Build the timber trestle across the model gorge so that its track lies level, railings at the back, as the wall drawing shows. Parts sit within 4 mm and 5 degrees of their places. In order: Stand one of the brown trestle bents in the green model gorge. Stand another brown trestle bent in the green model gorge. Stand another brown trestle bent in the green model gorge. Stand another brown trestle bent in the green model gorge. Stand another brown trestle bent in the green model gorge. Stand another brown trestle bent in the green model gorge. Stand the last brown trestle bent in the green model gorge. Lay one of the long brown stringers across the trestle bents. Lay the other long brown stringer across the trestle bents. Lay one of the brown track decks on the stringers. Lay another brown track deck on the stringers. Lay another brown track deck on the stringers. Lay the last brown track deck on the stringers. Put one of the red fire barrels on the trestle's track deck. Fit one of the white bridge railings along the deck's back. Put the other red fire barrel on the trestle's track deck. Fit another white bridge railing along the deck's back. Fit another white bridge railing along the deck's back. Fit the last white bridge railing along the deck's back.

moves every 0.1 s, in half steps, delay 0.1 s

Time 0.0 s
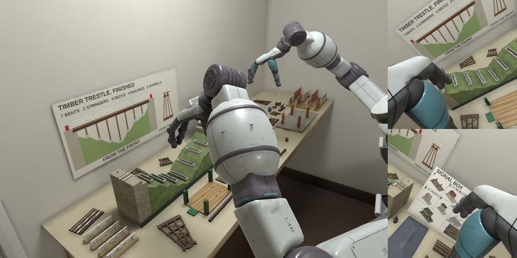C525 R583585563500600500417500556119t521486652i530630654m506630655e699589579 L496595428500600500583500444119t521514652i530370654m506370654e540606321

hold
Li499500500m500502500
Li497500500m500524498
Li494500500m500554482
Li493500499m502566454
Lm503548449
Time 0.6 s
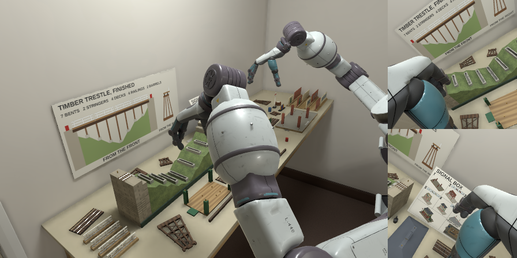C525 R583585563500600500417500556119t521486652i530630654m506630655e699589579 L496595428500600500583500444102t521514652i525371653m506412644e540606321

Lm502521463
hold
Lm500502492
Li500501500m500500494
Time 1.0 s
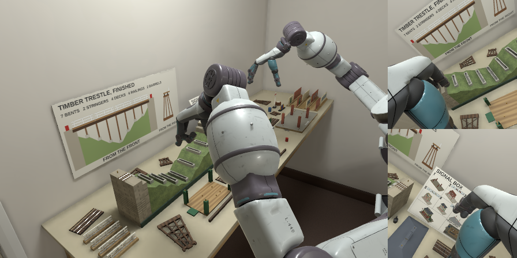C525 R583585563500600500417500556119t521486652i530630654m506630655e699589579 L497595428500600500583500444083t522514652i522374654m508446598e540606321

L499506498t500497501i500504501
L498514494t500493501i500506500
L494532487502492499500t500490501i499506499
L492550479503484497500t499489501i499507499
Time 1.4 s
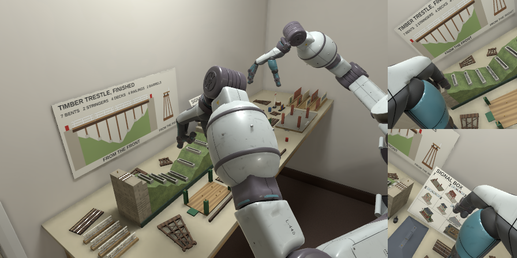C525 R583585563500600500417500556119t521486652i530630654m506630655e699589579 L496597427500600500583500444074t522509653i522382656m508445593e540607320

L489566474505474496500t500490500i500508499
L489572474505468496500t500490500i500509500
L491572474506462498500t500489500i500510496
L491572474508460498500t500491499i501510490
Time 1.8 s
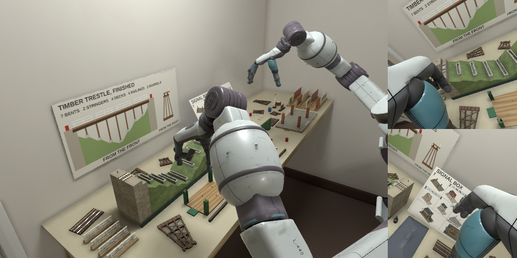C525 R582585563500600500417500556119t521486652i530630654m506630655e699589579 L494610422502600504592500461056t522495653i522393655m508445593e543612313

L491572474508460498500t500490493i500505493e522516465
L491574474508462498500t501490487i501504492
L491570474506462498500t502490498i501507499m500500499
L491572474506462500500t499505506i500501498m501500500
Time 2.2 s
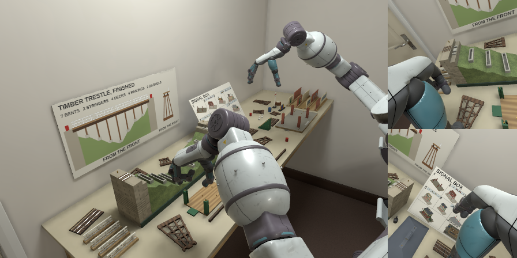C525 R583585563500600500417500556119t521486652i530630654m506630655e699589579 L493623418501600509599500484039t522483647i522402646m508445593e548616307

L491572474506460500500t499506505i500499498
L493574473508460500500t500501494m500500501
L493572473508462500500t501490493i501504500m499500500
L493574473507462502500t501482494i502514497m500500496
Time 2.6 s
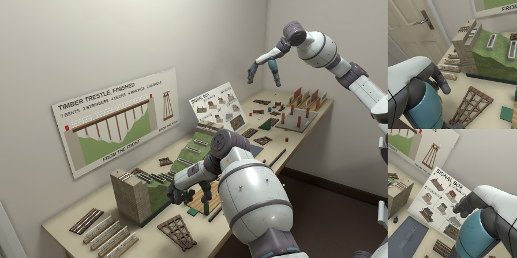C525 R583585563500600500417500556119t521486652i530630654m506630655e699589579 L490639412498599516599500515038t523483647i523403642m509445593e551620302

L491572475507460502500t500500495i500499500m500501500
L491572475507460502500t500499499i500501499m500500499e506508492
L494572477505462503500t500496499i500504499m500500497
L494570477505466503500t500504498i499496500m500500501
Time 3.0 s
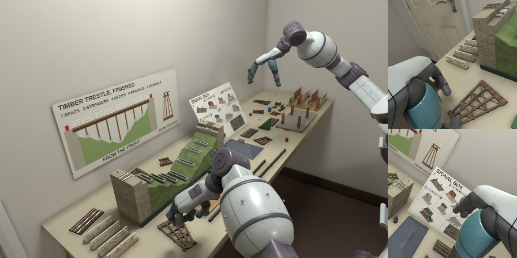C525 R583585563500600500417500556119t521486652i530630654m506630655e699589579 L488652408493598519592499538029t523476642i523408642m508446592e553623300

L493568483503472503500t500506498i499493501
L492562488502482501500
L495552495501492502500
L496534499500496500500
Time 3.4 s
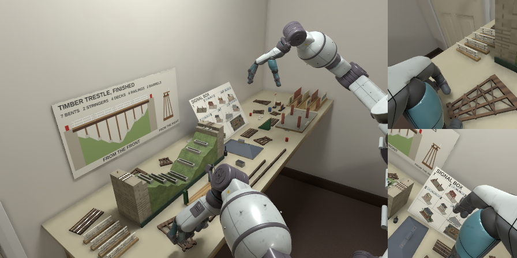C525 R582585563500600500417500556119t521486652i530630654m506630655e699589579 L487667404487597520583500556035t523480641i523404642m508446592e553626299

L501518502
L501506502500500500500
hold
hold
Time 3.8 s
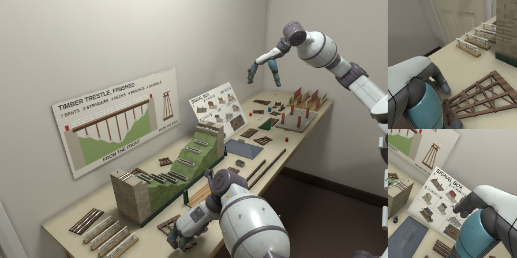C525 R583585563500600500417500556119t521486652i530630654m506630655e699589579 L486670404486597520582500557035t523481641i523403642m508446592e553627300

hold
L498506501
L498510501
L496516501
L496518501
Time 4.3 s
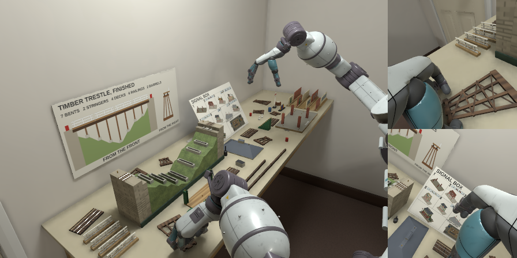C525 R583585563500600500417500556119t521486652i530630654m506630655e699589579 L486672404486597520582500557035t523481641i523403642m508446592e553627300

L496518501
L497514503500498500500
L498510501
hold
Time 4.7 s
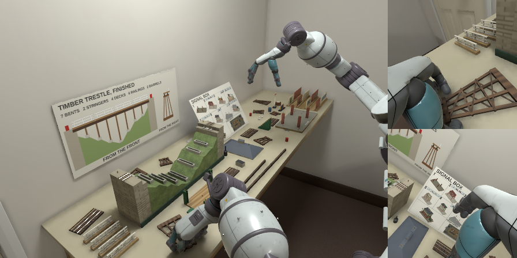C525 R583584563500600500417500556119t521486652i530630654m506630655e699589579 L486674405486597520582500557036t522481640i523403642m508446592e553628300

hold
hold
L498512501t502496493i501503494
L498514501t502494493i502505493
L499514502
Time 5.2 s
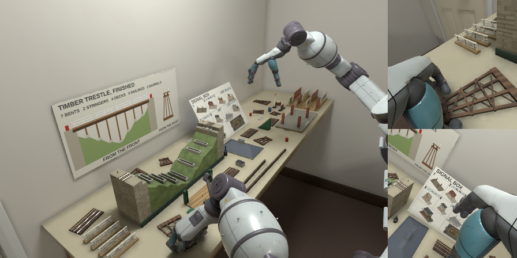C525 R583585563500600500417500556119t521486652i530630654m506630655e699589579 L485675404487597520582499557032t523479637i524406639m508446592e553628300

L501508502t500496498i501504498
Li500504500
L502504499i500505500
Lt500502502i500501500
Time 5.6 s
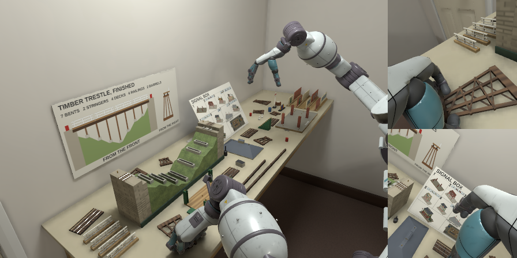C525 R583585563500600500417500556119t521486652i530630654m506630655e699589579 L485676405486597520582500557026t524474633i525410635m508446592e552628300

L500504500t500499501i500503499m500500499
Lm500500497
Lt501496499i501505499m500500496
Lm500500496
Lm500500497
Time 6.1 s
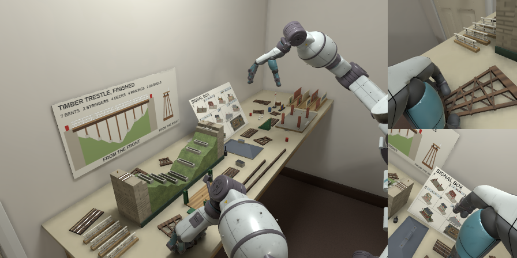C525 R583585563500600500417500556119t521486652i530630654m506630655e699589579 L485676405486597520582500557025t524474634i525411635m508446590e553628300

Lt500496499m500500497
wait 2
L500490500
L500474500
L498446501498502499500e495484505
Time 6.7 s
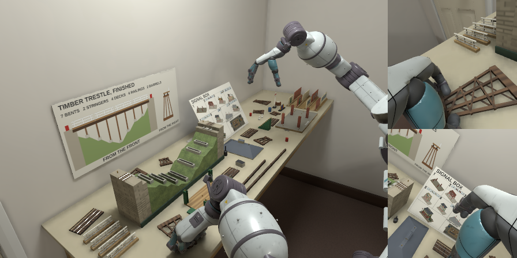C525 R583585563500600500417500556119t521486652i530630654m506630655e699589579 L486676405486597520582500557024t524474634i525412635m509446586e553628300

L499426502493506496500m500499499e489478513
L497410505485514492500t500495498i501506498m500499497
L496410509480520487500m500500496
L493414512473524485500t500496499i500505499m500500496
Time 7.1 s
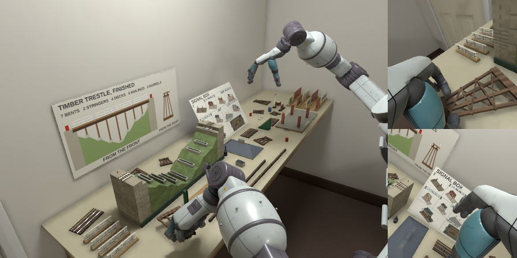C525 R583584563500600500417500556119t521486652i530630654m506630655e699589579 L485662405490598516584500554024t524473634i525412635m508445584e551625302

L494418516471526485500
L495422520469526486500e462472556
L496424524470524488500m500499499e463464560
L493432529472524489500e465462561
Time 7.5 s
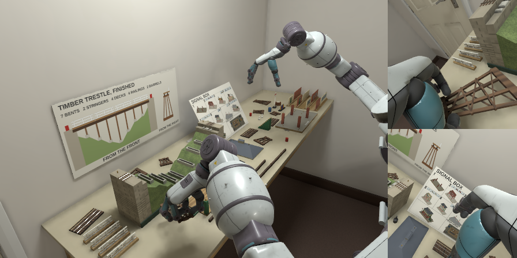C525 R582585563500600500417500556119t521486652i530630654m506630655e699589579 L485646407501600498592500538024t524473634i525412636m509445581e544621312

L493438533475522492500e472452555
Re498502501 L492446539473522493500m500500501e477434558
L493444550469524494500e480416564
L494446560470526496500t500497499e481410576
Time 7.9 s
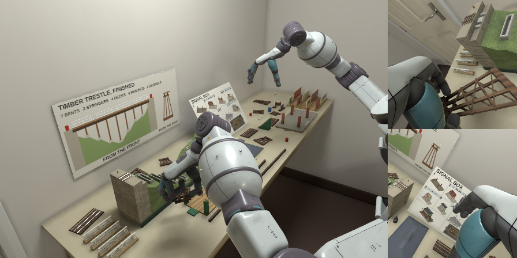C525 R582585563500600500417500556119t521486652i530630654m506630655e698589579 L484633412506597478597499523025t524473634i525412636m508444580e538611324

L493452564468526496500e484422577
L490460569468526498500t500496498i501505498e484434585
L489468574468526498500i501506498m500500499e485448587
L490474577469526500500t500495498e487456589
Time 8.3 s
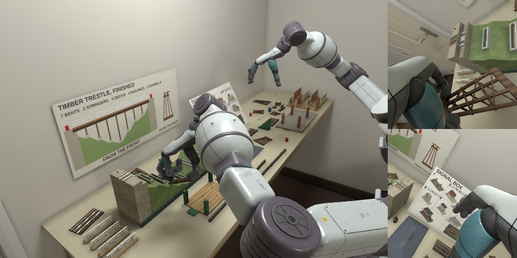C525 R583585563500600500417500556119t521486652i530630654m506630655e699589579 L482623424503590456600499506025t524473634i525412636m508444581e534595339

L493480579469526502500t500494498i501507497m500500498e489464588
L493486579470526504500i501508497e493466587
L491492581471526506500t500493498
L491496581471526506500
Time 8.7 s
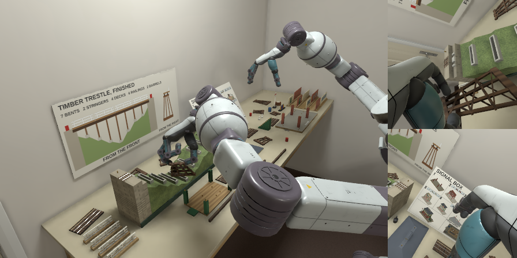C525 R583585563500600500417500556119t521486652i530630654m506630655e698589579 L480618439494578438599499488025t524473634i525412636m509444579e532587357

L493502581469526508500
L493506579469526508500
L493510579470526510500e504484576
L492510577472526512500e507484571
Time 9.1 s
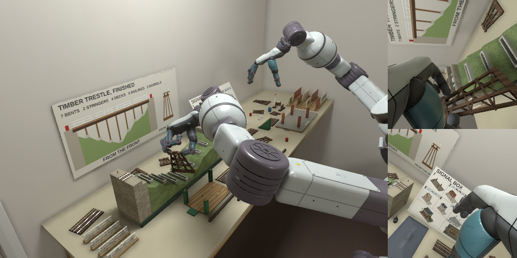C525 R582585563500600500417500556119t521486652i530630654m506630655e698589579 L478617454478563425596499471024t524473634i525412636m509444579e532583375

L492514577473528514500e508486568
L494520576473528514500
L494522576473526514500
L492526577475526515500
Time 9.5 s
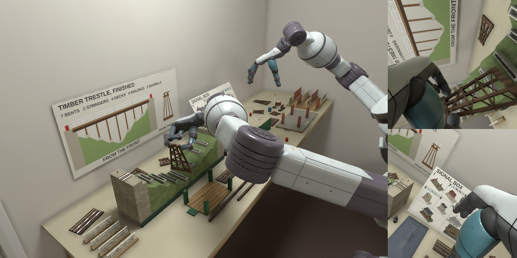C525 R583585563500600500417500556119t521486652i530630654m506630655e698589579 L476619470460544420589499455024t524473634i525412636m509444579e533581389

L490532577477524515500
L492538569482518511500
L492542554489512507500e506516550
L495538535
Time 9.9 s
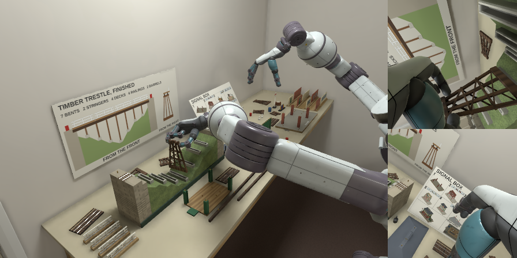C525 R583585563500600500417500556119t521486652i530630654m506630655e698589579 L473624485445527421582499442024t524473634i525412636m509444579e535583402

L498530515501504502500
L501516502
Lt500495499i501506498
L499502498t500497499i501505499
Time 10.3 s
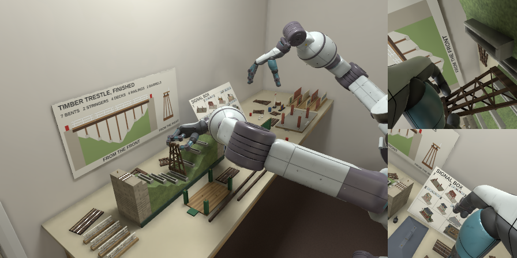C525 R582585563500600500417500556119t521486652i530630654m506630655e698589579 L473630490442524422580499440024t524473634i525412636m509444579e535586407

Lm500500501
Lm500500502
hold
L502502501500502500500
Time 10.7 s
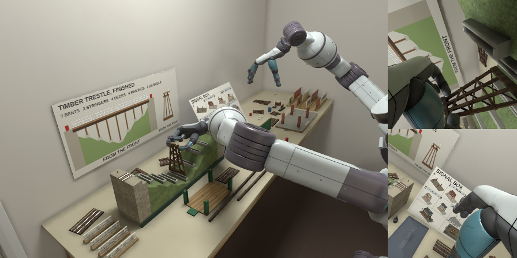C525 R583585563500600500417500556119t521486652i530630654m506630655e698589579 L473630490442524422580499440024t524473634i525412636m508444580e535586406

L502504501499502502500
L502506501499504502500
L502506501499504502500
L502506501498504501500
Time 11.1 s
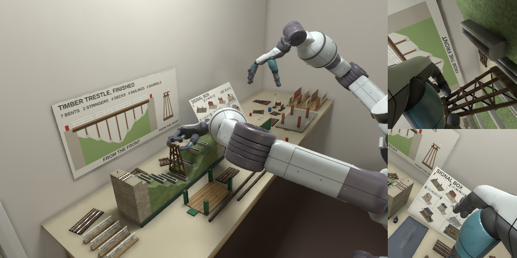C525 R583585563500600500417500556119t521486652i530630654m506630655e698589579 L473631490440523423579500439024t524473634i525412636m508444581e535586406

L503506503498504501500
L502506501501504502500
L502506501501504502500
hold
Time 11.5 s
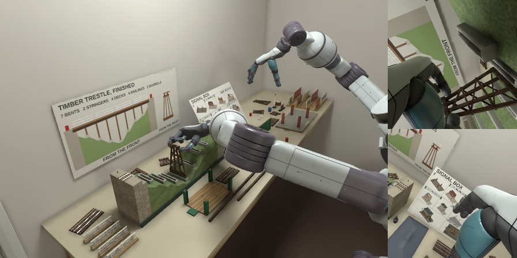C525 R583585563500600500417500556119t521486652i530630654m506630655e698589579 L473632490438522425577500436024t524473634i525412636m508444581e534586406

hold
hold
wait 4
L498500501500502500500
L498502499
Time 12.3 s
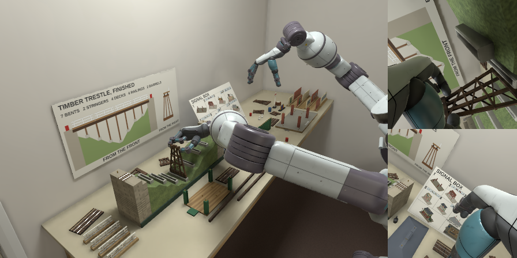C525 R583585563500600500417500556119t521486652i530630654m506630655e698589579 L473632490437522425577500436024t524473634i525412636m508444581e534587405

L499504498
L499506498501500502500
L500508500
L500508500
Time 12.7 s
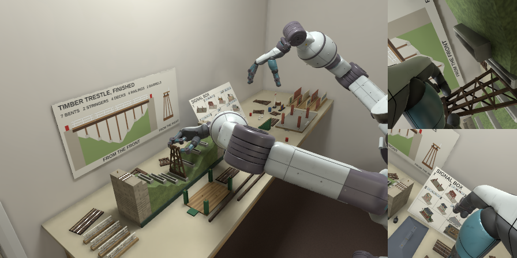C525 R583585563500600500417500556119t521486652i530630654m506630655e698589579 L473633490436522426576501435024t524473634i525412636m508444581e534587405

hold
L500502500
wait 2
L500506500
L500510500
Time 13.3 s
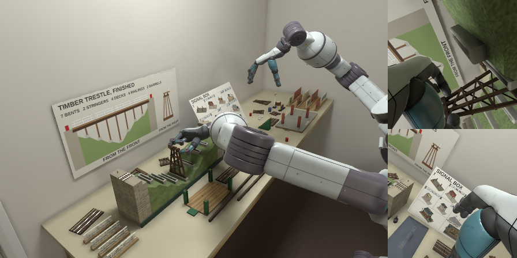C525 R583585563500600500417500556119t521486652i530630654m506630655e698589579 L473634490436522426576501435024t524473634i525412636m508444581e534588405

L500516500498500501500
L500514500
Le501500504
L500502500501502502500
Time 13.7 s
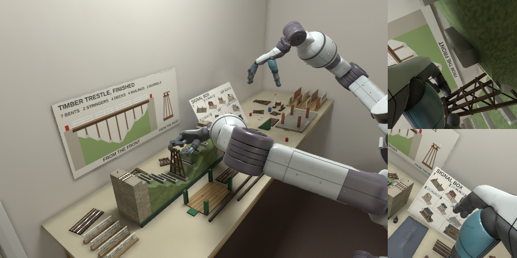C525 R582585563500600500417500556119t521486652i530630654m506630655e698589579 L473637490436521426576501435024t524473634i525412636m508444581e533589405

Li501505498
L500502500500500500500
hold
Lt500498500i500503499
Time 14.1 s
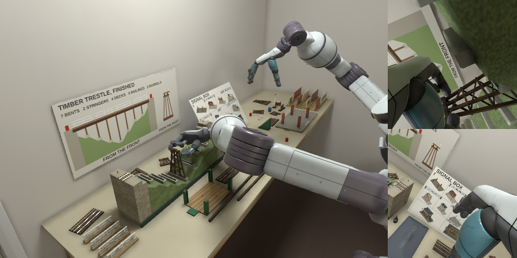C525 R583585563500600500417500556119t521486652i530630654m506630655e698589579 L473637490435520426575502434024t524473634i525412636m508444581e534589405

Lt500499500i500500501
Lt500501500i500499500
hold
Lt500502500i500498500
Lt500503500i499496500m500501504
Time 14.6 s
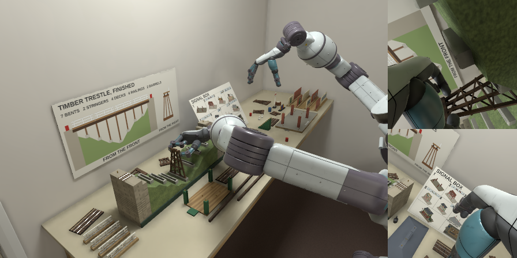C525 R582585563500600500417500556119t521486652i530630654m506630655e698589579 L473637490436521426576501435025t524474634i525411636m508444581e534589405

Lt497506506i498493504m500501507
Lt498505507i498493506m500500507
Lt498503504m500500507
Lt500501502m500500505
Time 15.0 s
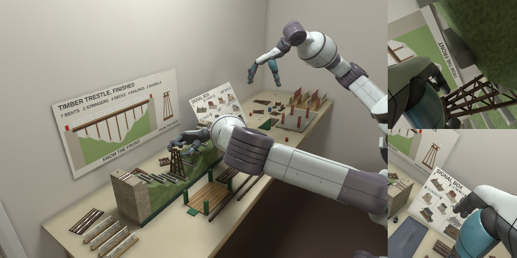C525 R583585563500600500417500556119t521486652i530630654m506630655e698589579 L473637490436521426576501435034t522479639i523404640m508445587e534589405

hold
Lt500501501m500500502
L501498504t501501500
L504494507
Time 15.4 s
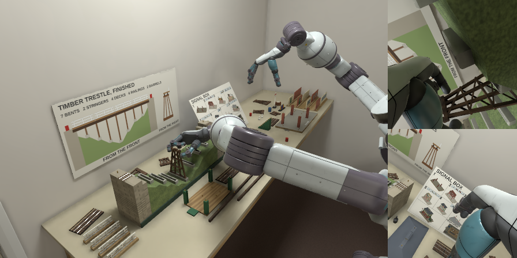C525 R583585563500600500417500556119t521486652i530630654m506630655e698589579 L473637490436521426576501435036t522480641i523403642m508445592e534589405

L509486512t501500500
L515480519
L518478520
L515484517
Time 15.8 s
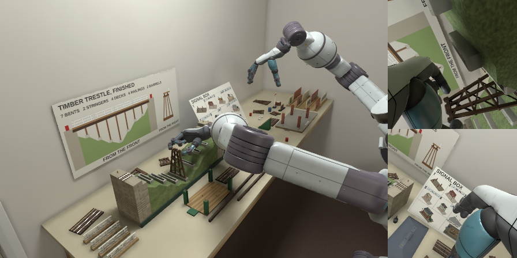C525 R582585563500600500417500556119t521486652i530630654m506630655e698589579 L475635492436521426576501435036t523481641i523403642m508445593e534588407

L509490510
hold
hold
hold
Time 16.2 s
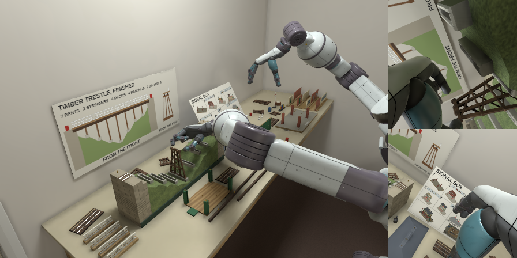C525 R583585563500600500417500556119t521486652i530630654m506630655e698589579 L477632495436521426576501435036t523481641i523403642m508445593e535587409

L506492507e507488509
L514482513
L525464510505500496500
L532452495510500491500
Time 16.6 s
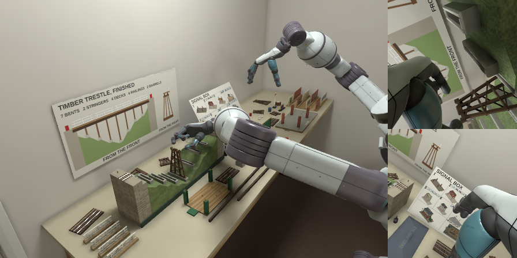C525 R582585563500600500417500556119t521486652i530630654m506630655e698589579 L479630496436521426576501435036t523481641i523403642m508445593e536585410

L529442471520498484500
L526444451527496478500
L523446440530496473500e490478411
L523448440530496473500
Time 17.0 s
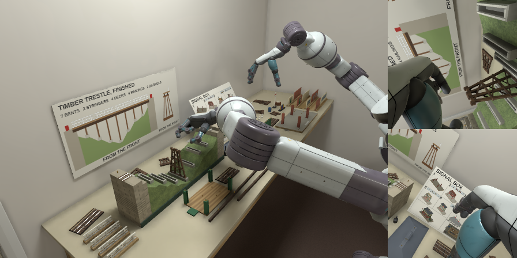C525 R583585563500600500417500556119t521486652i530630654m506630655e699589579 L485620490440538430577502436036t523481641i523403642m508445593e535581401

L521446440532496473500
L521450440532496473500
L519450441530494475500
L518456443529494477500e500498423
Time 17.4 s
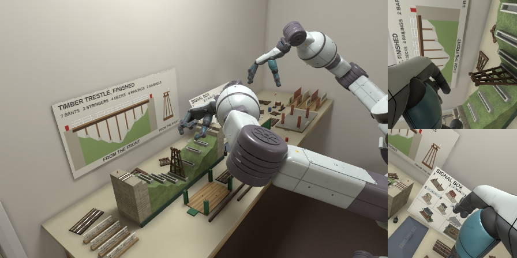C525 R583585563500600500417500556119t521486652i530630654m506630655e699589579 L490611479450563440578501437036t523481641i523403642m508445593e534579383

L516460452524496481500e503496435
L514466459519498485500
L511478472511498489500
L507484479
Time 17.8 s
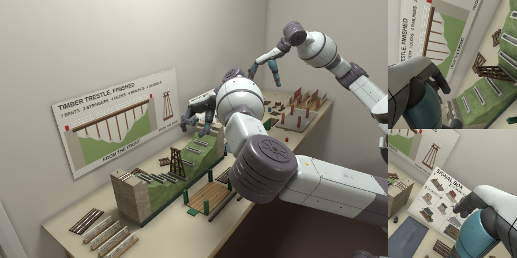C525 R583585563500600500417500556119t521486652i530630654m506630655e699589579 L493604470460576450579501439036t523481641i523403642m508445593e534579369

hold
hold
hold
hold
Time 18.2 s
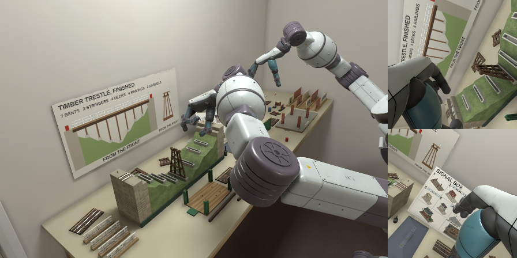C525 R583585563500600500417500556119t521486652i530630654m506630655e699589579 L494603468461578450579501439036t523481641i523403642m508445593e534579366

hold
B501498500
B502494499
B504489498
B506484498
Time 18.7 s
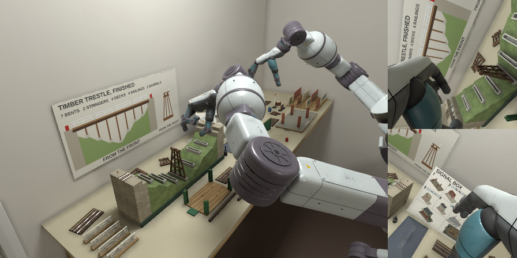C525 R583584564500600500417500556119t521486652i530630654m506630655e699589580 L494603469461578451579501439036t523481641i523403642m508445593e534579367

B507479497
B509475497
B510472496
B511469495
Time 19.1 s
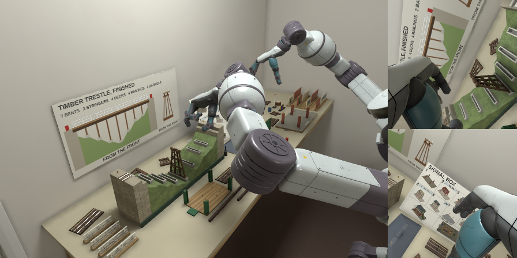C525 R587585574500600500418500557119t521486652i530630654m506630655e702589588 L497603480461578451579501438036t523481641i523403642m508445593e536579376

B512466495
B513463495
B514461495
B514460494
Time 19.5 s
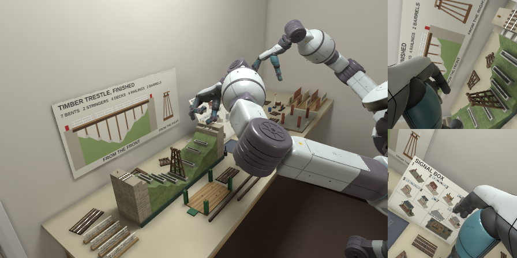C525 R593585590500600500418500558119t521486652i530630654m506630655e708589601 L502603497460578451578501437036t523481641i523403642m508445593e539579392

B515459494
B515459494
B515459494
L500500500 B514460494
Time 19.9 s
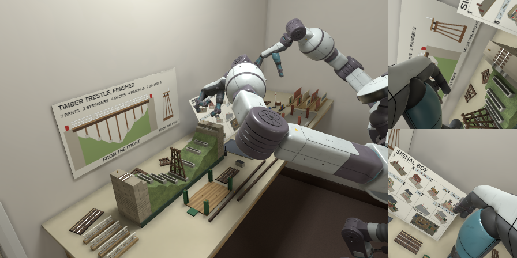C525 R599585606500600500419500559119t521486652i530630654m506630655e716589618 L507603515459578452577501436036t523481641i523403642m508445593e543579411

B513461494
B513463495
B512466495
B511469495
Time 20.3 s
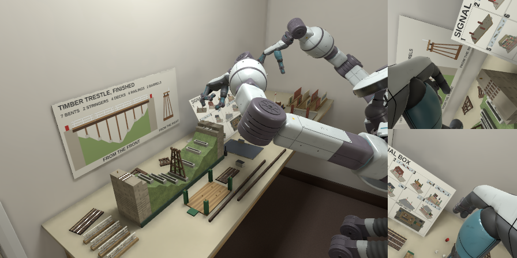C525 R608585626500600500420500560119t521486652i530630654m506630655e724589634 L514602536458578452576501435036t523481641i523403642m508445593e548579430

B510472496
B509475497
B507480497
B505484497
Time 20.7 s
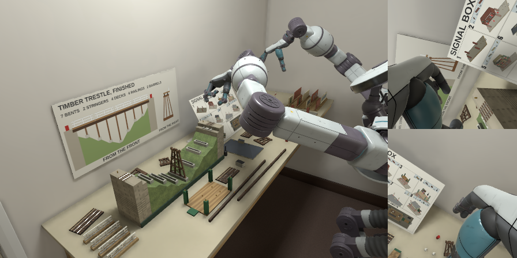C525 R613585638500600500421500561119t521486652i530630654m506630655e729589645 L519603549458578453575501434036t523481641i523403642m508445593e551579444

B504489498
B503494500
hold
hold
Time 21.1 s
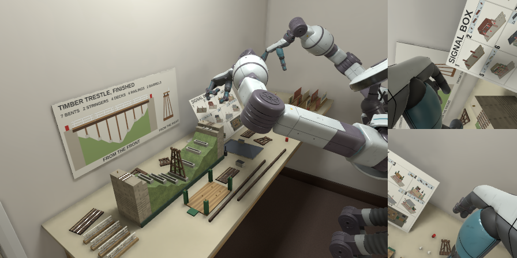C525 R615585643500600500421500562119t521486652i530630654m506630655e732589650 L520602554458577453575501434036t523481641i523403642m508445593e553579449

hold
hold
hold
hold
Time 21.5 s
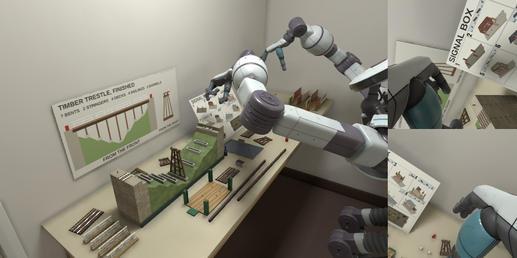C525 R615585642500600500421500562119t521486652i530630654m506630655e732589650 L520603554458578453575501434036t523481641i523403642m508445593e552579449

hold
hold
hold
hold
hold
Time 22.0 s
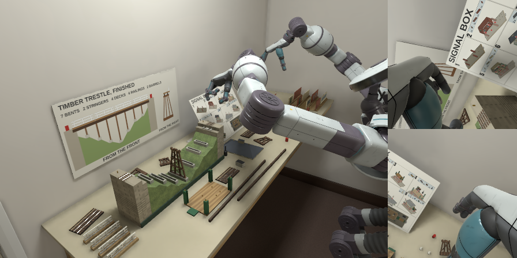C525 R615585642500600500421500562119t521486652i530630654m506630655e732589650 L520603554458578453575501434036t523481641i523403642m508445593e552579449

Lt514494503i500491502m500500506
Lt547472499i502465502m498490534
Lt564447485i504438490m497440561
Lt553427465i512437479m497386539
Lt515423454i511458477m500384501
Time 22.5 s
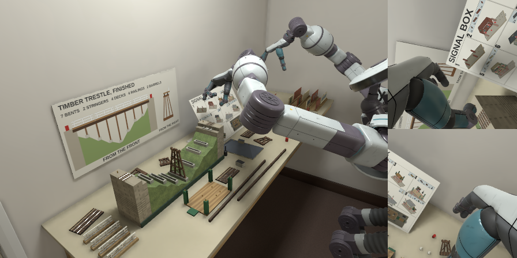C525 R615585642500600500421500562119t521486652i530630654m506630655e732589650 L520603554458578453575501434037t568457641i524366644m506433632e552579449

Lt487440460i510483486m502428476
Lt482468478i505494493
Lt489491497i503502502m500503502
Lt493507512i503512512m500558524
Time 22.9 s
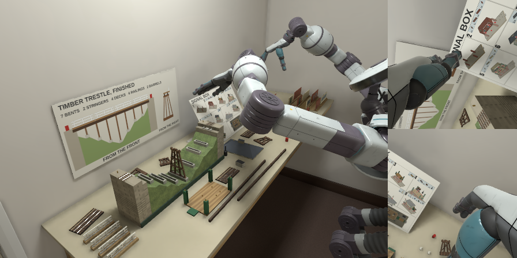C525 R615585642500600500421500562119t521486652i530630654m506630655e732589650 L520603554458578453575501434037t585379593i536325622m506319634e552579449

Lt486517520i503529523m501617500
Lt475523521i502533523m501617450
Lt473519514i501524515m501570429
Lt480512505i500513507
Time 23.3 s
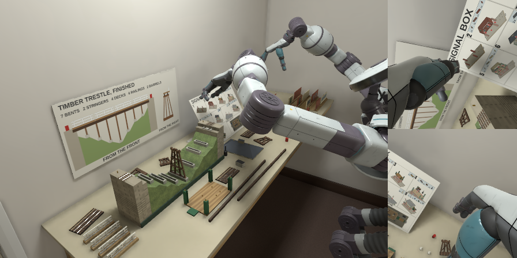C525 R615585642500600500421500562119t521486652i530630654m506630655e732589650 L520603554458578453575501434000t564391611i540351643m507432634e552579449

Lt491503498
Lt497504501m500500492
Li500501500m500499494
L493504498
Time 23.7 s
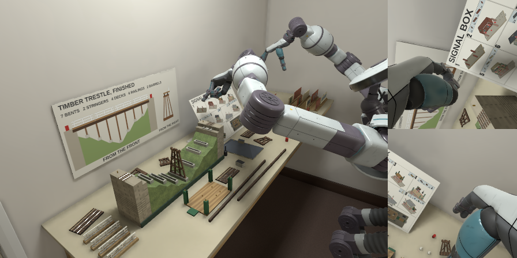C525 R615585642500600500421500562119t521486652i530630654m506630655e732589650 L520603554458578453575501434000t545401615i540363650m508451584e553579449

L484510494500498500500
L465524487503492497500t500501500
L449536481505486496500
L437544476509476493500
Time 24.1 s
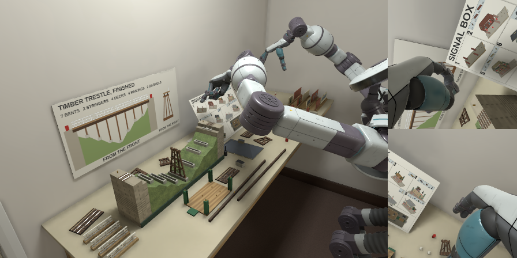C525 R615585642500600500421500562119t521486652i530630654m506630655e732589650 L517605553459578453576501435000t545404617i540364649m508450580e552580448

L435544476512468492500e491526498
L435542476514464492500e493522498
L437542476514464492500e492524502
L439542473515464494500e492526500
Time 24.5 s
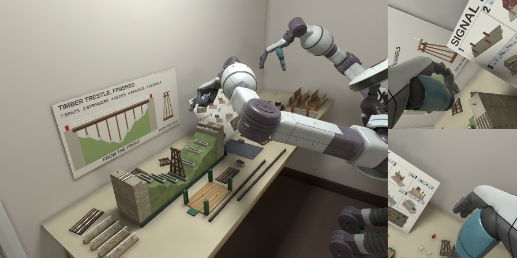C525 R615585642500600500421500562119t521486652i530630654m506630655e732589650 L506612549471583452586501449000t545404617i540364649m508450580e550586448

L437542474515464496500e492528500
L437544474515464496500e494524500
L439544473516466498500
L439542475516466500500
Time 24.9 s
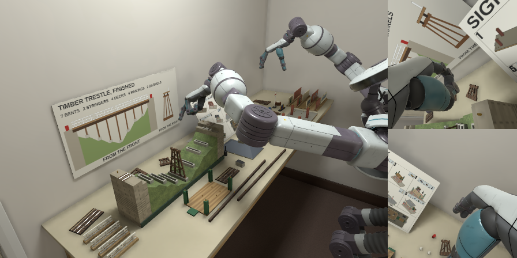C525 R615585642500600500421500562119t521486652i530630654m506630655e732589650 L493622543489590457597500476000t545404617i540364649m508450580e548591449

L439542473516464500500
L439544473516464500500
L441544473517464502500
L441542473518464503500e495520504
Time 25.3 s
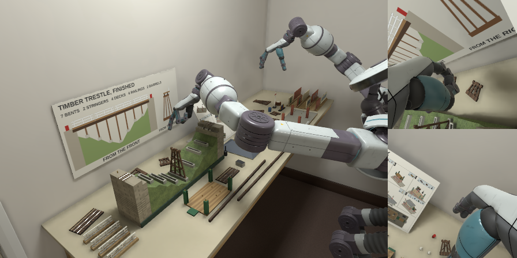C525 R615585642500600500421500562119t521486652i530630654m506630655e732589650 L481631538501594466600500501000t545404617i540364649m508450580e547597449

L441542473516464504500
L441542473516466506500
L443544474516466506500
L441544473516464506500
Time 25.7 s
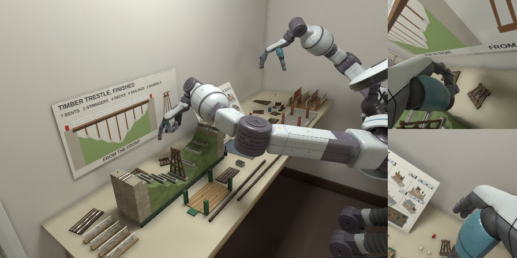C525 R615585642500600500421500562119t521486652i530630654m506630655e732589650 L469640533506597478597500525000t545404617i540364649m508450580e546602450

L443544472515464508500
L443544472515464510500
L443544474513464511500e499518513
L443546474513466509500
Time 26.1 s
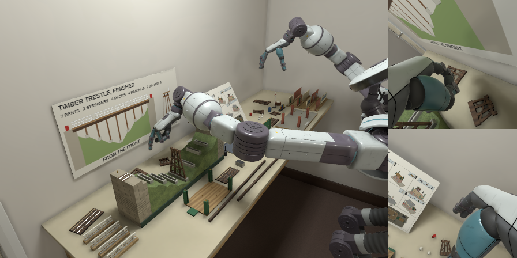C525 R615585642500600500421500562119t521486652i530630654m506630655e732589650 L457649528505599491587500549000t545404617i540364649m508450580e545608452

L446548476511470509500
L457552479507480509500
L469552486504488505500
L484540494
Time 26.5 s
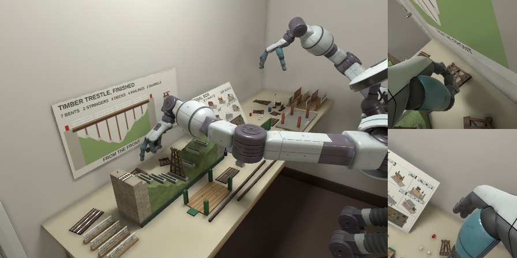C525 R615585642500600500421500562119t521486652i530630654m506630655e732589650 L448657524502600499576499565000t545404617i540364649m508450580e545612456

L494528500
L500512500
hold
hold
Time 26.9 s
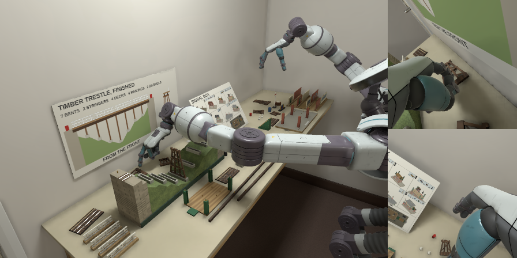C525 R615585642500600500421500562119t521486652i530630654m506630655e732589650 L444665523501600500574500567000t545404617i540364649m508450580e544615457

hold
L500512500501500502500
L499524502
L500530500
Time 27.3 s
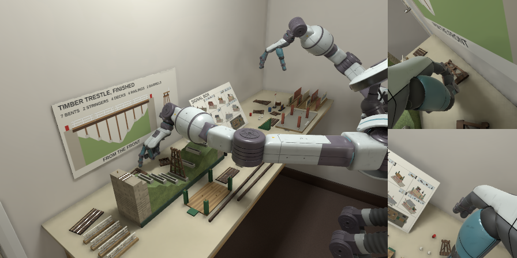C525 R615585642500600500421500562119t521486652i530630654m506630655e732589650 L445666523500600500574500567000t545404617i540364649m508450580e544616456

L500524500
L500518500
L500514500
L500510500
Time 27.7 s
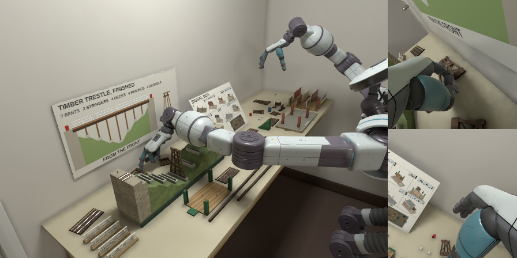C525 R615585642500600500421500562119t521486652i530630654m506630655e732589650 L444671523500600500574500567000t545404617i540364649m508450580e544618456

hold
hold
hold
L508504500i500501501e500496492
L521506502e500496484
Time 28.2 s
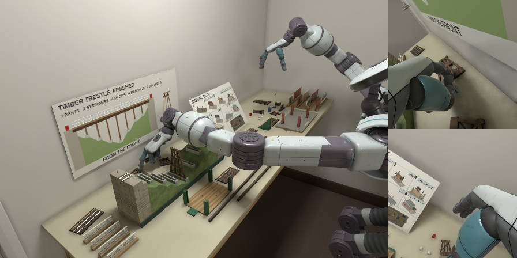C525 R615585642500600500421500562119t521486652i530630654m506630655e732589650 L444671523499600500574501567000t545404617i540363649m508450580e544619456

L532506504i499502501e500496477
L536504504
L536502504
L536502504i499504501
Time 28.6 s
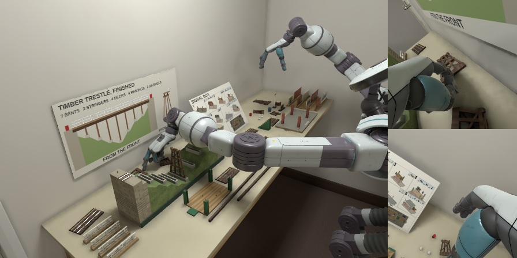C525 R615585642500600500421500562119t521486652i530630654m506630655e732589650 L449672524498600500574501567000t545404617i541362649m508450580e544618452

L536500504i500501500
L539500506
L536500504i501499500
L533500506
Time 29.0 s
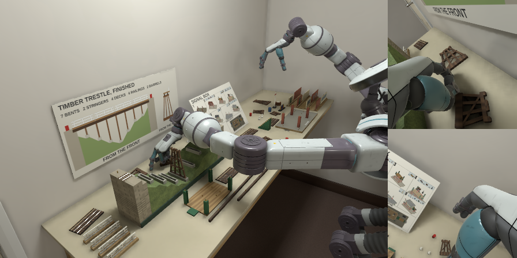C525 R615585642500600500421500562119t521486652i530630654m506630655e732589650 L457672524499600500574501567000t545404617i540365650m508450580e544618447

L528498503i500499500
L522494504
L513484503
L506474500
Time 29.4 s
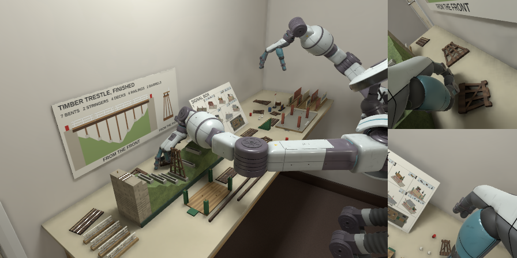C525 R615585642500600500421500562119t521486652i530630654m506630655e732589650 L463672525499600500574501567000t545404617i540364650m508450580e544619445

L502468499e501480502
L502470499
L502480499
L500494500
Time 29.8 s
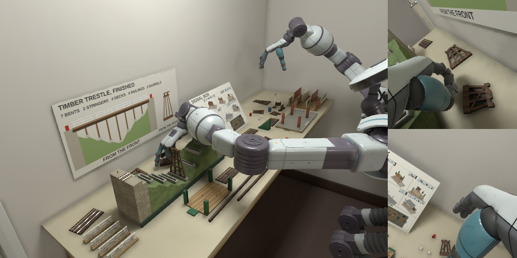C525 R615585642500600500421500562119t521486652i530630654m506630655e732589650 L464666525499600500574500567000t545404617i540364650m508450580e544616445

hold
hold
hold
L500488500
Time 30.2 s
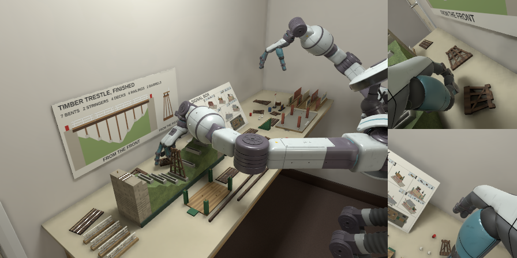C525 R615585642500600500421500562119t521486652i530630654m506630655e732589650 L464665525499600500574500567000t545404617i540364650m508450580e544615445

L496476499
L478468489499502502500
L458470476497502505500
L435486460495504505500e500492500
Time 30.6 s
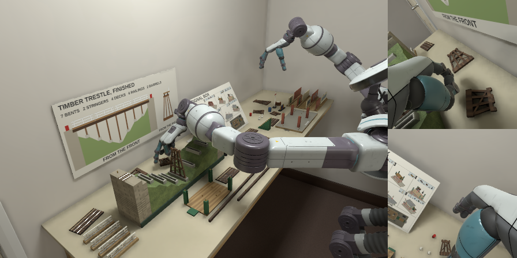C525 R615585642500600500421500562119t521486652i530630654m506630655e732589650 L462661525499600500574501567000t545404617i540364650m508450580e545614445

L423508453495504505500e500500500
L433530458495504505500e500506500
L455538473495504505500e499516498
L480534489e501512496
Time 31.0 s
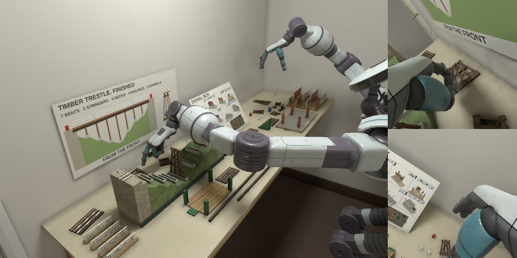C525 R615585642500600500421500562119t521486652i530630654m506630655e732589650 L449662516496600497576505565000t545404617i540364650m508450580e544614446

L495530495e499514496
L498512501
hold
hold
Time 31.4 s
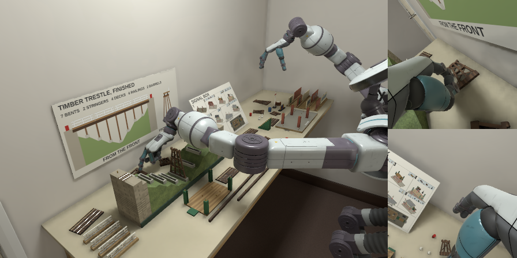C525 R615585642500600500421500562119t521486652i530630654m506630655e732589650 L446667515495600495576507564000t545404617i540364650m508450580e544616445

hold
L502512499
L502524499
L502530499
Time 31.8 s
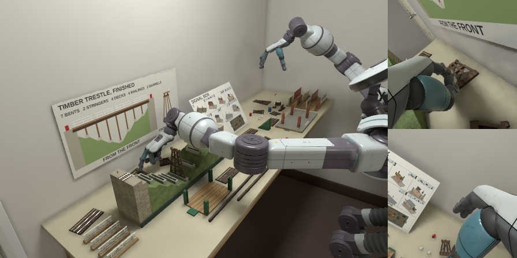C525 R615585642500600500421500562119t521486652i530630654m506630655e732589650 L446668515494600495576507564000t545404617i540364650m508450580e544616445

L500524500
L500520500
L500514500
hold
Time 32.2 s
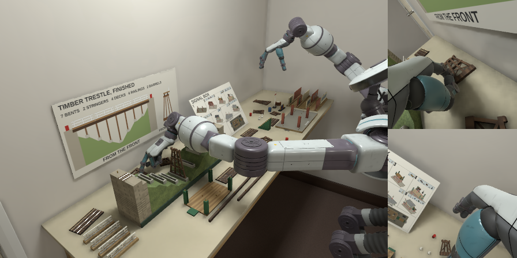C525 R615585642500600500421500562119t521486652i530630654m506630655e732589650 L446673515494600495576507564000t545404617i540364650m508450580e544619445

hold
L500502500
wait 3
L509504504i500501500
L521506507
L529506509
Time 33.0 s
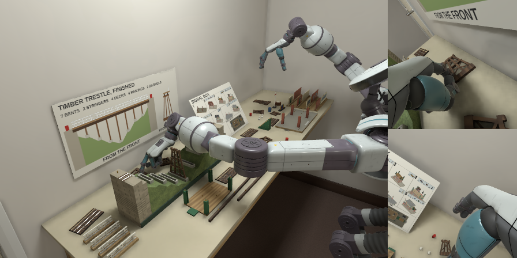C525 R615585642500600500421500562119t521486652i530630654m506630655e732589650 L447674515494600495576507564000t545404617i540363649m508450580e544619445

L534504509
L536502511i500503501
L537502513e503494487
L537502513i500504501
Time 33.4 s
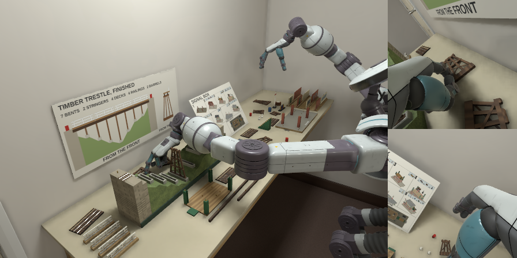C525 R615585642500600500421500562119t521486652i530630654m506630655e732589650 L453674517493600495576508564000t545404617i540362649m508450580e544620442

L537502513
L534502511
L530502510i499503501
L525500510
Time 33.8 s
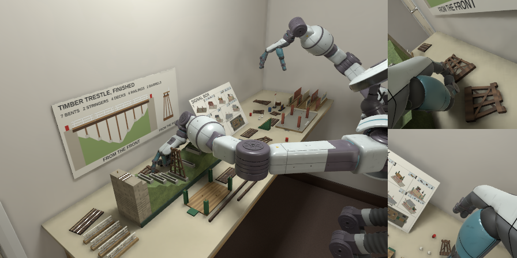C525 R615585642500600500421500562119t521486652i530630654m506630655e732589650 L460674519493600495576508564000t545404617i541364649m508450580e545619440

L521496509
L514486506i499503501
L507476502
L502468501i500500501
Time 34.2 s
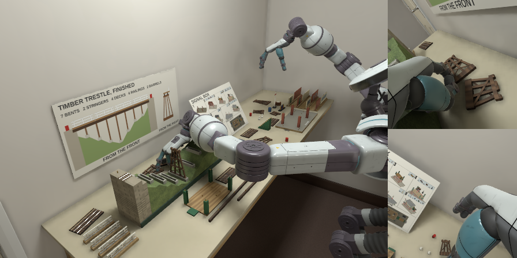C525 R615585642500600500421500562119t521486652i530630654m506630655e732589650 L465673521494600495576508564000t545404617i540366650m508450580e545619439

L500470500i501497500e502482499
L500480500
L500492500
hold
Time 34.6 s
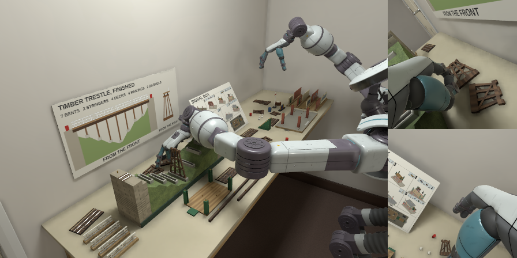C525 R615584642500600500421500562119t521486652i530630654m506630655e732589650 L465668521494600496576507564000t545404617i540364650m508450580e545616439

hold
hold
L502490499
L502478499
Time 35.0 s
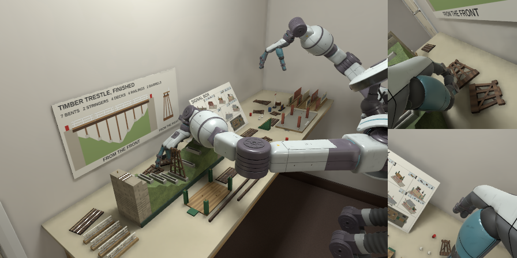C525 R615585642500600500421500562119t521486652i530630654m506630655e732589650 L465668521494600496576507564000t545404617i540364650m508450580e545616439

L502456499500504500500
L501440502500510500500
L502428499502520499500e506470476
L502430499501530498500e509470464
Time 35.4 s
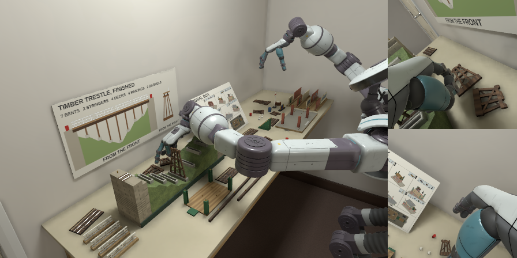C525 R615585642500600500421500562119t521486652i530630654m506630655e732589650 L465660521494600496578507562000t545404617i540364650m508450580e545613438

L503428495501536498500e511472456
L505432496501538498500e511478456
L509432493503538497500e511480456
L512434492503538497500e512484453
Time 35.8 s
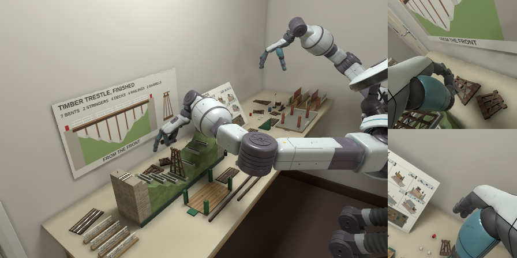C525 R615585642500600500421500562119t521486652i530630654m506630655e732589650 L466646521495600498590506542000t545404617i540364650m508450580e547608431

L520434488503538497500e513484451
L529442484501538496500e515486450
L536448480501538496500
L543458476501536496500
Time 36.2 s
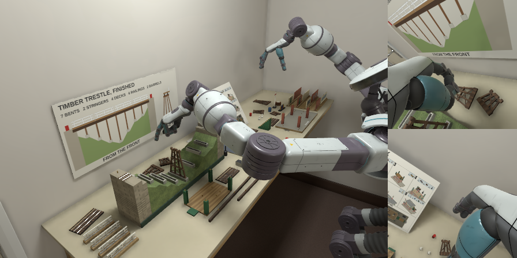C525 R615584642500600500421500562119t521486652i530630654m506630655e732589650 L470633519496600500599504517000t545404617i540364650m508450580e549604422

L545466475501534498500
L546476473501532496500
L545488475501526496500
L540494479501518496500
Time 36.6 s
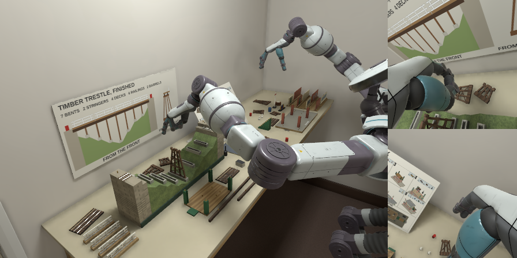C525 R615585642500600500421500562119t521486652i530630654m506630655e731590650 L479626514498600500600502492000t545404617i540364650m508450580e553605410

L529500484499510498500
L520502488e509500479
L511502495499502498500e506492490
Le503496495
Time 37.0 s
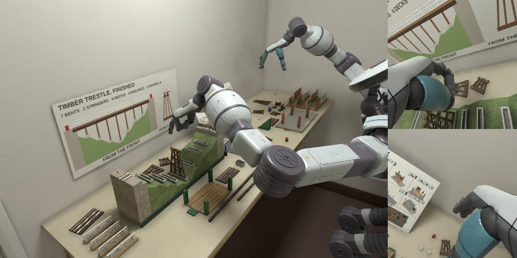C525 R615585642500600500421500562119t521486652i530630654m506630655e732589650 L485625510499600500599501484000t545404617i540364650m508450580e555606404

hold
hold
hold
hold
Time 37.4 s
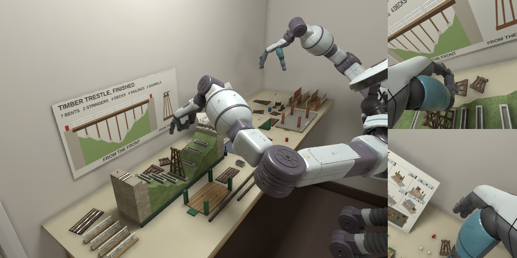C525 R615585642500600500421500562119t521486652i530630654m506630655e732589650 L486625510500600500599500483000t545404617i540364650m508450580e556606403

hold
Lt500508509i497500500m500500501
Lt496534529i491502502m500499504
Lt489568538i489505503m501499507
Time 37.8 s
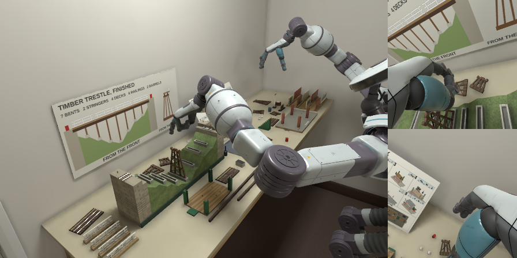C525 R615585642500600500421500562119t521486652i530630654m506630655e732589650 L486625510500600500599500483000t545404617i540364650m508450580e556606403

Lt483594525i488506502m501497510
Lt483570509i491505501m501497509
Lt487544496i493502500m500497506
Lt492519496
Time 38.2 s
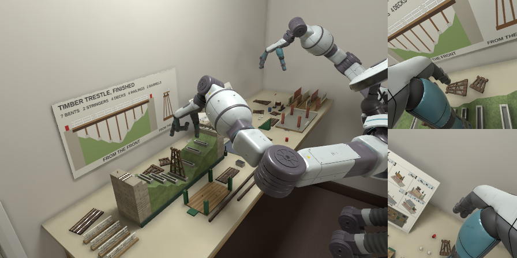C525 R615585642500600500421500562119t521486652i530630654m506630655e732589650 L486625510500600500599500483066t529495656i526370653m509447591e556606403

hold
hold
L491494498t500497501i500502501
L480486495500502500500t500493502i499505502
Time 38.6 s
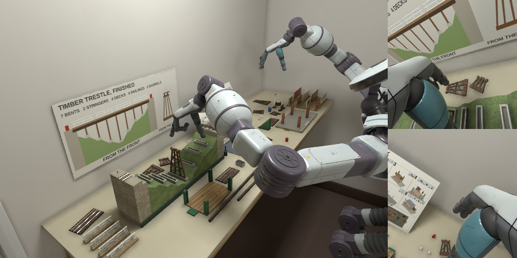C525 R615585642500600500421500562119t521486652i530630654m506630655e732589650 L486625510500600500599500483085t521514652i522370653m509446593e556606403

L457474493502506501500t500490501i499508502
L435466489506510500500t500489500i500510501
L409466486508514498500t500490499i500510500
L394476484510520497500t500491500i500510500e489494528
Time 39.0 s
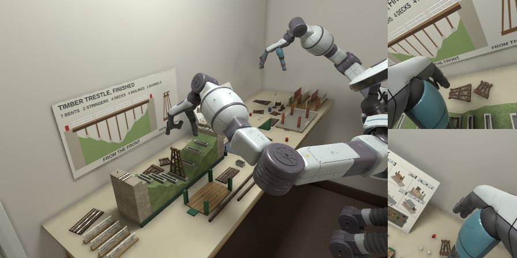C525 R615585642500600500421500562119t521486652i530630654m506630655e732589650 L478621509500600501598501479070t521503654i521379655m509446593e555605405

L385502482510522499500t500490500i500510500e489502528
L389528483512524499500t500491499i500510500e486510531
L400562482512524499500t500490493i500511494e485526527
L411578487512522499500t501490488i501510488
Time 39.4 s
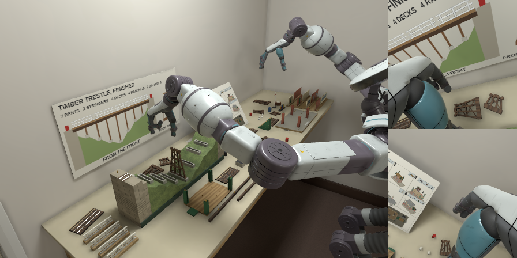C525 R615585642500600500421500562119t521486652i530630654m506630655e732589650 L457620505504600507594499465051t521490653i521393655m509446593e552605412

L425596485512522497500t500497495i500504493
L437604488512522497500i501502494
L446610492512522497500t501499497
L450612493510522497500t502494491i501501494e486546539
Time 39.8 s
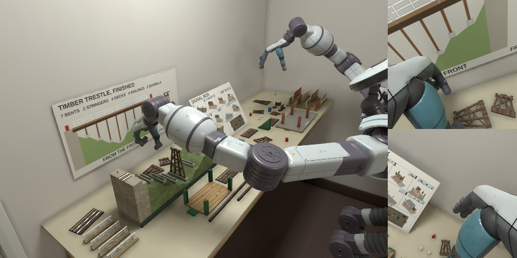C525 R615585642500600500421500562119t521486652i530630654m506630655e732589650 L442637503509599514587499450039t522483646i522402645m509446593e549613419

L457610495509522495500t500498496i500500499e489542549
L465600495507518496500t500500499
L477586498506512498500
L485570500502506499500
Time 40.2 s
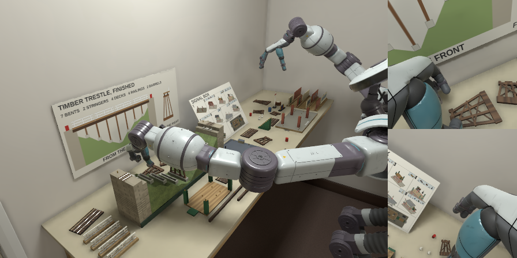C525 R615585642500600500421500562119t521486652i530630654m506630655e732589650 L433659502514597518578500438035t523480640i523403642m509446593e546621429

L494548502
L501530504500500500500
L502512501
hold
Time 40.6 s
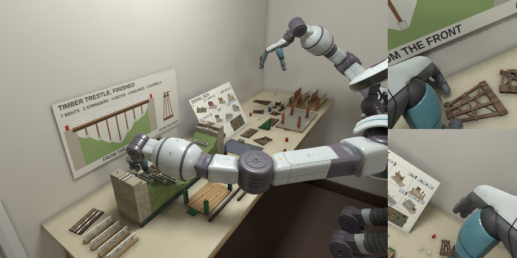C525 R615585642500600500421500562119t521486652i530630654m506630655e732589650 L431670503516597519576500436035t523480641i523403642m509446593e546627432

hold
hold
L500506500
L501512502
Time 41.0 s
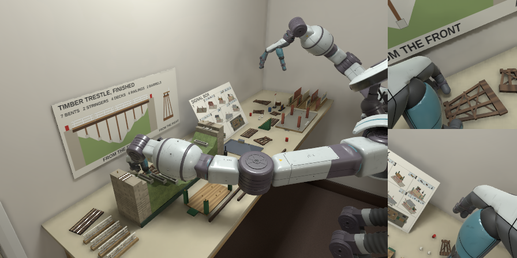C525 R615585642500600500421500562119t521486652i530630654m506630655e732589650 L432670503515597519577500436035t523480641i523403642m509446593e546627432

L502518501
L502520501
L502518501
L502514501
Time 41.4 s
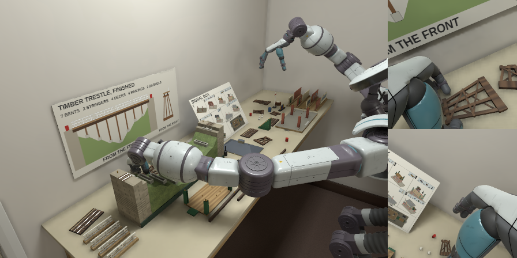C525 R615585642500600500421500562119t521486652i530630654m506630655e732589650 L432674503515597519577500436035t523480640i523403642m509446593e546628431

L502510501
Lt500501501
Lt500502501
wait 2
L501512502t501497494i501503494
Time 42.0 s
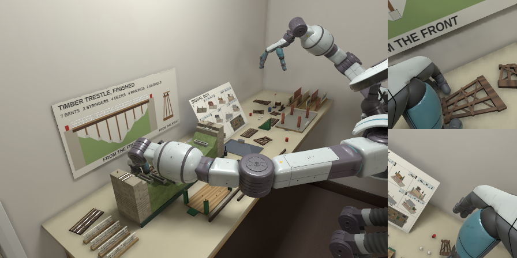C525 R615585642500600500421500562119t521486652i530630654m506630655e732589650 L432674503515597519577500436035t523480640i523403642m509446593e546629431

L501516502t502496494i502505493
L499516502t501495494i501505494
L498510501t501496498i501505498
hold
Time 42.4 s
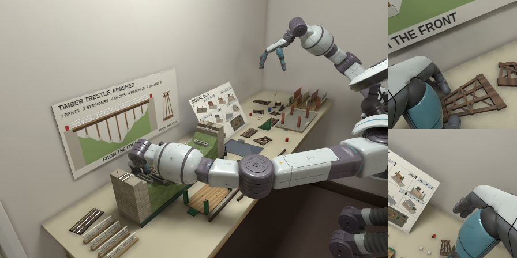C525 R615585642500600500421500562119t521486652i530630654m506630655e732589650 L432676503516597519577500436028t524476634i524408636m509446593e546630431

L500506500t500498500i501505500
Lt499501502i500501500m500500499
Lt499499502i500503499m500500497
Lm500501496
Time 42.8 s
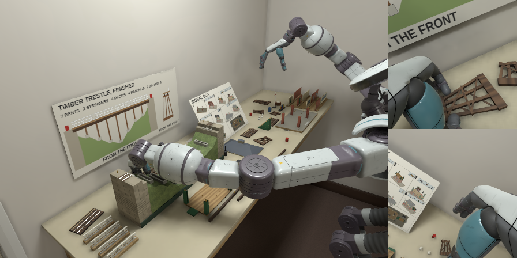C525 R615585642500600500421500562119t521486652i530630654m506630655e732589650 L432676503515597519577500436026t525475634i525411635m509446593e546630431

Lt500496499i501505499m500500496
Lm500500496
hold
Lm500500498
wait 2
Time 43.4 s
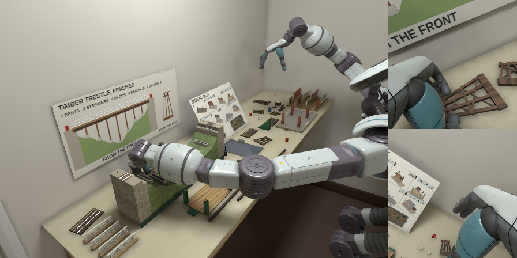C525 R615585642500600500421500562119t521486652i530630654m506630655e732589650 L432676503515597519577501436025t525474634i525412635m509446586e546630431

L500494500
L500478500
L507452502497500503500e503470482
L515432502492500508500t500496498m500500499
L521420502481500515500t500495498i500506499m500499497
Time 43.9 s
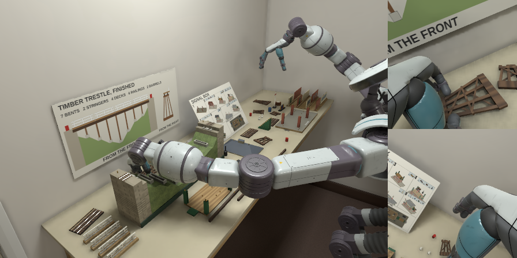C525 R614585642500600500421500562119t521486652i530630654m506630655e732589650 L432673503515597518577500436025t524474634i525412635m509446586e546628430

L523422502475500521500t500494498i501507498
L524428506471498523500m500499497
L524432506470498525500t500494498i501508497m500500497
L526434505470500525500t500493498i501509497m500500497
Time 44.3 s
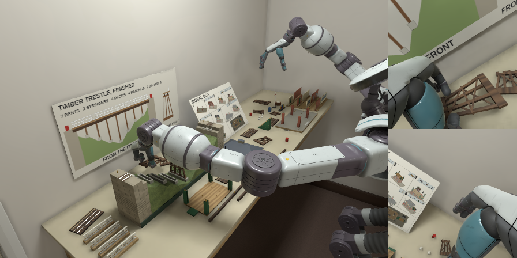C525 R615585642500600500421500562119t521486652i530630654m506630655e732589650 L436657503501600503577501436025t524473633i525412636m509445583e548620422

L528434505470500525500e506458484
L531438506469498523500
L533438506467498524500m500499498
L535440505467500524500
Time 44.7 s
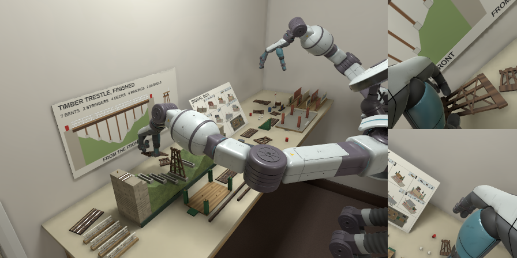C525 R615585642500600500421500562119t521486652i530630654m506630655e731590650 L441644503484597482578501437025t524473634i525412636m509445580e549612418

L538442504469500523500
L542446503469498523500
L545448504469498523500e507468496
L549454505467498524500e506470498
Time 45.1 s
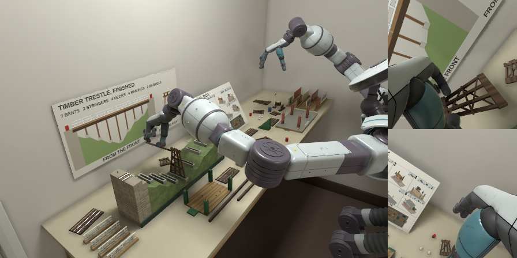C525 R615585642500600500421500562119t521486652i530630654m506630655e731589650 L448632503468587462578501437025t524473634i525412636m509444578e551607416

L555456504467498524500
L559464503467498524500
L561470502467498524500
L565480503467498522500
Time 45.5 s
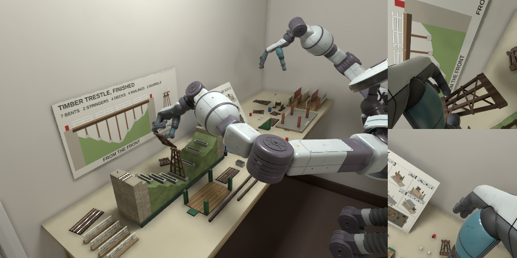C525 R615585642500600500421500562119t521486652i530630654m506630655e731589650 L458622503455570445578502438025t524473634i525412636m509444578e552602415

L567486502467498522500
L569498502467498522500
L570510499467498522500e501492502
L565530501468498521500
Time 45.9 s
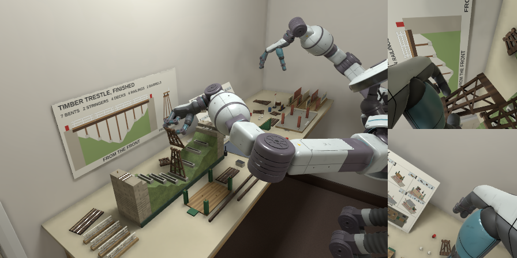C525 R615585642500600500421500562119t521486652i530630654m506630655e731589650 L471617502446548432579501438025t524473634i525412636m509444578e552601414

L554542500472498520500
L534558501480498512500
L513560501487498506500
L502548499
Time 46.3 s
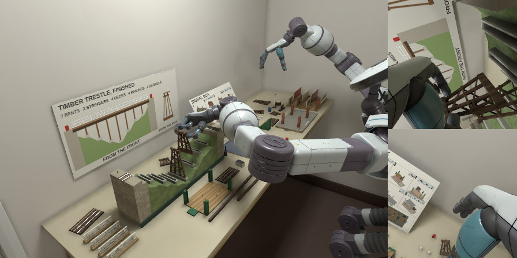C525 R615585642500600500421500562119t521486652i530630654m506630655e732589650 L482624502441528425579501438025t524473634i525412636m509444578e552602415

L500532500496498501500t500494498i501508497
Lt500495498i501507497
Lt501497499i501505499
Lm500501501
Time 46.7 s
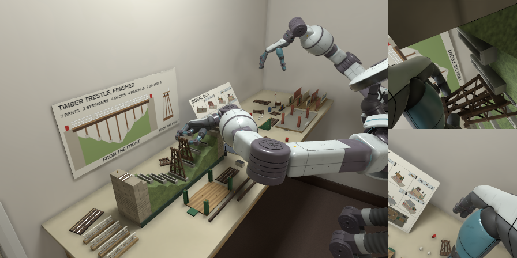C525 R615585642500600500421500562119t521486652i530630654m506630655e732589650 L482630502441524423579500439025t524473634i525412636m509444578e551605416

Lt500497499m500501502
Li501505498
L500502500
L502502499498502501500
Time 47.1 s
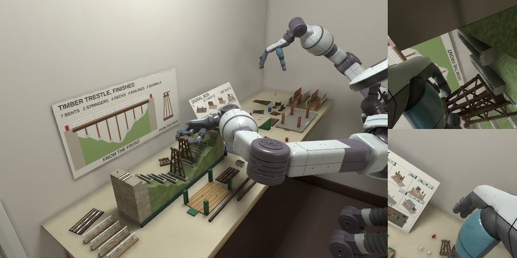C525 R615585642500600500421500562119t521486652i530630654m506630655e732589650 L482630502441525423579500439025t525473634i525412636m509445580e551605416

L502502499497504503500e503494495
L502504499495504504500
L502504499495504504500m500500501
L502504501495504504500
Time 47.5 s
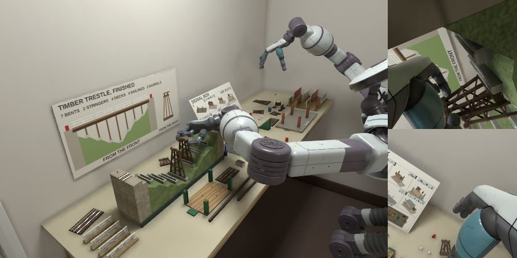C525 R615585642500600500421500562119t521486652i530630654m506630655e732589650 L482631502439522424578500438025t525473634i525412636m509445580e551604415

L502506501495504504500
L502510499494504502500
L502510499496504501500
hold
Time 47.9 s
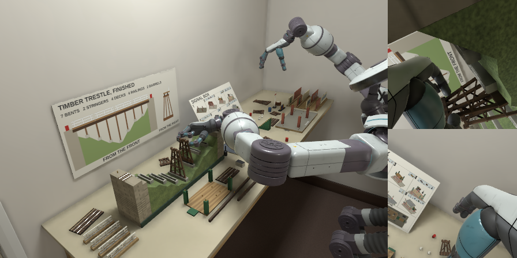C525 R615585642500600500421500562119t521486652i530630654m506630655e732589650 L482632502437518425577499436025t525473634i525412636m509445581e551605415

hold
hold
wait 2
L498500501
hold
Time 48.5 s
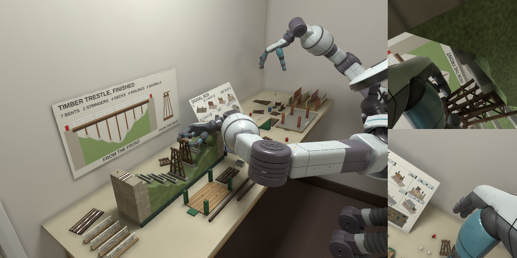C525 R615585642500600500421500562119t521486652i530630654m506630655e732589650 L482633502436517425576499435025t525473634i525412636m509445581e551605414

L498500501501500502500
hold
L500504500
L500506500
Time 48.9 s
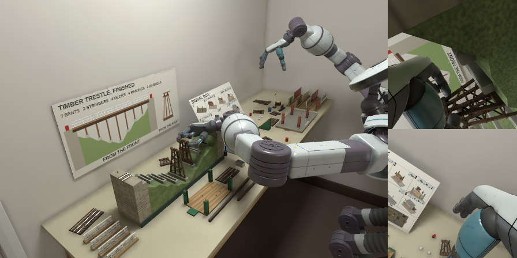C525 R615585642500600500421500562119t521486652i530630654m506630655e732589650 L482633502436517425576500435025t525473634i525412636m509445581e551606414

L500508500
L500508500
hold
hold
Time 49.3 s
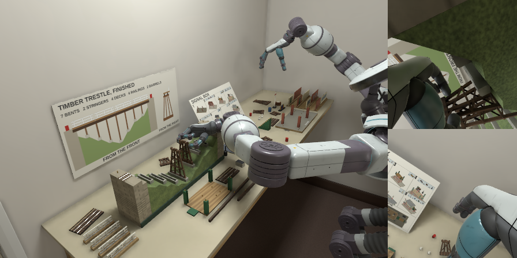C525 R615585642500600500421500562119t521486652i530630654m506630655e732589650 L482634502436517425576500435025t525473634i525412636m509445581e551606414

hold
L500506500498498501500
L500512500499498502500
L500516500
L500514500
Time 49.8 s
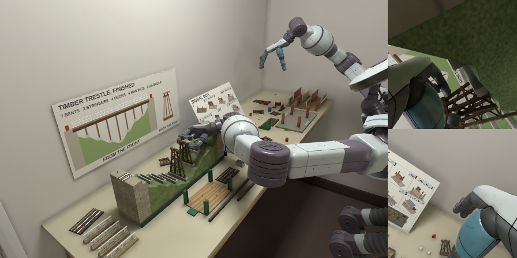C525 R615585642500600500421500562119t521486652i530630654m506630655e732589650 L482635502436516425576500435025t525473634i525412636m509445581e551607415

hold
hold
hold
hold
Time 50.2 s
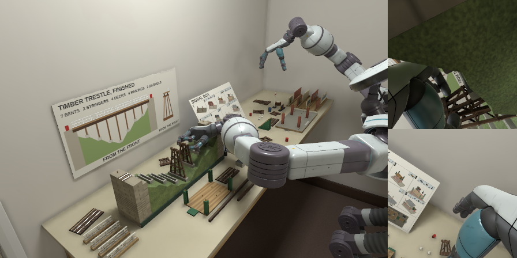C525 R615585642500600500421500562119t521486652i530630654m506630655e732589650 L482637502436516425576500435025t524473634i525412636m509445581e551607415

hold
Lt500497499i500504499
Lt500499500i500501500
Lt500501500i500499500
hold
Lt500502500i500498500
Lt500503500i500496500m500501503
Lt498505505i499494503m500501507
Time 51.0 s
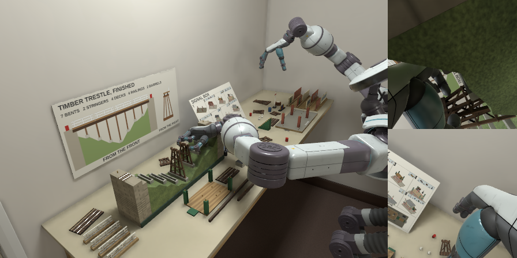C525 R615585642500600500421500562119t521486652i530630654m506630655e732589650 L482637502436516425576500435026t524474634i525411636m509445581e551608415

Lt498506508i498493507m500500507
Lt496503506m500500507
Lt499501502i499498503m500500505
hold
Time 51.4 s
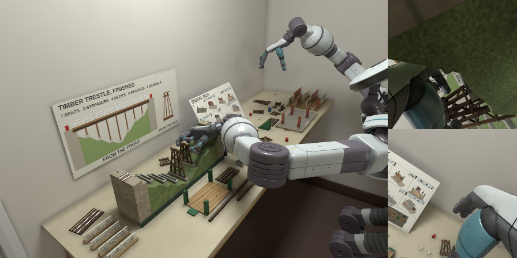C525 R615585642500600500421500562119t521486652i530630654m506630655e732589650 L482637502436516425576500435036t521481641i523403643m509446590e551607415

Lm500500502
Lt501501500
L504496505
L507492511
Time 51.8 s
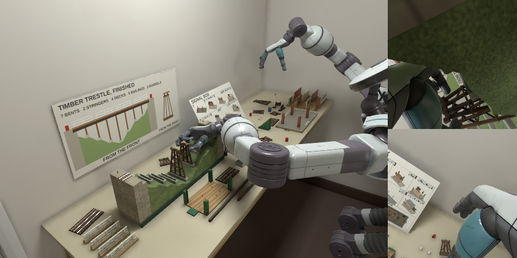C525 R615585642500600500421500562119t521486652i530630654m506630655e732589650 L482637502436516425576500436036t522480641i523403643m509446593e551607415

L513484517
L517480518e497486519
L515480519e497486513
L512486513e499486511
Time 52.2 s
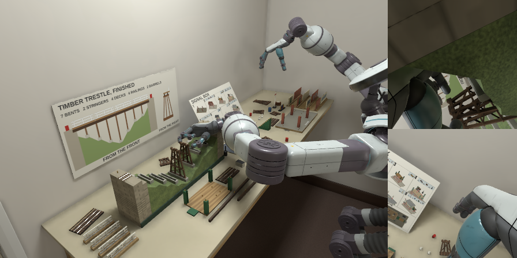C525 R615585642500600500421500562119t521486652i530630654m506630655e732589650 L485634505436516425576500435036t523481641i523403643m509446593e550606418

L506494507e498496509
Le499500504
hold
hold
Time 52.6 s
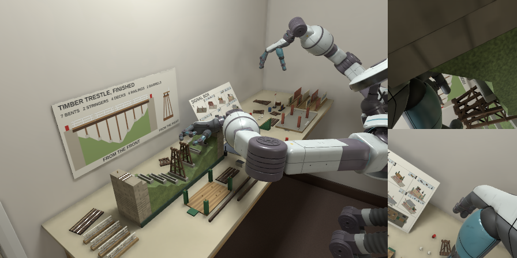C525 R615585642500600500421500562119t521486652i530630654m506630655e732589650 L486632507436516425576500436036t523481641i523403643m509446593e550605419

hold
L500488500
L502476499502500499500
L507456496505498496500
L514442492512498491500e508478485
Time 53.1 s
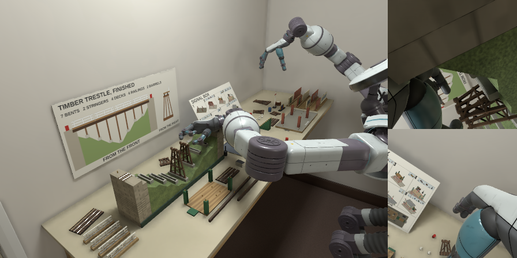C525 R615585642500600500421500562119t521486652i530630654m506630655e732589650 L486630507436516425576500436036t523481641i523403643m509446593e550604419

L523438485520500484500e513476473
L532444481527500478500
L535452476532498474500
L535452476532498473500
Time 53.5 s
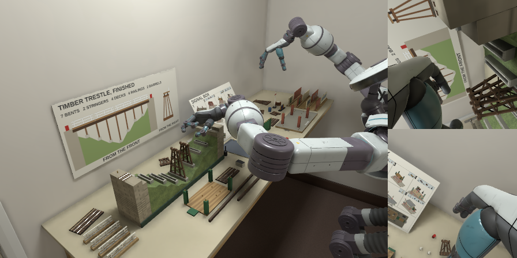C525 R615585642500600500421500562119t521486652i530630654m506630655e732589650 L489621505438528426577500436036t523481641i523403643m509446593e552600414

L533452476532498473500
L533452476532498473500
L533454476530498475500e518490466
L532458479529498477500e518490466
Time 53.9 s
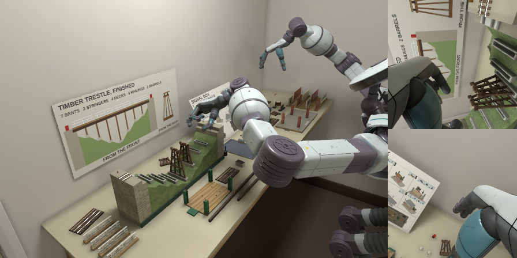C525 R615585642500600500421500562119t521486652i530630654m506630655e732589650 L498612500448557437577500436036t523481641i523403643m509446593e556599406

L526462480524498481500
L520470484520498484500
L517478487511500489500
L514484492507500494500
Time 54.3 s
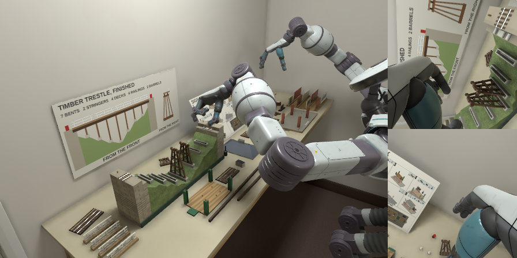C525 R615585642500600500421500562119t521486652i530630654m506630655e732589650 L504605496457573448578501437036t523481641i523403643m509446593e559598400

L507490496
hold
hold
hold
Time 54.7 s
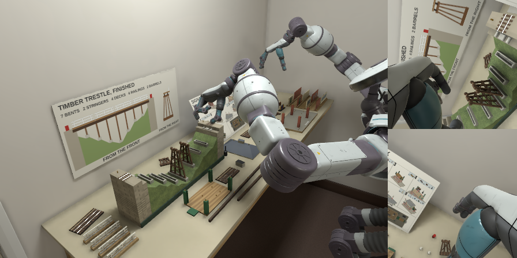C525 R615585642500600500421500562119t521486652i530630654m506630655e732589650 L506603495459576450577501437036t523481641i523403643m509446593e559598399

B500498500
B500493500
B501485501
B501477501
B501470502
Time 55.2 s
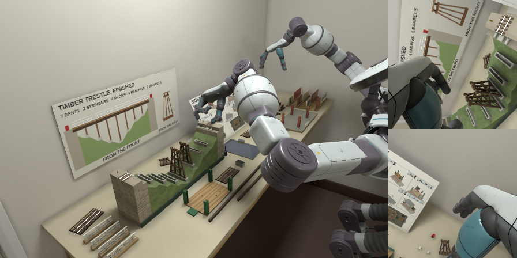C525 R616584644500600500421500562119t521486652i530630654m506630655e733589652 L507603496459576450578500437036t523481641i523403643m509446593e561598401

B501466501
B501465502
B501466501
B501470502
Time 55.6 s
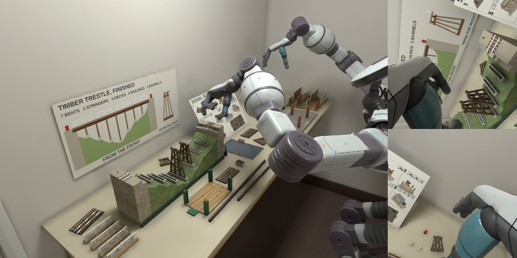C525 R623585654500600500421500561119t521486652i530630654m506630655e740589663 L515602507459576450578500437036t523481641i523403643m509446593e569598411

B501475501
B501482501
B500490500
hold
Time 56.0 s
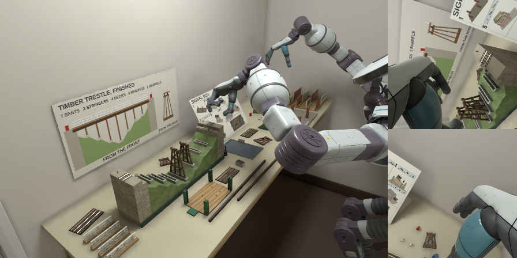C525 R629585663500600500421500561119t521486652i530630654m506630655e746589671 L521602515459576449578500437036t523481641i523403643m509446593e575598419

hold
hold
hold
hold
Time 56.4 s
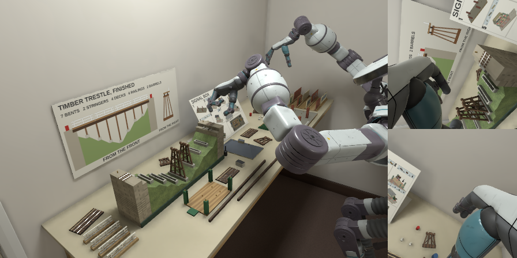C525 R629585663500600500421500561119t521486652i530630654m506630655e746589672 L521603515459576450578500438036t523481641i523403643m509446593e576598419

hold
hold
hold
R508498500 L505502509
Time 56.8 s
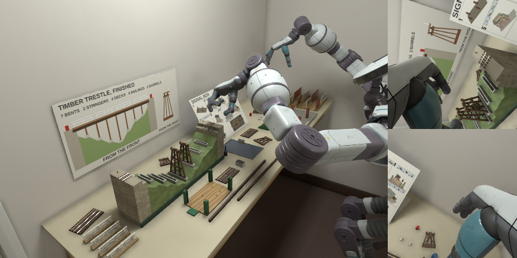C525 R629585663500600500421500561119t521486652i530630654m506630655e746589672 L521603515459576450578500437036t523481641i523403643m509446593e576598419

R521494500500502500500 L510506522
R546492502500508500500 L523512546500504500500
R569490502500512500500 L532520564501508498500
R592488502500518500500 L541528582505516496500e484492540
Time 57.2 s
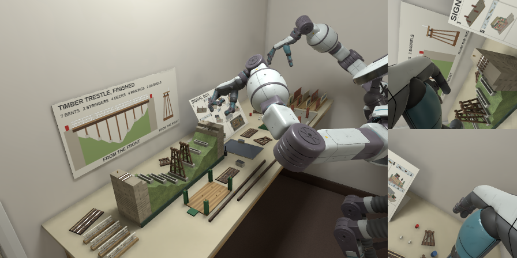C525 R632584663500600500421500562119t521486652i530630654m506630655e749589672 L522603518459576450578500437036t523481641i523403643m509446593e574597422

R602486501500522500500 L546530593507522494500e484494540
R604488500500522500500 L549534596508526492500e484498540
R596490501499520498500 L549536596508528490500e483504542
R579492501499516498500 L547536597508530490500e483506538
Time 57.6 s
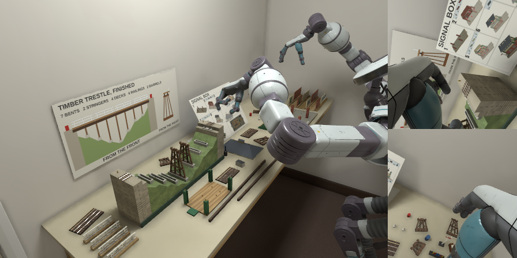C525 R653582663499600500431499573119t521486652i530630654m506630655e763591671 L532610537455579458568500427036t523481641i523403643m509446593e571596431

R563494501499512498500 L547536595508530490500e485504537
R542496501499508498500 L547536595509530489500e486506539
R527496501 L545534596508530490500e485506544
L545534597508530490500
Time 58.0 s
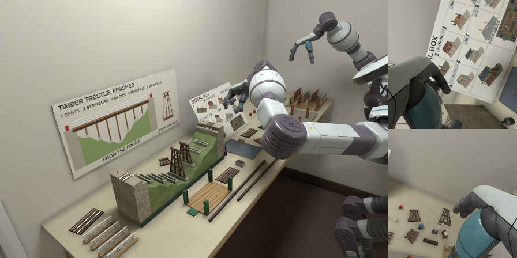C525 R666580663499600500438499579119t521486652i530630654m506630655e772593670 L542617557454584471552500415036t523481641i523403643m509446593e568597439

L545536597507532488500
L545536597507532488500
L544536598505530488500e485514560
R500500500 L545536597505530488500e488510563
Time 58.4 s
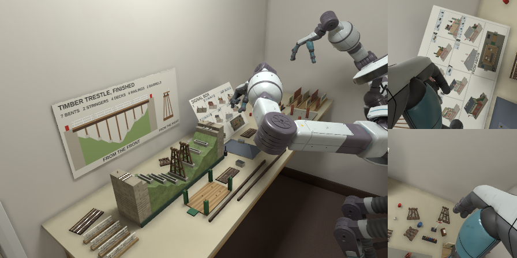C525 R668580663500600500438500579119t521486652i530630654m506630655e773593669 L551624577455588484533500406036t523481641i523403643m509446593e564600451

L545534597505530488500e489514565
L545536597503530487500e489520565
L544532598503530487500e491520573
L544536598503530487500e494520576
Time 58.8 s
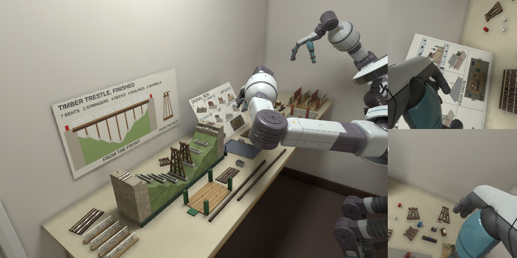C525 R668580663500600500438500579119t521486652i530630654m506630655e773593669 L559631594459591493516499401036t523481641i523403643m509446593e562602464

L544536598503530489500
L544534600503530489500
L544536600501530487500
L542536600501530487500e506526590
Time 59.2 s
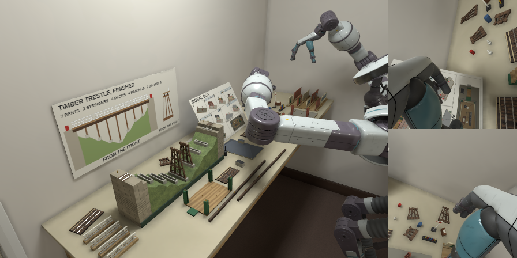C525 R668580663500600500438500579119t521486652i530630654m506630655e773593669 L570638617467595502493499400036t523481641i523403643m509446593e561606481

L542536600499528490500e510524590
L544534600500522494500e515522593
L547536601501516496500e521522598
L549536603e526514594
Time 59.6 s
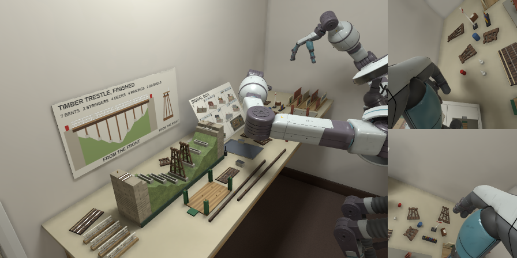C525 R667580663500600500438500579119t521486652i530630654m506630655e773593669 L579646637475597506475499403036t523481641i523403643m509446593e564611500

L547536603e531514597
L547536603502500499500e535516598
L547540601e539518597
L547536601e545512596
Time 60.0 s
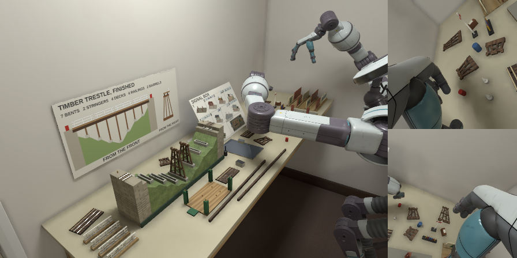C525 R668580663500600500438500579119t521486652i530630654m506630655e773593669 L589653658477597506471499404036t523481641i523403643m509446593e570614520

L547536601e551512594
L545536597e554514589
L541540588e553518581
L527542567
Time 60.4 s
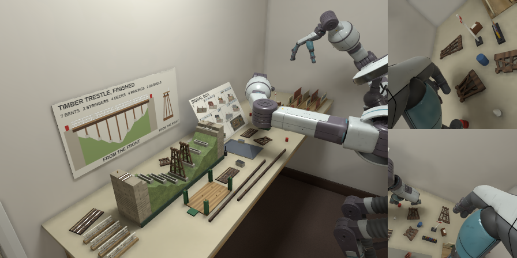C525 R668580663500600500438500579119t521486652i530630654m506630655e773593669 L599660678478597506471499404036t523481641i523403643m509446593e580617539

L515540548
L503534524
L500524508
L496512501
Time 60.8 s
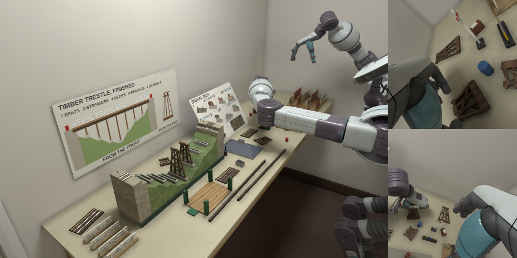C525 R668580663500600500438500579119t521486652i530630654m506630655e773593669 L603668688477597506471499404036t523481641i523403643m509446593e587621549

hold
hold
hold
L500506500
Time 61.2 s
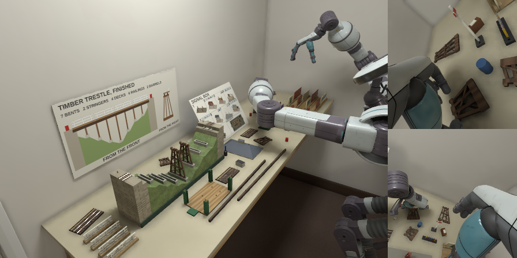C525 R668580663500600500438500579119t521486652i530630654m506630655e773593669 L603670689477597507471500404036t523481641i523403643m509446593e587622549

L500512500
L500518500500502500500
L500518500
L500518500
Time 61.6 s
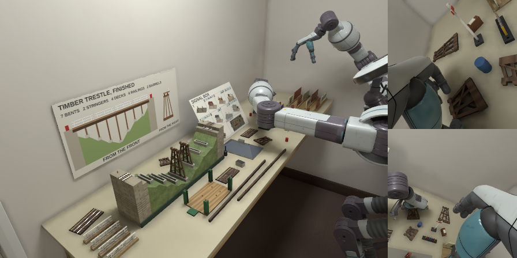C525 R668580663500600500438500579119t521486652i530630654m506630655e773593669 L603672689477597507471500404036t523481641i523403643m509446593e587623549

L500514500
L500510500
hold
hold
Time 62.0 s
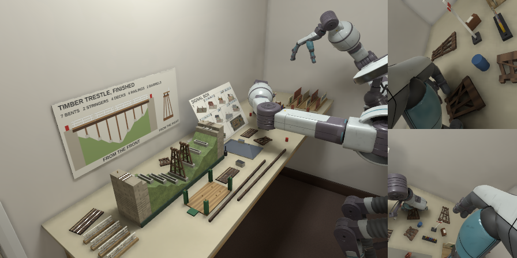C525 R668580663500600500438500579119t521486652i530630654m506630655e773593669 L603674689477597508471501404036t523481641i523403642m509446593e587625549

L500512500t501498497i501502497
L500514500t502495493i502505493
L500516500i502506494
L500512500t501496496i501505497
L500508500t500497499i501505500
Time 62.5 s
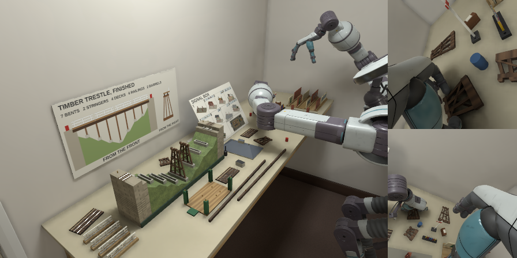C525 R668580663500600500438500579119t521486652i530630654m506630655e773593669 L603675689477597508471501404030t524477635i524407636m509446593e587626549

Li501505500
Lt500498500i501505500
Lt500501501i500501500
Lt500499500i500503499m500500498
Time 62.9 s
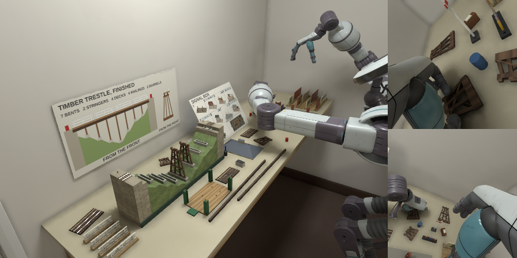C525 R668580663500600500438500579119t521486652i530630654m506630655e773593669 L603676689477597508471501404026t524474634i525411635m509446593e587626549

Lm500500496
Lt501496499i501504500
Lm500500496
L498506501m500500497
hold
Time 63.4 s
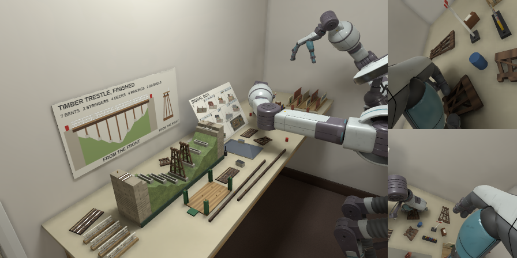C525 R668580663500600500438500579119t521486652i530630654m506630655e773593669 L603676689477597508470501404025t524474634i525412635m509446589e587626549

hold
L498494501e500488500
L498480501500498500500
L496468501500490500500i500505499m500500499
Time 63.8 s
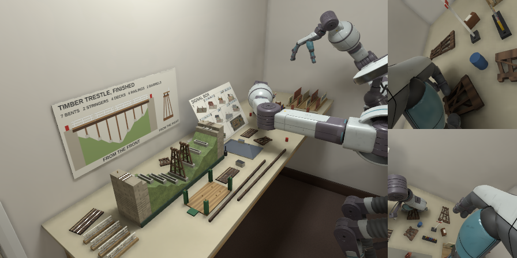C525 R668580663500600500438500579119t521486652i530630654m506630655e773593669 L603675689477597507470500404024t524473634i525413635m509446587e587626549

L496466501500480500500t500496499
L495470504500470500500t500495499i500505499m500500497
L493474504501464502500t500496499i501504499m500500497
L493476506499462502500m500500497e514462515
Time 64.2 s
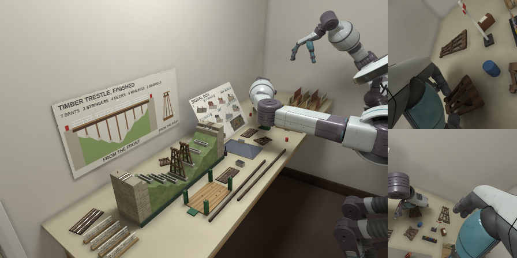C525 R668580663500600500438500579119t521486652i530630654m506630655e773593669 L601669689477597504486501401023t525473634i525413636m509446584e588621549

L491476505498462501500t500496498i501505498m500499497e517462518
L489476505500460500500t500495498i501506498m500499497
L485478506500460500500t500494498i501507498m500499497
L485484506500462500500
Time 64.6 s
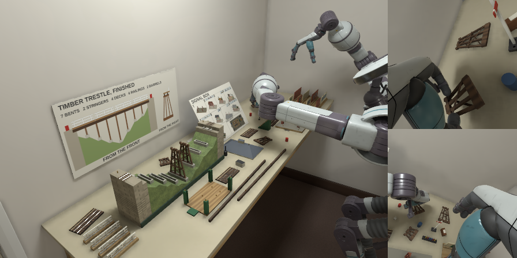C525 R668580663500600500438500579119t521486652i530630654m506630655e773593669 L599664690477597497513501401024t525473634i525413636m509445581e591614552

L483488507498462501500t500493498i501508497
L477498508499460502500m500500499
L480506510499462502500e533486530
L481514507501462502500
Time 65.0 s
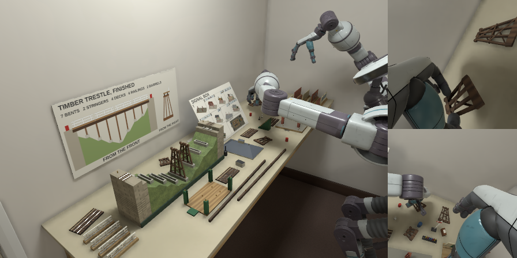C525 R667580663500600500438500579119t521486652i530630654m506630655e773593669 L596662691479597490539500408024t524473634i525413636m509444579e596611557

L485518506500462500500
L489524505500460500500
L489524505498462501500
L491522505499464502500
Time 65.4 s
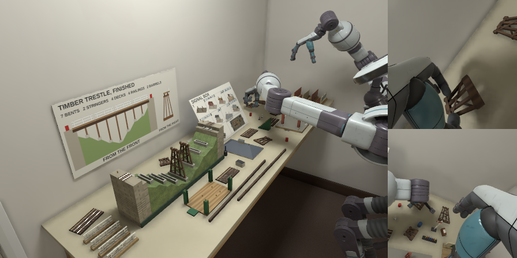C525 R667580663500600500438500579119t521486652i530630654m506630655e773593669 L593666692483597485563499422024t524473634i525413636m509444579e602611563

L493522504499466502500
L495520504501472502500
L496522501500480500500
L496522501500488500500e513520511
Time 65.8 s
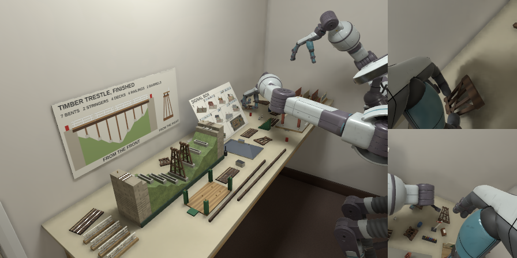C525 R668580663500600500438500579119t521486652i530630654m506630655e773593669 L591670692486597482578499437024t524473634i525413636m509444579e609614569

L498522501e504528507
L500518500
L500516500
L501512502
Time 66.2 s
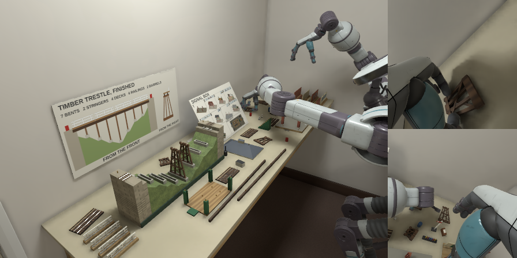C525 R667580663500600500438500579119t521486652i530630654m506630655e773593669 L591674692487597481580499440024t524473634i525413636m509444579e611618571

L502512499
hold
hold
hold
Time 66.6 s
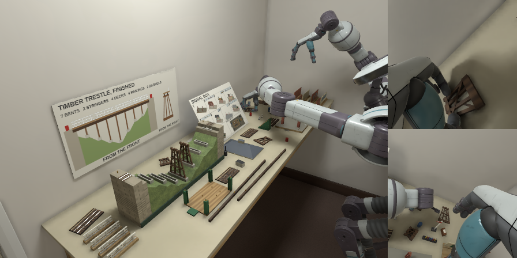C525 R668580663500600500438500579119t521486652i530630654m506630655e773593669 L591675692486597481580500440024t524473634i525413635m509444579e610619571

hold
Lt500496499i500504499
Lt500501500i500501500
Li500499500
Lt500501500
Lt500501500i500498500
Lt500502500i500498500
Lt499506503i499494503m500500501
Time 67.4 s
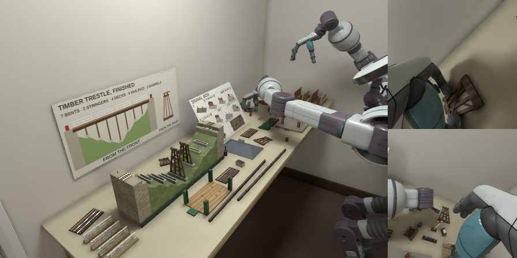C525 R668580663500600500438500579119t521486652i530630654m506630655e773593669 L591676692487597481580500440026t524474634i525411634m509444579e610619571

Lt501510509i498494507m500501506
Lt502508508i498493508m500502509
Lt501507506i497490508m500502509
Li498491506m500500507
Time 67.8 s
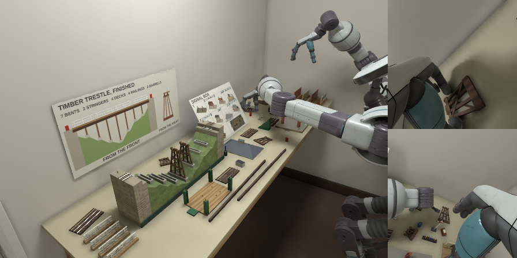C525 R668580663500600500438500579119t521486652i530630654m506630655e773593669 L591674692487597481580500440031t524478639i524407640m509446584e611619571

L498518501t497506503i498490505m500499505
Lt498505502
Lt496503501m500500502
L496520499t496502500i498490502m500500501
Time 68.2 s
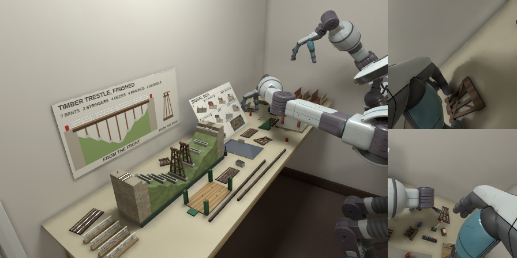C525 R668580663500600500438500579119t521486652i530630654m506630655e773593669 L592673693486597482580500440037t523482643i523405644m509446592e611618571

L496516499t497502499i499490501
L494512500t499500499
L494508500t502498499
L496506501t503497499i499493501
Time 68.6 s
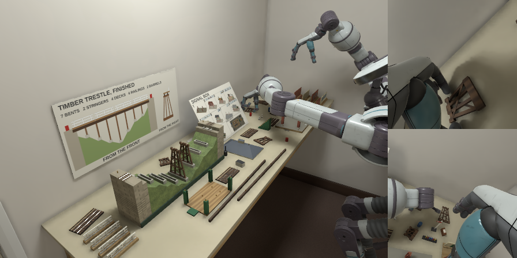C525 R668580663500600500438500579119t521486652i530630654m506630655e773593669 L592673692486597482580501440040t519484642i523402644m509446593e610618571

Li499495500
Li500497500
Li500499500
Li500501500
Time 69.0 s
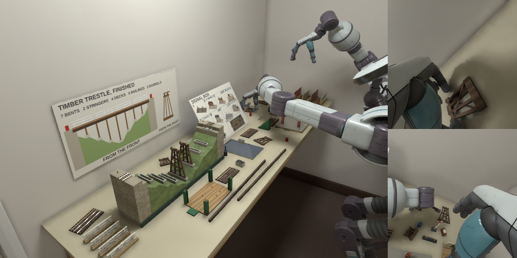C525 R668580663500600500438500579119t521486652i530630654m506630655e773593669 L591673693486597482580500440039t522481641i522398644m509446593e610618571

L500504500
L499496498502500499500i500502499
L499488498505500496500i500503499
L497486497512500492500i501504499
L495490495517500487500
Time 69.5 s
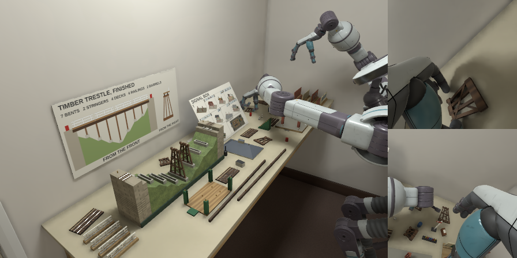C525 R668580663500600500438500579119t521486652i530630654m506630655e773593669 L591672693487598484580501440038t522481641i522400643m509446593e609618570

L493498491524500481500i500502500
L493502491529502476500e434520441
L493504489532500474500i500501500
L495502491532500474500
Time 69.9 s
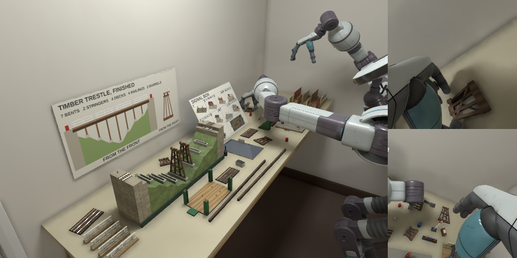C525 R667580663500600500438500579119t521486652i530630654m506630655e773593669 L591671692500600501580501440036t522481641i523403643m509446593e599620561

L497506490532500474500
L494506493532500474500
L494508493532500474500e454550438
L496508493532502474500e459550441
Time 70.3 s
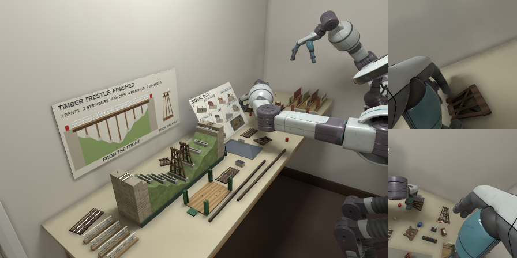C525 R668580663500600500438500579119t521486652i530630654m506630655e773593669 L590672691516596523580501440036t523481641i523403642m509446593e587628549

L496508493531502477500e466552445
L496508493529500477500e474556451
L496508495524500481500e481546460
L497506497519500485500
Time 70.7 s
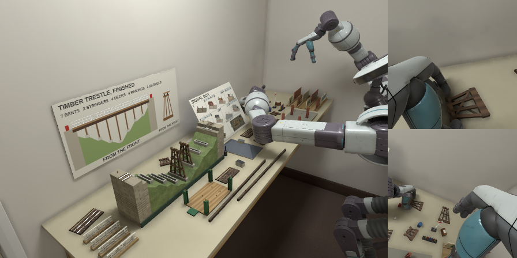C525 R668580663500600500438500579119t521486652i530630654m506630655e773593669 L590673691530586541580500440036t523481641i523403642m509446593e581638539

L500504500514500490500
L499504498509500493500
L500504500
hold
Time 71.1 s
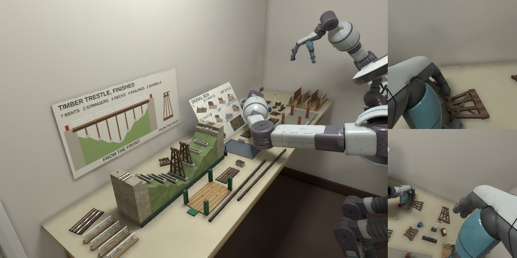C525 R668580663500600500438500579119t521486652i530630654m506630655e773593669 L590673691536580548580500440036t523481641i523403642m509446593e579644534

hold
hold
L500504500
L501508502501500498500
hold
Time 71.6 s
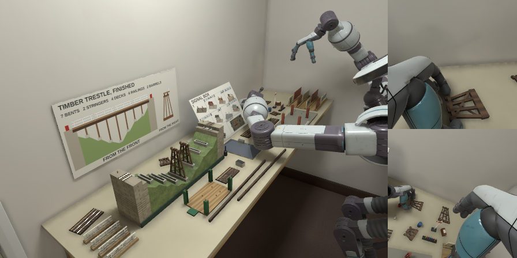C525 R668580663500600500438500579119t521486652i530630654m506630655e773593669 L590674691536580548580500440036t523481641i523403642m509446593e579644534

hold
hold
L502508501t501498497i501502497
L502512501t501495492i501505493
L501512502t501495493
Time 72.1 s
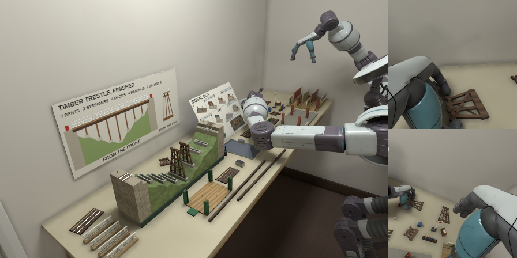C525 R668580663500600500438500579119t521486652i530630654m506630655e773593669 L590674691537579549580500440035t523481640i523404642m509446593e579645534

L500508500t501496496i501504497
L499504498t500501502i500499500
L499504498t499499502i500502500m500500499
Lt499496501i500505499m500500496
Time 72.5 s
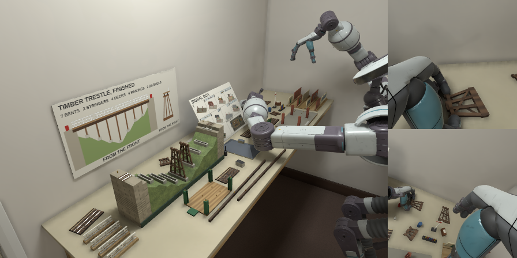C525 R668580663500600500438500579119t521486652i530630654m506630655e773593669 L590676691537579549580500440029t525476634i525408636m509446593e579646534

Lt499494500i501507499
Lm500500496
Lt500493496i501507497m500500496
Lt500492496m500500496
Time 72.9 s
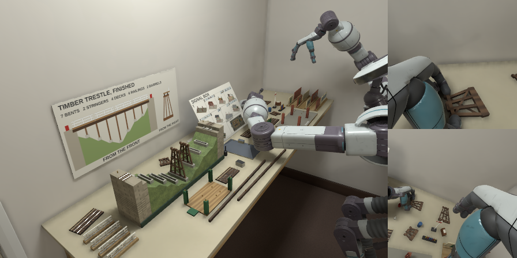C525 R668580663500600500438500579119t521486652i530630654m506630655e773593669 L590676691537579549580500440027t525476636i525410636m509446589e579646534

Lm500500496
Lm500500496
hold
Lt500493498m500500496
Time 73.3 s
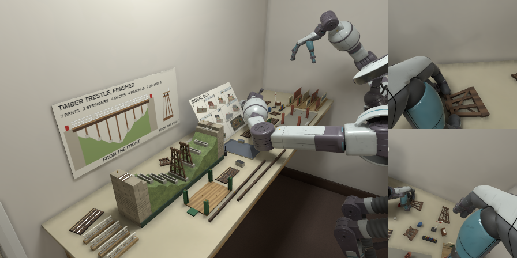C525 R668580663500600500438500579119t521486652i530630654m506630655e773593669 L590676691537579548580500440027t525475634i525410635m509446584e579646534

L500496500
L500484500
L500458500i501507499m500499499
L500430500e495458504
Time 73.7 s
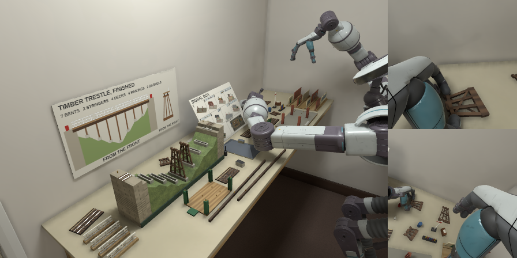C525 R667580663500600500438500579119t521486652i530630654m506630655e773593669 L590675691537579548580500440027t525475634i525409635m509446580e579646534

L501404498499500502500e494440508
L499388496495500505500e495424512
L495380491489500507500e500418515
L490378486486500510500e504412515
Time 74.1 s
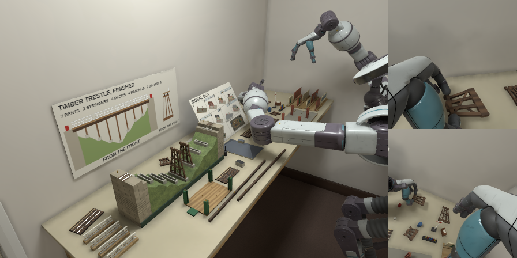C525 R668580663500600500438500579119t521486652i530630654m506630655e773593669 L590658691535580548580500440027t525475634i525409636m509445579e578635535

L487378477484502511500e505410511
L483384467483502513500e504406507
L474388457481500514500e503408497
L469396448481500514500e502416491
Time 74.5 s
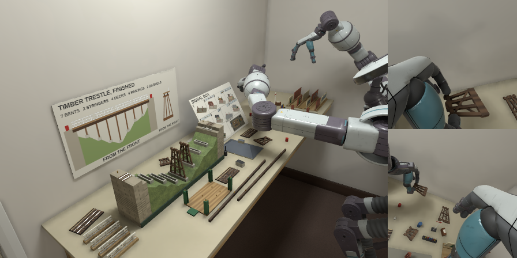C525 R668580663500600500438500579119t521486652i530630654m506630655e773593669 L588634686530587539580500439027t525475634i525409636m509445579e578618537

L464404437481500514500e498420478
L459416426479500514500
L455424419479500514500
L451434414481500514500
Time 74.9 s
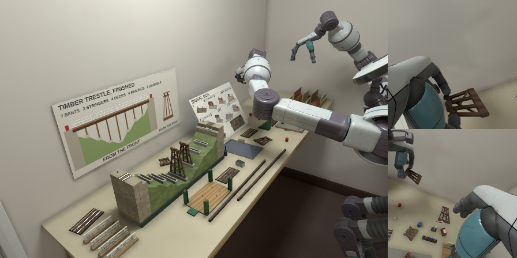C525 R668580663500600500438500579119t521486652i530630654m506630655e773593669 L581615673521594528580500440027t525475634i525409636m509445579e578602532

L448442410481500514500e487452452
L447448407479500514500e488454447
L447456405479502514500e488456447
L446464403478502512500e487468444
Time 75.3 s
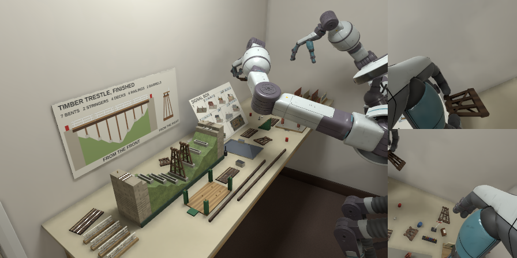C525 R667580663500600500438500579119t521486652i530630654m506630655e773592669 L571604657513598517580500440027t525475634i525409636m509445579e575592523

L444464401481500514500e487464437
L445470399481500514500
L443474399479500514500
L443478399478500512500
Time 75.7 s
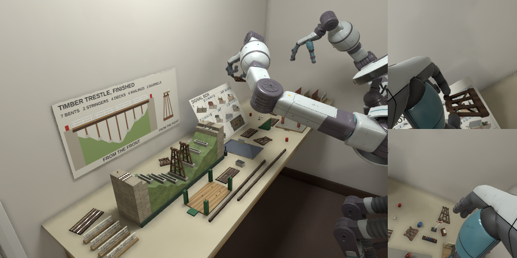C525 R667580663500600500438500579119t521486652i530630654m506630655e773593669 L559596635502600503580500439027t525475634i525409636m509445579e572586510

L444482401478500512500e491480436
L443486399481500514500e490480434
L443486398481500514500e492484432
L443490398481500514500e492490432
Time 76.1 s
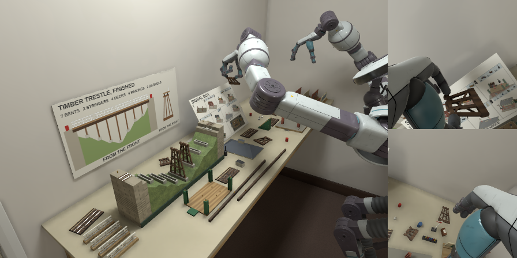C525 R668580663500600500438500579119t521486652i530630654m506630655e773593669 L549592616494599491580499439027t525475634i525409636m509445579e570582497

L443494398479500514500e494490433
L443496398479500514500e495492431
L445500397480500512500
L443498398481500514500
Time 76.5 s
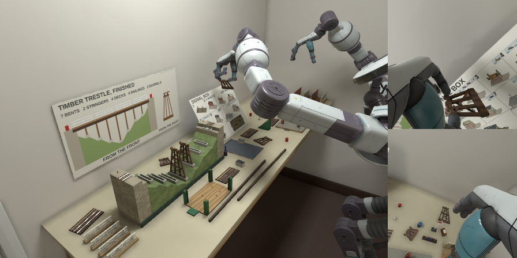C525 R668580663500600500438500579119t521486652i530630654m506630655e773593669 L535590592483596476580499439027t525475634i525409636m509445579e568581483

L443502398481500514500
L443506398481500514500e499506430
L445510397481500514500e501508427
L445512397481500514500e503510427
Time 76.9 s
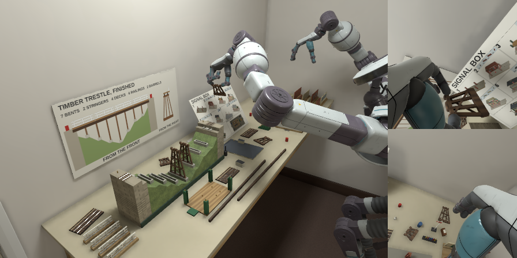C525 R668580663500600500438500579119t521486652i530630654m506630655e773593669 L523590571475590465580499439027t525475634i525409636m509445579e567583468

L445516399481500514500e503514429
L443520399481500514500e505518428
L443524399481500514500e507520428
L443528399481500514500e509524427
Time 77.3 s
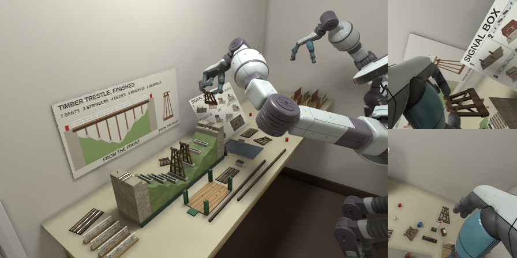C525 R668580663500600500438500579119t521486652i530630654m506630655e773593669 L513592553467583455580499440027t525475634i525409636m509445579e568585453

L446534401481500514500e509528429
L446542403481500514500e510532431
L449554406480500512500e512536430
L453568413482500511500
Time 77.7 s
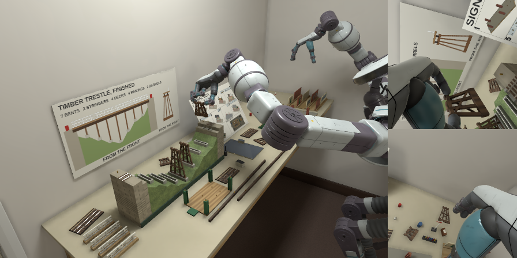C525 R668580663500600500438500579119t521486652i530630654m506630655e773593669 L502598532460573445580498440027t525475634i525409636m509445579e570591439

L462584430486500510500
L472594452491500507500
L486596473495500504500e506534469
L495582489497500503500
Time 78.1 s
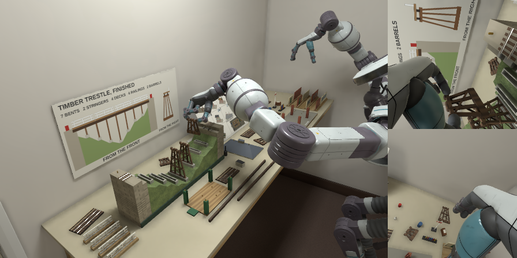C525 R667580663500600500438500579119t521486652i530630654m506630655e773593669 L492614515455563437580498440027t525475634i525409636m509445579e572600427

L499560498
L502540501
L502524499
hold
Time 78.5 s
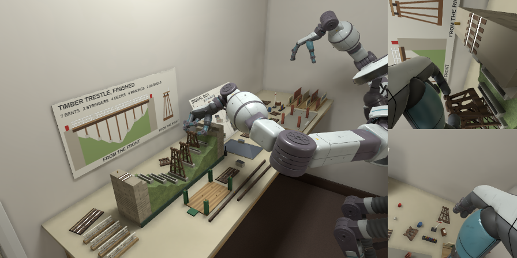C525 R668580663500600500438500579119t521486652i530630654m506630655e773593669 L491628514454562436580498440027t525475634i525409636m509445579e572604424

hold
hold
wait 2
L501500502500502500500
L501502502500504500500
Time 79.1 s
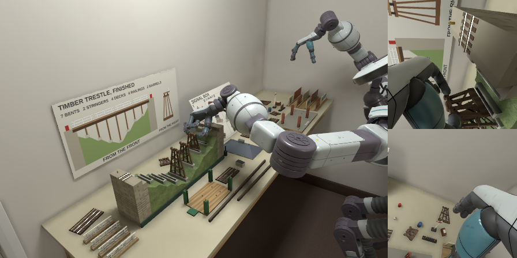C525 R668580663500600500438500579119t521486652i530630654m506630655e773593669 L491629513454562436580498440027t525475634i525409636m509445579e572605424

L500502500500504500500
L500502500501504502500
L500504500501506502500
L500506500501508502500
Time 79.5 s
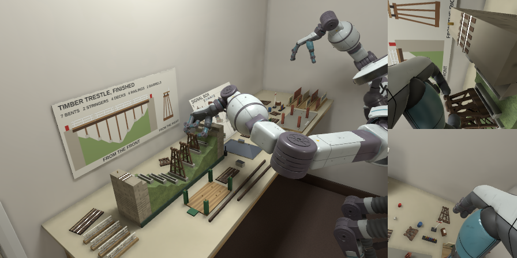C525 R668580663500600500438500579119t521486652i530630654m506630655e773593669 L491629514452562438578498438027t525475634i525409636m509445579e572605423

hold
L500502500502506499500t499494498i501508497
L500502500
L502502499500504500500
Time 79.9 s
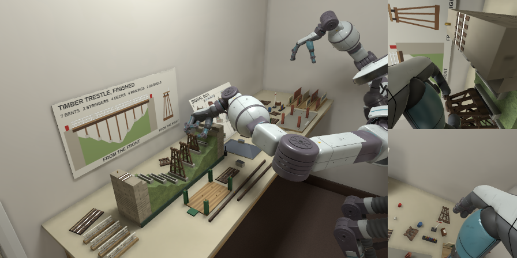C525 R668580663500600500438500579119t521486652i530630654m506630655e773593669 L491630514449562440576499435027t524475634i525409636m509445579e573606421

hold
L500502500501502502500
hold
L500500500500500500500
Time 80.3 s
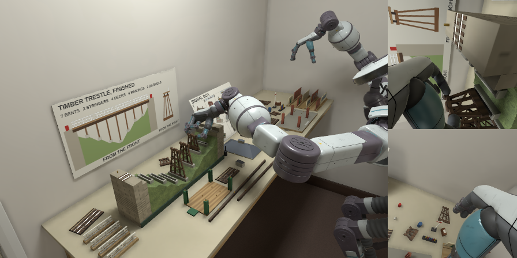C525 R668580663500600500438500579119t521486652i530630654m506630655e773593669 L491630514447561441574500433027t524475634i525409636m509445579e574607420

hold
hold
hold
L499502498
hold
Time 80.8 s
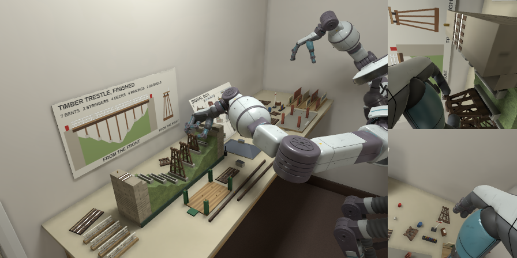C525 R668580663500600500438500579119t521486652i530630654m506630655e773593669 L491630514447561441574500433027t524475634i525409636m509445579e574607420

L499504498
L500506500
L500510500
L500516500
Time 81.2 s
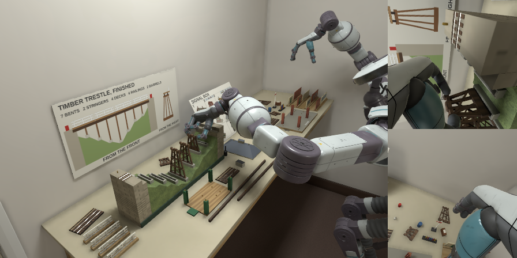C525 R668580663500600500438500579119t521486652i530630654m506630655e773593669 L491631514447561441574500433027t524475634i525409636m509445579e574607420

L500518500
L500518500
L500512500
L500508500
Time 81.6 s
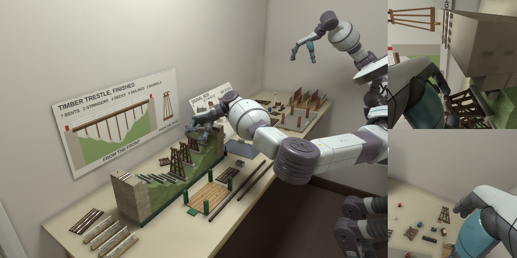C525 R668580663500600500438500579119t521486652i530630654m506630655e773593669 L491634514448561441574500433027t524475634i525409636m509445579e574608420

hold
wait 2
Lt500497499i501504498
L498502499500500500500t501500500i500501500
Lt500501500i500499500
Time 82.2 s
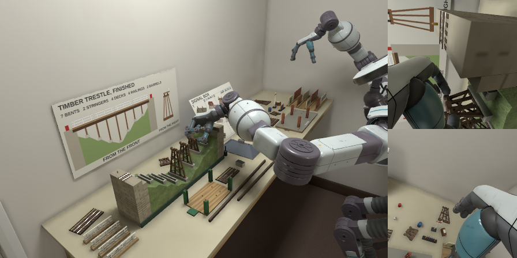C525 R668580663500600500438500579119t521486652i530630654m506630655e773593669 L491635514447561441574500433027t524475634i525409636m509445579e574609420

hold
L500502500t500502500i500498500
Lt500502501
Lt497505506i498495506m500500501
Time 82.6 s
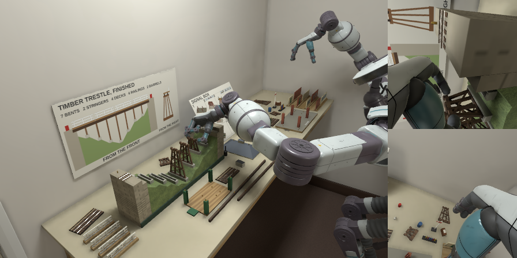C525 R667580663500600500438500579119t521486652i530630654m506630655e773593669 L491635514447561441574500433029t524476634i524408636m509445579e574609419

Lt496504507i498495507m500501506
Lt499503505i499497505m500500507
Lm500500507
Lm500500507
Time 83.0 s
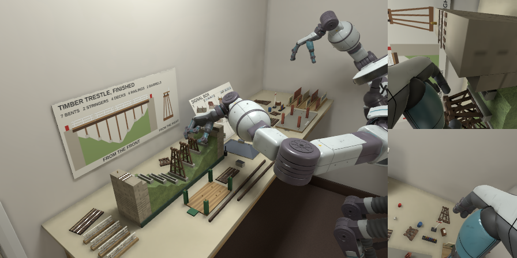C525 R668580663500600500438500579119t521486652i530630654m506630655e773593669 L491635514447561441574500433036t521481640i523402642m509445584e574609419

Lm500501506
L501496502m500500505
L503492503
L507484509m500500501e499488504
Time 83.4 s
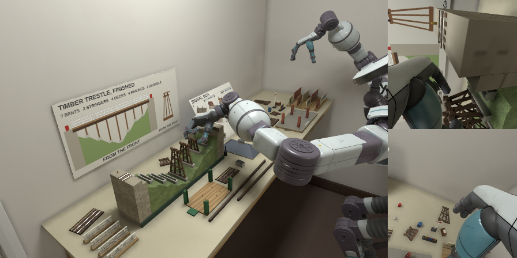C525 R668580663500600500438500579119t521486652i530630654m506630655e773593669 L491635514447561441574500433036t523481641i523403642m509446591e574609420

L512474513e498482509
L512470515
L511478511
L506486507
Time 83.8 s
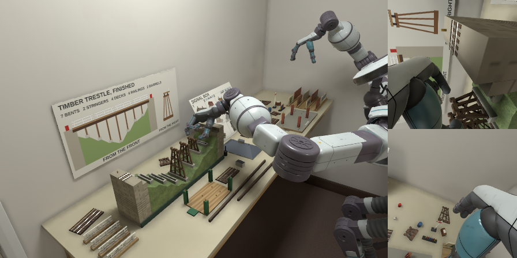C525 R668580663500600500438500579119t521486652i530630654m506630655e773593669 L493631516447561441574500433036t523481640i523403642m509446593e573606421

hold
L500498500
hold
hold
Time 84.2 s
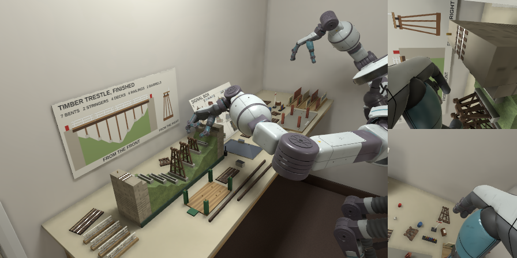C525 R668580663500600500438500579119t521486652i530630654m506630655e773593669 L494629517447561441574500433036t523481640i523403642m509446593e573606422

L504490505
L509478510
L518456520
L527444530501500498500
L545446552505502495500e490468538
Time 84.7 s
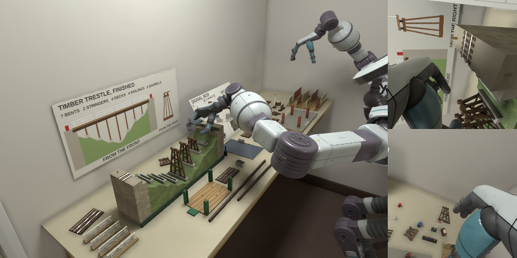C525 R667580663500600500438500579119t521486652i530630654m506630655e773593669 L495626518447561441574500433036t523481640i523403642m509446593e572604423

L561460572506502492500e486468547
L573472584511502489500e484470556
L574482588515502486500e484476556
L573488586518502483500e487478551
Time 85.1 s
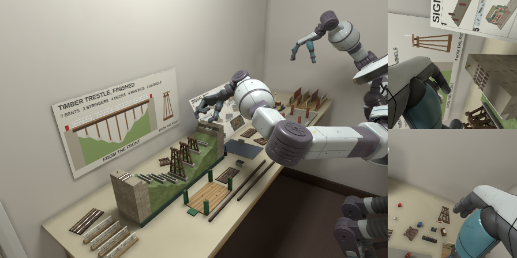C525 R668580663500600500438500579119t521486652i530630654m506630655e773593669 L507616531450567445573500432036t523481640i523403642m509446593e570598432

L573490584520502482500e488482553
L573494584520502482500e489484551
L573498584519504480500e490488553
L573498586519504480500e490488555
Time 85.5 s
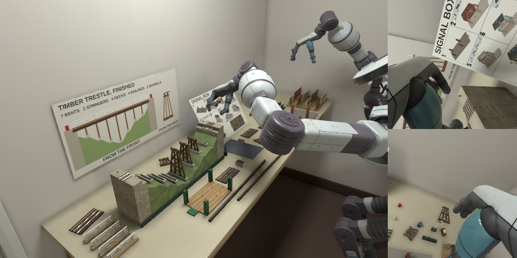C525 R668580663500600500438500579119t521486652i530630654m506630655e773593669 L522614549457578455572500431036t523481640i523403642m509446593e567594443

L573500584519504480500e490496553
L573502584519504480500e490498555
L570506582519504480500e492500552
L571506584519504480500e492500554
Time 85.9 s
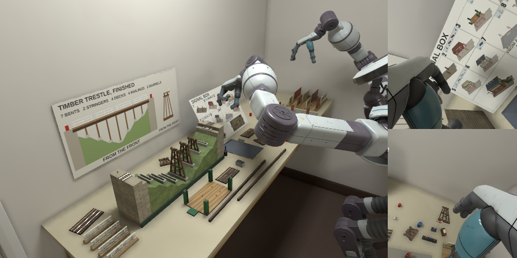C525 R668580663500600500438500579119t521486652i530630654m506630655e773593669 L538615566467589467570500429036t523481640i523403642m509446593e565593454

L571508584519504480500e493504556
L573510584519504480500e494504554
L573514584519502478500e493510552
L571514584519504478500e495512555
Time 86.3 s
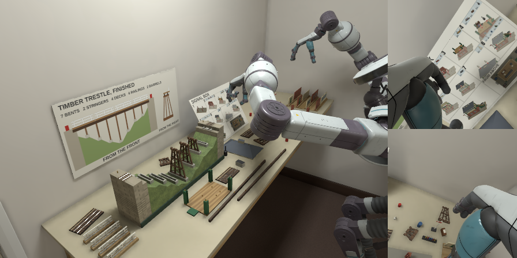C525 R668580663500600500438500579119t521486652i530630654m506630655e773593669 L553617584479596480568500427036t523481640i523403642m509446593e564593465

L570518582519504480500e494520554
L570520582519504480500e495520551
L570522582519504480500e496524553
L570524582519504478500e498522552
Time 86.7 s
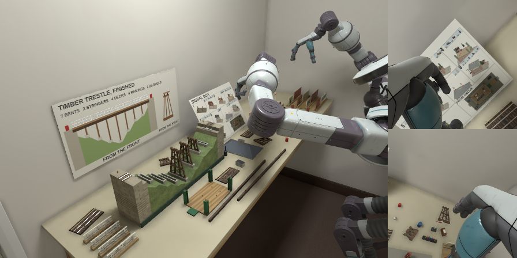C525 R668580663500600500438500579119t521486652i530630654m506630655e773593669 L568620601492599492566499425036t523481640i523403642m509446593e563596476

L570528580519504478500
L568532581519504478500
L568534581519504480500
L568538581519504480500e502538551
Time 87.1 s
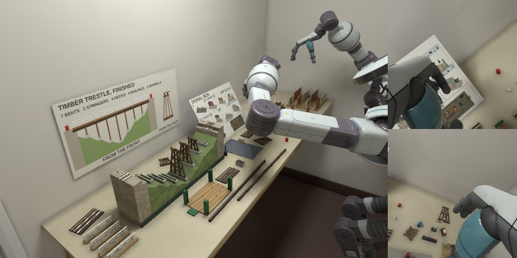C525 R668580663500600500438500579119t521486652i530630654m506630655e773593669 L582625618507600504564499423036t523481640i523403642m509446593e563601488

L567540579519504478500
L567544577519504478500
L564552576517502479500
L562554576517502479500e507556550
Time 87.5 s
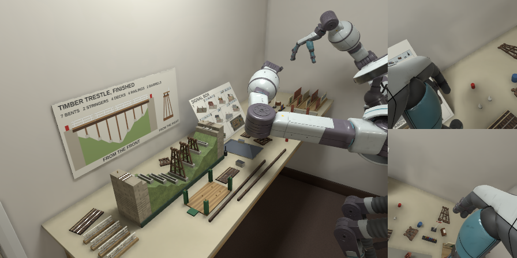C525 R668580663500600500438500579119t521486652i530630654m506630655e773592669 L597633635521596516562499421036t523481640i523403642m509446593e564610499

L562558576519504478500e508562545
L561562572519504478500e510570543
L560568568519504478500e514578544
L558570569517502481500e516576541
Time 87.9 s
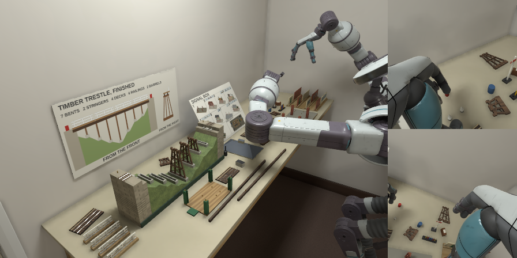C525 R668580663500600500438500579119t521486652i530630654m506630655e773593669 L610644650536590525560499420036t523481640i523403642m509446593e566622509

L556574568516502481500e520576542
L552574562513502486500
L548572555509502489500
L541564543
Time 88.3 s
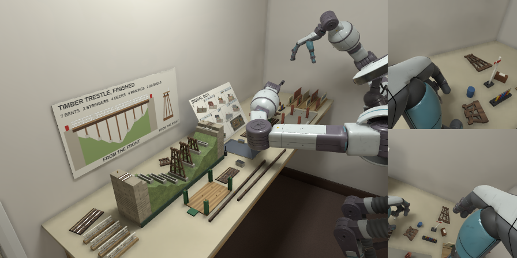C525 R667580663500600500438500579119t521486652i530630654m506630655e773593669 L622658664547582533558499419036t523481640i523403642m509446593e570636518

L529554531
L517538518e511520516
L510526508e506512507
L503512503e502506499
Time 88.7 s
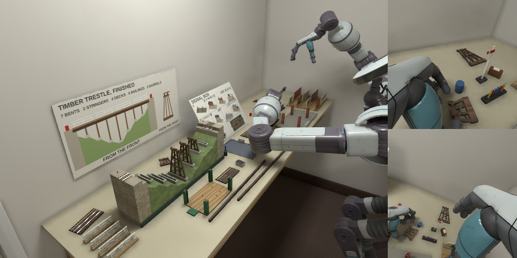C525 R668580663500600500438500579119t521486652i530630654m506630655e773593669 L629669671549580534557499418036t523481640i523403642m509446593e574644524

Le499502498
hold
hold
hold
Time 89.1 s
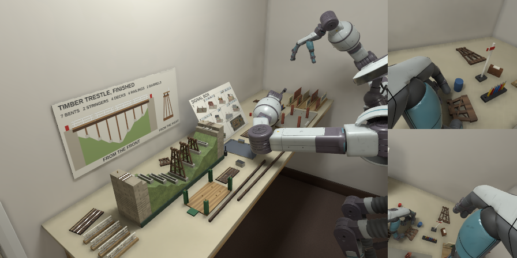C525 R668580663500600500438500579119t521486652i530630654m506630655e773593669 L629670671549580534558500418036t523481640i523403642m509446593e574645524

L505508503
L508516508
L508524508
L502522506502500499500
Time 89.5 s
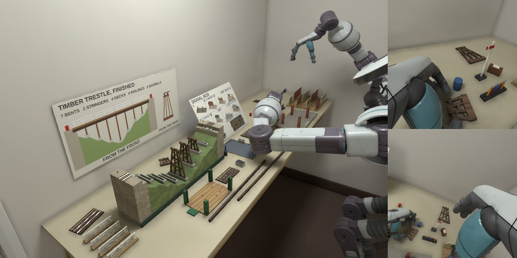C525 R668580663500600500438500579119t521486652i530630654m506630655e773593669 L630672672549580534558500418036t523481640i523403642m509446593e574646525

L500514500
L499506498
hold
hold
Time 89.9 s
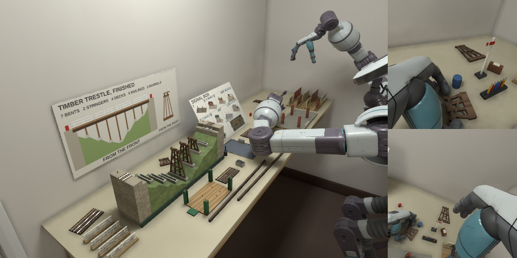C525 R668580663500600500438500579119t521486652i530630654m506630655e773593669 L631674673549580535558500418036t523481640i523403642m509446593e575648525

L500508500t500498497i500502497
L500512500t501495493i501505493
L498514501i501506494
L498510501t500496496i501505497
L500506500t500501502i500500501
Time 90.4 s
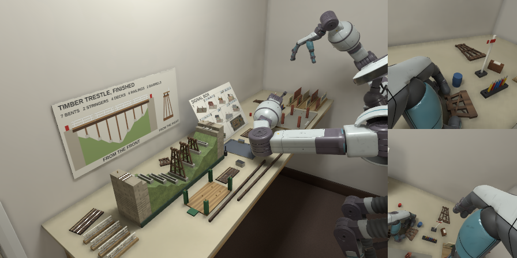C525 R668580663500600500438500579119t521486652i530630654m506630655e773593669 L631676672549580535558500418030t524477634i524408636m509446593e575649525

Lt500499503i500502500m500500499
Lt499496502i500505499m500501496
Lt499494500i501507498
Lm500500496
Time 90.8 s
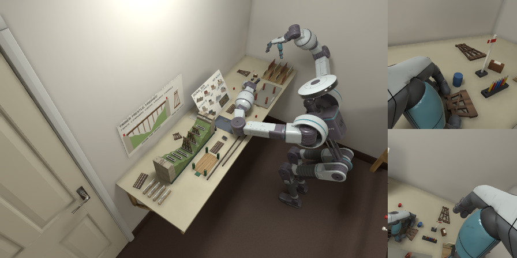C547 R657781722500600500434500575119t521486652i530630654m506630655e762794734 L620877729547580538562500422028t525476636i524408636m509446591e573850579

Lt499493496i501507498m500500496
Lm500500496
Lm500500496
Lm500500496
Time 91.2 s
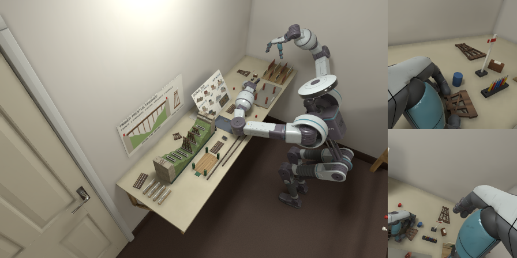C547 R657781722500600500434500575119t521486652i530630654m506630655e762794734 L620877729547580538562500422027t525475634i525410635m509446585e573850579

hold
Lt500493498m500500496
L498498500
L498486498
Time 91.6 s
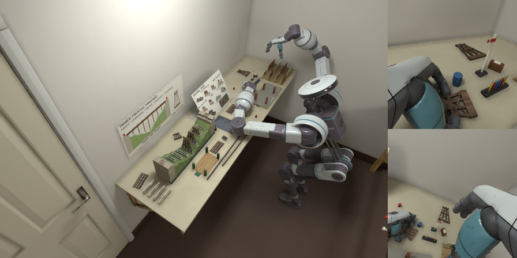C547 R657781722500600500434500575119t521486652i530630654m506630655e762794734 L620877729547580538562500422027t525475634i525410635m509446581e573850579

L491466488m500498499e489476488
L479448470e482464473
L465434452498498502500e474452456
L456426438495498507500
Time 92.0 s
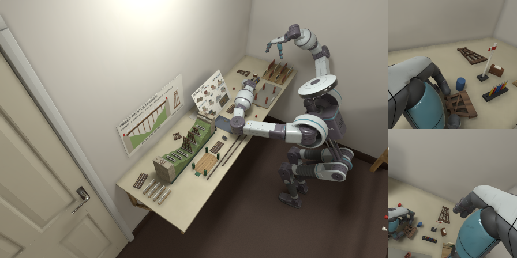C547 R657781723500600500434500575119t521486652i530630654m506630655e762794734 L617870726547580538562501422028t525475634i525409636m509444579e571846577

L448424431490498510500
L446422430487498515500
L448424429483496518500e482420457
L447426427481496518500e484414454
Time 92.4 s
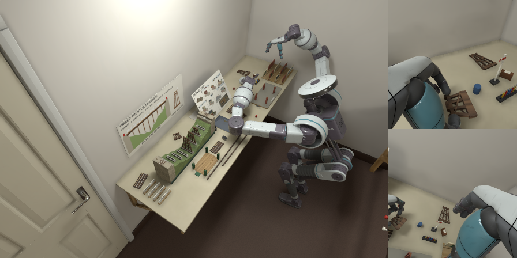C547 R657781722500600500434500575119t521486652i530630654m506630655e762794734 L608857714541584535564501423028t525475634i525409636m509444579e566835566

L447428425481496518500e488416455
L445432424480496521500
L443432424480496521500
L442436422480496521500
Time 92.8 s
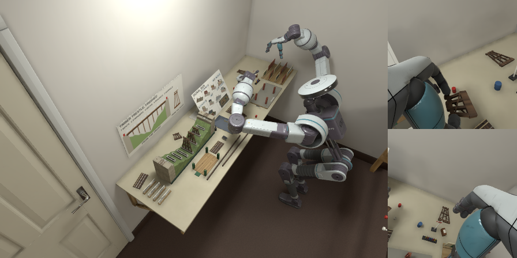C547 R657781722500600500434500575119t521486652i530630654m506630655e762794734 L595841697526593525567501425028t525475634i525409636m509444579e563819557

L442438420479494519500e500432455
L442440420479494519500e502432454
L440442421479496519500e504438450
L440450419479496519500
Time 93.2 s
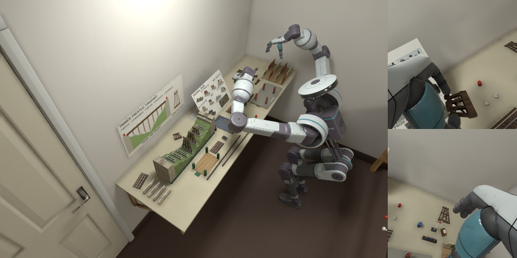C547 R657781722500600500434500575119t521486652i530630654m506630655e762794734 L583829680513598514569501428028t525475634i525409636m509444579e562807547

L437450417480496521500
L437458415479494519500
L437458415479494519500e508460453
L437462415478496519500e510460451
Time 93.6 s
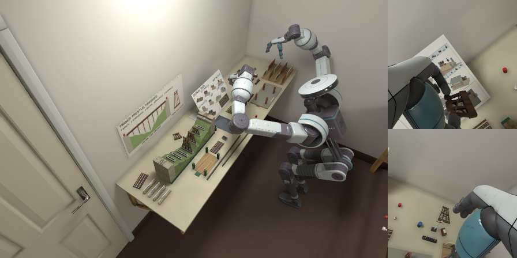C547 R657781722500600500434500575119t521486652i530630654m506630655e763793734 L570820663500600501572501431028t525475634i525409636m509444579e563799537

L436464414478496519500e510466451
L434466414479494519500e510470453
L434470412479494517500e509478449
L434474412479496517500e510482451
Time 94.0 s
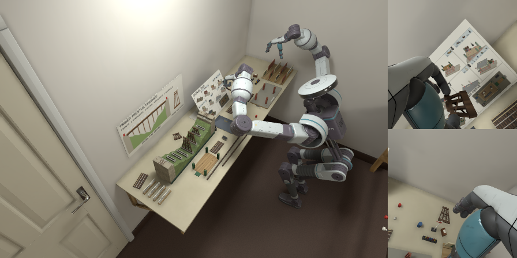C547 R657781722500600500434500575119t521486652i530630654m506630655e762794734 L557813646488598487574501433028t525475634i525409636m509444579e565792526

L432478412479496517500e510486451
L432480412479494519500e510490451
L434484412477494517500e510492453
L434488412477494517500e511494448
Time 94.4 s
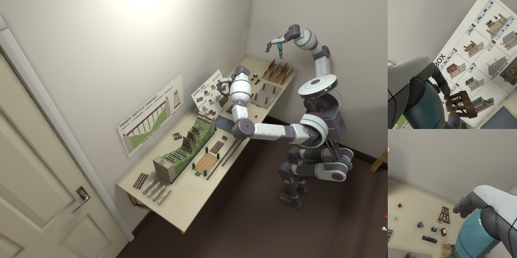C547 R657781722500600500434500575119t521486652i530630654m506630655e762794734 L543809627478594474576500436028t525475634i525409636m509444579e567790515

L432490410477494517500e511498448
L432494410479496517500e511502448
L432494410479496517500e511506448
L432498410479494517500e512508450
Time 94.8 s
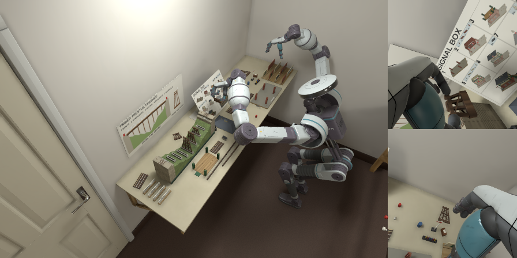C547 R657781722500600500434500575119t521486652i530630654m506630655e762794734 L529807608469586460579499438028t525475634i525409636m509444579e569790505

L432502410477494517500e512510452
L432504410477496517500e512514452
L432504410479496515500e514514450
L432508410479496515500e514518450
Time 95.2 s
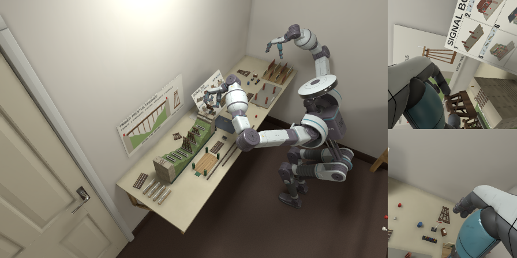C547 R657781722500600500434500575119t521486652i530630654m506630655e762794734 L515806590461575446581500441028t525475634i525409636m509444579e571792495

L431510408481496514500e516518450
L431512408482496512500e516522450
L431512408488496509500e518522449
L431516408491498506500e519528447
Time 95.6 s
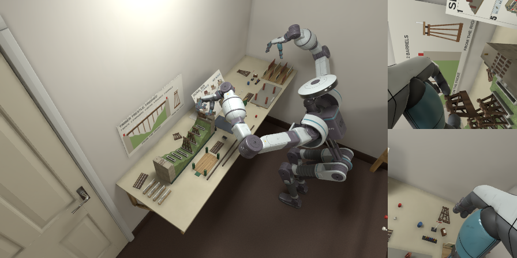C547 R657781722500600500434500575119t521486652i530630654m506630655e762794734 L500807571458564436583499444028t525475634i525409636m509444579e574795485

L429516409e517544447
L429516407e518546449
L431518407
L431518407
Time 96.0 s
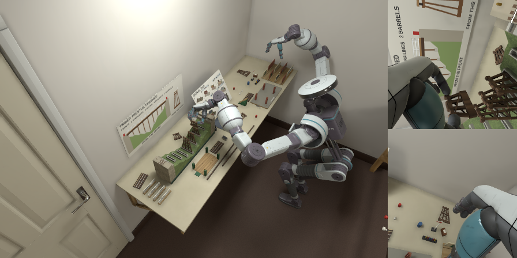C547 R657781722500600500434500575119t521486652i530630654m506630655e762794734 L486811552457562434583499445028t525475634i525409636m509444579e578803475

L431522408
L431522408e522522460
L431524408e520516467
L431524407e520514469
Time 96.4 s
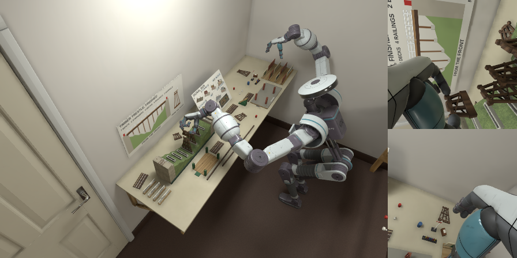C547 R657781722500600500434500575119t521486652i530630654m506630655e762794734 L472815534457562434583499445028t525475634i525409636m509444579e581808467

L431526408e517516474
L432528410e514516479
L434530412e511514483
L437530417e508514488
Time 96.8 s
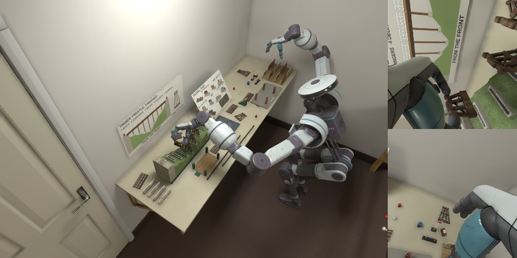C547 R657781722500600500434500575119t521486652i530630654m506630655e762794734 L458820515457562434583499445028t525475634i525409636m509444579e584811463

L446530430e508508490
L460532445e503512493
L474530465e507508492
L488526484e505510493
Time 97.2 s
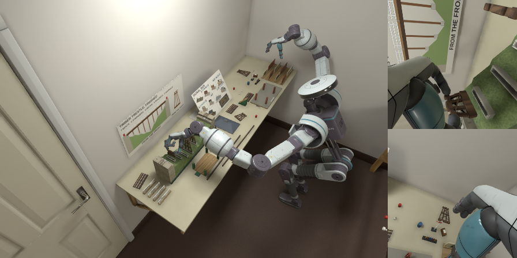C547 R657781722500600500434500575119t521486652i530630654m506630655e762794734 L448827502457562434583499445028t525475634i525409636m509444579e585813461

L495516497e502504498
L500508502
L500502502500500502500
L500500502
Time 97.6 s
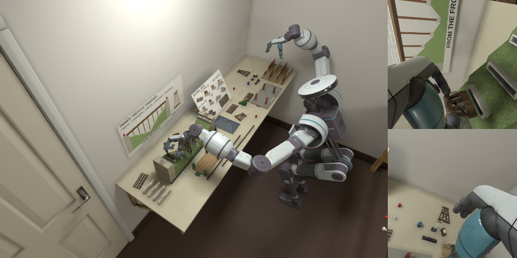C547 R657781722500600500434500575119t521486652i530630654m506630655e762794734 L447830501457562434583499444028t525475634i525409636m509444579e585814460

hold
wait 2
L500500500500502500500
L500502500500504500500
L500502500500504500500
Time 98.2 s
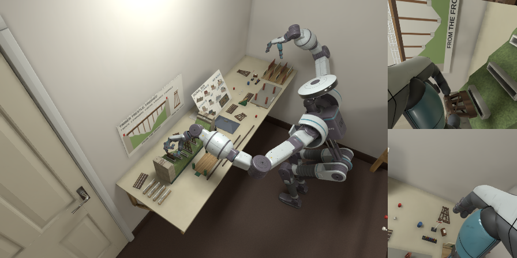C547 R657781722500600500434500575119t521486652i530630654m506630655e762794734 L447830501456561435583500444028t525475634i525409636m509444579e586814460

L500504500500504500500
L500504502500506500500
L502504502502506502500
L502502500502506502500
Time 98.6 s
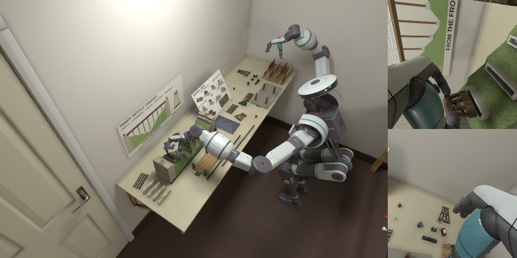C547 R657781722500600500434500575119t521486652i530630654m506630655e762794734 L447831501453561436581500441028t525475634i525409636m509444579e586814459

L502504498
L500504500500504500500
L498502502500504500500
hold
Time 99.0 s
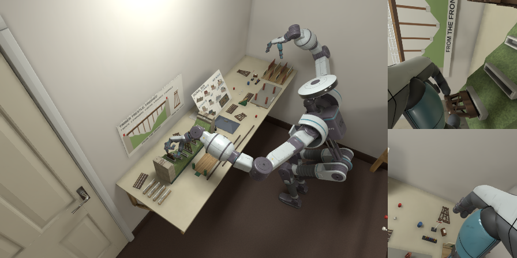C547 R657781722500600500434500575119t521486652i530630654m506630655e762794734 L447831501451562438579501439028t525475634i525409636m509444579e587815458

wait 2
L500502500
hold
L500506500500502500500
L502508500
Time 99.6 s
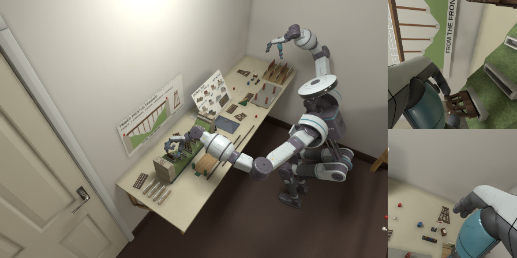C547 R657781722500600500434500575119t521486652i530630654m506630655e762794734 L447831501451562438578501438028t525475634i525409636m509444579e588815457

L502508498
L500506500
hold
hold
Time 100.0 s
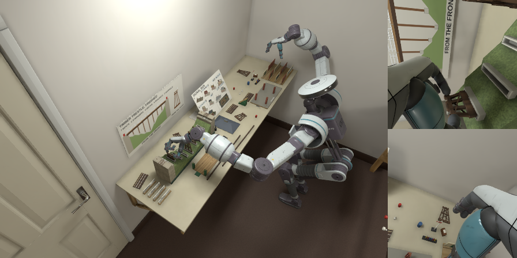C547 R657781722500600500434500575119t521486652i530630654m506630655e762794734 L447833501450562439578501437028t524475634i525409636m509444579e588816457

L500502500
hold
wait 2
L500504500
L500508500
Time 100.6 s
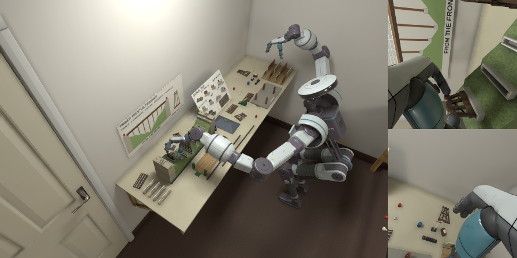C547 R657781722500600500434500575119t521486652i530630654m506630655e762794734 L447833501450562439578501437028t524475634i525409636m509444579e588816457

L500512500498500502500
L500512500
L500512500498502502500
L500510498t500494499i501508497
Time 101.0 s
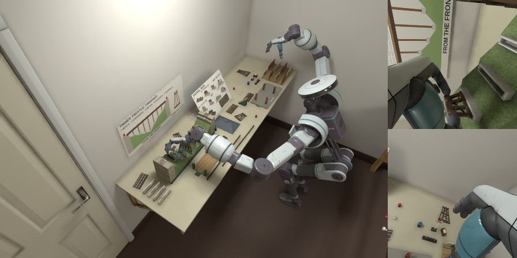C547 R657781722500600500434500575119t521486652i530630654m506630655e762794734 L447835501450561438578501438028t524475634i525409636m509444579e588816457

hold
L498504498
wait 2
Lt500497499i501504498
Lt500499500i500500501
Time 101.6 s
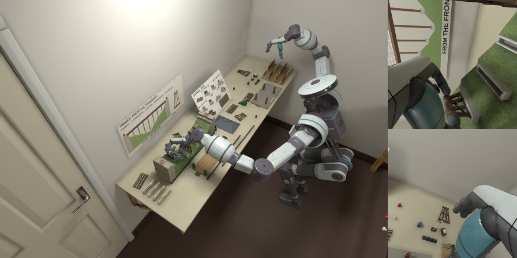C547 R658781722500600500434500575119t521486652i530630654m506630655e762794734 L447836501449560439578502437028t524475634i525409636m509444579e589817456

Lt500501500i500499500
hold
Lt500502500i500498500
L500500500t500502501
Lt499506507i498495506m500500501
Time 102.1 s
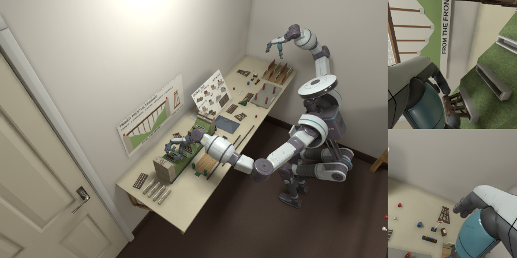C547 R657781722500600500434500575119t521486652i530630654m506630655e762794734 L447836501449560439578501437030t524476634i525408636m509444579e589817456

Lt498506508i498495507m500501506
Lt497503505i499497505m500502509
Lt497500501m500502509
Lm500500507
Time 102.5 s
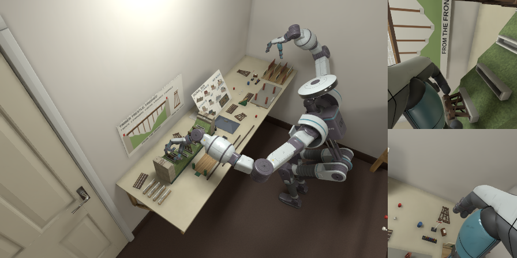C547 R657781722500600500434500575119t521486652i530630654m506630655e762794734 L447836501449560439578501437038t522482641i523403642m509446585e589817456

Lt500499500m500499505
L500496502t502500500
L503492503t502500500
L508484509
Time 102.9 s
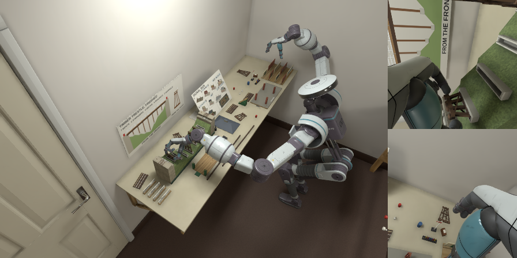C547 R657781722500600500434500575119t521486652i530630654m506630655e762794734 L447836501449560439578501437036t522481641i523403643m509445592e589817456

L511474514
L512472516
L509476512
L506488507
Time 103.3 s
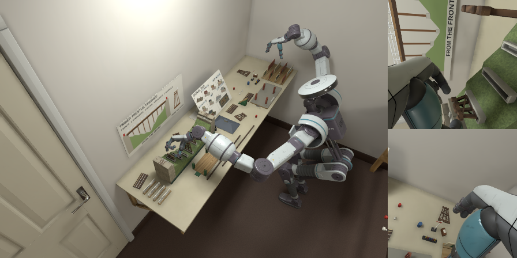C547 R657781722500600500434500575119t521486652i530630654m506630655e762794734 L449831504449560439577502437036t523481641i523403643m509445593e589816456

hold
L500500500
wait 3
Ri499500500m500492500
Ri496500500m500468494
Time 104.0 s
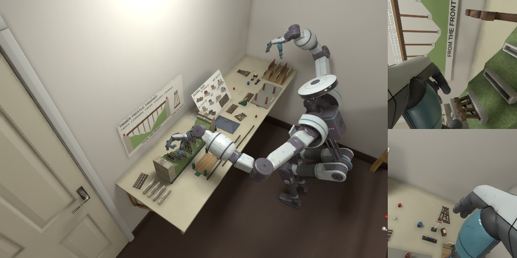C547 R657781722500600500434500575119t521486652i530630654m506630655e762794734 L450830504449560439578501437036t523481641i523403643m509445593e588816456

Ri493500499m501438471
Ri493500499m502437445
hold
hold
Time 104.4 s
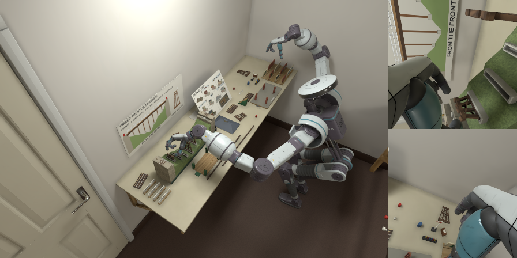C547 R657781722500600500434500575092t521486652i523629653m507568625e762794734 L450830504449560439578501437036t523481641i523403643m509445593e588816456

Rm501497491
Rm501499493
hold
hold
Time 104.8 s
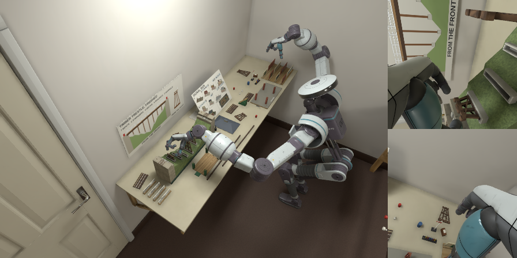C547 R657781722500600500434500575086t521486652i522629653m508555596e762794734 L450830504449560439578501437036t523481641i523403643m509445593e588816456

hold
hold
L505490505
L513478512
L526462525503500497500
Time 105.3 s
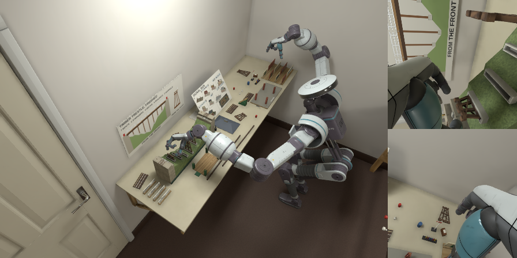C547 R657781722500600500434500575086t521486652i522629653m509554593e762794734 L450829505449560439578502437036t523481641i523403643m509445593e588816456

L540450534507500494500
L554446543517498486500e501476504
L563452544526498478500
L567460547531496475500
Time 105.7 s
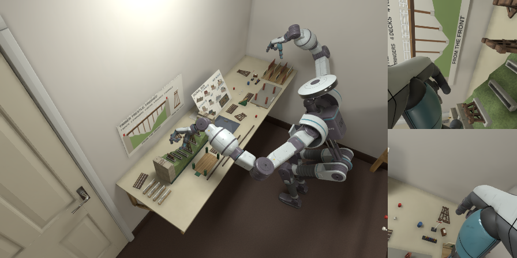C547 R657781722500600500434500575086t521486652i522629653m509554593e762794734 L459820512453568443578502437036t523481641i523403643m509445593e589814457

L569470546531496473500
L570478548531496473500
L570486548533496472500
L570496548533496472500
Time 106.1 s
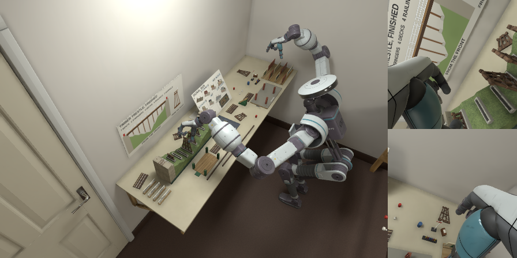C547 R657781722500600500434500575086t521486652i522629653m509554593e762794734 L472815521465583457579501439036t523481641i523403643m509445593e589811457

L569504546533496472500
L569514546533496472500
L569522544533496474500e515506483
L564530541533496474500e520508477
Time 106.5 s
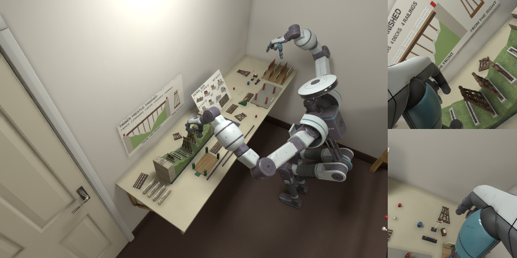C547 R657781722500600500434500575086t521486652i522629653m509554593e762794734 L487816531481595476581501441036t523481641i523403643m509445593e590811455

L559534536532496477500
L550536532524498480500
L541534528517498486500
L529526522510500492500
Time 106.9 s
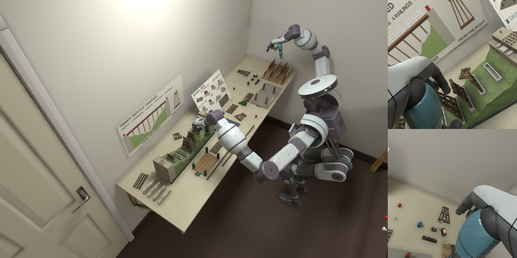C547 R657781722500600500434500575086t521486652i522629653m509554593e762794734 L500823540497600496582500443036t523481641i523403643m509445593e594814451

L519518514507500494500
L510508506
hold
hold
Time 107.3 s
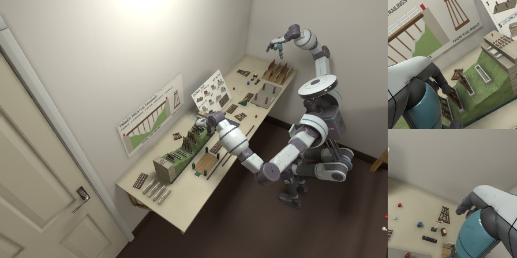C547 R657781722500600500434500575086t521486652i522629653m509554593e762794734 L504826543500600500582500443036t523481641i523403643m509445593e595815449

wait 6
R500502498498500500500
R497504495496500501500
R494508491492500502500
R489510488489500504500e506500499
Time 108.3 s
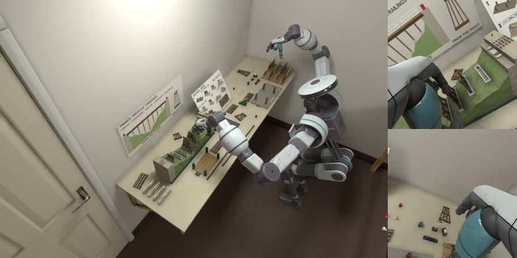C547 R657781722499600499434501575086t521486652i522629653m509554593e762794734 L504826543500600500582500443036t523481641i523403643m509445593e595815449

R486512485485500505500e508500498
R485514479481502506500e508504500
R484518473477502507500e506506501
R481518469473504508500e508506500
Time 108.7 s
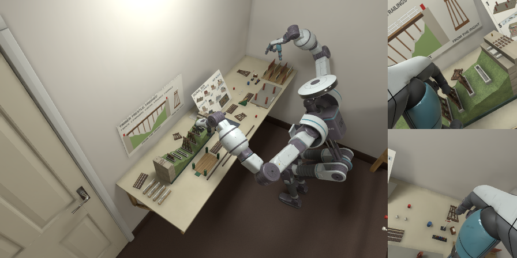C547 R655784718496599489434506575086t521486652i522629653m509554593e763794734 L504826543500600500582500443036t523481641i523403643m509445593e595815449

R480518465469504509500e508508500
R479518461465506510500e510508500
R481518457461508508500e512508499
R480516453455510508500e510510500
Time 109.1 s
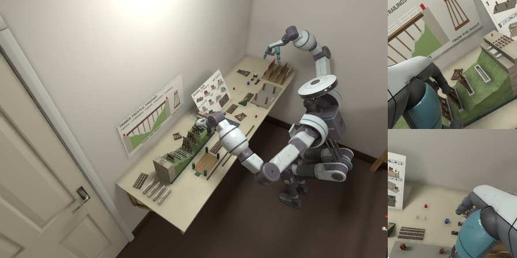C547 R650787710490595470436517575086t521486652i522629653m509554593e764796734 L504826543500600500582500443036t523481641i523403643m509445593e596815449

R479512449450510507500e510510500
R478508447446512506500e510510500
R478502445442516504500e512510499
R478496447435520502500e513518501
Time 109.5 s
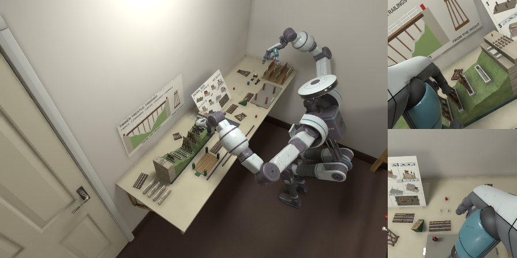C547 R646789701484582446439535571086t521486652i522629653m509554593e766797734 L504826543500600500582500443036t523481641i523403643m509445593e596815449

R481488449430522499500e516518501
R480482453427522495500e516518501
R479474458423524492500e518512498
R478468466420528489500e518514498
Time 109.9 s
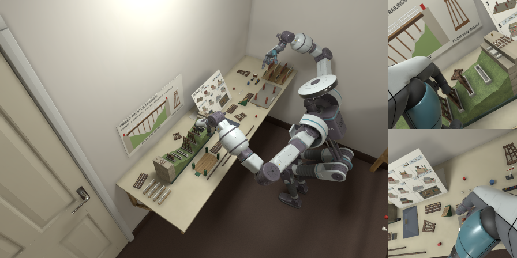C547 R641785687473546416449567553086t521486652i522629653m509554593e769800734 L504826543500600500582500443036t523481641i523403643m509445593e596815449

R478460476415530484500e520514498
R477458489412530480500e520516498
R474454502407530475500e520516498
R473456516403530470500e518520498
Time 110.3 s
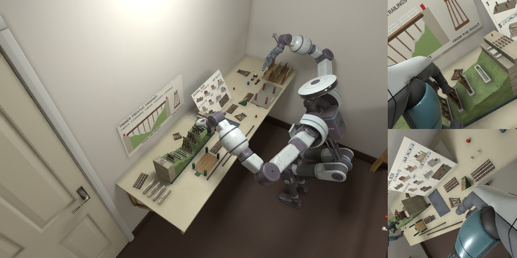C547 R635776682458498409464592515086t521486652i522629653m509554593e772802734 L504826543500600500582500443036t523481641i523403643m509445593e596815449

R469458529400530464500e518518498 L500500500
R468466542395530459500e518522498
R465476548394528453500e518520498
R464492553393526449500e516514497
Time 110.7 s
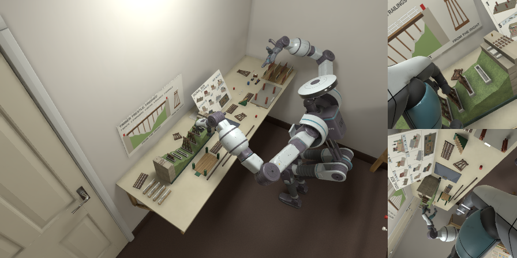C547 R628765688435457437484588456086t521486652i522629653m509554593e775806734 L504826543500600500582500443036t523481641i523403643m509445593e596815449

R462504551397522449500e514510497
R463520545399518448500e510510498
R464534541400516446500
R466542534400514446500
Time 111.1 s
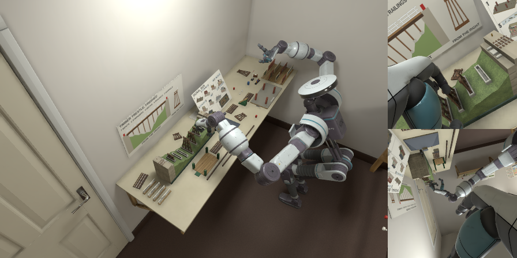C547 R620766700412455483497540409086t521486652i522629653m509554593e777808733 L504826543500600500582500443036t523481641i523403643m509445593e596815449

R466548532398514446500
R466552530397516449500
R462546535402520454500e496500501
R464532541421528464500e494494501
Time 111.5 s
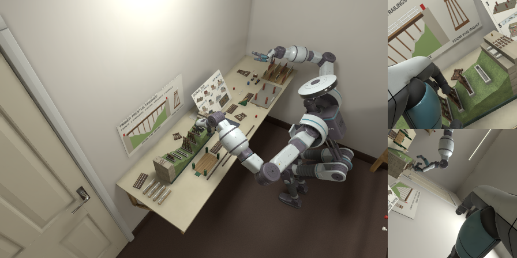C547 R612776708401490513490472404086t521486652i522629653m509554593e778810733 L504826543500600500582500443036t523481641i523403643m509445593e596815449

R466514550443534473500e486492503
R471500557465538481500e482492504
R477488562484540483500e479496507
R483480563498540482500e473496508
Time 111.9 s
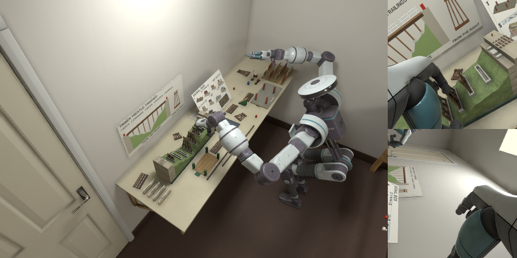C547 R606782719407521531463439430086t521486652i522629653m509554593e776808734 L504826543500600500582500443036t523481641i523403643m509445593e596815449

R491486561507538476500e471492506
R498488558509534474500e471492506
R504496548508528472500e473494506
R511504541503524469500e471496506
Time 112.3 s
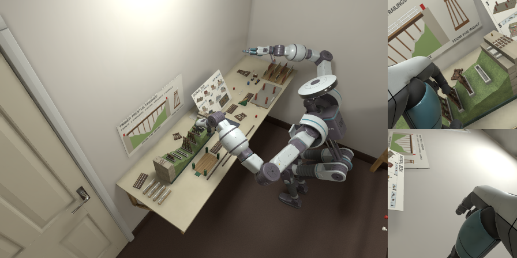C547 R604780732422533553439446442086t521486652i522629653m509554593e771807735 L504827543500600500582500443036t523481641i523403643m509445593e595816449

R517512533501518465500e475496505
R522520526494516464500e480494504
R527526521488514466500e484496503
R532532514483512467500e484500503
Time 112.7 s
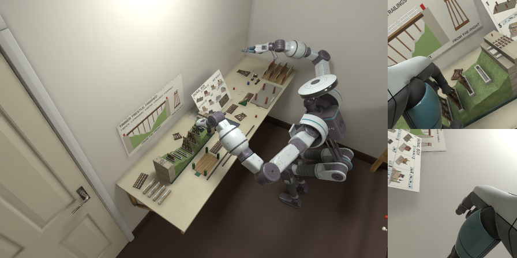C547 R608783739438549561421462452086t521486652i522629653m509554593e766806736 L504826543500600500582500443036t523481641i523403643m509445593e596815449

R535534509477512468500e486500503
R539536508471514469500e488500503
R542538507467516470500e492500502
R544540503463518471500e492500502
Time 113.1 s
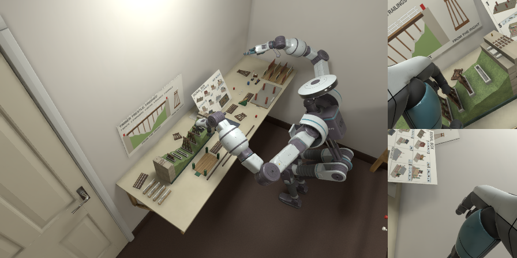C547 R616791741456570557411474463086t521486652i522629653m509554593e763806737 L504826543500600500582500443036t523481641i523403643m509445593e596815449

R546538502462520474500e494502501
R543536501460524478500e494504501
R543534501461526480500e496504501
R539528502463526481500e498502500
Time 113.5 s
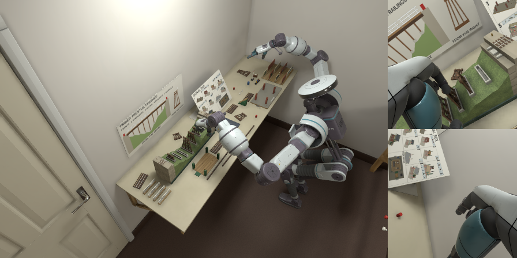C547 R626800741476589540403482481086t521486652i522629653m509554593e763807737 L504826543500600500582500443036t523481641i523403643m509445593e596815449

R537526500468522482500e498502500
R531522500472520486500e500502500
R526516498477518489500e498502500
R522512499481516490500
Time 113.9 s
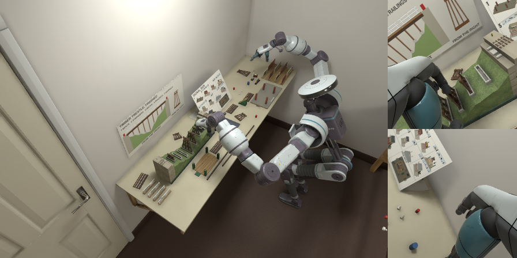C547 R634806740492598521400491500086t521486652i522629653m509554593e763808737 L504826543500600500582500443036t523481641i523403643m509445593e596815449

R518510498486514491500
R514510499488512492500
R510506500490508494500
R506504501
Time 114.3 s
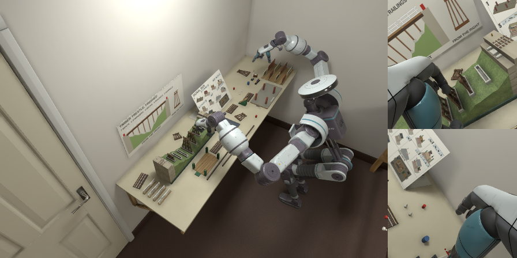C547 R638808739499599510401498511086t521486652i522629653m509554593e764808737 L504826543500600500582500443036t523481641i523403643m509445593e596815449

R502502500498502498500
hold
hold
hold
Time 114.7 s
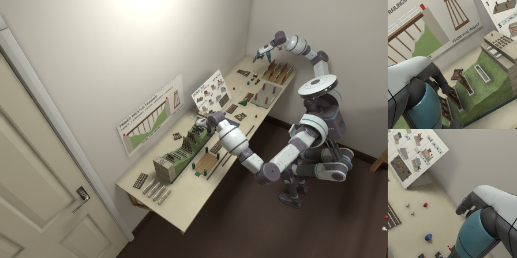C547 R639809739501600507401500513086t521486652i522629653m509554593e764808737 L504826543500600500582500443036t523481641i523403643m509445593e596815449

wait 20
R498504509t500503501i500490502
R492512518500498500500t500507501i500486502
R480530533504492499500t500510501i500485501
R471544547506484499500t500510500i500488500
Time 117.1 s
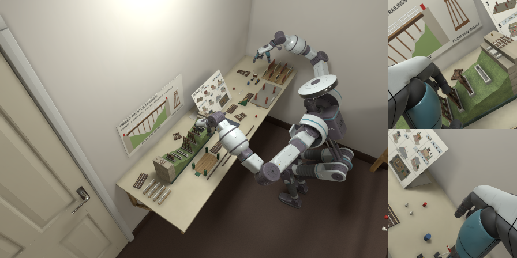C547 R638810740501600507401500513078t522489653i522620654m509554593e763809737 L504826543500600500582500443036t523481641i523403643m509445593e596815449

R465556557510474500500t500510500i500490500
R462558561512468499500t500510500i500490496
R463560563515464501500t500511500i501489490
R463560563515464503500t500510499i500495493
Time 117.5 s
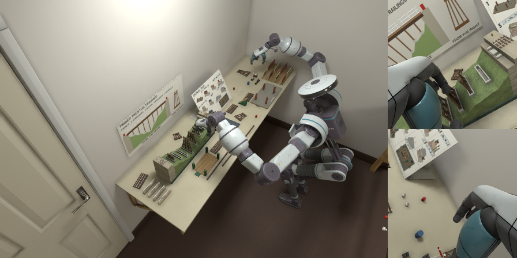C547 R631821753500599514400501494054t522504653i522603652m509554593e759812738 L504826543500600500582500443036t523481641i523403643m509445593e596815449

R464562563513464503500t500510493i501496492e480518504
R464562563513462503500t501510489i500499498
R464560563513462505500t501509499i501492497m500500498
R464558563514464507500t500497504i500500499m499500500
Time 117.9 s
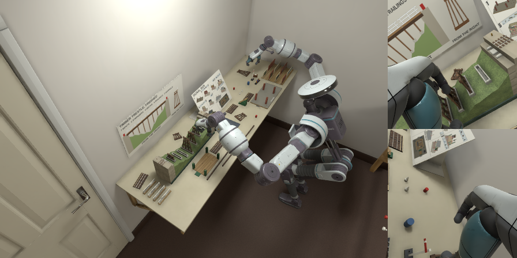C547 R623833766493597522405500468037t523518645i523597644m509554593e754816739 L504826543500600500582500443036t523481641i523403643m509445593e595816449

R467562564514464507500t500500498m500500501
R465562565514464507500t500505494i500498500m500499500
R465562565514464507500t500516492i501488498m500500496
R463560565512464508500t500499497i500501500m500501500e443520500
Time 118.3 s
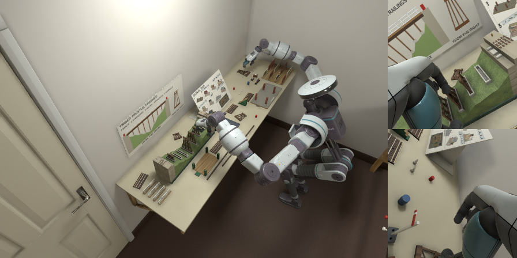C547 R616845779482594527416500445032t523522644i523594643m508554593e746822740 L504826543500600500582500443036t523481641i523403643m509445593e595816449

R465562565512462510500t500497500i500502500m500500501
R465560565512464510500t500492499i499508501
R467564564510466508500t500497498
R466558561508470509500
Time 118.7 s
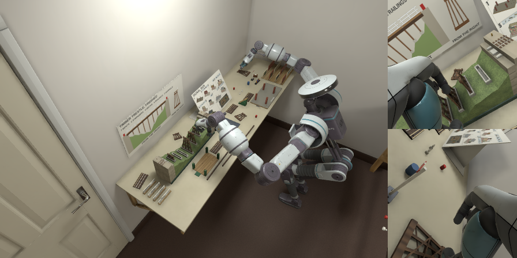C547 R609858792468591528433500426034t523520642i523595643m508554593e733827740 L504826543500600500582500443036t523481641i523403643m509445593e596815449

R471558547508480507500
R478550531505490503500
R487538517
R492522510502500500500
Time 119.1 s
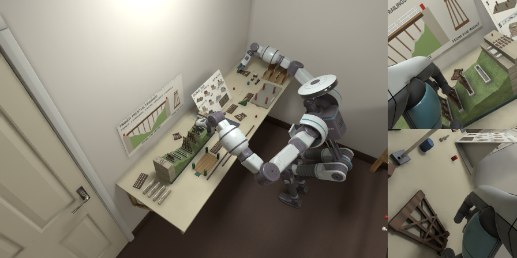C547 R603869800461589526444499417036t523519641i523596643m508554593e718832738 L504826543500600500582500443036t523481641i523403643m509445593e596815449

hold
R498504500
hold
hold
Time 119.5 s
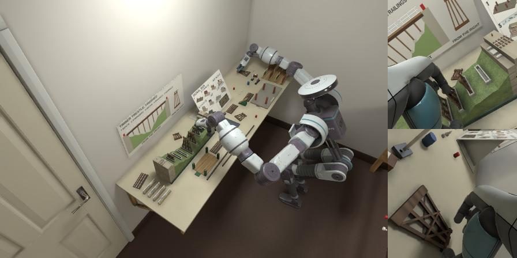C547 R602871801461588526443500418036t523519641i523596643m508554593e716833737 L504826543500600500582500443036t523481641i523403643m509445593e596815449

hold
R501508506
R502518510
R502526508e498504498
R498524502
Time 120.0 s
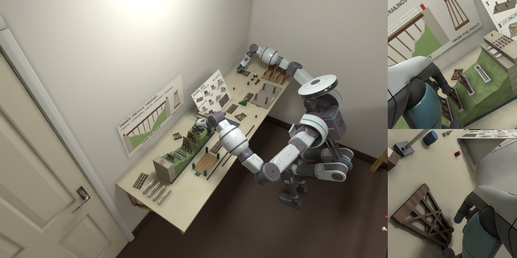C547 R603873802462588526443500418036t523519641i523596643m508554593e715833737 L504826543500600500582500443036t523481641i523403643m509445593e596815449

R500514500
hold
Ri500501500
hold
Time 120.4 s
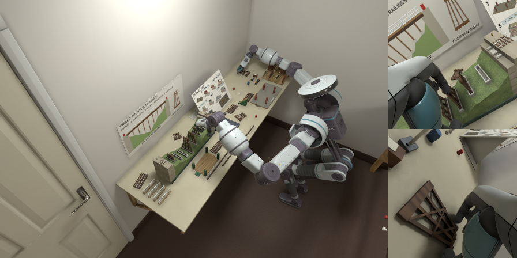C547 R603875802461588527443500418036t523519641i523596642m508554593e715834737 L504826543500600500582500443036t523481641i523403643m509445593e596815449

hold
R498510500t501504494i501497494
R498512500t502505493i502496493
R500512500i502495494
R500508502t501503497i501495498
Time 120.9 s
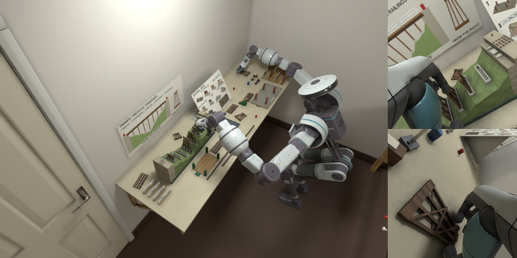C547 R602876802461588526443500418031t523523636i524594637m508554593e715834737 L504826543500600500582500443036t523481641i523403643m509445593e596815449

R500506502t500503499i500495500
R500506502
Rt500502500i501495500
Rt500501500i500499500
Rt501503499i501497499m500500498
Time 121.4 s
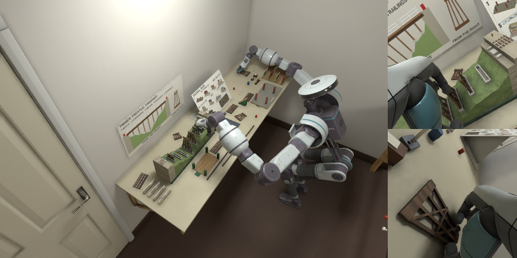C547 R602877802461588526443500418025t524526633i525589635m508554593e715834737 L504826543500600500582500443036t523481641i523403643m509445593e596815449

Rm500500496
Rt501503499i501496499
Rm500500496
Rt500503500m500500497
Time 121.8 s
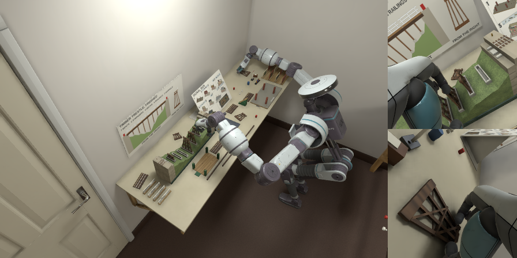C547 R602877802461588526443500418024t524528633i525589634m508554589e715834737 L504826543500600500582500443036t523481641i523403643m509445593e596815449

hold
hold
R500490500
R500476498500502500500
R496460489500510500500
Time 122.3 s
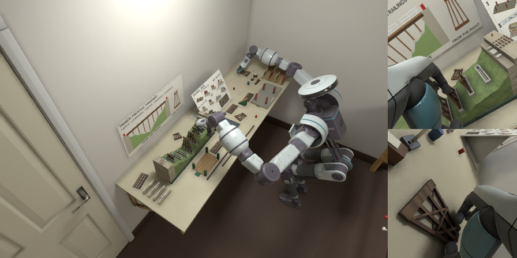C547 R603876802462589526443500418023t524528633i525588634m508554586e715834737 L504826543500600500582500443036t523481641i523403643m509445593e596815449

R493452479500522500500t500504499i500496500m500500498
R493454475500532500500m500500497e556480512
R491462475500538502500i500496499m500500496
R491470477500540502500t501505498i501495498m500500496
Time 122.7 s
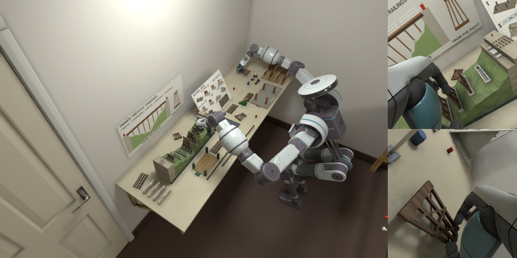C547 R601868800466589531433500426022t524528633i525588635m508554585e722831739 L504826543500600500582500443036t523481641i523403643m509445593e596815449

R491474477500540502500i501494498
R491474477500540502500t501506498m500501497
R489472478500540502500t500507498i501493497
R489474478498542502500i501492497m500501498
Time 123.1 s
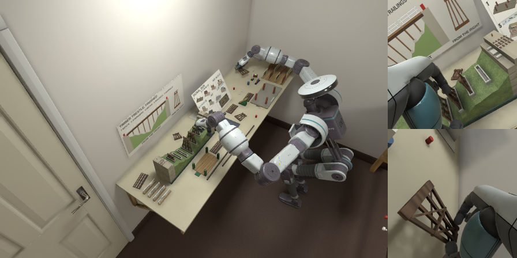C547 R600862796476588540415501448022t524528633i525588635m509555580e731828740 L504826543500600500582500443036t523481641i523403643m509445593e596815449

R489476476498542502500
R488478474500540500500e506472501
R488478474500540500500e500468500
R486478474500542500500
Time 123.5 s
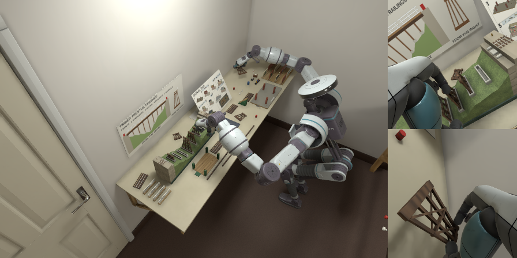C547 R598858791488589545403500474023t524528633i525588635m509556579e734824740 L504826543500600500582500443036t523481641i523403643m509445593e596815449

R488480474500542500500
R488484472500540500500
R485486470500540500500
R483490469502542500500
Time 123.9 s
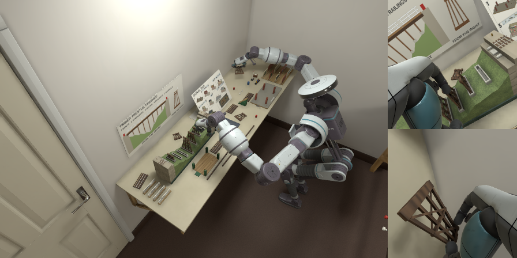C547 R597854786501589546400500503023t524528633i525588635m509556578e731819740 L504826543500600500582500443036t523481641i523403643m509445593e596815449

R483490471502542500500
R485496468502542500500
R485498470500542500500e453484492
R485504468500542500500
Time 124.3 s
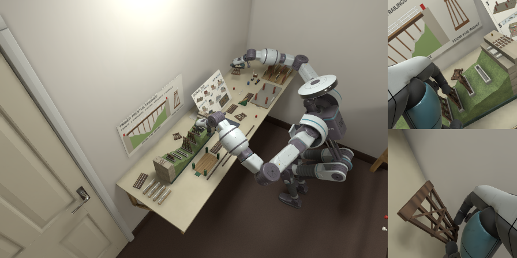C547 R594852780514589544405500532023t524528633i525588635m509556578e724817739 L504826543500600500582500443036t523481641i523403643m509445593e596815449

R485506470500542500500
R485512470502540498500
R486512472502540498500
R486514474500542498500
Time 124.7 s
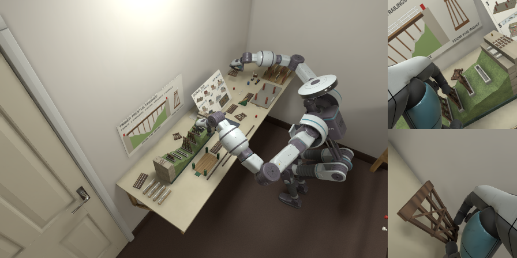C547 R592853775524589539416499555023t524528633i525588635m509556578e714816737 L504826543500600500582500443036t523481641i523403643m509445593e596815449

R487516476500542500500e437494481
R487520476500542498500
R489522478500540498500
R489526478500540498500
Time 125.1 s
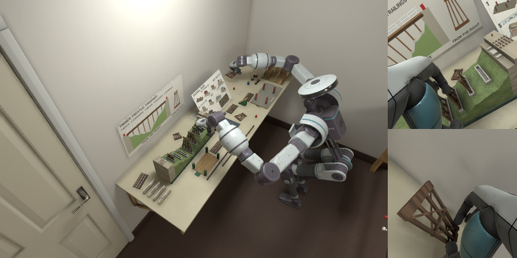C547 R590856769536589529438500578023t524528633i525588635m509556578e702815733 L504826543500600500582500443036t523481641i523403643m509445593e596815449

R490526482502542500500i501493498
R490526482502542500500
R490526484500542498500i501492497e441508472
R492526483500540498500e443506471
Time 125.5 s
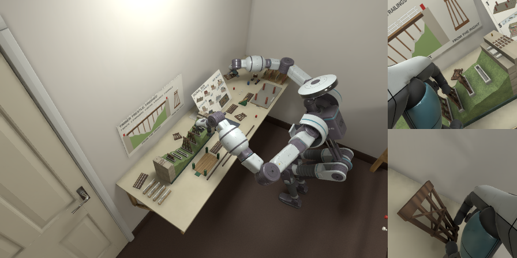C547 R588861764542589517463499593023t524528633i525588636m509556578e690818729 L504826543500600500582500443036t523481641i523403643m509445593e596815449

R492526483500540498500
R492526483500540500500t501506499i501493498
R493530485500536500500i501494498
R493534485502530500500i501493498
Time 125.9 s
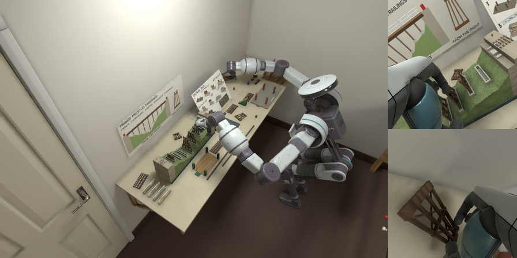C547 R586866760545589504491500600023t524528633i525588635m509556578e679820723 L504826543500600500582500443036t523481641i523403643m509445593e596815449

R493536485502522500500i501494498e467508480
R496534489500514500500t500503499i501496499e481498488
R499524496t500504499m500500501e493494495
R500518500i501495498e498500498
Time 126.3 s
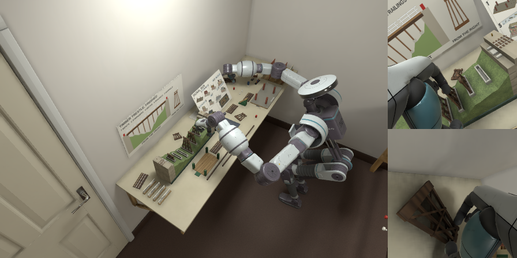C547 R585873757546589497508500600023t524528634i525587635m509556578e673822719 L504826543500600500582500443036t523481641i523403643m509445593e596815449

R500516500i500496499m500500502
R500514500
R500512500m500500502
R500510500i501496498m500500501
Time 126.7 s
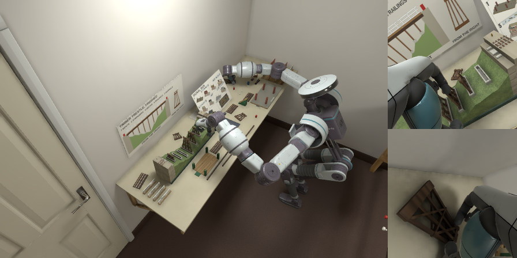C547 R585876757545589496508500600023t524528634i525587635m508556580e673823719 L504826543500600500582500443036t523481641i523403643m509445593e596815449

Rt500505498i501495498m500500499
Rt500506498i501494498
Rm500500498
Rt500507498i501493498
Rt500504499i500496499
Rt501500500i500499500m500500501
Rt500499500i500501500
hold
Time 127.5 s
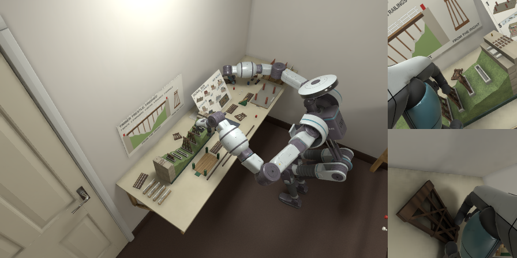C547 R585876757545589497509499600023t524528633i525588635m508556579e673823719 L504826543500600500582500443036t523481641i523403643m509445593e596815449

Rt500498500i500502500
Rt500498500i500502500
Rt499494503i499505503m500500501
Rt500491507i498508508m500499506
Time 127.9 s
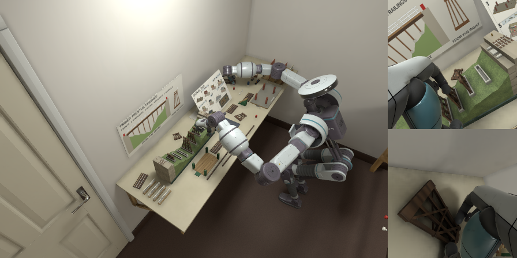C547 R585877757545589496508500600026t524526633i525590634m508556580e673823719 L504826543500600500582500443036t523481641i523403643m509445593e596815449

Rt500491508i497509509m500500507
Rt500492506i498509508m500500508
Rt501493505i498508505m500500507
hold
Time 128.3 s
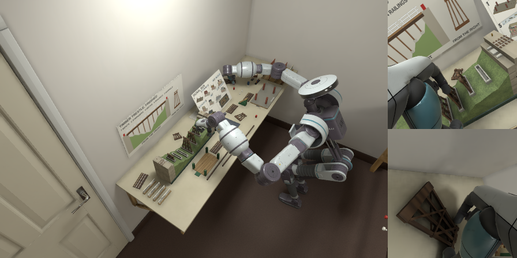C547 R585875757545589497508499600035t522520640i523596642m508555587e672822719 L504826542500600500582500443036t523481641i523403643m509445593e596815449

Rt500495503
Rt498496501m500500501
R502518502t500496501
R502514502t502497500i500504500
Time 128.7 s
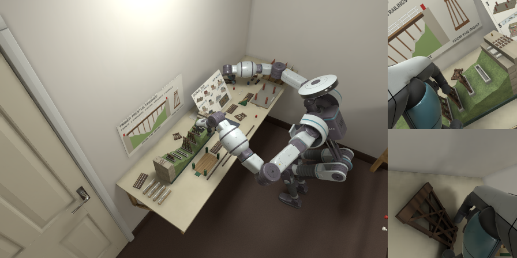C547 R585875757545589497508500600038t521518642i522598645m508555592e672822719 L504826542500600500582500443036t523481641i523403643m509445593e596815449

R502510502
R502506502t504498500i500503500
R502504502t504499500i500501500
Rt504500499i500500499
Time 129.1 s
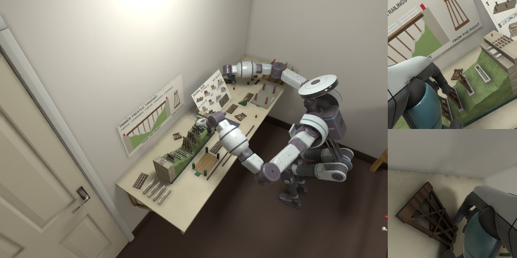C547 R585875757545589497508500600040t521517642i522600644m508555592e672822719 L504826543500600500582500443036t523481641i523403643m509445593e596815449

R502504500500500498500t503501499i500499499
R500504500t503502500i500498499
Rt502502500i500497499
R498502502t502502500
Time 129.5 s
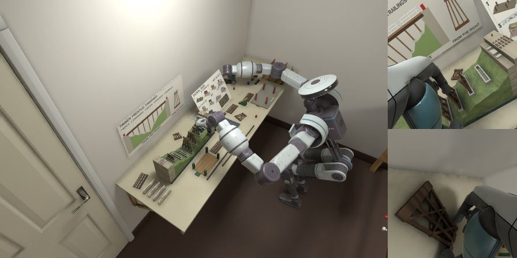C547 R585875757546589496508500600040t523517641i522600643m508555592e672822719 L504826543500600500582500443036t523481641i523403643m509445593e596815449

R498492502
R497480503i500499500
R498460509500496502500t499500500
R502448520501490504500
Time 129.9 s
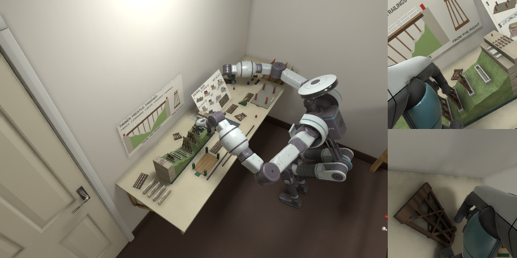C547 R585873757546589496508500600036t525519641i523597643m508555592e672821719 L504826543500600500582500443036t523481641i523403643m509445593e596815449

R519448541500480508500e550468532
R535460558499472513500t499500500e584474549
R545468566499470515500e598480555
R544472560499472515500
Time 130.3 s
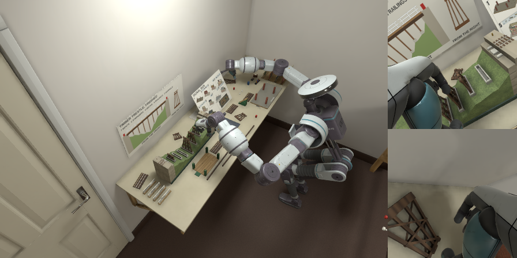C547 R587864764542591502496500600036t523519641i523597643m508555592e681816724 L504826542500600500582500443036t523481641i523403643m509445593e596815449

R535476550499476513500
R527480539498482509500
R518486527497490505500
R511492520498496502500
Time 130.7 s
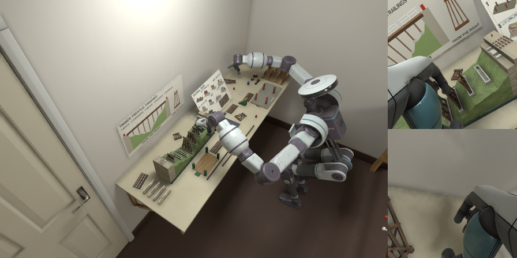C547 R595859775533594508479500598036t523519641i523597643m508555592e697814732 L504826543500600500582500443036t523481641i523403643m509445593e596815449

R504496511
hold
hold
hold
Re504482499
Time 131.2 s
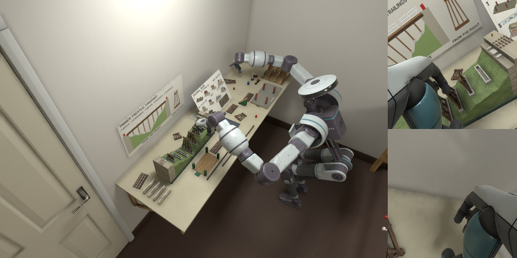C547 R596858778532594508477500597036t523519641i523597643m508555592e699814732 L504826543500600500582500443036t523481641i523403643m509445593e596815449

Re503466497
R502500500e507458496
Re505458495
hold
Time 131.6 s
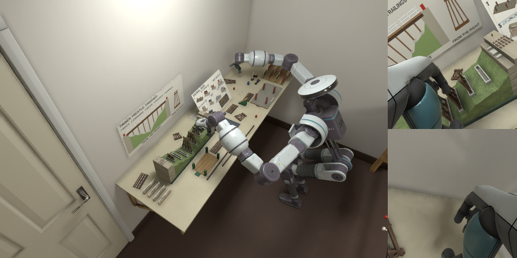C547 R596858778532594508477500597036t523519641i523597643m508555592e699809732 L504826543500600500582500443036t523481641i523403643m509445593e595816449

Re503484497
hold
hold
hold
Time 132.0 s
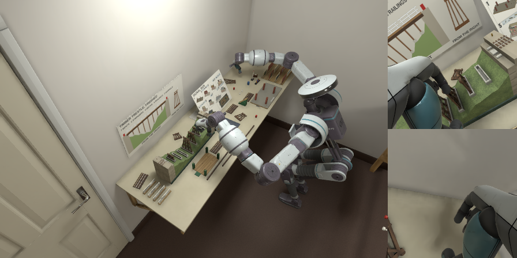C547 R596858778532594508477500597036t523519641i523597643m508555592e699805731 L504826543500600500582500443036t523481641i523403643m509445593e596815449

hold
R499500494498500502500
R497502486499502506500
R496504480497506515500
R497506478495508524500
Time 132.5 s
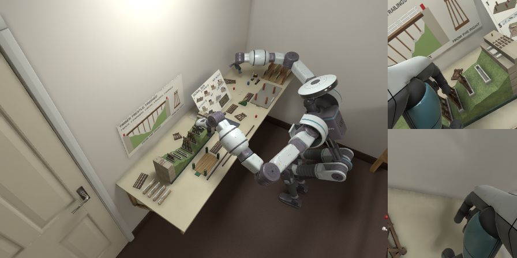C547 R596858777530595507478500597036t523519641i523597643m508555592e700805732 L504826543500600500582500443036t523481641i523403643m509445593e596815449

R499508476492510530500
R498512474493510534500
R498512472494512538500e557520518
R498514472494512540500e559522518
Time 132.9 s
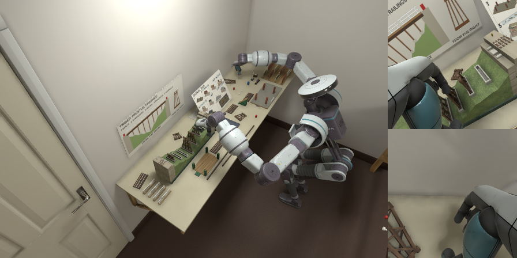C547 R594860772512599503484499599036t523519641i523597643m508555592e708809735 L504826543500600500582500443036t523481641i523403643m509445593e596815449

R498514472494512540500e559524516
R498512472494512538500e554524513
R500512471494512538500
R500516469496510540500
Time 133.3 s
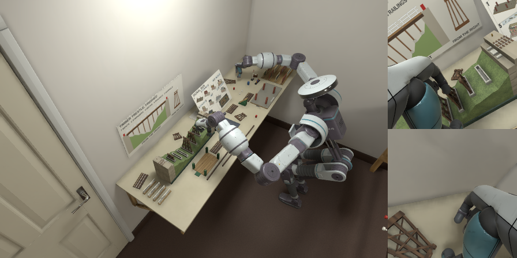C547 R592862766485599500493499600036t523519641i523597643m508555592e719813738 L504826543500600500582500443036t523481641i523403643m509445593e596815449

R498518470496510540500
R498518472498512539500
R496518474500512537500
R495520477499510535500e531526503
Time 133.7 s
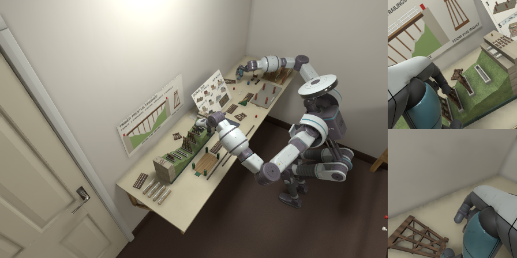C547 R591865760459591501501500600036t523519641i523597643m508555592e728820740 L504826543500600500582500443036t523481641i523403643m509445593e596815449

R492526483500508529500
R490530492501506522500
R489528496
R492522500
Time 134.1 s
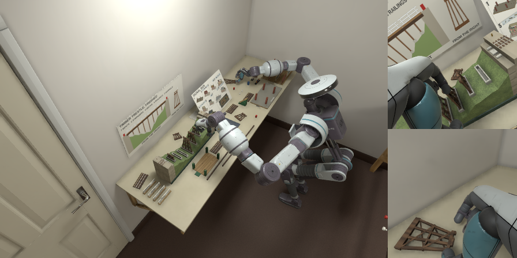C547 R589869757442581505507499600036t523519641i523597643m508555592e733825740 L504826543500600500582500443036t523481641i523403643m509445593e596815449

R494512499
hold
hold
hold
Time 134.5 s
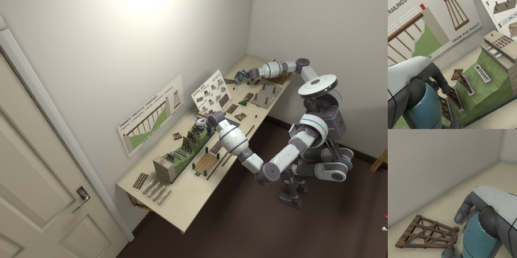C547 R587872757440580505508500600036t523519641i523597643m508555592e732827740 L504826543500600500582500443036t523481641i523403643m509445593e596815449

R500504502
R498510502498500502500
R497516503
R497518503
R497516503500502500500
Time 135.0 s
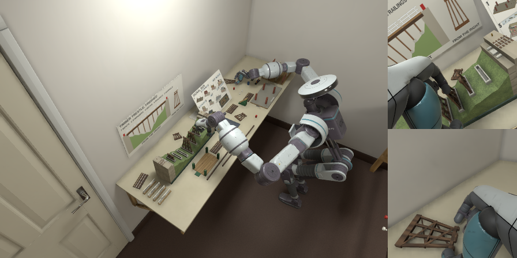C547 R587873757440580504508500600036t523519641i523597643m508555592e732828740 L504826543500600500582500443036t523481641i523403643m509445593e596815449

R498512502
hold
hold
R500510500t501504494i501497494
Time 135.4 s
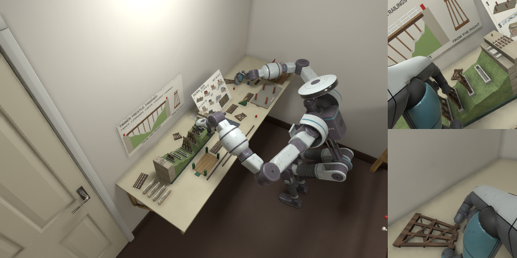C547 R587875758439579505508500600036t523519641i523596642m508555592e731829740 L504826543500600500582500443036t523481641i523403643m509445593e596815449

R500512500t501505493i501496493
R498512500t501505494i501496494e498496500
R498506502t500504497i501496498
Rt499499502i500499500
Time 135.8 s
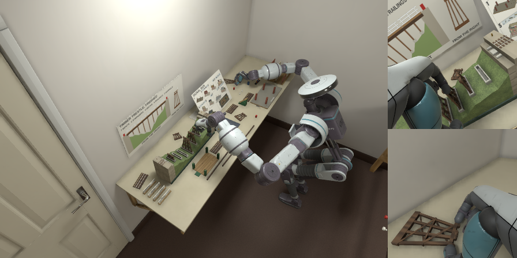C547 R586877758440580505508500600030t524524634i524593636m508555592e731829740 L504826543500600500582500443036t523481641i523403643m509445593e596815449

R502504500t499501502i500497500m500500498
Rt500504501i501494499m500499496
R500504500t500506500
Rt499507498i501493498m500500496
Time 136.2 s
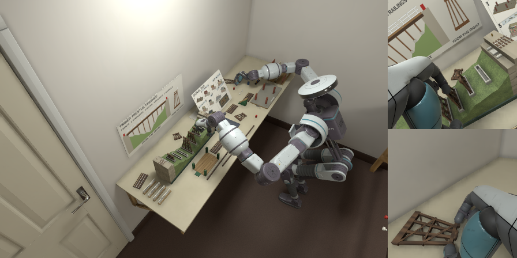C547 R587877758440579505508500600029t525524635i524592636m508555591e731828740 L504826543500600500582500443036t523481641i523403643m509445593e596815449

Rt500507496m500500496
Rm500500496
Rm500500496
Rm500500496
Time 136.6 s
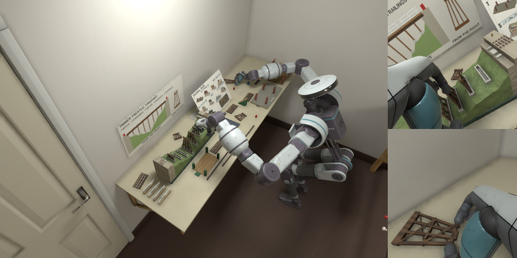C547 R587877758440580505508500600027t524525634i525590635m508554585e731828740 L504826543500600500582500443036t523481641i523403643m509445593e596815449

R500504500
Rm500500497
R502498500
R506488501m500501498
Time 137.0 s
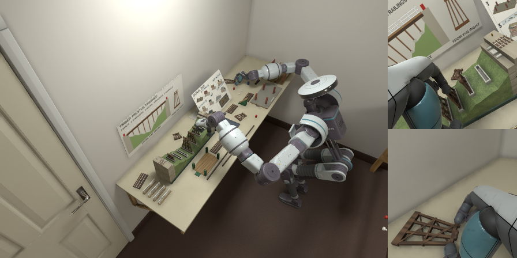C547 R587877758440580505508500600027t525525634i525591635m509554581e731828740 L504826543500600500582500443036t523481641i523403643m509445593e596815449

R512468499
R518444498500498498500
R520426498500492490500e521464502
R518418500500484480500e508454500
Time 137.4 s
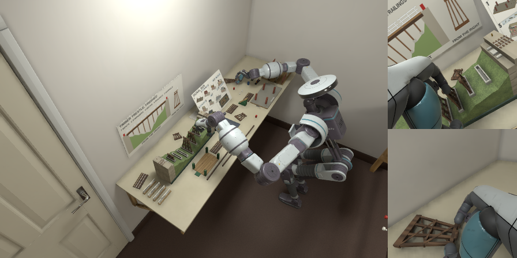C547 R589872757440580505508500600027t525525634i525591636m509555579e734827740 L504826543500600500582500443036t523481641i523403643m509445593e596815449

R515418501500478473500e504448499
R512420499500476471500e500450498
R514418497502474471500e495452497
R518420496504474471500e491454496
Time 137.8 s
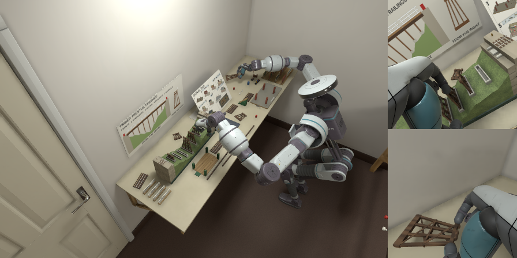C547 R592856757453588498495500600027t525525634i525591636m509555579e735817740 L504826543500600500582500443036t523481641i523403643m509445593e596815449

R522422495504476471500e493454495
R525424495506476470500
R533428491508476470500
R539432490508476472500
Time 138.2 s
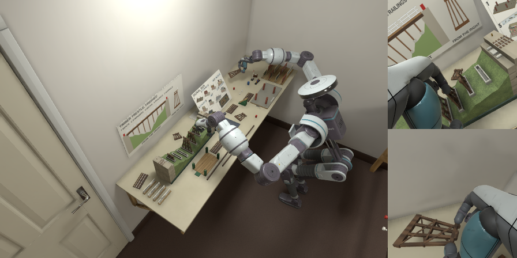C547 R598840756472596493478500597027t525525634i525591636m509555579e733808739 L504826543500600500582500443036t523481641i523403643m509445593e595816449

R545442488509476474500
R548456486509478476500e520470496
R550470485508482480500
R548482486507486484500
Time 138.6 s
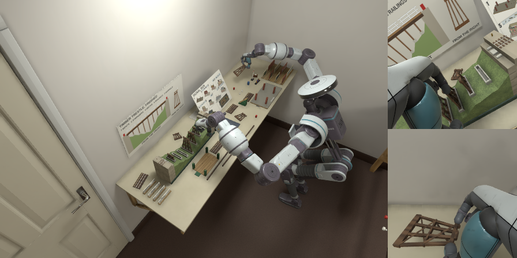C547 R607829753491600496462500592027t525525634i525591636m509555579e735802738 L504826543500600500582500443036t523481641i523403643m509445593e595816449

R543492491504492489500
R529496494503496493500
R516500497
hold
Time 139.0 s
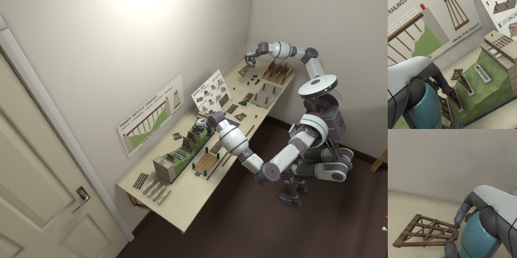C547 R616826751499600500455500589027t525525634i525591636m509555579e740801738 L504826543500600500582500443036t523481641i523403643m509445593e596815449

R502500500
hold
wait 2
R500494500 L500494500
R500484500e493510504 L500484500e498494502
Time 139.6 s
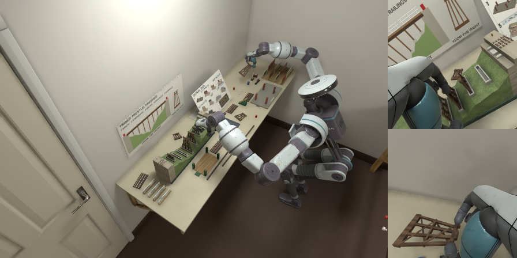C547 R617826751500600500455500589027t525525634i525591636m509555579e741801738 L504826543500600500582500443036t523481641i523403643m509445593e596815449

R500472500e489512504 L502472500e498486502
R500464500e488506503 L502464500e497478503
R500456500e486498501 L502458500500500502500e495478505
R500460498e488496501 L500462498e493482506
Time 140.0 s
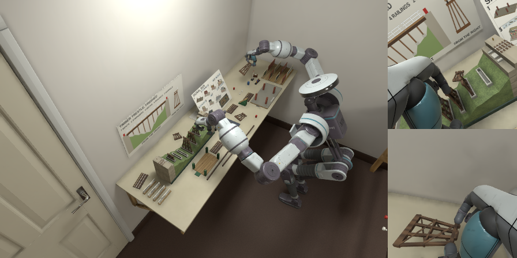C547 R617821751499600500455500589027t525525634i525591636m509555579e739802738 L504821543500600501582500443036t523481641i523403643m509445593e595813449

R500470498e492494500 L500470498e495482503
R500472500500500500500e496488499 L498470500e497476503
R500468500i501492497m500501499e496484499 L500468500e497472503
R500466500e493484497 L502466500e497472503
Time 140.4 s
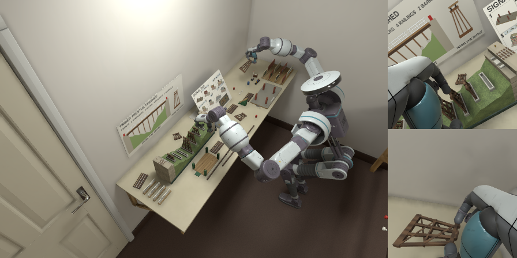C547 R617814750499600500455500589027t525525634i525591636m509555579e737800738 L504814543499600501582501443036t523481641i523403643m509445593e595809450

R500468500e495484497 L502468500e497474503
R500470500e497484497 L500470500e497474503
R500466500e495482497 L498468500e497474503
R498468498e495480497 L500466500e497472503
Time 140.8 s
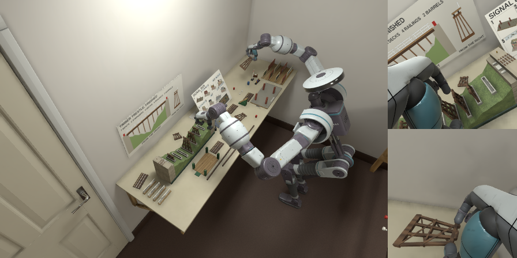C547 R617807751499600500455500589028t525525634i525591636m508556578e736797738 L504808543499600501582501443036t523481641i523403643m509445593e594804451

R498464498e495480495 L500464500e497472505
R500462500e495478497 L500462500e497470505
R500462502502500502500e497476497 L500462500e499470504
R500466502e497478497 L500466500e498472502
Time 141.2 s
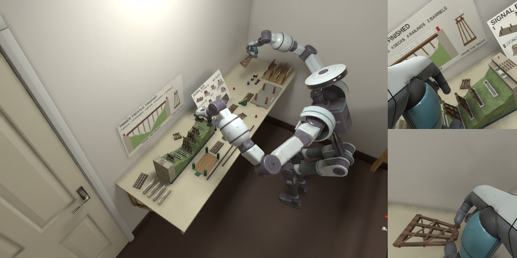C547 R617800750499600500455500589028t525525634i525591636m508556578e734793737 L504800543499600501582501443036t523481641i523403643m509445593e594798452

R500462500e495478497 L500464500e499470504
R500462498e493474495 L500464500e499470504
R500458498e493470495 L500456500e499466504
R500454500e493466495 L500452500e499462504
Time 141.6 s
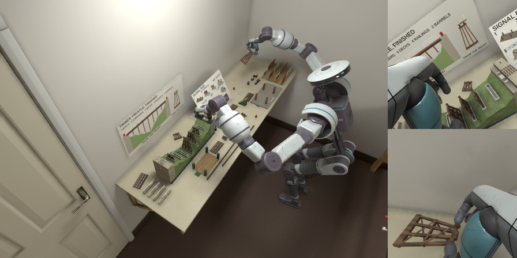C547 R617793751499600501455499589028t525525634i525591636m508556578e734788737 L504793543499600501582501443036t523481641i523403643m509445593e593792452

R500456500e495468495 L500456500e499464504
R502454500e493468495 L502454500e499462506
R500452500e495466495 L500454500e501462504
R500456500e495470495 L500456500e501464504
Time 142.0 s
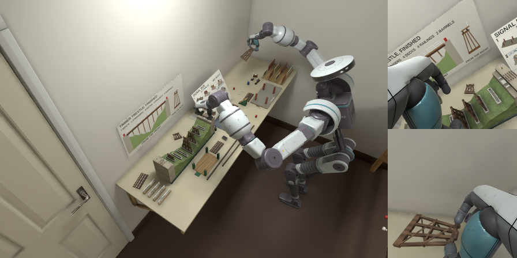C547 R617784751499600501455499589028t525525634i525591636m508556578e732781736 L504784542499600501582501443036t523481641i523403643m509445593e593785453

R500462500t499506499e495472495 L500462500e501468504
R500460500e494472493 L500462500e501468504
R500456500e496468493 L500456500500500502500e501464504
R500456498e496466491 L500456500e503462503
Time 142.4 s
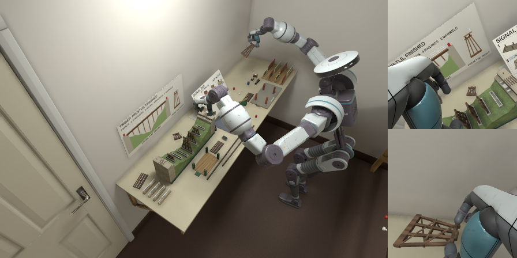C547 R617775751499600501455499589028t524525634i525591635m508556578e731775734 L504775543500600501582501443036t523481641i523403643m509445593e593778454

R502456500e496466491 L500456500e503460503
R500456500e496468489 L500458500e501462506
R500460500e495470487 L500458500e502462508
R498464500e497470484 L500464500e503460505
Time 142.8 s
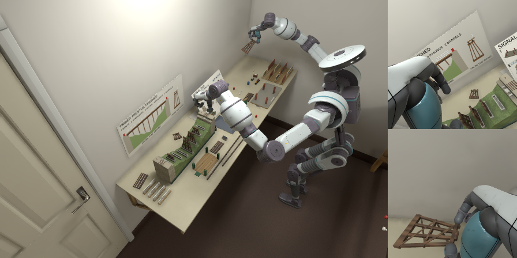C547 R617766750499600500455499589028t524525634i525590635m508556578e730769732 L504766542499600501582502443036t523481641i523403643m509445593e593770455

R498476500e501472484 L498474500498500498500e507462505
R498488500e495490487 L498488502
R496500501500500498500e490508490 L498498502e498498509
R497510503e487518495 L498508502e493512508
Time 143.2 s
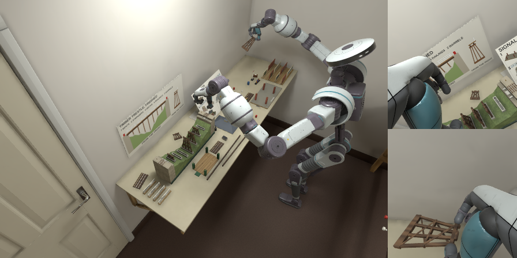C547 R617760751499600501455499589028t524525634i525590635m508556578e730763729 L504760543499600501582501443036t523481641i523403643m509445593e594763456

R497502503 L497500503500500500500
R500494500
hold
L503494497
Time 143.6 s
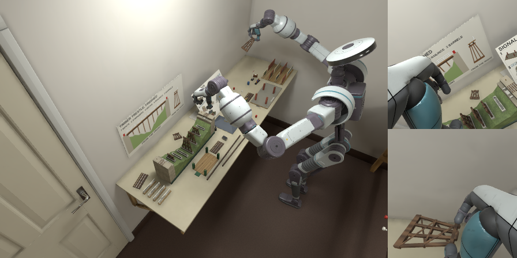C547 R616762751500600500455500589028t524525634i525590635m508556578e728766729 L504762543500600500582500443036t523481641i523403643m509445593e594764457

hold
B500501500
B500502500
B500504500
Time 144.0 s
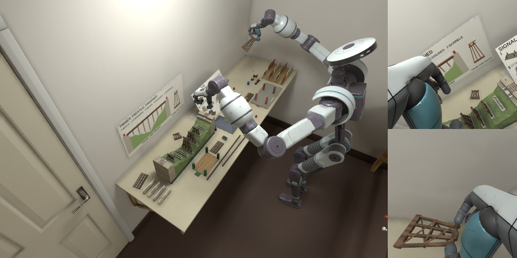C547 R617762751500600500455500589028t524525634i525590635m508556578e728766729 L504762543500600500582500443036t523481641i523403643m509445593e594764457

B501505500
B501507500
B501509500
B501511500
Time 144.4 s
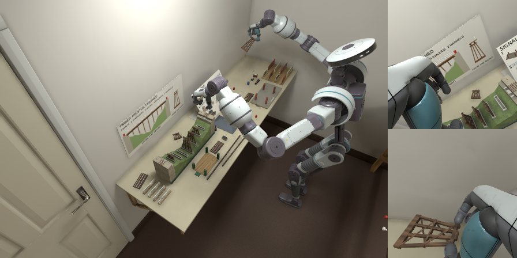C547 R616762749500600500455500589028t524525634i525590635m508556578e727766727 L503761541500600500582500443036t523481641i523403643m509445593e592764456

B501512500
B501513500
B501515500
B501517500
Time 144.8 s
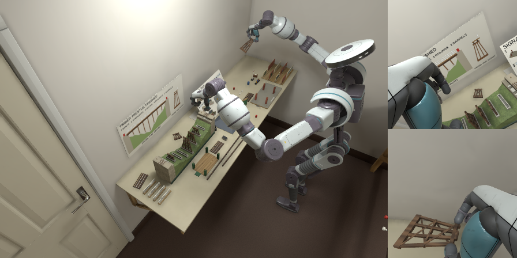C547 R612762746500600500455500589028t524525634i525590635m508556578e724766724 L500762538500600500582500443036t523481641i523403643m509445593e590764452

B501518500
B502520500
B502521500
B502523500
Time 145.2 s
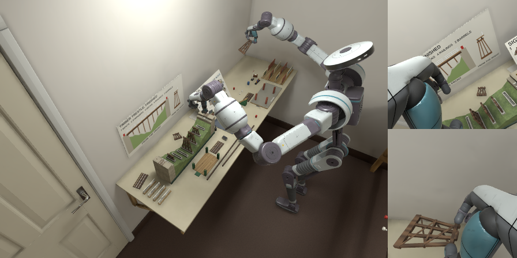C547 R608762740500600500455500589028t524525634i525590635m508556578e719766718 L495762532500600500582500443036t523481641i523403643m509445593e585764446

B502524500
B502526500
B502527500
Rt501506498 B502528500
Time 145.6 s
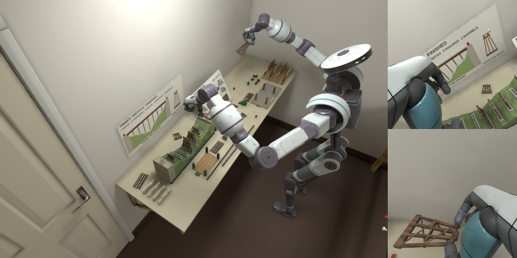C547 R602762733500600500455500589028t524525634i525590635m508556578e713766711 L489761525500600500582500443036t523481641i523403643m509445593e579764439

B502529500
B503530500
B503532500
B503533501
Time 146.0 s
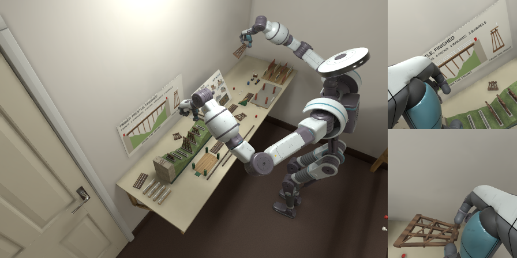C547 R595762724500600500455500589028t524525634i525590635m508556578e706766702 L482761516500600500582500443036t523481641i523403643m509445593e572764430

B502534501
B503535500
B503536500
B503537500
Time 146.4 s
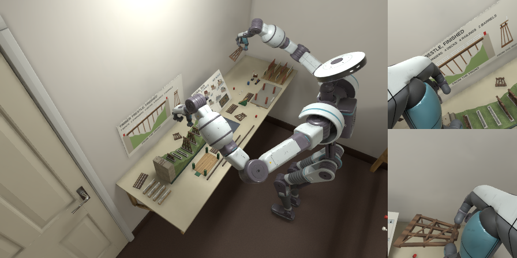C547 R586762713500600500455500589028t525525634i525590635m508556578e697766691 L473762505500600500582500443036t523481641i523403643m509445593e563764419

R498500500498500500500 B503538500
B503539500
B503540500
R500500498 B503541500
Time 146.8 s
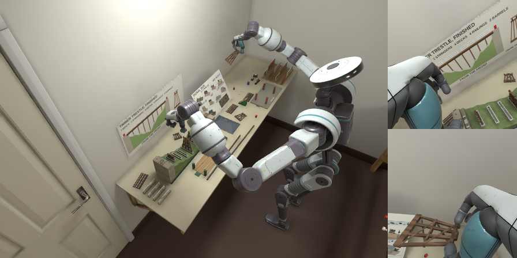C547 R576761701499600499455500589028t525525634i525590635m508556578e687766679 L464761493500600500582500443036t523481641i523403643m509445593e554764407

B504541500
B504542500
B503542501
B503543500
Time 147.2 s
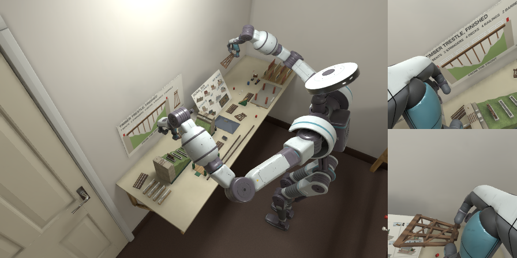C547 R566761688499600499455500589028t525525634i525590635m508556578e677766667 L453761480500600500582500443036t523481641i523403643m509445593e543764395

B503543500
B504544500
B504544501
B504544500
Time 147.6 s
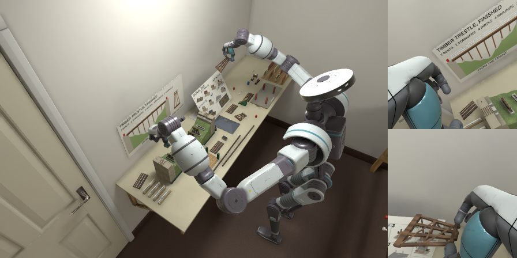C547 R555761675499600499455500589028t525525634i525590635m508556578e666766653 L443761466500600500582500443036t523481641i523403643m509445593e532764381

B504545500
B504545500
B503545500
B503545500
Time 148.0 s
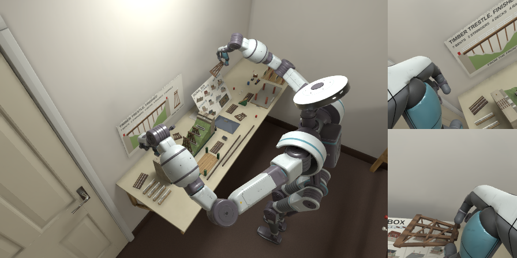C547 R543762661499600499455500589028t525525634i525590635m508556578e654766639 L431761453500600500582500443036t523481641i523403643m509445593e521764367

B503545500
B504545501
B504545500
B504544500
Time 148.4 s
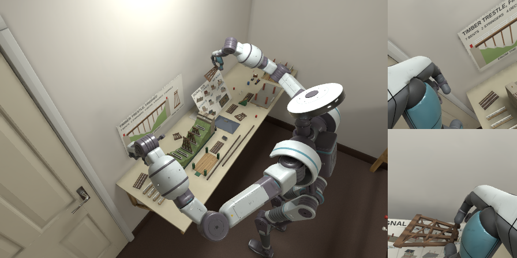C547 R532761646499600499455500589028t525525634i525590635m508556578e643766625 L420761438500600500582500443036t523481641i523403643m509445593e510764353

B504544500
B504544501
B503544500
B503543500
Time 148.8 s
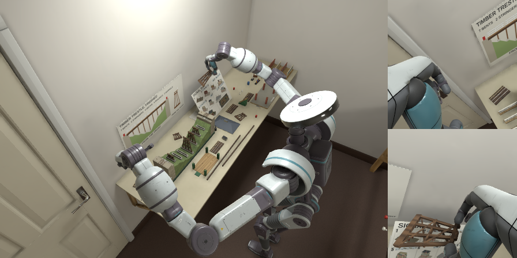C547 R520761633499600499455500589028t525525634i525590635m508556578e631766611 L408761424500600500582500443036t523481641i523403643m509445593e498764339

B503543500
B504542500
B504541500
B503541500
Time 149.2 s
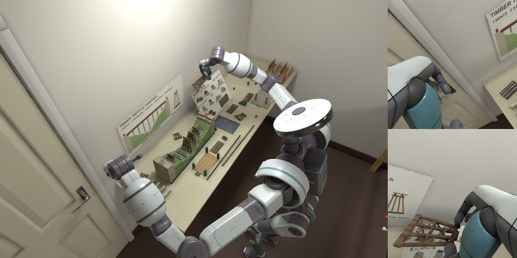C547 R509761619499600499455500589028t525525634i525590635m508556578e621766598 L398761411500600500582500443036t523481641i523403643m509445593e488764325

B503540500
B503540500
B503538500
B503538501
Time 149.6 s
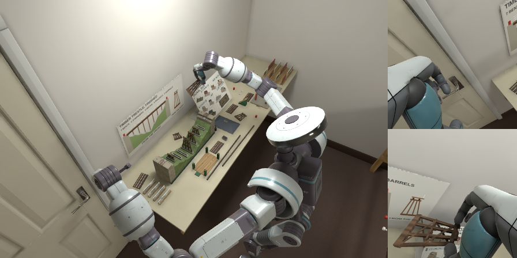C547 R499761607499600499455500589028t525525634i525590635m508556578e611766585 L387761398500600500582500443036t523481641i523403643m509445593e477764313

B503537500
B503536500
B503534500
B503533501
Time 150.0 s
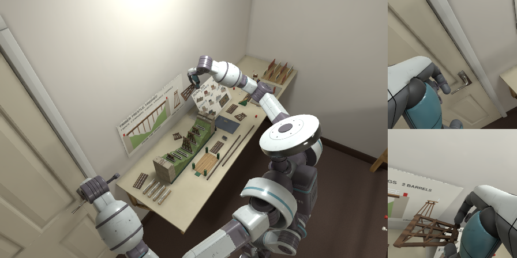C547 R491761596500600499455500589028t525525634i525590635m508556578e601766573 L379761388500600500582500443036t523481641i523403643m509445593e468764301

B503533500
B502532500
B502530500
B502529500
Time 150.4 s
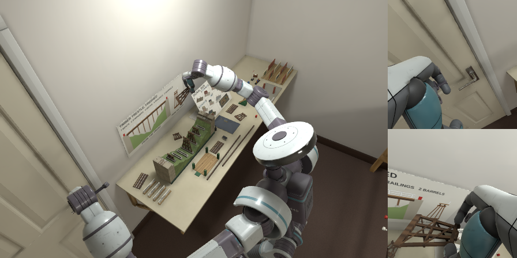C547 R481761585499600499455500589028t525525634i525590635m508556578e593766563 L370761376500600500582500443036t523481641i523403643m509445593e460764291

B503528500
B502526500
B502524500
B502523500
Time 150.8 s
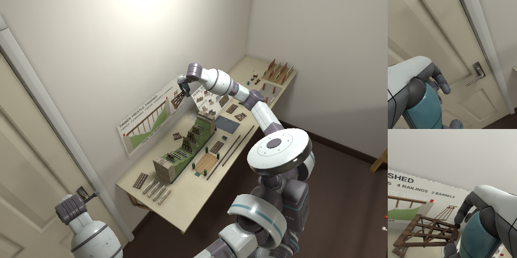C547 R474761576499600500454500589028t525525634i525590635m508556578e585766554 L363761367500600500582500443036t523481641i523403643m509445593e453764282

B502522500
B502521500
B502519500
B501518500
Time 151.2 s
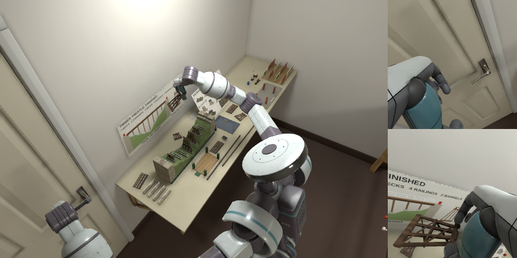C547 R469761569499600499454500589028t525525634i525590635m508556578e580766548 L357761360500600500582500443036t523481641i523403643m509445593e447764275

B501516500
B501515500
B501513500
B501511500
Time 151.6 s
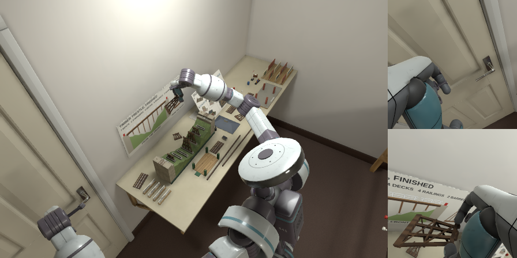C547 R464761564500600500455500589028t525525634i525590635m508556578e576766542 L353762355500600500582500443036t523481641i523403643m509445593e443764270

B501510500
B501508501
B500507500
B500505500
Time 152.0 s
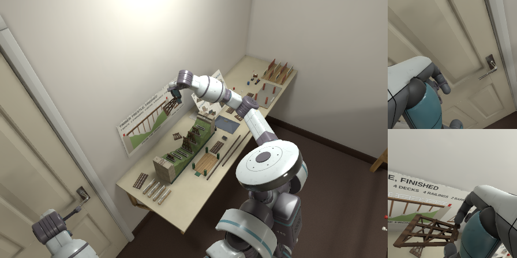C547 R461761560500600499454500589028t525525634i525590635m508556578e573766539 L350762352500600500582500443036t523481641i523403643m509445593e441764267

hold
hold
hold
R502508498
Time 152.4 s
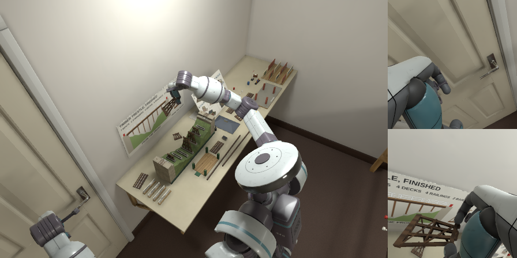C547 R461761559500600500454500589028t525525634i525590635m508556578e572766538 L349762350500600500582500443036t523481641i523403643m509445593e440764265

R502518489502498498500
R503536477505496493500
R501550469507492486500
R503562465512488479500
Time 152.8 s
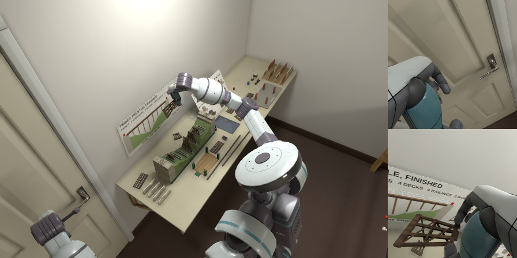C547 R461765557501600501453500588028t525525634i525590635m508556578e573767538 L350761351500600500582500443036t523481641i523403643m509445593e440764266

R502568463516484472500
R502572461518482470500
R502572461518482471500e491508498
R504570460519482473500
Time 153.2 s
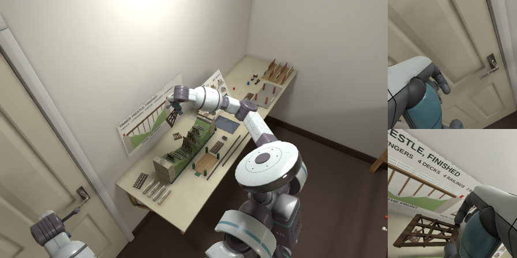C547 R462778550518598512445500583028t525525634i525590635m508556578e572771537 L350761351500600500582500443036t523481641i523403643m509445593e440764265

R505570458521482473500
R505570458521480473500
R506574460523482475500
R506574460523482475500
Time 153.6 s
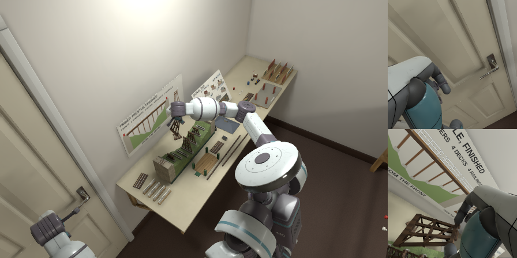C547 R464790544531591527436500577028t525525634i525590635m508556578e570773537 L350761351500600500582500443036t523481641i523403643m509445593e440764266

R505576458524482476500e484516493
R505574458524482476500e484514493
R505572458524482478500e482516492
R506570460524484478500e482520492
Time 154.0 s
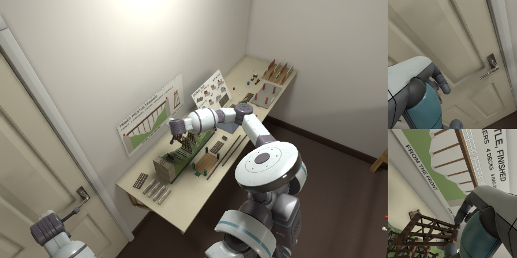C547 R465806536542577548425500566028t525525634i525590635m508556578e567777536 L349761351500600500582500443036t523481641i523403643m509445593e440764266

R507568466523486483500e484520491
R504564472515488486500
R504556481509492492500
R502542491
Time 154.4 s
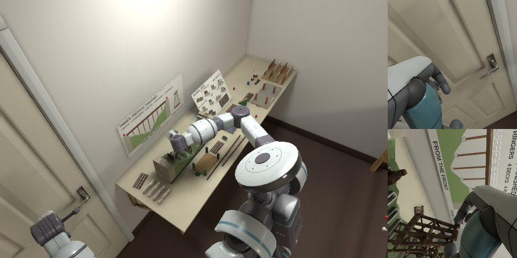C547 R466819529545563563419500558028t525525634i525590635m508556578e564781534 L349761351500600500582500443036t523481641i523403643m509445593e440764265

R502528498
hold
R500504500
hold
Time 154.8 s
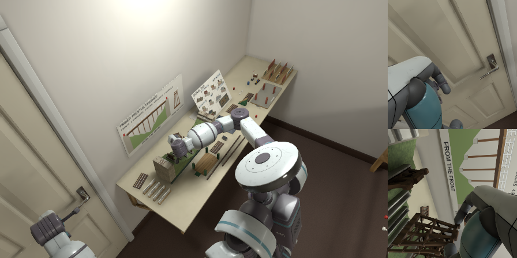C547 R467826528545562564418500557028t525525634i525590635m508556578e564784533 L350761351500600500582500443036t523481641i523403643m509445593e440764265

hold
R498512498500498500500
R494524499498496500500
R494532499496496501500
R494526499496496501500
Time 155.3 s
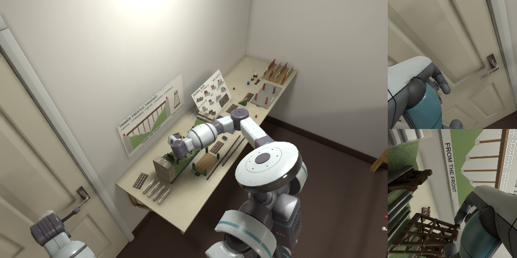C547 R466827528545562565417501556028t525525634i525590635m508556578e564785533 L350761351500600500582500443036t523481641i523403643m509445593e440764265

R498518498
hold
hold
hold
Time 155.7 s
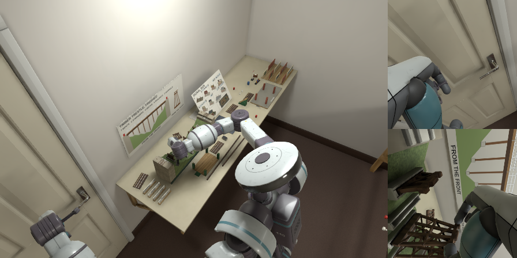C547 R465832528543563564416501555028t525525634i525590635m508556578e564787533 L349761351500600500582500443036t523481641i523403643m509445593e440764265

hold
R500502500
R500504500
R500508500
R500508500e500496502
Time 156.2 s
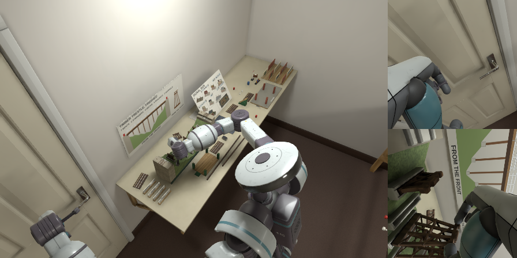C547 R465832528543563564416501555028t525525634i525590635m508556578e564787533 L349761351500600500582500443036t523481641i523403643m509445593e440764265

R500508500
hold
hold
hold
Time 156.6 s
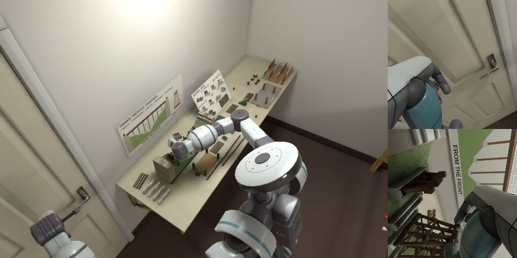C547 R465833528543563564416501555028t525525634i525590635m508556578e564787533 L349761351500600500582500443036t523481641i523403643m509445593e440764265

R500506500
R500512500
R500514500
R500512500
R500508500500500502500
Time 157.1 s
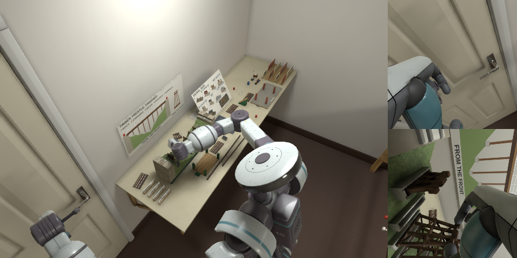C547 R465835528543563564416501555028t525525634i525590635m508556578e564788532 L350762351500600500582500443036t523481641i523403643m509445593e440764265

hold
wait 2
Rt500505498i501495498
Rt500502500i500498500
Rt500499500i500501500
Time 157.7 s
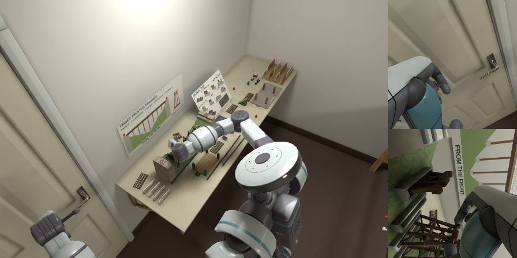C547 R465836528543563565416501555028t524525634i525590635m508556578e565788532 L350761351500600500582500443036t523481641i523403643m509445593e440764265

hold
Rt500498500i500501500
Rt500497502i499503502m500499504
Rt498496506i498506507m500498509
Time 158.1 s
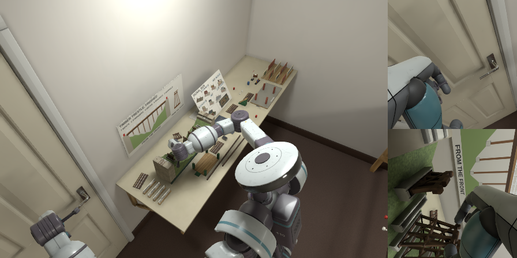C547 R465836528543563565416501555030t524523634i525592635m508556578e565789532 L349761351500600500582500443036t523481641i523403643m509445593e440764265

Rt497497506m500498509
Rt497499503i499502504m500499509
Rt499499501i500500501m500500506
Rt500499501
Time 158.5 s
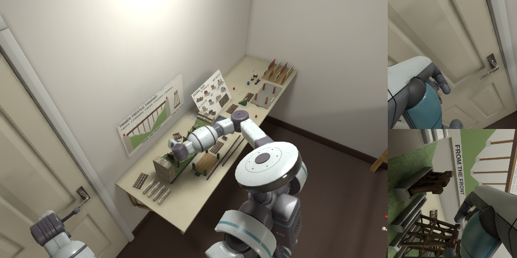C547 R465836528543563565416501555035t521520640i523597642m508554590e565788532 L350761351500600500582500443036t523481641i523403643m509445593e440764265

Rt501499501m500501502
hold
R497494497t501500500
R496488493
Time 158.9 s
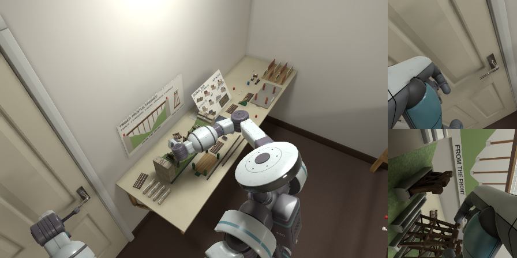C547 R465836528543563565416501555036t522519641i523597642m508555593e565788532 L350761351500600500582500443036t523481641i523403643m509445593e440764265

R491478488
R491472486
R491472486
R494482489
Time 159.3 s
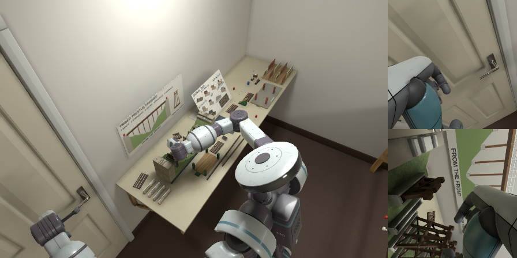C547 R464831526542564565416500555036t523519641i523597642m508555593e563787532 L350761351500600500582500443036t523481641i523403643m509445593e440764265

R497492495
hold
hold
hold
R497490495
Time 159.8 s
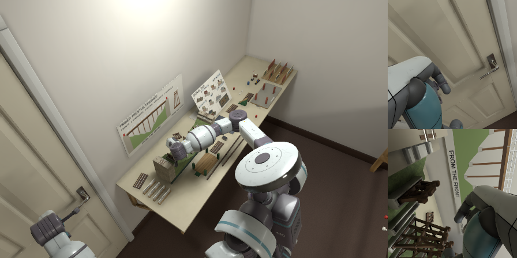C547 R463830525543563565416501555036t523519641i523597642m508555593e561787532 L349762351500600500582500443036t523481641i523403643m509445593e440764265

R492478493
R484466510498496502500e499478504
R479466537495492505500e517472511
R481474565487484507500e550474522
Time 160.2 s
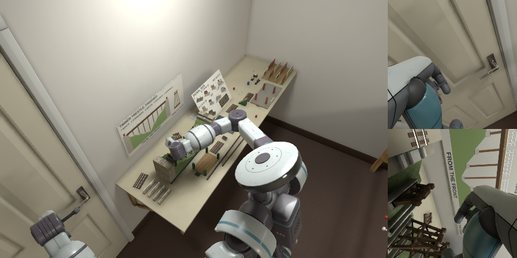C547 R462826524542564565416500554036t523519641i523597642m508555593e560785532 L349761351500600500582500443036t523481641i523403643m509445593e440764265

R489490580480476511500e580482528
R492500588476470511500
R492500588474468512500
R492508586474468512500
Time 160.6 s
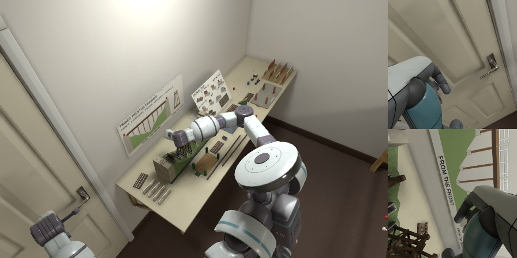C547 R458823539529573562409501541036t523519641i523597642m508555593e573781536 L349762351500600500582500443036t523481641i523403643m509445593e440764266

R491516582472468510500
R491526580471468508500
R491532580471468508500
R492542575471468506500e539496502
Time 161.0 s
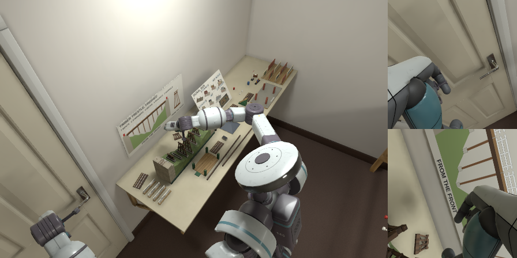C547 R455826554513584552402502521036t523519641i523597642m508555593e587780539 L350761350500600500582500443036t523481641i523403643m509445593e440764265

R493550571470468504500
R492554567472470504500
R493566561472470502500
R491566555471470500500
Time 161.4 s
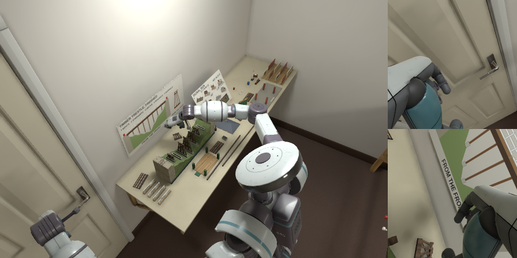C547 R453836568501593536400502500036t523519641i523597642m508555593e591780539 L350761351500600500582500443036t523481641i523403643m509445593e440764265

R491568553471470498500
R492572549472470496500
R492572547474470495500
R490570539478472494500
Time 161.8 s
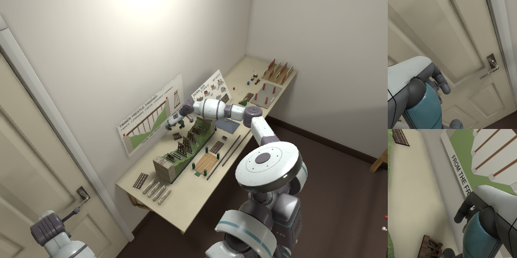C547 R452850578497598517402501479036t523519641i523597642m508555593e582786537 L350761351500600500582500443036t523481641i523403643m509445593e440764265

R491566535480476494500
R493564526486482493500
R496562519491488496500
R496550511497494497500
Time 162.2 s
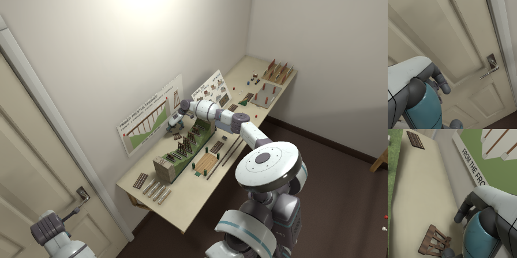C547 R451864584498600502408499462036t523519641i523597642m508555593e562793530 L349761351500600500582500443036t523481641i523403643m509445593e440764265

R499536506
R500516502
hold
hold
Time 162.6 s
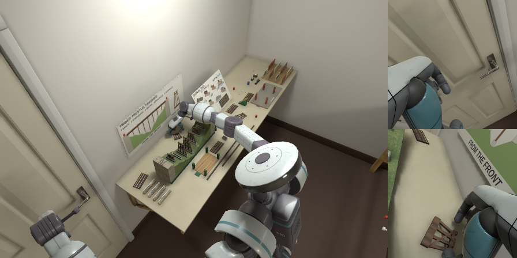C547 R450871585499600500409499459036t523519641i523597642m508555593e552795526 L349761351500600500582500443036t523481641i523403643m509445593e440764265

hold
hold
R498506500
R500512500
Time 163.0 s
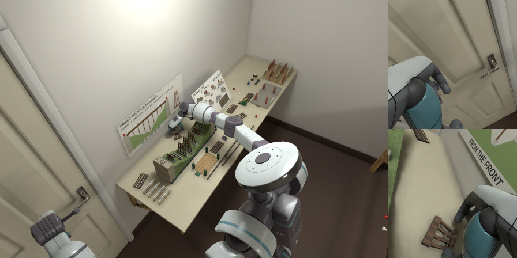C547 R450871585500600500409500460036t523519641i523597642m508555593e553795526 L349762351500600500582500443036t523481641i523403643m509445593e440764265

R500520500
R502522502
R500520500500498500500
R500516502
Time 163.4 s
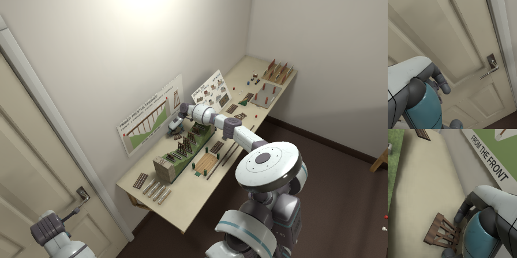C547 R450875585500600500409500459036t523519641i523597642m508555593e551796525 L350761351500600500582500443036t523481641i523403643m509445593e440764265

hold
R500508500500500498500
hold
hold
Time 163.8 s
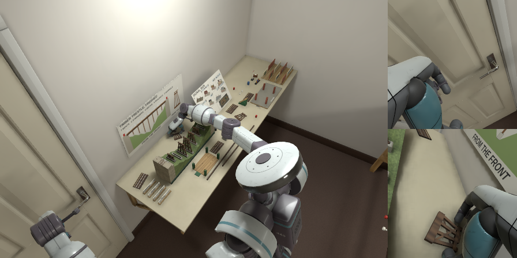C547 R451876585500600500409500459036t523519641i523597642m508555593e548796523 L350761350500600500582500443036t523481641i523403643m509445593e440764265

hold
R500512500t501504494i501497494
R500514500t501505493i501495493
R500516500t501505494i501495495
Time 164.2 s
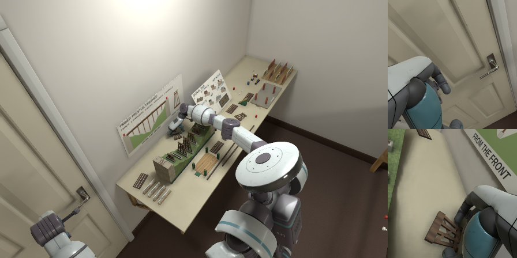C547 R451877585500600500409500459033t523522637i524595638m508555593e548796523 L350762350500600500582500443036t523481641i523403643m509445593e440764265

R500510502t501503497i501495498
Rt501503499i501495500
R502506502t500502500
Rt500498502i500500501
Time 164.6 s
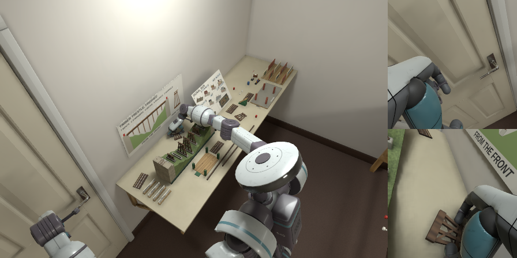C547 R450878585500600500409500459026t524526633i525589635m508555593e547797522 L350761350500600500582500443036t523481641i523403643m509445593e440764265

Rt500501501i500498499m500500499
Rm500500496
Rt500504498i500496499
Rm500500496
Rm500500497
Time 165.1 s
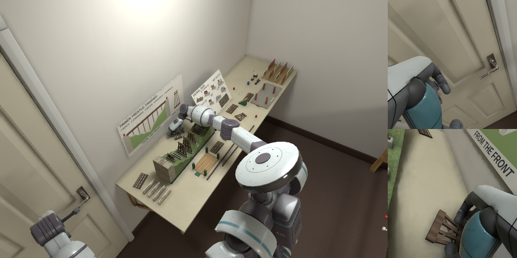C547 R451878585500600500409500459026t524526634i525589634m508555589e547797522 L350762351500600500582500443036t523481641i523403643m509445593e440764265

Rm500500497
hold
hold
R500492500e517494511
R502476498
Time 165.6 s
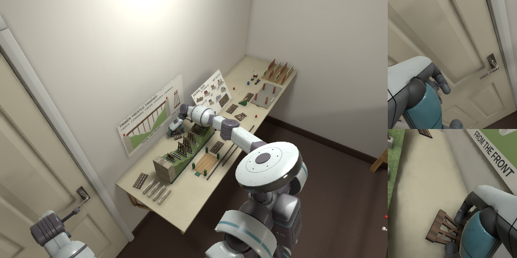C547 R451878585500600500409500459025t524526633i525589634m509555586e547797522 L350761351500600500582500443036t523481641i523403643m509445593e440764265

R507448494
R514426489500502500500t500503499i500495499m500500499
R523406485500508500500
R528396478498514500500t500504499i501494499m500500498e605464543
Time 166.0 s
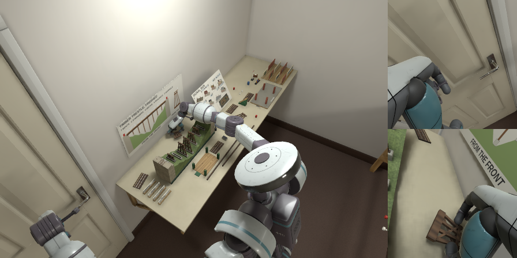C547 R451872585501600500409501459024t524527633i525589635m509555586e557794528 L349761351500600500582500443036t523481641i523403643m509445593e440764266

R531388473498520502500t500505499i501493499m500500497e609456542
R531388471498524502500e602452535
R530390467498528500500t500507498i501492497m500501497e594452527
R530394461496528501500e584452521
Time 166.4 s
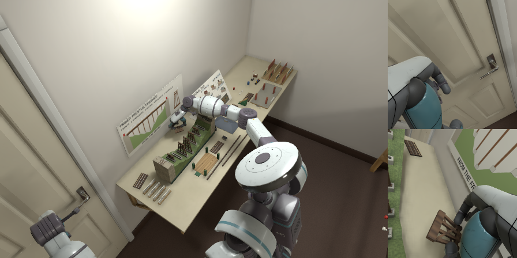C547 R457848580500600501404501471024t524527634i525588636m509555583e578786536 L350761351500600500582500443036t523481641i523403643m509445593e440764265

R529394455496528501500t501508498i502491497m500501497e579452516
R532398450498528500500e574454513
R532406440498528500500e570458510
R532412432498526500500
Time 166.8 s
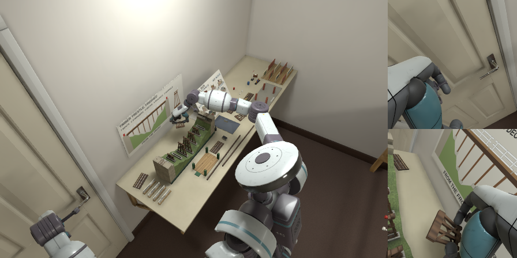C547 R463827571500600501400501491025t524527634i525588636m509556579e594776540 L350761351500600500582500443036t523481641i523403643m509445593e440764265

R531416424498526500500
R531426416498528500500
R529438408498528500500
R529448400498526500500
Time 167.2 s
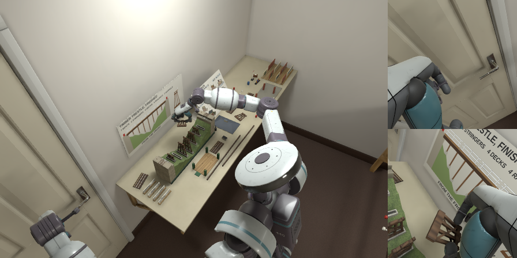C547 R469810556500600500401500510025t524527634i525588636m509556579e607769540 L350761351500600500582500443036t523481641i523403643m509445593e440764266

R526460394498526498500e524478499
R525472390498528498500
R523486387500528498500
R520500385500528498500
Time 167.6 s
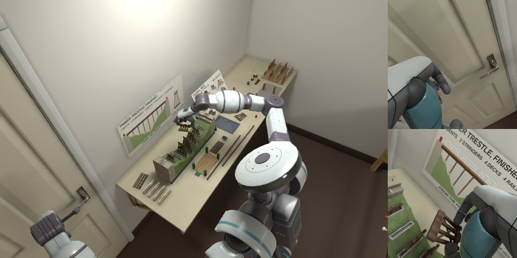C547 R475801535500600500404500529025t524527634i525588636m509556579e613765540 L350761351500600500582500443036t523481641i523403643m509445593e440764266

R516514386500526498500
R513526389498526500500
R509542392498528498500e454512504
R506552396498528498500
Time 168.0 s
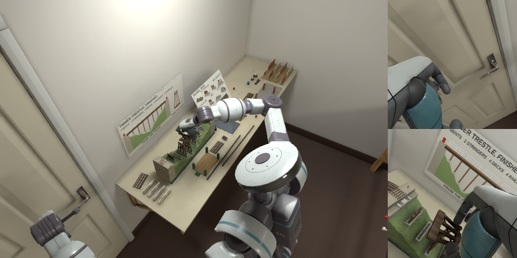C547 R478803512499600500412499547025t524527634i525588636m509556579e609766540 L350761351500600500582500443036t523481641i523403643m509445593e440764266

R503562401500528498500
R501574408500526498500
R496580415500526500500
R494588424500528500500e411552486
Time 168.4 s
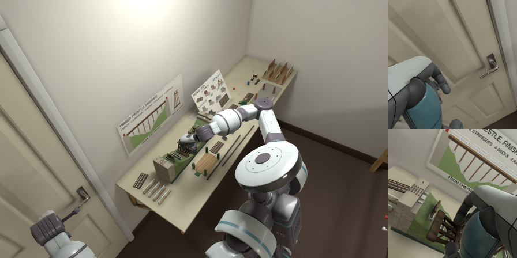C547 R479813495499600499421500562025t524527634i525588636m509556579e596772540 L350762351500600500582500443036t523481641i523403643m509445593e440764266

R492594432500528498500e410556483
R489600439500528498500e415562475
R486604446500528498500e422572470
R483604450502526500500e427574465
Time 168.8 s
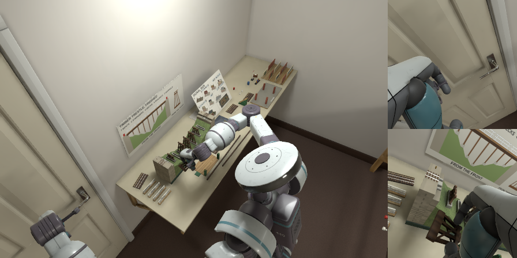C547 R477834478500600499436501577025t524527634i525588636m509556579e579783537 L350762351500600500582500443036t523481641i523403643m509445593e440764266

R484610456502526500500e437576463
R483610461500524500500e444576461
R483606467500520500500e457568462
R485600470500514500500e466562464
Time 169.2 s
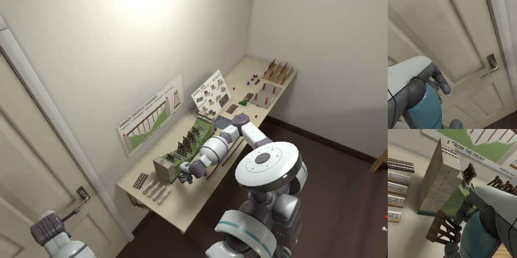C547 R474855469499600499452500587025t524527634i525588636m509556579e566798530 L349761351500600500582500443036t523481641i523403643m509445593e440764265

R487580478500508502500e478546472
R492568483e487536478
R494546491
R497528497
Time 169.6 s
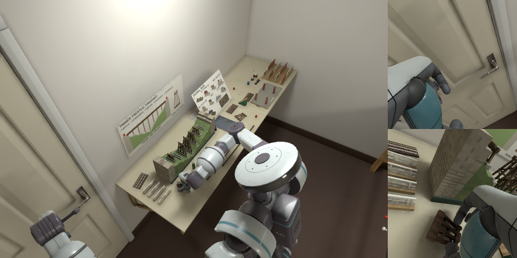C547 R471873464500600499458501591025t524527634i525588636m509556579e561808524 L349762351500600500582500443036t523481641i523403643m509445593e440764266

R500520500t501507498i501492497
R500518498500502500500t501505499i501494498
R500514500t500503499i500495498
R500514500500500500500t500505499i500495499m500500501
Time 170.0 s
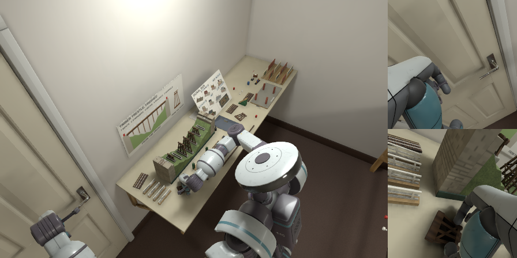C547 R471877464499600500458500591025t524527634i525588635m509556579e561811523 L350761351500600500582500443036t523481641i523403643m509445593e440764266

R502514500t501506498i501494499
Rm501500500
Rt501508497i501493499m500500499
Ri501492499
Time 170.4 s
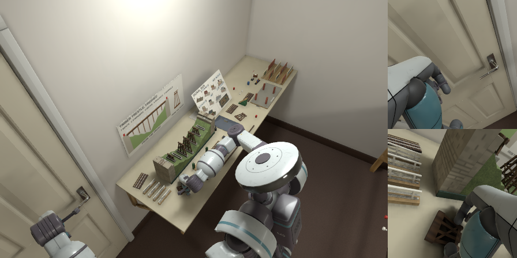C547 R471878464498600500458499591025t525526634i525588634m509556579e561811522 L350762351500600500582500443036t523481641i523403643m509445593e440764265

hold
Rt500504499i500496500
Rt500500501i500499500
Rt500499500i500501500
hold
Rt500498500i500501501
Ri500501501
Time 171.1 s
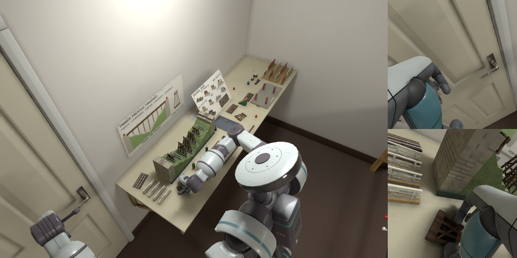C547 R471878464499600500458500591026t524526633i525589633m509556579e561811522 L350762351500600500582500443036t523481641i523403643m509445593e440764266

Rt499493505i498505505m500500501
Rt501490509i497508510m500499506
Rt498491508i497509510m500500507
Rt498490507i497511509m500500507
Rt498490505i497513506m500500507
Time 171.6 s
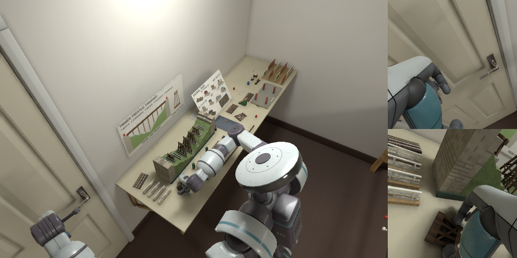C547 R471877464498600500458500591029t524523639i524590640m509555584e561811523 L350761350500600500582500443036t523481641i523403643m509445593e440764265

Rt498490503i497514505m500499506
Ri497516504m500499505
Rt497491502i498516504
R503524503t496492501i498517503
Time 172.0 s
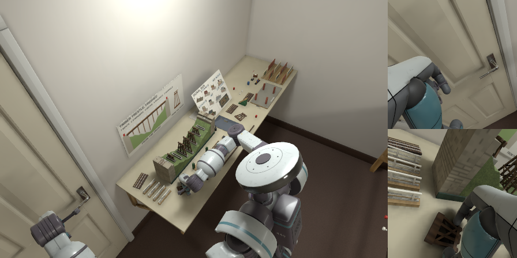C547 R471876464498600500458499591031t522521641i523591643m509555591e561811523 L350762350500600500582500443036t523481641i523403643m509445593e440764265

R503520503t496492501i497518503
R501516504i497518502
R501512506t498495500
R501512506t500497499
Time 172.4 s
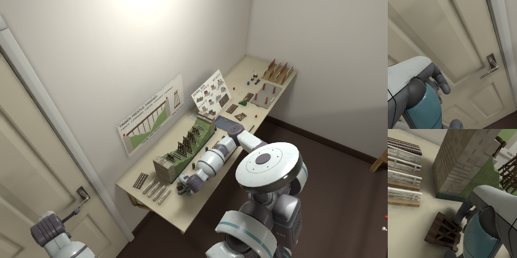C547 R471876463498600500458499591038t519517641i523597643m509554593e561811523 L350762350500600500582500443036t523481641i523403643m509445593e440764265

Rt501499499i499509501
Rt502502500i499506501
Rt504504501i499505501
Rt503504501i499503501
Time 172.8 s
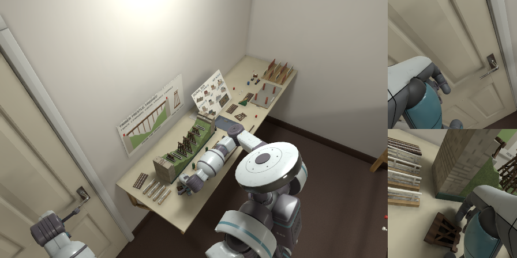C547 R471876464498600501458498591044t519515640i522603644m509554593e561811523 L350761350500600500582500443036t523481641i523403643m509445593e440764266

R501510504t503503500i499502500
R500502502498500500500t503502500i500501500
R500494502497500507500i500499500
R502490502493500516500i500498500e529494512
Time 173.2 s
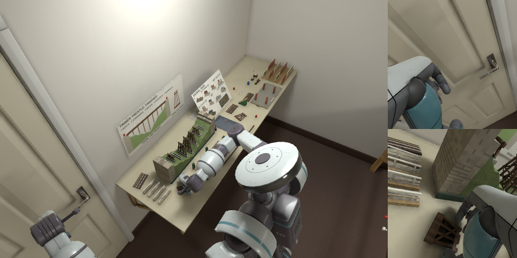C547 R471876464498600501458499591039t522519641i522603643m509554593e561811523 L350761350500600500582500443036t523481641i523403643m509445593e440764266

R504490501489500523500i501495499e547494517
R511496502486500528500t499500500i501495499e565500519
R511500504482500532500i501496499e581506517
R511504504481500535500e590506517
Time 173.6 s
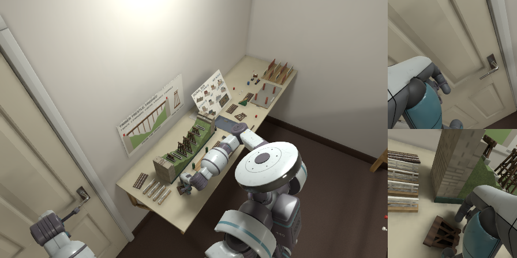C547 R471874464484599495458498591037t524520641i523599643m509554593e569810526 L350761351500600500582500443036t523481641i523403643m509445593e440764265

R511506504479500537500e591506513
R513508501479498537500e592508511
R511508504480498539500e589508505
R509506504481500537500
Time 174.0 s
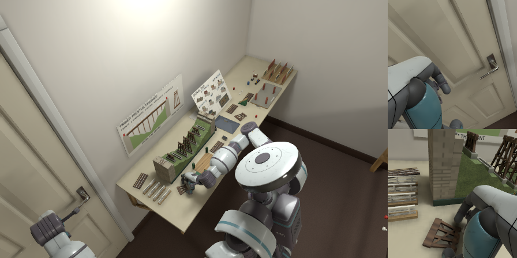C547 R472874464461590483458499591036t523520641i523597642m509554593e586812528 L349761351500600500582500443036t523481641i523403643m509445593e440764265

R509506502483500534500
R509506502486500528500
R507506503489500523500
R504506501491500516500
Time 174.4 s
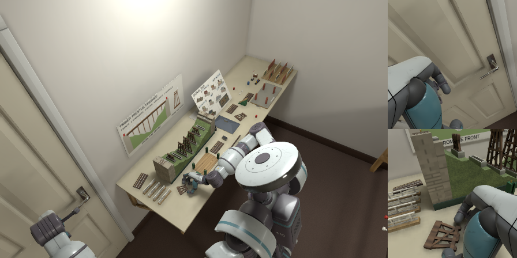C547 R473875464442577473458500591036t523520641i523597642m509554593e600813528 L350761351500600500582500443036t523481641i523403643m509445593e440764265

R502506502494500510500
R500504500497500505500
hold
hold
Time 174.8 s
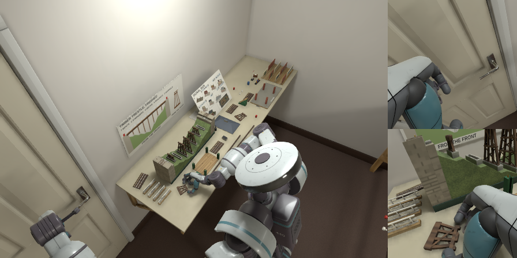C547 R473875465436571470458500591036t523520641i523597642m509554593e605814527 L350761351500600500582500443036t523481641i523403643m509445593e440764266

hold
R500506500
R500512500500500502500
hold
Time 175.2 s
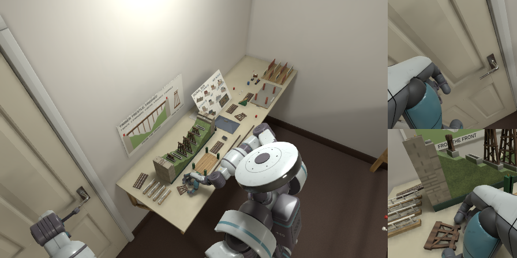C547 R473876465436571470458500591036t523520641i523597642m509554593e605815527 L350761351500600500582500443036t523481641i523403643m509445593e440764266

R500506500
Rt500499500
Ri499500500
hold
R500506500t500503494i500496494
R500510500t501505492i501495493
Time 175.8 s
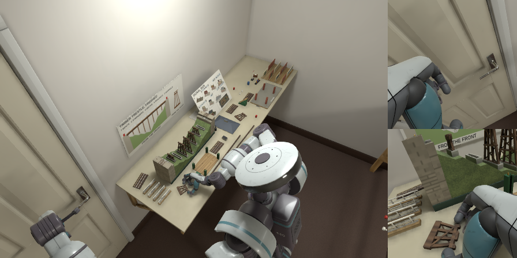C547 R473876465435570470457499590036t523519641i523597642m509554593e605815527 L350761351500600500582500443036t523481641i523403643m509445593e440764266

R500510500t501505494i501495495
R500506500t501504497i501496498e496496501
R500506500t499500502i500499500
Rt499502502i500496499m500500498
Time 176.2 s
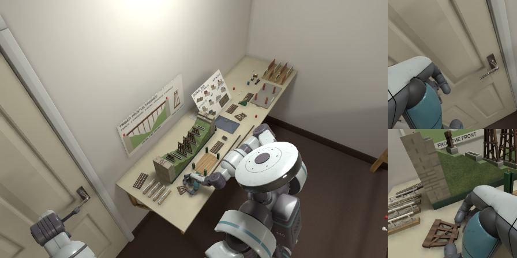C547 R473878465436570470457499591028t525525634i525592635m509554593e605816526 L350761351500600500582500443036t523481641i523403643m509445593e440764266

Rt499505501i500494499m500499496
Ri501494499
Rt499507497i501493498m500500496
Ri501493498m500500496
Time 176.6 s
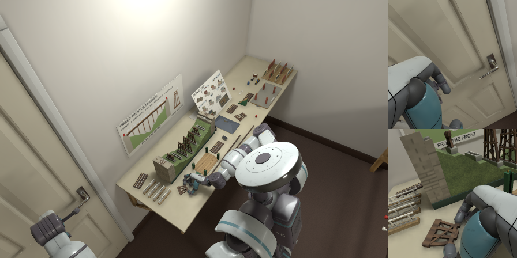C547 R473878465436570470457499590027t525525635i525591635m509554588e605815527 L350761351500600500582500443036t523481641i523403643m509445593e440764265

Rm500500496
Rm500500496
hold
Rm500500496
hold
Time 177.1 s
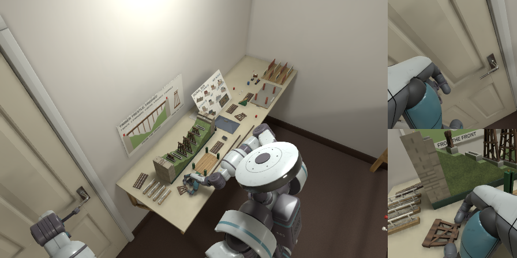C547 R473878465436571470458499591027t525525634i525591635m509554584e605815527 L350761351500600500582500443036t523481641i523403643m509445593e440764265

R500502500
R500492502m500501498
R501476504
R503452512
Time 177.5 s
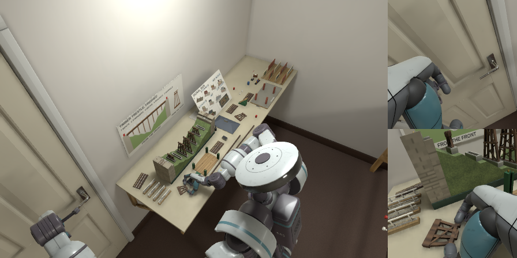C547 R473878465436571470458499591027t524525634i525591635m509554580e605815527 L350762351500600500582500443036t523481641i523403643m509445593e440764265

R505430523503498495500e509452523
R510414537507494486500e507426533
R508402547510492479500e504410538
R509402551513490473500e501406535
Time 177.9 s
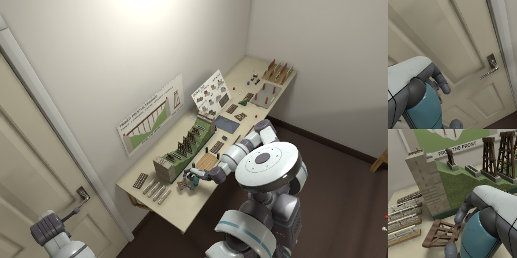C547 R474865469439573471456499590027t524525634i525591635m509555579e607807531 L350761351500600500582500443036t523481641i523403643m509445593e440764265

R507404552516488470500e497408531
R507406552518486468500e493410526
R508410556520486467500e492416522
R508408558520486467500
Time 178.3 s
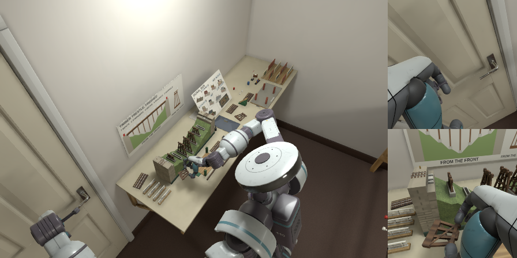C547 R476847479456586475450499587027t524525634i525591635m509555579e607789537 L350762351500600500582500443036t523481641i523403643m509445593e440764265

R509414561520486467500
R510416565520488469500
R511422569522488469500
R512428573522488469500e493442508
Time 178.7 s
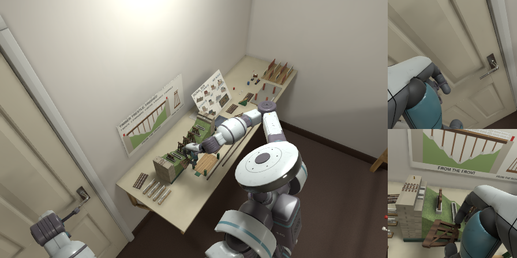C547 R479830491477596484442500582027t524525634i525591635m509555579e606775540 L350761351500600500582500443036t523481641i523403643m509445593e440764265

R513434577522486469500
R514440583522488471500
R515450587523488473500
R516458591525488472500
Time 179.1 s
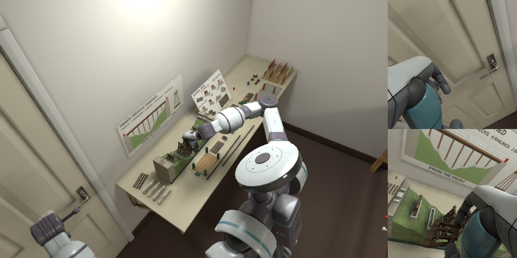C547 R483816507498600497435501576027t524525634i525591635m509555579e606765541 L349761351500600500582500443036t523481641i523403643m509445593e440764265

R518468592525488472500e502472502
R520476594525488474500e506476501
R521484596525488474500e508482500
R521494596527488476500e510490500
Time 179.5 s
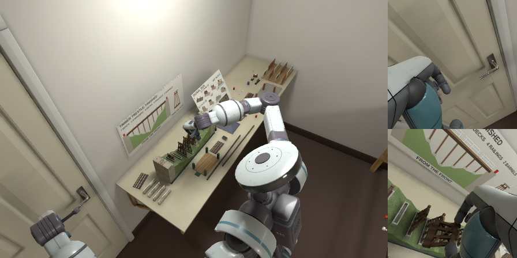C547 R488809526516598513429502571027t524525634i525591635m509555579e607760541 L349762351500600500582500443036t523481641i523403643m509445593e440764265

R519502598527488476500e510494500
R521512598527488476500e506498499
R521516596528488478500e512502499
R520520594528488480500e514504499
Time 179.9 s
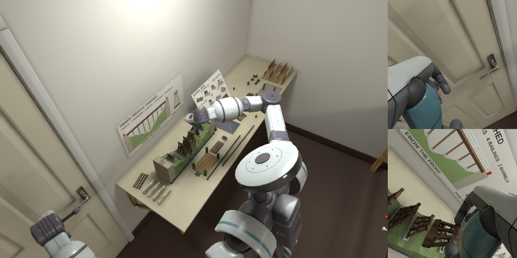C547 R493809546531590532424503565027t524525634i525591635m509555579e608758541 L350761351500600500582500443036t523481641i523403643m509445593e440764265

R520526594528488480500e514506499
R520530594525488482500
R521534588522490487500
R518536572515494493500
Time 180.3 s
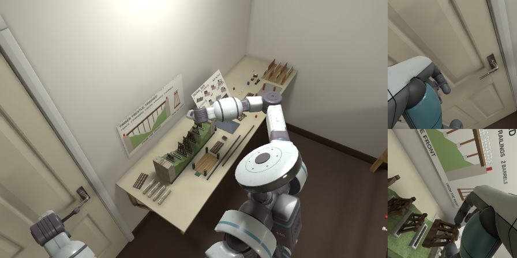C547 R498812566540577549419504559027t524525634i525591635m509555579e611759540 L350761351500600500582500443036t523481641i523403643m509445593e440764265

R511536551
R505532525502498500500
R502524508
R500512500
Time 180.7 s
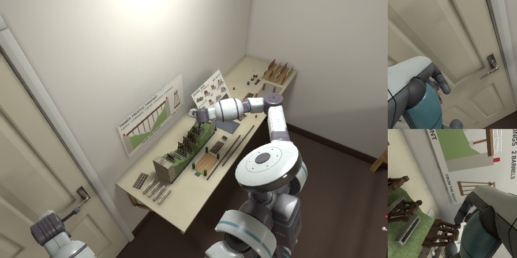C547 R501819578542573555418504557027t524525634i525591635m509555579e613762540 L350761351500600500582500443036t523481641i523403643m509445593e440764265

hold
hold
R500502500
hold
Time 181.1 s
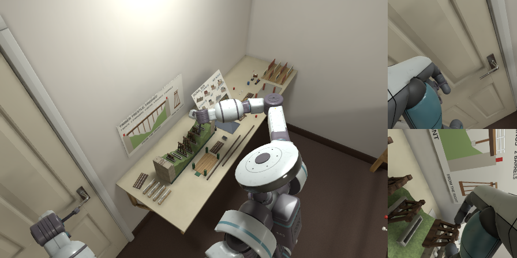C547 R501821578541573555418503557027t524525634i525591635m509555579e613762540 L350761351500600500582500443036t523481641i523403643m509445593e440764265

hold
R500508498502500500500
R500516498504500499500
R500526498506498499500e494502501
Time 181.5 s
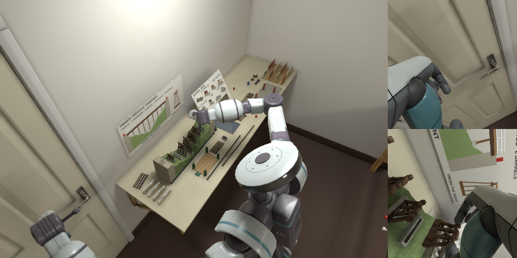C547 R500822578541572556418503557027t524525634i525591635m509555579e613762540 L350761351500600500582500443036t523481641i523403643m509445593e440764265

R498530498506498499500
R497536497505498497500
R497536497505498497500
R498530498
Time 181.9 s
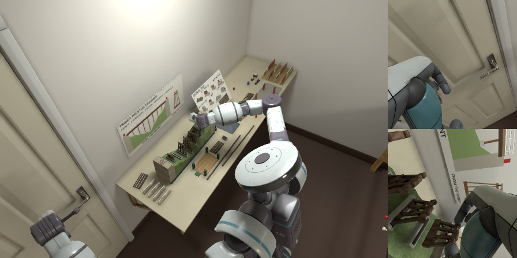C547 R500828577542569559417502556027t524525634i525591635m509555579e612764540 L350761351500600500582500443036t523481641i523403643m509445593e440764266

R498522498504498499500
hold
hold
hold
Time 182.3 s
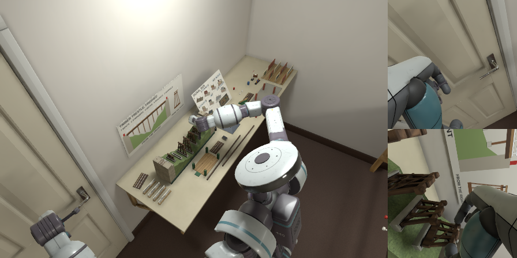C547 R500832577542567561417501555027t524525634i525591635m509555579e610766540 L350761351500600500582500443036t523481641i523403643m509445593e440764266

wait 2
R500502500
hold
R500502502
R500502502
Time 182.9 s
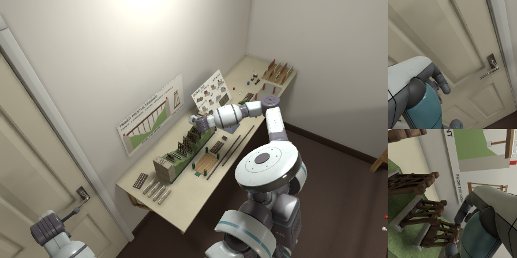C547 R500832577542568561417501555027t524525634i525591635m509555579e610766540 L350761351500600500582500443036t523481641i523403643m509445593e440764266

R500508502
R500514500
R500518500
R500518500
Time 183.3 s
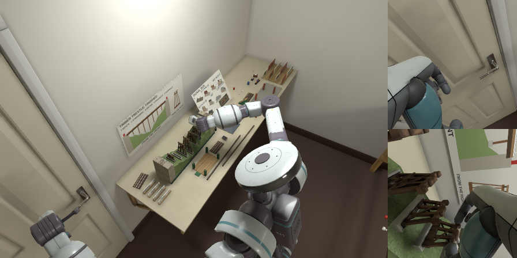C547 R500833578542568561417501555027t524525634i525591635m509555579e610766540 L350761351500600500582500443036t523481641i523403643m509445593e440764266

R500514500
R500512500
hold
R502504500500498500500
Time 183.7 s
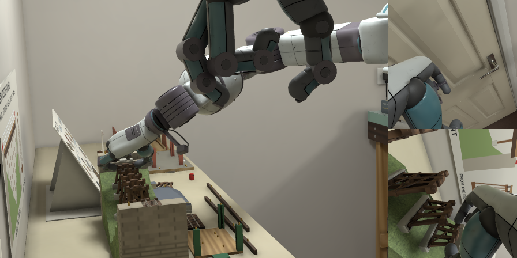C509 R448591663485568572403501478027t524525634i525591635m509555579e551522717 L509516398500600500598500521036t523481641i523403643m509445593e633519404

Rt502506498m500501499
hold
hold
Rt500503499i500497499
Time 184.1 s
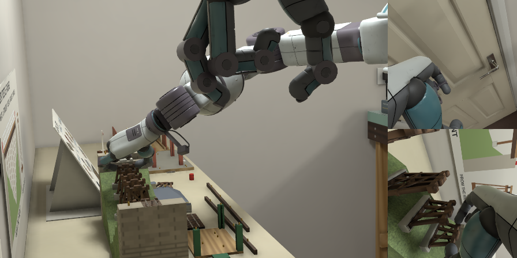C509 R448591663484567572403501477028t524525633i525591635m509556578e552522717 L509516398500600500598500521036t523481641i523403643m509445593e633519404

Rt499500500i500499500m500499501
Rt500499500i500501500
hold
Rt500498500i500502500
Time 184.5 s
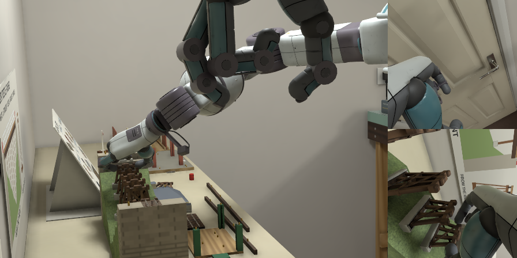C509 R449591663484568572403501477028t524525633i525591635m509555579e552522717 L509516398500600500598500521036t523481641i523403643m509445593e633519404

R500498500t500498501i500502502
Rt498495507i498505507m500500503
Rt496496507m500500507
Rt499497505i499502504m500499509
Rm500499509
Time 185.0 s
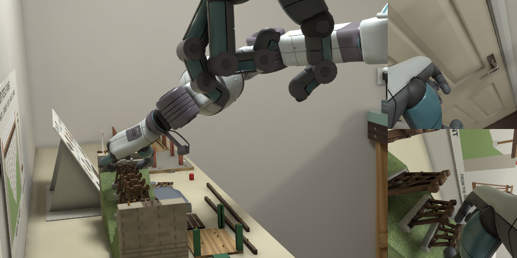C509 R449591663484568572403501477035t522520639i523597641m509555582e552522717 L509516398500600500598500521036t523481641i523403643m509445593e633519404

Rm500500506
Rm500501504
R499498497
R501492496
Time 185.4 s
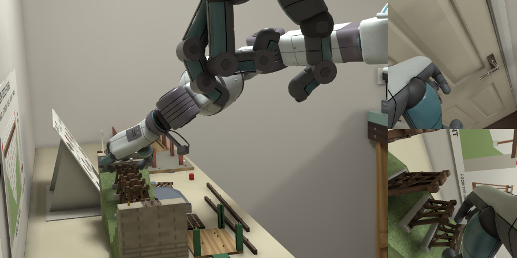C509 R448591663484568572403501477036t523519641i523597642m509554592e552522717 L509516398500600500598500521036t523481641i523403643m509445593e633519404

R502482489
R503472485
R504472483e491486492
R505478486
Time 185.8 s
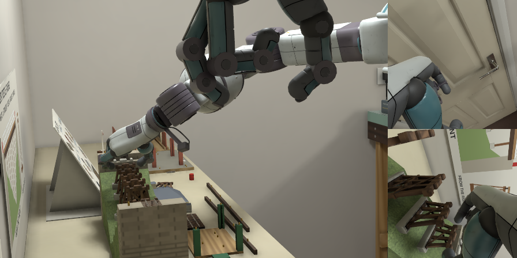C509 R449588661484568572403501477036t523519641i523597642m509555592e551521717 L509516398500600500598500521036t523481641i523403643m509445593e633519404

R503486492
hold
hold
hold
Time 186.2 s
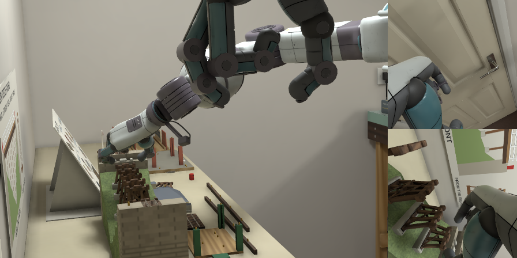C509 R449585659484568572403501477036t523519641i523597642m509555592e551520716 L509516398500600500598500521036t523481641i523403643m509445593e633519404

hold
R501492496 L497504508
R502482489 L492510519
R501466484496502499500 L485524536500494500500
R499454480489506498500 L479538549500490500500
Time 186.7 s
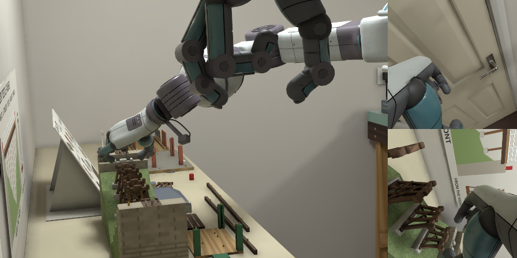C509 R449583659484568572403501477036t523519641i523597642m509555592e550519716 L508517399500600500598500521036t523481641i523403643m509445593e633519404

R492446483481512497500 L473554564500482500500
R487444487475518495500 L469562574500478500500
R483446493470520494500 L467566581500476500500
R483446493469520496500e495478497 L467568581500474500500
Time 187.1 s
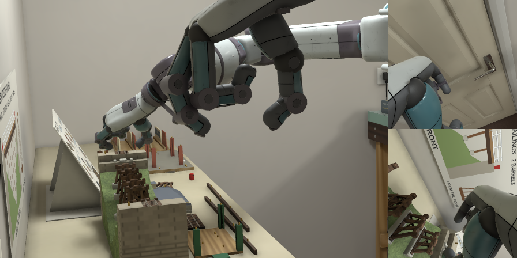C509 R449573655490576565401501484036t523519641i523597642m509555592e549517715 L504526411500600500595500531036t523481641i523403643m509445593e631522405

R483450496471518497500 L468568582500474500500e462524510
R486452495474518499500 L469568581500474500500e455524513
R488462497478514500500 L468564580500476500500e447526517
R491470496483512500500 L468566580501476498500
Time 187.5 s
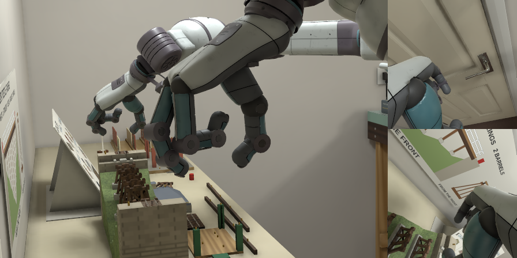C509 R446564653499587549400501497036t523519641i523597642m509555592e548513715 L497540427499600500588501548036t523481641i523403643m509445593e623527407

R492478497488508499500 L470562576498476499500
R494482498494504501500 L473556569498478499500
L478548557500484500500
L482536544500490500500
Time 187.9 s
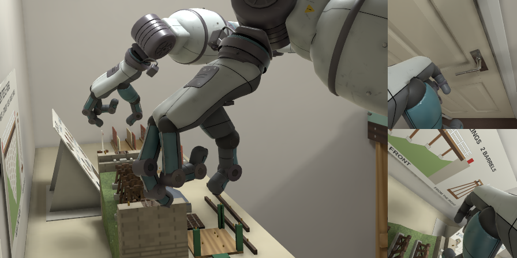C509 R444559652502591541400501503036t523519641i523597642m509555592e548512714 L491552442500600500579500562036t523481641i523403643m509445593e612534412

L489526531
L492516519
L497508508
L499502502
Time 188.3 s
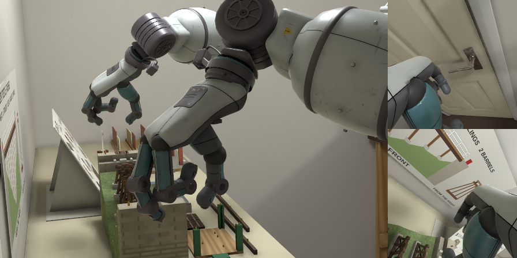C509 R444558652501591541400500503036t523519641i523597642m509555592e548512714 L488558449500600500576500565036t523481641i523403643m509445593e606538414

hold
hold
B500498497
B502493486
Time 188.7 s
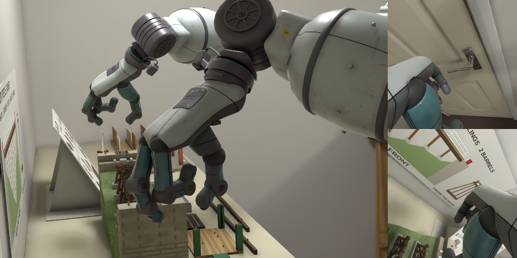C509 R444558652501591541400500502036t523519641i523597642m509555592e548512714 L488558450500600500576500565036t523481641i523403643m509445593e606538415

B504485471
R497502508498500499500 B505476456
B506470445
R497506512 B506466438
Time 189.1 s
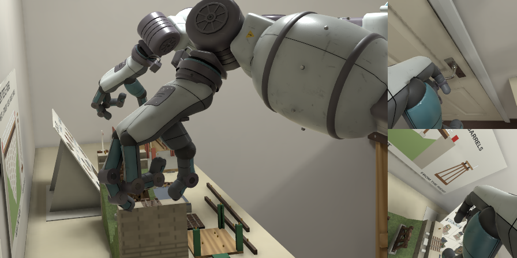C509 R449558675505591541401501511036t523519641i523597642m509555592e555512726 L475559469500600501581500558036t523481641i523403643m509445593e593538423

B507465436
B506467440
B506472448
B504478459
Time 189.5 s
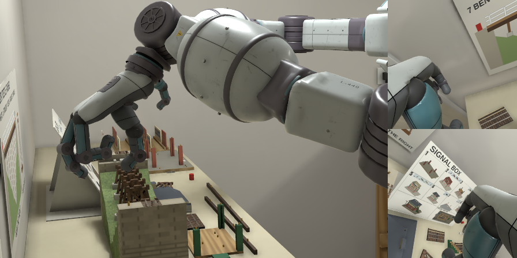C509 R464559723512592538404501528036t523519641i523597642m509555592e578512753 L454558516500600500590500544036t523481641i523403643m509445593e562538448

B503486473
hold
hold
hold
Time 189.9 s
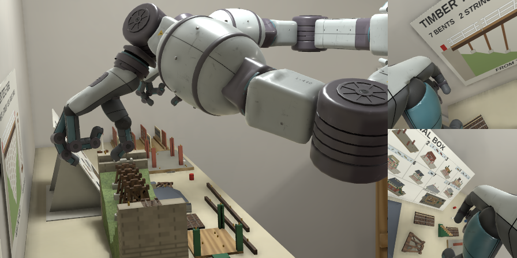C509 R472559740514592537406501534036t523519641i523597642m509555592e591512765 L449558534500600499593500538036t523481641i523403643m509445593e549538462

hold
hold
hold
hold
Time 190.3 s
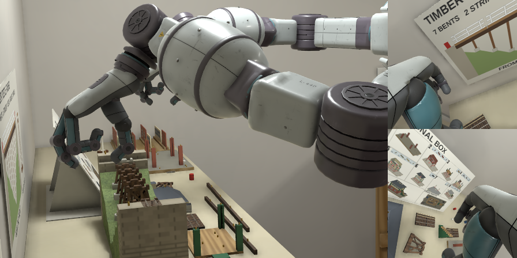C509 R472558738515591538406501534036t523519641i523597642m509555592e590512764 L449558532500600500593500538036t523481641i523403643m509445593e549538461

hold
hold
hold
hold
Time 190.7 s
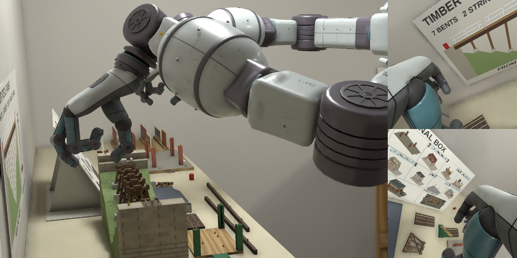C509 R472558738515591538406501534036t523519641i523597642m509555592e590512764 L449558532500600500593500538036t523481641i523403643m509445593e549538462

R492506504 L500498493
R480514508497500501500 L497496479
R462528510491498503500 L495498453
R447540515484496506500 L493502432
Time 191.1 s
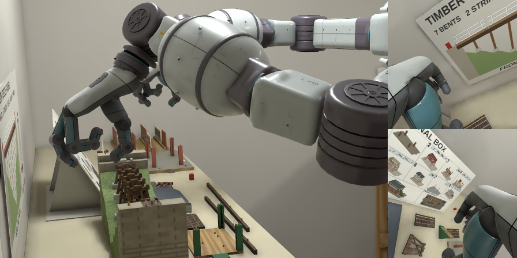C509 R469560739514592536406501534036t523519641i523597642m509555592e589512764 L448558530500600500593500538036t523481641i523403643m509445593e550538461

R441552523474496509500 L490504416
R441558530465494512500 L490500411
R445564538461494515500 L492500419
R454570543461494515500e514526505 L495500436e532484474
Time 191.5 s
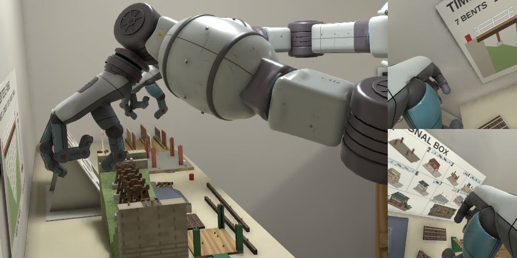C509 R457571743508598519405502531036t523519641i523597642m509555592e587517763 L446558513500600500593500538036t523481641i523403643m509445593e557536455

R463574547459494514500 L495500458
R473576550459492514500 L496498473
R486580553459492514500 L498502489
R496582555459494514500
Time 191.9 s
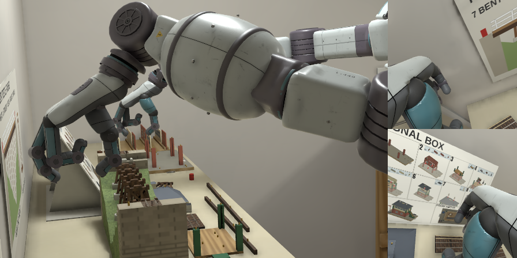C509 R450586751500600493403502525036t523519641i523597642m509555592e589523763 L446558505500600500593500538036t523481641i523403643m509445593e562534451

R508578559459496514500
R519576561461494512500
R531574562460494509500
R539572560460494509500
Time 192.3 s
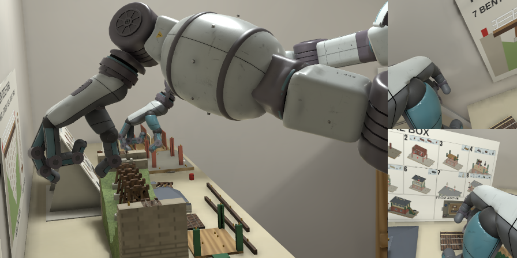C509 R452601761494594466402501521036t523519641i523597642m509555592e593532764 L446558505500600500593500538036t523481641i523403643m509445593e562534451

R547568556460496509500
R552564555460496509500
R554562552461494507500e498554482
R555560544464494507500e489554478
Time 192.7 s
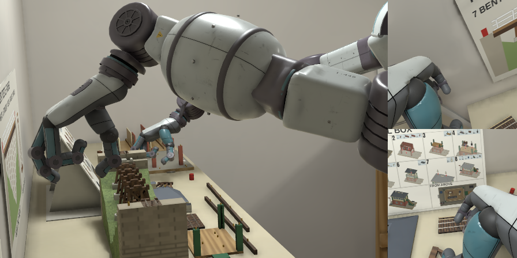C509 R461613771490581442401500517036t523519641i523597642m509555592e596544762 L446558505500600500593500538036t523481641i523403643m509445593e562534451

R543556529475496505500
R533556512486498500500
R516540498
R506528492
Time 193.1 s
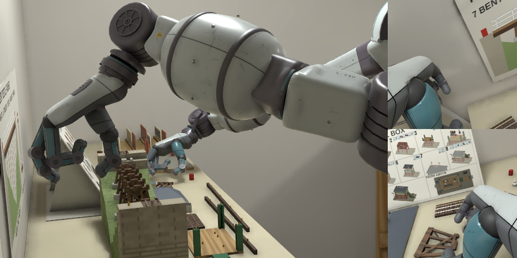C509 R470624776490571430401500515036t523519641i523597642m509555592e594554758 L446558505500600500593500538036t523481641i523403643m509445593e562534451

R500510493500500500500
hold
hold
R500502500
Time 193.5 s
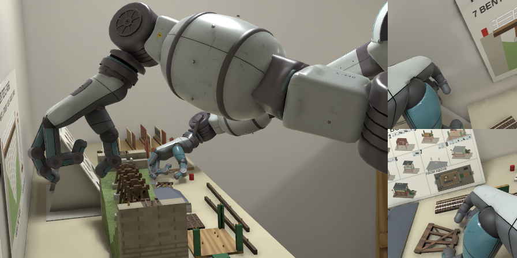C509 R470626775490571430401500515036t523519641i523597642m509555592e594555757 L446558505500600500593500538036t523481641i523403643m509445593e562534451

hold
R498504499
R499506497
R499512497
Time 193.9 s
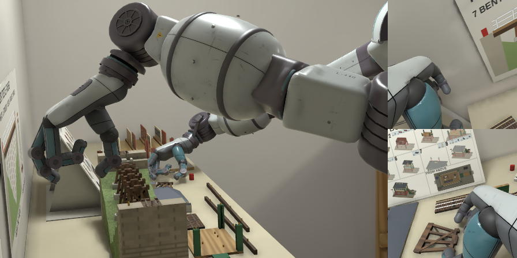C509 R470627775490571430401500515036t523519641i523597642m509555592e593556757 L446558505500600500593500538036t523481641i523403643m509445593e562534451

R501518496500498500500
R499520494
R499518497
R498512499
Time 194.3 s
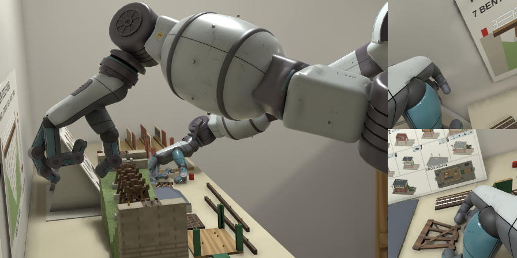C509 R470630774490571430401500514036t523519641i523596642m509555592e592557756 L446558505500600500593500538036t523481641i523403643m509445593e562534451

hold
R501508498500500500500
Ri499501501
hold
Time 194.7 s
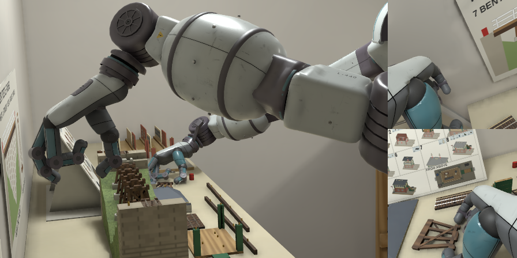C509 R470630774490571430401499514036t523520640i524597642m509555592e591558755 L446558505500600500593500538036t523481641i523403643m509445593e562534451

Rt500502497i500499497
R500510500t501505493i501495493
R500512500
R499510502t501504496i501495497
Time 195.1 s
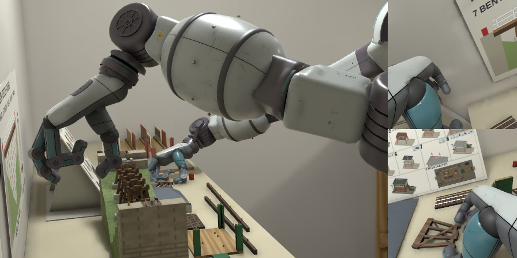C509 R470631774490571430401499514031t524523636i524593637m509555592e591558755 L446558505500600500593500538036t523481641i523403643m509445593e562534451

R500506500t500499502i500500501
R500506500t499502503i500497501m500500498
Rt499505502i500495500m500499496
Ri500494498
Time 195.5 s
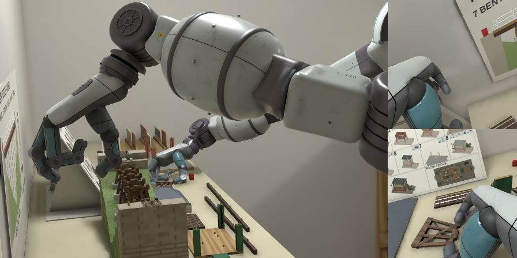C509 R470632774490570430401499514029t525524636i525592636m509555591e591559755 L446558505500600500593500538036t523481641i523403643m509445593e562534451

Rt499506498i501494497m500500496
Rm500500496
Rt499507496i501493498m500500496
Rt498507496m500500496
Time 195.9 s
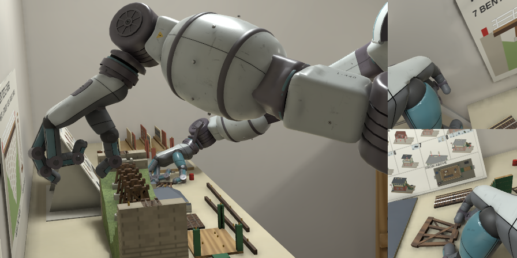C509 R470632774490571430401500514028t526524635i525590635m509554586e590559755 L446558505500600500593500538036t523481641i523403643m509445593e562534451

hold
Rm500500496
hold
Rm500501497
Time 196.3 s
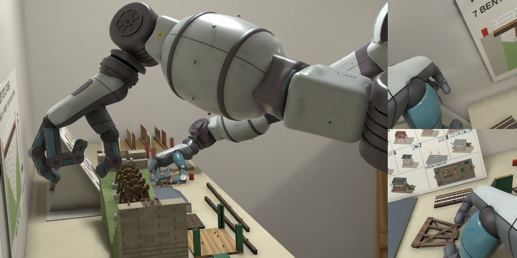C509 R470632774490571430401500514027t525525634i525590635m509554581e591559755 L446558505500600500593500538036t523481641i523403643m509445593e562534451

R498498499
R499486497
R496468488
R491444474502498501500e528466526
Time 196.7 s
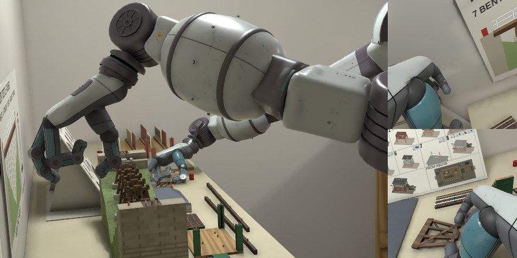C509 R470631773490571430401500514027t524525634i525591635m509555579e592558755 L445558505500600500593500538036t523481641i523403643m509445593e562534451

R483424457504498501500e532452531
R478412444510498500500e532444534
R476410433514498497500e527442531
R473408429518496498500e518440527
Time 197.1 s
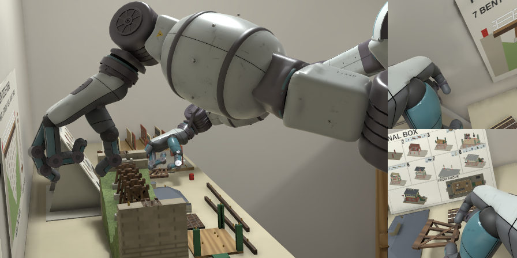C509 R466616765491574433401499512027t524526633i525591636m509555579e598550761 L446558505500600500593500538036t523481641i523403643m509445593e562534451

R472406428523494499500e510438521
R473410426526494498500
R474412422526494498500
R472412420526494498500
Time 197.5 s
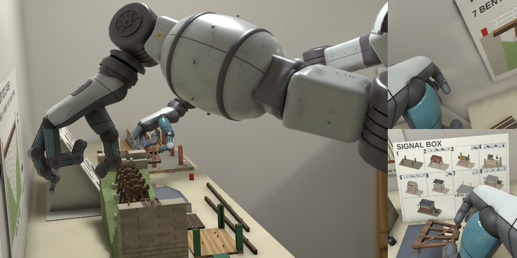C509 R460598750495584446400500509027t524526633i525591636m509555579e600538766 L446558505500600500593500538036t523481641i523403643m509445593e562534451

R473414419527492496500
R472416416528492497500
R475420413527494499500e464458492
R475426408527494499500e462460489
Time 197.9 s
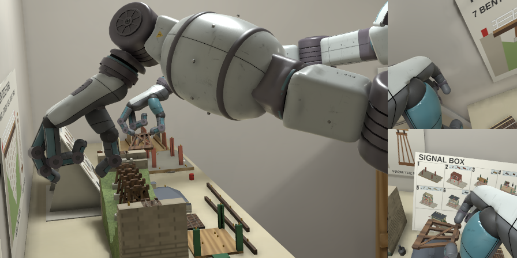C509 R455581735499592462400500504027t524526633i525591636m509555579e596530766 L446558505500600500593500538036t523481641i523403643m509445593e562534451

R478428405527494499500e454466483
R478430401527494499500e445468477
R479436399527494499500e443468473
R480442397527494499500e436468469
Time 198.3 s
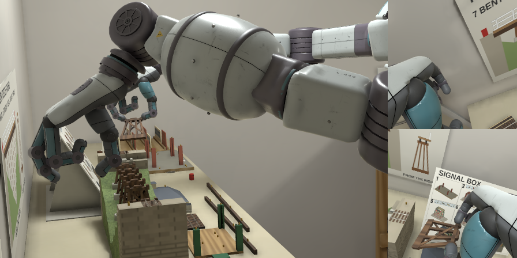C509 R450567716500598479400500501027t524526633i525591636m509555579e587522763 L446558505500600500593500538036t523481641i523403643m509445593e562534451

R484448392527492499500e433470464
R486452389527492499500e430470457
R488456386526494501500e428470453
R489462384528494502500e427468448
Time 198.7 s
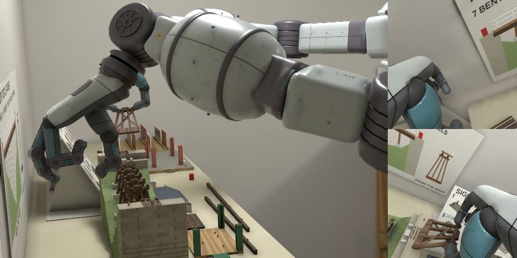C509 R447557695501600498400501496027t524526633i525591636m509555579e574516756 L446558505500600500593500538036t523481641i523403643m509445593e562534451

R495478383528494502500e426472442
R496476381528494502500e424470434
R499482381526494501500e426470431
R504494380526494501500e425476425
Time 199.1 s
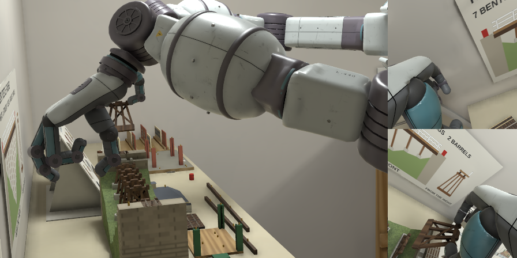C509 R445551676499599514400500493027t524526633i525591636m509555579e559510745 L445558505500600500593500538036t523481641i523403643m509445593e562533451

R507496379528494502500e427476419
R510502379528494502500e430476414
R514510379528492502500e433478411
R518516381527492504500t501505499i501492497m500501499e438482407
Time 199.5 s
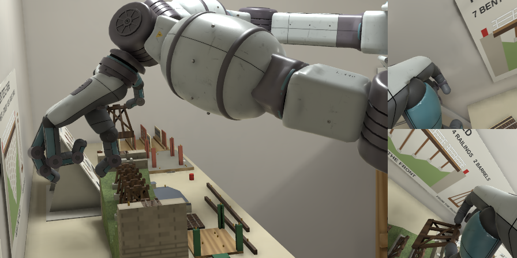C509 R447551649498594534401501489027t524526633i525591636m509555579e545505729 L446558505500600500593500538036t523481641i523403643m509445593e562534451

R522522382527494504500e439488401
R525522384527494504500e444486397
R532534386527494504500e448494392
R534536390528494505500e453496391
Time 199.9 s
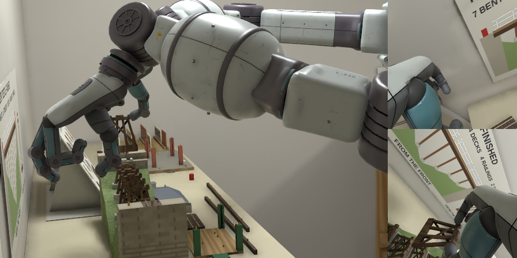C509 R451555627494586551401502485028t525525634i525591635m509556579e533502709 L446558505500600500593500538036t523481641i523403643m509445593e562534451

R535536391525494505500e458498387
R539542393524494504500e463506388
R540542399519496503500e469512392
R540542406515496503500e476516399
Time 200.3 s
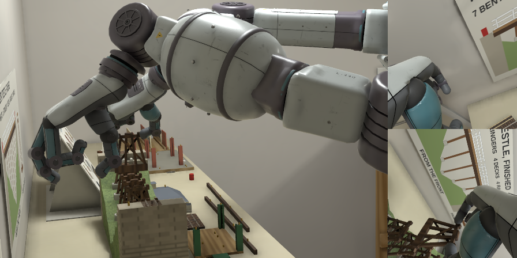C509 R458562605489576564402502481028t525525634i525591635m509556579e524502687 L446558505500600500593500538036t523481641i523403643m509445593e562534451

R536544423511498502500e485520419
R527542443
R516536465
R507530486
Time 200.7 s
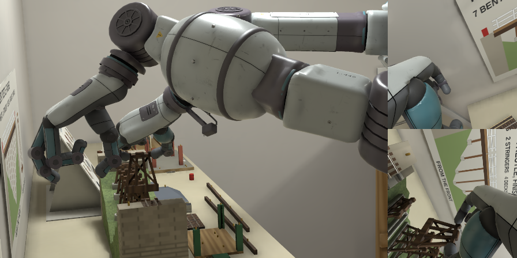C509 R464570591487571569402502480028t525525634i525591635m509556579e520506670 L446558505500600500593500538036t523481641i523403643m509445593e562534451

R502518497500498500500
R501508503
hold
R500500500
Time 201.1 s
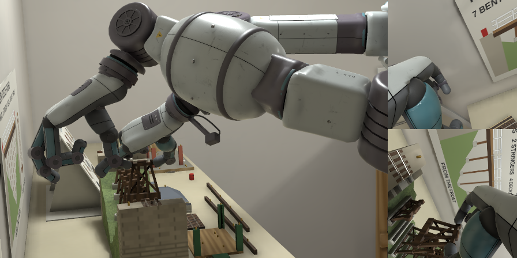C509 R465574590487571569402502479028t525525634i525591635m509556579e520509668 L446558505500600500593500538036t523481641i523403643m509445593e562534451

hold
R498502499
R498510499
R498520499500498500500
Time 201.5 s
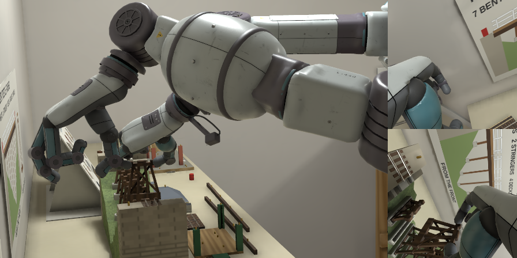C509 R465574590487571569402502479028t525525634i525591635m509556579e520509668 L446558505500600500593500538036t523481641i523403643m509445593e562534451

R499530497501496498500
R498536496501496498500
R496540495501496498500e498514492
R496538495500496500500
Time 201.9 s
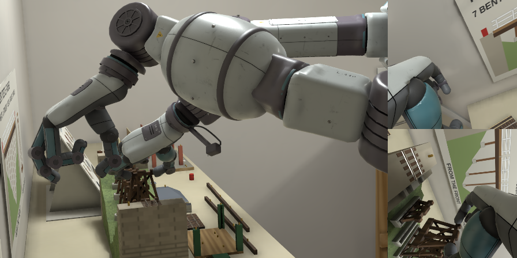C509 R464580589486571569403503477028t525525634i525591635m509556579e520512668 L446558505500600500593500538036t523481641i523403643m509445593e562534451

R498532496500496500500t499506498
R499526497500496500500
R500516500
hold
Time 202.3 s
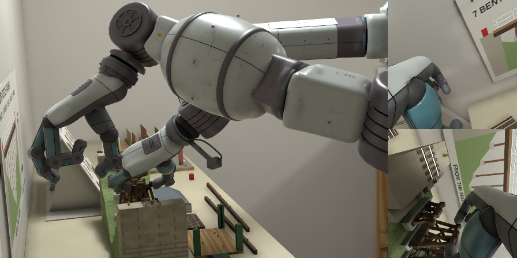C509 R464586589484571569403503475028t525525634i525591635m509556579e519515667 L446558505500600500593500538036t523481641i523403643m509445593e562534451

hold
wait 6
R500500500501502503500
hold
R500502500
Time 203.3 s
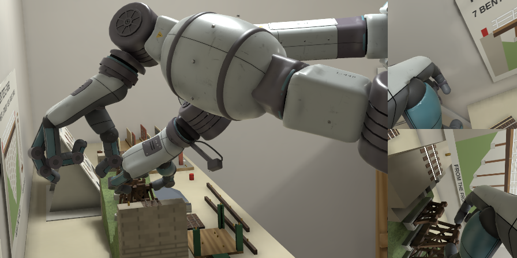C509 R464586589484571569403502475028t525525634i525591635m509556579e519515667 L446558505500600500593500538036t523481641i523403643m509445593e562534451

R499506502
R499512502
R500516500
R500518500
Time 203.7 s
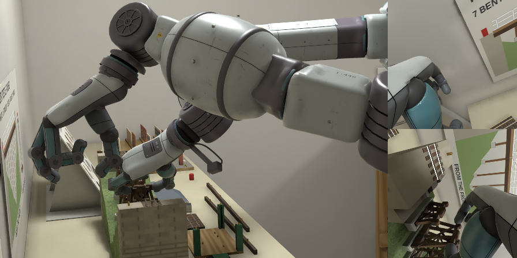C509 R464588589484570569403502476028t525525634i525591635m509556579e519516666 L446558505500600500593500538036t523481641i523403643m509445593e562534451

R500516500
R500512500
hold
hold
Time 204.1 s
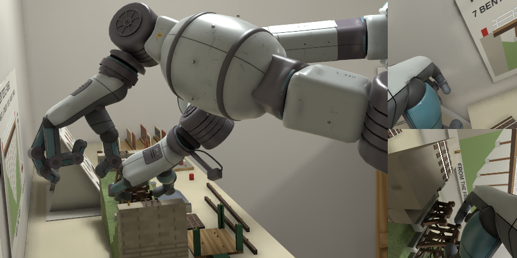C509 R464591589484570569403502476028t525525634i525591635m509556579e519518666 L446558505500600500593500538036t523481641i523403643m509445593e562534451

R500502500
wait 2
Rt500503500i501496499
Rt501500500i500499500
Rt500499500i500501500
hold
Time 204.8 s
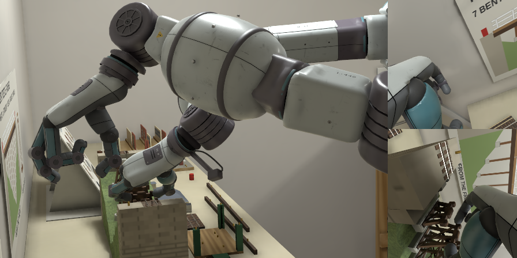C509 R464591589484570569403501476028t524525634i525591635m509556579e519518666 L446558505500600500593500538036t523481641i523403643m509445593e562534451

Rt500498500i500502500
Rt499496504i499504504m500499505
Rt498495506i498505507m500500507
Rt496497506m500500507
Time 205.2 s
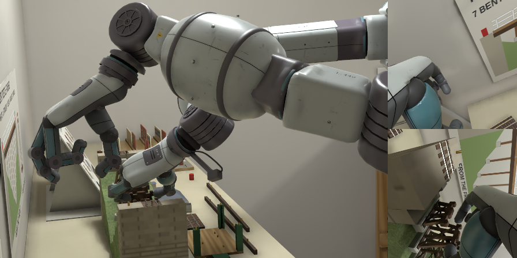C509 R464591589484570569403502476030t525524634i525592635m509556579e519518666 L446558505500600500593500538036t523481641i523403643m509445593e562534451

Rt498499503m500500507
Rm500499506
Rm500499506
Rt501499500
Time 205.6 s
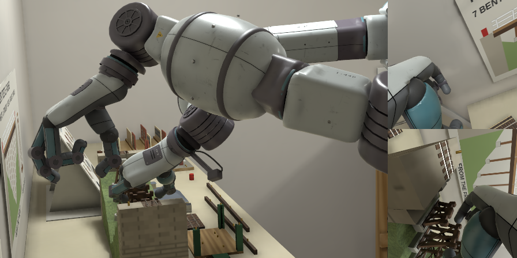C509 R464591589484570569403502476036t522520640i523597642m509555588e519518666 L446558505500600500593500538036t523481641i523403643m509445593e562534451

R501498498
R501492496
R502482489
R503472485e498480489
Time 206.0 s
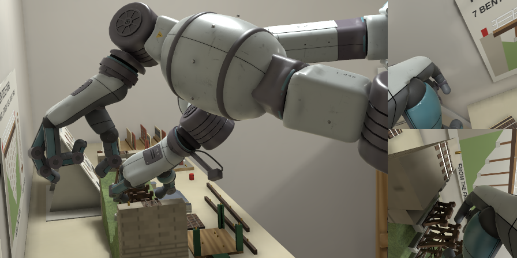C509 R464591589484570569403502476036t523519640i523597642m509555593e519518666 L446558505500600500593500538036t523481641i523403643m509445593e562534451

R505472486e498478489
R503476488
R503486492
L500500500
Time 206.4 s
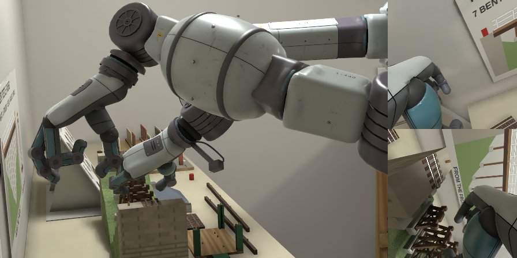C509 R464585586484570569403502476036t523519640i523597642m509555593e519515664 L446558505500600500593500538036t523481641i523403643m509445593e562534451

hold
hold
R501490496
R502478489
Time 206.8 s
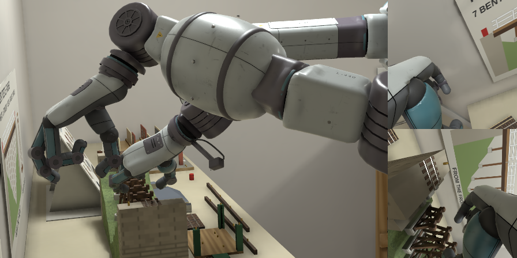C509 R464585585484570569403502476036t523519640i523597642m509555593e519514664 L446558505500600500593500538036t523481641i523403643m509445593e562534451

R503460481
R507446476
R506440477e500466483
R504446483e502466487
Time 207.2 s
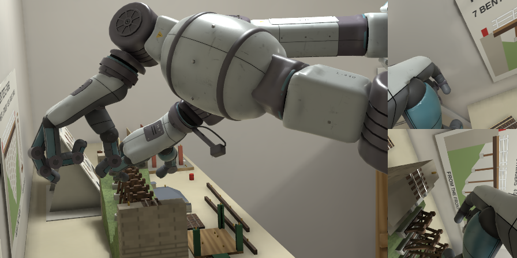C509 R465576582484570569403502475036t523519640i523597642m509555593e519511661 L446558505500600500593500538036t523481641i523403643m509445593e562534451

R502460489
R502474494
R501490498
hold
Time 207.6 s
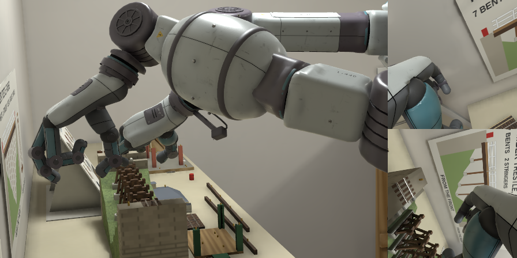C509 R466569580484570569403502476036t523519640i523597642m509555593e519506660 L446558505500600500593500538036t523481641i523403643m509445593e562533451

hold
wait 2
Rt501497503i500504504m500500505
Rt501488510i501515511m499504525
Rt500478512i503525511m497530551
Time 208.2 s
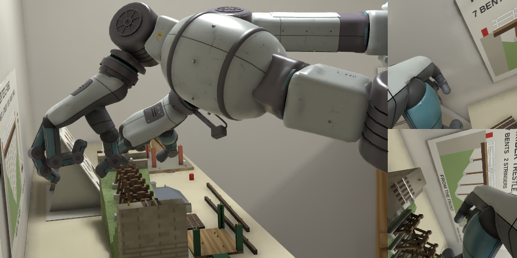C509 R466568579484570569403502476038t523518641i523598643m509554594e519506660 L446558505500600500593500538036t523481641i523403643m509445593e562534451

Rt493474507i505526505m497558552
Rt497480502i506515501m499569533
Rt501491500i505507500
Rt503496499m500523501
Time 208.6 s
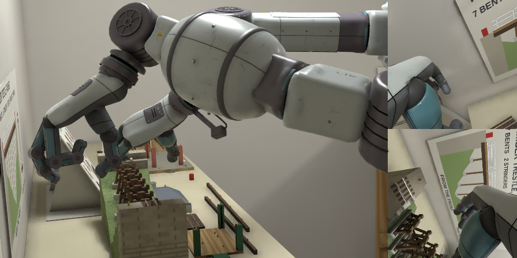C509 R466568580484570569403502476107t519490652i527628653m505607653e519506660 L446558505500600500593500538036t523481641i523403643m509445593e562534451

Rt501499500i501500500
Rt499502501i500498501m500497500
R504498505t499506501i500495500m500492500
R508496513t500510501i500492500m500489500
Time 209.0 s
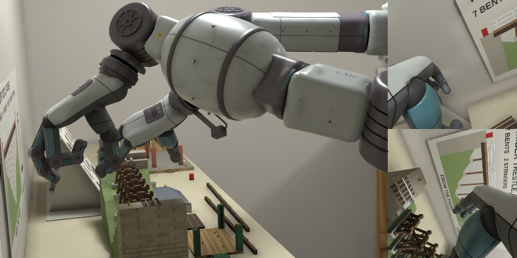C509 R466568579484570569403502476119t521487652i530628654m506629655e519506660 L446558505500600500593500538036t523481641i523403643m509445593e562534451

R516496530498500499500t500511501i500491500m500489500
R525498548496500499500t500510501i500491500m500489500
R533502569489502498500i500490500m500489500e509500583
R540502583486502495500i500490500m500489500e514502604
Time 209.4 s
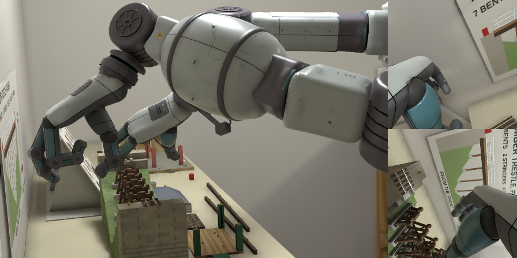C509 R469568585484571568403502475096t521499655i530616655m506615654e520506666 L446558505500600500593500538036t523481641i523403643m509445593e562534451

R545502591482502495500t500501498i500490500m500489500e521508618
R546506592480502494500t500504499i500489500m500489500e529516624
R545510594480502494500t500508499i500489500m500489500e537518624
R544512592480502494500t500510500i500489500m500489500e544520624
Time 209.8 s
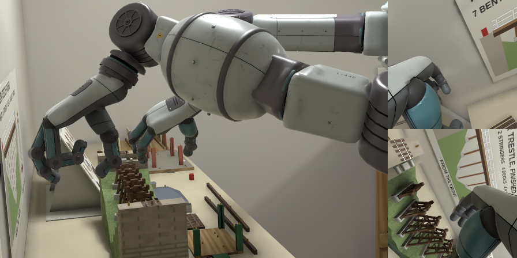C509 R478569601486579559403501476078t521504654i530603655m506601655e524508689 L446558505500600500593500538036t523481641i523403643m509445593e562534451

R546518592478504493500t500511500i500489500m500489500e552526622
R545518591478504493500t500511500i500489500m500489500e561526621
R543522590478502493500t500511500i500489500m500489500e569526619
R544532588480502494500t500511500i500489500m500489500e576530617
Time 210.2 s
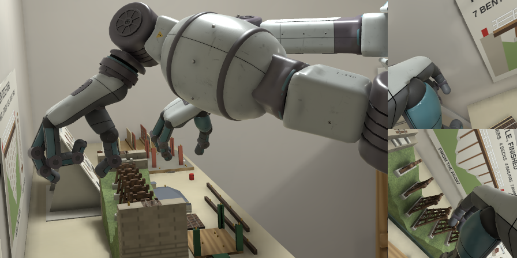C509 R487572619489587547403501477051t521517653i530589655m506587655e534512713 L445558505500600500593500538036t523481641i523403643m509445593e562533451

R543534587479502495500t500511500i500494500m500495500e583532612
R542536584479502495500t500511500i500494500m500496500e593530609
R543546582477502494500t500511500i500496500e599534603
R540548580477502494500t500501500i500498500e605530595
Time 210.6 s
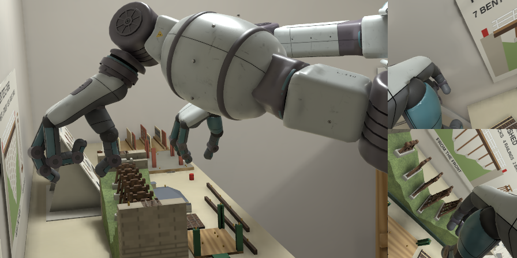C509 R496579636492594534403500477028t521530653i530579655m506578655e551518736 L446558505500600500593500538036t523481641i523403643m509445593e562534451

R538558576477502494500t500504499i500496499m500498499e609532589
R534560571479502495500t500502500i500499500m500499500e608532576
R532568567479502495500t500505500e608528569
R531572565477502494500t500505500i500501500m500501500e607524560
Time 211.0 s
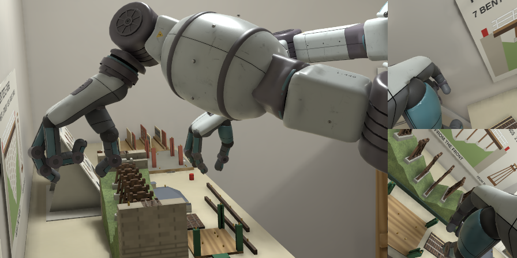C509 R503590650496598520402500478019t521536653i530574654m506575654e572524754 L446558505500600500593500538036t523481641i523403643m509445593e562534451

R527576560477502494500t500504499i500498499m500499499e601522551
R526578554479502495500t500502500i500501500m500501500e591520540
R522574546485500497500i500501500
R519568537488500499500
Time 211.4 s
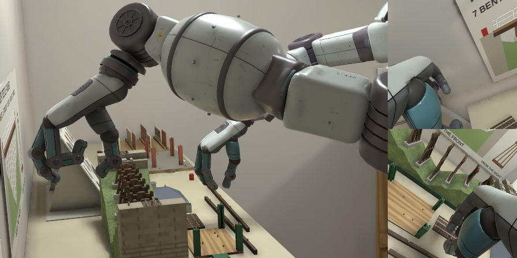C509 R509605662499600506402500480014t522540653i530574654m506575654e592529764 L446558505500600500593500538036t523481641i523403643m509445593e562534451

R511560522
R507548512
R502532504498500499500
R501522503
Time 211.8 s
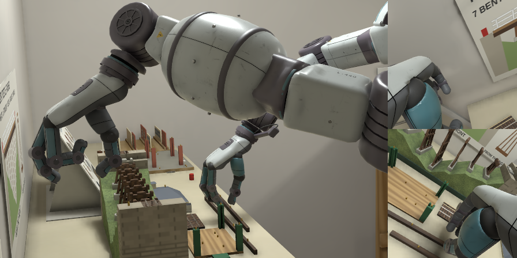C509 R512617667500600500402500480015t522540653i530576654m506576654e599532766 L446558505500600500593500538036t523481641i523403643m509445593e562534451

R499510502
R500504500
hold
hold
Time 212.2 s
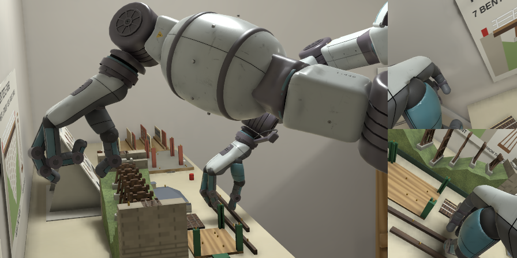C509 R512620668500600500402500480015t522540653i530576654m506576654e600534766 L446558505500600500593500538036t523481641i523403643m509445593e562534451

R500504500
R500510500
R499518502
R499522502
R498522503
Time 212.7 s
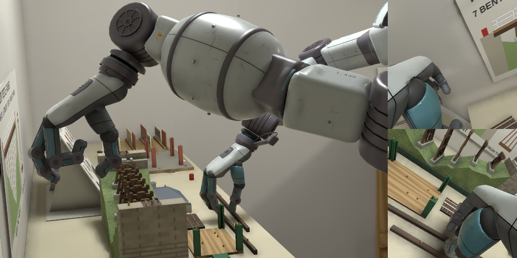C509 R512623668500600500402500480015t522540653i530576654m506576654e599534766 L446558505500600500593500538036t523481641i523403643m509445593e562534451

R498520503e495504497
R499518502e495504497
R500514500e497502498
R500508500
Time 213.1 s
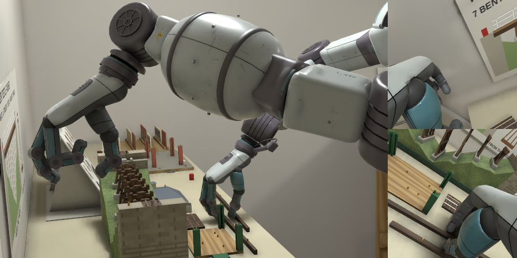C509 R512627668500600500402500480015t522540653i530576654m506576654e599536766 L446558505500600500593500538036t523481641i523403643m509445593e562534451

R499502502
hold
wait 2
R500504500t500503500i500498500m500496500
R500506500t500505500i500496500m500495500
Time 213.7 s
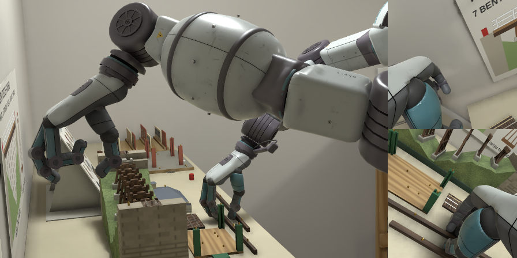C509 R512627668500600500402500480015t522541653i530576654m506576654e599536765 L446558505500600500593500538036t523481641i523403643m509445593e562534451

Rm500495500
Rt500506500i500496500m500495500
Rt500506499i500496500m500495500
R497508501501500503500t500507499i500496500m500495500
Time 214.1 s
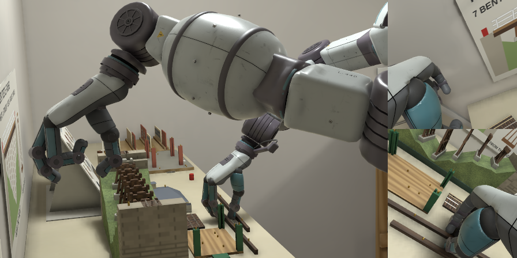C509 R512627668501600500402500480008t521543654i530572654m506571655e599536765 L446558505500600500593500538036t523481641i523403643m509445593e562534451

Rt500503499i500495500m500500499
Ri500497500
Rt501507498i500499499m500497499
R499508502t501511497i500497498m500495499
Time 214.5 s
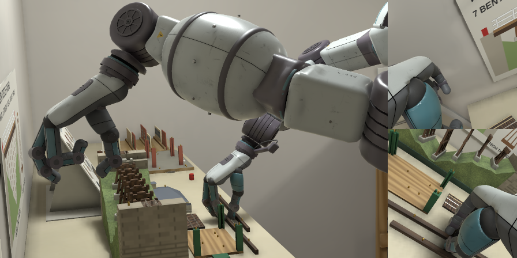C509 R512627668500600500402500480006t521543654i530568655m506569655e599536765 L446558505500600500593500538036t523481641i523403643m509445593e562534451

Rt501514496i500495498
hold
hold
R498492499
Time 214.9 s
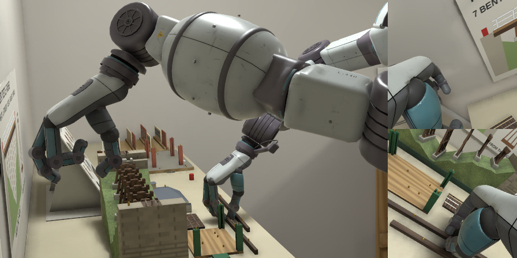C509 R512627668500600500402500479004t521543654i530568654m506568655e599536765 L446558505500600500593500538036t523481641i523403643m509445593e562534451

R500476500
R498446499
R501422498
R498402496e504458508
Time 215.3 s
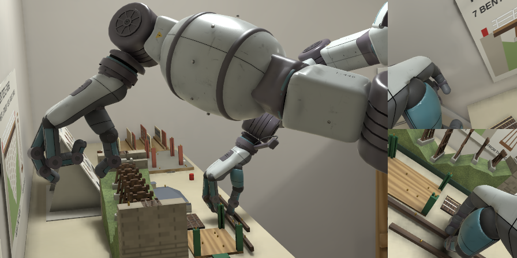C509 R512623668499600500402500480003t521544654i530568655m505568655e600534766 L445558505500600500593500538036t523481641i523403643m509445593e562534451

R496392495e502452508
R485386490499500497500e492454504
R478386483m501495498e481460499
R466392472e461464490
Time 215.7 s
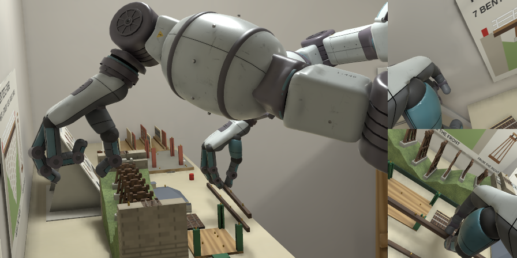C509 R511601667499600500402499480003t521545654i530569655m505568655e600526768 L446558505500600500593500538036t523481641i523403643m509445593e562534451

R454402461498498499500e443466481
R439414451
R430426443498500499500
R422440437498500499500
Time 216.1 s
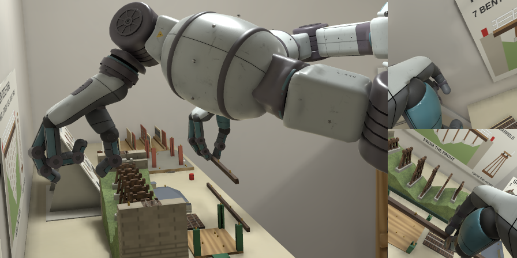C509 R502581660500600498402500479003t522544654i530569655m506568655e590519764 L446558505500600500593500538036t523481641i523403643m509445593e562534451

R417452434498500499500
R412462430e403482439
R411470428e405484433
R411478425497500501500e410488429
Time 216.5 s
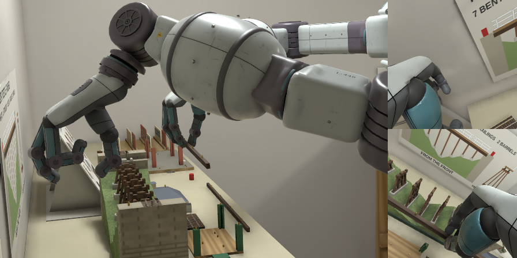C509 R486571647501600497402501479003t522545654i530569655m506568655e571516754 L446558505500600500593500538036t523481641i523403643m509445593e562534451

R412486426e417496429
R415494430e425500429
R420498436499500502500e433502431
R439510451e451506445
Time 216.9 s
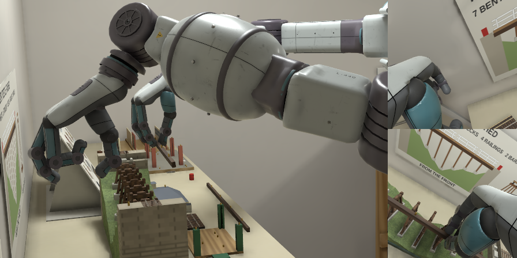C509 R469567632502600496402501479003t522545654i530569655m506568655e553514739 L446558505500600500593500538036t523481641i523403643m509445593e562534451

R461520469
R482528488
R494522498
R501514503
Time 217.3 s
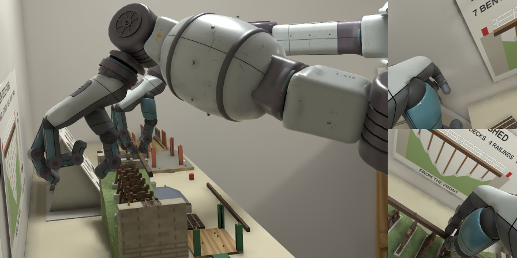C509 R459570625503600496402502479003t522545654i530569655m506568655e546516731 L446559505500600500593500538036t523481641i523403643m509445593e562534451

Rt500511497m500495497
hold
hold
R500502500499498502500
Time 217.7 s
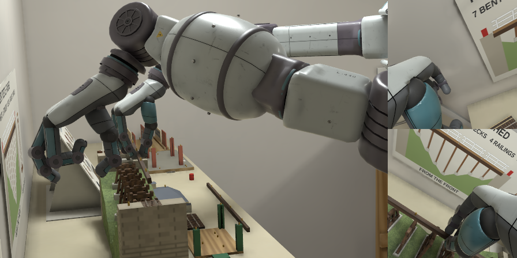C509 R459572625502600496402501479003t522544654i530569655m506567654e546517731 L446558505500600500593500538036t523481641i523403643m509445593e562534451

R499504502
R501506503498498503500
R500506500499498504500
R503508499499498504500
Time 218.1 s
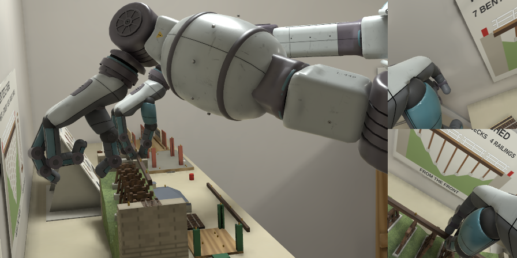C509 R459573625500600495402499478003t522544654i530569655m506567654e547518732 L446558505500600500593500538036t523481641i523403643m509445593e562534451

R501510498499498504500
R502510501498498506500
R502510501498498506500
R502508501498498506500
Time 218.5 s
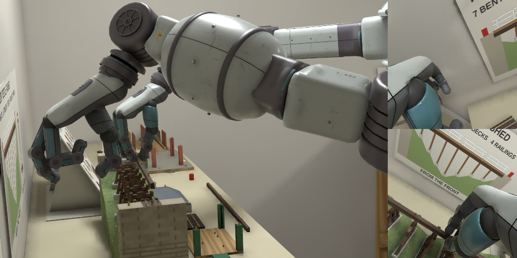C509 R459574625497600495403496476003t522544654i530569655m506567654e548519733 L446558505500600500593500538036t523481641i523403643m509445593e562534451

R500506500
R500506500498498503500
R500506500
hold
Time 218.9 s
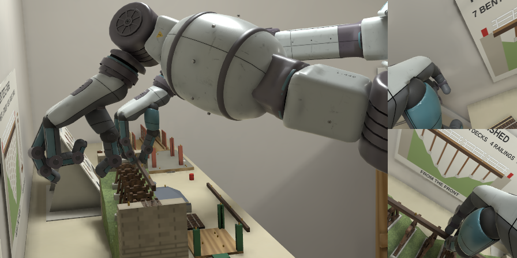C509 R459576625494600494403492475003t522544654i530569655m506567654e549521734 L446558505500600500593500538036t523481641i523403643m509445593e562534451

hold
R500500500502500501500
hold
hold
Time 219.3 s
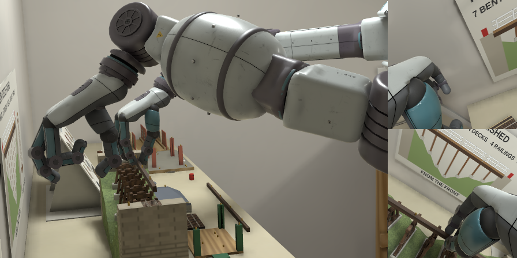C509 R459576625493600494404492475003t522544654i530569655m506567654e549521734 L446558505500600500593500538036t523481641i523403643m509445593e562534451

R500502500
R500506500498500499500
R500510500t500510497i499494497
R500514500
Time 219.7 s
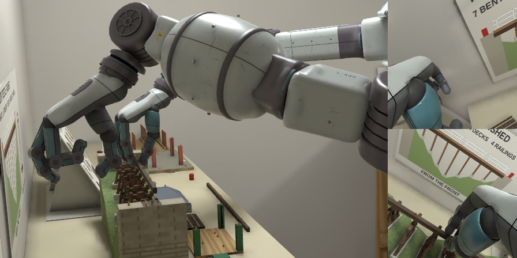C509 R459577625493600493404492475003t522544654i530569655m506567654e549522734 L446558505500600500593500538036t523481641i523403643m509445593e562534451

R499516502
R501518503500498500500
R501516503e502500501
R501514503
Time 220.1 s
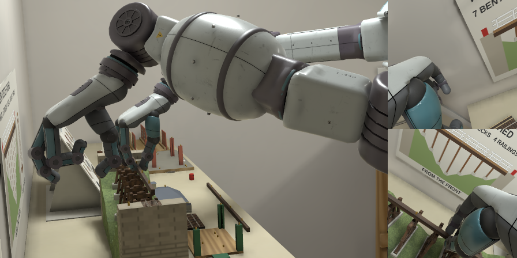C509 R459580625494600493404492474003t522544654i529569654m506567654e549524734 L446558505500600500593500538036t523481641i523403643m509445593e562534451

R499512502
R500514500
R498512499503500499500
R498510499504500501500
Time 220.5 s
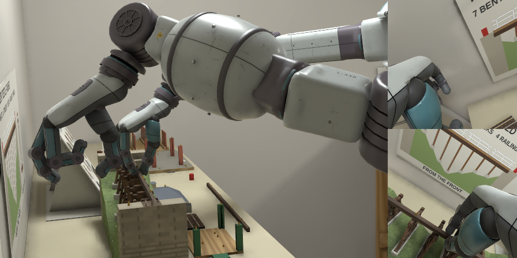C509 R459583625494600493404492474003t522544654i529569654m506567654e550524734 L446558505500600500593500538036t523481641i523403643m509445593e562534451

R501510498
R500512500
hold
R500510500
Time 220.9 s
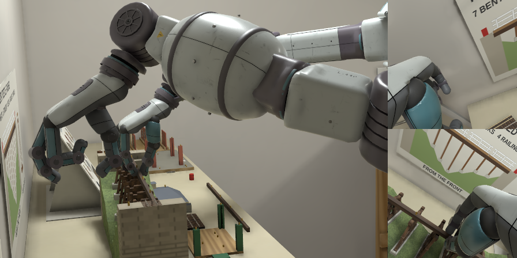C509 R459583625493600495404492474003t521544654i529568654m506567654e549524733 L446558505500600500593500538036t523481641i523403643m509445593e562534451

hold
hold
R500504500
R500498500
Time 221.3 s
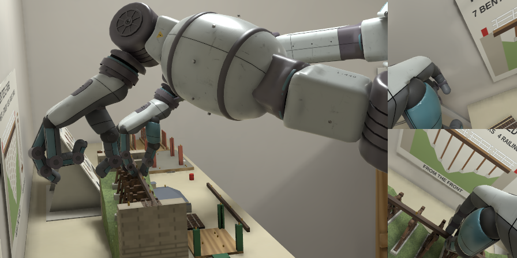C509 R459583625493600495404492474003t521544654i529568654m506567654e549524733 L446558505500600500593500538036t523481641i523403643m509445593e562534451

R500490500
R498480499
R498472499498500499500
R501472498498498496500
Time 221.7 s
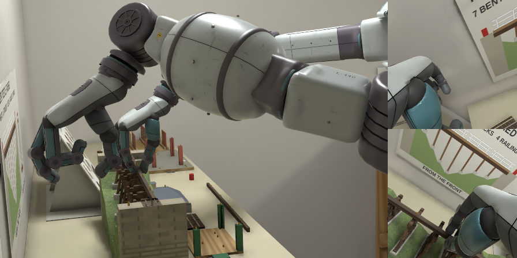C509 R459581625493600495404492474003t521544654i529568654m506567654e549523733 L446558505500600500593500538036t523481641i523403643m509445593e562534451

R501478498497498493500
R500484500497498493500
R498492499
hold
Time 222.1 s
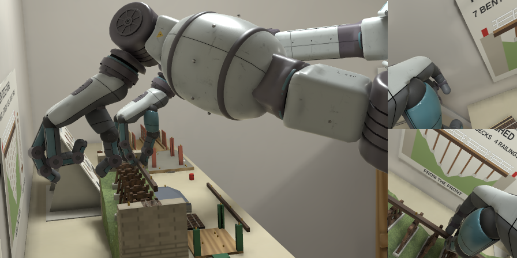C509 R459577625497600493404496473003t521544654i529568654m506567654e549521733 L446558505500600500593500538036t523481641i523403643m509445593e562534451

hold
R502500501
hold
hold
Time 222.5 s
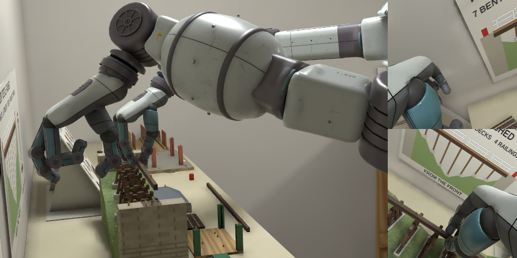C509 R459576625497600493404496473003t521544654i529568654m506567654e549521733 L446558505500600500593500538036t523481641i523403643m509445593e562534451

R500502500
R500504500501500498500
R499504502
R499504502501500498500
R499510502e498496499
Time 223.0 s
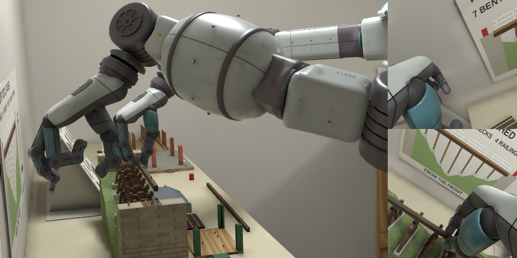C509 R459577625498600494404496473003t521544654i529568654m506567654e548521733 L446558505500600500593500538036t523481641i523403643m509445593e562534451

R500514500499500497500
R499516502
R498516503
R499518504
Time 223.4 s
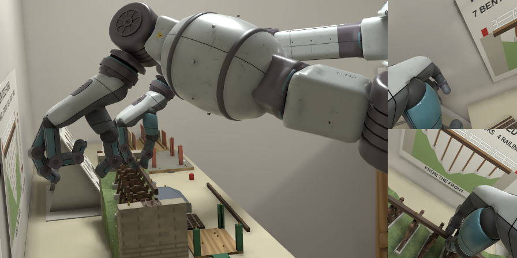C509 R459579625499600493404498473003t521544654i529568654m506567654e548521733 L446558505500600500593500538036t523481641i523403643m509445593e562534451

R501518503
R500514500502500501500
R500512500
R500510500504500501500
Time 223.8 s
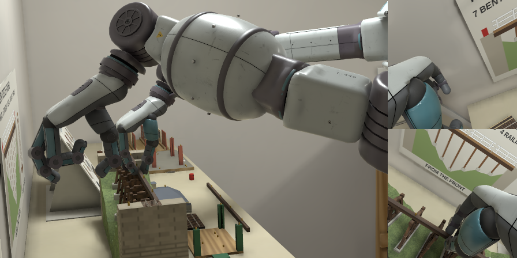C509 R459583625499600494404498473003t521544654i529568654m506567654e548523733 L446558505500600500593500538036t523481641i523403643m509445593e562534451

R500510500
hold
R500506500502502501500
hold
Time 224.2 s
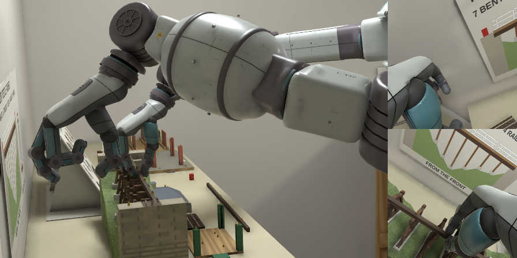C509 R459584625499600496404498473003t521544654i529568654m506567654e548523732 L446558505500600500593500538036t523481641i523403643m509445593e562534451

hold
hold
R497504501t500505499i500497500m500497499
Rt500501500i500499500m500499500
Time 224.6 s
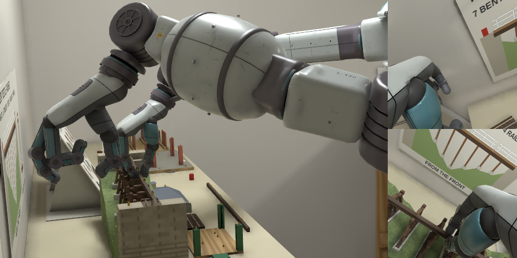C509 R459584625498600497404498473003t521544654i529568654m506567654e548523732 L446558505500600500593500538036t523481641i523403643m509445593e562534451

Rt500499500i500501500m500501500
R500500500
R500494500t500500499i500501500m500502500
R498484499t500499500i500502500
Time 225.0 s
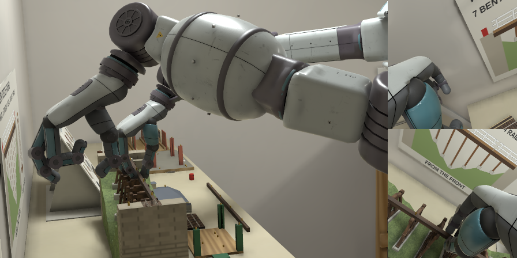C509 R459585625499600497404498474006t521542654i529570654m506568654e547524732 L446558505500600500593500538036t523481641i523403643m509445593e562534451

R498472499t500497500i500504500m500503500
R500466500t500497500e499478502
R500470500t500499500i500502500m500504500
R500478500t500501499
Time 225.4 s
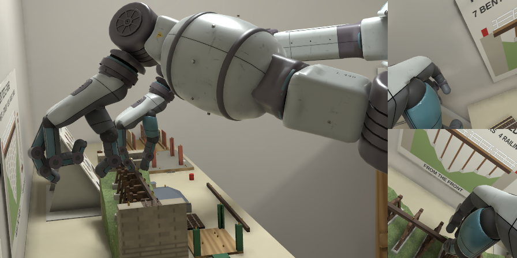C509 R459579625498600496404498474012t521540654i529573654m506571654e547521732 L446558505500600500593500538036t523481641i523403643m509445593e562534451

hold
R500496500m500501500
Rt500501500i500501500
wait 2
R500490500t500499500i500502500m500502500
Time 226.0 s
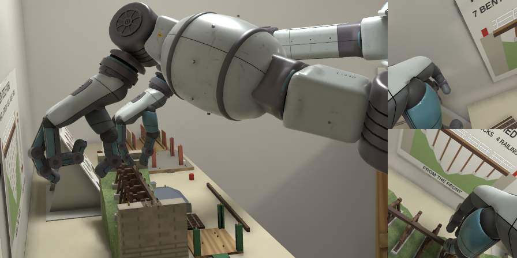C509 R459577625499600496404498474012t521542653i529574654m506574654e547520732 L446558505500600500593500538036t523481641i523403643m509445593e562534451

R501478503
R508464513
R519462525
R541472550500502500500e542480545
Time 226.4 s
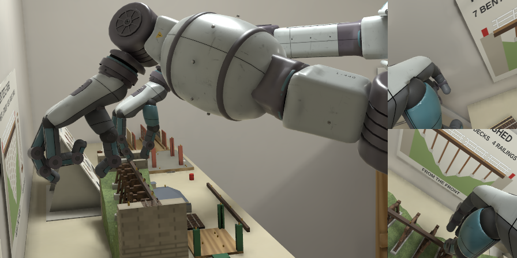C509 R460573627498600497404498473015t521541653i530576654m506576654e548518733 L445558505500600500593500538036t523481641i523403643m509445593e562534451

R560490572
R571504587501504498500
R575512589
R571514587501502498500e588500570
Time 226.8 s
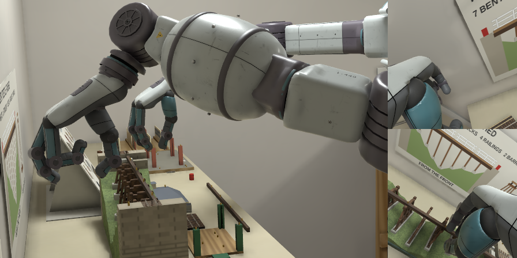C509 R471571641498600497403497475015t521541653i530576654m506576654e559516744 L446558505500600500593500538036t523481641i523403643m509445593e562534451

R570520586501502498500e590498563
R569526583502504497500
R569532583
R568538582501502498500
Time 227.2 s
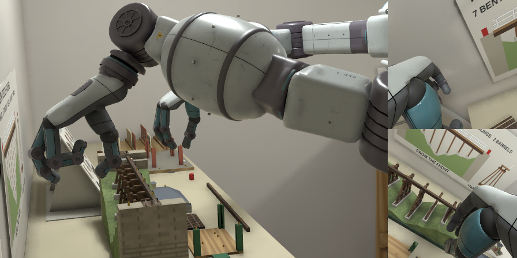C509 R484574656498600498403498477015t521541653i530576654m506576654e578517758 L446558505500600500593500538036t523481641i523403643m509445593e562534451

R566546581501502498500
R565554575501504498500
R560560572501504498500e591506533
R556568567e586504527
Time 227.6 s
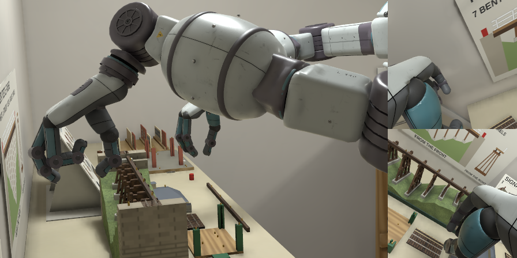C509 R499584674499600499402498479015t521541653i530576654m506576654e598520767 L446558505500600500593500538036t523481641i523403643m509445593e562534451

R551574564501502498500
R548582557501504498500
R544588552
R537588545501502498500
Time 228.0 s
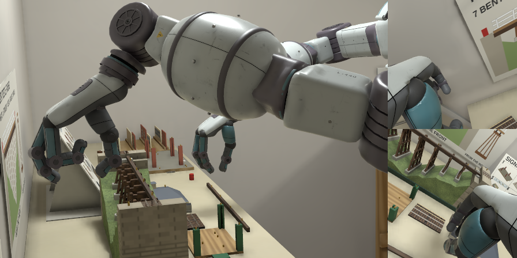C509 R509600686499600500402499481015t521540653i530576654m506576654e614521772 L446558505500600500593500538036t523481641i523403643m509445593e562534451

R532584539501502498500
R522572525
R513558516
R505540506
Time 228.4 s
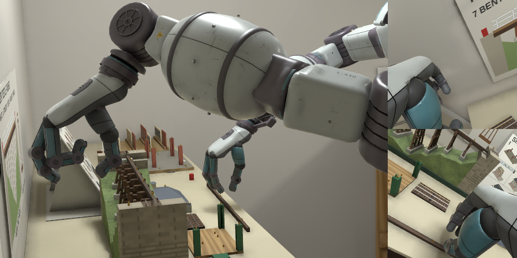C509 R515616693500600500402500482015t521540653i530576654m506576654e621524773 L446558505500600500593500538036t523481641i523403643m509445593e562534451

R503528502
hold
hold
R500500500
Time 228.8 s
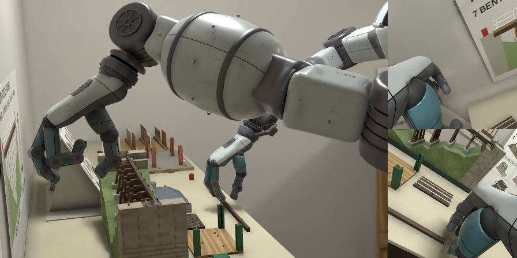C509 R516620694500600500402500482015t521540653i530576654m506576654e621526773 L446558505500600500593500538036t523481641i523403643m509445593e562534451

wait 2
R500506500
R499512502
R501518503e494502498
R501520503e491498499
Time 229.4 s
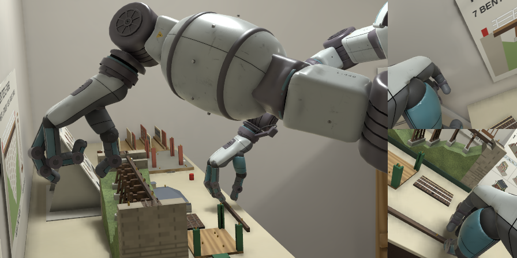C509 R516622694500600500402500482015t521540653i530576654m506576654e621526773 L446558505500600500593500538036t523481641i523403643m509445593e562534451

R500522500e493500500
R500522500
R502520501
R502516501
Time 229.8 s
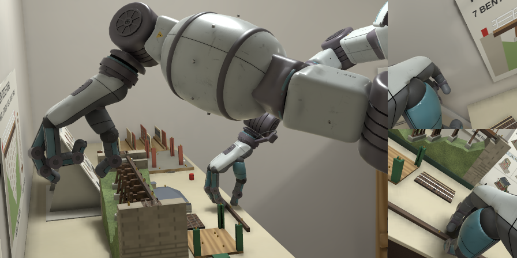C509 R516626694500600500402500482015t521540653i530576654m506576654e619527772 L446558505500600500593500538036t523481641i523403643m509445593e562534451

hold
hold
hold
R499506502
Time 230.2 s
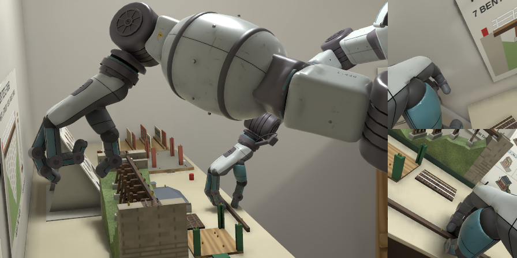C509 R516627694500600500402500482015t521541653i529576654m506576654e619527772 L446558505500600500593500538036t523481641i523403643m509445593e562534451

hold
Rt500503500i500498500m500497500
Rt500504500i500496500m500495500
hold
Rt500505500i500496500m500495500
R499508502t500505500i500496500m500495500
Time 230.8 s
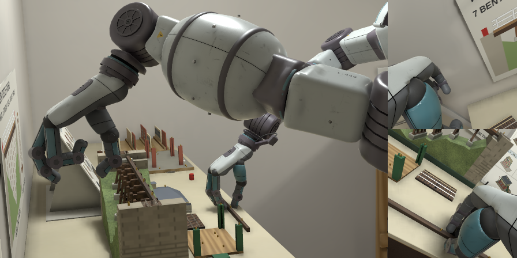C509 R516627694501600500402501482011t521541653i529573654m506572654e619527772 L446558505500600500593500538036t523481641i523403643m509445593e562534451

Rt500506500i500496500m500495500
Ri500496500m500499500
Rt501502499i500496500m500501499
Rt501506498i501500500m500498499
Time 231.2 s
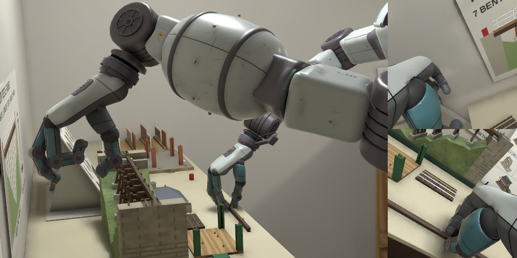C509 R516627694501600500402501482006t521542654i529569654m506568655e619527772 L446558505500600500593500538036t523481641i523403643m509445593e562534451

Rt501510498i500498499m500496499
Rt501513497i500496498
Rt501514496i499495498m500496499
Rt501514496i500495498
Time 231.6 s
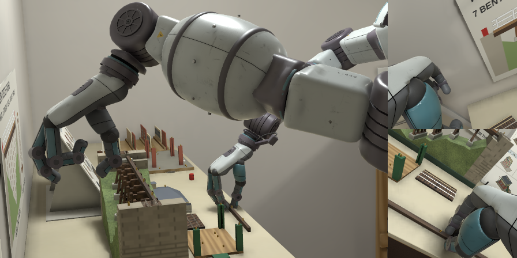C509 R516627694501600500402501482005t521543654i530568654m506568655e619527772 L446558505500600500593500538036t523481641i523403643m509445593e562534451

Rm501495498
hold
hold
hold
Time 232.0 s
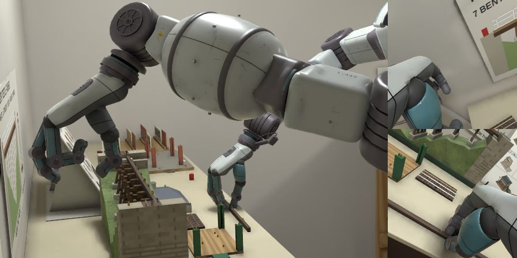C509 R516627694501600500402501482004t521544654i530568654m506568655e619527772 L446558505500600500593500538036t523481641i523403643m509445593e562534451

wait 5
R497494501
R497478498500500500500
R492452490
R486430481
R480412469
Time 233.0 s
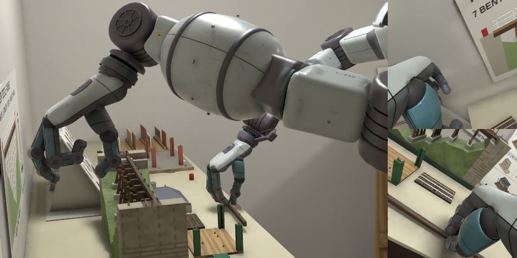C509 R515623694501600500402501482003t521545654i530569654m506568655e619526772 L445558505500600500593500538036t523481641i523403643m509445593e562534451

R474404463
R470400458501500498500
R467400456e452476492
R465402452501498498500
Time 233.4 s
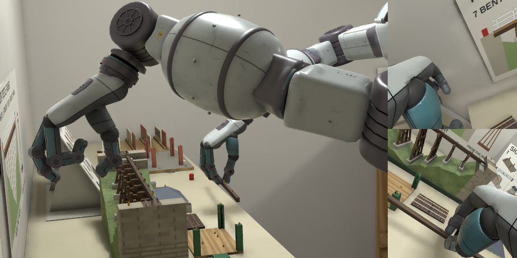C509 R511604687501600500402501482003t521545654i530569654m506568655e615523772 L446558505500600500593500538036t523481641i523403643m509445593e562534451

R464402449
R461406447
R459412443503500499500t501512497i499493498m500494497
R453418437e414472470
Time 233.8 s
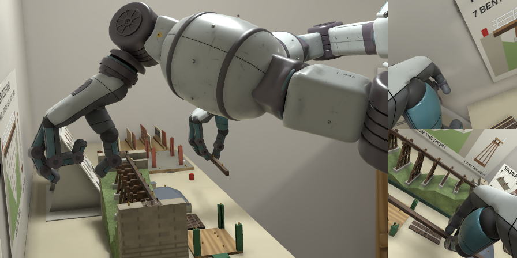C509 R505587678501600501402501482003t521545654i530569654m506568655e604519769 L446558505500600500593500538036t523481641i523403643m509445593e562534451

R451422430501498498500
R446430427501498498500
R443440420
R438452417e400478441
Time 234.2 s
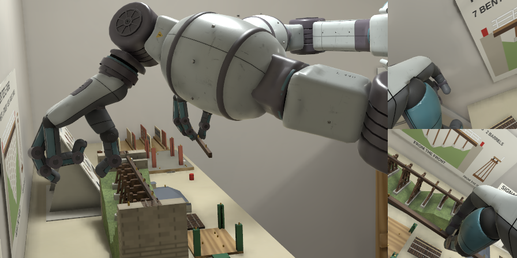C509 R494569663502600501402502481003t521545654i529569655m506567655e586514762 L446558505500600500593500538036t523481641i523403643m509445593e562534451

R437464411502498501500e400478434
R435476410e401482428
R435488407e405490423
R433500406500500500500e410496419
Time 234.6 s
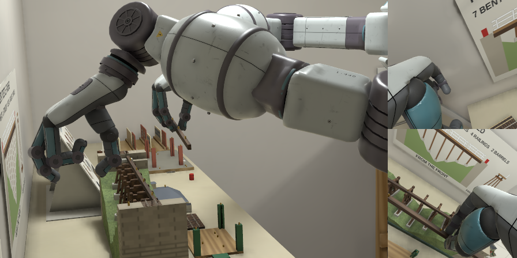C509 R481560646502600502402503480003t521545654i529569655m506567655e565510750 L446558505500600500593500538036t523481641i523403643m509445593e562534451

R433506406e416500417
R434518409502500501500e420506414
R435524410e428512414
R439530415e437514418
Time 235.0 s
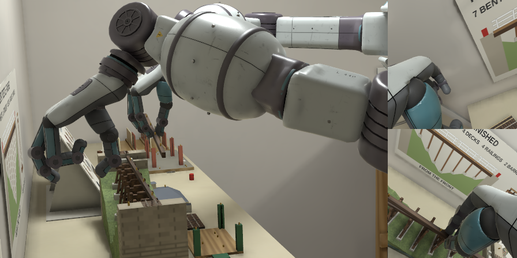C509 R468561627503600503402504480003t521545654i529569655m506567655e548509733 L446558505500600500593500538036t523481641i523403643m509445593e562534451

R445530421499498502500e449514426
R458536440
R469536460
R485532483
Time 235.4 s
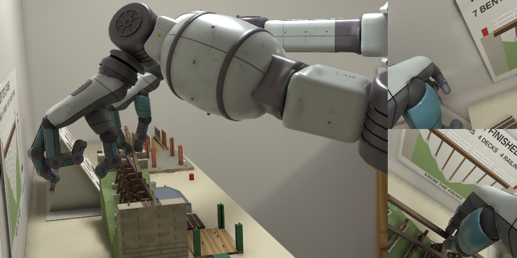C509 R457567611504600503402504479003t521545654i529569655m506567655e536512717 L446558505500600500593500538036t523481641i523403643m509445593e562534451

R496524495
R501512503
hold
R500502500
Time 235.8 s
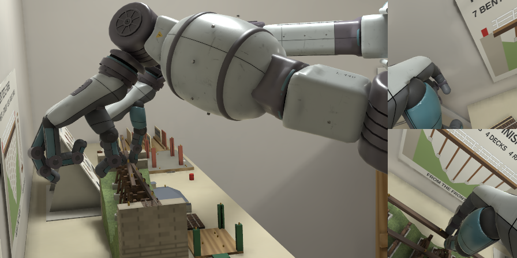C509 R455572609503600503402504479003t521545654i529569655m506567655e535515715 L446558505500600500593500538036t523481641i523403643m509445593e562534451

hold
hold
hold
R500504500500498500500t500511496
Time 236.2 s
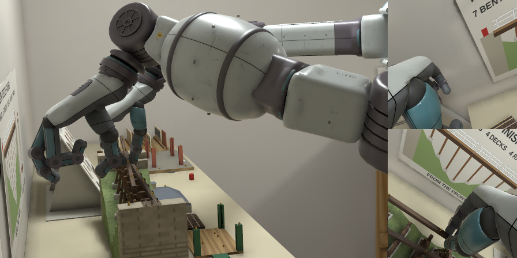C509 R455572609503600503402503479003t521545654i529569655m506567655e535515715 L446558505500600500593500538036t523481641i523403643m509445593e562534451

R502508501
R502514501503494499500
R502516501503494499500
R500516500501494498500
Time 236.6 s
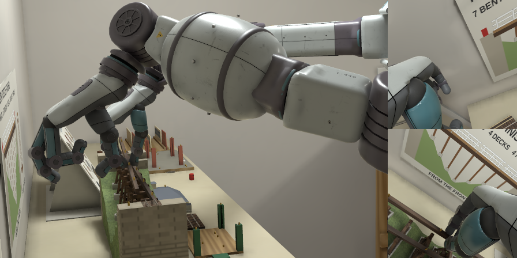C509 R455574609503600503403504477003t521544654i529568655m506567655e535516715 L446558505500600500593500538036t523481641i523403643m509445593e562534451

R502512501501496498500
R500506500
R501502498500498500500
hold
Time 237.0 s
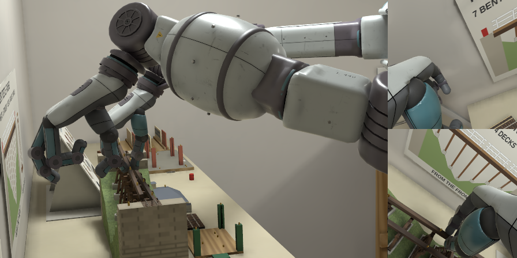C509 R455576609504600505404505474003t521544654i529568655m506567655e535517715 L446558505500600500593500538036t523481641i523403643m509445593e562534451

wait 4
R500498500499500502500
hold
R502500501501500503500
R501502498501500503500
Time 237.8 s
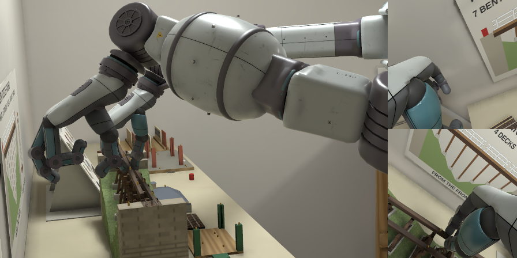C509 R455576609503600504404504474003t521544654i529568655m506567655e535517716 L446558505500600500593500538036t523481641i523403643m509445593e562534451

R501504498
R501508498499500502500
R501512498
R501516498
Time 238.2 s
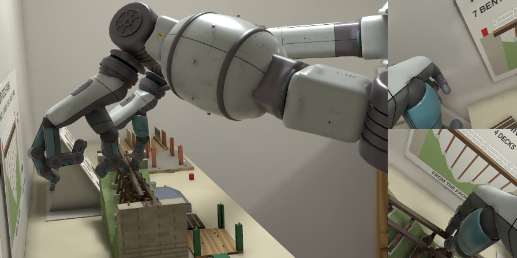C509 R455577609501600504404502474003t521544654i529568655m506567655e536518716 L446558505500600500593500538036t523481641i523403643m509445593e562534451

R499518497e499502497
R499518497
R500514500
R502512501497500501500
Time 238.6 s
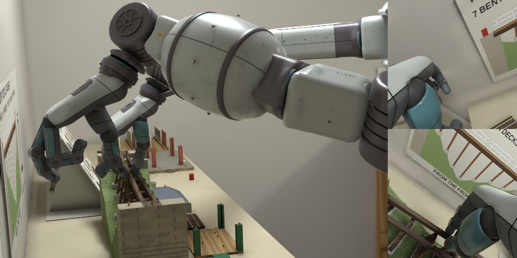C509 R455580609501600504404502474003t521544654i529568655m506567655e536519715 L446558505500600500593500538036t523481641i523403643m509445593e562533451

R500510500496500499500
R499506502496500499500
R499506502
R500506500497500501500
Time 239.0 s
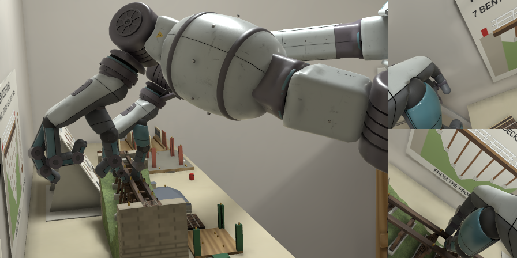C509 R455582609501600502404502473003t521544654i529568655m506567655e536521716 L446558505500600500593500538036t523481641i523403643m509445593e562534451

R500504500
R500504500497500498500
R499502502
R499504502498500499500
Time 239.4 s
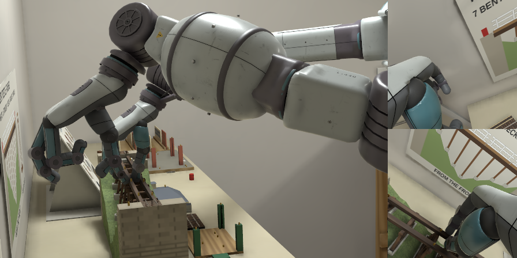C509 R455583609502600500404502473003t521544654i529568655m506567655e537522717 L446558505500600500593500538036t523481641i523403643m509445593e562534451

hold
hold
hold
Rt500509498i500495498m500495498
R498500499t500503499i500498499m500498499
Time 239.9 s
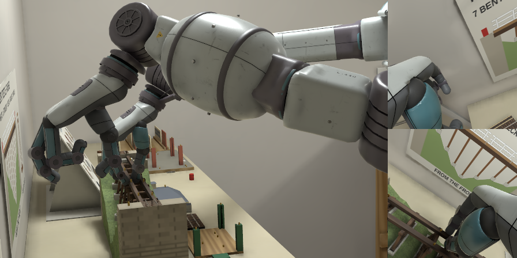C509 R455584609502600499404502473003t521544654i529568655m506567655e537522717 L446558505500600500593500538036t523481641i523403643m509445593e562534451

Rt500499500i500501500m500501500
hold
R500494500i500501500m500501500
R500486500t500499500i500501500m500501500
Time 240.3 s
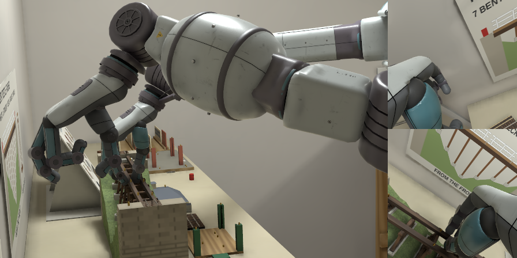C509 R455584609502600499404502473006t521542654i529569655m506568655e537522717 L446558505500600500593500538036t523481641i523403643m509445593e562534451

R500472500t500497500i500503500m500503500
R500466500t500495500i500504500m500504500
R500468500t500498500i500504500m500505500
R500480500t500501499
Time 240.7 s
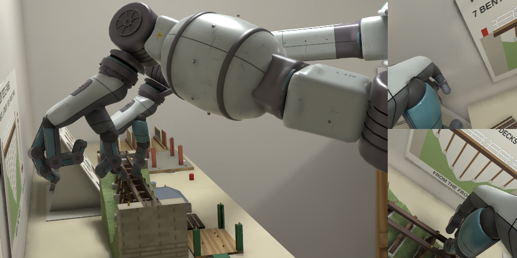C509 R455579609502600499404502473012t521539654i529572655m506571655e537520717 L446558505500600500593500538036t523481641i523403643m509445593e562534451

R500490500t501503499
hold
hold
Rt500501500
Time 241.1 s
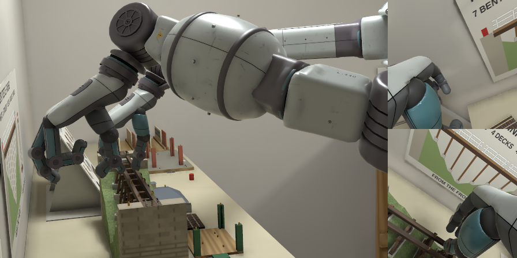C509 R455576609502600499404502473013t521541653i529574655m506574655e537519717 L446558505500600500593500538036t523481641i523403643m509445593e562534451

hold
R500494500e501490503
R500484500
R499466502
R499446502
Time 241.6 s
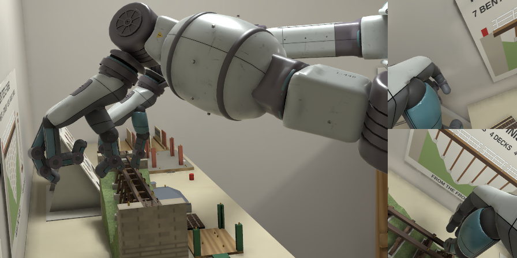C509 R455574609502600499404502473012t522542653i529574655m506574655e536517717 L446558505500600500593500538036t523481641i523403643m509445593e562534451

R499434502
R500436500e498464499
R500452500e498468499
R500466500
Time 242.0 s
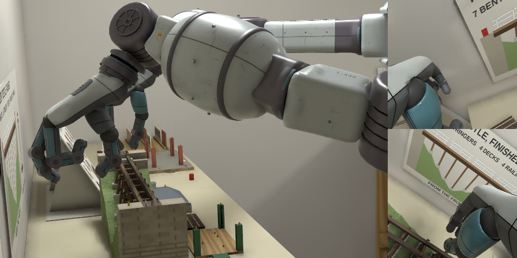C509 R455564609502600499404502473012t522542653i529574655m506574655e536512717 L446558505500600500593500538036t523481641i523403643m509445593e562534451

R500480500
hold
hold
hold
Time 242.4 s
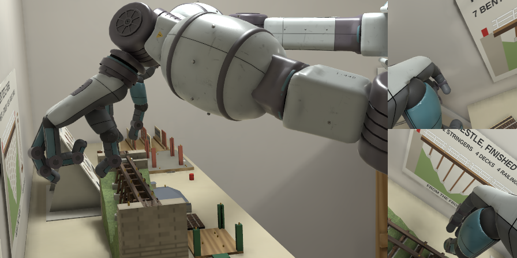C509 R455559609502600499404502473012t522542653i529574655m506574655e536509717 L446558505500600500593500538036t523481641i523403643m509445593e562534451

hold
Rt500494501i500508502m500496497
Rt499478504i498526504m501484482
Rt500462502i495543501m502479460
Rt500454497i493542496m502486448
Rt501465495i494529494m502497459
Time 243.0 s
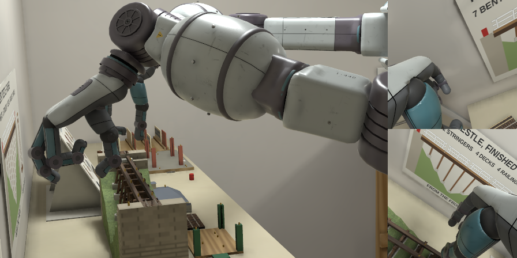C509 R455559609502600499404502473038t521521657i527601659m507557634e536509717 L446558505500600500593500538036t523481641i523403643m509445593e562534451

hold
hold
hold
R499498509t500506501i500498500
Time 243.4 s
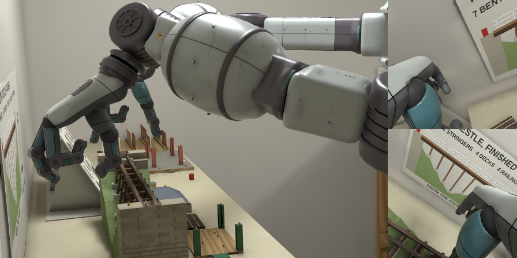C509 R455559609502600499404502473084t522487652i522629653m509554594e536509717 L446558505500600500593500538036t523481641i523403643m509445593e562534451

R498496525t500510502i500495502
R494496552t500513501i500493502
R492498576t500512500i500491501
R490500600500502500500t500511500i500489501e543502561
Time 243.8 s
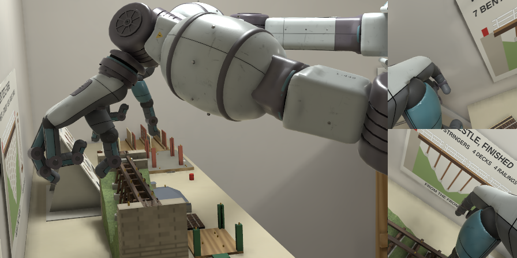C509 R454558614502600499404502473073t522496654i522625654m509554593e538509721 L446558505500600500593500538036t523481641i523403643m509445593e562534451

R488502613t499510500i500490500e552500566
R487502619500502500500t500509499i500490500e554502566
R488506617500502500500t500507498i500490499e553508560
R486510616t500505497i500489494e553510558
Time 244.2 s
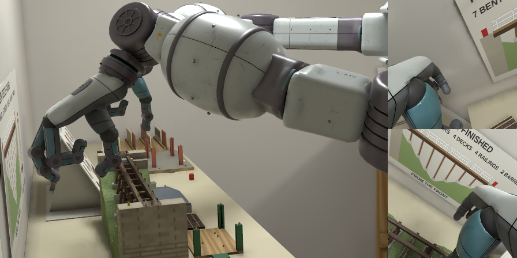C509 R452558632502600499403502474055t522508653i522613655m509554593e548510733 L446558505500600500593500538036t523481641i523403643m509445593e562534451

R485510618500502500500t500505493e553508553
R485514618500502500500i500496494e551510549
R485512618i500499495e549508545
R488518617500502500500t500501498i500500499e547512541
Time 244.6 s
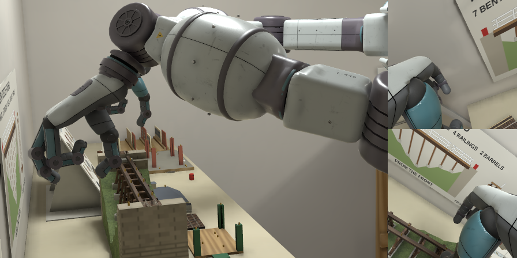C509 R449560659501600499403501476040t522517647i522600649m509554593e559512744 L446558505500600500593500538036t523481641i523403643m509445593e562534451

R486518616t501500499i500500499e546512536
R486520616500504500500t499500499e544510532
R486524616t500499499e540510527
R486532616e538514526
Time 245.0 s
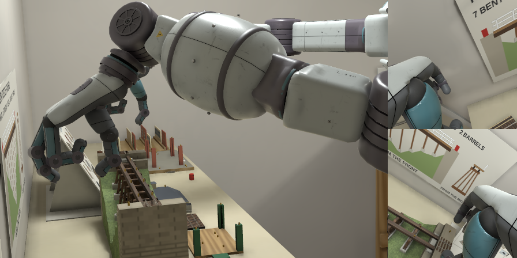C509 R447564682501600499403501477039t522518645i522599646m509554593e568514752 L446558505500600500593500538036t523481641i523403643m509445593e562533451

R486532614502502501500e533514522
R486534614e530516520
R487540612502502501500e528518516
R486540609499502502500e523516513
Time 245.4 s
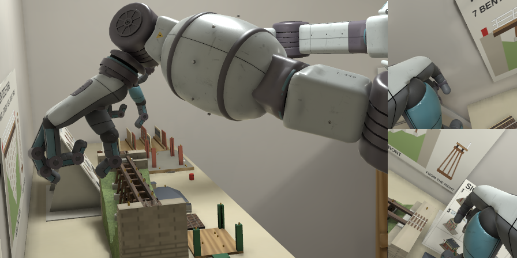C509 R445571706501600500402501478039t522517644i522599646m509554593e574517756 L446558505500600500593500538036t523481641i523403643m509445593e562534451

R487546608e518518510
R489556606502504501500e513522506
R487558605e508524503
R487560600e503524499
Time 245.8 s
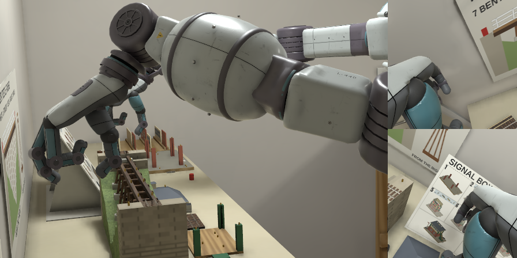C509 R442580727501600499402501479039t522517644i522599646m509554593e578521758 L446558505500600500593500538036t523481641i523403643m509445593e562534451

R490572597500502500500e496530495
R489576591e492532490
R488576589502504501500
R490584585
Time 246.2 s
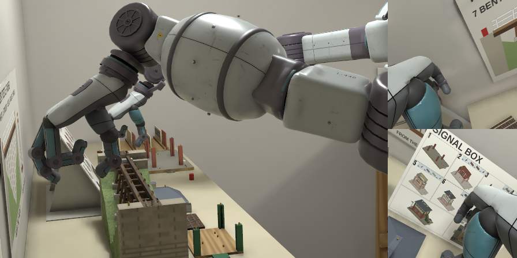C509 R440593747501600499402501481039t522517644i522599646m509554593e577526757 L446558505500600500593500538036t523481641i523403643m509445593e562534451

R489588580
R489588573501502503500
R491582564
R493574549
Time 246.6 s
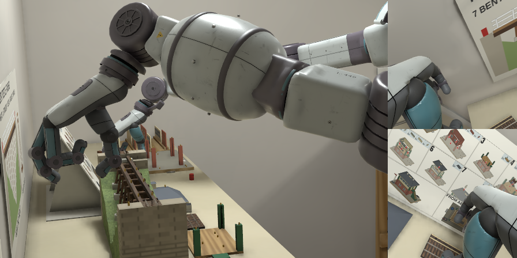C509 R438610763501600499402500482039t522517644i522599646m509554593e572536752 L446558505500600500593500538036t523481641i523403643m509445593e562534451

R496562531
R498544513
R499528504e491506492
R498514499e495498497
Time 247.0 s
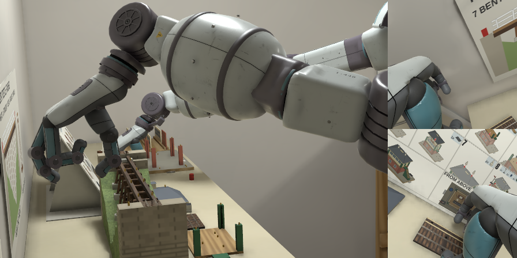C509 R438623771500600499402500483039t522517644i522599646m509554593e567543746 L446558505500600500593500538036t523481641i523403643m509445593e562534451

Re498498499
hold
hold
hold
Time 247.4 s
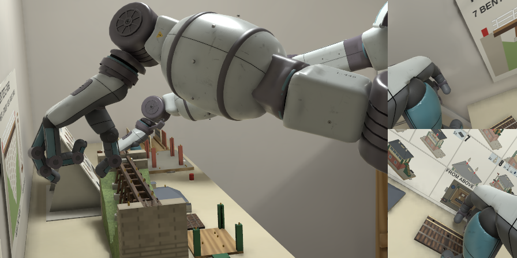C509 R438625771500600500402500483039t522517644i522599646m509554593e567543746 L446558505500600500593500538036t523481641i523403643m509445593e562534451

R502506501
R502512501
R502518501501500498500
R501520503
R501520503
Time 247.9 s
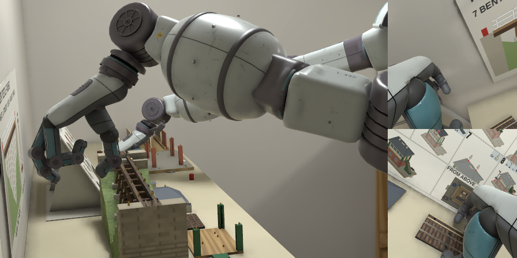C509 R438627771500600500401500483039t522517644i522599646m509554593e566544745 L446558505500600500593500538036t523481641i523403643m509445593e562534451

R502518501502500501500
hold
hold
hold
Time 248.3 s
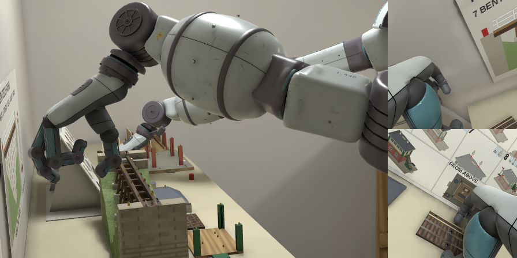C509 R438629771500600501401500483039t522517644i522599646m509554593e566545745 L446558505500600500593500538036t523481641i523403643m509445593e562534451

hold
R500510500t501504494i501497494
R500512500t502505492i502495492
R500512500t502505492i502495492
R500504500t501504495i501496495
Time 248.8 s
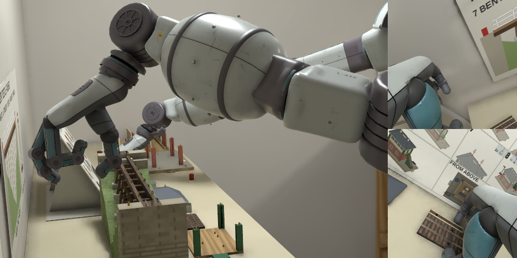C509 R438631771500600501402500483034t523521639i523595640m509554593e566546744 L446558505500600500593500538036t523481641i523403643m509445593e562534451

Rt500499501i500499499
Rt499502502i500497501m500500499
Rt499503502m500500496
R500502500t500504499i500497499
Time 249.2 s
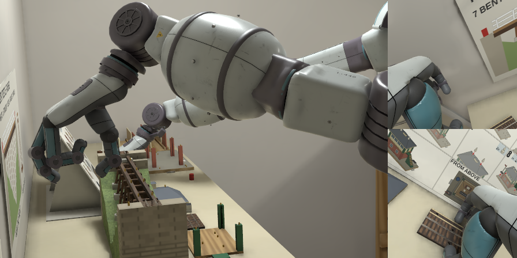C509 R438631771500600501401500483031t524522637i524593637m509554593e566546744 L446558505500600500593500538036t523481641i523403643m509445593e562534451

Rm500500496
hold
hold
R500490500
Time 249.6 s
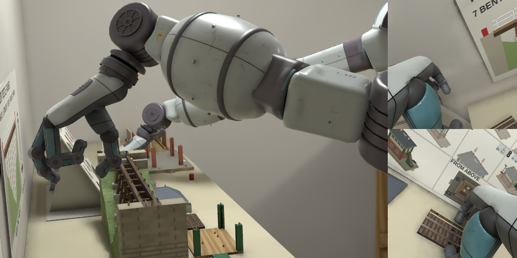C509 R438631771500600501402500483030t524523636i524593637m509555588e566546744 L446558505500600500593500538036t523481641i523403643m509445593e562534451

R501474498
R502450487
R504432469t501504499i501495498m500500499
R507414451t501505499m500500498e535446541
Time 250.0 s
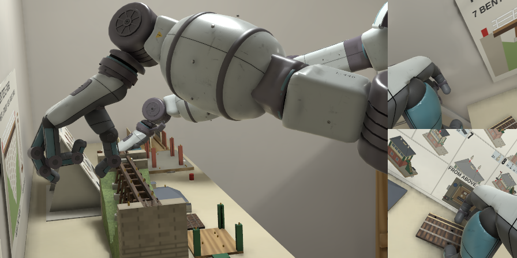C509 R438625770500600501401500483030t524523636i524593637m509555588e568544747 L445558505500600500593500538036t523481641i523403643m509445593e562534451

R509406441i501494498m500500497
R508402435t500506498
R508406431t500507498i501493498m500500498
R506406427t500508498m500500498
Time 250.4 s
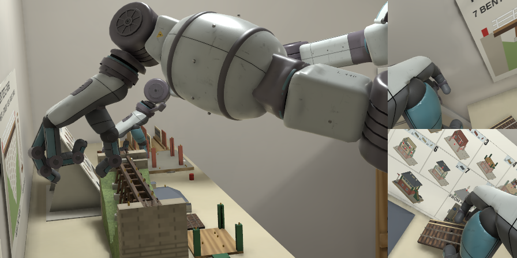C509 R440608760500600501401500483031t524523636i524592636m509555585e575533754 L446558505500600500593500538036t523481641i523403643m509445593e562534451

R509410426498498499500e515454517
R510414422t500509498i501492498m500500498
R510416417
R509420409t500510497i501490497m500501498
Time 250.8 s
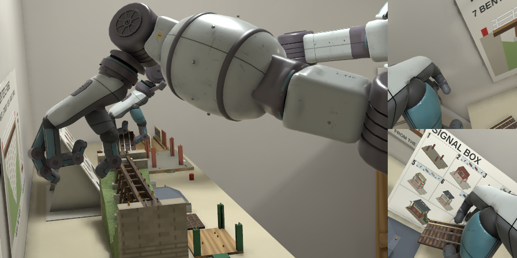C509 R441588743499600501402500482031t524523636i524593636m509555583e579525758 L446558505500600500593500538036t523481641i523403643m509445593e562534451

R510428407
R510438403t500512497i501489497m500501498e492472497
R511444399e487472494
R510450393500498500500e482476490
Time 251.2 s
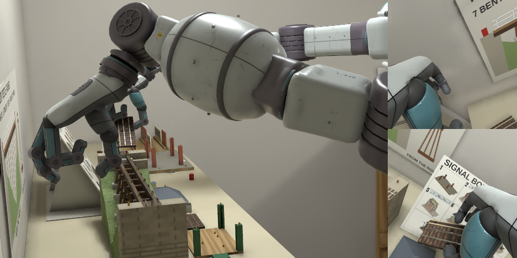C509 R443574724499600501402500482031t524523636i524593636m509556580e579519759 L446558505500600500593500538036t523481641i523403643m509445593e562534451

R512458390e477482487
R513468388e474486485
R514474386e474488482
R513484385498498499500i502488496m500500499e465492476
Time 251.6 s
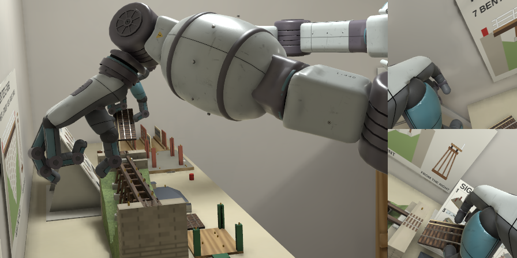C509 R445566702499600501402499482031t524523636i524593636m509556580e575515757 L446558505500600500593500538036t523481641i523403643m509445593e562534451

R512492383e462494474
R514502384e457498471
R512504383e456498468
R512506383e454500464
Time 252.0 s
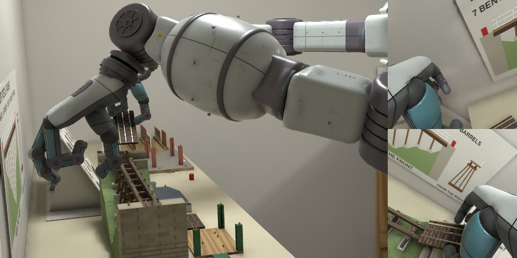C509 R448565678500600501402500481031t524523636i524593636m509556579e568514752 L446558505500600500593500538036t523481641i523403643m509445593e562534451

R514512384e452502460
R515520385500498500500e450508456
R513520385e451508455
R513526392e452510453
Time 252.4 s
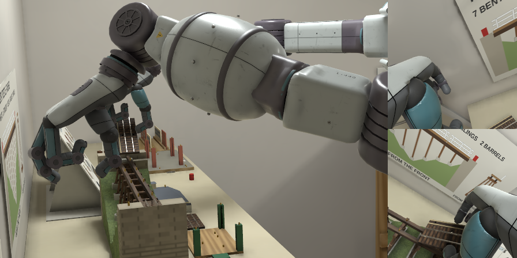C509 R450567655499600501402500480031t524523636i524593636m509556579e558514744 L446558505500600500593500538036t523481641i523403643m509445593e562534451

R511528401e455512452
R510530422e465514459
R507532444e474516470
R503530471e487514484
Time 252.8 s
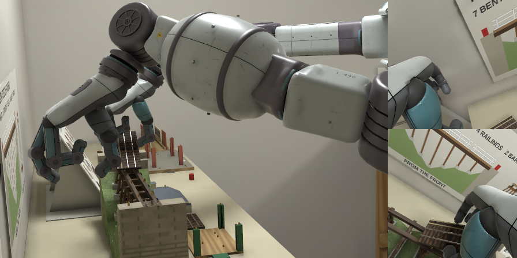C509 R452573637500600501402500480031t524523636i524593636m509556579e549516734 L446558505500600500593500538036t523481641i523403643m509445593e562534451

R502524489
R499510502
hold
hold
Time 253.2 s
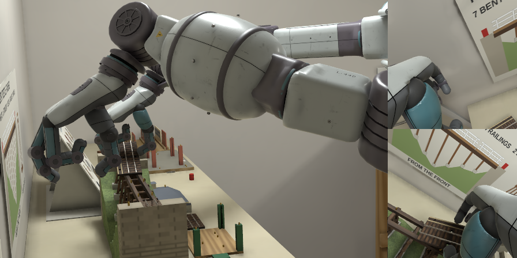C509 R452577634500600501402500480031t524523636i524593636m509556579e547518732 L446558505500600500593500538036t523481641i523403643m509445593e562533451

hold
R500500500498500499500
R500502500496500499500
R499502502496500499500
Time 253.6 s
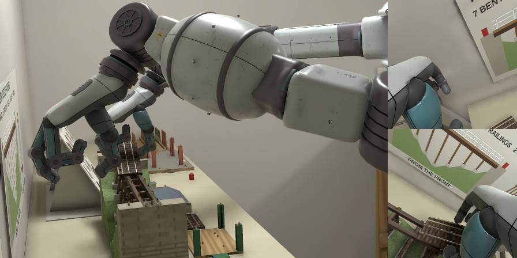C509 R452577634500600500402500480031t524523636i524593636m509556579e548519732 L446558505500600500593500538036t523481641i523403643m509445593e562534451

R499502502496500499500
R499500502496500499500
R500502500496500499500
R500500500496500499500
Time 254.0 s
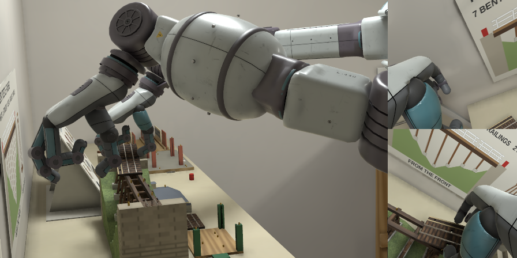C509 R452578634500600497402500480031t524523636i524593636m509556579e548520733 L446558505500600500593500538036t523481641i523403643m509445593e562534451

R500502500494500498500
R499502502494500498500
R501504503492500497500
R502504501491500499500
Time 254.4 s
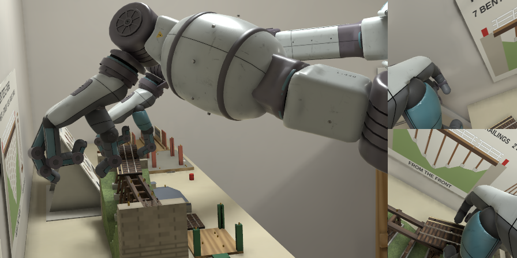C509 R452578634501600493402500480031t524523636i524593636m509556579e549521734 L446558505500600500593500538036t523481641i523403643m509445593e562534451

R502504501491500499500
R500504500491498499500
R499502502489498498500
R499504502489500498500
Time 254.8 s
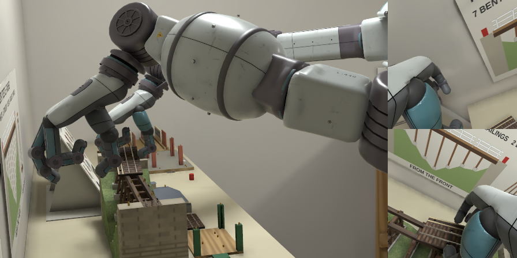C509 R452579634502599487402500479031t524523636i524593636m509556579e551523736 L446558505500600500593500538036t523481641i523403643m509445593e562534451

R501502503489500498500
R501504503491500499500
R499504502491500499500
R500504500491500499500
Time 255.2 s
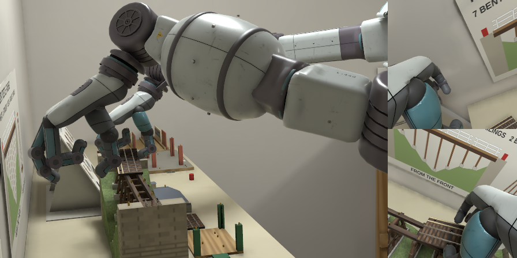C509 R452580634504598480402500479031t524523636i524593636m509556579e553525737 L446558505500600500593500538036t523481641i523403643m509445593e562534451

R499502502489500498500
R499504502489500498500
R501504503491500496500
R501504503492500497500
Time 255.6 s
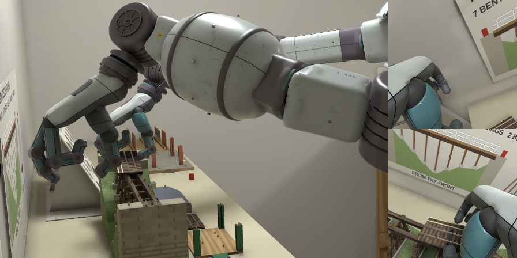C509 R452580634505596474402500479031t524523636i524593636m509556579e554527739 L446558505500600500593500538036t523481641i523403643m509445593e562534451

R499502502491500499500
R499504502491500499500
R502504501491500499500
R502504501491500499500
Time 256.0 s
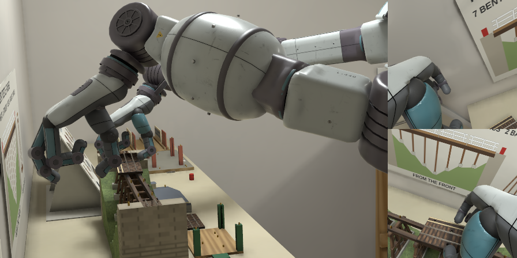C509 R452581634506595468402500479031t524523636i524593636m509556579e555529740 L446558505500600500593500538036t523481641i523403643m509445593e562534451

R500504500491498499500
R499504502492498497500
R499502502494500498500e502498504
R499502502494500498500
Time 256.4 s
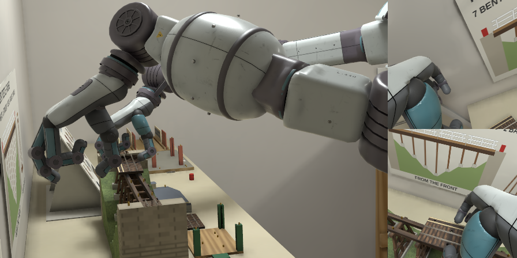C509 R452581634508593463402500479031t524523636i524593636m509556579e557531740 L446558505500600500593500538036t523481641i523403643m509445593e562534451

R500502500
R499500502496500499500
R502502501496500499500
R502502501496500499500
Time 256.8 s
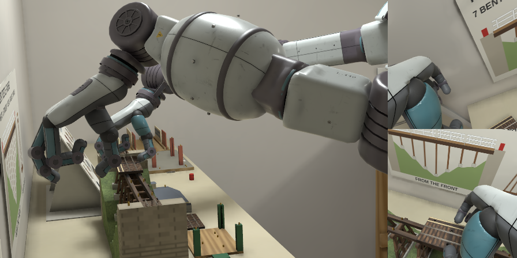C509 R452582634508591460402500479031t524523636i524593636m509556579e557531741 L446558505500600500593500538036t523481641i523403643m509445593e562534451

R500502500496500499500
hold
hold
hold
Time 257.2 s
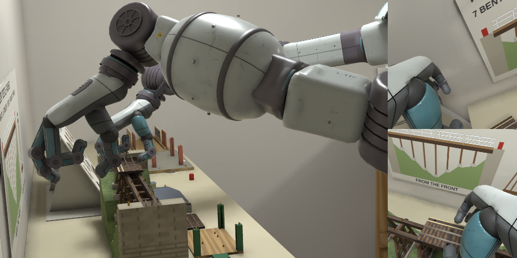C509 R452582634509590458402499479031t524523636i524593636m509556579e558532741 L446558505500600500593500538036t523481641i523403643m509445593e562534451

R502502501498500499500
R502502501497500498500
R501502503494500498500t501513497i501489497
R499500502494500498500
R501502503496500499500
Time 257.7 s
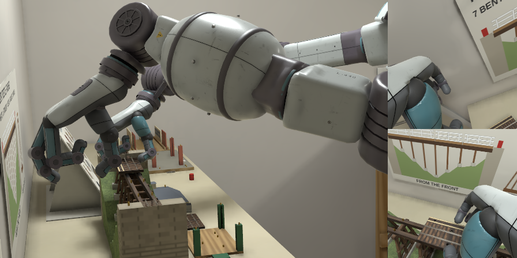C509 R453582635509589456402500479031t524523636i524593636m509556579e558532742 L446558505500600500593500538036t523481641i523403643m509445593e562534451

R499500502496500499500
hold
R500500500
hold
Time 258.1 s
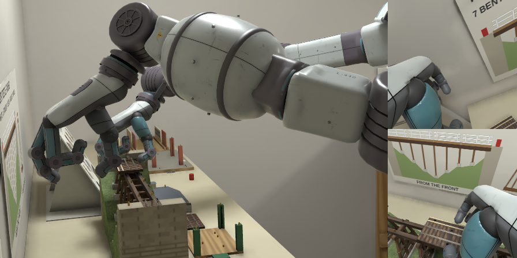C509 R453582635510588454402500479031t524523636i524593637m509556579e559533742 L446558505500600500593500538036t523481641i523403643m509445593e562534451

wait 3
R500502500
R498506499
R498508499
R500510500
R500512500
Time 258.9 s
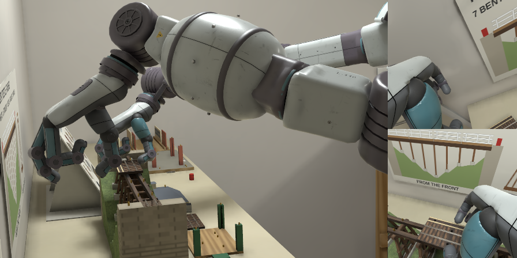C509 R452583635510588454402500479031t524523636i524593637m509556579e559534742 L446558505500600500593500538036t523481641i523403643m509445593e562534451

hold
R500504500
hold
hold
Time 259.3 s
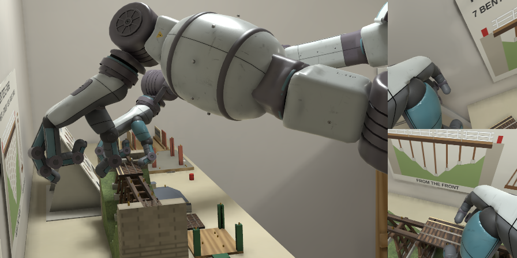C509 R452585635510588454402500479031t524523636i524593637m509556579e559535742 L446558505500600500593500538036t523481641i523403643m509445593e562534451

Rt501506498i501494498
Rt500499500i500499500
Rt500499501i500501501
Rt498499502i499501502
Rt499499503i499502504m500500501
Rt497496507i499504507m500499506
Ri499504507m500499507
Ri499503504m500499506
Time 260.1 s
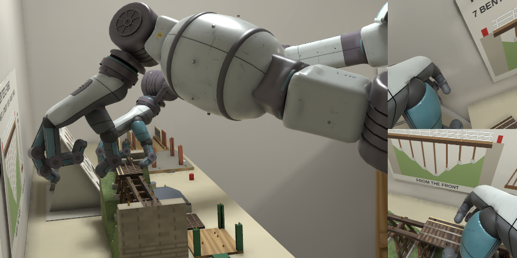C509 R452585635510588454402500479036t522520642i523597643m509555583e559535742 L446558505500600500593500538036t523481641i523403643m509445593e562534451

Rm500500505
Rt500499500m500500505
Rt501499500m500500505
hold
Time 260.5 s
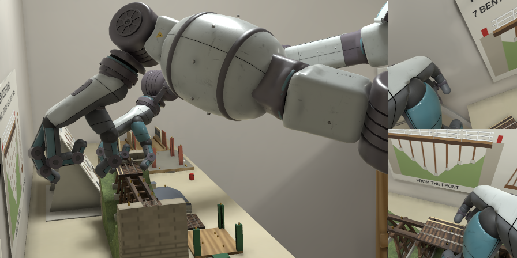C509 R452585635510588454402500479038t521518644i522599645m509555590e559535742 L446558505500600500593500538036t523481641i523403643m509445593e562534451

R500496500
R500490500m499500501
R500480500
R500470500m500500501
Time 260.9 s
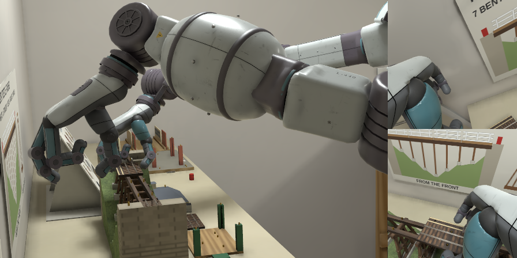C509 R452584635510588454402500479039t522517644i522599645m508554592e559534742 L446558505500600500593500538036t523481641i523403643m509445593e562534451

R500466500
R500472500
R500484500
hold
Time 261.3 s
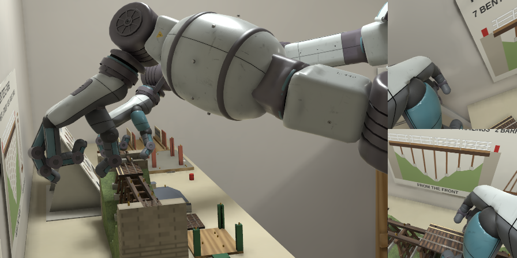C509 R452578635510588454402500479039t522517644i522599645m509554593e559532742 L446558505500600500593500538036t523481641i523403643m509445593e562534451

hold
hold
R501490503
R503478509e503482507
R524476521503500499500
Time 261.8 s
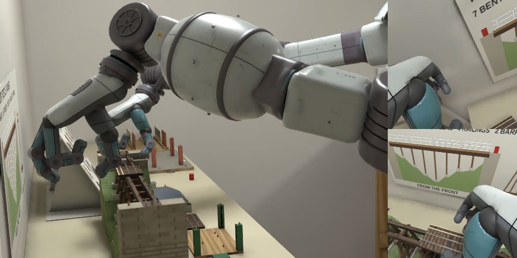C509 R452577635510588454402500479039t522517644i522599645m509554593e559532742 L446558505500600500593500538036t523481641i523403643m509445593e562534451

R551486532504502501500
R577508540511502502500
R593528544517500504500
R601544544522500503500e567492548
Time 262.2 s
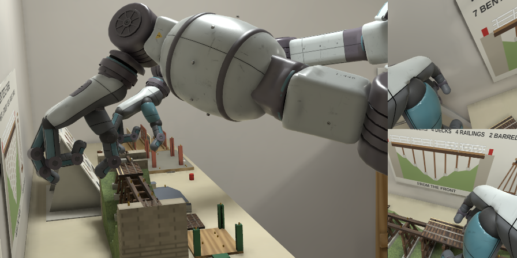C509 R461575640508590457402500480039t522517644i522599645m509554593e566529749 L445558505500600500593500538036t523481641i523403643m509445593e562534451

R599550543522500503500e566490545
R593556541522500503500
R588564545522500503500
R579570547522500503500
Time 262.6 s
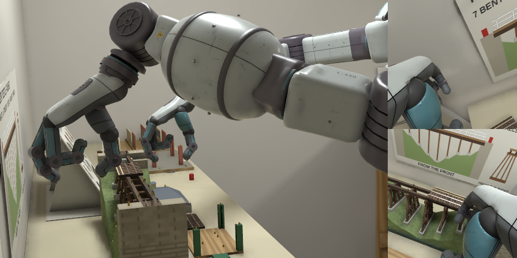C509 R480584650505595470402499480039t522517644i522599645m509554593e580528758 L446558505500600500593500538036t523481641i523403643m509445593e562534451

R567578551524502504500
R548590550525502502500
R523596547523500501500e517520504
R490596539522500503500e491522492
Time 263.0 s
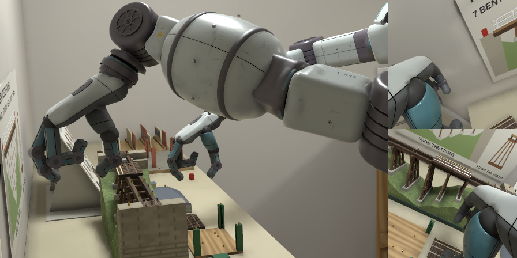C509 R494600660502599486402499481039t522517644i522599645m509554593e590531763 L446558505500600500593500538036t523481641i523403643m509445593e562534451

R465592530519500503500
R463578519513500502500
R472562510507500500500
R488542504503502502500
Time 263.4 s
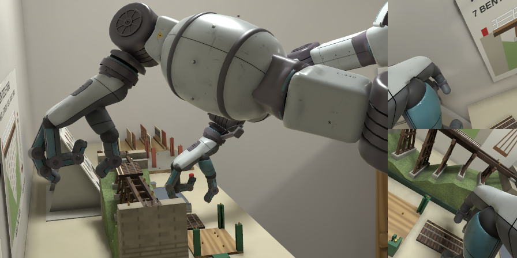C509 R490618667501600499402501481039t522517644i522599645m509554593e587537760 L446558505500600500593500538036t523481641i523403643m509445593e562534451

R497528501
R500514500
hold
hold
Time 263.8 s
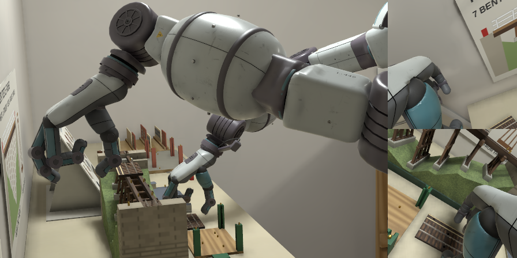C509 R488625668500600500402500482039t522517644i522599645m509554593e586540759 L446558505500600500593500538036t523481641i523403643m509445593e562534451

hold
hold
R502506501
R500512500500498500500
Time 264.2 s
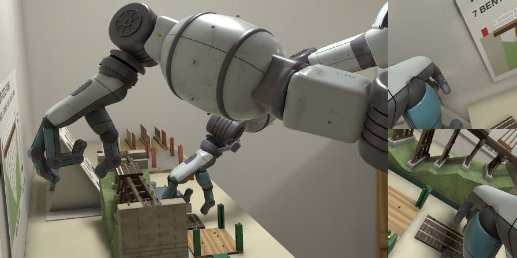C509 R488625668500600500402500482039t522517644i522599645m509554593e586540759 L446558505500600500593500538036t523481641i523403643m509445593e562534451

R500518500
R500520500
R500520500
R498516499
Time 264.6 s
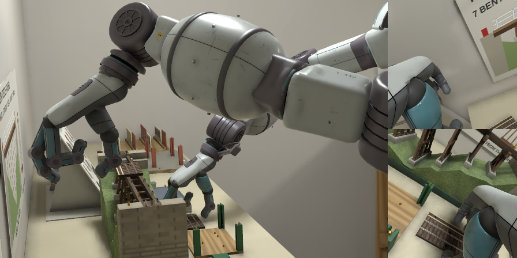C509 R488628668500600500402500481039t522517644i522599645m509554593e586542759 L446558505500600500593500538036t523481641i523403643m509445593e562534451

hold
hold
hold
hold
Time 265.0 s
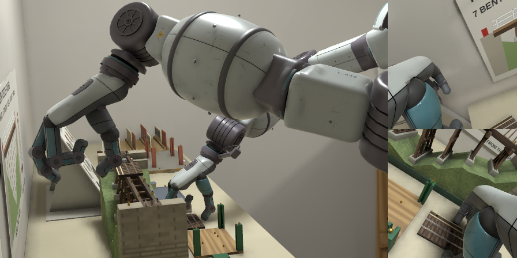C509 R488629668500600500402500481039t522517644i522599645m509554593e585542758 L446558505500600500593500538036t523481641i523403643m509445593e562534451

hold
R500510500t501504494i501497494e497496501
R500512500t502505492i502495492e498498499
Rt502505492i502495492
R500506500t501504494i501495495
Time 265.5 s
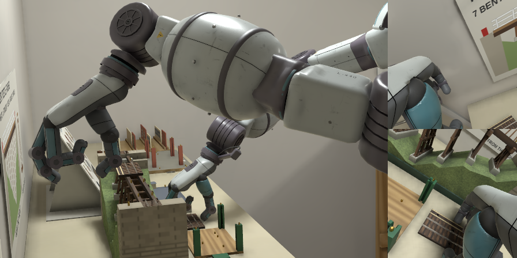C509 R488631668500600500402500481034t523521639i523595640m509554593e585542758 L446558505500600500593500538036t523481641i523403643m509445593e562534451

R500504500t501504497i501496498
Rt500500502i499500500
Rt500503502i501495499m500500498
Rt499508501i501491498m500499496
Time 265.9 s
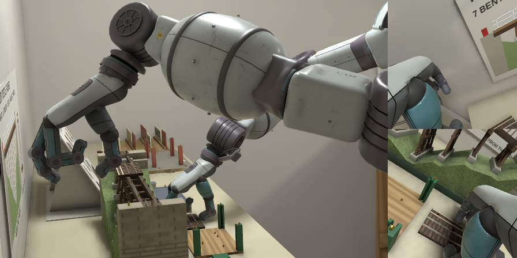C509 R488631668500600500402500481031t524523635i524593636m509554593e585542758 L446558505500600500593500538036t523481641i523403643m509445593e562534451

Rt500508499
Ri501492498m500500496
Rm500500496
Rt500509499i501491498m500500496
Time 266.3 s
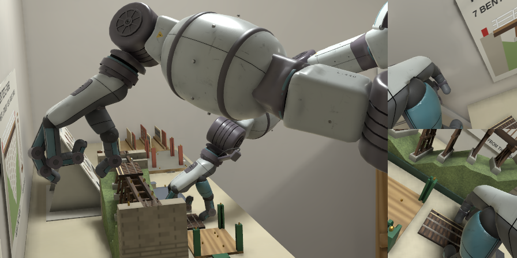C509 R488631668500600500402500481030t524523637i524593636m509554589e585542758 L446558505500600500593500538036t523481641i523403643m509445593e562534451

Rt500509498i501490497m500500496
hold
Rt500511498i502489497m500500496
R500496500
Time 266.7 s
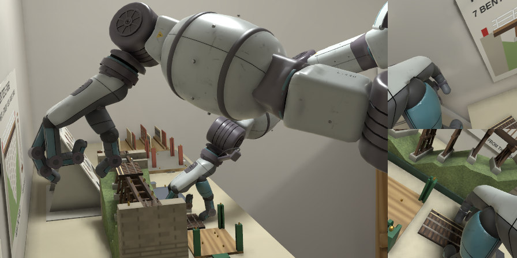C509 R488631668500600500402500481030t524523636i524593636m509554584e585542758 L446558505500600500593500538036t523481641i523403643m509445593e562534451

R502486501
R505464496t500512497i501488496m500501498
R511440491
R517420482500498500500
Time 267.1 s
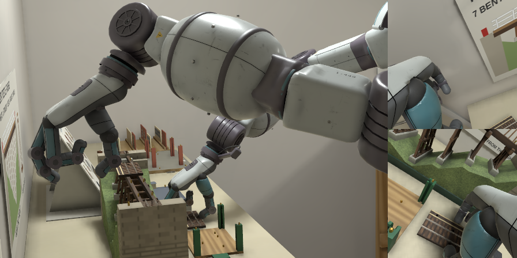C509 R489628668500600500402500481030t524523637i524593636m509554581e586541758 L445558505500600500593500538036t523481641i523403643m509445593e562534451

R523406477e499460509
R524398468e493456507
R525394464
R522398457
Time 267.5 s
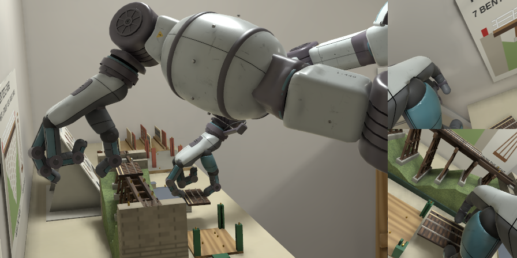C509 R493610663500600500402500481030t524523637i524593636m509555580e586534760 L446558505500600500593500538036t523481641i523403643m509445593e562534451

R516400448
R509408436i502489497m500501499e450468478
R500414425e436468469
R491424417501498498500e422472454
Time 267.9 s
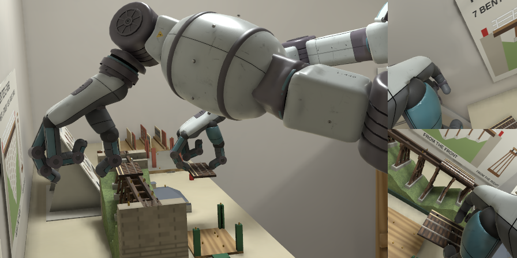C509 R496590653500600500402500481031t524523637i524593636m509555579e581528759 L446558505500600500593500538036t523481641i523403643m509445593e562534451

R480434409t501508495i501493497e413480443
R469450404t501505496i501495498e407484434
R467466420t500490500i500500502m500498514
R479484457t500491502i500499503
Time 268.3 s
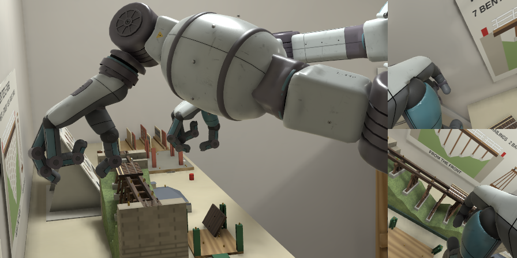C509 R493577636500600500402500480010t525538631i527579632m509556579e564524748 L446558505500600500593500538036t523481641i523403643m509445593e562534451

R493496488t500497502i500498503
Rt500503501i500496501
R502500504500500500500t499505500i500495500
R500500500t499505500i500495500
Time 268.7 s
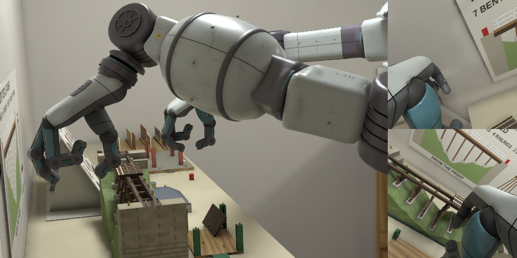C509 R490575630501600500402501480013t525532633i527577635m509554592e558523743 L446558505500600500593500538036t523481641i523403643m509445593e562534451

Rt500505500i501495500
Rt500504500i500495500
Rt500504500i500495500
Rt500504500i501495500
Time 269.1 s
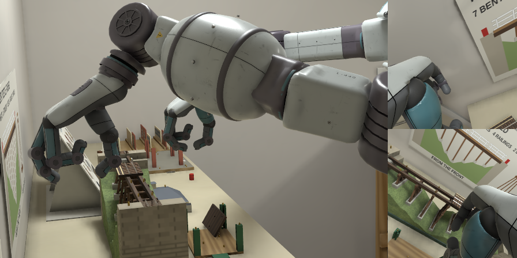C509 R490575630501600500402501480005t524537634i527571635m509554592e558523743 L446558505500600500593500538036t523481641i523403643m509445593e562534451

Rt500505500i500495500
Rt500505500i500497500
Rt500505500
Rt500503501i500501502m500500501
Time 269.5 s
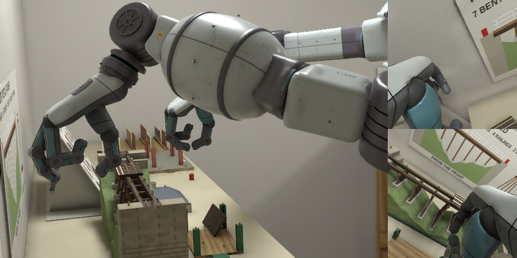C509 R490575630501600500402501480000t524543634i528565636m509554592e558523743 L446558505500600500593500538036t523481641i523403643m509445593e562534451

Rt500494509i498513512m499501512
Rt500474518i498535520m498510535
Rt495453518i498551516m496543556
Rt496453509i503546505m498565547
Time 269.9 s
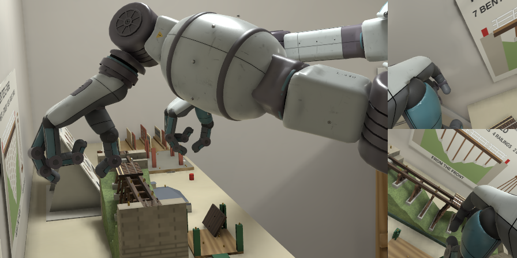C509 R490575630501600500402501480011t524536644i526581649m508554608e558523743 L446558505500600500593500538036t523481641i523403643m509445593e562534451

Rt500470501i505526498m499557524
Rt501486498i504512497
Rt501493498m500517499
Rm500510500
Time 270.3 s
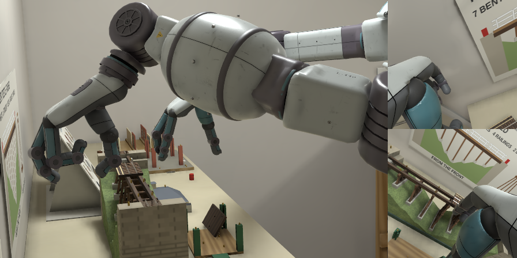C509 R490575630501600500402501480113t522490653i529627655m506620655e558523743 L446558505500600500593500538036t523481641i523403643m509445593e562534451

Rm500507500
Rt500499500
hold
R502500501t500508502i500497501m500497500
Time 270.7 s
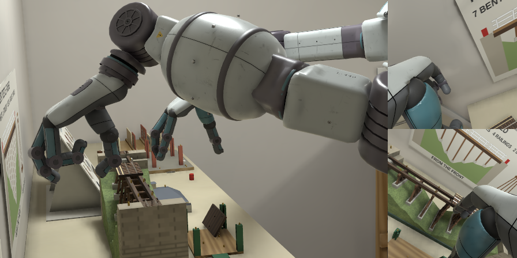C509 R490575630501600500402501480119t522486652i529629654m505630655e558523743 L446558505500600500593500538036t523481641i523403643m509445593e562534451

R505502503t500512502i500494501m500494500
R511506505501500503500t500513501i500490501m500491500
R518514505500500507500t500510500i500490500m500489500
R523520506501500513500i500490500m500489500
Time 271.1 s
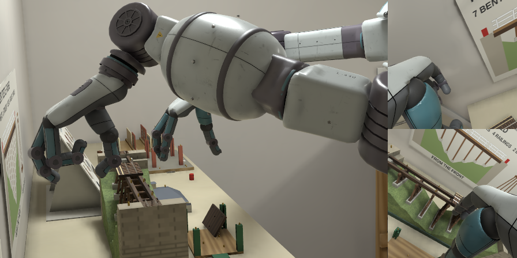C509 R491575630501600500402501480111t521494653i529624655m506626655e559523744 L446558505500600500593500538036t523481641i523403643m509445593e562534451

R525524505502502518500i500490500m500489500
R528526505503502521500t500501498i500490500m500489500
R533530505503502524500t500505500i501490500m500489500
R533530505505502525500t500508500i501490500m500489500
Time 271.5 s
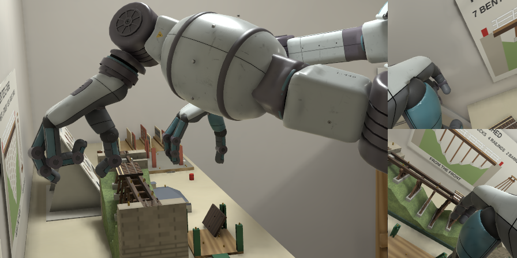C509 R495579631491600502402491481089t522502653i529611655m506612655e563528746 L446558505500600500593500538036t523481641i523403643m509445593e562534451

R533530505504502527500t500510500i500490500m500489500e519532508
R533532505504502527500t500510500i500489500m500489500e518534505
R532532507504502527500t500510500i500489500m500489500e521540505
R533534505505504528500t500510500i500489500m500489500e518546502
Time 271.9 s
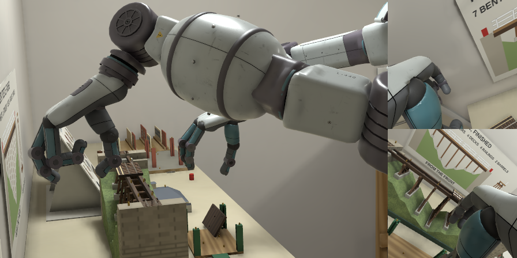C509 R501585633471596505406473482063t522513653i530596655m506596655e567535749 L446558505500600500593500538036t523481641i523403643m509445593e562534451

R533534505505504528500t500510500i500494500m500495500
R533532505505502528500t500510500i500494500m500495500
R532534507505502525500t500511500m500497500
R532534507505502525500t500502499i500495499m500496499
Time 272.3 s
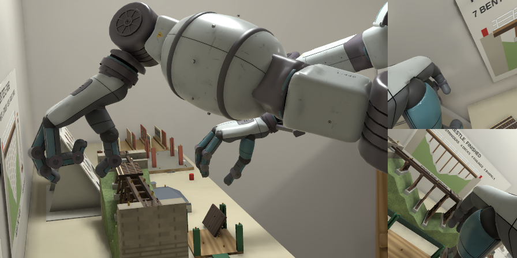C509 R507592634454588509412456482041t522525654i530586655m506586655e571544749 L446558505500600500593500538036t523481641i523403643m509445593e562534451

R534538506505504525500t499500500i500499500m500499500e519550494
R536542508504502522500t500501500e522546496
R539546510503502514500t500504500i500499500m500499500e523538499
R535548512t501512498i500494498m500496499
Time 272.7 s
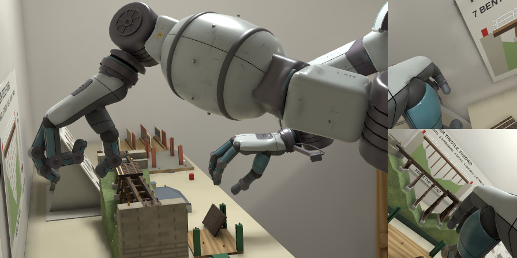C509 R513598636440579512420442482034t521529653i530583655m506583655e576553749 L446558505500600500593500538036t523481641i523403643m509445593e562534451

R523546509t500502500i500501500m501500500
R507542507m500501500
R496534507
R489522505
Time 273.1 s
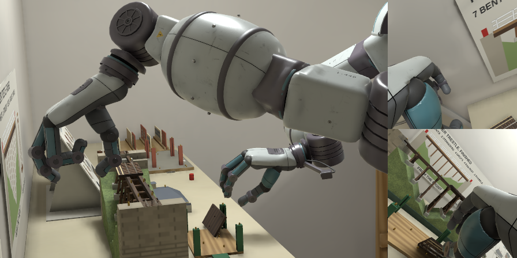C509 R518607637438577513422440482028t522534653i530582655m506582654e580559749 L446558505500600500593500538036t523481641i523403643m509445593e562534451

R489514502e496496499
R493508500
R494504501
hold
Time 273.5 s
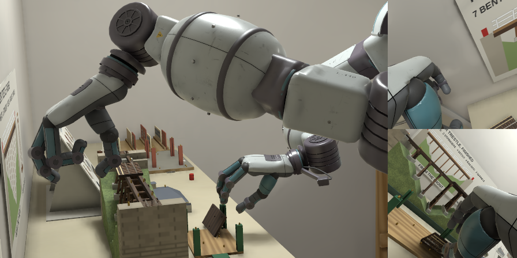C509 R516611638438577513422440482030t522533653i530583655m506583654e580559749 L446558505500600500593500538036t523481641i523403643m509445593e562534451

R500500500
hold
R500502500
R493508500502500497500
R483514500503502492500
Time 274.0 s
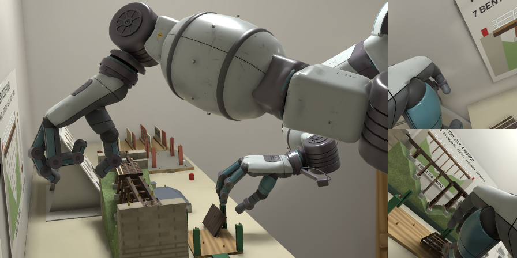C509 R516611638438578513422441482030t522533653i530583655m506583654e580559749 L446558505500600500593500538036t523481641i523403643m509445593e562534451

R476520500504502491500
R473526501504502491500
R476528503503500492500
R481524504e493498496
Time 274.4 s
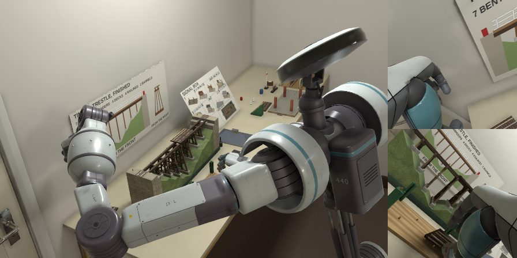C530 R520761604469581550426446541030t522533653i530583655m506583654e643704641 L382704549500600500594500466036t523481641i523403643m509445593e433679431

R492518513e496496503
R495514509500500500500e494500501
R497508505
hold
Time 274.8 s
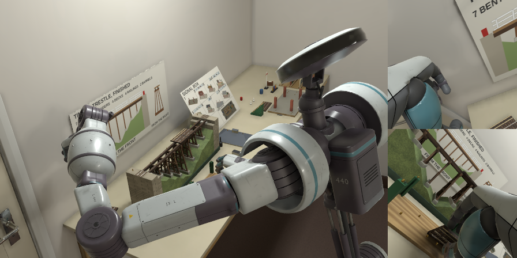C530 R519765607469582549426447541030t522533653i530583655m506583654e641704641 L382704549500600500594500466036t523481641i523403643m509445593e433679431

hold
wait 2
Rt500504500i500496500m500497500
R500502500t500505500i500494500m500495500
Rt500505500i500494500
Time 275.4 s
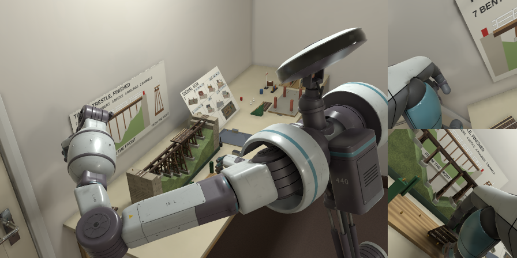C530 R519765607469582549426447541029t522533653i530583655m506582654e641704641 L382704549500600500594500466036t523481641i523403643m509445593e433679431

Rt500505500i500494500m500495500
Rt500504500i500494500m500495500
Rt500504500i500494500m500495500
Rt500504500i500493500m500495500
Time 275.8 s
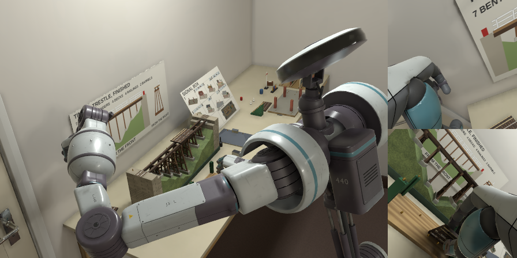C530 R519765607469582549426447541015t522540653i530575655m506576654e641704641 L382704549500600500594500466036t523481641i523403643m509445593e433679431

Rt499504500i500493499m500495500
Rt499505500i500493499m500495500
Rt500505500m500495500
Rt500500499i500499500m500495500
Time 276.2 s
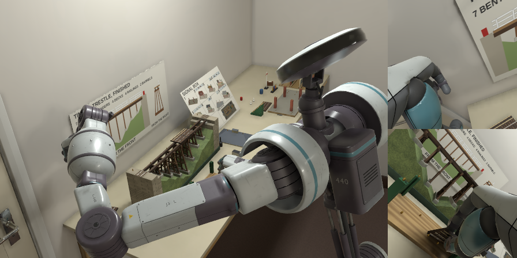C530 R519765607469582549426447541005t521543653i530568655m506570654e641704641 L382704549500600500594500466036t523481641i523403643m509445593e433679431

Rt501506498i500497499m500499499
Rt501511496i499494497m500499498
Rt501516496i499491497m500498498
Rt501514496i499491497
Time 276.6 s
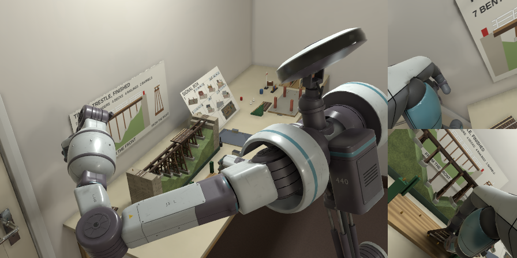C530 R519765607469581549426447541003t521544653i530566655m506569654e641704641 L382704549500600500594500466036t523481641i523403643m509445593e433679431

Rm501496498
hold
hold
R498486502
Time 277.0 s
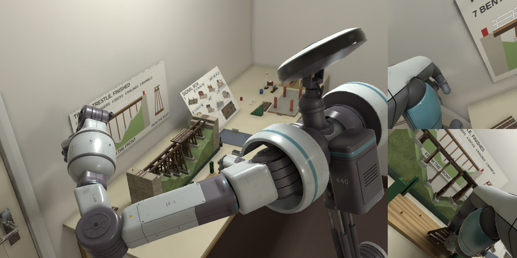C530 R519765607469581549426447541002t521546653i529567655m506569654e641704641 L382704549500600500594500466036t523481641i523403643m509445593e433679431

R496470503
R493448505e495476509
R487434508500500498500e490466514
R470418518495502491500e475448522
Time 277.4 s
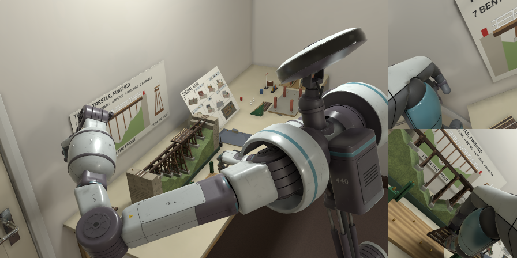C530 R518758607469582549426447541002t521546653i529567655m506569654e641702642 L382704549500600500594500466036t523481641i523403643m509445593e433679431

R457418528487502480500e459434526
R448422533482502470500e447424527
R450436535481502466500e445424524
R453440541479502465500
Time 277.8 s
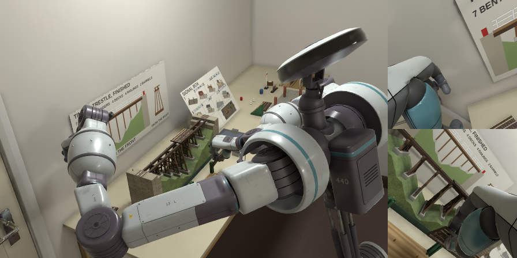C530 R511745612480588543421459546002t521546653i529567655m506569654e634690647 L382704549500600500594500466036t523481641i523403643m509445593e433679431

R462444548479502465500
R479450555479502465500
R500460561481502464500
R524480557479502465500
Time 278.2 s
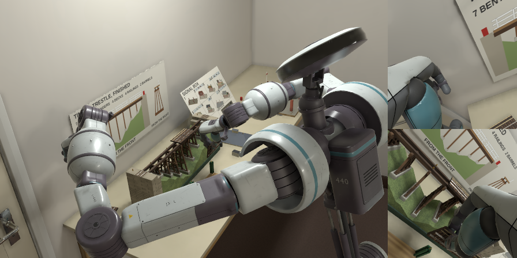C530 R505733622506596529415490551002t521546653i529567655m506569654e626676650 L382704549500600500594500466036t523481641i523403643m509445593e433679431

R543500551479502465500e517464504
R556520539481504464500e517476504
R559530530483504464500e510486503
R557540518483502462500e502498500
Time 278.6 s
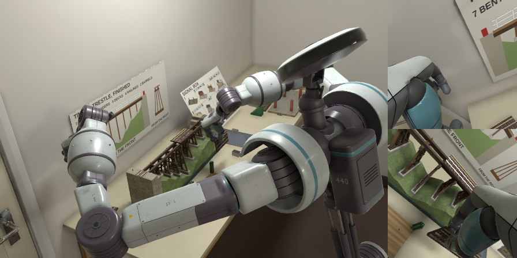C530 R513733630526595516416514552002t521546653i529567655m506569654e628669651 L382704549500600500594500466036t523481641i523403643m509445593e433679431

R554544513483502462500e500504500
R553550507483502462500e490508499
R553558503483504462500e484514500
R550556499483504464500
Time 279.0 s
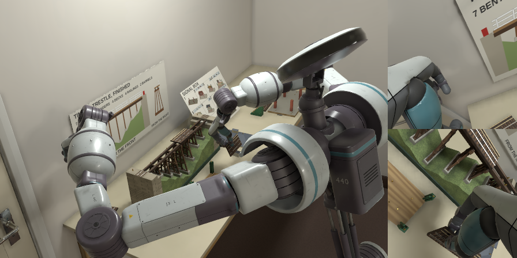C530 R527743632553585503425545549002t521546653i529567655m506569654e628669651 L382704549500600500594500466036t523481641i523403643m509445593e433679431

R548554497483502464500
R548558496485502464500i500490496
R544558494487502467500
R537558493491500475500
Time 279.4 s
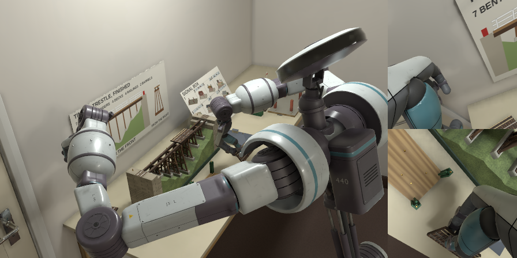C530 R538753631572569493440567544002t521546653i530566655m506569654e624674650 L382704549500600500594500466036t523481641i523403643m509445593e433679431

R529554494494500485500
R518540498e498512498
R508528499
R500512500
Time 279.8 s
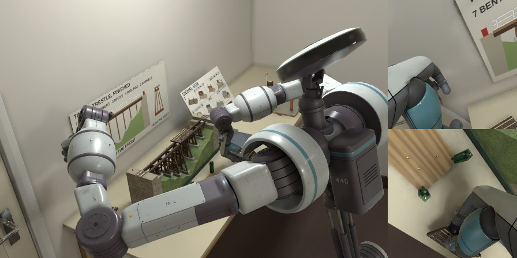C530 R543763630578562490447574541002t521546653i530566655m506569654e622679650 L382704549500600500594500466036t523481641i523403643m509445593e433679431

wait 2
R500500500
hold
R500502500
R500506500
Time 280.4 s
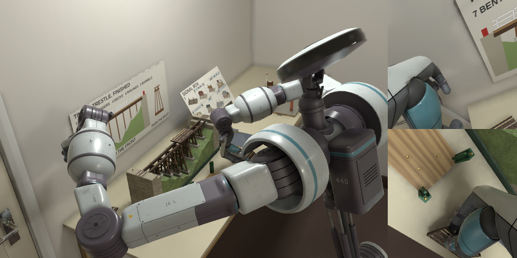C530 R543764630578562490446574541002t521546653i530566655m506569654e622679650 L382704549500600500594500466036t523481641i523403643m509445593e432679431

R500510500
R500512500
R500514500
R500516500
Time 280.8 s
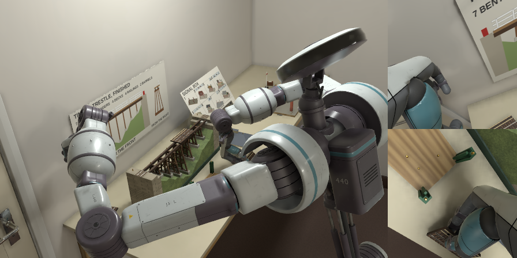C530 R543765630578562490446574541002t521546653i530566655m506569654e622680649 L382704549500600500594500466036t523481641i523403643m509445593e432679431

R500514500
R500512500
R500508500
hold
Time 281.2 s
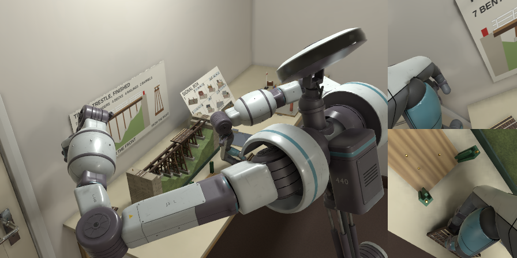C530 R543768630578562490446574541002t521546653i530566655m506569654e622681649 L382704549500600500594500466036t523481641i523403643m509445593e433679431

hold
hold
Rt501506498i500495498m500498499
R500498500t500501500i500499500m500499500
R496498503t500499500i500501500m500501500
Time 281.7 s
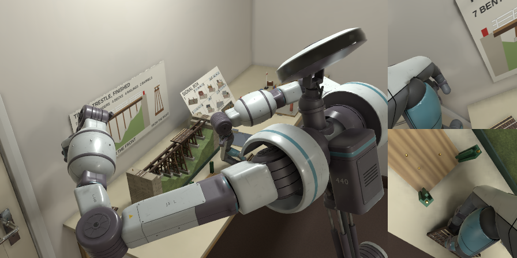C530 R543769630578562490446574541002t521545653i530567655m506569654e622681649 L382704549500600500594500466036t523481641i523403643m509445593e432679431

R493498505
R487498508t500499500i500501500m500501500
R483498508i500501500m500502500
R481498511t500495500i500505500m500505500
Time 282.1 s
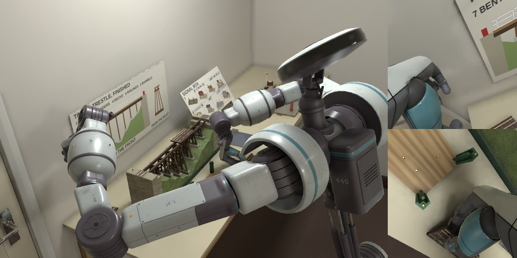C530 R541768631578562490446574541006t521544653i530568655m506570654e621681649 L382704549500600500594500466036t523481641i523403643m509445593e433679431

R481498511t500495500i500508499m500506500
R481496511m500504500
R479490511t501499500
R480478513
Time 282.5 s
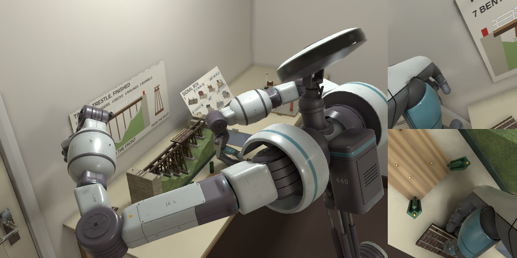C530 R537768633578562490446574541017t521539653i530576654m506576654e618681649 L382704549500600500594500466036t523481641i523403643m509445593e432679431

R481468511e486480502
R487470508t500501500
R493478505
hold
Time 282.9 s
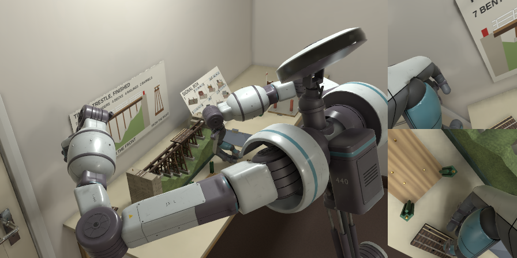C530 R534762635578562490446574541017t521539653i530577654m506576654e615678649 L382704549500600500594500466036t523481641i523403643m509445593e433679431

hold
R500500500
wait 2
R496492501
R492484503
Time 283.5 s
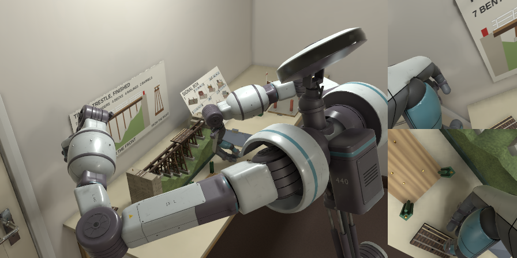C530 R534761635578562490446574541016t521540653i530577654m506576654e615678649 L382704549500600500594500466036t523481641i523403643m509445593e433679431

R489468510500500502500
R494456519501502506500
R517452536502506516500
R543456553504510526500e600472507
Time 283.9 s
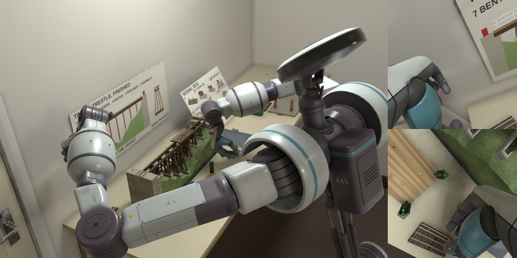C530 R532756637577564490445573542016t521540653i530577654m506576654e615676650 L382704549500600500594500466036t523481641i523403643m509445593e433679431

R558466557504512528500e618474504
R556468553504512526500
R544478542505510520500
R531478536504506516500
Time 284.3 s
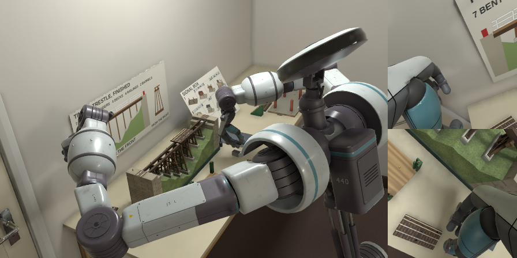C530 R541749647564576487437561548016t521540653i530577654m506576654e636671650 L382704549500600500594500466036t523481641i523403643m509445593e433679431

R519486522
R514492514501502504500
hold
hold
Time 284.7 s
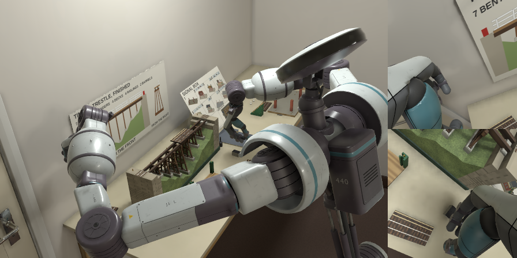C530 R546746652557581487434555551016t521540653i530577654m506576654e646670649 L382704549500600500594500466036t523481641i523403643m509445593e432679430

R500500500
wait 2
Rt500498500i500502501m500499500
Rt500487502i499515503m500491493
Rt500469503i496534503m501478471
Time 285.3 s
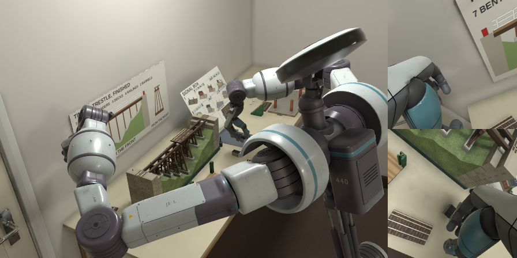C530 R546745653557581486434555551016t521540653i530577654m506576654e646670649 L382704549500600500594500466036t523481641i523403643m509445593e432679431

Rt500460501i494544499m502481453
Rt501462497i493535495m502491453
Rt500474495i495520495m501499473
Rm500498489
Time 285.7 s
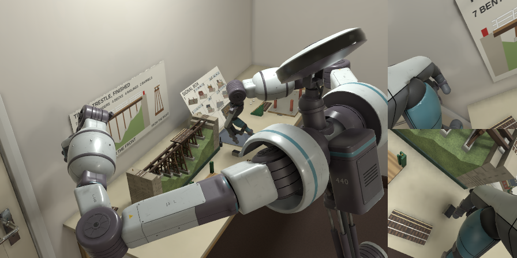C530 R546745653557581486434555551068t521500655i524622655m508554607e646670649 L382704549500600500594500466036t523481641i523403643m509445593e433679431

Rm500500494
hold
R500502498t500508501i500497501m500501497
R501506492500500502500t500512502i500493502
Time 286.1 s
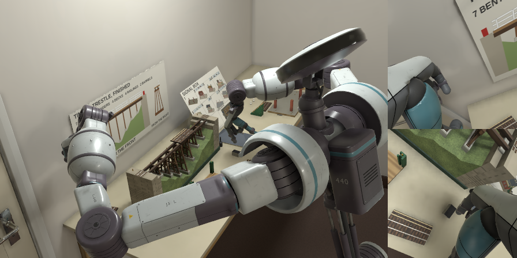C530 R546745653557581486434555551086t521486652i521630653m508554594e646670649 L382704549500600500594500466036t523481641i523403643m509445593e433679431

R504514481503498508500t500513501i500490502
R507520475504496516500t500511500i500490501
R510528470505494525500t500510500i500491500
R512532466504492532500t500510500i500491500
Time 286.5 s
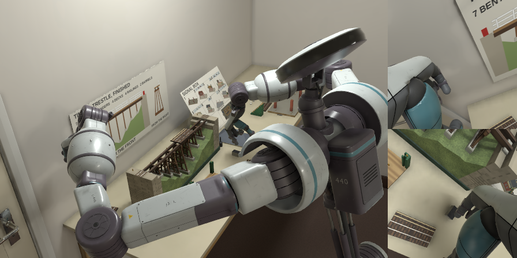C530 R546748650553584489431551551065t521501653i522619655m508554593e649671648 L382704549500600500594500466036t523481641i523403643m509445593e432679431

R513534462505490536500t500509498i500490500
R513534462505490538500t501510491i500489497
R513536460505492538500t500504496i500489492
R513538460503492538500t500503494i500496496e580510467
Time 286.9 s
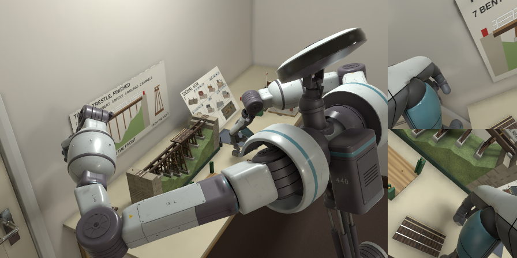C530 R548755643534594495418532548046t522514651i522606654m508554593e664674644 L382704549500600500594500466036t523481641i523403643m509445593e433679431

R513538462503492536500t500501498i501497494e574506468
R512536468503492534500t500504496i500499500
R511538474502492530500t499501499i500499497
R508540485501494522500t498500499
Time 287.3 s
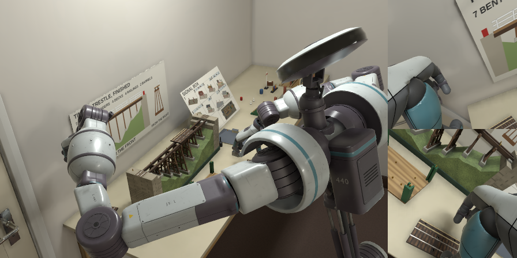C530 R549762636511599500411510544039t522517645i522599647m508554593e678676638 L382704549500600500594500466036t523481641i523403643m509445593e433679430

R505536493500496514500t500499500i500500498
R500530498
R498518500
hold
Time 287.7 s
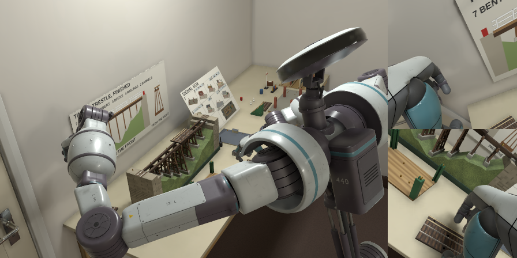C530 R550769634501600500409500541039t521518644i522599646m508554593e683678635 L382704549500600500594500466036t523481641i523403643m509445593e433679431

hold
R502500500
hold
hold
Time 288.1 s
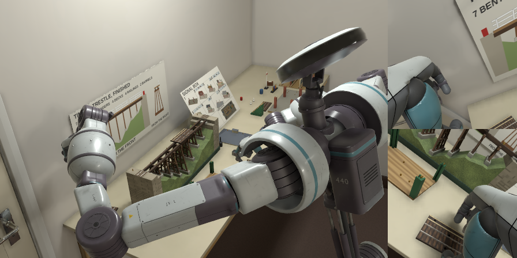C530 R549770634500600500409500541039t522518644i522599646m508554593e682679635 L382704549500600500594500466036t523481641i523403643m509445593e433679431

R500506502
R500512502
R500518502
R500520502
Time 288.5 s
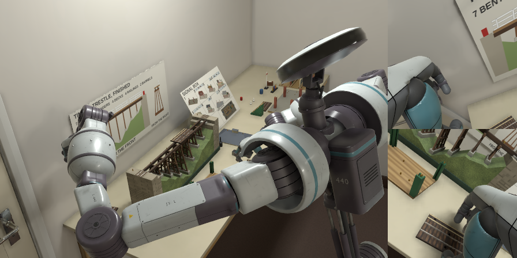C530 R550772635500600500409500541039t522518644i522599646m508554593e682679635 L382704549500600500594500466036t523481641i523403643m509445593e433679431

R501520504
R501516504500502500500
hold
hold
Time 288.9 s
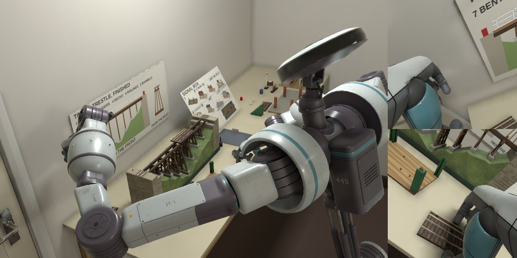C530 R550775635500600500409500541039t522517644i522599646m508554593e682681635 L382703549500600500594500466036t523481641i523403643m509445593e433679431

hold
hold
R502510500t501501497i501498497
R502512500t502505492i502495492
R500512500t502505492i502495492
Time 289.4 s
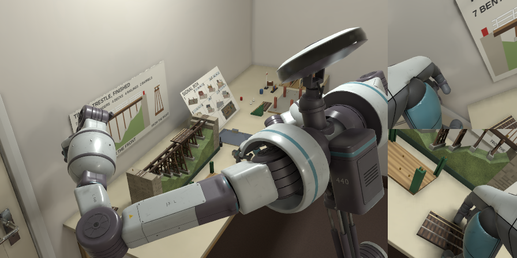C530 R550775635501600500409500542039t522518644i522598645m508554593e681681635 L382704549500600500594500466036t523481641i523403643m509445593e433679431

R498508500t501505492i501496493
Rt501504496i501496497
Rt500499502i501496498
Rt500501502i501497500
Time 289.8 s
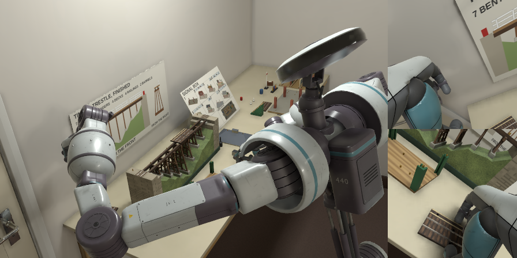C530 R550777635500600500409500542030t524523634i524593636m508554593e681682635 L382704549500600500594500466036t523481641i523403643m509445593e433679431

Rt500506501i501493499m500500496
Rt500510498i501492498
Rt500510498m500500496
R500504502t500511497i501491496m500500496
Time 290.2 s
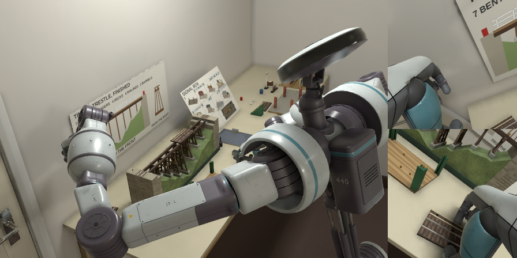C530 R550776635500600500409500542031t524522637i525592636m508554590e681681635 L382704549500600500594500466036t523481641i523403643m509445593e433679431

Ri501490496m500500496
Rt500512497m501500496
Ri501489497m501500496
hold
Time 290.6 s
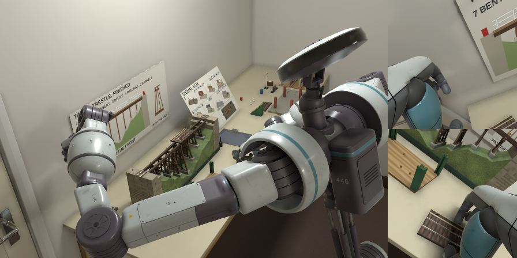C530 R550777635500600500409500542031t524523636i524593636m508554585e681681635 L382704549500600500594500466036t523481641i523403643m509445593e433679431

R500496500t501513497m500500496
R500484500
R490464501
R474444504t500513497m500501498e487480512
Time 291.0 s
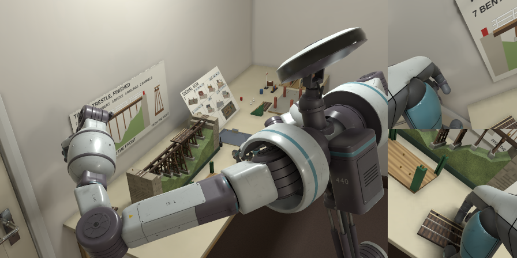C530 R550775635500600500409500542031t524523636i524593636m509555581e682681635 L382704549500600500594500466036t523481641i523403643m509445593e433679431

R456428506500502500500
R441416508
R430408507
R426408508500502498500
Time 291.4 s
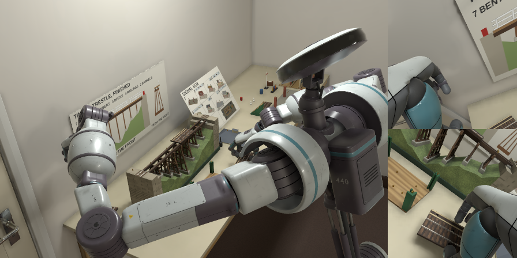C530 R542762636500600500410500543031t524523637i524593636m509556579e677678638 L382704549500600500594500466036t523481641i523403643m509445593e432679431

R426410508500504498500e433480529
R424410508500504500500e427476528
R420412507500504500500
R418418503
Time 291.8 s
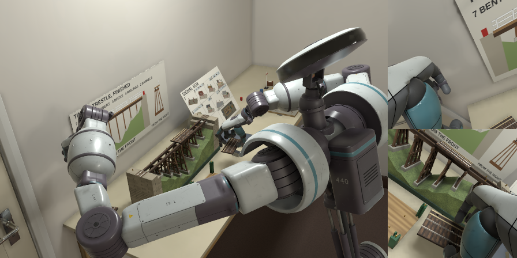C530 R527743638500600500410500545031t524523637i524593636m509556579e664674644 L382703549500600500594500466036t523481641i523403643m509445593e433679431

R414418504500502500500
R411420502500502500500
R409426498500504500500e404472519
R406432495e399470516
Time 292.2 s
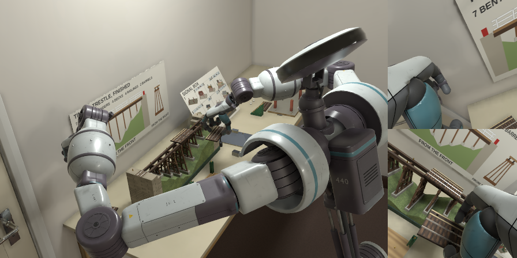C530 R513729639501600499411501546031t524523637i524593636m509556579e647671649 L382704549500600500594500466036t523481641i523403643m509445593e433679431

R400438493502504500500e394474510
R397446488e390480505
R392456480500504502500e387482499
R391470470500504502500e386488493
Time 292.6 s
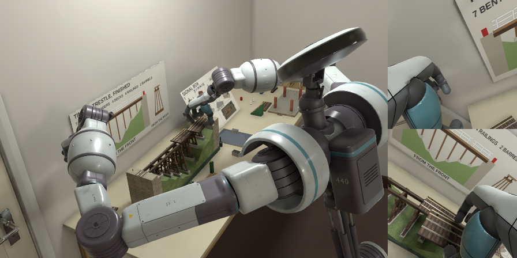C530 R491714637501600499412502548031t524523637i524593636m509556579e626665651 L382703549500600500594500466036t523481641i523403643m509445593e433679431

R394486460e385494487
R398500447502502502500e389500483
R414520435500502500500e401510481
R431534427500504500500e416516479
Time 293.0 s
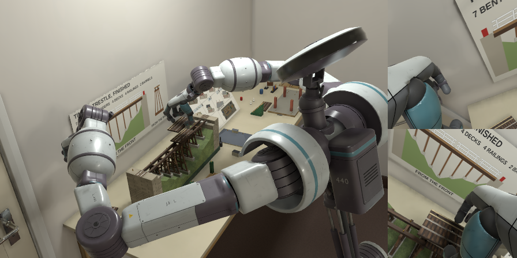C530 R470711630501600498413502550031t524523637i524593636m509556579e603664649 L382704549500600500594500466036t523481641i523403643m509445593e433679431

R454540432e439520482
R474544445e462522487
R491542467
R496530486
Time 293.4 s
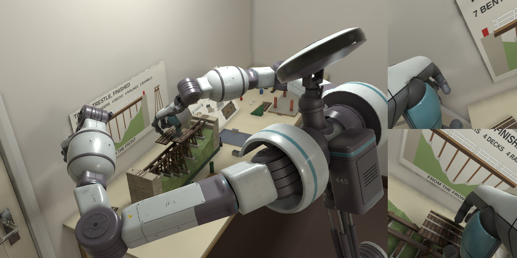C530 R459718616502600498414502552031t524523637i524593636m509556579e589667645 L382704549500600500594500466036t523481641i523403643m509445593e432679431

R500518498500500502500
R500510500
hold
hold
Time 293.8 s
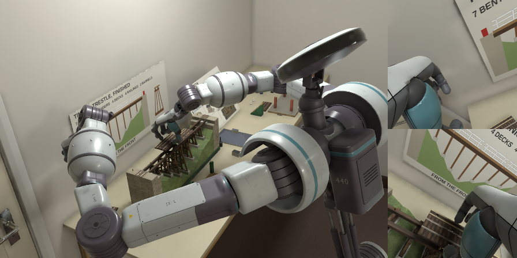C530 R458723615501600499414501552031t524523637i524593636m509556579e589670645 L382704549500600500594500466036t523481641i523403643m509445593e433679431

R500506500498500500500
R500514500
R500520498496500499500
R498524498496500499500
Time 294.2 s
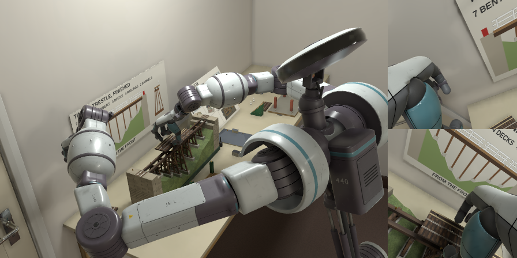C530 R458724614501600498414502552031t524523637i524593636m509556579e589671645 L382704549500600500594500466036t523481641i523403643m509445593e433679431

R498522498496500501500
R500518498496500501500
R500508498
hold
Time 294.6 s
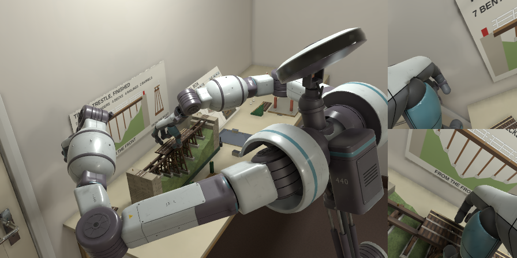C530 R458728614501600495414504552031t524523637i524593636m509556579e589674645 L382704549500600500594500466036t523481641i523403643m509445593e433679431

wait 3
R500502500
R500502500500502500500
R500504500
R500506500t500513496i502489498
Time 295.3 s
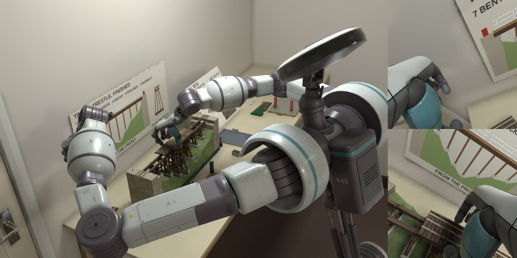C530 R458729614501600494415504552031t524523637i524593636m509556579e589674644 L382704549500600500594500466036t523481641i523403643m509445593e433679431

R500508500502500500500
R500510500
R500512500
hold
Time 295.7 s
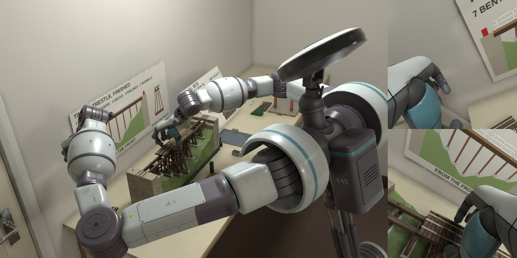C530 R458730614501600495415503552031t523524636i525593637m509556579e589675644 L382704549500600500594500466036t523481641i523403643m509445593e433679431

hold
hold
Rt501509497i501491497
Rt500503499i500497499
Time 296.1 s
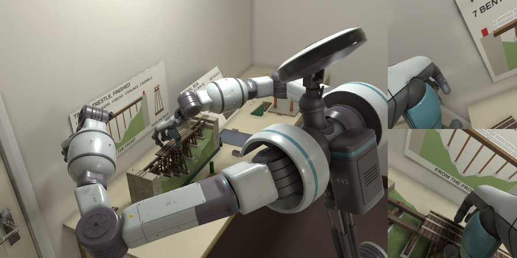C530 R458731614501600495415503552031t523524636i525593637m509556579e589675644 L382704549500600500594500466036t523481641i523403643m509445593e433679431

Rt500500501i500500501
Rt500499502i500501502
Rt498499503i499502503
Rt499499503i499502503
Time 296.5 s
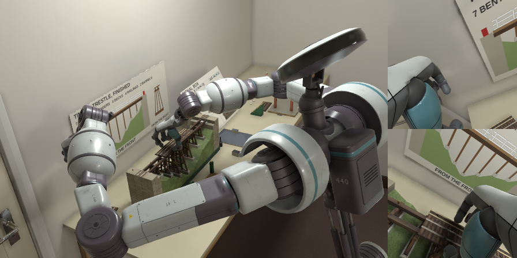C530 R458731614501600495415503552031t523523637i525594638m509556579e589675644 L382704549500600500594500466036t523481641i523403643m509445593e433679431

Rt500497506i499503506
R500502500t499496507i499503507
Rt498497506
Rt498500502m500500501
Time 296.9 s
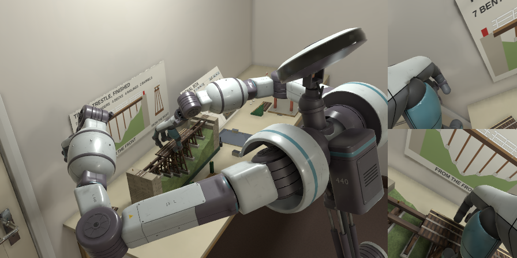C530 R458731614501600495415503552038t522519643i523598645m509556579e589676644 L382704549500600500594500466036t523481641i523403643m509445593e433679431

Rt500500499i500500499m500499506
Rt501500499m500498509
R500498500t501499499i499500499m500498509
R500494500m499500507e498488500
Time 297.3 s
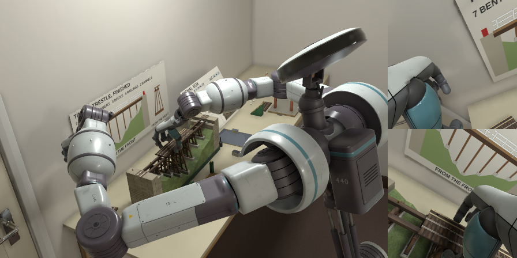C530 R458731614501600495415503552038t521518645i523598646m509554584e589676644 L382704549500600500594500466036t523481641i523403643m509445593e433679431

R500486500m499501505
R500474500
R500468500
R500468500m500500501
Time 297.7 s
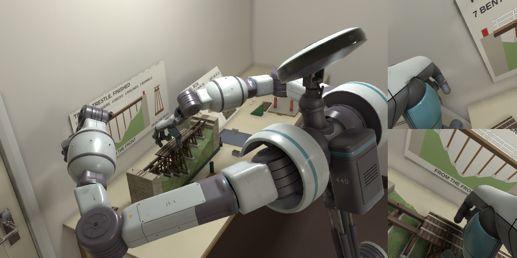C530 R458729614501600495415503552038t522518644i522599645m508554591e589673644 L382703549500600500594500466036t523481641i523403643m509445593e433679431

R500476500
hold
hold
hold
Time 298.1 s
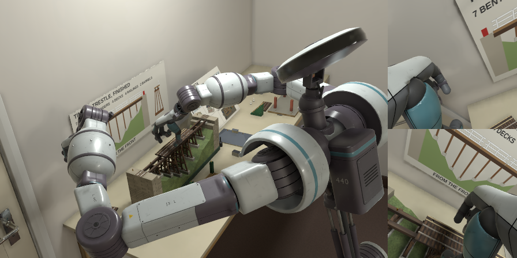C530 R458724614501600495415503552038t522518644i522599645m508554593e588671645 L382704549500600500594500466036t523481641i523403643m509445593e433679431

R500488500 L507498507500502500500
R504476501 L516496514500506500500
R522460511500502500500 L528498525500516500500
R543458522502504500500e540472515 L537500531500526500500
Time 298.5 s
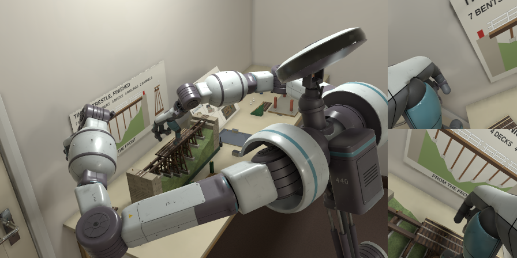C530 R458721614501600495415503552038t522518644i522599645m508554593e589670645 L384703551500600500593500464036t523481641i523403643m509445593e432679431

R572460537502506500500e569472521 L546502540500534500500
R593472544502510500500e590480524 L550500544500538500500
R606482550500512500500e604490522 L552502543500540500500
R608484552500514500500e607492518 L548502542500538500500
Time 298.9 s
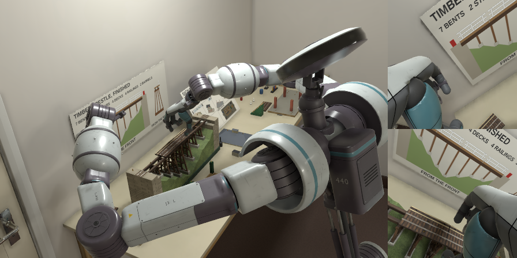C530 R473714621500600497418502557038t522518644i522599645m508554593e601665648 L393704558499600499582500443036t523481641i523403643m509445593e432680433

R606480552502514500500e607488512 L539500537502532498500
R606482550502514498500e606486508 L532502530502524498500
R605484548502512498500e605488502 L523502521502516498500
R606480550502512498500e609488497 L516498516
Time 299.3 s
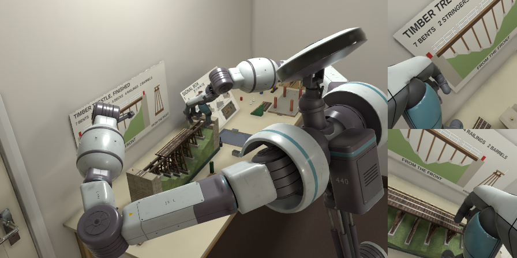C530 R495710631499600498424501564038t522518644i522599645m508554593e623664651 L401704566500600500568500427036t523481641i523403643m509445593e432682436

R606482550502514498500e606488492 L509498509500504500500
R606484550502514498500e607490487
R600484549502512498500e603490484
R593484546502512498500e596490481
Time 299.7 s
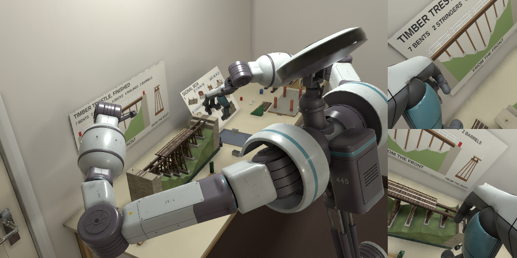C530 R516707641499600500430500571038t522518644i522599645m508554593e645662650 L403704567500600500566500425036t523481641i523403643m509445593e432682437

R578488536e580492481
R561488530500506500500
R541494521
R524496513
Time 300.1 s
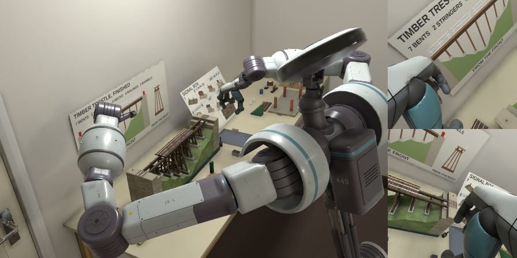C530 R531704648499600500434499575038t522518644i522599645m508554593e662660646 L403704567500600500566500425036t523481641i523403643m509445593e432682437

R511500505
hold
hold
hold
hold
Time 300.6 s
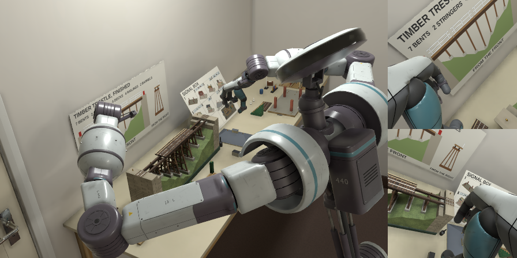C530 R533704649500600500434500575038t522518644i522599645m508554593e666660644 L402704567500600500566500425036t523481641i523403643m509445593e431682437

B499504507
B498511519
R498498498 B497519533
B495526545
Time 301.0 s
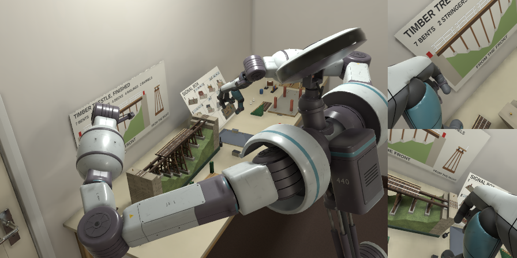C530 R528704647499600499431500573038t522518644i522599645m508554593e662660644 L400704560499600499569500427036t523481641i523403643m509445593e432682433

R491496491502500498500 B494532554
B493535558
B493535559
B493532555
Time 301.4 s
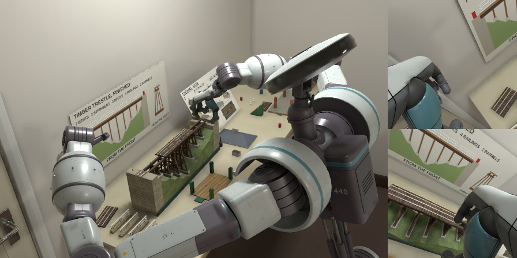C530 R496704623500600500421500562038t522518644i522599645m508554593e632660643 L382704519500600500579500438036t523481641i523403643m509445593e434682401

B494527549
R505500503 B495521538
B497514525
B499507511
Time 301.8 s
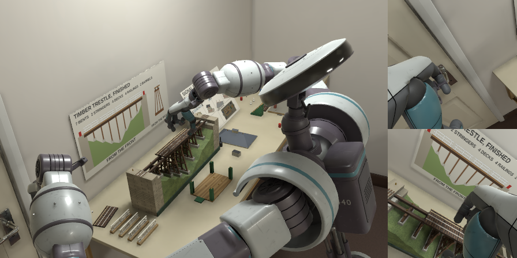C530 R475704602501600501415500552038t522518644i522599645m508554593e603660637 L374704485500600500585500448036t523481641i523403643m509445593e441682370

hold
hold
hold
hold
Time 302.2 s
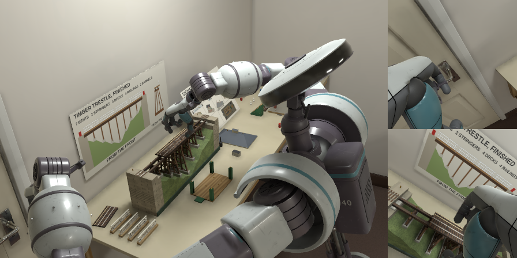C530 R472704600500600500414500551038t522518644i522599645m508554593e599660636 L374704481500600500586500450036t523481641i523403643m509445593e442682366

hold
hold
hold
hold
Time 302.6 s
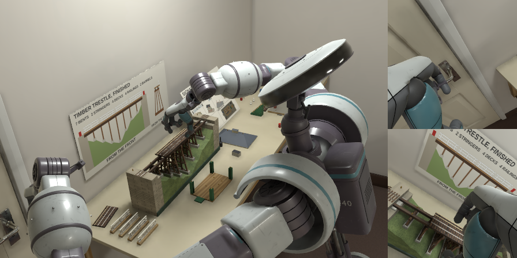C530 R472704599500600500414500550038t522518644i522599645m508554593e599660636 L374704480500600500586500450036t523481641i523403643m509445593e442682366

hold
hold
hold
Re502478500
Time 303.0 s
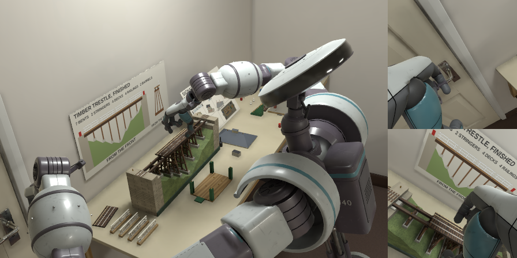C530 R472704599500600500414500550038t522518644i522599645m508554593e599660636 L374704480500600500586500450036t523481641i523403643m509445593e442682366

Re504464499
Re504458499
Re504464499
Re502464498
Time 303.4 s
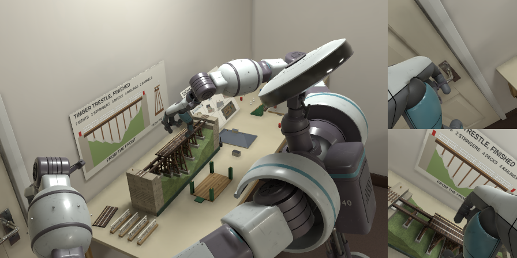C530 R472704599500600500414500550038t522518644i522599645m508554593e600655636 L374704480500600500586500450036t523481641i523403643m509445593e442682366

R500498500e504464497
Re501460496
Re499466496
Re501462496
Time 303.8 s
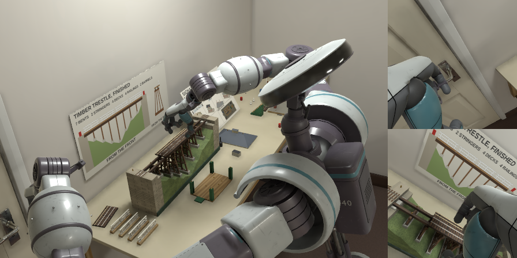C530 R472704599500600500414500550038t522518644i522599645m508554593e600647635 L374704480500600500586500450036t523481641i523403643m509445593e442682366

Re501464496
Re499462494
Re497458492
Re501458494
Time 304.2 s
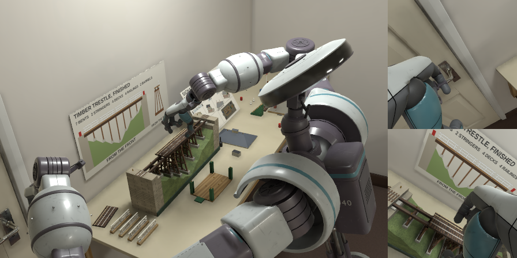C530 R472704599500600500414500550038t522518644i522599645m508554593e600640634 L374704480500600500586500450036t523481641i523403643m509445593e442682366

Re499458492
Re497460492
R500498500e495466493
Re497484494
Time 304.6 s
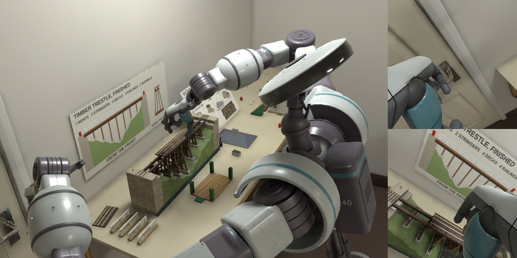C530 R472703599500600500414500550038t522518644i522599645m508554593e600632633 L374704480500600500586500450036t523481641i523403643m509445593e442682366

hold
hold
hold
hold
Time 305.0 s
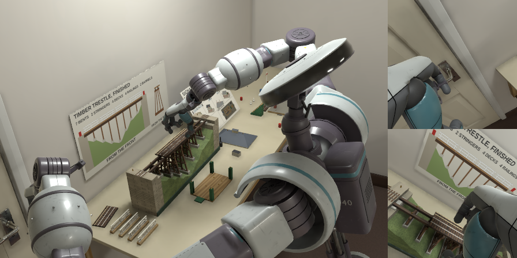C530 R472704599500600500414500550038t522518644i522599645m508554593e600630632 L374704480500600500586500450036t523481641i523403643m509445593e442682366

hold
R492498497
R481496491
R457498480
R435500468500498500500e424476492
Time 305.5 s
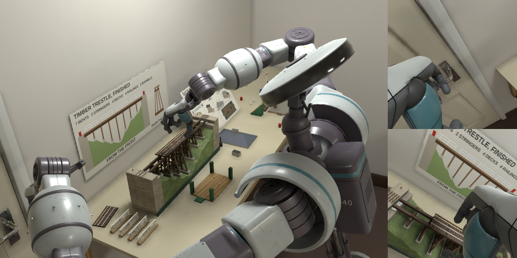C530 R471703599500600500414500550038t522518644i522599645m508554593e598629632 L374704480500600500586500450036t523481641i523403643m509445593e442682366

R414504459500496500500e401470485
R403504453500494500500e388470479
R396506450500494500500e381478474
R396508450500494500500e387488471 Le500504500
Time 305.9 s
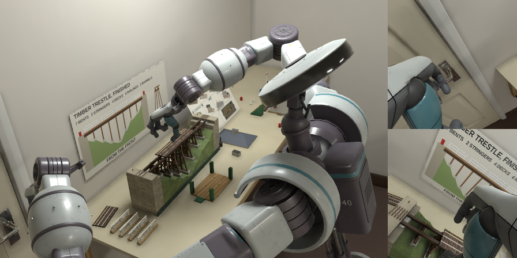C530 R455704591500600500412500548038t522518644i522599645m508554593e579624629 L374704480500600499586500450036t523481641i523403643m509445593e442682366

R398514451500494502500e388496467
R398516451500492502500e394500464
R398526451500492502500e396508462
R399530453500494502500e398518459
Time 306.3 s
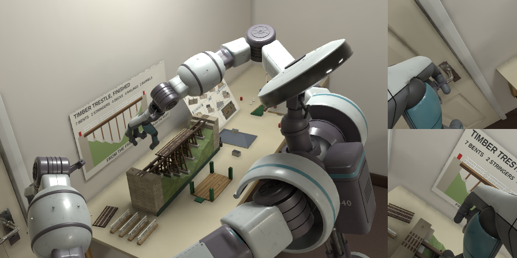C530 R434706581501600500410501544038t522518644i522599645m508554593e557622623 L374704480500600500586500450036t523481641i523403643m509445593e442682366

R401536453500494502500e401522457
R403544455500494502500e407528456
R407554456501494504500e411536456
R414562459501494504500e419540456
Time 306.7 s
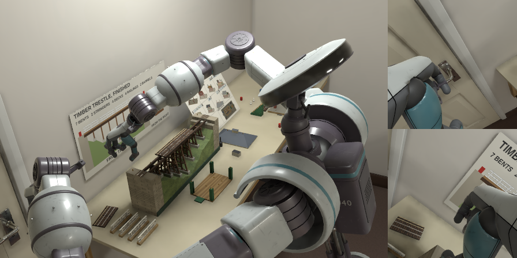C530 R414713572502600500408502540038t522518644i522599645m508554593e536626614 L374704480500600499586500450036t523481641i523403643m509445593e442682366

R422574464500492502500e424550458
R431584469500492502500e432558461
R446598475500494502500e445568469
R459606481501494504500e456568474
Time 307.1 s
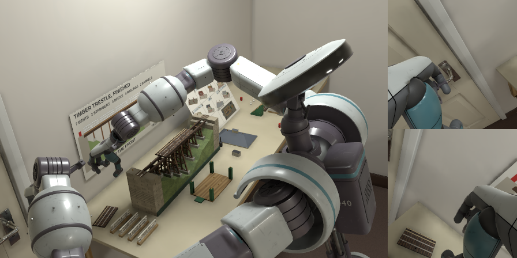C530 R399725565501600500407501536038t522518644i522599645m508554593e520635605 L374704480500600500586500450036t523481641i523403643m509445593e442683366

R474612487501494504500e465570481
R483614494500494502500e476570485
R492610499500494502500e480570489
R496602501e486564490
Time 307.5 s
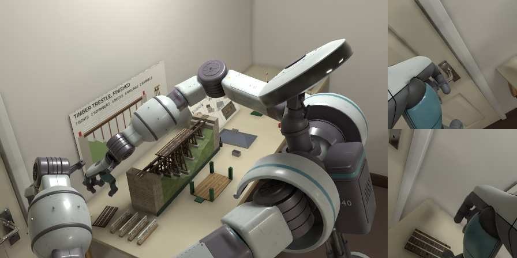C530 R391749560501600500405501532038t522518644i522599645m508554593e511649600 L374704480500600500586500450036t523481641i523403643m509445593e442683366

R500586502500498502500e491554493
R502570502e495546495
R500544502e497530496
R502530500e500518498
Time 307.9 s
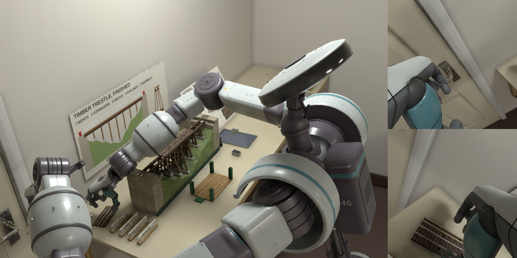C530 R390766561501600500405501530038t522518644i522599645m508554593e509660598 L374704480500600500586500450036t523481641i523403643m509445593e442683366

hold
hold
hold
hold
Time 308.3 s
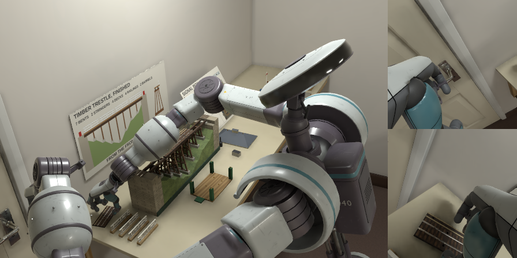C530 R391770561500600500405500530038t522518644i522599645m508554593e509662597 L374704480500600500586500450036t523481641i523403643m509445593e442683366

R500502500
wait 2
R500506498
R500510498500498500500
R498516498
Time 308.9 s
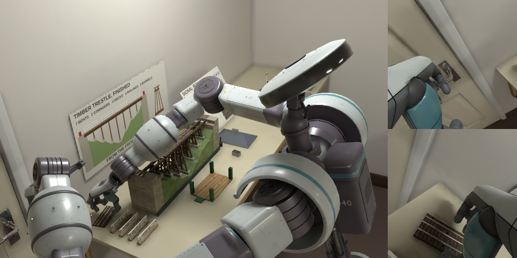C530 R391771561500600500405500530038t522518644i522599645m508554593e508662597 L374704480500600500586500450036t523481641i523403643m509445593e442683366

R498518498
R497518496
R497514496
R498506500
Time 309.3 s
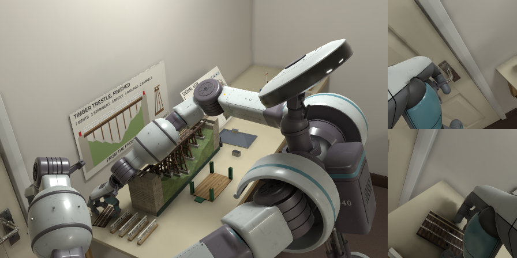C530 R390774560500600500404500529038t522518644i522599645m508554593e508665596 L374704480500600500586500450036t523481641i523403643m509445593e442683366

hold
hold
Rt501499500
hold
R500508500t502503494i501497494
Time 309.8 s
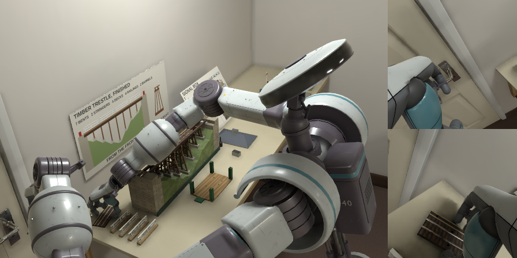C530 R390774560500600500404500529038t521518644i522599645m508554593e508665596 L374704480500600500586500450036t523481641i523403643m509445593e442683366

R500510500t502505492i502495492
R500510500t502505492i502495492
R500506502t501505494i501496495
Rt501504497i501496498
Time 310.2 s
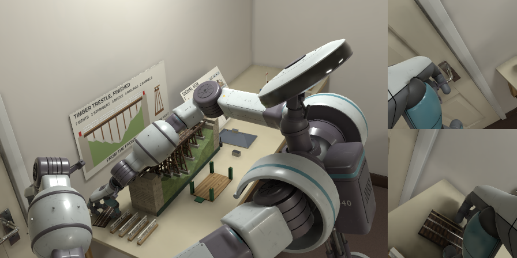C530 R390776560500600500404500529031t524523636i524593637m508554593e507666596 L374704480500600500586500450036t523481641i523403643m509445593e442683366

Rt500499502i500499500
R500502500t499503502i500495499m500500498
Rt499508501i501490498m501499496
Rt500511499
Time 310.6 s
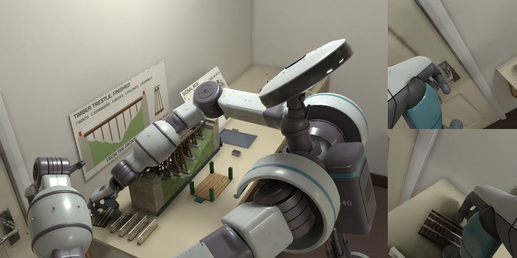C530 R390776560500600500404500529031t524523636i524593636m508554592e508667596 L374704480500600500586500450036t523481641i523403643m509445593e442683366

Ri501490497m500500496
Rt501511497i502489496m500500496
Rt501512497i502488496m500500496
Rm500500496
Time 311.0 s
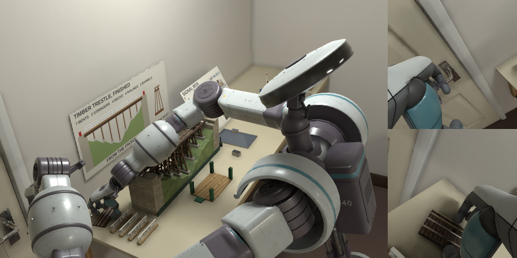C530 R390776560500600500404500529030t524523637i524593636m509554586e507667596 L374704480500600500586500450036t523481641i523403643m509445593e442683366

hold
Rm500500496
R500502500
R500490500
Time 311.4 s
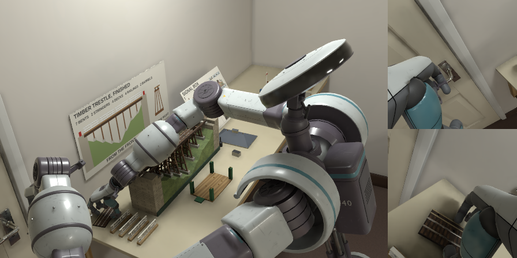C530 R390776560500600500404500529030t524523637i524593636m509554582e507667596 L374704480500600500586500450036t523481641i523403643m509445593e442683366

R500474500m500501498e503478504
R500446500e505458507
R500420500e510444511
R502398500500504500500e514436514
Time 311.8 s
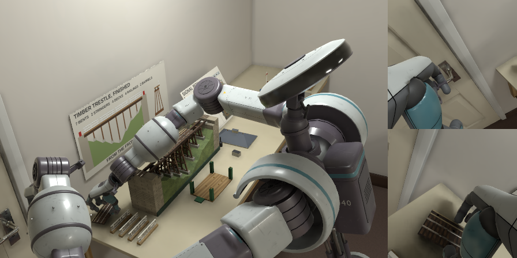C530 R390769560500600500404500529030t524523637i524592636m509555579e508663597 L373704480500600500586500450036t523481641i523403643m509445593e442683366

R502386502500506500500e516430514
R506382503498508498500e520426513
R511382507500508498500e524426515
R517382510500508498500e528426516
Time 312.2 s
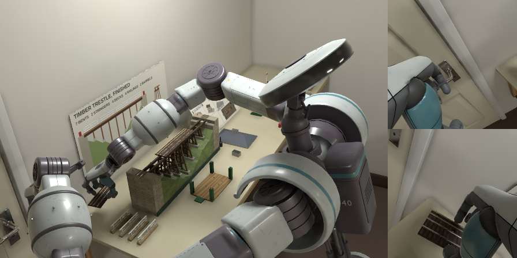C530 R391747560500600500406500533030t524523637i524592636m509555579e511649600 L374704480500600500586500450036t523481641i523403643m509445593e442682366

R526386515500508498500e535430519
R539390523500508498500e546430526
R552394529500508500500e557436533
R570414539500508498500e570444541
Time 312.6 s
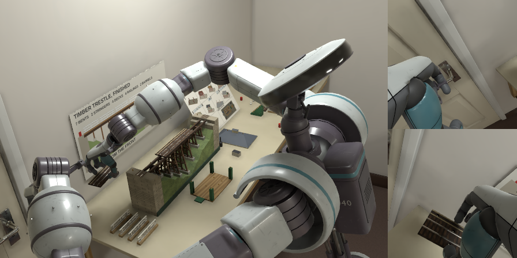C530 R397724564499600500408499538030t524523637i524592636m509555579e519635604 L373704480500600500586500450036t523481641i523403643m509445593e442682366

R581428547500508498500e581450546
R594452554500508498500e590464550
R602474555498510498500e598480555
R605494556498510498500e596492552
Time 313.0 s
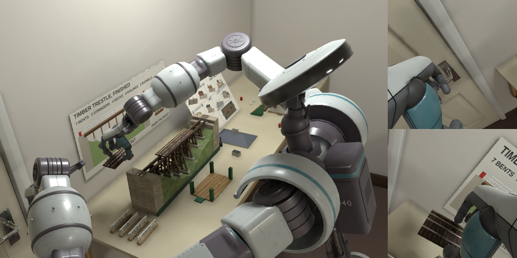C530 R414711573499600500410499543030t524523637i524592636m509555579e535625613 L374704480500600500586500450036t523481641i523403643m509445593e442683366

R605510558500508498500e598500549
R600528555500506498500e591512544
R589536548500506498500t500513496m500501499
R567544535
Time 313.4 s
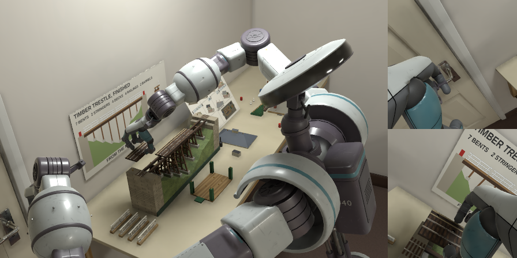C530 R434713584498600500412499548030t524523637i524592636m509555579e554625623 L374704480500600500586500450036t523481641i523403643m509445593e442683366

R546548524
R522538511500502498500
R506528503
R500514500500500498500
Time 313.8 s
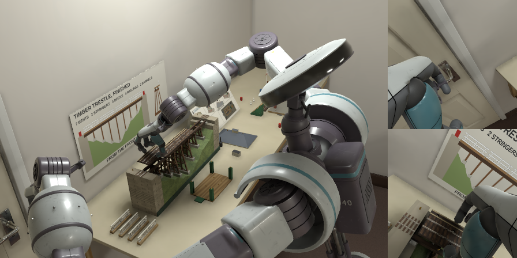C530 R443721588499600499413500550031t524523637i524593636m509556578e563630628 L374704480500600500586500450036t523481641i523403643m509445593e442682366

R500506500
hold
hold
hold
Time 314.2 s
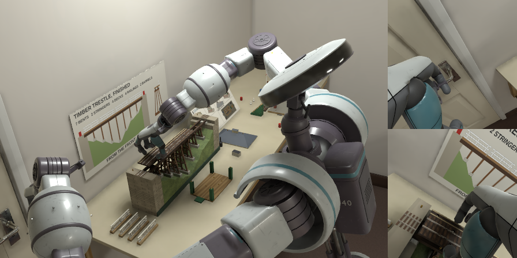C530 R443723588500600499413500550031t524523637i524593636m509556578e563631628 L374704480500600500586500450036t523481641i523403643m509445593e442682366

R498506500e498494498
R498512498498500500500
R497518496496500501500
R499522496496500501500
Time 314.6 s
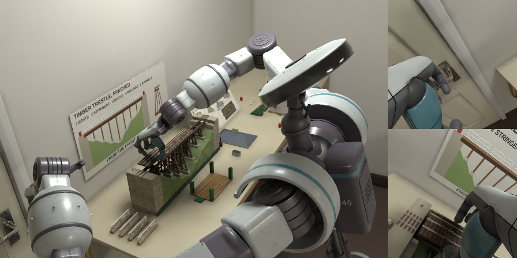C530 R442724588500600499413501550031t524523637i524593636m509556578e562631627 L374704480500600500586500450036t523481641i523403643m509445593e442682366

R500520498496500501500
R498516500
R498508500498502502500
hold
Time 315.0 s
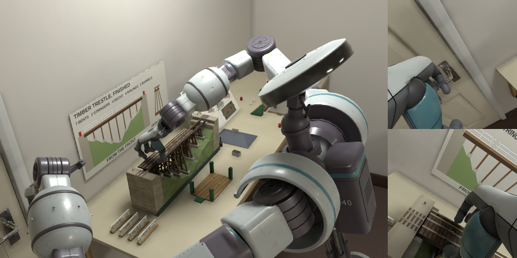C530 R442728587500600496413501550031t524523637i524593636m509556578e562634628 L374704480500600500586500450036t523481641i523403643m509445593e442682366

hold
hold
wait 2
R500502500500498498500
hold
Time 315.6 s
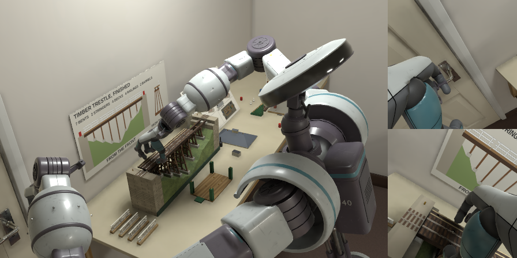C530 R442728587499600496414501550031t524523637i524593636m509556578e562634628 L374704480500600500586500450036t523481641i523403643m509445593e442682366

R500500498
R500502498
R500504498
R500508500
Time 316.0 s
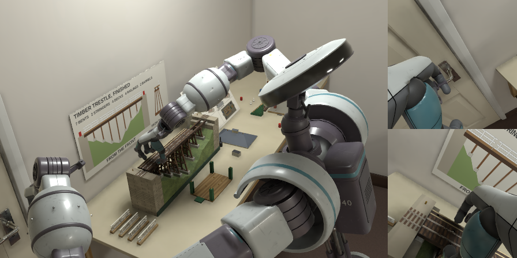C530 R442728587500600496413502550031t524523637i524593636m509556578e562634628 L374704480500600500586500450036t523481641i523403643m509445593e442682366

R500512500
R500512500
R500508500
R500502500i502489497
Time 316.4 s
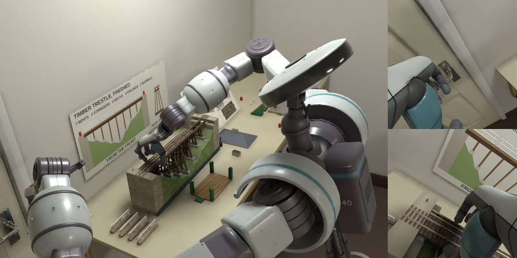C530 R442730587500600496413502550031t524523637i524593636m509556578e561635628 L374704480500600500586500450036t523481641i523403643m509445593e442682366

hold
hold
Rt500506498i501494499
Rt500499500i499500500
Rt500499501i500500501
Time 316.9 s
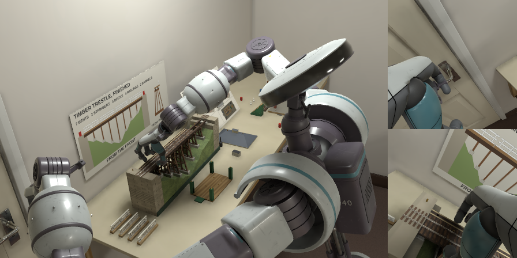C530 R442730587500600496413502550031t524523636i525593637m509556578e561635628 L374704480500600500586500450036t523481641i523403643m509445593e442682366

Rt498499502i499501502
Rt497499503i499502503
Rt499498504i499502504
Rt500495508i499504508
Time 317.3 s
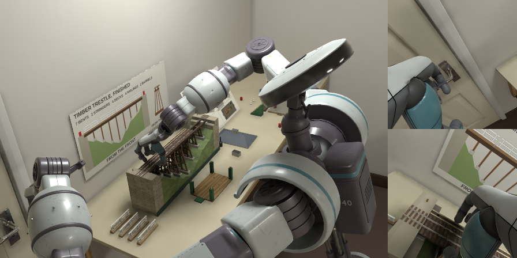C530 R442731587500600496413502550034t522521639i524595639m509556578e561636628 L374704480500600500586500450036t523481641i523403643m509445593e442682366

Rt499496507i499504507
hold
Rt499500500m500499506
Rt501501498i500499499m500498509
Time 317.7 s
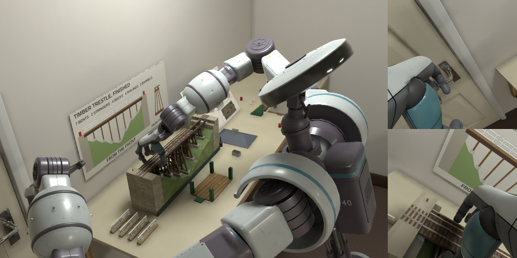C530 R442731587500600496413502550040t521517646i523599647m509556578e561636628 L374704480500600500586500450036t523481641i523403643m509445593e442682366

Rm500499510
R500496500m500500508
R500490500
R500480500m500500503e506484499
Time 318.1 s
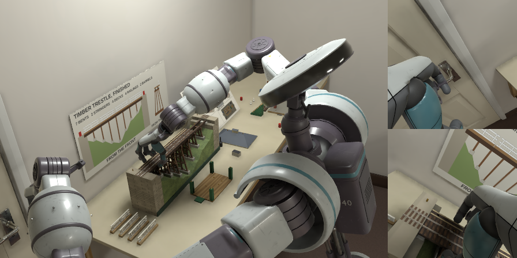C530 R442730587500600496413502550038t522518644i523598646m509554590e561635628 L374704480500600500586500450036t523481641i523403643m509445593e442682366

R500470500m500500502e506478497
R500466500
R500472500
R500484500
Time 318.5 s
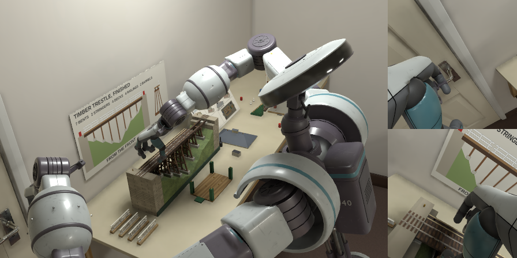C530 R442724587499600496413501550038t522518644i523598646m509554593e562632628 L374704480500600500586500450036t523481641i523403643m509445593e442682366

hold
hold
hold
R500492500
R502480500
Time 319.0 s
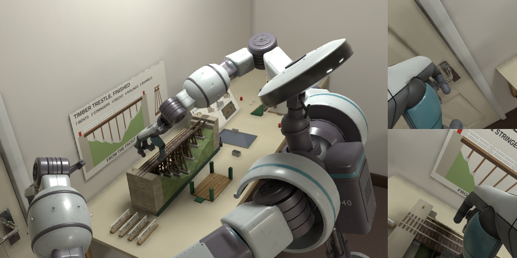C530 R442723587500600496413502550038t522518644i523598646m509554593e563631628 L374704480500600500586500450036t523481641i523403643m509445593e442682366

R505462507
R511450519e529476502
R524448543e549480507
R537456566e568488513
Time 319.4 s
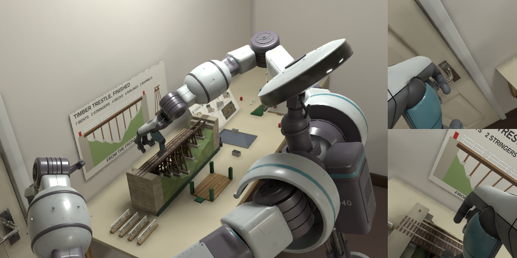C530 R443717588500600496413502550038t522518644i523598646m509554593e566629628 L374704480500600500586500450036t523481641i523403643m509445593e442682366

R542464575e577498516
R540472569e564502511
R530474556502500500500
R522480543
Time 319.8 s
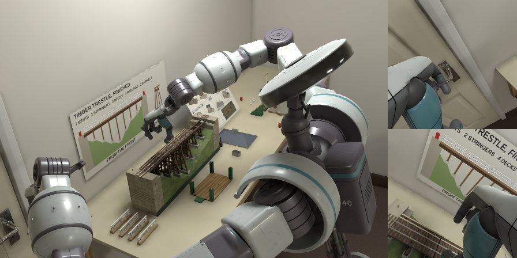C530 R451709602499600496413502550038t522518644i523598646m509554593e580628631 L374704480500600500586500450036t523481641i523403643m509445593e442682366

R514488528
R508492517
R505496507
hold
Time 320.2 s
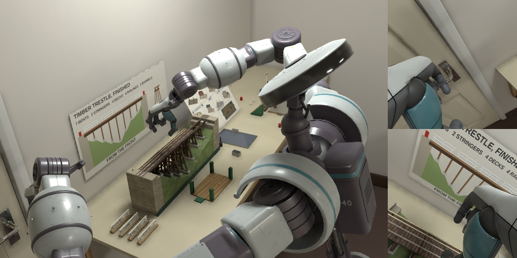C530 R454706608500600497413501550038t522518644i523598646m509554593e586628632 L374704480500600500586500450036t523481641i523403643m509445593e442682366

hold
hold
hold
B500499500
B500497500
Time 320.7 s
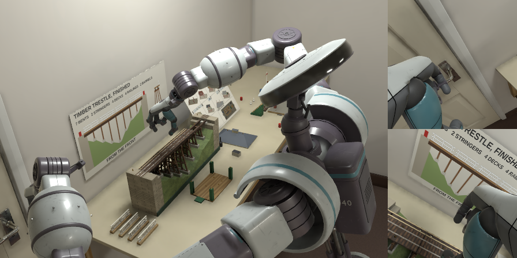C530 R455706609500600497413501550038t522518644i523598646m509554593e587628632 L374704480500600500586500450036t523481641i523403643m509445593e442682366

R500500502 B499495500
B499492500
B499490501
B499488501
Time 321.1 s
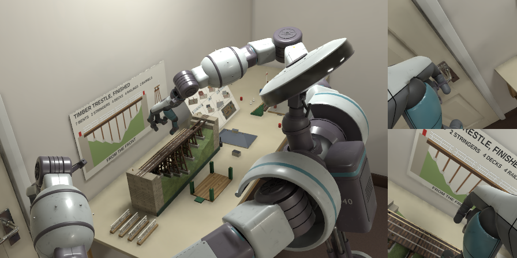C530 R456706610500600497413501550038t522518644i523598646m509554593e588628633 L375704482500600500586500450036t523481641i523403643m509445593e443682367

B498486501
B498484500
B498481501
B497479501
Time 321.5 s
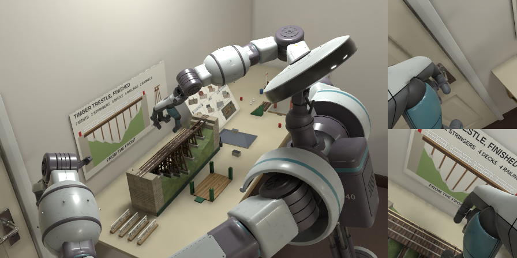C530 R459706615500600497413501549038t522518644i523598646m509554593e591628637 L378704486500600500587500450036t523481641i523403643m509445593e447682371

B497477501
B497476501
B497474501
B497472501
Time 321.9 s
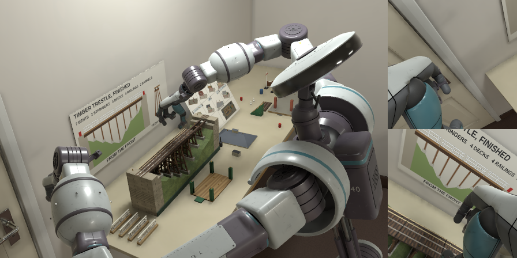C530 R464706622500600497413501549038t522518644i523598646m509554593e596628645 L384704493500600500587500450036t523481641i523403643m509445593e452682378

B496470501
B496469501
B496467501
B496465501
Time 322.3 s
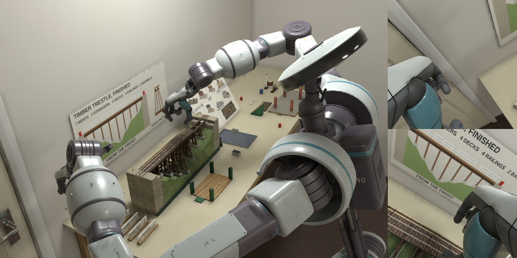C530 R471706631500600497413501549038t522518644i523598646m509554593e602628654 L391704502500600500587500450036t523481641i523403643m509445593e460682387

B496464502
B496463502
B496462502
B495460501
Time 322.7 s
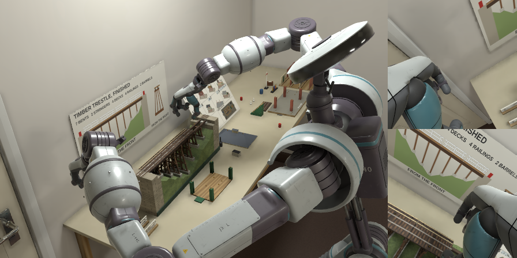C530 R479706643500600497413501549038t522518644i523598646m509554593e610628666 L400704513500600500587500451036t523481641i523403643m509445593e468682398

B495459502
B495458502
B495458502
B495458501
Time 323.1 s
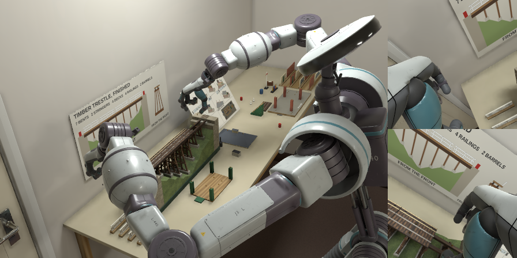C530 R488706655500600497412501548038t522518644i523598646m509554593e619628679 L410704525500600500587500451036t523481641i523403643m509445593e479682411

B495457501
B495456502
B494456502
B494456502
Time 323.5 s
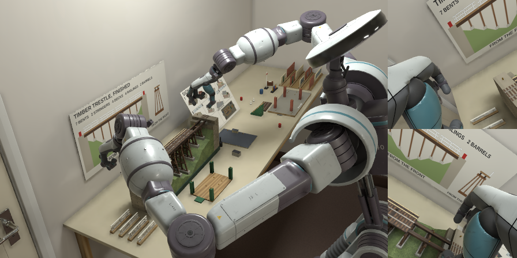C530 R498706669500600497412501548038t522518644i523598646m509554593e628628693 L420704538500600500588500452036t523481641i523403643m509445593e489682424

B495456502
B495455502
B495456502
B495456501
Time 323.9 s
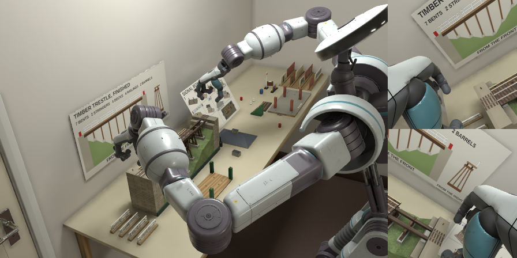C530 R506705681500600497412501547038t522518644i523598646m509554593e638628708 L429704550500600500588500452036t523481641i523403643m509445593e500682438

B495457502
B495457502
B495458502
B495459501
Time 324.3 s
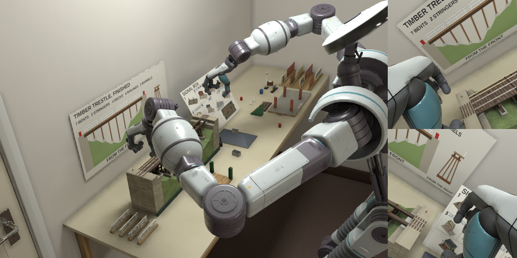C530 R517706697500600497412501547038t522518644i523598646m509554593e647628722 L440704565500600500588500452036t523481641i523403643m509445593e511682452

B495460501
B495460502
B495461502
B495462502
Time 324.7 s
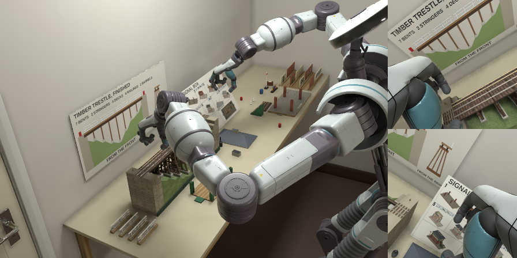C530 R526706709500600497411501546038t522518644i523598646m509554593e656628735 L449704578500600500588500453036t523481641i523403643m509445593e521682465

B496464501
B496466501
B496467501
B496469501
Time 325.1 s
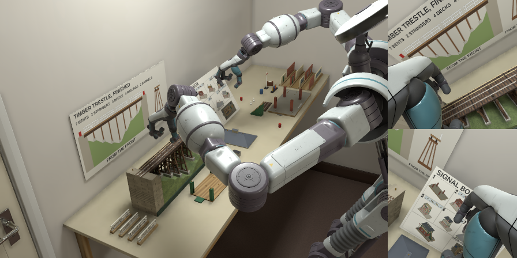C530 R533706721500600497411501546038t522518644i523598646m509554593e663628747 L458704589500600500588500453036t523481641i523403643m509445593e529682476

B497470501
B497472501
B497473502
B497475501
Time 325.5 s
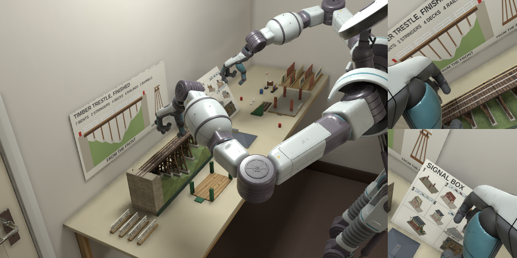C530 R540706730500600497411501546038t522518644i523598646m509554593e670628758 L464704598500600500588500453036t523481641i523403643m509445593e537682486

B497477501
B497480501
B498482501
B498484501
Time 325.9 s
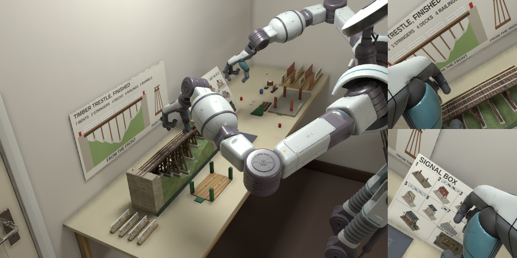C530 R544706737500600497411501545038t522518644i523598646m509554593e675628765 L470704605500600500589500454036t523481641i523403643m509445593e542682493

B498486500
B498488500
B499490500
B500492501
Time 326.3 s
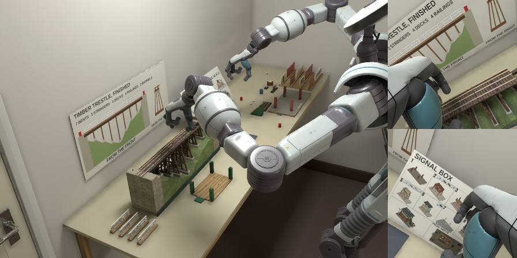C530 R547706742500600497411501545038t522518644i523598646m509554593e678628770 L473704609500600500589500454036t523481641i523403643m509445593e546682498

B500495501
B500497500
hold
hold
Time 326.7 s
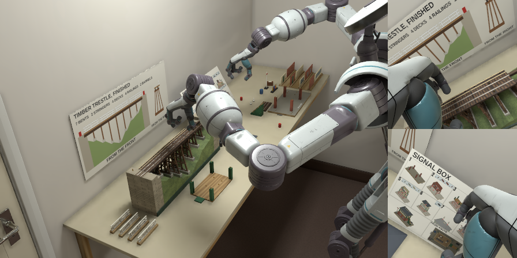C530 R548706743500600497411501545038t522518644i523598646m509554593e679628772 L473704611500600500589500454036t523481641i523403643m509445593e547682500

hold
Rt504501501i499504501m500500501
Rt532516502i500523501m499502518
Rt559540492i504549494m497531552
Rt563565473i507564480m497593555
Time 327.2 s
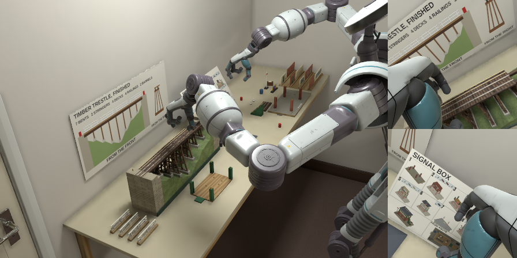C530 R548706743500600497411501545038t542525647i522613647m508554605e679628772 L473704611500600500589500454036t523481641i523403643m509445593e547682500

Rt536578455i510551476m499629512
Rt494574453i511525484m501602479
Ri509511490
Rt483522486i505504496m500506495
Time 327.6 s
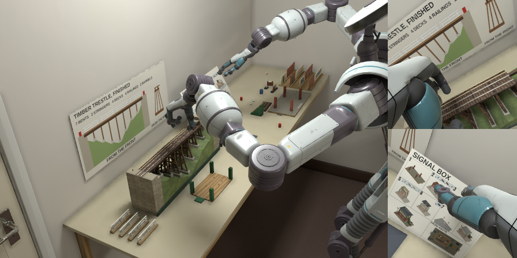C530 R548706743500600497411501545042t589615597i534672625m506683632e679628772 L473704610500600500589500454036t523481641i523403643m509445593e547682500

Rt492500504i503494506m500470521
Rt492487516i503478519m500410525
Rt482478522i503472522m501374479
Rt471476518i502471519m501399435
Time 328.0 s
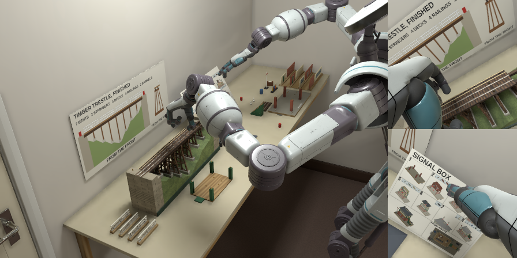C530 R548706743500600497411501545004t572618603i539661635m506623656e679628772 L473704611500600500589500454036t523481641i523403643m509445593e547682500

Rt476483512m501454434
Rt485494502i500489505m500492467
Rt497496502m500499491
Rt500497500m500501493
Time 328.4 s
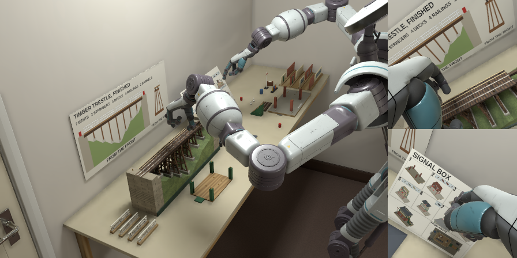C530 R548706743500600497411501545000t544599617i540637649m507549586e679628772 L473704611500600500589500454036t523481641i523403643m509445593e547682500

R499502504
R498506512t500498499
R498514531500496500500
R495526553500492502500
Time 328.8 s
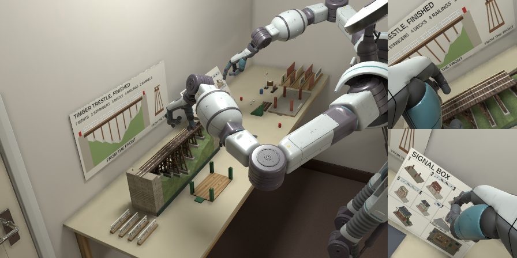C530 R548706745500600497411501545000t545596617i540636650m507550580e679629772 L473704610500600500589500454036t523481641i523403643m509445593e547682500

R494540573500484502500
R496552587503476504500e526534511
R502556593503468506500e530534510
R511558595501464506500e538540511
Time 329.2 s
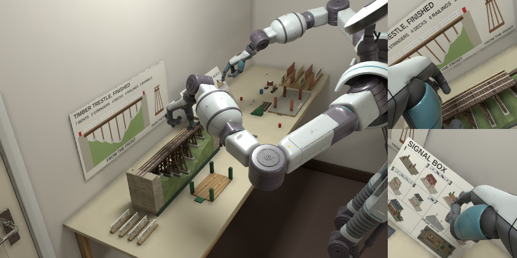C530 R547715759499600498406500533000t545596617i540636650m507550580e682634774 L473704611500600500589500454036t523481641i523403643m509445593e547682500

R521560592501464506500e538546511
R530562589501464506500e536546509
R540564583501464506500e540554509
R548562582501464508500e542560508
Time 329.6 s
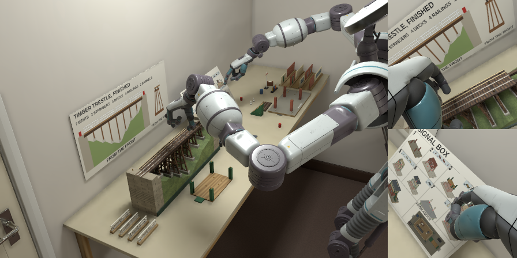C530 R552727777496600499400497508000t545596617i540636650m507550580e689642776 L474704610500600500589500454036t523481641i523403643m509445593e547683500

R557562575501464508500e543562506
R564564570499464506500e541558503
R569558563499464506500e538552501
R577560558499464506500e534548499
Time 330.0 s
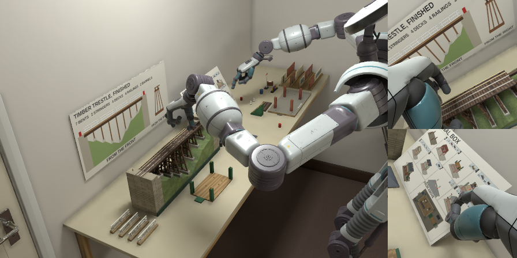C530 R563739792492600497402492483000t545596617i540636650m507550580e697654777 L473704611500600500589500454036t523481641i523403643m509445593e547683500

R583564549499464504500
R585554547499464504500
R588554538499462504500
R594552536499462504500
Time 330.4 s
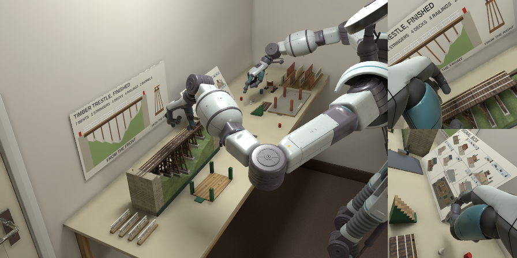C530 R580751802489599495409488460000t545596617i540636650m507550580e704663777 L473704611500600500589500454036t523481641i523403643m509445593e547682500

R593550530499464504500
R592550524498470502500e516516498
R581550517498476500500e512512498
R558548512498486500500e504512499
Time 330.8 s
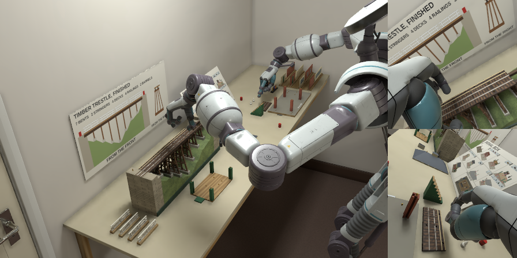C530 R598761807487599491421485440000t545596617i540636650m507550580e709669776 L474704611500600500589500454036t523481641i523403643m509445593e547682500

R533546506
R512534500500498498500
R504524497
hold
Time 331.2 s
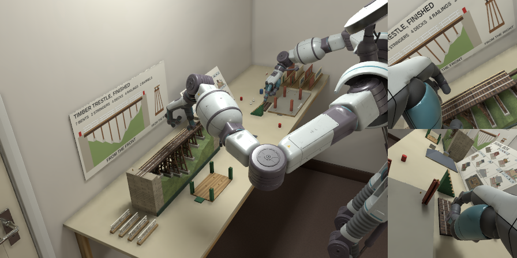C530 R604769808488599490424484437000t545596617i540636650m507550580e710671776 L474704611500600500589500454036t523481641i523403643m509445593e547682500

hold
hold
hold
R499512504
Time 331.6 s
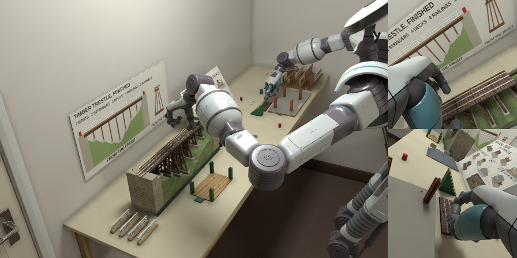C530 R605770808488599490424484437000t545596617i540636650m507550580e709671776 L474704611500600500589500454036t523481641i523403643m509445593e547682500

R497524506
R497530506
R496526503
R498520500
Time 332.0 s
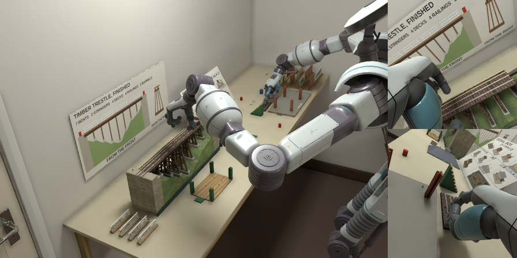C530 R604774809488599490424484437000t545596617i540636650m507550580e707673776 L473704611500600500589500454036t523481641i523403643m509445593e547682500

R500516500e498516498
hold
Ri499499500
Ri499498501
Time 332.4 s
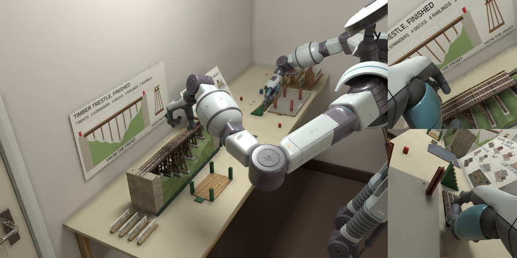C530 R604776809488599489424484437000t545596617i541638649m507550580e706676775 L474704610500600500589500454036t523481641i523403643m509445593e547682500

hold
Ri499497501
R501504504i499497501
R502502514i499496501
R504502526i499496502
R505502534i499496502e488514498
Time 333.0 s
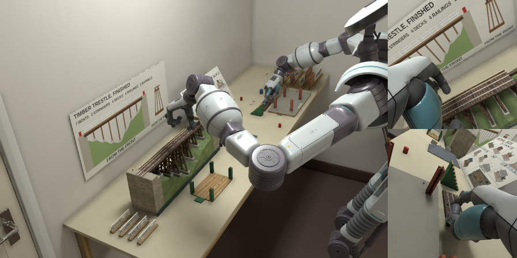C530 R604776810487599489424483437000t545596617i540638649m507550580e705676775 L474704610500600500589500454036t523481641i523403643m509445593e547682500

R505502538i499496502e484518498
R507502539
R507504539
R505504540i499496501e479520497
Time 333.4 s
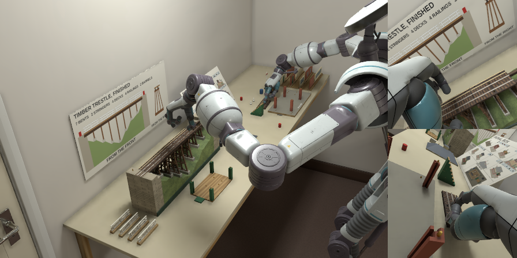C530 R605776817487599489424483437000t545596617i540636650m507550580e702679775 L474704610500600500589500454036t523481641i523403643m509445593e547682500

R505504538
R505504540
R505502540e473520496
R505502538e471522496
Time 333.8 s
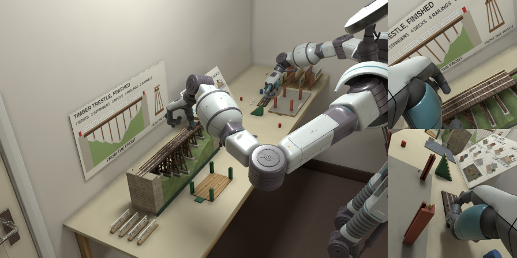C530 R607776824487599489424483437000t545596617i540636649m507550580e697683775 L474704610500600500589500454036t523481641i523403643m509445593e547682500

R507504537
R505504536
R504502532
R502500528504498497500i500497501
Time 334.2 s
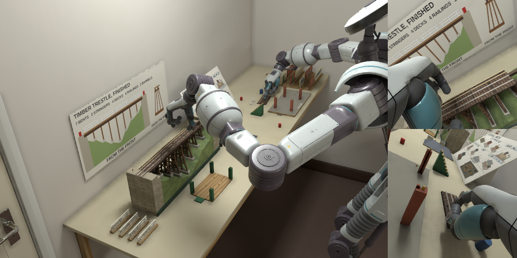C530 R608776832487599489424483437000t545596617i540636650m507550580e691687774 L474704610500600500589500454036t523481641i523403643m509445593e547682500

R503492520i500498501
R502480512e504498501
R503470506e519490504
R502468502i500502499
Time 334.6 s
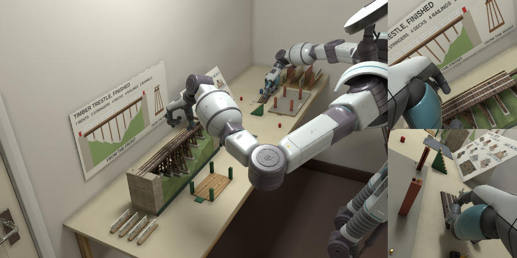C530 R608774836488599490425484436000t545596617i540634650m507550580e687688773 L473704611500600500589500454036t523481641i523403643m509445593e547682500

R500472502
R500488500
Ri500501500
R498500500
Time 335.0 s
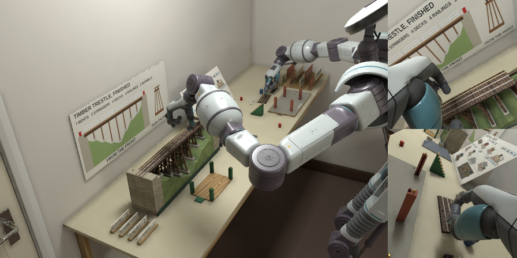C530 R609769836488599490425485436000t545596617i540635650m507550580e689686774 L474704610500600500589500454036t523481641i523403643m509445593e547682500

hold
hold
R500492500
R500480502
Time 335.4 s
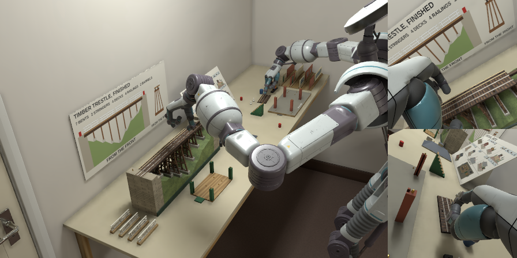C530 R609769836488599490425485436000t545596617i540636650m507550580e689686774 L473704611500600500589500454036t523481641i523403643m509445593e547682500

R503460504
R505444503
R504424501
R502412500
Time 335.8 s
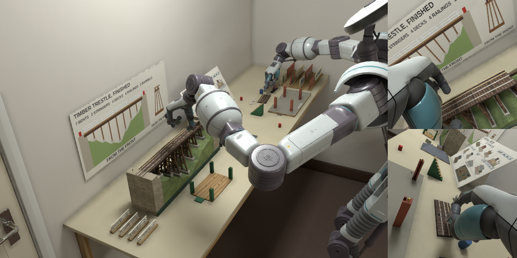C530 R609762837488599490425485436000t545596617i540636650m507550580e692683775 L473704611500600500589500454036t523481641i523403643m509445593e547682500

R500410502e525456507
R500420502
R500434500
R500448500
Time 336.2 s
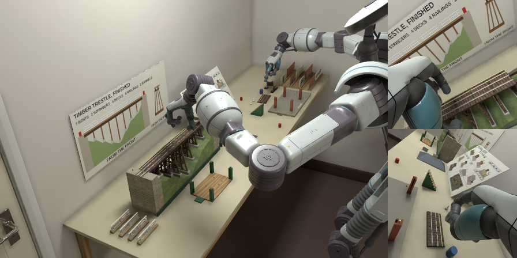C530 R609745837488599491425485436000t545596617i540636650m507550580e698675776 L474704610500600500589500454036t523481641i523403643m509445593e547683500

R502466502
R500480502
R500490500
hold
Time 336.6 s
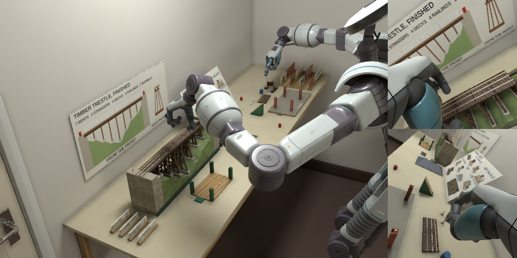C530 R610737837488599490425485436000t545596617i540636650m507550580e699672776 L474704611500600500589500454036t523481641i523403643m509445593e547683500

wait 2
Rt499498503i499500500
Rt498482519i495499501m500501502
Rt491446537i489496503m501502506
Rt485414534i486494503m501504510
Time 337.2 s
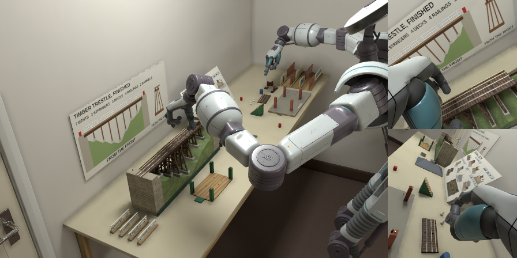C530 R609737837488599490425485436000t544592622i538636650m507550580e700672776 L474704611500600500589500454036t523481641i523403643m509445593e547683500

Rt483419518m501502509
Rt484440500i492496501m500502506
Rt490469495m500502504
hold
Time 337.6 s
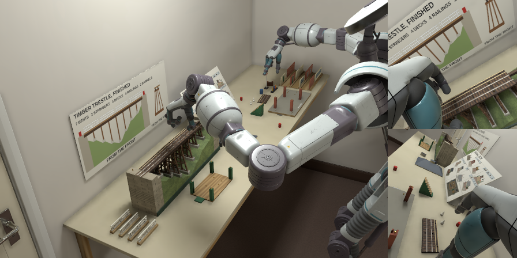C530 R609737837488599490425485436071t526500656i524630653m508553591e699672776 L473704611500600500589500454036t523481641i523403643m509445593e547683500

Rm500501501
R494500503t500506501i500497501 L497500496
R484498504t500510501i500494501 L494498487500498500500
R467496509502506500500t500512501i500491501 L484496470500494500500
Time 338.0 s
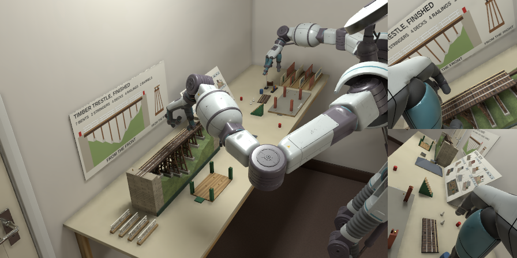C530 R609737837488599490425485436083t521488652i521627654m508555593e699672776 L473704610500600500589500454036t523481641i523403643m509445593e547683500

R449496511502516498500t500511500i500490500 L473498449500486500500
R437498515503528495500t500511500i500490500 L464500430500478500500
R429500512503536495500t500511500i500490500e486492500 L459502421500474500500
R429500510504540497500t500510499i500490500 L461502425500474500500
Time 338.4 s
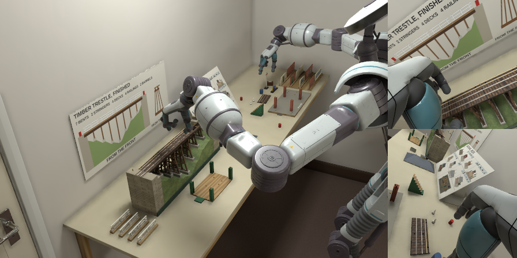C530 R600736839489599492418486444061t522503653i522614655m508555593e693673776 L469703601500600500592500462036t523481641i523403643m509445593e550681496

R428500504504542497500t501510493i500489494 L467500436500478500500
R436514493503542495500t500505496i500493495 L477500453500484500500
R452528474503542495500t500503494i500496493 L484500470
R478540461504540497500t499499499i500499495 L492500483
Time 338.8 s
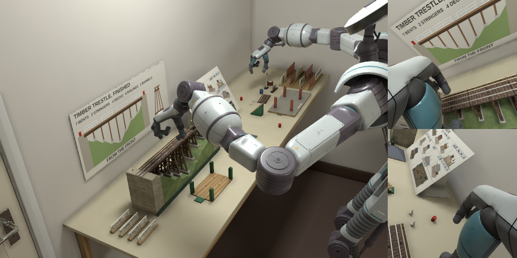C530 R586737840491600496406490468041t522516649i522600650m508555593e692671777 L462704588500600500597500476036t523481641i523403643m509445593e553680491

R504548453504540497500t500501497i500500499
R522552455504542497500t499501498i500500499
R528554456502542498500t498502497e572482496
R531554459499542496500t500501499
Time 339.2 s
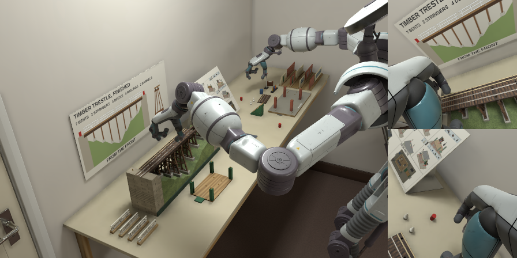C530 R585746833495600500400495496040t522517646i522600647m508555593e705670776 L461704586500600500597500477036t523481641i523403643m509445593e553679490

R531556461499540496500t501500499
R531556463499538496500
R532554465499536496500
R526552470498532498500
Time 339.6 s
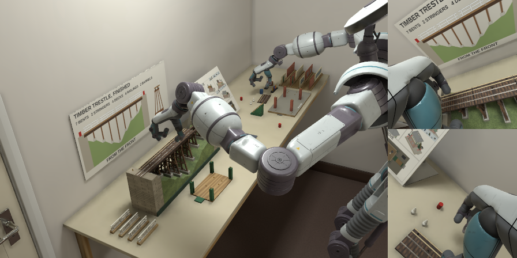C530 R591757825498600501403498524039t522518644i522599646m508555593e715668775 L461704586500600500597500477036t523481641i523403643m509445593e553679490

R521554479500522498500
R514550486500512498500
R505536493
R502522498500502500500
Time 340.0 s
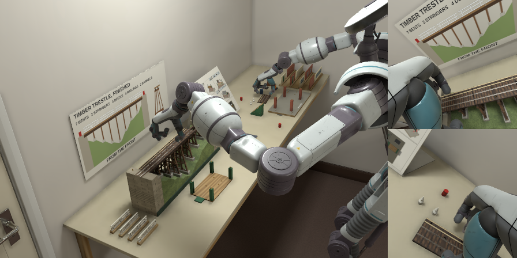C530 R596767820500600500408500540039t522518644i522599646m508555593e718669775 L461704586500600500597500477036t523481641i523403643m509445593e553679490

hold
R500502500 L500500500
hold
hold
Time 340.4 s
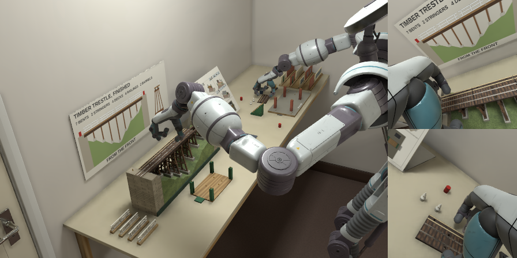C530 R596770820500600500409500541039t522518644i522599646m508555593e718669775 L461704586500600500597500477036t523481641i523403643m509445593e553679490

R500506500
R500512500
R500518502
R500520502
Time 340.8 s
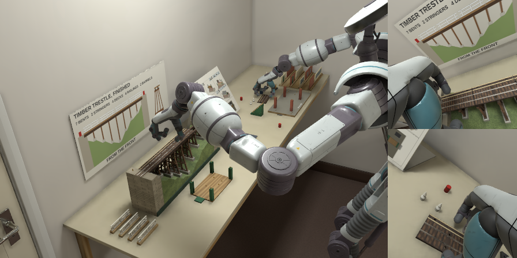C530 R596771820500600500409500541039t522518644i522599646m508555593e717670775 L461704586500600500597500477036t523481641i523403643m509445593e553679490

R502518502498500500500
R502514502
R500508502
hold
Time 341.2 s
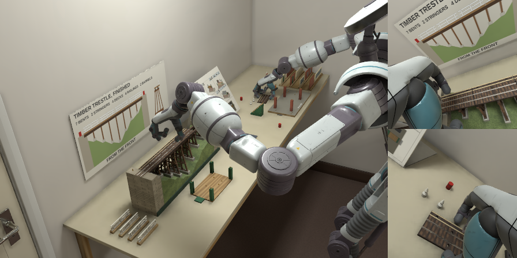C530 R596774821500600500409500541039t522517644i522599646m508555593e716671775 L461704586500600500597500477036t523481641i523403643m509445593e553679490

hold
hold
R500510502t501502497i501498497
R502512502t502505492i502495492
R502512502t502505492i502495492
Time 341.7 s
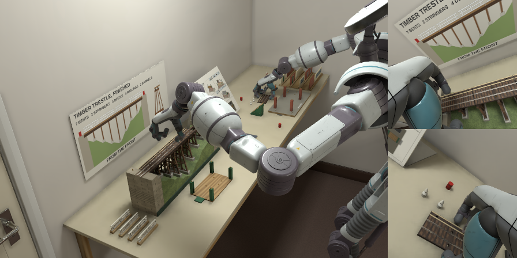C530 R596775821500600500409500541039t522518643i522599645m508555593e716671775 L461704586500600500597500477036t523481641i523403643m509445593e553679490

R500508500t501504493i501496493
Rt500502499i501496497
R500502498t500498502i501495498
Rt500502502i500498500
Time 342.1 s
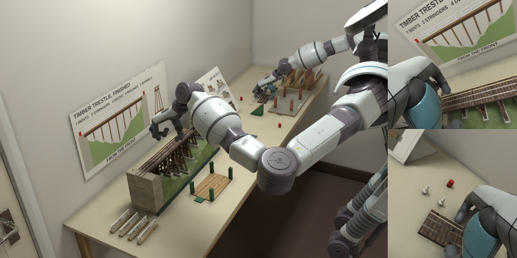C530 R596776821500600499409500541031t524523635i524593636m508555593e716672775 L461704586500600500597500477036t523481641i523403643m509445593e553679490

Rt501507500i501494499m500500496
Ri500496499
Rt500506499m500500496
Rm500500496
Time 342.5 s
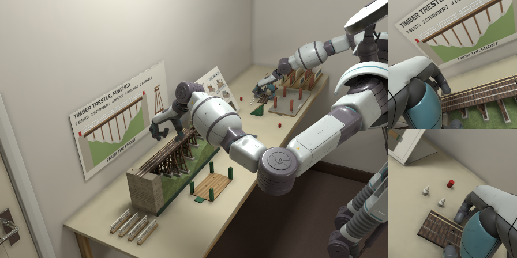C530 R596776821500600500409500541031t524522637i525592636m508555591e716672775 L461704586500600500597500477036t523481641i523403643m509445593e553679490

Rt501507499i501494499m500500496
Rm500500496
Rt501508498i501493498
hold
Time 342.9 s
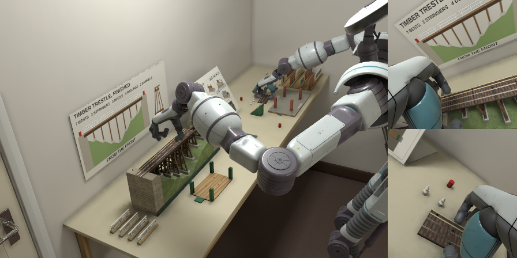C530 R596776821500600499409500541031t524523637i524592636m508555585e716672775 L461704586500600500597500477036t523481641i523403643m509445593e553679490

R500496500t501509498i501492498m500500498
R498484498500500500500
R493464491t500511498i501491497m500500498e504484501
R483444478
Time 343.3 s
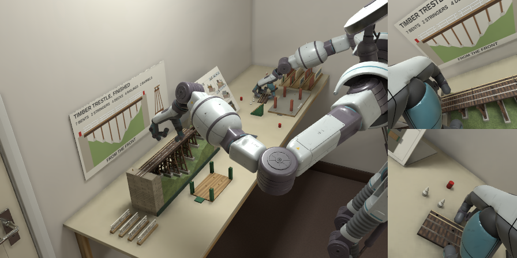C530 R596774820500600499409500541031t524523636i524592637m508555583e716671775 L461704586500600500597500477036t523481641i523403643m509445593e553679490

R473428461t500512497i501490497m500501498
R464420446i502489496m500501498
R457414437
R455414435498502498500
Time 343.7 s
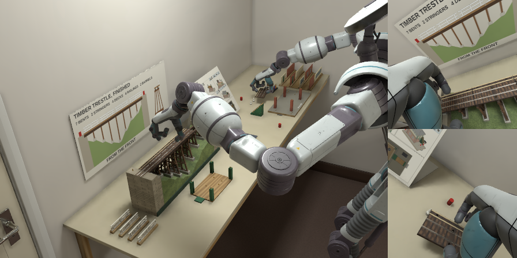C530 R590760812500600500409500541031t524523637i524592636m508556580e718667775 L461704586500600500597500477036t523481641i523403643m509445593e553679490

R453416434
R452420432m500500499
R450422428500502500500e475482505
R449424424e469480506 Le500496500
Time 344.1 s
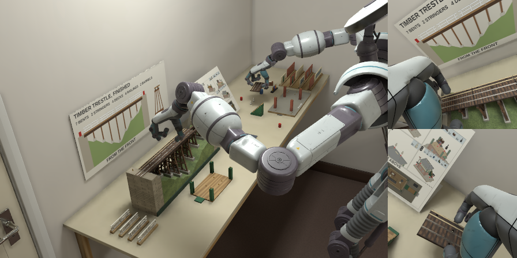C530 R581743799500600499409501542031t524523637i525592636m508556580e717665775 L461704586500600500597500477036t523481641i523403643m509445593e553679490

R447428422500502500500
R445432423
R445440419
R443442419500502500500
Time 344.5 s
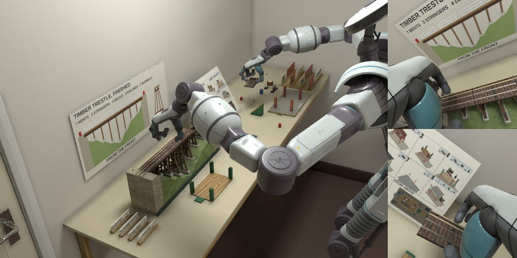C530 R570729783500600499410500543031t524523637i525592636m508556579e710662776 L461704586500600500597500477036t523481641i523403643m509445593e553679490

R442448415e436484505
R440450413500502500500e426482502
R439456409500502498500e421484501
R437462410e417486497
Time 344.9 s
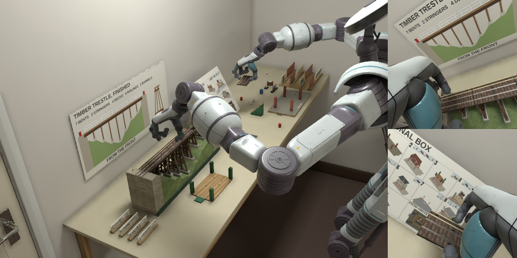C530 R558719766500600499410500545031t524523637i525592636m508556579e697659777 L461704586500600500597500477036t523481641i523403643m509445593e553679490

R437470408e410488494
R435472408500502500500t501513496i501489497e408488490
R435478406e405490487
R434482404500502500500e405490483
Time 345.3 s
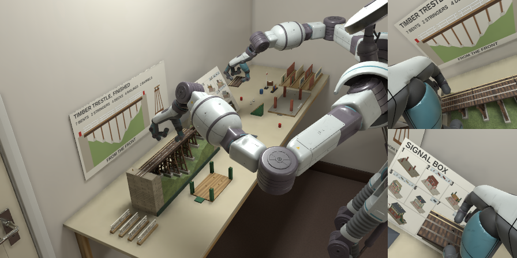C530 R545713748500600499411501546031t524523637i524592636m508556579e680657776 L461704586500600500597500477036t523481641i523403643m509445593e553679490

R434484404e404490479
R434490404500502502500e401492473
R434494404500502502500e401494469
R434496404e400494463
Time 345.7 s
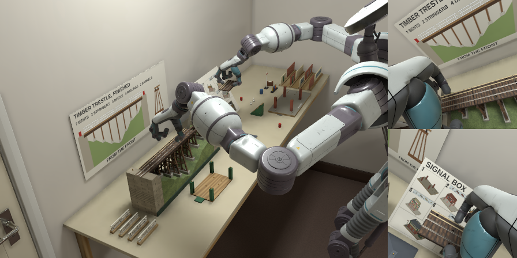C530 R533710731500600498412501547031t524523636i524593637m508556579e660655772 L461704586500600500597500477036t523481641i523403643m509445593e553679490

R434500404500502500500e399498457
R434502404e401498453
R434506404500502500500e402500449
R434512404500502500500e406504444
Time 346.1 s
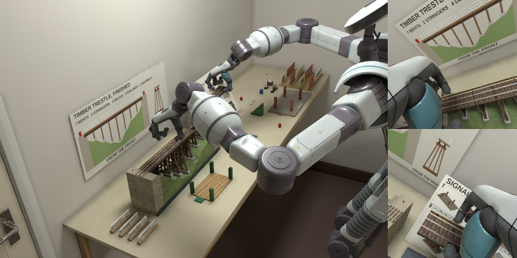C530 R518710709500600498412501548031t524523636i524593637m508556579e640654764 L461704586500600500597500477036t523481641i523403643m509445593e553679490

R434508404500502502500e409502440
R434512404500502502500e410504435
R436518404500502502500e414508431
R435518406e417510426
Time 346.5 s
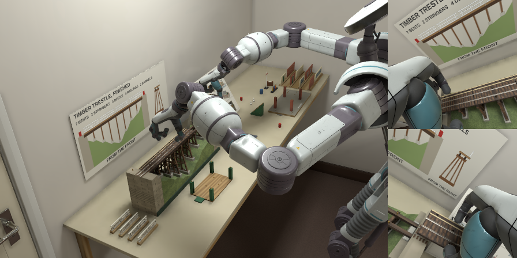C530 R505712690500600498413501550031t524523636i524593637m508556579e621654752 L461704586500600500597500477036t523481641i523403643m509445593e553679490

R437514410500502502500e423508426
R442524413e427514425
R450526426e441514435
R460524443
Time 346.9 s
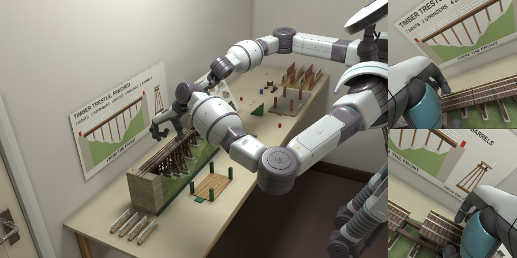C530 R493716672501600498414501551031t524523636i524593637m508556579e605657737 L461704586500600500597500477036t523481641i523403643m509445593e553679490

R477526465
R490524483
R497516496
hold
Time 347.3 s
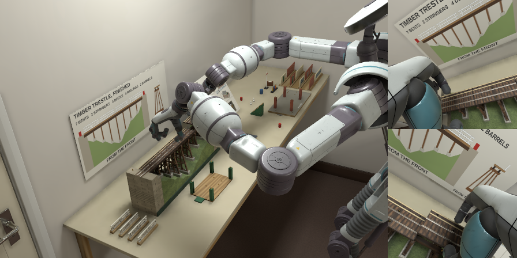C530 R488721665500600498414501551031t524523636i524593637m508556579e599659729 L461704586500600500597500477036t523481641i523403643m509445593e553679490

hold
hold
R500500500
hold
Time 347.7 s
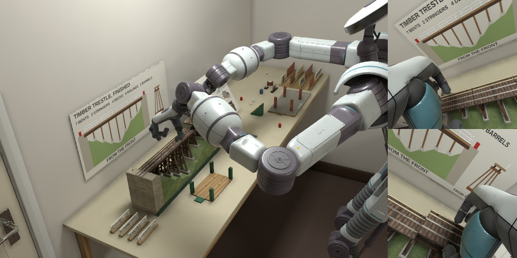C530 R488722665500600498414501551031t524523636i524593637m508556579e599660729 L461704586500600500597500477036t523481641i523403643m509445593e553679490

R500506502
R500514502498500502500
R503524504496500503500
R503528504496500503500
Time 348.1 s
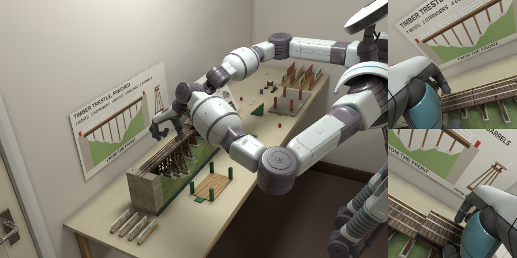C530 R488724666499600497414500551031t524523636i524593637m508556579e599661730 L461704586500600500597500477036t523481641i523403643m509445593e553679490

R503524504496498503500
R502518502e507506507
R500508502
R500502500
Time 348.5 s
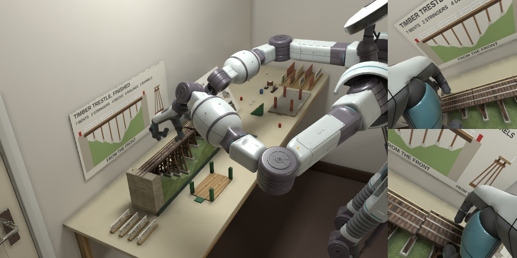C530 R488728666498600495413500550031t524523636i524593637m508556579e601664731 L461704586500600500597500477036t523481641i523403643m509445593e553679490

hold
hold
Rt499513496i502489497
R500500500
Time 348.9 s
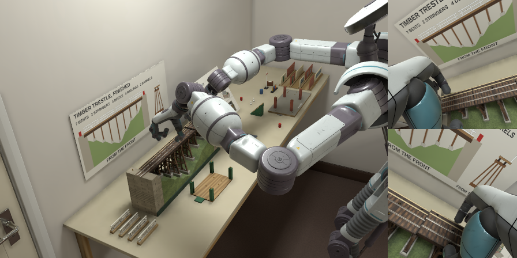C530 R488728666498600496413500550031t524523636i524593637m508556579e601664731 L461704586500600500597500477036t523481641i523403643m509445593e553679490

hold
hold
R500502500500500502500
R500504500
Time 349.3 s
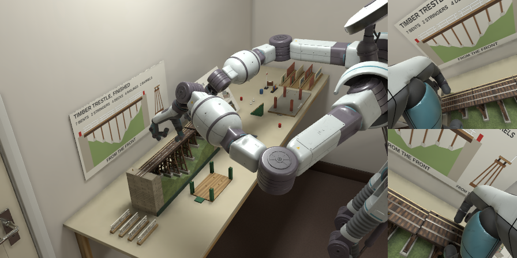C530 R488728666497600496413500550031t523524636i525593637m508556579e601664731 L461704586500600500597500477036t523481641i523403643m509445593e553679490

R500508502
R500510502
R500514500
R500512500
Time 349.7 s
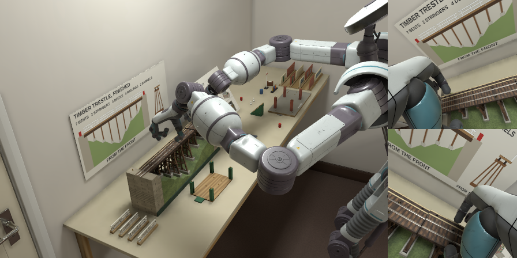C530 R488730666497600496413499550031t523524636i525593637m508556579e601665732 L461704586500600500597500477036t523481641i523403643m509445593e553679490

hold
hold
hold
R500500500
R500494500498500500500
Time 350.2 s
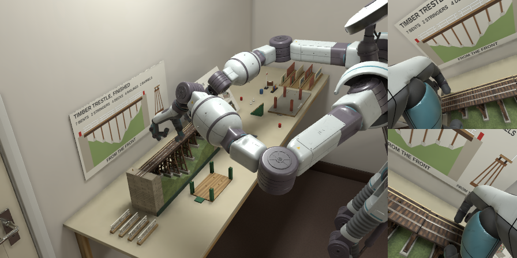C530 R488730666496600496413499550031t523524636i525593637m508556579e601665731 L461704586500600500597500477036t523481641i523403643m509445593e553679490

R500490500498502502500
R500490502497502505500
R502494500497502505500
R502498502495502505500
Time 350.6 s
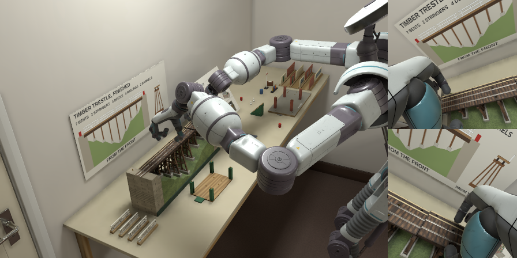C530 R488728666495600494414498551031t523524636i525593637m508556579e601665732 L461704586500600500597500477036t523481641i523403643m509445593e553679490

Rt502512497
R500502500496502503500
hold
hold
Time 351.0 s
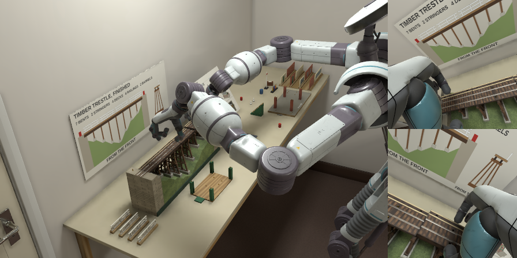C530 R488728666493599492415498552031t524524636i525593637m508556579e603667734 L461704586500600500597500477036t523481641i523403643m509445593e553679490

hold
hold
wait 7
R500500500502500500500
hold
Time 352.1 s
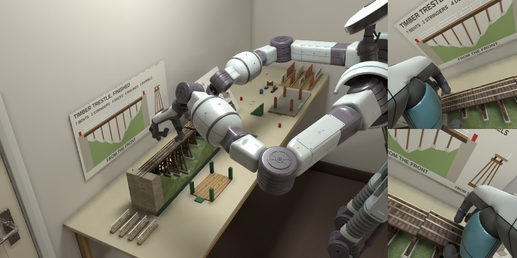C530 R488729666492599491415498552031t524523636i525593637m508556579e603667734 L461704586500600500597500477036t523481641i523403643m509445593e553679490

hold
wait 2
R500500500500498500500
hold
R500500500502500500500
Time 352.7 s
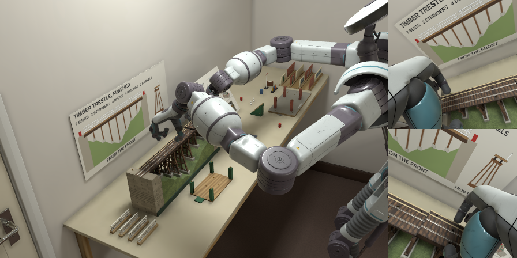C530 R488729666492599492414498552031t524523636i525593637m508556579e602667733 L461704586500600500597500477036t523481641i523403643m509445593e553679490

R500502500502500500500
hold
R500504500
R500506500
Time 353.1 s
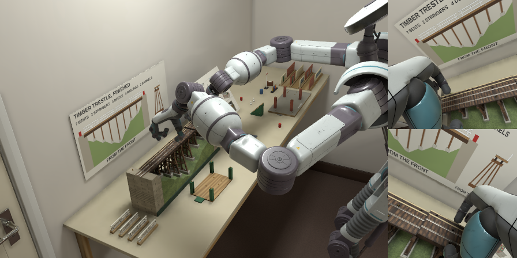C530 R488729666493600493414497551031t524523636i525593637m508556579e602667733 L461704586500600500597500477036t523481641i523403643m509445593e553679490

R500506500
hold
hold
hold
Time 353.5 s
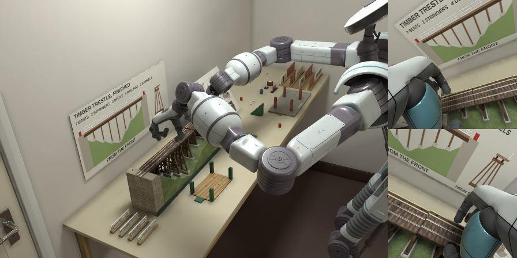C530 R488730666493600493414497551031t524524636i525593637m508556579e602667733 L461704586500600500597500477036t523481641i523403643m509445593e553679490

R500504500e498494500
R500508500
R500508500
hold
hold
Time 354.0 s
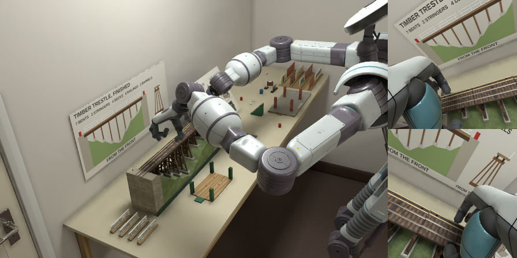C530 R488731666493599493414497551031t524524636i525593637m508556579e602667733 L461704586500600500597500477036t523481641i523403643m509445593e553679490

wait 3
Rt501509498i501491498
Rt500503499i500497499
Rt500500501i500500501
Rt500499502i500501502
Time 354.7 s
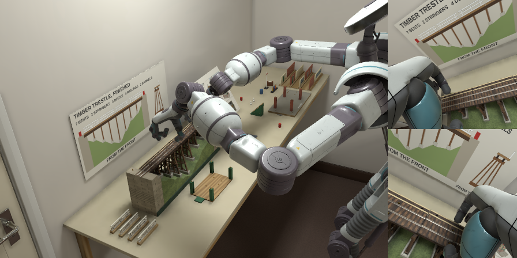C530 R488731666493600493414497551031t524524636i525593637m508556579e602667733 L461704586500600500597500477036t523481641i523403643m509445593e553679490

Rt499499502i499501503
Rt498499502i499502503
R500502500t498496506i499503506
Rt500495508i499504507
Rt499496507i499503506
Rt499500502i500501502m500499502
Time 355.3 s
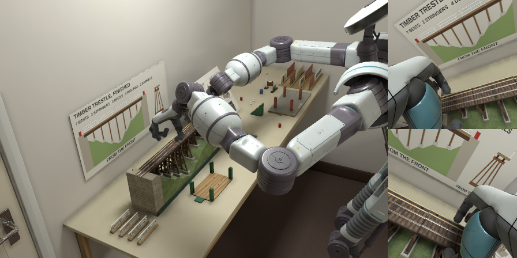C530 R488731666493600493414497551038t522519643i523598645m508556579e602667733 L461704586500600500597500477036t523481641i523403643m509445593e553679490

Rt499500499i500499499m500499507
Rm500500507
Rt500499499i499500499m500500508
R500494500m500500507
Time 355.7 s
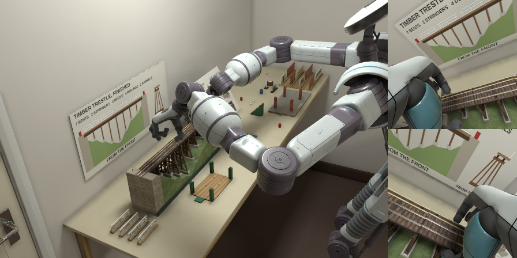C530 R488731666493599493414497551038t522518645i523598646m508555584e602667733 L461704586500600500597500477036t523481641i523403643m509445593e553679490

R500486500
R500472500m500500503
R500466500
R500468500m500500501
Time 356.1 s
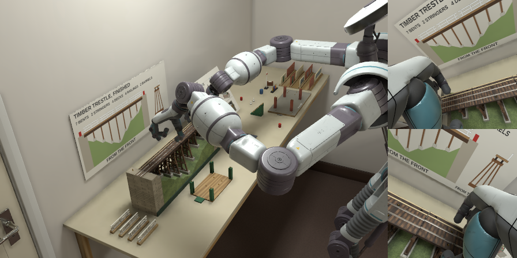C530 R488728666493599493414497551039t522517644i522599646m508555592e602666733 L461704586500600500597500477036t523481641i523403643m509445593e553679490

R500478500
hold
hold
hold
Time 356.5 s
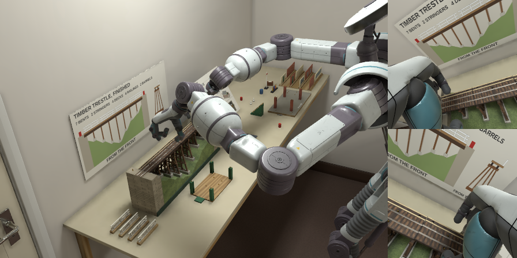C530 R488723666493599493414497551039t522517644i522599646m508555593e602664734 L461704586500600500597500477036t523481641i523403643m509445593e553679490

R500500500
R500498500
hold
hold
hold
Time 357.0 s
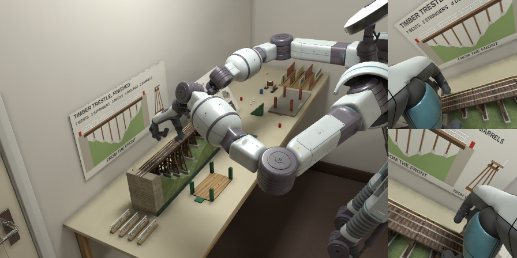C530 R488723666493599493414497551039t522517644i522599646m508555593e602664734 L461704586500600500597500477036t523481641i523403643m509445593e553679490

R500500500
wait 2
R500488502
R500476502e500480500
R500454502e502468502
R502440502e502464502
R502434502e502466502
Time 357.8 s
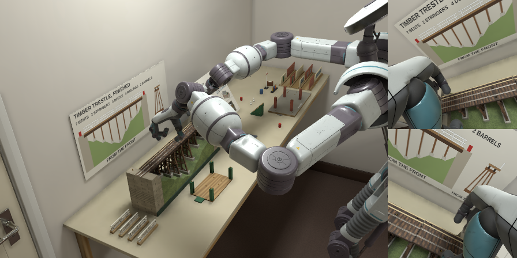C530 R488719667493599493414497551039t522517644i522599646m508555593e602660734 L461704586500600500597500477036t523481641i523403643m509445593e553679490

R502442502
R500458502
R500474502
R500488500
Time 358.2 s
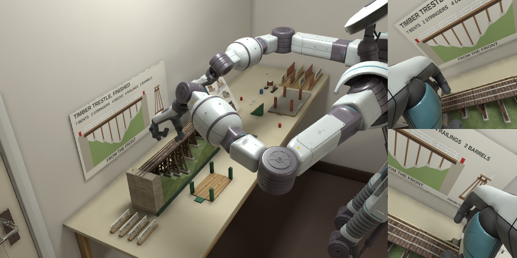C530 R489707667492599493414497551039t522517644i522599646m508555593e603655734 L461704586500600500597500477036t523481641i523403643m509445593e553679490

R500496500
hold
hold
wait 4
Rt501499501i500501501m500500501
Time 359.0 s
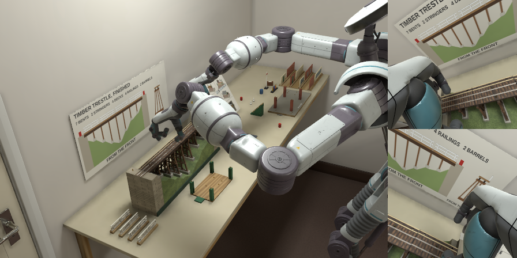C530 R489706667493599493414497551039t522517644i522599646m508555593e603654734 L461704586500600500597500477036t523481641i523403643m509445593e553679490

Rt501493505i501509506m499501514
Rt501483508i504520508m498514539
Rt498475507i505526506m497550556
Rt495478503i507520502m498565546
Rt500486500m499553520
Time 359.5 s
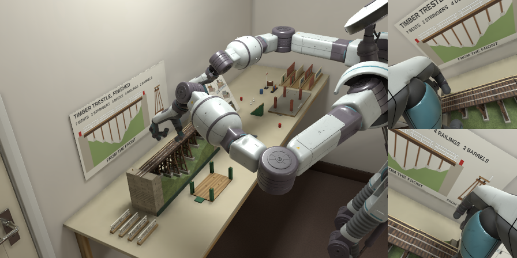C530 R489706667493599493414497551074t522500652i525620654m506569634e603654734 L461704586500600500597500477036t523481641i523403643m509445593e553679490

Rt501494499m501528502
Rm500515499
Rm500509500
hold
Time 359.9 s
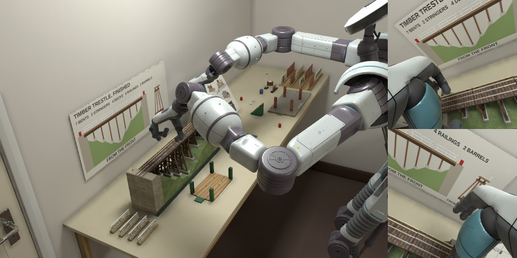C530 R489706667493599493414497551119t521486652i530629653m506625654e603654734 L461704586500600500597500477036t523481641i523403643m509445593e553679490

R505500503t500503501i500493501m500493500
R512496511t500507501i500489501m500489500
R527490523t500510501i500488501m500488500
R546486538t500511501i500489500m500490500e538488543
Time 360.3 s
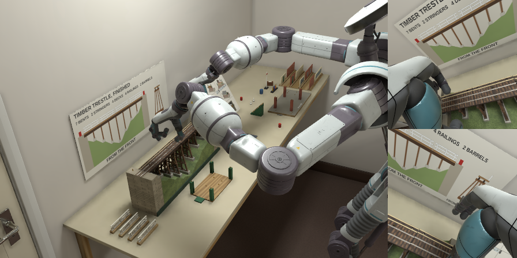C530 R490706668493599493414497551113t522489653i530622655m506623655e604654735 L461704586500600500597500477036t523481641i523403643m509445593e553679490

R564484554t500510500i500490500m500490500e556486559
R576482566t500510500i500489500m500490500e570488567
R581480576500500498500t500511500i500490500m500489500e580490570
R583482579t500511500i500489500m500489500e584492567
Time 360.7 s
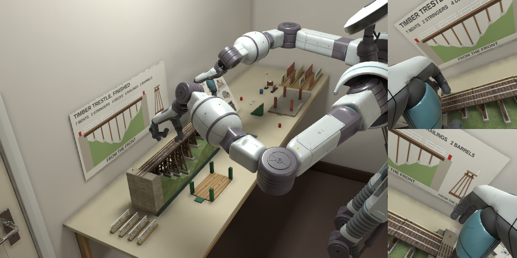C530 R501702677492599493414496551086t522503653i530608655m506610655e614652746 L461704586500600500597500477036t523481641i523403643m509445593e553679490

R580484582501500496500t500511500i500489500m500489500e588494565
R578486584t500510500i500489500m500489500e591494560
R574488587t500510500i500489500m500489500e594494556
R571490591t500510500i500495500m500489500e598498553
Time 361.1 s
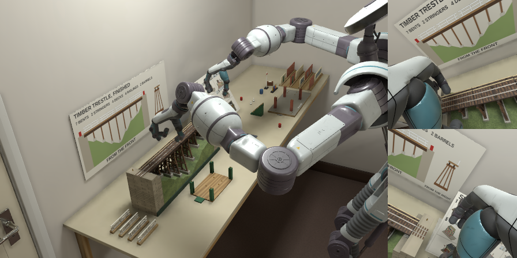C530 R515699691493600494414497551062t522515653i530596655m506598655e632651759 L461704586500600500597500477036t523481641i523403643m509445593e553679490

R567494594501500496500t500510500i500495500m500495500e595502548
R564498598t500499500i500498500m500499500e594506542
R560500599t500503499i500493499m500498499e598504537
R556504599502500498500t500501500i500498500m500498500e599502533
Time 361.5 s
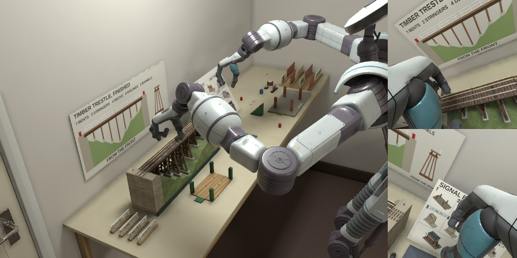C530 R530698710494600495414497551041t522526653i530588655m506587655e652651769 L461704586500600500597500477036t523481641i523403643m509445593e553679490

R554508602t500505500
R548512602502500498500t500504500
R545520605t500507499i500496499m500498499
R541526605502500498500t500501500i500501500m500500499e579512514
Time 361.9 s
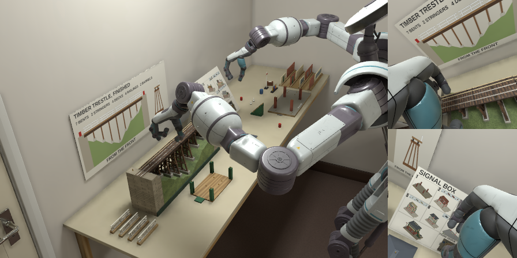C530 R541699730495600496414498551037t522528653i530585655m506585655e671653775 L461704586500600500597500477036t523481641i523403643m509445593e553679490

R539530606t499500500i500501500m500501500e574510510
R534532602502498498500m500501501e566510507
R530540603e557516504
R526546603e551516503
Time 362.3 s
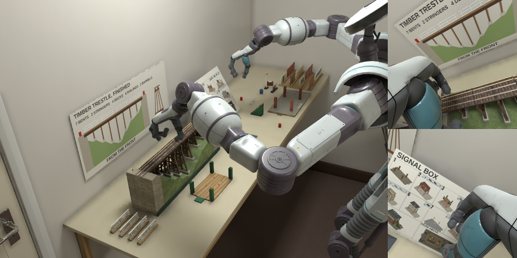C530 R550704751496600497414498551034t521531653i530585654m506585654e686655777 L461704586500600500597500477036t523481641i523403643m509445593e553679490

R524552602
R521558598502500498500
R517558597
R513564593
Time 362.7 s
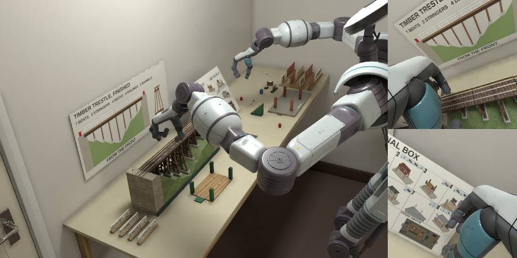C530 R556715774498600497413499550034t521530653i530585654m506585655e695659777 L461704586500600500597500477036t523481641i523403643m509445593e553679490

R511568593502502500500e510514499
R508572590
R504572588504500499500
R505582584
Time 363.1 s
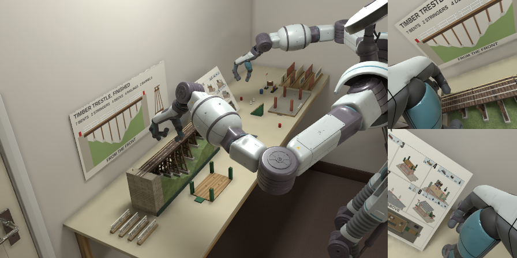C530 R558728793498600498414500551034t521530653i530585654m506585655e697662777 L461703586500600500597500477036t523481641i523403643m509445593e553679490

R501582583
R501582583502500500500
R498582577e469522498
R500578571e467522498
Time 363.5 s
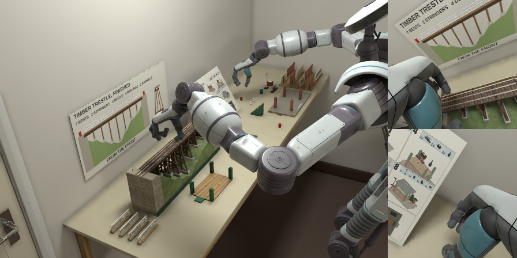C530 R559744810500600499413500550034t521530653i530585654m506585655e693668777 L461704586500600500597500477036t523481641i523403643m509445593e553679490

R498570557e471524496
R497562539e475524495
R497548523
R499538508
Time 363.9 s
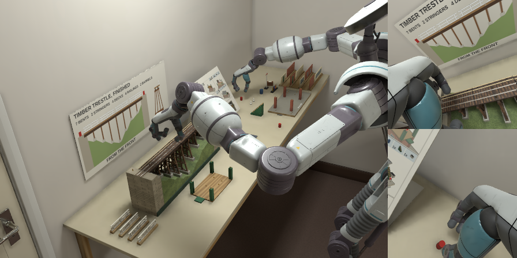C530 R559757821500600499413501550034t521530653i530585654m506585655e687672776 L461704586500600500597500477036t523481641i523403643m509445593e553679490

R500520502
hold
hold
hold
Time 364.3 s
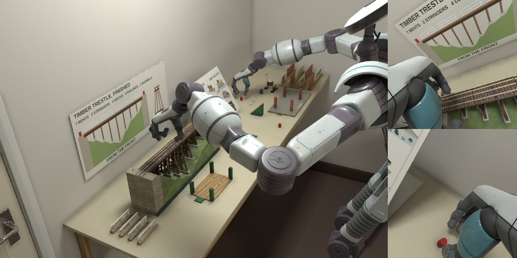C530 R559764823500600500413500550034t521530653i530585654m506585655e685674776 L461704586500600500597500477036t523481641i523403643m509445593e553679490

R499512494
R501522490502500500500
R500530488
R499530494
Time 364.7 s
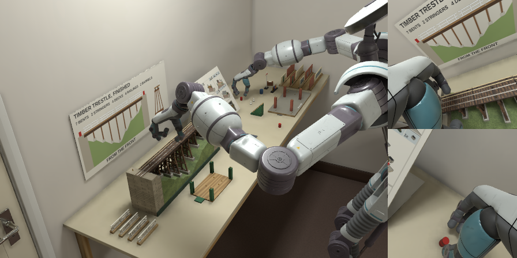C530 R559766822500600500413500550034t521530653i530585654m506585655e685675776 L461704586500600500597500477036t523481641i523403643m509445593e553679490

R500526498
R500522500
R500512500
hold
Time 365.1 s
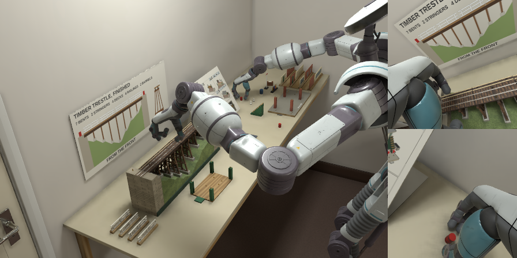C530 R559771821500600501413500550034t521530653i530585654m506585655e685677775 L461704586500600500597500477036t523481641i523403643m509445593e553679490

hold
hold
hold
Rt500503500i500497500m500496500
Rt500505500i500496500m500494500
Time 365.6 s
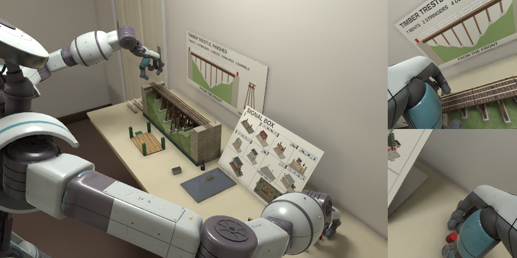C532 R616738451501600500584500554034t521530653i530585654m506585655e518644360 L451670645500600500435500424036t523481641i523403643m509445593e324645606

Ri500495500
Rt500504500i500495500m500494500
Rt500503500i500495500m500494500
Rt500503500i500495500m500494500
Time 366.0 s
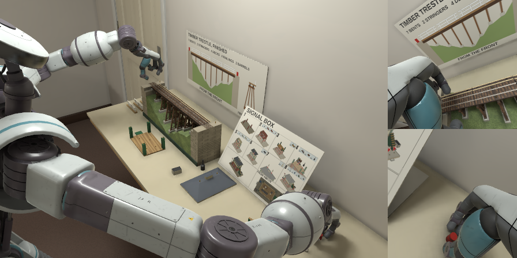C532 R616738451501600500584500554024t521535653i530580655m506579655e518644360 L451670645500600500435500424036t523481641i523403643m509445593e324645606

Rt500504500i500495500m500494499
Rt500504500i500495500m500494500
Rt500504500i500495500m500495500
Rt500504500i500495500m500495500
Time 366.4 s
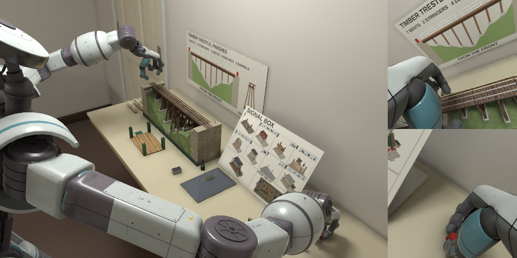C532 R616738450501600500584500554011t521540653i530573655m506570655e518644360 L451670645500600500435500424036t523481641i523403643m509445593e324645606

Rt500501500i500495500m500495500
Rt500502499i500498499m500499499
Rt501506498i500497498m500499499
Rt501511497i500496498m500499498
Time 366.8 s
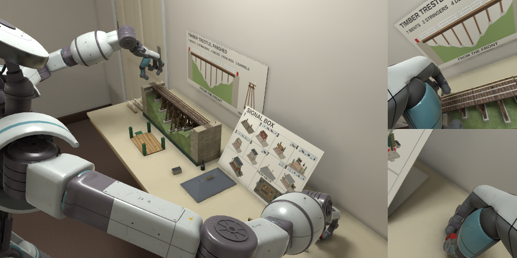C532 R616738451501600500584499554008t521540653i530570655m506567655e518644360 L451670645500600500435500424036t523481641i523403643m509445593e324645606

hold
Ri500494498m500498499
Rm500497499
Ri499493498
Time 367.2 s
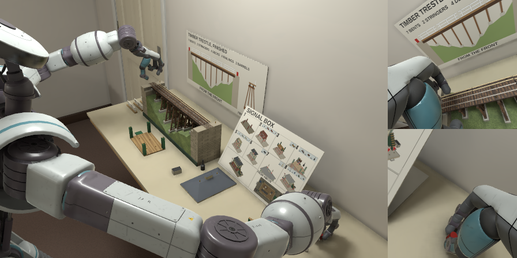C532 R616738450501600500584500554005t522543653i530570654m506568654e518644360 L451670645500600500435500424036t523481641i523403643m509445593e324645606

hold
R500498500
R498488501
R496474501
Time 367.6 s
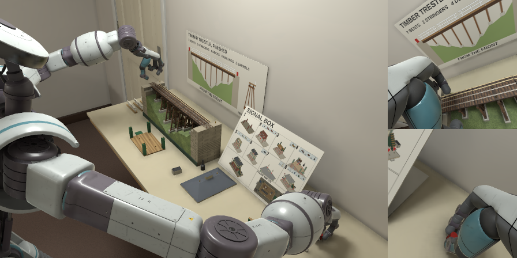C532 R616737451501600500584500554005t522543653i530570655m505567654e518644360 L451670645500600500435500424036t523481641i523403643m509445593e324645606

R481454508499500498500
R464436515e495468475
R446420528e493462469
R437412532e490464468
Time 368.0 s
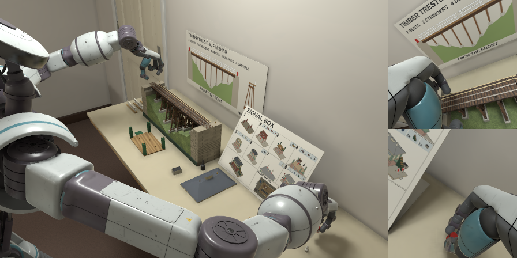C532 R613730452502600499584499554005t522543653i530569655m505567654e517640356 L451670645500600500435500424036t523481641i523403643m509445593e324645606

R429412537e491470472
R428408540e491470477
R426414541e494472485
R424418545
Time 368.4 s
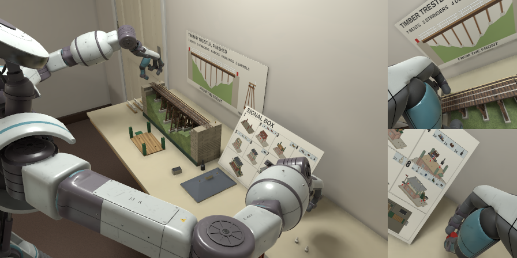C532 R597710460502600500584498554005t522543653i530569655m505567654e515634350 L451670645500600500435500424036t523481641i523403643m509445593e324645606

R425418550499498503500
R422426552499494503500
R422428556499488503500
R421434562498484501500e510476518
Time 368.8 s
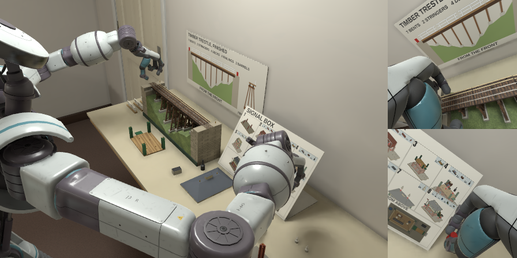C532 R582694470502600500583498556004t522543653i530569654m505567654e515629349 L451670645500600500435500424036t523481641i523403643m509445593e324645606

R421438569498482501500e514476527
R420444575501480502500e516480533
R423452578501480502500e519486541
R425458581501480502500e521486548
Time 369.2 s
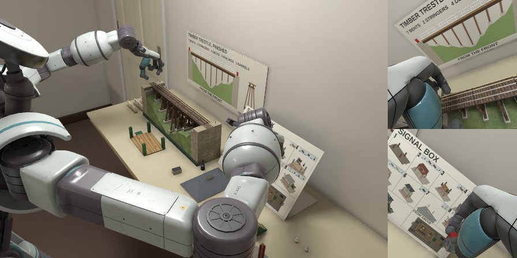C532 R567682484502600500575498566004t522544653i530569654m505567654e517625353 L451670645500600500435500424036t523481641i523403643m509445593e324645606

R427466587498480501500t499507498m501496499e525488561
R427472592498480501500e525488568
R431480597501478502500e524490576
R435486599501480502500e523494582
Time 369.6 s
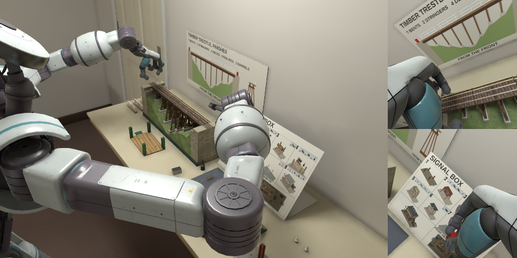C532 R552675502502600500565499576004t522543653i530568654m506567655e522623365 L451670645500600500435500424036t523481641i523403643m509445593e324645606

R440494603501480502500e523498589
R442500606500480500500t499505499i500497499m500497498e521500593
R450506607500480500500e517502598
R455506611502480499500i500498499e512502601
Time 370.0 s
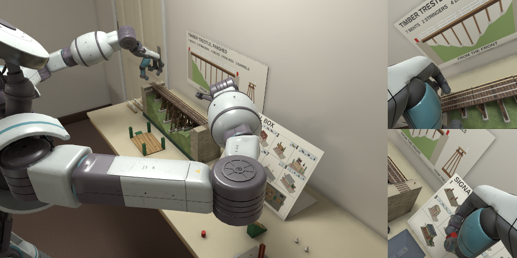C532 R540674523501600500554499584004t522543653i530568654m506567655e526622382 L451670645500600500435500424036t523481641i523403643m509445593e324645606

R461514612503480501500e507506602
R464516613503480501500t499507498i500497499e504510604
R471516613502480499500t499508498i500495499m500496499e500512605
R475520615502480499500i500495498e495514608
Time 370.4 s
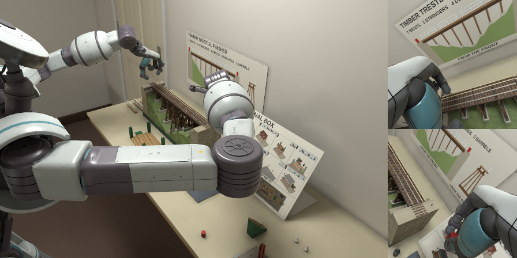C532 R532676545501600500541499591005t521543653i530569654m506567654e528622403 L451670645500600500435500424036t523481641i523403643m509445593e324645606

R481522613502482499500t500508498m501496498e490514604
R484524603503486501500e487516597
R489530583503492501500
R495530559502496499500
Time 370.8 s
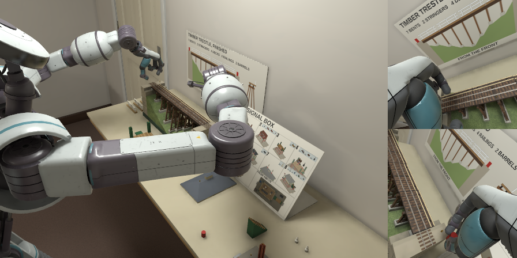C532 R528681567500600500530500595005t521543653i530569654m506567655e527625425 L451670645500600500435500424036t523481641i523403643m509445593e324645606

R499528530
R501522509
R502514499
Rt501507498i499496499
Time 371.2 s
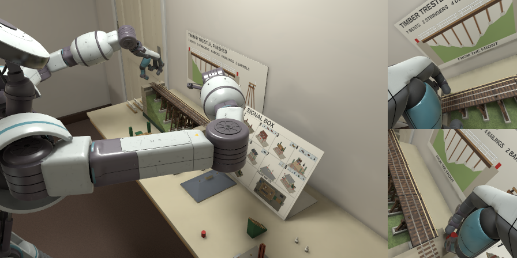C532 R528686573501600500529499596005t521543653i530569654m506567655e525629433 L451670645500600500435500424036t523481641i523403643m509445593e324645606

Rt501505498i499497499
Rm500497499
hold
R502504499502500499500
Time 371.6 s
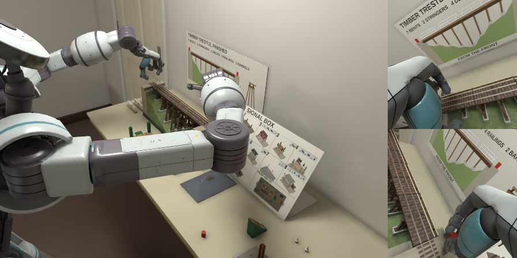C532 R528687573501600501529499596005t521543653i530569654m506567655e525629433 L451670645500600500435500424036t523481641i523403643m509445593e324645606

R503508498501500497500
R501510497
R500504500
hold
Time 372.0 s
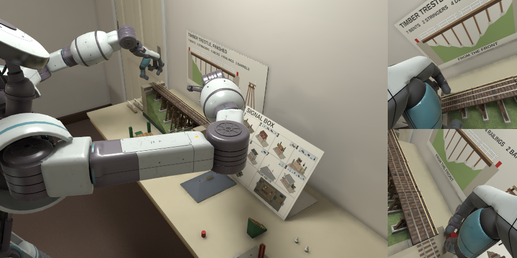C532 R528688573502600501530498596005t521543653i530569654m506567655e525630432 L451670645500600500435500424036t523481641i523403643m509445593e324645606

hold
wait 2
R499502498
R497508499
R498514501
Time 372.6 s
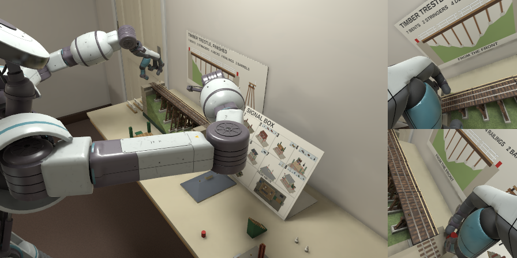C532 R528688573502600501529498596005t521543653i530569654m506567655e525630432 L451670645500600500435500424036t523481641i523403643m509445593e324645606

R500514500
R500512500
R500508500
R500504500
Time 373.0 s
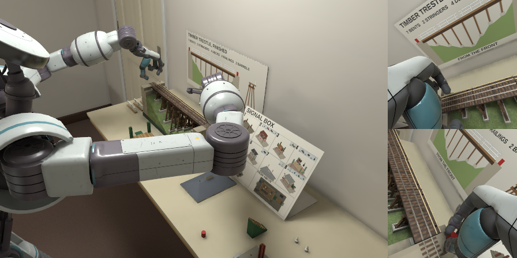C532 R528691573502600501529498596005t521543653i530569654m506567655e525631432 L451670645500600500435500424036t523481641i523403643m509445593e324645606

hold
hold
Rt500503499i500498499m500499499
Rt500501500i500500501m500499500
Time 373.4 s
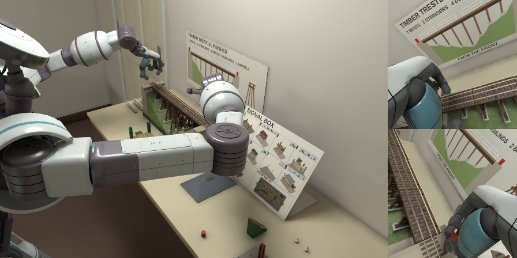C532 R528691573502600501529498596005t521543653i530569654m506567655e525631432 L451670645500600500435500424036t523481641i523403643m509445593e324645606

Rt500499500i500501500m500501500
Ri500501500m500501500
Rt500499500i500501499m500502500
Rt500499500i500501500m500502500
Rt500495500i500506500m500506500
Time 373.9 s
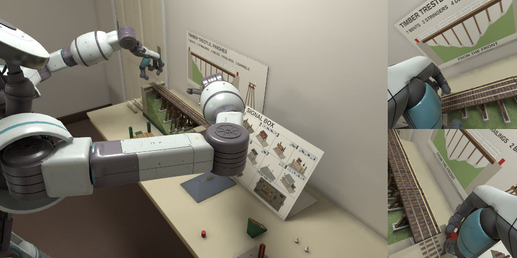C532 R528691573502600501529498596009t521541653i530571654m505569655e525631432 L451670645500600500435500424036t523481641i523403643m509445593e324645606

Rt500493500i500509500m500512500
hold
Rt500498500i500503500m500506500
Rt500501500m500501500
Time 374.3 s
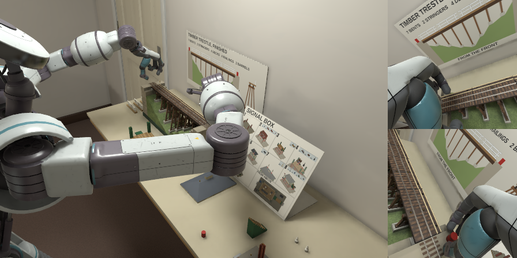C532 R528691573502600501529498596025t521534653i530580654m505580655e525631432 L451670645500600500435500424036t523481641i523403643m509445593e324645606

Rt500502500
R500496500
R500490500
R500480500e500482500
R499470498
R500466500
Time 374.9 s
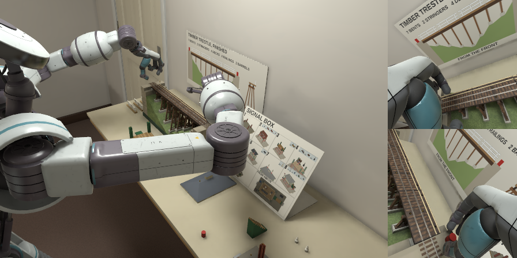C532 R528689573502600501529498596023t521536653i530579654m505580654e525630432 L451670645500600500435500424036t523481641i523403643m509445593e324645606

R499474498
R500484500
hold
hold
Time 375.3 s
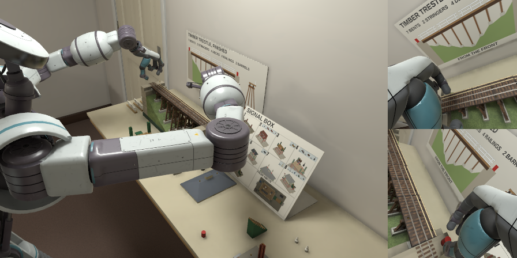C532 R528684573502600501529498596023t521536653i530579654m505580654e525627432 L451670645500600500435500424036t523481641i523403643m509445593e324645606

hold
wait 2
Lt501503503i500496504m500500505
Lt504512509i501485510m499496525
Lt499523512i504475511m497470551
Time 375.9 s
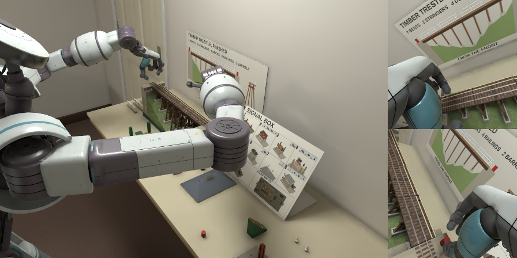C532 R528683573502600501529498596023t521536653i530579654m505580654e525627432 L451670645500600500435500424040t523483643i523400645m509446596e324645606

Lt498526508i505474506m497442553
Lt499519502i506485501m499432533
Lt499509499i504494499m500453510
Lt499504499m500477501
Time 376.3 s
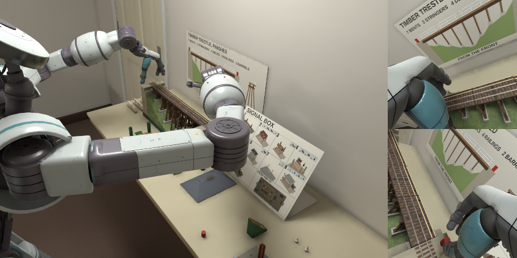C532 R528683573502600501529498596023t521536653i530579654m505580654e525627432 L451670645500600500435500424113t523511653i529371654m506383655e324645606

hold
hold
R500490500 L497498507t500499500i500506501m500502499
R499478496 L496496515t500496501i500510501m500506499
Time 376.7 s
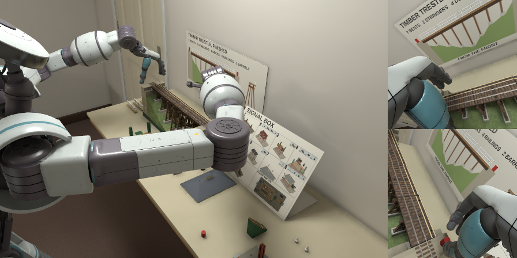C532 R528683573502600501529498596023t521536653i530579654m505580654e525627432 L451670645500600500435500424119t522513652i530371653m506370655e324645606

R507468478500502500500 L493496532t500493501i500512501m500509500
R515470455500506500500 L490500548t499490501i500510500m500510500
R529488426500514500500e514488429 L486504568t499489500i500510500m500510500
R537508406500522500500e514494412 L485508581t499489500i500510500m500510500
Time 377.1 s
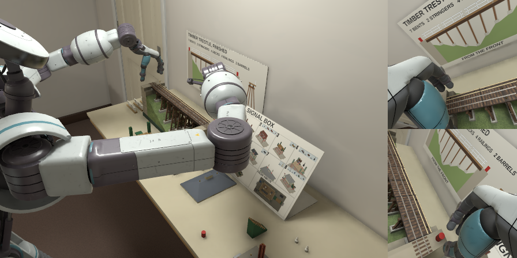C532 R530678567503600501532498595023t521536653i530579654m505580655e526625428 L450670652500600500435500424100t522504653i530385654m506381654e324645606

R542522395499526503500e512502404 L484514589t500489500i500511500m500511500
R542522395499528503500e508506407 L482518593t500489500i500511500m500511500
R540522397498530501500e503506410 L481526591502504499500t500489500i500511500m500511500
R539524398498530501500e500508412 L479536590503508498500t500490500i500511500m500511500
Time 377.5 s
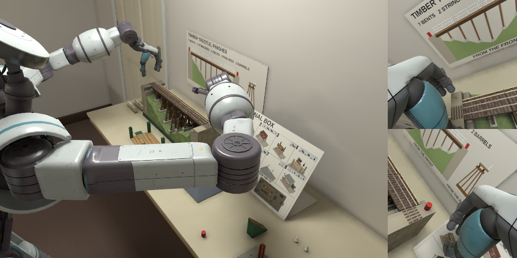C532 R538681546502600501549498587023t521536653i530579654m505580654e528625409 L446672670500600499435499424073t521490653i530399654m506394654e326645606

R540520399498530501500e497506415 L480540587505512497500t500490500i500511500m500511500
R540524397499530503500e494506414 L482550583503512498500t500490500i500511500m500511500
R540524397499530503500e491508416 L485558576503512498500t500491500i500511500m500511500
R543522397498530501500e487506419 L487562572505512497500t500490500i500511500m500511500
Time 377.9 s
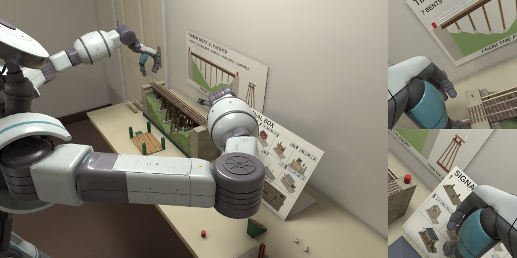C532 R546686526501600501566498575023t521536653i530579654m505580654e528627391 L443681687501600500429501429047t521478653i530413655m506408654e329647606

R539522402498528501500e486506424 L485570566505512497500t500490500i500505500m500511500
R535522410498524501500e485506430 L486576561505512497500t500490500i500505500m500505500
R529516426498518501500e486504441 L487582555503512498500t500491500m500505500
R523512442498512501500 L491584550503514498500t500496500i500502500m500503500
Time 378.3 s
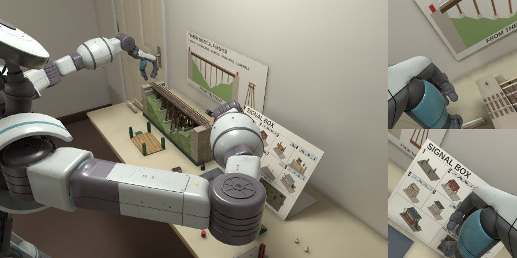C532 R553691506501600501579499562023t521536653i530579654m505580654e525628375 L440695700503600502423504436026t521466653i530422655m506419654e334652606

R516508460 L492586545503512498500t500499500m500499500
R511508473 L493588539503512498500t500497499i500502499m500501500
L494580533503510498500t500498500i500499500
L494570526503508498500t500497499i500502500
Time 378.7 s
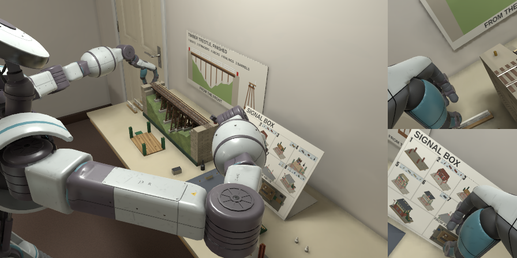C532 R556692498500600501581499559023t521536653i530579654m505580654e523629368 L439712709505600502418505443020t521462653i530424654m506421654e343657605

L497556517t501493498i500504499m500502499
L498546508t500500501i500499500m500501500
L501530504t500502501i500498500
L501520502i500497501
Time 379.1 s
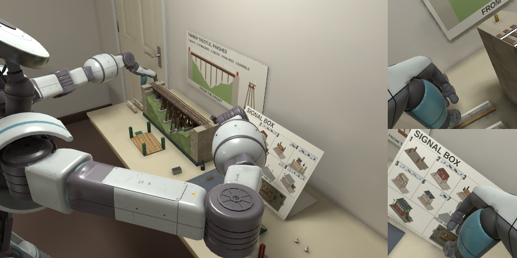C532 R556692499500600500581500559023t521536653i530579654m505580654e523629367 L438723712506600503416507446015t522459653i530425654m506423654e350662604

hold
L500504500
hold
hold
L497506499
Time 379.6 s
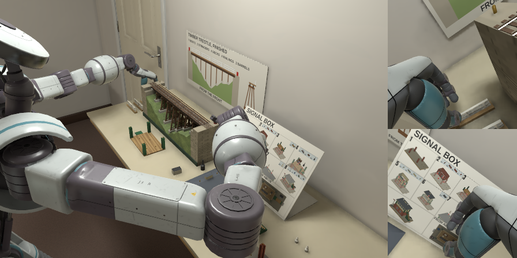C532 R556692499500600500581500559023t521536653i530579654m505580654e523629367 L438725712506600503416507445018t521461653i530423655m506423654e351663604

L497512499
L497522499
L497528499e503504498
L496532501
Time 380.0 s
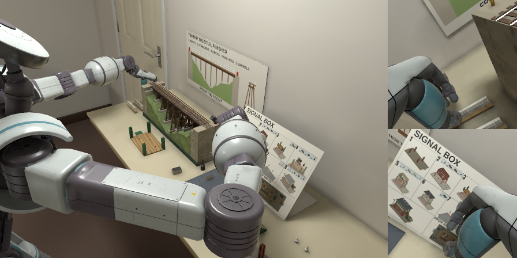C532 R556692498500600500581500559023t521536653i530579654m505580654e523629367 L438728712506600503417507445018t521461653i530423655m506423654e352663603

L496528501
L497524499
L498518501
L500510500
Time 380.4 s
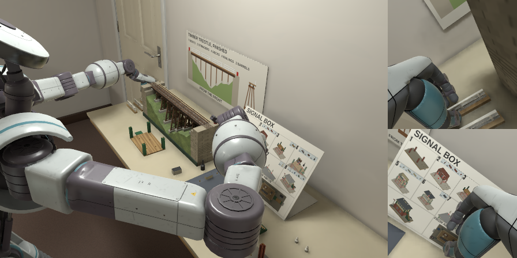C532 R556692499500600500581500559023t521536653i530579654m505580654e523629367 L437733712506600503416507445018t521461653i530423655m506423654e353665603

L500502500502500499500
L500500500
hold
hold
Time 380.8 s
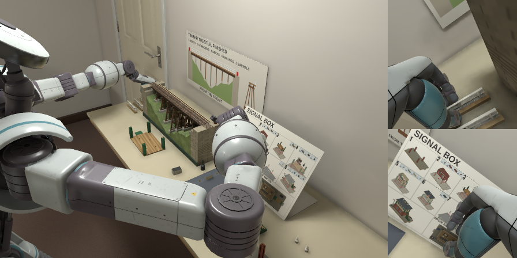C532 R556692499500600500581500559023t521536653i530579654m505580654e523629367 L437734712506600504416507446018t521461653i530423655m506423654e353665603

hold
Lt500497500i500502500m500501500
Lt500494500i500505500m500505500
Li500505500
Lt500495500i500506500m500505500
Lt500495500i500506500m500505500
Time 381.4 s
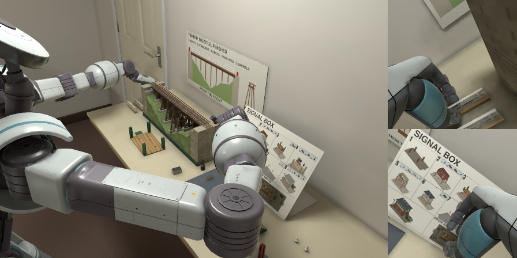C532 R556692498500600500581500559023t521536653i530579654m505580654e523629367 L437734712506600504416507446010t522457653i530427655m506427654e353665603

Lt500495500i500506500m500505500
Lt500495500i500506500m500505500
Lt500499500i500502500m500501500
Lt500495498i500503498
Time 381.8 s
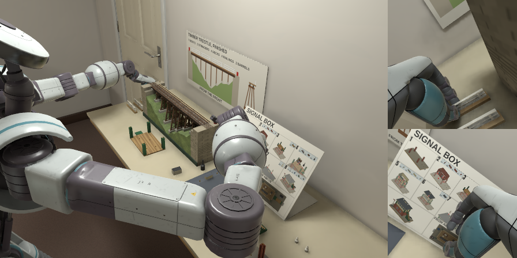C532 R556692498500600500581500559023t521536653i530579654m505580654e523629367 L437734712506600504416507445000t522453654i530432656m506432655e353665603

Lt501492496i500505497m500501498
Lt501490496i500506497m500502498
hold
Li499507498
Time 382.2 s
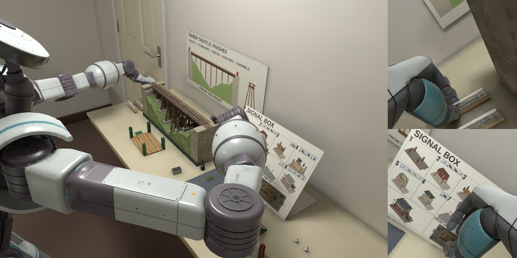C532 R556692499500600500581500559023t521536653i530579654m505580654e523629367 L437734712506600504417507445000t522451653i530433655m506432654e353666603

Lt500492498
hold
hold
L500490500
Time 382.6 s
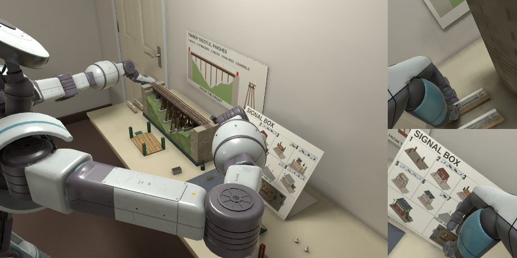C532 R556692498500600500581500559023t521536653i530579654m505580654e523629367 L437734712506600504417507445000t522451653i529433655m506432654e353665603

L500474500
L506448505
L517428510
L533408516
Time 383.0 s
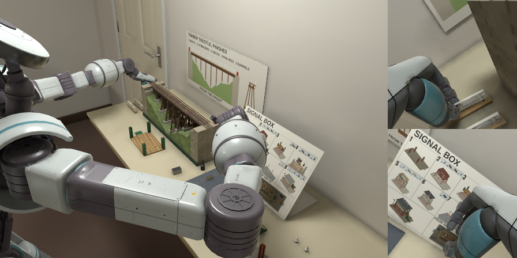C532 R556692499500600500581500559023t521536653i530579654m505580654e523629367 L437729712506600504417508445000t521451653i529433655m506432654e351664603

L546402514
L559398508
L564402497
L570410478e525460507
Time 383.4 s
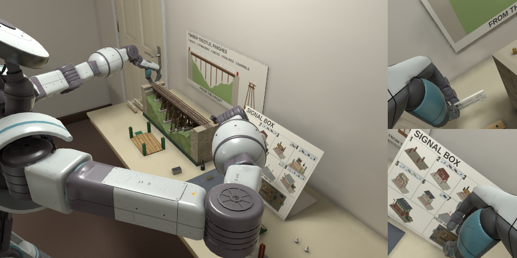C532 R556692498500600500581500559023t521536653i530579654m505580654e523629367 L446710715507600504416508446000t521451653i529433655m506431654e360655605

L573420461
L575434443
L577444432
L575458419
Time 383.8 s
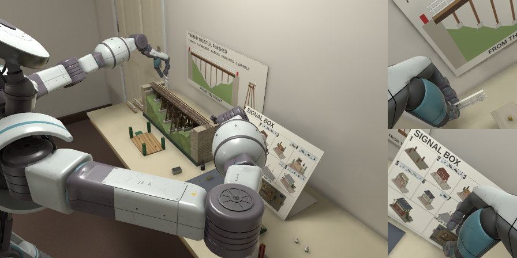C532 R556692498500600500581500559023t521536653i530579654m505580654e523629367 L460694708506600504417508445000t521451653i529433655m506431654e363649606

L574464414
L572472407e493502500
L569476403e496500501
L565480401e498502501
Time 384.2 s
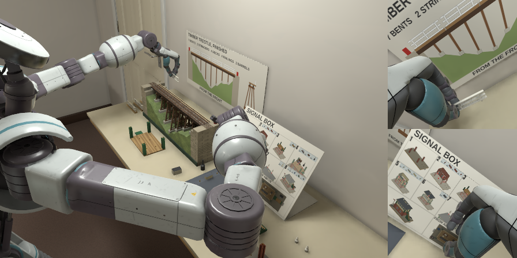C532 R556692498500600500581500559023t521536653i530579654m505580654e523629367 L475686691506600505417508445000t521451653i529433655m506431654e361650606

L563486401e504508499
L560488400e508508497
L559488398497502499500e512508496
L555492394e514508495
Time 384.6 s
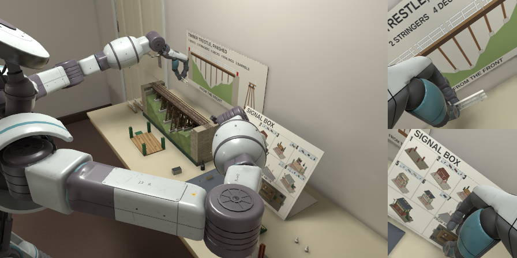C532 R556692498500600500581500559023t521536653i530579654m505580654e523629367 L488683671506600505417508445000t521451653i529433655m506431654e361651606

L554496392e517510496
L551494391e518510495
L547500392e523512494
L543500390e523512494
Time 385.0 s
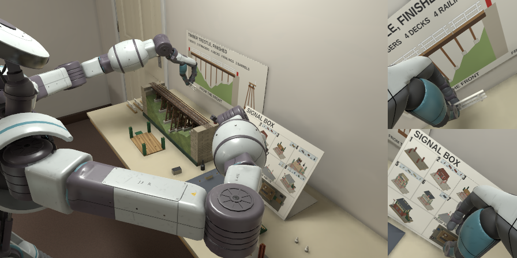C532 R556692499500600500581500559023t521536653i530579654m505580654e523629367 L498681650506600504416508446000t521451653i529433655m506431654e364653605

L542498388497500499500e524510493
L535500386
L532500385
L526504382
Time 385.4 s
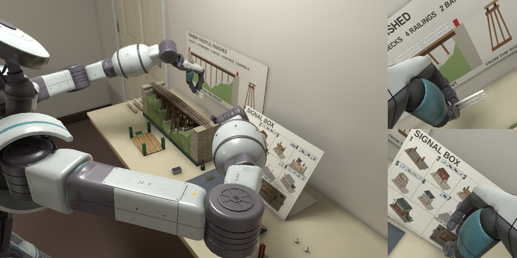C532 R556692499500600500581500559023t521536653i530579654m505580654e523629367 L507681627507600504417508445000t521451653i529433655m506431654e369655604

L521502383
L516502389e526508492
L511504397e526506492
L507512415
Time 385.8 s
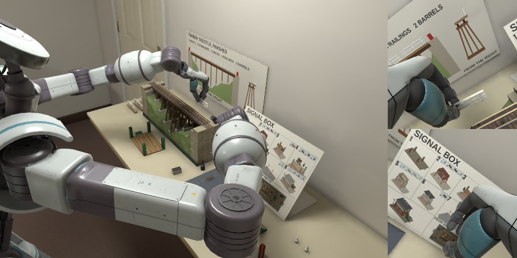C532 R556692499500600500581500559023t521536653i530579654m505580654e523629367 L511681604507600504417508445000t521451653i529434655m506431654e374659602

L502520436
L502524464
L501522487
L500512500
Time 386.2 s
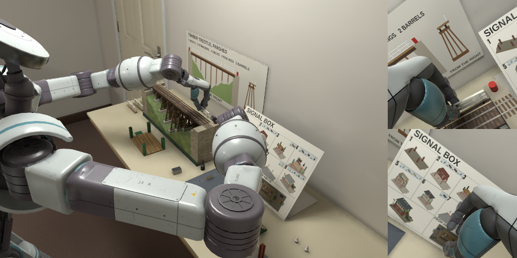C532 R556692498500600500581500559023t521536653i530579654m505580654e523629367 L512685591507600504417508445000t521451653i529434655m506431654e376661600

hold
hold
L500500500
hold
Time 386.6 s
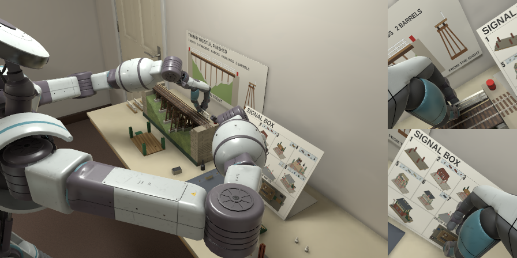C532 R556692498500600500581500559023t521536653i530579654m505580654e523629367 L512686590507600503416507445000t521451653i529434655m506431654e376662600

hold
L500502500500498500500
L498502501
L499504503497496499500
L499504503497496499500
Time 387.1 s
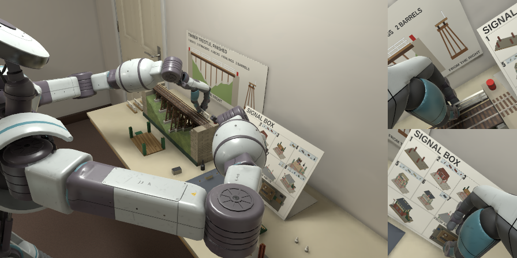C532 R556692499500600500581500559023t521536653i530579654m505580654e523629367 L512687591507600503417507445000t521451653i529434655m506431654e376662600

L499504503497496499500
L499504503499496498500
hold
L498502501500498500500
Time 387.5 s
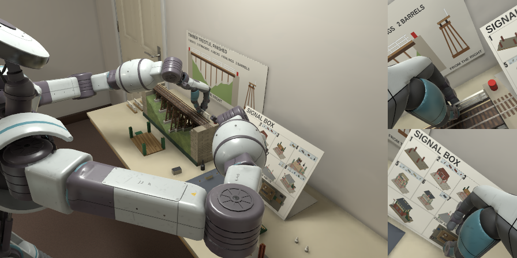C532 R556692499500600500581500559023t521536653i530579654m505580654e523629367 L512687591507600502419507442000t521451653i529434655m506431654e376663600

hold
L500502500
hold
hold
hold
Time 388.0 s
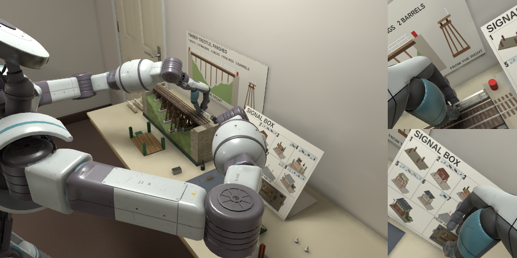C532 R556692498500600500581500559023t521536653i530579654m505580654e523629367 L512688591507600502419507442000t521451653i529434655m506431654e376663600

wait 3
L500500500499500498500
hold
L500502500
L500504500
L500506500
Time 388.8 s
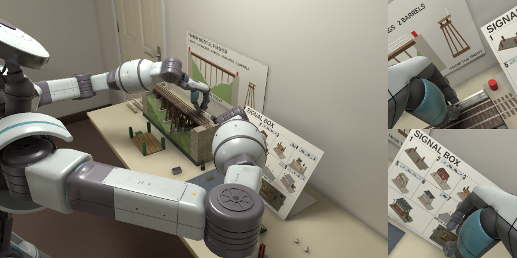C532 R556692499500600500581500559023t521536653i530579654m505580654e523629367 L512688591508600501419507442000t521451653i529434655m506431654e376663600

L500506500
hold
L500502500
hold
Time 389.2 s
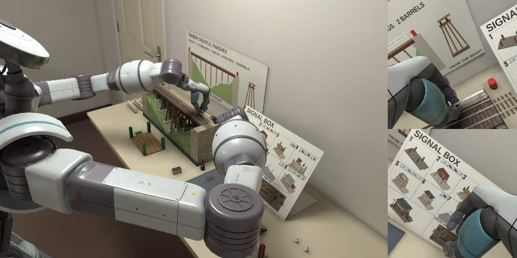C532 R556692498500600500581500559023t521536653i530579654m505580654e523629367 L512689591508600501419507442000t521451653i529434655m506431654e376664600

hold
L500502500
L500506500
hold
hold
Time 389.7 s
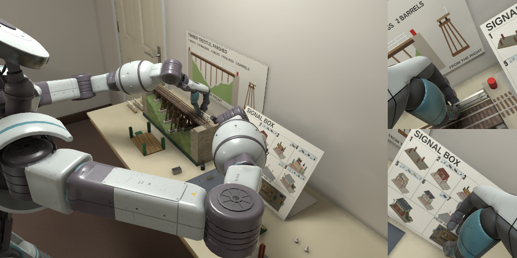C532 R556692498500600500581500559023t521536653i530579654m505580654e523629367 L512690591508600501419507442000t521451653i529434655m506431654e375664600

hold
hold
Lt502492497i500507497m500502500
Lt501494498i500505498m500501500
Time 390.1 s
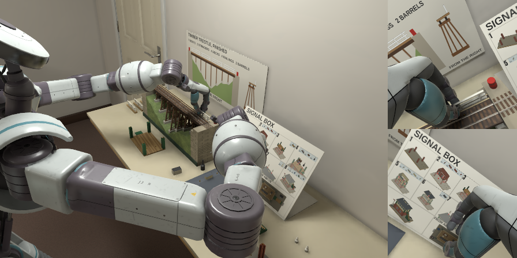C532 R556692498500600500581500559023t521536653i530579654m505580654e523629367 L512690591508600501419507442000t521451653i529434655m506431654e375664600

Lt500498500i500502500
Lt499500500i500499500m500500499
Lt500501500m500499500
Li500499500m500499500
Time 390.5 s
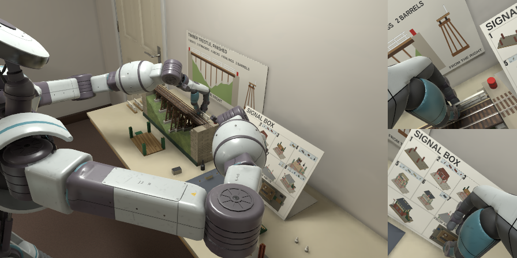C532 R556692498500600500581500559023t521536653i530579654m505580654e523629367 L512690591508600501419507442000t521453653i530433655m506431654e375664600

Lt500501500i500499500m500498500
Lt500503500i500497500m500497500
Lt500506500i500493500m500494500
Lm500496500
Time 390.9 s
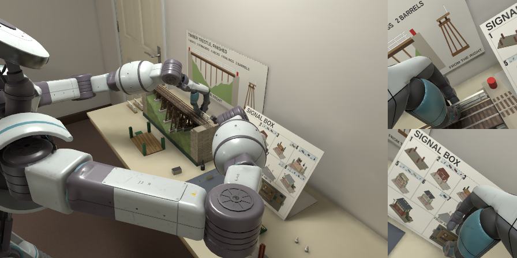C532 R556692498500600500581500559023t521536653i530579654m505580654e523629367 L512690591508600501419507442005t521455653i530431655m506428654e375664600

hold
hold
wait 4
L500494500
L500486500
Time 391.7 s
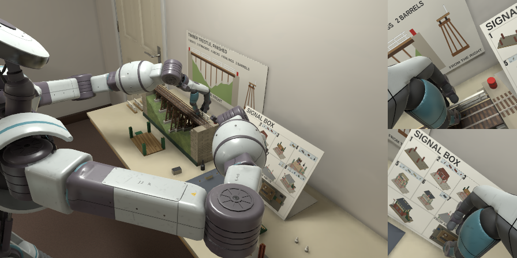C532 R556692499500600500581500559023t521536653i530579654m505580654e523629367 L512690591508600501419507442014t521459653i530425655m506425654e375664600

L500472500
L500466500
L500470500e503480505
L500480500
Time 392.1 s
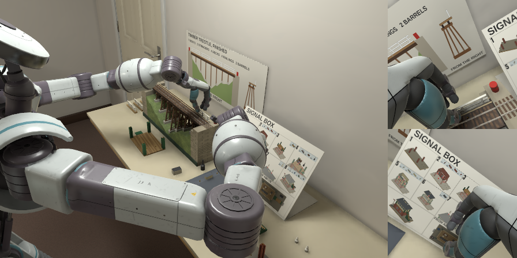C532 R556692499500600500581500559023t521536653i530579654m505580654e523629367 L512685591508600501419507441014t521459653i530425655m506425654e376663600

hold
L500496500
hold
hold
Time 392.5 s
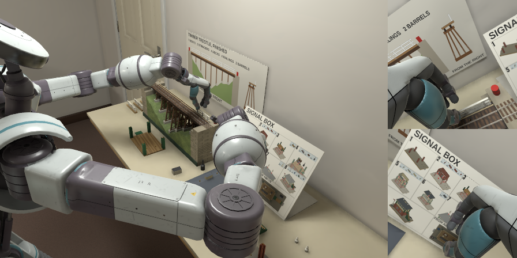C532 R556692498500600500581500559023t521536653i530579654m505580654e523629367 L512682591508600501419507442014t521459653i530425655m506425654e377660600

hold
R504494492 L500490500t500503500i500497499m500497500
R510484483 L499478496t500507500i500494499m500493500
R523468467 L500466476t500509500i500491500m500490500
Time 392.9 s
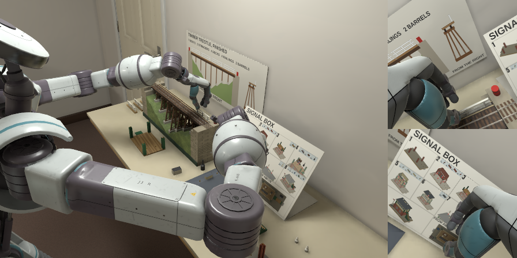C532 R557691498500600500581500559023t521536653i530579654m505580654e522629367 L512681591508600501419507442017t521461653i530424654m505423654e377660600

R535458452 L498464448500504500500t500507500
R546448436 L499472418500510500500i500496500
R548444433e480476446 L501484397500518500500i500498500
R544450440 L502496387499526503500e526502492
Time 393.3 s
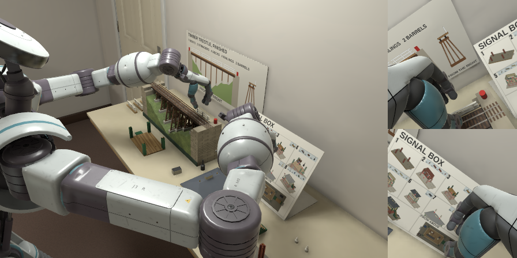C532 R564682488500600500581499559023t521536653i530579654m505580654e520626360 L511675580509600501417508445033t521468653i530416654m505415654e379659600

R536462453 L500500388499530503500e526500492
R524472468 L502498391499532503500
R514486481 L501504390499534503500
R506492491 L501504390499534503500
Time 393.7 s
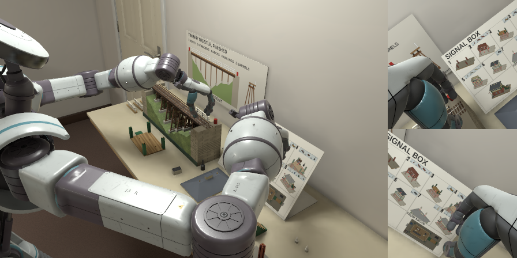C532 R570675479500600500581500559023t521536653i530579654m505580654e517623352 L512675557507600500407507463034t521469653i530415655m505415654e385660598

R503496498 L501502390499534503500
L500508388498534504500e538506481
L503510388498534501500e540506480
L501514390498534501500
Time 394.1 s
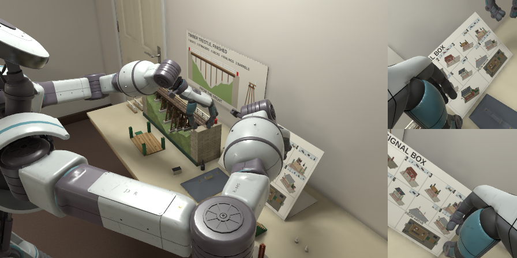C532 R570675478500600500581500559023t521536653i530579654m505580654e516622351 L512676535505600499401505486034t521469653i530415655m505415654e392662595

L501520390499534503500
L501522392499534503500
L501528392498534501500
L500536395498534501500
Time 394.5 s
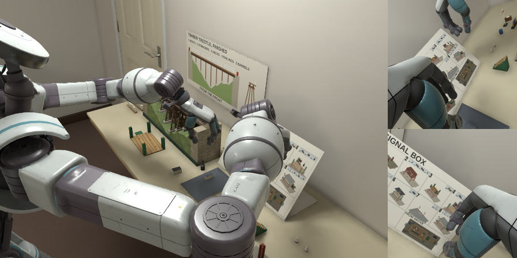C532 R571675478500600500581500559023t521536653i530579654m505580654e516622351 L512680512503600498401503510034t521469653i530415655m505415654e401664589

L501538397500534500500e542520466
L501544400501534502500e541518464
L500552402501534502500e538524464
L501560407498534501500e534530462
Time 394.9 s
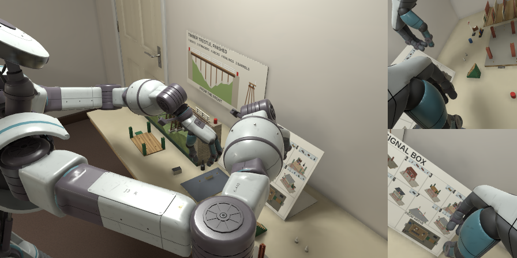C532 R570675478500600500581500559023t521536653i530579654m505580654e516622351 L512688492502600499406502533034t521469653i530415655m505415654e410668582

L502566408498534501500
L501568414500534500500
R500498500 L501572417500532500500
L500578420500532500500
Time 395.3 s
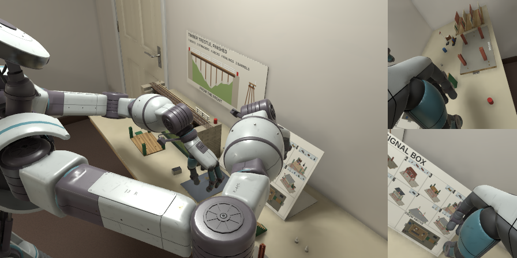C532 R571675478500600500581500559023t521536653i530579654m505580654e516623351 L512701474501600499416501555034t521469653i530415655m505415654e417674574

L500580422500532500500
L500580430500528500500
L500578437500520500500
L502568454500512500500
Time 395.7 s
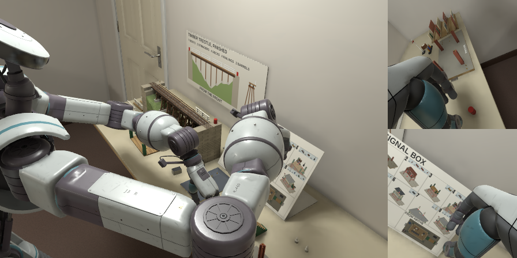C532 R571675478500600500581500559023t521536653i530579654m505580654e516623351 L512717459500600500429500571034t521469653i530415655m505415654e422681565

L499558471e500522478
L498540487
L498528497
L500514500499500498500
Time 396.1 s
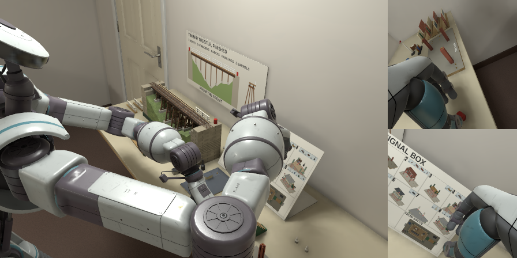C532 R571674478500600500581500559023t521536653i530579654m505580654e516622351 L512728453500600500432500573034t521469653i530415655m505415654e423686560

hold
hold
hold
L498506501
L498512501
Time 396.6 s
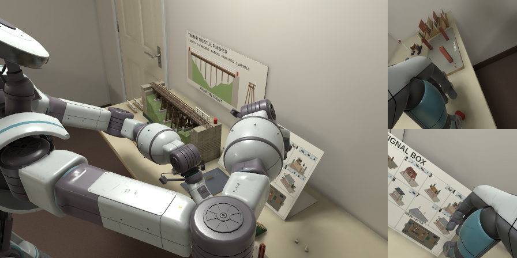C532 R571675478500600500581500559023t521536653i530579654m505580654e516622351 L512729453500600500432500573034t521469653i530415655m505415654e422687559

L499520503
L501522502
L499526503
L498524501
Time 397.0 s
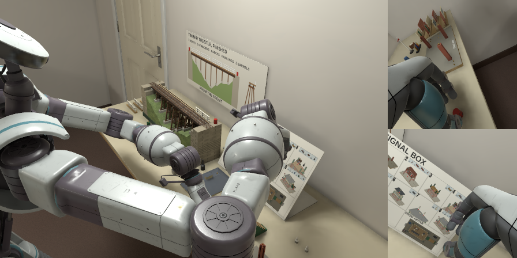C532 R570675478500600500581500559023t521536653i530579654m505580654e516622351 L512732454500600500432500573034t521469653i530415655m505415654e421689559

L498522501
L498516501
L501508502503500501500
L501502502
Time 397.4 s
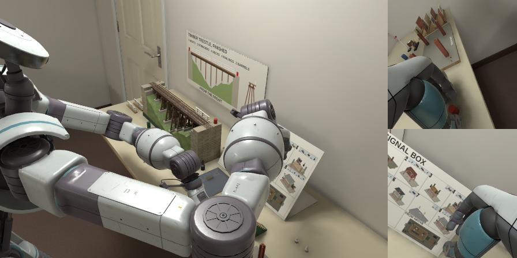C532 R570675478500600500581500559023t521536653i530579654m505580654e516622351 L512737454500600500432500573034t521469653i530415655m505415654e419691559

L502498499500500500500
hold
L500500500
Lt501496500i500503500m500503500
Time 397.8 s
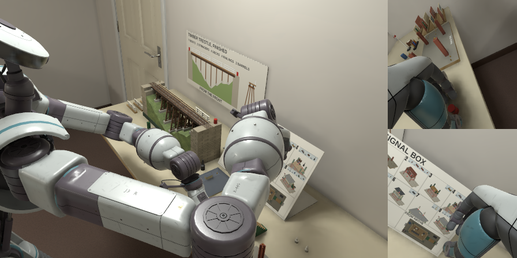C532 R571675478500600500581500559023t521536653i530579654m505580654e516622351 L512737454500600500432500573034t521469653i530415655m505415654e420691559

Lt501495500i500505500m500504500
Lm500504500
Lt500496500i500505500m500504500
Lt500497500i500505500m500504500
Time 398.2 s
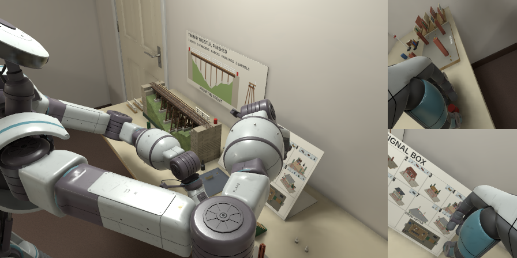C532 R571675478500600500581500559023t521536653i530579654m505580654e516622351 L512737454500600500432500573025t522464653i530420655m506419654e420691559

Lt500497500i500505500m500504500
Lt500496500i500505500m500504500
Lt500496500i500505500m500504500
Lt500496500i500505500m500504500
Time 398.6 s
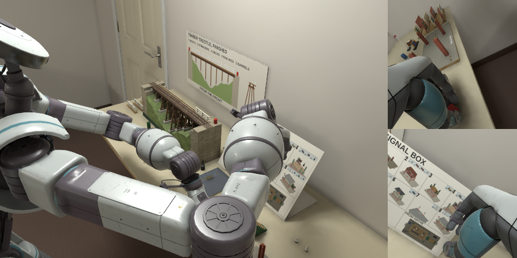C532 R570675478500600500581500559023t521536653i530579654m505580654e516622351 L512737454500600500432500573015t522460653i530426655m506424654e420691559

Lt500496500i500505500m500505500
Lt500496500i500505500m500505500
Lt499500500i500506500m500505500
Lt500498499i500502499m500500499
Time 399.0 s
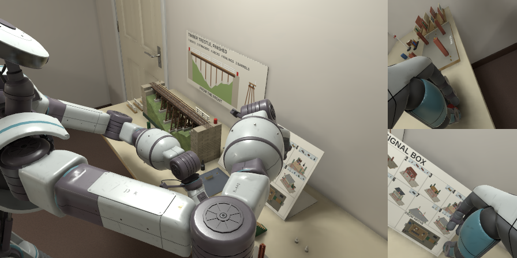C532 R570675478500600500581500559023t521536653i530579654m505580654e516622351 L512737454500600500432500573007t522457654i530431655m505428655e420691559

Lt500494498i500502498m500500499
Lt501489497i500503498m501501499
Lt501491498
Lt500495499i500502500
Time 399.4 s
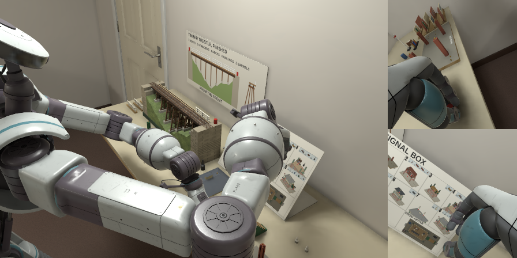C532 R571675478500600500581500559023t521536653i530579654m505580654e516622351 L512737454500600500432500573005t522455653i530432654m506427655e420691559

Li500503499m500504498
hold
Lt500494499
hold
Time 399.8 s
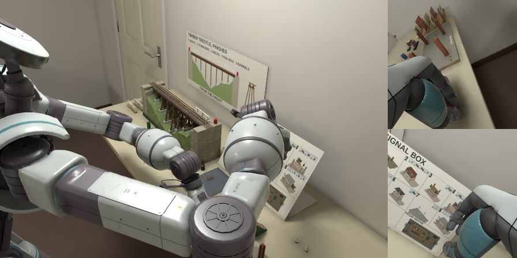C532 R570675478500600500581500559023t521536653i530579654m505580654e516622351 L512737454500600500432500573005t522455653i530433654m506428654e420691559

L500498500
L498488501
L499476506
L494460523
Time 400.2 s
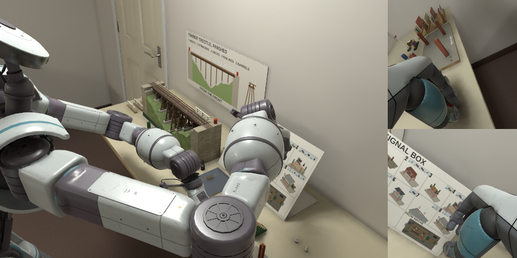C532 R571675478500600500581500559023t521536653i530579654m505580654e516622351 L512736454500600500432500573004t522455654i530433654m506428654e420690559

L489448547
L483436570500498500500t501493498m500504499
L480432584500494500500t501492497i499504499m500505499e467456564
L476432592501492502500
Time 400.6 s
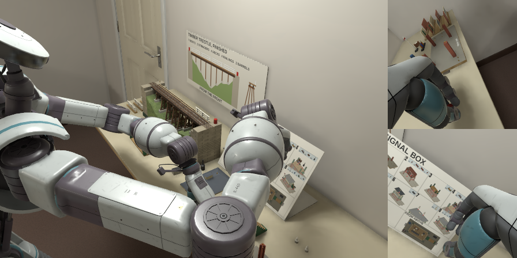C532 R571675478500600500581500559023t521536653i530579654m505580654e516622351 L509724464501600500431500573004t522455653i530433654m505427655e417686566

L476434595501492502500m501505498
L476436595501492502500t500491497i500505498m501506497
L477438596499490503500
L476440599499490503500
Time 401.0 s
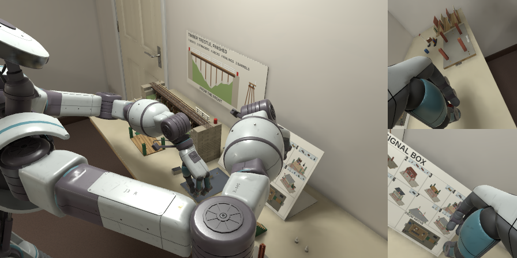C532 R571675478500600500581500559023t521536653i530579654m505580654e516622351 L505711483501600501427500568003t522455653i530434654m506428655e408677579

L476444602501488502500
L476448602500488500500e437460553
L474450603500490500500
L474454606501490502500
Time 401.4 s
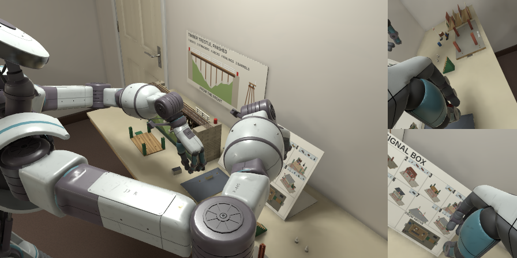C532 R571675478500600500581500559023t521536653i530579654m505580654e516623351 L500700503501600500422500562003t522455653i530434654m506428654e396670590

L474458606501490502500
L475462608499488503500
L473466609499488503500
L473468609501490502500e428466530
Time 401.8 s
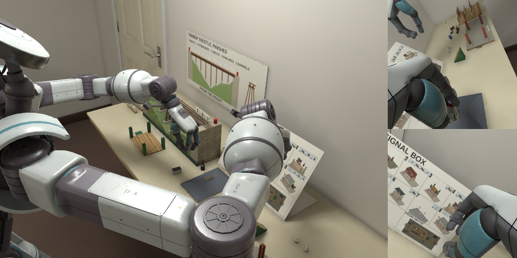C532 R570675478500600500581500559023t521536653i530579654m505580654e516623351 L494692525500600500417500556003t522455653i530434654m506428654e382663598

L473470609500490500500e429466527
L473474611500490500500
L473478611500488500500
L473478611501488502500
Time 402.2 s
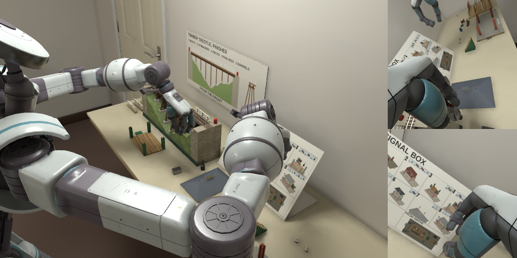C532 R570675478500600500581500559023t521536653i530579654m505580654e516623351 L489686547500600500414500550003t522455653i530434654m506428654e367657604

L473482611501488502500
L473486611501490502500
L472486614500490500500e445478509
L472488614500490500500e449476506
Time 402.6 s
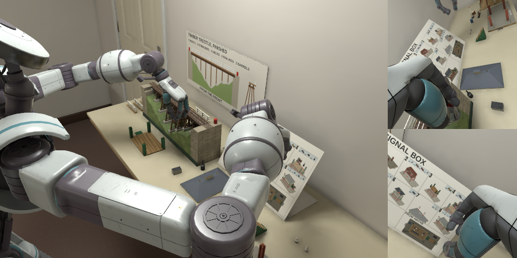C532 R570675478500600500581500559023t521536653i530579654m505580654e516623351 L483682569500600500410500544003t522455653i530434654m506428654e355654606

L472490614500488500500
L473492611501488502500
L472494614503488501500
L472494614503490501500
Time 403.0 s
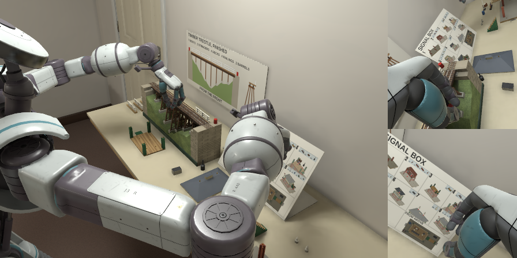C532 R570675478500600500581500559023t521536653i530579654m505580654e516622351 L478680592500600500407500536003t522455653i530434654m506428654e345650607

L472496614502490499500e472486502
L472496614500488500500e478486503
L472498614501488502500i499503499e484488501
L472498614501488502500e491492501
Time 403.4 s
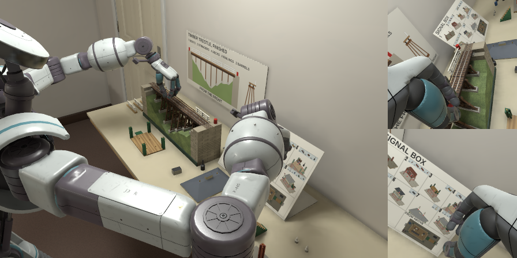C532 R571675478500600500581500559023t521536653i530579654m505580654e516623351 L473680612500600500405500530003t522455653i530434654m506428654e340648607

L472496614502490499500e494490502
L471500613502490499500e498492501
L472498614503488501500e506492501
L472498614503488501500e514492503
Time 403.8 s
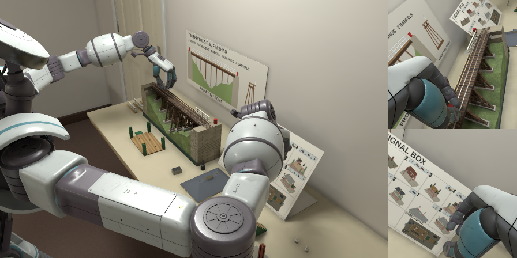C532 R571675478500600500581500559023t521536653i530579654m505580654e516623351 L466679638500600500403500522004t522455653i529433654m506428654e339646608

L472502614501488502500e521494502
L474502613501490502500e528492502
L474500613503492501500e536490502
L473504609503494501500e543490502
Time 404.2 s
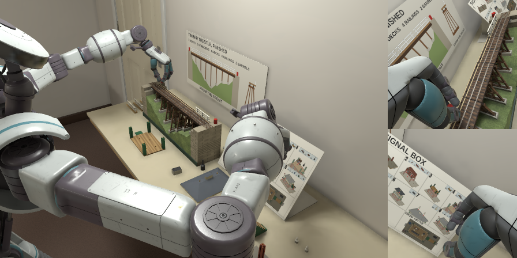C532 R571674478500600500581500559023t521536653i530579654m505580654e516622351 L461679661500600499401500515004t522455653i529433654m506428654e343645608

L476506599503496501500e547488501
L481510581503496501500
L488518560
L494520533
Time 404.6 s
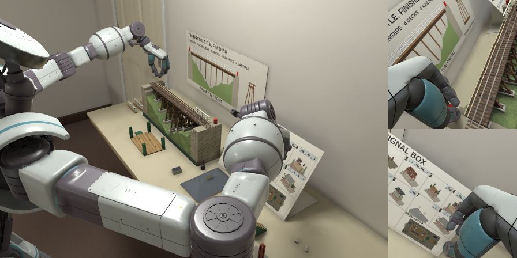C532 R570675478500600500581500559023t521536653i530579654m505580654e516623351 L456681680500600499401500512004t522455653i529433654m506428654e352643608

L499520513
hold
hold
L500500500
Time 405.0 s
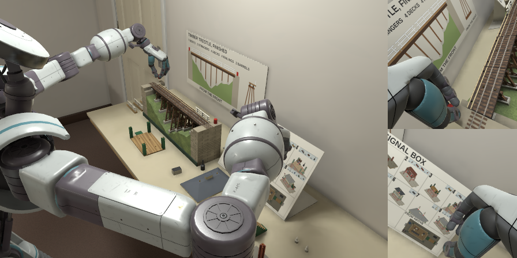C532 R570675478500600500581500559023t521536653i530579654m505580654e516623351 L455684683500600500401500512004t522455653i529433654m506428654e355643608

hold
hold
hold
L501508497
L501514497
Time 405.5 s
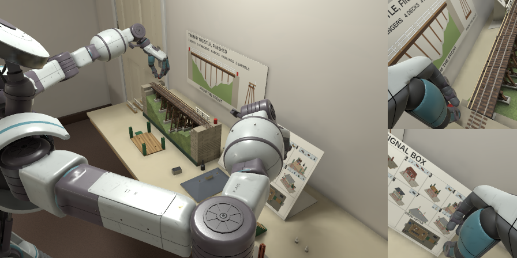C532 R571675478500600500581500559023t521536653i530579654m505580654e516623351 L455684683500600501401500512004t522455653i529433654m506428654e355643608

L501520497
L500516500
L500512500
hold
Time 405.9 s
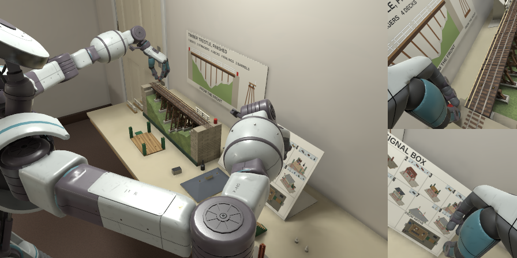C532 R570675478500600500581500559023t521536653i530579654m505580654e516623351 L455687682500600501401499512004t522455653i529433654m506428654e355645608

hold
hold
L500500500497500499500
Lt499491497i500503499m501507497
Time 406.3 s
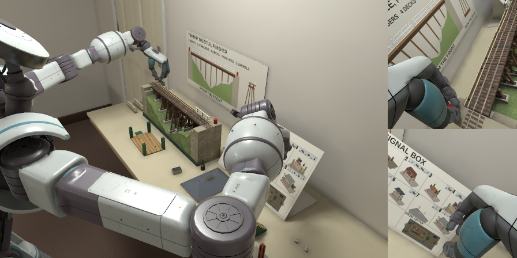C532 R570675478500600500581500559023t521536653i530579654m505580654e516623351 L455688682500600501401500512004t522455653i529433654m506428654e355645608

L500502500
hold
L500508500
L500514500
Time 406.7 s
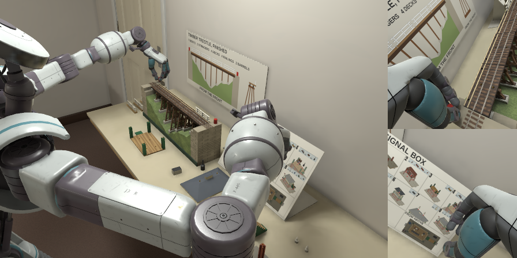C532 R571675478500600500581500559023t521536653i530579654m505580654e516623351 L455688682500600500401500512004t522455653i530433654m506428654e355645608

L500518500
L500512500
L501506497
L501506497
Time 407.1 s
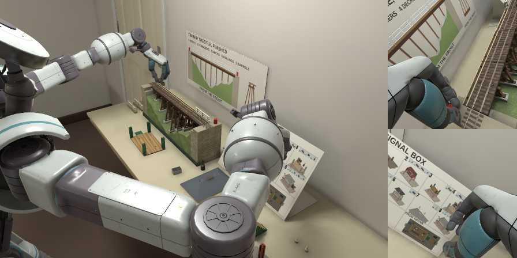C532 R570675478500600500581500559023t521536653i530579654m505580654e516623351 L455690682500600500401500512004t522455653i530434654m506428654e355646608

hold
hold
L499500498
L500494500
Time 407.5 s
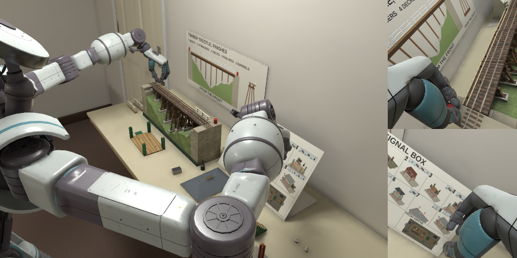C532 R570675478500600500581500559023t521536653i530579654m505580654e516623351 L455690682500600500401500512004t522455653i530434654m506429654e355646608

L502488499
L503484501
hold
L500496500
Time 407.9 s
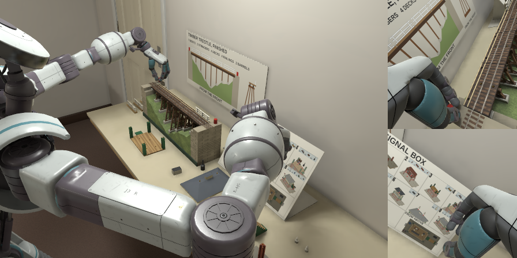C532 R571675478500600500581500559023t521536653i530579654m505580654e516623351 L456688682500600500401500512004t522455653i530434654m506428654e356645608

hold
hold
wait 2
L501500502
L501502502
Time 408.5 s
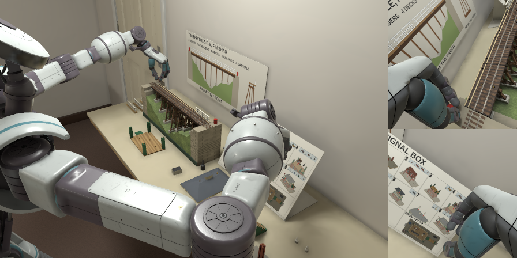C532 R571675478500600500581500559023t521536653i530579654m505580654e516623351 L456688682500600499401500512004t522455653i530434654m506428654e356645608

L501508502t501490497m500506497
L498514501
L498516501
L500512500
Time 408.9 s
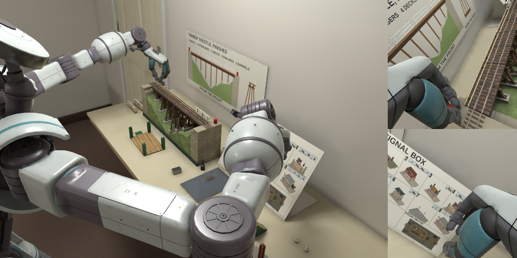C532 R570675478500600500581500559023t521536653i530579654m505580654e516623351 L456689683500600499401500512004t522455653i530434654m506429654e356646608

L501508502
hold
hold
hold
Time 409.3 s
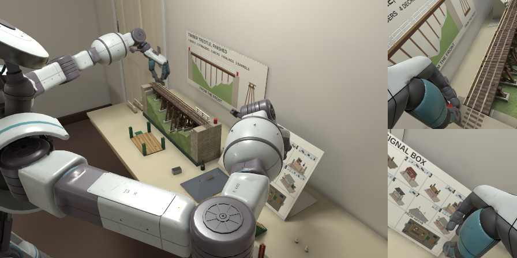C532 R570674478500600500581500559023t521536653i530579654m505580654e516622351 L456690683500600500401500512003t522455653i530434654m506429654e356646608

hold
Lt500495499i500501500m500503499
Lt499500500i500501500m500501500
Lt500501500i500499500m500499500
hold
Lt500500499i500498500m500498500
Lt500501500i500498500m500498500
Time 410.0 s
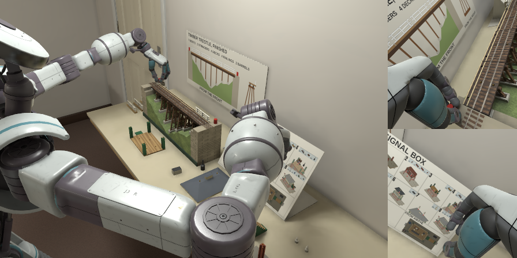C532 R570675478500600500581500559023t521536653i530579654m505580654e516623351 L456691683500600500401500512006t523457653i530433654m505428654e356646608

Lt500505500i500494500m500494500
L500500500t499508500i500487500m500493500
Li500487500m500496500
Lt499502500i500494500
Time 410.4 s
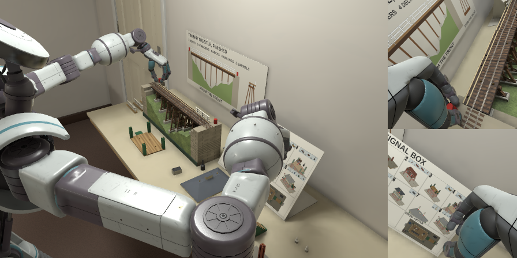C532 R570675478500600500581500559023t521536653i530579654m505580654e516623351 L456691683500600500401500512013t523460653i530429654m505424654e356646608

hold
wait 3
L500498500
L500492500
L500480500
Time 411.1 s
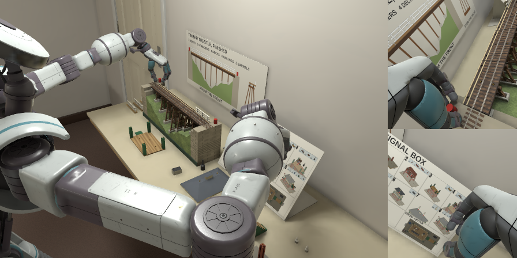C532 R571675478500600500581500559023t521536653i530579654m505580654e516623351 L456691683500600499401500512022t521464653i530420654m505421654e356646608

L500468500
L500466500e498480504
L500474500
L500484500
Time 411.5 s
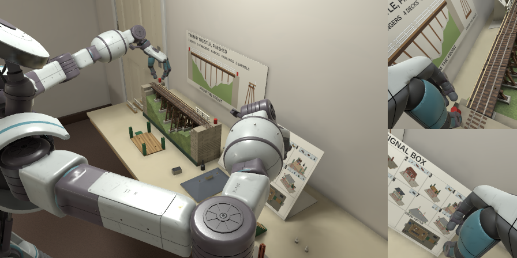C532 R571675478500600500581500559023t521536653i530579654m505580654e516623351 L456686683500600500401500512022t521464653i530420654m505421654e356644608

hold
hold
hold
hold
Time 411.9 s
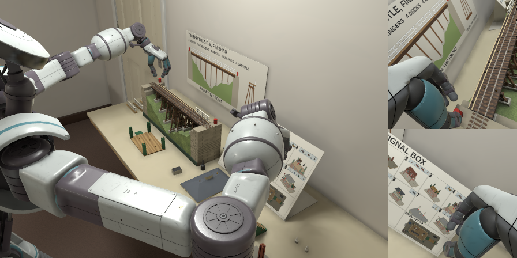C532 R571675478500600500581500559023t521536653i530579654m505580654e516623351 L456684683500600499401500512022t521464653i530420654m505421654e356643608

L500488500t500498500
L498476504t500499500i500500501m500499501
L485464513500496500500t500496499i500501500m501500500
L468466524499490498500t500499500i500499500m500501500
L444488542501480497500t500501500i500501500m500501500
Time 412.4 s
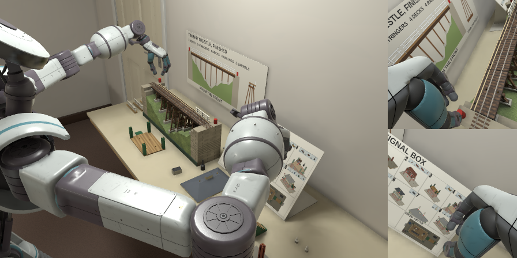C532 R571675478500600500581500559023t521536653i530579654m505580654e516623351 L455679684500600499401500511021t522462653i530420655m506421654e356641609

L425516557501470497500t500498500i500502500m500501500
L420548560501464497500t500494499i500505499m500502499
L427566556499462496500t500500501i500501500m500501500e433522495
L440584547502462496500t500501500e434526492
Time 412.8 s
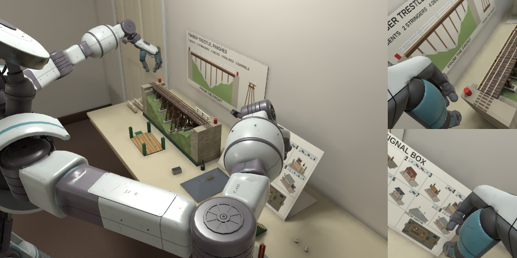C532 R570675478500600500581500559023t521536653i530579654m505580654e516623351 L442681694502600499400502493017t522459653i530423654m506422654e347642609

L450590537502462496500t500503501i500499501e437530490
L461602527502464496500e446536489
L467606523502464496500e450536488
L475604520504464495500e460532489
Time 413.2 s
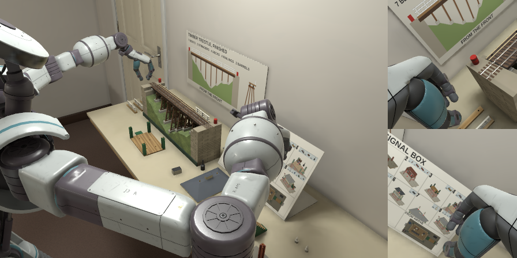C532 R570675478500600500581500559023t521536653i530579654m505580654e516623351 L431699702504600500406504467018t521461653i530422655m506423654e335648607

L479600515503468498500e469530487
L485584510503478498500e484526491
L493574505502486499500
L499550503
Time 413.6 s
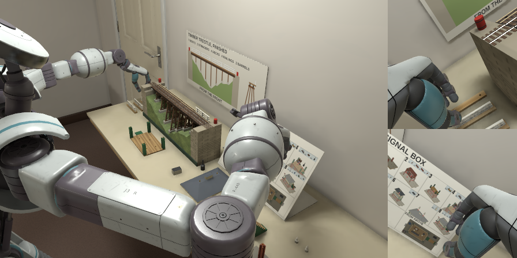C532 R570675478500600500581500559023t521536653i530579654m505580654e516622351 L426718705505600503415506448018t521461654i530423655m506423654e330654605

L501532502
L500514500
hold
hold
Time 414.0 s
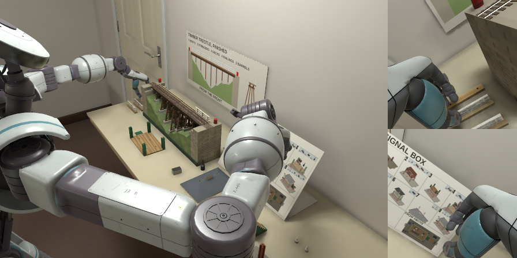C532 R571675478500600500581500559023t521536653i530579654m505580654e516623351 L427726706506600503416507446018t521461654i530423655m506423654e331657605

hold
hold
L504512502502500499500
L508524502
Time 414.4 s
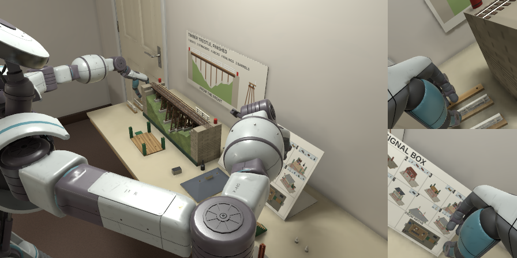C532 R571675478500600500581500559023t521536653i530579654m505580654e516623351 L427726706506600503416507446018t521461654i530423655m506423654e331657604

L507532500
L506530501
L501528502
L500524500
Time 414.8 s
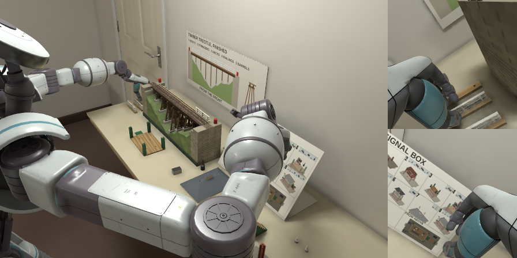C532 R571675478500600500581500559023t521536653i530579654m505580654e516623351 L428732706506600504416507446018t521461654i530423655m506423654e333659604

L500514500
hold
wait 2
Lt500495500i500504500m500503500
Lt500494500i500506500m500505500
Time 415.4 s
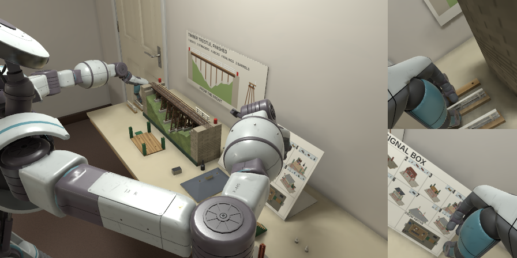C532 R570675478500600500581500559023t521536653i530579654m505580654e516623351 L428734706506600504416507446018t521461654i530423655m506423654e334661604

Lt500494500i500506500
Lt500494500i500506500m500505500
Lt500495500i500506500m500505500
Lt500495500i500506500m500505500
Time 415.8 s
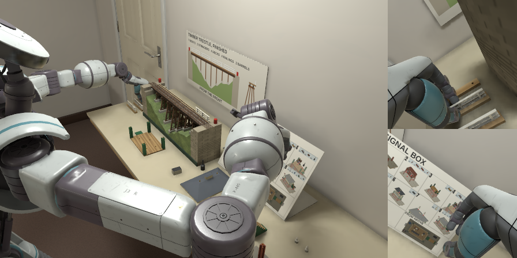C532 R570675478500600500581500559023t521536653i530579654m505580654e516623351 L428734706506600504416507446005t522454654i530429655m506428654e334661604

Lt500499499i500503499m500505500
Lt500497499i500503499m500500499
Lt500493498i500505498m500500499
Lt501489497i500507498m500501499
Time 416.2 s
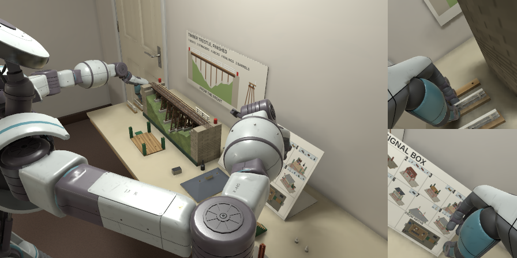C532 R570675478500600500581500559023t521536653i530579654m505580654e516623351 L428734706506600504416507446000t522453654i530433655m506432655e334661604

Lt501489496
L500498500i499508497m500503499
L500490500
L500478500
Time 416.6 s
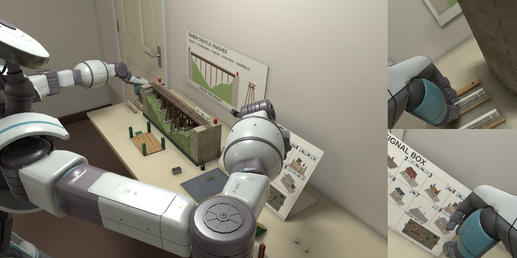C532 R570675478500600500581500559023t521536653i530579654m505580654e516623351 L428734706506600504416507446000t522451653i530433655m506431654e334661604

L500454500
L500432500
L500408500e477458509
L501396497e477454509
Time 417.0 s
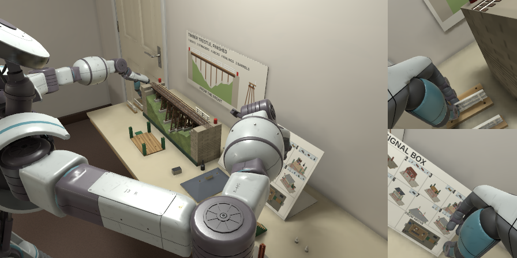C532 R571675478500600500581500559023t521536653i530579654m505580654e516623351 L428726706506600504416508446000t521451653i529434655m505432654e332658604

L502390496e480456506
L507388493e485458506
L511390488e489460505
L516392484e493464505
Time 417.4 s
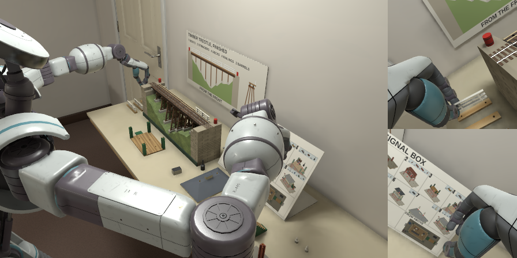C532 R571674478500600500581500559023t521536653i530579654m505580654e516622351 L428704705506600504416508446000t521451653i529434655m505432654e327649606

L526394475500498500500e495466503
L533404463e496470505
L548416447
L557432438497500499500
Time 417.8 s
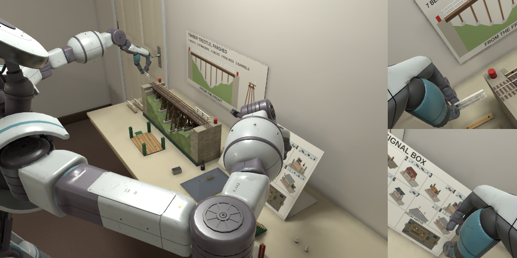C532 R570675478500600500581500559023t521536653i530579654m505580654e516622351 L433683700506600505417508445000t521451653i529434655m505432654e326642607

L567454429
L573474423
L575500419
L573514420e518504502
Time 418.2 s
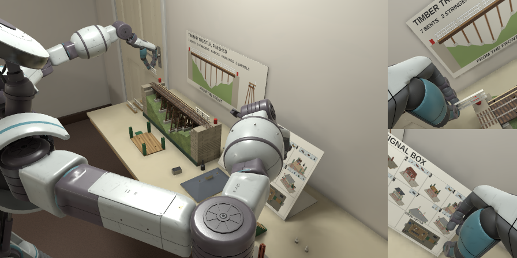C532 R570675478500600500581500559023t521536653i530579654m505580654e516623351 L445673687507600504417508445000t521451653i529434655m505432654e327640607

L565530426498500501500
L558534436
L543546453
L527544472
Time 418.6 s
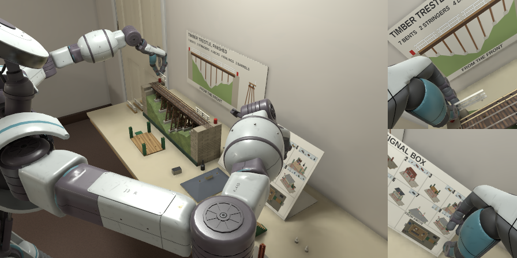C532 R571674478500600500581500559023t521536653i530579654m505580654e516622351 L457676673506600504417507444000t521451653i529434655m505432654e331642608

L513534486
L504524495
L500512500
hold
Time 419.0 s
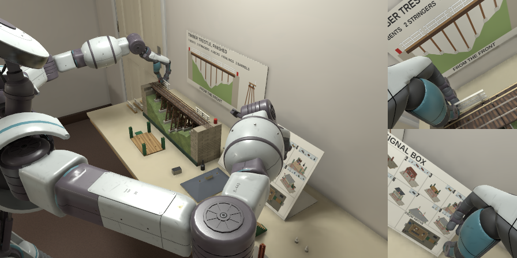C532 R571675478500600500581500559023t521536653i530579654m505580654e516622351 L463685668506600503417507445000t521451653i529434655m505432654e333645607

hold
hold
L498502501500498500500
L498504501
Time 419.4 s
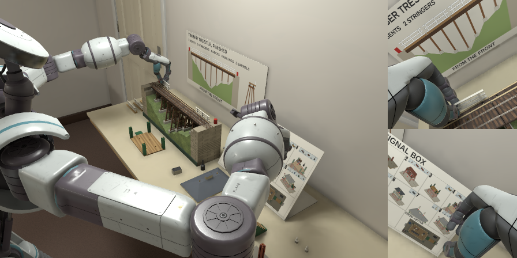C532 R571675478500600500581500559023t521536653i530579654m505580654e516622351 L463685668506600503417507445000t521451653i529434655m505432654e332645607

L497504499499496498500
L497506499
L497506502499496498500
L497506502
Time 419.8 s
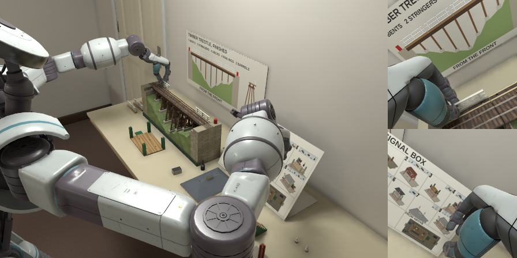C532 R570675478500600500581500559023t521536653i530579654m505580654e516622351 L462686668507600503418507443000t521451653i529434655m505432654e332645607

L497504502
L498504501500498500500t501491497m501503498
L498504501
hold
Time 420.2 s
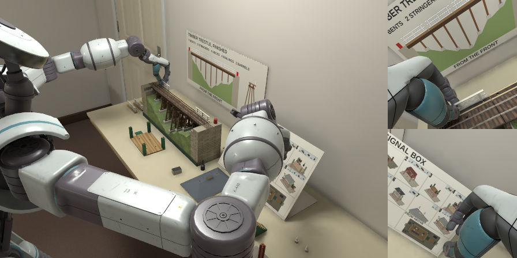C532 R570675478500600500581500559023t521536653i530579654m505580654e516622351 L462687668507600503419507441000t521451653i529434655m506432654e331646607

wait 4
L500498500499500498500
hold
hold
hold
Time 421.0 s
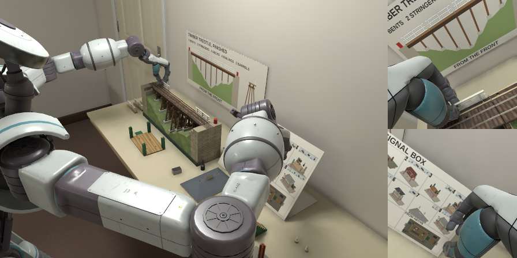C532 R571675478500600500581500559023t521536653i530579654m505580654e516622351 L462687668508600502420508441000t521451653i529434655m506432654e331646607

hold
hold
L500502500498500501500
hold
L500500500
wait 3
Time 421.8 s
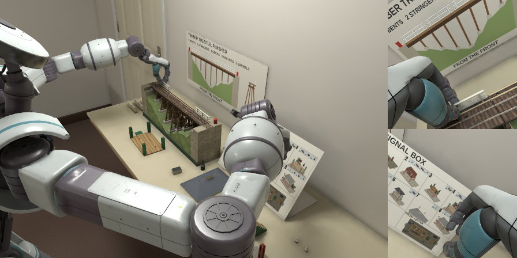C532 R571675478500600500581500559023t521536653i530579654m505580654e516622351 L462688668507600502420507441000t521451653i529434655m506432654e331646607

L500500500499500498500
hold
hold
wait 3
L500500500497500499500
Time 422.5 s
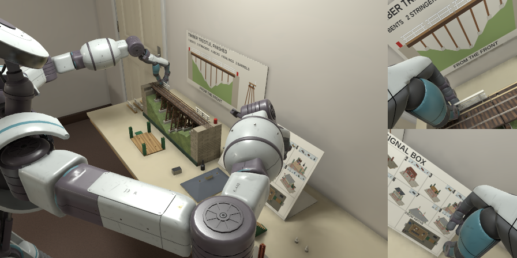C532 R570675478500600500581500559023t521536653i530579654m505580654e516622351 L462688668508600501420507441000t521451653i529434655m506432654e331646607

hold
L498502501
L500504500
L500506500
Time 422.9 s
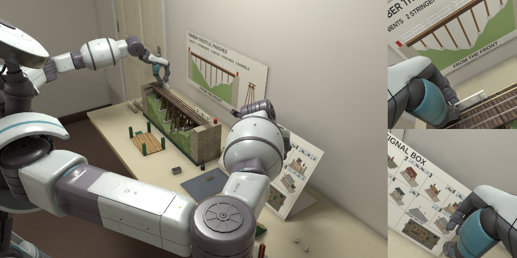C532 R571675478500600500581500559023t521536653i530579654m505580654e516622351 L461688668508600500420507441000t521451653i529434655m506432654e331646607

L500506500
hold
L500502500
hold
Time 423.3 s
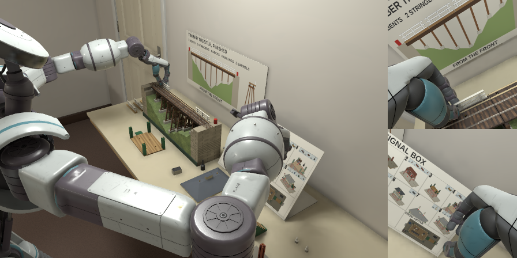C532 R571675478500600500581500559023t521536653i530579654m505580654e516622351 L461689668508600500420507441000t521451653i529434655m506432654e331646607

hold
L500502500
L500504500
L500506500
L500506500
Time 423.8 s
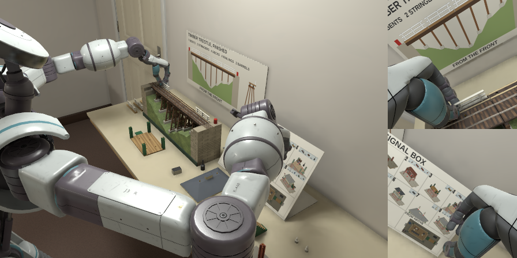C532 R571675478500600500581500559023t521536653i530579654m505580654e516622351 L461689668508600500420507441000t521451653i529434655m506432654e331646607

hold
hold
hold
Lt501495499i500503499m500501500
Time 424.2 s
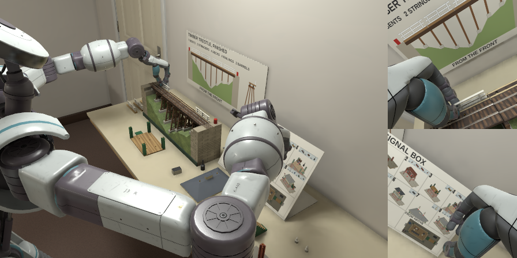C532 R571675478500600500581500559023t521536653i530579654m505580654e516622351 L461690668508600500420507441000t521451653i529434655m506432654e331647607

Lt501500500i500501500m500501500
Lt500501500i500499500m500499500
hold
Lt500501500i500499500m500498500
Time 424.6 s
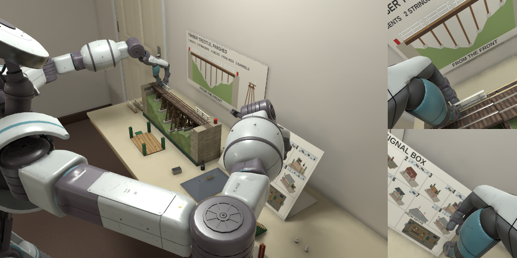C532 R571675478500600500581500559023t521536653i530579654m505580654e516622351 L461690668508600500420507441000t522453653i530433655m506431654e331647607

Li500499500m500498500
Lt500505500i500494500m500495500
Lt500506500i500490499m500495500
Li500493500
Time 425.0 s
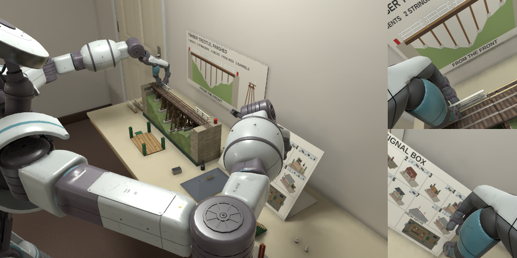C532 R570675478500600500581500559023t521536653i530579654m505580654e516622351 L461690668508600500420507441005t521455653i530431655m506429654e331647607

Lt500502500i500497500
Li500501500
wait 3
L500496500
L500490500
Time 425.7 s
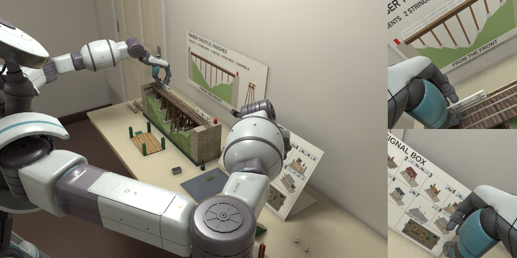C532 R570675478500600500581500559023t521536653i530579654m505580654e516622351 L461690668508600500420507441014t521459653i530425654m506425654e331647607

L500480500
L500470500
L500466500e501484504
L500472500
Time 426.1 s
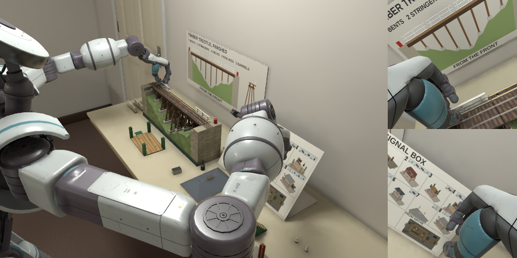C532 R571675478500600500581500559023t521536653i530579654m505580654e516622351 L461686668508600500420507441014t521459653i530425654m506425654e331646607

L500484500
hold
hold
hold
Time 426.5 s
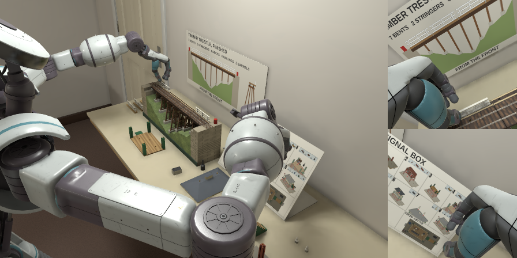C532 R571674478500600500581500559023t521536653i530579654m505580654e516623351 L462682668508600500420507441014t521459653i530425654m506425654e331644607

hold
L500488500t500502500i500498500m500498501
L496476501
L484462509
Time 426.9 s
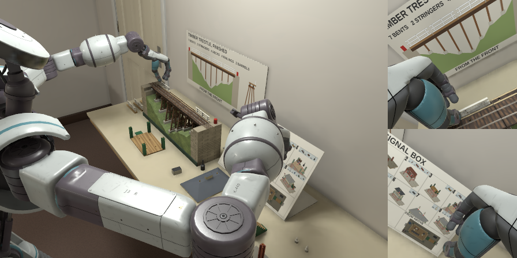C532 R571675478500600500581500559023t521536653i530579654m505580654e516623351 L462682668508600500420507441015t521460653i530425654m506425654e331644607

L467462523
L442476543
L418502557500502500500
L406526565501502502500
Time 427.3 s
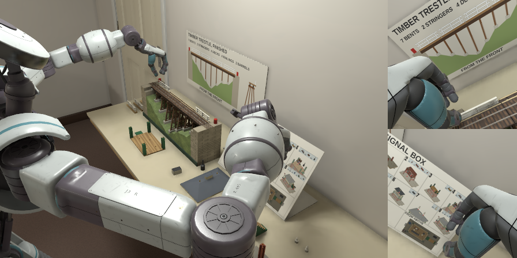C532 R571675478500600500581500559023t521536653i530579654m505580654e516623351 L456675672508600500420507441018t521461653i530423654m506423655e328641607

L407536567501502502500e452492490
L414550562501502502500
L419564556503502501500
L429580549503504501500
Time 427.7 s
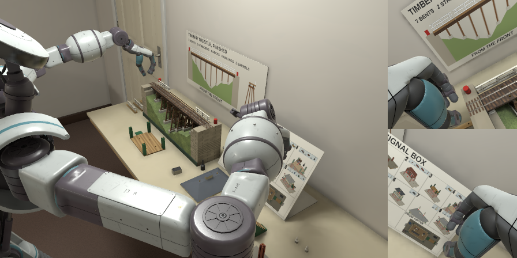C532 R570674478500600500581500559023t521536653i530579654m505580654e516622351 L437682685508600501419507442018t521461653i530423654m506423655e319640606

L436588544
L446596538501502502500
L454604532502502503500
L464602525
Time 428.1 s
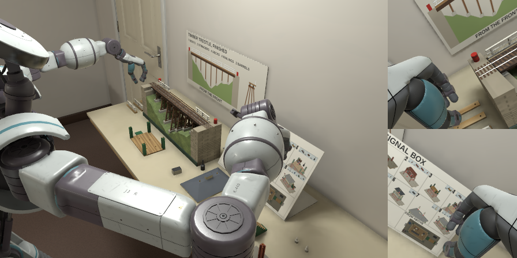C532 R570675478500600500581500559023t521536653i530579654m505580654e516623351 L424699694507600502417507444018t521461653i530423654m506423655e314644604

L469596522503502501500e502524496
L479582515e506520498
L488566511
L496546505
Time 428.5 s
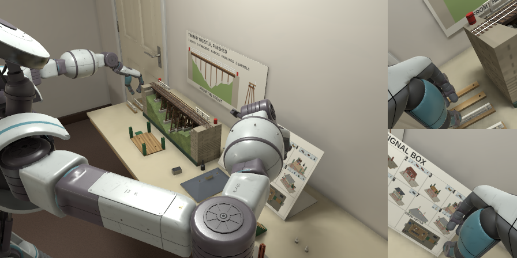C532 R571675478500600500581500559023t521536653i530579654m505580654e516623351 L417718699506600503416507446018t521461653i530423654m506423655e315649603

L498532501
L500514500
hold
hold
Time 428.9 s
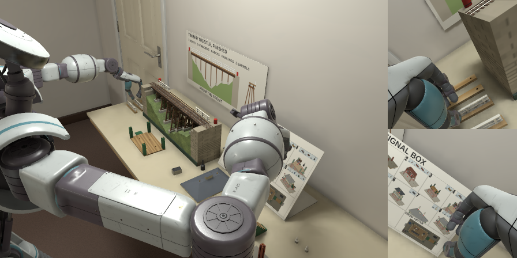C532 R571675478500600500581500559023t521536653i530579654m505580654e516623351 L417725700506600503416507445018t521461653i530423654m506423655e317652603

hold
L504510499501500502500
L508522502
L508532502
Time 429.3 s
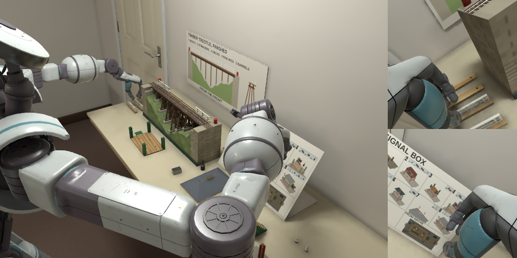C532 R570675478500600500581500559023t521536653i530579654m505580654e516623351 L417726700506600503416507446018t521461653i530423654m506423655e317652603

L504534502
L503530501
L500522500
L500510500
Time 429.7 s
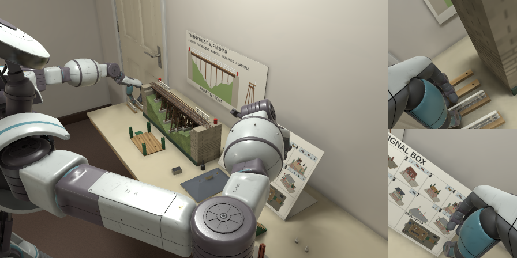C532 R571675478500600500581500559023t521536653i530579654m505580654e516623351 L418733700505600503416506446018t521461653i530423654m506423655e319655603

hold
hold
hold
Lt500496500i500503500m500504500
Lt500494500i500505500m500506500
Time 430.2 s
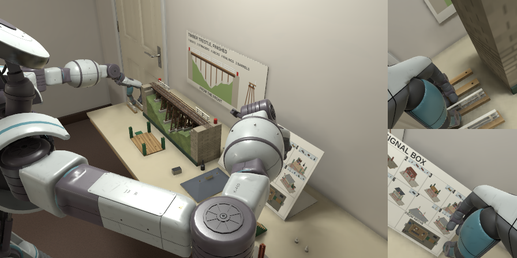C532 R571675478500600500581500559023t521536653i530579654m505580654e516623351 L418734700506600504416507445018t521461653i530423654m506423655e320656603

hold
Lt500495500i500505500m500506500
Lt500495500i500505500m500506500
Lt500495500i500505500m500506500
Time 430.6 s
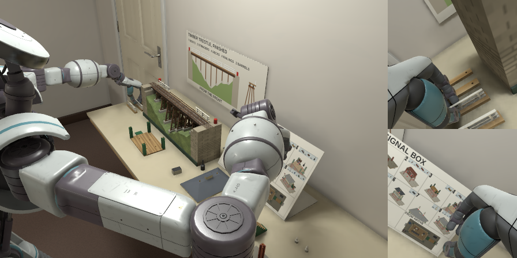C532 R570675478500600500581500559023t521536653i530579654m505580654e516623351 L418734700506600504416507445005t522455653i530429655m506430655e320656603

Lt500497500i500505500m500502499
Lt500497499i500501500m500502499
Lt500494497i500503498m500503498
Lt501490496i500504497m500504498
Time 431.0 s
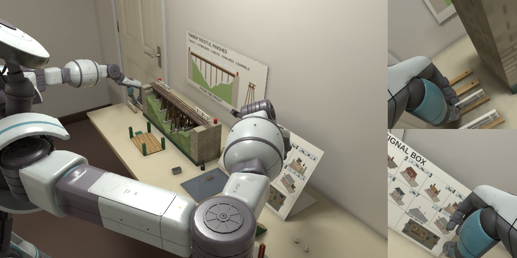C532 R570675478500600500581500559023t521536653i530579654m505580654e516623351 L418734700506600504416507446000t521453654i530432655m506432655e320656603

Li500505498
Lm500504498
hold
hold
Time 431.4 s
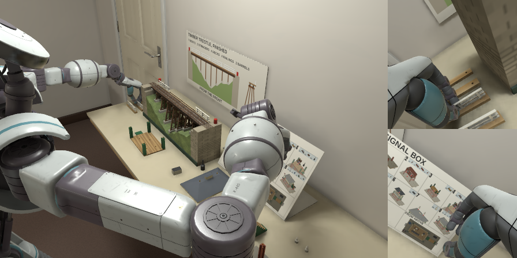C532 R571675478500600500581500559023t521536653i530579654m505580654e516623351 L418734700506600504416507446000t522452653i530433654m506433655e320656603

L500488500
L500472500
L508444504
L513422508
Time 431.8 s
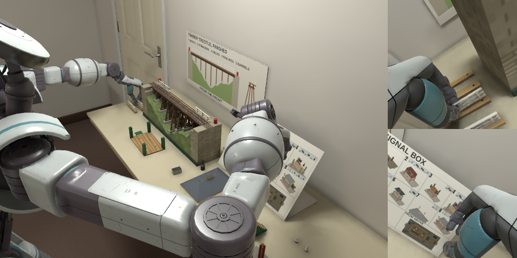C532 R571675478500600500581500559023t521536653i530579654m505580654e516623351 L418730700506600503416507446000t522451653i530432654m506433655e319655603

L525402515e512466511
L531392517501500502500
L539386517
L542388515
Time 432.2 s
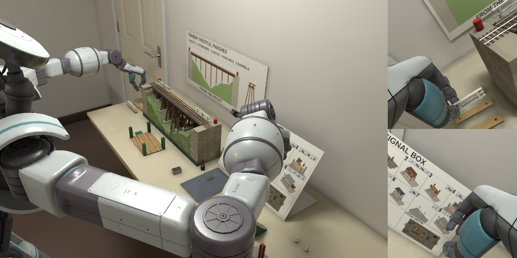C532 R570675478500600500581500559023t521536653i530579654m505580654e516623351 L423710703505600504416507446000t522451653i530432654m506433655e321649605

L545390512
L551390506
L558392499e551464513
L564398490501502502500
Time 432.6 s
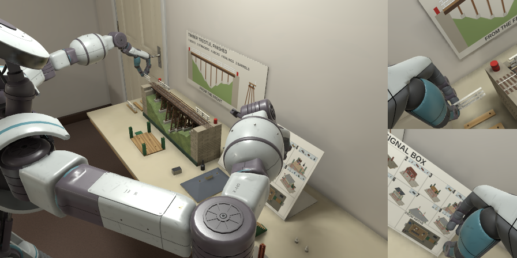C532 R570675478500600500581500559023t521536653i530579654m505580654e516623351 L433688705505600504416507445000t522451653i530432654m506433655e329644607

L571406480
L578418468
L585428453
L587440442
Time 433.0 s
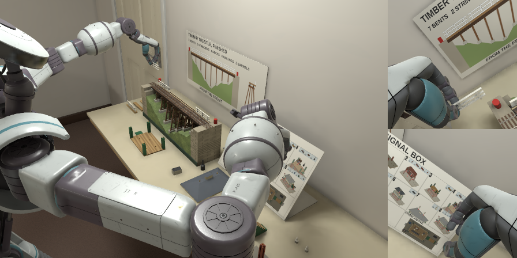C532 R571675478500600500581500559023t521536653i530579654m505580654e516623351 L447670700505600504416506446000t522451653i530432654m506433655e339638609

L587460430499500503500e536484502
L585474422
L580490413
L574502407
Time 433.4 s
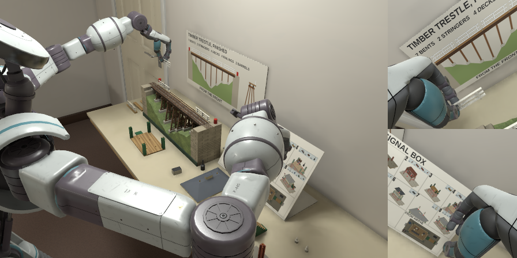C532 R571675478500600500581500559023t521536653i530579654m505580654e516623351 L464662685503600504416505446000t522451653i530432654m506433655e347635609

L565518401500502500500
L554530399e499512498
L542542395e490514500
L529550397e484518499
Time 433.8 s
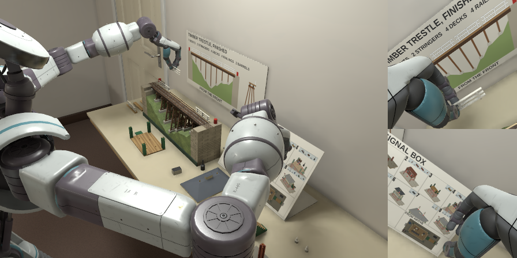C532 R571675478500600500581500559023t521536653i530579654m505580654e516623351 L476665668503600505416505447000t522451653i530432654m506433655e349638609

L515560402e479524498
L507558412
L501560431498502501500
L499554452
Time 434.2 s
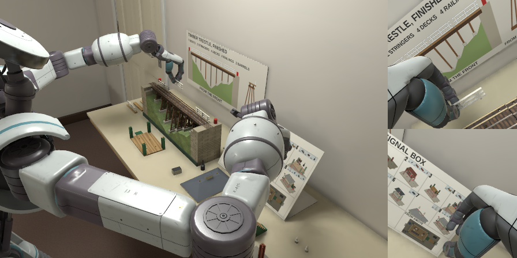C532 R571674478500600500581500559023t521536653i530579654m505580654e516622351 L480676649503600505416506447000t522451653i530432654m506433655e345642609

L498540477
L498528490
L499514498
Lt500493498i500506498
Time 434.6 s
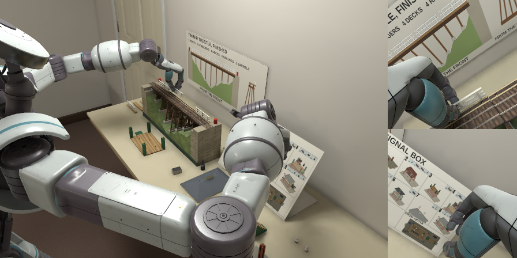C532 R571675478500600500581500559023t521536653i530579654m505580654e516623351 L480685642503600505415505447000t522451653i530432654m506433655e342645608

hold
hold
L498502501499500498500
L498504501
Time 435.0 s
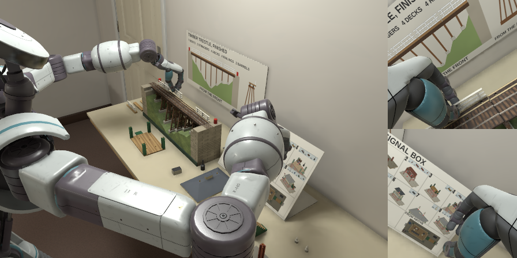C532 R571675478500600500581500559023t521536653i530579654m505580654e516623351 L480685642503600504415505447000t522452653i530433654m506433655e342645608

L497506502501498497500
L496506501502498496500
L496506501501500494500
L496506501501500494500
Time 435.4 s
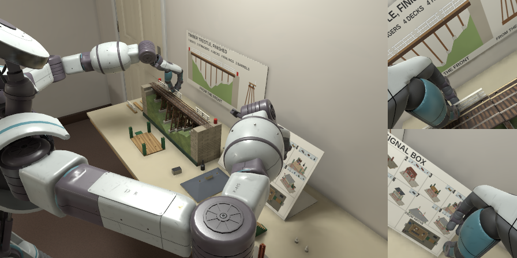C532 R571675478500600500581500559023t521536653i530579654m505580654e516623351 L479686642505600505416507446000t522452653i530433654m506433655e341646608

L497506502
L497504502501498497500
L498502501
hold
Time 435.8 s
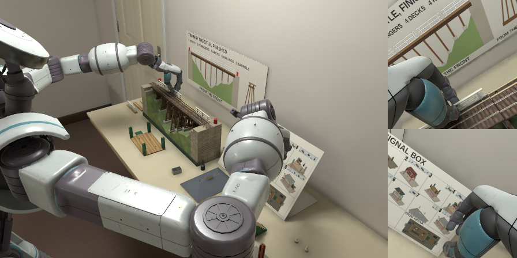C532 R571675478500600500581500559023t521536653i530579654m505580654e516623351 L479687642508600505416509446000t522452653i530433654m506433655e339646608

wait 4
L501502502
hold
hold
L500502500
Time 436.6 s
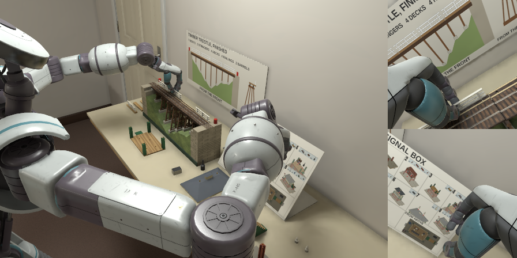C532 R570675478500600500581500559023t521536653i530579654m505580654e516623351 L479688643508600505416509446000t522452653i530433654m506433655e339647608

L500506500498500501500
L500506500
L500506500
hold
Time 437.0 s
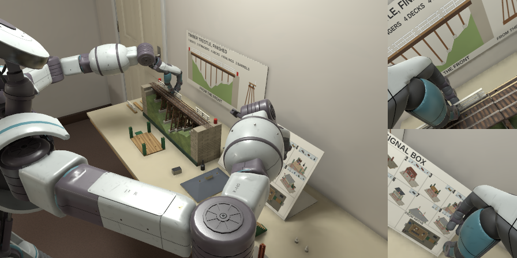C532 R570675478500600500581500559023t521536653i530579654m505580654e516623351 L479688643507600504416509446000t522452653i530433654m506433655e339647608

hold
hold
L500502500
L500506500
hold
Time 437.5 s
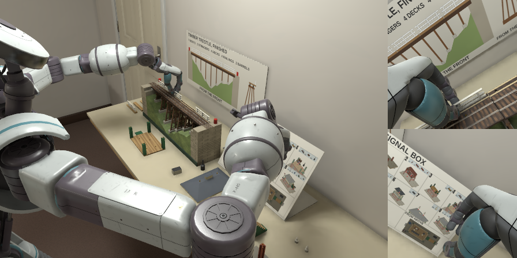C532 R570675478500600500581500559023t521536653i530579654m505580654e516623351 L479689643507600504416509446000t522452653i530433654m506433655e339647608

hold
hold
hold
Lt500494498i499504498m500503499
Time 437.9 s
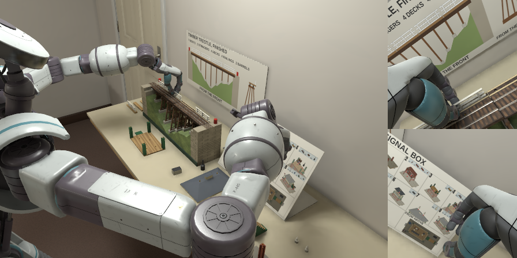C532 R570675478500600500581500559023t521536653i530579654m505580654e516623351 L479690643507600504416509446000t522452653i530433654m506433654e339647608

Lt500498500i500501500m500501500
Lt500501500i500499500m500499500
hold
Lt500501500i500499500m500499500
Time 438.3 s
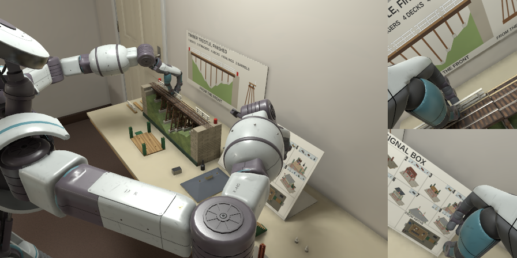C532 R570675478500600500581500559023t521536653i530579654m505580654e516623351 L479689643507600504416509446001t521453653i530432654m506432655e339647608

Li500499500m500499500
Lt500503500i500497500m500497500
Lt500506500i500494500m500493500
hold
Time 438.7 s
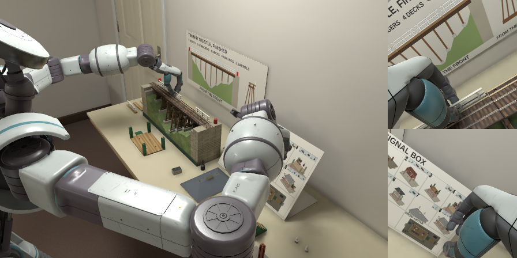C532 R570675478500600500581500559023t521536653i530579654m505580654e516623351 L479690643507600504416509446005t521455653i530430654m506430655e339647608

Lt500503500
hold
Li500499500
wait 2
L500498500
L500492500
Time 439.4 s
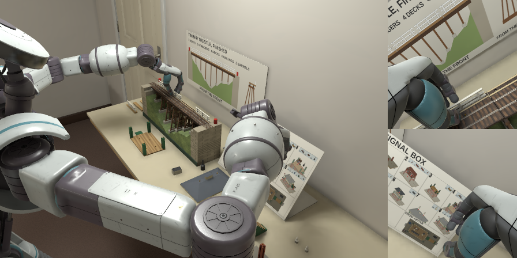C532 R571675478500600500581500559023t521536653i530579654m505580654e516623351 L479690643507600504416509446014t521459653i530425654m506425655e339647608

L500486500
L500474500
L500468500
L500468500
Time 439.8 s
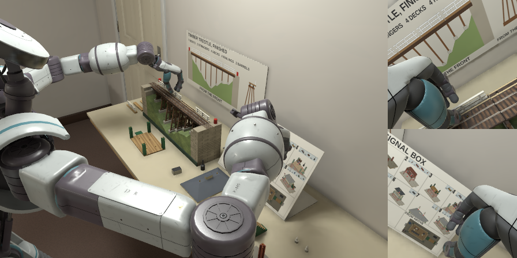C532 R571675478500600500581500559023t521536653i530579654m505580654e516623351 L478687643507600505416509446014t521459653i530425654m506425655e339646608

L500478500
hold
hold
hold
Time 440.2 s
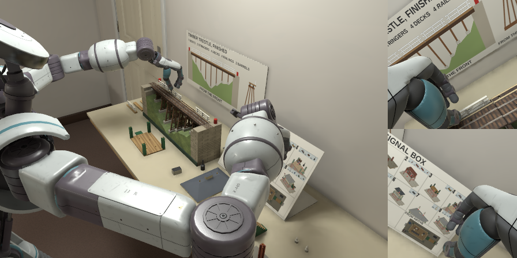C532 R571675478500600500581500559023t521536653i530579654m505580654e516623351 L479682643507600504416509446014t521459653i530425654m506425655e339645608

L500500500
hold
L500494500t500502500i500498500m500498500
L500486500e498488501
L498474511
L496464532
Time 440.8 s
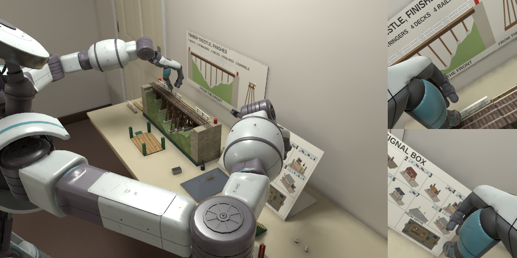C532 R570675478500600500581500559023t521536653i530579654m505580654e516623351 L479681643507600504416509446017t521461653i530423654m506424655e340644608

L492466562
L486478588
L471494603
L458500605
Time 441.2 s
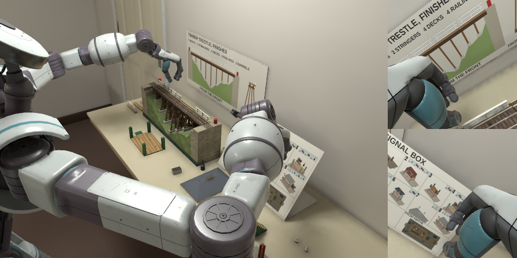C532 R570675478500600500581500559023t521536653i530579654m505580654e516622351 L477675653507600504416508446018t521461653i530423654m506423655e341642608

L443500600e484490501
L433502593e476488500
L424504587e470492499
L418510579e464498498
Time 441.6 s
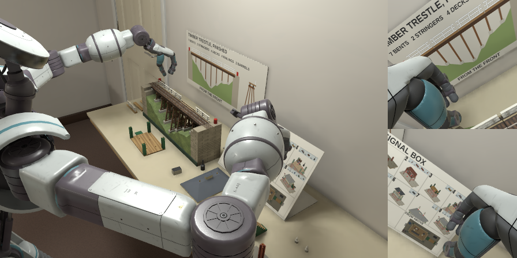C532 R571675478500600500581500559023t521536653i530579654m505580654e516622351 L467675673507600504416508446018t521461653i530423654m506423655e339640609

L414520572e462500497
L411522569e462500497
L408526561500500500500e461502496
L403538553e454502493
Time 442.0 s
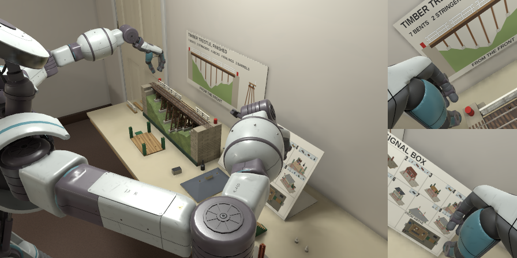C532 R571675478500600500581500559023t521536653i530579654m505580654e516622351 L450678688507600504416508446018t521461653i530423654m506423655e332640608

L405548542
L407554535501500502500
L413568522
L421578509
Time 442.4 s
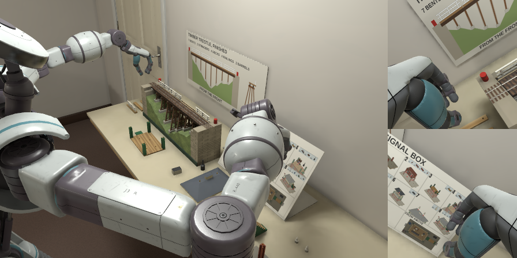C532 R570675478500600500581500559023t521536653i530579654m505580654e516622351 L431687698507600504416508446018t521461653i530423654m506423655e322641606

L427586497
L435592487
L443594481
L452592480
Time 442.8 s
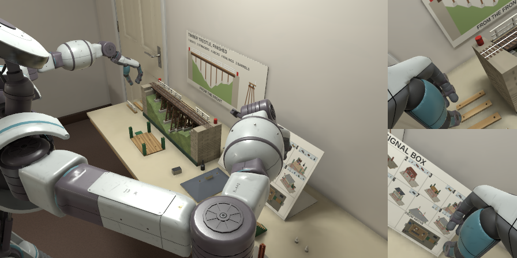C532 R570675478500600500581500559023t521536653i530579654m505580654e516622351 L416704698506600504416508446018t521461653i530423654m506423655e311643603

L465582481e474502491
L478568486498500501500
L490552492
L496536498
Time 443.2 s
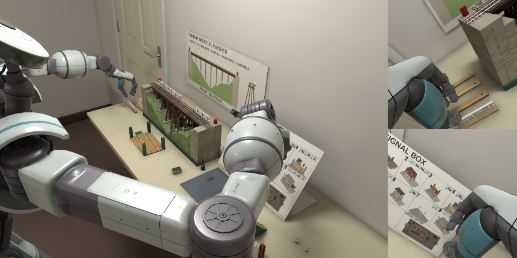C532 R570675478500600500581500559023t521536653i530579654m505580654e516622351 L408720694506600504416507446018t521461653i530423654m506423655e305644601

L500520500
hold
hold
hold
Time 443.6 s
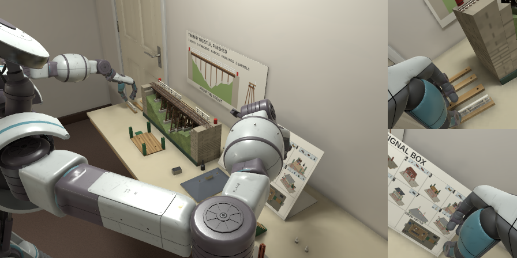C532 R571675478500600500581500559023t521536653i530579654m505580654e516622351 L408725694506600504416507446018t521461653i530423654m506423655e305646601

L500506500
L503512501500498500500
L503520501
L503524501
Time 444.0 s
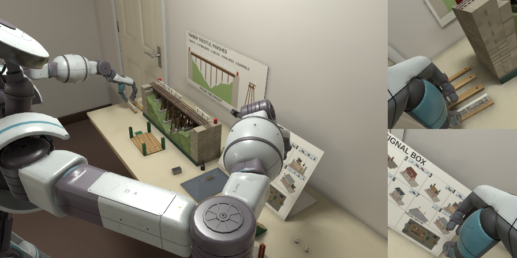C532 R570675478500600500581500559023t521536653i530579654m505580654e516622351 L408727694506600504416507446018t521461653i530423654m506423655e306646601

L502528499
L504526499
L503522501
L502516499500498500500
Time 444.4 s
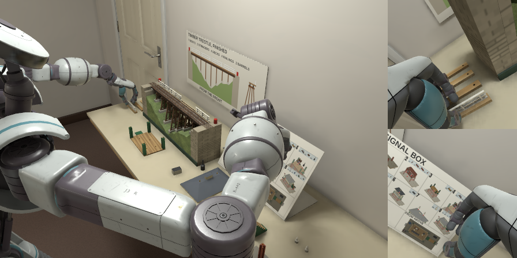C532 R570675478500600500581500559023t521536653i530579654m505580654e516622351 L409731694506600504416507446018t521461653i530423654m506423655e307649601

L502510499
hold
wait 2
Lt500498500i500501500m500503500
Lt500495500i500504500m500506500
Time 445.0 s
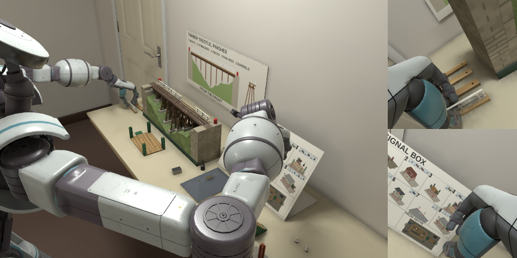C532 R570675478500600500581500559023t521536653i530579654m505580654e516622351 L409734694506600504417507445018t521461653i530423654m506423655e308650601

Lt500495500
Lt500495500i500505500m500506499
Lt500496500i500505500m500506499
Lt500496500i500505500m500505500
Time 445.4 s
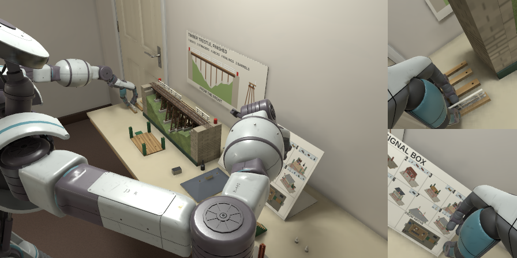C532 R571675478500600500581500559023t521536653i530579654m505580654e516622351 L409734694506600504417507445008t521456653i530427654m506429655e308650601

Lt500496500i500505500m500504500
Lt500501500i500505500m500499500
Lt500498499i500501499m500501499
Lt501494498i500502499m500503499
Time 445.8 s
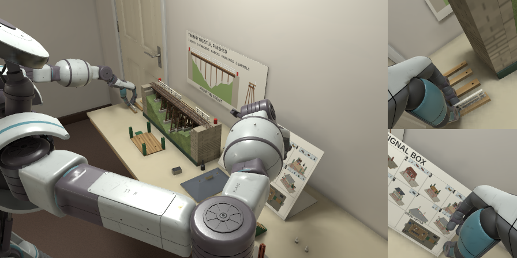C532 R571675478500600500581500559023t521536653i530579654m505580654e516622351 L409734694506600504417507445001t521454654i530433655m505433655e308650601

Lt501489497i500503498m501504499
Li500504498
Li499505498m501504498
hold
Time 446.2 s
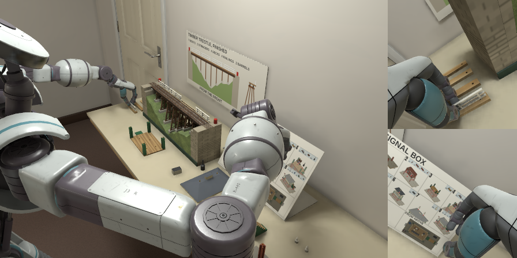C532 R571675478500600500581500559023t521536653i530579654m505580654e516622351 L409734694506600504417507445000t522452653i530433654m506433655e308650601

hold
L500488500
L501472502
L506444505
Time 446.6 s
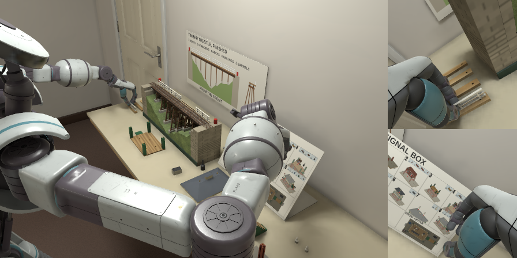C532 R571675478500600500581500559023t521536653i530579654m505580654e516622351 L409733694506600504417507445000t522452653i529433654m506433655e308649601

L515422507
L525400515
L531392517e518474512
L539388517
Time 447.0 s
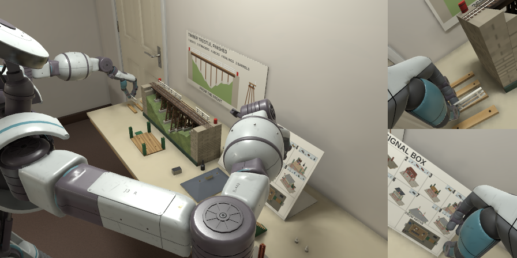C532 R570674478500600500581500559023t521536653i530579654m505580654e516622351 L412719695506600504417507445000t522452653i529433654m506433655e308646601

L546386514
L552388508
L557392502
L563398493501500502500
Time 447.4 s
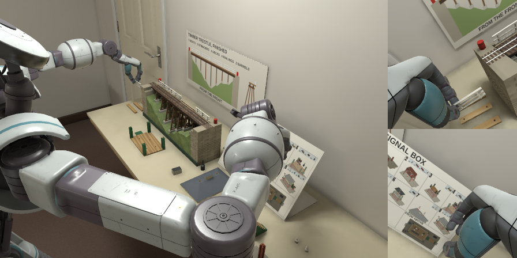C532 R570675478500600500581500559023t521536653i530579654m505580654e516623351 L420696698506600504417507445000t522452653i529433654m506433655e314642604

L571404483e549478515
L580414471
L586422462
L590436450
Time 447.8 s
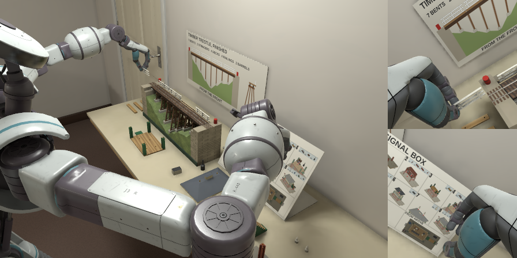C532 R570675478500600500581500559023t521536653i530579654m505580654e516622351 L432679696506600504417507445000t522452653i529433654m506433655e323638607

L592444443499500503500
L594456435
L592468429e548492506
L590478423e542494505
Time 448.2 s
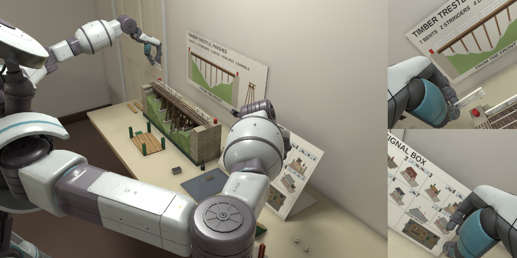C532 R570675478500600500581500559023t521536653i530579654m505580654e516622351 L452665684504600504417506445000t522452653i529433654m506433655e334637609

L589484418500502500500e544496504
L586494414e546504502
L584502410e544506501
L579512406e542508500
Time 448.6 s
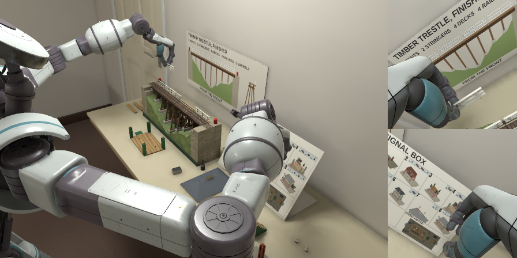C532 R570675478500600500581500559023t521536653i530579654m505580654e516623351 L470662668504600504417506445000t522452653i529433654m506433655e343636609

L573518405t500492498i501504499m500505498e540510499
L566524403e538514498
L561530402e537516497
L553542397498502501500e532520497
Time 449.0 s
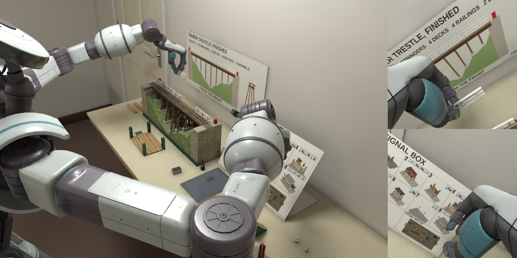C532 R571674478500600500581500559023t521536653i530579654m505580654e516622351 L485665649504600504417506445000t522452653i530432654m506434654e351638609

L546544398e527520496
L534552401
L525552410
L513554428
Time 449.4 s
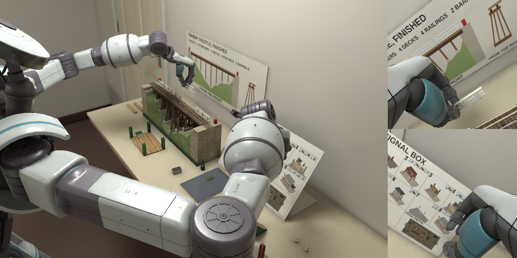C532 R571675478500600500581500559023t521536653i530579654m505580654e516623351 L494674629504600504416505446000t522452653i530433654m506434654e356642608

L510550447
L503538473
L502528489
L500514500
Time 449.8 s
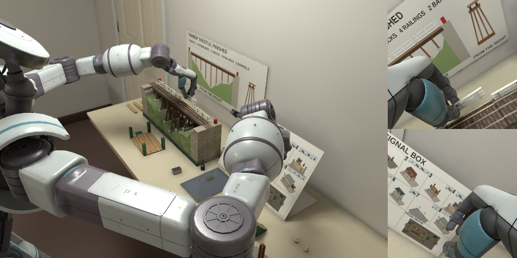C532 R570675478500600500581500559023t521536653i530579654m505580654e516623351 L497683617504600504416505446000t522452653i530433654m506434654e358647607

L500506500
L498500501501500502500
hold
hold
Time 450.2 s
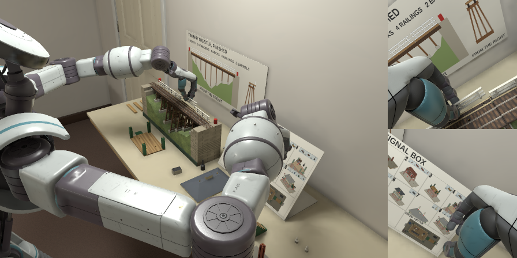C532 R570675478500600500581500559023t521536653i530579654m505580654e516623351 L496685617503600504416505446000t522452653i530433654m506434654e358648607

L500502500
L498504501499502498500
L497504499
L497504499501502497500
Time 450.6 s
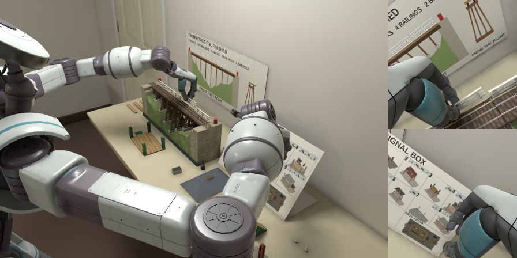C532 R571675478500600500581500559023t521536653i530579654m505580654e516623351 L496685617503600504416505446000t522452653i530433654m506434654e358648607

L499504498501504497500
L497506499
L497506499499504498500
L496504498
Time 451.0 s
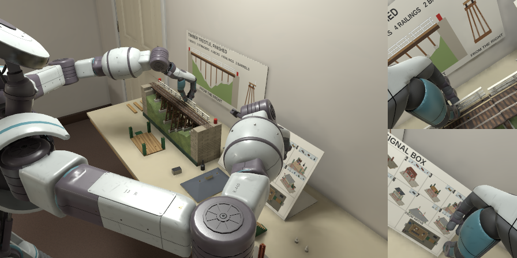C532 R570675478500600500581500559023t521536653i530579654m505580654e516623351 L496686617505600504415506448000t522452653i530433654m506434654e356649607

L497504499499504498500
L497502499
hold
hold
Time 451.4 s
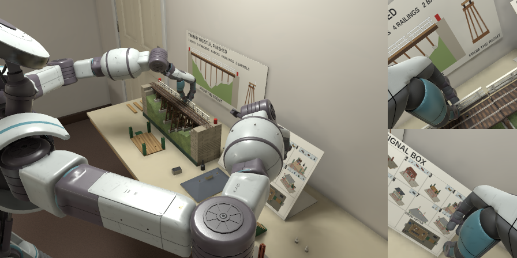C532 R570675478500600500581500559023t521536653i530579654m505580654e516623351 L495687617506600503414507450000t522452653i530433654m506434654e354649607

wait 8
L500500500502502499500
hold
hold
L500502500499500498500
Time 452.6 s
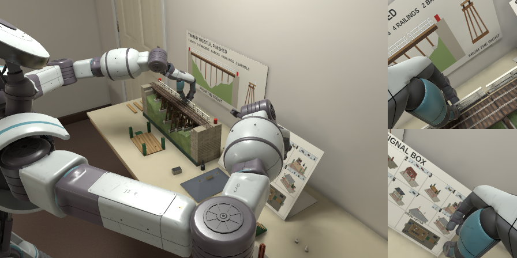C532 R570675478500600500581500559023t521536653i530579654m505580654e516623351 L495687617506600504413507451000t522452653i530433654m506434654e354649607

hold
L497504499
hold
L500506500
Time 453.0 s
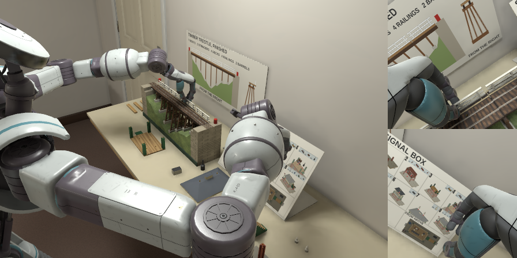C532 R571675478500600500581500559023t521536653i530579654m505580654e516623351 L495688617507600503413508451000t522452653i530433654m506434654e353650607

hold
L500506500
L500502500
hold
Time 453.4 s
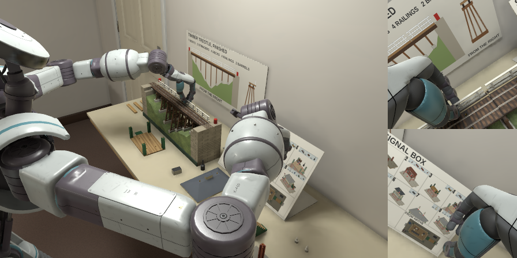C532 R571675478500600500581500559023t521536653i530579654m505580654e516623351 L495689617507600503413508451000t522452653i530432654m506434654e353650607

hold
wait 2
L500502500
hold
L500502500
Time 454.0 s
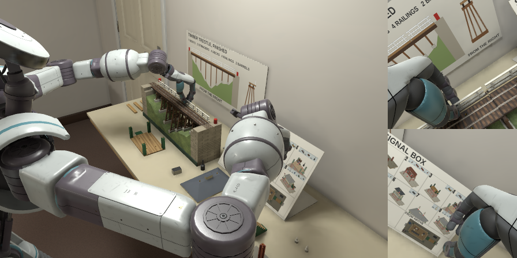C532 R571675478500600500581500559023t521536653i530579654m505580654e516623351 L495689617507600503413508451000t522452653i530432654m506434654e353650607

hold
hold
Lt501496499i500502499m500502499
Lt501500500i500501500m500501500
Lt500501500i500499500m500499500
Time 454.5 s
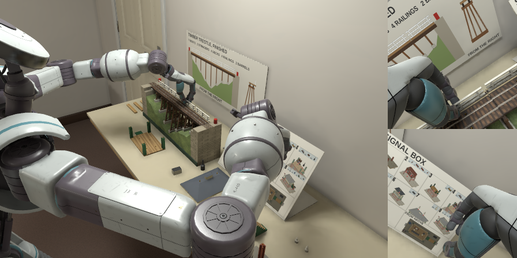C532 R571675478500600500581500559023t521536653i530579654m505580654e516623351 L495689617507600503413508451000t522452653i531432654m506434655e353650607

Li500499500
Lt499501500i500499500m500498500
Li500498500
Lt500505500i500495500m500495500
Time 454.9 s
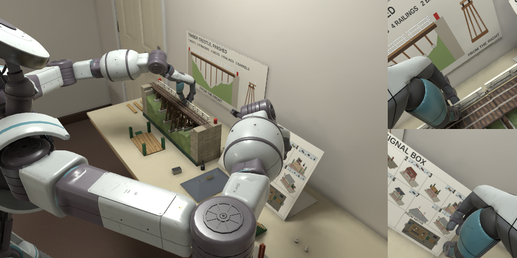C532 R570675478500600500581500559023t521536653i530579654m505580654e516623351 L495689617507600503413508451002t522454654i531431655m506433655e353650607

Lt500506500i500494500m500493500
Lt500504500
Li499498500
hold
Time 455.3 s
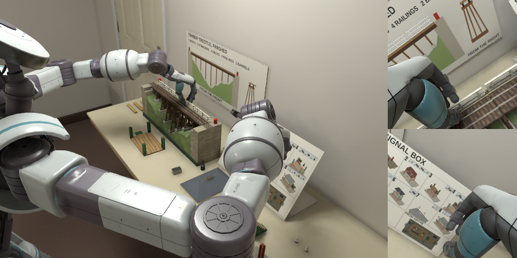C532 R570675478500600500581500559023t521536653i530579654m505580654e516623351 L495689617507600503413508451014t522459654i530425655m506425655e353650607

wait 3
L500496500e498492501
L500490500
L500480500
L499472498
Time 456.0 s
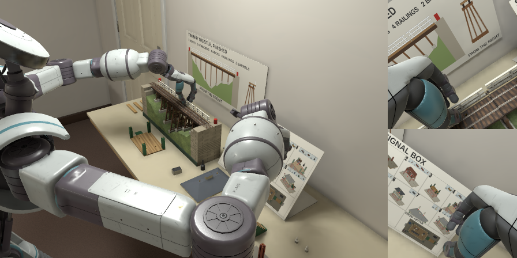C532 R571674478500600500581500559023t521536653i530579654m505580654e516622351 L495688617507600503413508451014t522459654i530425655m506425655e353649607

L500468500
L501472502
L500484500
L500492500
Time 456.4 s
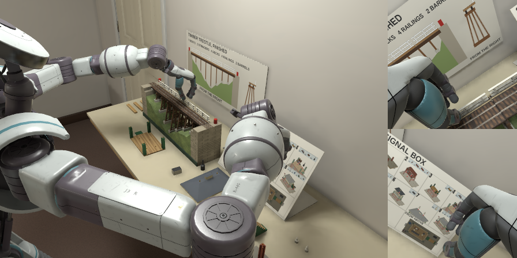C532 R570675478500600500581500559023t521536653i530579654m505580654e516622351 L495683617507600503413508451014t522459654i530425655m506425655e354647608

hold
hold
hold
L500492500t500502500i500498500m500497500
L499482498t500506500i500494500m500494500
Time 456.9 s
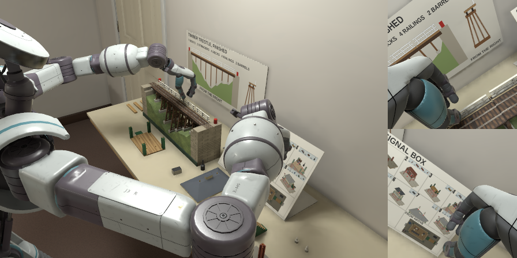C532 R570675478500600500581500559023t521536653i530579654m505580654e516623351 L495682617507600503413508451014t522459654i530425655m506425655e354647608

L499462498t500509500i500491500m500491500
L499444498t500511500i500489500m500489500
L499422498t500511500i500489500m500489500e508466504
L499410498t500512500i500489500m500489500e511460505
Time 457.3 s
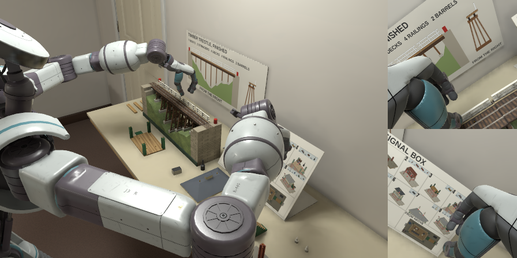C532 R571675478500600500581500559023t521536653i530579654m505580654e516623351 L495675617507600503413508451031t521468654i530416655m506416655e354645608

L497410499t500511500i500489500m500490500e512460504
L500420500i500493500e514468503
L500434500
L500448500
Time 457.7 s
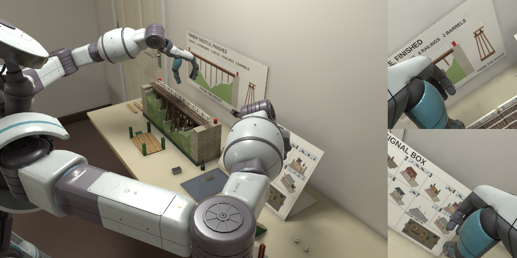C532 R570675478500600500581500559023t521536653i530579654m505580654e516622351 L494658616507600503413508451057t521481654i530403655m506403655e357637609

L500466500
L500476500
hold
hold
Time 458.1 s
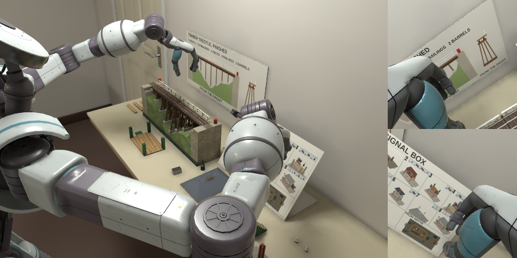C532 R571675478500600500581500559023t521536653i530579654m505580654e516622351 L494650616507600503413508451059t521482654i530402655m506402655e358634609

hold
hold
hold
hold
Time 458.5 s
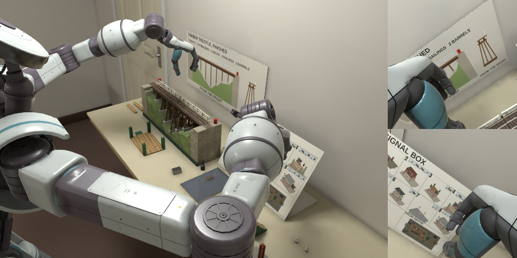C532 R570675478500600500581500559023t521536653i530579654m505580654e516622351 L494649616507600503413508451059t521482654i530402655m506402655e358634609

hold
hold
hold
hold
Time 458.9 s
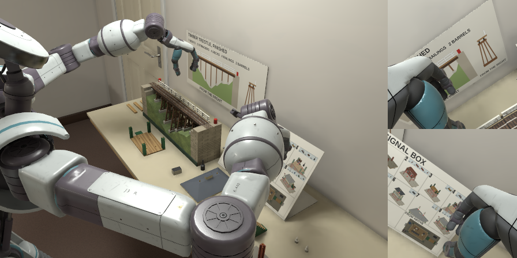C532 R570675478500600500581500559023t521536653i530579654m505580654e516622351 L494649616507600503413508451059t521482654i530402655m506402655e358634609

done
